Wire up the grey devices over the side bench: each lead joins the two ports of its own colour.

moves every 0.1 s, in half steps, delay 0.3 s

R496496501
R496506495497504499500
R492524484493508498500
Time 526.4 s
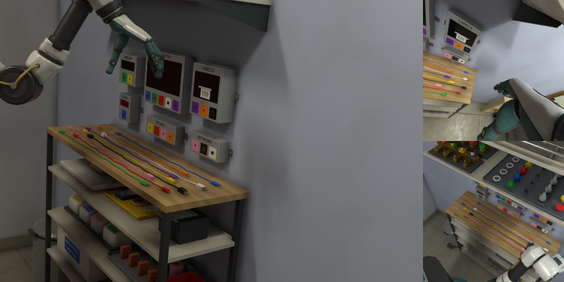C514 R454536557500600500597500526096t515488623i521606624m504606625r487607622l472604602e384550554

R488544470487514500500
R487558460485518499500
R484568453480522498500
R480578448478522497500
R478580446476522498500
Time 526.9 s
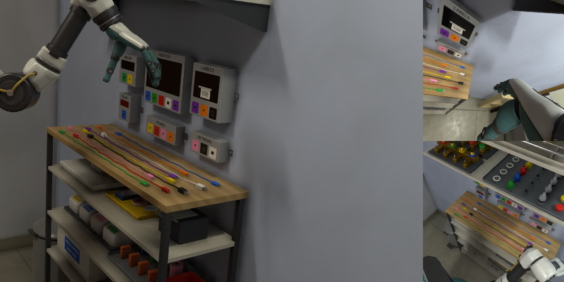C514 R453541553500600496598501521096t515488623i521606624m504606625r487607622l472604602e382555553

R477582444475522496500
R478576446475520496500
R477572451477516495500
R480560458480512496500
R481548468482510498500
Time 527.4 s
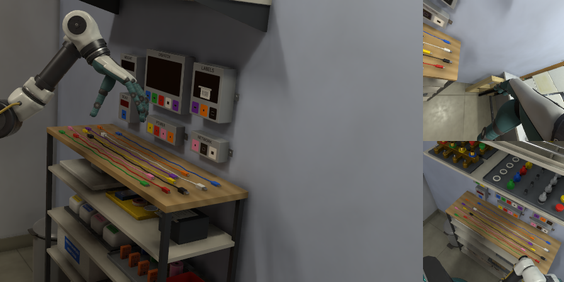C514 R448563538500597475600500499096t515488623i521606624m504606625r487607622l472604602e373572549

R487530479487508498500
hold
R497500499498500501500
hold
hold
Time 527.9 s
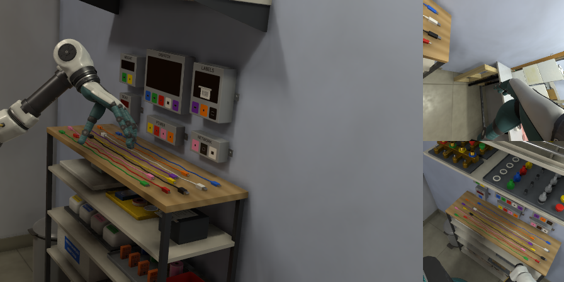C514 R444575528499592462600497491096t515488623i521606624m504606625r487607622l472604602e363584545

R497496503
hold
R497490503
R496474501e501480496
R498458501e499462496
R498444501e499448496
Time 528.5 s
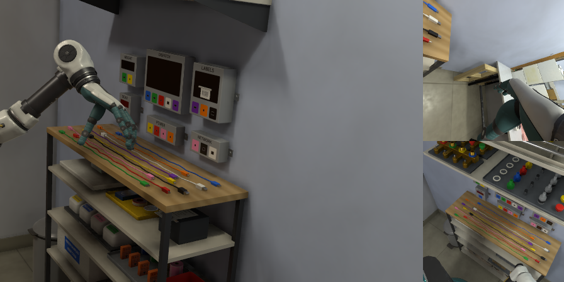C514 R444576528499592461600497491096t515488623i521606624m504606625r487607622l472604602e363584545

R497450503e497452497
R497460503e495458497
R499476503e492470494
hold
R496498501
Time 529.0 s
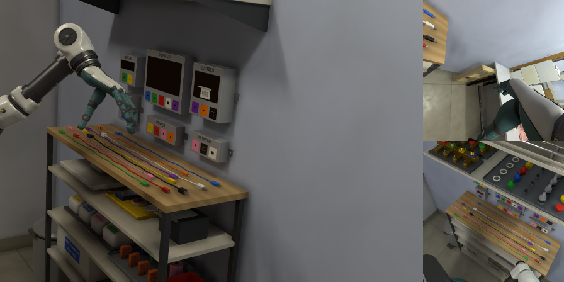C514 R444565528499592461600497491096t515488623i521606624m504606625r487607622l472604602e363575545

hold
hold
hold
hold
B501500507
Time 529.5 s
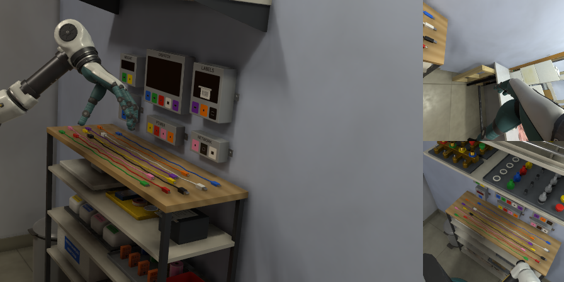C514 R444564528499592461600497491096t515488623i521606624m504606625r487607622l472604602e362571545

B503500518
B505499532
B507499544
B510499556
B511499565
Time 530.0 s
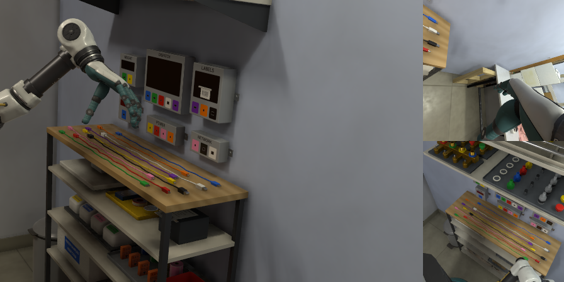C514 R447563533500592461600497494096t515488623i521606624m504606625r487607622l472604602e364571547

B512498572
B513498576
B513499577
B513499578
B512499576
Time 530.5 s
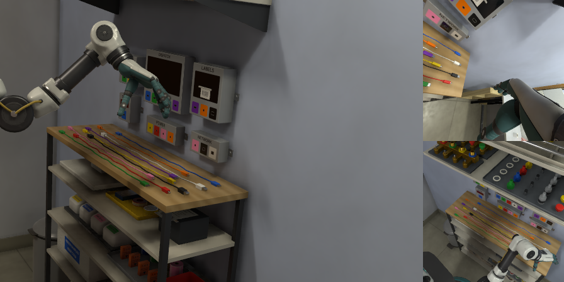C514 R462564571509592462599497516096t515488623i521606624m504606625r487607622l472604602e377571564

B512499570
B510499562
B509499552
B507499542
B505499529
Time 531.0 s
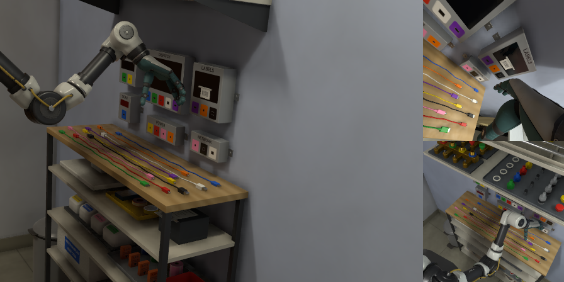C514 R468564620519592466591497542096t515488623i521606624m504606625r487607622l472604602e388571591

B502499516
hold
hold
hold
hold
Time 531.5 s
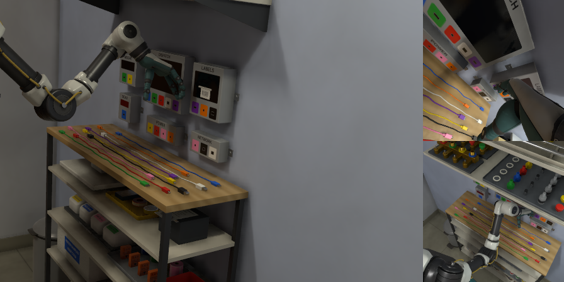C514 R466564640523592468585497553096t515488623i521606624m504606625r487607622l472604602e390571604

hold
hold
Ri499500500m500493500r500499500
Ri497500500m500467494r500480501l501492504
Ri495500500m501445473r501448487l503463506
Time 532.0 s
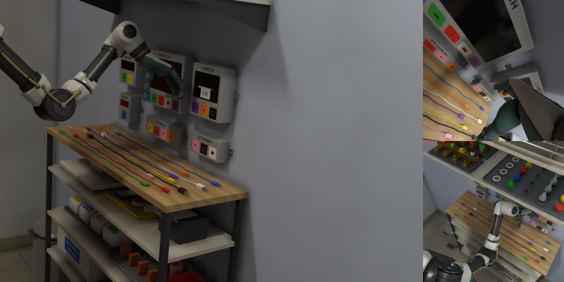C514 R466564640523592468585497552096t515488623i521606624m504606625r487607622l472604602e390571604

Ri495500500m502449457r502437457l507439486
Rm502472461r502458447l506447460
Rr502486461l505473456
Rm500497492r501499487l501496474
Rm500500494r500500498l500500491
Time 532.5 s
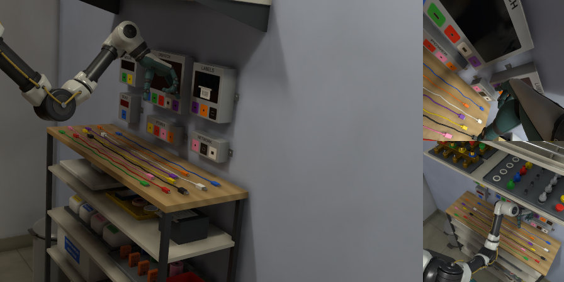C514 R466564640523592468585497552073t515488623i516605624m505547591r489544594l476552600e390571604

Rr500500498
Rl500500498
R497498497t500503501i500494501r500501497l500501497
R496508489497502499500t500512501i500483498
R496524474492502496500i500484497
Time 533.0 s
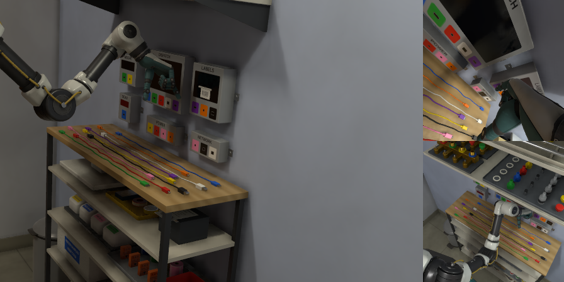C514 R466564640523592468585497552072t515488623i515605624m506544574r490540568l479538563e390571604

R499542460488504496500t500511500i500485489
R502558451485504494500t500509496i501487485
R511570446485504492500t500511489i501489487
R518576446484500489500t500512483i501490493
R525582447485498488500t500510486i501491499
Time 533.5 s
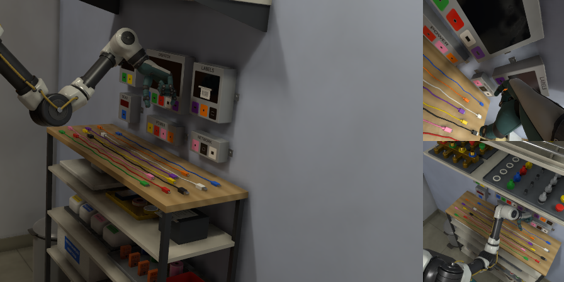C514 R467570634524590463586498551047t515501624i515583617m506544574r490541566l479539560e389574600

R529586448485496488500t501511492i501495500
R531586449487494487500t501511497i500495500
R532588451488492489500t501510499i500498500
R529584454490492491500t500503499i501493498m500500499r500500499l500500499
R526580459492490490500t500496500i500498500m500500501r500499500
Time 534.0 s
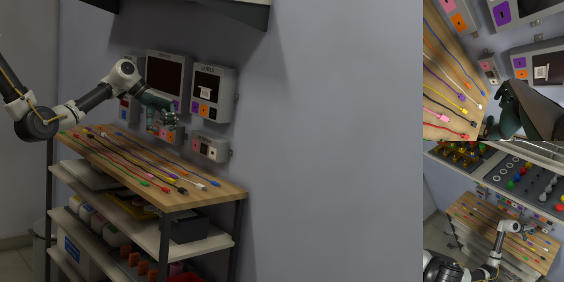C514 R473591620532581451586497552022t516520607i517569608m506544574r490541566l479539560e385582583

R523570467495490491500t501500500m500500501
R519560475496492495500t501503500m500500501r500500501
R510550486497494497500
R503538495t500504499i501495498m500500499r500501500
R498522501t501514494i503485492m500500497r500500497l501500498
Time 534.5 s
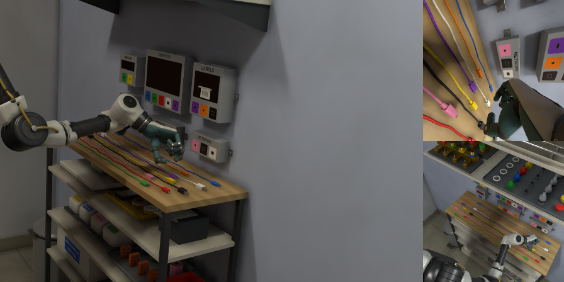C514 R481611610542575449581495558015t517524606i517566608m506543574r490540566l478539559e381584570

Rt500502500i500498500m501500500r500500499l501500500
Rt500498502i499505503m500500501r500500501
hold
Rr500500501l500500501
hold
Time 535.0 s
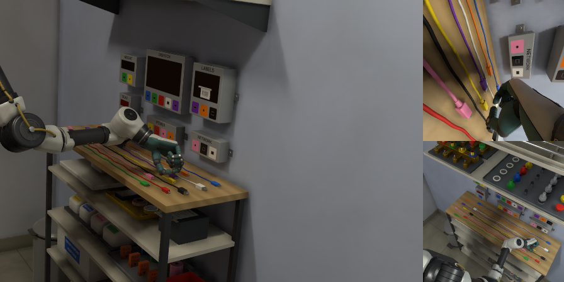C514 R482619608543574448580495560000t518535603i519556603m506543572r490540565l479539558e380585569

Rt500499500
R496494501
R496492501
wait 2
R498500501
R498512501502502499500
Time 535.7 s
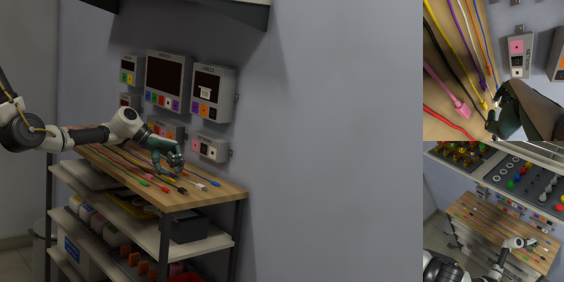C514 R482618608543574449580495560010t518529606i518565608m506543574r490540566l479539560e380585568

R496524501
R496526501
R496522501
R498514501
R498508501
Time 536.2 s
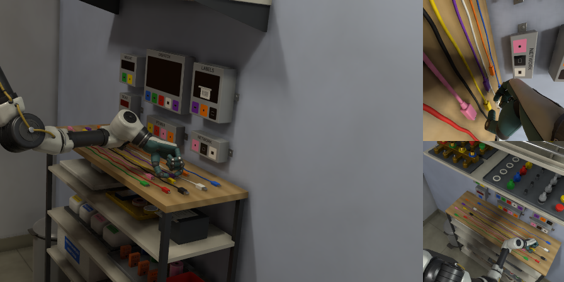C514 R482622608543574449580494559010t518529606i518565608m506543574r490540566l479539560e380585569

R498506501
hold
hold
Rt502504501i501495500
hold
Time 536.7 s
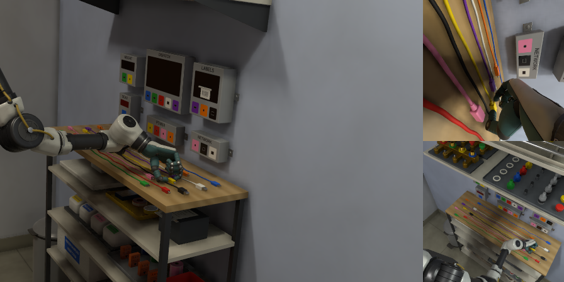C514 R481624609543574449580494559010t516529606i518565608m506543574r490540566l479539560e379586570

Rt502503501i501495500
Rt502498501i500495500
Rt502498500i500495500
Ri500495500
Ri501495500
Ri501495499
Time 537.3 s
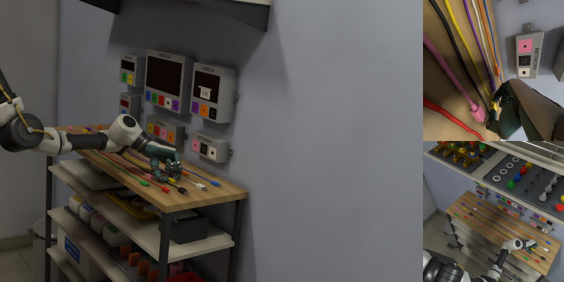C514 R481624609543574449580494559006t516531606i519559608m506543574r490540566l479539560e379586570

Ri500497499
Rt502505499i501495497m500500499r500500499l500500499
Rt503511496i502490493m500500497r500500497l500500497
Rt503516494i503486490
Rt503515493i503484489m500500497r500500497l501500497
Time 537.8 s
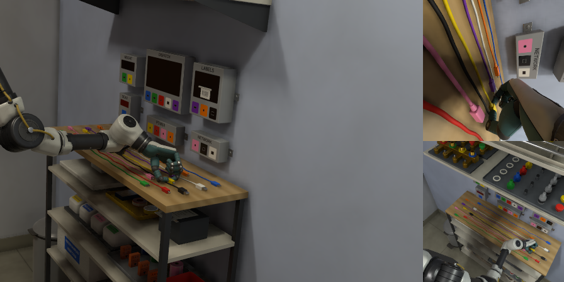C514 R482624609543574449580494559004t516529605i519553608m506543574r490540566l479539560e379586570

Rt503515492i503482488m500500497r500500497l501501498
Ri504482488m500500497r500500497l501501498
Rm500500497r500500497l500500498
hold
Rt504515491i504481487m500500497r500500497l500500498
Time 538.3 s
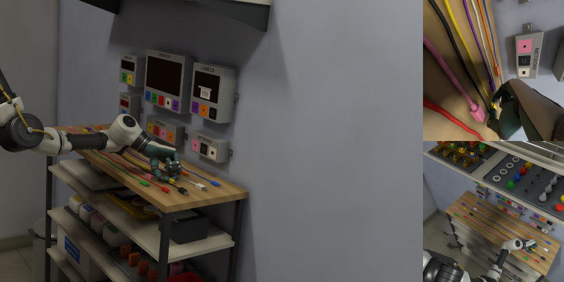C514 R481624609543574449580494559001t515533606i519555609m506543570r490540562l479540556e379586570

hold
R501500497m500500497r500501498l500501498
R500492500
R500478500
R500456500t504513492i504482488m500501499r499501499l500501499
R494436502497496499500t503509495i503486491
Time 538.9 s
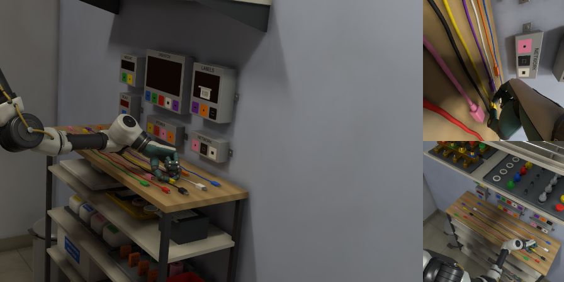C514 R481624609543574449580494559001t515533607i519555610m506544565r490540558l479540552e379586570

R488426508496490499500t502507496i502488493m500501499
R480424515492484501500t502507496r500501499
R476420523490476501500
R470420529490472501500r500502499
R462422536490468501500
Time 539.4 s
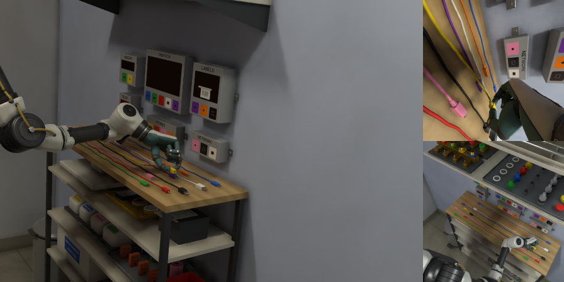C514 R481614609545574449578495562002t516533607i519555610m506545563r490541557l478542551e380585567

R454426545490464501500
R448430553491462503500
R442438560495460504500t501508495
R434446567497460505500t502509494i500487491
R430456574500460506500t502511493i500486490
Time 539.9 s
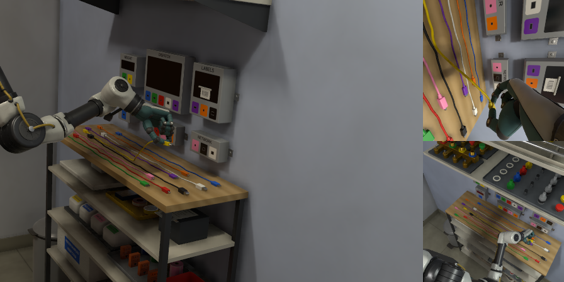C514 R474595617556570456560502580001t517533607i522554610m506545563r490543556l478542551e381584566

R427466579503462508500t502512493i501484489
R427476584504462507500t502514492i504482488
R427486586505460509500t502516490i504481486
R431494589507460508500t502514492i504483488
R438504591507460508500t502515491i504482487
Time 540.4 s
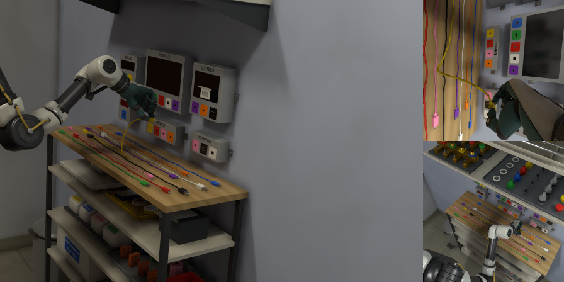C514 R458582636565572476529505596002t518533607i518555610m506545563r490543556l478542551e376587576

R443514593507460508500t502514492i504483488
R450524595504460507500t501509495i503487492
R460534594504460505500t501510494i503486491
R471542594503460503500t501512493i503484490
R484550590504460499500t501514492i504483489
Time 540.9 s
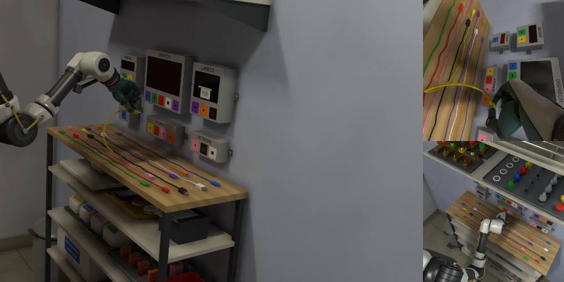C514 R442583660564577503494501600002t518533607i518555610m506545563r490543556l478542551e366589592

R495554586503460497500t501515491i504482487
R505556578504462494500t502516490i504481486
R515552571506466494500
R520548561507472496500
R525540551507480496500
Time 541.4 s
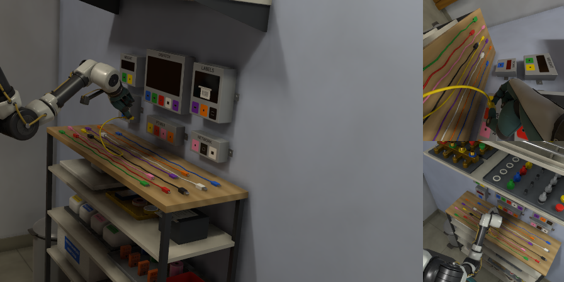C514 R435594684558577526460499592002t518533607i518555610m506545563r490543556l478542551e365586602

R526528540505488496500
R527514529504494499500
R523502518
R516498509t500512493i503485490
R508496506t500507495i503489493
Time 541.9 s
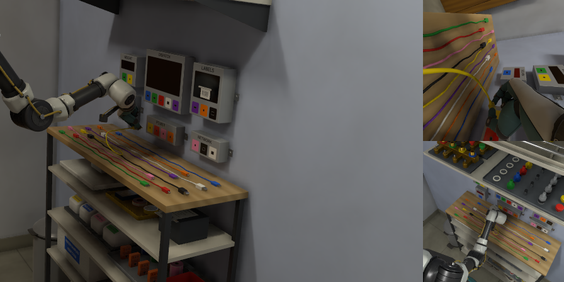C514 R441606700553573542441497580002t518533607i518555610m506545563r490543556l478542551e373580609

hold
hold
hold
hold
hold
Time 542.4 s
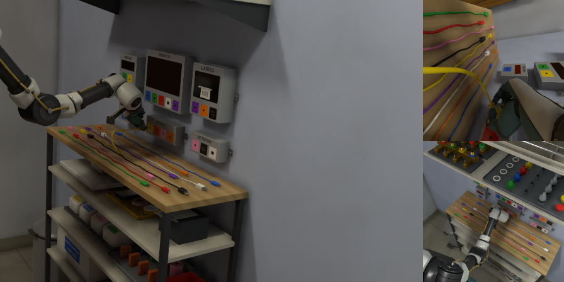C514 R445607703553573543440496580002t517533607i518555610m506545563r490543556l478542551e377576611

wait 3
R499496503496496501500
R499494504495492504500
R504492507497492503500
R506496506499496503500
R506496506
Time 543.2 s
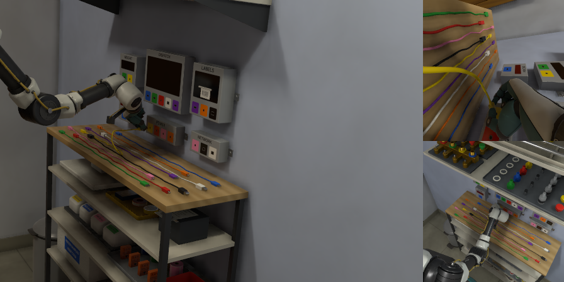C514 R445607703552574543439497579002t517533607i518555610m506545563r490543556l478542551e378576612

R504496505
R501494504
R501496502
R501496502
hold
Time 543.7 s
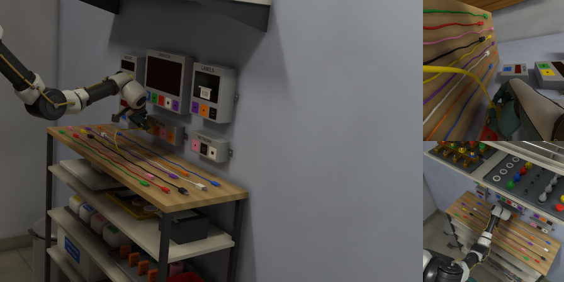C514 R447607705549575544437497577002t517533607i518555610m506545563r490543556l478542551e381572614

hold
hold
R499496498503500495500t500511494i503484490m500500501r500500501
R499496498506500492500t501517489i505479484l500500501
R502496499509500489500t502522485i506475479
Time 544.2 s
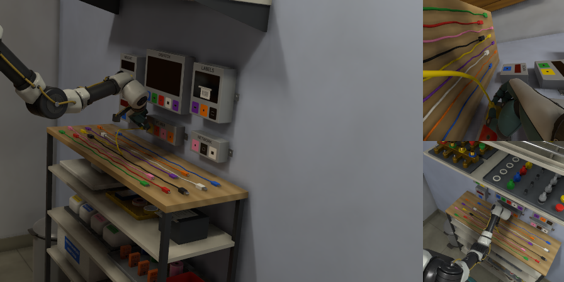C514 R447607705549575544437497577002t518533607i518555610m506545563r490543556l478542551e381572615

R503496501509500489500t503525483i506473476
R505494503509500489500t504528479i508471472r500500499l500500499
R506494504507500489500t504530477i508469469m500500499
R508494506t505530475i509468467
R509492508
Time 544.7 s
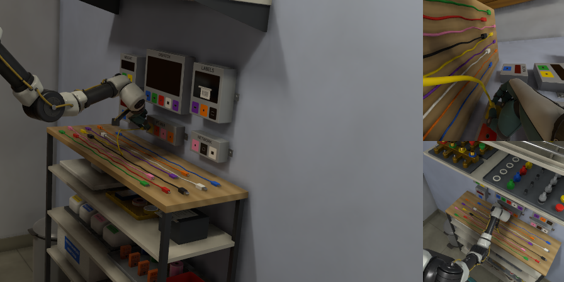C514 R447607705554569547436497577001t517534607i519555610m506545563r490543557l478542552e380574613

R511490509t505529477i509466467
R511492509
Rt504527479i509465466
R504496505502502499500
hold
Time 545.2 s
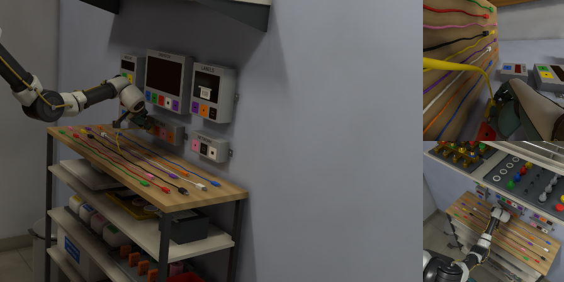C514 R449606706557566549436498577000t518537605i518559610m506545563r490543556l478542551e380574612

Rt504526480
R501496504500500500500
hold
R501496502t503523484i508467471
R498496501t502519488i507469476
R495496497t501515491i506472480m500501499
R494498496t501512493i505475483
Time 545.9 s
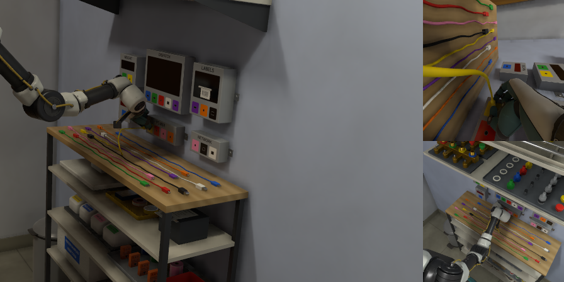C514 R450606706557566549436497577000t517537605i518559610m506545563r490543556l478542551e380573613

R494498496t501512494i505477484
Rt501512494i505479485m500500501
Rt500511494
Rt501511494i504481486
hold
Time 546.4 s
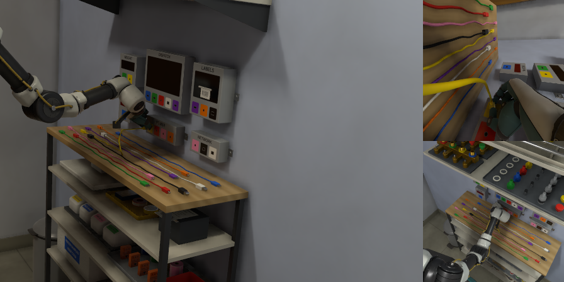C514 R449606706557566549437497577002t516534606i518556611m506546562r490543556l478542551e380574612

Rt501508496i503486491
R497496499t500502499i500496498
R496496501t500499500i499501500
Rt500496500i499504500
Rt500494500i499506499
Rt500491500i499511497m500499505r500499502l500499501
R496498501t501497500i500507498m500499506r500498506l501498505
Rt501501500i500503499m500500506r500498504l501499504
R495492497m500500506r500497504l501499506
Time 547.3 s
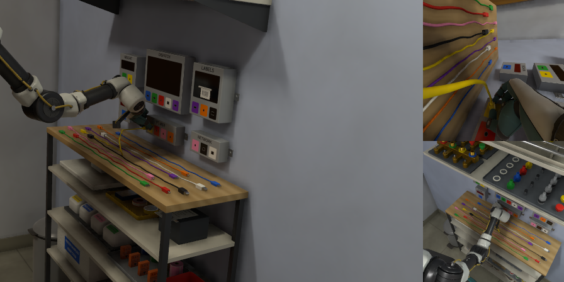C514 R449606706557566549437497577007t516530607i518560610m506546563r490543556l478542551e380574612

R492486494i500498500m500499505r500499505
R487474492m500499504l501499504
R481464487r500501503l500500502
R480460477498504501500l500500501
R481468462497510505500i500500499r500500501
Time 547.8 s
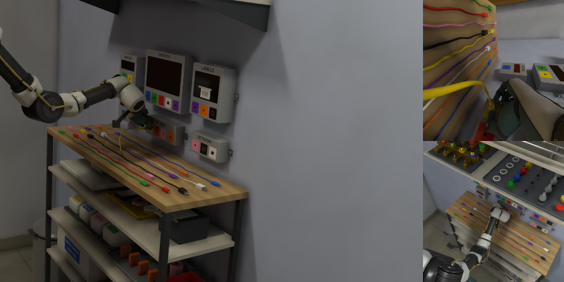C514 R448605706557566549437497577012t517528607i517566608m506544572r490539563l478540557e379575612

R487474448497518509500
R491484436497524509500
R496490425495530510500
R499496416495534510500
R505500408497538509500
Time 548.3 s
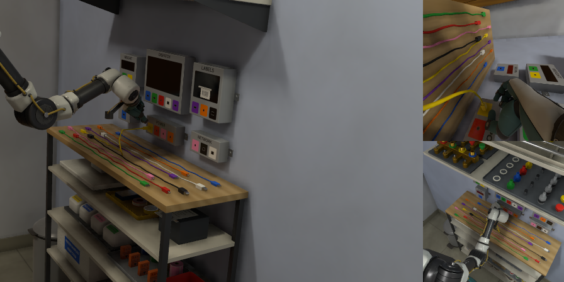C514 R445598699558568545442496581011t517529607i518565608m506544574r490540566l478539559e375580607

R507506403498540507500
R512508397497540505500
R516510396497540503500
R521512394496540501500
R526514396496540501500
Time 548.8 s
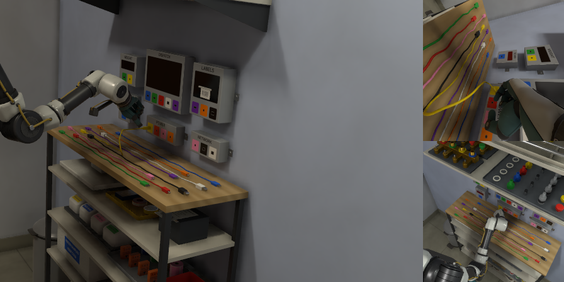C514 R446598676562574524469495595011t517529607i518565607m506544574r490540566l478539559e370587592

R533514396496542499500
R537514397495542497500
R540514400496540495500
R545514401496538495500
R546514404494538496500
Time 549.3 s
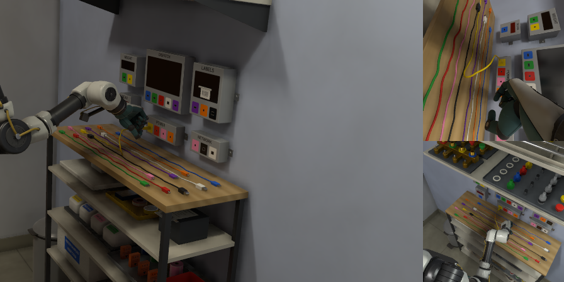C514 R452602648565576500504497600011t517529607i518565607m506544574r490540566l478539559e369590572

R547514402494538496500
R546512404497540497500
R547512406497540497500
R544512411499540498500
R541514415501540497500
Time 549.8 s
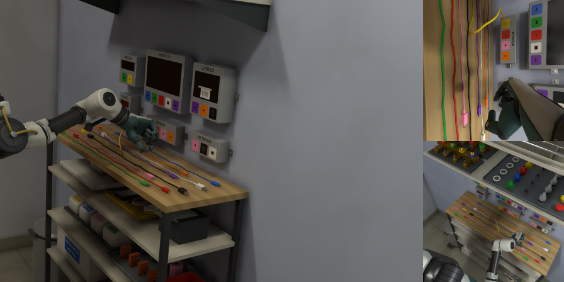C514 R463606622563573475537500593011t517529607i518565607m506544574r490540566l478539559e373586554

R536514420503538497500
R531514428506536498500
R525516443506532498500
R518518454506526498500
R511522471504518499500
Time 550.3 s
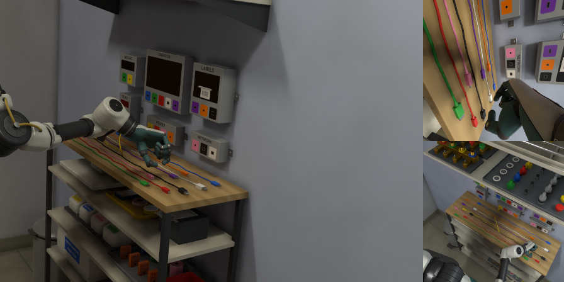C514 R474610598552573455566498575011t517529607i518565607m506544574r490540566l478539559e380579543

R504528488
R500522500
R497510503
hold
hold
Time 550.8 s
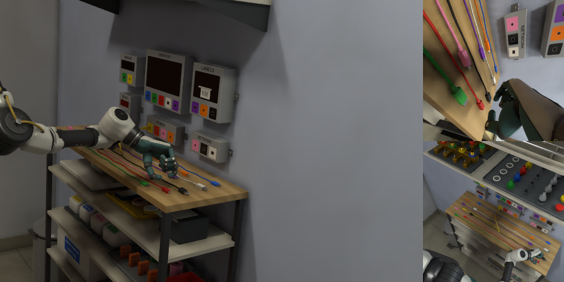C514 R478616587543574449580495560011t517529607i518565607m506544574r490540566l478539559e381578542

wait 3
R501498502
hold
hold
R499498503
R499510503
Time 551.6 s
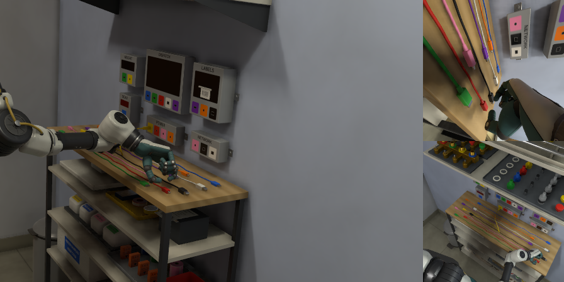C514 R478618587544574449579495561011t517529607i518565607m506544574r490540566l478539559e380579542

R501524502
R499526503
R499520503
R499514503
R498510501
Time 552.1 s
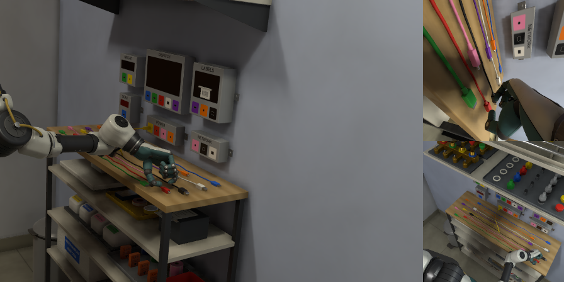C514 R478621587544574449579495561011t517529607i518565607m506544574r490540566l478539559e379580544

R498504501
hold
Rt501500500
hold
hold
Rt501505500i500495500
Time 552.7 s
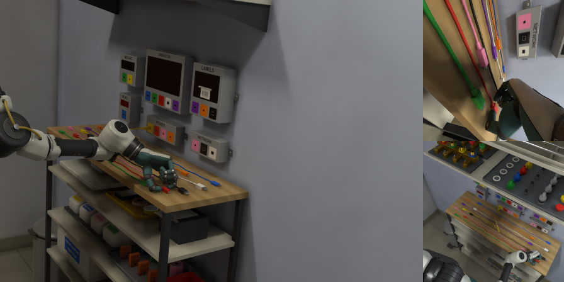C514 R478625588544574449579495561010t517529606i518565607m506544574r490540566l478539559e378581546

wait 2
Ri501495500
Ri501495500
Rt501497500i501495500
Rt501500499i500498499
R498500501t501507497i501494496m500500498r500501498l501500498
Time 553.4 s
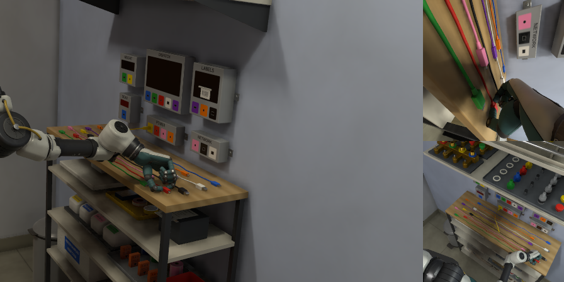C514 R478625587544574449579495561003t517534606i518560608m506544574r490540566l478539559e378581546

Rt501514494i502489493m500500497r500500497
Rt502514493i503488493m500500497l501500497
Rt502515492i503486492m500500497r500500497
Rm500500497r500500497l500500498
Rt502515492m500500497r500500497l500500498
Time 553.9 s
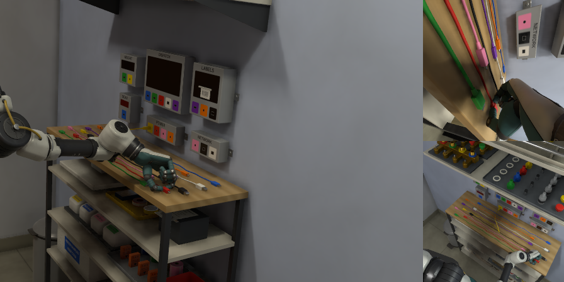C514 R478625588544574449579495561001t517534605i518557607m506544572r490540564l479539558e378581546

Rm500500497r500500497l500500498
hold
R500498500m500500497r500501497l500501498
R500492500
R500482500m500500497l500501498
R499462503t502513493i503487492m500501498r499501499
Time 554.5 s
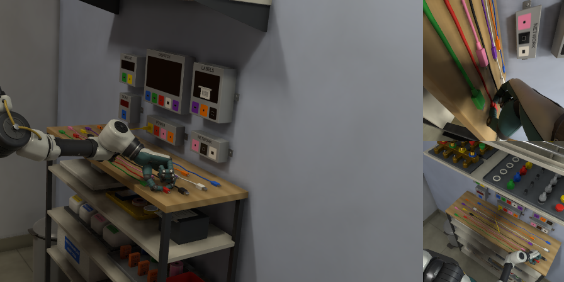C514 R478625588544574449579495561001t517534606i518557608m506544567r491540559l479540554e378581546

R497444505t501509496i502491495m500501498r499501499l500501498
R497432509493492498500t501506497i502493496m500501499
R496426518486484496500r500501499l500501499
R493422530480478496500i501493496r500502499
R488418540478474497500
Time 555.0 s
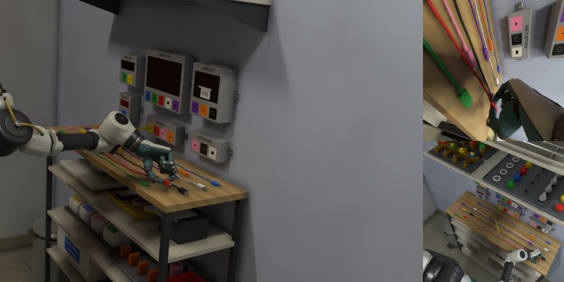C514 R478617588544574449579495561002t517534606i519557608m506545563r490542557l478541551e380579543

R482418548478468497500
R477420556480466496500
R471428565484464497500
R464434573489462497500
R456444582494460500500
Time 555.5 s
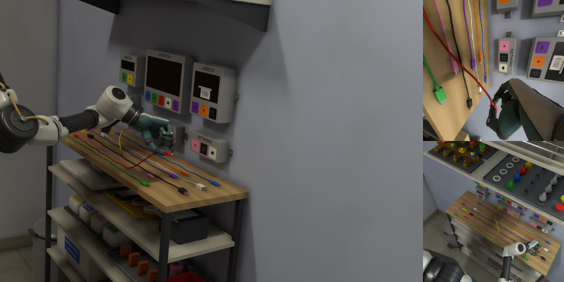C514 R476597597558564449563505577002t518534606i519557608m506545563r490543556l478542550e384576542

R450454589499462504500
R445466592503462508500
R443476595505462509500t501508496i502492495
R441486596508460512500t501507497i501493496
R441492596511462513500t501508496i501492495
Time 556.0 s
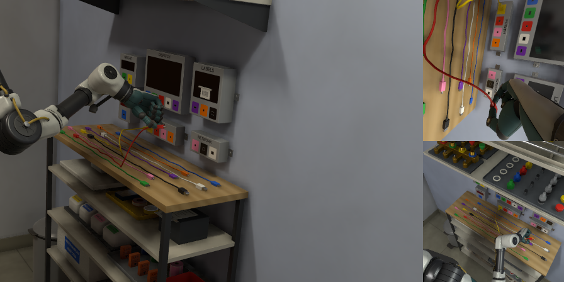C514 R467583617572561467535510593002t518534606i519557608m506545563r490543556l478542550e383580551

R441500594509462514500t501510495i501490494
R443508595509462514500t501509496i502491495
R448516596509462514500t501507497i502492496
R450526597507462515500t501509496i502491495
R458536596506462511500t501510495i501490494
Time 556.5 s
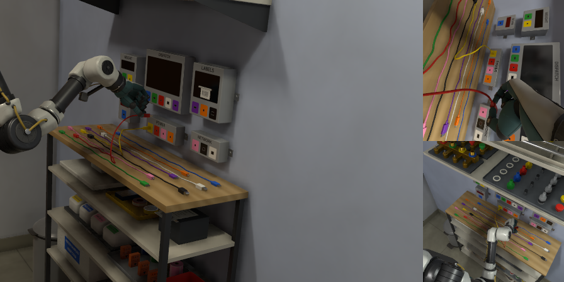C514 R453582642572570496501505600002t518534606i518557608m506545563r490543556l478542550e377586569

R469544595503462509500
R482550590503462508500
R496554588504462505500t502512494i502488493
R506556580504462501500t502514493i502487492
R516552573504466499500t502515492i503486491
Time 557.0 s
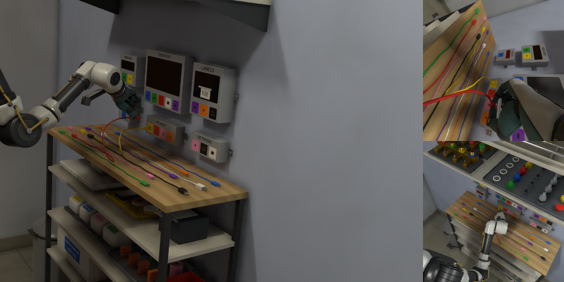C514 R442591668561576521468500595002t517534606i519557608m506545563r490543556l478542550e372588586

R521544563505474496500
R525536551505482496500
R525522536503490497500
R525508523
R520500514
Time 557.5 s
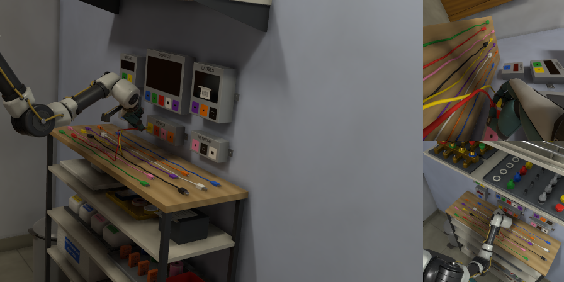C514 R446605688552575540442497582002t517535606i518557608m506545563r490543556l478542550e377582598

R511498509t501511494i502489493
R504496505t501506497i502493496
hold
hold
Ri501493496
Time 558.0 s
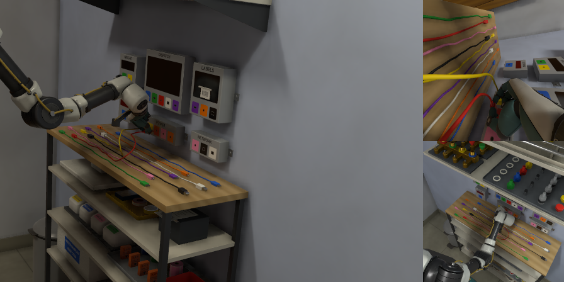C514 R451607693552574542440497580002t517534606i518557608m506545563r490543556l478542550e382577603

hold
R497496499
hold
hold
R501494502500498500500
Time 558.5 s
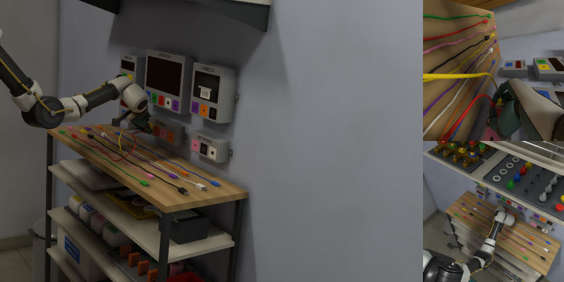C514 R451607693552574542440497580002t517534606i519557608m506545563r490543556l478542550e382577604

R504494505502496499500
R508494506
R508498506
R506496506
R504496505
R501496504
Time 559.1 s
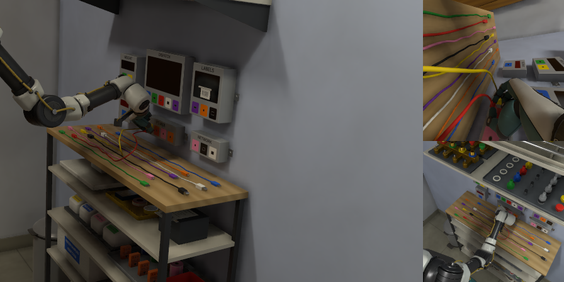C514 R452607694551574544439496579002t517534606i519557608m506545563r490543556l478542550e384576604

R501496502
R501496502
hold
hold
Rt501508496i501492495
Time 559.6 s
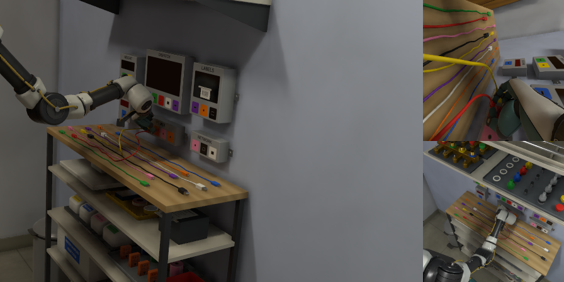C514 R454607695551574544439496579002t518534606i519557608m506545563r490543556l478542550e385574606

Rt501510496i501490494
Rt501511495i501489493
Rt502513493i503487492
Rt502514492i503486491
Rt501515492
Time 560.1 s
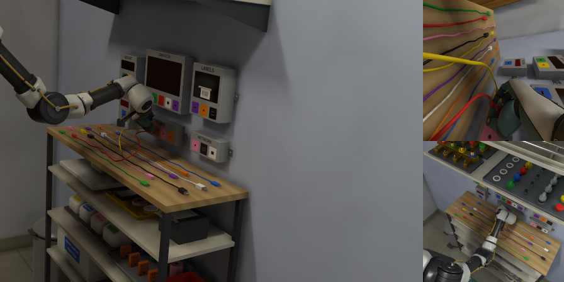C514 R454607695551574544439496579002t518534606i518557608m506545563r490543556l478542550e385574606

hold
Rt501513493i502488492
R498496501499500498500i502487491
R498496501501500496500t502516491i502484489l500500501
R498496501504500494500t502515492i501485490
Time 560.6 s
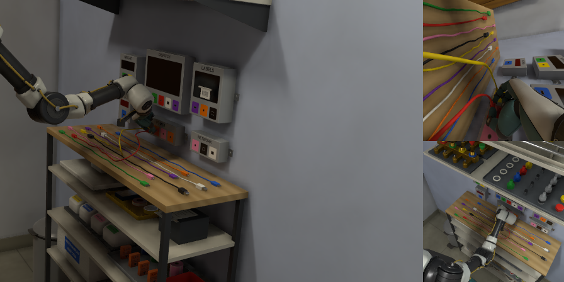C514 R454607695551574544439496579001t518535606i519557608m506545563r490543556l478542550e385574606

R501496502506500494500t502518490i502482488
R503496501508500491500t503522487i504480485
R505496503506500492500t503525483i505477482l501500500
R508496504506500492500t504527480i506475479
R510494505t504529477i506473476
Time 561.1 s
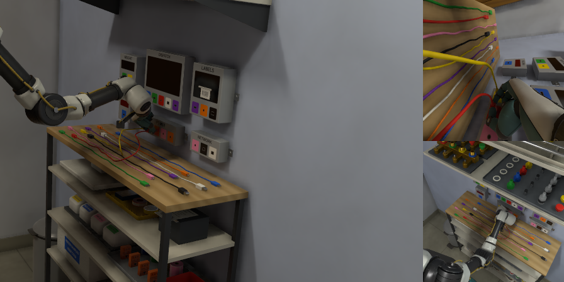C514 R454607695554571545438496579002t518535606i519557608m506545563r490543556l478542551e384575605

R511494507t505530476i507472475
R513492508t504530476
R513494508
hold
Rt501527478i508470474
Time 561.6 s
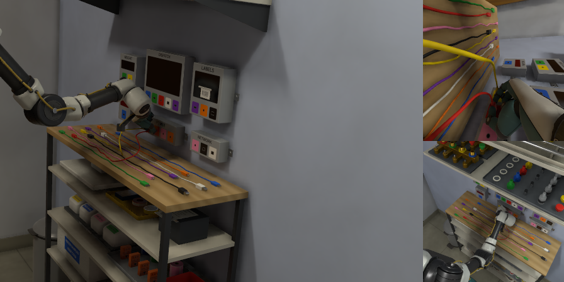C514 R455607696556567548438497578001t520536606i519558608m506545563r490543556l478542551e384576605

hold
hold
R501496502t500515491i504482489
R499496498500500500500t500501500i500499500
R497496499t500498500i500502500
R497496499t500496500i499505500
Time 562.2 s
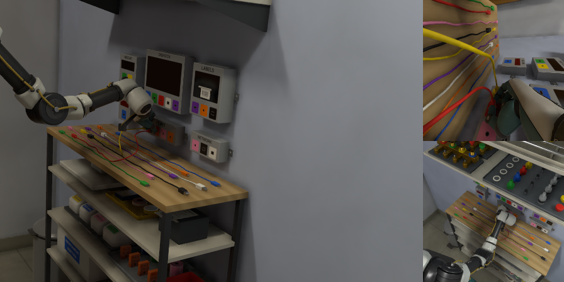C514 R456607697557567548438497578000t521537605i518560608m506545563r490543556l478542551e385575605

Rt499493501i499506500m500499503r500499502l500499501
R495496497t498494501m500499507r500498505l501498505
R487498492i500501500m500498507r500499504l500499503
R478500486t498499500m500499507r500498506l501498504
R476502485i500499500m500500505r500499505l501498503
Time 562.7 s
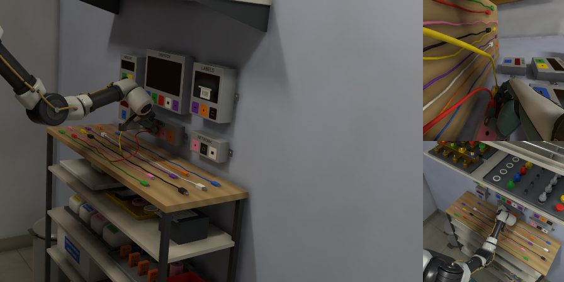C514 R456607696557567548438496578008t520532606i517565608m506544564r490543557l478541552e385575605

R478502486
R487500492t499500500r500500502l500500502
R492498496m500500501r500500502
Rl500500501
Rl500500501
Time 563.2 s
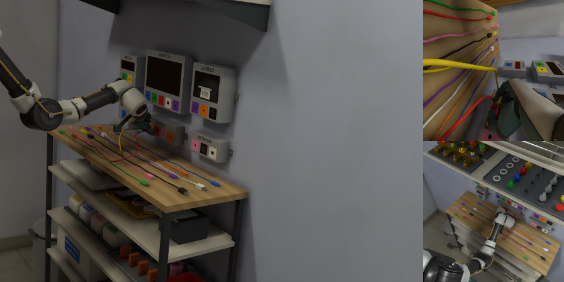C514 R452607693557567548438496578009t518530606i517565608m507543573r490541564l479538558e382578602

hold
R496494501t500505500i501494500
R496492501
R497492503i501494500
Ri501494500
Rt500501500i500494500
R497496499t500501500i500494499
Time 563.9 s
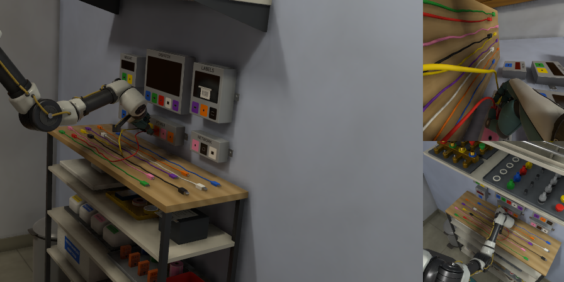C514 R452607693557567548438496578004t517533606i518560608m507543574r490541566l478539559e381579601

Rt500503500i500496499
R500496500t500499500i500499500
R501496502t501508496i502491495m500500499r500500499l501501499
R503496503t502516490i504484489m500500497r500500497l501501498
R504498505t503523485i505479483l501501497
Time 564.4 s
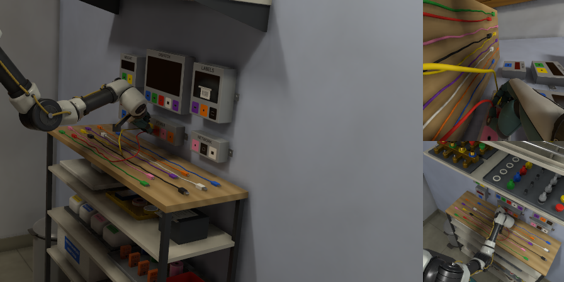C514 R452607694557567548438496578000t517535607i519554609m507543574r490541566l478539559e381579602

R506498506i504479483m500500497r500500497
R510496509m500500497r500500497l500500498
R512496511m500500497r500500497l500500498
R515496514t503523484i505478483m500500497r500500497l500500498
R518496515
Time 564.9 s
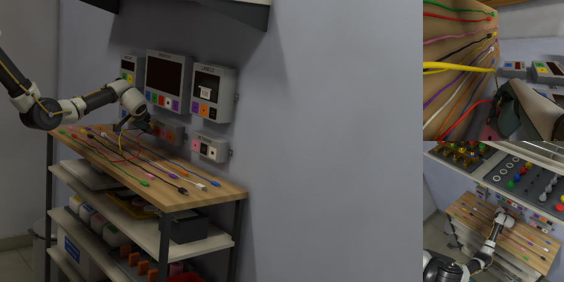C514 R452607694556568548438496578000t518535607i519553609m507543571r490541563l479540556e382578602

R515496512m500500497r500501497l500501498
hold
Rm500500497r500501497l500501498
hold
hold
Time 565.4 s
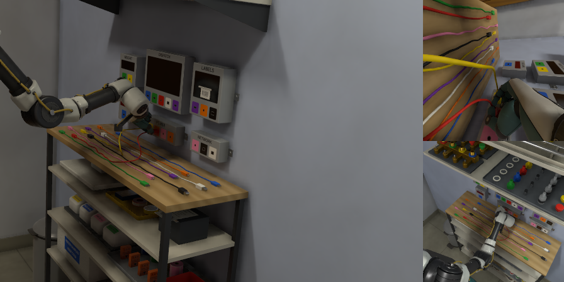C514 R453607695556568548438496578000t520535607i519553607m507543567r490541559l479540554e383577604

R511496507t500521486i504481487m500501499r499501499l500501499
R506496504t500519488i504483489
R503496503500500500500t499518489i503484490m500502499r499501499
R500496500t499517490i503485491
R496496499t499516490i503486491
R493496498t499515491r500501500
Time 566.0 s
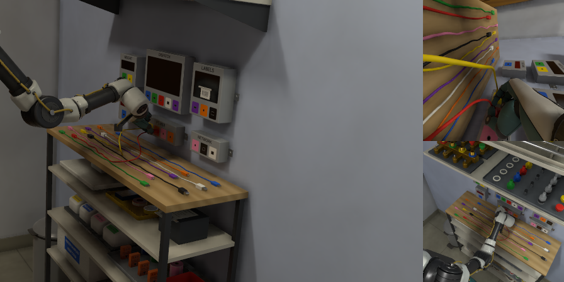C514 R453607695556568548438496578000t520535607i519553608m507544563r490542556l478542551e383577603

Ri503487492
hold
hold
R495496497
Rt500514492
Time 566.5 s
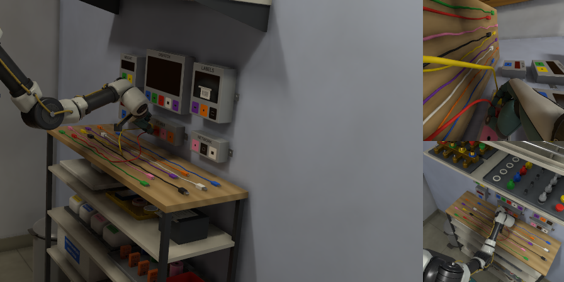C514 R453607695556568548438496578000t520535608i519552608m507546562r490543556l478542551e382578603

R497496499t500510494i502493494m500499503r500499502l500499501
R498496501t499501497i500504498m500500505r500499503l501498505
Rt498494500i498512499m500497509r500498508l501497506
Rt499492500i498513500m500498508r500498507l501498506
Ri498509501m499499507
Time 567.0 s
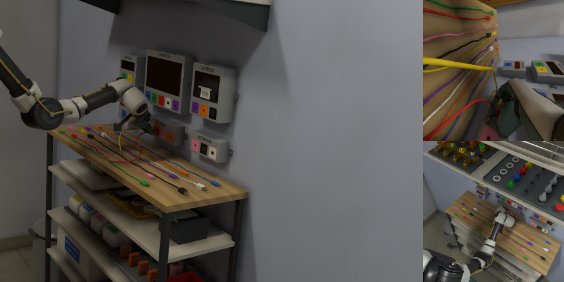C514 R452607695556568548438496578000t519535607i519552608m507545563r490543556l478542551e382578603

Rt500498500r500499503
Rr500500502l500500502
R496492499t499490501i498512500
R492486496t497482509i497521513
R487476492t498479515i498521516
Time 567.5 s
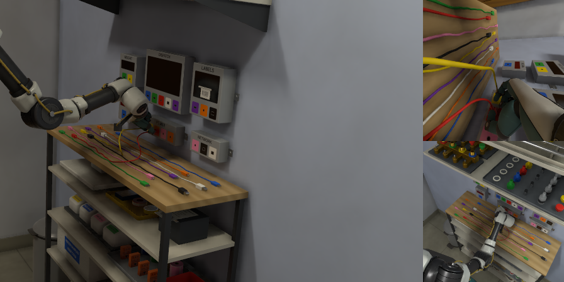C514 R452607695556568548438496578011t517528606i518565608m506543574r490540565l479539558e382578603

R481464487t499484514
R480458477499500503500i500508505
R483462461493504504500i500505501
R488470441487508506500i500501500
R494476426485510507500i500499500
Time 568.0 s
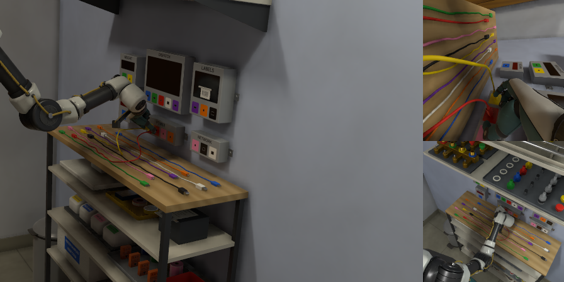C514 R451603693556568548438496578043t515507621i515586623m506543575r490540566l478539560e381579601

R499484414482514508500i500499500
R504490404478516510500
R508496398473520509500
R516500396473522507500
R522504396473526507500
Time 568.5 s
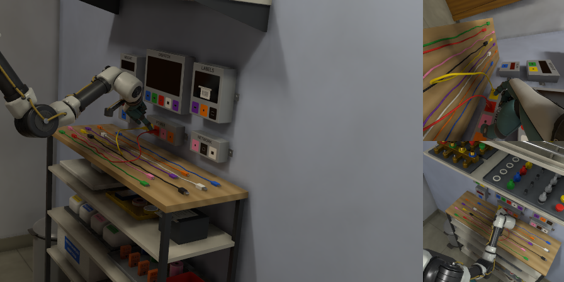C514 R448597678555575536444501583047t515504623i515590624m506543575r490540566l478539560e382582591

R528508396472528505500
R536510399473530503500
R543512403475532502500
R553514406477534501500
R561514412480534498500
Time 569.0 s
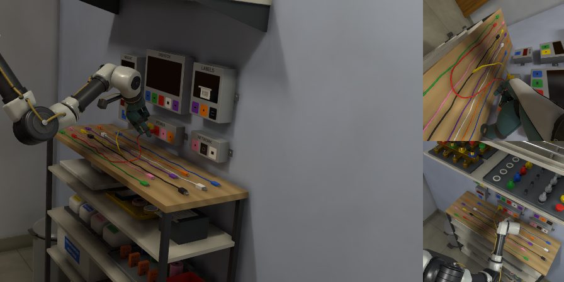C514 R453598650554584507461518590047t515504623i515590624m506543575r490540566l478539560e387581574

R569514418484534497500
R578514425490536495500
R588512435495536491500
R595512445501536489500
R601510455508534485500
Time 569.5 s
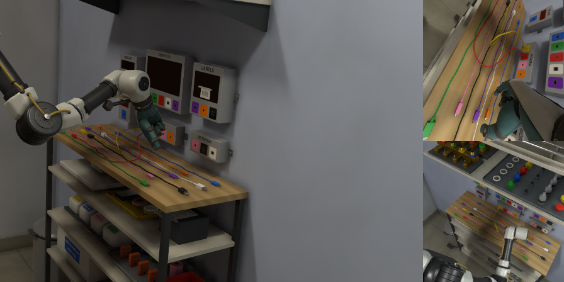C514 R465602627552583479485533593047t515504623i515590624m506543575r490540566l478539560e393576563

R602510466511532484500
R597510474515528482500
R589510483517524482500
R576512487515518482500
R561514494513514483500
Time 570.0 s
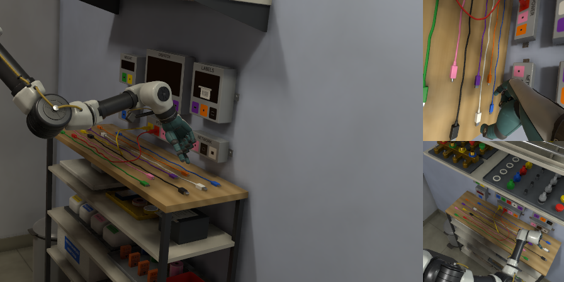C514 R492606610548579462520532593047t515504623i515590624m506543575r490540566l478539560e400570565

R542520499510510486500
R520526504
R504522505
hold
R496498501
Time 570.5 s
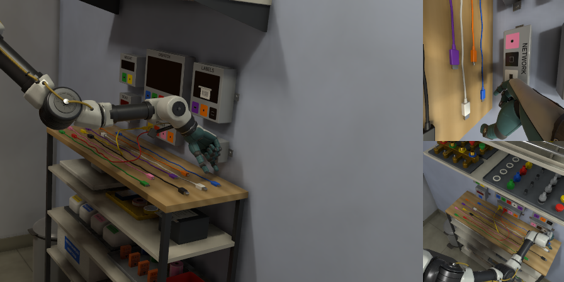C514 R511611606552577463538517591047t515504623i515590624m506543575r490540566l478539560e404567573

hold
hold
R497506503
R497516503502500499500
R497522503
R496520501
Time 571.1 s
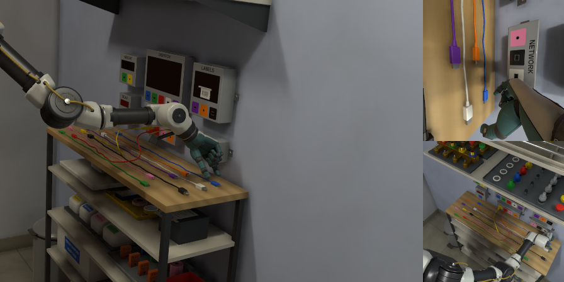C514 R512614607553577464539516591047t515504623i515590624m506543575r490540566l478539560e404567575

R492514496
R487504492
R480496486
R476492485
R482484489
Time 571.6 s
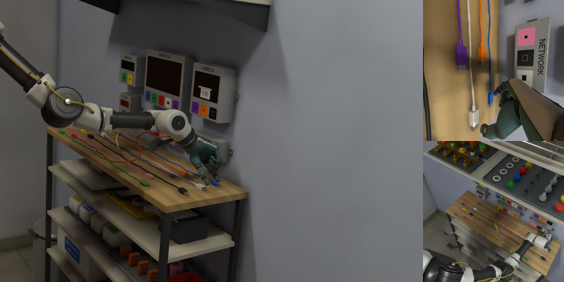C514 R512620608553577464539515591047t515504623i515590624m506543575r490540566l478539560e403567577

R494472496
R500462500
R499460503
R496472501
hold
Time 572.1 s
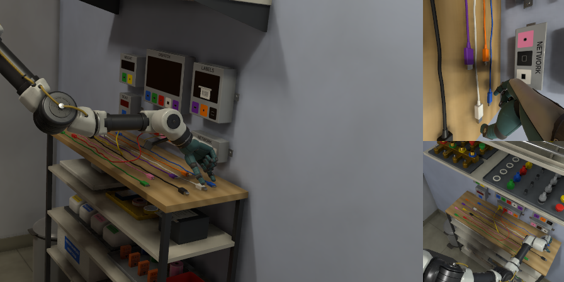C514 R508618605553577464539515591047t515504623i515590624m506543575r490540566l478539560e401570570

hold
hold
R496494501502506499500t500505495i500491488
R494494502501512497500t501511487i501488483
R491494503501516496500t500511484i501490485
R489494504503520495500t500510488i501491494
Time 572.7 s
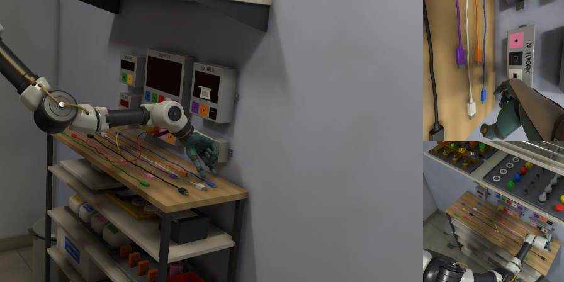C514 R508613605553577464539515591047t515504623i515590624m506543575r490540566l478539560e402569569

R487494506504522492500t500510494i501490499
R487494506505524490500t501510498i501490500
R486496509507524489500t502509500i501495500
R487498513509524489500t500499500i500499499m500500499
R489500516509522489500t500499499i501496498m500500498r500500498l501501498
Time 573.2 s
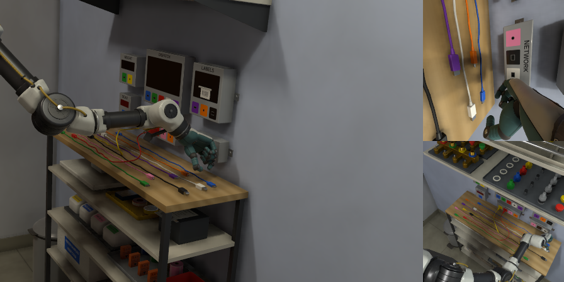C514 R507612606550576459552512585023t516520607i517571608m506543575r490540566l478539560e399571571

R490502520509520489500t500500499i500498500m501500500r501500500l501500500
R494506519509516490500t501503500m500500501r500500501
R495512516508512491500t501504501r500500501l500500501
R497520509504506494500t500503500i500496499m500500499r500500499l500500499
R497524503i500500499m500501500r500500499l500501500
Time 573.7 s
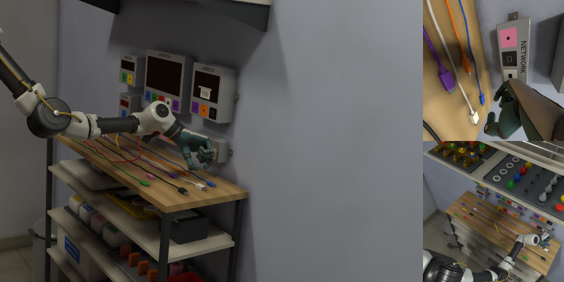C514 R504613609548574454568501573014t517525606i518565607m506543573r490540565l479539559e395575575

R497516499i500501500l501500500
Rr500500501l500500501
hold
hold
R503504501493508492500
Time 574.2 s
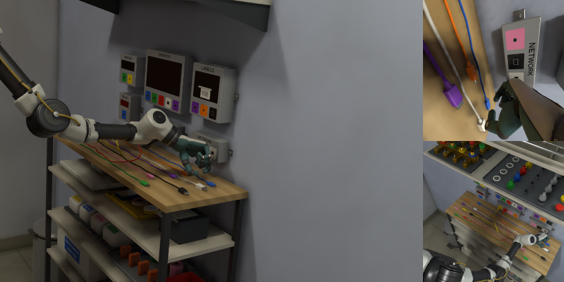C514 R504618611549574454572495569010t517529606i518565607m506544574r490540565l479539559e394576579

R510512505485512486500
R516516516487510487500
R519514519
R515514514
R511514509
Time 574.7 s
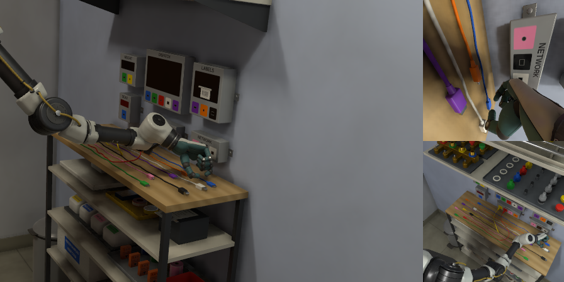C514 R506620612550568447575495565010t517529606i518565608m506544574r490540566l479539560e394575583

R505510503
R503504495
R506500481
R514496472
R511496477
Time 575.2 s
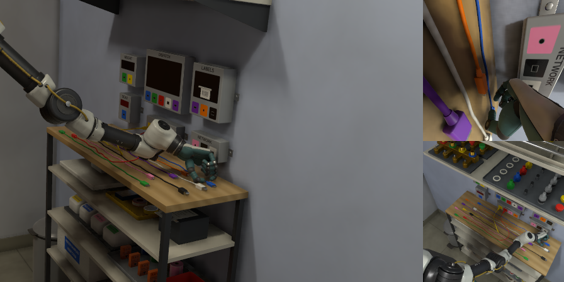C514 R510624614551567446576495565010t517529606i518565608m506544574r490540566l479539560e398569592

R503498489t501499501
R497500499
hold
hold
hold
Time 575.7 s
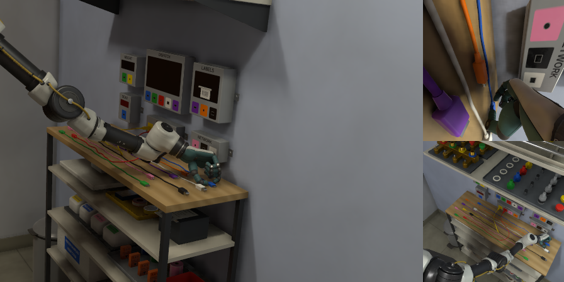C514 R512625610551567446576494565010t517529606i518565608m506544574r490540566l479539560e400567592

R495498497t501504501i500495500
hold
Ri501495500
Ri500495500
Rt501500499i500497498r500500499l500500499
Rt502506497i502492496m500500497r500500497l500500498
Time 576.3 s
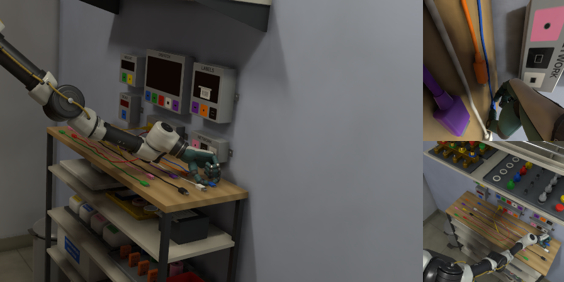C514 R512625610551567446576495565006t516532606i518562608m506544574r490540566l479539560e400567592

Rt503512493i503488492l501500497
Rt503514493i503488493m500500497r500500497
Rt503515493i502486493m500500497r500500497l501501497
Rm500500497r500500497
Rm500500497r500500497l500500498
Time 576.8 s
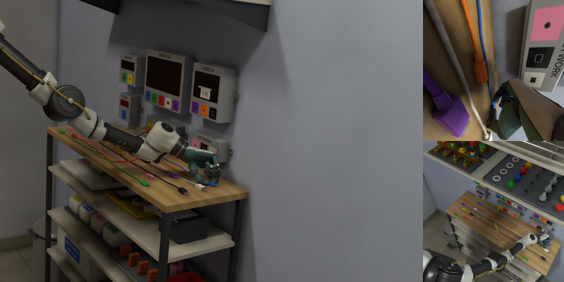C514 R513625610551567446576494565004t516532606i519560607m506544573r490540565l478539559e400567592

Ri498486492m500500497r500500497l500500498
hold
Rt502515492m500500497r500501497l500501498
hold
R494502500m500500497l500501498
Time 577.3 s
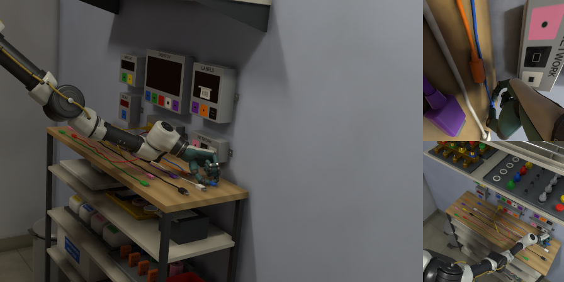C514 R513624610551567446576494565003t517533606i523559608m506544567r490540560l479540554e401567592

R496494499m500501498r499501499
R496486499500500500500
R487484500t503513493i499487493r499501499l500501499
R477486501t503509495i498491495m500500499r500501499
R477496501t502506496i496493496
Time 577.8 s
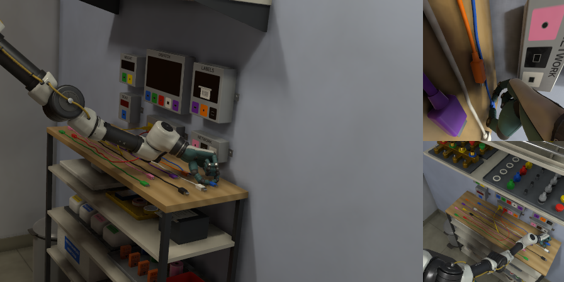C514 R513624610551567446576494565003t517533606i522559608m506544564r490541557l478541552e400567591

R486504503r500501499
R494504502i499494497r500501500
hold
hold
hold
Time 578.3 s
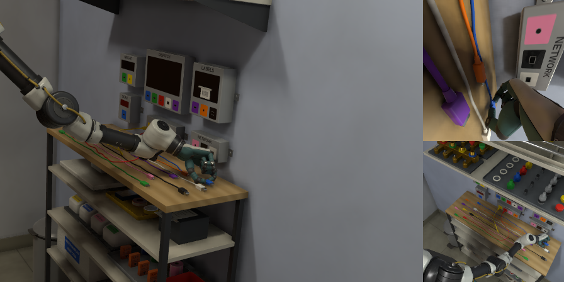C514 R510623611551567446576494565004t519533606i518560608m506545562r490543556l478542551e397571588

hold
R497496497
Rt500505498i501495498
R497498499t500502499i500498499
R497502499t500499500i500501500
Rt500497500i499503500
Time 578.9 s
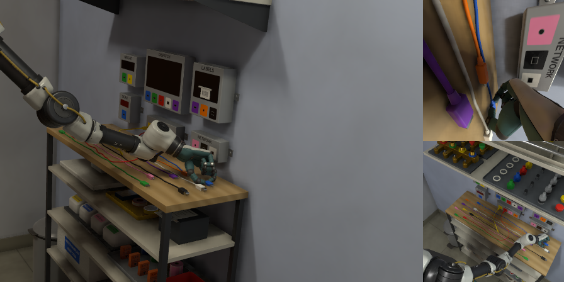C514 R510624611551567446576494565004t519533606i518560608m506545562r490543556l478542551e397571589

R496502499t501495501i500504500
hold
Rt502496501
hold
Rt500503501i500495500m500499512r500497510l501497509
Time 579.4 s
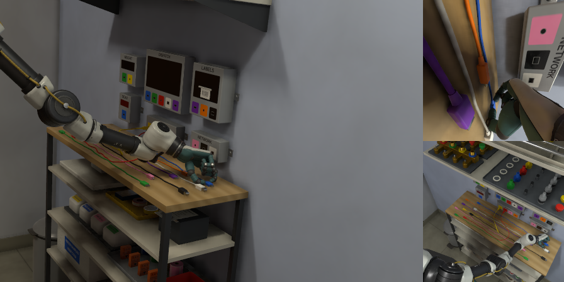C514 R510624611551567446576494565008t518531605i518564608m506545562r490543556l478542551e398571589

hold
Ri500495500
Rt501500501i500499500
Rt501503499i501494497m500500499l500500499
Rt502509496i502489494m500500497r500500497l500500497
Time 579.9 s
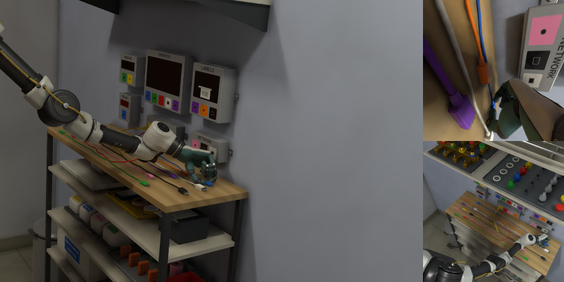C514 R510625611551567446576494565005t517532606i518561608m506543573r490540565l479539559e398571589

Rt502513493i503485491l501500497
Rm500500497r500500497l501501497
Rt502515493i502485492m500500497r500500497l501501498
Rm500500497l500500498
Rm500500497r500500497l500500498
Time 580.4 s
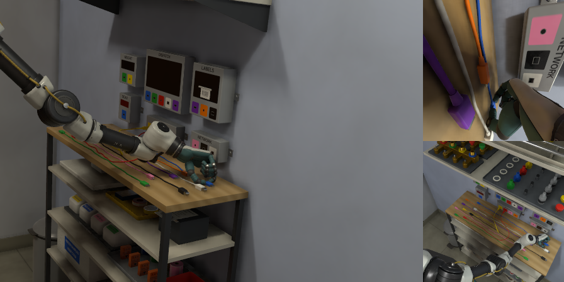C514 R510624611551567446576494565004t517533606i520559608m506544571r490540563l479539557e398571589

hold
Rt502515491m500500497r500501497l500501498
hold
Rt503515491m500500497r500501498l500501498
R494498500
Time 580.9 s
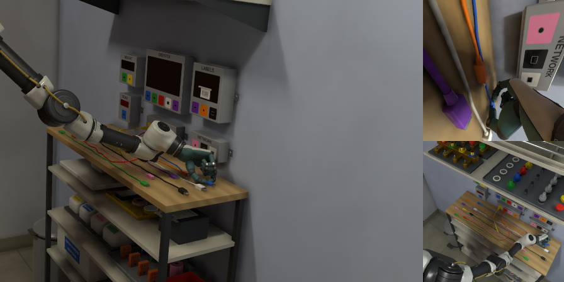C514 R510624611551567446576493564003t517533606i523559608m506544567r490540559l479540554e398570589

R491490499
R484480491i498485491m500501499r499501499l500501499
R475470483t503511494i497488493
R470464479t502506497i497492496m500501499
R471462482i499493496r500501499
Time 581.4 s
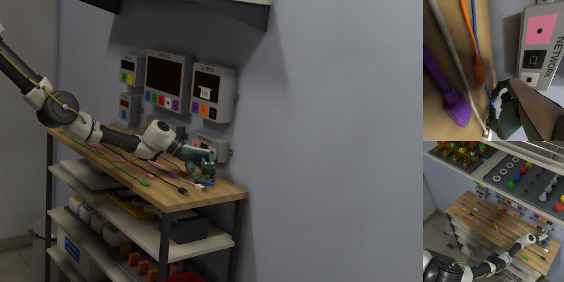C514 R510623610551567446576494565003t517534606i523559608m506544563r490541557l478541551e397571588

R469452483491498499500
R463442485480496498500t501508495
R453430486472496499500t500507496i501493497r500501500
R446424491470496498500t501509495i502492496
R439418500468492500500t501510494i502490495
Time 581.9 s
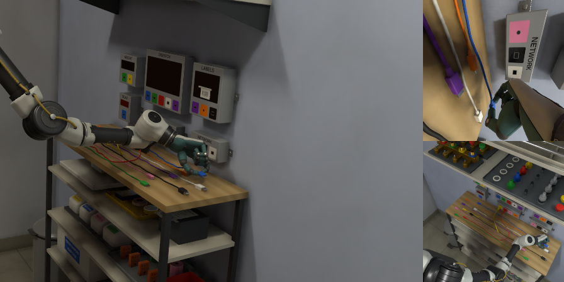C514 R503614606552565444575496566004t519533607i518559608m506545562r490542556l478542551e392577577

R431418508469488502500t501512494i502489494
R426420525476484504500t501513493i502487493
R421426541483478506500t501515492i503486492
R419434559492472507500t501515491i503485492
R419446567497468509500
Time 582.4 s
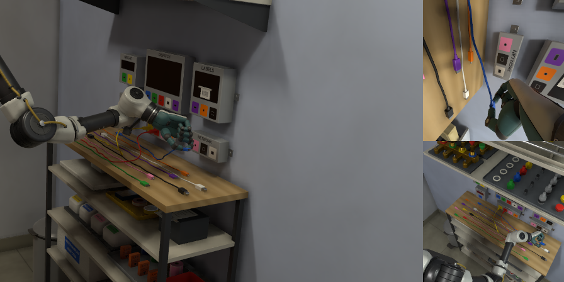C514 R488595605557549434570513570004t519533606i518559608m506545562r490543556l478542551e387581570

R419458574499464511500
R419464578504462511500
R420472582506462511500
R423478585510462511500
R424482587511462513500
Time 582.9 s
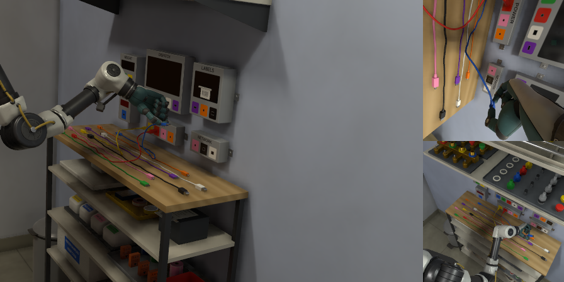C514 R469581621570551449547521586004t519533606i519559608m506545562r490543556l478542551e379586575

R428484587513464513500
R431488589512464511500
R433490590512462511500t500514492i502487492
R436490593513462513500t499509495i501491495r500500499
R443492595512462511500t499510494i501490495
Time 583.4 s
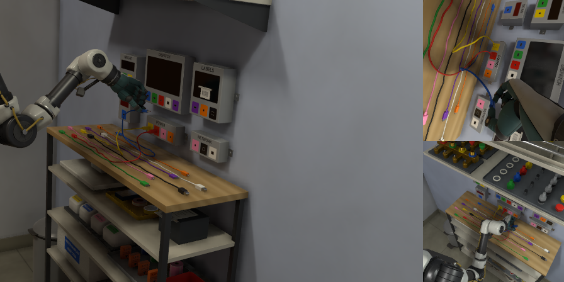C514 R451577644576561478515516598004t519533606i519559608m506545562r490543556l478542551e367589589

R451494599510462511500t500512493i502489494
R458494601510462509500t500510494i502490495
R467492604511462507500t500512494i502488494
R479494606510460505500t501513493i503487493
R492494602509462501500t501515491i503486491
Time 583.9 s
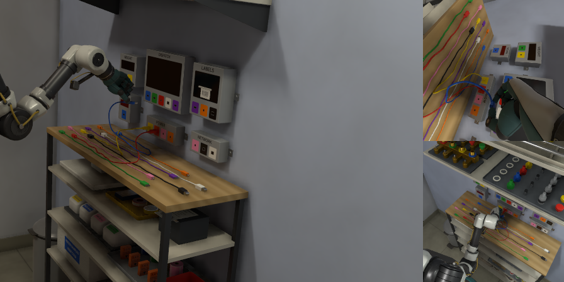C514 R437576670572569509481507598004t518533606i518560609m506545562r490543555l478542551e359587604

R502496594509464501500i503485491
R509496583509470501500
R515496569506476500500
R520498548504486499500
R523500530
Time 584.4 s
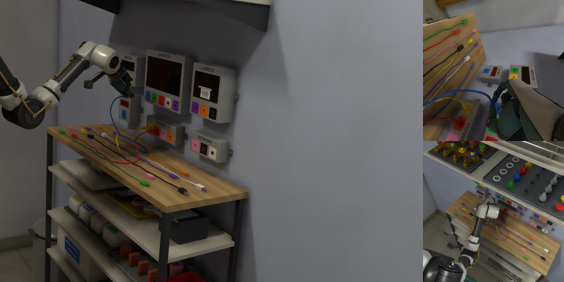C514 R434576696562569537450499587004t517533606i519560609m506545562r490543555l478542551e364580614

R520500516t502514492i503486492
R514496510t502509495i502490495
R506496504t501506496i501493496
hold
hold
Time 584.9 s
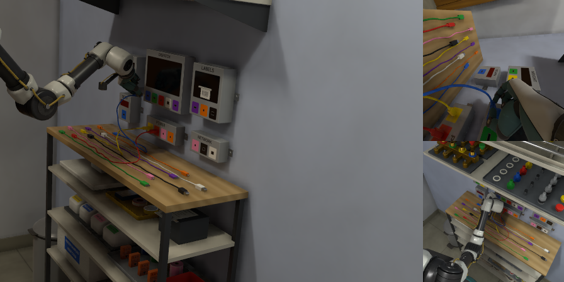C514 R439576706559568543443497582004t517533606i519560609m506545562r490543555l478542551e373574619

hold
R503500503502498499500
R511502509503498497500
R514500510501498497500
R509498508
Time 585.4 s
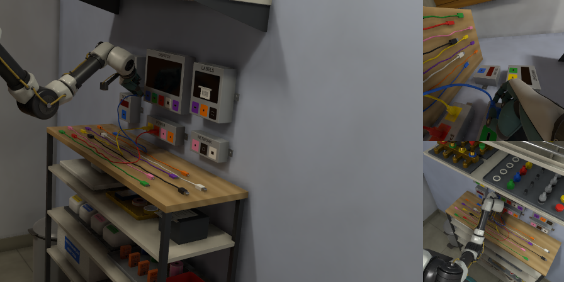C514 R440576707559568543443497582004t517533606i518560609m506545562r490543555l478542551e373573619

R504496505
R502496506
R504496505t501508496i502491496
R506496506t500509496i502489495
Rt500511495i502488494
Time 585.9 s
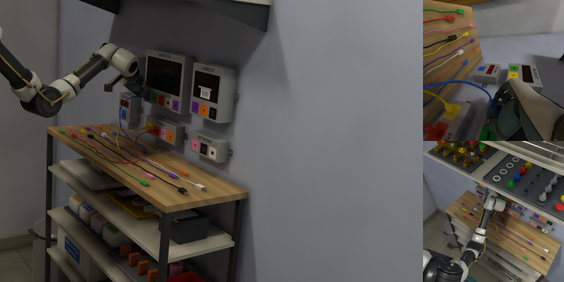C514 R442577709559567545442497581004t518533606i518560609m506545562r490543555l478542551e376571620

Rt500513493i502487493
Rt500514492i503485492
Rt500515492i503484491
hold
hold
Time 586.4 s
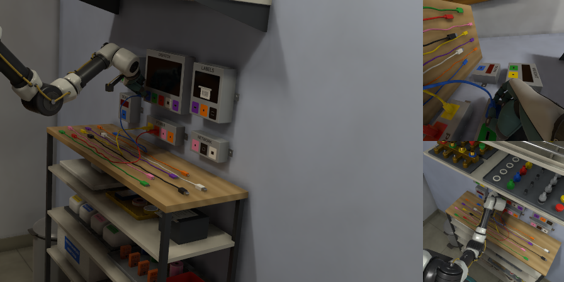C514 R443577710559567545442497581004t519533606i518560608m506545562r490543555l478542551e376570620

hold
R500498500496500493500t501518489i501482488m500500501r500500501
R501498502494500487500t503527481i504474480l500500501
R501498502499500492500t504530477i505471476
R504498501510500499500t504531476i506470475
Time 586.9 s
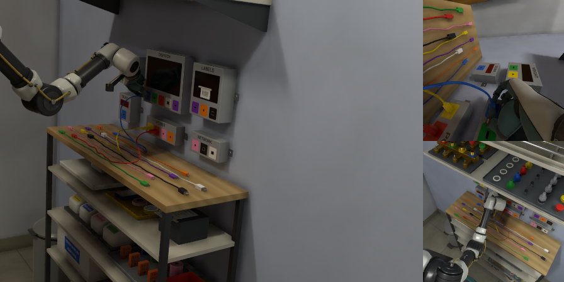C514 R443576710559567545442497581004t518533606i521559609m506545562r490543555l478542551e377570620

R506498498516500505500i507470474
R506496500516500503500r500500499
R507496502506500498500
R506496506497500492500t503528477i507467473l501500499
R509496508496502493500
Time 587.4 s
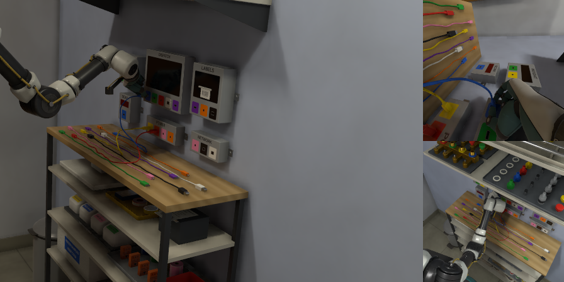C514 R444577710561563548441494581003t519535606i518562609m506545563r490543556l478542551e376572619

R510496509
R511498509
R511498509
R511498509t502527479i507466472
hold
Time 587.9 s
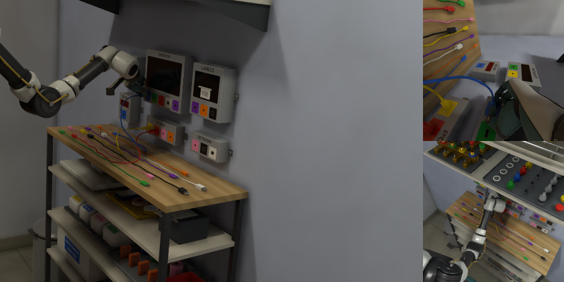C514 R445576710563562548442497581002t519537605i518563609m506545563r490543556l478542551e376572619

hold
R504496505500500500500t501515491i503479489
R498496501t500500501i500499500
Rt500498500i500502500
R497498499t500497500i500505500
hold
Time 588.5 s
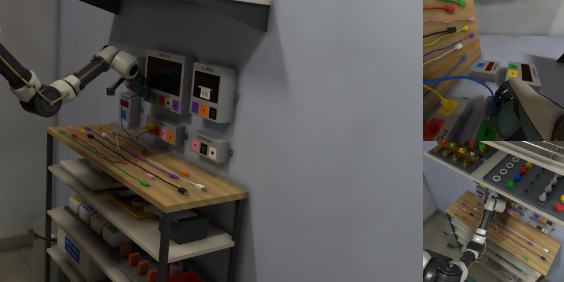C514 R445576710563562548441497581002t519536605i519563609m506545563r490543556l478542550e376571619

R492498496t500498500i500502500
R485498492t499497500i499498499m500499504r500499502l500499501
R479500488t499497501m500500506r500498506l501498505
R477500487m500500506r500499504l500498504
R479500488t499499501m500500506r500499507l500499506
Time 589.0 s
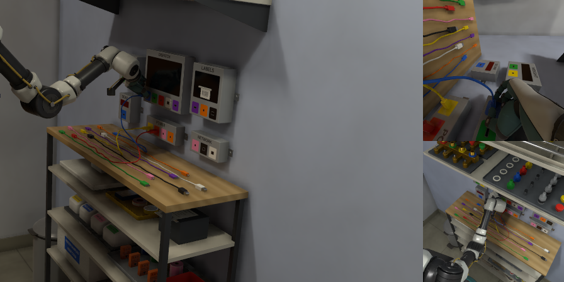C514 R445577710563562548442497581008t519533605i519567609m506545563r490543556l478542550e376572619

Rm500499505l500499504
Rr500499504l501499504
Rr500500502l500500502
Rm500500501l500500501
hold
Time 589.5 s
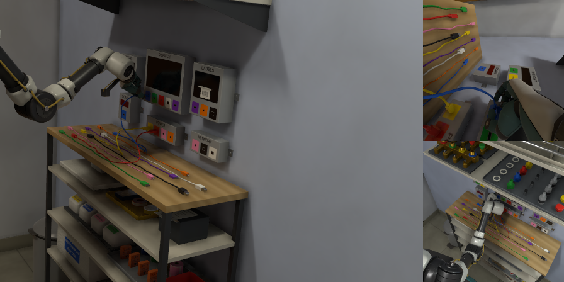C514 R441578707563562548442497581009t518530606i518565608m506544572r490540564l478539557e372575617

R496494499t500505500i501495500
R494492500
R492492501i500495500
Ri500497500
hold
Rt500498499i500498499
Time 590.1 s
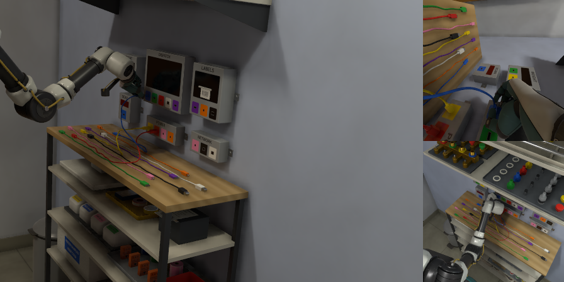C514 R441577708563562548442497581004t518534606i518561608m506543574r490540566l478539559e372575617

R500498500t501505497i502492496m500500498r500500498l501500499
Rt500501499i500497499m499500500r499500500l501500500
R501496502t501507497i501494497m500500498r500500498l500501498
R503496501t500499502i499504502m500500501r500500501l500500501
R505496503t499499502i499504502
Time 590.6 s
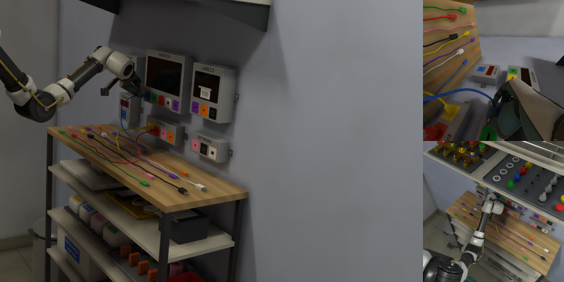C514 R441577708563562548442497581000t518536605i519555606m506543573r490540565l479539559e372575617

R506498504i499505502m500500502r500500502
R504498507i499502501
R509496508
R511496509
R514498510t498498502
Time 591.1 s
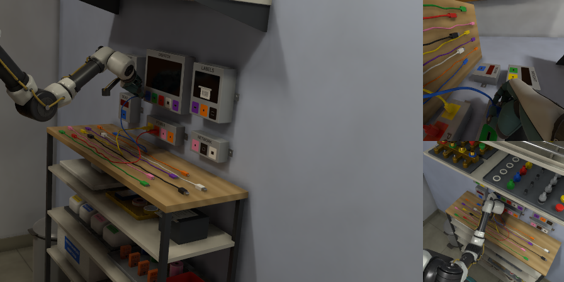C514 R441577708563562548441497581000t518537606i519558607m506543574r490540566l479539560e373574617

R514498510
R514498510
Ri499503503
Rt497497503
hold
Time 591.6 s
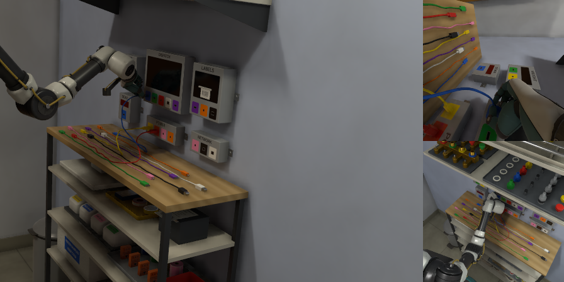C514 R442577708562562548441497581000t519537605i519557606m506543574r490540566l479539560e374574618

Rt498497503i500498503
R509498508t499498502i500497502
R506498504t499498501
R505498503500500500500i500496501
R502498499t499500500i500500501
R499498496t499505498i500497498m500500499r500500499l500500499
R496498495t500509496i501493496m500500497r500500497l501500497
R494498496t501511495i502490494
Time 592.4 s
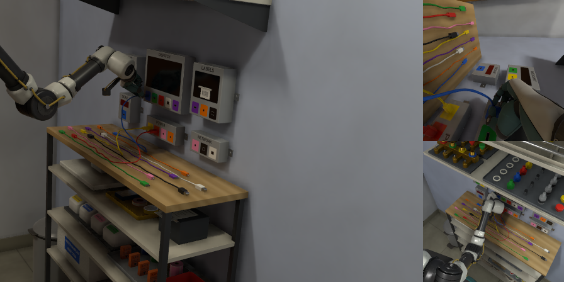C514 R441577709562562548441496581000t519535606i519554607m506543574r490540566l479539560e374574618

Rt501511494m500500497r500500497
Rt501511494i502489493m500500497r500500497l501500497
Rt501511494i502488493m500500497
R495496497t501511494m500500497r500500497
Rm500500497r500500497l500500498
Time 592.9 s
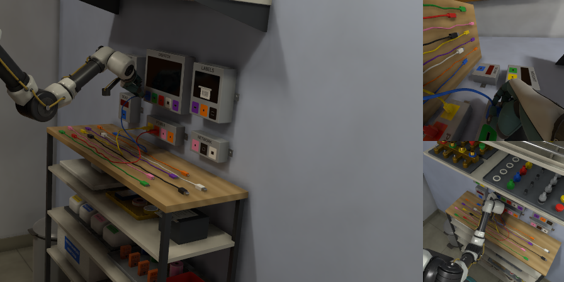C514 R441577708562562548441496581000t518537606i519555608m506543571r490540563l479539557e373575617

hold
Rt502510494i500490493
R498496501t501503498i499497496m500500503r500500502l500500502
Rt501495500i499506499m500500506r500500504l500500503
Rt501491502i499511500m500500506r500499504l500499504
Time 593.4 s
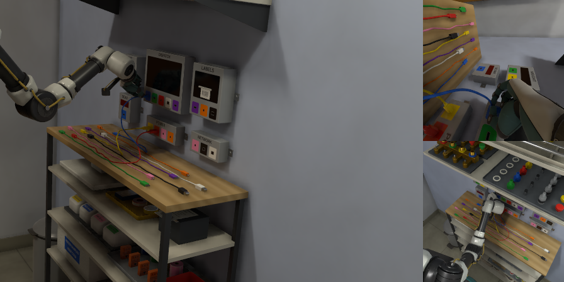C514 R441577708562562548441496581000t517538606i521554608m506544567r491540559l479539553e373575617

Rt500490502i498512501m500500505r500500502l500500502
Rt499495500i498506501r500500502l500500502
Rr500500502
Rt500500499l500500502
R495490497r499500502
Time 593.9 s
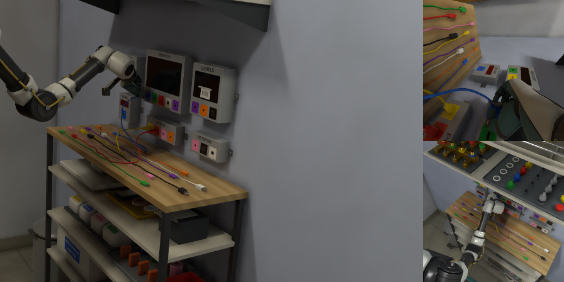C514 R441577708562562548441496581008t518530607i518564607m506543573r491539563l479538557e373575617

R490482495
R484468489r500501501
R479462482
R481462468501508504500
R485472455498518507500
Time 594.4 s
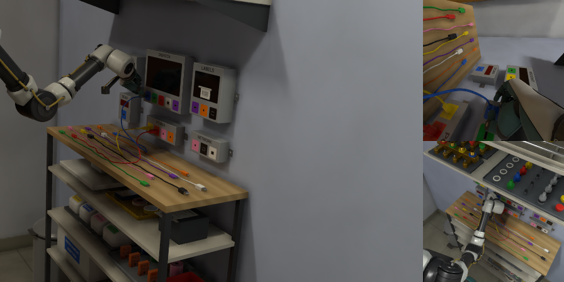C514 R440575707562562548441496581011t518529606i517565608m506543574r490540566l478539559e373575617

R490484440497528511500
R497494429497534511500
R502504417497538511500
R505508410497540509500
R509516406497540509500
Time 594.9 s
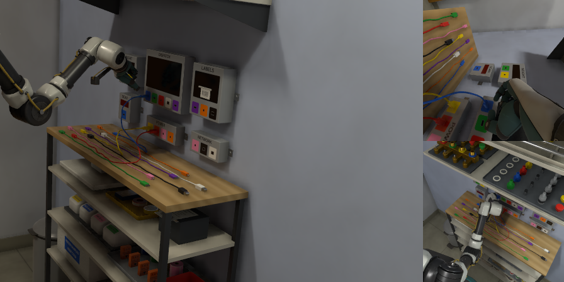C514 R437569696565566539453494588011t518529606i517565608m506543574r490540566l478539559e369578615

R514522403496540508500
R517530401496540506500
R520534403495540504500
R523540406495540504500
R528542408494540502500
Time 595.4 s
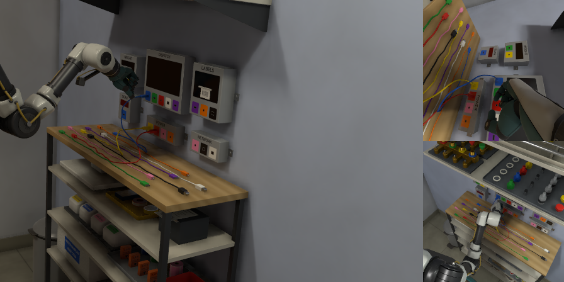C514 R440573672568572514486493599011t518529606i517565608m506543574r490540566l478539559e364585604

R533546411494540502500
R535548416494540500500
R537554422494540500500
R536554427496540499500
R536554431497542499500
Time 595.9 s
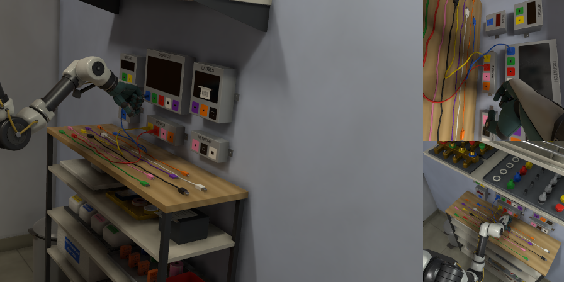C514 R447585647566574488521497598011t518529606i517565608m506543574r490540566l478539559e364590586

R537554433497542499500
R535554440499542498500
R532552445501540497500
R528552452504538499500
R524548458506534498500
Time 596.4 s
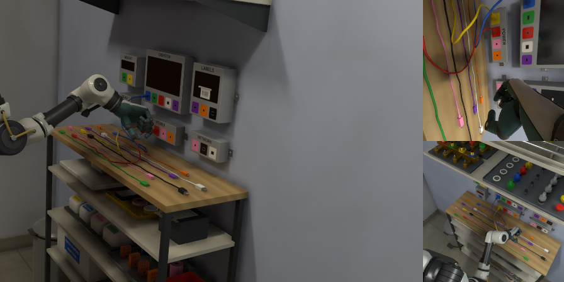C514 R457599628557573463554500584011t518529606i517565608m506543574r490540566l478539559e366591573

R519544468505528496500
R513542475503522497500
R506536487502514499500
R501530497
R498518501
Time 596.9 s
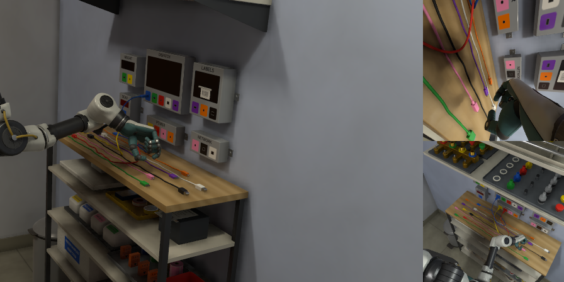C514 R463612616546574451577496564011t518529606i517565608m506543574r490540566l478539559e368590569

R496506501
hold
hold
hold
hold
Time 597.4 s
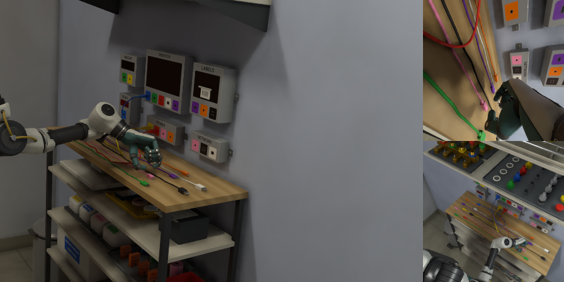C514 R464618615543574449579495561011t518529606i517565608m506543574r490540566l478539559e367591570

R501496502
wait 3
R498512501499500498500
R497526499
R496530499
R498520501
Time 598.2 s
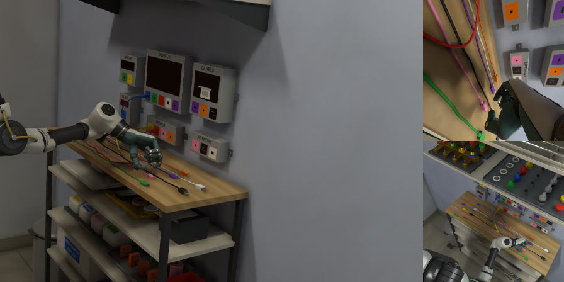C514 R464618615544574449579495561011t518529606i517565608m506543574r490540566l478539559e367591570

R498514501
R498510501
hold
hold
R498500501
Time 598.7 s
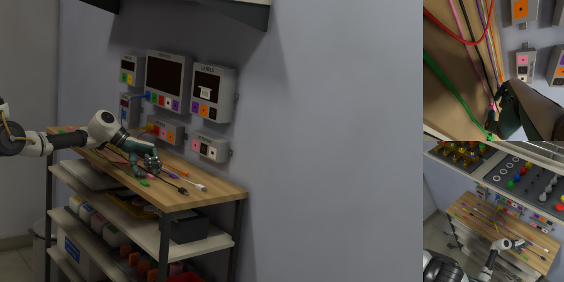C514 R464624615544574449579495561011t518529606i517565608m506543574r490540566l478539559e366591570

hold
Rt501500501
Rt501504501i501495500
hold
Ri501495500
Rt501503500i501495500
Ri500495500
Rt500498500i500494499
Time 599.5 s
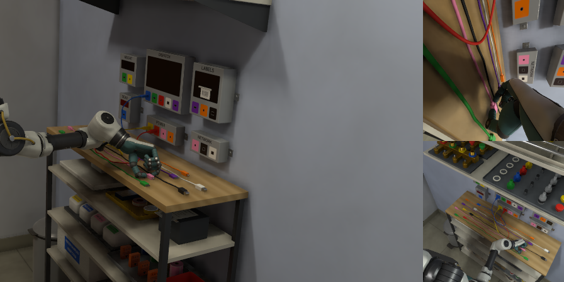C514 R464625615544574449579495561006t517532606i518562608m506543574r490540566l478539559e366591570

Rt500496500i500497499
Rt501504498i501494497m500500499r500500499
Rt501512495i502490494m500500497r500500497l501501498
Rt502517492i503486491
Rm500500497r500500497l501501497
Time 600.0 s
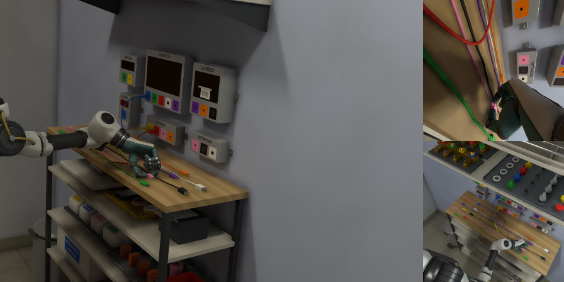C514 R464625615544574449579495561004t517531606i518557608m506543574r490540566l478539559e366591571

Ri503485491m500500497r500500497
Rt502515492m500500497l500500498
Rm500500497r500500497l500500498
hold
Rt502516491i503484490m500500497r499500497l500501498
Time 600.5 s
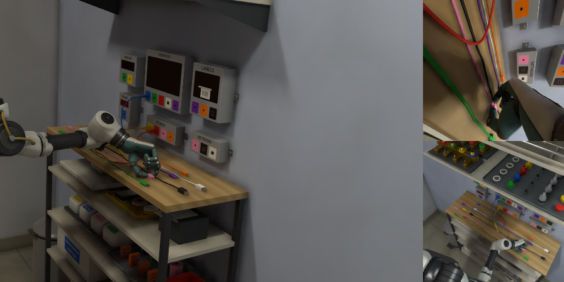C514 R464625615544574449579494561001t517534606i519557608m507543569r491540561l479540556e366591570

R498494501
R497484499m500500497r500501498l500501498
R497462499t502514492i503486491m500501498l500501498
R498446501t501509495i502490494m500501498r500501498
R496434508500494500500t501507496i502492495r499501499
R492430513498486501500m500501499r499501499
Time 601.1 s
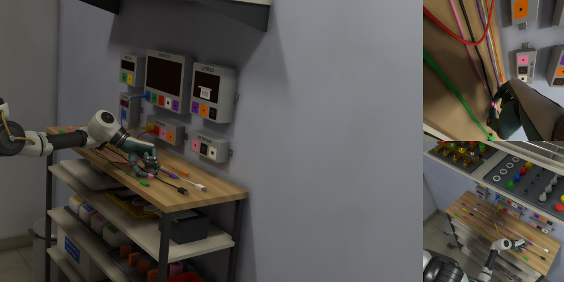C514 R464624615544574449579495561001t517534606i518557609m507543565r490540558l478541553e366591570

R487428519497476499500r500502499
R482430523497470499500i501492496
R480432528496466499500
R477432533496464499500
R475436538497462499500
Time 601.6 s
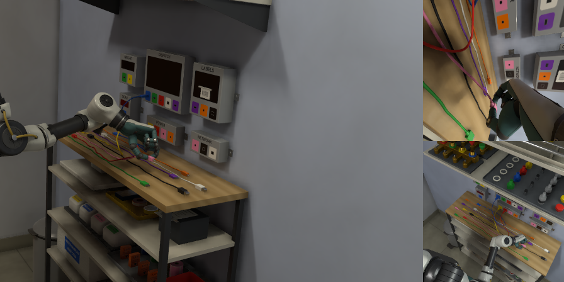C514 R463610616547574452575495566002t517534606i519557608m507545563r490542556l478542551e368590568

R474440542497460499500
R474446547498460501500
R472452549498460501500t501508496i501491495
R472462554498460501500t501510495i501489494
R473470558500458500500t501512494i502488493
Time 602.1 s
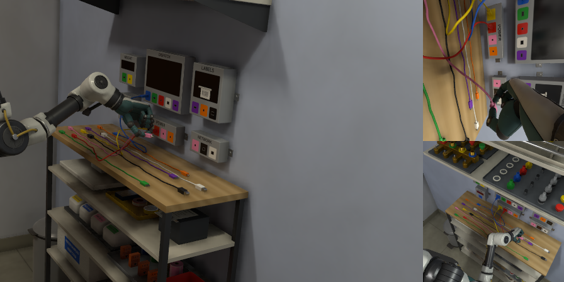C514 R458593626562572468548497588002t517534606i519557608m507545563r490543556l478542551e370590567

R474482561501460502500t502513493i503487492
R475492563499460503500t502512494i503488493
R479506564499460504500t502510495i502489494
R484516565499458504500t501508496i502491495
R488526563497460505500t501510495i502490494
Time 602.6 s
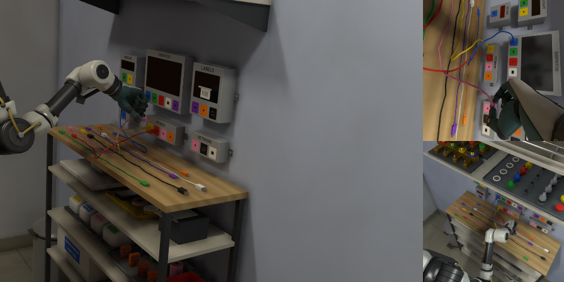C514 R452584641569572491514498599002t517534606i519557609m507545563r490543556l478542551e372589571

R493532566497460503500t501512494i502488493
R496538565499460503500t502513493i503487492
R502540563501458502500t502515492i503486491
R506540557503462501500t502516491i503484490
R512540553503466501500
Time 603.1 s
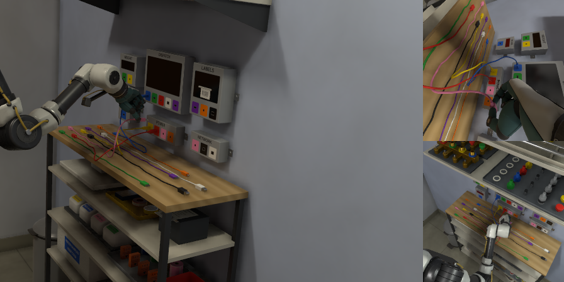C514 R449590658566574513479501598002t517534606i519557609m507545563r490543556l478542551e375588579

R513540551504470501500
R515536545506474500500
R517530539506480500500
R520522533504484499500
R522514527t502514492i502486490
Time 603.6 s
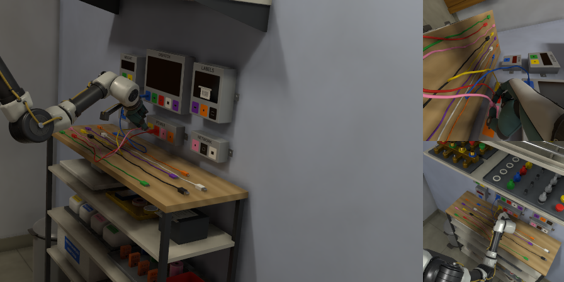C514 R451601673557574534449499586001t517534606i520556609m507545563r490543556l478542551e381584586

R522506522t502510496i501490494
R518500515t502508496i501492495
R512496511t501508496
hold
hold
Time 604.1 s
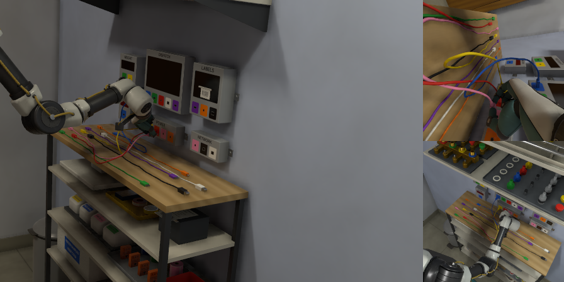C514 R457607682553573543440497580002t517534606i519556609m507545563r490543556l478542551e386578594

hold
hold
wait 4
R499494503501500502500
R502494506501502504500
R507494508
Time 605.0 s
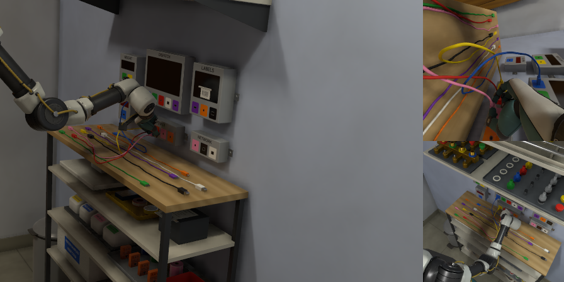C514 R458607683553573543440497580002t518534606i519556609m507545563r490543556l478542551e388577596

R507498508
R506496506
R504496505
R503496503
R501498502
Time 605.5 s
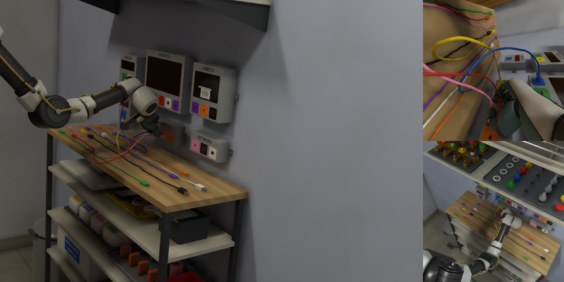C514 R460607685552574543441495580002t518534606i519556609m507545563r490543556l478542551e389575597

R501496502
Rt502508496i501491495
Rt502510496i501490494
R500496500t502512495i502488493
Rt502513493i502487492
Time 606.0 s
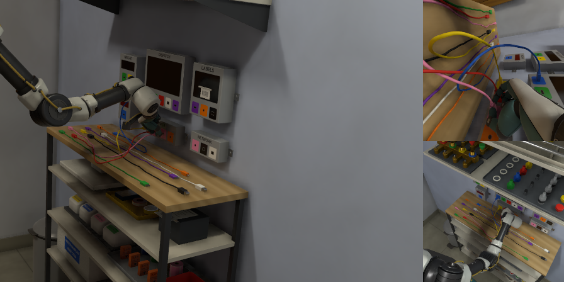C514 R461607686552574543441495580002t518534606i519556609m507545563r490543556l478542551e390574599

Rt502515492i503486491
R500496500499500498500t503524485i505479484m500500501r500500501
R498496501503500495500t504529479i505474477
R501496502506500492500t505532475i507471473
R503496501508500491500m500500499r499500500
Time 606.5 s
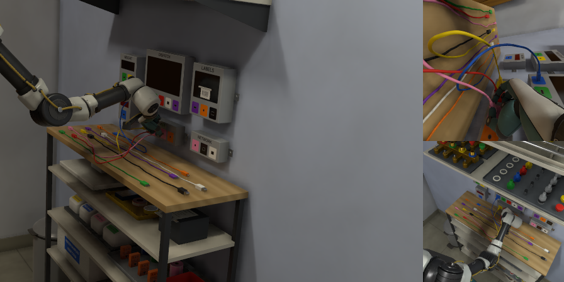C514 R461607686552574543441495580002t518534606i520556609m507545563r490543556l478542551e390574599

R503496503508500491500i508471472
R506496504506500492500t504530475
R506496506504500492500
R509496508
R509496508t503528477r500500499
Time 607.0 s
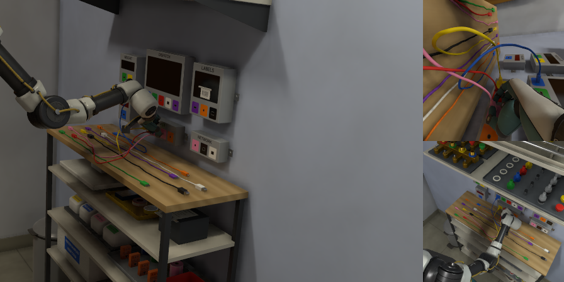C514 R462607686556569546440495580000t520537606i518559609m507545563r490543556l478542551e389576597

R510494509
hold
R507494508
hold
hold
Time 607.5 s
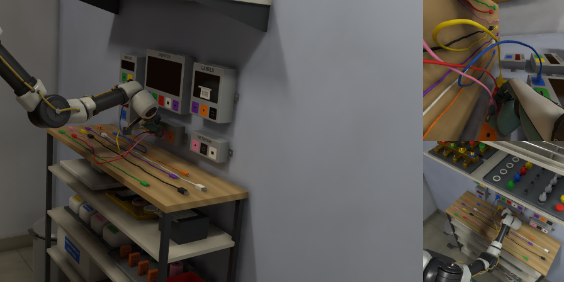C514 R463607687558567547440496580000t521538606i518560608m507545562r490543556l478542551e389575598

hold
R509494508t501527478i509467472
hold
R511494509
hold
hold
R512494511
hold
Rt501528476i508468473
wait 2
R513494508
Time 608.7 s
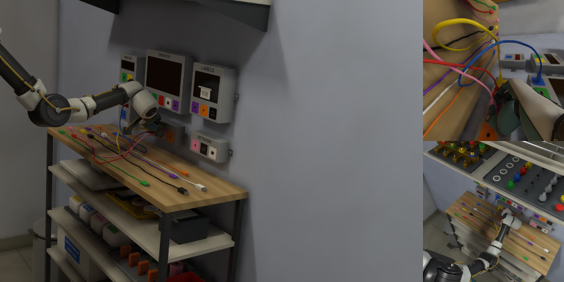C514 R463607687558567547440496580000t521538605i518560608m507545562r490543556l478542551e389575598

hold
R514494510
R514494510
R516494511t502527478i508467474
hold
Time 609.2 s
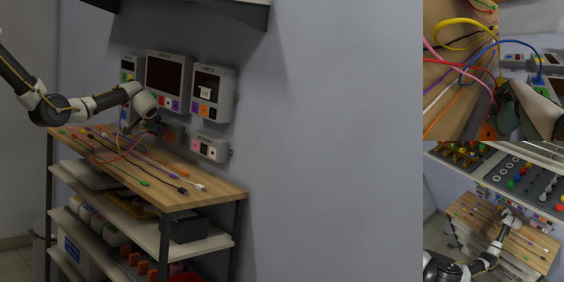C514 R463607687557567547440496580000t521539605i518561608m507545562r490543556l478542551e389575598

hold
hold
hold
hold
hold
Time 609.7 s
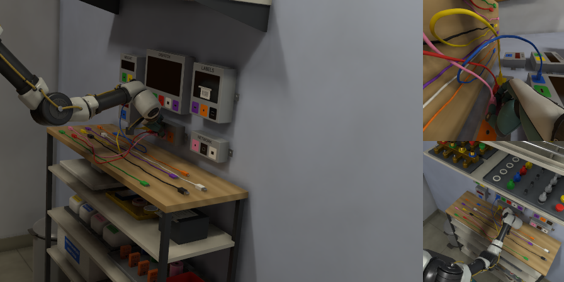C514 R465607687558567547440496580000t522539605i518562608m507545562r490543556l478542551e390574599

hold
hold
hold
R499496503t499516489i504478488
Rt500502499i501497499
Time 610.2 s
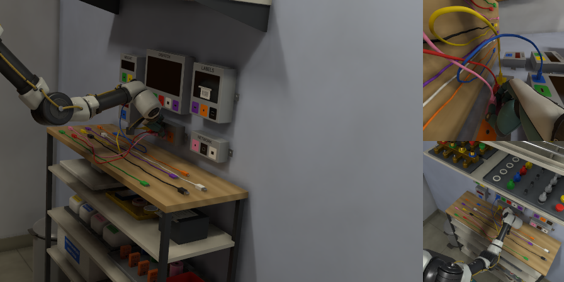C514 R465607688558567547440496580000t522539605i518561608m507545562r490543556l478542551e390574599

R496498501t500498500i500502500
Rt500497499i499505499
R496498499t500496500i499506500
R493496498i499503500
R482496489t500496500i500499500m500499502r500499501l500499501
R472498484t499496500m500499503r500499502
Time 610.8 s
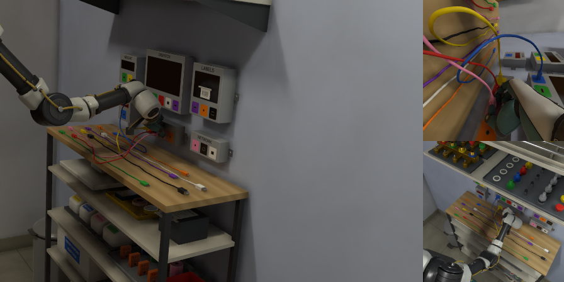C514 R465607688558567547440496580002t522537605i518563608m507545562r490543556l478542551e390574599

R468500479t497497501m500499505l501498503
R471500482t497498501m500500506r500499506l501499505
R482498489t497499501m500500506r500500504
Rm500500506r500499503
Rr500500502l500500502
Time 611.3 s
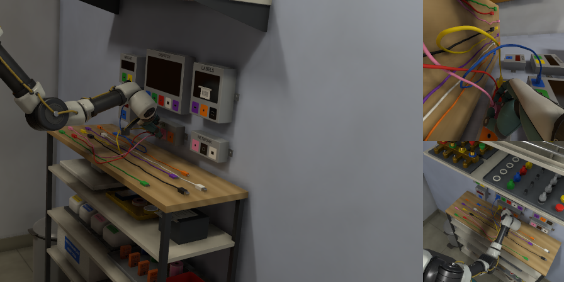C514 R461607685558567547440496580008t521531605i518564608m507544566r490542558l478540552e387578595

R497498499r500500502
Rt499499500r500500502l500500502
Rt499505500i500495500m500500501r500499503l501500502
R497496499501498502500t499505500
R497496499t500504500i501495500
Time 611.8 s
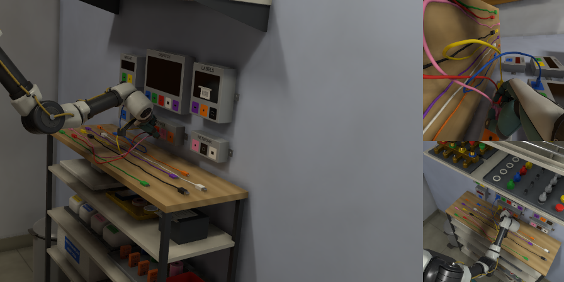C514 R459608684558567547440496580008t518531606i518564608m507544573r490541563l478539557e386579593

R497496499i501495500
Rt500501500i501495500
Rt500498500i500495500
Rt500496500i500495499
R500496500t500502499i500497498
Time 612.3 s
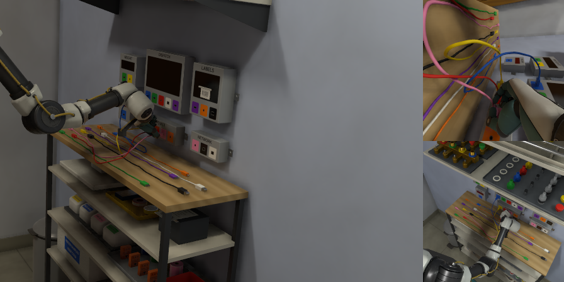C514 R459608684557567547439495579001t518535606i519558608m507544574r490540566l479539559e386579593

R501494502t501510495i502492494m500500497r500500498l500500498
R503494503t502519491i503486490r500500497
R504494505t503522486i504481486m500500497l501500497
R505494509m500500497r500500497
R508492512t503522485m500500497r500500497l501501498
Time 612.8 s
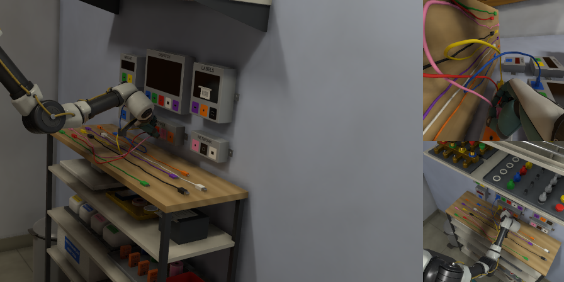C514 R459608684557567547439495579000t518535606i519553607m507544574r490540566l479539559e386579593

R513492515i504480485m500500497l500500498
R513498513t502518489i503484489m500500497r500500497l500500498
R510500509t502519489m500500497l500500498
Rt502520487i504483487m500500497r500501497l500501498
R499494503t502522486i504482486m500500497l500501498
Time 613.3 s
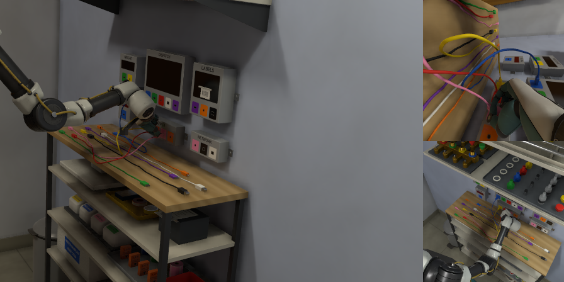C514 R460607685557567547439495579000t519539604i520550605m507544568r490540561l479540555e388577595

Rt503521485r500501498l500501498
Rt503521485m500501498r500501498
Rt502519486i504484487m500501498l500501498
Rt502515489i503487490m500501497r500501497l500501498
Rt501510493i502491494
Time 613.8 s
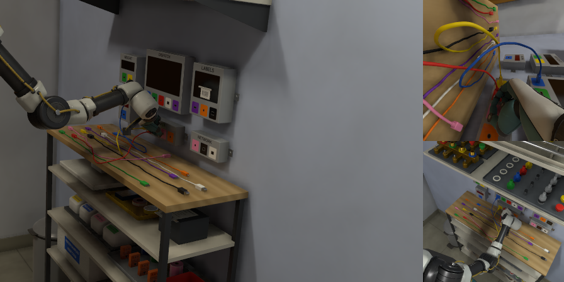C514 R462607686557567547439495579000t518540606i520550607m507544564r490541557l478541552e389576597

R496494499t500507494i501494495
R489492491t500502497i501500498m500499502r500499502l500499501
R481488481t499493499i499510500m500498508r500499506l501499503
R477488468t499486501i497517502m500497510r500499510l501498506
R479488463t499487502i497516502m499500510
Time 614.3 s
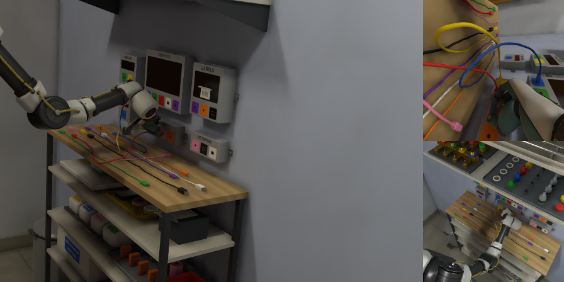C514 R462607686557567547439495579000t518540605i521550606m507545561r490542554l478542550e389576597

R495492466500496500500i498509501
R520490477497492499500t500498500i499502500m500501504r500500502l500500502
R538494487498490501500r500500502
R548498492500490500500t501501500i500499500m500500501l500500502
R547508495503492501500t500501500i500499500
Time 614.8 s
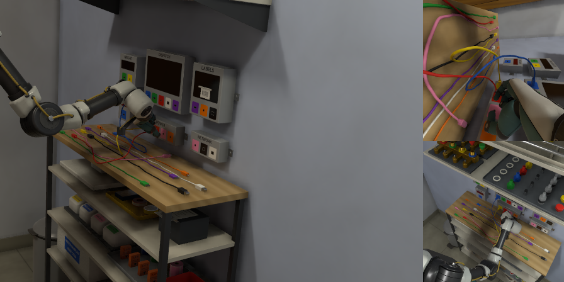C514 R459605679556567548438496578014t517527606i518568608m506543573r490541564l479540556e387580588

R539518497503494501500l500500502
R522536497
R506548498t500501500i500499500
R496548499l500499501
R496536499
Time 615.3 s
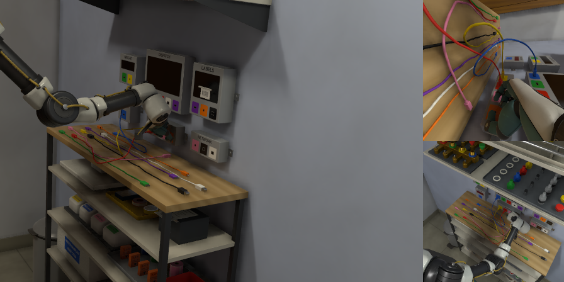C514 R470608677552567552433495574012t517528606i518566608m506543575r490540566l478540559e396571591

R496518499
hold
Rl501500500
hold
hold
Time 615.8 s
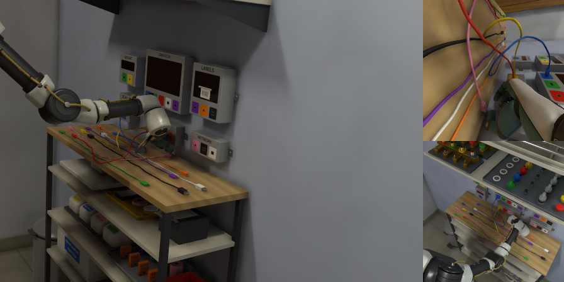C514 R470618677552567552433495574011t517528606i518566608m506543575r490540566l478539560e397570594

R498512501
R500524500501502497500
R501526502
R501520502
R500512500
R497508499
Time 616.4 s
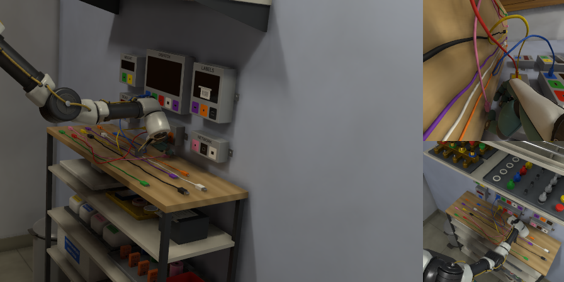C514 R471621677553567552433495574011t517529606i518566608m506543575r490540566l479539560e397569595

R496502499
Rt500500501
Rt501500501
hold
hold
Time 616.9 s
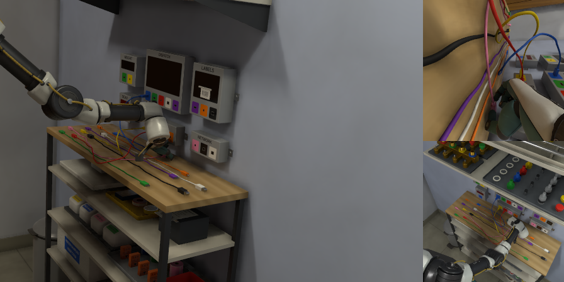C514 R471625677554566552433495574011t517529606i518566608m506543575r490540566l479539560e398568597

Rt501505501i500495500
hold
Rt501504500i500495500
Ri500495500
Rt501501500i500495500
Rt501498500i501495500
Rt501497500
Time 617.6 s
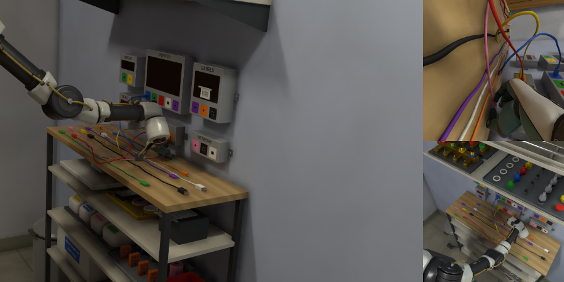C514 R471625677554566552433495574004t516533606i518561608m506543574r490540566l479539560e398568597

Rt501505498i501495497m500500499r500500499l500500499
Rt502511495i502490493m500500497r500500497l500500497
Rt502516492i503487491
Rt502514493m500500497r500500497l501500497
Rt502515492i503485491m500500497r500500497l501501497
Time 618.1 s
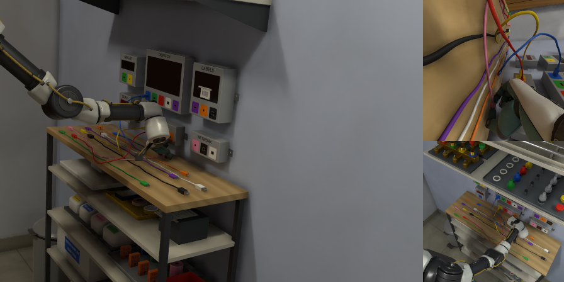C514 R471624678553566552433495574002t517533606i519556608m506543574r490540566l479539559e398568597

Rm500500497
Rm500500497r499500497l500500498
Rm500500497r499500497l500500498
hold
R494494496m500500497r500501497l500501498
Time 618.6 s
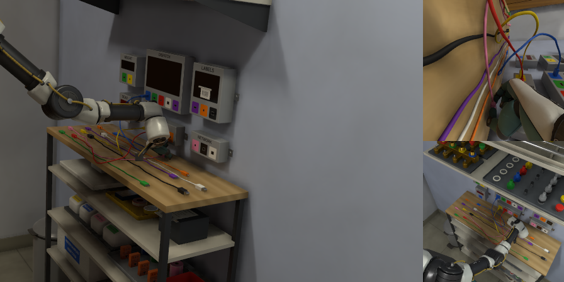C514 R471624678553566552433495574001t517534606i519557608m506543569r491540561l479540555e398568597

R491488492
R481482487500502500500t502513493i502487491m500500497
R467476484t501508496i501491495m500501498r500501499l500501499
R452468482499504498500t501506497i501493496
R446454489501506497500m500501499r500501499
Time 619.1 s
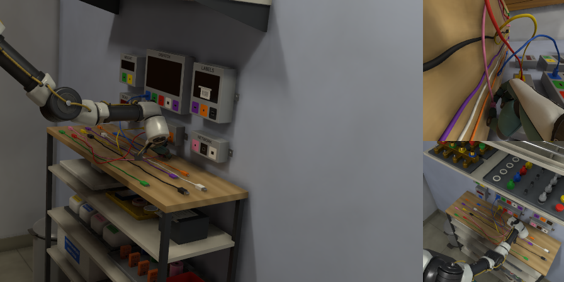C514 R471624677553567552433495574001t517534606i519557608m506544565r490541557l479541552e397569596

R446442508501508497500r500501499
R452436527501508497500t501508496i501491495
R462442538499508498500t501506497i500493496r499501500
R475458538499506498500
R493476530
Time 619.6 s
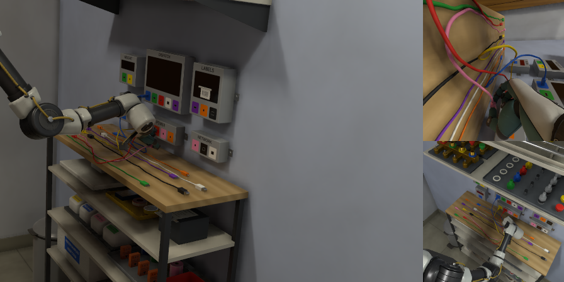C514 R461615674556566550437496577001t517534606i520557608m506545563r490542556l478542551e388580584

R509490520
R515498512
R510498509
hold
R498494501
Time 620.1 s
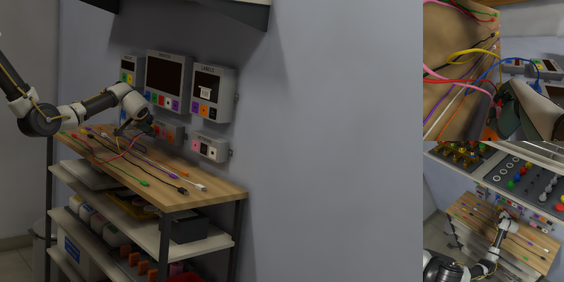C514 R457607683559566547440497580002t518534606i518557608m506545563r489543556l478542551e384581591

hold
R497496499
hold
R501498502500498500500
R508496506500492500500
R513496508500492500500
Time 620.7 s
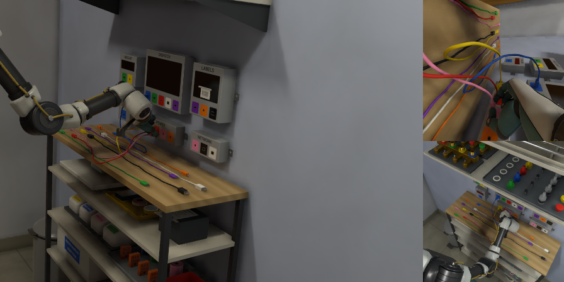C514 R458607684559565548440496580002t518534606i518557608m506545563r489543556l478542551e385580592

R509496508
R504496505500498500500
hold
hold
hold
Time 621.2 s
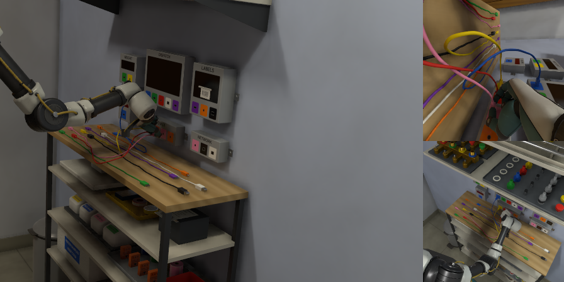C514 R461607685557566550437496577002t518534606i518557608m506545563r489543556l478542551e388577594

hold
R498496501501502497500
R501496502
R501496504
R501496504
R501496504
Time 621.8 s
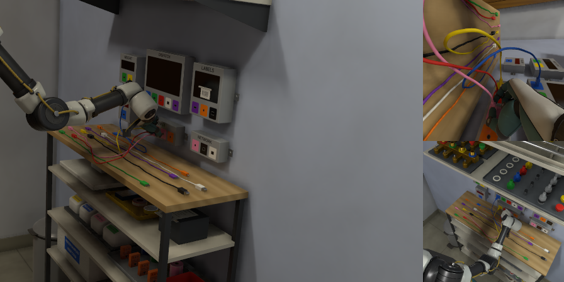C514 R461607685557565550436496577002t518534606i518557608m506545563r489543556l478542551e388577595

hold
R501496502500500500500t500507496i502492495
Rt500509496i502491495
Rt500510495i502489494
R498496501t501512494i502488493
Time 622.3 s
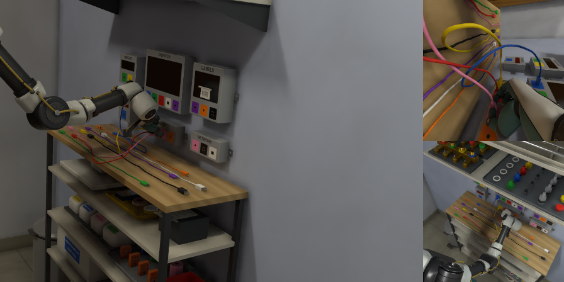C514 R462607686557565550437496577002t518534606i518557608m506545563r489543556l478542551e389576596

Rt501513493i503486492
Rt503522486i505479484m500500501
R500496500t504530477i507472475
R501496502501500497500t504530476i507472474
R503496501t505531475i508471473
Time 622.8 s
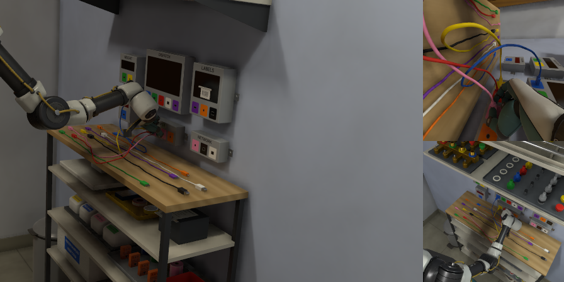C514 R462607686557565550437496577002t518534606i518557608m506545563r489543556l478542551e389576596

R503498503501500497500m500500499
R504498505501500497500t505530476
R506496506
R509496508
R510496509502500499500
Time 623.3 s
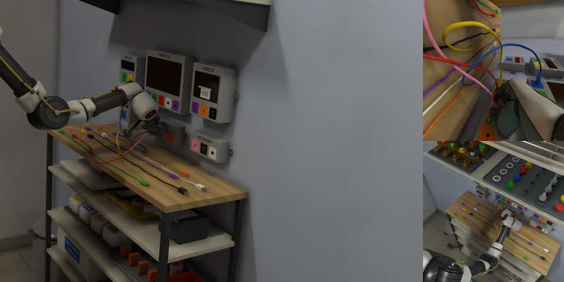C514 R462607686558564550437497577001t517536606i519558608m506545563r489543556l478542551e389576596

R512496511
R512496511
R512496511
Rt502527478i508467472
hold
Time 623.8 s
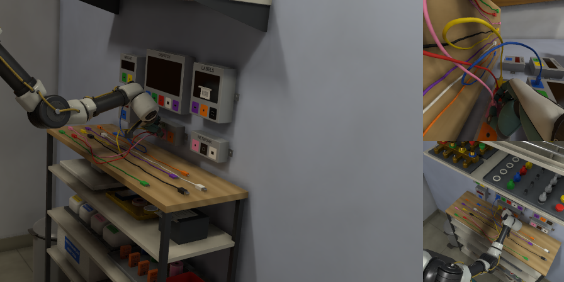C514 R463607687558563551436496577000t518537605i518559608m506545563r489543556l478542551e390575597

hold
hold
hold
hold
R499496504t501523484i506471479
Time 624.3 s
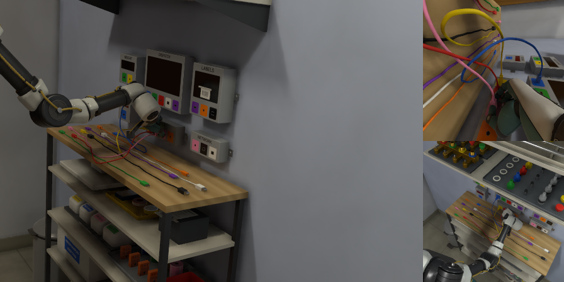C514 R464607687558563551436496577000t520538605i518560608m506545563r489543556l478542551e390574597

R497496503t500510495i502487494
R495496504t500499500i500501500
Rt500498499i500504499
R496496501t500496499i500506500
R494496500t499493501i499506500m500499505r500499504l501498502
R484498491t498493502i499503500m500498507l501498505
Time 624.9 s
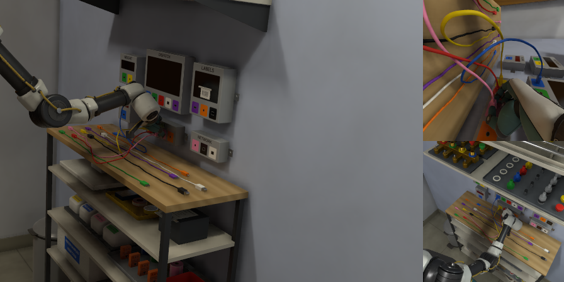C514 R464607687559563551437496577000t520536606i518559608m506545563r489543556l478542551e390575597

R476498485t498497501m500498508r501497504l500499504
R471498482m500500506r500499505l500499503
R473498484m500501504r500499505l500500502
R484498489i500499500m500501503
Rl501500502
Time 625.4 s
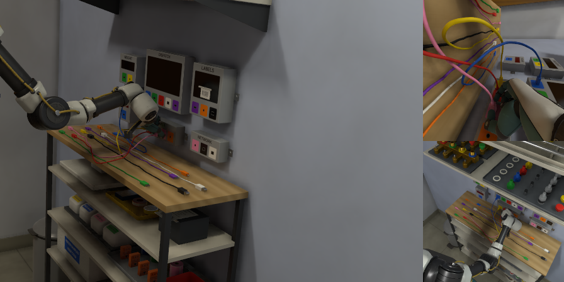C514 R462607686558563551437496577010t518529607i518565608m506543569r490541560l478540555e388577595

Rr500500501
Rr500500501l500500502
Rl500500502
R497494499t500505500i501495500
R499494496
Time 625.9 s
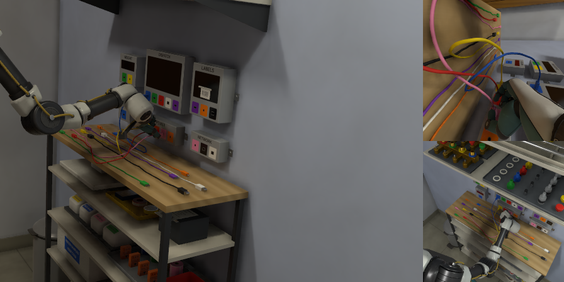C514 R459608684558563551437496577010t518529606i518564608m506543574r490540565l479539558e386579592

Ri501495500
R499496496t500502500i500495500
Ri500495500
Rt500497500i501495500
R498496501i501495500
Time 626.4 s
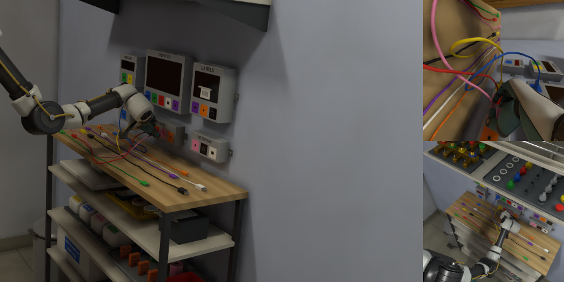C514 R459607684558563551437496577002t518534607i519559608m506543574r490540566l478539560e386579592

R499496503t500501499i500498499
R501494504t501510496i501493495m500500498r500500498l501500498
R501494504t502518491i503487490m500500497r500500497l501500497
R501496504t502521487i504482486m500500497
R502496506m500500497r500500497l501500497
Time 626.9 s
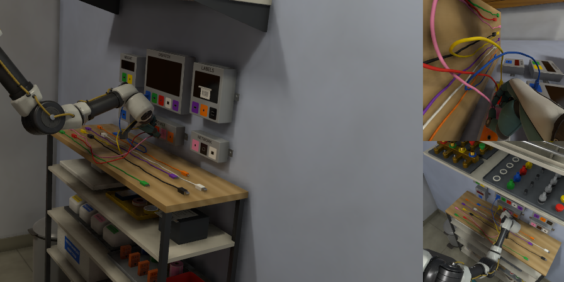C514 R459607684558563551436496577001t518532606i519553608m506543574r490540566l478539560e387579592

R504496505t502522486i504481486m500500497r500500497
Rm500500497l501500498
Rm500500497r500500497l500500498
Ri504480485m500500497l500500498
hold
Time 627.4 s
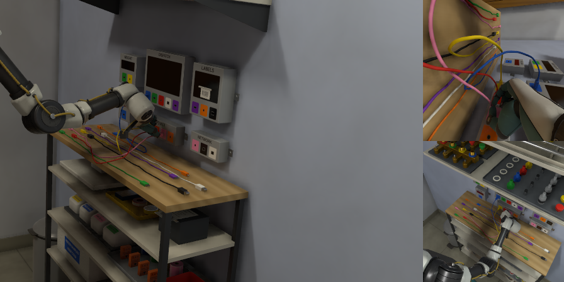C514 R459607684558563551437496577000t518536606i519553607m506544569r490540561l479539555e387578592

Rt501517490i503484489m500500498r500500498
R501496504t500506497i501494497m500500501r500501500
R498496501t500499500i500501500r500500501l500500501
R497498499t500497500i500503500
Rt500495500i499505500
R495500497t500496500
R492500496
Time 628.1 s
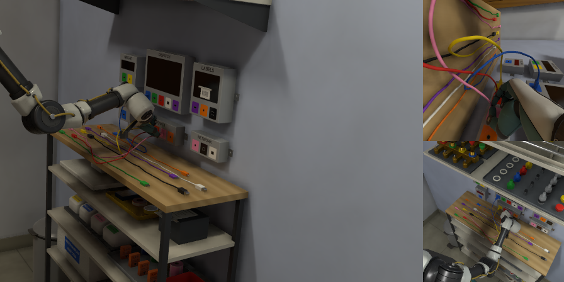C514 R459607684559563551437496577000t518536606i519553608m506544566r490540559l479539553e387579592

Rt500501500i500503500m500500503r500500502l500500502
Rm500500505
R498496501i500502500m500500505r500500502
Rt499501500m500500504r500500502l501500502
Rr500500502
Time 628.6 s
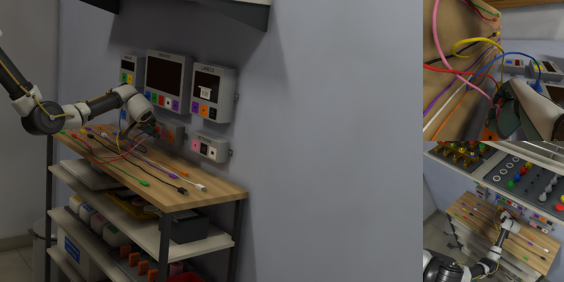C514 R459608683559563551437496577004t518532606i519558608m507544567r490540560l478539554e386579591

Rt499505500i500495500m500500502r500501504l500500503
R496498499
Ri500495500l500500502
Ri500495500
R498496501t500497500i500499500
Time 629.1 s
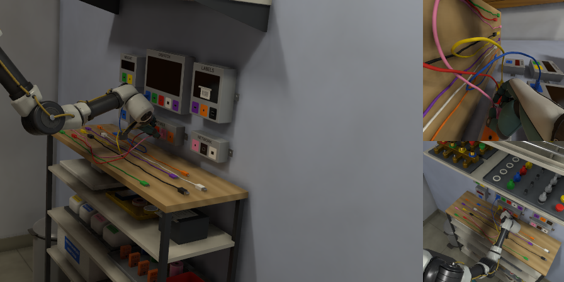C514 R459608684559563551437496577002t517534606i519560608m507543573r490540564l479539558e386579591

R499496503t502507496i502491495m500500499r500500498l500500499
R499494504t503516490i504484489m500500497r500500497l501500497
R497494505t504522485i505480484
R498494507t503522485m500500497r500500497l501501497
R501494508i505479484m500500497r500500497
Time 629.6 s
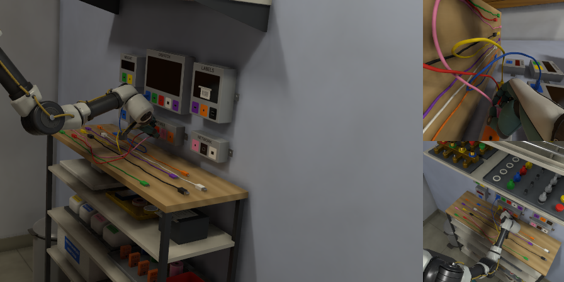C514 R459608684558563551436496577000t517536606i519555608m507543574r490540566l479539559e386579592

R503494508m500500497l500500498
R507494508t503522485m500500497r499500497l500500498
R507494508
Rm500500497r500501497l500501498
hold
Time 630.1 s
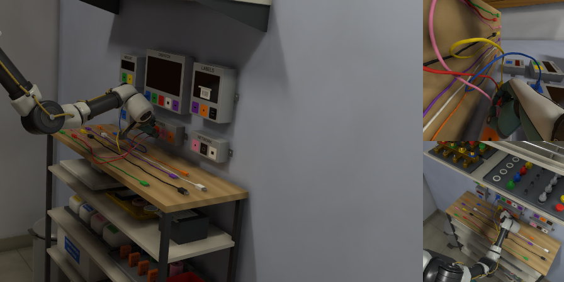C514 R459608684558563551437496577000t518537606i519555608m507544569r491540561l479540555e386579592

Rt502523484m500500497r500501498l500501498
hold
hold
R504494505m500501499r500501499l500501499
R501494504
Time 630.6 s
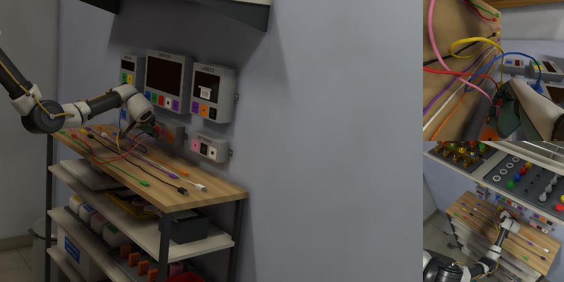C514 R459608684558563551436496577000t519537606i519554608m507544565r490541557l478541552e386579593

R501494502
R501492502
hold
R503492503
R506494504
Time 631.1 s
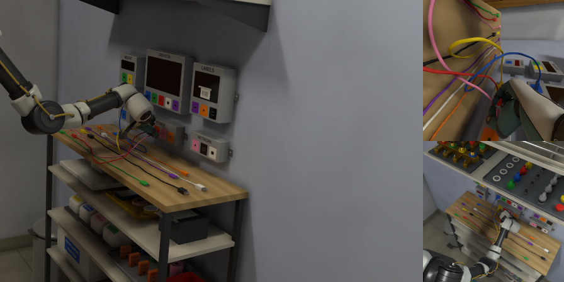C514 R459608684558563551437496577000t519537607i519554608m507545563r490542556l478542551e386579592

R507494508
R510494509
R512494511
hold
hold
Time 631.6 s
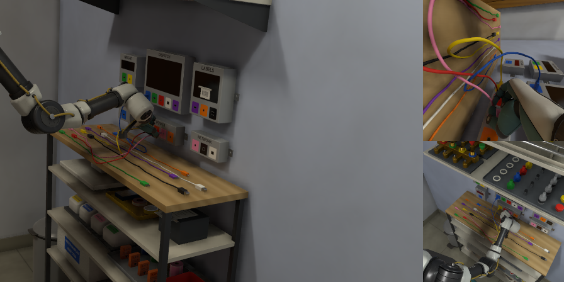C514 R459607685558563551436496577000t519537607i519554608m507545563r490542556l478542551e386579593

hold
hold
hold
hold
R508494506
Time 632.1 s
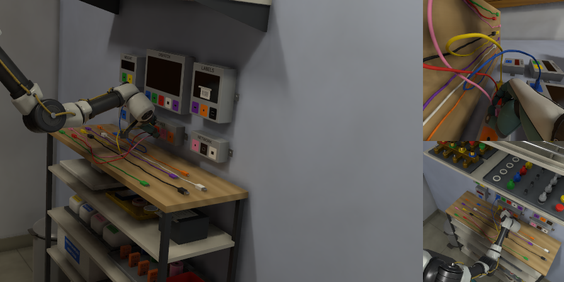C514 R460607685558563551436496577000t521537607i519553607m507545563r490542556l478542551e387578594

R509494508
R511494509
R512496511
hold
hold
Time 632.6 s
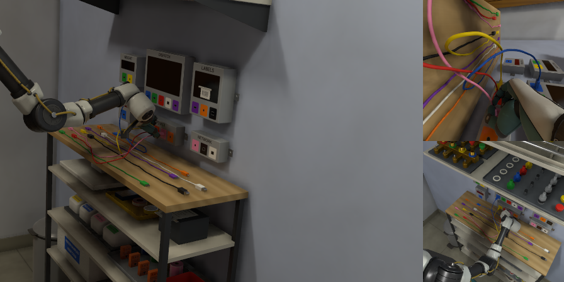C514 R460607685558563551436496577000t522537607i519553606m507545563r490542556l478542551e387578594

hold
R508496504t499520487i504483490m500501499r499501499
R503496501t498518489i503484492
R497498499t498517490i503486493
R493498498500500500500t498515491
Ri503487493
hold
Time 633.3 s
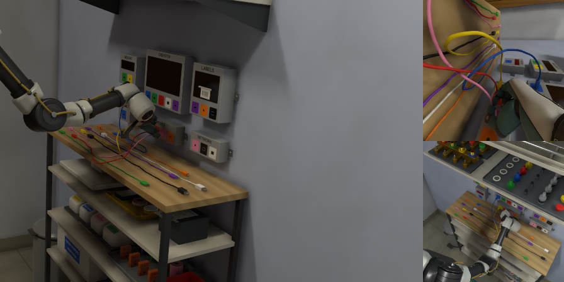C514 R460607686558563551436496577000t522537607i519553606m507545562r490543556l478542551e387578594

Rt498514491i503488493
R496498499
hold
Rt498512492i502490494m500499501r500500501l500499501
R498498501t497505496i501499498m500501503r500499504l501498502
Rt496496498i499509500m500499509r500498509l501499505
Rt497492500i498512500m499498511r500499506l501499505
Rt498491501i498512501l500499503
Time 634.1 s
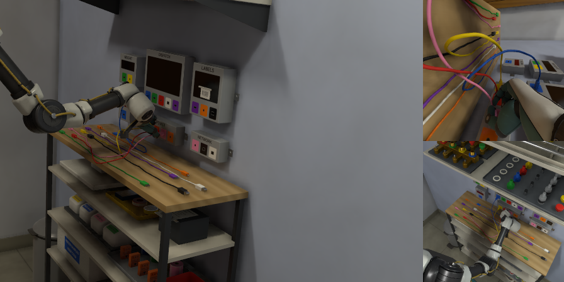C514 R459607686558563551436496577000t521536607i519553607m507545562r490543556l478542551e387578593

Rt499495501i499505501r500500502l500500502
R498494501l500500502
hold
Rr500499501
R495492497l500500501
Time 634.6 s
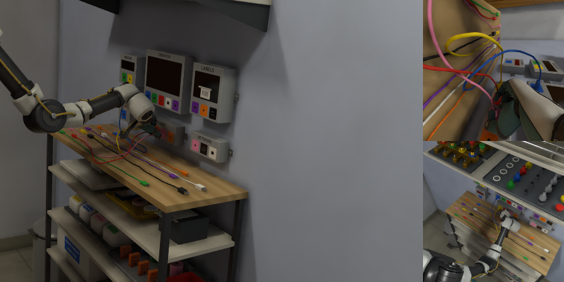C514 R459608686558563551436496577011t517528607i518566608m506543574r490541564l478540557e387578594

R492486496r500499501
R487476492
R481464487l501499501
R478460480498504501500
R482464470495510504500
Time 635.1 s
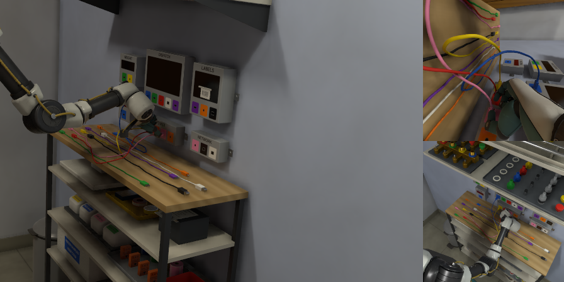C514 R459606685558563551436496577011t517528607i518565608m506543574r490540566l478540559e387578593

R484474459492518507500
R488482453490524508500
R492488444490530508500
R494492439490534508500
R497498434489536506500
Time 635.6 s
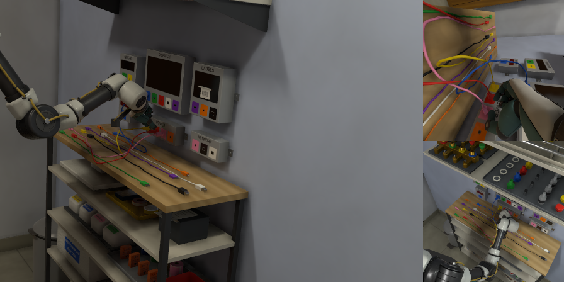C514 R455599678560567544443497582011t517528607i518565608m506543574r490540566l479539560e384581588

R499502433489538506500
R502504432489540504500
R504508429490540501500
R508510430491540499500
R511514433491540499500
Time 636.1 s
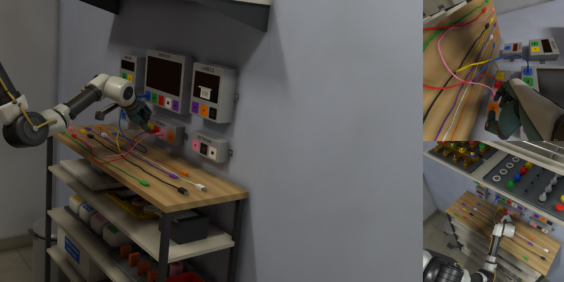C514 R455599661565574518471502596011t517528607i518565608m506543574r490540566l479539560e379586579

R517514437491540499500
R521516442493540498500
R529514448494540496500
R536514456496540495500
R541514465496540495500
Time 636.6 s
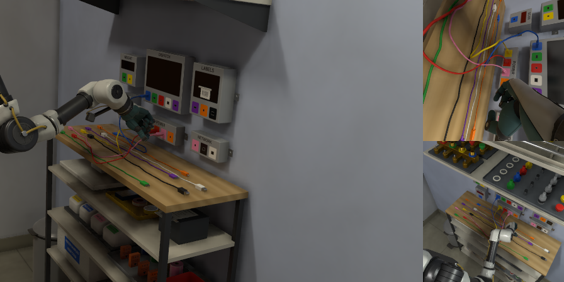C514 R458603642566574489506510599011t517528607i518565608m506543574r490540566l479539560e374588572

R544514475498540494500
R547510482500540494500
R551510487502540493500
R552508493504540492500
R552508497506540494500
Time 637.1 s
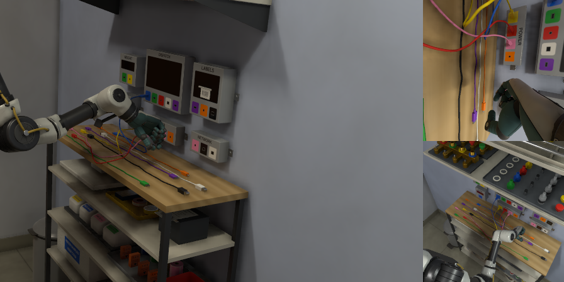C514 R468607631561571465540511591011t517528607i518565608m506543574r490540566l479539560e374588574

R546508499506540494500
R542508501508540493500
R539508502511536494500
R535508503511534494500
R528512501511530494500
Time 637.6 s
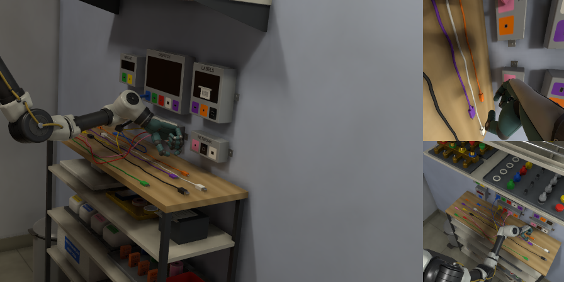C514 R481610629548571448570505572011t517528607i518565608m506543574r490540566l479539560e380584586

R520516502511526494500
R511520501508518497500
R504524501
R497520499
R496510499
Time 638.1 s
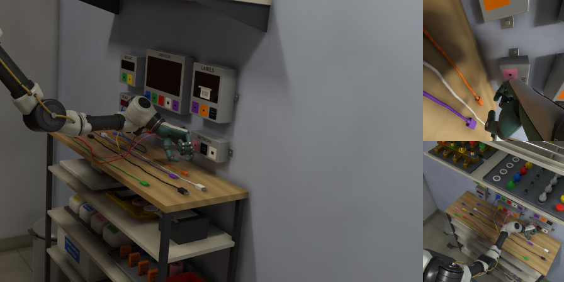C514 R488614629537574443586496550011t517528607i518565608m506543574r490540566l479539560e386578596

hold
hold
R497496499
R500498500
R505502503499500503500
R510508505496500506500
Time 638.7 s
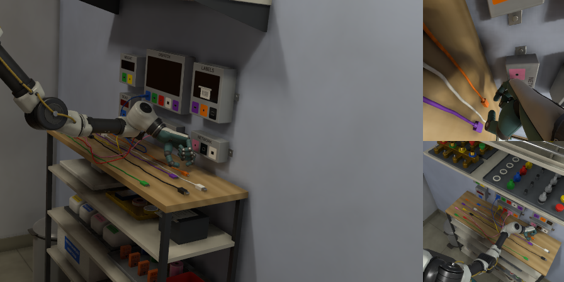C514 R489618629535574443587496549011t517528607i518565608m506543574r490540566l479539560e386577598

R508512504496500506500
R501514504
R496516501
R496516499
R497512499
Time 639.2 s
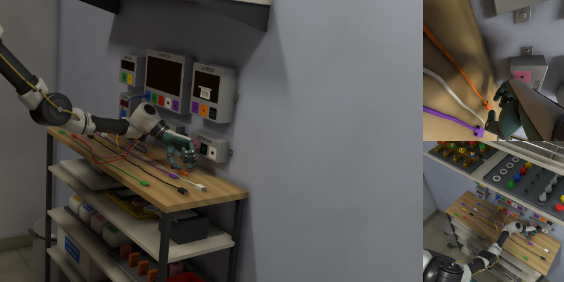C514 R491621630533574441587499549011t517528607i518565608m506543574r490540566l479539560e389574601

R497508499
hold
hold
hold
R497498499t501505500i501495500
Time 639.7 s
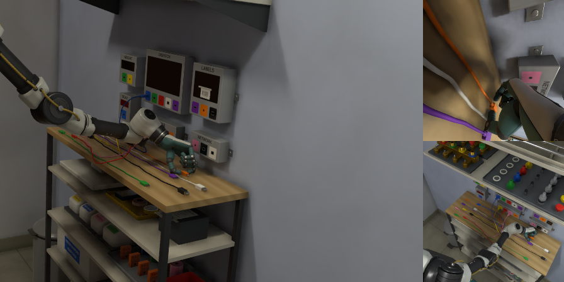C514 R491625630533574441587499549011t517528607i518565608m506543574r490540566l479539560e389573602

hold
Ri501494500
Ri500494500
hold
Rt500498500i500495500
Rt500500498i500497498
Rt501507496i502492495m500500498r500501498l500500498
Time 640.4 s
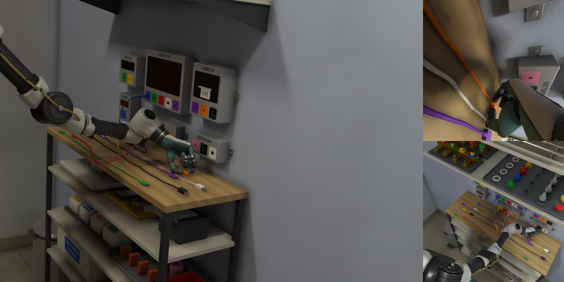C514 R491625630533574442587499549003t517533607i518560608m506543574r490540566l479539560e389573602

Rt502514493i503488492m501500497r500500497
Rt502514493i503487492m501500497l501500497
Rt501514493i502486492m500500497r500500497l501501497
Ri503485492m500500497r500500497
Rm500500497r500500497l501500498
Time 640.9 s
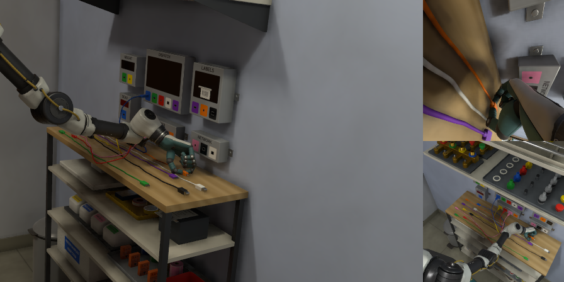C514 R491625630533574442587499549001t518534605i519557607m506543572r490540564l479539558e389573602

Ri503485491m500500497r500500497l500500498
hold
R497498499m500500497r500501497l500500498
R497492499
R497482497m500501497r500501498l500501498
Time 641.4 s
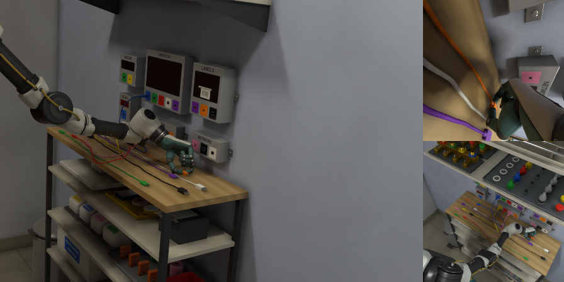C514 R491625630533574442587499549001t518534606i518557608m507543567r490540559l479540554e389573602

R489462493t501512494i503487492
R483444487500498500500t500508496i502491494r500501499
R477440482494490502500t500505498i501493496m500501499l500501499
R475442481488480502500r500501499
R473448482485472501500r500501499
R473452482485468501500t501506497i502492495r499502499
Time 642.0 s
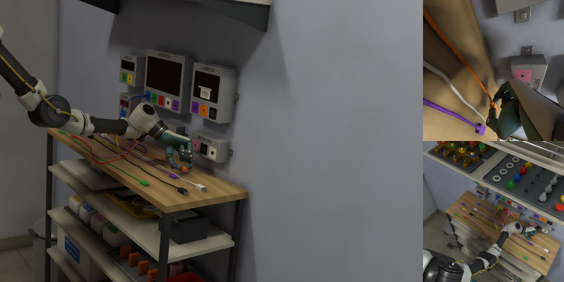C514 R489619629533574442587499549001t518534606i518557608m507544563r490541557l478541551e387576599

R470452480486464503500
R466450482486462503500t500506497
R463450485488462502500
R458448489492460503500t500508496i501491494
R454446494494460502500t500506497i501492495
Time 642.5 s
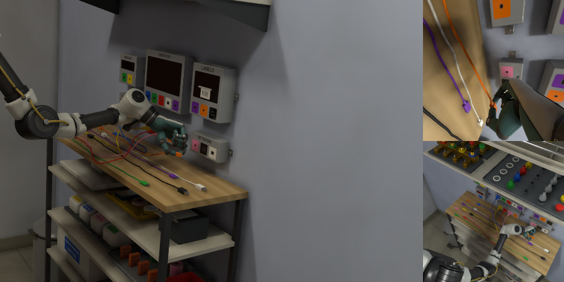C514 R483606625546568444573507568002t518534606i519557608m507545563r490543556l478542551e383582586

R452446501495460504500t500508496i501491494
R453448512497460503500t500509495i502489493
R455448522499460503500t501511494i503488492
R453456530499460504500t501512494i503486491
R450464540500460506500t501514493i503485490
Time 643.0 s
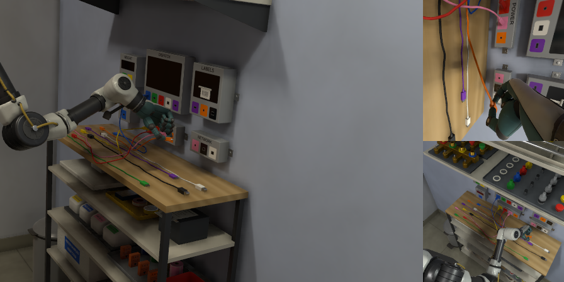C514 R474594623563566458545514588002t518534606i518557608m507545563r489543556l478542551e381584570

R453478548500460506500
R456492553503462508500i503485490
R463506559503460509500
R470518563503460509500
R481530568505460509500
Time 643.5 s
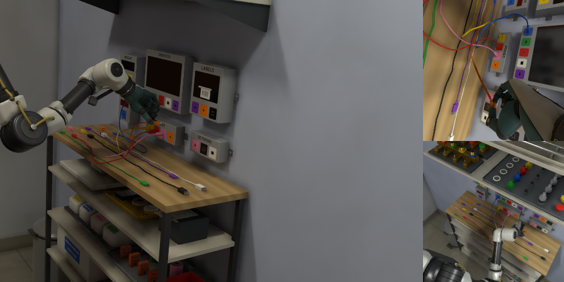C514 R462585632571568482511516598001t518534606i520557608m507545563r489543556l478542551e383583564

R493538572508462510500
R501546573508462510500
R508550573510462509500
R513550570513464508500
R517546564515470508500
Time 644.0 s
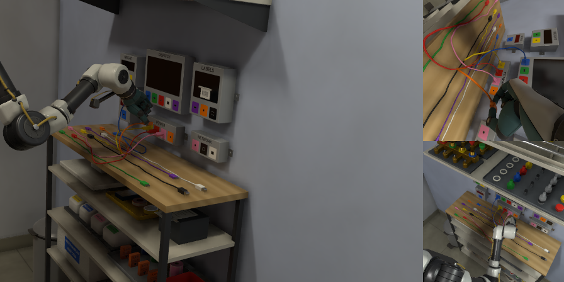C514 R456590647569573506479513597002t518534606i518557608m507545563r489543556l478542551e383583570

R518540555515476506500
R520532546511480503500
R522520535506488500500
R523508524
R518500515t501512494i503487491
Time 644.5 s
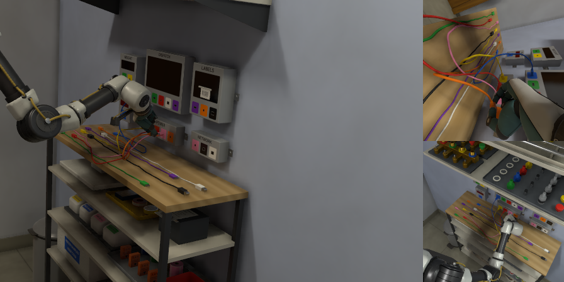C514 R460604667556575534449499586002t518534606i518557608m507545563r489543556l478542551e388580581

R511496509t500507497i502491494
R504496505t500505498i502492495
hold
hold
hold
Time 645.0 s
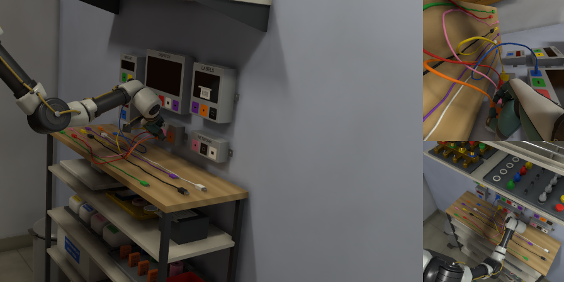C514 R465607674554574539444497583002t518534606i518557608m507545563r489543556l478542551e392576588

R503494501502496499500
R508494504504494499500
R510494505502494499500
R506498506
R506496506
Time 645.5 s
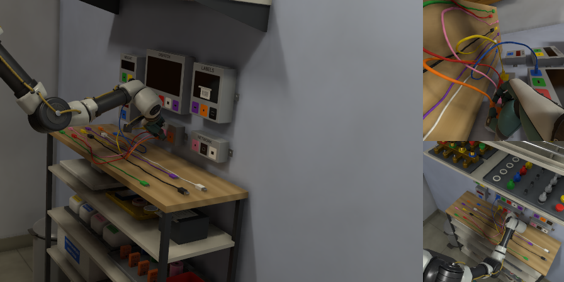C514 R466607674554574540444497583002t518534606i519557608m507545563r489543556l478542551e392576589

R502496506
R501496504
R501496504
R501496502
hold
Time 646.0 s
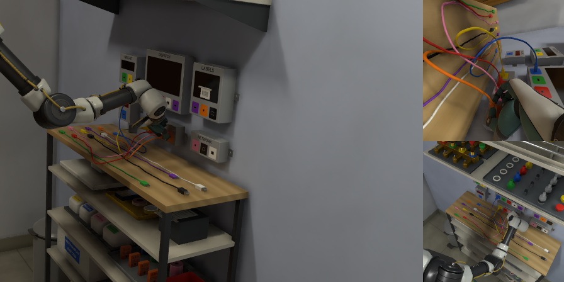C514 R468607676553574542441496581002t518534606i519557608m507545563r489543556l478542551e394573591

Rt501507497i501491494
Rt501505498i501492495
Rt501506498
R499496498501500497500t501512494i502486490m500500501r500500501l501500501
R499492498504500494500t502517491i504482487
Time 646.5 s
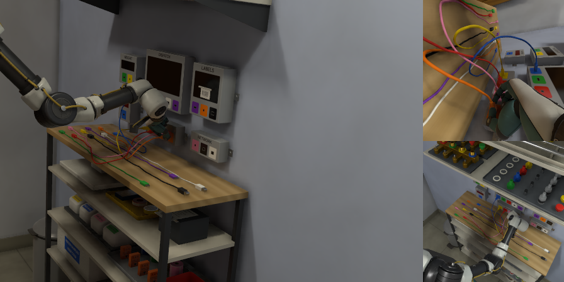C514 R469607676553574542441496581002t518534606i519557608m507545563r489543556l478542551e395573592

R499492498508500491500t503521488i504479484
R500494500508502491500t502517490i503482486m500500499r500500499
R504494501507502489500t503521488i505479484l500500499
R507494502507500489500t503524485i506477481
R508494504506500492500t503526482i506475478
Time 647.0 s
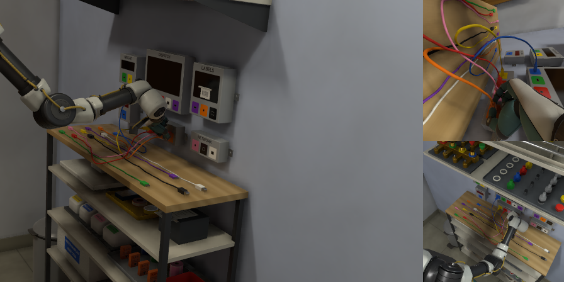C514 R469607676555571544441496581002t518534606i519557608m507545564r490543557l478542552e394574591

R510494505t503529479i507473475
R513494506t504530477i508472473
R513494508
Rt503528478
R511494507
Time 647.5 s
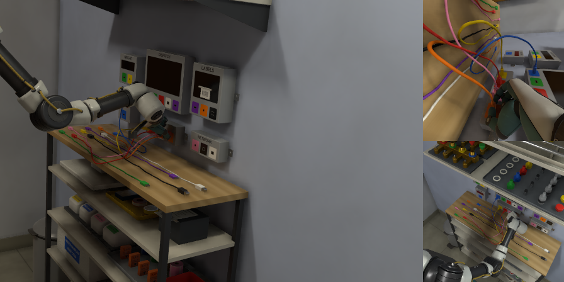C514 R469606677559566547441496581001t519535606i519557608m507545562r490543556l478542551e393575589

hold
hold
hold
hold
R501496502t500521486i506475482
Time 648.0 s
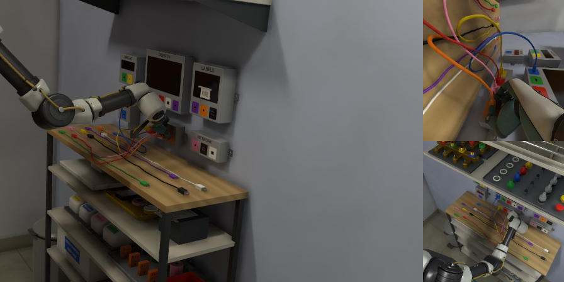C514 R471606677559566547441496581000t521537606i518559607m507545562r490543556l478542551e394574591

R498494501502500499500t500508496i502490495
R496494501t500499500i500501500
Rt500497500i499504500
R496494499500500500500t500495500i499506500
R493496498
R485498494t500496500i500501500m500500501
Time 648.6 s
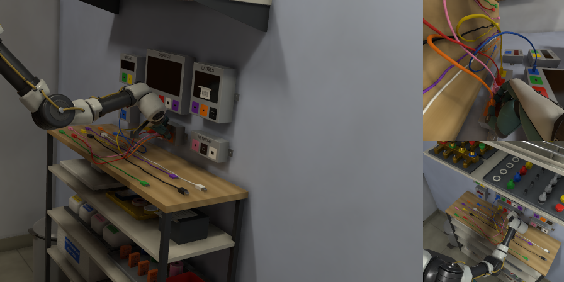C514 R471606678559565548441495580001t521536606i518559608m507545562r490543556l478542551e394574590

R479502488t498498500m500499505r500499502l500499501
R478504484m500498507r500498506l501498505
R480504486t497499500m500498508r500499505l500499504
R487500492m500500506r500497505l501499506
Rm500501504r500498504
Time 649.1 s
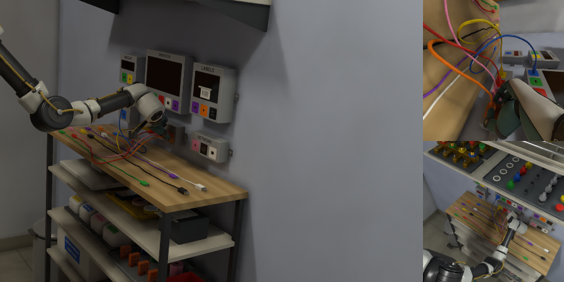C514 R469606677559565547441495580009t521531606i518564608m507544564r490543556l478541551e393575588

Rm500501503l501499504
Rr500500502l500500502
hold
Rt499504500i500495500r500501502
R495494497498500501500r500501501
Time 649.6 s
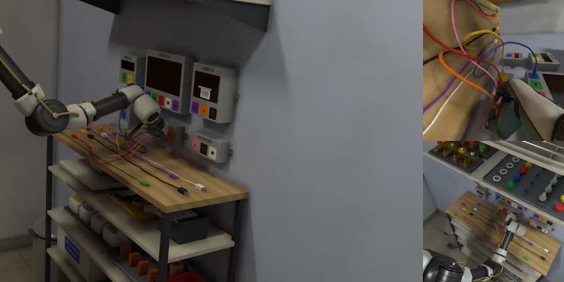C514 R467607675559565547441495580009t518530606i518564608m507543573r490539564l479539558e391577585

R494494496i501495500
R495496497t500503500i500495500
Ri501495500
Rt500498500i500495500
Ri501495500
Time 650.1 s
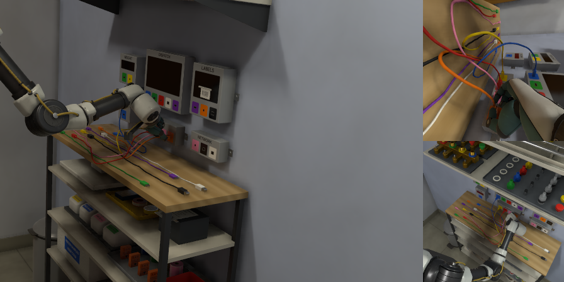C514 R466607674559566547441496580003t517533606i518558608m507544574r490540566l478539559e391577585

R499496503t501503499i501496498
R501496502t502514494i502490492m500500497r500501498l501500498
R501498504t503521489i504484488r500500497
R504498505t502521488i503483487m500500497r500500497l501500497
R504496507t503522486i504480485m500500497r500500497
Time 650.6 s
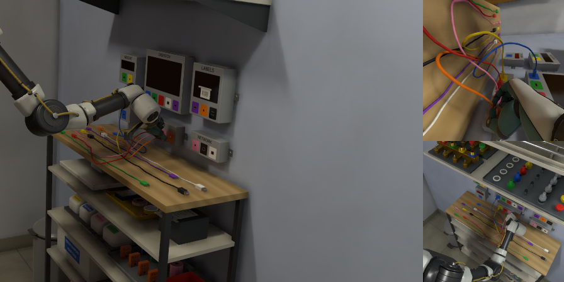C514 R466607675559566547441495580000t517534606i519552608m507544574r490540566l478539559e391577585

R510494509m500500497r500500497l501500498
R513494513t503523486m500500497r500500497l500500498
R515494514t503522486m500500497r500500497l500500498
R513492515
R514492516t504519490i504484489m500500497r500501497l500501498
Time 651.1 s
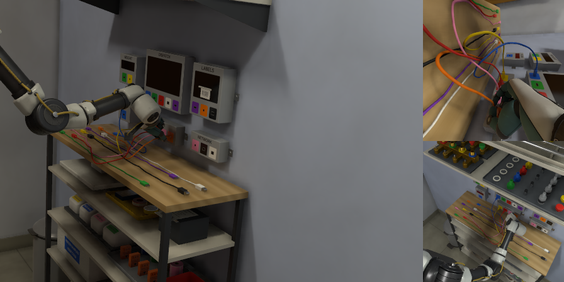C514 R467608675559566547441496580000t517539603i520549605m507544569r490540561l479540556e391577586

hold
Rm500500497l500501498
hold
Rm500501498r500501499l500501499
hold
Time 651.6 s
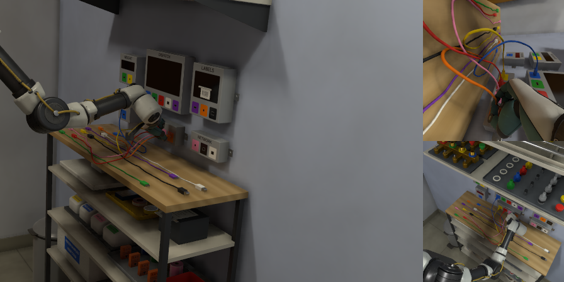C514 R467608675559566547441496580000t517540603i520549605m507544565r490541557l478541553e392576588

hold
Rr499501499
hold
hold
R511490515
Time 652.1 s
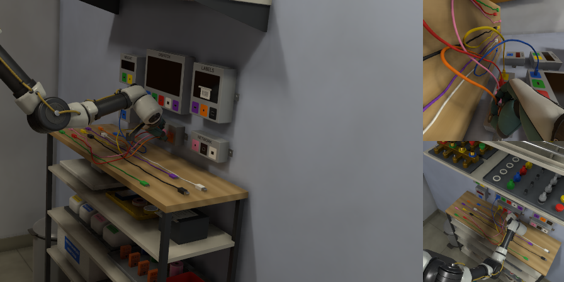C514 R468608675559566547441496580000t517540603i520549605m507545563r490542556l478542551e392576588

hold
R514490516
hold
R516490518
hold
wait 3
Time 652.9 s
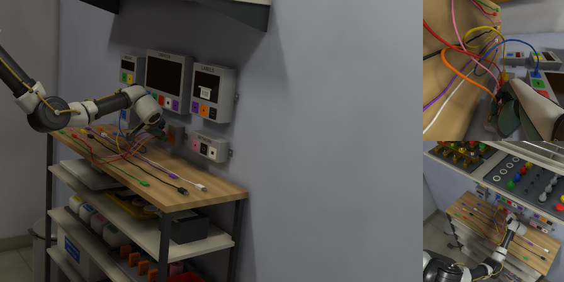C514 R468608675559566547441496580000t517540603i520549605m507545563r490542556l478542551e392576588

hold
R516490518
hold
hold
hold
hold
hold
R518488515
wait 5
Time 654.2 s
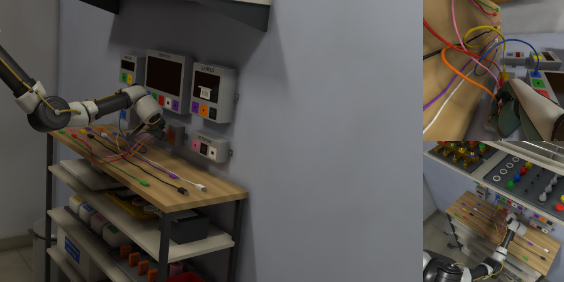C514 R468608675558566547441495580000t517540603i520549605m507545563r490542556l478542551e393575589

R518490515
R520490514
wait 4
R515490512t503516492i503486491r500501500
R510492509t502514494i502488493
R506492504t502513495i502489494
R501494502t502512496i502490495
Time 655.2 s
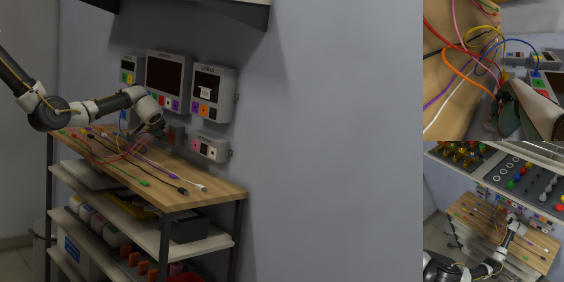C514 R468608675558566547441495580000t517540603i520549605m507545563r490542556l478542551e393575588

R498494501498500501500t502511496
R493496498
Ri502490494
hold
Rt502507497i501493496l500500499
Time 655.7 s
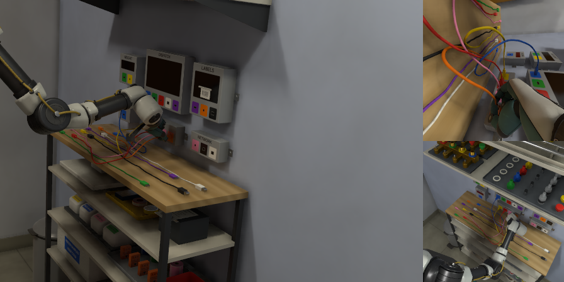C514 R468608675559566547441496580000t517540604i520549606m507545562r490543556l478542551e392576587

Rt502504499i501496498
Rt502505498i501495497
Rt501505498i500496497
Rt501503499i500497498m500500501l500500501
Rt501497501i499505500m500499505r500500503
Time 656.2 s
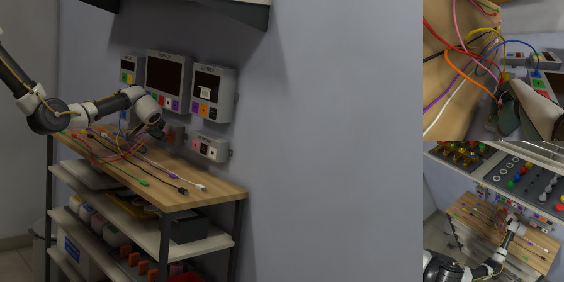C514 R468608675559566547441496581000t517541605i521548607m507545562r490543556l478542551e392577586

Rt501491501i498514500m499499509r500498505l501498505
R497496499t501488503i498516501m499499506r500497508l501498508
Ri498514500
Rt500496500i499506500m500500502r500499505l501499504
Ri500501500
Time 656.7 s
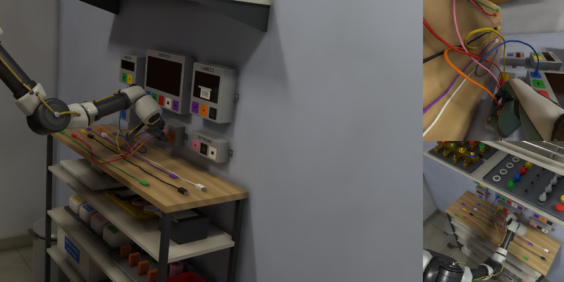C514 R468608675559566547441496580000t517536606i519557607m506543569r490542560l478540554e392577586

Rm500500504
hold
R496492499
R492486496
R487476492
R481464487
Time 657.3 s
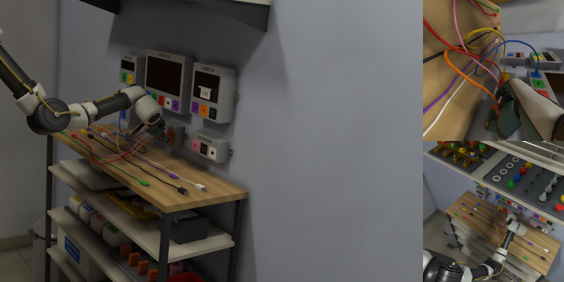C514 R468608674559566547441496581010t518529606i518565608m506543574r490540566l479539559e392576586

R477456487499502503500
R473458488500506506500
R472462491500510513500
R470464491499512517500
R467464496500516519500
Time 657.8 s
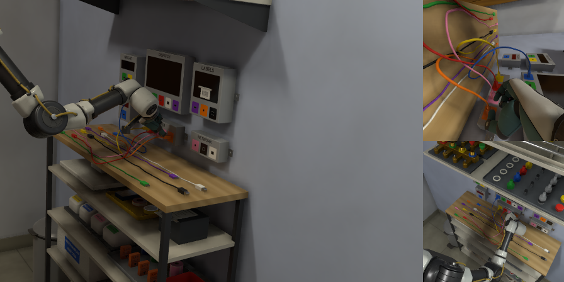C514 R464601672558567546442495581010t518529606i518565608m506543574r490540566l479539559e391578582

R465468497501518521500
R464472499499522523500
R464472499499524523500
R463476502500524525500
R460476501501526527500
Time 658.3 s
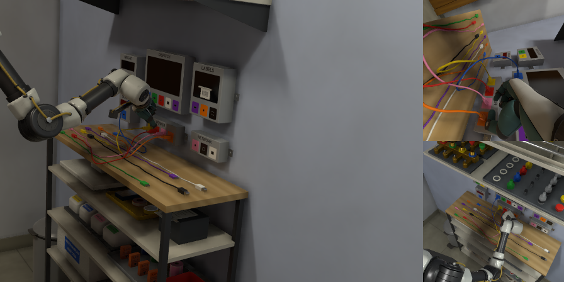C514 R456594670552576539454487588010t518529606i518565608m506543574r490540566l479539559e388580580

R460478501501526527500
R460478501502528525500
R461480503502530525500
R461480503503530527500
R460480501503530527500
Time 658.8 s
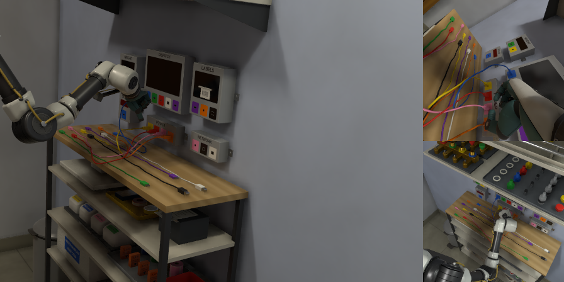C514 R447589670541587528479479595010t518529606i518565608m506543574r490540566l479539559e383583582

R462482500503530527500
R462484500503530527500
R464484499504530526500
R466484499504532526500
R468486498504532526500
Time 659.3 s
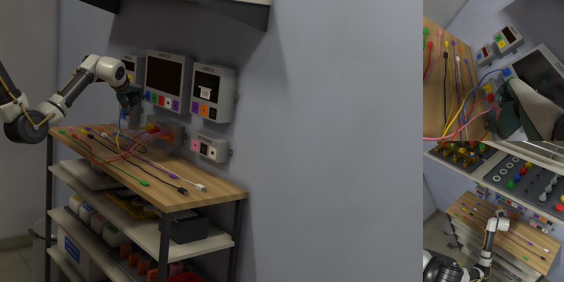C514 R437585670527594522510475596010t518529606i518565608m506543574r490540566l479539559e376586588

R470488499504530526500
R470488499504530526500
R474490498504530524500
R478490499504528524500
R483492499503524520500
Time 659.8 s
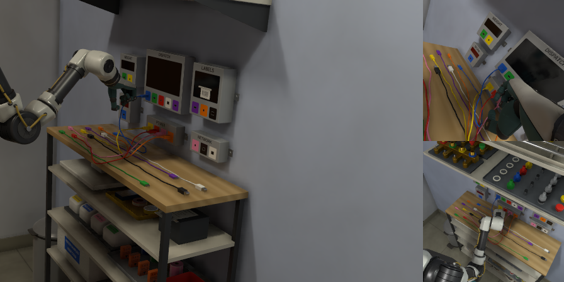C514 R429583670511597521541477588010t518529606i518565608m506543574r490540566l479539559e368587594

R485494501503520516500
R489496499502514512500
hold
hold
hold
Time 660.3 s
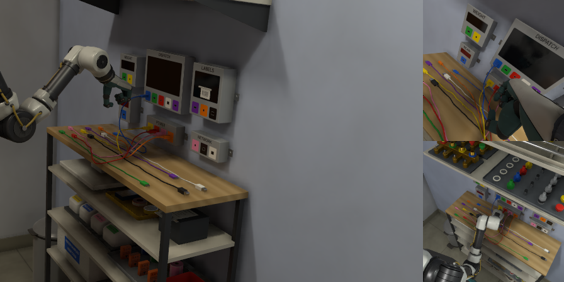C514 R424582670498597524563483576010t518529606i518565608m506543574r490540566l479539559e363587599

hold
B500500501
R496496501 B499503510
B497509527
B495515545
B493519557
B492521562
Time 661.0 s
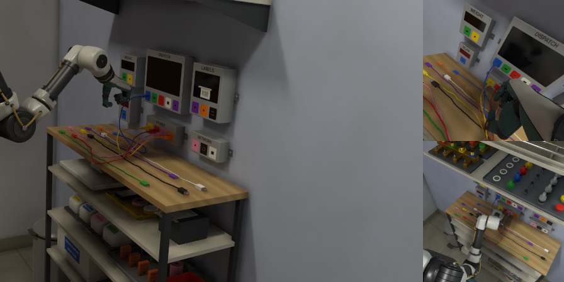C514 R423582671496597523564484576010t518529606i518565608m506543574r490540566l479539559e362587600

B492521561
B494518552
B496512536
B498505517
hold
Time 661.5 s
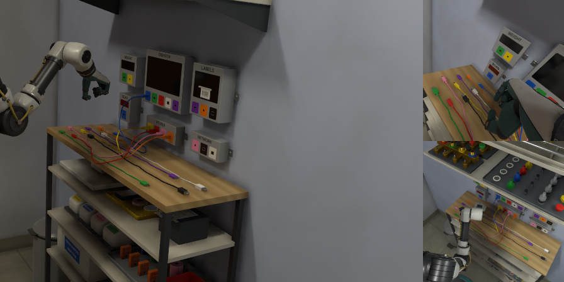C514 R396581696492597522547484587010t518529606i518565608m506543574r490540566l479539559e351587615

hold
hold
hold
hold
hold
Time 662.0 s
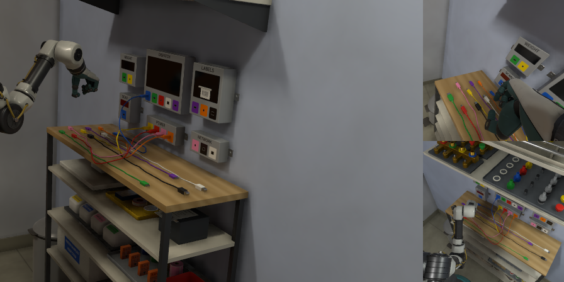C514 R387582702490597522542484590010t518529606i518565608m506543574r490540566l479539559e347587618

hold
hold
R503514514509508503500
R504534530519518506500
R503554541523524511500
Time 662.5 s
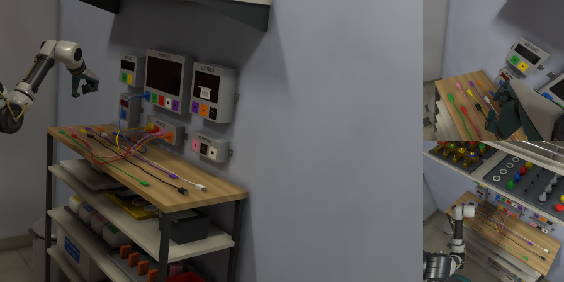C514 R387581702490597522542484590010t518529606i518565608m506543574r490540566l479539559e347587619

R505562547522526514500
R510570547518528515500
R512576547516530518500
R513580538505528521500
R515580531495526523500
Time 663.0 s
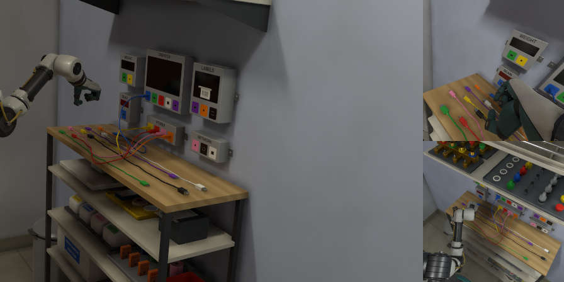C514 R388589709488593534553477582010t518529606i518565608m506543574r490540566l479539559e342589615

R515570520487524523500
R513564513484520520500
R506550504487512513500
R500536500
R499518498500502500500
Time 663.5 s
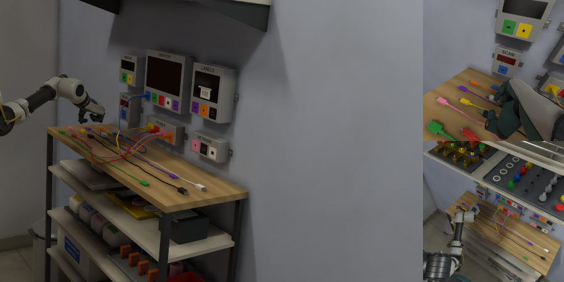C514 R392611720480589541576487564010t518529606i518565608m506543574r490540566l479539559e341589618

hold
R497496499
hold
hold
R500510500500502500500
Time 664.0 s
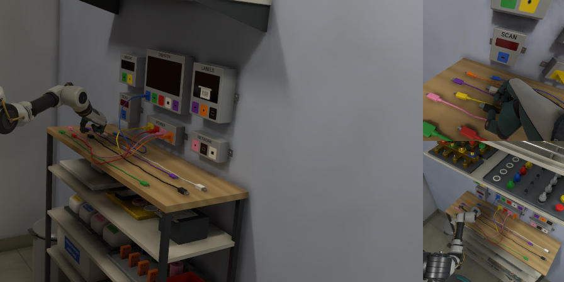C514 R393619720477590538580495560010t518529606i518565608m506543574r490540566l479539559e342588619

R500524500499504498500
R500528500499504498500
R497520499
R497514499
R497510499
hold
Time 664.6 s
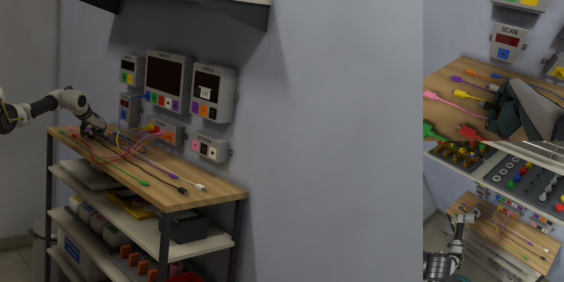C514 R393624720478590538581495558010t518529606i518565608m506543574r490540566l479539559e342588619

hold
Rt499504500i500495500
hold
Rt500504500i501495500
Ri501495500
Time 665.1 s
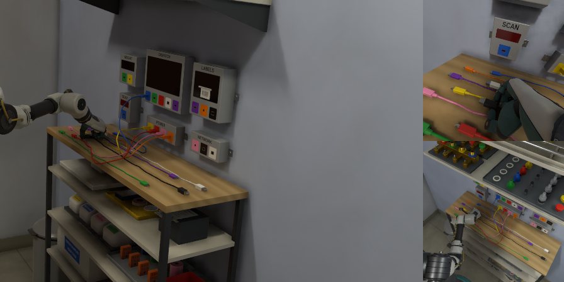C514 R393626720479590538581495558010t518529606i518565608m506543574r490540566l479539559e342588619

Rt500498500i501494500
Ri500494499
Rt499503499i500496498
Rt500511496i501491494m500500497r500501498l500501498
Rt501516493i503486491r500500497l501500497
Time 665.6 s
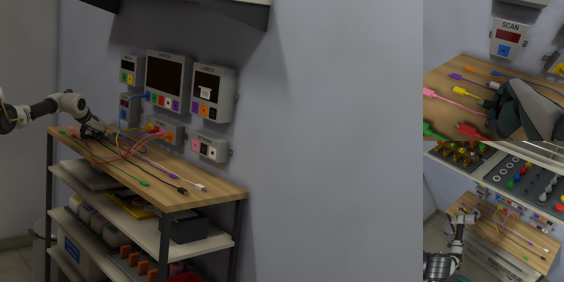C514 R393626720479590538581495558006t518530606i518560609m506543574r490540566l479539559e342588619

R497500499t501517492i503484490m500500497r500500497l501500497
Rm500500497r500500497l501500497
Rm500500497r500500497
Rt501517491m500500497r500500497l500500498
Rm500500497r500500497l500500498
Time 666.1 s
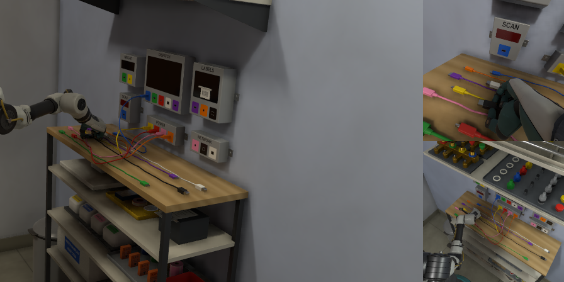C514 R393626720479590538581495558004t518532606i520559609m506543571r490540563l479539557e342588619

Rm500500497l500501498
Ri501483489m500500497r500501497l500501498
Rm500500497l500501498
Rm500501498
Rr500501499l500501499
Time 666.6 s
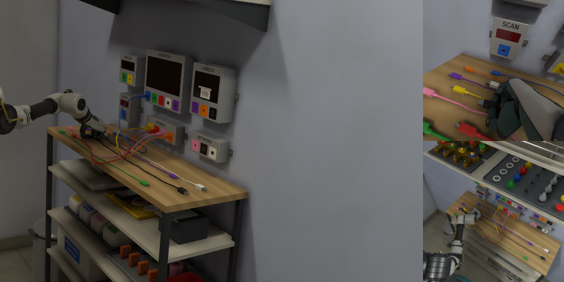C514 R393626720479590538581495558003t518533606i520559609m506543566r490540559l479540553e342588619

Rm500501499
R498498501r500502499
R498490501
R499480498
R499470498
R500462494
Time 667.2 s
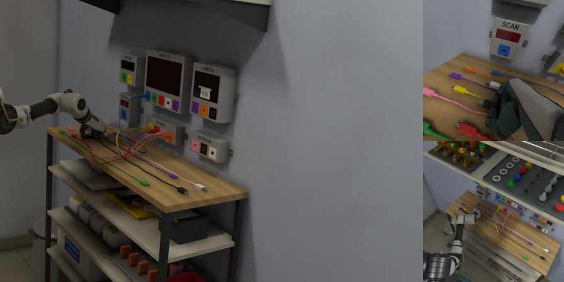C514 R393626720479590538581495558004t518533606i519559609m506545563r490542556l478541551e342588619

R501452489
R500456487
R499472492
hold
hold
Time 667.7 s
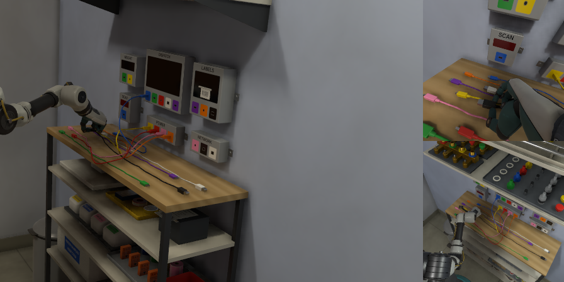C514 R394618719479590538581495558004t517533606i519559609m506545563r490543556l478541551e342588619

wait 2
R497478503506502498500
R496460506509504495500
R497442505513506494500
R501432497516508490500
R511424484517512488500
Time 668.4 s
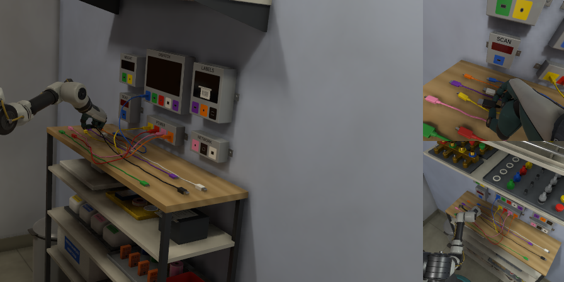C514 R394615718479590539581494558004t517533606i519559609m506545563r490543556l478541551e342588618

R519424468519518487500
R527430455520522489500
R532436445518526490500
R538442432516528490500
R544448424516530490500
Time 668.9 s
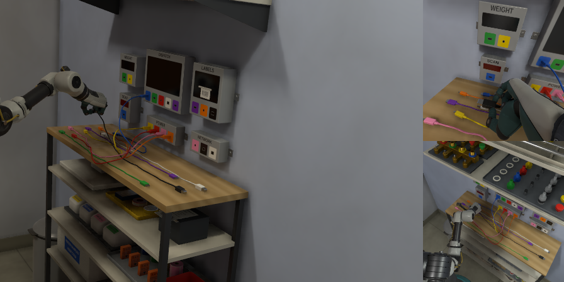C514 R397598717491585552585479548004t517533606i519559609m506545563r490543556l478541551e339589616

R548458418513530494500
R552464415511530494500
R555470412505532496500
R558474409501534497500
R560480408500536500500
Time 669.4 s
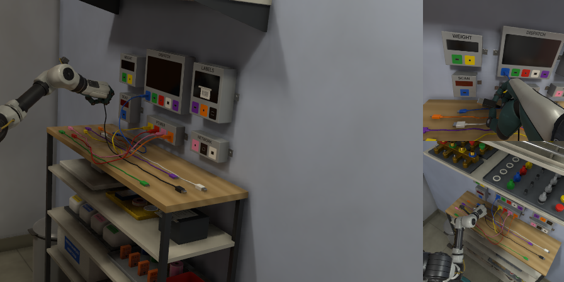C514 R408584700512576563592467522003t517533606i519559609m506545563r490543556l478541551e341593604

R562486409498538501500
R565490411496540501500
R566496413494540502500
R568500414492540503500
R569506416491540503500
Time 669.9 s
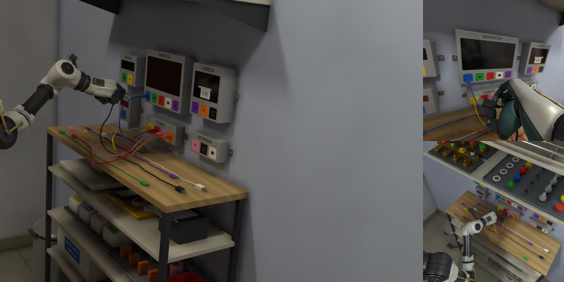C514 R424579676531575559594466494003t517533606i519559609m506545563r490543556l478541551e355592587

R572510419491542503500
R573516421491542505500
R574518425493540504500
R575522428493538504500
R576528432496538506500
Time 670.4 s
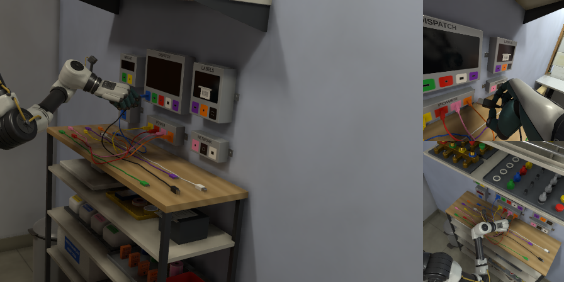C514 R442580654547578541587467464003t517533606i519559609m506545563r490543556l478541551e374583573

R576532438499536509500
R578538449504534511500
R576542457508530512500
R572544469513526513500
R569544479515522514500
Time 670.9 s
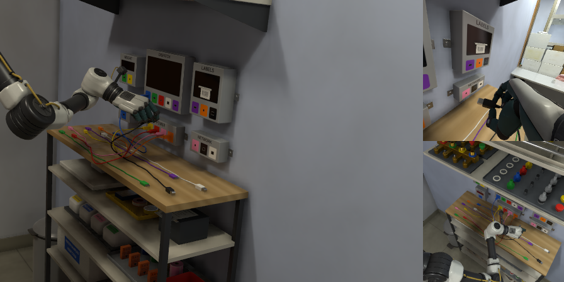C514 R462587635553582522573470438003t517533606i519559609m506545563r490543556l478541551e387572567

R564542491519520513500
R560540497521518512500
R550534504520516510500
R543526509517512507500
R533516516
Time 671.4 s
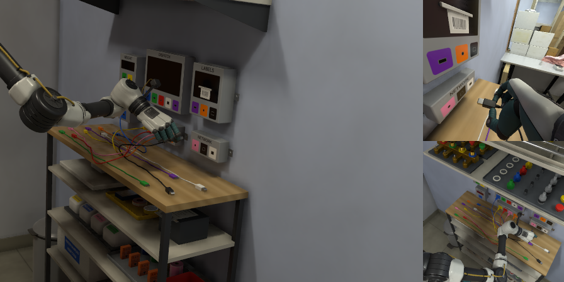C514 R481599627547586520559486421003t517533606i519559609m506545563r490543556l478541551e393569574

R525506519503502501500
R518498517500500500500
R513496513
hold
hold
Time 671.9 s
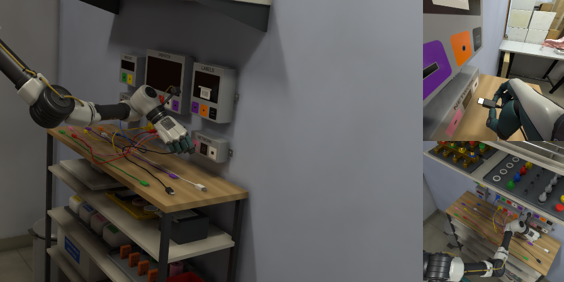C514 R492606629545586526552499415003t517533606i519559609m506545563r490543556l478541551e394569586

hold
hold
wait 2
R503502503503502501500
R509506508
R510504509
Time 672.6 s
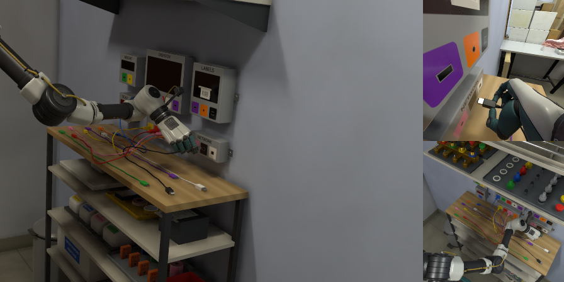C514 R494606631545586526552499415003t517533606i519559609m506545563r490543556l478541551e394568590

R507500508
R506496504
R503494503
R501492502
R501492502
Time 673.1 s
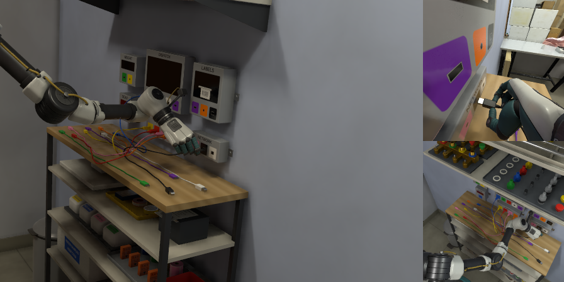C514 R496608633544586527552500414003t517533606i519559609m506545563r490543556l478541551e395568594

R501490502
R501490502
hold
hold
hold
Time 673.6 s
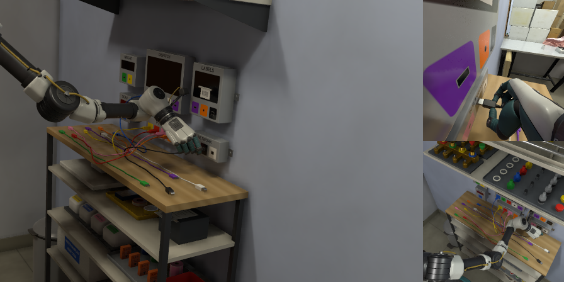C514 R497607633544586527552500414003t517533606i519559609m506545563r490543556l478541551e395567596

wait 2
R499494503509500501500t504519489i504480487
R499494504515500501500t505528480i506473477m500500501
R499494504509500495500t506531476i507471473
R499494504498500488500t506532476i508470473m500501500
R500494506492500484500
R500494506494500483500t506530477i508468472
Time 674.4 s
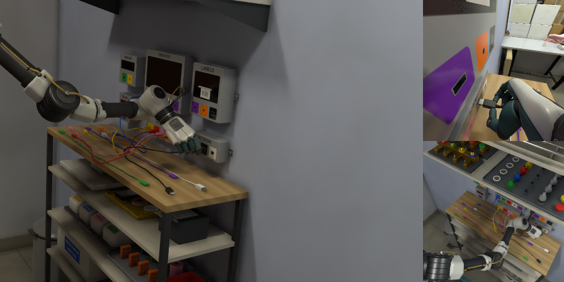C514 R497607634544585531551505414003t517534606i518559609m506545563r490543556l478541551e396567595

R503494508501500491500
R505492509508500499500
R508492510509498501500
R510492511
R510494511
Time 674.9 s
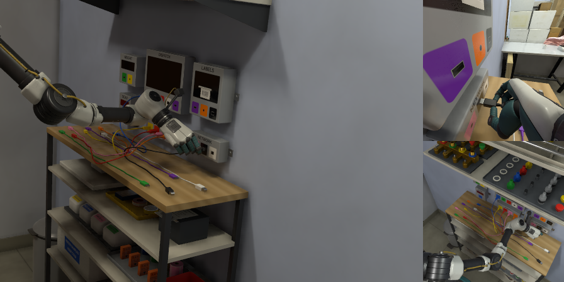C514 R497607634552581529551498414002t516537606i518562609m506546563r490543556l478541551e394569595

R511492513
hold
hold
R507494508
hold
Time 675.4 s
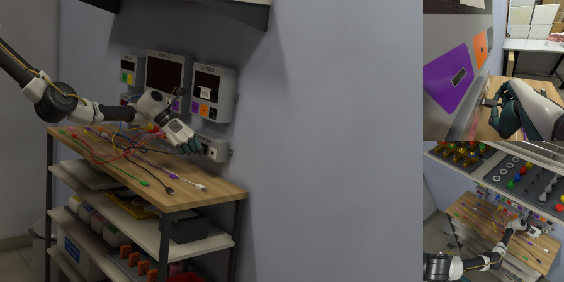C514 R499607635551580532552502414001t514538605i518562609m506546563r490543556l478541551e394568596

hold
R503494503t508525481i508468475m500499500r499500500
R502496499500500500500t506514492i505479487m500499504r500498503l500499501
R501496497t504498500i501495497m500500506r500499505l501498506
R501496497t504493502i500502499m500498508r500498506l501498508
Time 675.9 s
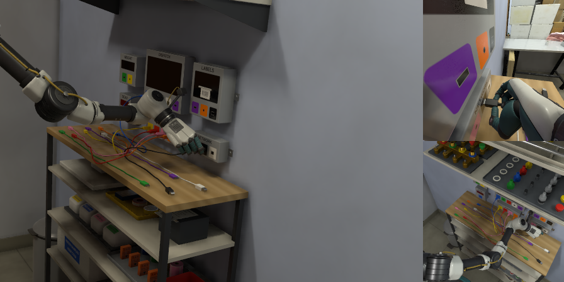C514 R499607636551580532552502414001t514538605i518562609m506546563r490543556l478541551e394567597

R501496497t504493502i500504499r500499505
R497496499t503494501i500504499m500499506r500499504
R490496495t501498500i500502500m500500504r500500505
R484496489t500500499i499500500m500501504r500500505
R482498485i500499500m500501503r500500505
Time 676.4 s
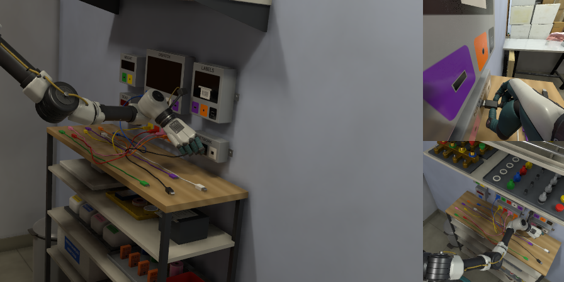C514 R500606635551580532552502414007t517531607i518563608m506543570r490540562l479539558e395567596

R483496487t499501500m500501503
R487494492m500501502r500500499
hold
hold
Rm500500498r500500499
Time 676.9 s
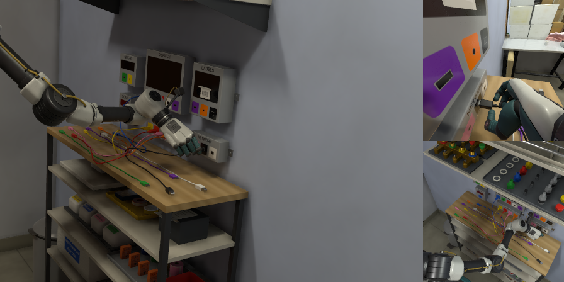C514 R497606633551580532552502414010t518529606i518565608m506543575r490540569l479539559e394569590

Rr500500499
hold
Rt500505500i500495500
hold
Ri500495500
R498498501t500501500
R497498499t501505497i502493497m500500499r500500498l500500499
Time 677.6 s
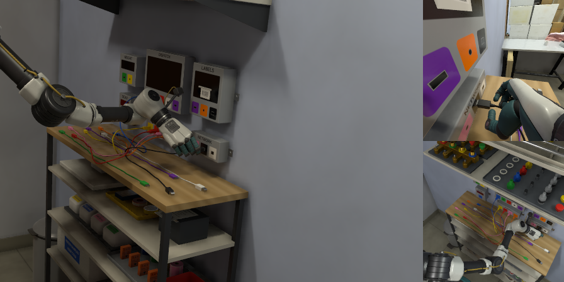C514 R496606632551580532552502414008t518531607i518563608m506544575r490540566l479539559e394569589

Rt502515491i503485491m500500497r500500497l500500498
Rt503523484i505479485m500500497r500500497l501500497
Rt502520488i503483489m500500497r500500497
Rt502516491i502486492m500500497r500500497l501501497
Rt502512493i502489494m500500497r500500497
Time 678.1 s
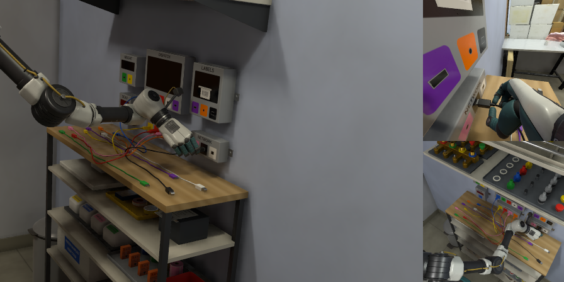C514 R496606632551580532552502414000t518535606i519556607m506544573r490540565l479539558e394569589

Rt501508496i501493497m500500497r500500497l500500498
Rt500506497i500494498m500500497r500500497l500500498
Rt500505497i500496498m500500497l500500498
R498496501t500504498i500497499m500500497r499501498l500501498
R499496504t500504498r499502499l500501500
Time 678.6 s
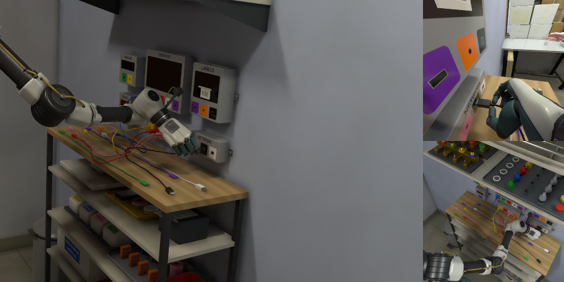C514 R496606632551580532552502414000t518535607i520556608m506544568r491540560l479540554e394569589

R500496506t500503498i500498499m500500501r499502501
R501494508m500500503r500501502l500500502
R502494512m500500504r500500503l500499503
R504494513t501502499i500498500m500500503
R506494517m500500503r500499502l501499502
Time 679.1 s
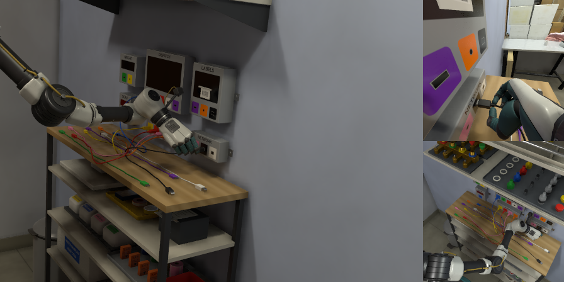C514 R496606633551580532552502414000t517535607i519556608m506544565r490541558l479541553e394569590

R510494518i500498500r500500502l501500502
R510494518m500500502r500500502
R513494519i500498500l500500501
Rm500500502
R511494520m500500501
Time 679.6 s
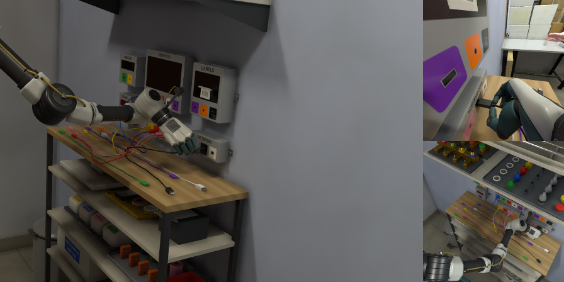C514 R497606634551580531551502414000t517535606i519556607m506544570r490541562l479540556e394568593

Rt500504498i500496500m500500499r500500499
Rt501505498i501495500m500500497r500500498l500500498
Rt501506498m500500497r500500497
Ri501494499m500500497l501501498
Rt501509496i501492498m500500497r500500497l501501498
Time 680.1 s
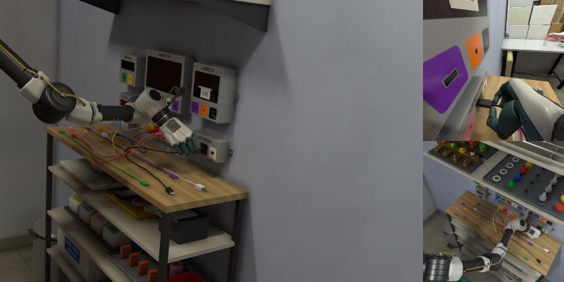C514 R497606634551580531550501414000t517535606i519557606m507543571r490541563l478540557e394568595

R507494515t502512494i502488496m500500497l501501498
R506496511t502513493i502488495m500500497r500501497l500501498
R503496508l500500498
R499496504500500500500m500501498r500501498l500501498
R496498501
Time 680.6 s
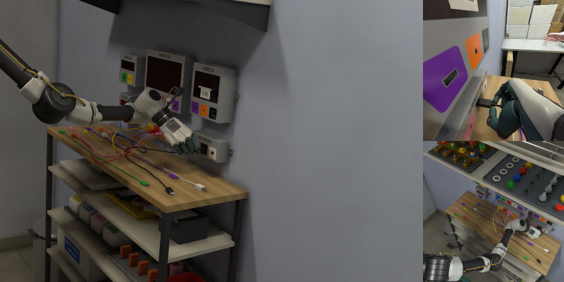C514 R497606634551580531551502414000t517535607i519557606m507544566r490541559l479541553e394568595

R496498499
Rm500501499r499501499
hold
hold
Rt501512493i501489495
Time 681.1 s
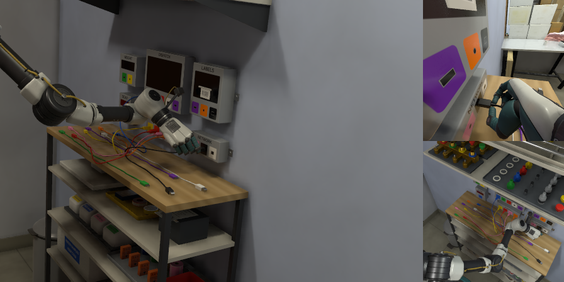C514 R497606634551580532551502414000t518535607i520556607m507545563r490542557l478542551e394569592

R496496501t500506495i500496497m500499504r500499502l500499501
R496496501t500498499i499505500m500500507r500498507l501499504
Rt500494501i499509501m500499509r500498509l501498505
Rt500492502i499510501m500499504l500499503
Rt499495500i499506501m500500502r500500504l500500502
Ri500502500m500500503l500500502
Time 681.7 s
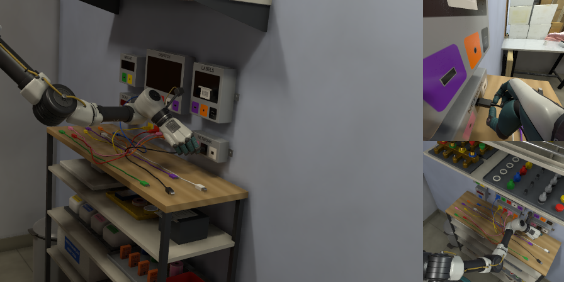C514 R497606634551580532551502414002t518535606i519558607m507545568r490541560l479541554e394569592

hold
R497492499i500499500l500500502
R492486496
R487476492l500500501
R481464487
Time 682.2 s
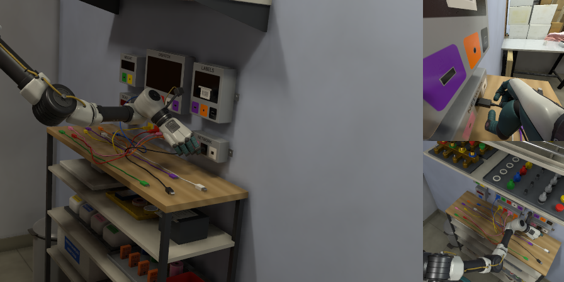C514 R496606634551580532551502414011t517529606i518566608m507544573r490540566l478540558e394569592

R467460490496498501500l501499501
R445464500489494504500
R421472516483488506500
R408476527479482507500
R398482534478478510500
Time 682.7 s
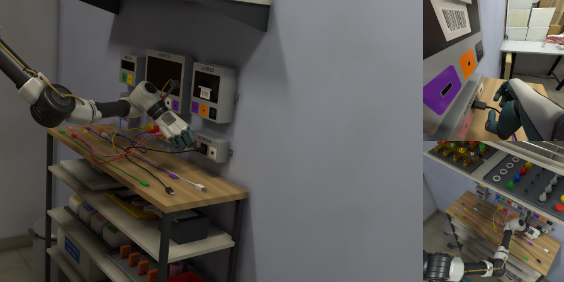C514 R493601632551580531551501414011t517529606i518565608m507544574r490540566l478540559e395568585

R393488540480476511500
R393492546484474510500
R393496553490472508500
R400496559496468508500
R406494565500466506500
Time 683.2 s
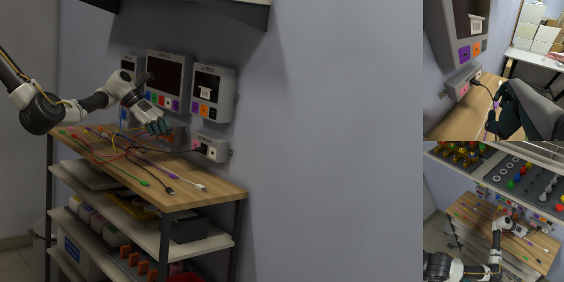C514 R467596639540589524566491425011t517529606i518565608m507544574r490540566l479539560e389573581

R412494572506466504500
R418492576509464503500
R420490582513464500500
R422490583516464497500
R425490584520464496500
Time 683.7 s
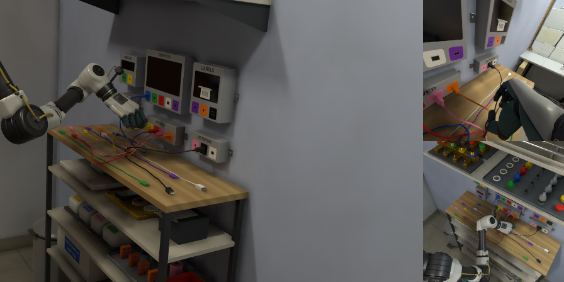C514 R445595654529591531582493444011t517529606i518565608m507544574r490540566l479539560e375584587

R426488582521464495500
R427488584521466495500
R427488586521466495500
R431490589521466493500
R433494590520464491500
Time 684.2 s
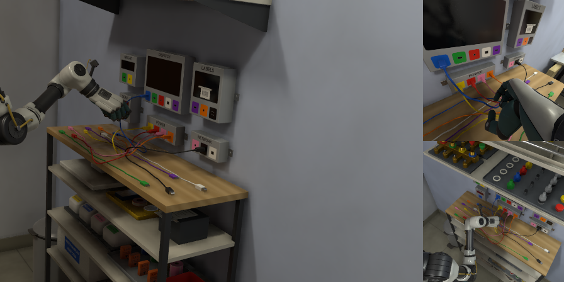C514 R424593678517584552597497475011t517529606i518565608m507544574r490540566l479539560e357591596

R440498592516464490500
R448504596511462490500
R455512598504462494500
R457522599496462499500
R458534596489464506500
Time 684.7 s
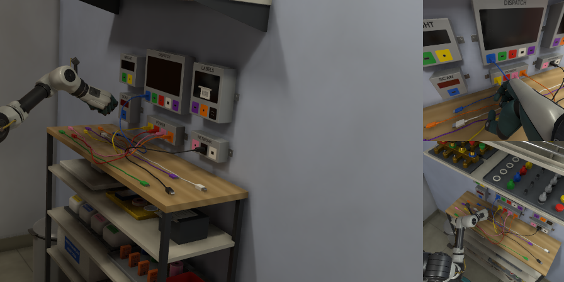C514 R408591701504574568600491504011t517529606i518565608m507544574r490540566l479539560e341592606

R455548593483466512500
R453556585479470513500
R449556580479472511500
R449552574479474507500
R454544570482478502500
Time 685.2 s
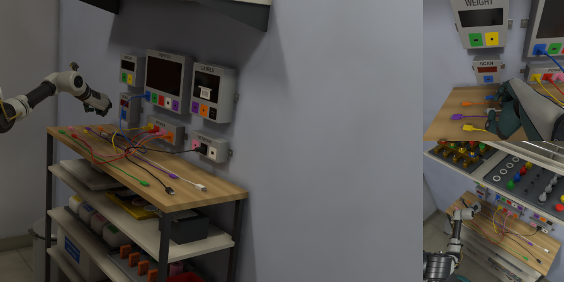C514 R396600726480578560594497535011t517529606i518565608m507544574r490540566l479539560e340587621

R463532565485482494500
R472522562491486486500
R483516556496488480500
R489516550497488478500
R495518535497492480500
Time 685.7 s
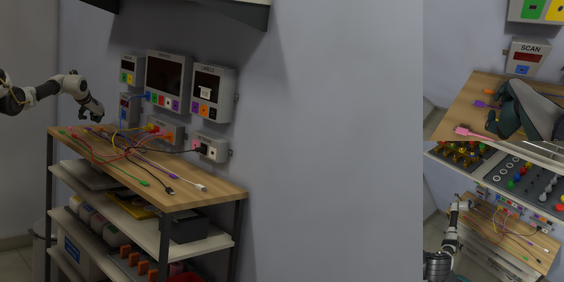C514 R385613744469585542585505553011t517529606i518565608m507544574r490540566l479539560e341577638

R497524516501496489500
R497522503
hold
R497498499
hold
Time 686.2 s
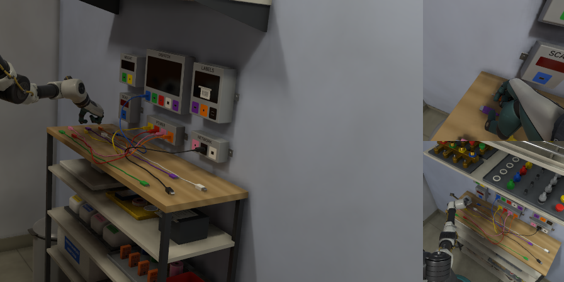C514 R384619753478590538581495559011t517529606i518565608m507544574r490540566l479539560e342569647

hold
R497510499499498498500
R497520497
R497524497500498500500
R497518499
R497514499
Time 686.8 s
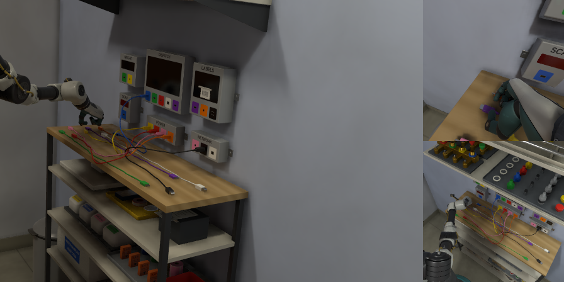C514 R384621753478590538581495559011t517529606i518565608m507544574r490540566l479539560e342569647

R497508499
hold
hold
Rt500505500i500495500
hold
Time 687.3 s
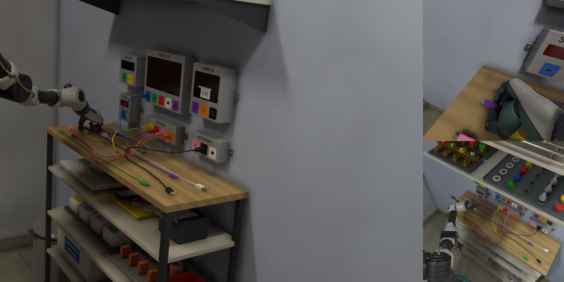C514 R384626753478590538580495560011t517529606i518565608m507544574r490540566l479539560e343568648

Ri501495500
R497500499i501495500
Rt500502498i501495497m500500499r500500499l500500499
Rt501508496i502490494m500500497r500500497l500500497
Rt502513493i503486491
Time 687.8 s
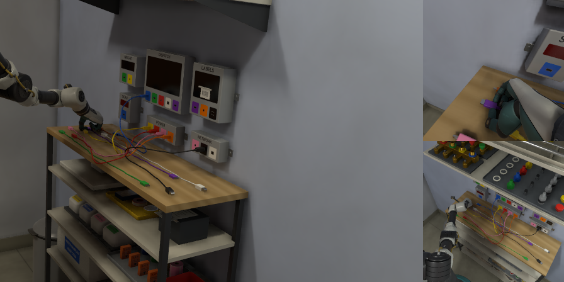C514 R383626753478590538580495560005t518532606i518561608m507544574r490540566l479539560e343567648

Rt501513494i502487492m500500497r500500497l501500497
Rt501515493i503485492m500500497r500500497l501501498
Rm500500497l501501498
Ri503484491m500500497r500500497l500500498
hold
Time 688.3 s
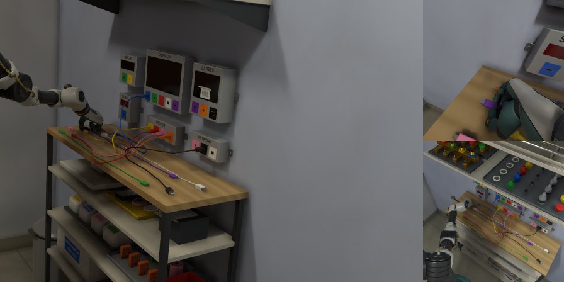C514 R384626753478590538580495560004t518533606i518560608m507544571r490540563l479539557e343567648

R497496497m500500497r500501497l500500498
R497488497
R497472499t501513493i500487492m500500497r500501497l500501498
R498452501t501508496i499491495m500500497r500501498
R496442495504504507500t501506497i500493496m500501498
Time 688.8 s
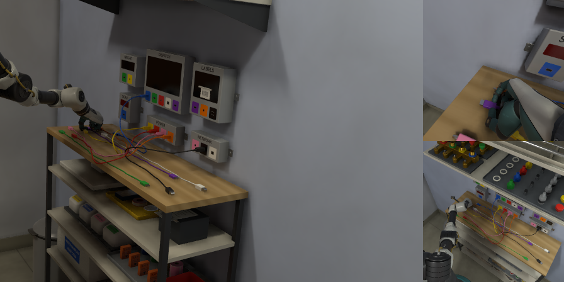C514 R384626753478590538580495560004t518533606i521559608m507544566r490540559l479540553e343568648

R492444484508508518500r500501499l500501499
R489450474512510530500r500501499
R491450467514512535500
R497448461516514535500
R506442456518518530500t500507496i501492495
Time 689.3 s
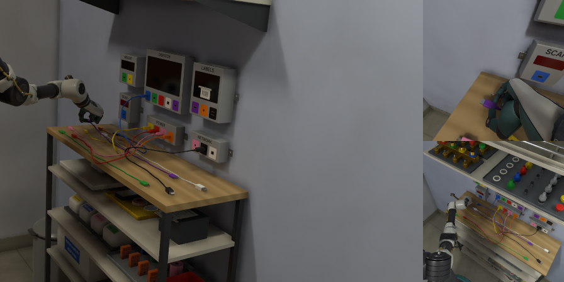C514 R383616752474587541582498557004t518533607i518559609m507545563r490542557l478541551e341571645

R517436450523522524500t501509495i502490494
R528430444525524517500t501510494i502489493
R539428434525528511500t501512494i502487493
R544428424523530507500t501513493i502486492
R545438415516534505500t501515492i503485491
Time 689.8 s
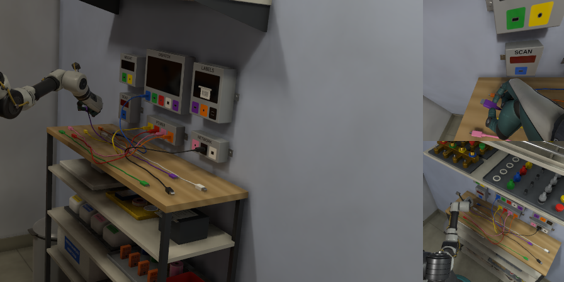C514 R383604744460572556587512548004t518533606i518559608m507545563r490542556l478542551e340580634

R545448409505538503500r499501500
R546458404496540501500
R547466402490540501500
R547476402485538501500
R552480402483538499500
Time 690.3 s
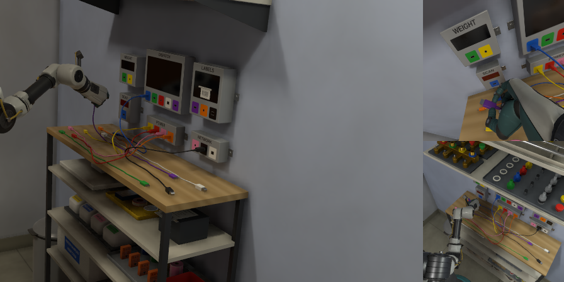C514 R395586723475557578597513522004t518533606i520559609m507545563r490543556l478542551e340588619

R554484404481536500500
R559486406481536500500
R566488413478536499500
R572490419478536497500
R578490425478536497500
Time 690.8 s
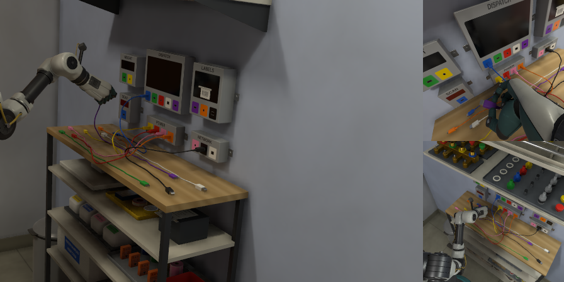C514 R409580698501566575598514487004t518533606i520559609m507545563r489543556l478542551e345591610

R584492430478536497500
R591492438480538498500
R595494449480538498500
R599494461483538499500
R603492467483538499500
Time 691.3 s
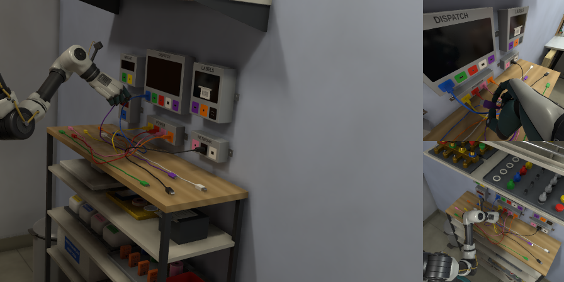C514 R428579677523578559589507456004t518533606i520559609m507545563r489543556l478542551e362588604

R597492476487538500500t503515492i501485490
R587494481492538503500
R566496495496530501500
R545498508498516501500
R524500515
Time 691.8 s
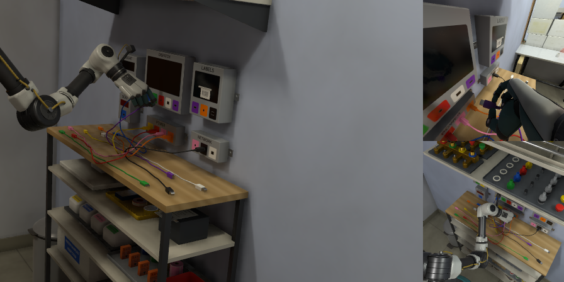C514 R455578666538585537570499429004t518533606i520559609m507545563r489543556l478542551e379578608

R513498513t500511494i502489494
R506496506t500507496i501493496r500500499
hold
hold
hold
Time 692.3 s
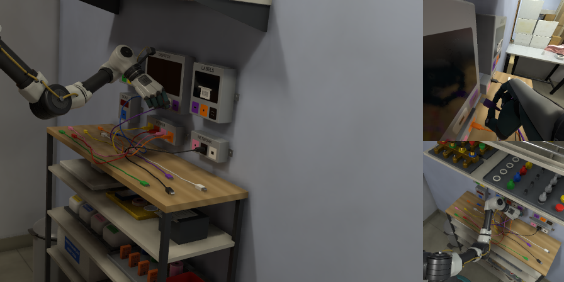C514 R466579666542586530560499420004t520533607i518559608m507545563r489543556l478542551e384571616

R499496503497494499500
R501496504497490499500
R503498503497486499500
R505498503499486498500
R505496503
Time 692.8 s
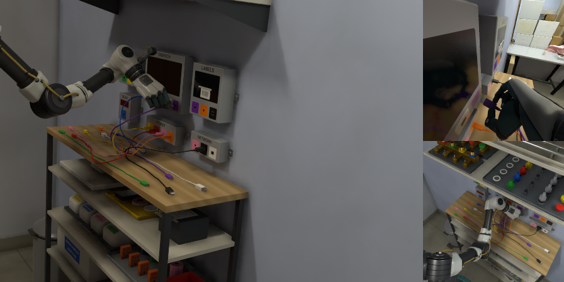C514 R467579667542586530561498421004t520533606i518559608m507545563r490543555l478542551e384571617

R506494504
R506496504
R504496505
R501494502
R501490502
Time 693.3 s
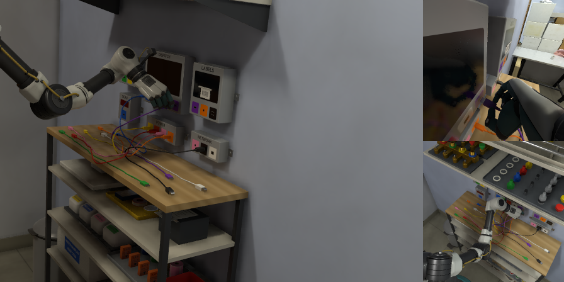C514 R469579668540586533567497426004t520533606i518559608m507545563r490543555l478542551e385571615

R501488502
R503488501
R501492502t500508496i502491496
Rt499510495i502490494
Rt500511494i502488493
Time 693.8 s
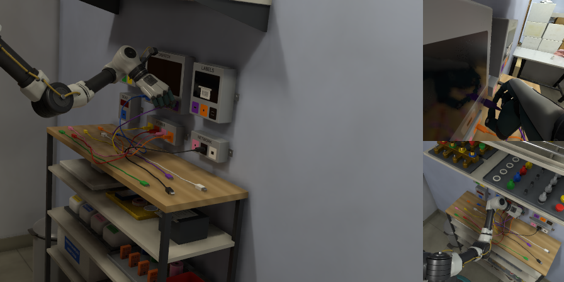C514 R470578669540586533567497426004t519533606i518559608m507545563r490543555l478542551e385570616

Rt500513493i502487492
Rt501514492i503485491
Rt501515492
hold
hold
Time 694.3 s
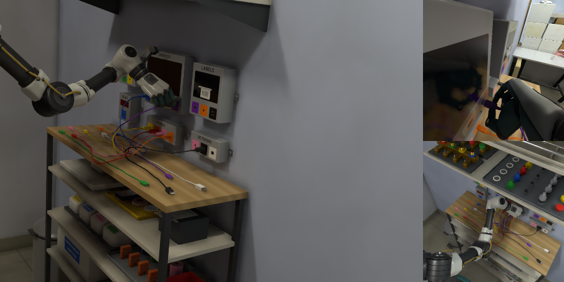C514 R471578669540586533567497426004t519533606i518560608m507545563r490543555l478542551e385570617

hold
hold
hold
hold
hold
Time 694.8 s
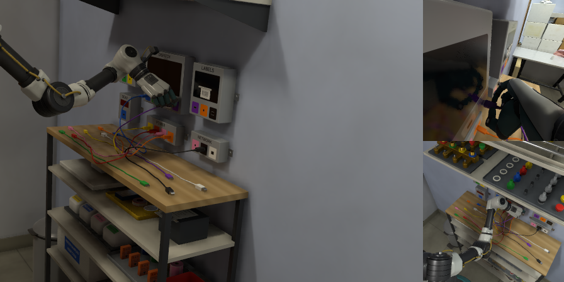C514 R471578669540586532567497426004t519534606i520560609m507545563r490543555l478542551e385570617

R499498503506498504500t503522486i503477484m500500501r500500501l501500501
R499498503509498508500t504529478i505471475
R499496503503498501500t504530477
R499498503492500494500t505531476i507470474m500500499
R499498503487500492500i508469473r500500499
R499498504489500491500l500500499
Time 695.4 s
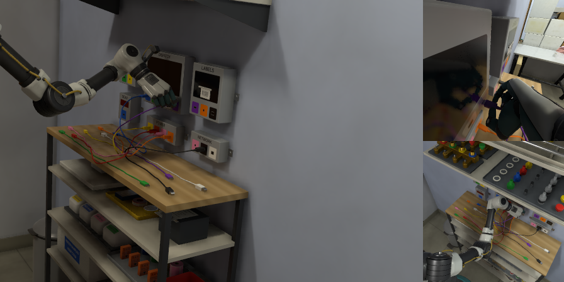C514 R471577669537585536567502426004t518534606i518560609m507545564r490543557l478542551e386569616

R501498504497500497500
R504498505505500503500
R508496506506500504500
R509496508
R510498509
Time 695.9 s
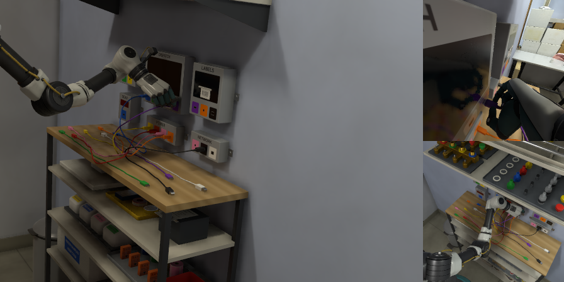C514 R471578670541586530567494426003t518535606i518561609m507545563r490543556l478542551e385570618

R510498509
hold
hold
hold
R503496503t503517490i504481489
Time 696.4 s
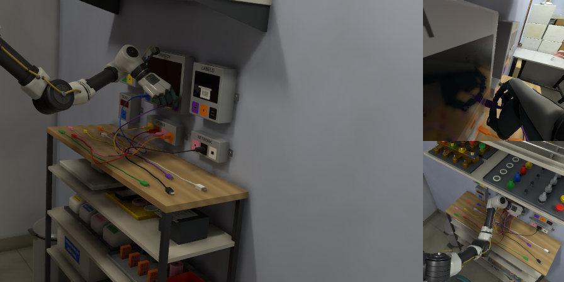C514 R472578670540586532567496426003t517535606i518562609m507545562r490543556l478542550e386568619

R500496500500500500500t500501500i500499500
R499498498t500498500i500502500
R497498499t500496501i499505500
R497498497t500497500
R494496496i500502500
R487498492t500499499m500499504r500498502l500499501
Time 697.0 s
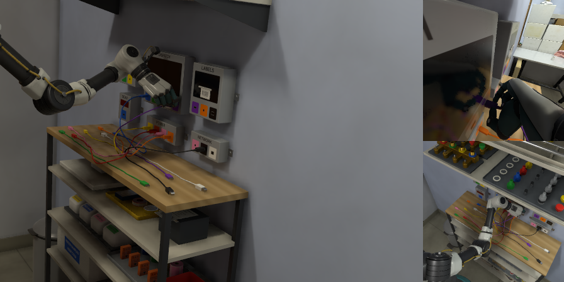C514 R472578670540586532567496426004t517534606i518562609m507545562r490543556l478542550e386569618

R480500490t500499500i500499499m500498507r500498506l501498505
R479502488m500499508r500500505l500499504
R482502489i500499499m499500506r500499503l500500505
R487500494m499500505r500500502l501499504
Rr500500502l501499504
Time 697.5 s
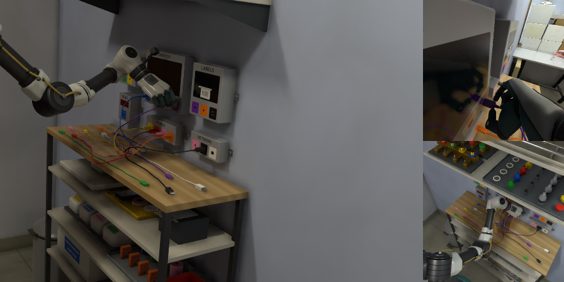C514 R470578669540586532567496426009t517530606i517565609m507544566r490541558l478540552e385570617

Rm500500502r500500502
R497496499r500500502
Rr500500502l500500501
R499496496t501505500i501495500r500500502
R501494496
R501494496t500504500i500495500
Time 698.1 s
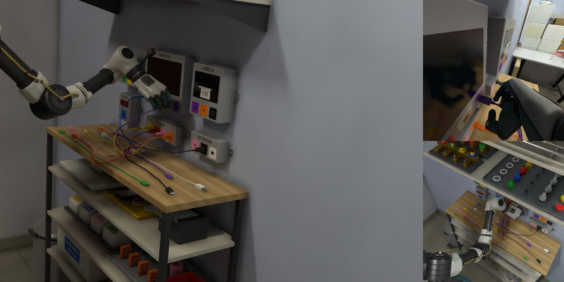C514 R468579668540586532567496426009t517530606i517565608m506543574r490541564l479539559e384572615

Ri500497500
hold
R497496499t500497500
Rt501502498i501494497m500500499r500500499l501500499
R498494501t500501500i500499500m500500501r500500501l501500500
R499494504t501505498i501495498m500500499r500500499l500500499
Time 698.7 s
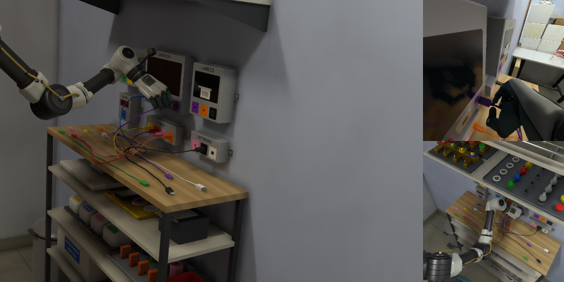C514 R469579667540586532567496426001t517535606i518559608m506543574r490541565l478539560e385571614

R498496507t500500501i500502501m500501501r500500501l500500501
R498496507
R501494510i499503501
R506496511i499502501
R508496512
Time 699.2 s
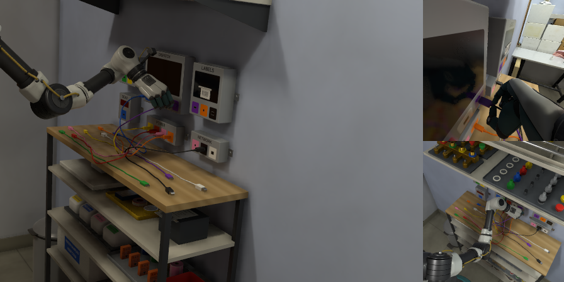C514 R469579668540586532567496426000t518536606i519556607m506543574r490541565l479539560e385571615

R509496514
R512496517
R515496518i500501502
hold
Ri499502503
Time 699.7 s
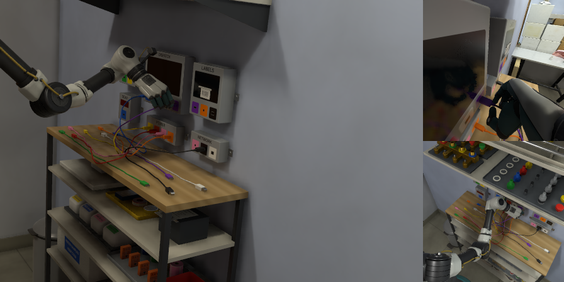C514 R469579669540586531567496425000t518535606i518558607m506544574r490541566l479539560e384570617

hold
Ri499503504
Rt500505500i499503503
R511494513i500502502
R508496510500498500500t500499499i500501501l500500499
R504496505t500503497i500496499m500500499r500500499
R501496502t501507495i501493497m500500497r500500497l501500497
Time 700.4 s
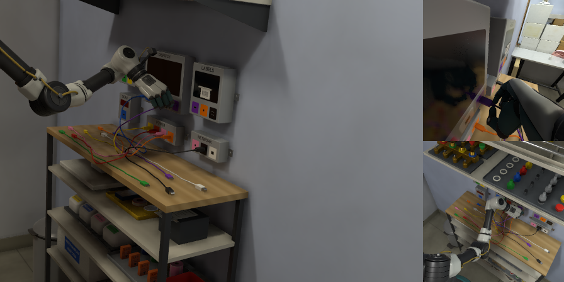C514 R469579669540586531566496425000t518537607i519558607m506544574r490541566l479539560e384570618

R497496497500500500500t502511494i502490496
R494496496i502491496m500500497r500500497l501501497
R492496496t501510495i502491496m500500497r500500497l501500497
Rm500500497
Rt500510495m500500497r500500497l500500498
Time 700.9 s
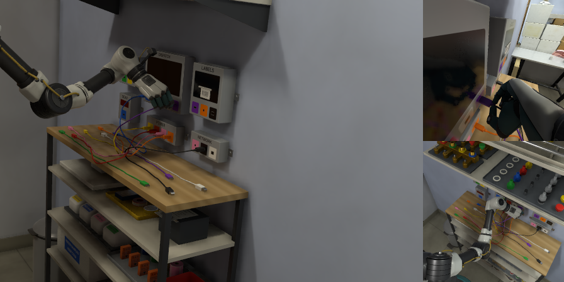C514 R469579668540586531566496425000t518539605i519556606m506544572r490541563l479539557e385571616

Ri500490494m500500497l500500498
Rt500510494m500500497r500501497l500500498
Rt500508495i502491495m500500499r500500499
R497496497t500500499i501498498m500500502r500500502l500500502
Rt499492501i499506500m500501504r500499506l500500504
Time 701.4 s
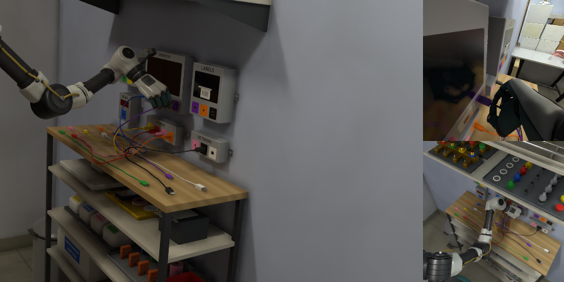C514 R468579668540586531566496425000t519540605i519556607m506544567r490540559l479540554e384571616

Rt498489501i498509501m500500506r500500506
Rt498489501i498510501m500500506
Rt499495501i499505501m500500502r500500502l500500502
Rt500499500m500500502r500500502
Ri500499500m500499501l500500502
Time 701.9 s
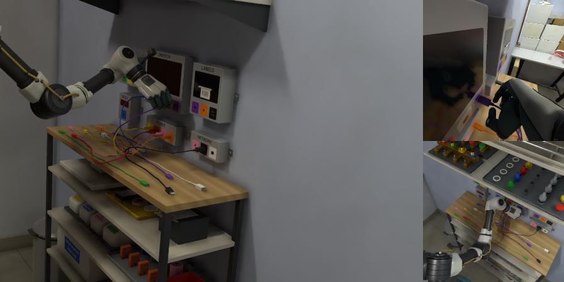C514 R468579668540586531566496425007t518532606i518562608m506544571r490540564l479539557e384571615

R495490497
R491480492
R484468489
R476462485499498498500
R463462491499488496500
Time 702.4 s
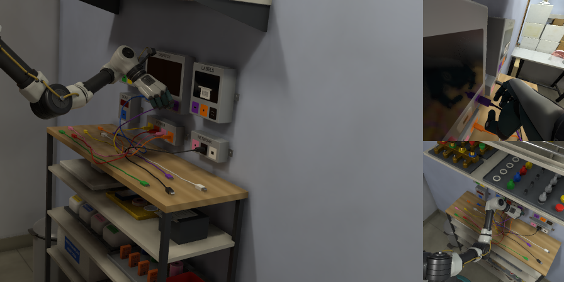C514 R468578668540586531566496425011t517529606i517565608m506543574r490540566l478539559e384571615

R452470501500476494500
R439482512501468491500
R428492518503464489500
R417500524504462488500
R410506528507460489500
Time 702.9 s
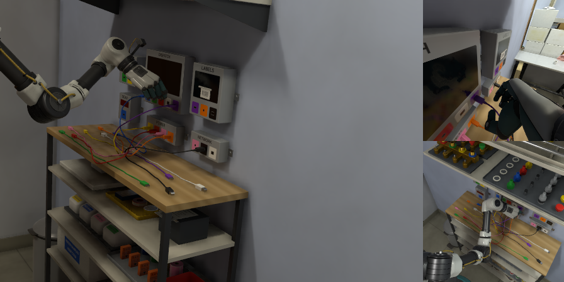C514 R460571667539585535574494433010t517529606i517565608m506543574r490540566l478539559e384573611

R406514534508460493500
R403520539511460494500
R403526545513462496500
R405530551513462496500
R408532558513460496500
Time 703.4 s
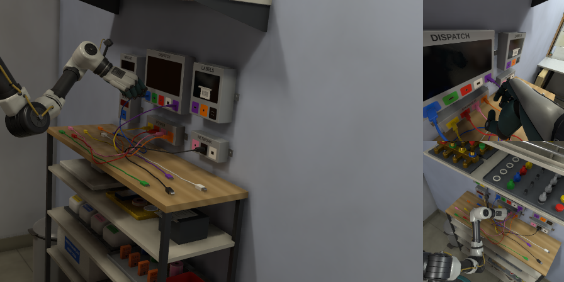C514 R439573675532580551591489461010t517529606i517565608m506543574r490540566l478539559e372584603

R416534564511460496500
R420536571509460495500
R427538577506460494500
R436542585499460492500
R446544590493462492500
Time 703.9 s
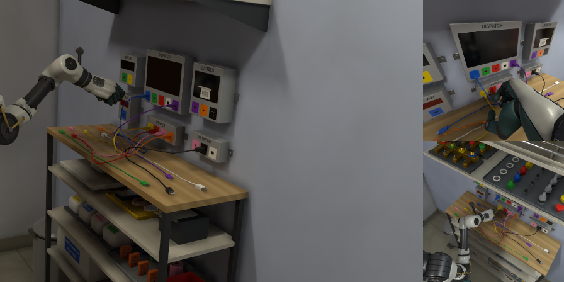C514 R416581690515573567599488492010t517529606i517565608m506543574r490540566l478539559e350592601

R457546592485464494500
R464552592480464498500
R476560586478466499500
R488568578477466499500
R506568568475468500500
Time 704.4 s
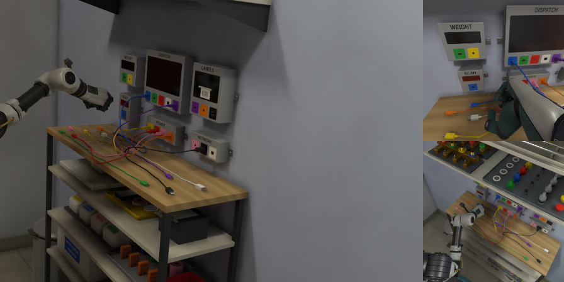C514 R401593712496576565595483525010t517529606i517565608m506543574r490540566l478539559e338591610

R522564554474470498500
R534558537478474499500
R535554524483480499500
R524542509490488501500
R509532501
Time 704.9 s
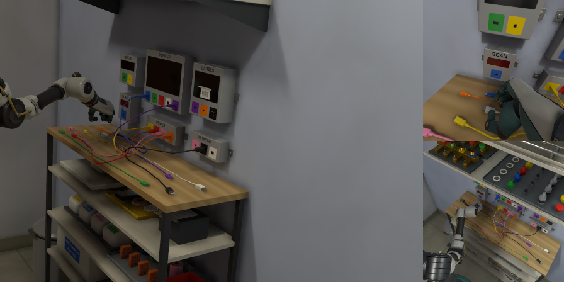C514 R401610729481587545584491554010t517529606i517565608m506543574r490540566l478539559e346585625

R499516498
hold
hold
R499498498
hold
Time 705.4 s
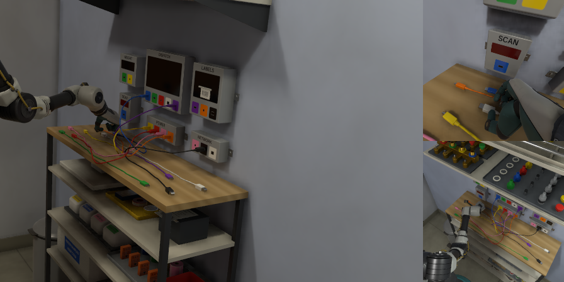C514 R405620731477590538579495560010t517529606i517565608m506543574r490540566l478539559e353580630

R499504498
R499516498
R499524498
R497522499
R497516499
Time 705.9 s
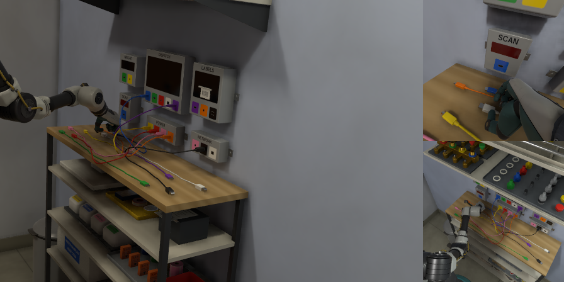C514 R405621731477590538580495560010t517529606i517565608m506543574r490540566l478539559e353580630

R497512499
R497506499
R497502499499500498500
hold
hold
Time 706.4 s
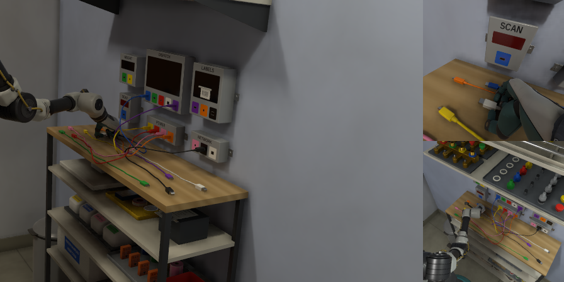C514 R405626730477590538580495560010t518529606i517565608m506543574r490540566l478539559e353580630

Rt500504501i501495500
hold
Ri501495500
Rt499503500i500495500
Rt499501499i500497498r500500499
Rt500507496i502491495m500500498r500500497l500500498
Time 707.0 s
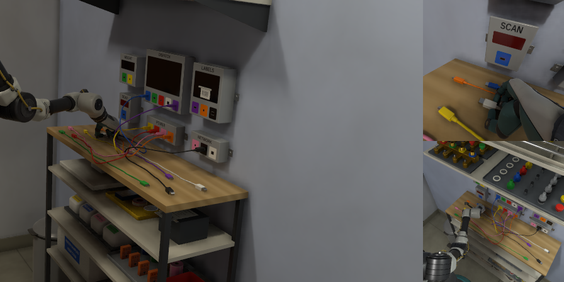C514 R405626730478590538580495560006t518531606i518562608m506543574r490540566l478539559e353580630

Rt501514493i503486491m500500497
Rt501515493i503485492m500500497r500500497l501501497
Rm500500497r500500497
Rt501515492m500500497l501501498
Ri504484491m500500497r500500497l500500498
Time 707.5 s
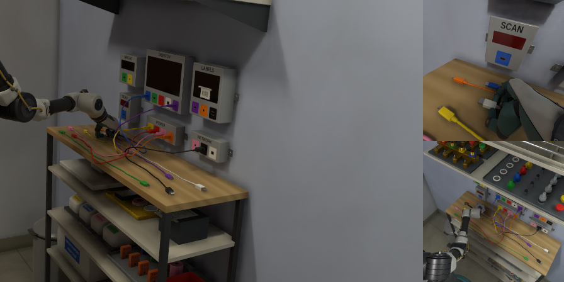C514 R405626730478590538580495560004t519533606i519559608m506543572r491540564l478539557e353580630

Rm500500497l500500498
Rt501516492m500500497r499500497l500500498
hold
R497496499m500500497r500501498l500501498
R497490499
R497474499t500514493i503485492m500501498r500501498l500501498
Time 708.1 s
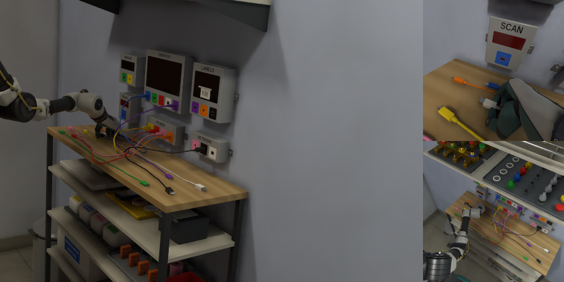C514 R405626731478590538580494560004t519533606i518559608m507543566r490540559l479540553e353580630

R497452499t500510495i502489494
R490438495502502499500t500508496i502491495m500501499r499501499
R477434493506506500500m500501499
R466436486511510501500r500502499
R461432479516514503500
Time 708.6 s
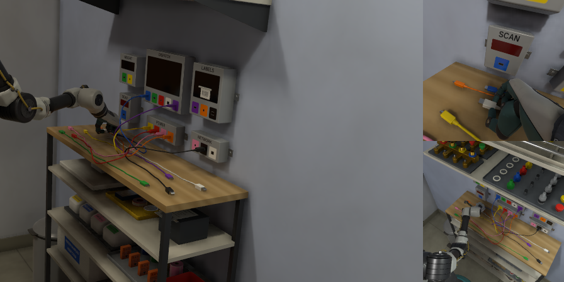C514 R405620730478590538580495560004t518533607i518559609m507544563r490541556l478542551e353580630

R466434469520520504500
R476432460525526506500t501510495i502489494
R490434451527528506500t501512494i502488493
R502434444525530504500t501513493i502486492
R513440439522534503500t501515492i503485491
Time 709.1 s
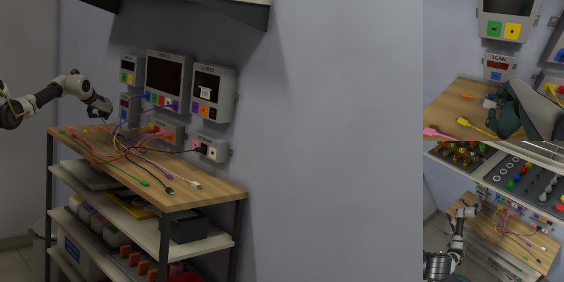C514 R398604726482584551587489548004t518533607i519559609m507545562r490543556l478542551e345585624

R521444432518536502500t501516491i502484490
R528452427513536502500
R535458423508538504500
R542466423501540504500
R548470423497542505500
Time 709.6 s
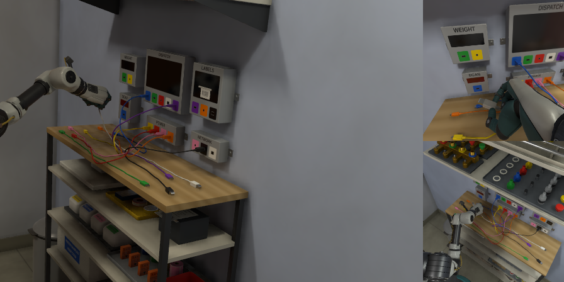C514 R401588711497572570597485519004t518533607i518559609m507545562r490543556l478542551e337590613

R554474427493540504500
R559478432491540505500
R566480438491540505500
R572484444491540505500
R575486452489540506500
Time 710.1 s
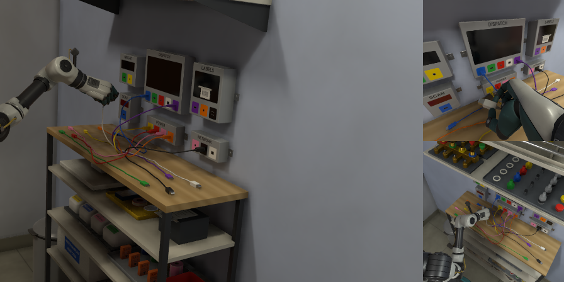C514 R414581692519572567598489485004t518533607i518559609m507545562r490543556l478542551e341592606

R575488460490540508500
R576490468490540508500
R576492475490540508500
R571494480491538510500
R566496484493538511500
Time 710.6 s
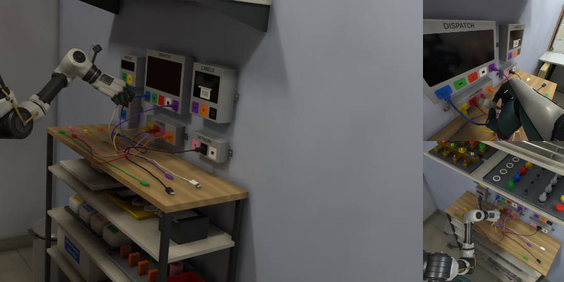C514 R433578678535578552588492453004t518533607i518559609m507545562r490543556l478542551e358589607

R558498489496538512500t502515492i503485491
R549500496498538513500t502514492i503486491
R541500503499530509500t501512494i502488493
R531500511499516504500t501508496i501492495
R522500514
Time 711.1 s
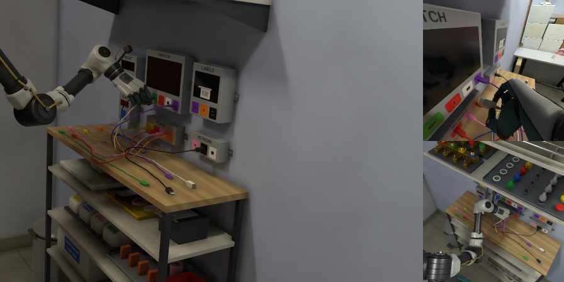C514 R450578673542584536570495429004t518533607i518559609m507545562r490543556l478542551e372579616

R515496512
R509496508
hold
hold
hold
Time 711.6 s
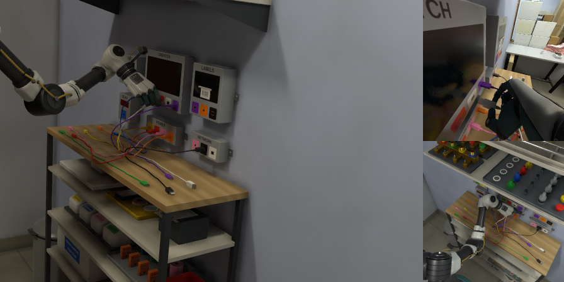C514 R459579676542586529559498420004t519533607i519559609m507545562r490543556l478542551e377572624

R501492504500498500500
R506490506498498501500
R509490508
R508494506
R506496504
hold
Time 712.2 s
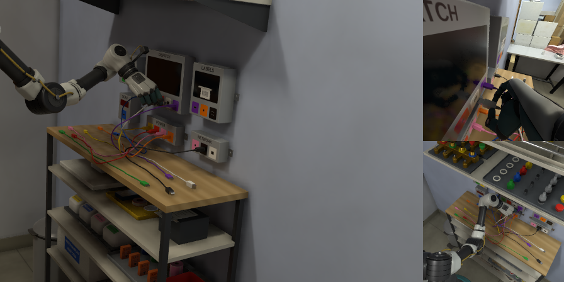C514 R460579677542586529560498420004t519533607i519559609m507545562r490543556l478542551e377571626

R501494502
R501494502
R501494502
R501494502i501491495
Rt501510495i501489494
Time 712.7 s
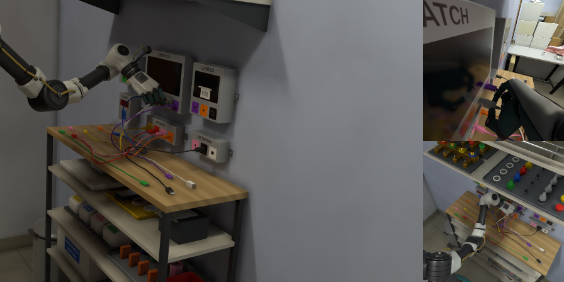C514 R462578678542586529560498420004t519533607i519559609m507545562r490543556l478542551e378569627

Rt501509496i501491495
Rt501510495i502489494
Rt501512494i502488493
Rt502513493i503487492
Rt502515492i503485491
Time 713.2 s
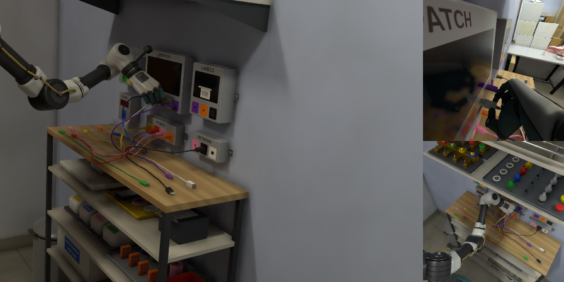C514 R462578678542586529560498420005t518533607i518559609m507545562r490543556l478542551e378569628

Rt502516491i503484490
hold
hold
hold
hold
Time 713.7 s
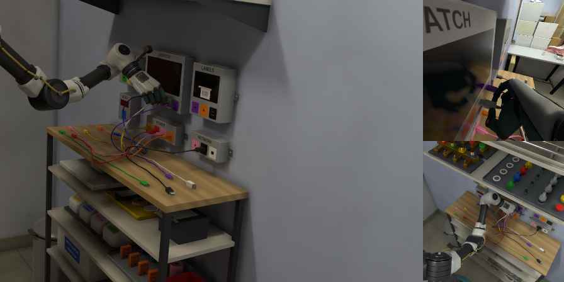C514 R462578678542586529560498420004t518533607i520559609m507545562r490543556l478542551e379569628

hold
hold
hold
hold
hold
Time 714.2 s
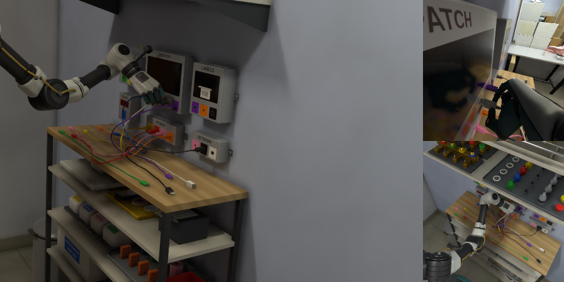C514 R462578678542586529560498420004t519533607i519559609m507545562r490543556l478542551e379569628

R498496501502500499500
R500496500508500504500t503524484i505477483m500500501r500500501l500500501
R502496499511500507500t505531476i507471474
R502496499503500501500t504532475
R500496500492500494500i508470474r499500499
R501498502487500492500l500500499
R501496504489500491500i508469473
R503496503497500497500t505529477i509468472m500500499
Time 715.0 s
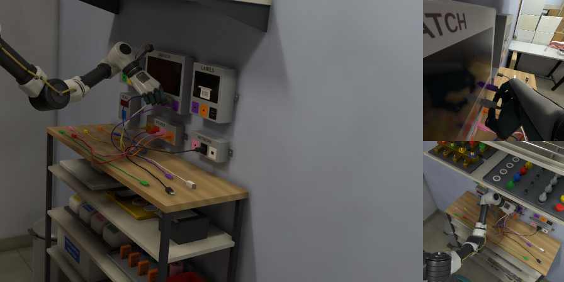C514 R462578678540586533560502420004t519533607i518560609m506545563r490543557l478542552e379568627

R506496504505500503500
R509496508506500504500
R511496509
R515496512
R512496511502500499500
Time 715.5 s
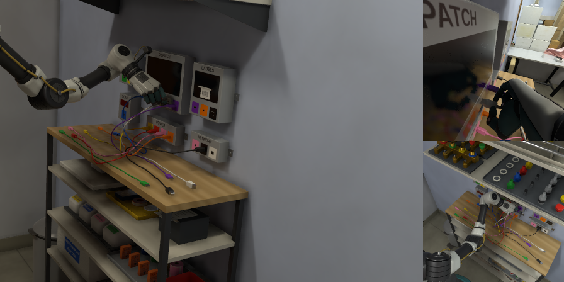C514 R463578679543586528560496420003t518536606i518562609m507545563r489543556l478542551e378568629

R511498509t506528479i509466471
hold
hold
hold
hold
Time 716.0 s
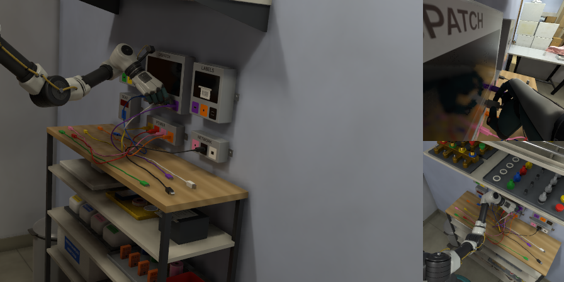C514 R465578680542586529560497420003t518536605i518562609m507545562r489543556l478542551e379566630

hold
R500494500t502516491i504480488
Rt500500499i500499500
R499494498t500498500i500502500
Rt500496501i499505500
R497494497t500497501
R494496496t500498500
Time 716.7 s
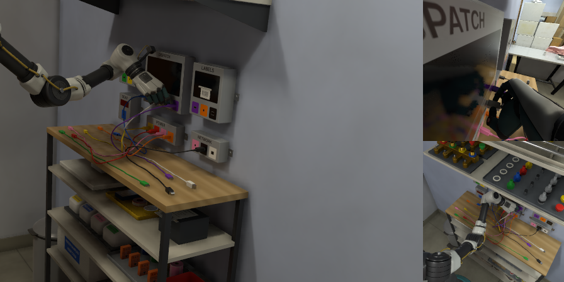C514 R465578680542586529560497420003t518535606i518561609m507545562r489543556l478542551e379566630

R485498488i499503500
R477498482
R475500481i499503501
R476500485
R484498491t500499500i500499500m500499505r500499502l500499501
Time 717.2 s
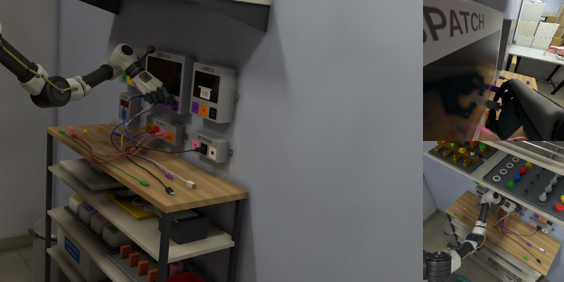C514 R464578680542586529560497420009t517531606i517565609m507545562r489543556l478542551e379567629

R491496497i500497499m500499506r500498506l501498505
Rm500500506r500499504l501499504
Ri500498499m500500506r500499507l501499506
Ri500499499m500500505l501499504
R499496498t500504500i501494499m500499505r500499505l501499504
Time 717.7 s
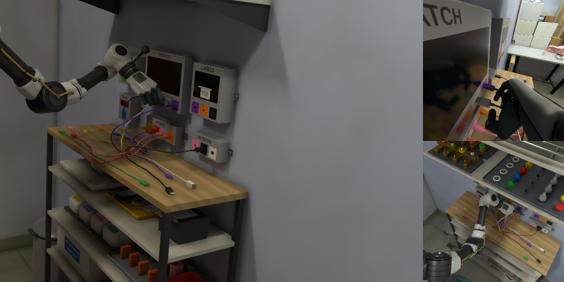C514 R460578677542586529560498420010t517530606i517566609m507544566r490541558l478541552e378571626

R501498497t500504501
R501498497498500501500
Rt500502500i500498500
Rt500502500
Rt500499499i500498499
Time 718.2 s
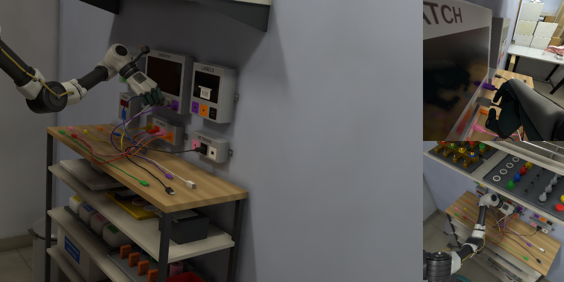C514 R461579677542586529560498420004t517533606i518560608m507543574r490540566l479539559e378570626

Rt501506496i502491496m500500498r500501498l500500498
R498496501t502513492i503486492m500500497r500500497
R499494504t502514493m500500497l501500497
R500494506t500499502i499504502m500500502r500500502l500500502
R501494510t500498502i499505502m500500502r500500502l500500502
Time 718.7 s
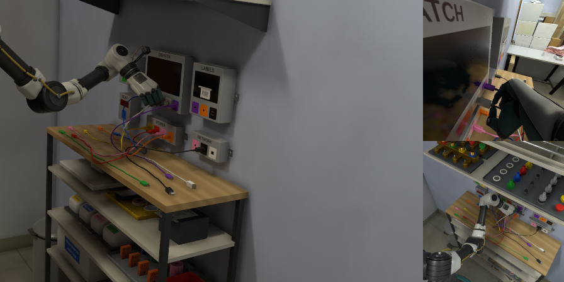C514 R461579677542586529560497420000t518537605i519554606m507543573r490540565l479539558e378570626

R504494513t500497502i499505502
R507494515i499505502r500500501
R513496515t501497502
R516498518t501500501i500501502
R519498519t500501500
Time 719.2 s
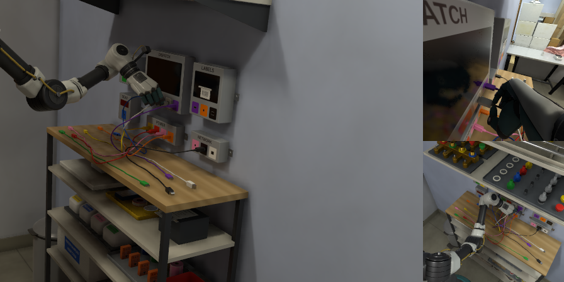C514 R461578678542586528560497420000t517536606i518559607m507543574r490540566l478539559e378569628

R520496523t500501499i500499503
hold
Ri500499503
hold
Ri500498503
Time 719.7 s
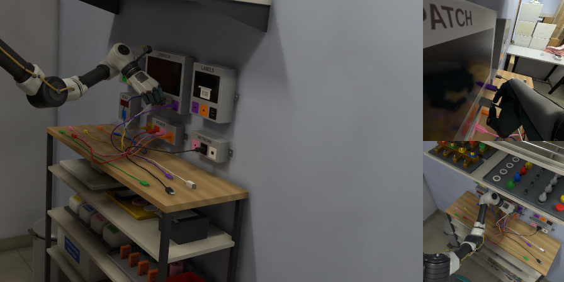C514 R462578678542586528559497420001t518536607i518560607m507543574r490540566l478539559e378567629

R514500516t500503500i500495502
R511500515i500495501
R508500512t500499500
R504500507500498500500i501494500
R501498504
R496498501498500501500
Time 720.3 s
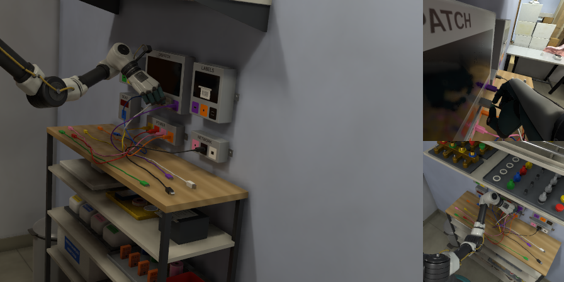C514 R462578678542586528559497420000t518535607i518559608m507543574r490540566l478539559e378567629

R494496500
Rt501506497i501496497r500500499
R494496500t501510495i501493495m500500497r500500497l501500497
Rt501512494i502490493
R494496500m500500497r500500497
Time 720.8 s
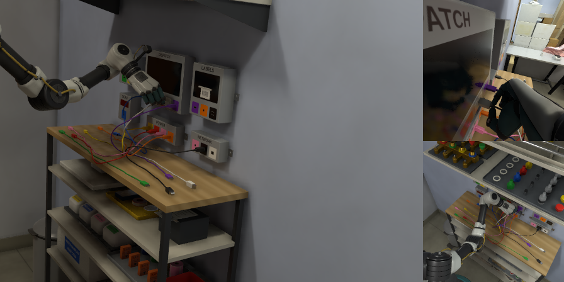C514 R462578678542586527559497420000t517534607i519555609m507543574r490540566l478539559e378569628

Ri502489493m500500497r500500497l501501497
R496496499t500505498i501494497m500500499r500500499l500500499
R498496501t500500499i499500500m500500501r500500501l500500501
R500496500t500497500i499502500m500500502
Rt500495500i499504500
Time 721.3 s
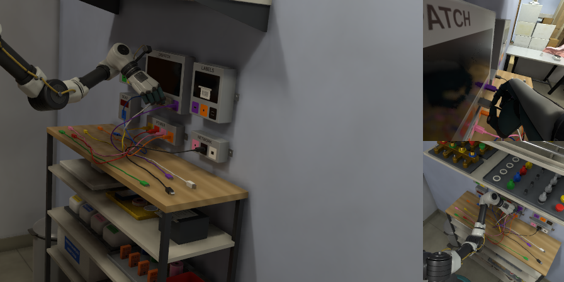C514 R461578678542586527559496420000t518538606i520555608m507543569r490540562l479540555e378569628

Rt500491501i499511499m500500502r500500501l500500501
Rt500494500i499511499m500500502r500500502l500500502
Ri499506500m500500502
Rt500499500r500500502
R494488496i500499500m499500501l500500501
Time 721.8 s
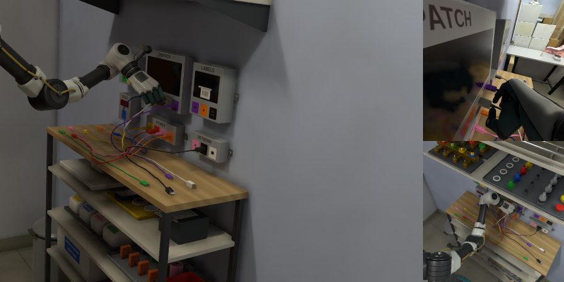C514 R462578678542586527559496420007t518531606i518562608m507543572r490540564l479539557e378569628

R490480495
R484468489
R478462484500498500500
R477460480501494502500
R476462479501486504500
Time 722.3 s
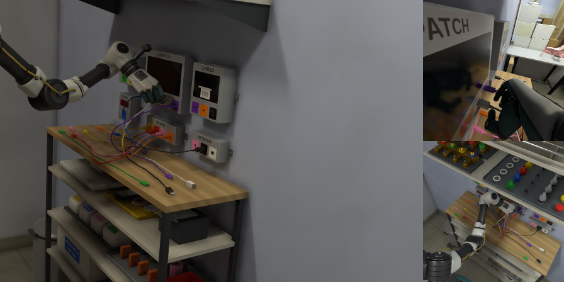C514 R461577677542586527559496420010t518529606i518565608m506543574r490540566l478539559e378569628

R478466473504480505500
R478472472503474508500
R478476472501468508500
R478478473500464506500
R478480473497462503500
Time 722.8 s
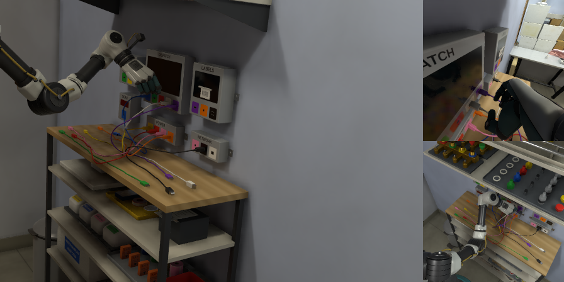C514 R455568672537587533568499426010t518529606i518565608m506543574r490540566l478539559e380571623

R477482474494462502500
R478486478492464503500
R479488482490466501500
R482490485490472501500
R484492489492478501500
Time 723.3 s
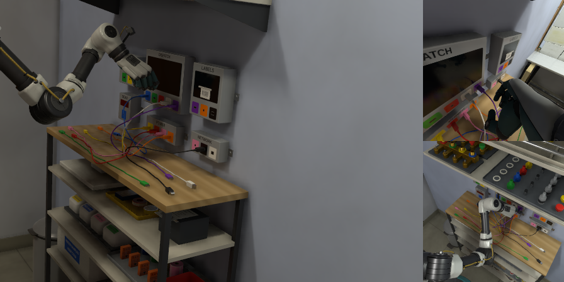C514 R450564666521589540587501451010t518529606i518565608m506543574r490540566l478539559e387573606

R490494495496486499500
hold
hold
R498496501
hold
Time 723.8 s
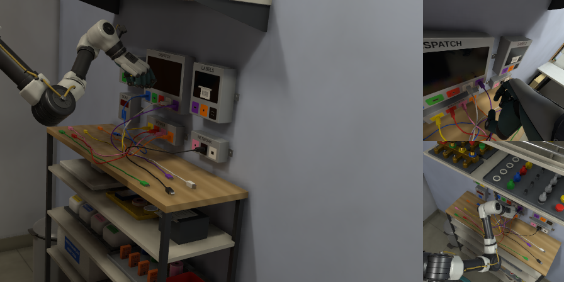C514 R446563663513592537595499469010t518529606i518565608m506543574r490540566l478539559e392570595

B502502500
B507508500
B514516499
B523525499
B530532499
R494498515498500501500 B536539499
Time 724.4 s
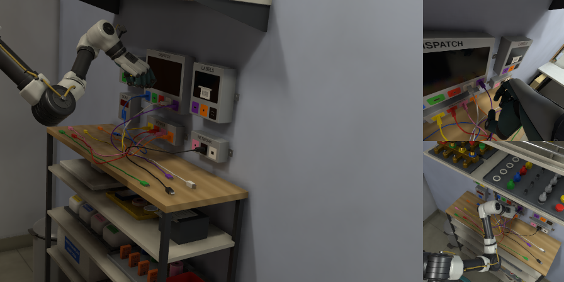C514 R446563664513592538595499469010t518529606i518565608m506543574r490540566l478539559e392570596

B540544499
B544548499
B546550499
B546550499
B546550499
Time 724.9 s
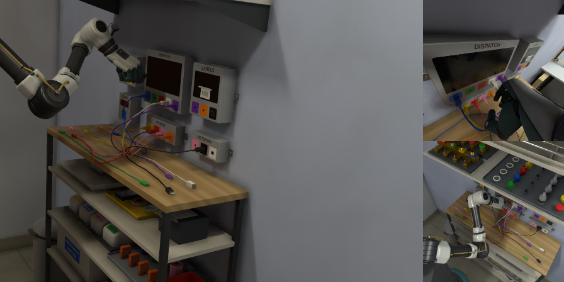C514 R434562688513592537595499469010t518529606i518565608m506543574r490540566l478539559e381570618

B543546498
B539543498
B534538499
B528531500
B522523500
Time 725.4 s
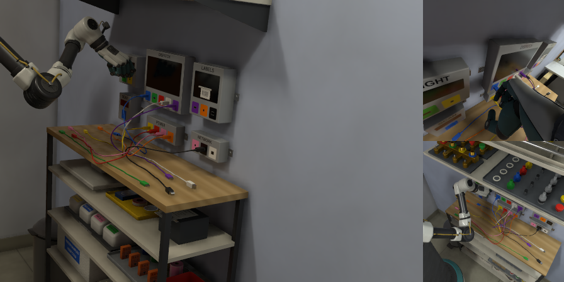C514 R420563720513592537595499468010t518529606i518565608m506543574r490540566l478539559e367570649

B514515499
R500498494 B506507499
hold
hold
hold
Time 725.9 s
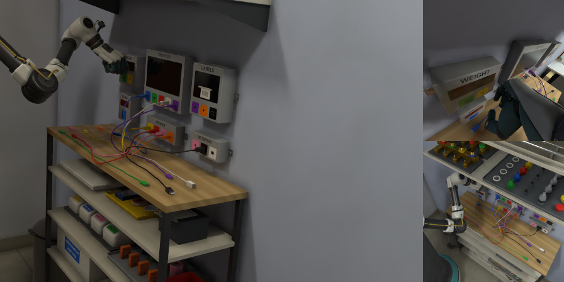C514 R413563736514592537595499468010t518529606i518565608m506543574r490540566l478539559e359569666

hold
hold
hold
hold
hold
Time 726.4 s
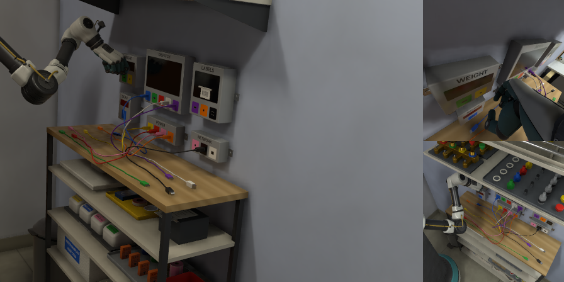C514 R413563734513592537595499468010t518529606i518565608m506543574r490540566l478539559e359570667

hold
hold
R478510503501486491500
R458528508502474482500
R439546506504466480500
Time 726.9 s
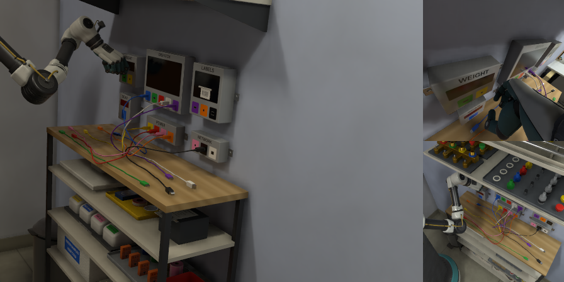C514 R413563735513592537595499468010t518529606i518565608m506543574r490540566l478539559e358570667

R428556505507464483500
R422566505508462487500
R418572508508462493500
R418578513508460497500
R421580516507458502500
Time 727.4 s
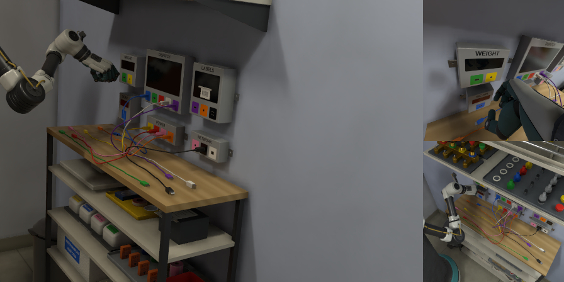C514 R401573736516589544599487491010t518529606i518565608m506543574r490540566l478539559e352576653

R428582518507458502500
R435580520505460503500
R442578522499462504500
R447572524496464506500
R455566522491468505500
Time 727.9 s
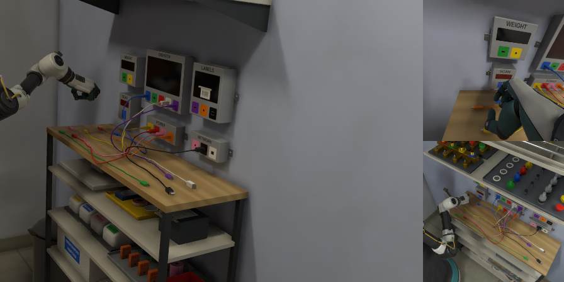C514 R382593740500586552596485525010t518529606i518565608m506543574r490540566l478539559e336582637

R462560519489472506500
R469552515487476504500
R477548512487480504500
R487540506492488501500
R495532504
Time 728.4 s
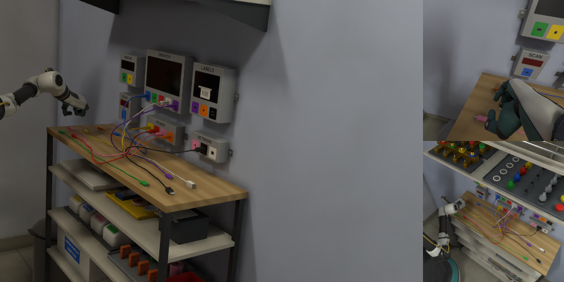C514 R369611744482588544585491552010t518529606i518565608m506543574r490540566l478539559e325587637

R498518501
R498506501
hold
hold
hold
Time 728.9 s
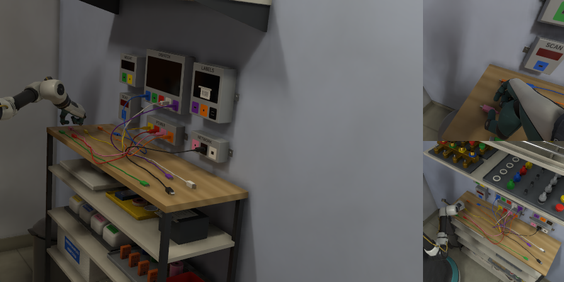C514 R367619745479590538581494558010t518529606i518565608m506543574r490540566l478539559e321589641

hold
hold
R499498503
R499498504
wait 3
R498512501499496503500
R498524501499492503500
R498528501
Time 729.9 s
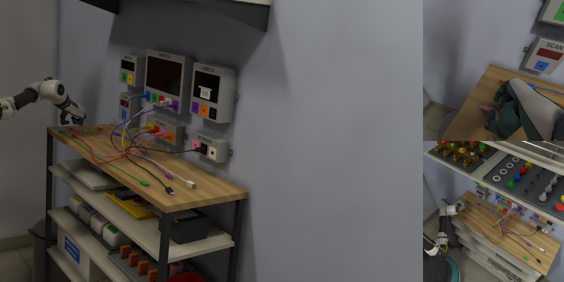C514 R367620746479590538581494558010t518529606i518565608m506543574r490540566l478539559e321589641

R498520501
R498516501
R498510501
hold
R498500501
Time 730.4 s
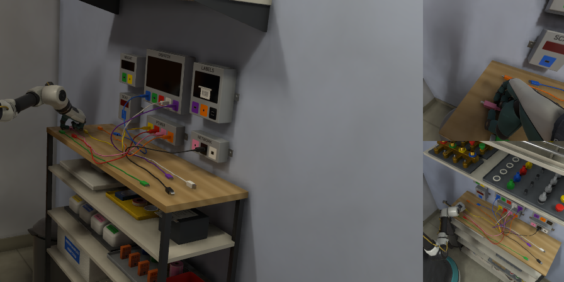C514 R367625745476590537579496561010t518529606i518565608m506543574r490540566l478539559e321589641

hold
R499500503t499499501
hold
Rt499504501i500495500
hold
Ri501495500
Rt500502500i501495500
Ri501495500
Rt499498500i500495500
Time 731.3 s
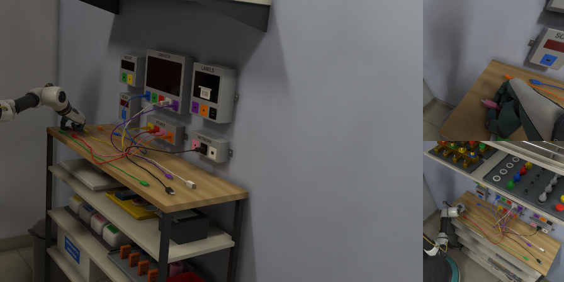C514 R367626745476590537579496561006t518532606i518562608m506543574r490540566l478539559e321590641

Rt500500499i500498498
Rt500507497i501493496m500500498r500501498l501500498
Rt501513494i502489493m500500497r500500497
Rr500500497l501501497
Rt501512494i503488493m500500497r500500497
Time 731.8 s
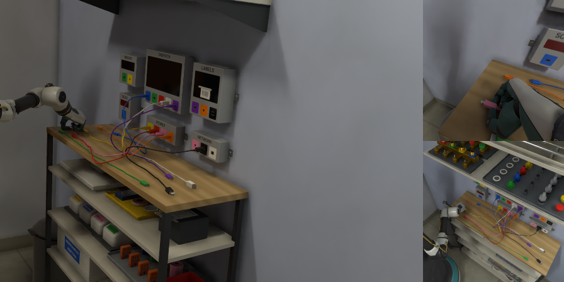C514 R367626746476590537579496561003t518533606i519557608m506543574r490540566l478539559e321590642

Rt501511494i503489493m500500497r500500497l501500498
Rt501512493i503488492m500500497r500500497l500500498
Rt501513493i502487492m500500497r500500497l500500498
Rt501511495i498489493m501500497l500500498
Rt501509495i503490494m501500497r500501497l500501498
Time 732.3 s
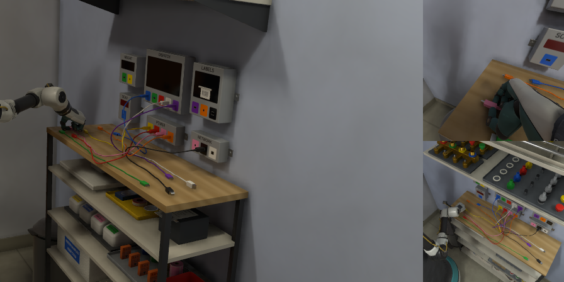C514 R367626745476590537579496561001t518534605i520557608m506543569r490540562l479540556e321590641

R498498501t501512494i503488492m500500497l500501498
R498492501t501510494i502489493m500501498l500501498
R498480501t500506497i499493496m500501498r500501498
R499462503t500504498i500495497m500501499l500501499
R499446503m500501499r500501499
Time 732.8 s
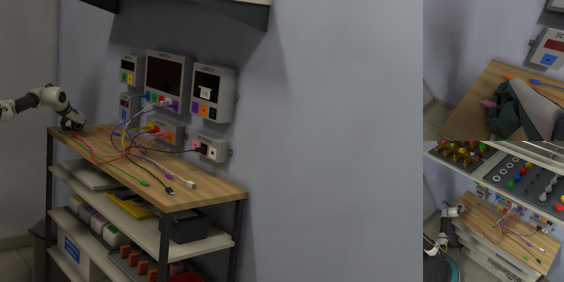C514 R367626745476590537579496561001t518535605i520557608m507543564r490541558l478541552e321590641

R505438496504506501500r499502500
R514434491509512501500
R520434485509518503500
R525432481508522504500
R528434476502526506500
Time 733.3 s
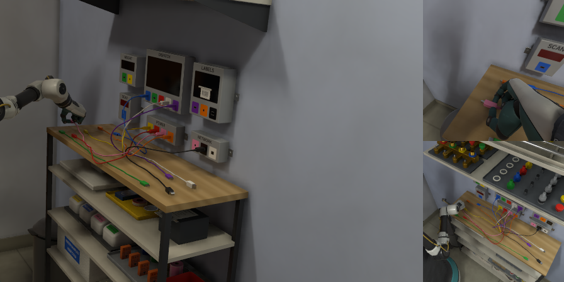C514 R367617745477589538580495560002t518535606i519558608m507545562r490542556l478542551e325588640

R530434475497530505500
R533436472491534503500
R533440472488538502500i501494496
R530446471486540503500t501506497i501492496
R526452472489540504500t501508496i502491495
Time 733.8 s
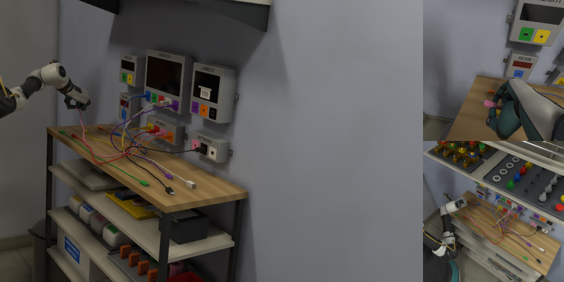C514 R373602740482587546589495545002t518535606i519558608m507545562r490543556l478542551e337579632

R523462473491538505500t501510495i502490494
R520472478494534506500t501511494i502488493
R513482487495522504500t501510495i502489494
Rt500505497i501494496r500500499
R498498501498502501500t500504498i500495497
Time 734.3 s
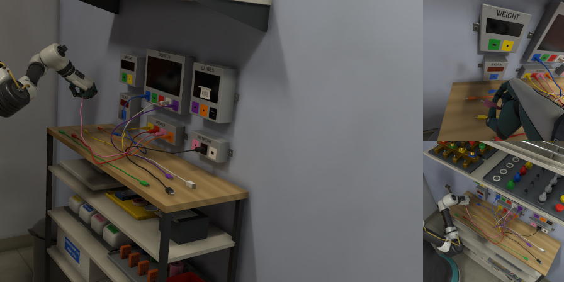C514 R382588732495590542600501510002t518534606i519557607m507545562r490543556l478542551e346575635

hold
hold
R497498503
hold
B500499500
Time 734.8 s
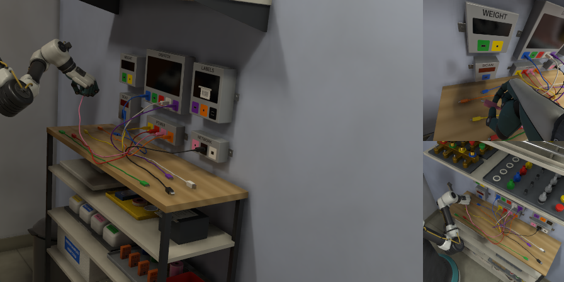C514 R384586730497591541600504499002t518534606i518557607m507545562r490543556l478542551e347575638

B499497499
B497493497
B494488495
B493484494
B491481492
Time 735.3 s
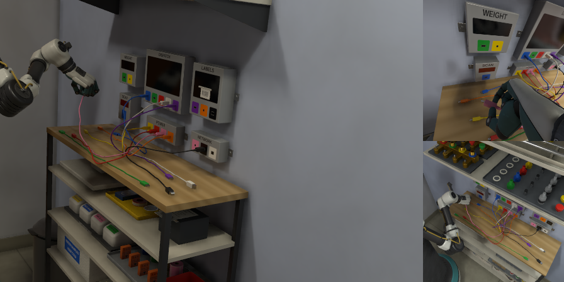C514 R385586729497591541600504499002t518534606i518557607m507545562r490543556l478542551e347576638

B490477491
B488474489
B487471488
B486468487
B485465486
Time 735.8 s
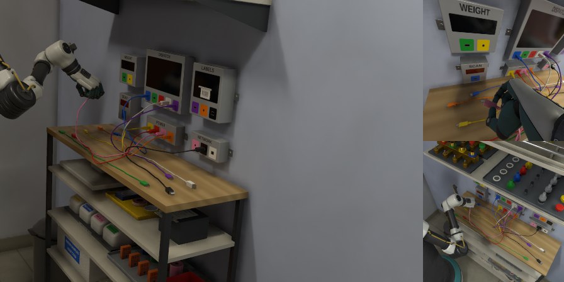C514 R392586721498591541600504497002t518534606i518557607m507545562r490543556l478542551e353575628

B483463485
B482462485
B482460484
B482460484
B481459483
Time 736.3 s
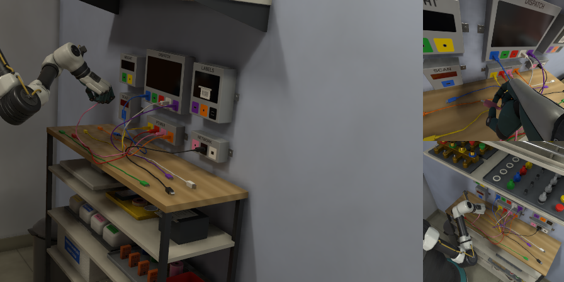C514 R407586699500591541600504492002t518534606i518557607m507545562r490543556l478542551e363575610

B481459483
B481458483
B481459484
B481459484
B482461484
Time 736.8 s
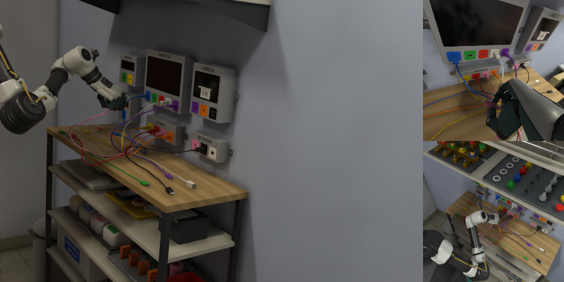C514 R424586672502591541599504486002t518534606i518557607m507545562r490543556l478542551e374576586

B483463485
B485465486
B486467487
B487470487
B487473488
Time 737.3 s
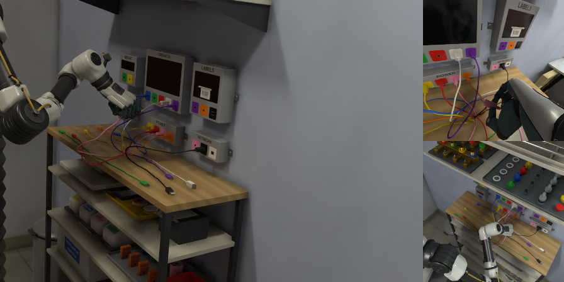C514 R438586644505591541598504480002t518534606i518557607m507545562r490543556l478542551e384576562

B489476490
B491479492
B492483493
B494487495
B496491497
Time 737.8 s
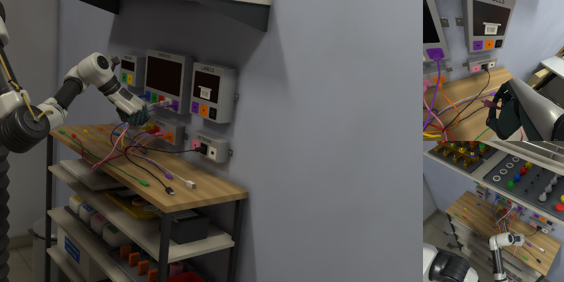C514 R447586626506591540597504476002t518534606i518557607m507545562r490543556l478542551e390576544

B498494498
hold
hold
hold
hold
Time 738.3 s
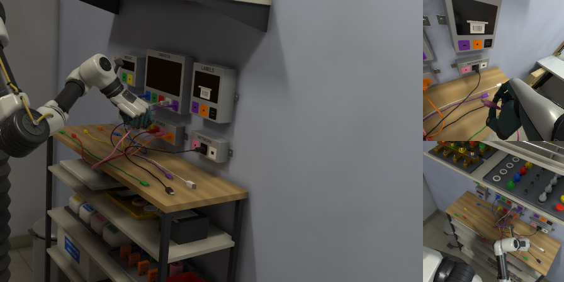C514 R452586616507591540597504474002t518534606i518557607m507545562r490543556l478542551e392576537

hold
R511496509506508498500
R525496519511518496500
R537502530516528497500
R546510535518534498500
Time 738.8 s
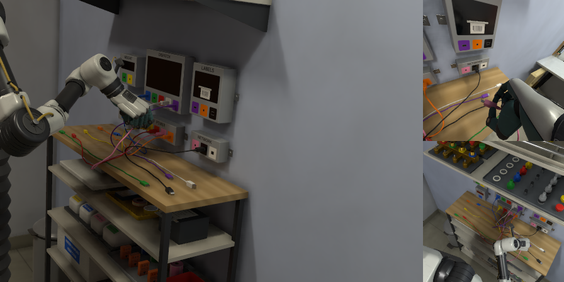C514 R452586616507591540597504474002t518534606i518557607m507545562r490543556l478542551e393576536

R549520538516536497500
R549530540512538498500t500507497i501493497
R549538540506538498500t500508496i502491496
R548538541501536497500t500510495i502490495
R544540542498534494500t501511494i502488494
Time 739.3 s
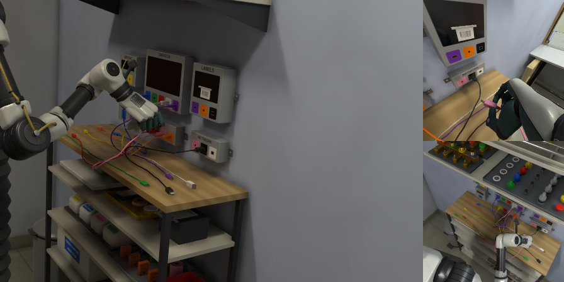C514 R461587621518586548590506456002t518534606i518557607m507545562r490543556l478542551e388585555

R539540542494530494500t501513493i502487493
R534538539492526494500t502514492i503486491
R533534535490522495500t502515491i503485490
R533530529490518495500t501511494i502489493
R532526527491514497500t501507497i501493496
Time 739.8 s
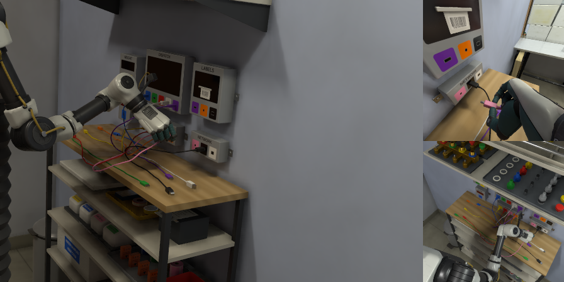C514 R475599632535584541570505429002t517534606i518557608m507545562r490543556l478542551e384588581

R529516522
R523506520497502499500
R520498514
R512496511
hold
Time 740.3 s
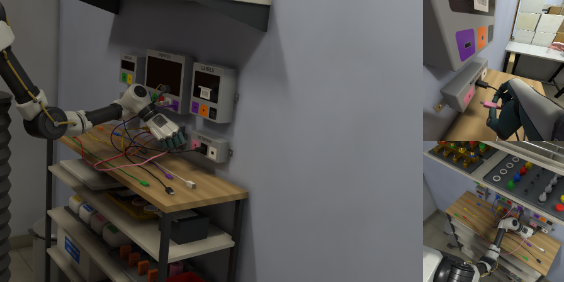C514 R484607640543586528560497420002t517534606i519557608m507545562r490543556l478542551e388582596

hold
hold
R497496499
hold
hold
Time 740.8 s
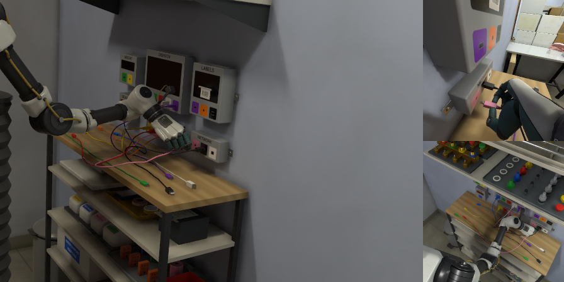C514 R488607642543586528560496420002t518534606i519557608m507545562r490543556l478542551e390580598

hold
R497494499
R497494497
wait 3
R504492505503504497500
R509490508504506494500
R510490509
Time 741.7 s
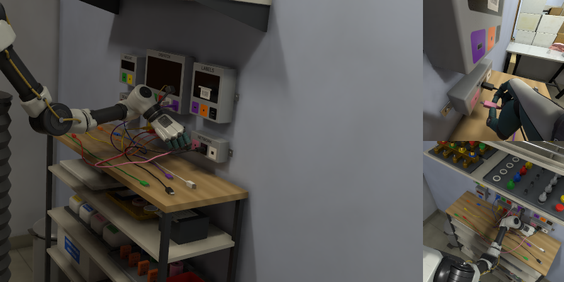C514 R488607641543586528560496420002t518534606i519557608m507545562r490543556l478542551e390580598

R506494506501502497500
R506494504
R504496505
R504496505
R504496505
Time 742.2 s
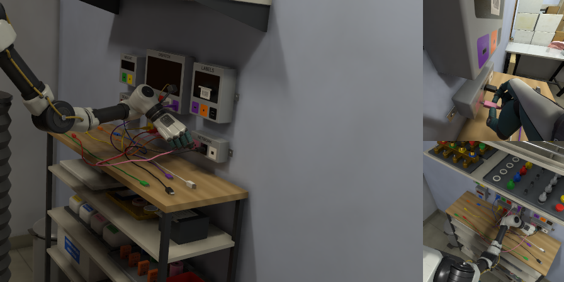C514 R490606643546584529557497418002t518534606i519557608m507545562r490543556l478542551e391579600

Rt503508496i501492495
Rt503510495i501490494
Rt503512494i502489493
Rt503513493i503487492
Rt503515492i503486491
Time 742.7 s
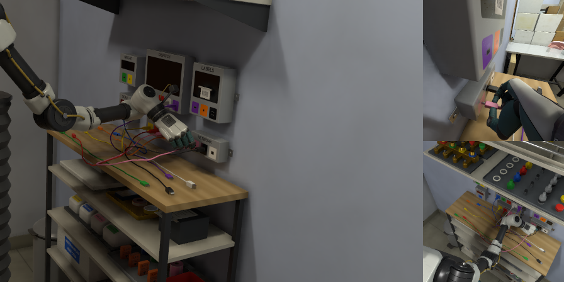C514 R491606644546584529557497418002t517534606i519557608m507545562r490543556l478542551e392578601

Ri502485491
hold
R496494499
R491494497
R485496492
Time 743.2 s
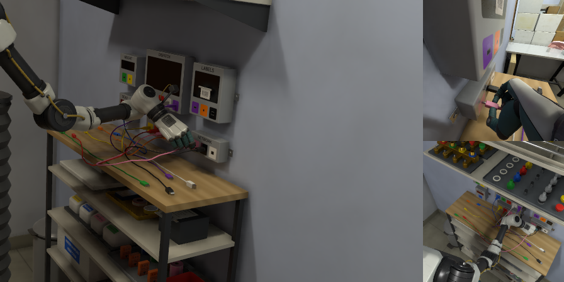C514 R491606644546584529557497418002t518534606i518557608m507545562r490543556l478542551e392578601

R478498486t502511494i502489493
R483496487t501507496i501493496
R492496494
R500496500
Rt501507497
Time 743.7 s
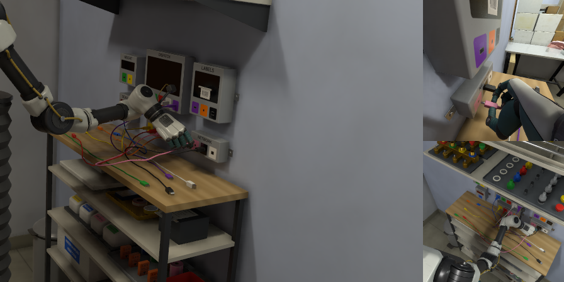C514 R489606643546584529557497418001t519534606i521556608m507545562r490543556l478542551e390580599

hold
hold
hold
R501496502497492503500
R504494505494486506500
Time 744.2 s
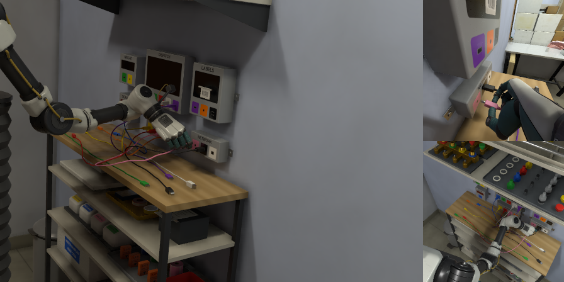C514 R489606642546584529557497418002t519534606i519557608m507545562r490543556l478542551e390580599

R507494508
R505496509
R504496507
R503494503
R501496502
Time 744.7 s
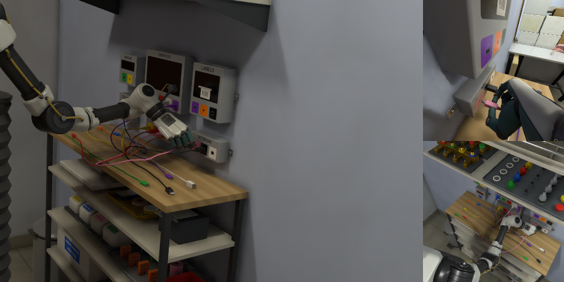C514 R490606643542586529562496422002t519534606i519557608m507545562r490543556l478542551e391579599

R501496502
R501494504
Rt501508496
R501494504t502510495i501491495
Rt502511495i501490494
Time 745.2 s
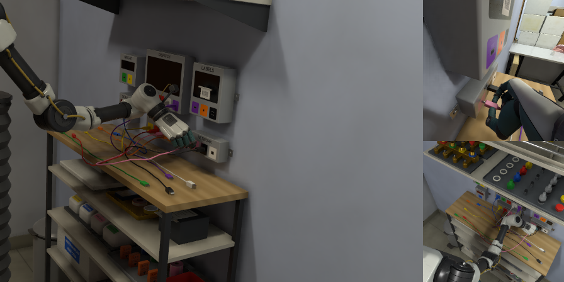C514 R491606644542586529562496422002t519534606i519557608m507545562r490543556l478542551e392578600

Rt502513494i501488493
Rt502514493i502487492
Rt503515491i501485490
hold
hold
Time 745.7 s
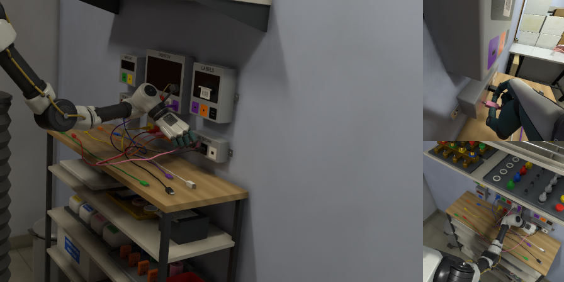C514 R491605644542586529562496422001t518535606i524556609m507545562r490543556l478542551e393578601

Ri502486490
hold
hold
hold
hold
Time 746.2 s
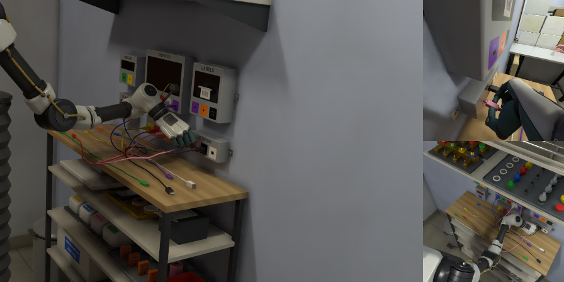C514 R491605644542586529562496422002t520534606i519556608m507545562r490543556l478542551e393578601

R492494496500498500500
R487496492
R480498486t501514492i502488492
R480498486t501509495i501492495
Rt500507497i501494497
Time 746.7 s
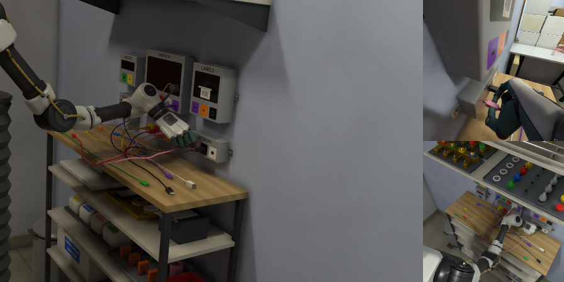C514 R491605644542586530563496422002t520534606i519556608m507545562r490543556l478542551e392578600

R496498499
hold
R499496503
hold
hold
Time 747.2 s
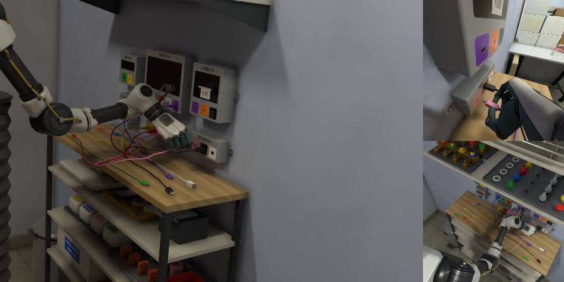C514 R488606642542586530563496422002t520534606i518557608m507545562r490543556l478542551e390580597

hold
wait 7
R503498503
R509500508499498498500
R511500509
R509498508
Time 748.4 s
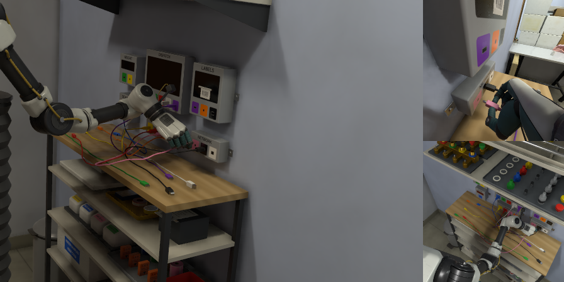C514 R489606642542586530563496422002t519534606i518557608m507545562r490543556l478542551e391580598

R504494505
R501494504
R501494504
R501492504
R501490504
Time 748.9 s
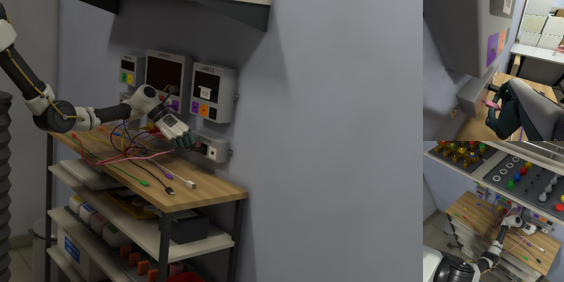C514 R491606644542586530563496423002t519534606i518557608m507545562r490543556l478542551e392578600

R501490502t499508496i501493496
R501492502t500510495i502491495
Rt500511494i502490494
Rt501512493i503488492
Rt501514492i503487491
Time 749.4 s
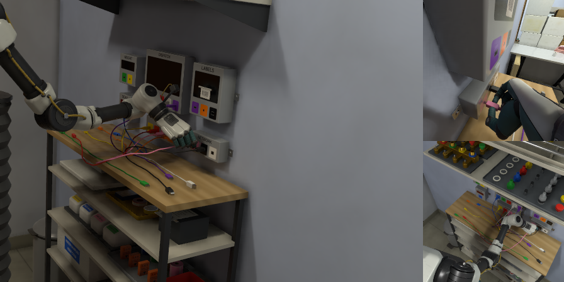C514 R492605645542586530563496423002t519534606i518557608m507545562r490543556l478542551e393577601

Rt501515491i503485490
Rt501513493i503487492
Rt501515492i503486491
Ri503485490
Rt501515491
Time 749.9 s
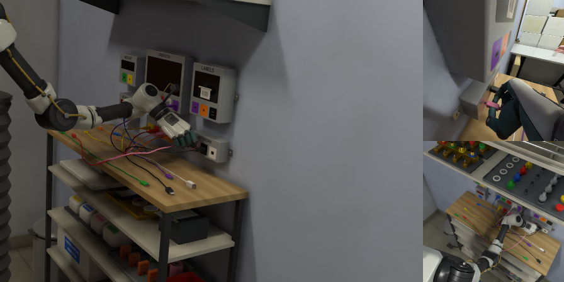C514 R492605645542586530563496423002t519534606i518557608m507545562r490543556l478542551e393577601

hold
hold
hold
hold
hold
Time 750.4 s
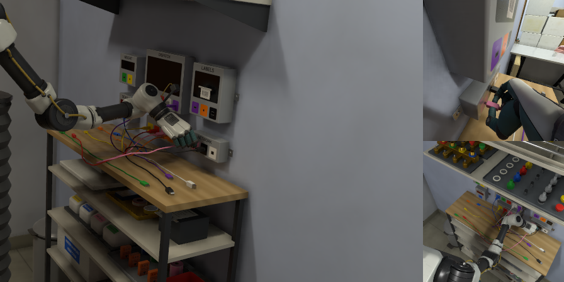C514 R492605645542586530563496423002t519534606i519557608m507545562r490543556l478542551e393577601

hold
R498498501t502523485i505478484m500500501r500500501
Rt504530476i507473475
R499498503i507472474
R501498504t503529478i507473477r500500499
R502496506t503526481i506474479m500500499
R504496507t503528478i507472476
R508498510t504531475i508470473
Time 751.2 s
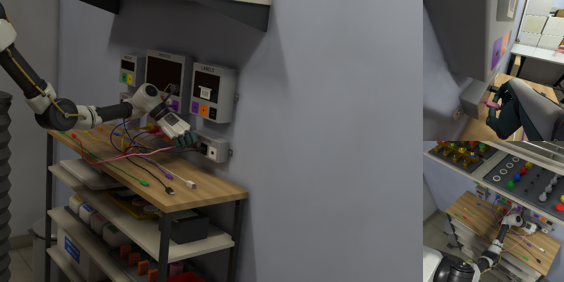C514 R492605645542586530563496423001t519535606i518557608m507545563r490543556l478542551e393577601

R508498512
R508496512t505530475i508469472
R508496510t506528476i509468471
hold
hold
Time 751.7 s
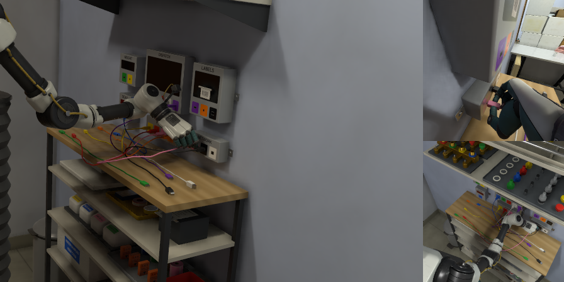C514 R493606646542586530563496423000t517538606i518560609m507545562r490543556l478542551e394576602

Rt505527478i509467470
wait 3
R503496501t502515490i504480487
R502496499t501500500i500499500
R501496497t500498500i500502500
Rt500496500i499505500
R499498496t500493501i499507499m500499503r500499502l500499501
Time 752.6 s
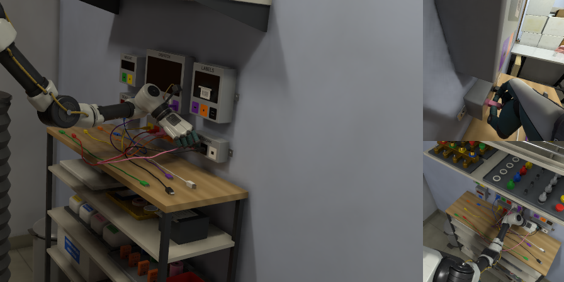C514 R494606646542586530563496423000t517538605i518560609m507545562r490543556l478542551e394575603

R494498496t500493502m500499506r500497503l501497503
R485498488t500496500i499505499r500498506l500499504
R477500480t500499500m500500506r500499504l500499503
R471502478m500500506l501499506
R474504479r500501504
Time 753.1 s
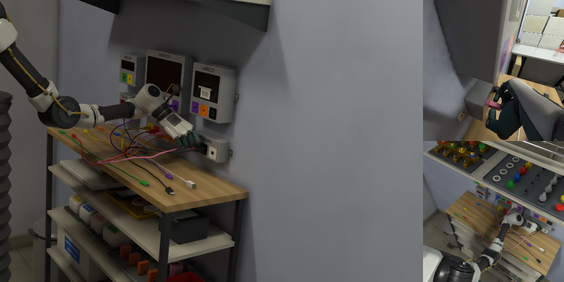C514 R494606646542586530564496423008t517530606i518564608m507544565r490541557l478541552e394576602

R482502485m500500503
R492498494i500498501r500500502
Ri500497500r500500502
Rr500499501
hold
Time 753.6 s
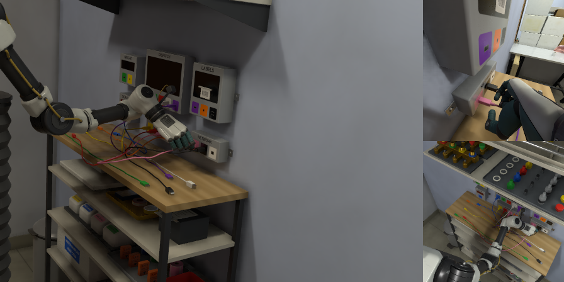C514 R489606642542586530564496423011t517529606i517567607m507544573r490541564l479539559e391580598

Ri500499500
R496496499
R496494499
R493490498
R490482495
R484470491
R480460484497500499500
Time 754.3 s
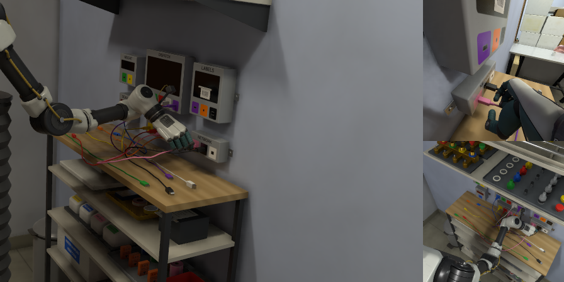C514 R489606642542586530564496423009t517530606i518564608m507544574r490540566l479539559e390580598

R480460477490490495500
R485466473480478490500
R487474468473472488500
R489478466472472486500
R488486464474472486500
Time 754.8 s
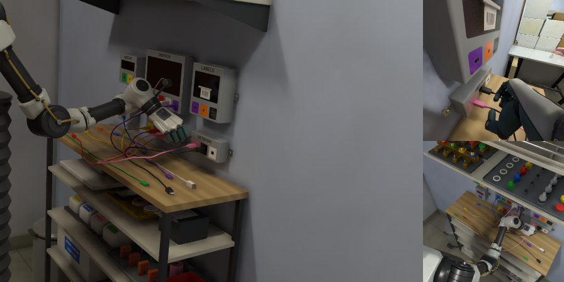C514 R486600639542586529565493424009t517530606i518564608m507544574r490540566l479539559e389582595

R487490462474472486500
R485496461473472488500
R483502463473474488500
R482508466473474488500
R481514468472472486500
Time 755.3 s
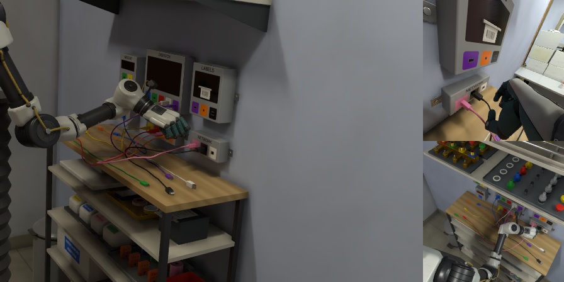C514 R483596630546587519579469447009t517530606i518564608m507544574r490540566l479539559e385587582

R480516473473472488500
R482522477471472489500
R486522484472474491500
R489522491470476493500
R493516498467478496500
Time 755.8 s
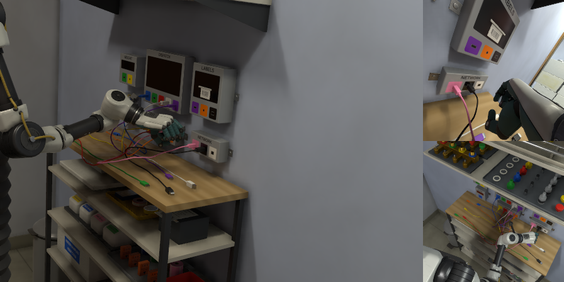C514 R479599621552585509584452477009t517530606i518564608m507544574r490540566l479539559e380590566

R496512501463480498500
R499506504464484499500
R500504506463486502500
R501504508463486502500
R501506508461486503500
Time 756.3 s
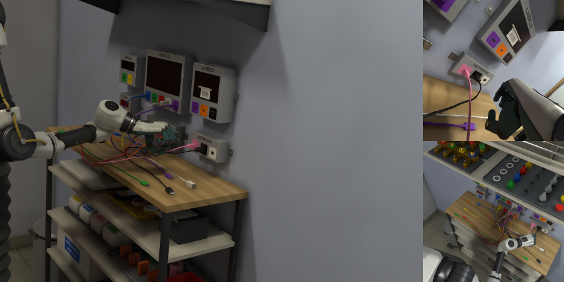C514 R477604618555583497583445509009t517530606i518564608m507544574r490540566l479539559e377590559

R503508508463486504500
R503508509463486504500
R503512509462486506500
R503510508463488508500
R500502506465498516500
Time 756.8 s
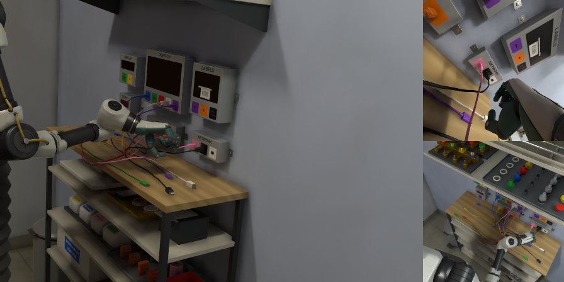C514 R478606619555580476582455537009t517530606i518564608m507544574r490540566l479539559e377591564

R497494505469508521500
R496494506472514524500
R497504503474514523500
R499524503482510516500
R500544500
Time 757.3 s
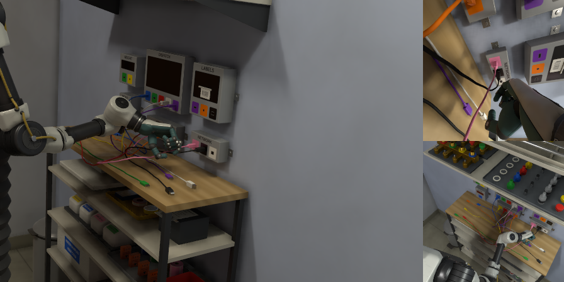C514 R478608620547576455583479551009t517530606i518564608m507544574r490540566l479539559e380590574

R497548497
R497536497
R496518499
hold
hold
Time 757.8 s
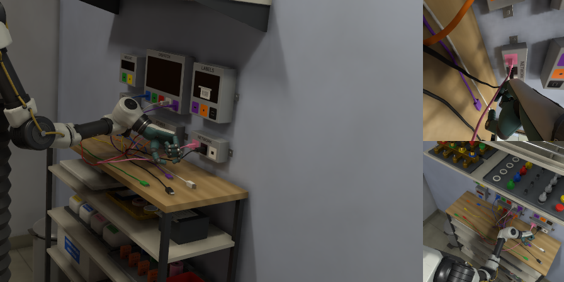C514 R478614620535574442588495547009t517530606i518564608m507544574r490540566l479539559e382588582

hold
hold
hold
R498512501501494502500
R499526503501490502500
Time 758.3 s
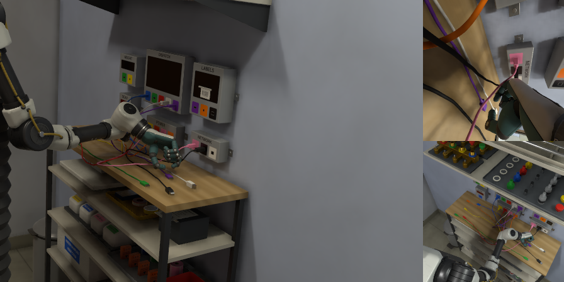C514 R478618620535574443588494547009t517530606i518564608m507544574r490540566l479539559e381588582

R498530501500490500500
R498520501
R498514501
R498510501i500499500
hold
R498500501
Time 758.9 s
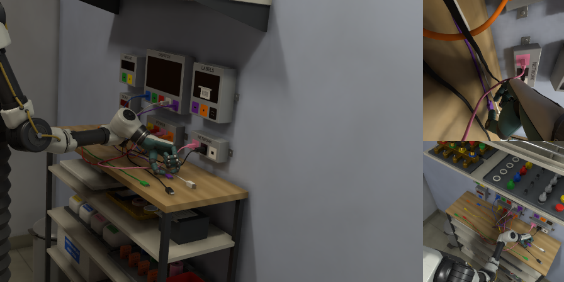C514 R478623620538574445585494552009t517530606i518564608m507544574r490540566l479539559e380589580

hold
hold
Rt501505500i501495500
hold
Ri501495500
Rt501501499i500497498
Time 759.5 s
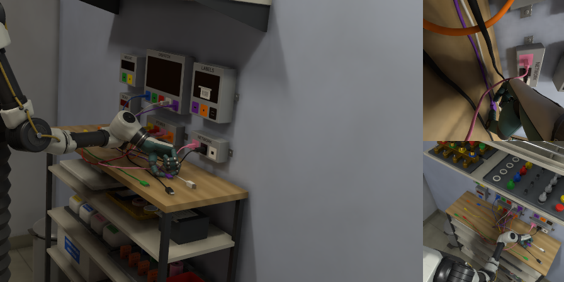C514 R478625620538574445585494552009t517530606i518563608m507544574r490540566l479539559e380589581

Rt501507496i501492495m500500498r500500498l500501498
Rt502513493i502486492m500500497r500500497l501500497
Rt503515493i503485492m500500497l501500497
Rm500500497r500500497l501500497
Rt502515492m500500497r500500497
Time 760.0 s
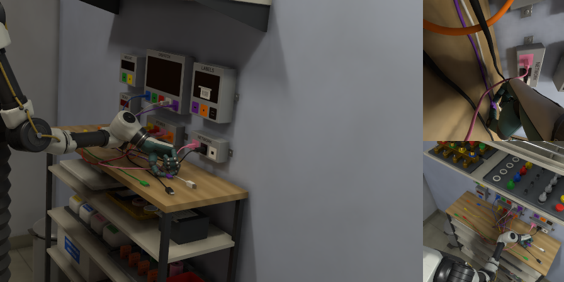C514 R478625620538574445585494552004t517533606i518560607m507544573r490540564l479539558e380589581

Rt502516492i503485491m500500497l500500498
Rm500500497r500500497l500500498
hold
R497492499m500500497r500501497l500501498
R497482499
R498462501t502514492i502486492m500500497
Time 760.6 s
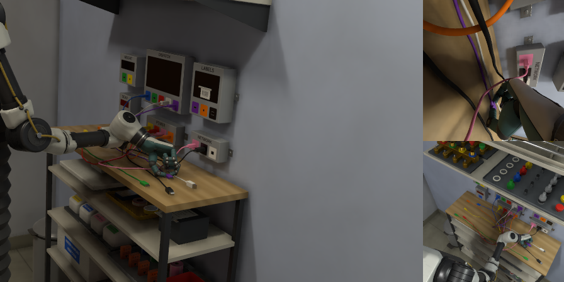C514 R478625620538574445585494552004t517533606i519560608m507544567r490540560l479539554e380589581

R498446501498498501500t502509495i502490495m500501498r500501499l500501499
R497448497497492505500t502507497i499492496
R497462491495482510500r499501499l500501499
R496474487494470515500t501509496i499491495r499501499l500501499
R495480485495464516500t501508496i501492496
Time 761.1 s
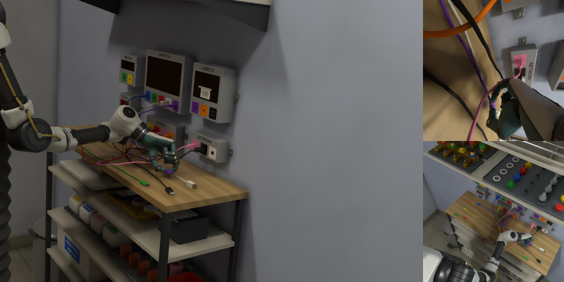C514 R478619620538574445585495552003t517533606i524559608m507544563r490541557l479540552e381589580

R494478483494464515500i501492496r500501499
R496476480496462514500
R496470480496462512500r500501500
R494466483497460509500i501491496
R492460490498460507500i501492496
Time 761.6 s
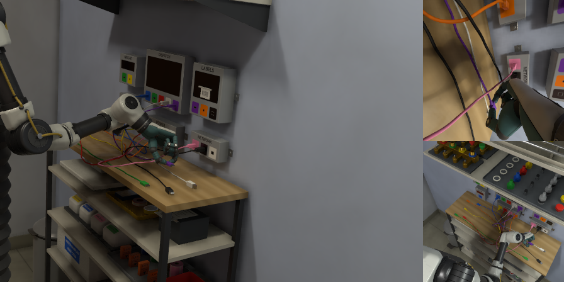C514 R478613617542577452570507571004t518533607i519559608m507545563r490542556l478542551e384588570

R491456492498460507500t501510495i502490495
R489454499496460508500t501509495i502491495
R489454504496462508500t501511495i502490495
R489454510496462508500t501512494i502488493
R490454514498460507500t501514493i502487492
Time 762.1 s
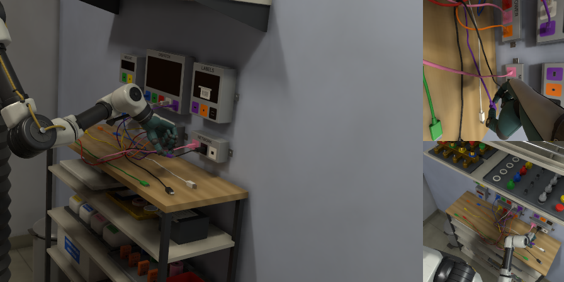C514 R477604614551579466540514591004t518533607i518559608m507545563r490543556l478542551e393582551

R493454517498460507500t501515492i503485492
R497452522500460506500t502517491i504484491
R501450529502460506500
R505450532506460504500t502515491i503486491
R510450535509462503500t502517490i504484490
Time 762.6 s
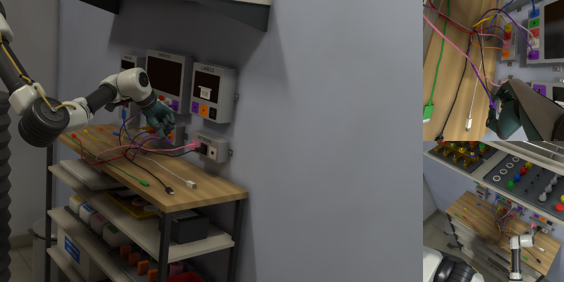C514 R475594617556581482506518598004t518533607i518559608m507545563r490543556l478542551e405568539

R512452536513462502500
R512454536515462501500
R512456536516464499500
R511460534520466497500
R512464536521468495500t501515492i503486492
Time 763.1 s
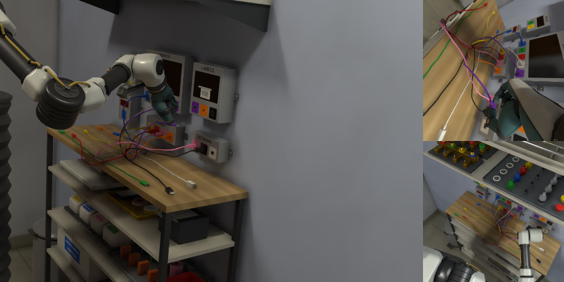C514 R477582625556583506472513595004t518533607i518559609m507545563r490543556l478542551e415555537

R513470533518470492500t501516491i503485491
R515476533518474490500t501515492i503486492
R520488527510484492500t501510495i502490495m500500499
R520498523t501508496i500492495
R517500520
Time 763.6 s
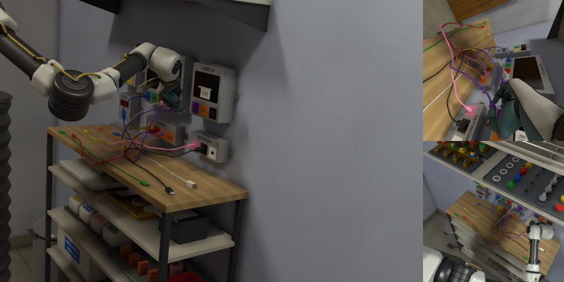C514 R480573635552578535445500584004t518533607i518559609m507545563r490543556l478542551e419552542

R511498513
R504496505i502492496
hold
R497496499
hold
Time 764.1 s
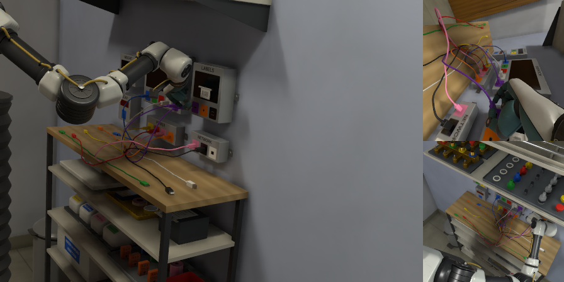C514 R485572641552574542439498579004t517533607i518559608m507545562r490543556l478542551e420556552

hold
R503498503498496501500
R509500508498492501500
R510498509499494503500
R507498508
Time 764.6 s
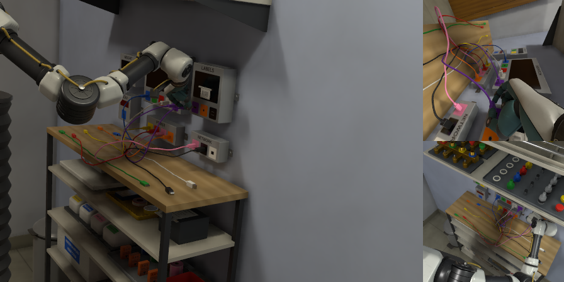C514 R486572641552574542439498579004t517533607i519559609m507545562r490543556l478542551e420556552

R504496505
R503496503
R501494504
R501494502
R501494504t502509496i501491495m500500501
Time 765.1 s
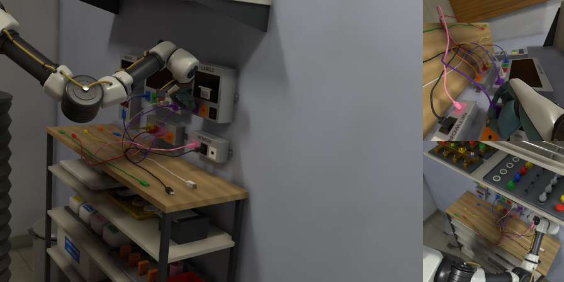C514 R488572642550575543436498577004t517533607i519559609m507545562r490543556l478542551e421556558

Rt502511495i501490494
R501496504t501509496i501491495
R501496502t501511495i502490495
Rt500512494i502489494
Rt501514493i502487493
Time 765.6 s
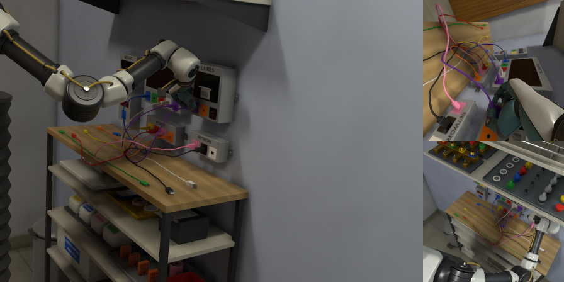C514 R489572643550575543436498577004t519533607i519559608m507545563r490543556l478542551e422556560

Rt500512494i501488494
Rt501514493i503487493
Rt501515492i503486492
R501496502498500494500t502524485i504478485r500500501l500500501
R497496503496498487500t504532476i504472475
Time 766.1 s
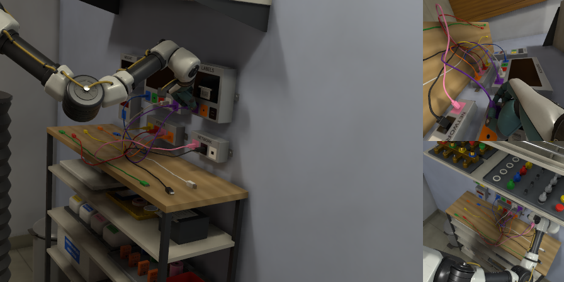C514 R489572643550575543436498577004t519533607i518559608m507545563r490543556l478542551e422556560

R497496505499500484500t505532475i506471474
R499496504509500490500r500500499
R501496504518500498500
R503496503522500501500l501500499
R501498504514500497500
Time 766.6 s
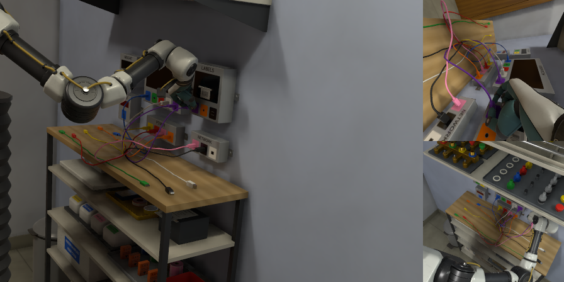C514 R489572643554573542436503577004t519534607i519560609m507545563r490543557l478542551e421557560

R504496505504500492500
R505496509499500490500
R506496513t502529477i508468473
R509498514
R511498515
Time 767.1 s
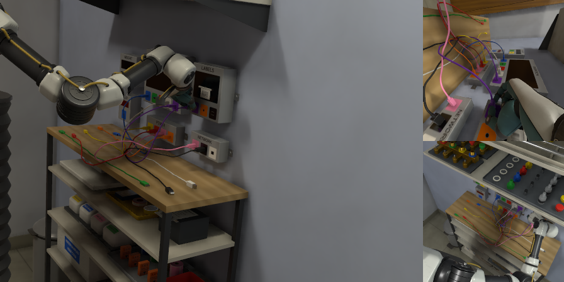C514 R490571643556566550436497577003t520535606i518562609m507545563r490543556l478542551e420557554

R513498515
hold
R509498514
hold
hold
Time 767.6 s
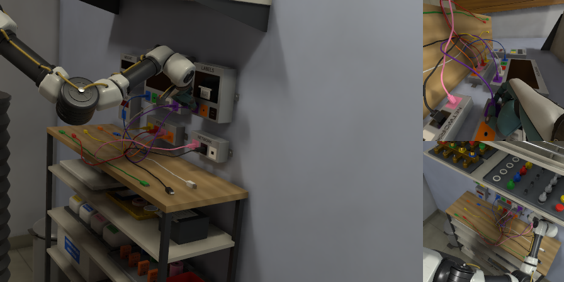C514 R490571644558565549436499577003t521536605i518562608m507545563r490543556l478542551e420558556

R503496508500500500500t501524484i505473483
R499496504t500509496i502489496
R497496505t500499500i500501500
R497498505t500497499i499504499
Rt500497500i499504500
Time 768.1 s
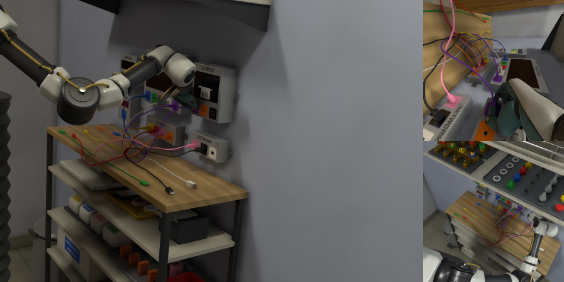C514 R491571644558565549436499577003t521536605i518562608m507545563r490543556l478542551e420558556

R494498502t500498500
R487498494
R481500487
R480502486i500499500
R481502487t499499500m500499504r500498502l500499501
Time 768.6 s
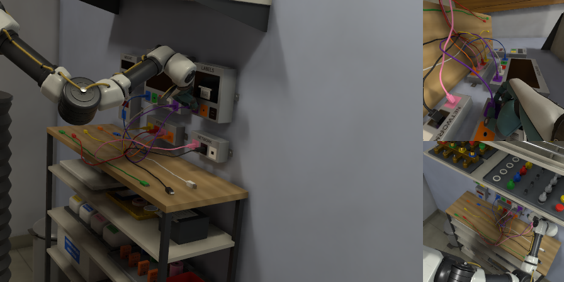C514 R491571645558565549436499577008t521532605i518565608m507545563r490543556l478542551e420557556

R487500492t498499501m500499506r500498506l500498505
Rt498499501m500500506r500500505l500498504
Rt498499501m499500506r500499503l500500504
Rm499500505r500500502l501499504
Rt499499500r500500502l501499504
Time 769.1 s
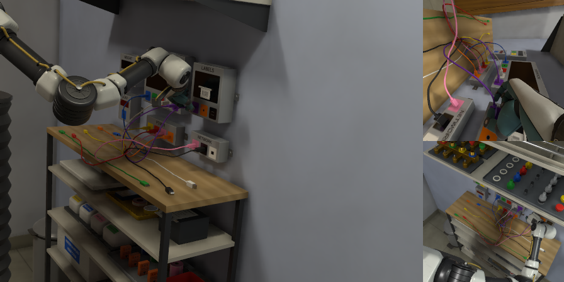C514 R487572642558565549436499577008t520531606i518564608m507544566r490541558l478541552e419556549

R497494499t499505500i500495500m500500502r500500505l501499503
R497492499
R497492499i501495500m500500501l500500501
R496494499i500497500m500500501
hold
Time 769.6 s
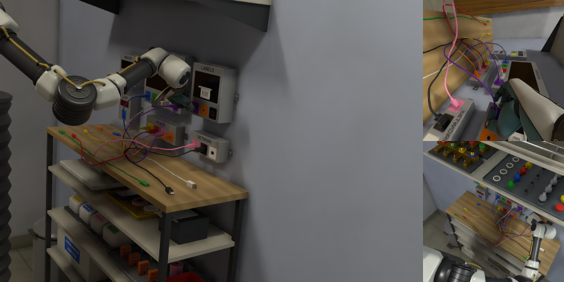C514 R487572642558565549436499577008t518531606i518563608m506544573r490541564l479539559e419556548

Rt500499499i500497498
R498496501t501505496i502492495m500500498r500500497l500501498
R499496503t502511494i503488493m500500497l501500497
R499498504t501510495i502490495m500500497r500500497l501501497
R502498506t499498502i498504502m500500502r500500502l500500502
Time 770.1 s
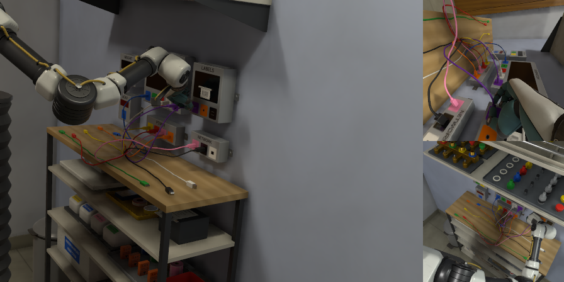C514 R487572641558565549436499577001t517535606i518558608m506543574r490541566l479539560e419555548

R503498508i496506502r500500502l500500502
R506500511t499498503i497506503
R506500511t500498501i499502501r500500501l500500501
R508500512t499498502
R511502513
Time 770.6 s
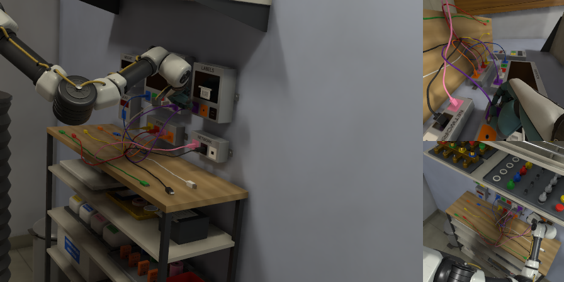C514 R487572642558565549436499577000t518537605i520555607m506543573r490540565l479539558e419556550

R511502515i499501501
R514504516t497498503i499501502
Rt498500501i500499500
Rt499504500i501496499m500500497r500500497l501500498
Rt500505499i501495498
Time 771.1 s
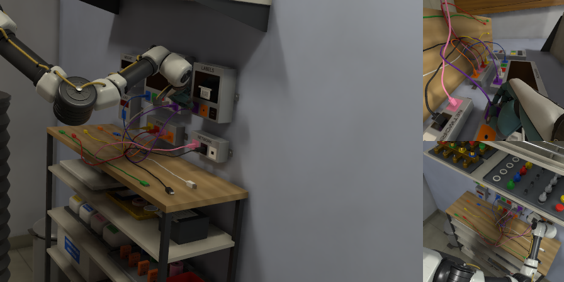C514 R488571643558565549436499577000t519537605i519558607m506543574r490541566l478539560e419557552

Rt500503500i500498500m500500497r500500497l501500497
Rt500502499i500498500m500500497r500500497
Rt500501500i500499501m500500497l500500498
Rt500500501i500501502m500500497r500500497l500500498
Rt500499501i499502502m500500497r500500497l500500498
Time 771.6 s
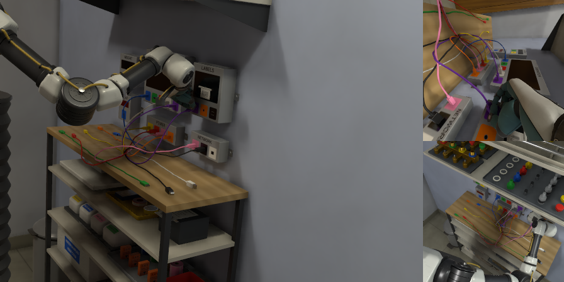C514 R490572645558565549436499577000t518541603i520553604m506543571r490540563l479539558e420558555

Rt500495503i499506503m500500503r500500503l500500502
hold
Ri499506503
Rt499497501i499502501m500500502r500500502l500500502
Rt500497501m500500502r500500502l500500502
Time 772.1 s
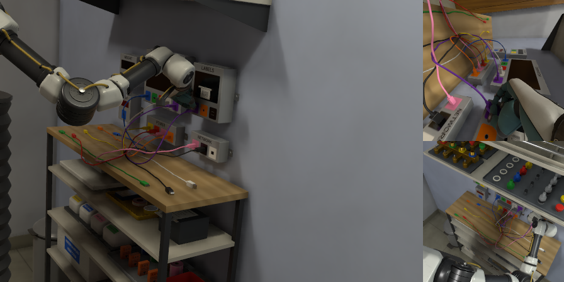C514 R490572644558565549436499577000t518539605i519555606m506543568r491540560l479539555e420558555

Ri500499499m500500502
Rt500498502m500500502
hold
Ri500499500
Rt501499501
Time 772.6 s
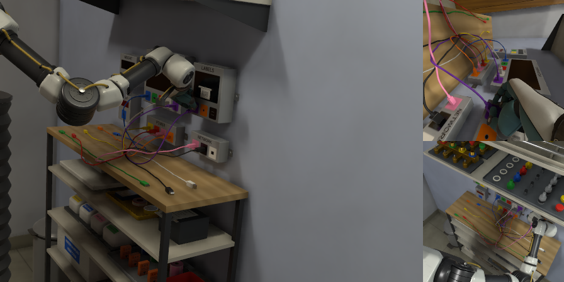C514 R490572644558565549436499577001t517536606i518559608m506543573r490540565l479539559e420558555

Rt501499501
hold
hold
Rt501500501
hold
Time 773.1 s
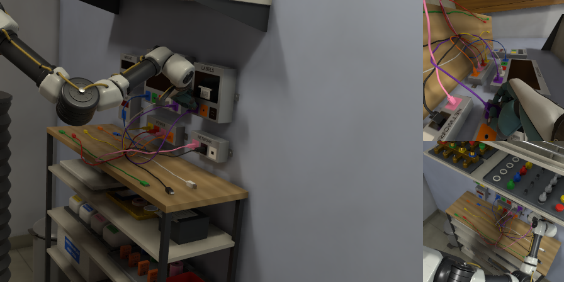C514 R490572644558565549436499577001t517535606i518559608m506543574r490540565l479539559e420558555

Rt500501500
Rt500501499
hold
hold
hold
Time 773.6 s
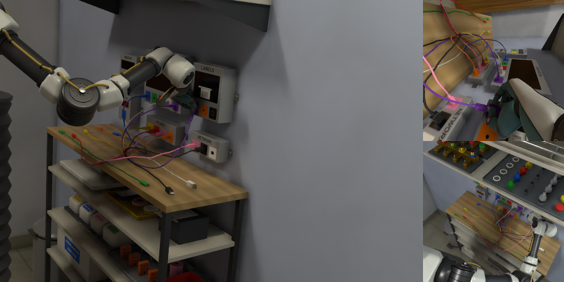C514 R490572645558565549436499577001t518535607i518559608m506543574r490540565l479539559e420558555

hold
hold
hold
hold
hold
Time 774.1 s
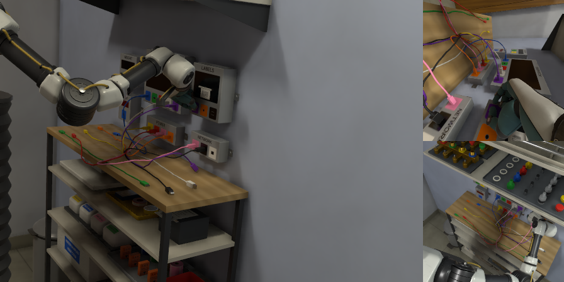C514 R490572645558565549436499577000t518536606i518559608m506543574r490540565l479539559e420558555

hold
hold
hold
R487494492t500495500i500504500
R475494483
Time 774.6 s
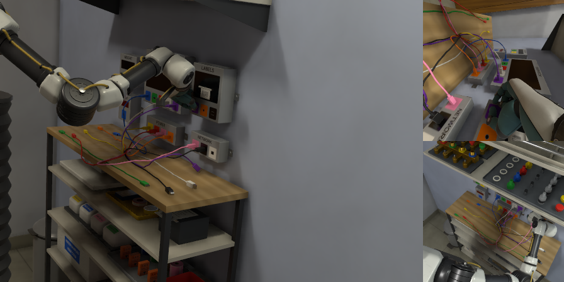C514 R490572645558565549436499577000t518536606i518559608m506543574r490540565l479539559e420558555

R468502473494502506500
R466516467490504514500
R469532464484506522500
R471542463481510525500
R473550463478512529500
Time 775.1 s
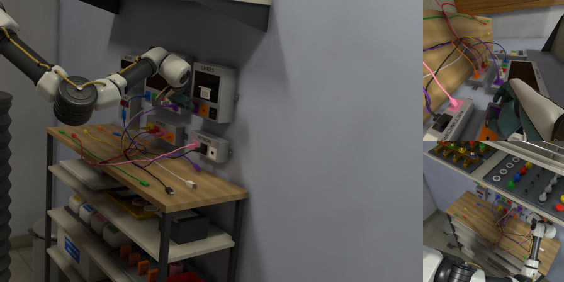C514 R487572642558566548437499577006t518531606i518562608m506543574r490540565l479539559e419556549

R473556465478512529500
R478562465478512529500
R482564470479514526500
R488562477482512523500
R494558483487510519500
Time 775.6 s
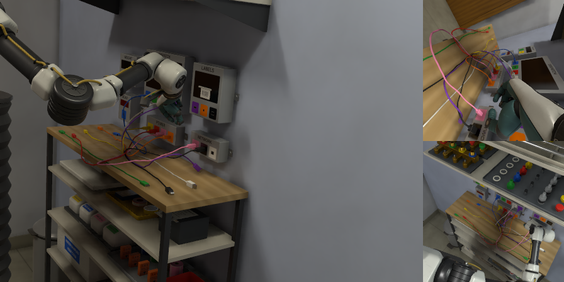C514 R479585632544584532444499583007t518531606i518562608m506543574r490540565l479539559e418555543

R503554495493506511500
R508548504
R504528507
hold
hold
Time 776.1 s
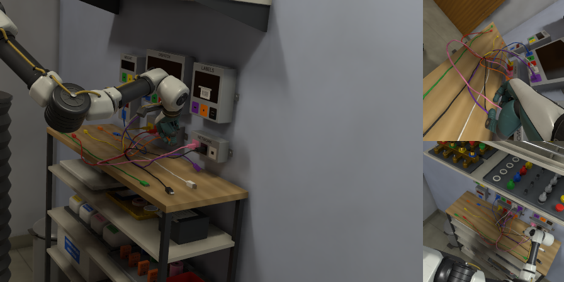C514 R477601626530594517452500588007t518531606i518562608m506543574r490540565l479539559e415561548

hold
R495506497500502500500
R494518494
R494526494
R495522497
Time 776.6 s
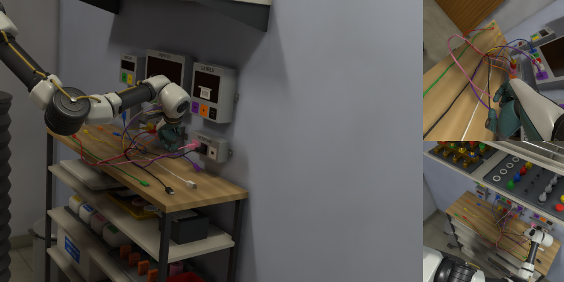C514 R478605626530594517452500588007t518531606i518562608m506543574r490540565l479539559e414564551

R496514499
hold
hold
hold
R499494498
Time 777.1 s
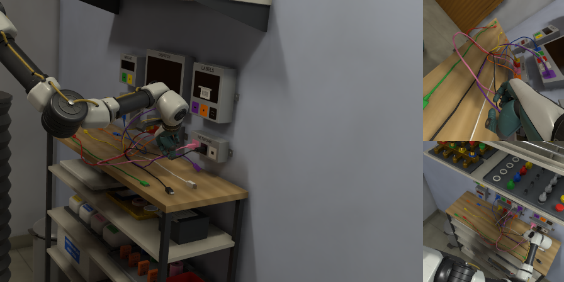C514 R477611625530594516452500588007t518531606i518562608m506543574r490540566l479539559e413565551

R499492498
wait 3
Rt500505500i500495500
hold
Ri500495500
Ri501495500
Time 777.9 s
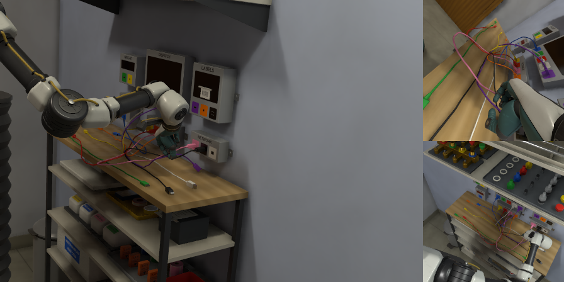C514 R477610625530594516452500588007t518531606i518562608m506543574r490540565l479539559e413565550

Rt500501500i501495500
Rt500497500i501495500
Ri500495499
Ri500495499
Ri501495498
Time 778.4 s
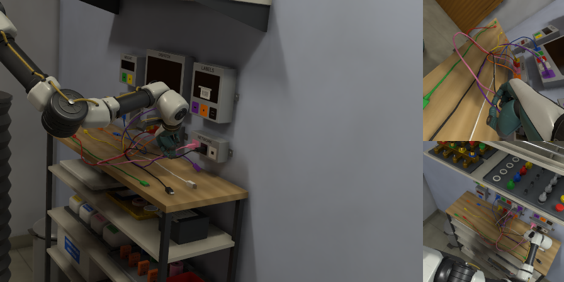C514 R477610625530594516452500588000t518536606i519554608m506543574r490540565l479539559e413565550

Rt500504498i501497498
Rt500509497i501495496m500500497r500500497l500500498
Rt500511495i501492494l501500497
Rt500510496m500500497
Rm500500497r500500497l501501498
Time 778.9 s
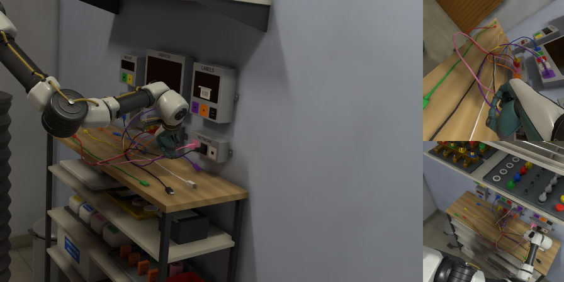C514 R477610625530594516452500588000t518534606i520549607m506543574r490540565l479539559e413565550

Rt500510496m500500497l501500498
Ri501491494m500500497r500500497l500500498
Rm500500497r499500497l500500498
R498494501m500500497l500500498
R498484501m500500497r500501498l500501498
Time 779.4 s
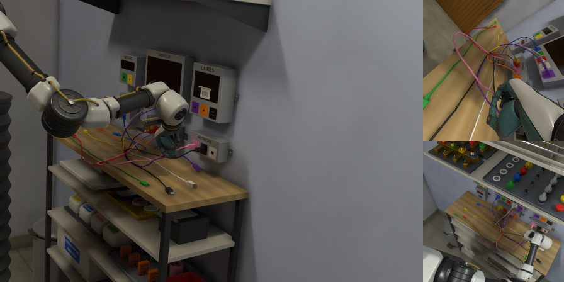C514 R477610625530594516452500588000t518537606i520550607m506543569r491540561l479540556e413565550

R499472503m500500497r500501498l500501498
R496458501m500501498
R493446498r500501499l500501499
R491438492500504500500m500501499l500501499
R490436489500512500500r500501499
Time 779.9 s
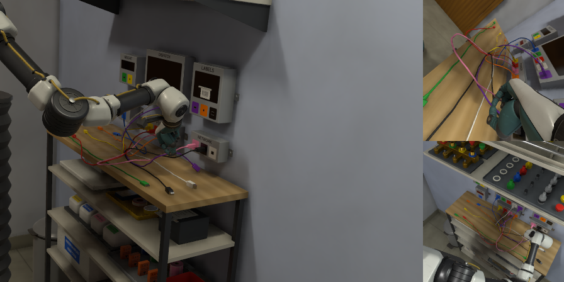C514 R477607625530594516452500588000t518537606i519550607m507543564r490541557l479541552e413564550

R488434483500520500500r499501499
R487438481500524500500r499501499
R489460487500516500500
R492482496r500501500
R496496501501502502500
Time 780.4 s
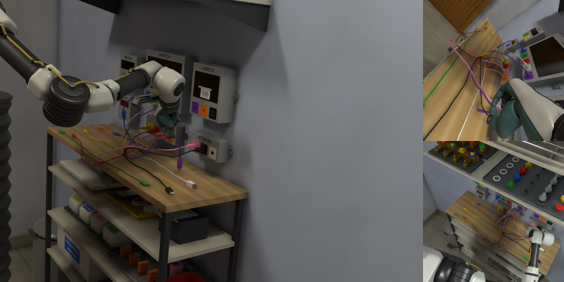C514 R476592622532594513461500592000t518537606i519550607m507545563r490542556l478542551e416555540

hold
R499498503500500500500
hold
hold
hold
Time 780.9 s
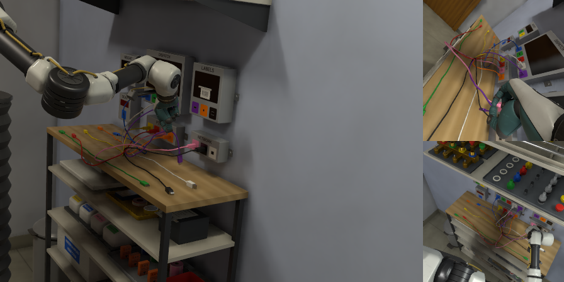C514 R475589621532594512466500594000t518537606i519550607m507545563r490543556l478542551e417549534

R498482501500504500500
R499470503500510500500
R500464500499520498500
R501470496499530498500
R499478490500536500500
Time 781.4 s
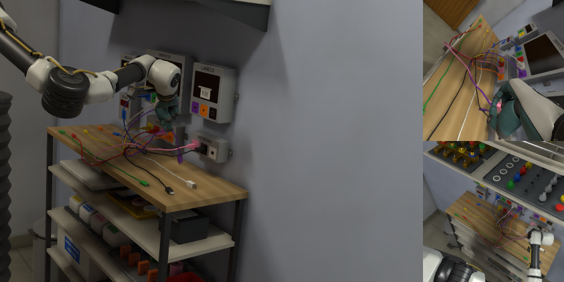C514 R475587621532594511468500595000t518537606i519550607m507545563r490543556l478542551e417549534

R498486488500538500500
R498494488500538500500
R496498489500538500500
R496502489500540500500
R496504489500540500500
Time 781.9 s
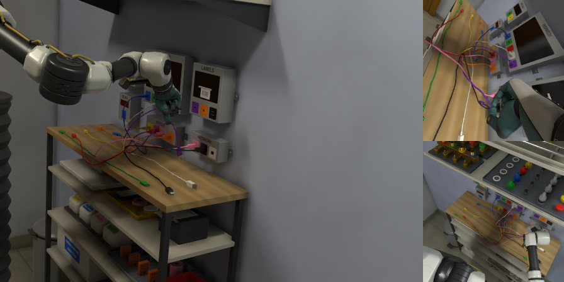C514 R475582619534594501495500600000t518537606i519550607m507545563r490543556l478542551e418540528

R496506489500540500500
R497508491500540500500
R499510490500540500500
R501514489500540500500
R504516488499538498500
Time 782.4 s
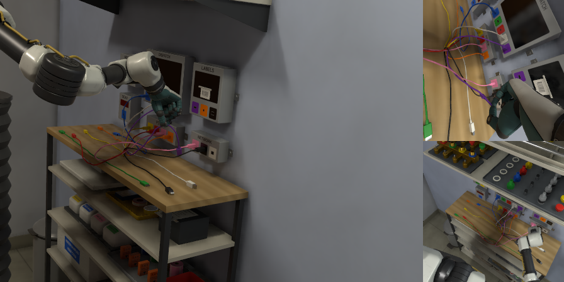C514 R475583615533594490529500596000t518537606i519550607m507545563r490543556l478542551e416540525

R505518490499538498500
R506518492499540498500
R506516494498540501500
R504516494498536501500
R503514495500530500500
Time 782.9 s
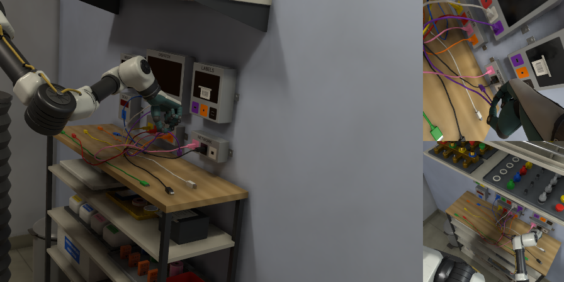C514 R476588611527594480560499580000t518537606i519550607m507545563r490543556l478542551e409560533

R501508497499518498500
hold
R498496501
hold
hold
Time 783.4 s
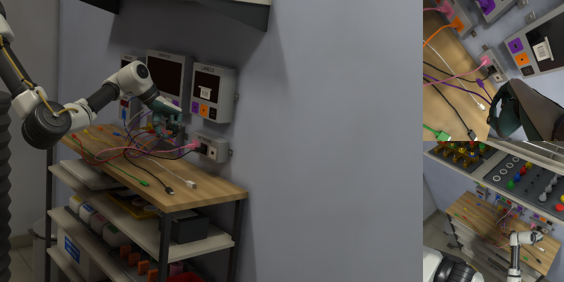C514 R477592610521594474578500562000t518537606i519550607m507545563r490543556l478542551e403573546

hold
hold
R497498503
hold
hold
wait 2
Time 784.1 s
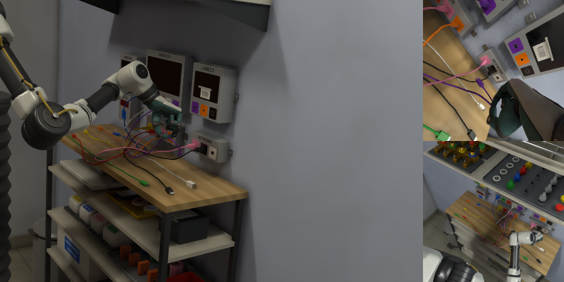C514 R476592610522594473578500563000t518537606i519550607m507545563r490543556l478542551e403573547

R502498493500508500500
R503498484500516500500
R505500477500518500500
R505502477500516500500
R504502482500512500500
R504502486
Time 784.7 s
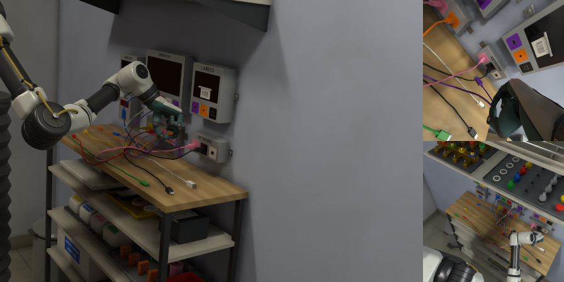C514 R477592608520594472582500557000t518537606i519550607m507545563r490543556l478542551e403573547

R502500493498504501500
hold
R499496503500500500500
hold
hold
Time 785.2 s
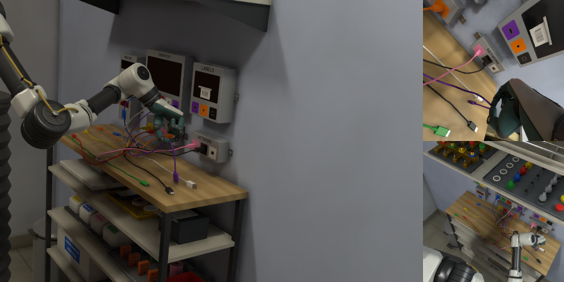C514 R478593604517594470586500551000t518537606i519550607m507545563r490543556l478542551e403572544

hold
hold
hold
hold
R496486508500492500500
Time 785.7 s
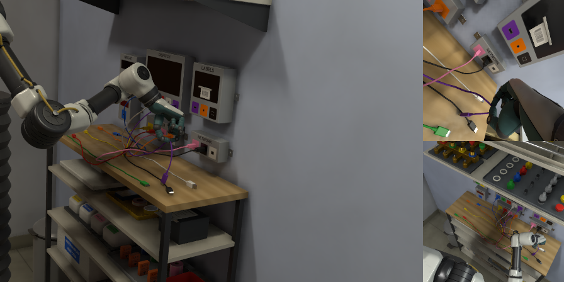C514 R478593604517594471586500551000t518537606i519550607m507545563r490543556l478542551e404572544

R496478512500484500500
R495476516500478500500
R496482518500478500500
R494486521500480500500
R496490518500484500500
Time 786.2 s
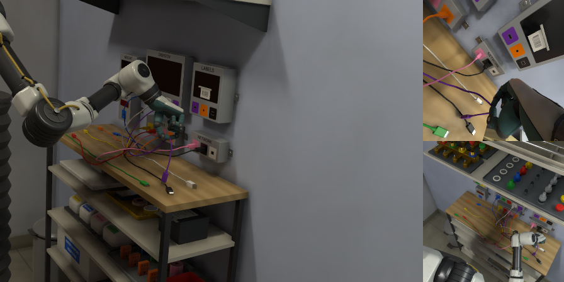C514 R478591605519594472582500557000t518537606i519550607m507545563r490543556l478542551e405570543

R496494512500490500500
hold
hold
hold
hold
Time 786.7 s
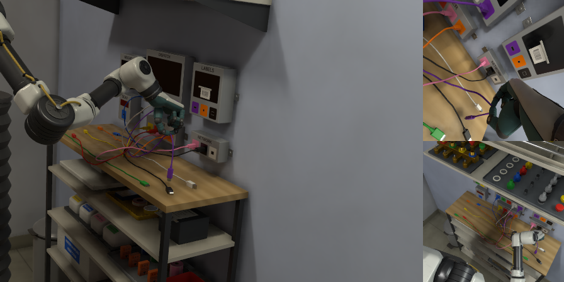C514 R478589609523594475574500568000t518537606i519550607m507545563r490543556l478542551e406568542

hold
hold
hold
hold
hold
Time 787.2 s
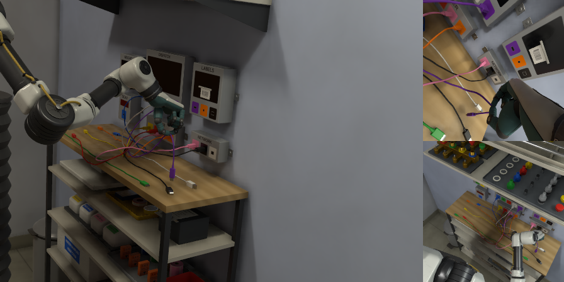C514 R478589609523594475574500568000t518537606i519550607m507545563r490543556l478542551e406568542

hold
hold
hold
R501502497500498500500
R506508492500496500500
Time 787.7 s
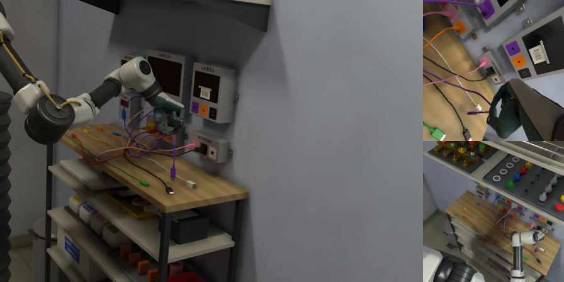C514 R478589609523594475574500568000t518537606i519550607m507545563r490543556l478542551e406568542

R510514486500496500500
R510516486500494500500
R508516491
R500516500500494500500
R489516518502494499500
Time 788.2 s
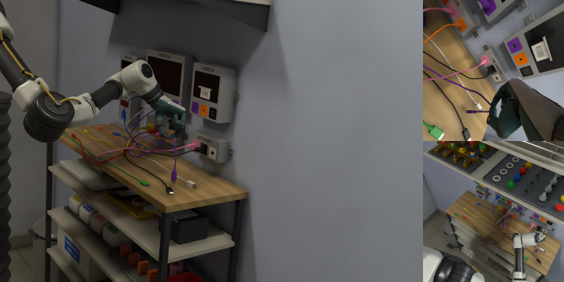C514 R479591607523594475572500569000t518537606i519550607m507545563r490543556l478542551e407565538

R477514533503494501500
R468518544506496504500
R466524549506496506500
R467534547507496508500
R470538542506496506500
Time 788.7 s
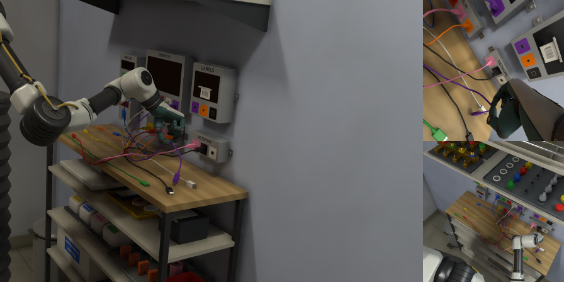C514 R478596610524595478568500573000t518537606i519550607m507545563r490543556l478542551e405568539

R475544534506496506500
R481548525506498506500
R489548512504500507500
R495546504504500505500
R498528501
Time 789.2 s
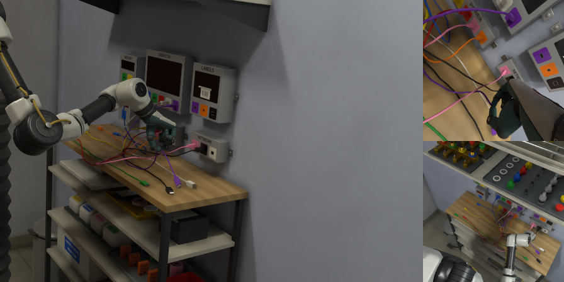C514 R471606621518597484566500575000t518537606i519550607m507545563r490543556l478542551e396579551

hold
hold
R498496501
hold
hold
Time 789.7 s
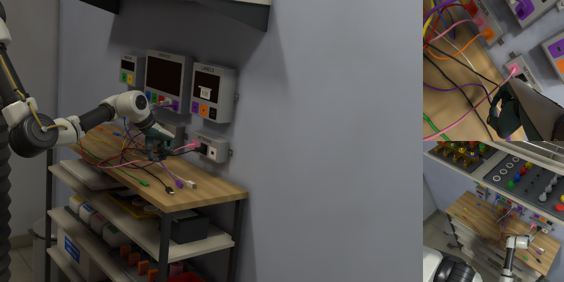C514 R470614622516598486566500575000t518537606i519550607m507545563r490543556l478542551e393582553

hold
R499512496500504500500
R499524490500508500500
R496532489500510500500
R496528489500510500500
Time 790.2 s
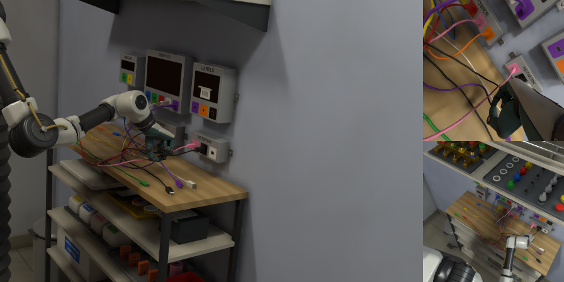C514 R470614622516598486566500575000t518537606i519550607m507545563r490543556l478542551e393582553

R497518492
hold
hold
hold
Rt501508496i502493495m500500501
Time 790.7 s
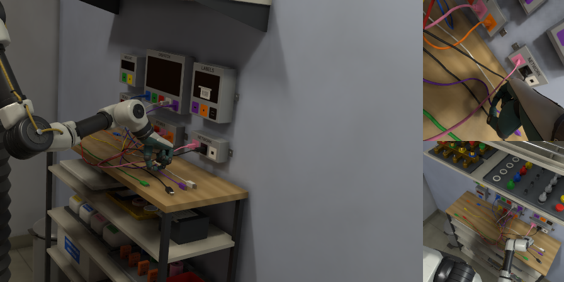C514 R470621619514598485571500570000t518537606i519550607m507545563r490543556l478542551e390583552

Rt500502498i500502498m500499505r500498503l500499501
Rt500494501i499512500m500499510r500497506l500499504
Rt499492501i498514501m500500507r500498509l501498505
Rt499491501i498513501m500500503
Rt500495500i499506500m500500502r500500504
Rt500499500m500500503l500500502
Ri500499500
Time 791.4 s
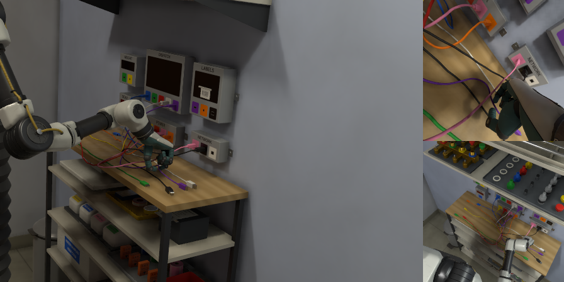C514 R470621619515598485571500571004t518533606i518560607m507544571r490540562l478540555e390583552

Rl500500502
Rl500500502
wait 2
R501484497l501499501
R507470489
R517458475
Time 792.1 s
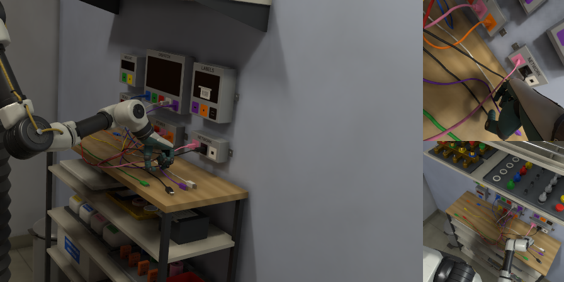C514 R470621619515598485571500571011t517529607i517565608m507544574r490540566l478540559e390583552

R526456464499500498500
R530462458493502492500
R527470461489502485500
R525480468485504480500
R523488475481506475500
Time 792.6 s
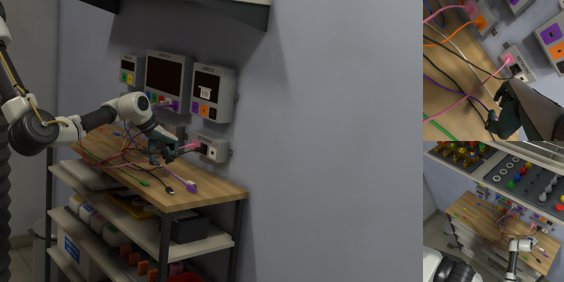C514 R474613613516598485571500570010t517529607i517565608m507544574r490540566l479539560e396578546

R523498482478508473500
R522504484478508472500
R520508489478508473500
R516512492477508474500
R511518496478506478500
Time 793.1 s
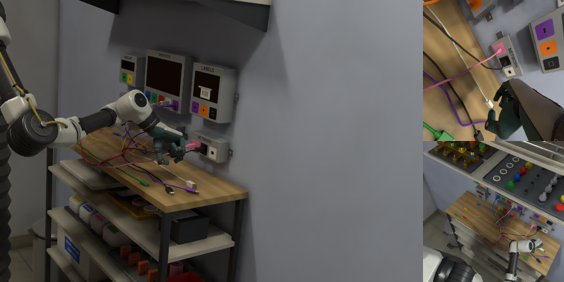C514 R481610605532589469574496567010t517529607i517565608m507544574r490540566l479539560e395578545

R506522498480504484500
R503526501
R501528502494500496500
R498518501
hold
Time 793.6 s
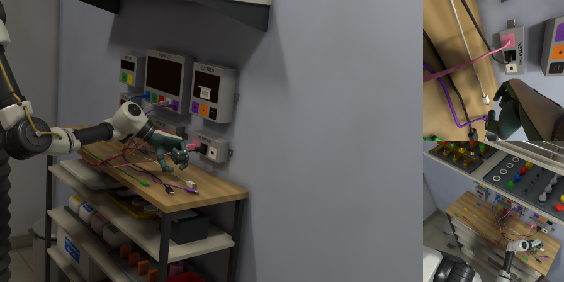C514 R486614603545575452577495564010t517529607i517565608m507544574r490540566l479539560e388585555

hold
R504492492502490499500
R509488484503480497500
R514486474503472497500
R518484471501466497500
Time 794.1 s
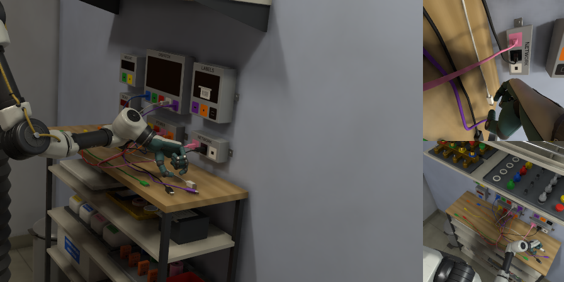C514 R486618603547574451576495565010t517529607i517565608m507544574r490540566l479539560e387586557

R519482468500462500500
R517482469500460500500
R518486471498464501500
R516490473499466503500
R513496477499472503500
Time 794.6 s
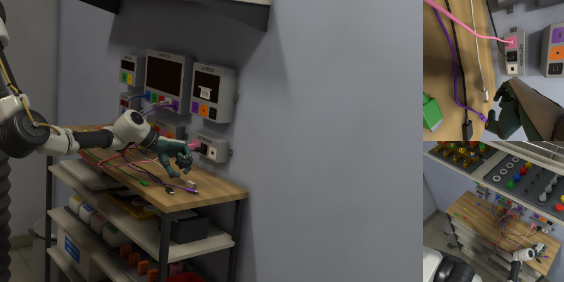C514 R491615596559574467555493583010t517529607i517565608m507544574r490540566l479539560e392577539

R508504480499478503500
R505516490498488501500
R501524497
R499518503
hold
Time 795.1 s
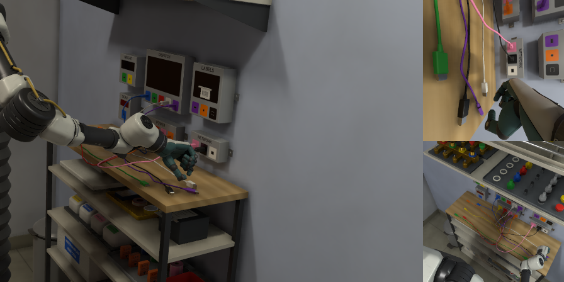C514 R494614591564574482533494594010t517529607i517565608m507544574r490540566l479539560e399562524

hold
hold
hold
R496512499
R496526499
R496530501
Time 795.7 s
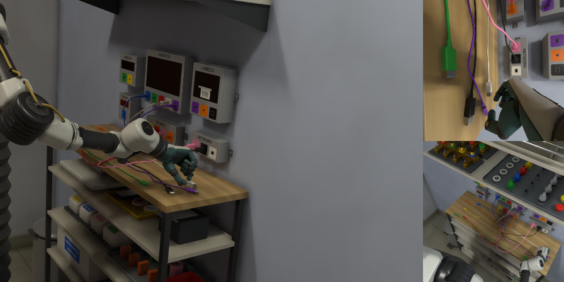C514 R495618591565574482532495595010t517529607i517565608m507544574r490540566l479539560e398564525

R499522503
R503512501
R505506496
R511500494
R515496493
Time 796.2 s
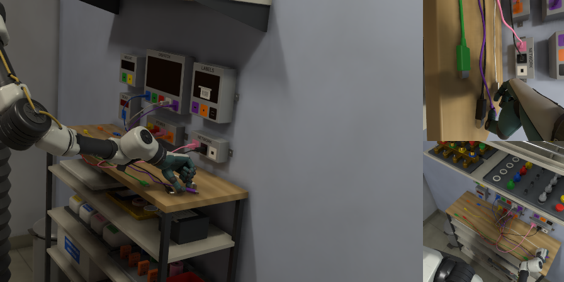C514 R495624590565574482532495595010t517529607i517565608m507544574r490540566l479539560e396569528

R511498496
hold
hold
R496498501
hold
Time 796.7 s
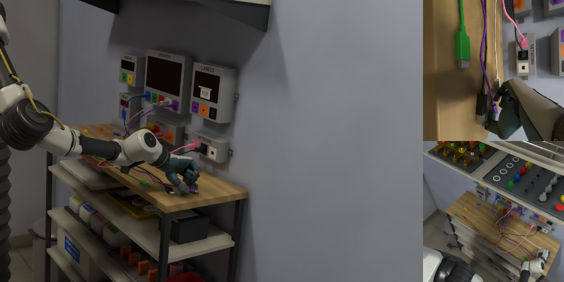C514 R497624589565574482532495595010t517529607i517565608m507544574r490540566l479539560e397569530

hold
R498498501
hold
Rt501505500i501495500
hold
Ri501495500
Ri500495500
Rt500501500i500495500
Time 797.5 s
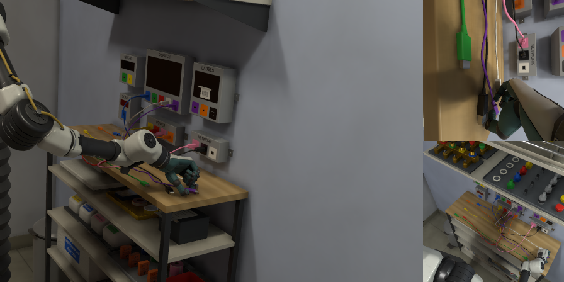C514 R497625589565574482532495595007t517531606i518563608m507544574r490540566l479539560e396569530

Rt500502500i500495500
Rt500501500
Rt501504498i501495497m500500499r500500499l500501499
Rt501509494i502490493m500500497r500500497l500500497
Rt502511493i503489492
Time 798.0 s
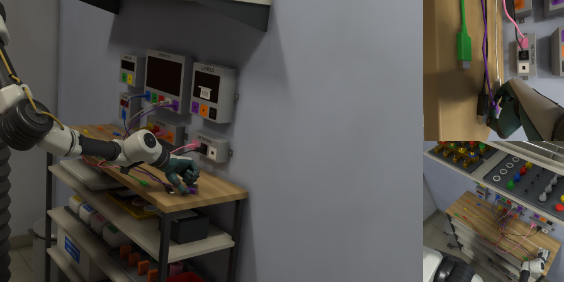C514 R497625589565574482532495595001t517534607i518556609m507544574r490540566l479539560e396569530

Rt501506497i501493496m500500497r500500497l501500497
Rt501504498i501495497m500500497r500500497l501501497
Rm500500497
Rm500500497r500500497l500500498
Rt500506498i501493497m500500497r500501497l500500498
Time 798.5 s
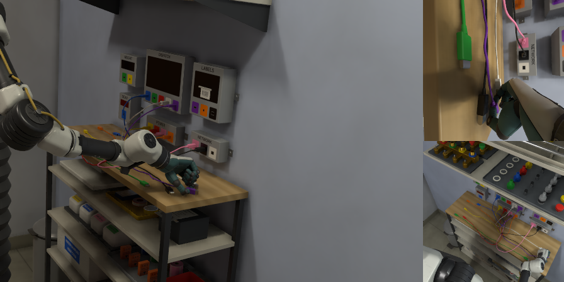C514 R497625589565574482532495595000t518535605i519555608m507544570r490540562l479539556e396569530

hold
R498494501t501507498m500500497r500501498l500501498
R498486501
R498470501
R499452503m500501498r500501499l500501499
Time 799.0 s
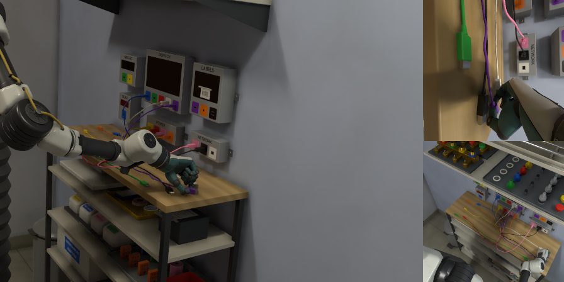C514 R497625589565574482532495595000t517535606i519555608m507544566r490541558l479540553e396569530

R497444503495496497500
R491446505482492491500
R488452508472490486500r499501499
R487456511465490484500
R486460515463490485500
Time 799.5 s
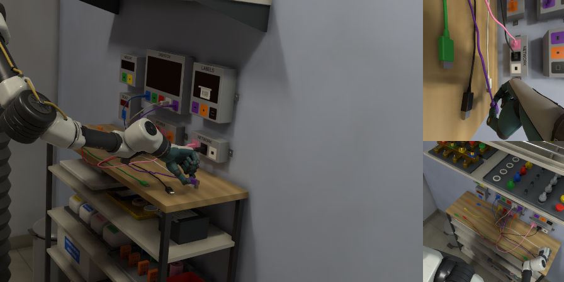C514 R497616589566573481530497595000t517535606i519555608m507545563r490542557l478541551e399563525

R485464518463490485500
R482464521463490485500
R482466523463492485500
R481466525463492485500
R479466526461494486500
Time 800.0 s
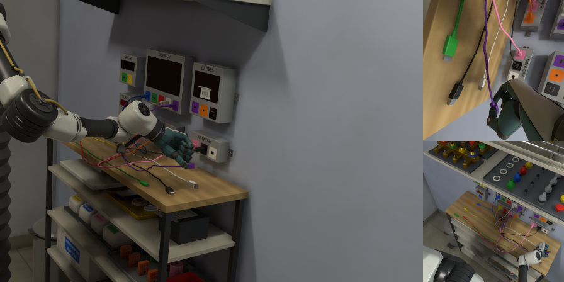C514 R494605591577556468523522595000t517535606i519555608m507545563r490542556l478542551e400563525

R477466525460494488500
R477464525463496489500
R475464527461496490500
R475464527461496490500
R474464530461496492500
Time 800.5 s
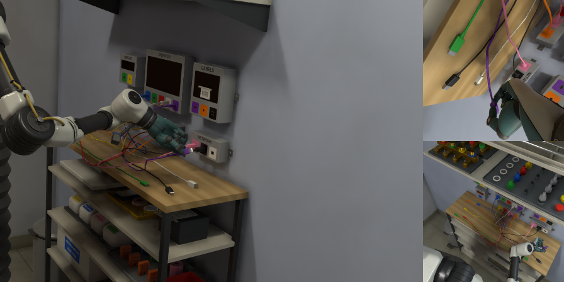C514 R490596597584534458521550584000t517535606i519555608m507545563r490542556l478542551e395575537

R475464532463496496500
R476464535463496498500
R477464539462494500500
R479462545463492504500
R483462550464490506500
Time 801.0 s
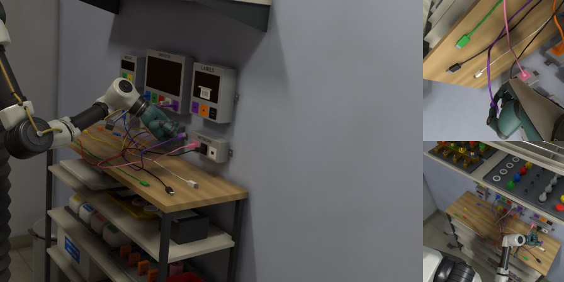C514 R484587604587514454522573564000t517535606i519555608m507545563r490542556l478542551e389585557

R486464553465488508500
R489466556465486508500
R492466558465484510500
R496468556466482511500
R499472553466482511500
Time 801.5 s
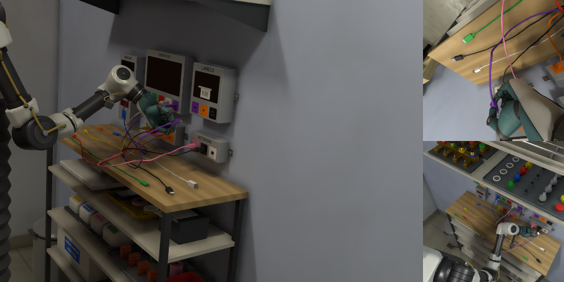C514 R480578616591504458514591540000t517535606i519555608m507545563r490542556l478542551e385587580

R503474552466480511500
R508478548468482511500
R511484540470482510500i502492495
R518492534477486508500
R522496527
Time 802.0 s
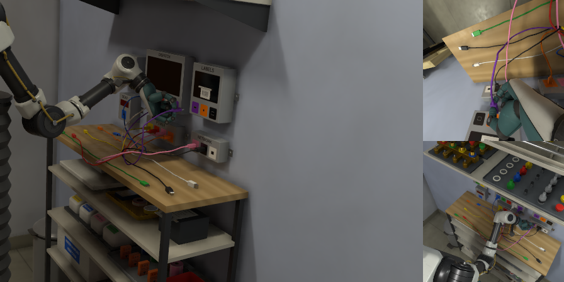C514 R481572631596503473500599512000t517535606i519555608m507545563r490542556l478542551e385582599

R521498518t501506497
R515498512
R506496506500500500500
R501494504
R498496501
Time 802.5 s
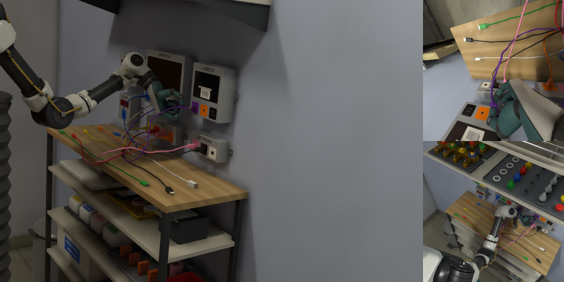C514 R486571638598504479495600499000t518535606i520555608m507545563r490542556l478542551e388577607

hold
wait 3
R497494497
hold
hold
hold
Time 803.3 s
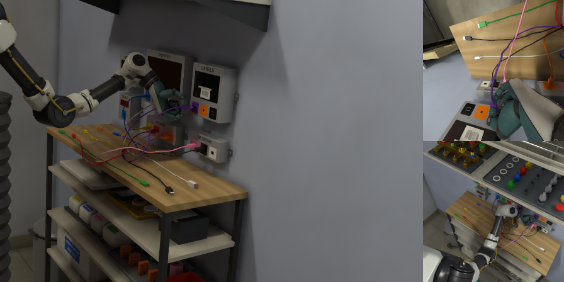C514 R487571639598505479495600499000t518535606i520555608m507545563r490542556l478542551e389576607

R502500506501496496500
R508502512500492494500
R508502512500492494500
R508498510
R506496506
R504494505
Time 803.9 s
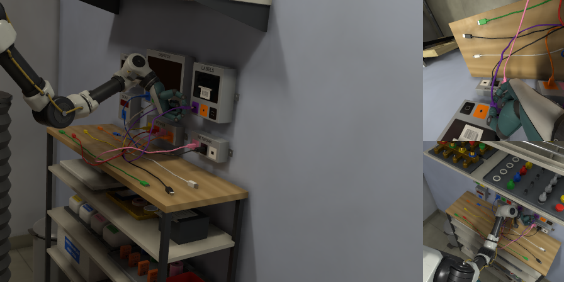C514 R488572640598503482497600499000t518535606i520555608m507545563r490542556l478542551e389576607

R503496503
R501496504
R501496504
Rt502508497i501492495
Rt502510496i501490494
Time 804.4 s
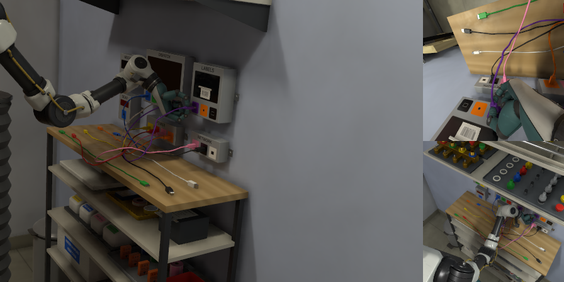C514 R490572642599501483499600499000t518535606i520555608m507545563r490542556l478542551e390576607

Rt502511495i501489493
Rt502512494i501487492
R498496501503498503500t503521487i503480485m500500501
R499494503509494508500t505530477i507473475
R499494503508490506500t505530476i507473474
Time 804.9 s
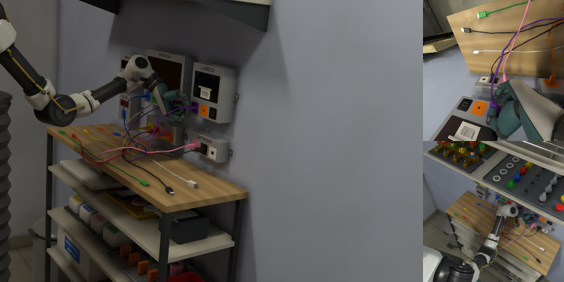C514 R490572642599501483499600499000t518536606i520555608m507545563r490542556l478542551e390575608

R499494504499488496500t505531475i507471473r500501500
R499496504490488491500m500500499
R499496504488488489500i508470472
R501498504492490494500
R504498505501492502500t503528477i508469471
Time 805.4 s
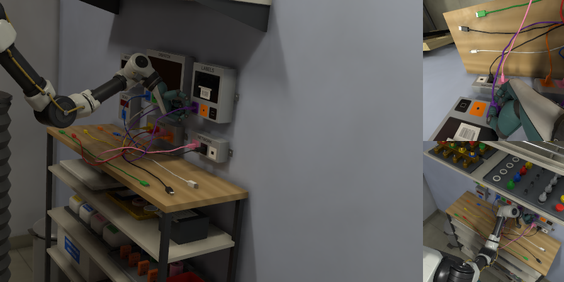C514 R490572642599505488495600502000t518536606i519556608m507545564r490542556l478542551e390576606

R506496506506494504500
R507496508
R510496511
R510498511
R510498509
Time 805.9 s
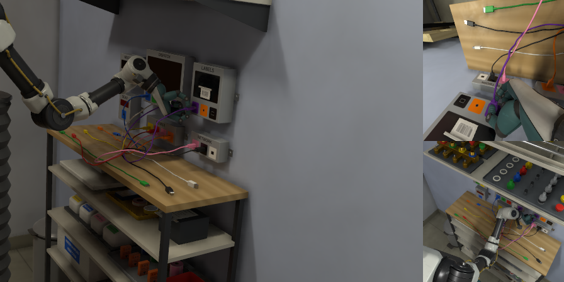C514 R491572643600501497499600497000t521539606i518558608m507545563r490543556l478542551e390578604

hold
hold
hold
hold
R499498503
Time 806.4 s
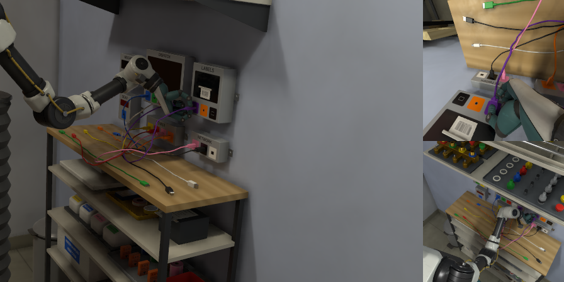C514 R492571644600501497499600498000t521539606i518558608m507545563r490543556l478542551e391577605

R498496501500498500500
R498496501500490500500
R497496499503482501500
R497494499505476503500
R498494501504476501500
R501496504497482497500t501527477i508468470
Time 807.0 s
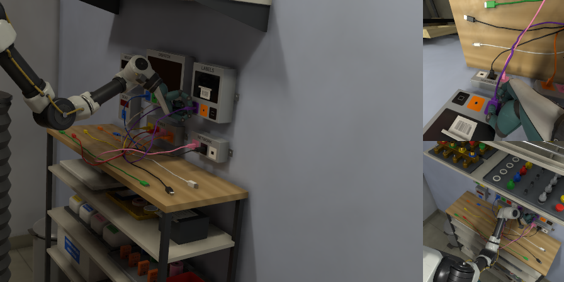C514 R492571644600501501499600498000t521539606i518558608m507545563r490543556l478542551e391577604

R502496506494492496500
R503496509503498501500
R506496511511500507500
R506496511508500504500
R508496512499500498500t501526479
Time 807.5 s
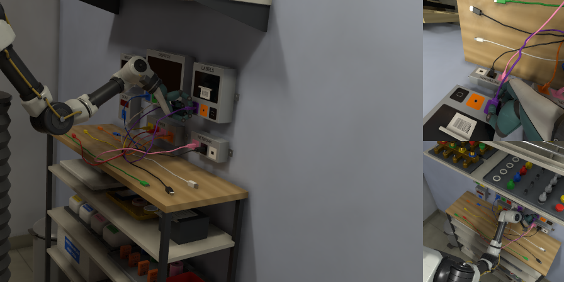C514 R493571644599500515500600497000t521539606i518559608m507545563r490543556l478542551e391580598

hold
hold
hold
R502498506500500500500t500520485i506472479
R499500503t500508496i502489495
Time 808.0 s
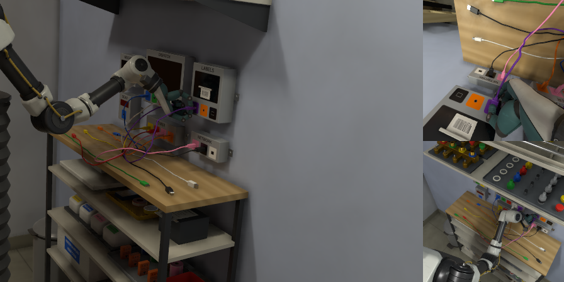C514 R493571645599502515499600499000t521540605i519559608m507545563r490543556l478542551e392579598

R496500501t500499500i500501500
R496500501t500497500i500504500
R497500499t500496500i499507500
R494498496t498489501i498509500m500499505r500498503l500499501
R485496488t497488501i499505500m500499506r500499503l501498505
R475496481t497493501m499500506r500498507l500499504
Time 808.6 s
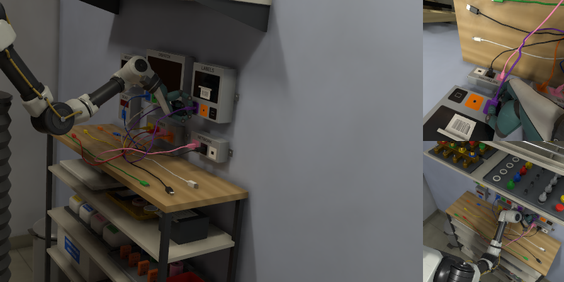C514 R493571645599502515499600499001t521537606i519561608m507545563r490543556l478542551e391580598

R471496478t498499500i500499500m499500506r500499505l500499503
R472496480m500500505r500500504l500500502
Rm500499504r500500502
R492496496r500500502l501500502
Rm500500501
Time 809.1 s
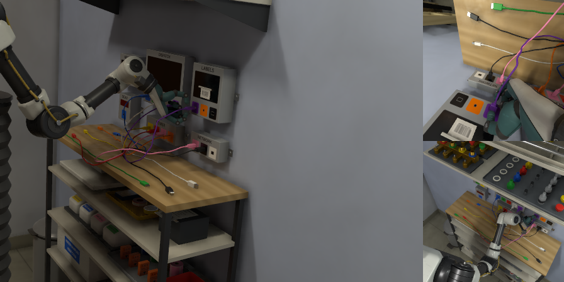C514 R488571641599502515498600500013t518527607i518567608m506544571r490541563l478540556e389582595

Rr500500502l500500502
hold
R496496499499500498500t500505500i500495500l500500501
hold
R496498501i501495500
Rt500502500i501495500
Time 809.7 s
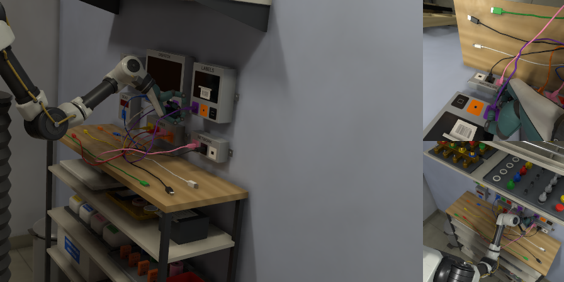C514 R487572640599502515498600499012t518528606i518566608m506544574r490541566l478540559e388583593

Ri501495500
Rt500502500i500495500
Rt500503500i500495500
Rt500503500i500500499
R498494501t500503500
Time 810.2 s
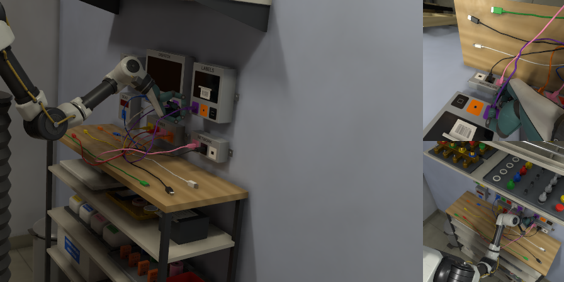C514 R487572640599501515499600499003t518533607i519559608m506544574r490541566l478539559e388583593

R499492503t500503500
Rt500503499
R501494502t500504500
R501496502t500501500
Rt501505496i501494497m500500499r500500498l501500499
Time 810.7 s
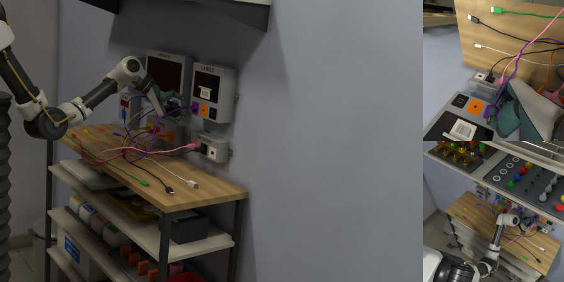C514 R487571641599501515499600499000t518537607i519557607m506544574r490541566l478539559e388583594

Rt501512492i502488493m500500497r500500497l501500498
Rt502517488i503483490l501500497
Rm500500497r500500497
Rt503521486i504481488m500500497r500500497l501500498
R501496502t503524482i504479484m500500497r500500497l501500498
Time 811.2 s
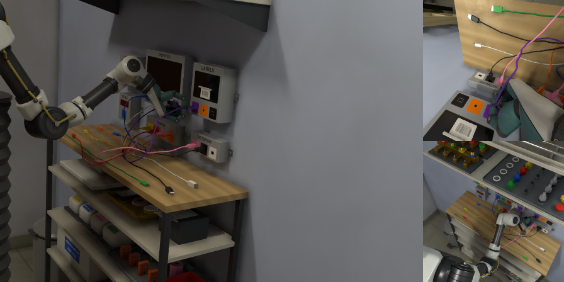C514 R488571641599501515499600499000t518538606i518557607m506544573r490541565l479539558e388583594

R503496503t504525481i505478483m500500497r500500497l500500498
R504496505m500500497l500500498
R506496506m500500497r500501497l500500498
R510498509
R510498511m500500497r500501497l500501498
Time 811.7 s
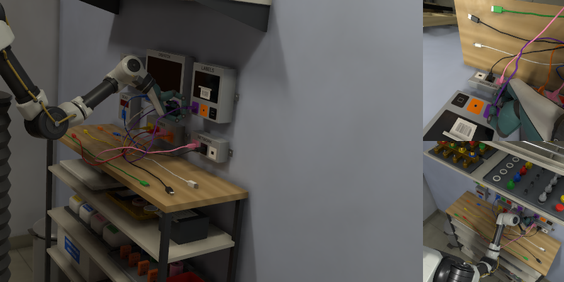C514 R488571641599501515499600499000t518538607i519557607m507544568r490540561l479540554e388583594

R511498513
R513498515
Rm500501499r499501499l500501499
hold
hold
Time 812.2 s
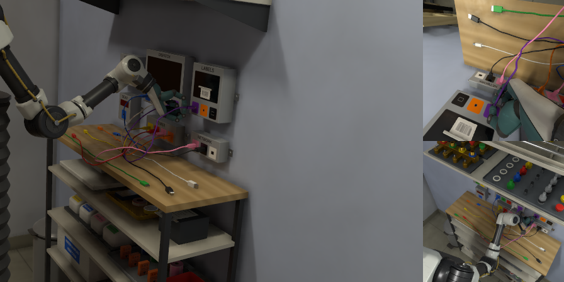C514 R488571641599501514499600499000t518538607i519557607m507544564r490542557l479540551e389582595

hold
hold
R502498506t503522484i504481488r500501500
R499498503t502520486i503483490
R496496499t502518488i503485491
R492496496499502498500t501517489i502486492
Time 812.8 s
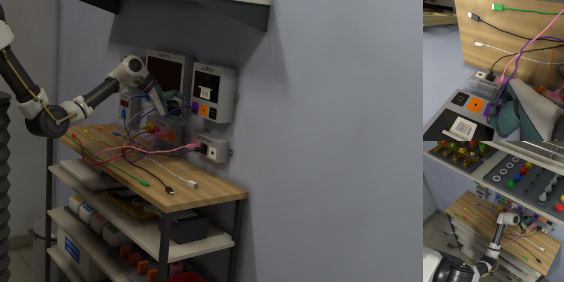C514 R489571642599501515499600499000t518538607i519557607m507545563r490542556l478541551e389582595

Rt501516490i502487493
R492496496t501515490
Rt502514491
Ri502490494
Rt503513492i502491495
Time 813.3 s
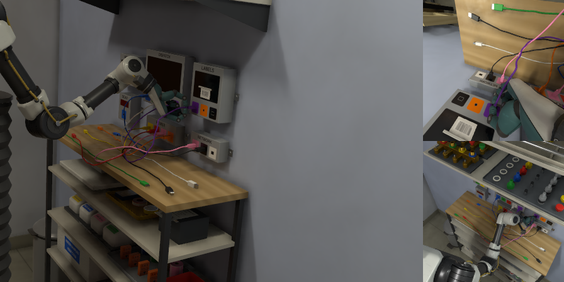C514 R489571641599500514500600499000t517538607i520556607m507545563r490543556l478541551e388582595

hold
R492500503t503511494i501494496m500500501l500500501
R496498501500500500500t502502497i500501499m500499505r500498504l501498502
R498498501t502492500i499510501m500499510r501496506l501498505
Rt501488502i498513502m500500507r500499505l501498507
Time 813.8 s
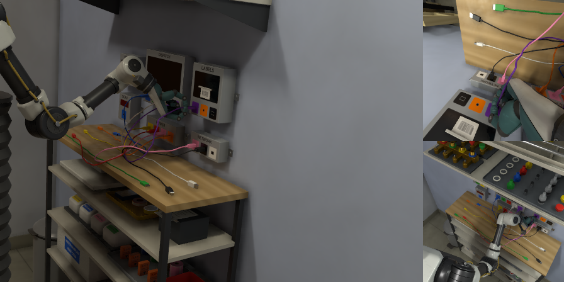C514 R489570641599500514501600499000t516540606i519552606m507545563r490543556l478541551e388582594

Rt500488503i498513502m500500503r500500503l500499506
Rt500494500i499506500m500500502r500500502
Ri500501500m500500503r500500502
Rt500500499r500500502
R497496499499500498500i500499500r500500502
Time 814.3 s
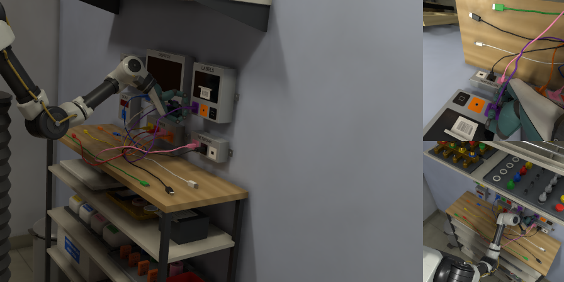C514 R488571641599500514501600499011t517529608i517566608m507544571r490541562l478539558e388582594

R492496501r500500502l501500501
R484496503
R473494509r500500501
R462496513
R453492512506504500500
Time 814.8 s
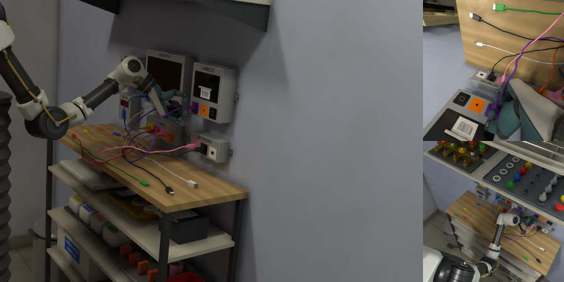C514 R488571641599499514501600499011t517529606i517565608m507544574r490540565l479539560e388583594

R451480504519510500500
R454470494530516501500
R457466485534518499500
R459466478535520499500
R461466471535520497500
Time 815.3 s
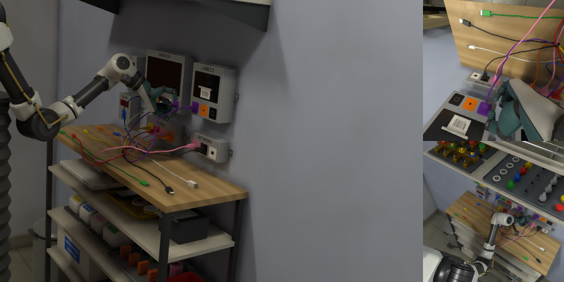C514 R479568643599498510501600507011t517529606i517565608m507544574r490540566l479539560e381585598

R467470465535522497500
R471474459535522497500
R478480455533524497500
R485486450532524495500
R493494448530526496500
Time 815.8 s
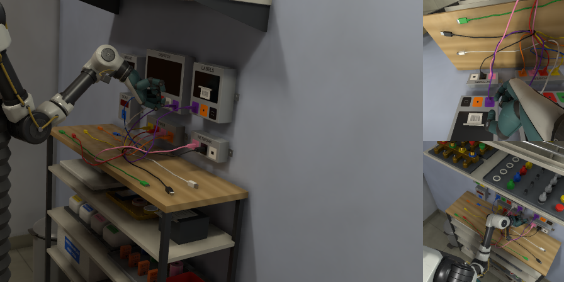C514 R470561635600496491507593536011t517529606i517565608m507544574r490540566l479539560e375587597

R500502445530528496500
R506510447528528497500
R510516448526528496500
R515522451522526497500
R519528451521528499500
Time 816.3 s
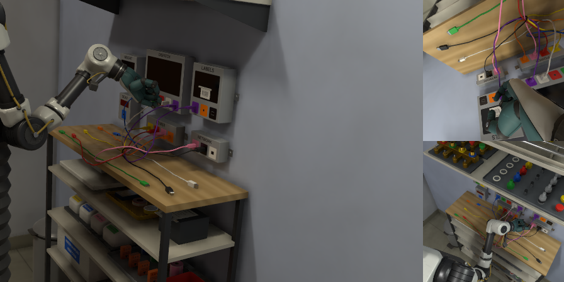C514 R468560621595499468520579557011t517529606i517565608m507544574r490540566l479539560e375589588

R522532453521528499500
R524536458521526499500
R525540462522526501500
R526544466524526502500
R528546470526526502500
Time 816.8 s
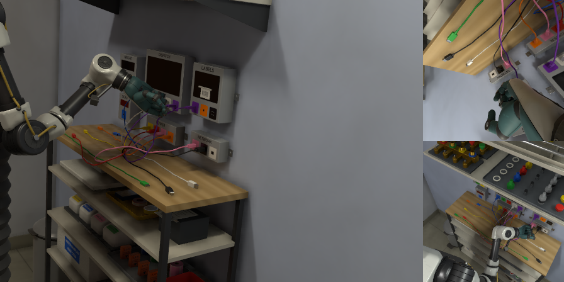C514 R472568608585505447536567565011t517529606i517565608m507544574r490540566l479539560e381590573

R528550476528524501500
R530550482530524502500
R531552485532524502500
R531552492532524502500
R530554494534522501500
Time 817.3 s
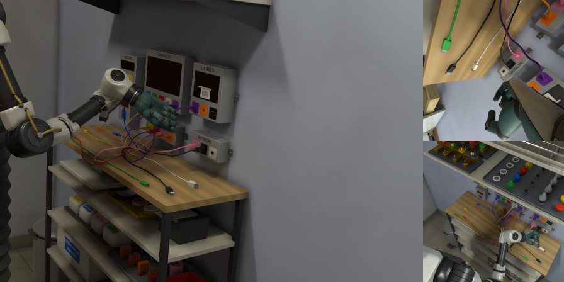C514 R479581599571520432550552569011t517529606i517565608m507544574r490540566l479539560e387587563

R527550499536520501500
R526548502536518501500
R525544506536518501500
R524542509535516499500
R523538511537514498500
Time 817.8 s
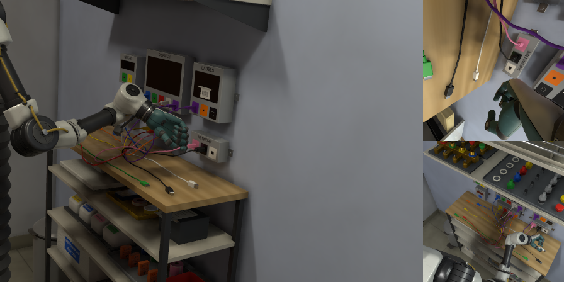C514 R487596597556542429564532570011t517529606i517565608m507544574r490540566l479539560e391585561

R524534515537514498500
R523528518535512499500
R519526519534510499500
R515526518529508499500
R512526517525506498500
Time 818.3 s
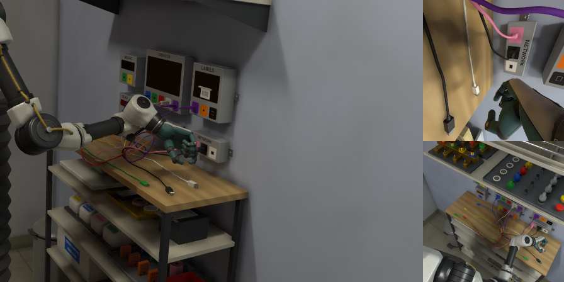C514 R493607600547563438574510567011t517529606i517565608m507544574r490540566l479539560e393583561

R508528512516504499500
R502528506
R498522501502500499500
R496510501
hold
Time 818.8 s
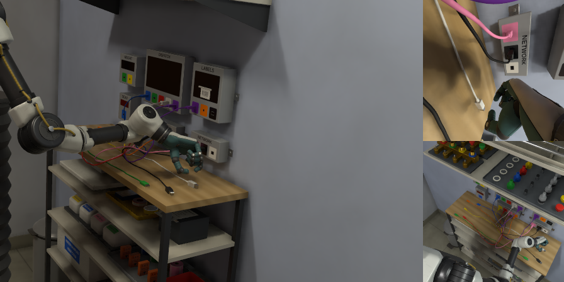C514 R497615604545574450578496563011t517529606i517565608m507544574r490540566l479539560e394583563

R498496501
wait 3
R511500503501498497500t500501499i500499499
R523504505501496497500t501505498i501495498m500500499r500500498l500501498
R520508504t500501499i500498499m499500500r499500500l500501500
R507510502500498500500t501505499i501495499m500500498r500500498l500501498
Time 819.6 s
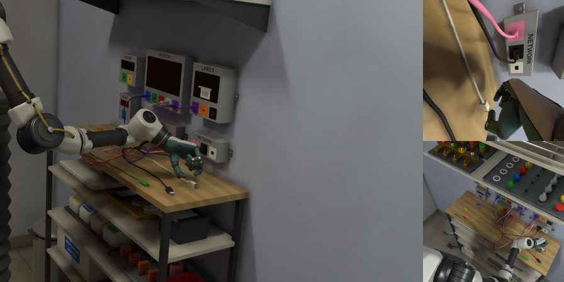C514 R497618604545574450578495563011t517529606i517565608m507544574r490540566l479539560e394583564

R498508501t500501501i500499501m500500501r500500501l500500501
R496504499t500502500i500498500m500500501l500499500
R492500496t500500501i500500501l500499501
R489498493t500502499i500496499m500500499r500500499l500500499
R487498492t501506498i501492497m500500497r500500497l501500498
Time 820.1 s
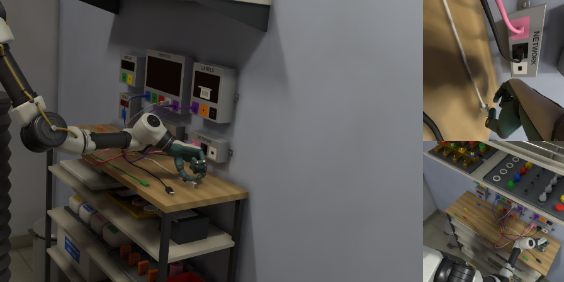C514 R501621605547574452576494564004t518533605i518561607m506544573r490540565l479540559e395583566

R486498490t500498502i500501501m500500501r500500501l501500500
R487500492m500500502l500500501
R489500493t500494503r500500502
R489504493t500495502
R491504492
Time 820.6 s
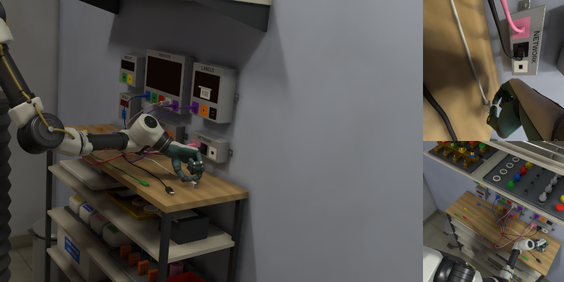C514 R498621603547574452576494565000t518538604i519556606m506543572r490540564l479539558e394583563

R489498493
R487492492t500501500
R484490489
R486488490t500502499
R493484498
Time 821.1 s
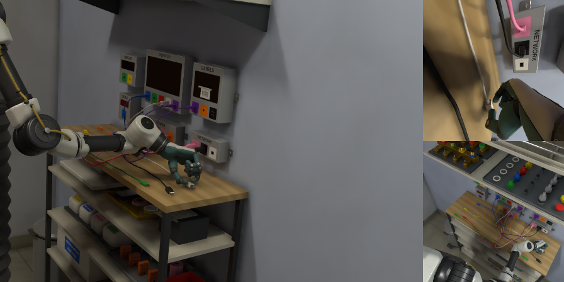C514 R496622601547574452576494565006t517531607i518561608m506544574r490540566l478539559e392584560

R504480505
hold
R501490504
hold
hold
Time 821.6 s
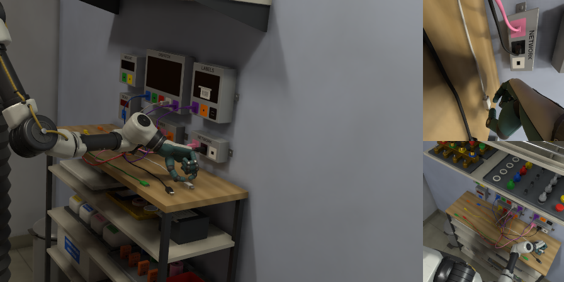C514 R494620600547574452576494565005t517533606i518561608m506544574r490540566l478539559e392583557

hold
R497498503t500496500i499504500
R496498506
R498500507500508500500
R499502504500518500500
R498504507500524500500
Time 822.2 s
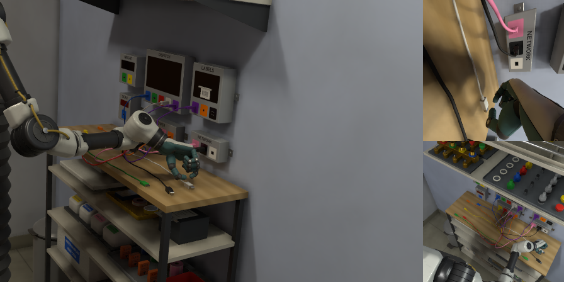C514 R495618600547574452576494565006t517532606i518562608m506544574r490540566l478539559e392583558

R497506509498522501500
R498510507498514501500
R499514503
R498516501
R498514501
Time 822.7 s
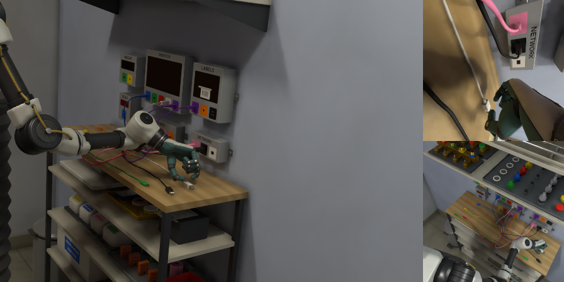C514 R494620602539574446584494553010t517529606i517565608m506544574r490540566l478539559e392584566

R497514499
R498510501
hold
hold
hold
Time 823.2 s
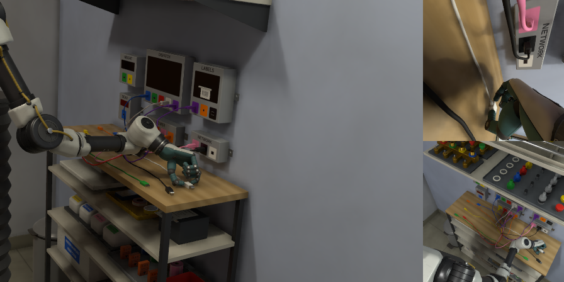C514 R494624602538574444586495551010t517529606i517565608m506544574r490540566l478539559e392585568

Rt502504501i501495500
hold
Ri500495500
Rt501503500i500495500
Rt501500499i500497498
Rt502506496i502492495m500500497r500500498l501500498
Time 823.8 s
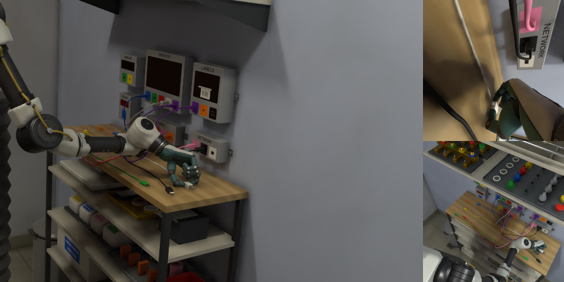C514 R494625602538574444586495552006t517531606i518562608m506544574r490540566l478539559e392585569

Rt502512494i503488492r500500497
Rt503514494i503487493m500500497r500500497l501501497
Rt502514493i502485492m500500497r500500497
Rt502514493m500500497r500500497l501500498
Rt502515492m500500497r500500497l500500498
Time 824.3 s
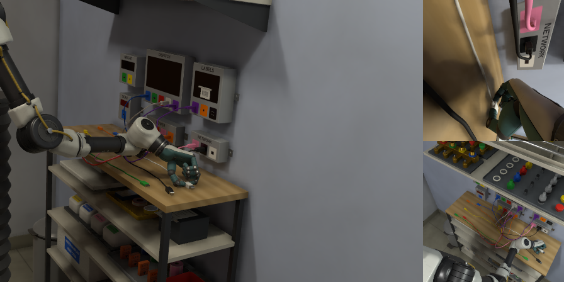C514 R495625602538574444586495551004t517533605i519560607m506544572r490540564l479539558e392585569

hold
Rm500500497r500500497l500500498
hold
Rm500500497r500501497l500501498
R497502499
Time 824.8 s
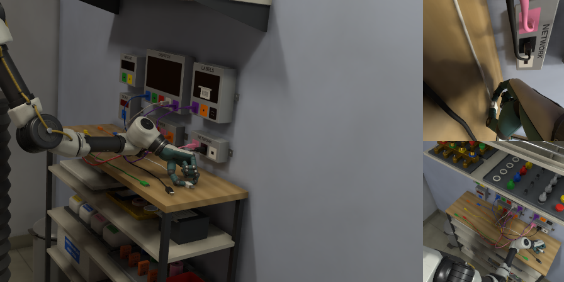C514 R494624602538574445585494552003t518533606i521559608m506544567r490540560l479540554e392585569

R497496499m500501498l500501498
R497486499
R497466499500500500500m500501498r499501499l500501499
R498446501500498500500t502510495i500489494
R498442501497488503500t501506497i498493497r500501499
R500446500494478506500r500502499
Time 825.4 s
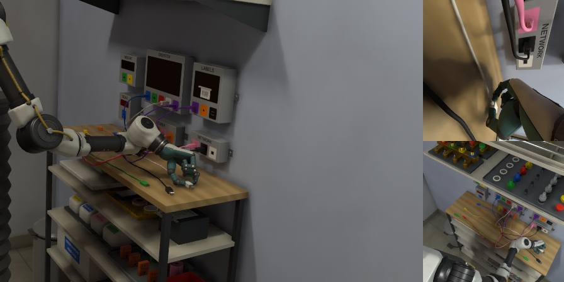C514 R494623602538574444586495551004t518533606i521559608m506545564r490541557l478541551e392585568

R503454501492470507500
R503460503492464509500
R502466506493462511500
R502470506494462513500t501507496i502492496
R504474507496462512500
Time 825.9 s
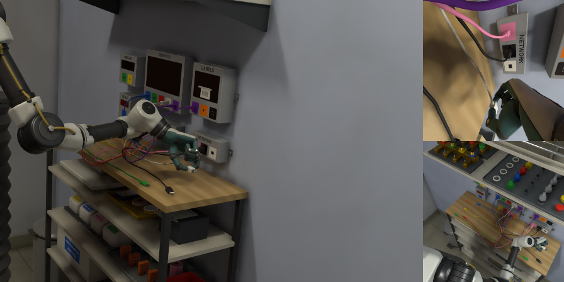C514 R495611602544574448576500565004t518533607i518560608m506545562r490543556l478542551e395582562

R504476507496462512500
R502478506494462513500
R502480506494462515500t500506497
R502484506496462512500
R502484506496462512500t501508496i501491495
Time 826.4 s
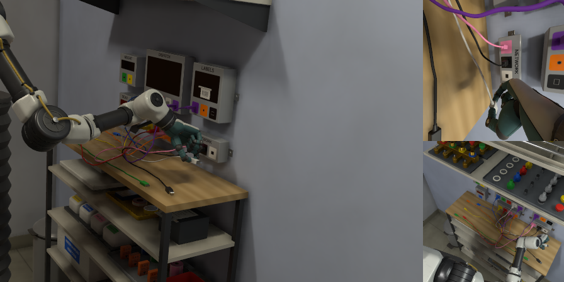C514 R497605604551576460550511586004t518533606i519559608m506545562r490543556l478542551e401576552

R500486506496462512500t501507497i501492496
R500486506497462511500t501508496i501491495
R497488505499460509500t500510495i501490494
R497490503499460509500t501511494i502488493
R495490504500460506500t500510495i502489494
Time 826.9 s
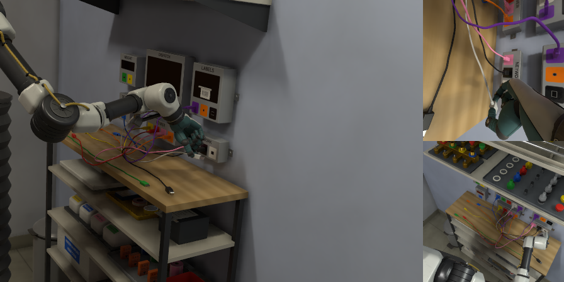C514 R498602606554580475517519597004t518533606i519559608m506545562r490543556l478542551e409567545

R494488506504460505500t500511494i502488493
R492488507508462504500t501510495i502489494
R492490507510464505500t500508496i502491495
R492492509512466504500t500507497i502492496
R496496512515468501500t500507496
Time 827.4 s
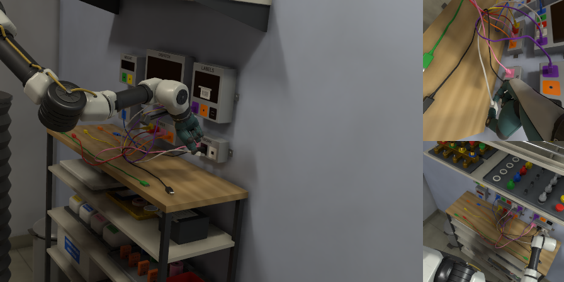C514 R497600608555583494481519596004t518533606i518559608m506545562r490543556l478542551e414559540

R497500516517472501500t500506497
R496504518518474498500
R498506526520476496500
R501512529521478493500
R506516532518482490500
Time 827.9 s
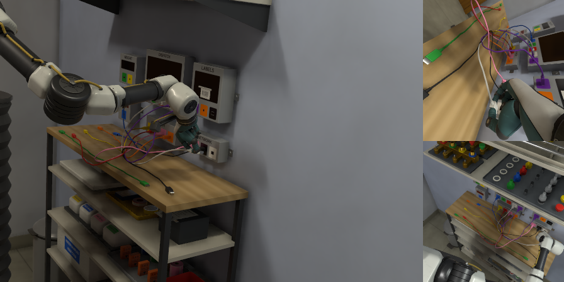C514 R496600612552583520455507589004t518533606i519559608m506545562r490543556l478542551e417553539

R512518530513484489500
R517512526508490493500
R520504523
R516498518
R510496511
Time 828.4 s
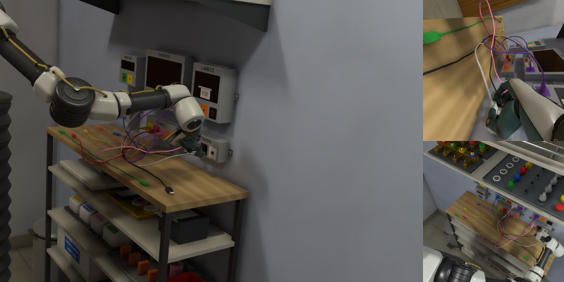C514 R499604620552575540441498581004t518533606i519559608m506545562r490543556l478542551e418557547

R504496505
hold
hold
hold
R503496501499498498500
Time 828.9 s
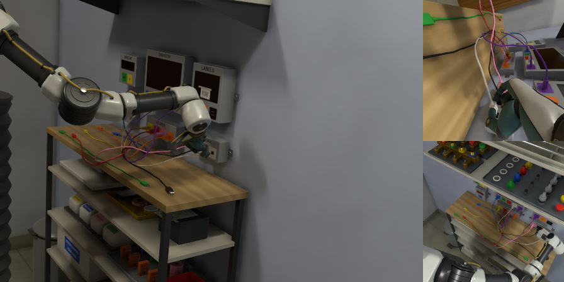C514 R503604623552575541440497580004t518533606i519559608m506545562r490543556l478542551e420558556

R506496504499496498500
R507496508
R504496507
R504496505
R504496505
R503496503
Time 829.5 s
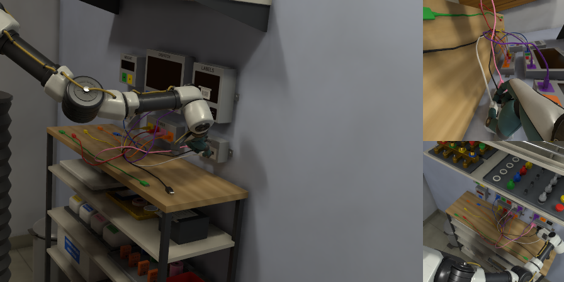C514 R504605624552574542439498579004t518533606i519559608m506545562r490543556l478542551e421557560

R501494504
hold
Rt501507496
Rt501508496i501490495
Rt501507496i501491495
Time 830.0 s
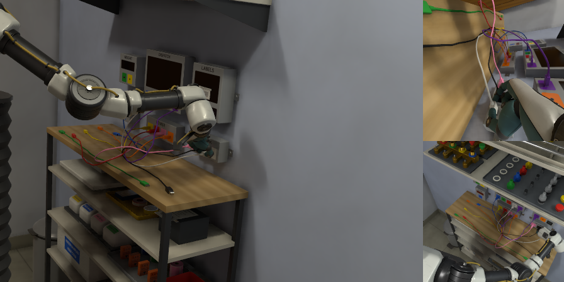C514 R506605625552574542439498579004t518533606i519559608m506545562r490543556l478542551e422556564

Rt500508496i501490495
R498496501498500494500t502515492i503484490m500500501r500500501
R498496501494500487500t503524485i505477483m500500502l501500501
R498496501499500485500t504530478i507472476m500500501
R500494500510500492500t504531476i507471475
R502496499518500498500t504532475i508470474m500500499r500500499l500500499
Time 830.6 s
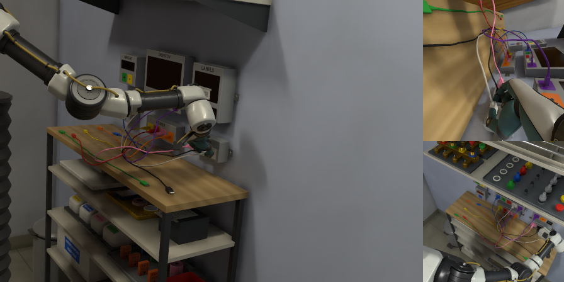C514 R506605625552574542439498579004t517533606i519559608m506545562r490543556l478542551e422556564

R501494502519500500500
R501494504514500497500t504530476
R502494506504500492500
R503494509497500491500i508467472
R504494511
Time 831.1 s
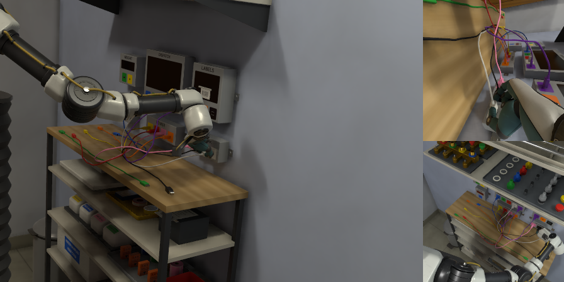C514 R506605625557567547439496579003t518535606i518562609m506545563r490543556l478542551e421557561

R506496511
R506496513
R506496511
hold
hold
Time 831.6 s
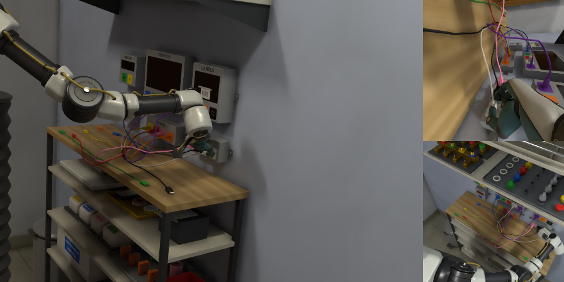C514 R508604626560565548438499579003t519536606i518562609m506545563r490543556l478542551e421557562

R497496505t502523484i506473481
R496496501t500509495i502489495
R494496502t500499500i500501500
R494496502t500497500i500504500
R492496503t500496500i499505500
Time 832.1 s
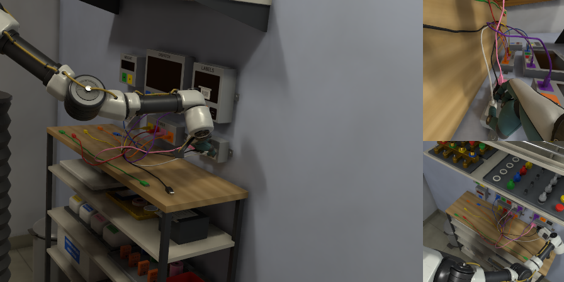C514 R509604627560565548438499579003t519536606i518562609m506545563r490543556l478542551e422556563

R492498501
R485500494
R480500490i500503501
R477502487
R479500488i500503501
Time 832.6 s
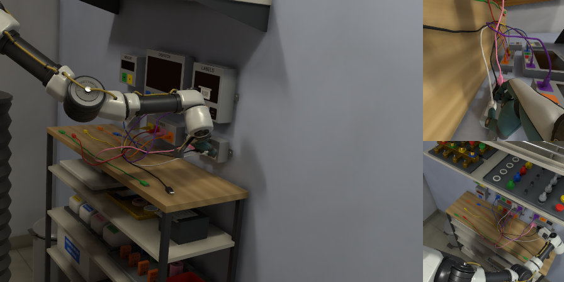C514 R508604627560564548438499579008t519531606i518564608m506545563r490543556l478542551e421557562

R486498490499500498500t500499500i500500499m500500502r500499501l500499501
Rt499499500i500498499m500499506r500499502
Ri500497499m500498507r500498506l500499504
Rm500499507r500499504l501499503
Rm500500505l501499506
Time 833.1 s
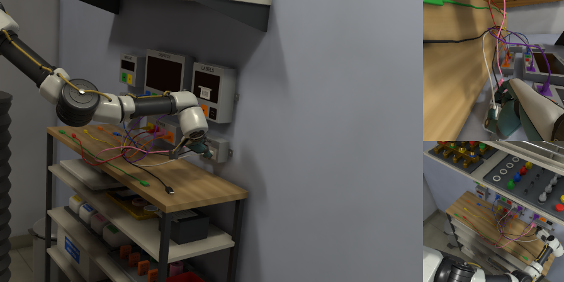C514 R504605624560564548438499579011t519530606i518567609m506545563r490543556l478541551e419559555

Rt500504500i501495500m500500504r500499506l501499506
R497494499
R497494499501500502500t500504500i501495500
Ri500497500
Rt500502500
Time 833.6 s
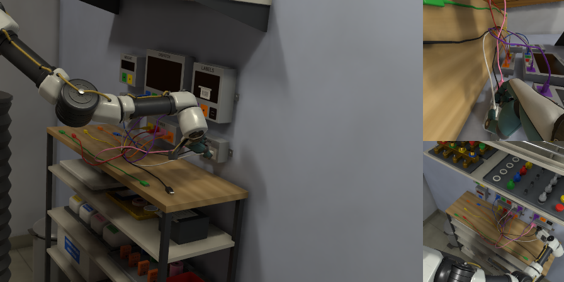C514 R504605624560564548438499579008t518530606i518563608m507543573r490541562l479539558e419559555

Rt500498500
R498494501t500503498i501495498m500501499r500500499l500500499
R499494503t500501500i500500499m500501500
R499496504t500504498i501495498m500500499
R500496506t499500501i499502501m500500501
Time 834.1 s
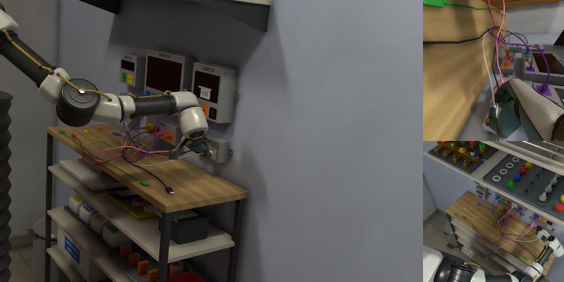C514 R505605624559565548438498579002t518534606i518558608m507543574r490540566l479539560e419558555

R500496506r500500501
R503496508l500500501
R503496509
R504496513
R507496515t499498502
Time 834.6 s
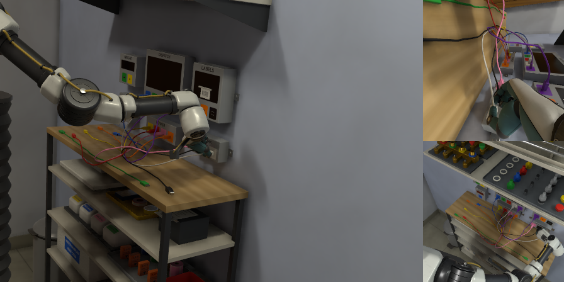C514 R505605625559565548438498579000t518537605i518558608m507544574r490540566l479539559e420558557

R510496518499500498500
R512496517
Rt498498503
Rt498498502
Rt499502500i500498500m500500499r500500498l500500498
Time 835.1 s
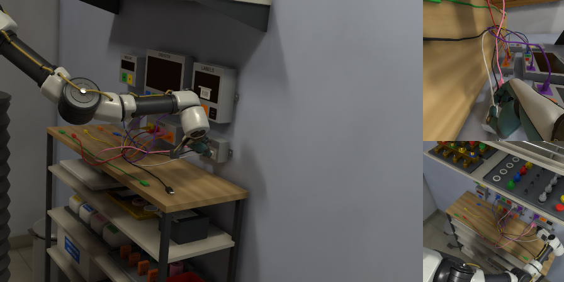C514 R505605625559565547438499579000t519536605i519557607m507544574r490540566l479539560e420558559

Rt499506498i501495498m500500497r500500497
Rt499509497i501492497l501500497
R503496509t499510497m500500497r500500497
R499496504m500500497r500500497l501501497
R497496505m500500497r500500497
R496498508t499508497m500500497r500500497l500500498
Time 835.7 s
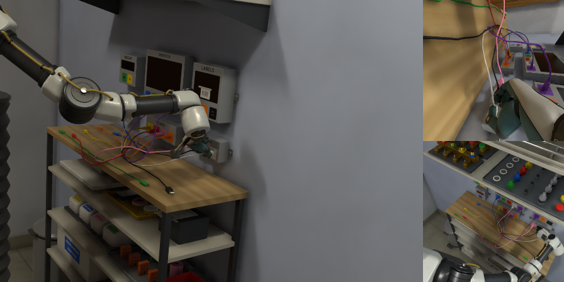C514 R506605625559565547438499578000t520536604i519556605m507544572r490540564l479539558e420558560

R497498511t499506497i501495498m500500497r500500497l500500498
R500498513t499505498i501496499m500500497l500500498
R503498514t498504499i500498500m500500497r500501498l500501498
R506498517t498503500i500499500
R509498520t498502500i500500501r499502500
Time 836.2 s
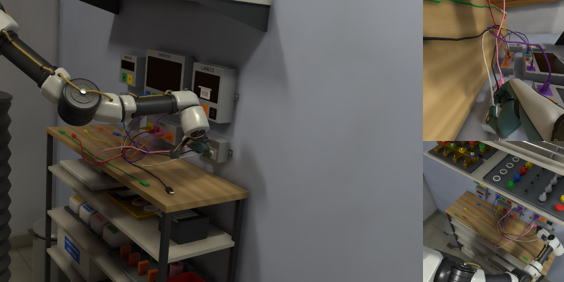C514 R505605625560565548438499579000t520537605i519556606m507544568r491540560l479540555e420558558

R512498523m500500502l500500501
R515498525r500501502l500500502
R515498527t498504500i500499501r500500501
Rt498506499i500498500m500501499r500500499l500500499
Rt498507499i500496500m500501498r500501498
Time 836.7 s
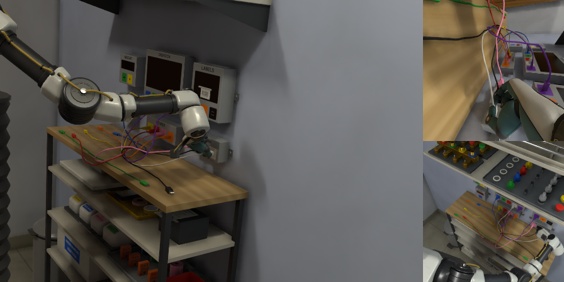C514 R505605626559565547438499579000t520536604i519555605m507544565r490541558l479541552e420558560

R515498525t498509498i500495499m500501498r500501498l500501498
Rt498510498i500493499m500500498r500501498
Rt498511497i501492498l500501499
R514496523
R511496520
R508496516
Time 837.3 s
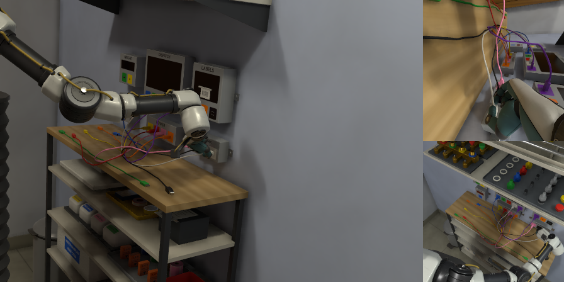C514 R506605626559565547438499578000t520536604i519555604m507545564r490543557l478542552e421558562

R504496513
R501496510500500500500
R500498506
R497498505
R494498502
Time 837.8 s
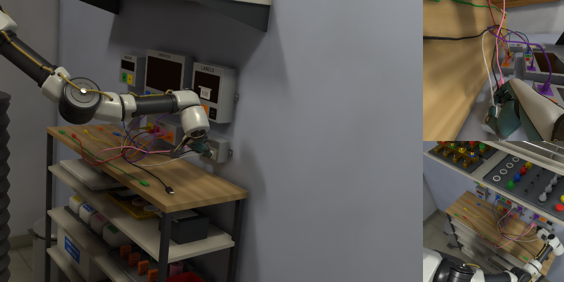C514 R505605626559565547438499579000t520536604i519555605m507545563r490543556l478542551e420558560

R494498500
Rt499512494i502491495
R494498502
hold
Rt500512494
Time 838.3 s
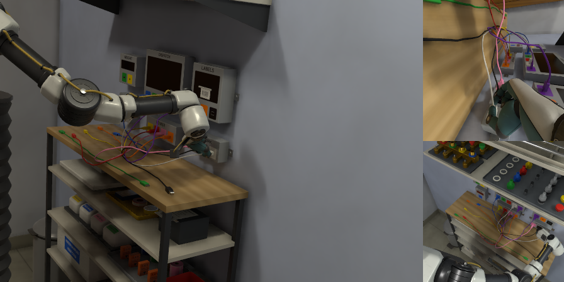C514 R505605625559565547438499578000t519537606i519555607m507545563r490543556l478542551e420558557

Ri500491495
Rt500507496i499495496m500500502r500500502l501499501
Rt500498500i499503499m500499507r500497504l501499503
Rt500492502i498509501m499499509r500498505l500498504
R498494501t500491502i498511501r500499504l501498507
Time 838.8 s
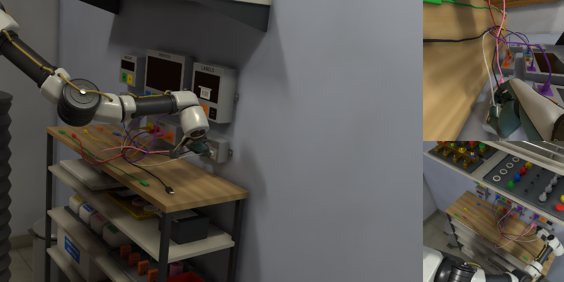C514 R505605625559565547438499579000t518537606i520555607m507545563r490543556l478542551e420558557

Rt500491502i499508501m500500505r500500503
Rt500494500i500503500
Rt499497499r500500502l500500501
Rt500501499i500499500r500500502
R496494499r500500502
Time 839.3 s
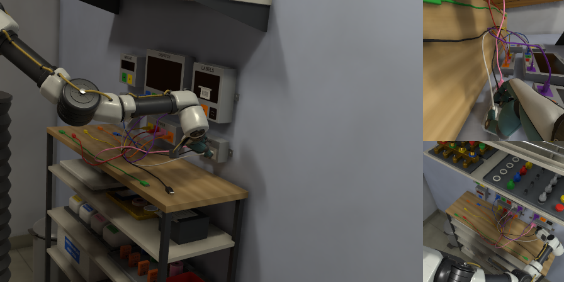C514 R505605625559565547438499578011t518528607i518566608m506543573r490540563l479539559e420558557

R493488498t500502500r500500502
R490480495
R484470489
R478460484498500501500
R475458481494504506500
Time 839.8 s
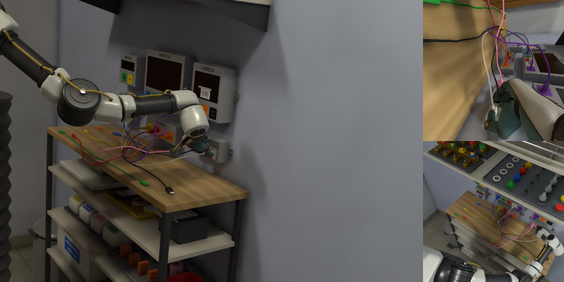C514 R505604625559565547438499579011t518528606i518565608m507543574r490540566l479539559e420558556

R477462480489508510500
R478468478482510508500
R477472476477512506500
R477480474469514502500
R478486472465514497500
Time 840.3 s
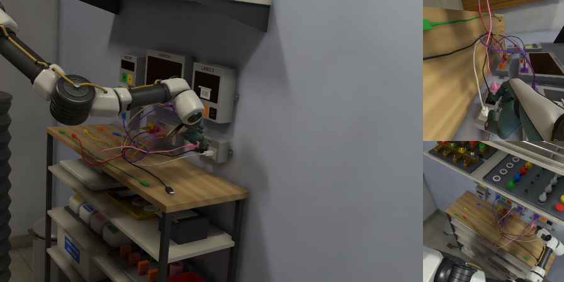C514 R500596620558570541441501581011t517529606i518565608m507543574r490540566l479539559e419555545

R478492472466516494500
R478496472468520494500
R477500474473526494500
R476504479477530493500
R474508479482532491500
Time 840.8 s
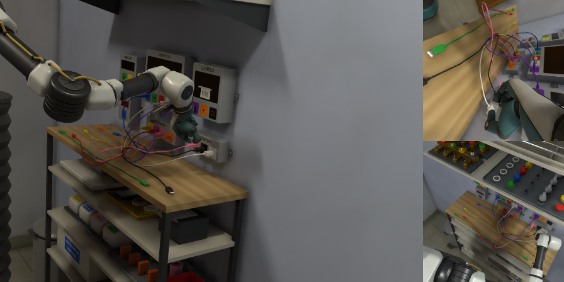C514 R495593612562577513452524584011t517529606i518565608m507543574r490540566l479539559e417552538

R472510480486534490500
R472512480492536490500
R470516480496538489500
R466518482501538489500
R465518482504538488500
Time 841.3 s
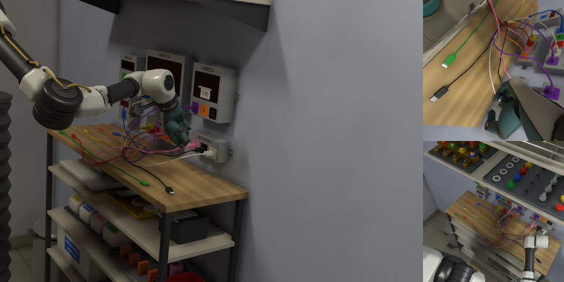C514 R489595605566573483478541588011t517529606i518565608m507543574r490540566l479539559e413556535

R463518483508538487500
R463520483510538486500
R461520484513536487500
R461520486515534487500
R460518488516534486500
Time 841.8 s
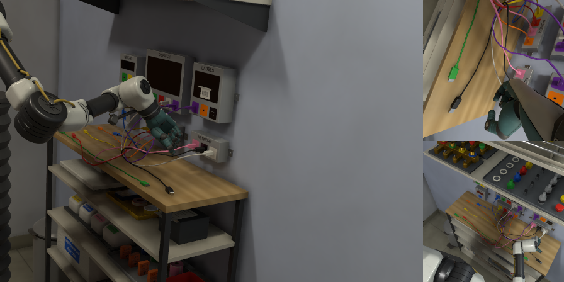C514 R482599600565568465508539592011t517529606i518565608m507543574r490540566l479539559e404565532

R461518490516536486500
R464516493517534488500
R465518497520534489500
R467518503520534489500
R470518506520534489500
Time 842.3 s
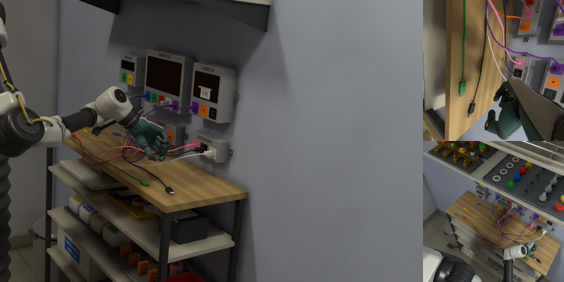C514 R472605596560566454541524588011t517529606i518565608m507543574r490540566l479539559e390575532

R474516511520534491500
R479518511521532493500
R484520514520530496500
R487524513516528497500
R492526509509518497500
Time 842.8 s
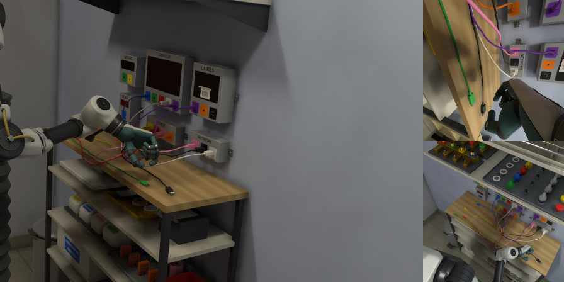C514 R463610596550571450569503573011t517529606i518565608m507543574r490540566l479539559e376586540

R497528503
R498518501
hold
hold
hold
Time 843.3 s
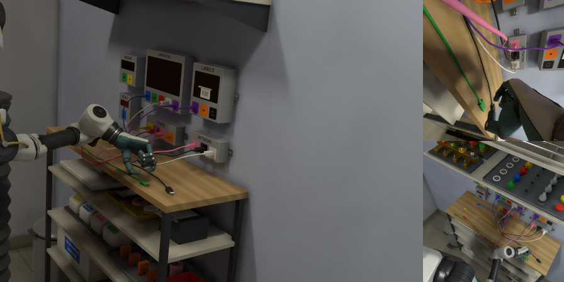C514 R461617598544574449579494560011t517529606i518565608m507543574r490540566l479539559e369590548

hold
hold
R501498504
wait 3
R499512503500502500500
R499528503
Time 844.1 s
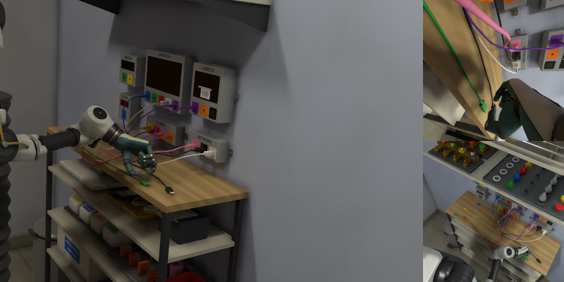C514 R461618598544574449579495561011t517529606i518565608m507543574r490540566l479539559e369590549

R499530503
R498522501
R498514501
R498510501
hold
R499502503
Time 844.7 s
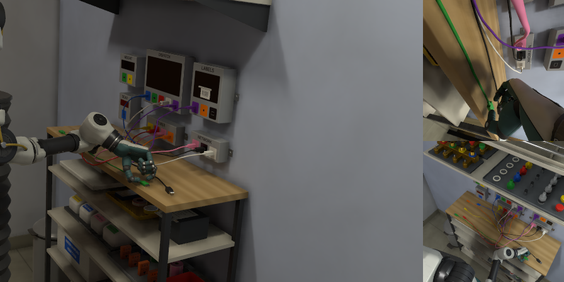C514 R461623599544574449580495560011t517529606i518565608m507543574r490540566l479539559e368591550

hold
hold
Rt501504500i500495500
hold
Ri501495500
Rt501503500i500495500
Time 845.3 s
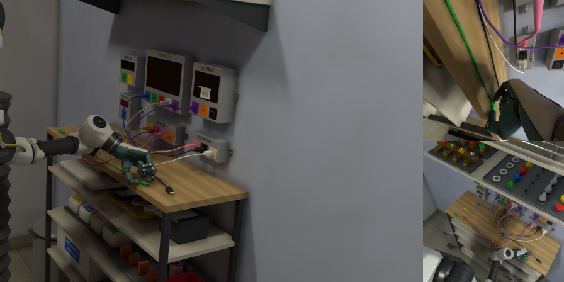C514 R461625599544574449580495560010t516529606i518565608m507543574r490540566l479539559e367591550

Rt501498500i500499500
Rt502503498i501495497m500500498r500500499l500500499
Rt502510495i502490494m500500497r500500497l500500497
Rt503514493i503487492m500500497l501500497
Rt502513494m500500497r500500497
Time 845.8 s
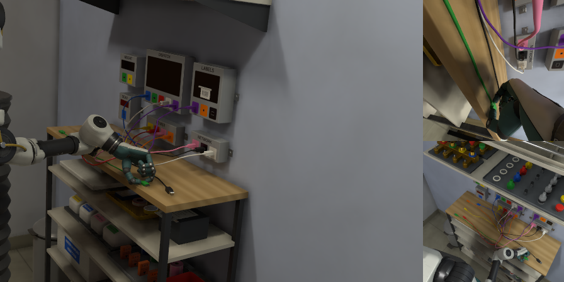C514 R461625599544574449580494560005t517531606i518560608m507543574r490540566l479539559e367591550

Rt502514493i502485492m500500497r500500497l501501498
Rm500500497l501501498
Rm500500497r500500497l500500498
Rm500500497r500500497l500500498
R500500500
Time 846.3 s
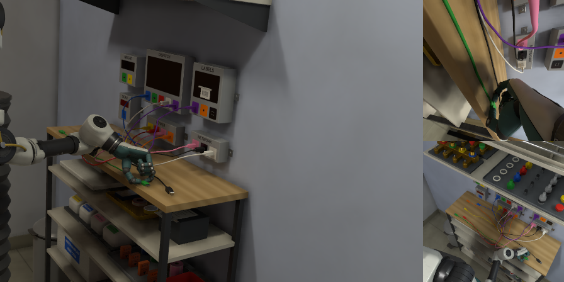C514 R461625599544574449580494560003t518533606i521559607m507544569r490540561l479540555e367591550

R500494500t502514492m500500497r500501497l500501498
R500484500
R500464500t502513493i501487492m500501498r499501498
R498446501498500501500t501508496i500491495m500501498r499501499l500501499
R491438497494494502500t501506497i501493497
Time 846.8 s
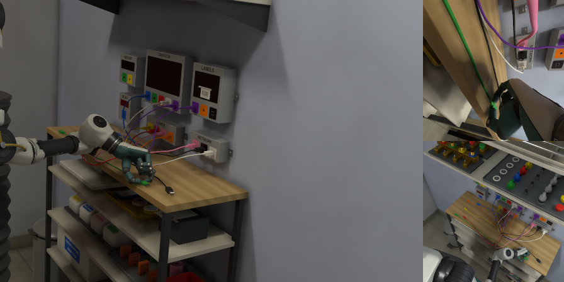C514 R461624599543574449580495560003t517533606i520560608m507544565r491541558l479540552e367591550

R480438492489488504500m500501499r500502499l500501499
R472440491485482505500
R467440496483478506500
R465438508483474506500
R464436518485470505500
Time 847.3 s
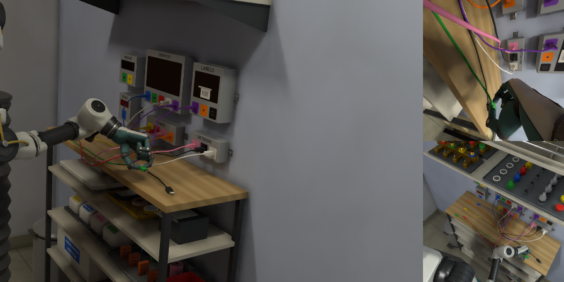C514 R459611597545572448576499565004t518533606i518560608m507545562r490543556l478542551e370589547

R465438533489468506500
R465440546494466506500
R467444558498464507500
R468446568501462508500
R469450578505460509500
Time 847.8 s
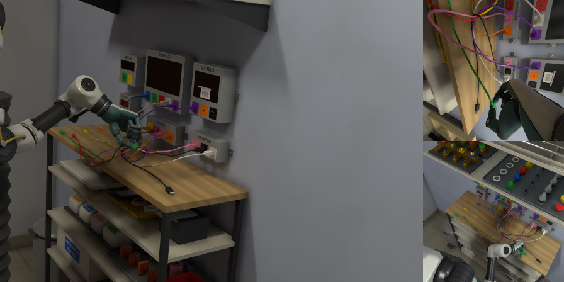C514 R451596601555569452557511581005t518533606i518560608m507545562r490543556l478542551e369589546

R469454584508462510500t500507496i502492495
R468460593512462511500t500508496i502490495
R470464599512462511500t500510495i502489494
R472468604511462509500t501511494i502487493
R476472605511462507500t501513493i503486492
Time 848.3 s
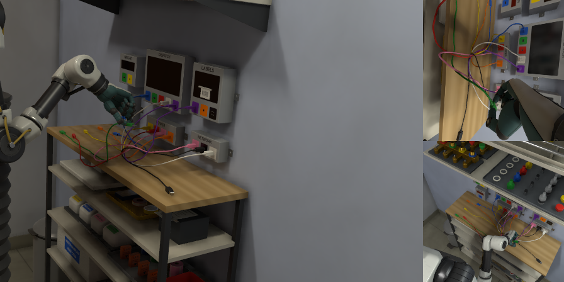C514 R443584620562574474527511596005t518533606i518560608m507545562r490543556l478542551e369593562

R478478609511462507500t501512493i503487492
R482480609508460506500t502513493i503486492
R486484610508460504500t502514492i501485490
R493486610507460502500
R499490610506460500500i498486491
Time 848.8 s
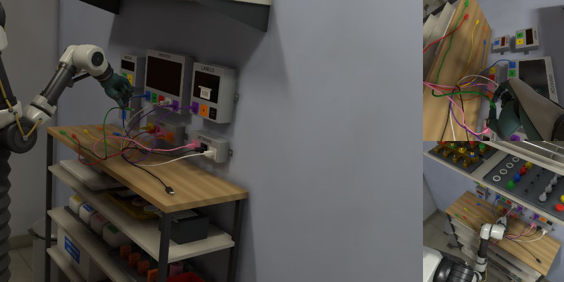C514 R438578648561579502493503600004t517533606i521559608m507545562r490543556l478542551e368591586

R505490610507460496500
R512494606506462494500
R519498599506464492500
R524502583506468492500
R525504570506474492500
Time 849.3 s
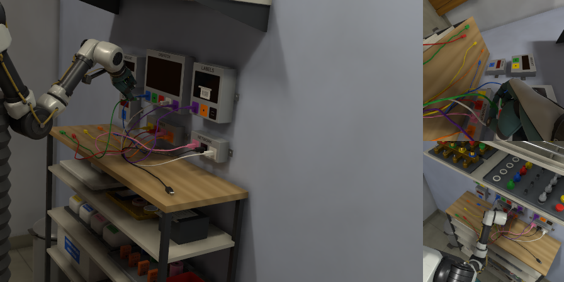C514 R437575677556579527459498591004t517533606i518560608m507545562r490543556l478542551e374585603

R526502546
R525502530501496497500
R518500515
R511498509
hold
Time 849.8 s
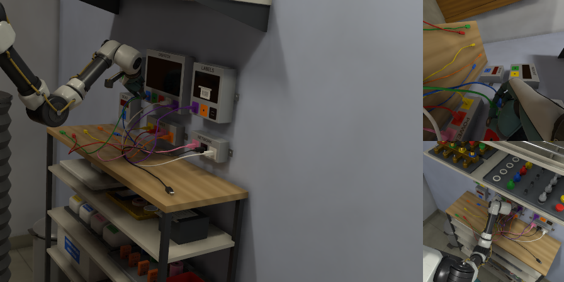C514 R443576695553575540441498580004t518533606i518560608m507545562r490543556l478542551e383577612

R501496502
hold
hold
hold
hold
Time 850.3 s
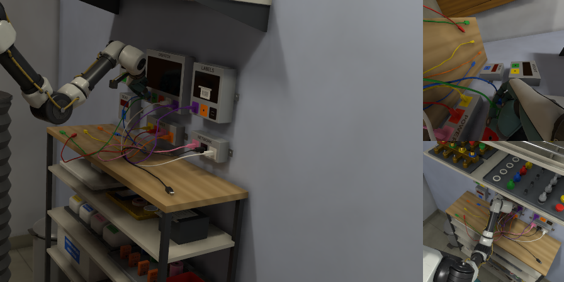C514 R447577697553575541441499580004t518533606i518560608m507545562r490543556l478542551e385575613

hold
R495496497
hold
R495496497
hold
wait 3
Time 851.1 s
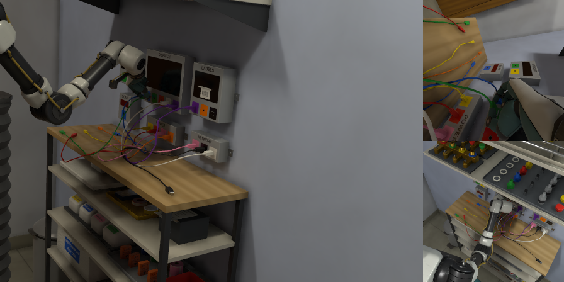C514 R447577697553574541441499580004t518533606i518560608m507545562r490543556l478542551e385575613

hold
R501502504498494501500
R506508506498490501500
R508506506
R508502506
R504498505t500512493i503486491
R501496504t500508496i502490494
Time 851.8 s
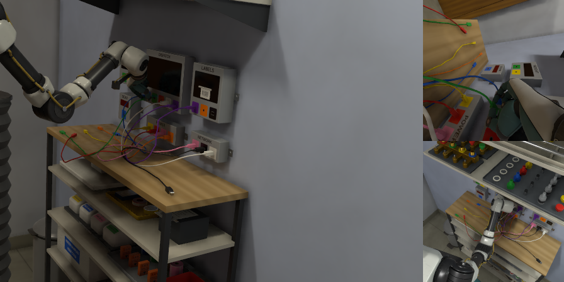C514 R447578698551575542438499578004t518533606i518560608m507545562r490543556l478542551e387574613

R501492502t499505497i502492495
R501490502
R501488502
R501490502
hold
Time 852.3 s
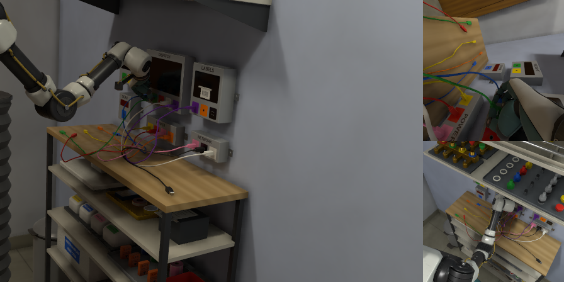C514 R449578699551575542437499578004t517533606i519559608m507545562r490543556l478542551e389573613

hold
R498496501i501492496
hold
hold
R498496501496498493500t501511494i502487492m500499501r500500501l500500501
R498496501494498487500t501514492i503485490
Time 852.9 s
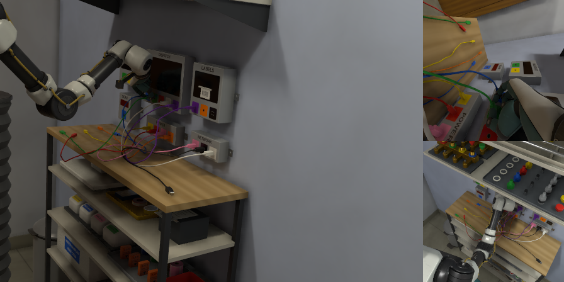C514 R450577699551575542437499578004t517533606i519560608m507545562r490543556l478542551e389572614

R498496501503500489500t501516491i503483489
R500496500513502496500t502520488i505480486r500500499
R502496499519500500500t502523486i505478484m500501500l501500499
R503496501517500501500t503526483i505475481
R505496503509500497500t503528480i506473478
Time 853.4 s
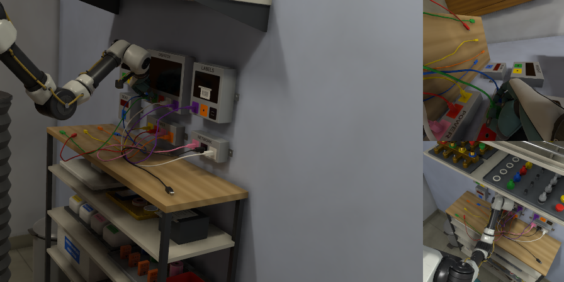C514 R450577699555573542437504577004t517533606i518560608m507544563r490543557l478542552e388572615

R506494504499500492500t504531477i507471475m500500499
R506494506t504530477
R509494508
R511496509
R511496509501500497500
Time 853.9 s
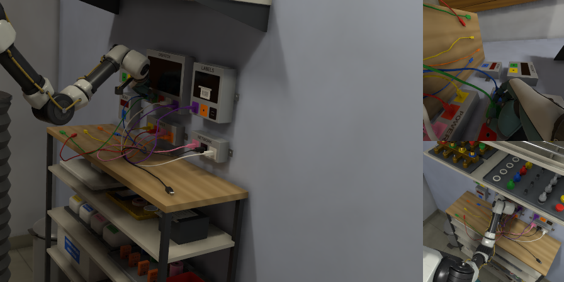C514 R450577699556567548437497577004t517534606i519560608m507545563r490543556l478542551e388575611

hold
hold
hold
hold
hold
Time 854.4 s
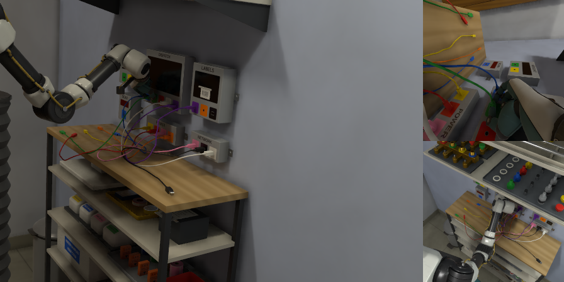C514 R451577700557567548436499577003t518535606i519561608m507545562r490543556l478542551e388574612

R501496504t502525482i506473479
R499496503500500500500t500512494i502487493
R497496503t500499500i500501500
R496496501t500497500i500503500
Rt500496500i500504500
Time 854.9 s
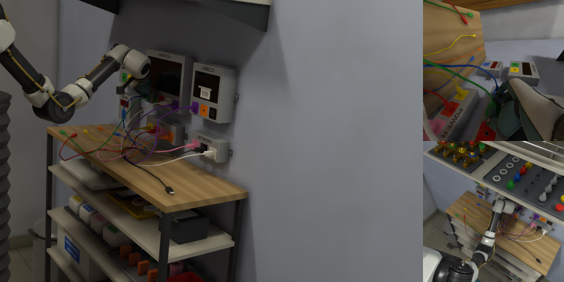C514 R451577700557567548436499577003t518535606i519561608m507545562r490543556l478542551e388574612

R494498500
R487500494t500498500m500500501r500500501l500500501
R482502489
R479502488
R482500489m500499504r500499502l500499501
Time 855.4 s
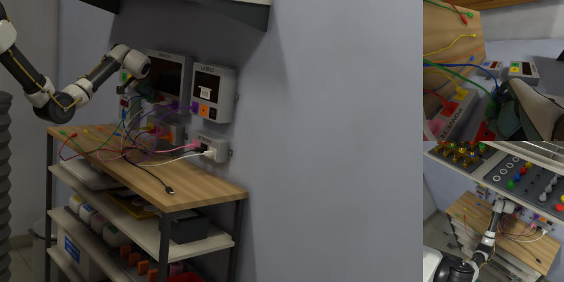C514 R452577701557567548436499577009t518531606i518564608m507545562r490543556l478542551e388574612

R487500492i499500500m500498507r500497504l501498505
Rt499500500m500498508r500498507l500499503
Rm500500506l501498503
Rm500501504r500500504l501498503
hold
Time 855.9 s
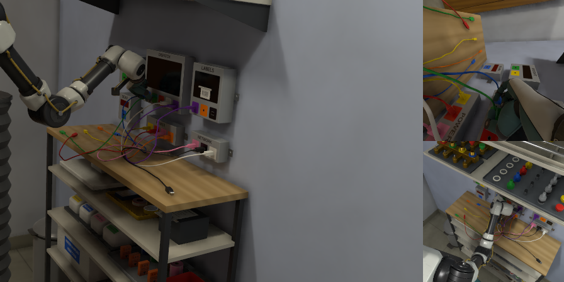C514 R448578698557567548436499577009t518530606i518565608m507544567r490541558l478541553e385577610

Rr500500502l500500502
hold
Rl500500501
Rt500505500i501495500l500500501
R497496499
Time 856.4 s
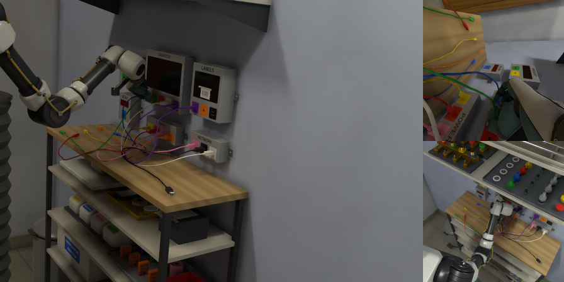C514 R448578698557567548436499577009t517530606i518565608m507544573r490540565l479538558e385577610

R499494498i501495500
Ri500497500
hold
Rt500499500
Rt501503498i501494497m500500499r500500499l500501499
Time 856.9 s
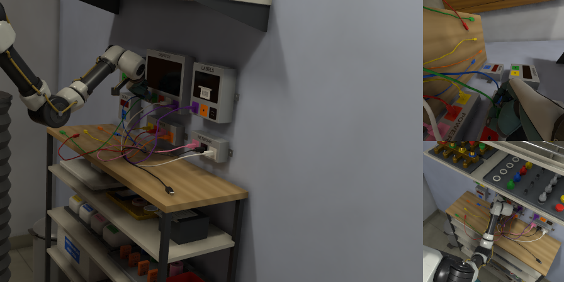C514 R448578698557567548436499577003t518534606i518560608m507544574r490540566l479539559e385577610

R498496501t500501500i500499500m499500501r499500500l500500501
R499496503t501504498i501496498m500500499r500500499l500501499
R501496502t500499501i500502501m500500501r500500501l500500501
R501496502i499503501
R503496503t499499502
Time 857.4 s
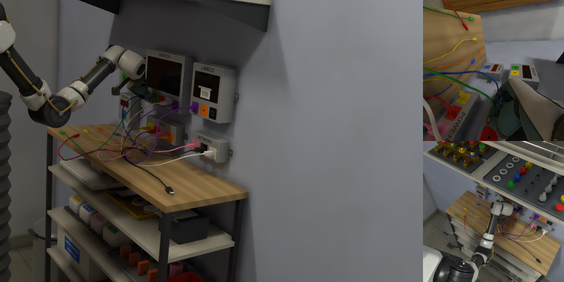C514 R448577698557567548436499577000t518536605i519556607m506544574r490540566l478539559e385577610

R503496503
R504496505
R506498506
R507498508i500499500
R510498509t498498501
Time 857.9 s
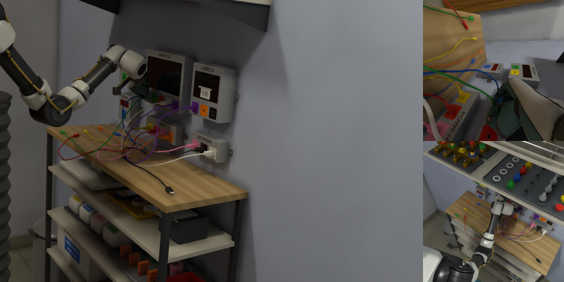C514 R449577698557567548436499577000t519537606i518559608m507544574r490540566l478539560e386576610

hold
Rt497498502i500500501
hold
Rt496498502
Ri499501502
Rt495498503
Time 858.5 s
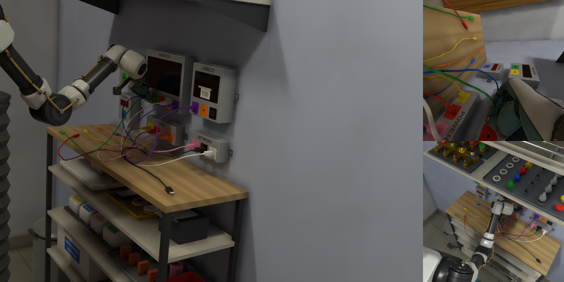C514 R449577699557567548436499577000t519536605i519558607m507544574r490540566l478539560e387576611

hold
R511498509t495498503
R512498511t494497503
R515498512
R515498514
hold
Rt493496503
hold
Rt492496503i499501502
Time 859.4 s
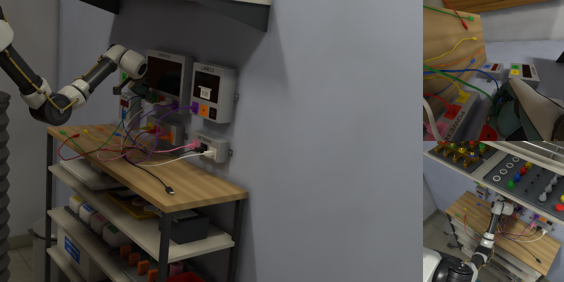C514 R449577698557567548436499577000t519537606i518558608m507544574r490540566l478539560e387575611

hold
Rt495501502i500496501
R512498511t498502501
R509498508t498503501i500498501
R504498505i500501500
R500498500t499500499i501498499
R496498499t499504497i501493497m500500498r500500497l501500498
R492498496t500508494i502488494m500500497
R492498496t500509494i502488493m500500497r500500497l501501497
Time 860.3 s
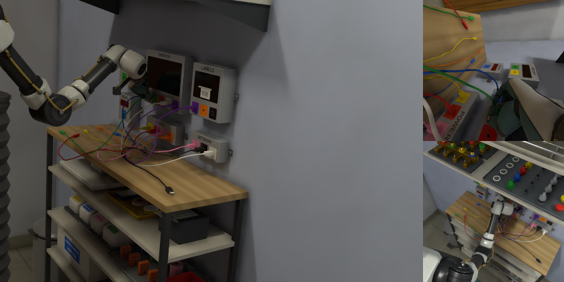C514 R449577698557567548436499577000t519539606i519558608m507544574r490540566l478539560e386576610

Rt500509495i502489494m500500497r500500497l501500497
Rt499505497i501493496m500500497r500500497l501500498
Ri501494497m500500497r500500497l500500498
Ri501493497
Rt500504498i501495497l500500499
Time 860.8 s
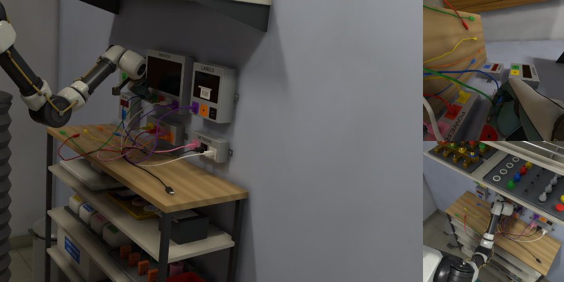C514 R448577698557567548436499577000t518538606i519556608m507544570r490540562l479539556e386577610

R497498499t500498500i500501499m500500502r500500502l500500502
Rt500493501i499508500m500501504r500500504
Rt500491502i499509500l500501504
Rt500493501i499508500m500500502l500500503
Rt500497500m499500502r500500502
Rt500499499i500501500m499499503
R496494501m500500502r500500502l500499501
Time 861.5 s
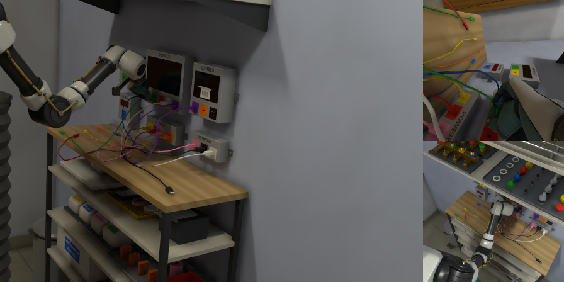C514 R448578698557567548436499577007t518532607i518562608m507545571r490540563l479540557e385577610

R493488498m500499501
R489480493
R484468489
R480460484
R481454475497506503500
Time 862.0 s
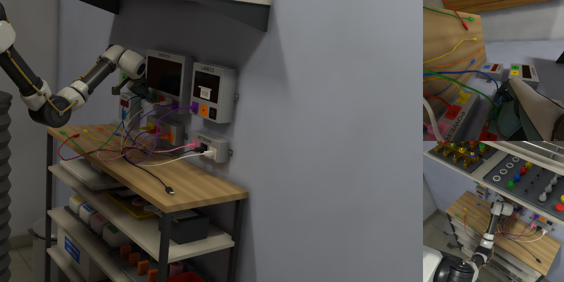C514 R448577698557567548436499577011t518529606i518565608m506544574r490540566l478539560e385577610

R486456465492514507500
R495456460491522510500
R499460458491524510500
R502466461492524509500
R504472469492520507500
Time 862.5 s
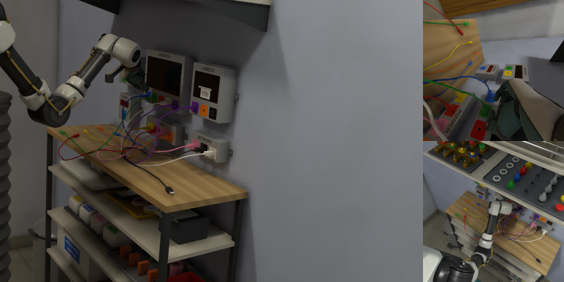C514 R445568692558569544440500580011t518529606i518565608m506543574r490540566l478539560e385577611

R502482482495512504500
hold
R496496499500502500500
hold
hold
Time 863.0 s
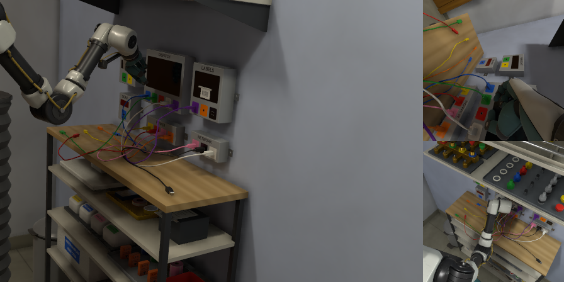C514 R446561683559575529455501589011t518529606i518565608m506543574r490540566l478539560e385575613

B500500494
B500500480
B499500462
B499501447
B498501438
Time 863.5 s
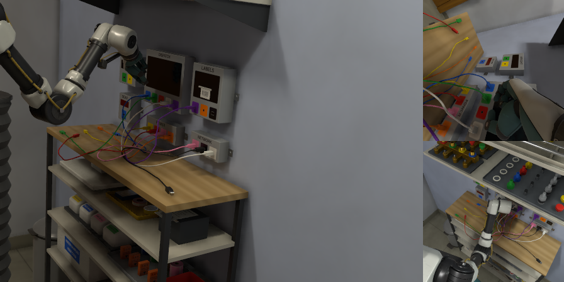C514 R447561682559576528456501590011t518529606i518565608m506543574r490540566l478539560e385575613

B499501437
B499501443
R499498503 B499501455
B499500473
hold
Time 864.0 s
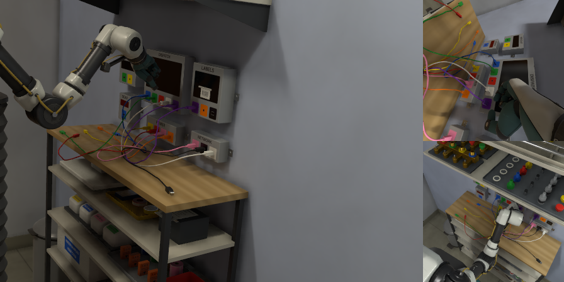C514 R460561653564575515475501597011t518529606i518565608m506543574r490540566l478539560e386575599

hold
hold
hold
hold
hold
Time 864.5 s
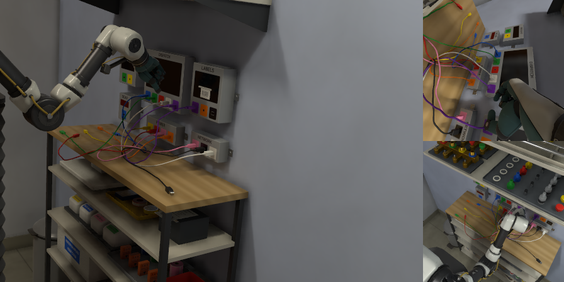C514 R464561644565576511482501598011t518529606i518565608m506543574r490540566l478539560e386575593

R494498489500508500500
R490500478501514502500
R489504466501522502500
R488508458501528502500
R488512451501532504500
R490516446501536504500
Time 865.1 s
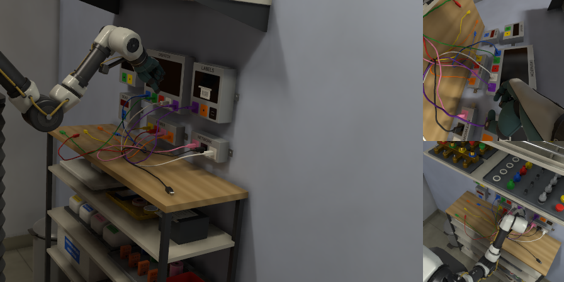C514 R464562642565576509485501599011t518529606i518565608m506543574r490540566l478539560e385576592

R495522442499538504500
R499528441499540504500
R506532441499540503500
R507538441497542503500
R513542443497540503500
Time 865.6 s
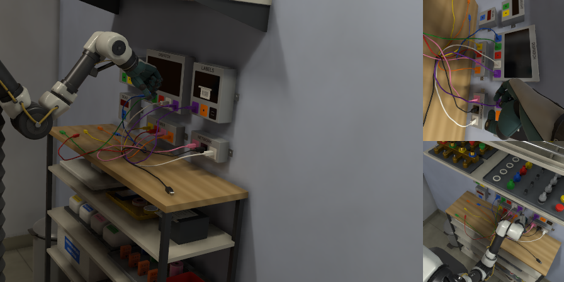C514 R461566628562578491514500599011t518529606i518565608m506543574r490540566l478539560e379581589

R516546446496540501500
R520550447496540499500
R523550450494540500500
R526552453496538499500
R528554457497536497500
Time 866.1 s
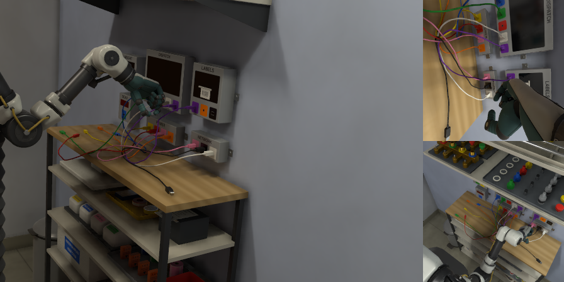C514 R464577613553579470548502588011t518529606i518565608m506543574r490540566l478539560e374586582

R528554459496536495500
R529552461496534495500
R526552466498530494500
R525552468499526492500
R524550471499524492500
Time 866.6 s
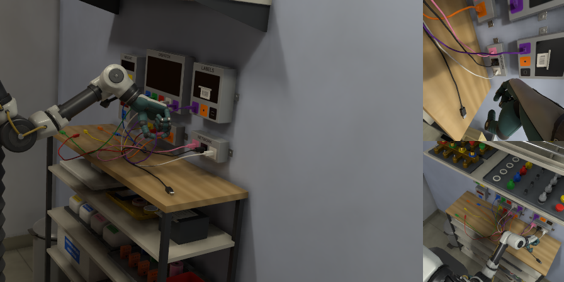C514 R471591600540578451574504567011t518529606i518565608m506543574r490540566l478539560e373588576

R520548472499522492500
R518544477499518492500
R514544480501514491500
R512540485502512493500
R506538487503510495500
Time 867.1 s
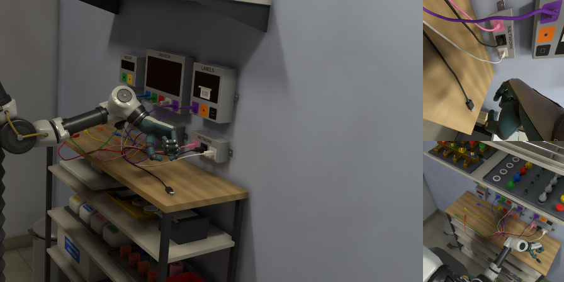C514 R477604591532575442588500548011t518529606i518565608m506543574r490540566l478539560e374588572

R503534495
R499530498
R498516501
R496504501
hold
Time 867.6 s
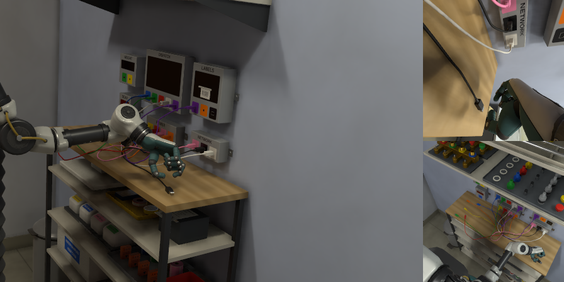C514 R480615587529574440592495539011t518529606i518565608m506543574r490540566l478539560e374588570

hold
R498496501
hold
hold
R500496500
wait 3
R498510501
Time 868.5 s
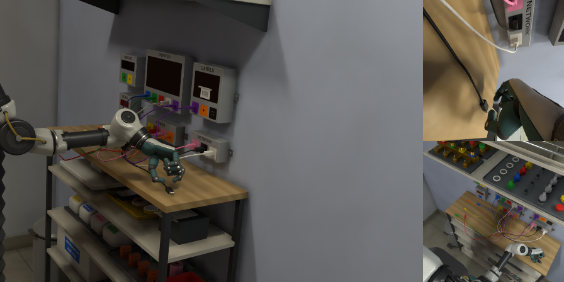C514 R481618587530574440592495539011t518529606i518565608m506543574r490540566l478539560e374588570

R499524503
R497528503
R497520503499500498500
R498514501
R498510501
hold
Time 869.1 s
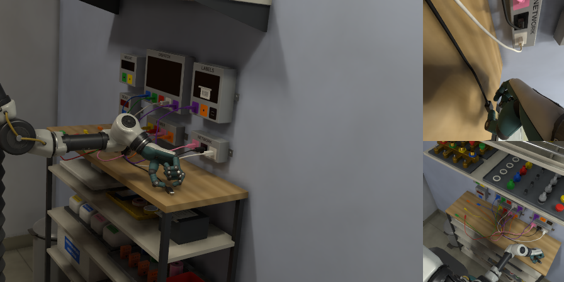C514 R481622587529574440592495539011t518529606i518565608m506543574r490540566l478539560e374588571

hold
Rt500505500i500495500
hold
Ri501495500
Ri501495500
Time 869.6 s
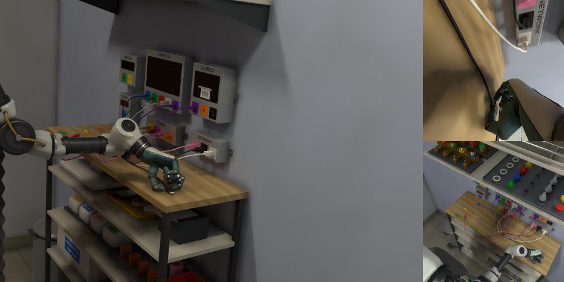C514 R481625587530574440592494539010t517529606i518565608m506543574r490540566l478539560e374588571

Rt501500499i500497498r500500499
Rt501506496i501492495m500500498r500500497l501501498
Rt502511494i502488493m500500497
Rt501507497i501493496m500500497r500500497l501501497
Rt501504498i501495497m500500497r500500497
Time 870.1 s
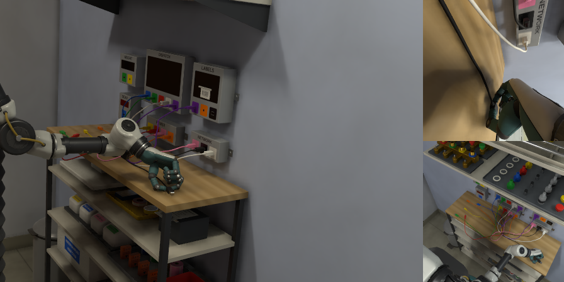C514 R481625587530574440592494539004t517532606i518560608m506543574r490540566l478539560e374588571

R498498501m500500497l500500498
Rm500500497r500500497l500500498
Ri501494497m500500497l500500498
Rt501505497i502493496m500500497r500500497l500501498
Rt501507497i502491496m500500497l500501498
R498494501t501509495i502489494m500500497r499501498l500501498
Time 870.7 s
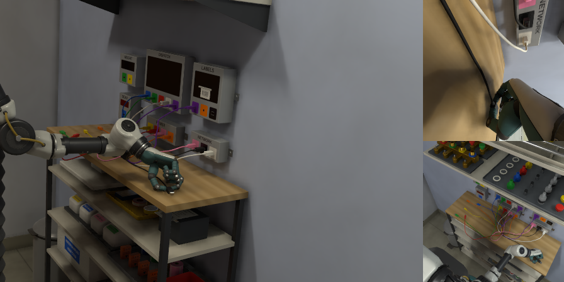C514 R481625587530574440592495539004t517533605i518560607m506543568r491540560l479540555e374588571

R498486501t502510495i502488493m500501498l500501498
R498470501t501509495i501489494m500501498r500501498
R498452501t501505497i501493496r500501498l500501498
R499442503499496503500t500503498i501494497m500501499
R502440506497488505500r500502499
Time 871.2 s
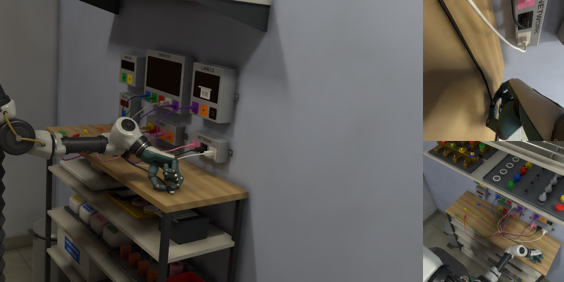C514 R481624587530574440592495539004t518533606i519560608m506544564r490541558l478541552e374588571

R503442509496480508500
R506444513496474508500
R509446514497468509500
R510448516497464509500
R510450518499460509500
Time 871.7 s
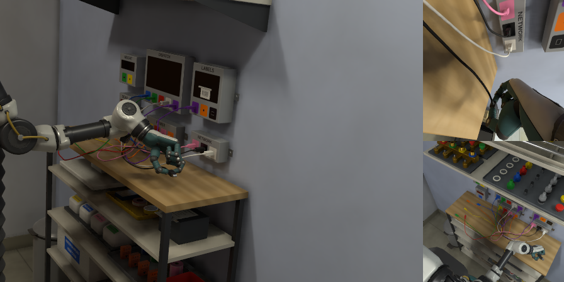C514 R482611589533574442588499548004t518533606i519560608m506545562r490543555l478542550e375588570

R510450518498460507500t500504498r499500500
R511450520500460506500t500506497i501492496l500500501
R511452520500460506500t500505497i501493496
R511456520500460506500t500506497i501492496
R511456520500460506500t500508496i501491495
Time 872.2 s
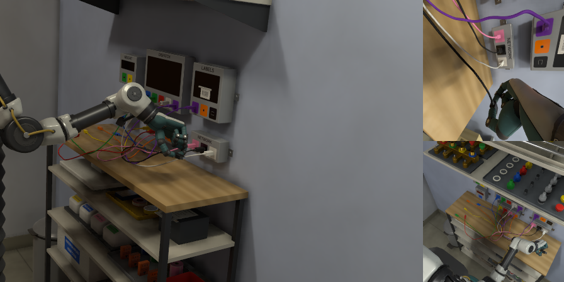C514 R485599593545576453567506574004t518533606i519560608m506545562r490543555l478542550e381585566

R509458520503460508500t500509495i502489494
R509458520502460506500t500511494i502488493
R507460521502460506500t501512493i503487492
R507460521502460506500
R504464520504460505500t501514493i502484492
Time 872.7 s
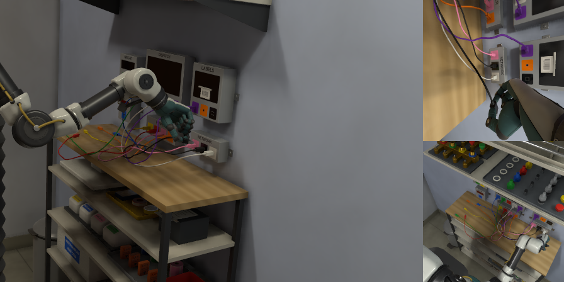C514 R489588599554579471537509592004t518533606i519560608m506545562r490543556l478542551e390580561

R504464520504460505500
R504468520505460503500
R504468520505460503500
R503472520507460502500
R503472520506460500500t502513493i500486491
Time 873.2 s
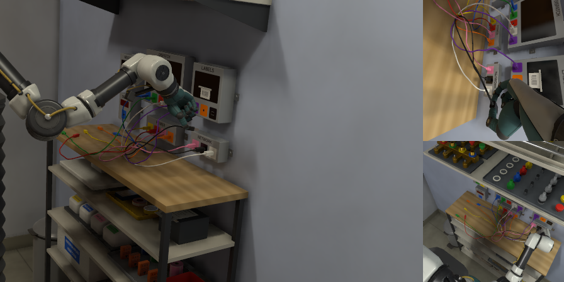C514 R491580605557582492503508600004t517534606i521559609m506545562r490543556l478542551e400572556

R503478520508460499500t502514492i500485490
R503480520509460497500t502513493i500486491
R503482520509462495500t502511494i498488492
R503484520510464492500t502510495i500489493
R505488521509466490500t500506497i501492496
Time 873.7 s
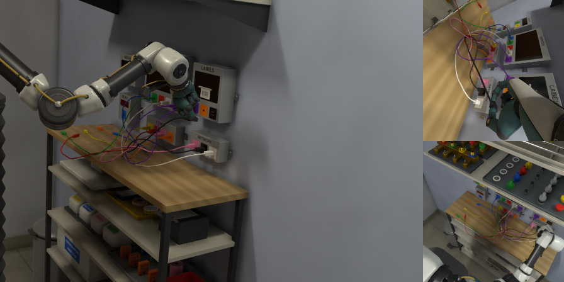C514 R493574611556581517468502595004t518533606i523559609m506545562r490543556l478542551e407564555

R509492520509472490500
R513494521508480493500
R518498521t500507496
R517498520
R514498516
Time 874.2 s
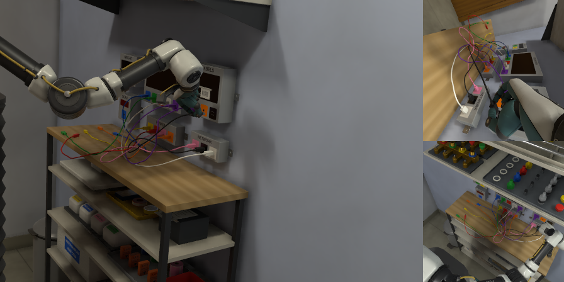C514 R495572616553576538444498583004t518533607i518559608m506545562r490543556l478542551e413557558

R507496508
hold
hold
hold
hold
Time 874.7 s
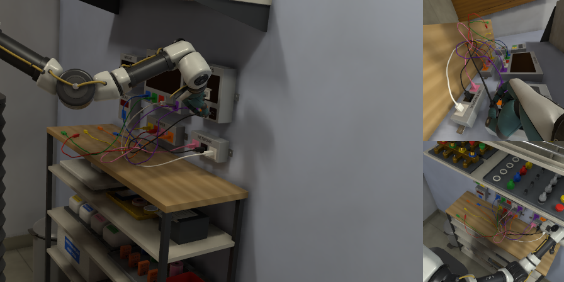C514 R499572621553574541440498580004t518533606i518559609m506545562r490543556l478542551e416552565

hold
hold
hold
hold
hold
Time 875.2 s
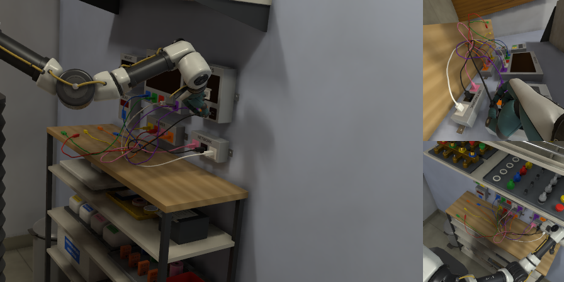C514 R499572621553574541440498580004t518533606i518559609m506545562r490543556l478542551e416552565

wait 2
R503498501498490501500
R506500504496482501500
R507496508498486501500
R505496509t499507497
R504496505
R501494504
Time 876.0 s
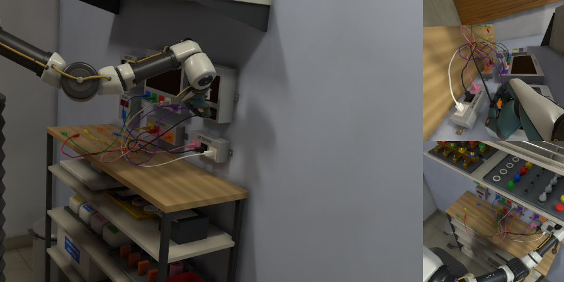C514 R500573621549575544435498576004t518533606i518559609m506545562r490543556l478542551e418547567

R499492503i502492495
R499492503
R499494503
R499492504
hold
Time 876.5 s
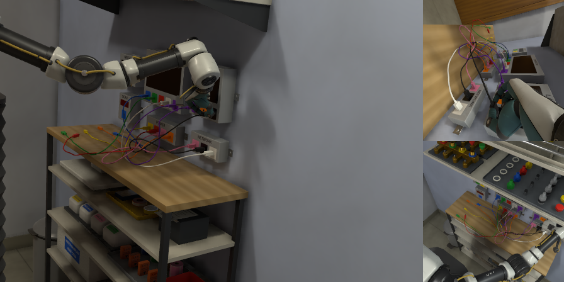C514 R502572622549575545434498575004t517533607i518559609m506545562r490543556l478542551e419543571

Rt500507496
Rt500509495i501490494
Rt500507497i501492496
Rt500508496i501491495
Rt500510495i502489494
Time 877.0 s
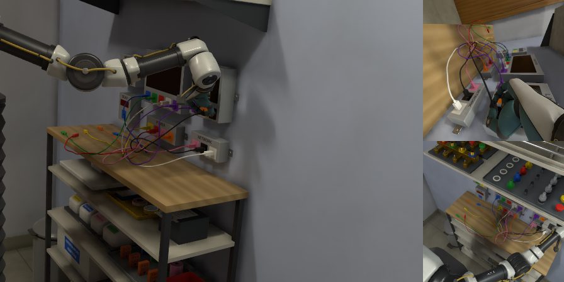C514 R503572623549575545434498575004t517533606i519559608m506545562r490543556l478542551e420541571

R496496501499500496500t502517490i504483489m500500501r500500501
R496496501494500487500t503526483i506476482l501499501
R497496503497500486500t504531476i507471475l501499500
R497494503508500493500
R499494503517500501500t504532475r500500499
R499496503520498502500t504531476i507470474
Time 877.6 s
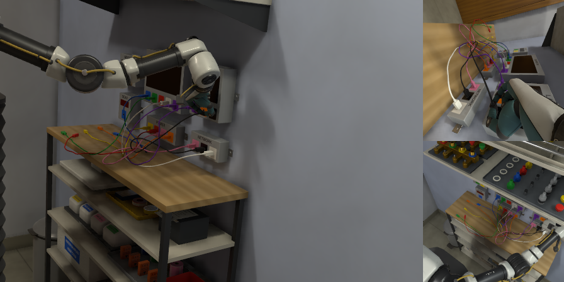C514 R503572623551574543434502575004t517533606i518559608m506545563r490543556l478542551e419543571

R501496504514500497500m500500499
R501494508504500492500
R504492511497500491500
R506494513
R509494514
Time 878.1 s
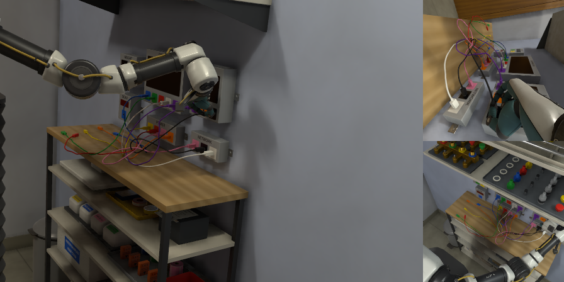C514 R503572623553568551434496575003t518535606i519561608m506545563r490543556l478541551e418546568

R509494514
hold
R504498511
hold
Rt502529477i508468473l500501500
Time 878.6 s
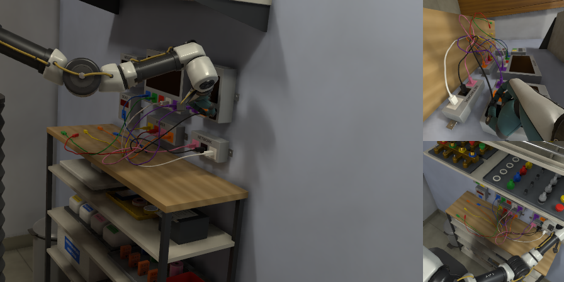C514 R505571624555567550434499575003t520535606i518562608m506545562r490543556l478541551e419544570

hold
R496496506
Rt501523484i506473481
R497496503t500509495i502489495
Rt500499500i500501500
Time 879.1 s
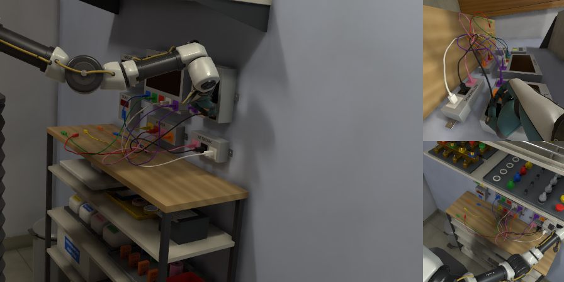C514 R506572625556567549434499575003t520535606i518562608m506545562r490543556l478542551e419543571

Rt500497500i500504500
R494496502t500496500i499505500
Rt500497500
R491498497i500501500
R484498491t500499500m500500501r500500501l500499500
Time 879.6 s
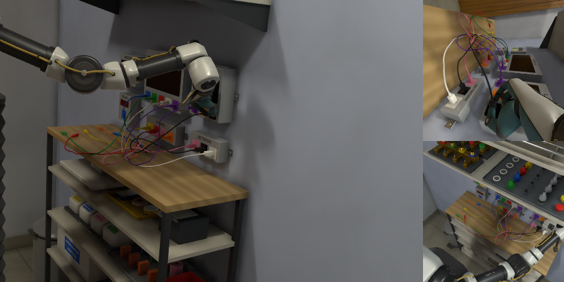C514 R506572625556567550434499575006t520533606i518563608m506545562r490543556l478542551e419543571

R475500483t499499500i500499500m500499505r500498503l500498503
R473500482t498499500m500499506r500498506l501497505
R473500484m500500506r500499504l501499504
R482498491m500500506
Rm500500505r500500502l501499503
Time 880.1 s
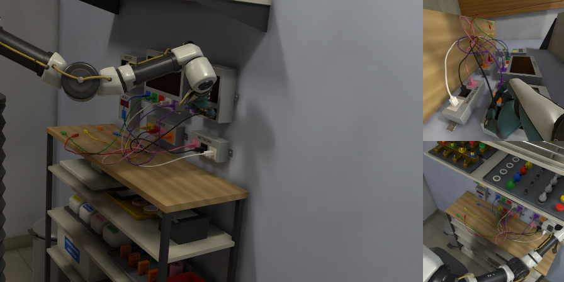C514 R503572623555567550434499575010t519530606i518565608m506544565r490541558l478540553e418547568

R496496501m500500502
Rm500500502r500500502
Rr500500502l500500502
Rt500505500i501494499r500500503
R497496497m500500501
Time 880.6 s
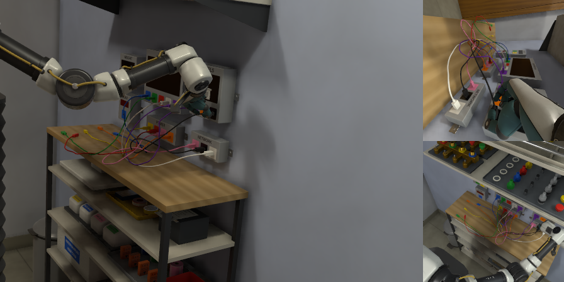C514 R500573622555567550434499575010t518530606i517565608m506544572r490541563l479538558e416551564

Ri501495500
hold
Ri500499500
hold
Rt500502498i501494497m500500499r500500499l500501499
R497494503t500501500i500499500m500500501r500499500l500501500
R497494505t500504498i501496498m500500499r500500499l501500499
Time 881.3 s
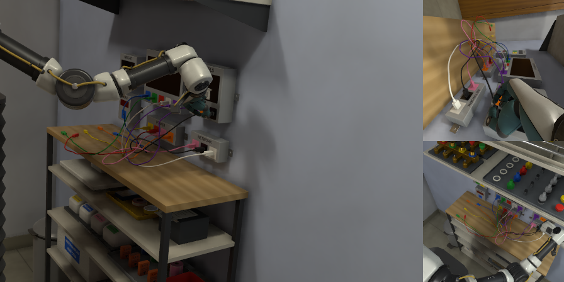C514 R500573621555567550434499575001t518535606i519559608m506544574r490541566l479539559e416552563

R500496506t499500501i499502501m500500501r500500501l501500501
R500496506
R501496508l500500501
R504496511t500498502
R504496513t499498502
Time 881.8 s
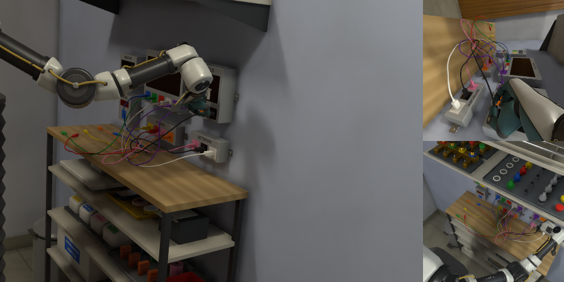C514 R501573622555567550434499575000t518537605i519557607m506544574r490540566l479539559e416551564

R508496516499500498500
R510496518t497497503
R513496519
Rt496496503
Rt495496504
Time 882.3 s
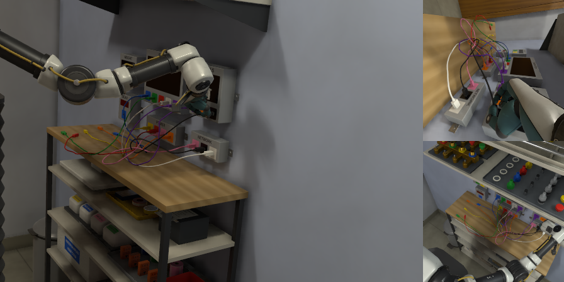C514 R501573623555567549434500575000t520537605i518558607m506544575r490540566l479539560e417549566

Rt494496504i500501502
Rt493495504
Ri500502502
Rt492495504i499502502
R508498516t492494504
R508498518t491494505
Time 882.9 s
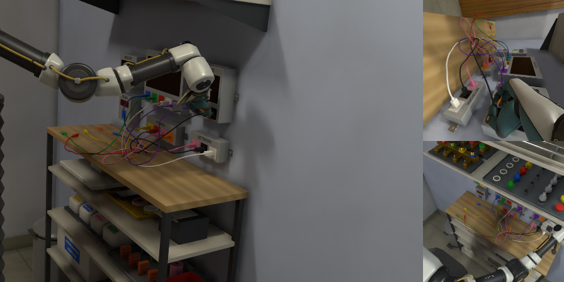C514 R502572623556567549434500575000t520537605i519557607m506544575r490540566l479539560e417548568

R509496520i499503502
R510496522t491494505
R511496521t490494505
R512498523
Rt489493505i499503502
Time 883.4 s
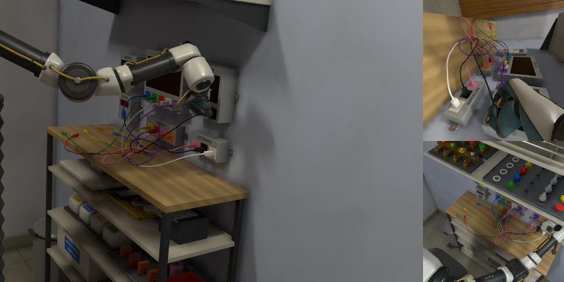C514 R502572623556567549434500575000t519537605i518557607m506544575r490540566l479539560e417548568

hold
Rt489492505i499503502
Rt488492505
R509498520t496495502i500496501
R506498517t498496502
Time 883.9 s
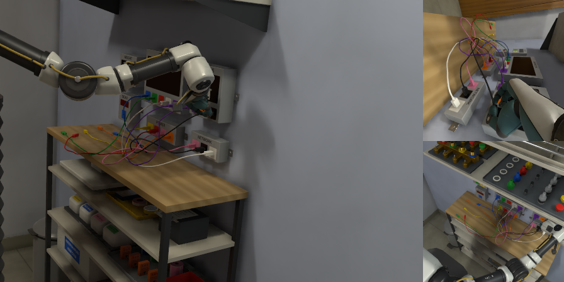C514 R502572623556567549434500575000t519537605i518558608m506544575r490540566l479539560e418547568

R504496511t498496501i500495500
R502498506500500500500i500496500
R498498501t498503500i500498499m500500499r500500499l500500499
R496498495t499508498i501495497m500500497r500500497l501500497
R494496494t500511496i502492494
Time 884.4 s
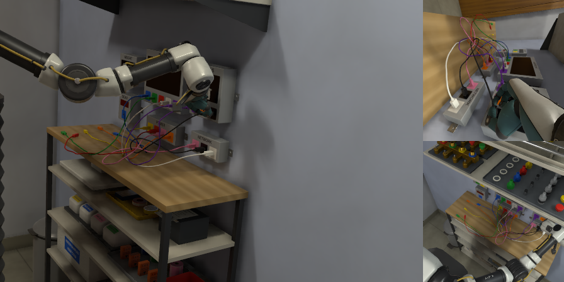C514 R502572623556567549434500575000t519534605i519554607m506543575r490540566l479539560e417548568

Rt500511495i502489493m500500497r500500497l501501497
Rt500509496i502490495m500500497r500500497l501500497
Rt500505498i500493497m500500497r500500497
Rt500507497i500492496m500500497r500500497l500500498
Ri501493496m500500497r500500497l500500498
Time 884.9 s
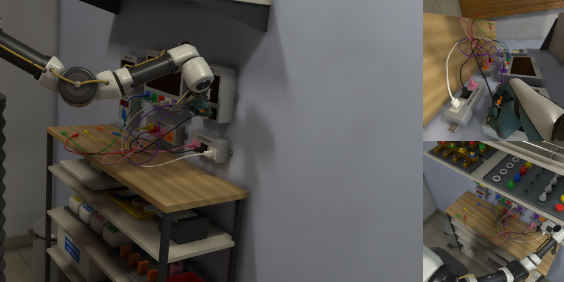C514 R502573623556567549434500575000t518536605i520554608m506544571r490540563l479540556e416550565

Rt501508496i502492495m500500497l500500498
R496494501t501509496i502490494m500500497r500501497l500501498
R497494505t501510495i502489493m500500497
R499494509t501511494i501488492
R503494509t501512494m500501498r499501499l500501499
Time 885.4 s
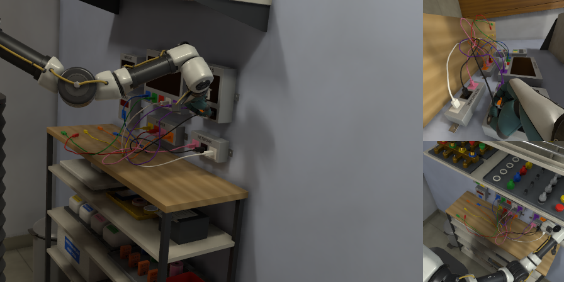C514 R501573623556567549434500575000t517536606i519553609m507544567r490540559l479539553e416550565

R506494513
R509492514499500498500m500501499r500501499l500501499
hold
R508492512
hold
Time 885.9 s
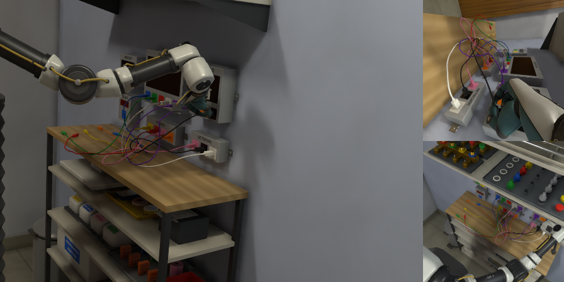C514 R502573623555568548434500575000t519537605i520552607m507545563r490542557l478541551e417549567

hold
R507492515
hold
R508492516
R510492518
R511492520
R511492520
R511492520
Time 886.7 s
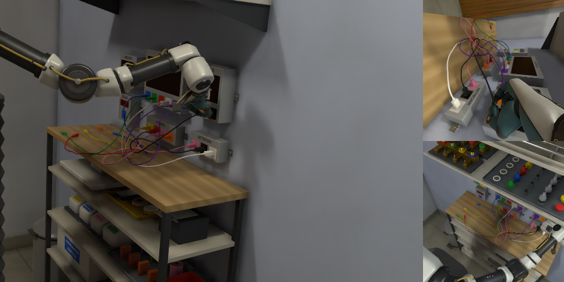C514 R502573623556568548434501575000t519537605i520552607m506545563r490542556l478542551e417549568

hold
R511492520
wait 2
R508492516
R504494513
R501494510500500500500
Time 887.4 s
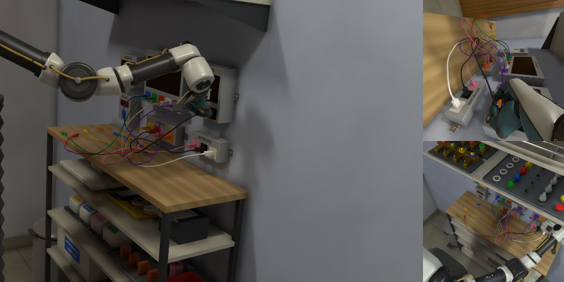C514 R502573623556568548434501575000t519538604i520552607m506545563r490542556l478542551e417548569

R497494505
R497496503
R494496500
hold
hold
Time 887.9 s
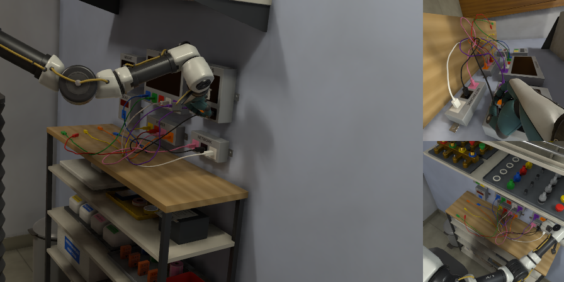C514 R502573623556568548435501576000t519538605i520552607m506545563r490542556l478542551e417549567

hold
R495496504
R496496506t500509496i502490494r499501499
R499496509t500508497i501491495
R501496510t500510496i502490494
R506496513t500511495i502489493
R507498515
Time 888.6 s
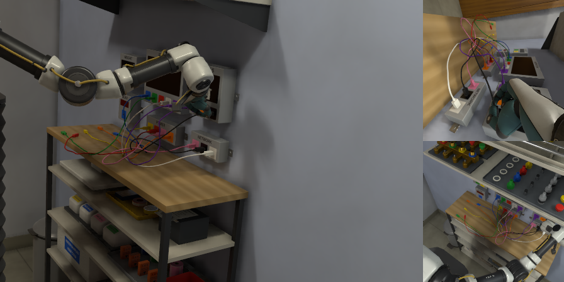C514 R502573623556568548434501575000t519537605i519552608m507545563r490542556l478542551e416550566

R507496515
R507496515
hold
hold
hold
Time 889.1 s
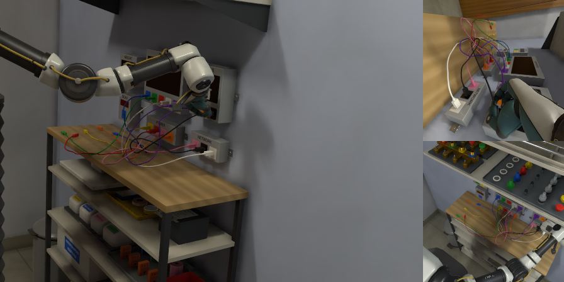C514 R502573623556568548435501576000t519537605i520552607m507545563r490543555l478542551e417548568

R508496516
hold
R510496518
R511496520
R511496521
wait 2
R510496516
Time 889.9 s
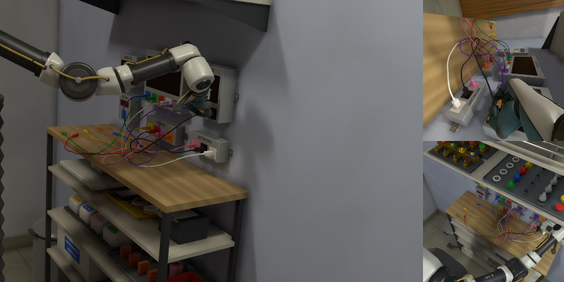C514 R502573623556568547435501576000t519537604i520552607m507545563r490543555l478542551e417548569

R506496513
R503496509500500500500
R500496506
R497496503
R494496502
hold
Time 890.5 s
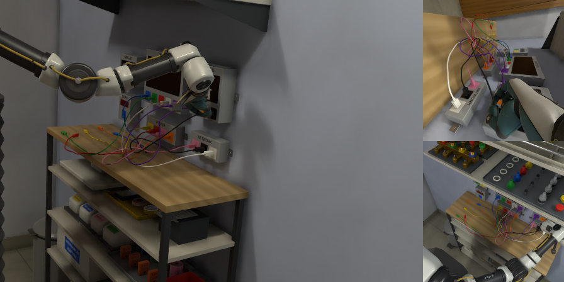C514 R502573623556568547435501576000t519537604i520552607m507545563r490543555l478542551e417548568

hold
hold
Rt500510496i502491495m500500501r500500501l500500501
R496496501t499503499i500500498m500499505r501498503
Rt499495501i499509500m500499506r500498506l501498505
Rt499491503i498513500m500499509r500498509l501497507
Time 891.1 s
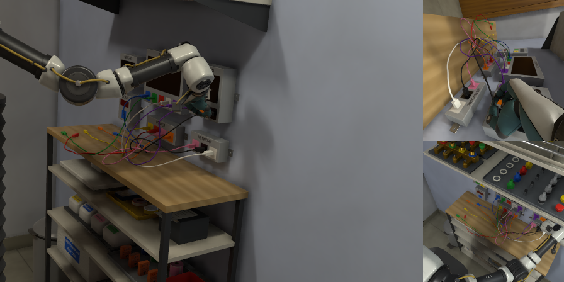C514 R502573623555568548434501576000t519537605i520552607m507545563r490543555l478542551e417550567

Rt499490503i498512501l501498506
Rt499492502i499506501m500500505
Rt499494501i500501500l500500502
R497494499t498496500r500500501
R492486496t499501500
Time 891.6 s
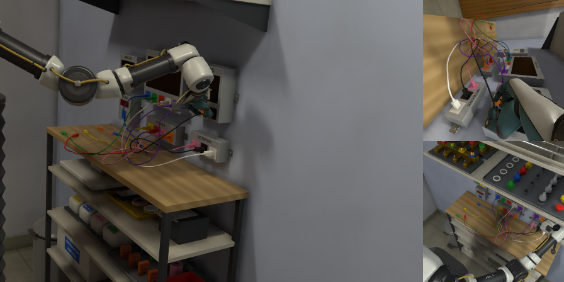C514 R501573623555568548434501575009t518530607i517565608m507543573r490540565l479539558e416550567

R487474492t500503499
R478464486
R472462486501502504500
R469468489504510511500
R463476496504516518500
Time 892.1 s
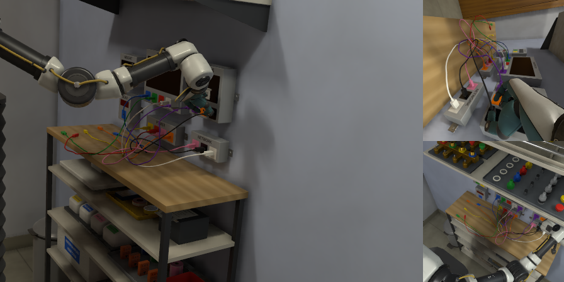C514 R500570622556568547435501576012t517528607i518565608m507543574r490540566l478539559e416550565

R456482500503518520500
R451486504501518521500
R448490509499518522500
R446492516497518522500
R446494520494520521500
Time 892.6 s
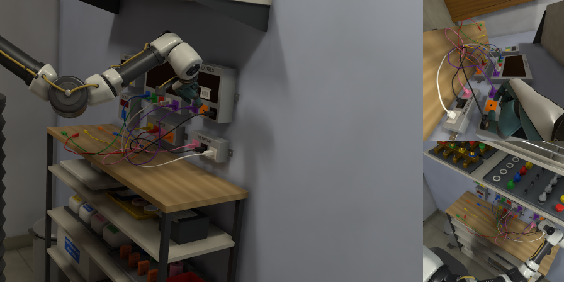C514 R492564620552574543444492582011t517528606i518565608m507543574r490540566l478539559e413556558

R444496527493522523500
R445498531493524523500
R448498539494526525500
R451500542496528527500
R458500550498532526500
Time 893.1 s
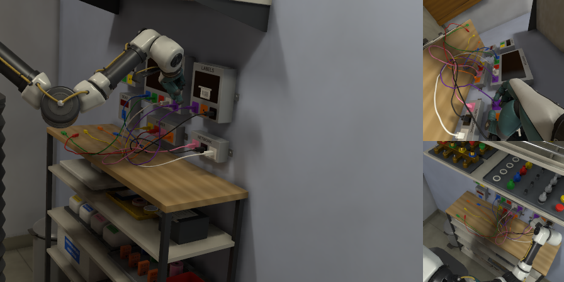C514 R478564625543585531462486591011t517528606i518565608m507543574r490540566l478539559e408563557

R466500556502532525500
R475500563502532525500
R483502563499532523500
R491502560499534522500
R498504556497534522500
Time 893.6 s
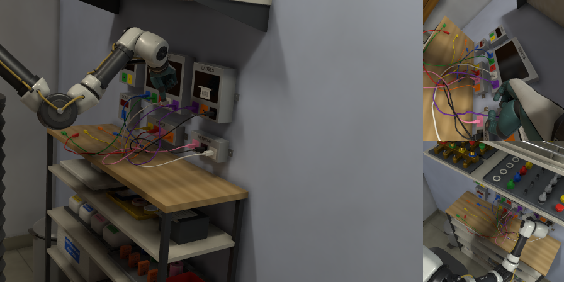C514 R469565635531593521487482598011t517528606i518565608m507543574r490540566l478539559e402569572

R503504547496532520500
R505504539496528518500
R504502526497520511500
R500498513497510505500
hold
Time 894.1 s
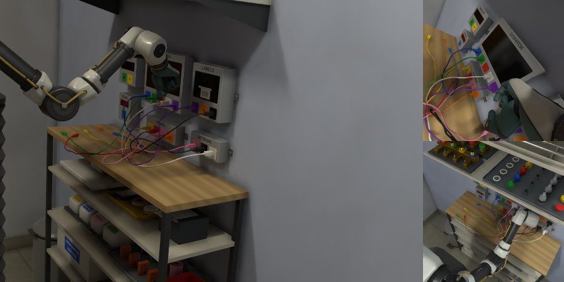C514 R467567650515598512522484596011t517528606i518565608m507543574r490540566l478539559e397567591

hold
hold
hold
B500506504
B500518511
B500531519
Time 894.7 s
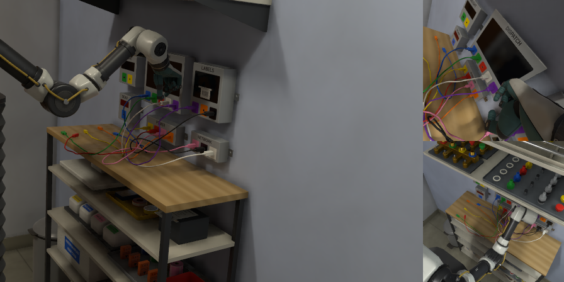C514 R468568652512599510529487595011t517528606i518565608m507543574r490540566l478539559e396565596

B500542526
B499551532
B499558537
B498561539
B498562540
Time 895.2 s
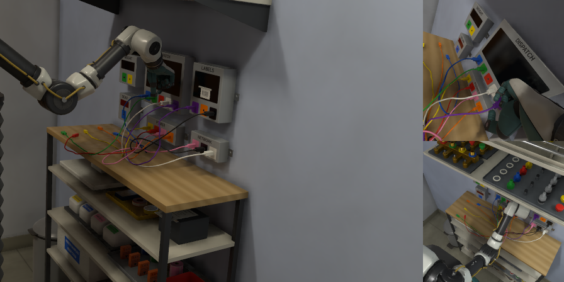C514 R458568668511599511524487596011t517528606i518565608m507543574r490540566l478539559e389565610

B498560538
B499555535
B499547530
B500538524
B500527517
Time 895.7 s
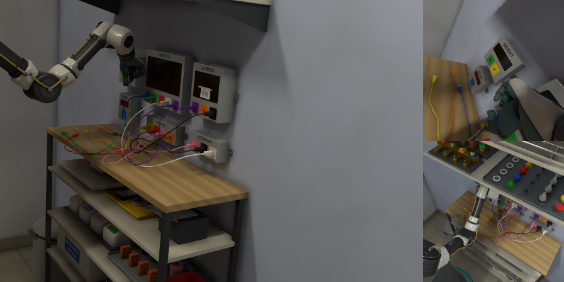C514 R426568713510599512511487599011t517528606i518565608m507543574r490540566l478539559e367565643

B500514509
hold
R506498492
hold
hold
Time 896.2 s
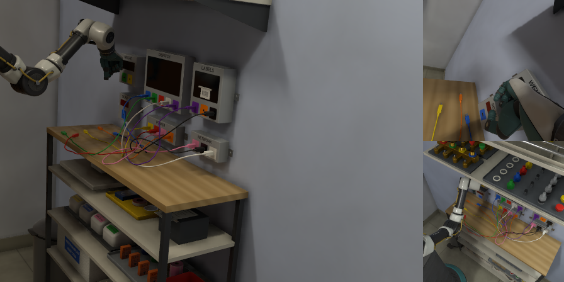C514 R404568736509599513503487599011t517528606i518565608m507544574r490540566l478539559e352565661

hold
R489498504
R483508499497506505500
R473522494496512514500
R461536496496516520500
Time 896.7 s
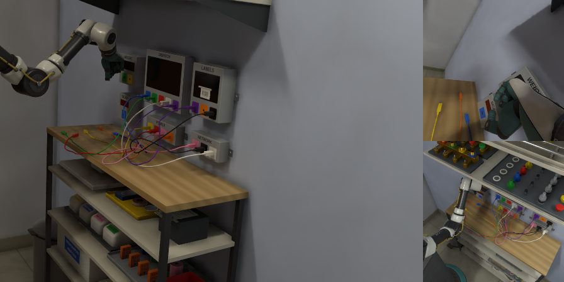C514 R406568734509599513503487599011t517528606i518565608m507544574r490540566l478539559e352565661

R451546498495520523500
R446556501494524525500
R443560506494528527500
R449564513494530527500
R458566518496532525500
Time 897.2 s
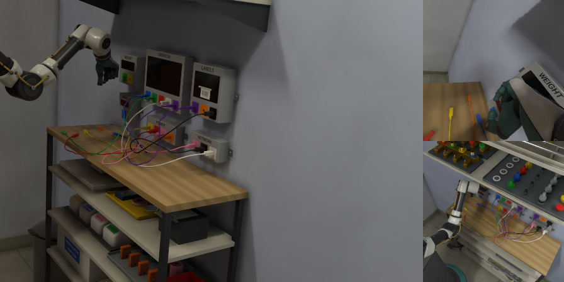C514 R399575734498599510515491598011t517528606i518565608m507544574r490540566l478539559e347569661

R471566527499534522500
R484564533502536518500
R496560539505538515500
R506556544508538510500
R516552547509538508500
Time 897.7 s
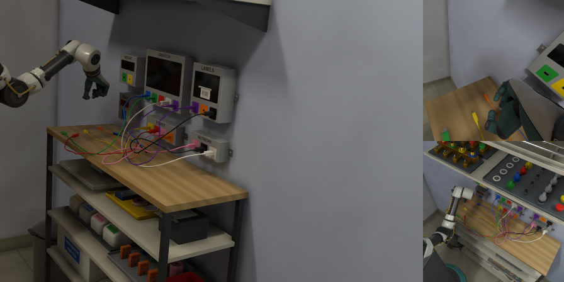C514 R387592738478597510541500591011t517528606i518565608m507544574r490540566l478539559e335575661

R520546546511536507500
R524542545514534504500
R523538539515530501500
R519534532515526499500
R515532525512520498500
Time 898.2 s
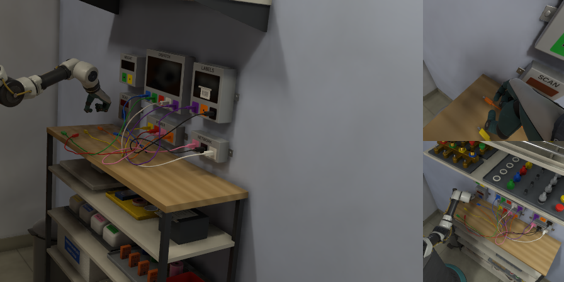C514 R389607750473593524569501573011t517528606i518565608m507544574r490540566l478539559e331575663

R507532515
R502528506502504499500
R499518498
hold
hold
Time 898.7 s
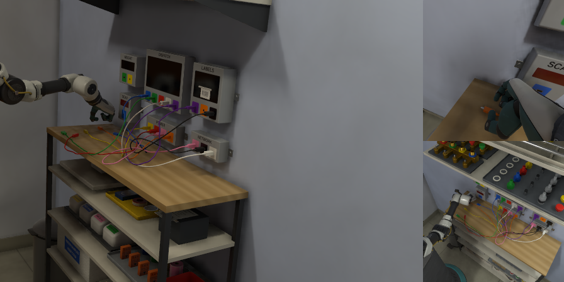C514 R394617758478590538581495558011t517528606i518565608m507544574r490540566l478539559e332573665

hold
hold
R498512501502502499500
R500526500501506497500
R499528498
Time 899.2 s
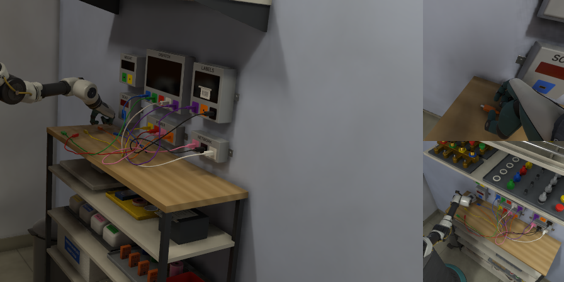C514 R394619758478590538582495558011t517528606i518565608m507544574r490540566l478539559e332573665

R497520499
R497514499
R498510501
hold
hold
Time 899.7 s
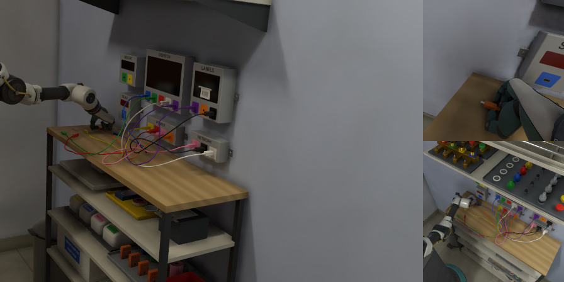C514 R395625758480590539583494555011t517528606i518565608m507544574r490540566l478539559e332573665

R497500499t500503501i500495500
hold
Rt500503500i501495500
Rt500503500i501495500
Ri501495500
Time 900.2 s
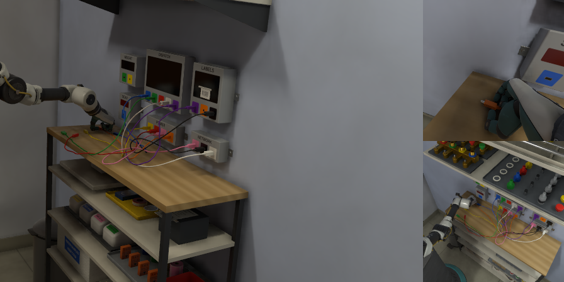C514 R395626758480590539583494555008t518530606i518563608m507544574r490540566l478539559e332572665

Rt499503501i500495500
Rt499499500i500499499
Rt500504497i501495496m500500499r500500498l501500499
Rt500510494i502490493m500500497r500500497l501500497
Rt501514493i503487492
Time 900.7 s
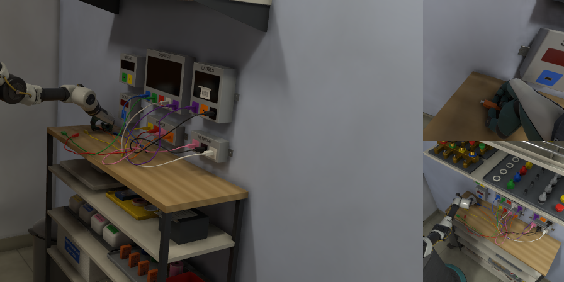C514 R395626758480590539583494555002t518533606i519557608m507544574r490540566l478539559e332573665

Rt501512494i503488493m500500497r500500497l501500497
Rt501513493i503486492m500500497r500500497l501501497
Rm500500497
Rm500500497r500500497l500500498
Rm500500497l500500498
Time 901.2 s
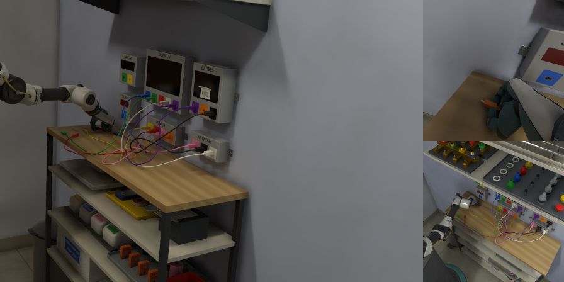C514 R395626758480590539583494555001t518534606i518557608m507544571r490540563l479539556e332573665

Rm500500497r500501497l500500498
R497494499
R497488499m500500497r500501498l500501499
R496472501t500511494i502488493m500501498r500501498l500501499
R496452501t500506496i502492495m500501498
R492438494504500505500t500504497i499495496r500501499l500501499
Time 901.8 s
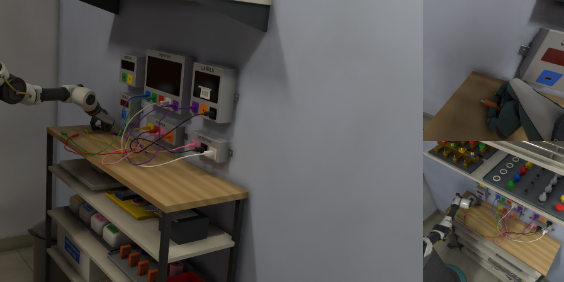C514 R395626757480590539583494555001t519534606i518557608m507544565r490540558l479540552e332573665

R485436482513500513500i495495496r499501499
R481438468519502519500t501504498r499502499
R483440457522506520500t501505497i501492496
R491438448525510517500t501507496i502491495
R496436438525514513500t500509495i502489494
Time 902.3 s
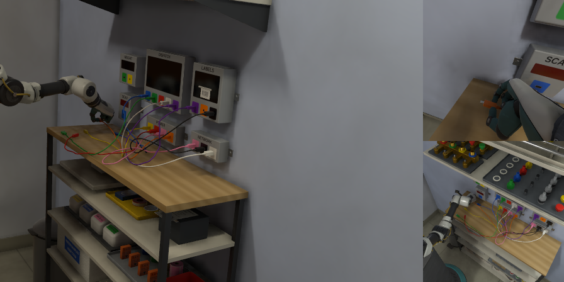C514 R394615756477587542583495555001t518535606i519557608m507545563r490542556l478541551e330575663

R503434427525520506500t500510494i502488493
R509432415523526501500t501512493i503487492
R515434406520530497500i503486491
R522440402518532496500t501515492i503484490
R527450398516532497500i503484491
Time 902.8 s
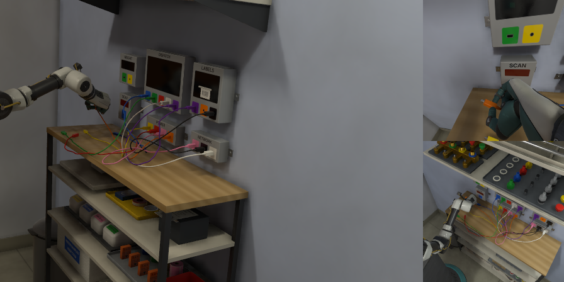C514 R392600743473573562589495545002t518534606i518557608m507545563r490543556l478542551e325585649

R535460397512532498500
R542466399506530498500
R547470402499528498500
R550472405496526499500
R557474407490526501500
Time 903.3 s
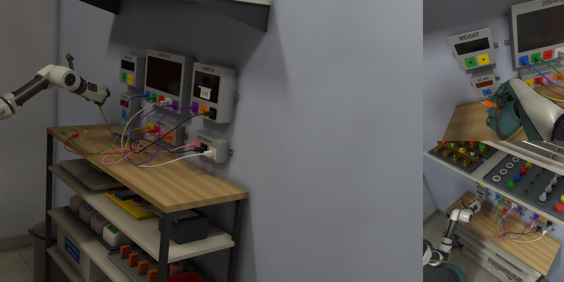C514 R399586718494563577598488517001t517535606i519557609m507545563r490543556l478542551e322592629

R560474410484526503500t503513493i502486490
R564476413479528505500t503511494i502487492
R566474414477530506500t503512494i502486491
R571474417475530506500t502514492i503485490
R570474420473530509500t501515491
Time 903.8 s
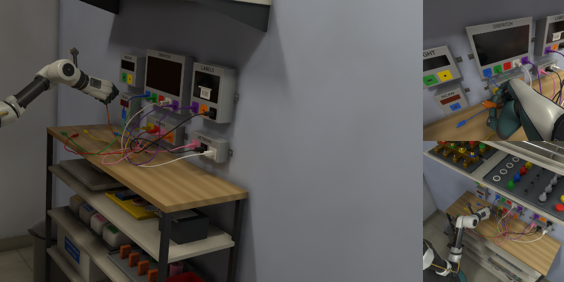C514 R413580693511567573599489495001t517535606i519557609m507545563r490543556l478542551e335590608

R573476421472530511500
R573474421473530513500i502485489
R574474420475528515500
R574474420478528516500
R576476418479530520500t502513493i502486491
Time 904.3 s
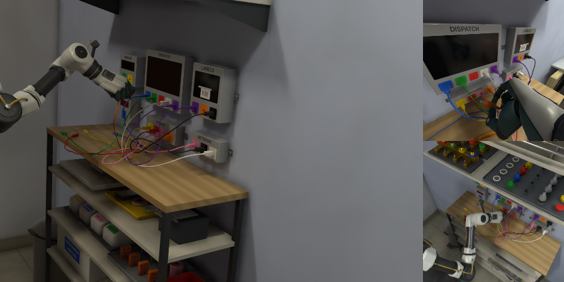C514 R432574671522582552595492471001t519534606i520556609m507545563r490543556l478542551e356578596

R574478418486532520500t501511494i501488492
R574480418490534520500t501513493i502487491
R578482417498534518500t501512494i502488492
R581486422506536513500t502513493i500487491
R588494430514536504500t502515492i503485490
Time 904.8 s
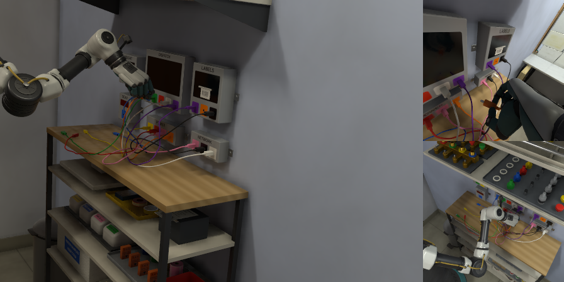C514 R451569649519593531586500448001t519534606i520556609m507545563r490543556l478542551e372563593

R594504441521532493500
R592516459524526483500t501516491
R585528478523522482500
R569530498518516485500
R547518514509508490500
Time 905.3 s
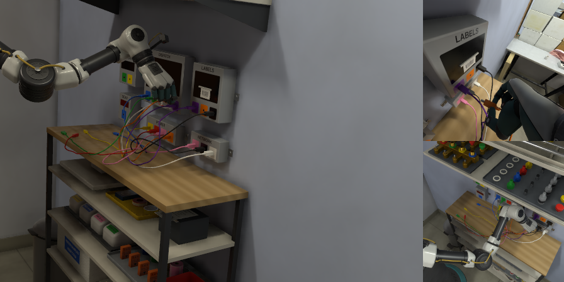C514 R471568631518593532568512428002t519534606i518556608m507545563r490543556l478542551e380553597

R526506521
R513500521
R506496511t501514492i503486491
R501496504t500509495i502491494
Rt500507497i502492496
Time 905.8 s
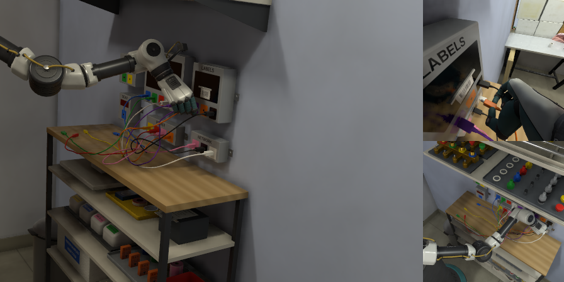C514 R490574628532585542559517421002t519534606i518556608m507545563r490543556l478542551e383551608

hold
hold
hold
R501498504499496498500
R508500506499492498500
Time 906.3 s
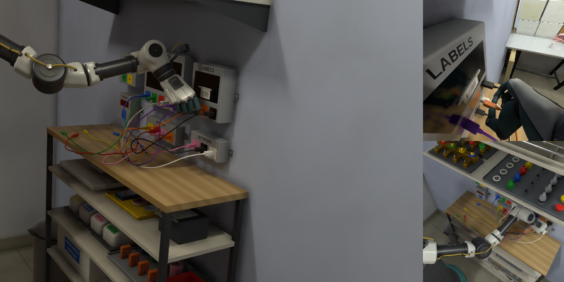C514 R492574630533585541559516421002t519534606i520556609m507545563r490543556l478542551e383550612

R510498505
R506496506
R502496506
R502494506
hold
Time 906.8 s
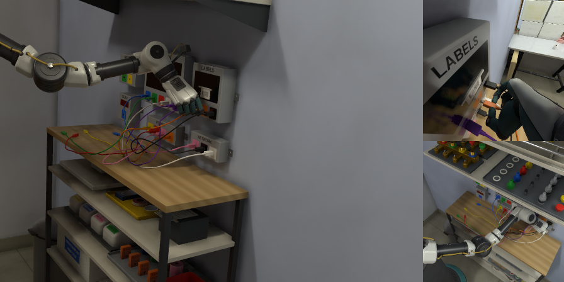C514 R493574631532585542562515423002t519534607i520556609m507545563r490543556l478542551e384549613

R501492502t501509495i501491494
R503492503t501511494i501490493
Rt501512493i501489492
R501492504t502514493i502487492
R501492504t501515491i502486490
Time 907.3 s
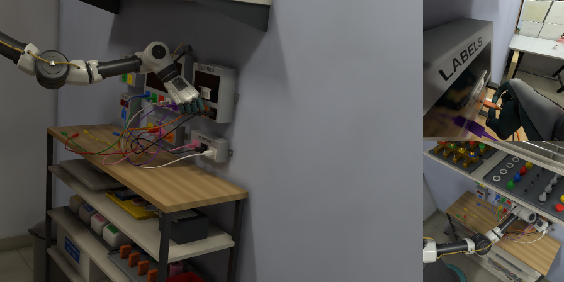C514 R494574632532585542561515423002t519534607i520556609m507545563r490543556l478542551e385547616

Rt501516491i502485490
hold
hold
hold
hold
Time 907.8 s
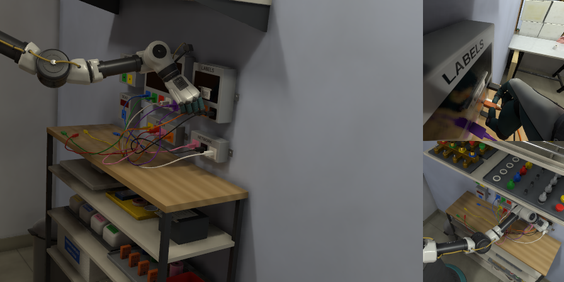C514 R495574632532585542561515422002t519534607i518556608m507545563r490543556l478542551e385546617

R497496505t502519488i504482487
R498496507t504528479i507475478m500500501r500500501l500500501
R499496509t504531475i507472474
R499494509t504532474i508471473m500501500
R501496510m500500499r500500499l501500500
R504496511i508470472
R508496512
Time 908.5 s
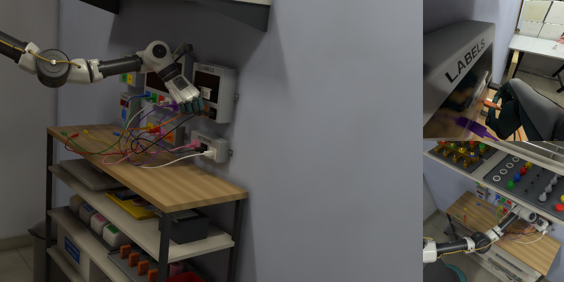C514 R495574632532585542561515422001t520535606i518557609m507545564r490543557l478542551e385546618

R510496511
R511496513
R513496515
hold
R513496515
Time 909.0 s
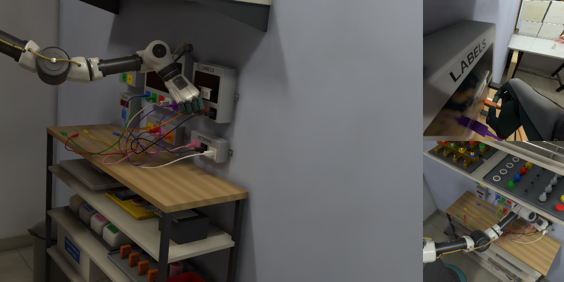C514 R495573633532585542560515422000t520536606i518558609m507545563r490543556l478542551e385545620

hold
hold
R505496509500496500500t502524482i506474480
R499496503500498500500t500509495i502490495
R496498501t500499500i500501500
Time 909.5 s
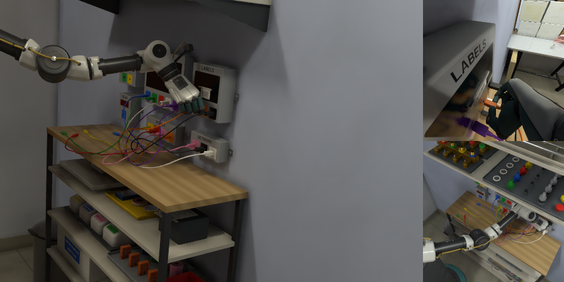C514 R495573633533585541559515421000t519536606i518558609m507545563r490543556l478542551e386544621

Rt500497500i499504500
R495496504t500495500i499506500
R496496501t499493501i499508499m500499505r500498504l500499501
R492498496500498500500t499496500i499507499m500499506r500499504l501498505
R486498490t498498500i499506499m499501507r500498507l500499504
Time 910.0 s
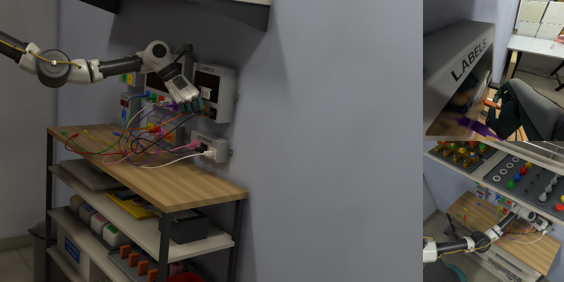C514 R495574633534585541559515421003t519534606i518559609m507545563r490543556l478542551e385547619

R483498487m499500506l500499503
R484496489i500500501m500500505r500501503l500500502
R487496494t500501500i500499501m500499504r500500502
Ri500498500m500500502r500500502l500500502
hold
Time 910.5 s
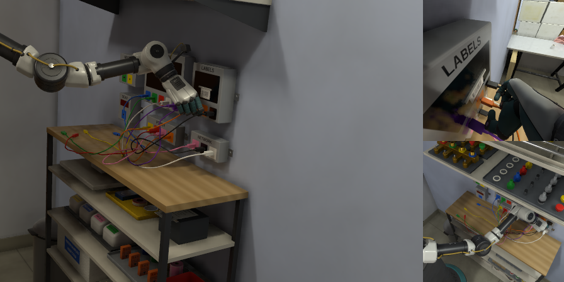C514 R493574632533585541560515421011t518529606i517567607m506544571r490540563l478540556e384549615

Ri500498500r500500502l500500502
hold
Rt500504500i501495500l501499501
R494496500i501495500
R494496500500502500500i501495500
Rt500502500i500495500
Rt500502500i500495500
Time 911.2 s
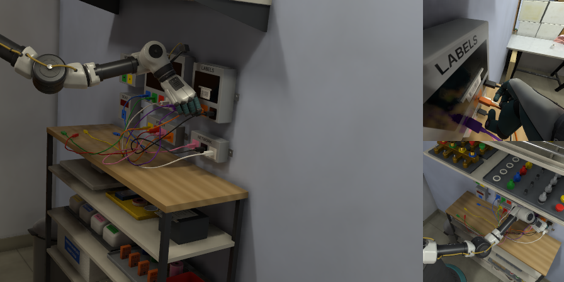C514 R492574631533585541560515421008t518531606i518564608m506544574r490541566l478539559e383550613

Rt500498500i501495500
Rt500498500i500499500
R497494499t500504498i501495497m500500499r500500499
R500494500t501513493i502489492m500500497r500500497l500501498
R501494502t502520488i504482487l501500497
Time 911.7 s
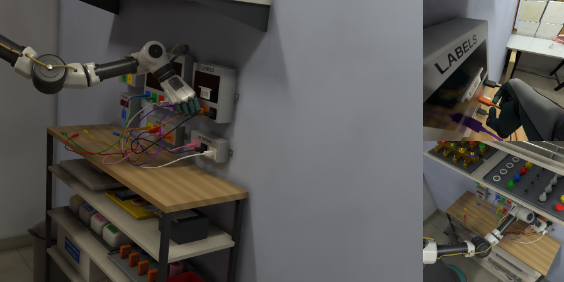C514 R492574631533585541559515421000t518535607i519556609m506544574r490541566l479539559e383550613

R499492504t503520487i504481486m500500497r500500497l501501497
R502492506t503519489m500500497r500500497l501501498
R503494508i504481487m500500497r500500497l500500498
R503494508500498500500m500500497r500500497l500500498
Rt503519488m500500497r500500497l500500498
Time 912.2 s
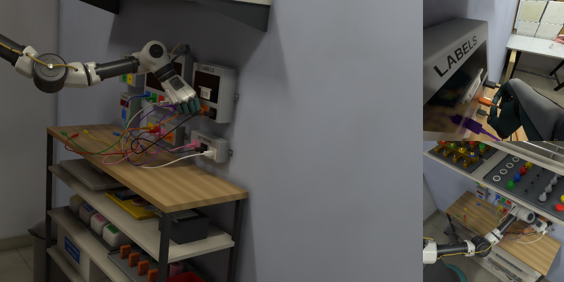C514 R492574631533585541559515421000t518538604i519553606m506544571r490540563l479539557e384550614

Ri504480486m500500497l500501498
R500496506m500500497r500501497l500501498
hold
Rt503520487m500501498l500501498
Rr500501499
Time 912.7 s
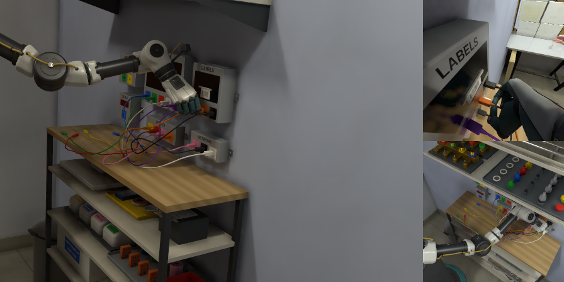C514 R493574631533585541559515421000t517539604i519553607m506544566r490540559l479540553e384549615

R501494510
R502496512
R505496515r499501499
R505496515
R506494517
R506494519
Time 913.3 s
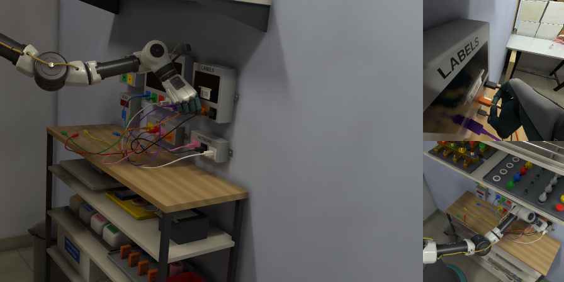C514 R493574631533585541559515421000t517539605i519553607m506545563r490542557l478541551e384549615

R507494521
R510494522
hold
hold
hold
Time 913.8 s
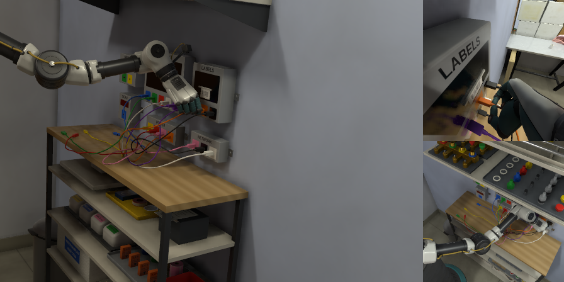C514 R493574631533586540559515420000t517539605i519553607m506545563r490543556l478542551e384547618

R504494518t504517490i504482488m500500499
R503494514t503515492i503484490
R499494509500500500500t503513493i503485491
R496494506i503486492
R494496502t503512494
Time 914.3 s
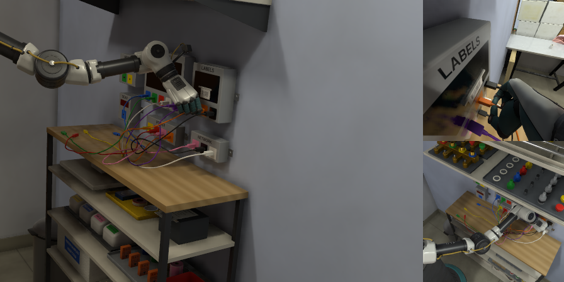C514 R493574631533585540559515421000t517539605i519553607m506545563r490543556l478542551e385547618

R491496499t503511494i503487492
hold
Rt502511494i503488493
hold
hold
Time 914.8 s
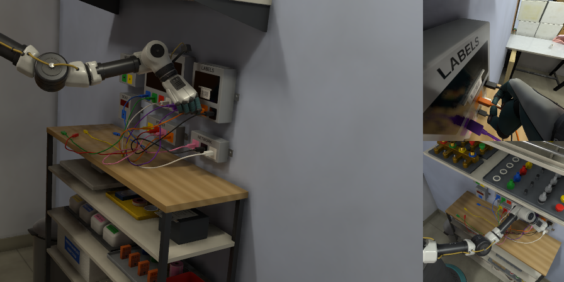C514 R493574631533585540559515421000t518538605i519553608m506545562r490543556l478542551e384549615

Rt501509495i502490494m500500501l500500501
R496496501t501502499i501499497m500500502r500499502l501498502
Rt500494501i499508499m500499507r500498507l501498505
Rt500491503i498511500m500497509r500498505l501498507
R496494499t500490503i498511501m500499508r500499503l500499506
Rt500495500i499506501m500500505r500500502
Ri500501500m500501503
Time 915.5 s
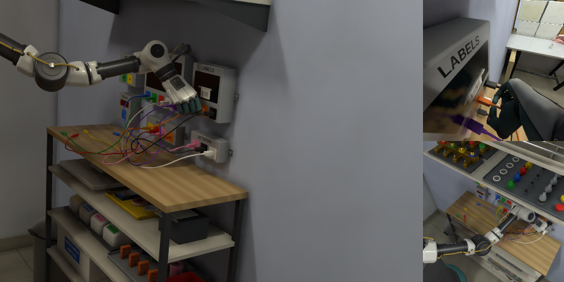C514 R493574631533585540559515421000t518535606i519558607m506544567r490541560l479539554e384549615

Rr500500502l501500501
Rr500500502
R497494497r500500502
Rr500500502
hold
Ri500501500
hold
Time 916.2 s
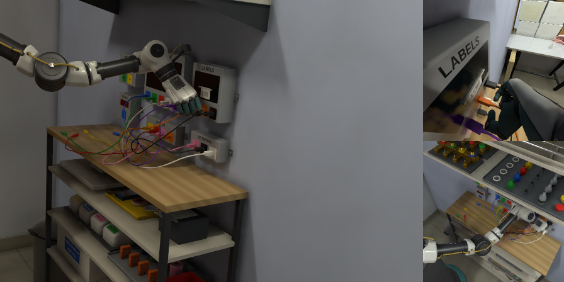C514 R493574631533585540559515421010t518529606i518565608m506543574r490540565l479539559e384549615

hold
R492488496
R487480494
R481468487
R475460487
R459460497494496500500
R444464508485490499500
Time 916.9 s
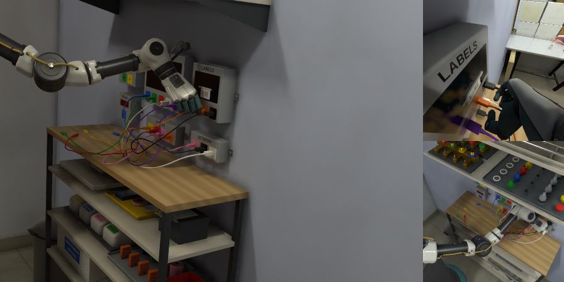C514 R492572630533585540559515420011t518529606i518566608m506543574r490540566l479539559e384549613

R427476522478488499500
R419486529478488499500
R410500539480486498500
R407512542480482498500
R403528543484480495500
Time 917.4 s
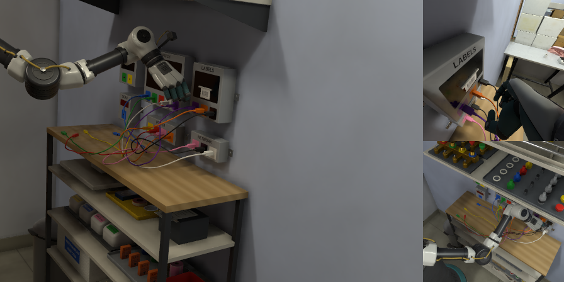C514 R480564632532589533563506423011t518529606i518566608m506543574r490540566l479539559e381553604

R402542541487480494500
R404556541494478496500
R410560539499476496500
R420560538503476497500
R428560537506478498500
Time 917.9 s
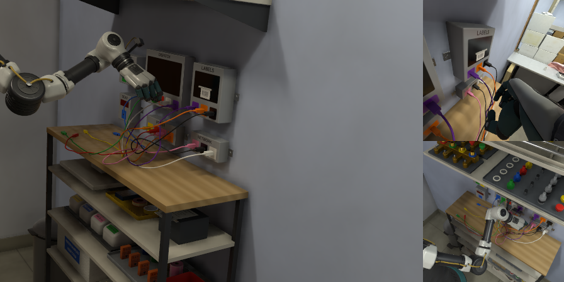C514 R456571642531592525574492434011t518529606i518566608m506543574r490540566l479539559e372564596

R444550534508482499500
R458538527509486501500
R476522517
R490508508503496501500
R499498503
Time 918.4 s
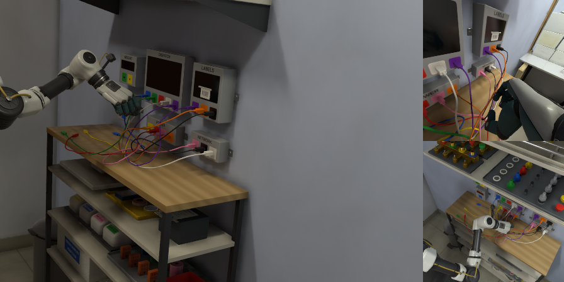C514 R439586651528590533585493448011t518529606i518566608m506543574r490540566l479539559e359574588

hold
hold
hold
hold
R499498504
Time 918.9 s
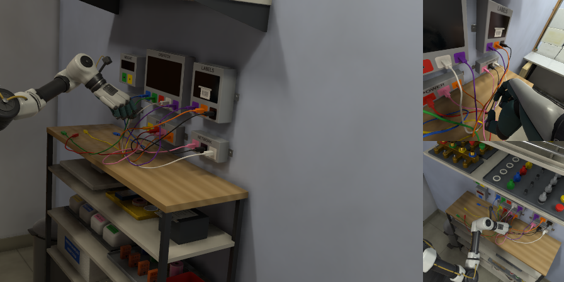C514 R437588652527590536586494450011t518529606i518566608m506543574r490540566l479539559e356575587

hold
hold
R499498503
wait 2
B501502500
B504509500
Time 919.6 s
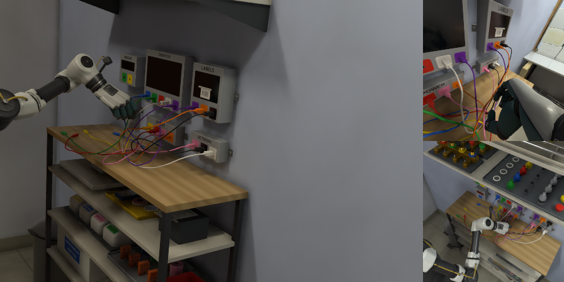C514 R437588652526590536586494450011t518529606i518566608m506543574r490540566l479539559e356575587

B508520499
B512532499
B517543499
B520552499
B522557499
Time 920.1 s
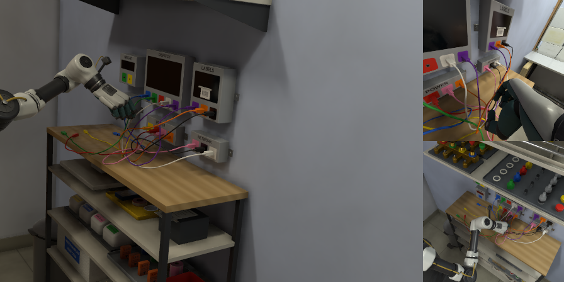C514 R435588656526589536586495450011t518529606i518566608m506543574r490540566l479539559e354576591

B524561499
B524561499
B524560499
B523558499
B520551499
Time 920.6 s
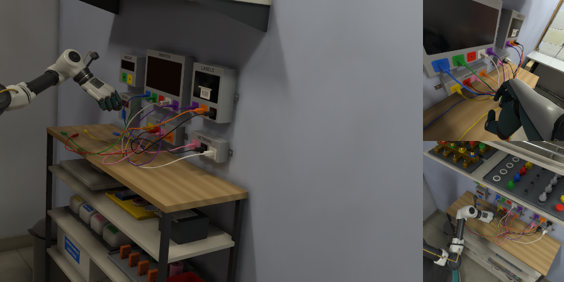C514 R418588684527590536586494450011t518529606i518566608m506543574r490540566l479539559e339576616

B517545499
B513535499
B509523499
B504511500
hold
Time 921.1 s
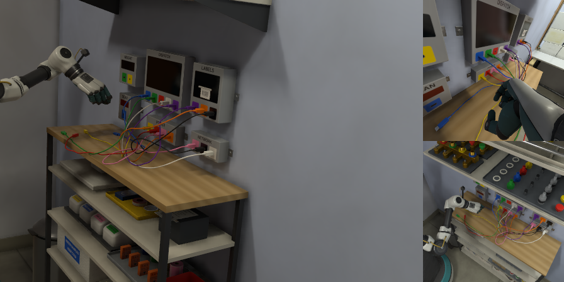C514 R404588709527590535586494449011t518529606i518566608m506543574r490540566l479539559e324575642

R502498493500500500500
hold
hold
hold
hold
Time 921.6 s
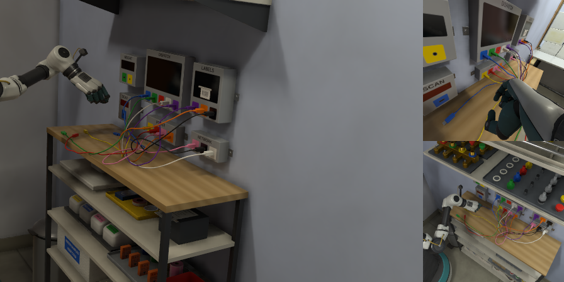C514 R402588711527590535586494449011t518529606i518566608m506543574r490540566l479539559e320575647

R499498503
hold
hold
hold
R485510505498494501500
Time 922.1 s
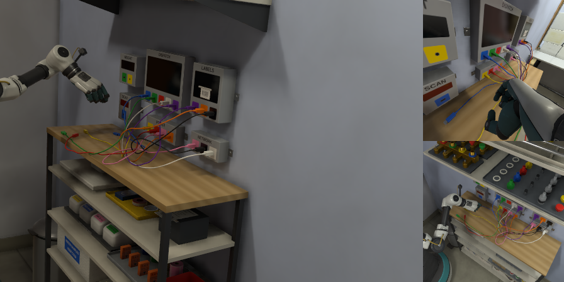C514 R402588712527590535586494449011t518529606i518566608m506543574r490540566l479539559e320576648

R470524510497486499500
R458540512497480499500
R449548513497478499500
R443556513498476501500
R441560513501476502500
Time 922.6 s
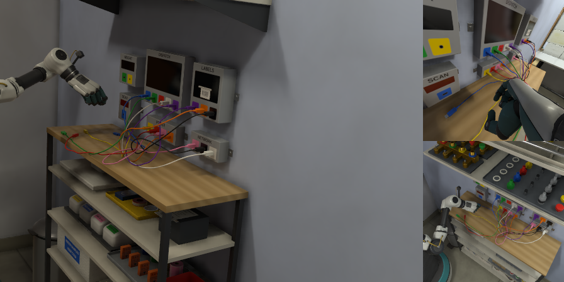C514 R398592713525590536589493454011t518529606i518566608m506543574r490540566l479539559e318577647

R441562513503476501500
R445564512503478501500
R453560510503480501500
R463552508503486501500
R477544506503492501500
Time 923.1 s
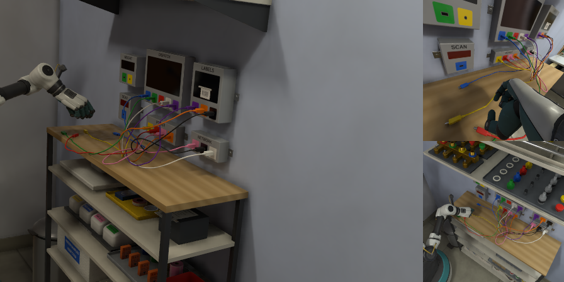C514 R384607716517590540596494474011t518529606i518566608m506543574r490540566l479539559e305581641

R491536503
R499520503
hold
hold
hold
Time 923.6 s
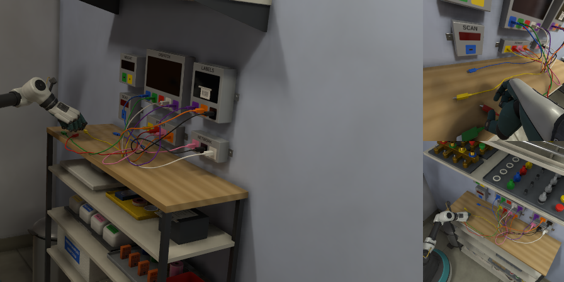C514 R377619717513590543598495482011t518529606i518566608m506543574r490540566l479539559e294585640

R498508501498502501500
R496518499498504501500
R496522501
R497520503
R499514503
R498510501
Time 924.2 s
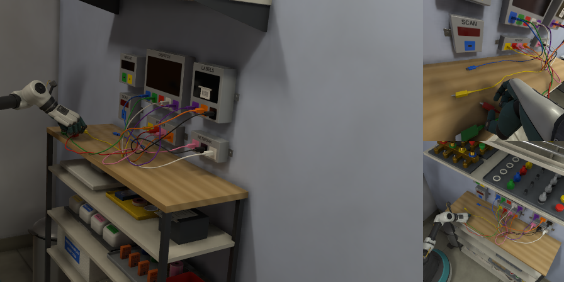C514 R377622717513590542598495480011t518529606i518566608m506543574r490540566l479539559e293586642

R498504501
hold
hold
Rt500505500i500495500
hold
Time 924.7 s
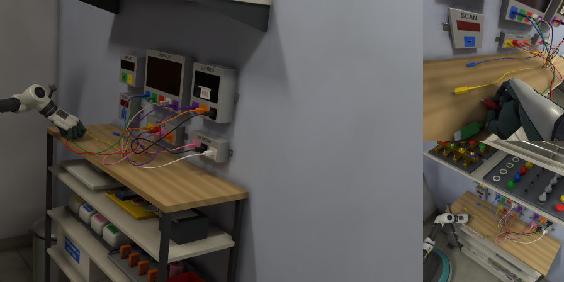C514 R377625717513590542598495480011t518529606i518566608m506543574r490540566l479539559e291587643

Ri501495500
Ri501495500
Ri501495500
Rt499502500i500495500
Rt500501499i500497499
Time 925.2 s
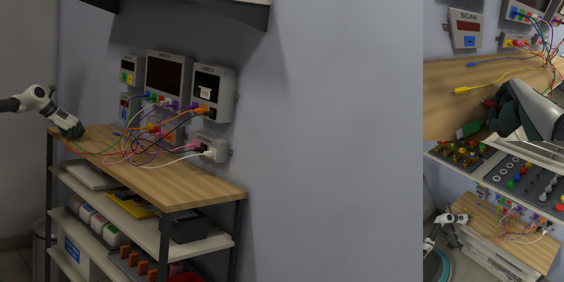C514 R377625717513590542598495480004t518533606i518561608m506543574r490540566l479539559e291587643

Rt501508496i502491495m500500497r500500498l500501498
Rt502514492i503486491r500500497l501500497
Rt502516492i503485490m500500497l501500497
Rm500500497r500500497l501500497
Rm500500497r500500497
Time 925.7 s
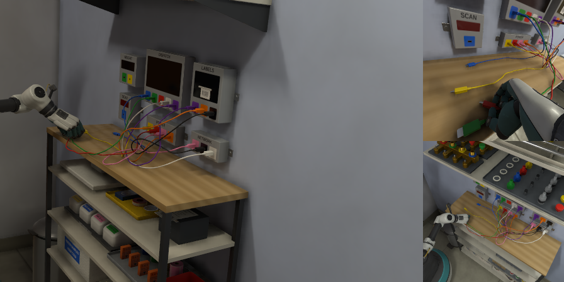C514 R377625717513590542598495480001t518534606i519557608m506543573r490540565l479539558e291587643

Ri503484490m500500497l500500498
Rm500500497r500500497l500500498
hold
Rt501516491m500500497r500501497l500501498
R501494502
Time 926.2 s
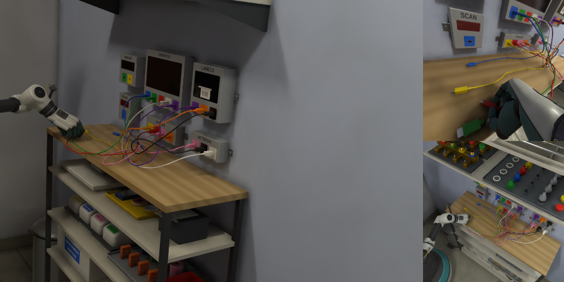C514 R377625717513590542598495480001t518535606i519557609m506543568r490540561l479539555e291587643

R499486503
R499472503m500501498r500501499l500501499
R499454503
R509434497497504499500
R524416490495508497500m500501499r500501499l500501499
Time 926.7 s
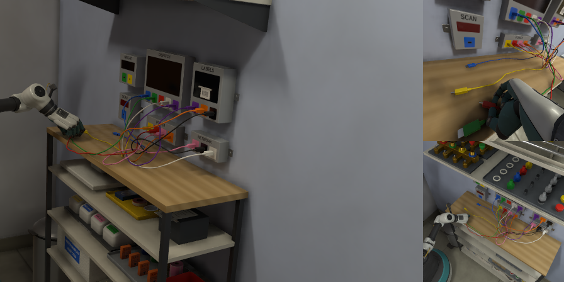C514 R377624717513590542598495480001t518535606i519557609m506543565r490541557l478540552e291587643

R538404481492514496500
R549402475492518496500
R556404471491522499500
R561406467491524499500
R566412463492528501500
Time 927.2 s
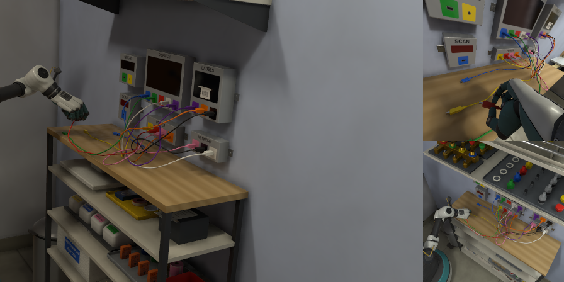C514 R383605714517591538596493473001t518535606i519557609m506545563r490542556l478542551e301582639

R571420459492530503500
R576428456495532504500
R579434452499532503500
R584442449503532503500
R590450449508530504500
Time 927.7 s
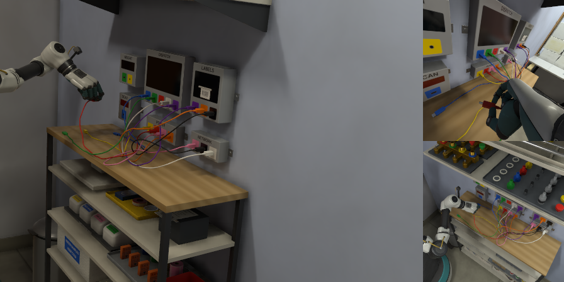C514 R400584703524593527588491453001t518535606i519557609m506545563r490542556l478542551e324565635

R595462449512528504500
R597476450518526504500
R597492457523520501500
R597508461527516497500
R590524472528512495500
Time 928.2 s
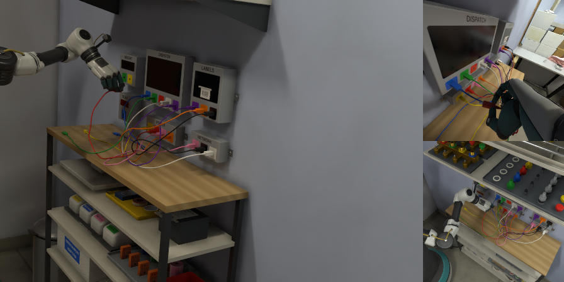C514 R423572690527593526572498431001t518535606i519557609m506545563r490542556l478542551e337551637

R578536487526510496500
R561534500520506496500
R541520516
R524508521
R513500519
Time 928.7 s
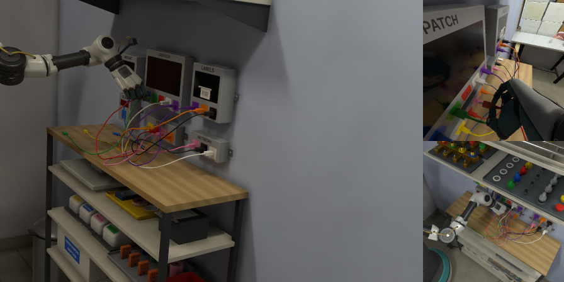C514 R446577683532584543563515424001t518535606i519557609m506545563r490542556l478542551e341551646

R506498511
hold
hold
hold
R496496501
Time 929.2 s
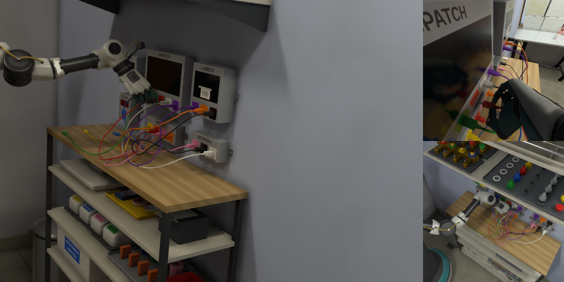C514 R452579686533583545563516424001t518535606i519557609m506545563r490542556l478542551e344554658

R496496501500502500500
R501496502498506501500
R504496505499512503500
R506496506497514503500
R506496506497514503500
R506496506497510503500
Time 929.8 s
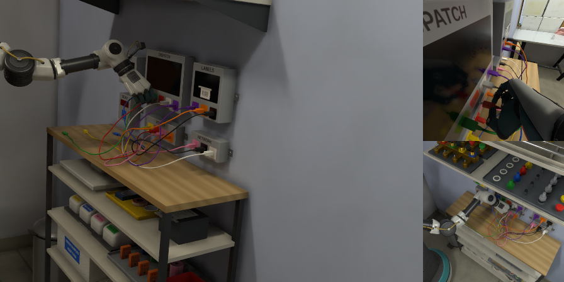C514 R452579686534584543561515422001t518535606i519557609m506545563r490542556l478542551e344554660

R504494507
R504494505
R502496506
R502496506
R502494506
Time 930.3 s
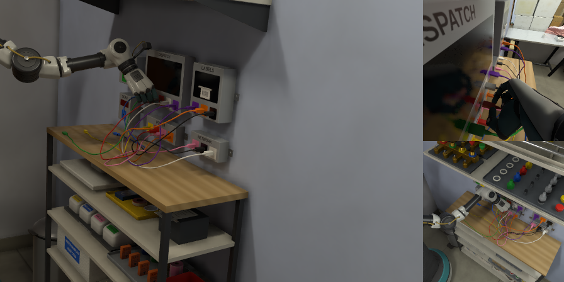C514 R455579688535585539554516417001t518535606i519557609m506545563r490542556l478542551e346553670

hold
hold
hold
hold
hold
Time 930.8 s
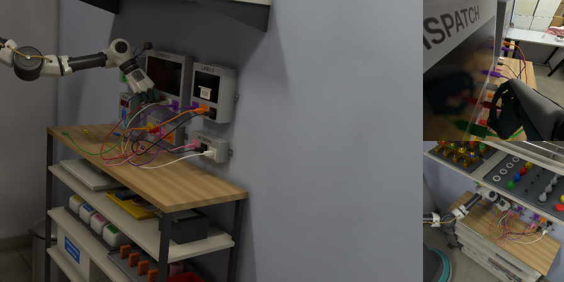C514 R456579688535585539554516417001t517535606i519557609m506545563r490542556l478542551e347551673

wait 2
R497496505t504519489i503481486
Rt506528480i506473477m500500501l501500501
R498496507t506531476i507471473
R501496508t506531475i507470472
R501496510i508470471r499501500
R503496509t507529476m500500499l500500499
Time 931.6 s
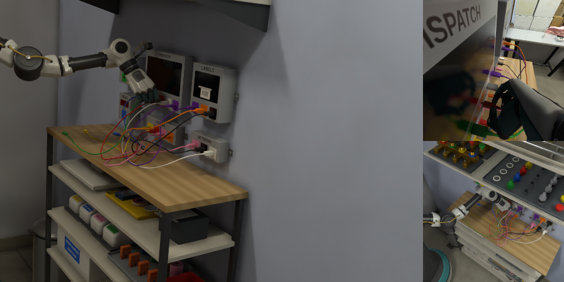C514 R456579688535585539554516417001t517535606i519557609m506545563r490542556l478542551e347551673

R504496511t507528477i509467469
R506496513
R509496514
R510496516t508527479
R509496514
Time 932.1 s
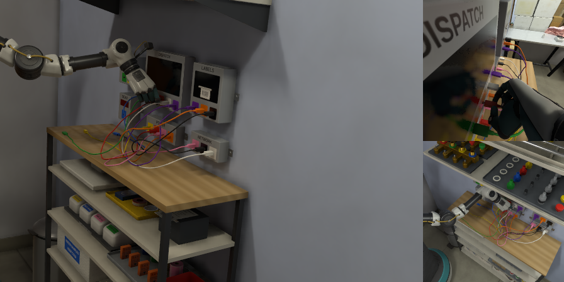C514 R456579689535585538553515417000t515538605i518561609m506545563r490543556l478542551e347551675

Rt507527478i509466471
hold
hold
R509496514
hold
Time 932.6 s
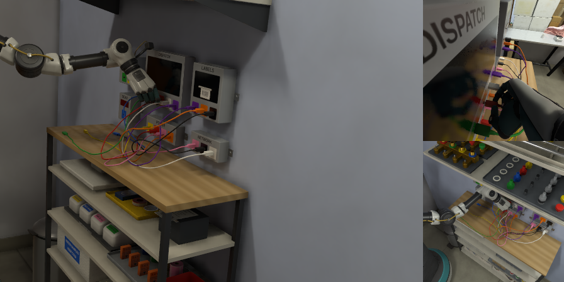C514 R456579689535585538553515416000t515539604i518561609m506545563r490543556l478542551e348550677

R510498516
hold
R510496518
hold
R512496517
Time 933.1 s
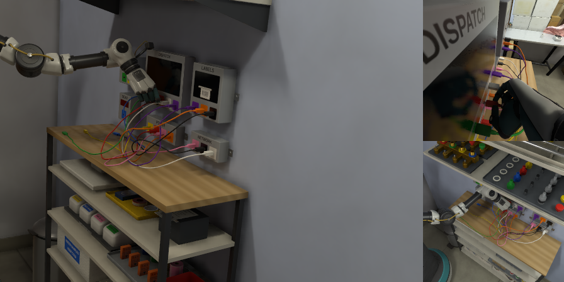C514 R456579690536585538552515416000t514540604i518562610m506545563r490543556l478542551e348550678

hold
hold
R507498508500496500500t507520485i507471479
R502496499500500500500t502508496i502488495
R501496497500500500500t500499500i500501500
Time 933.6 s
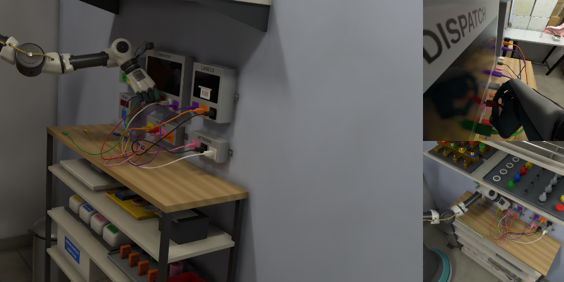C514 R456579690536585538551515416000t514540604i517562610m506545563r490543556l478542551e348549679

R499498498t500497500i500504500
Rt500495501i499507500
R499496496t502492502i499507499m500499505r500498503l500498504
R491496492t503491502m500498507r500499503l500499503
R485496488t504491502i499505499m500499508r500498506l501498506
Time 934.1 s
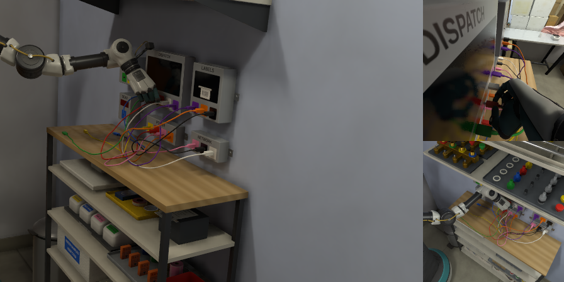C514 R457579690537585537550515415000t514538604i518562609m506545563r490543556l478542551e347551677

R478500486t504493501i500503499m500500506r500500504l501499503
R479500488t503496501m500500504r500500504l500500503
R484496491t501500500i500499500m500500503r500500502l500500502
Rt499503500i500498501r500500502
Rt498504500l501500502
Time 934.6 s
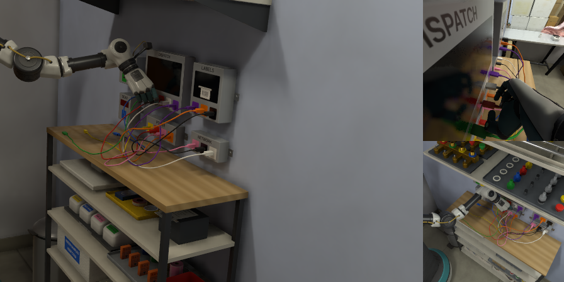C514 R455579688537585537551515415014t518527606i517568607m506544571r490541562l478539556e346553672

Ri500498501r500500501
R496496501i500498500r500499501l501500501
hold
Rr500499501
R494494500
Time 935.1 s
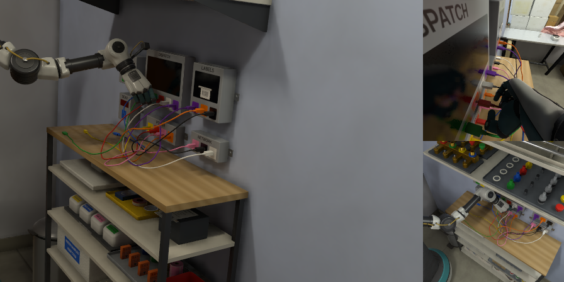C514 R453579687537585537551515415010t518529607i518566608m506544574r490541565l479540559e345554669

hold
hold
R496496499
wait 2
R497500499t500504500i501495500
R497502499
R497502499t500504500i500495500
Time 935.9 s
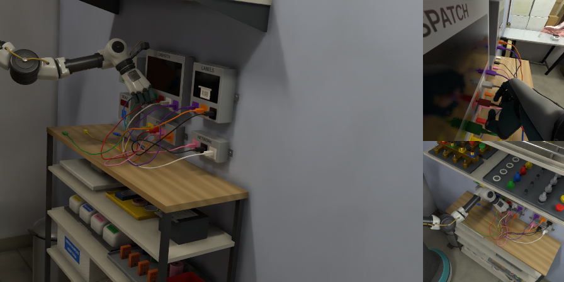C514 R453579687536585537551515415009t517530607i518564608m506544574r490540566l479539559e345554669

Ri500495500
Rt500502500i500495500
Rt500497500i501495500
R496494501i501495500
R496492501t500501498i500498498
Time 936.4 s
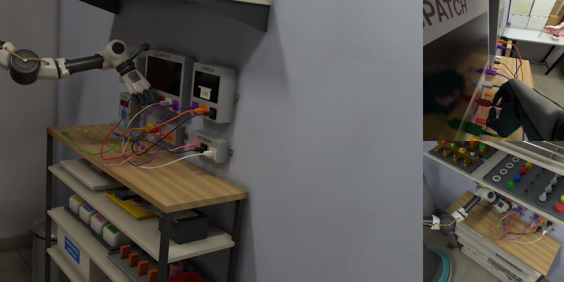C514 R453580687536585537551515415002t517534607i518559608m506544574r490540566l479539559e345554669

R497490503t501510495i501493494m500500498r500500498l500500498
R497490503t502518491i503487490m500500497r500500497
R497492505t503520488i504483487m500500497l501500497
R499492504m500500497r500500497
R499494504t503521486i504480485m500500497r500500497l501501498
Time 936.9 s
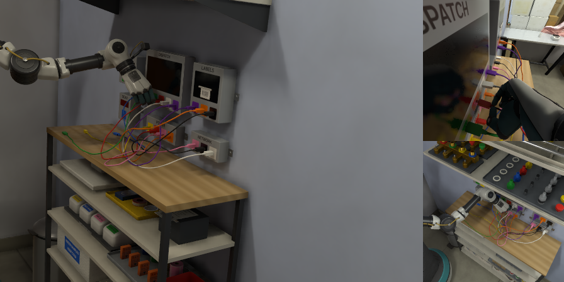C514 R453579687536585537551515415000t517536605i519553607m507544573r490540565l479539558e345554669

Ri505480485m500500497l500500498
Rt504522485m500500497r500500497l500500498
Ri505479484m500500497l500500498
hold
Rt503521486i504481486
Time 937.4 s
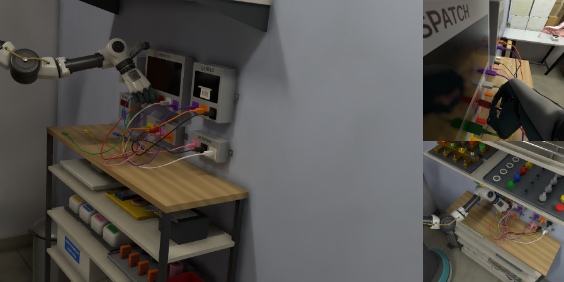C514 R453579687536585537551515415000t517537606i519553608m507544568r490540561l479540555e345554670

R496496501500498500500t502512493i502492493m500500502r500500502l500500502
Rt501500499i500504498m500500505r500501505l500500503
R496498499t500495501i499509500m500500504l500499503
R496500499t500494501i499509500r500500504l500500502
R495500497t500494501i499506501m499500502r500500502l500500502
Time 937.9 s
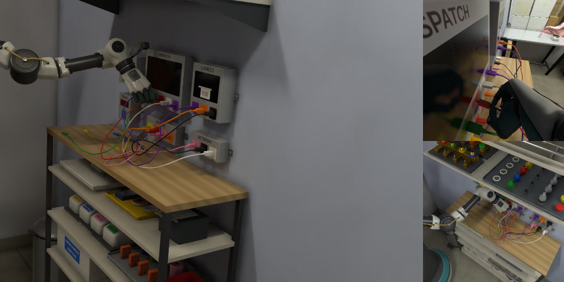C514 R453579687536585538552515416000t518537606i519553608m507544567r490540560l478540554e345554669

R496502499t500498500m499500504r500500502
Rl500500502
R496500499t500501500i500499500m500500502l501500501
Rm500500501l501500501
hold
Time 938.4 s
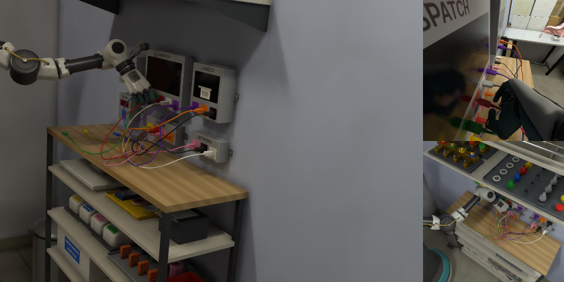C514 R453580687536585538552515416007t517531607i518563608m506543573r490540565l478540558e345554669

Rl500499501
hold
hold
hold
R497496499
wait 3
Rt500504499i500495500
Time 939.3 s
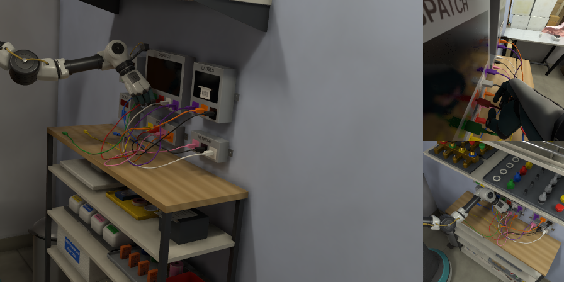C514 R453580687536585538552515416005t518532607i518562608m506543574r490540566l478539560e345554669

hold
Rt500504500i501495500
Ri501495500
Ri501495500
Rt500497500i500495500
Rt500502498i500496498
Rt501511494i502490493m500500497r500500498l501501498
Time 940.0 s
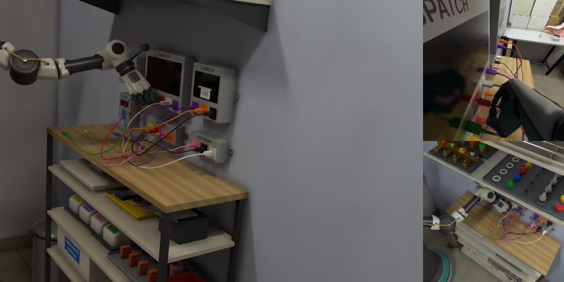C514 R453580687536585538552515416000t518536607i519556608m506543574r490540566l478539560e345554669

Rt502518490i503485489r500500497
Rt503518489i504484488m500500497l501500497
Rm500500497r500500497l501500497
Rm500500497r500500497
Rm500500497r500500497l500500498
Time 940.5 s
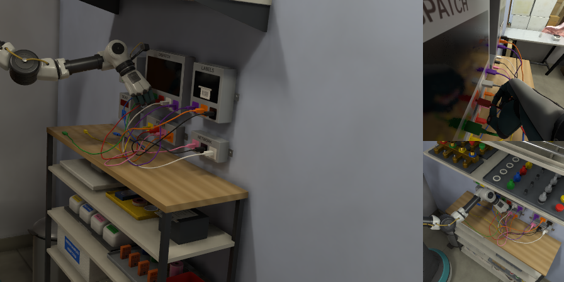C514 R453580687536585538552515416000t518538605i519553607m506543572r490540564l479539558e345554669

Rm500500497r500500497l500500498
hold
Ri504484489m500500497r500501497l500501498
hold
hold
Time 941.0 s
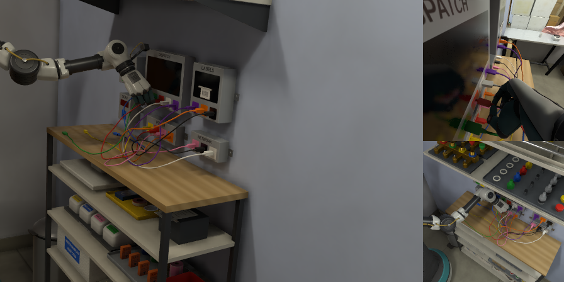C514 R453580687536585538552515416000t518538605i519553607m506544567r490540560l479539555e345554669

R496494499m500501498r499501499l500501499
R496492499
R497490499
R499490498r500501499l500501499
R499490498
R500492500
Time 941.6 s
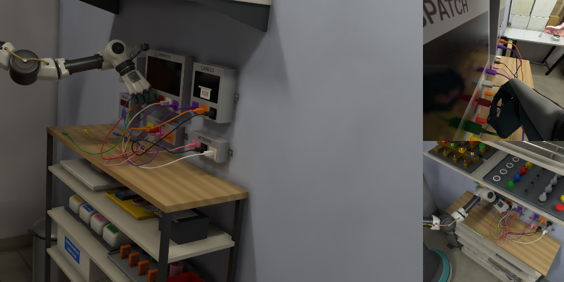C514 R453580687536585538552515416000t518538605i519553607m506544563r490542557l478541552e345554668

hold
R499494503
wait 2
R497494505t503519488i504481487
R499494509t503520487i504481486
R499494511
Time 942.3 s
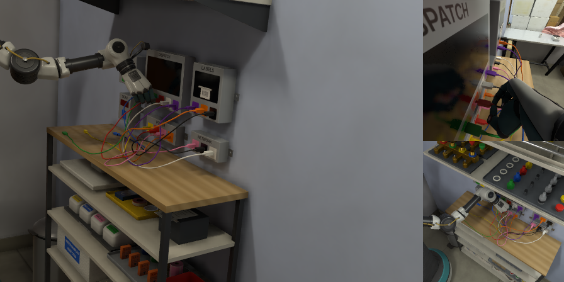C514 R453579686536585537552515416000t517538605i519553607m506545563r490542556l478542551e345554669

R502496512i505480485
R503496514t504520487
R505496515
R505496515
R508496516
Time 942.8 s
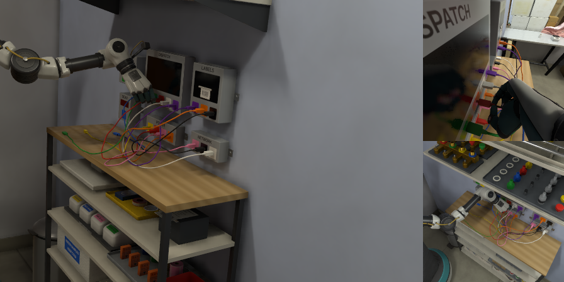C514 R453579687536586537551515415000t517539605i519553607m506545563r490542556l478542551e346553670

R508496518
R508496518
hold
hold
R502494512t504518488i505481486m500501500
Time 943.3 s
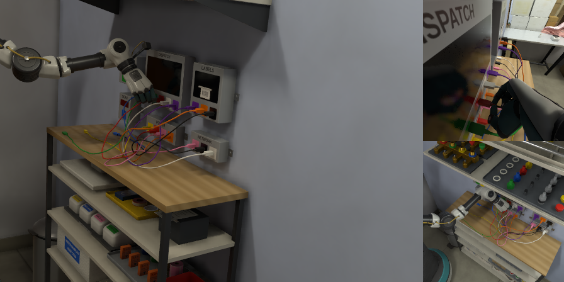C514 R454579688536586537551515415000t517539605i519553607m506545563r490542556l478542551e346553673

R501494508t503516491i504483489
R497494505t503514492i504485490
R496496501500500500500t503513493i503486491
R493496498i503486491
R492496496t502512494i503487492
hold
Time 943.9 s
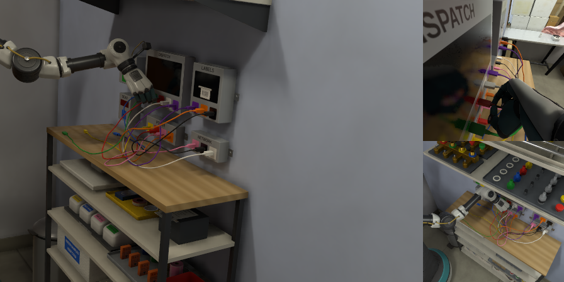C514 R454579688536585537551515416000t517539605i519553608m506545563r490542556l478542551e346553672

Rt502512494
R493496498i503488492
hold
Rt501511494
Rt501510495i502490494m500499501
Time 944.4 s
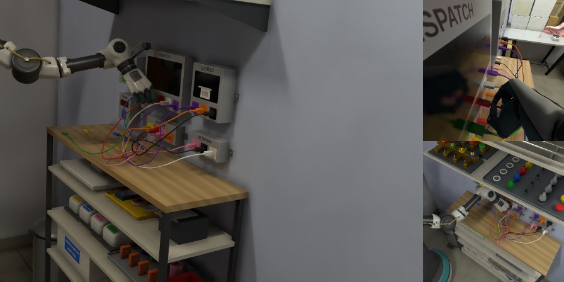C514 R454579688536585537551515415000t518538606i519553608m506545563r490542556l478542551e346553671

R495496497t500502498i500499497m500499505r500498502l500500502
R496496499t500494500i499509499m500499508r500498505l501497505
R496496499t500491502i499512500m500498506r500498509l501497507
Rt500490503i499511501m500498505
Rt500495501i499505501m500499504l500500504
Rt500499499m500501504l500500502
Rr500500501
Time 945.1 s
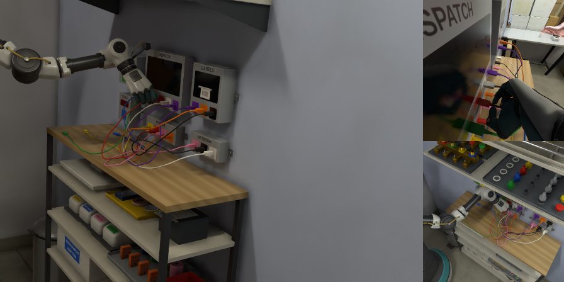C514 R454579687536586537551515415004t518533606i518560607m506544570r490540561l479539556e346553671

Rm500501501
R493492498t499490500i499511499
R491486497t497482509i498521512
R487474492t498479515i498521516
R480462486t498484514i499517513
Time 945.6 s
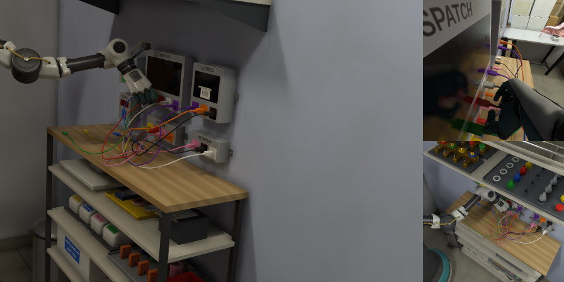C514 R454579687536586537551515415011t518529606i517566608m506543574r490540566l479539560e346553671

R467456484494498502500i500512506
R447458493485494505500
R426466506476492510500i500499500
R411476517473494513500i500495499
R404492528473496515500i500495498
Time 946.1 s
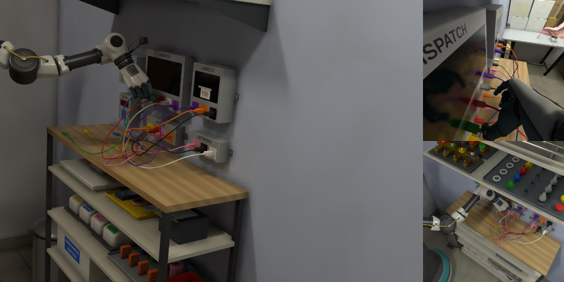C514 R450573685536586536551515415048t515505622i515592625m506543574r490540566l479539560e345553665

R400508536478496516500i500498499
R403524545484494514500
R408538552490490514500
R417550562496486512500
R428554568499482511500
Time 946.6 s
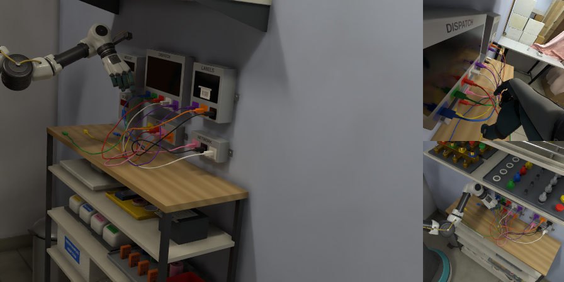C514 R429570689525595519554503416047t515504623i515589624m506543574r490540566l479539560e341559662

R435560577503476509500
R445560582506474506500
R457562586510472505500
R472558592513470502500
R487556593516470499500
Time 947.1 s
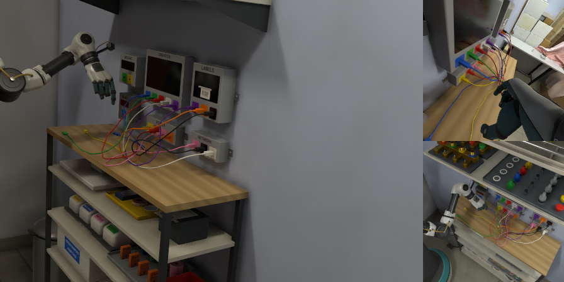C514 R409583705513597518565505424047t515504623i515589624m506543574r490540566l479539560e331572669

R497556598518472498500
R507550595520474496500
R516548592521476493500
R520546578518480492500
R519542563516484492500
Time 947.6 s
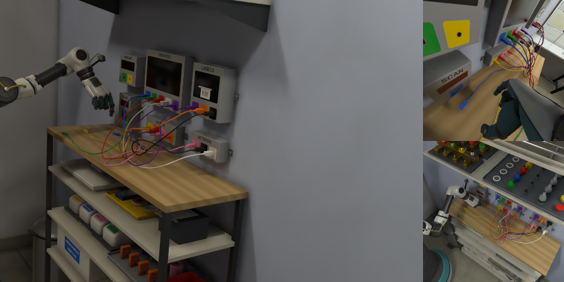C514 R403598728506595531581513444047t515504623i515589624m506543574r490540566l479539560e320580681

R514538542511488494500
R506534519
R501524504
hold
R497500499
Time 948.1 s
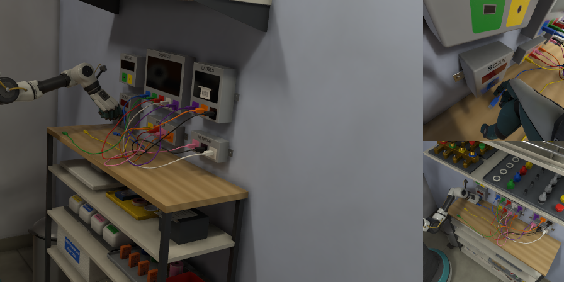C514 R407611747504589545590516460047t515504623i515589624m506543574r490540566l479539560e318581690

R497496499502500499500
hold
hold
hold
hold
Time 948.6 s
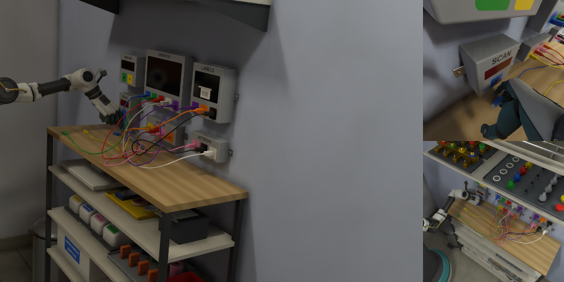C514 R408614748504589546591516461047t515504623i515589624m506543574r490540566l479539560e317581690

hold
R498496501
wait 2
R497496499
hold
R497498499
R498506501
R498514501
R496522499
R495522497
R492514496
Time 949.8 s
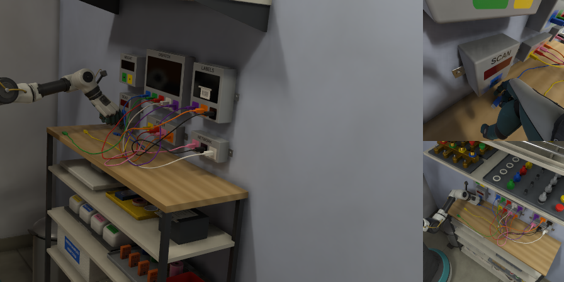C514 R408615748504589546591516461047t515504623i515589624m506543574r490540566l479539560e317581690

R489502491
R482498485
R478496480
R477496476500502500500
R478494478
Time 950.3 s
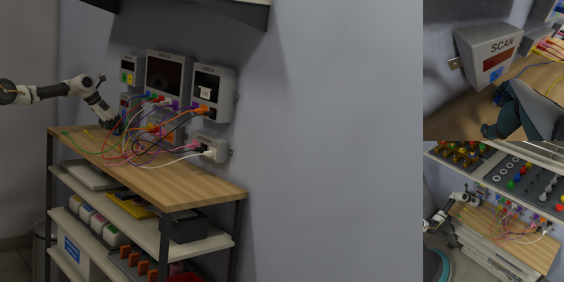C514 R407620747504589546591516461047t515504623i515589624m506543574r490540566l479539560e316582689

R485484488
R495474497
R501462502
R499462503
R498472501
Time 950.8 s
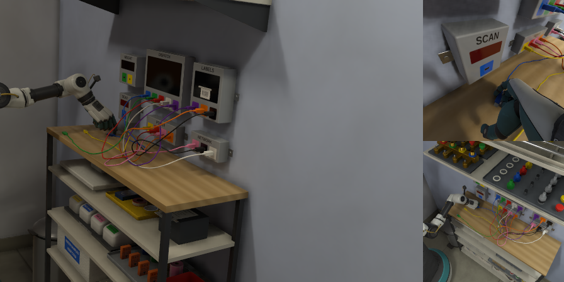C514 R403619742505589546590516460047t515504623i515589624m506543574r490540566l479539560e313585682

hold
hold
hold
R498500501503488491500t501505496i500491489
R497504499509474482500t501511487i501488483
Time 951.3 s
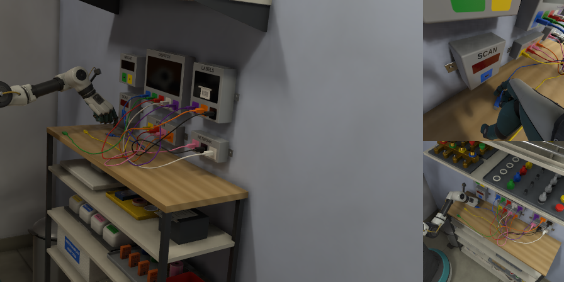C514 R403613743505589546590516460047t515504623i515589624m506543574r490540566l479539560e314584682

R498508494513466481500t501511484i501490485
R497506492513466481500t500510488i501492493
R497504492508464485500t501510494i501490499
R498504494502462487500t501511498i501490500
R500500494497460491500t501509499i500495500
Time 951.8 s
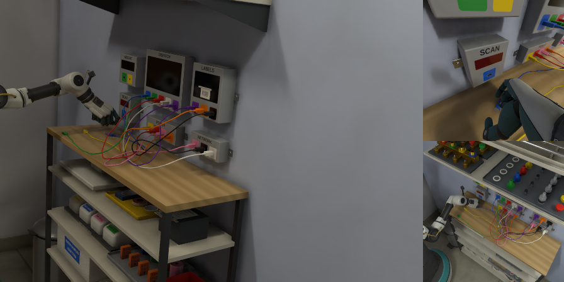C514 R403614742505585552597508477029t516516609i516576608m506543574r490540566l479539560e313585675

R499500492494462494500t500499500i500499499
R499498492492462494500t500498499i501496498m500500498r500501499l500500499
R499496492492464496500t500499500i500498500m499500500r500501500l501500500
R501494491491464499500t500502500i500499501m500500501
R503492491491464499500t501504501m500500501r500500501
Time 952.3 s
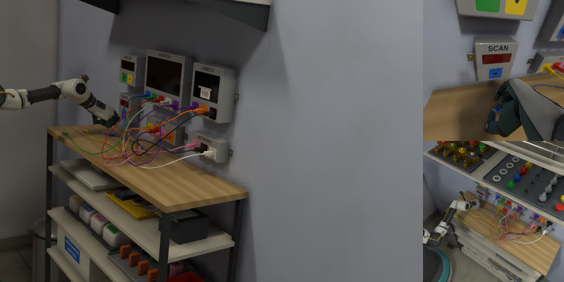C514 R403615740495586551599499511015t517526606i517567607m506543574r490540566l479539560e316583664

R503492491489464499500t500502500i500497500r500499500
R503492491492466501500t500506498i501493497m500500497r500500497l500500498
R504492492492466501500t500502499i500498499m500500499r500500499l499500500
R506492492494466500500t500500501i499503501m500500501r500500501
R506490492495466497500l500500501
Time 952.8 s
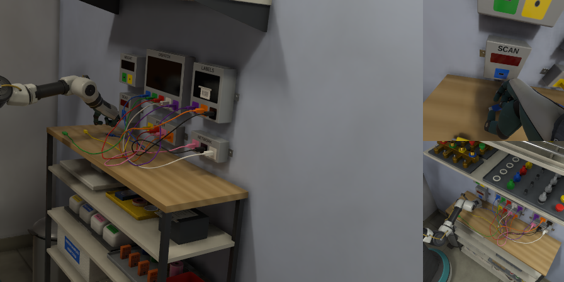C514 R403615738482590540591500541010t517528606i518564608m506543574r490540566l479539560e323577660

R506490492495468497500
R506492494497468497500i500501500
R509494495500468494500
R508498497501468491500
R508500497501470489500
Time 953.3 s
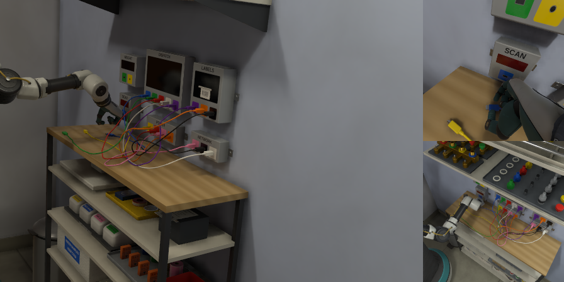C514 R405614735472591529575502566010t517529607i517565608m506543574r490540566l479539560e331571662

R506506500501474489500
R506512500503480489500
R502520499502488493500
R499524498
R498516501
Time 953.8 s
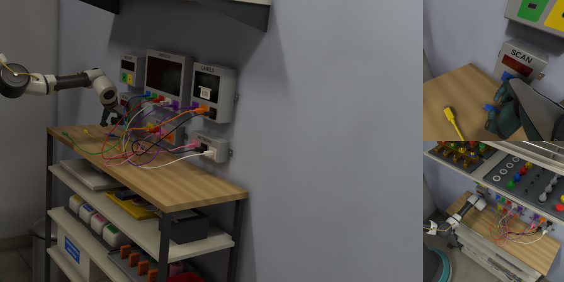C514 R408615734473593523556496583010t517529607i518565608m506543574r490540566l479539560e336567668

hold
R496496499
hold
hold
R497502499500498500500
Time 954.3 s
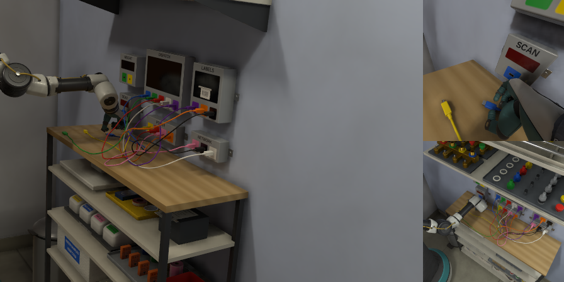C514 R408620734474594522553495585010t517529607i518565608m506543574r490540566l479539560e336566671

R497508499
R503512503500498500500
R509514508
R510514509
R507516508
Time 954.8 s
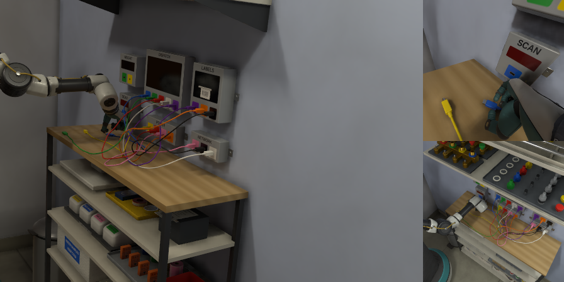C514 R408621734473594522552495585010t517529607i518565608m506543574r490540566l479539560e337566671

R501512504
R496508501
hold
hold
hold
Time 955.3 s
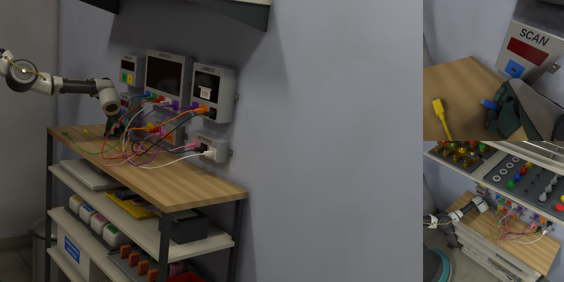C514 R411626736473594522552495585010t517529607i518565608m506543574r490540566l479539560e339563679

hold
Rt500505500i500495500
hold
Ri501495500
Rt500501501
Rt500502498i501495497m500500499r500500499l500500499
Rt501508495i502490494m500500497r500500497l501500497
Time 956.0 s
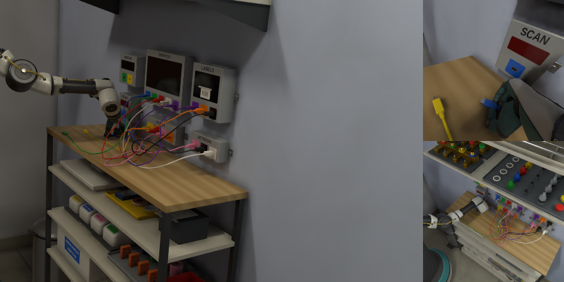C514 R411626736473594522552495585005t518532606i518562608m506543574r490540566l479539560e339563679

Rt502513493i503486492
Rt501509496i502491495m500500497r500500497
Rt500506497i499493496m500500497r500500497l501500497
Rt500504498i497495497m500500497
Rm500500497r500500497
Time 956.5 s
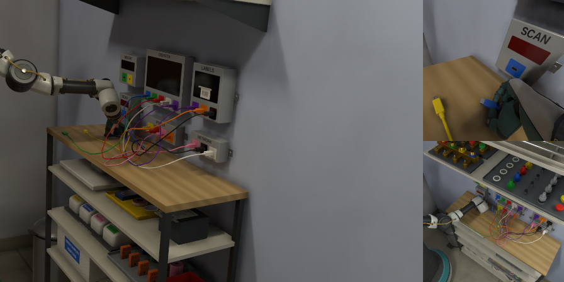C514 R410626736473594522552495585003t518533605i520560607m506543572r490540564l479539557e339563679

Rm500500497r500500497l500500498
Rm500500497l500500498
hold
Rm500500497r500501498l500501499
R497490499
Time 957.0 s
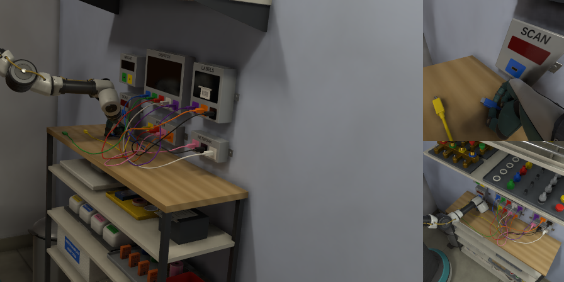C514 R410626736473594522552495585003t518534605i518561607m506543567r491540560l479539554e339563679

R495480497
R489472491m500501499r499501499l500501499
R481468487
R482466489
R488464496m500501500r500502499l500501499
R492468501497510505500
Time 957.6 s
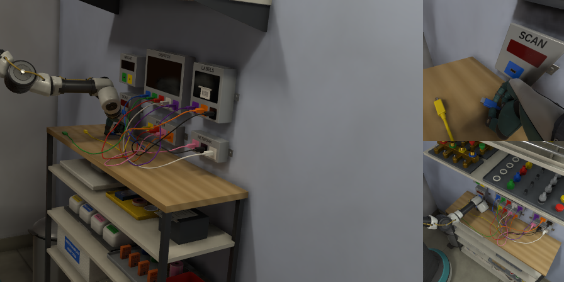C514 R410624736473594522552495585004t518533605i518561607m506543563r491541557l479540552e338565676

R490476501494520508500
R489484499494526506500
R489486499492526503500
R489488499494528500500
R490490501495530497500
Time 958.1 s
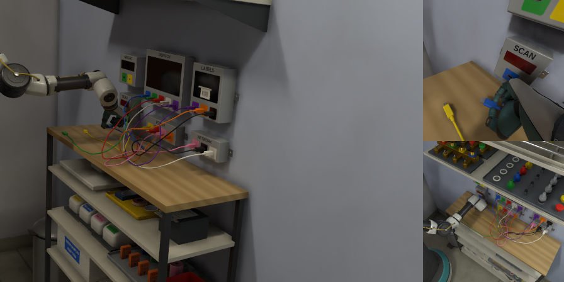C514 R407617734472593522558498582004t518533605i518561607m506545563r490543556l478542551e336567669

R492496501498532494500
R494496502497534492500
R496498501499536492500
R497498503502536493500
R497502503503538495500
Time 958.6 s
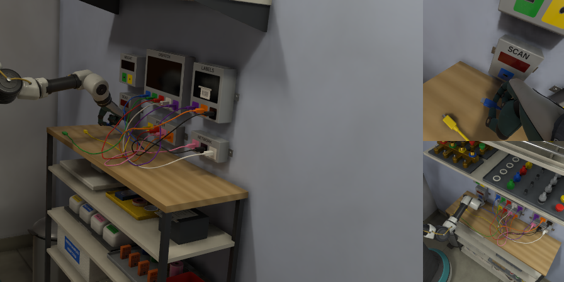C514 R406615734478595524576501565004t518533605i518561607m506545563r490543556l478542550e330572663

R499502503503538495500
R498502501504540494500
R499500498505540496500i501495498
R497498499507540496500i501494498
R497498499508538497500i501495498
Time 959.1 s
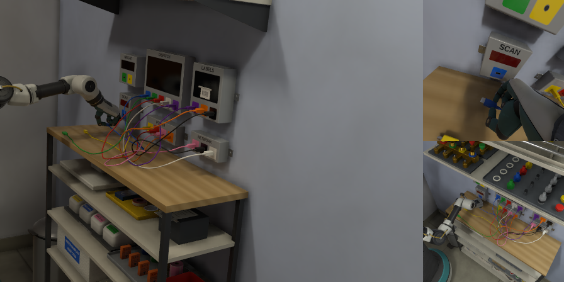C514 R406616735491595529592497540004t518533605i518561607m506545563r490543556l478542550e322578663

R493498498509538497500t501506498i501492497
R493494498509540495500
R489492497509540497500t501507497
R489490497509540497500t500507497i501493497
R489488497508540497500
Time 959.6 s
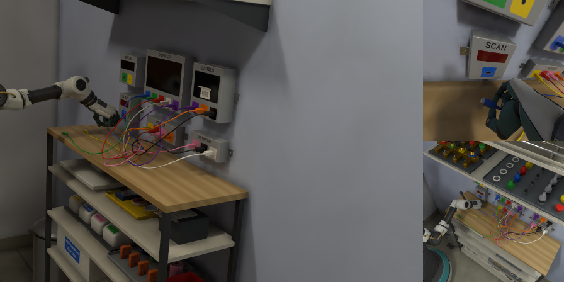C514 R407616734505594535599492506004t518533605i518561608m506545563r490543556l478542550e315583667

R489484499508540497500
R490480501508540499500
R492478503508540499500
R496478506506540500500
R496478508506540500500
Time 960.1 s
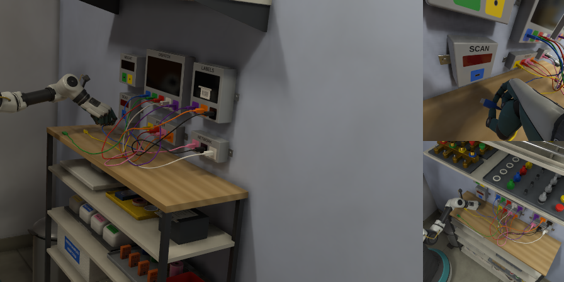C514 R405614734522590538594490468004t518533606i518560608m506545563r490543556l478542550e309587673

R499478509506540500500
R503480508508538499500
R508482510511538501500
R511486513511536503500
R518492517507524502500
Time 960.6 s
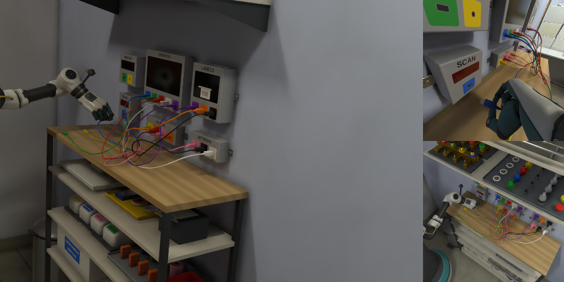C514 R405609735535588533577493436004t518533606i518560608m506545563r490543556l478542550e307587685

R521498518
R518500515500502500500
R512498511
hold
hold
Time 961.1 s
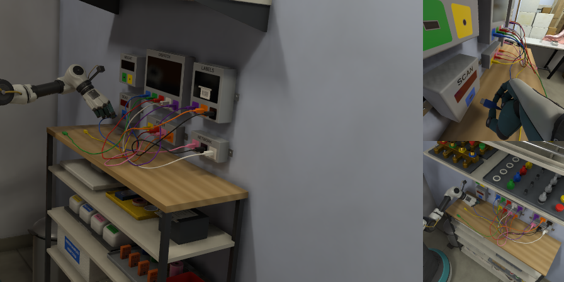C514 R409607738542586530560499420004t518533606i518560608m506545563r490543556l478542550e311583696

hold
R500504500
R502514499501502502500
R504520499503502501500
R504520499503502501500
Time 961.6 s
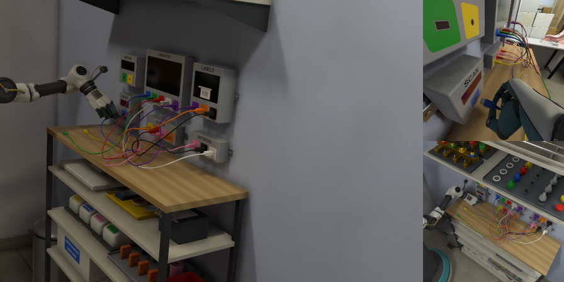C514 R411607739542586530559499420004t518533606i518560608m506545563r490543556l478542550e313581697

R502520499503502501500
R502518499503502501500
R502520499503502501500
R504520499503502501500
R504518499503502503500
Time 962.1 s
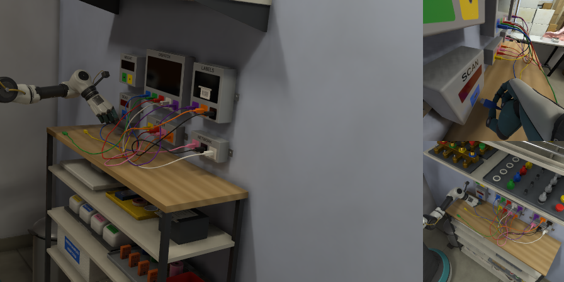C514 R413613739541586531558501418004t518533606i518560608m506545563r490543556l478542550e313581698

R504518499
R503518501503502501500
R502520499501502502500
R503520501503502501500
R504520499503502501500
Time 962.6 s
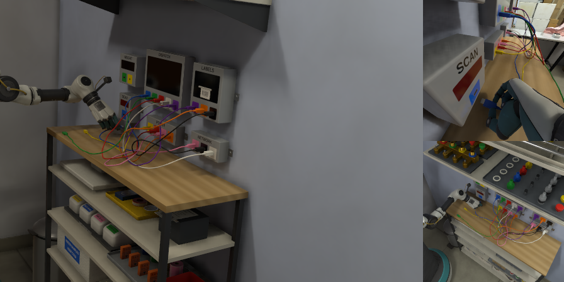C514 R414619739540586532557504418004t518533606i518560608m506545563r490543556l478542550e314580698

R504520499503502501500
R504518499503502503500
R502518499
R502522499501502502500t501508496
R504530499501502504500t501510495i501492496
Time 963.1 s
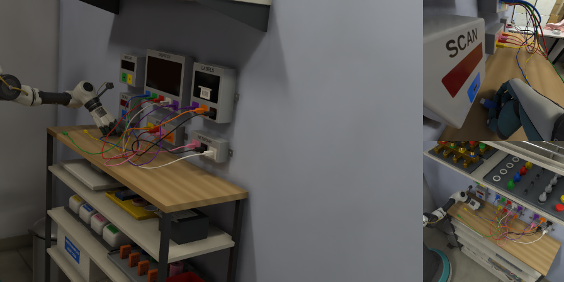C514 R416625739539586533555507417004t518533606i518560608m506545563r490543556l478542550e315579700

R504538499504502505500t500511495i502490496
R506546500504502505500t500513494i502489496
R506556500502502506500t500515493i502488496
R508564499503502508500t500516491i502487495
R508574499505500509500
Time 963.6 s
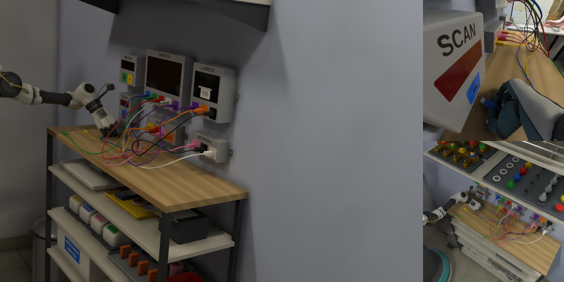C514 R416626739540585534553508416005t519532607i519558605m506545563r490543556l478542550e317577701

R511508503501500502500
Rt500516492l500500501
hold
hold
hold
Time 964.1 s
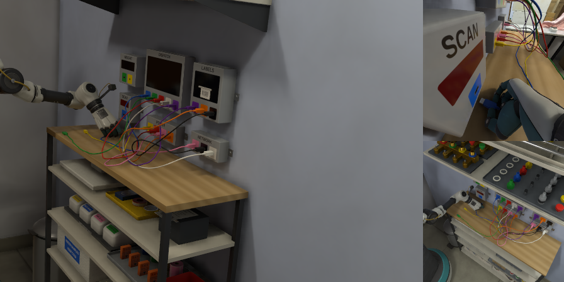C514 R418626739540586531552507415005t519532606i520559607m506545563r490543556l478542550e320574704

R491508499i501486493
hold
R493506498
R493504498
R495502497
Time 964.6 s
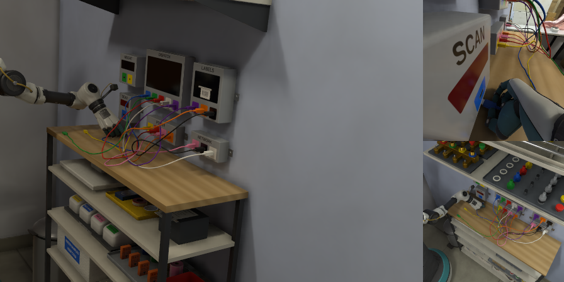C514 R419626740541585532552508415004t519533607i520559607m506545563r490543556l478542551e319575703

R496500499
R496498499
R494496500
R489488497
R482474496497498499500
R473450494494494496500t500511494i500490495m500500499
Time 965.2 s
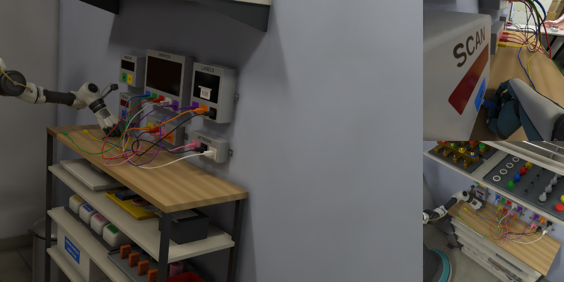C514 R419626740540586533552508415004t519533607i520559607m506545563r490543556l478542551e319575703

R465434495491490492500t500508496i500493497
R463426498491488492500
R468432500491490492500t500510495i502491495
R484448503494494496500t500512494i501489494
R495468504t501512494i502488494
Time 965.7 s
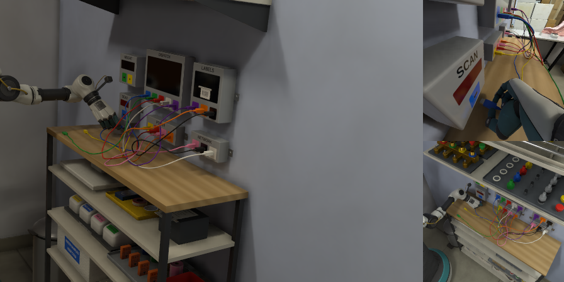C514 R414616739541586531556503417004t518533607i519559608m506545562r490543556l478542551e315580699

R501484502t501508496i502492496
R498494501
hold
hold
hold
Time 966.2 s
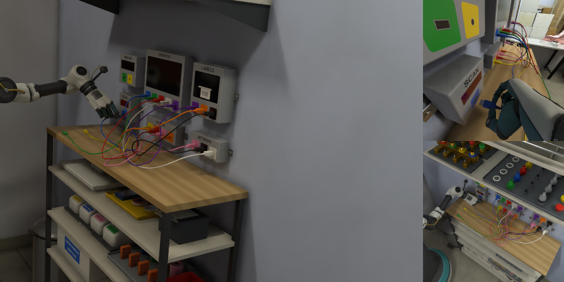C514 R411607739542586530559499419004t518533607i520559608m506545562r490543556l478542551e313581697

R501492504500506500500
R507490508500512500500
R510490511
R507496508
R506496504
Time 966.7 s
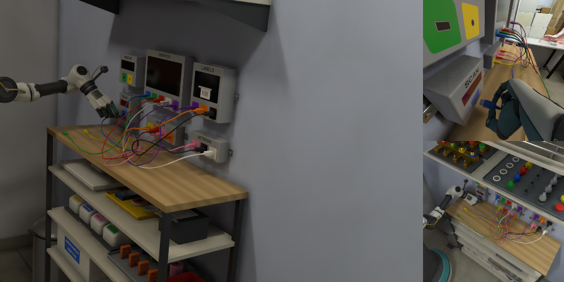C514 R412607740543586529557499418004t518533607i519559608m506545562r490543556l478542551e313581698

R503494503
R503492501
R501492502
R501490504t502509496i501491495m500500501
R501490504t502511495i501489494
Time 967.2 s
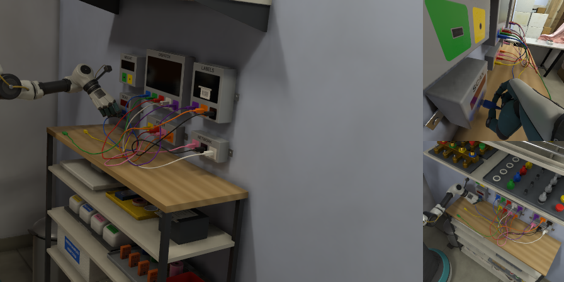C514 R414607741543586527555499416004t518533607i519559608m506545562r490543556l478542551e315578702

R501492504t502513494i501488493
Rt502514493i502487492
Rt503516492i503485491
Rt503517491
hold
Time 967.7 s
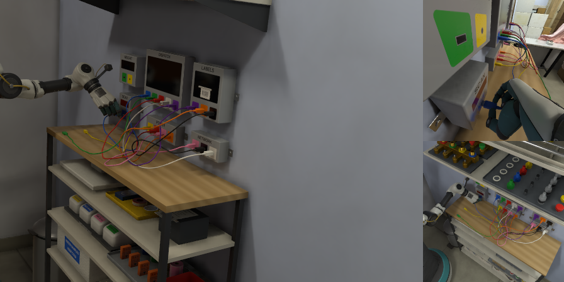C514 R414605742543586527555499416004t517533607i518559608m506545563r490543556l478542551e316578702

R501496502503500501500t504524485i504478484
R499496504508500506500t505531476i505471475
R499496504t506532475i506471474
R499498504497500499500
R502498506491500492500
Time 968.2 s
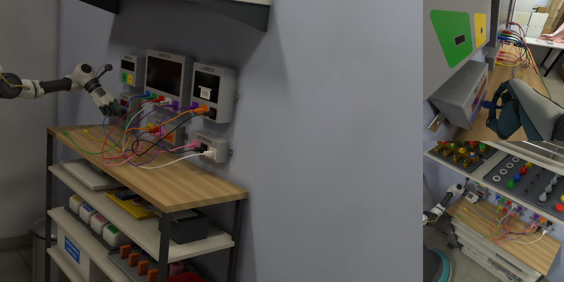C514 R415605742543586528555500416004t517533607i519559608m506545563r490543556l478542551e316578702

R502498506488500489500
R503496508
R504496507501500502500
R507494508506500504500
R510494509505500503500
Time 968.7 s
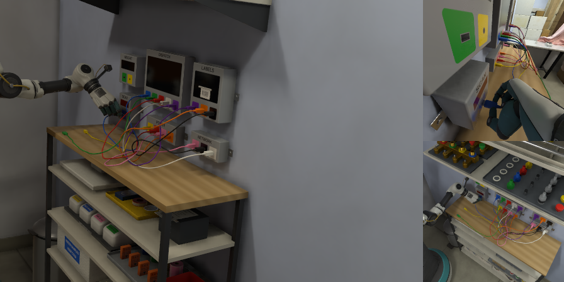C514 R415605742546585525555495416003t517535606i518561609m506545563r490543556l478542551e315577703

R511496513
R513496515
hold
R506496506t506528477i508467473
hold
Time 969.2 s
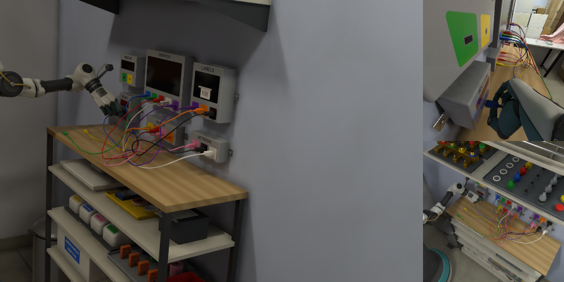C514 R416605743544586527555499416002t517537605i518563609m506545563r490543556l478542551e316576704

hold
hold
hold
hold
hold
hold
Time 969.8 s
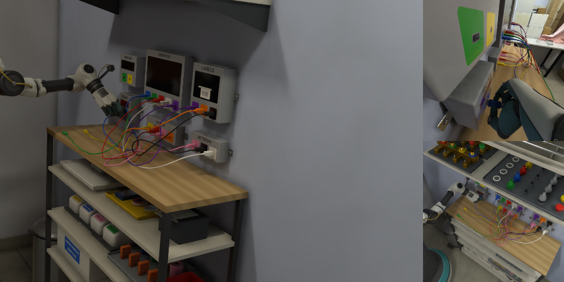C514 R416606744544586527555499416001t516538604i518564609m506545563r490543556l478542551e317575705

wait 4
R503494501t505525482i507469476r500500501l500500501
R501496497t503513493i504479488m500499505r500498503l500500503
R501496496500500500500t502498502i501494497m500498508r500499505l501498506
R501496496t501492502i500501499m500500507r500498505l501498507
Rt501492501m500500506
R497498497i499503500m500500502r500500502l500499503
R487496492t500498500m500500503r500500502
R476498485m500500502r500500502
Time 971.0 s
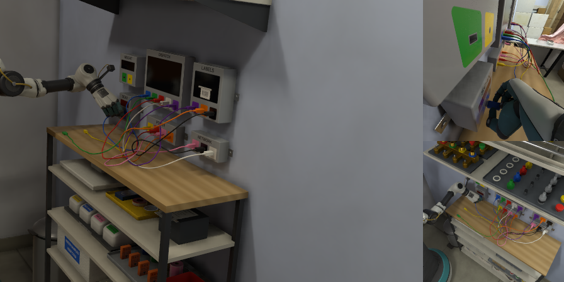C514 R417606743544586527555499416006t517532606i518562608m506544571r490541562l479540557e317576704

R472498480t500501500r500500502
R475498483i500499500r500500502
R486498490
R492498496
hold
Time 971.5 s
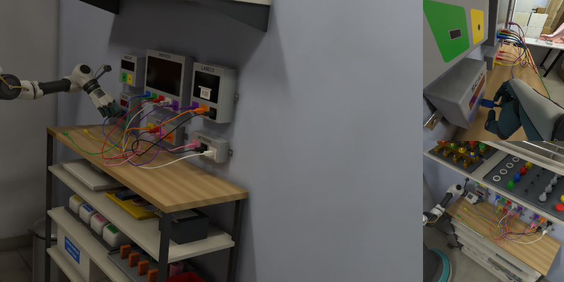C514 R413606740544586527555499416010t518529606i517565608m506544574r490541565l478539559e315579701

hold
hold
R499500498t500505500i501495500
R499502498
R499502498i501495500
hold
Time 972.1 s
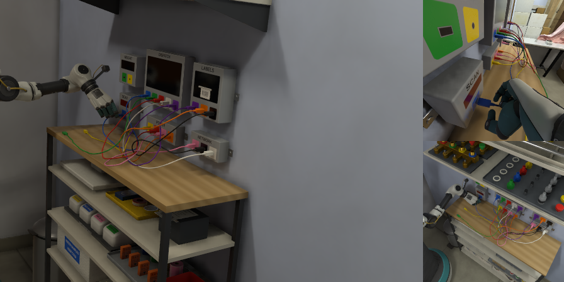C514 R412606740543586527555499416009t518529606i518564608m506544574r490541566l478539559e314580700

Rt500501500
R497496499t500498500
Rt500503498i501494497m500500499r500500499l501500499
Rt501511494i502487493m500500497r500500497l501501498
R496494501t502516491i503484490l501500497
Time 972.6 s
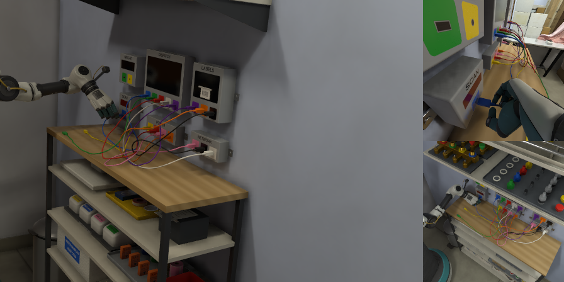C514 R412607739543586527555499416002t518534606i519558608m506544574r490541566l478539559e314580700

R497492503t501511494i502489494m500500497r500500497l501500497
R496490506t501507497i501493497m500500497r500500497l500500498
R496490506t500503499i500496499m500500497l500500498
R498492507t500502499i500497499m500500497r500500497l500500498
R500494506t500502499i500497499m500500497l500501498
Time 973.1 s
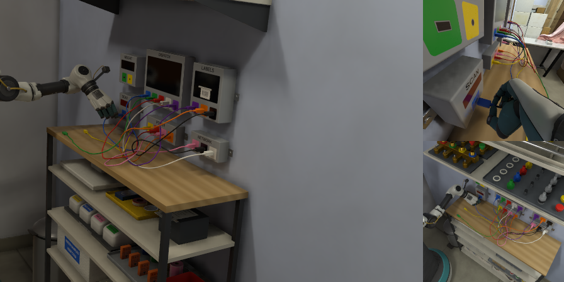C514 R412607740543586527555499416000t518537605i519553606m506544571r490541563l479539556e314580700

Rm500500497r500501498l500501498
Rt501502500i501498500m500501498l500501499
Rt501501500i500498500m500501500r499501500
Ri500499500m500500502r499500502l500500502
Rm500499503r500500503
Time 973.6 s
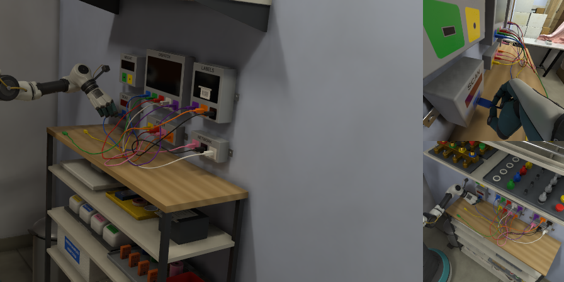C514 R412606740544586527555499416000t517536605i519553607m507544566r490541559l479540553e314579701

R503496503m500499503l501499503
Rt500501500m500500503r500500502
R505496503m500500503r500499502
R508496506l500500501
R510496509t501500500l500500501
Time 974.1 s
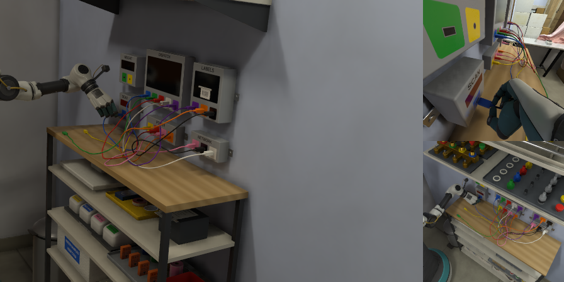C514 R412606740543586527555499416000t517536606i519554607m507543568r490541561l478540555e314579701

R511494513r500500501l500500501
R511494515m500500501
R514494516
R515494518
R512496517l500500501
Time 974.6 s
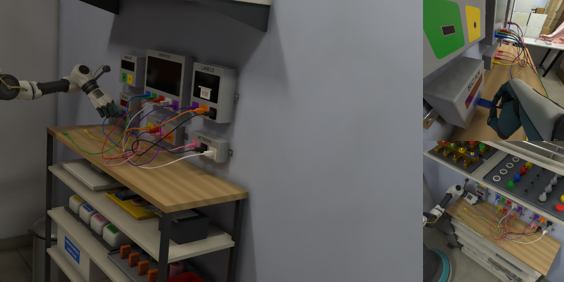C514 R413607740543586527554499416000t517536606i519554607m507543571r490540563l479539557e314579701

R512494517
Rr500500501
hold
hold
R509496514t501503499i500496499
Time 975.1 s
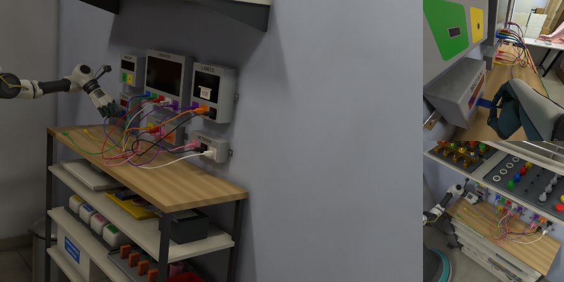C514 R413606741543586526554498416000t517536606i519554607m507543572r490540564l478539558e315578703

R505496509t501507497i501492497m500500498r500500498l501500498
R502496506t502511495i502489495m500500497r500500497
R499496503i502488495m500500497l501501497
R496496501500500500500m500500497r500500497
R494496500i502489494m500500497r500500497l500500498
R494496500t502511494i502488493m500500497l500500498
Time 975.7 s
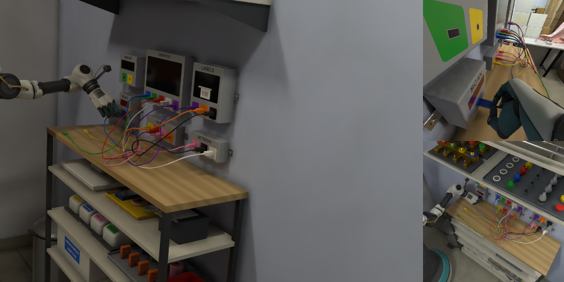C514 R413606741544586527554499416000t517537605i519554607m507543570r490540563l479539557e315578702

Rt502512494m500500497r500501497l500500498
hold
Rm500501498l500501498
Rt502512493r499501498
R496498499t501510494i502490494m500501500r499501499
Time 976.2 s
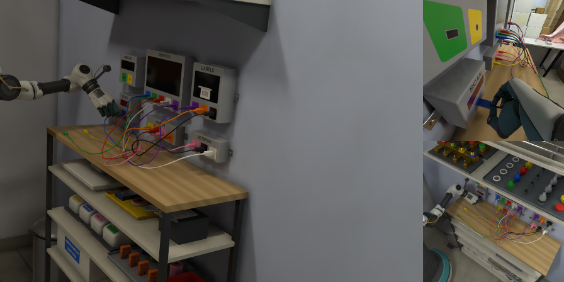C514 R413606741544586527554499416000t517537606i519553608m507543565r490541559l479540553e314579701

R498496501t501503497i501499497m500501503r500500503l501499502
R498496501t500494499i499509499m500499504r500499504l501498506
Rt500491501i498512500m499498508r500498508l500499504
Rt500490502i498512501m499499508r500499506l500499503
Rt500495501i499505501l500500502
Rt500499500r500500502
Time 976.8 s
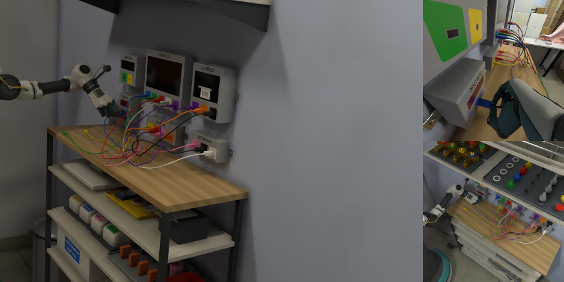C514 R413606741543586527554499416000t518537605i519555607m507545566r490541559l479540554e314579701

Rl500500502
R495490497
R490480495
R484468489
R478460486500498500500
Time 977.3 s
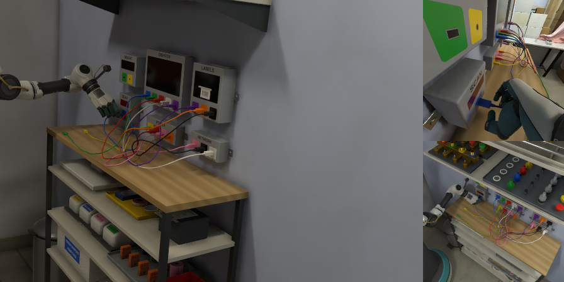C514 R413606741544586527554499416011t517528607i517566608m506543574r490540566l478539559e314579701

R475462489501490497500
R473466496501480496500
R472476503502470493500
R469480508501462491500
R467488509503460491500
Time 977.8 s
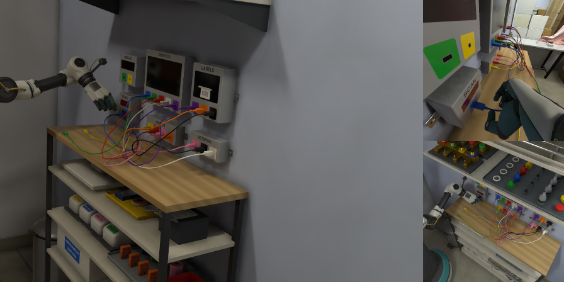C514 R409599738543585529558499419011t517528607i517566608m506543574r490540566l478539559e313581698

R465492510504460492500
R464496512504460492500
R464500512504460492500
R463504510504460492500
R465508508504460494500
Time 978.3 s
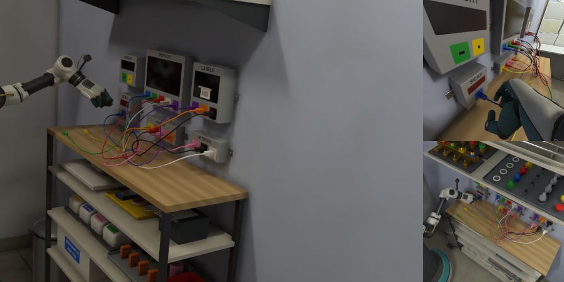C514 R401596741537582544581495441011t517528607i517566608m506543574r490540566l478539559e307587687

R466510505503460495500
R466514505501460496500
R467516503499460496500
R471520501497460499500
R473522496494458500500
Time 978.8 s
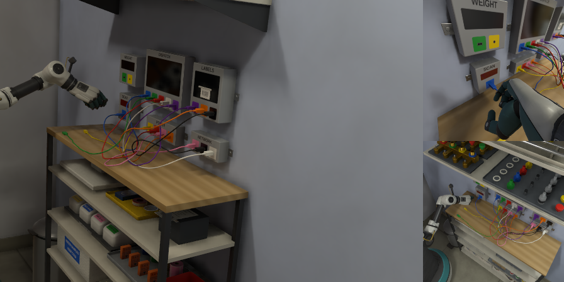C514 R392598744523579557596491473011t517528607i517566608m506543574r490540566l478539559e302590672

R479522494490460501500
R482522491487460500500
R489522491487462500500
R492524488487464500500
R496524487487466500500
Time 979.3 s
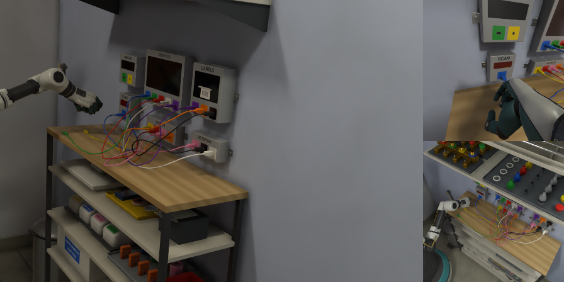C514 R385604743503582557599490508011t517528607i517566608m506543574r490540566l478539559e304587658

R499524485487470500500
R502526487487474500500
R504526488489478499500
R503528491494484500500
R502528493496490499500
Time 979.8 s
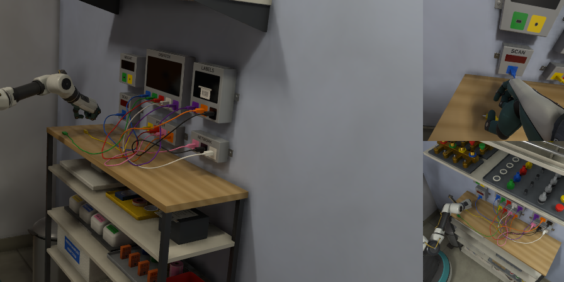C514 R384611739488588546592493538011t517528607i517566608m506543574r490540566l478539559e311582650

R499530498
R498518501
hold
hold
hold
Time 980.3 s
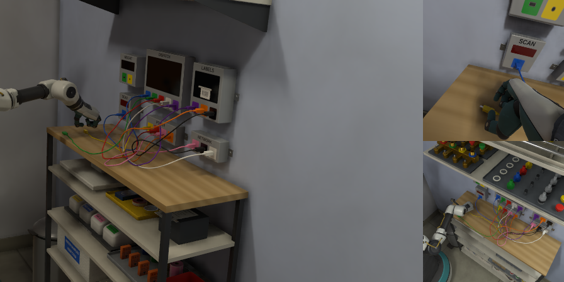C514 R384619737483590540588495547011t517528607i517566608m506543574r490540566l478539559e313581649

R499510503
R499524503502500499500
R499528503
R496522501
R498514501
R498510501
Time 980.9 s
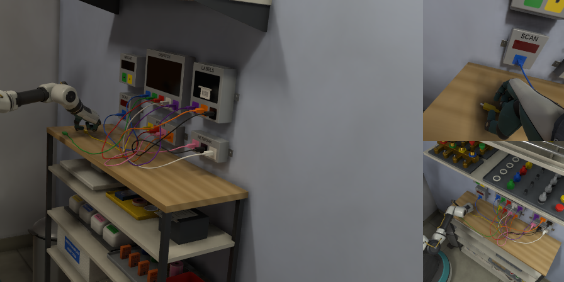C514 R384623737484590541588494547011t517528607i517566608m506543574r490540566l478539559e311582651

hold
hold
hold
Rt500504500i501495500
hold
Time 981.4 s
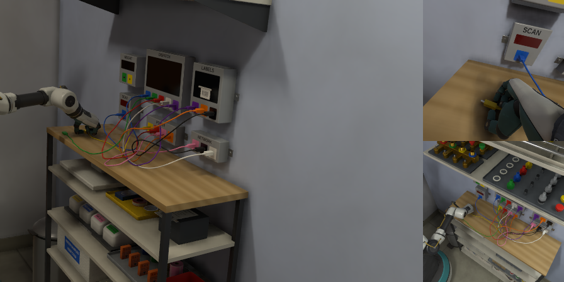C514 R384626737484590541588494547011t518529606i517566608m506543574r490540566l478539559e310583652

Ri501495500
Rt499502500i500495499
Ri500495500
Rt499502501i500495500
Rt499500501i500499500
Rt500504498i501495497m500500499r500500499
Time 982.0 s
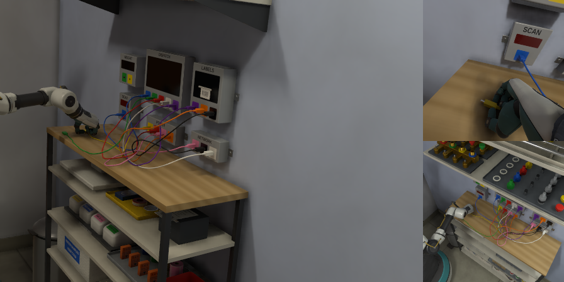C514 R384626737484590541588494547003t518533606i518559608m506543574r490540566l478539559e310583652

Rt501510494i502490493m500500497r500500497l501501498
Rt501514492i503486491
Rt501512494i503488493m500500497r500500497l501501497
Rt501513493i503487492m500500497r500500497
Rm500500497r500500497l500500498
Rm500500497r500500497l500500498
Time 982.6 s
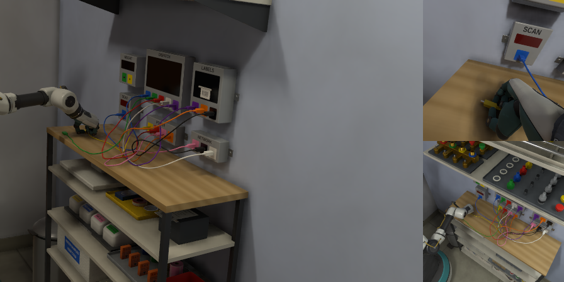C514 R384626737484590541588494547001t518534606i518557608m506543572r490540564l479540557e310583652

Rm500500497r500500497l500500498
hold
R499494503m500500497r500501498l500501498
R499488503
R499472503t501511494i503488493m500501498r500501498l500501498
R498454501t500506496i502492495m500501498r500501498l500501498
R496442501t500504498i501494497
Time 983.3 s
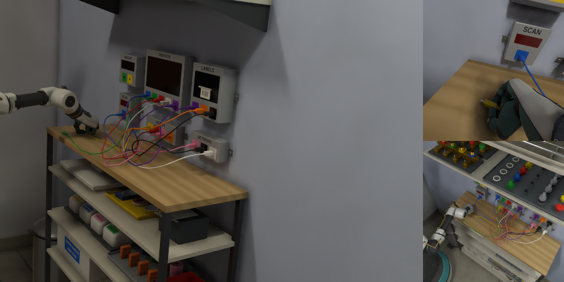C514 R384626737484590541588494547001t518534606i518557608m506544566r490540558l478541553e310583652

R492440503501506497500m500501499r499502499
R491442503504512494500
R489444504506518494500
R492448501508522493500
R495448497508526493500
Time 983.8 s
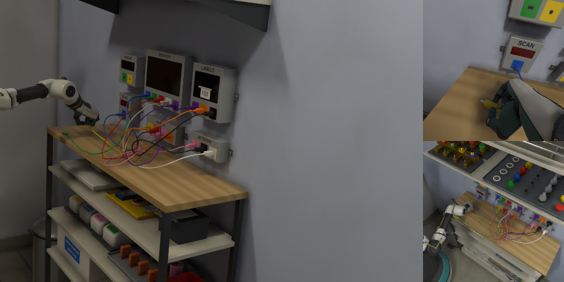C514 R384616737485590542589494546002t518534606i518557608m506545563r490542556l478542551e313580648

R500450494509530495500
R503452491509534495500
R507452489510536492500
R509450489510538492500t500505497i501493496
R513450487509538495500t500507496i502492495
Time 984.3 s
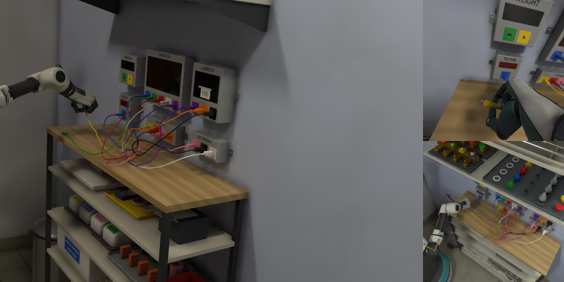C514 R383603737499587549595486526002t518534606i518557608m506545562r490543556l478542551e309581646

R517450488509540495500t500508495i502491494
R520452489508540497500t500510494i502489493
R522452490506540498500t501511494i502488492
R529450492504540501500t501513493i503486491
R532454495503540503500
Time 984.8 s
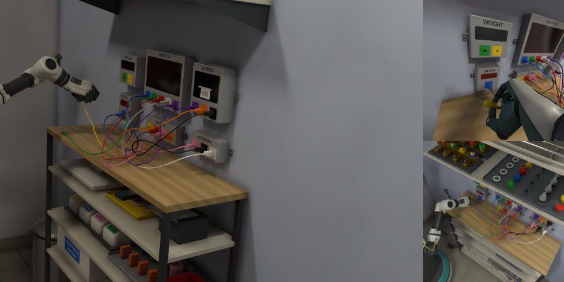C514 R387591734521582553598480492002t518534606i519557608m506545562r490543556l478542551e306584650

R535456497504540505500t501515493i501485491
R537458498502540506500
R540458499501540508500t502513494i502486492
R539462502501538510500t503514492i503485490
R537464504502538512500t503513493i503486491
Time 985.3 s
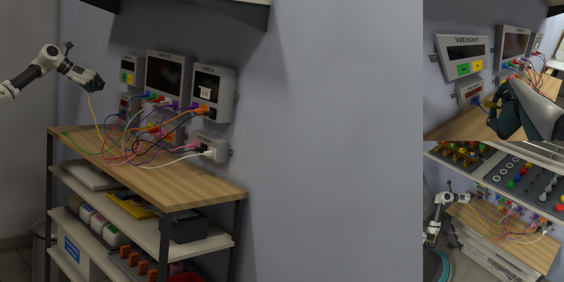C514 R395579731537580547589483458002t517535606i519557608m506545562r490543556l478542551e309587667

R538470506503538514500t502509496i501490494
R537474509503536514500t501507497i501492496
R534480512502532512500
R530486515501522508500
R527494516i502492495
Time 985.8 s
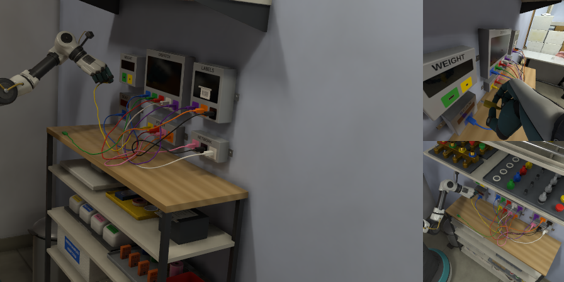C514 R405571731543583535573491433002t518534606i518557609m506545562r490543556l478542551e318580689

R520498516
R513498513
R507496508
hold
hold
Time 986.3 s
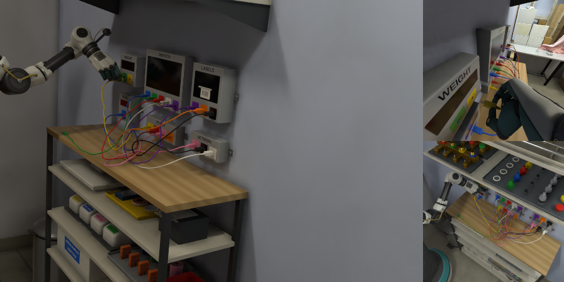C514 R414569734543586528559497420002t518534606i519557609m506545562r490543556l478542551e324572700

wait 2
R503496503502510499500
R510498505502516499500
R511498509502514499500
R509496508
R504494505
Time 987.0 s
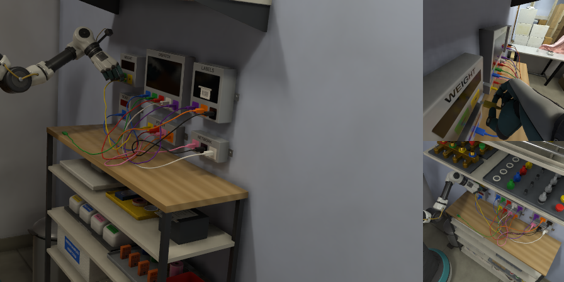C514 R416569735544586528558497419002t518534606i519557609m506545562r490543556l478542551e325571702

R501494502
R501494502
R501492504
R501492504
R501492504t503509496i501491495
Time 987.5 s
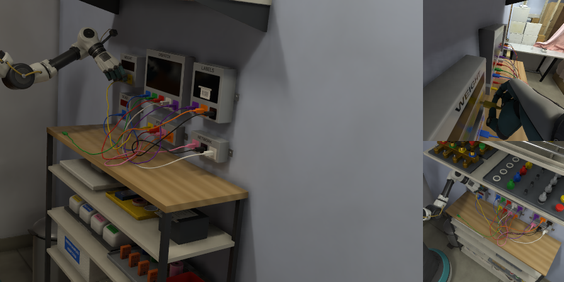C514 R419569737545585525553497415002t518534606i519557609m506545562r490543556l478542551e326568705

Rt503510495i501489494
Rt503512494i502488493
Rt503513493i503487491
Rt503515492i503485490
hold
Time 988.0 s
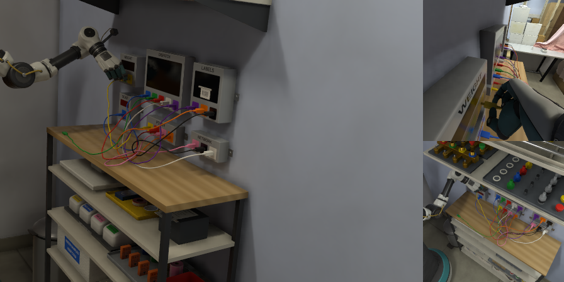C514 R419568737545585526553497415002t517534606i518557609m506545562r490543556l478542551e327567706

hold
R499494503
hold
hold
hold
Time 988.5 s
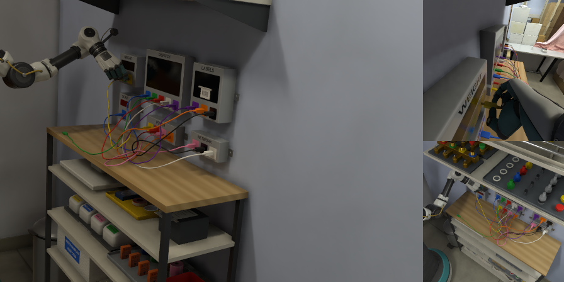C514 R419568737545585526553497415001t518535606i520557609m506545562r490543556l478542551e327567706

hold
R499496503t504518489i503482486m500500501l500500501
Rt506527480i506474477r500500501
R499498504t507531476i507472473
R500498506t507532475i508471473
R503496508r500501499
R505496509i508470472m500500499
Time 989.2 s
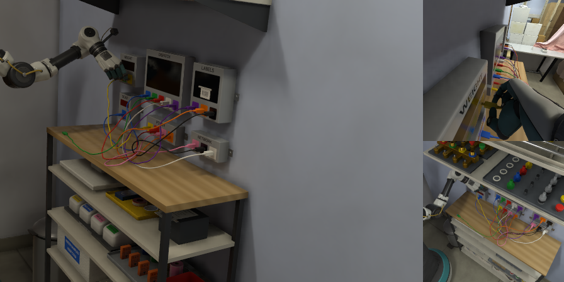C514 R420568737545585526553497415002t517535606i519557609m506545563r490543556l478542551e327567706

R507498508l501500499
R508498510
R510498511t508529476i509468471
R511496513
Rt506528477
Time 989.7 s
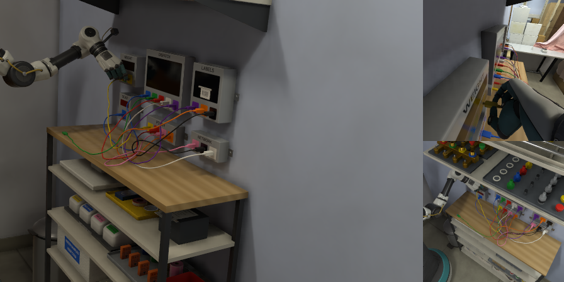C514 R420568738545585525553497415000t516537606i518559609m506545563r490543556l478542551e327567707

hold
hold
hold
hold
hold
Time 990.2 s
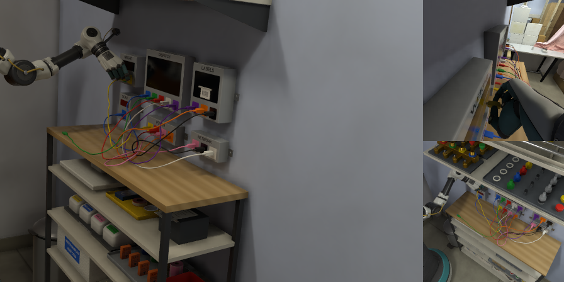C514 R421568740545585526553497415000t515539605i518561609m506545562r490543556l478542551e327565708

hold
R500496500t507525481i508468474m500500501r500500501l500500501
R501496497t505515491i505478485m500499505r500500503
R501496496t503499499i501495495m500498508r500498505l501499504
R501496496t503491503i500503499m500497509r500498506l501496506
R499496496t503491503i500505499m500498505l501497507
R494496496t502492502i499506500m500500503
R484496491t500497500i499502500r500500502
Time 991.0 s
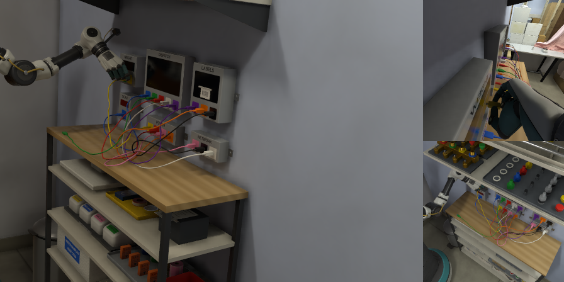C514 R421568739545585526553497415000t515537605i518560609m506544567r490543559l478542552e327565708

R476498485t500500499m500501502r500500502
R472498484i500499500r500500502
R474498486m500501501
R484498491r500499501
Rt499501500r500499501
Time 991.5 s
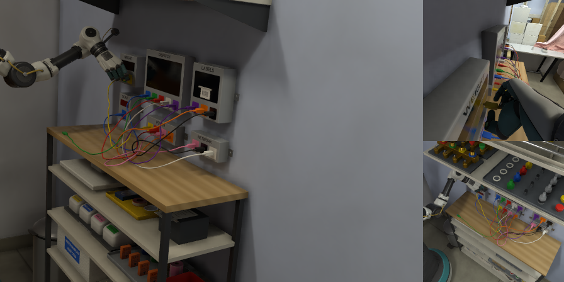C514 R420568738545585526553497415010t518528607i517565608m506543573r490541564l479539559e327567706

hold
hold
hold
R497498499t500505500i500495500
R497500497
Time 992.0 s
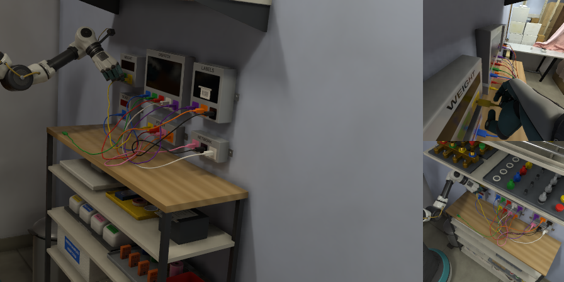C514 R417569736545585526553497415009t517530607i518564608m506543574r490540566l479539559e325570704

Ri501495500
R497498499i501495500
Rt500501500i500495500
Rt500497500i500495500
Rt500496500i500495500
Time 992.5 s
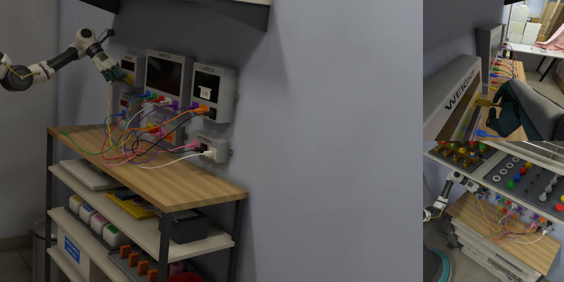C514 R417569735545585526553497415002t517534607i518559608m506543574r490540566l479539559e325570704

Ri501495500
Ri501495499
Rt501503499i501498498
R496496501t501510496i501493495m500500498r500500498l500501499
R495494504t502517491i503487490m500500497r500500497l500500497
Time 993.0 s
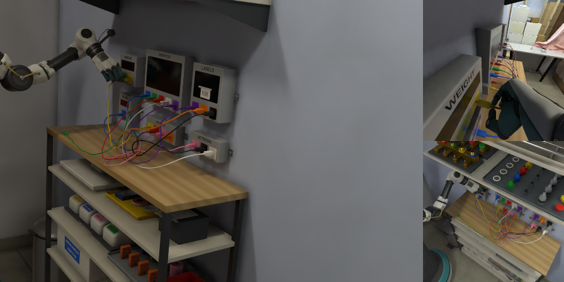C514 R417569735545585526553497415002t517531607i519553609m506544574r490540566l479539559e325570704

R496492506t502521487i504482486m500500497l501500497
R496490506t503521487m500500497r500500497l501501497
R497492505t502519489i504483488m500500497r500500497l501501498
R500492506t503521487i505481485m500500497l500500498
Ri505480485m500500497r500500497l500500498
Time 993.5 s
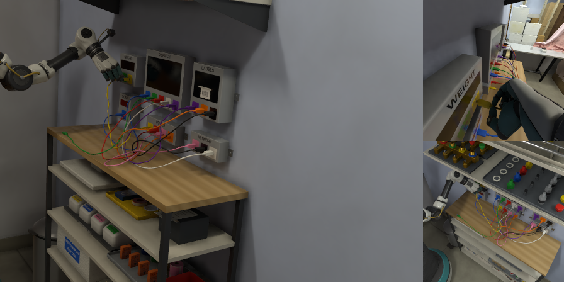C514 R417569736545585525553497415000t518535606i519551607m506544571r490540563l479539557e325570704

Rm500500497l500500498
Rt503521486i505480484m500500497r500501497l500501498
hold
Rm500501497l500501498
Rr500501499
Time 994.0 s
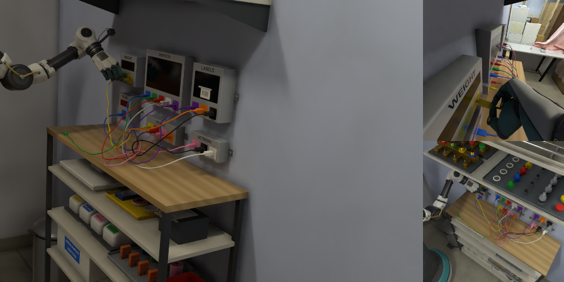C514 R417569736545586525553497415000t517536606i519551608m507544566r490540559l479540553e325569705

R504494505
R506494504
R507494508501500497500r499501499l500501500
R508494510
R508494512
R511494513
R511494515
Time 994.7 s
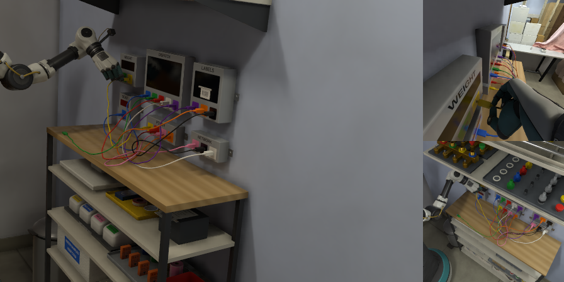C514 R417569736545586525553497415000t517536606i519551608m507545563r490542557l478541551e325569705

R508494512500500500500
hold
hold
hold
hold
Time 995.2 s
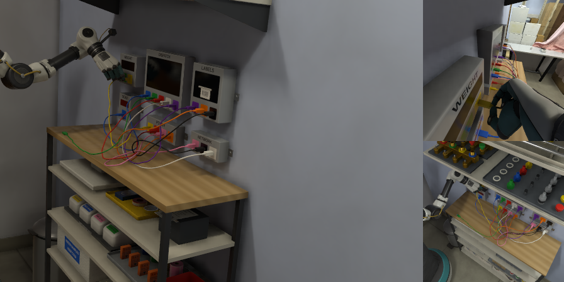C514 R418569736546585525552497415000t517537606i519551608m507545563r490542556l478542551e326568706

R503494508t504520488i505481485r500501499
R499496504t503517489i504482487
R496496499t503516490i504484488
R492496496500502500500t503515491i504485489
Rt502514492i503485490
Rt502510495i502489493
R493494498t502508496i502491494
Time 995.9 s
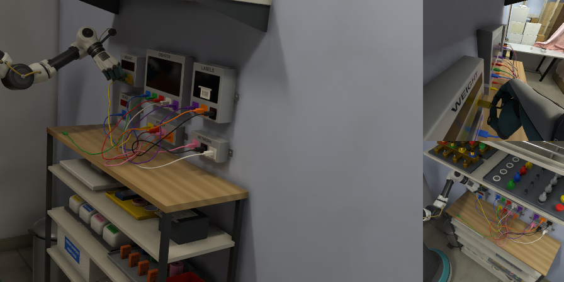C514 R418569736546585525552497415000t517537606i519551608m507545563r490543556l478542551e326569705

Rt501507497i501492495
Rt501508496i501491494
Rt501510495i501490493
R496494501t500508495i499491493m500500501r500500501
R496496501t500502498i499498496m500499505r500499502l500500502
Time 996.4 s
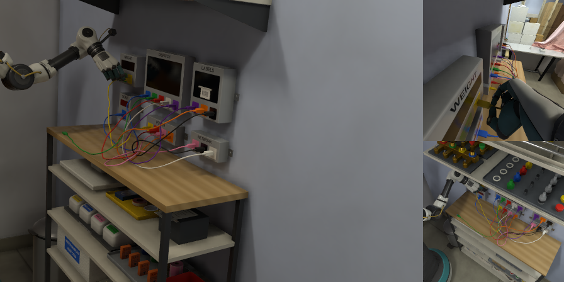C514 R417569736545586525551497414000t518536607i522552609m507545563r490543556l478542551e326569705

Rt500496500i499510499m500499509r500498505l501497505
R497496499t500493502i498514500m500499506r500498509l501497507
Rt500492502i498514500m500500506
Rt500496500i499506501m500500504l500500504
Ri500501500r500500502
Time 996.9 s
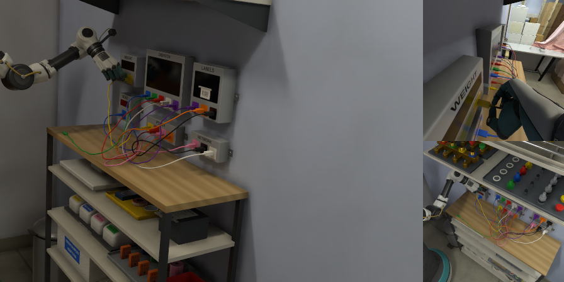C514 R417569736546585525552497414001t518534606i519556607m507544569r490541560l478540554e325569705

R496494499
R493488498
R490482495
R484470491
R479460482
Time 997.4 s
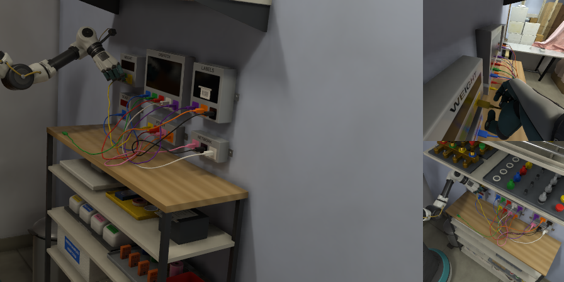C514 R417569736546585525552497414011t518529607i518565608m507543574r490541566l478539559e326569705

R480462467494488496500
R485470450489476493500
R487480437484468491500
R485488429482468489500
R478500429477468489500
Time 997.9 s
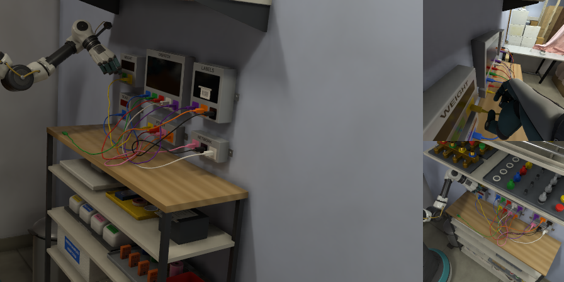C514 R414562731546585525556494417011t518529607i518565608m507543574r490541566l478539559e326570702

R475510432475468489500
R468522443474468492500
R464532455475468494500
R455542473478468497500
R448550490482466498500
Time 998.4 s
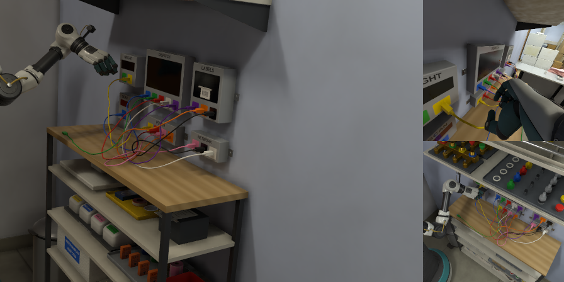C514 R410562714546586522575475439011t518529607i518565608m507543574r490541566l478539560e326576674

R442556509489462499500
R439558525494460500500
R436558536499460503500
R434560541502460506500
R436558543504460507500
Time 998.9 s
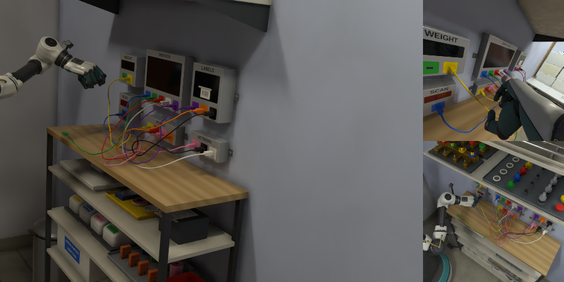C514 R398575710542588522588465469011t518529607i518565608m507543574r490541566l478539560e319575645

R436560543506458506500
R439556539507460508500
R444556536506460511500
R455556528503462514500
R463556521499462515500
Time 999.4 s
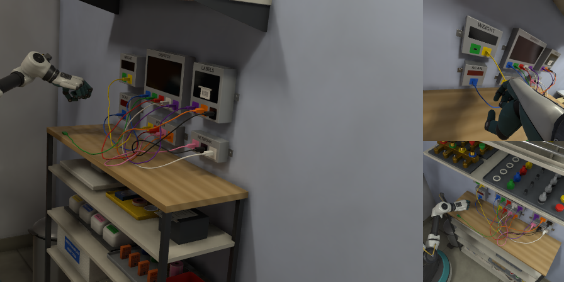C514 R381590720528589537595469501011t518529607i518565608m507543574r490541566l478539560e307577635

R471552514498464518500
R475548508496464518500
R482546502495466516500
R487544498497470516500
R490540495499476515500
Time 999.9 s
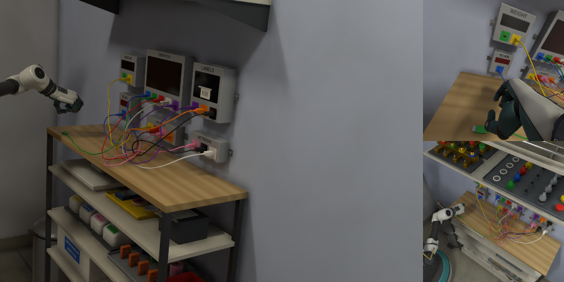C514 R370604726503590543593482532011t518529607i518565608m507543574r490541566l478539560e303575629

R494534494501482515500
R497532497
R498532501
R497520503
R499506503498500501500
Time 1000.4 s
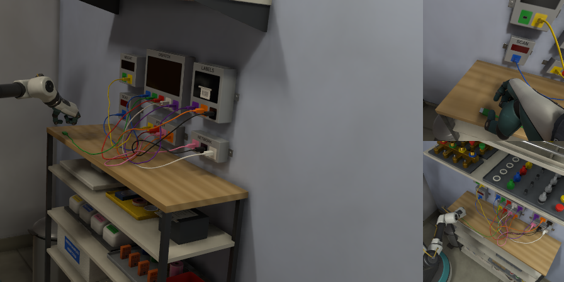C514 R366615724482590540585494552011t518529607i518565608m507543574r490541566l478539560e310568625

hold
hold
hold
hold
hold
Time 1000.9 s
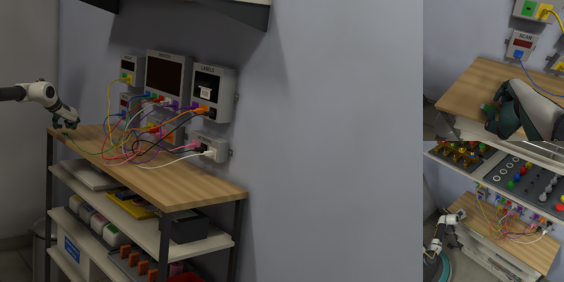C514 R366619724481590540585495552011t518529607i518565608m507543574r490541566l478539560e308571627

R499498504
hold
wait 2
R501514502
R501528502500498500500
R501530502
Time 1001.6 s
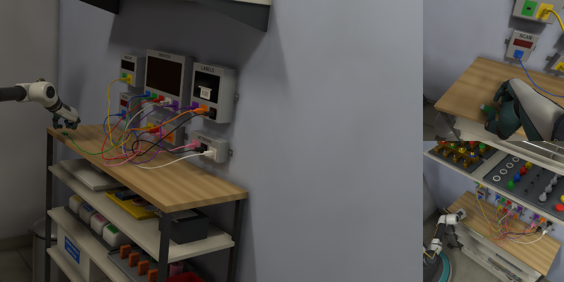C514 R366619725481590540585495552011t518529607i518565608m507543574r490541566l478539560e308571627

R501522502
R500514500
R498510501
hold
R499502503
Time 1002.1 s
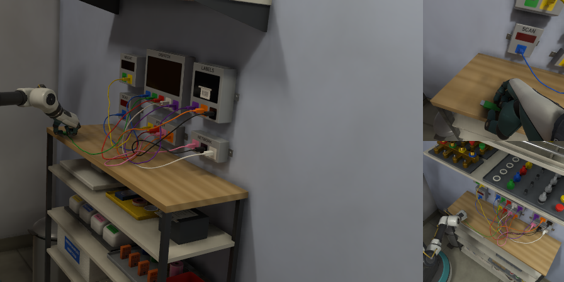C514 R367625724481590540585495553011t518529607i518565608m507543574r490541566l478539560e305575630

R499502503
Rt499500500
hold
Rt499505500i500495500
hold
Ri501495500
Rt500502501i501495500
Rt500502499i501495498m500500499r500500499l501500499
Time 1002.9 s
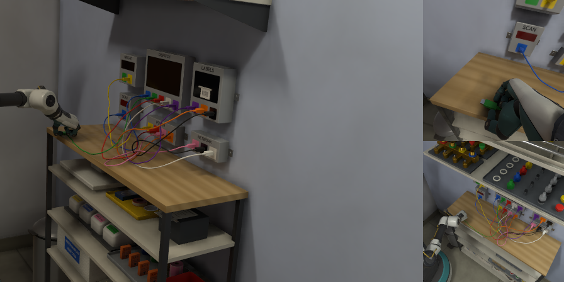C514 R367626724481590540585495553009t518530606i518564608m507543574r490541566l478539560e304575630

Rt501508496i502491494m500500497r500500497l501500497
Rt501513493i502487491
Rm500500497r500500497
Rt501515493i503485492m500500497r500500497l501500498
Rm500500497l501501498
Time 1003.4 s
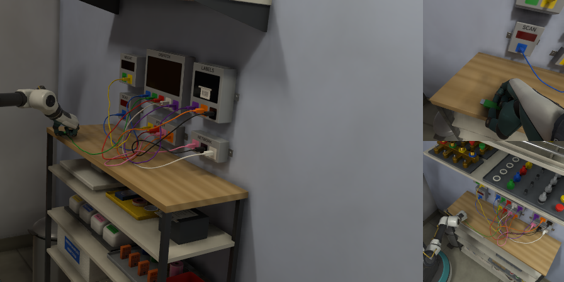C514 R367626724481590540585495553004t518533606i519560608m507544573r490541565l479539558e304575630

Rm500500497r500500497l500501498
Rm500500497l500500498
Rm500500497r500501497l500500498
R499500503
R499492503m500500497r500501497l500501498
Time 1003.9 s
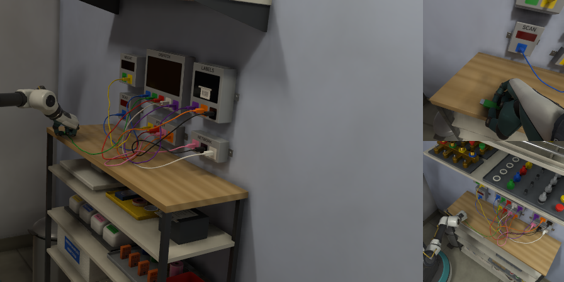C514 R367626724481590540585495553003t518533606i519560608m507544568r490540561l479540555e304575630

R499482503
R499464503t501513493i501487492m500501498r500501498
R499448503t500508496i500491495l500501499
R499438509501506497500t500506497i501493496m500501499r499501499
R501436516503510495500r499501499
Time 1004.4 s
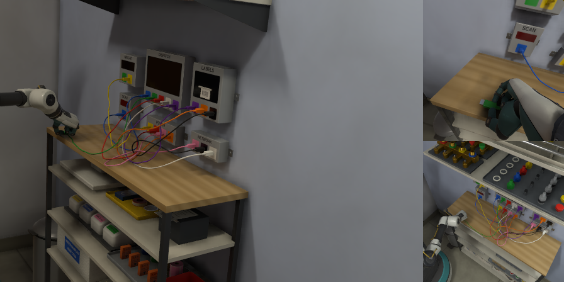C514 R367625724481590540585495553003t518533606i519560608m507544564r490541557l478541552e305575630

R504438524506518494500
R507436527508522493500
R510436528510528492500t500507497i501492496
R515434527513532494500i501493496
R519436525515536493500
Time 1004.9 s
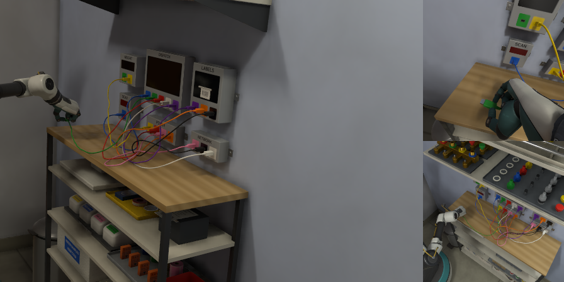C514 R368611727486589543588492546004t518533606i518560608m507545562r490543556l478542551e309570627

R523434524516536492500
R526434521515538493500t501507496i502492496
R527434518513538494500t501506497i502493496
R529436518513538496500t501507497i502492496
R532438514512538498500t500509496i501491495
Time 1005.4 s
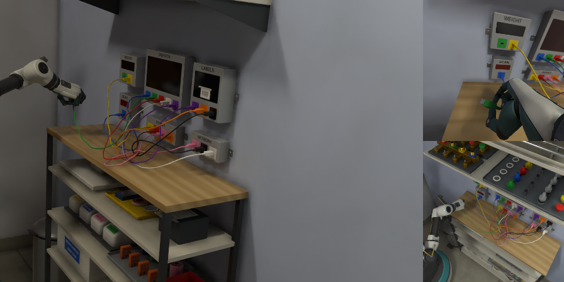C514 R373594733505584554597482519004t518533606i518560608m507545562r490543556l478542551e304579636

R534440512511540501500t501510495i501489494
R534442512509540501500t500506497i500493496
R536446513506540504500t501507496i502492496
R538454513504540507500t501509496i502491495
R538462513503538508500t501510495i502489494
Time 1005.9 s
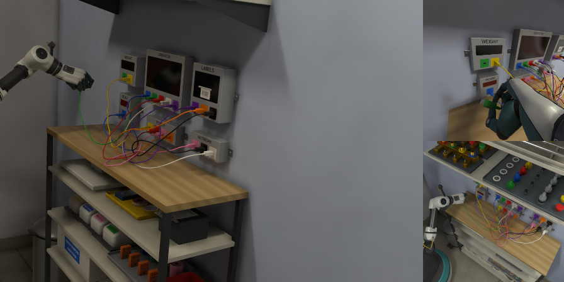C514 R382579737526577558597479484004t518533606i518560608m507545562r490543556l478542551e302588658

R538470513499538511500t501512494i502488493
R539478514498538513500t501511495i502489494
R541486514497538516500t501509496i502491495
R538494513497538516500t500508496i501492496
R536498513497538516500t500506497i501493497
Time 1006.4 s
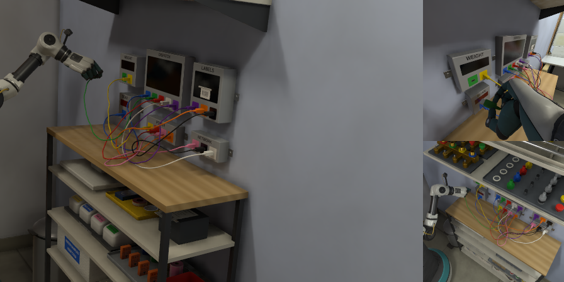C514 R392568739540578549586486451004t518533606i518560608m507545562r490543556l478542551e307587685

R532502513499536515500i501493496
R530502513498532513500
R528502514499522509500
R525500517
R518498515
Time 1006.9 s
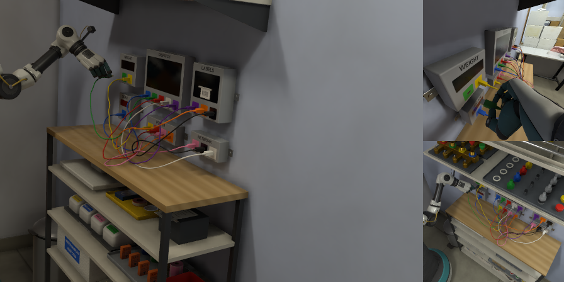C514 R402568742542584534567496426004t518533606i518560608m507545562r490543556l478542551e315577704

R510496511
R504496505
hold
hold
hold
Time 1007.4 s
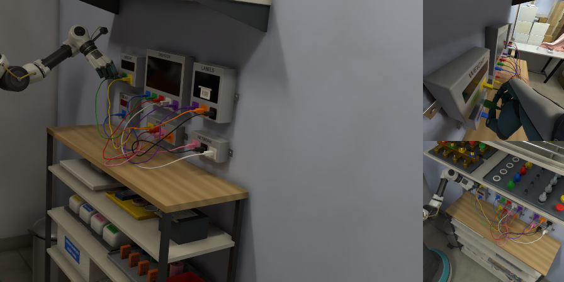C514 R409569745542586529559498420004t518533606i518560608m507545562r490543556l478542551e319571710

hold
hold
R495496497
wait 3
R501494504502498499500
R507494508
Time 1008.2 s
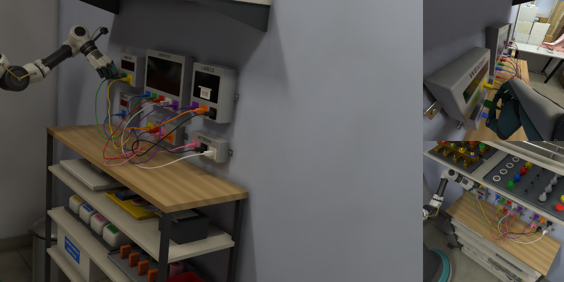C514 R409569745542586529560498420004t518533606i518560608m507545562r490543556l478542551e319571710

R510494509
R509496508
R506496504
R501494504
R501494502
R501492502
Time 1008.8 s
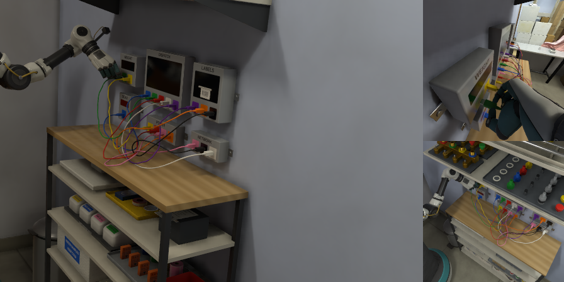C514 R411569747542586530560499420004t518533606i518560608m507545562r490543556l478542551e321570711

R501492502
R501492504
Rt501507497i501492496
Rt502509496i502490495
Rt502510495i502489494
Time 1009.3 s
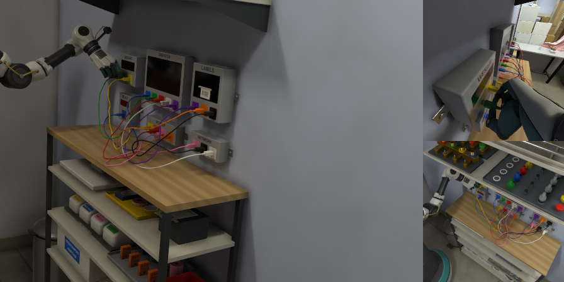C514 R412568747542586530560499420004t518533606i518560608m507545562r490543556l478542551e321569711

Rt502512494i503488493
Rt502513493i503486492
Rt502515492i503485491
hold
Rt502513494i501486492
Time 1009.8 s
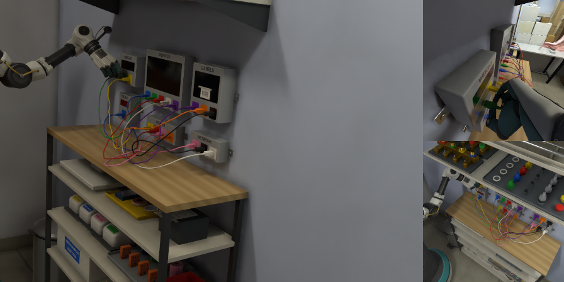C514 R412568748542586530560499420004t518533606i518560608m507545562r490543556l478542551e322568712

Rt502511494i502488493
Rt502512494i501487492
Ri498485491
Rt502509496i501490494
Rt502508496
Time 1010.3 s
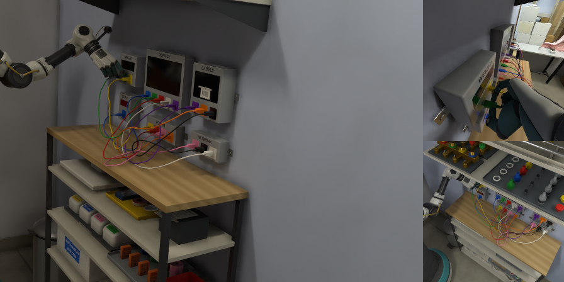C514 R412568747542586530560499420003t518534606i523560609m507545562r490543556l478542551e322568711

Rt502506497i502493496
hold
Ri501493496
Rt501506497
Rt501508496i501491495m500500501
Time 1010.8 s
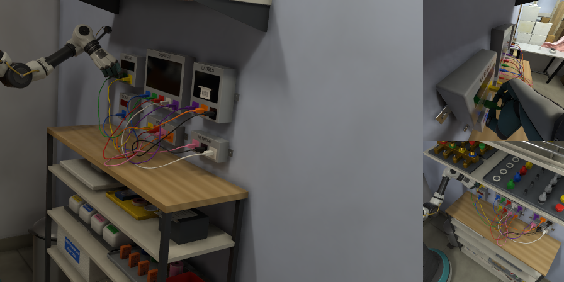C514 R412568748542586531560499420004t518533606i518560608m507545562r490543556l478542551e322568712

R498496501506500504500t502513493i503487492r500500501
R499496503511500507500t502515492i503485491
R499496503505500503500t502516492i503484491
R497496505494500494500t503519490i502481488
R496496506486500490500m500500499r500501499
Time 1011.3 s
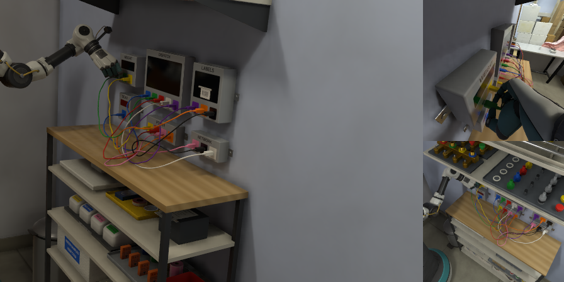C514 R412568748541586531560500420004t518533606i519560608m507545563r490543556l478542551e322568711

R497496505487498492500t503519489
R502498506497498499500t503522486i505478484
R504498507506500504500t503525484i506476482
R507496508t504528481i507473479
R510496509t504530478i507471476
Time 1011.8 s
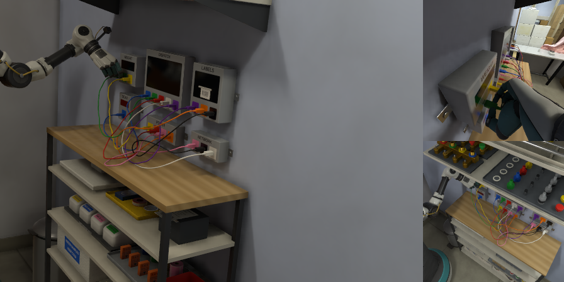C514 R412568748543586528560495420004t519533606i518560609m507545563r490543556l478542551e321568713

R510498511t505531476i508470474
R508498512
Rt505530477
hold
R507496508
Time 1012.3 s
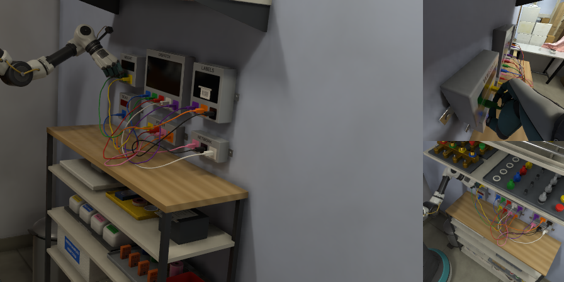C514 R413568749542586530560499420003t518535606i518561609m507545562r490543556l478542551e322567713

hold
hold
R501496504t505526481i507471477
R496496501t504522485i506473481
R493496498t504519488i505477485
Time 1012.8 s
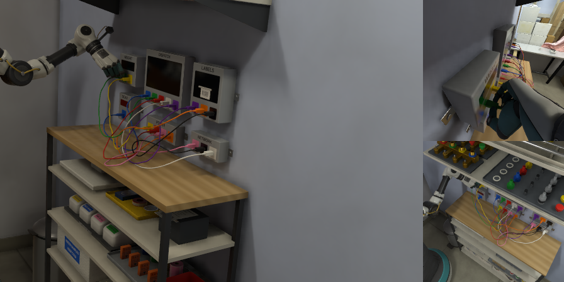C514 R414568749542586530560499420003t517535606i518562609m507545562r490543556l478542551e322567713

R489496497500500500500t503515491i504480488
R489496497t503514492i504482489
Rt502510494i503486491
Rt501510494i503487492
Rt500511494i502486492
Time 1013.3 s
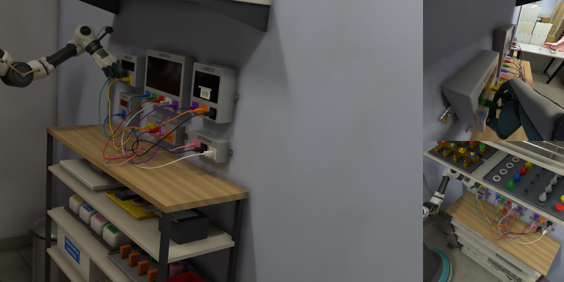C514 R413568749542586530560499420003t519534607i518561609m507545562r490543556l478542551e322567713

Rt500512494i500485491
R494494500t500512494
Ri503486492
hold
hold
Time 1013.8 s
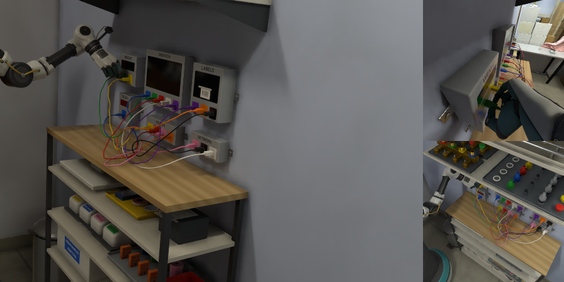C514 R413568749542586530560499420004t520534607i518560609m507545562r490543556l478542551e321568713

Rt500506497i501493496
R496494501t499500500i499500500
Rt500498500i499502500
Rt500495500i499504500
Rt500495501i500504499
Rt500497500
Rt499499500m500499504r500499502l500499501
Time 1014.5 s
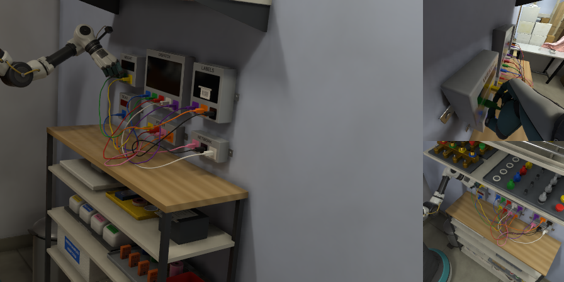C514 R413567749542586530560499420006t520533607i518562609m507545562r490543556l478542551e322567713

Rm500498507r500498506l501498505
Rt498500500m500498508r500499504l500499504
R494490496m500500506r500498506l501498504
R489482493m500501505r500499505l501498503
R484470489l501499503
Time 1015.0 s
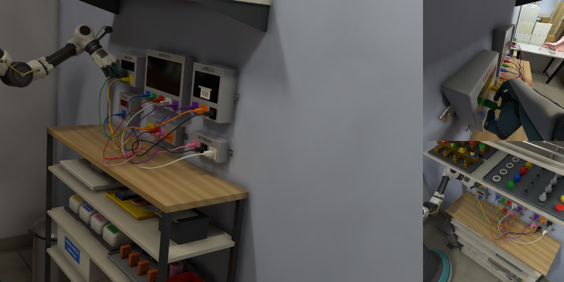C514 R413568749542586530560499420011t519529607i518565608m507543568r490542560l478540554e322567713

R478462484499500498500t500500499
R474466467501500491500r500500501l500500501
R472478448501500485500l500500501
R471488432l500500501
R470490424501502496500
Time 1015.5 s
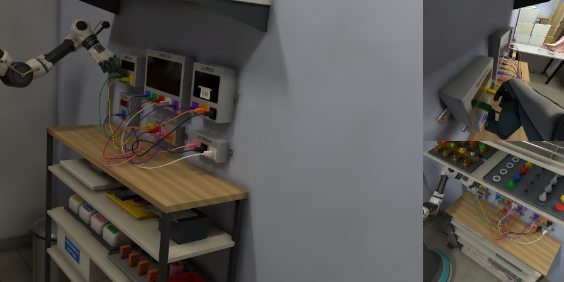C514 R410563747542586530560498420011t518529607i518566608m507544574r490541565l479539558e322568712

R470494424501502504500
R469496428501500508500
R473496437499498511500
R477496451497498509500
R486496471
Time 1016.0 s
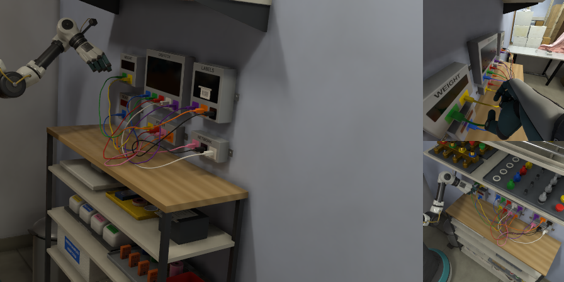C514 R403560729547583531560496420011t518529606i518566608m507544574r490541566l478539559e321576698

hold
R496496501
hold
hold
hold
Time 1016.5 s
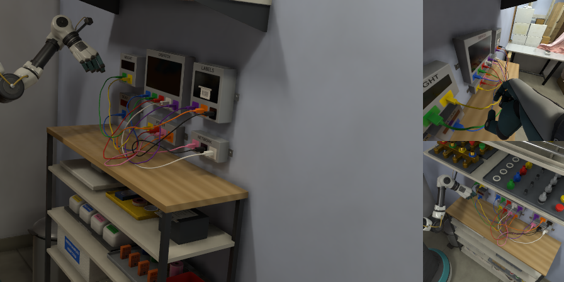C514 R399560720542585531561498421011t518529606i518566608m507544574r490541566l478539559e324577686

hold
hold
hold
hold
hold
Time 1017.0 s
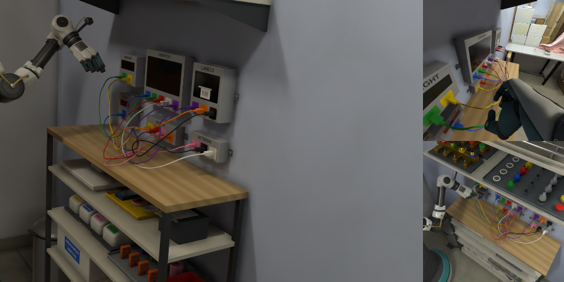C514 R399560720542585530561498420011t518529606i518566608m507544574r490541566l478539559e324577687

hold
hold
hold
hold
hold
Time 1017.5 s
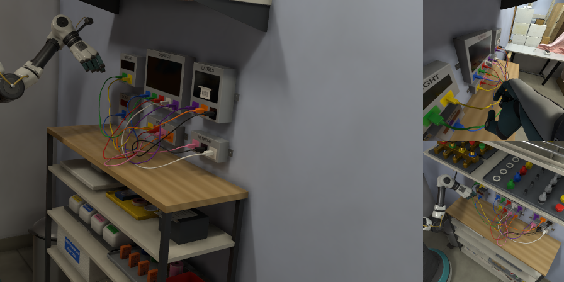C514 R399560720542585530561498420011t518529606i518566608m507544574r490541566l478539559e324577687

done
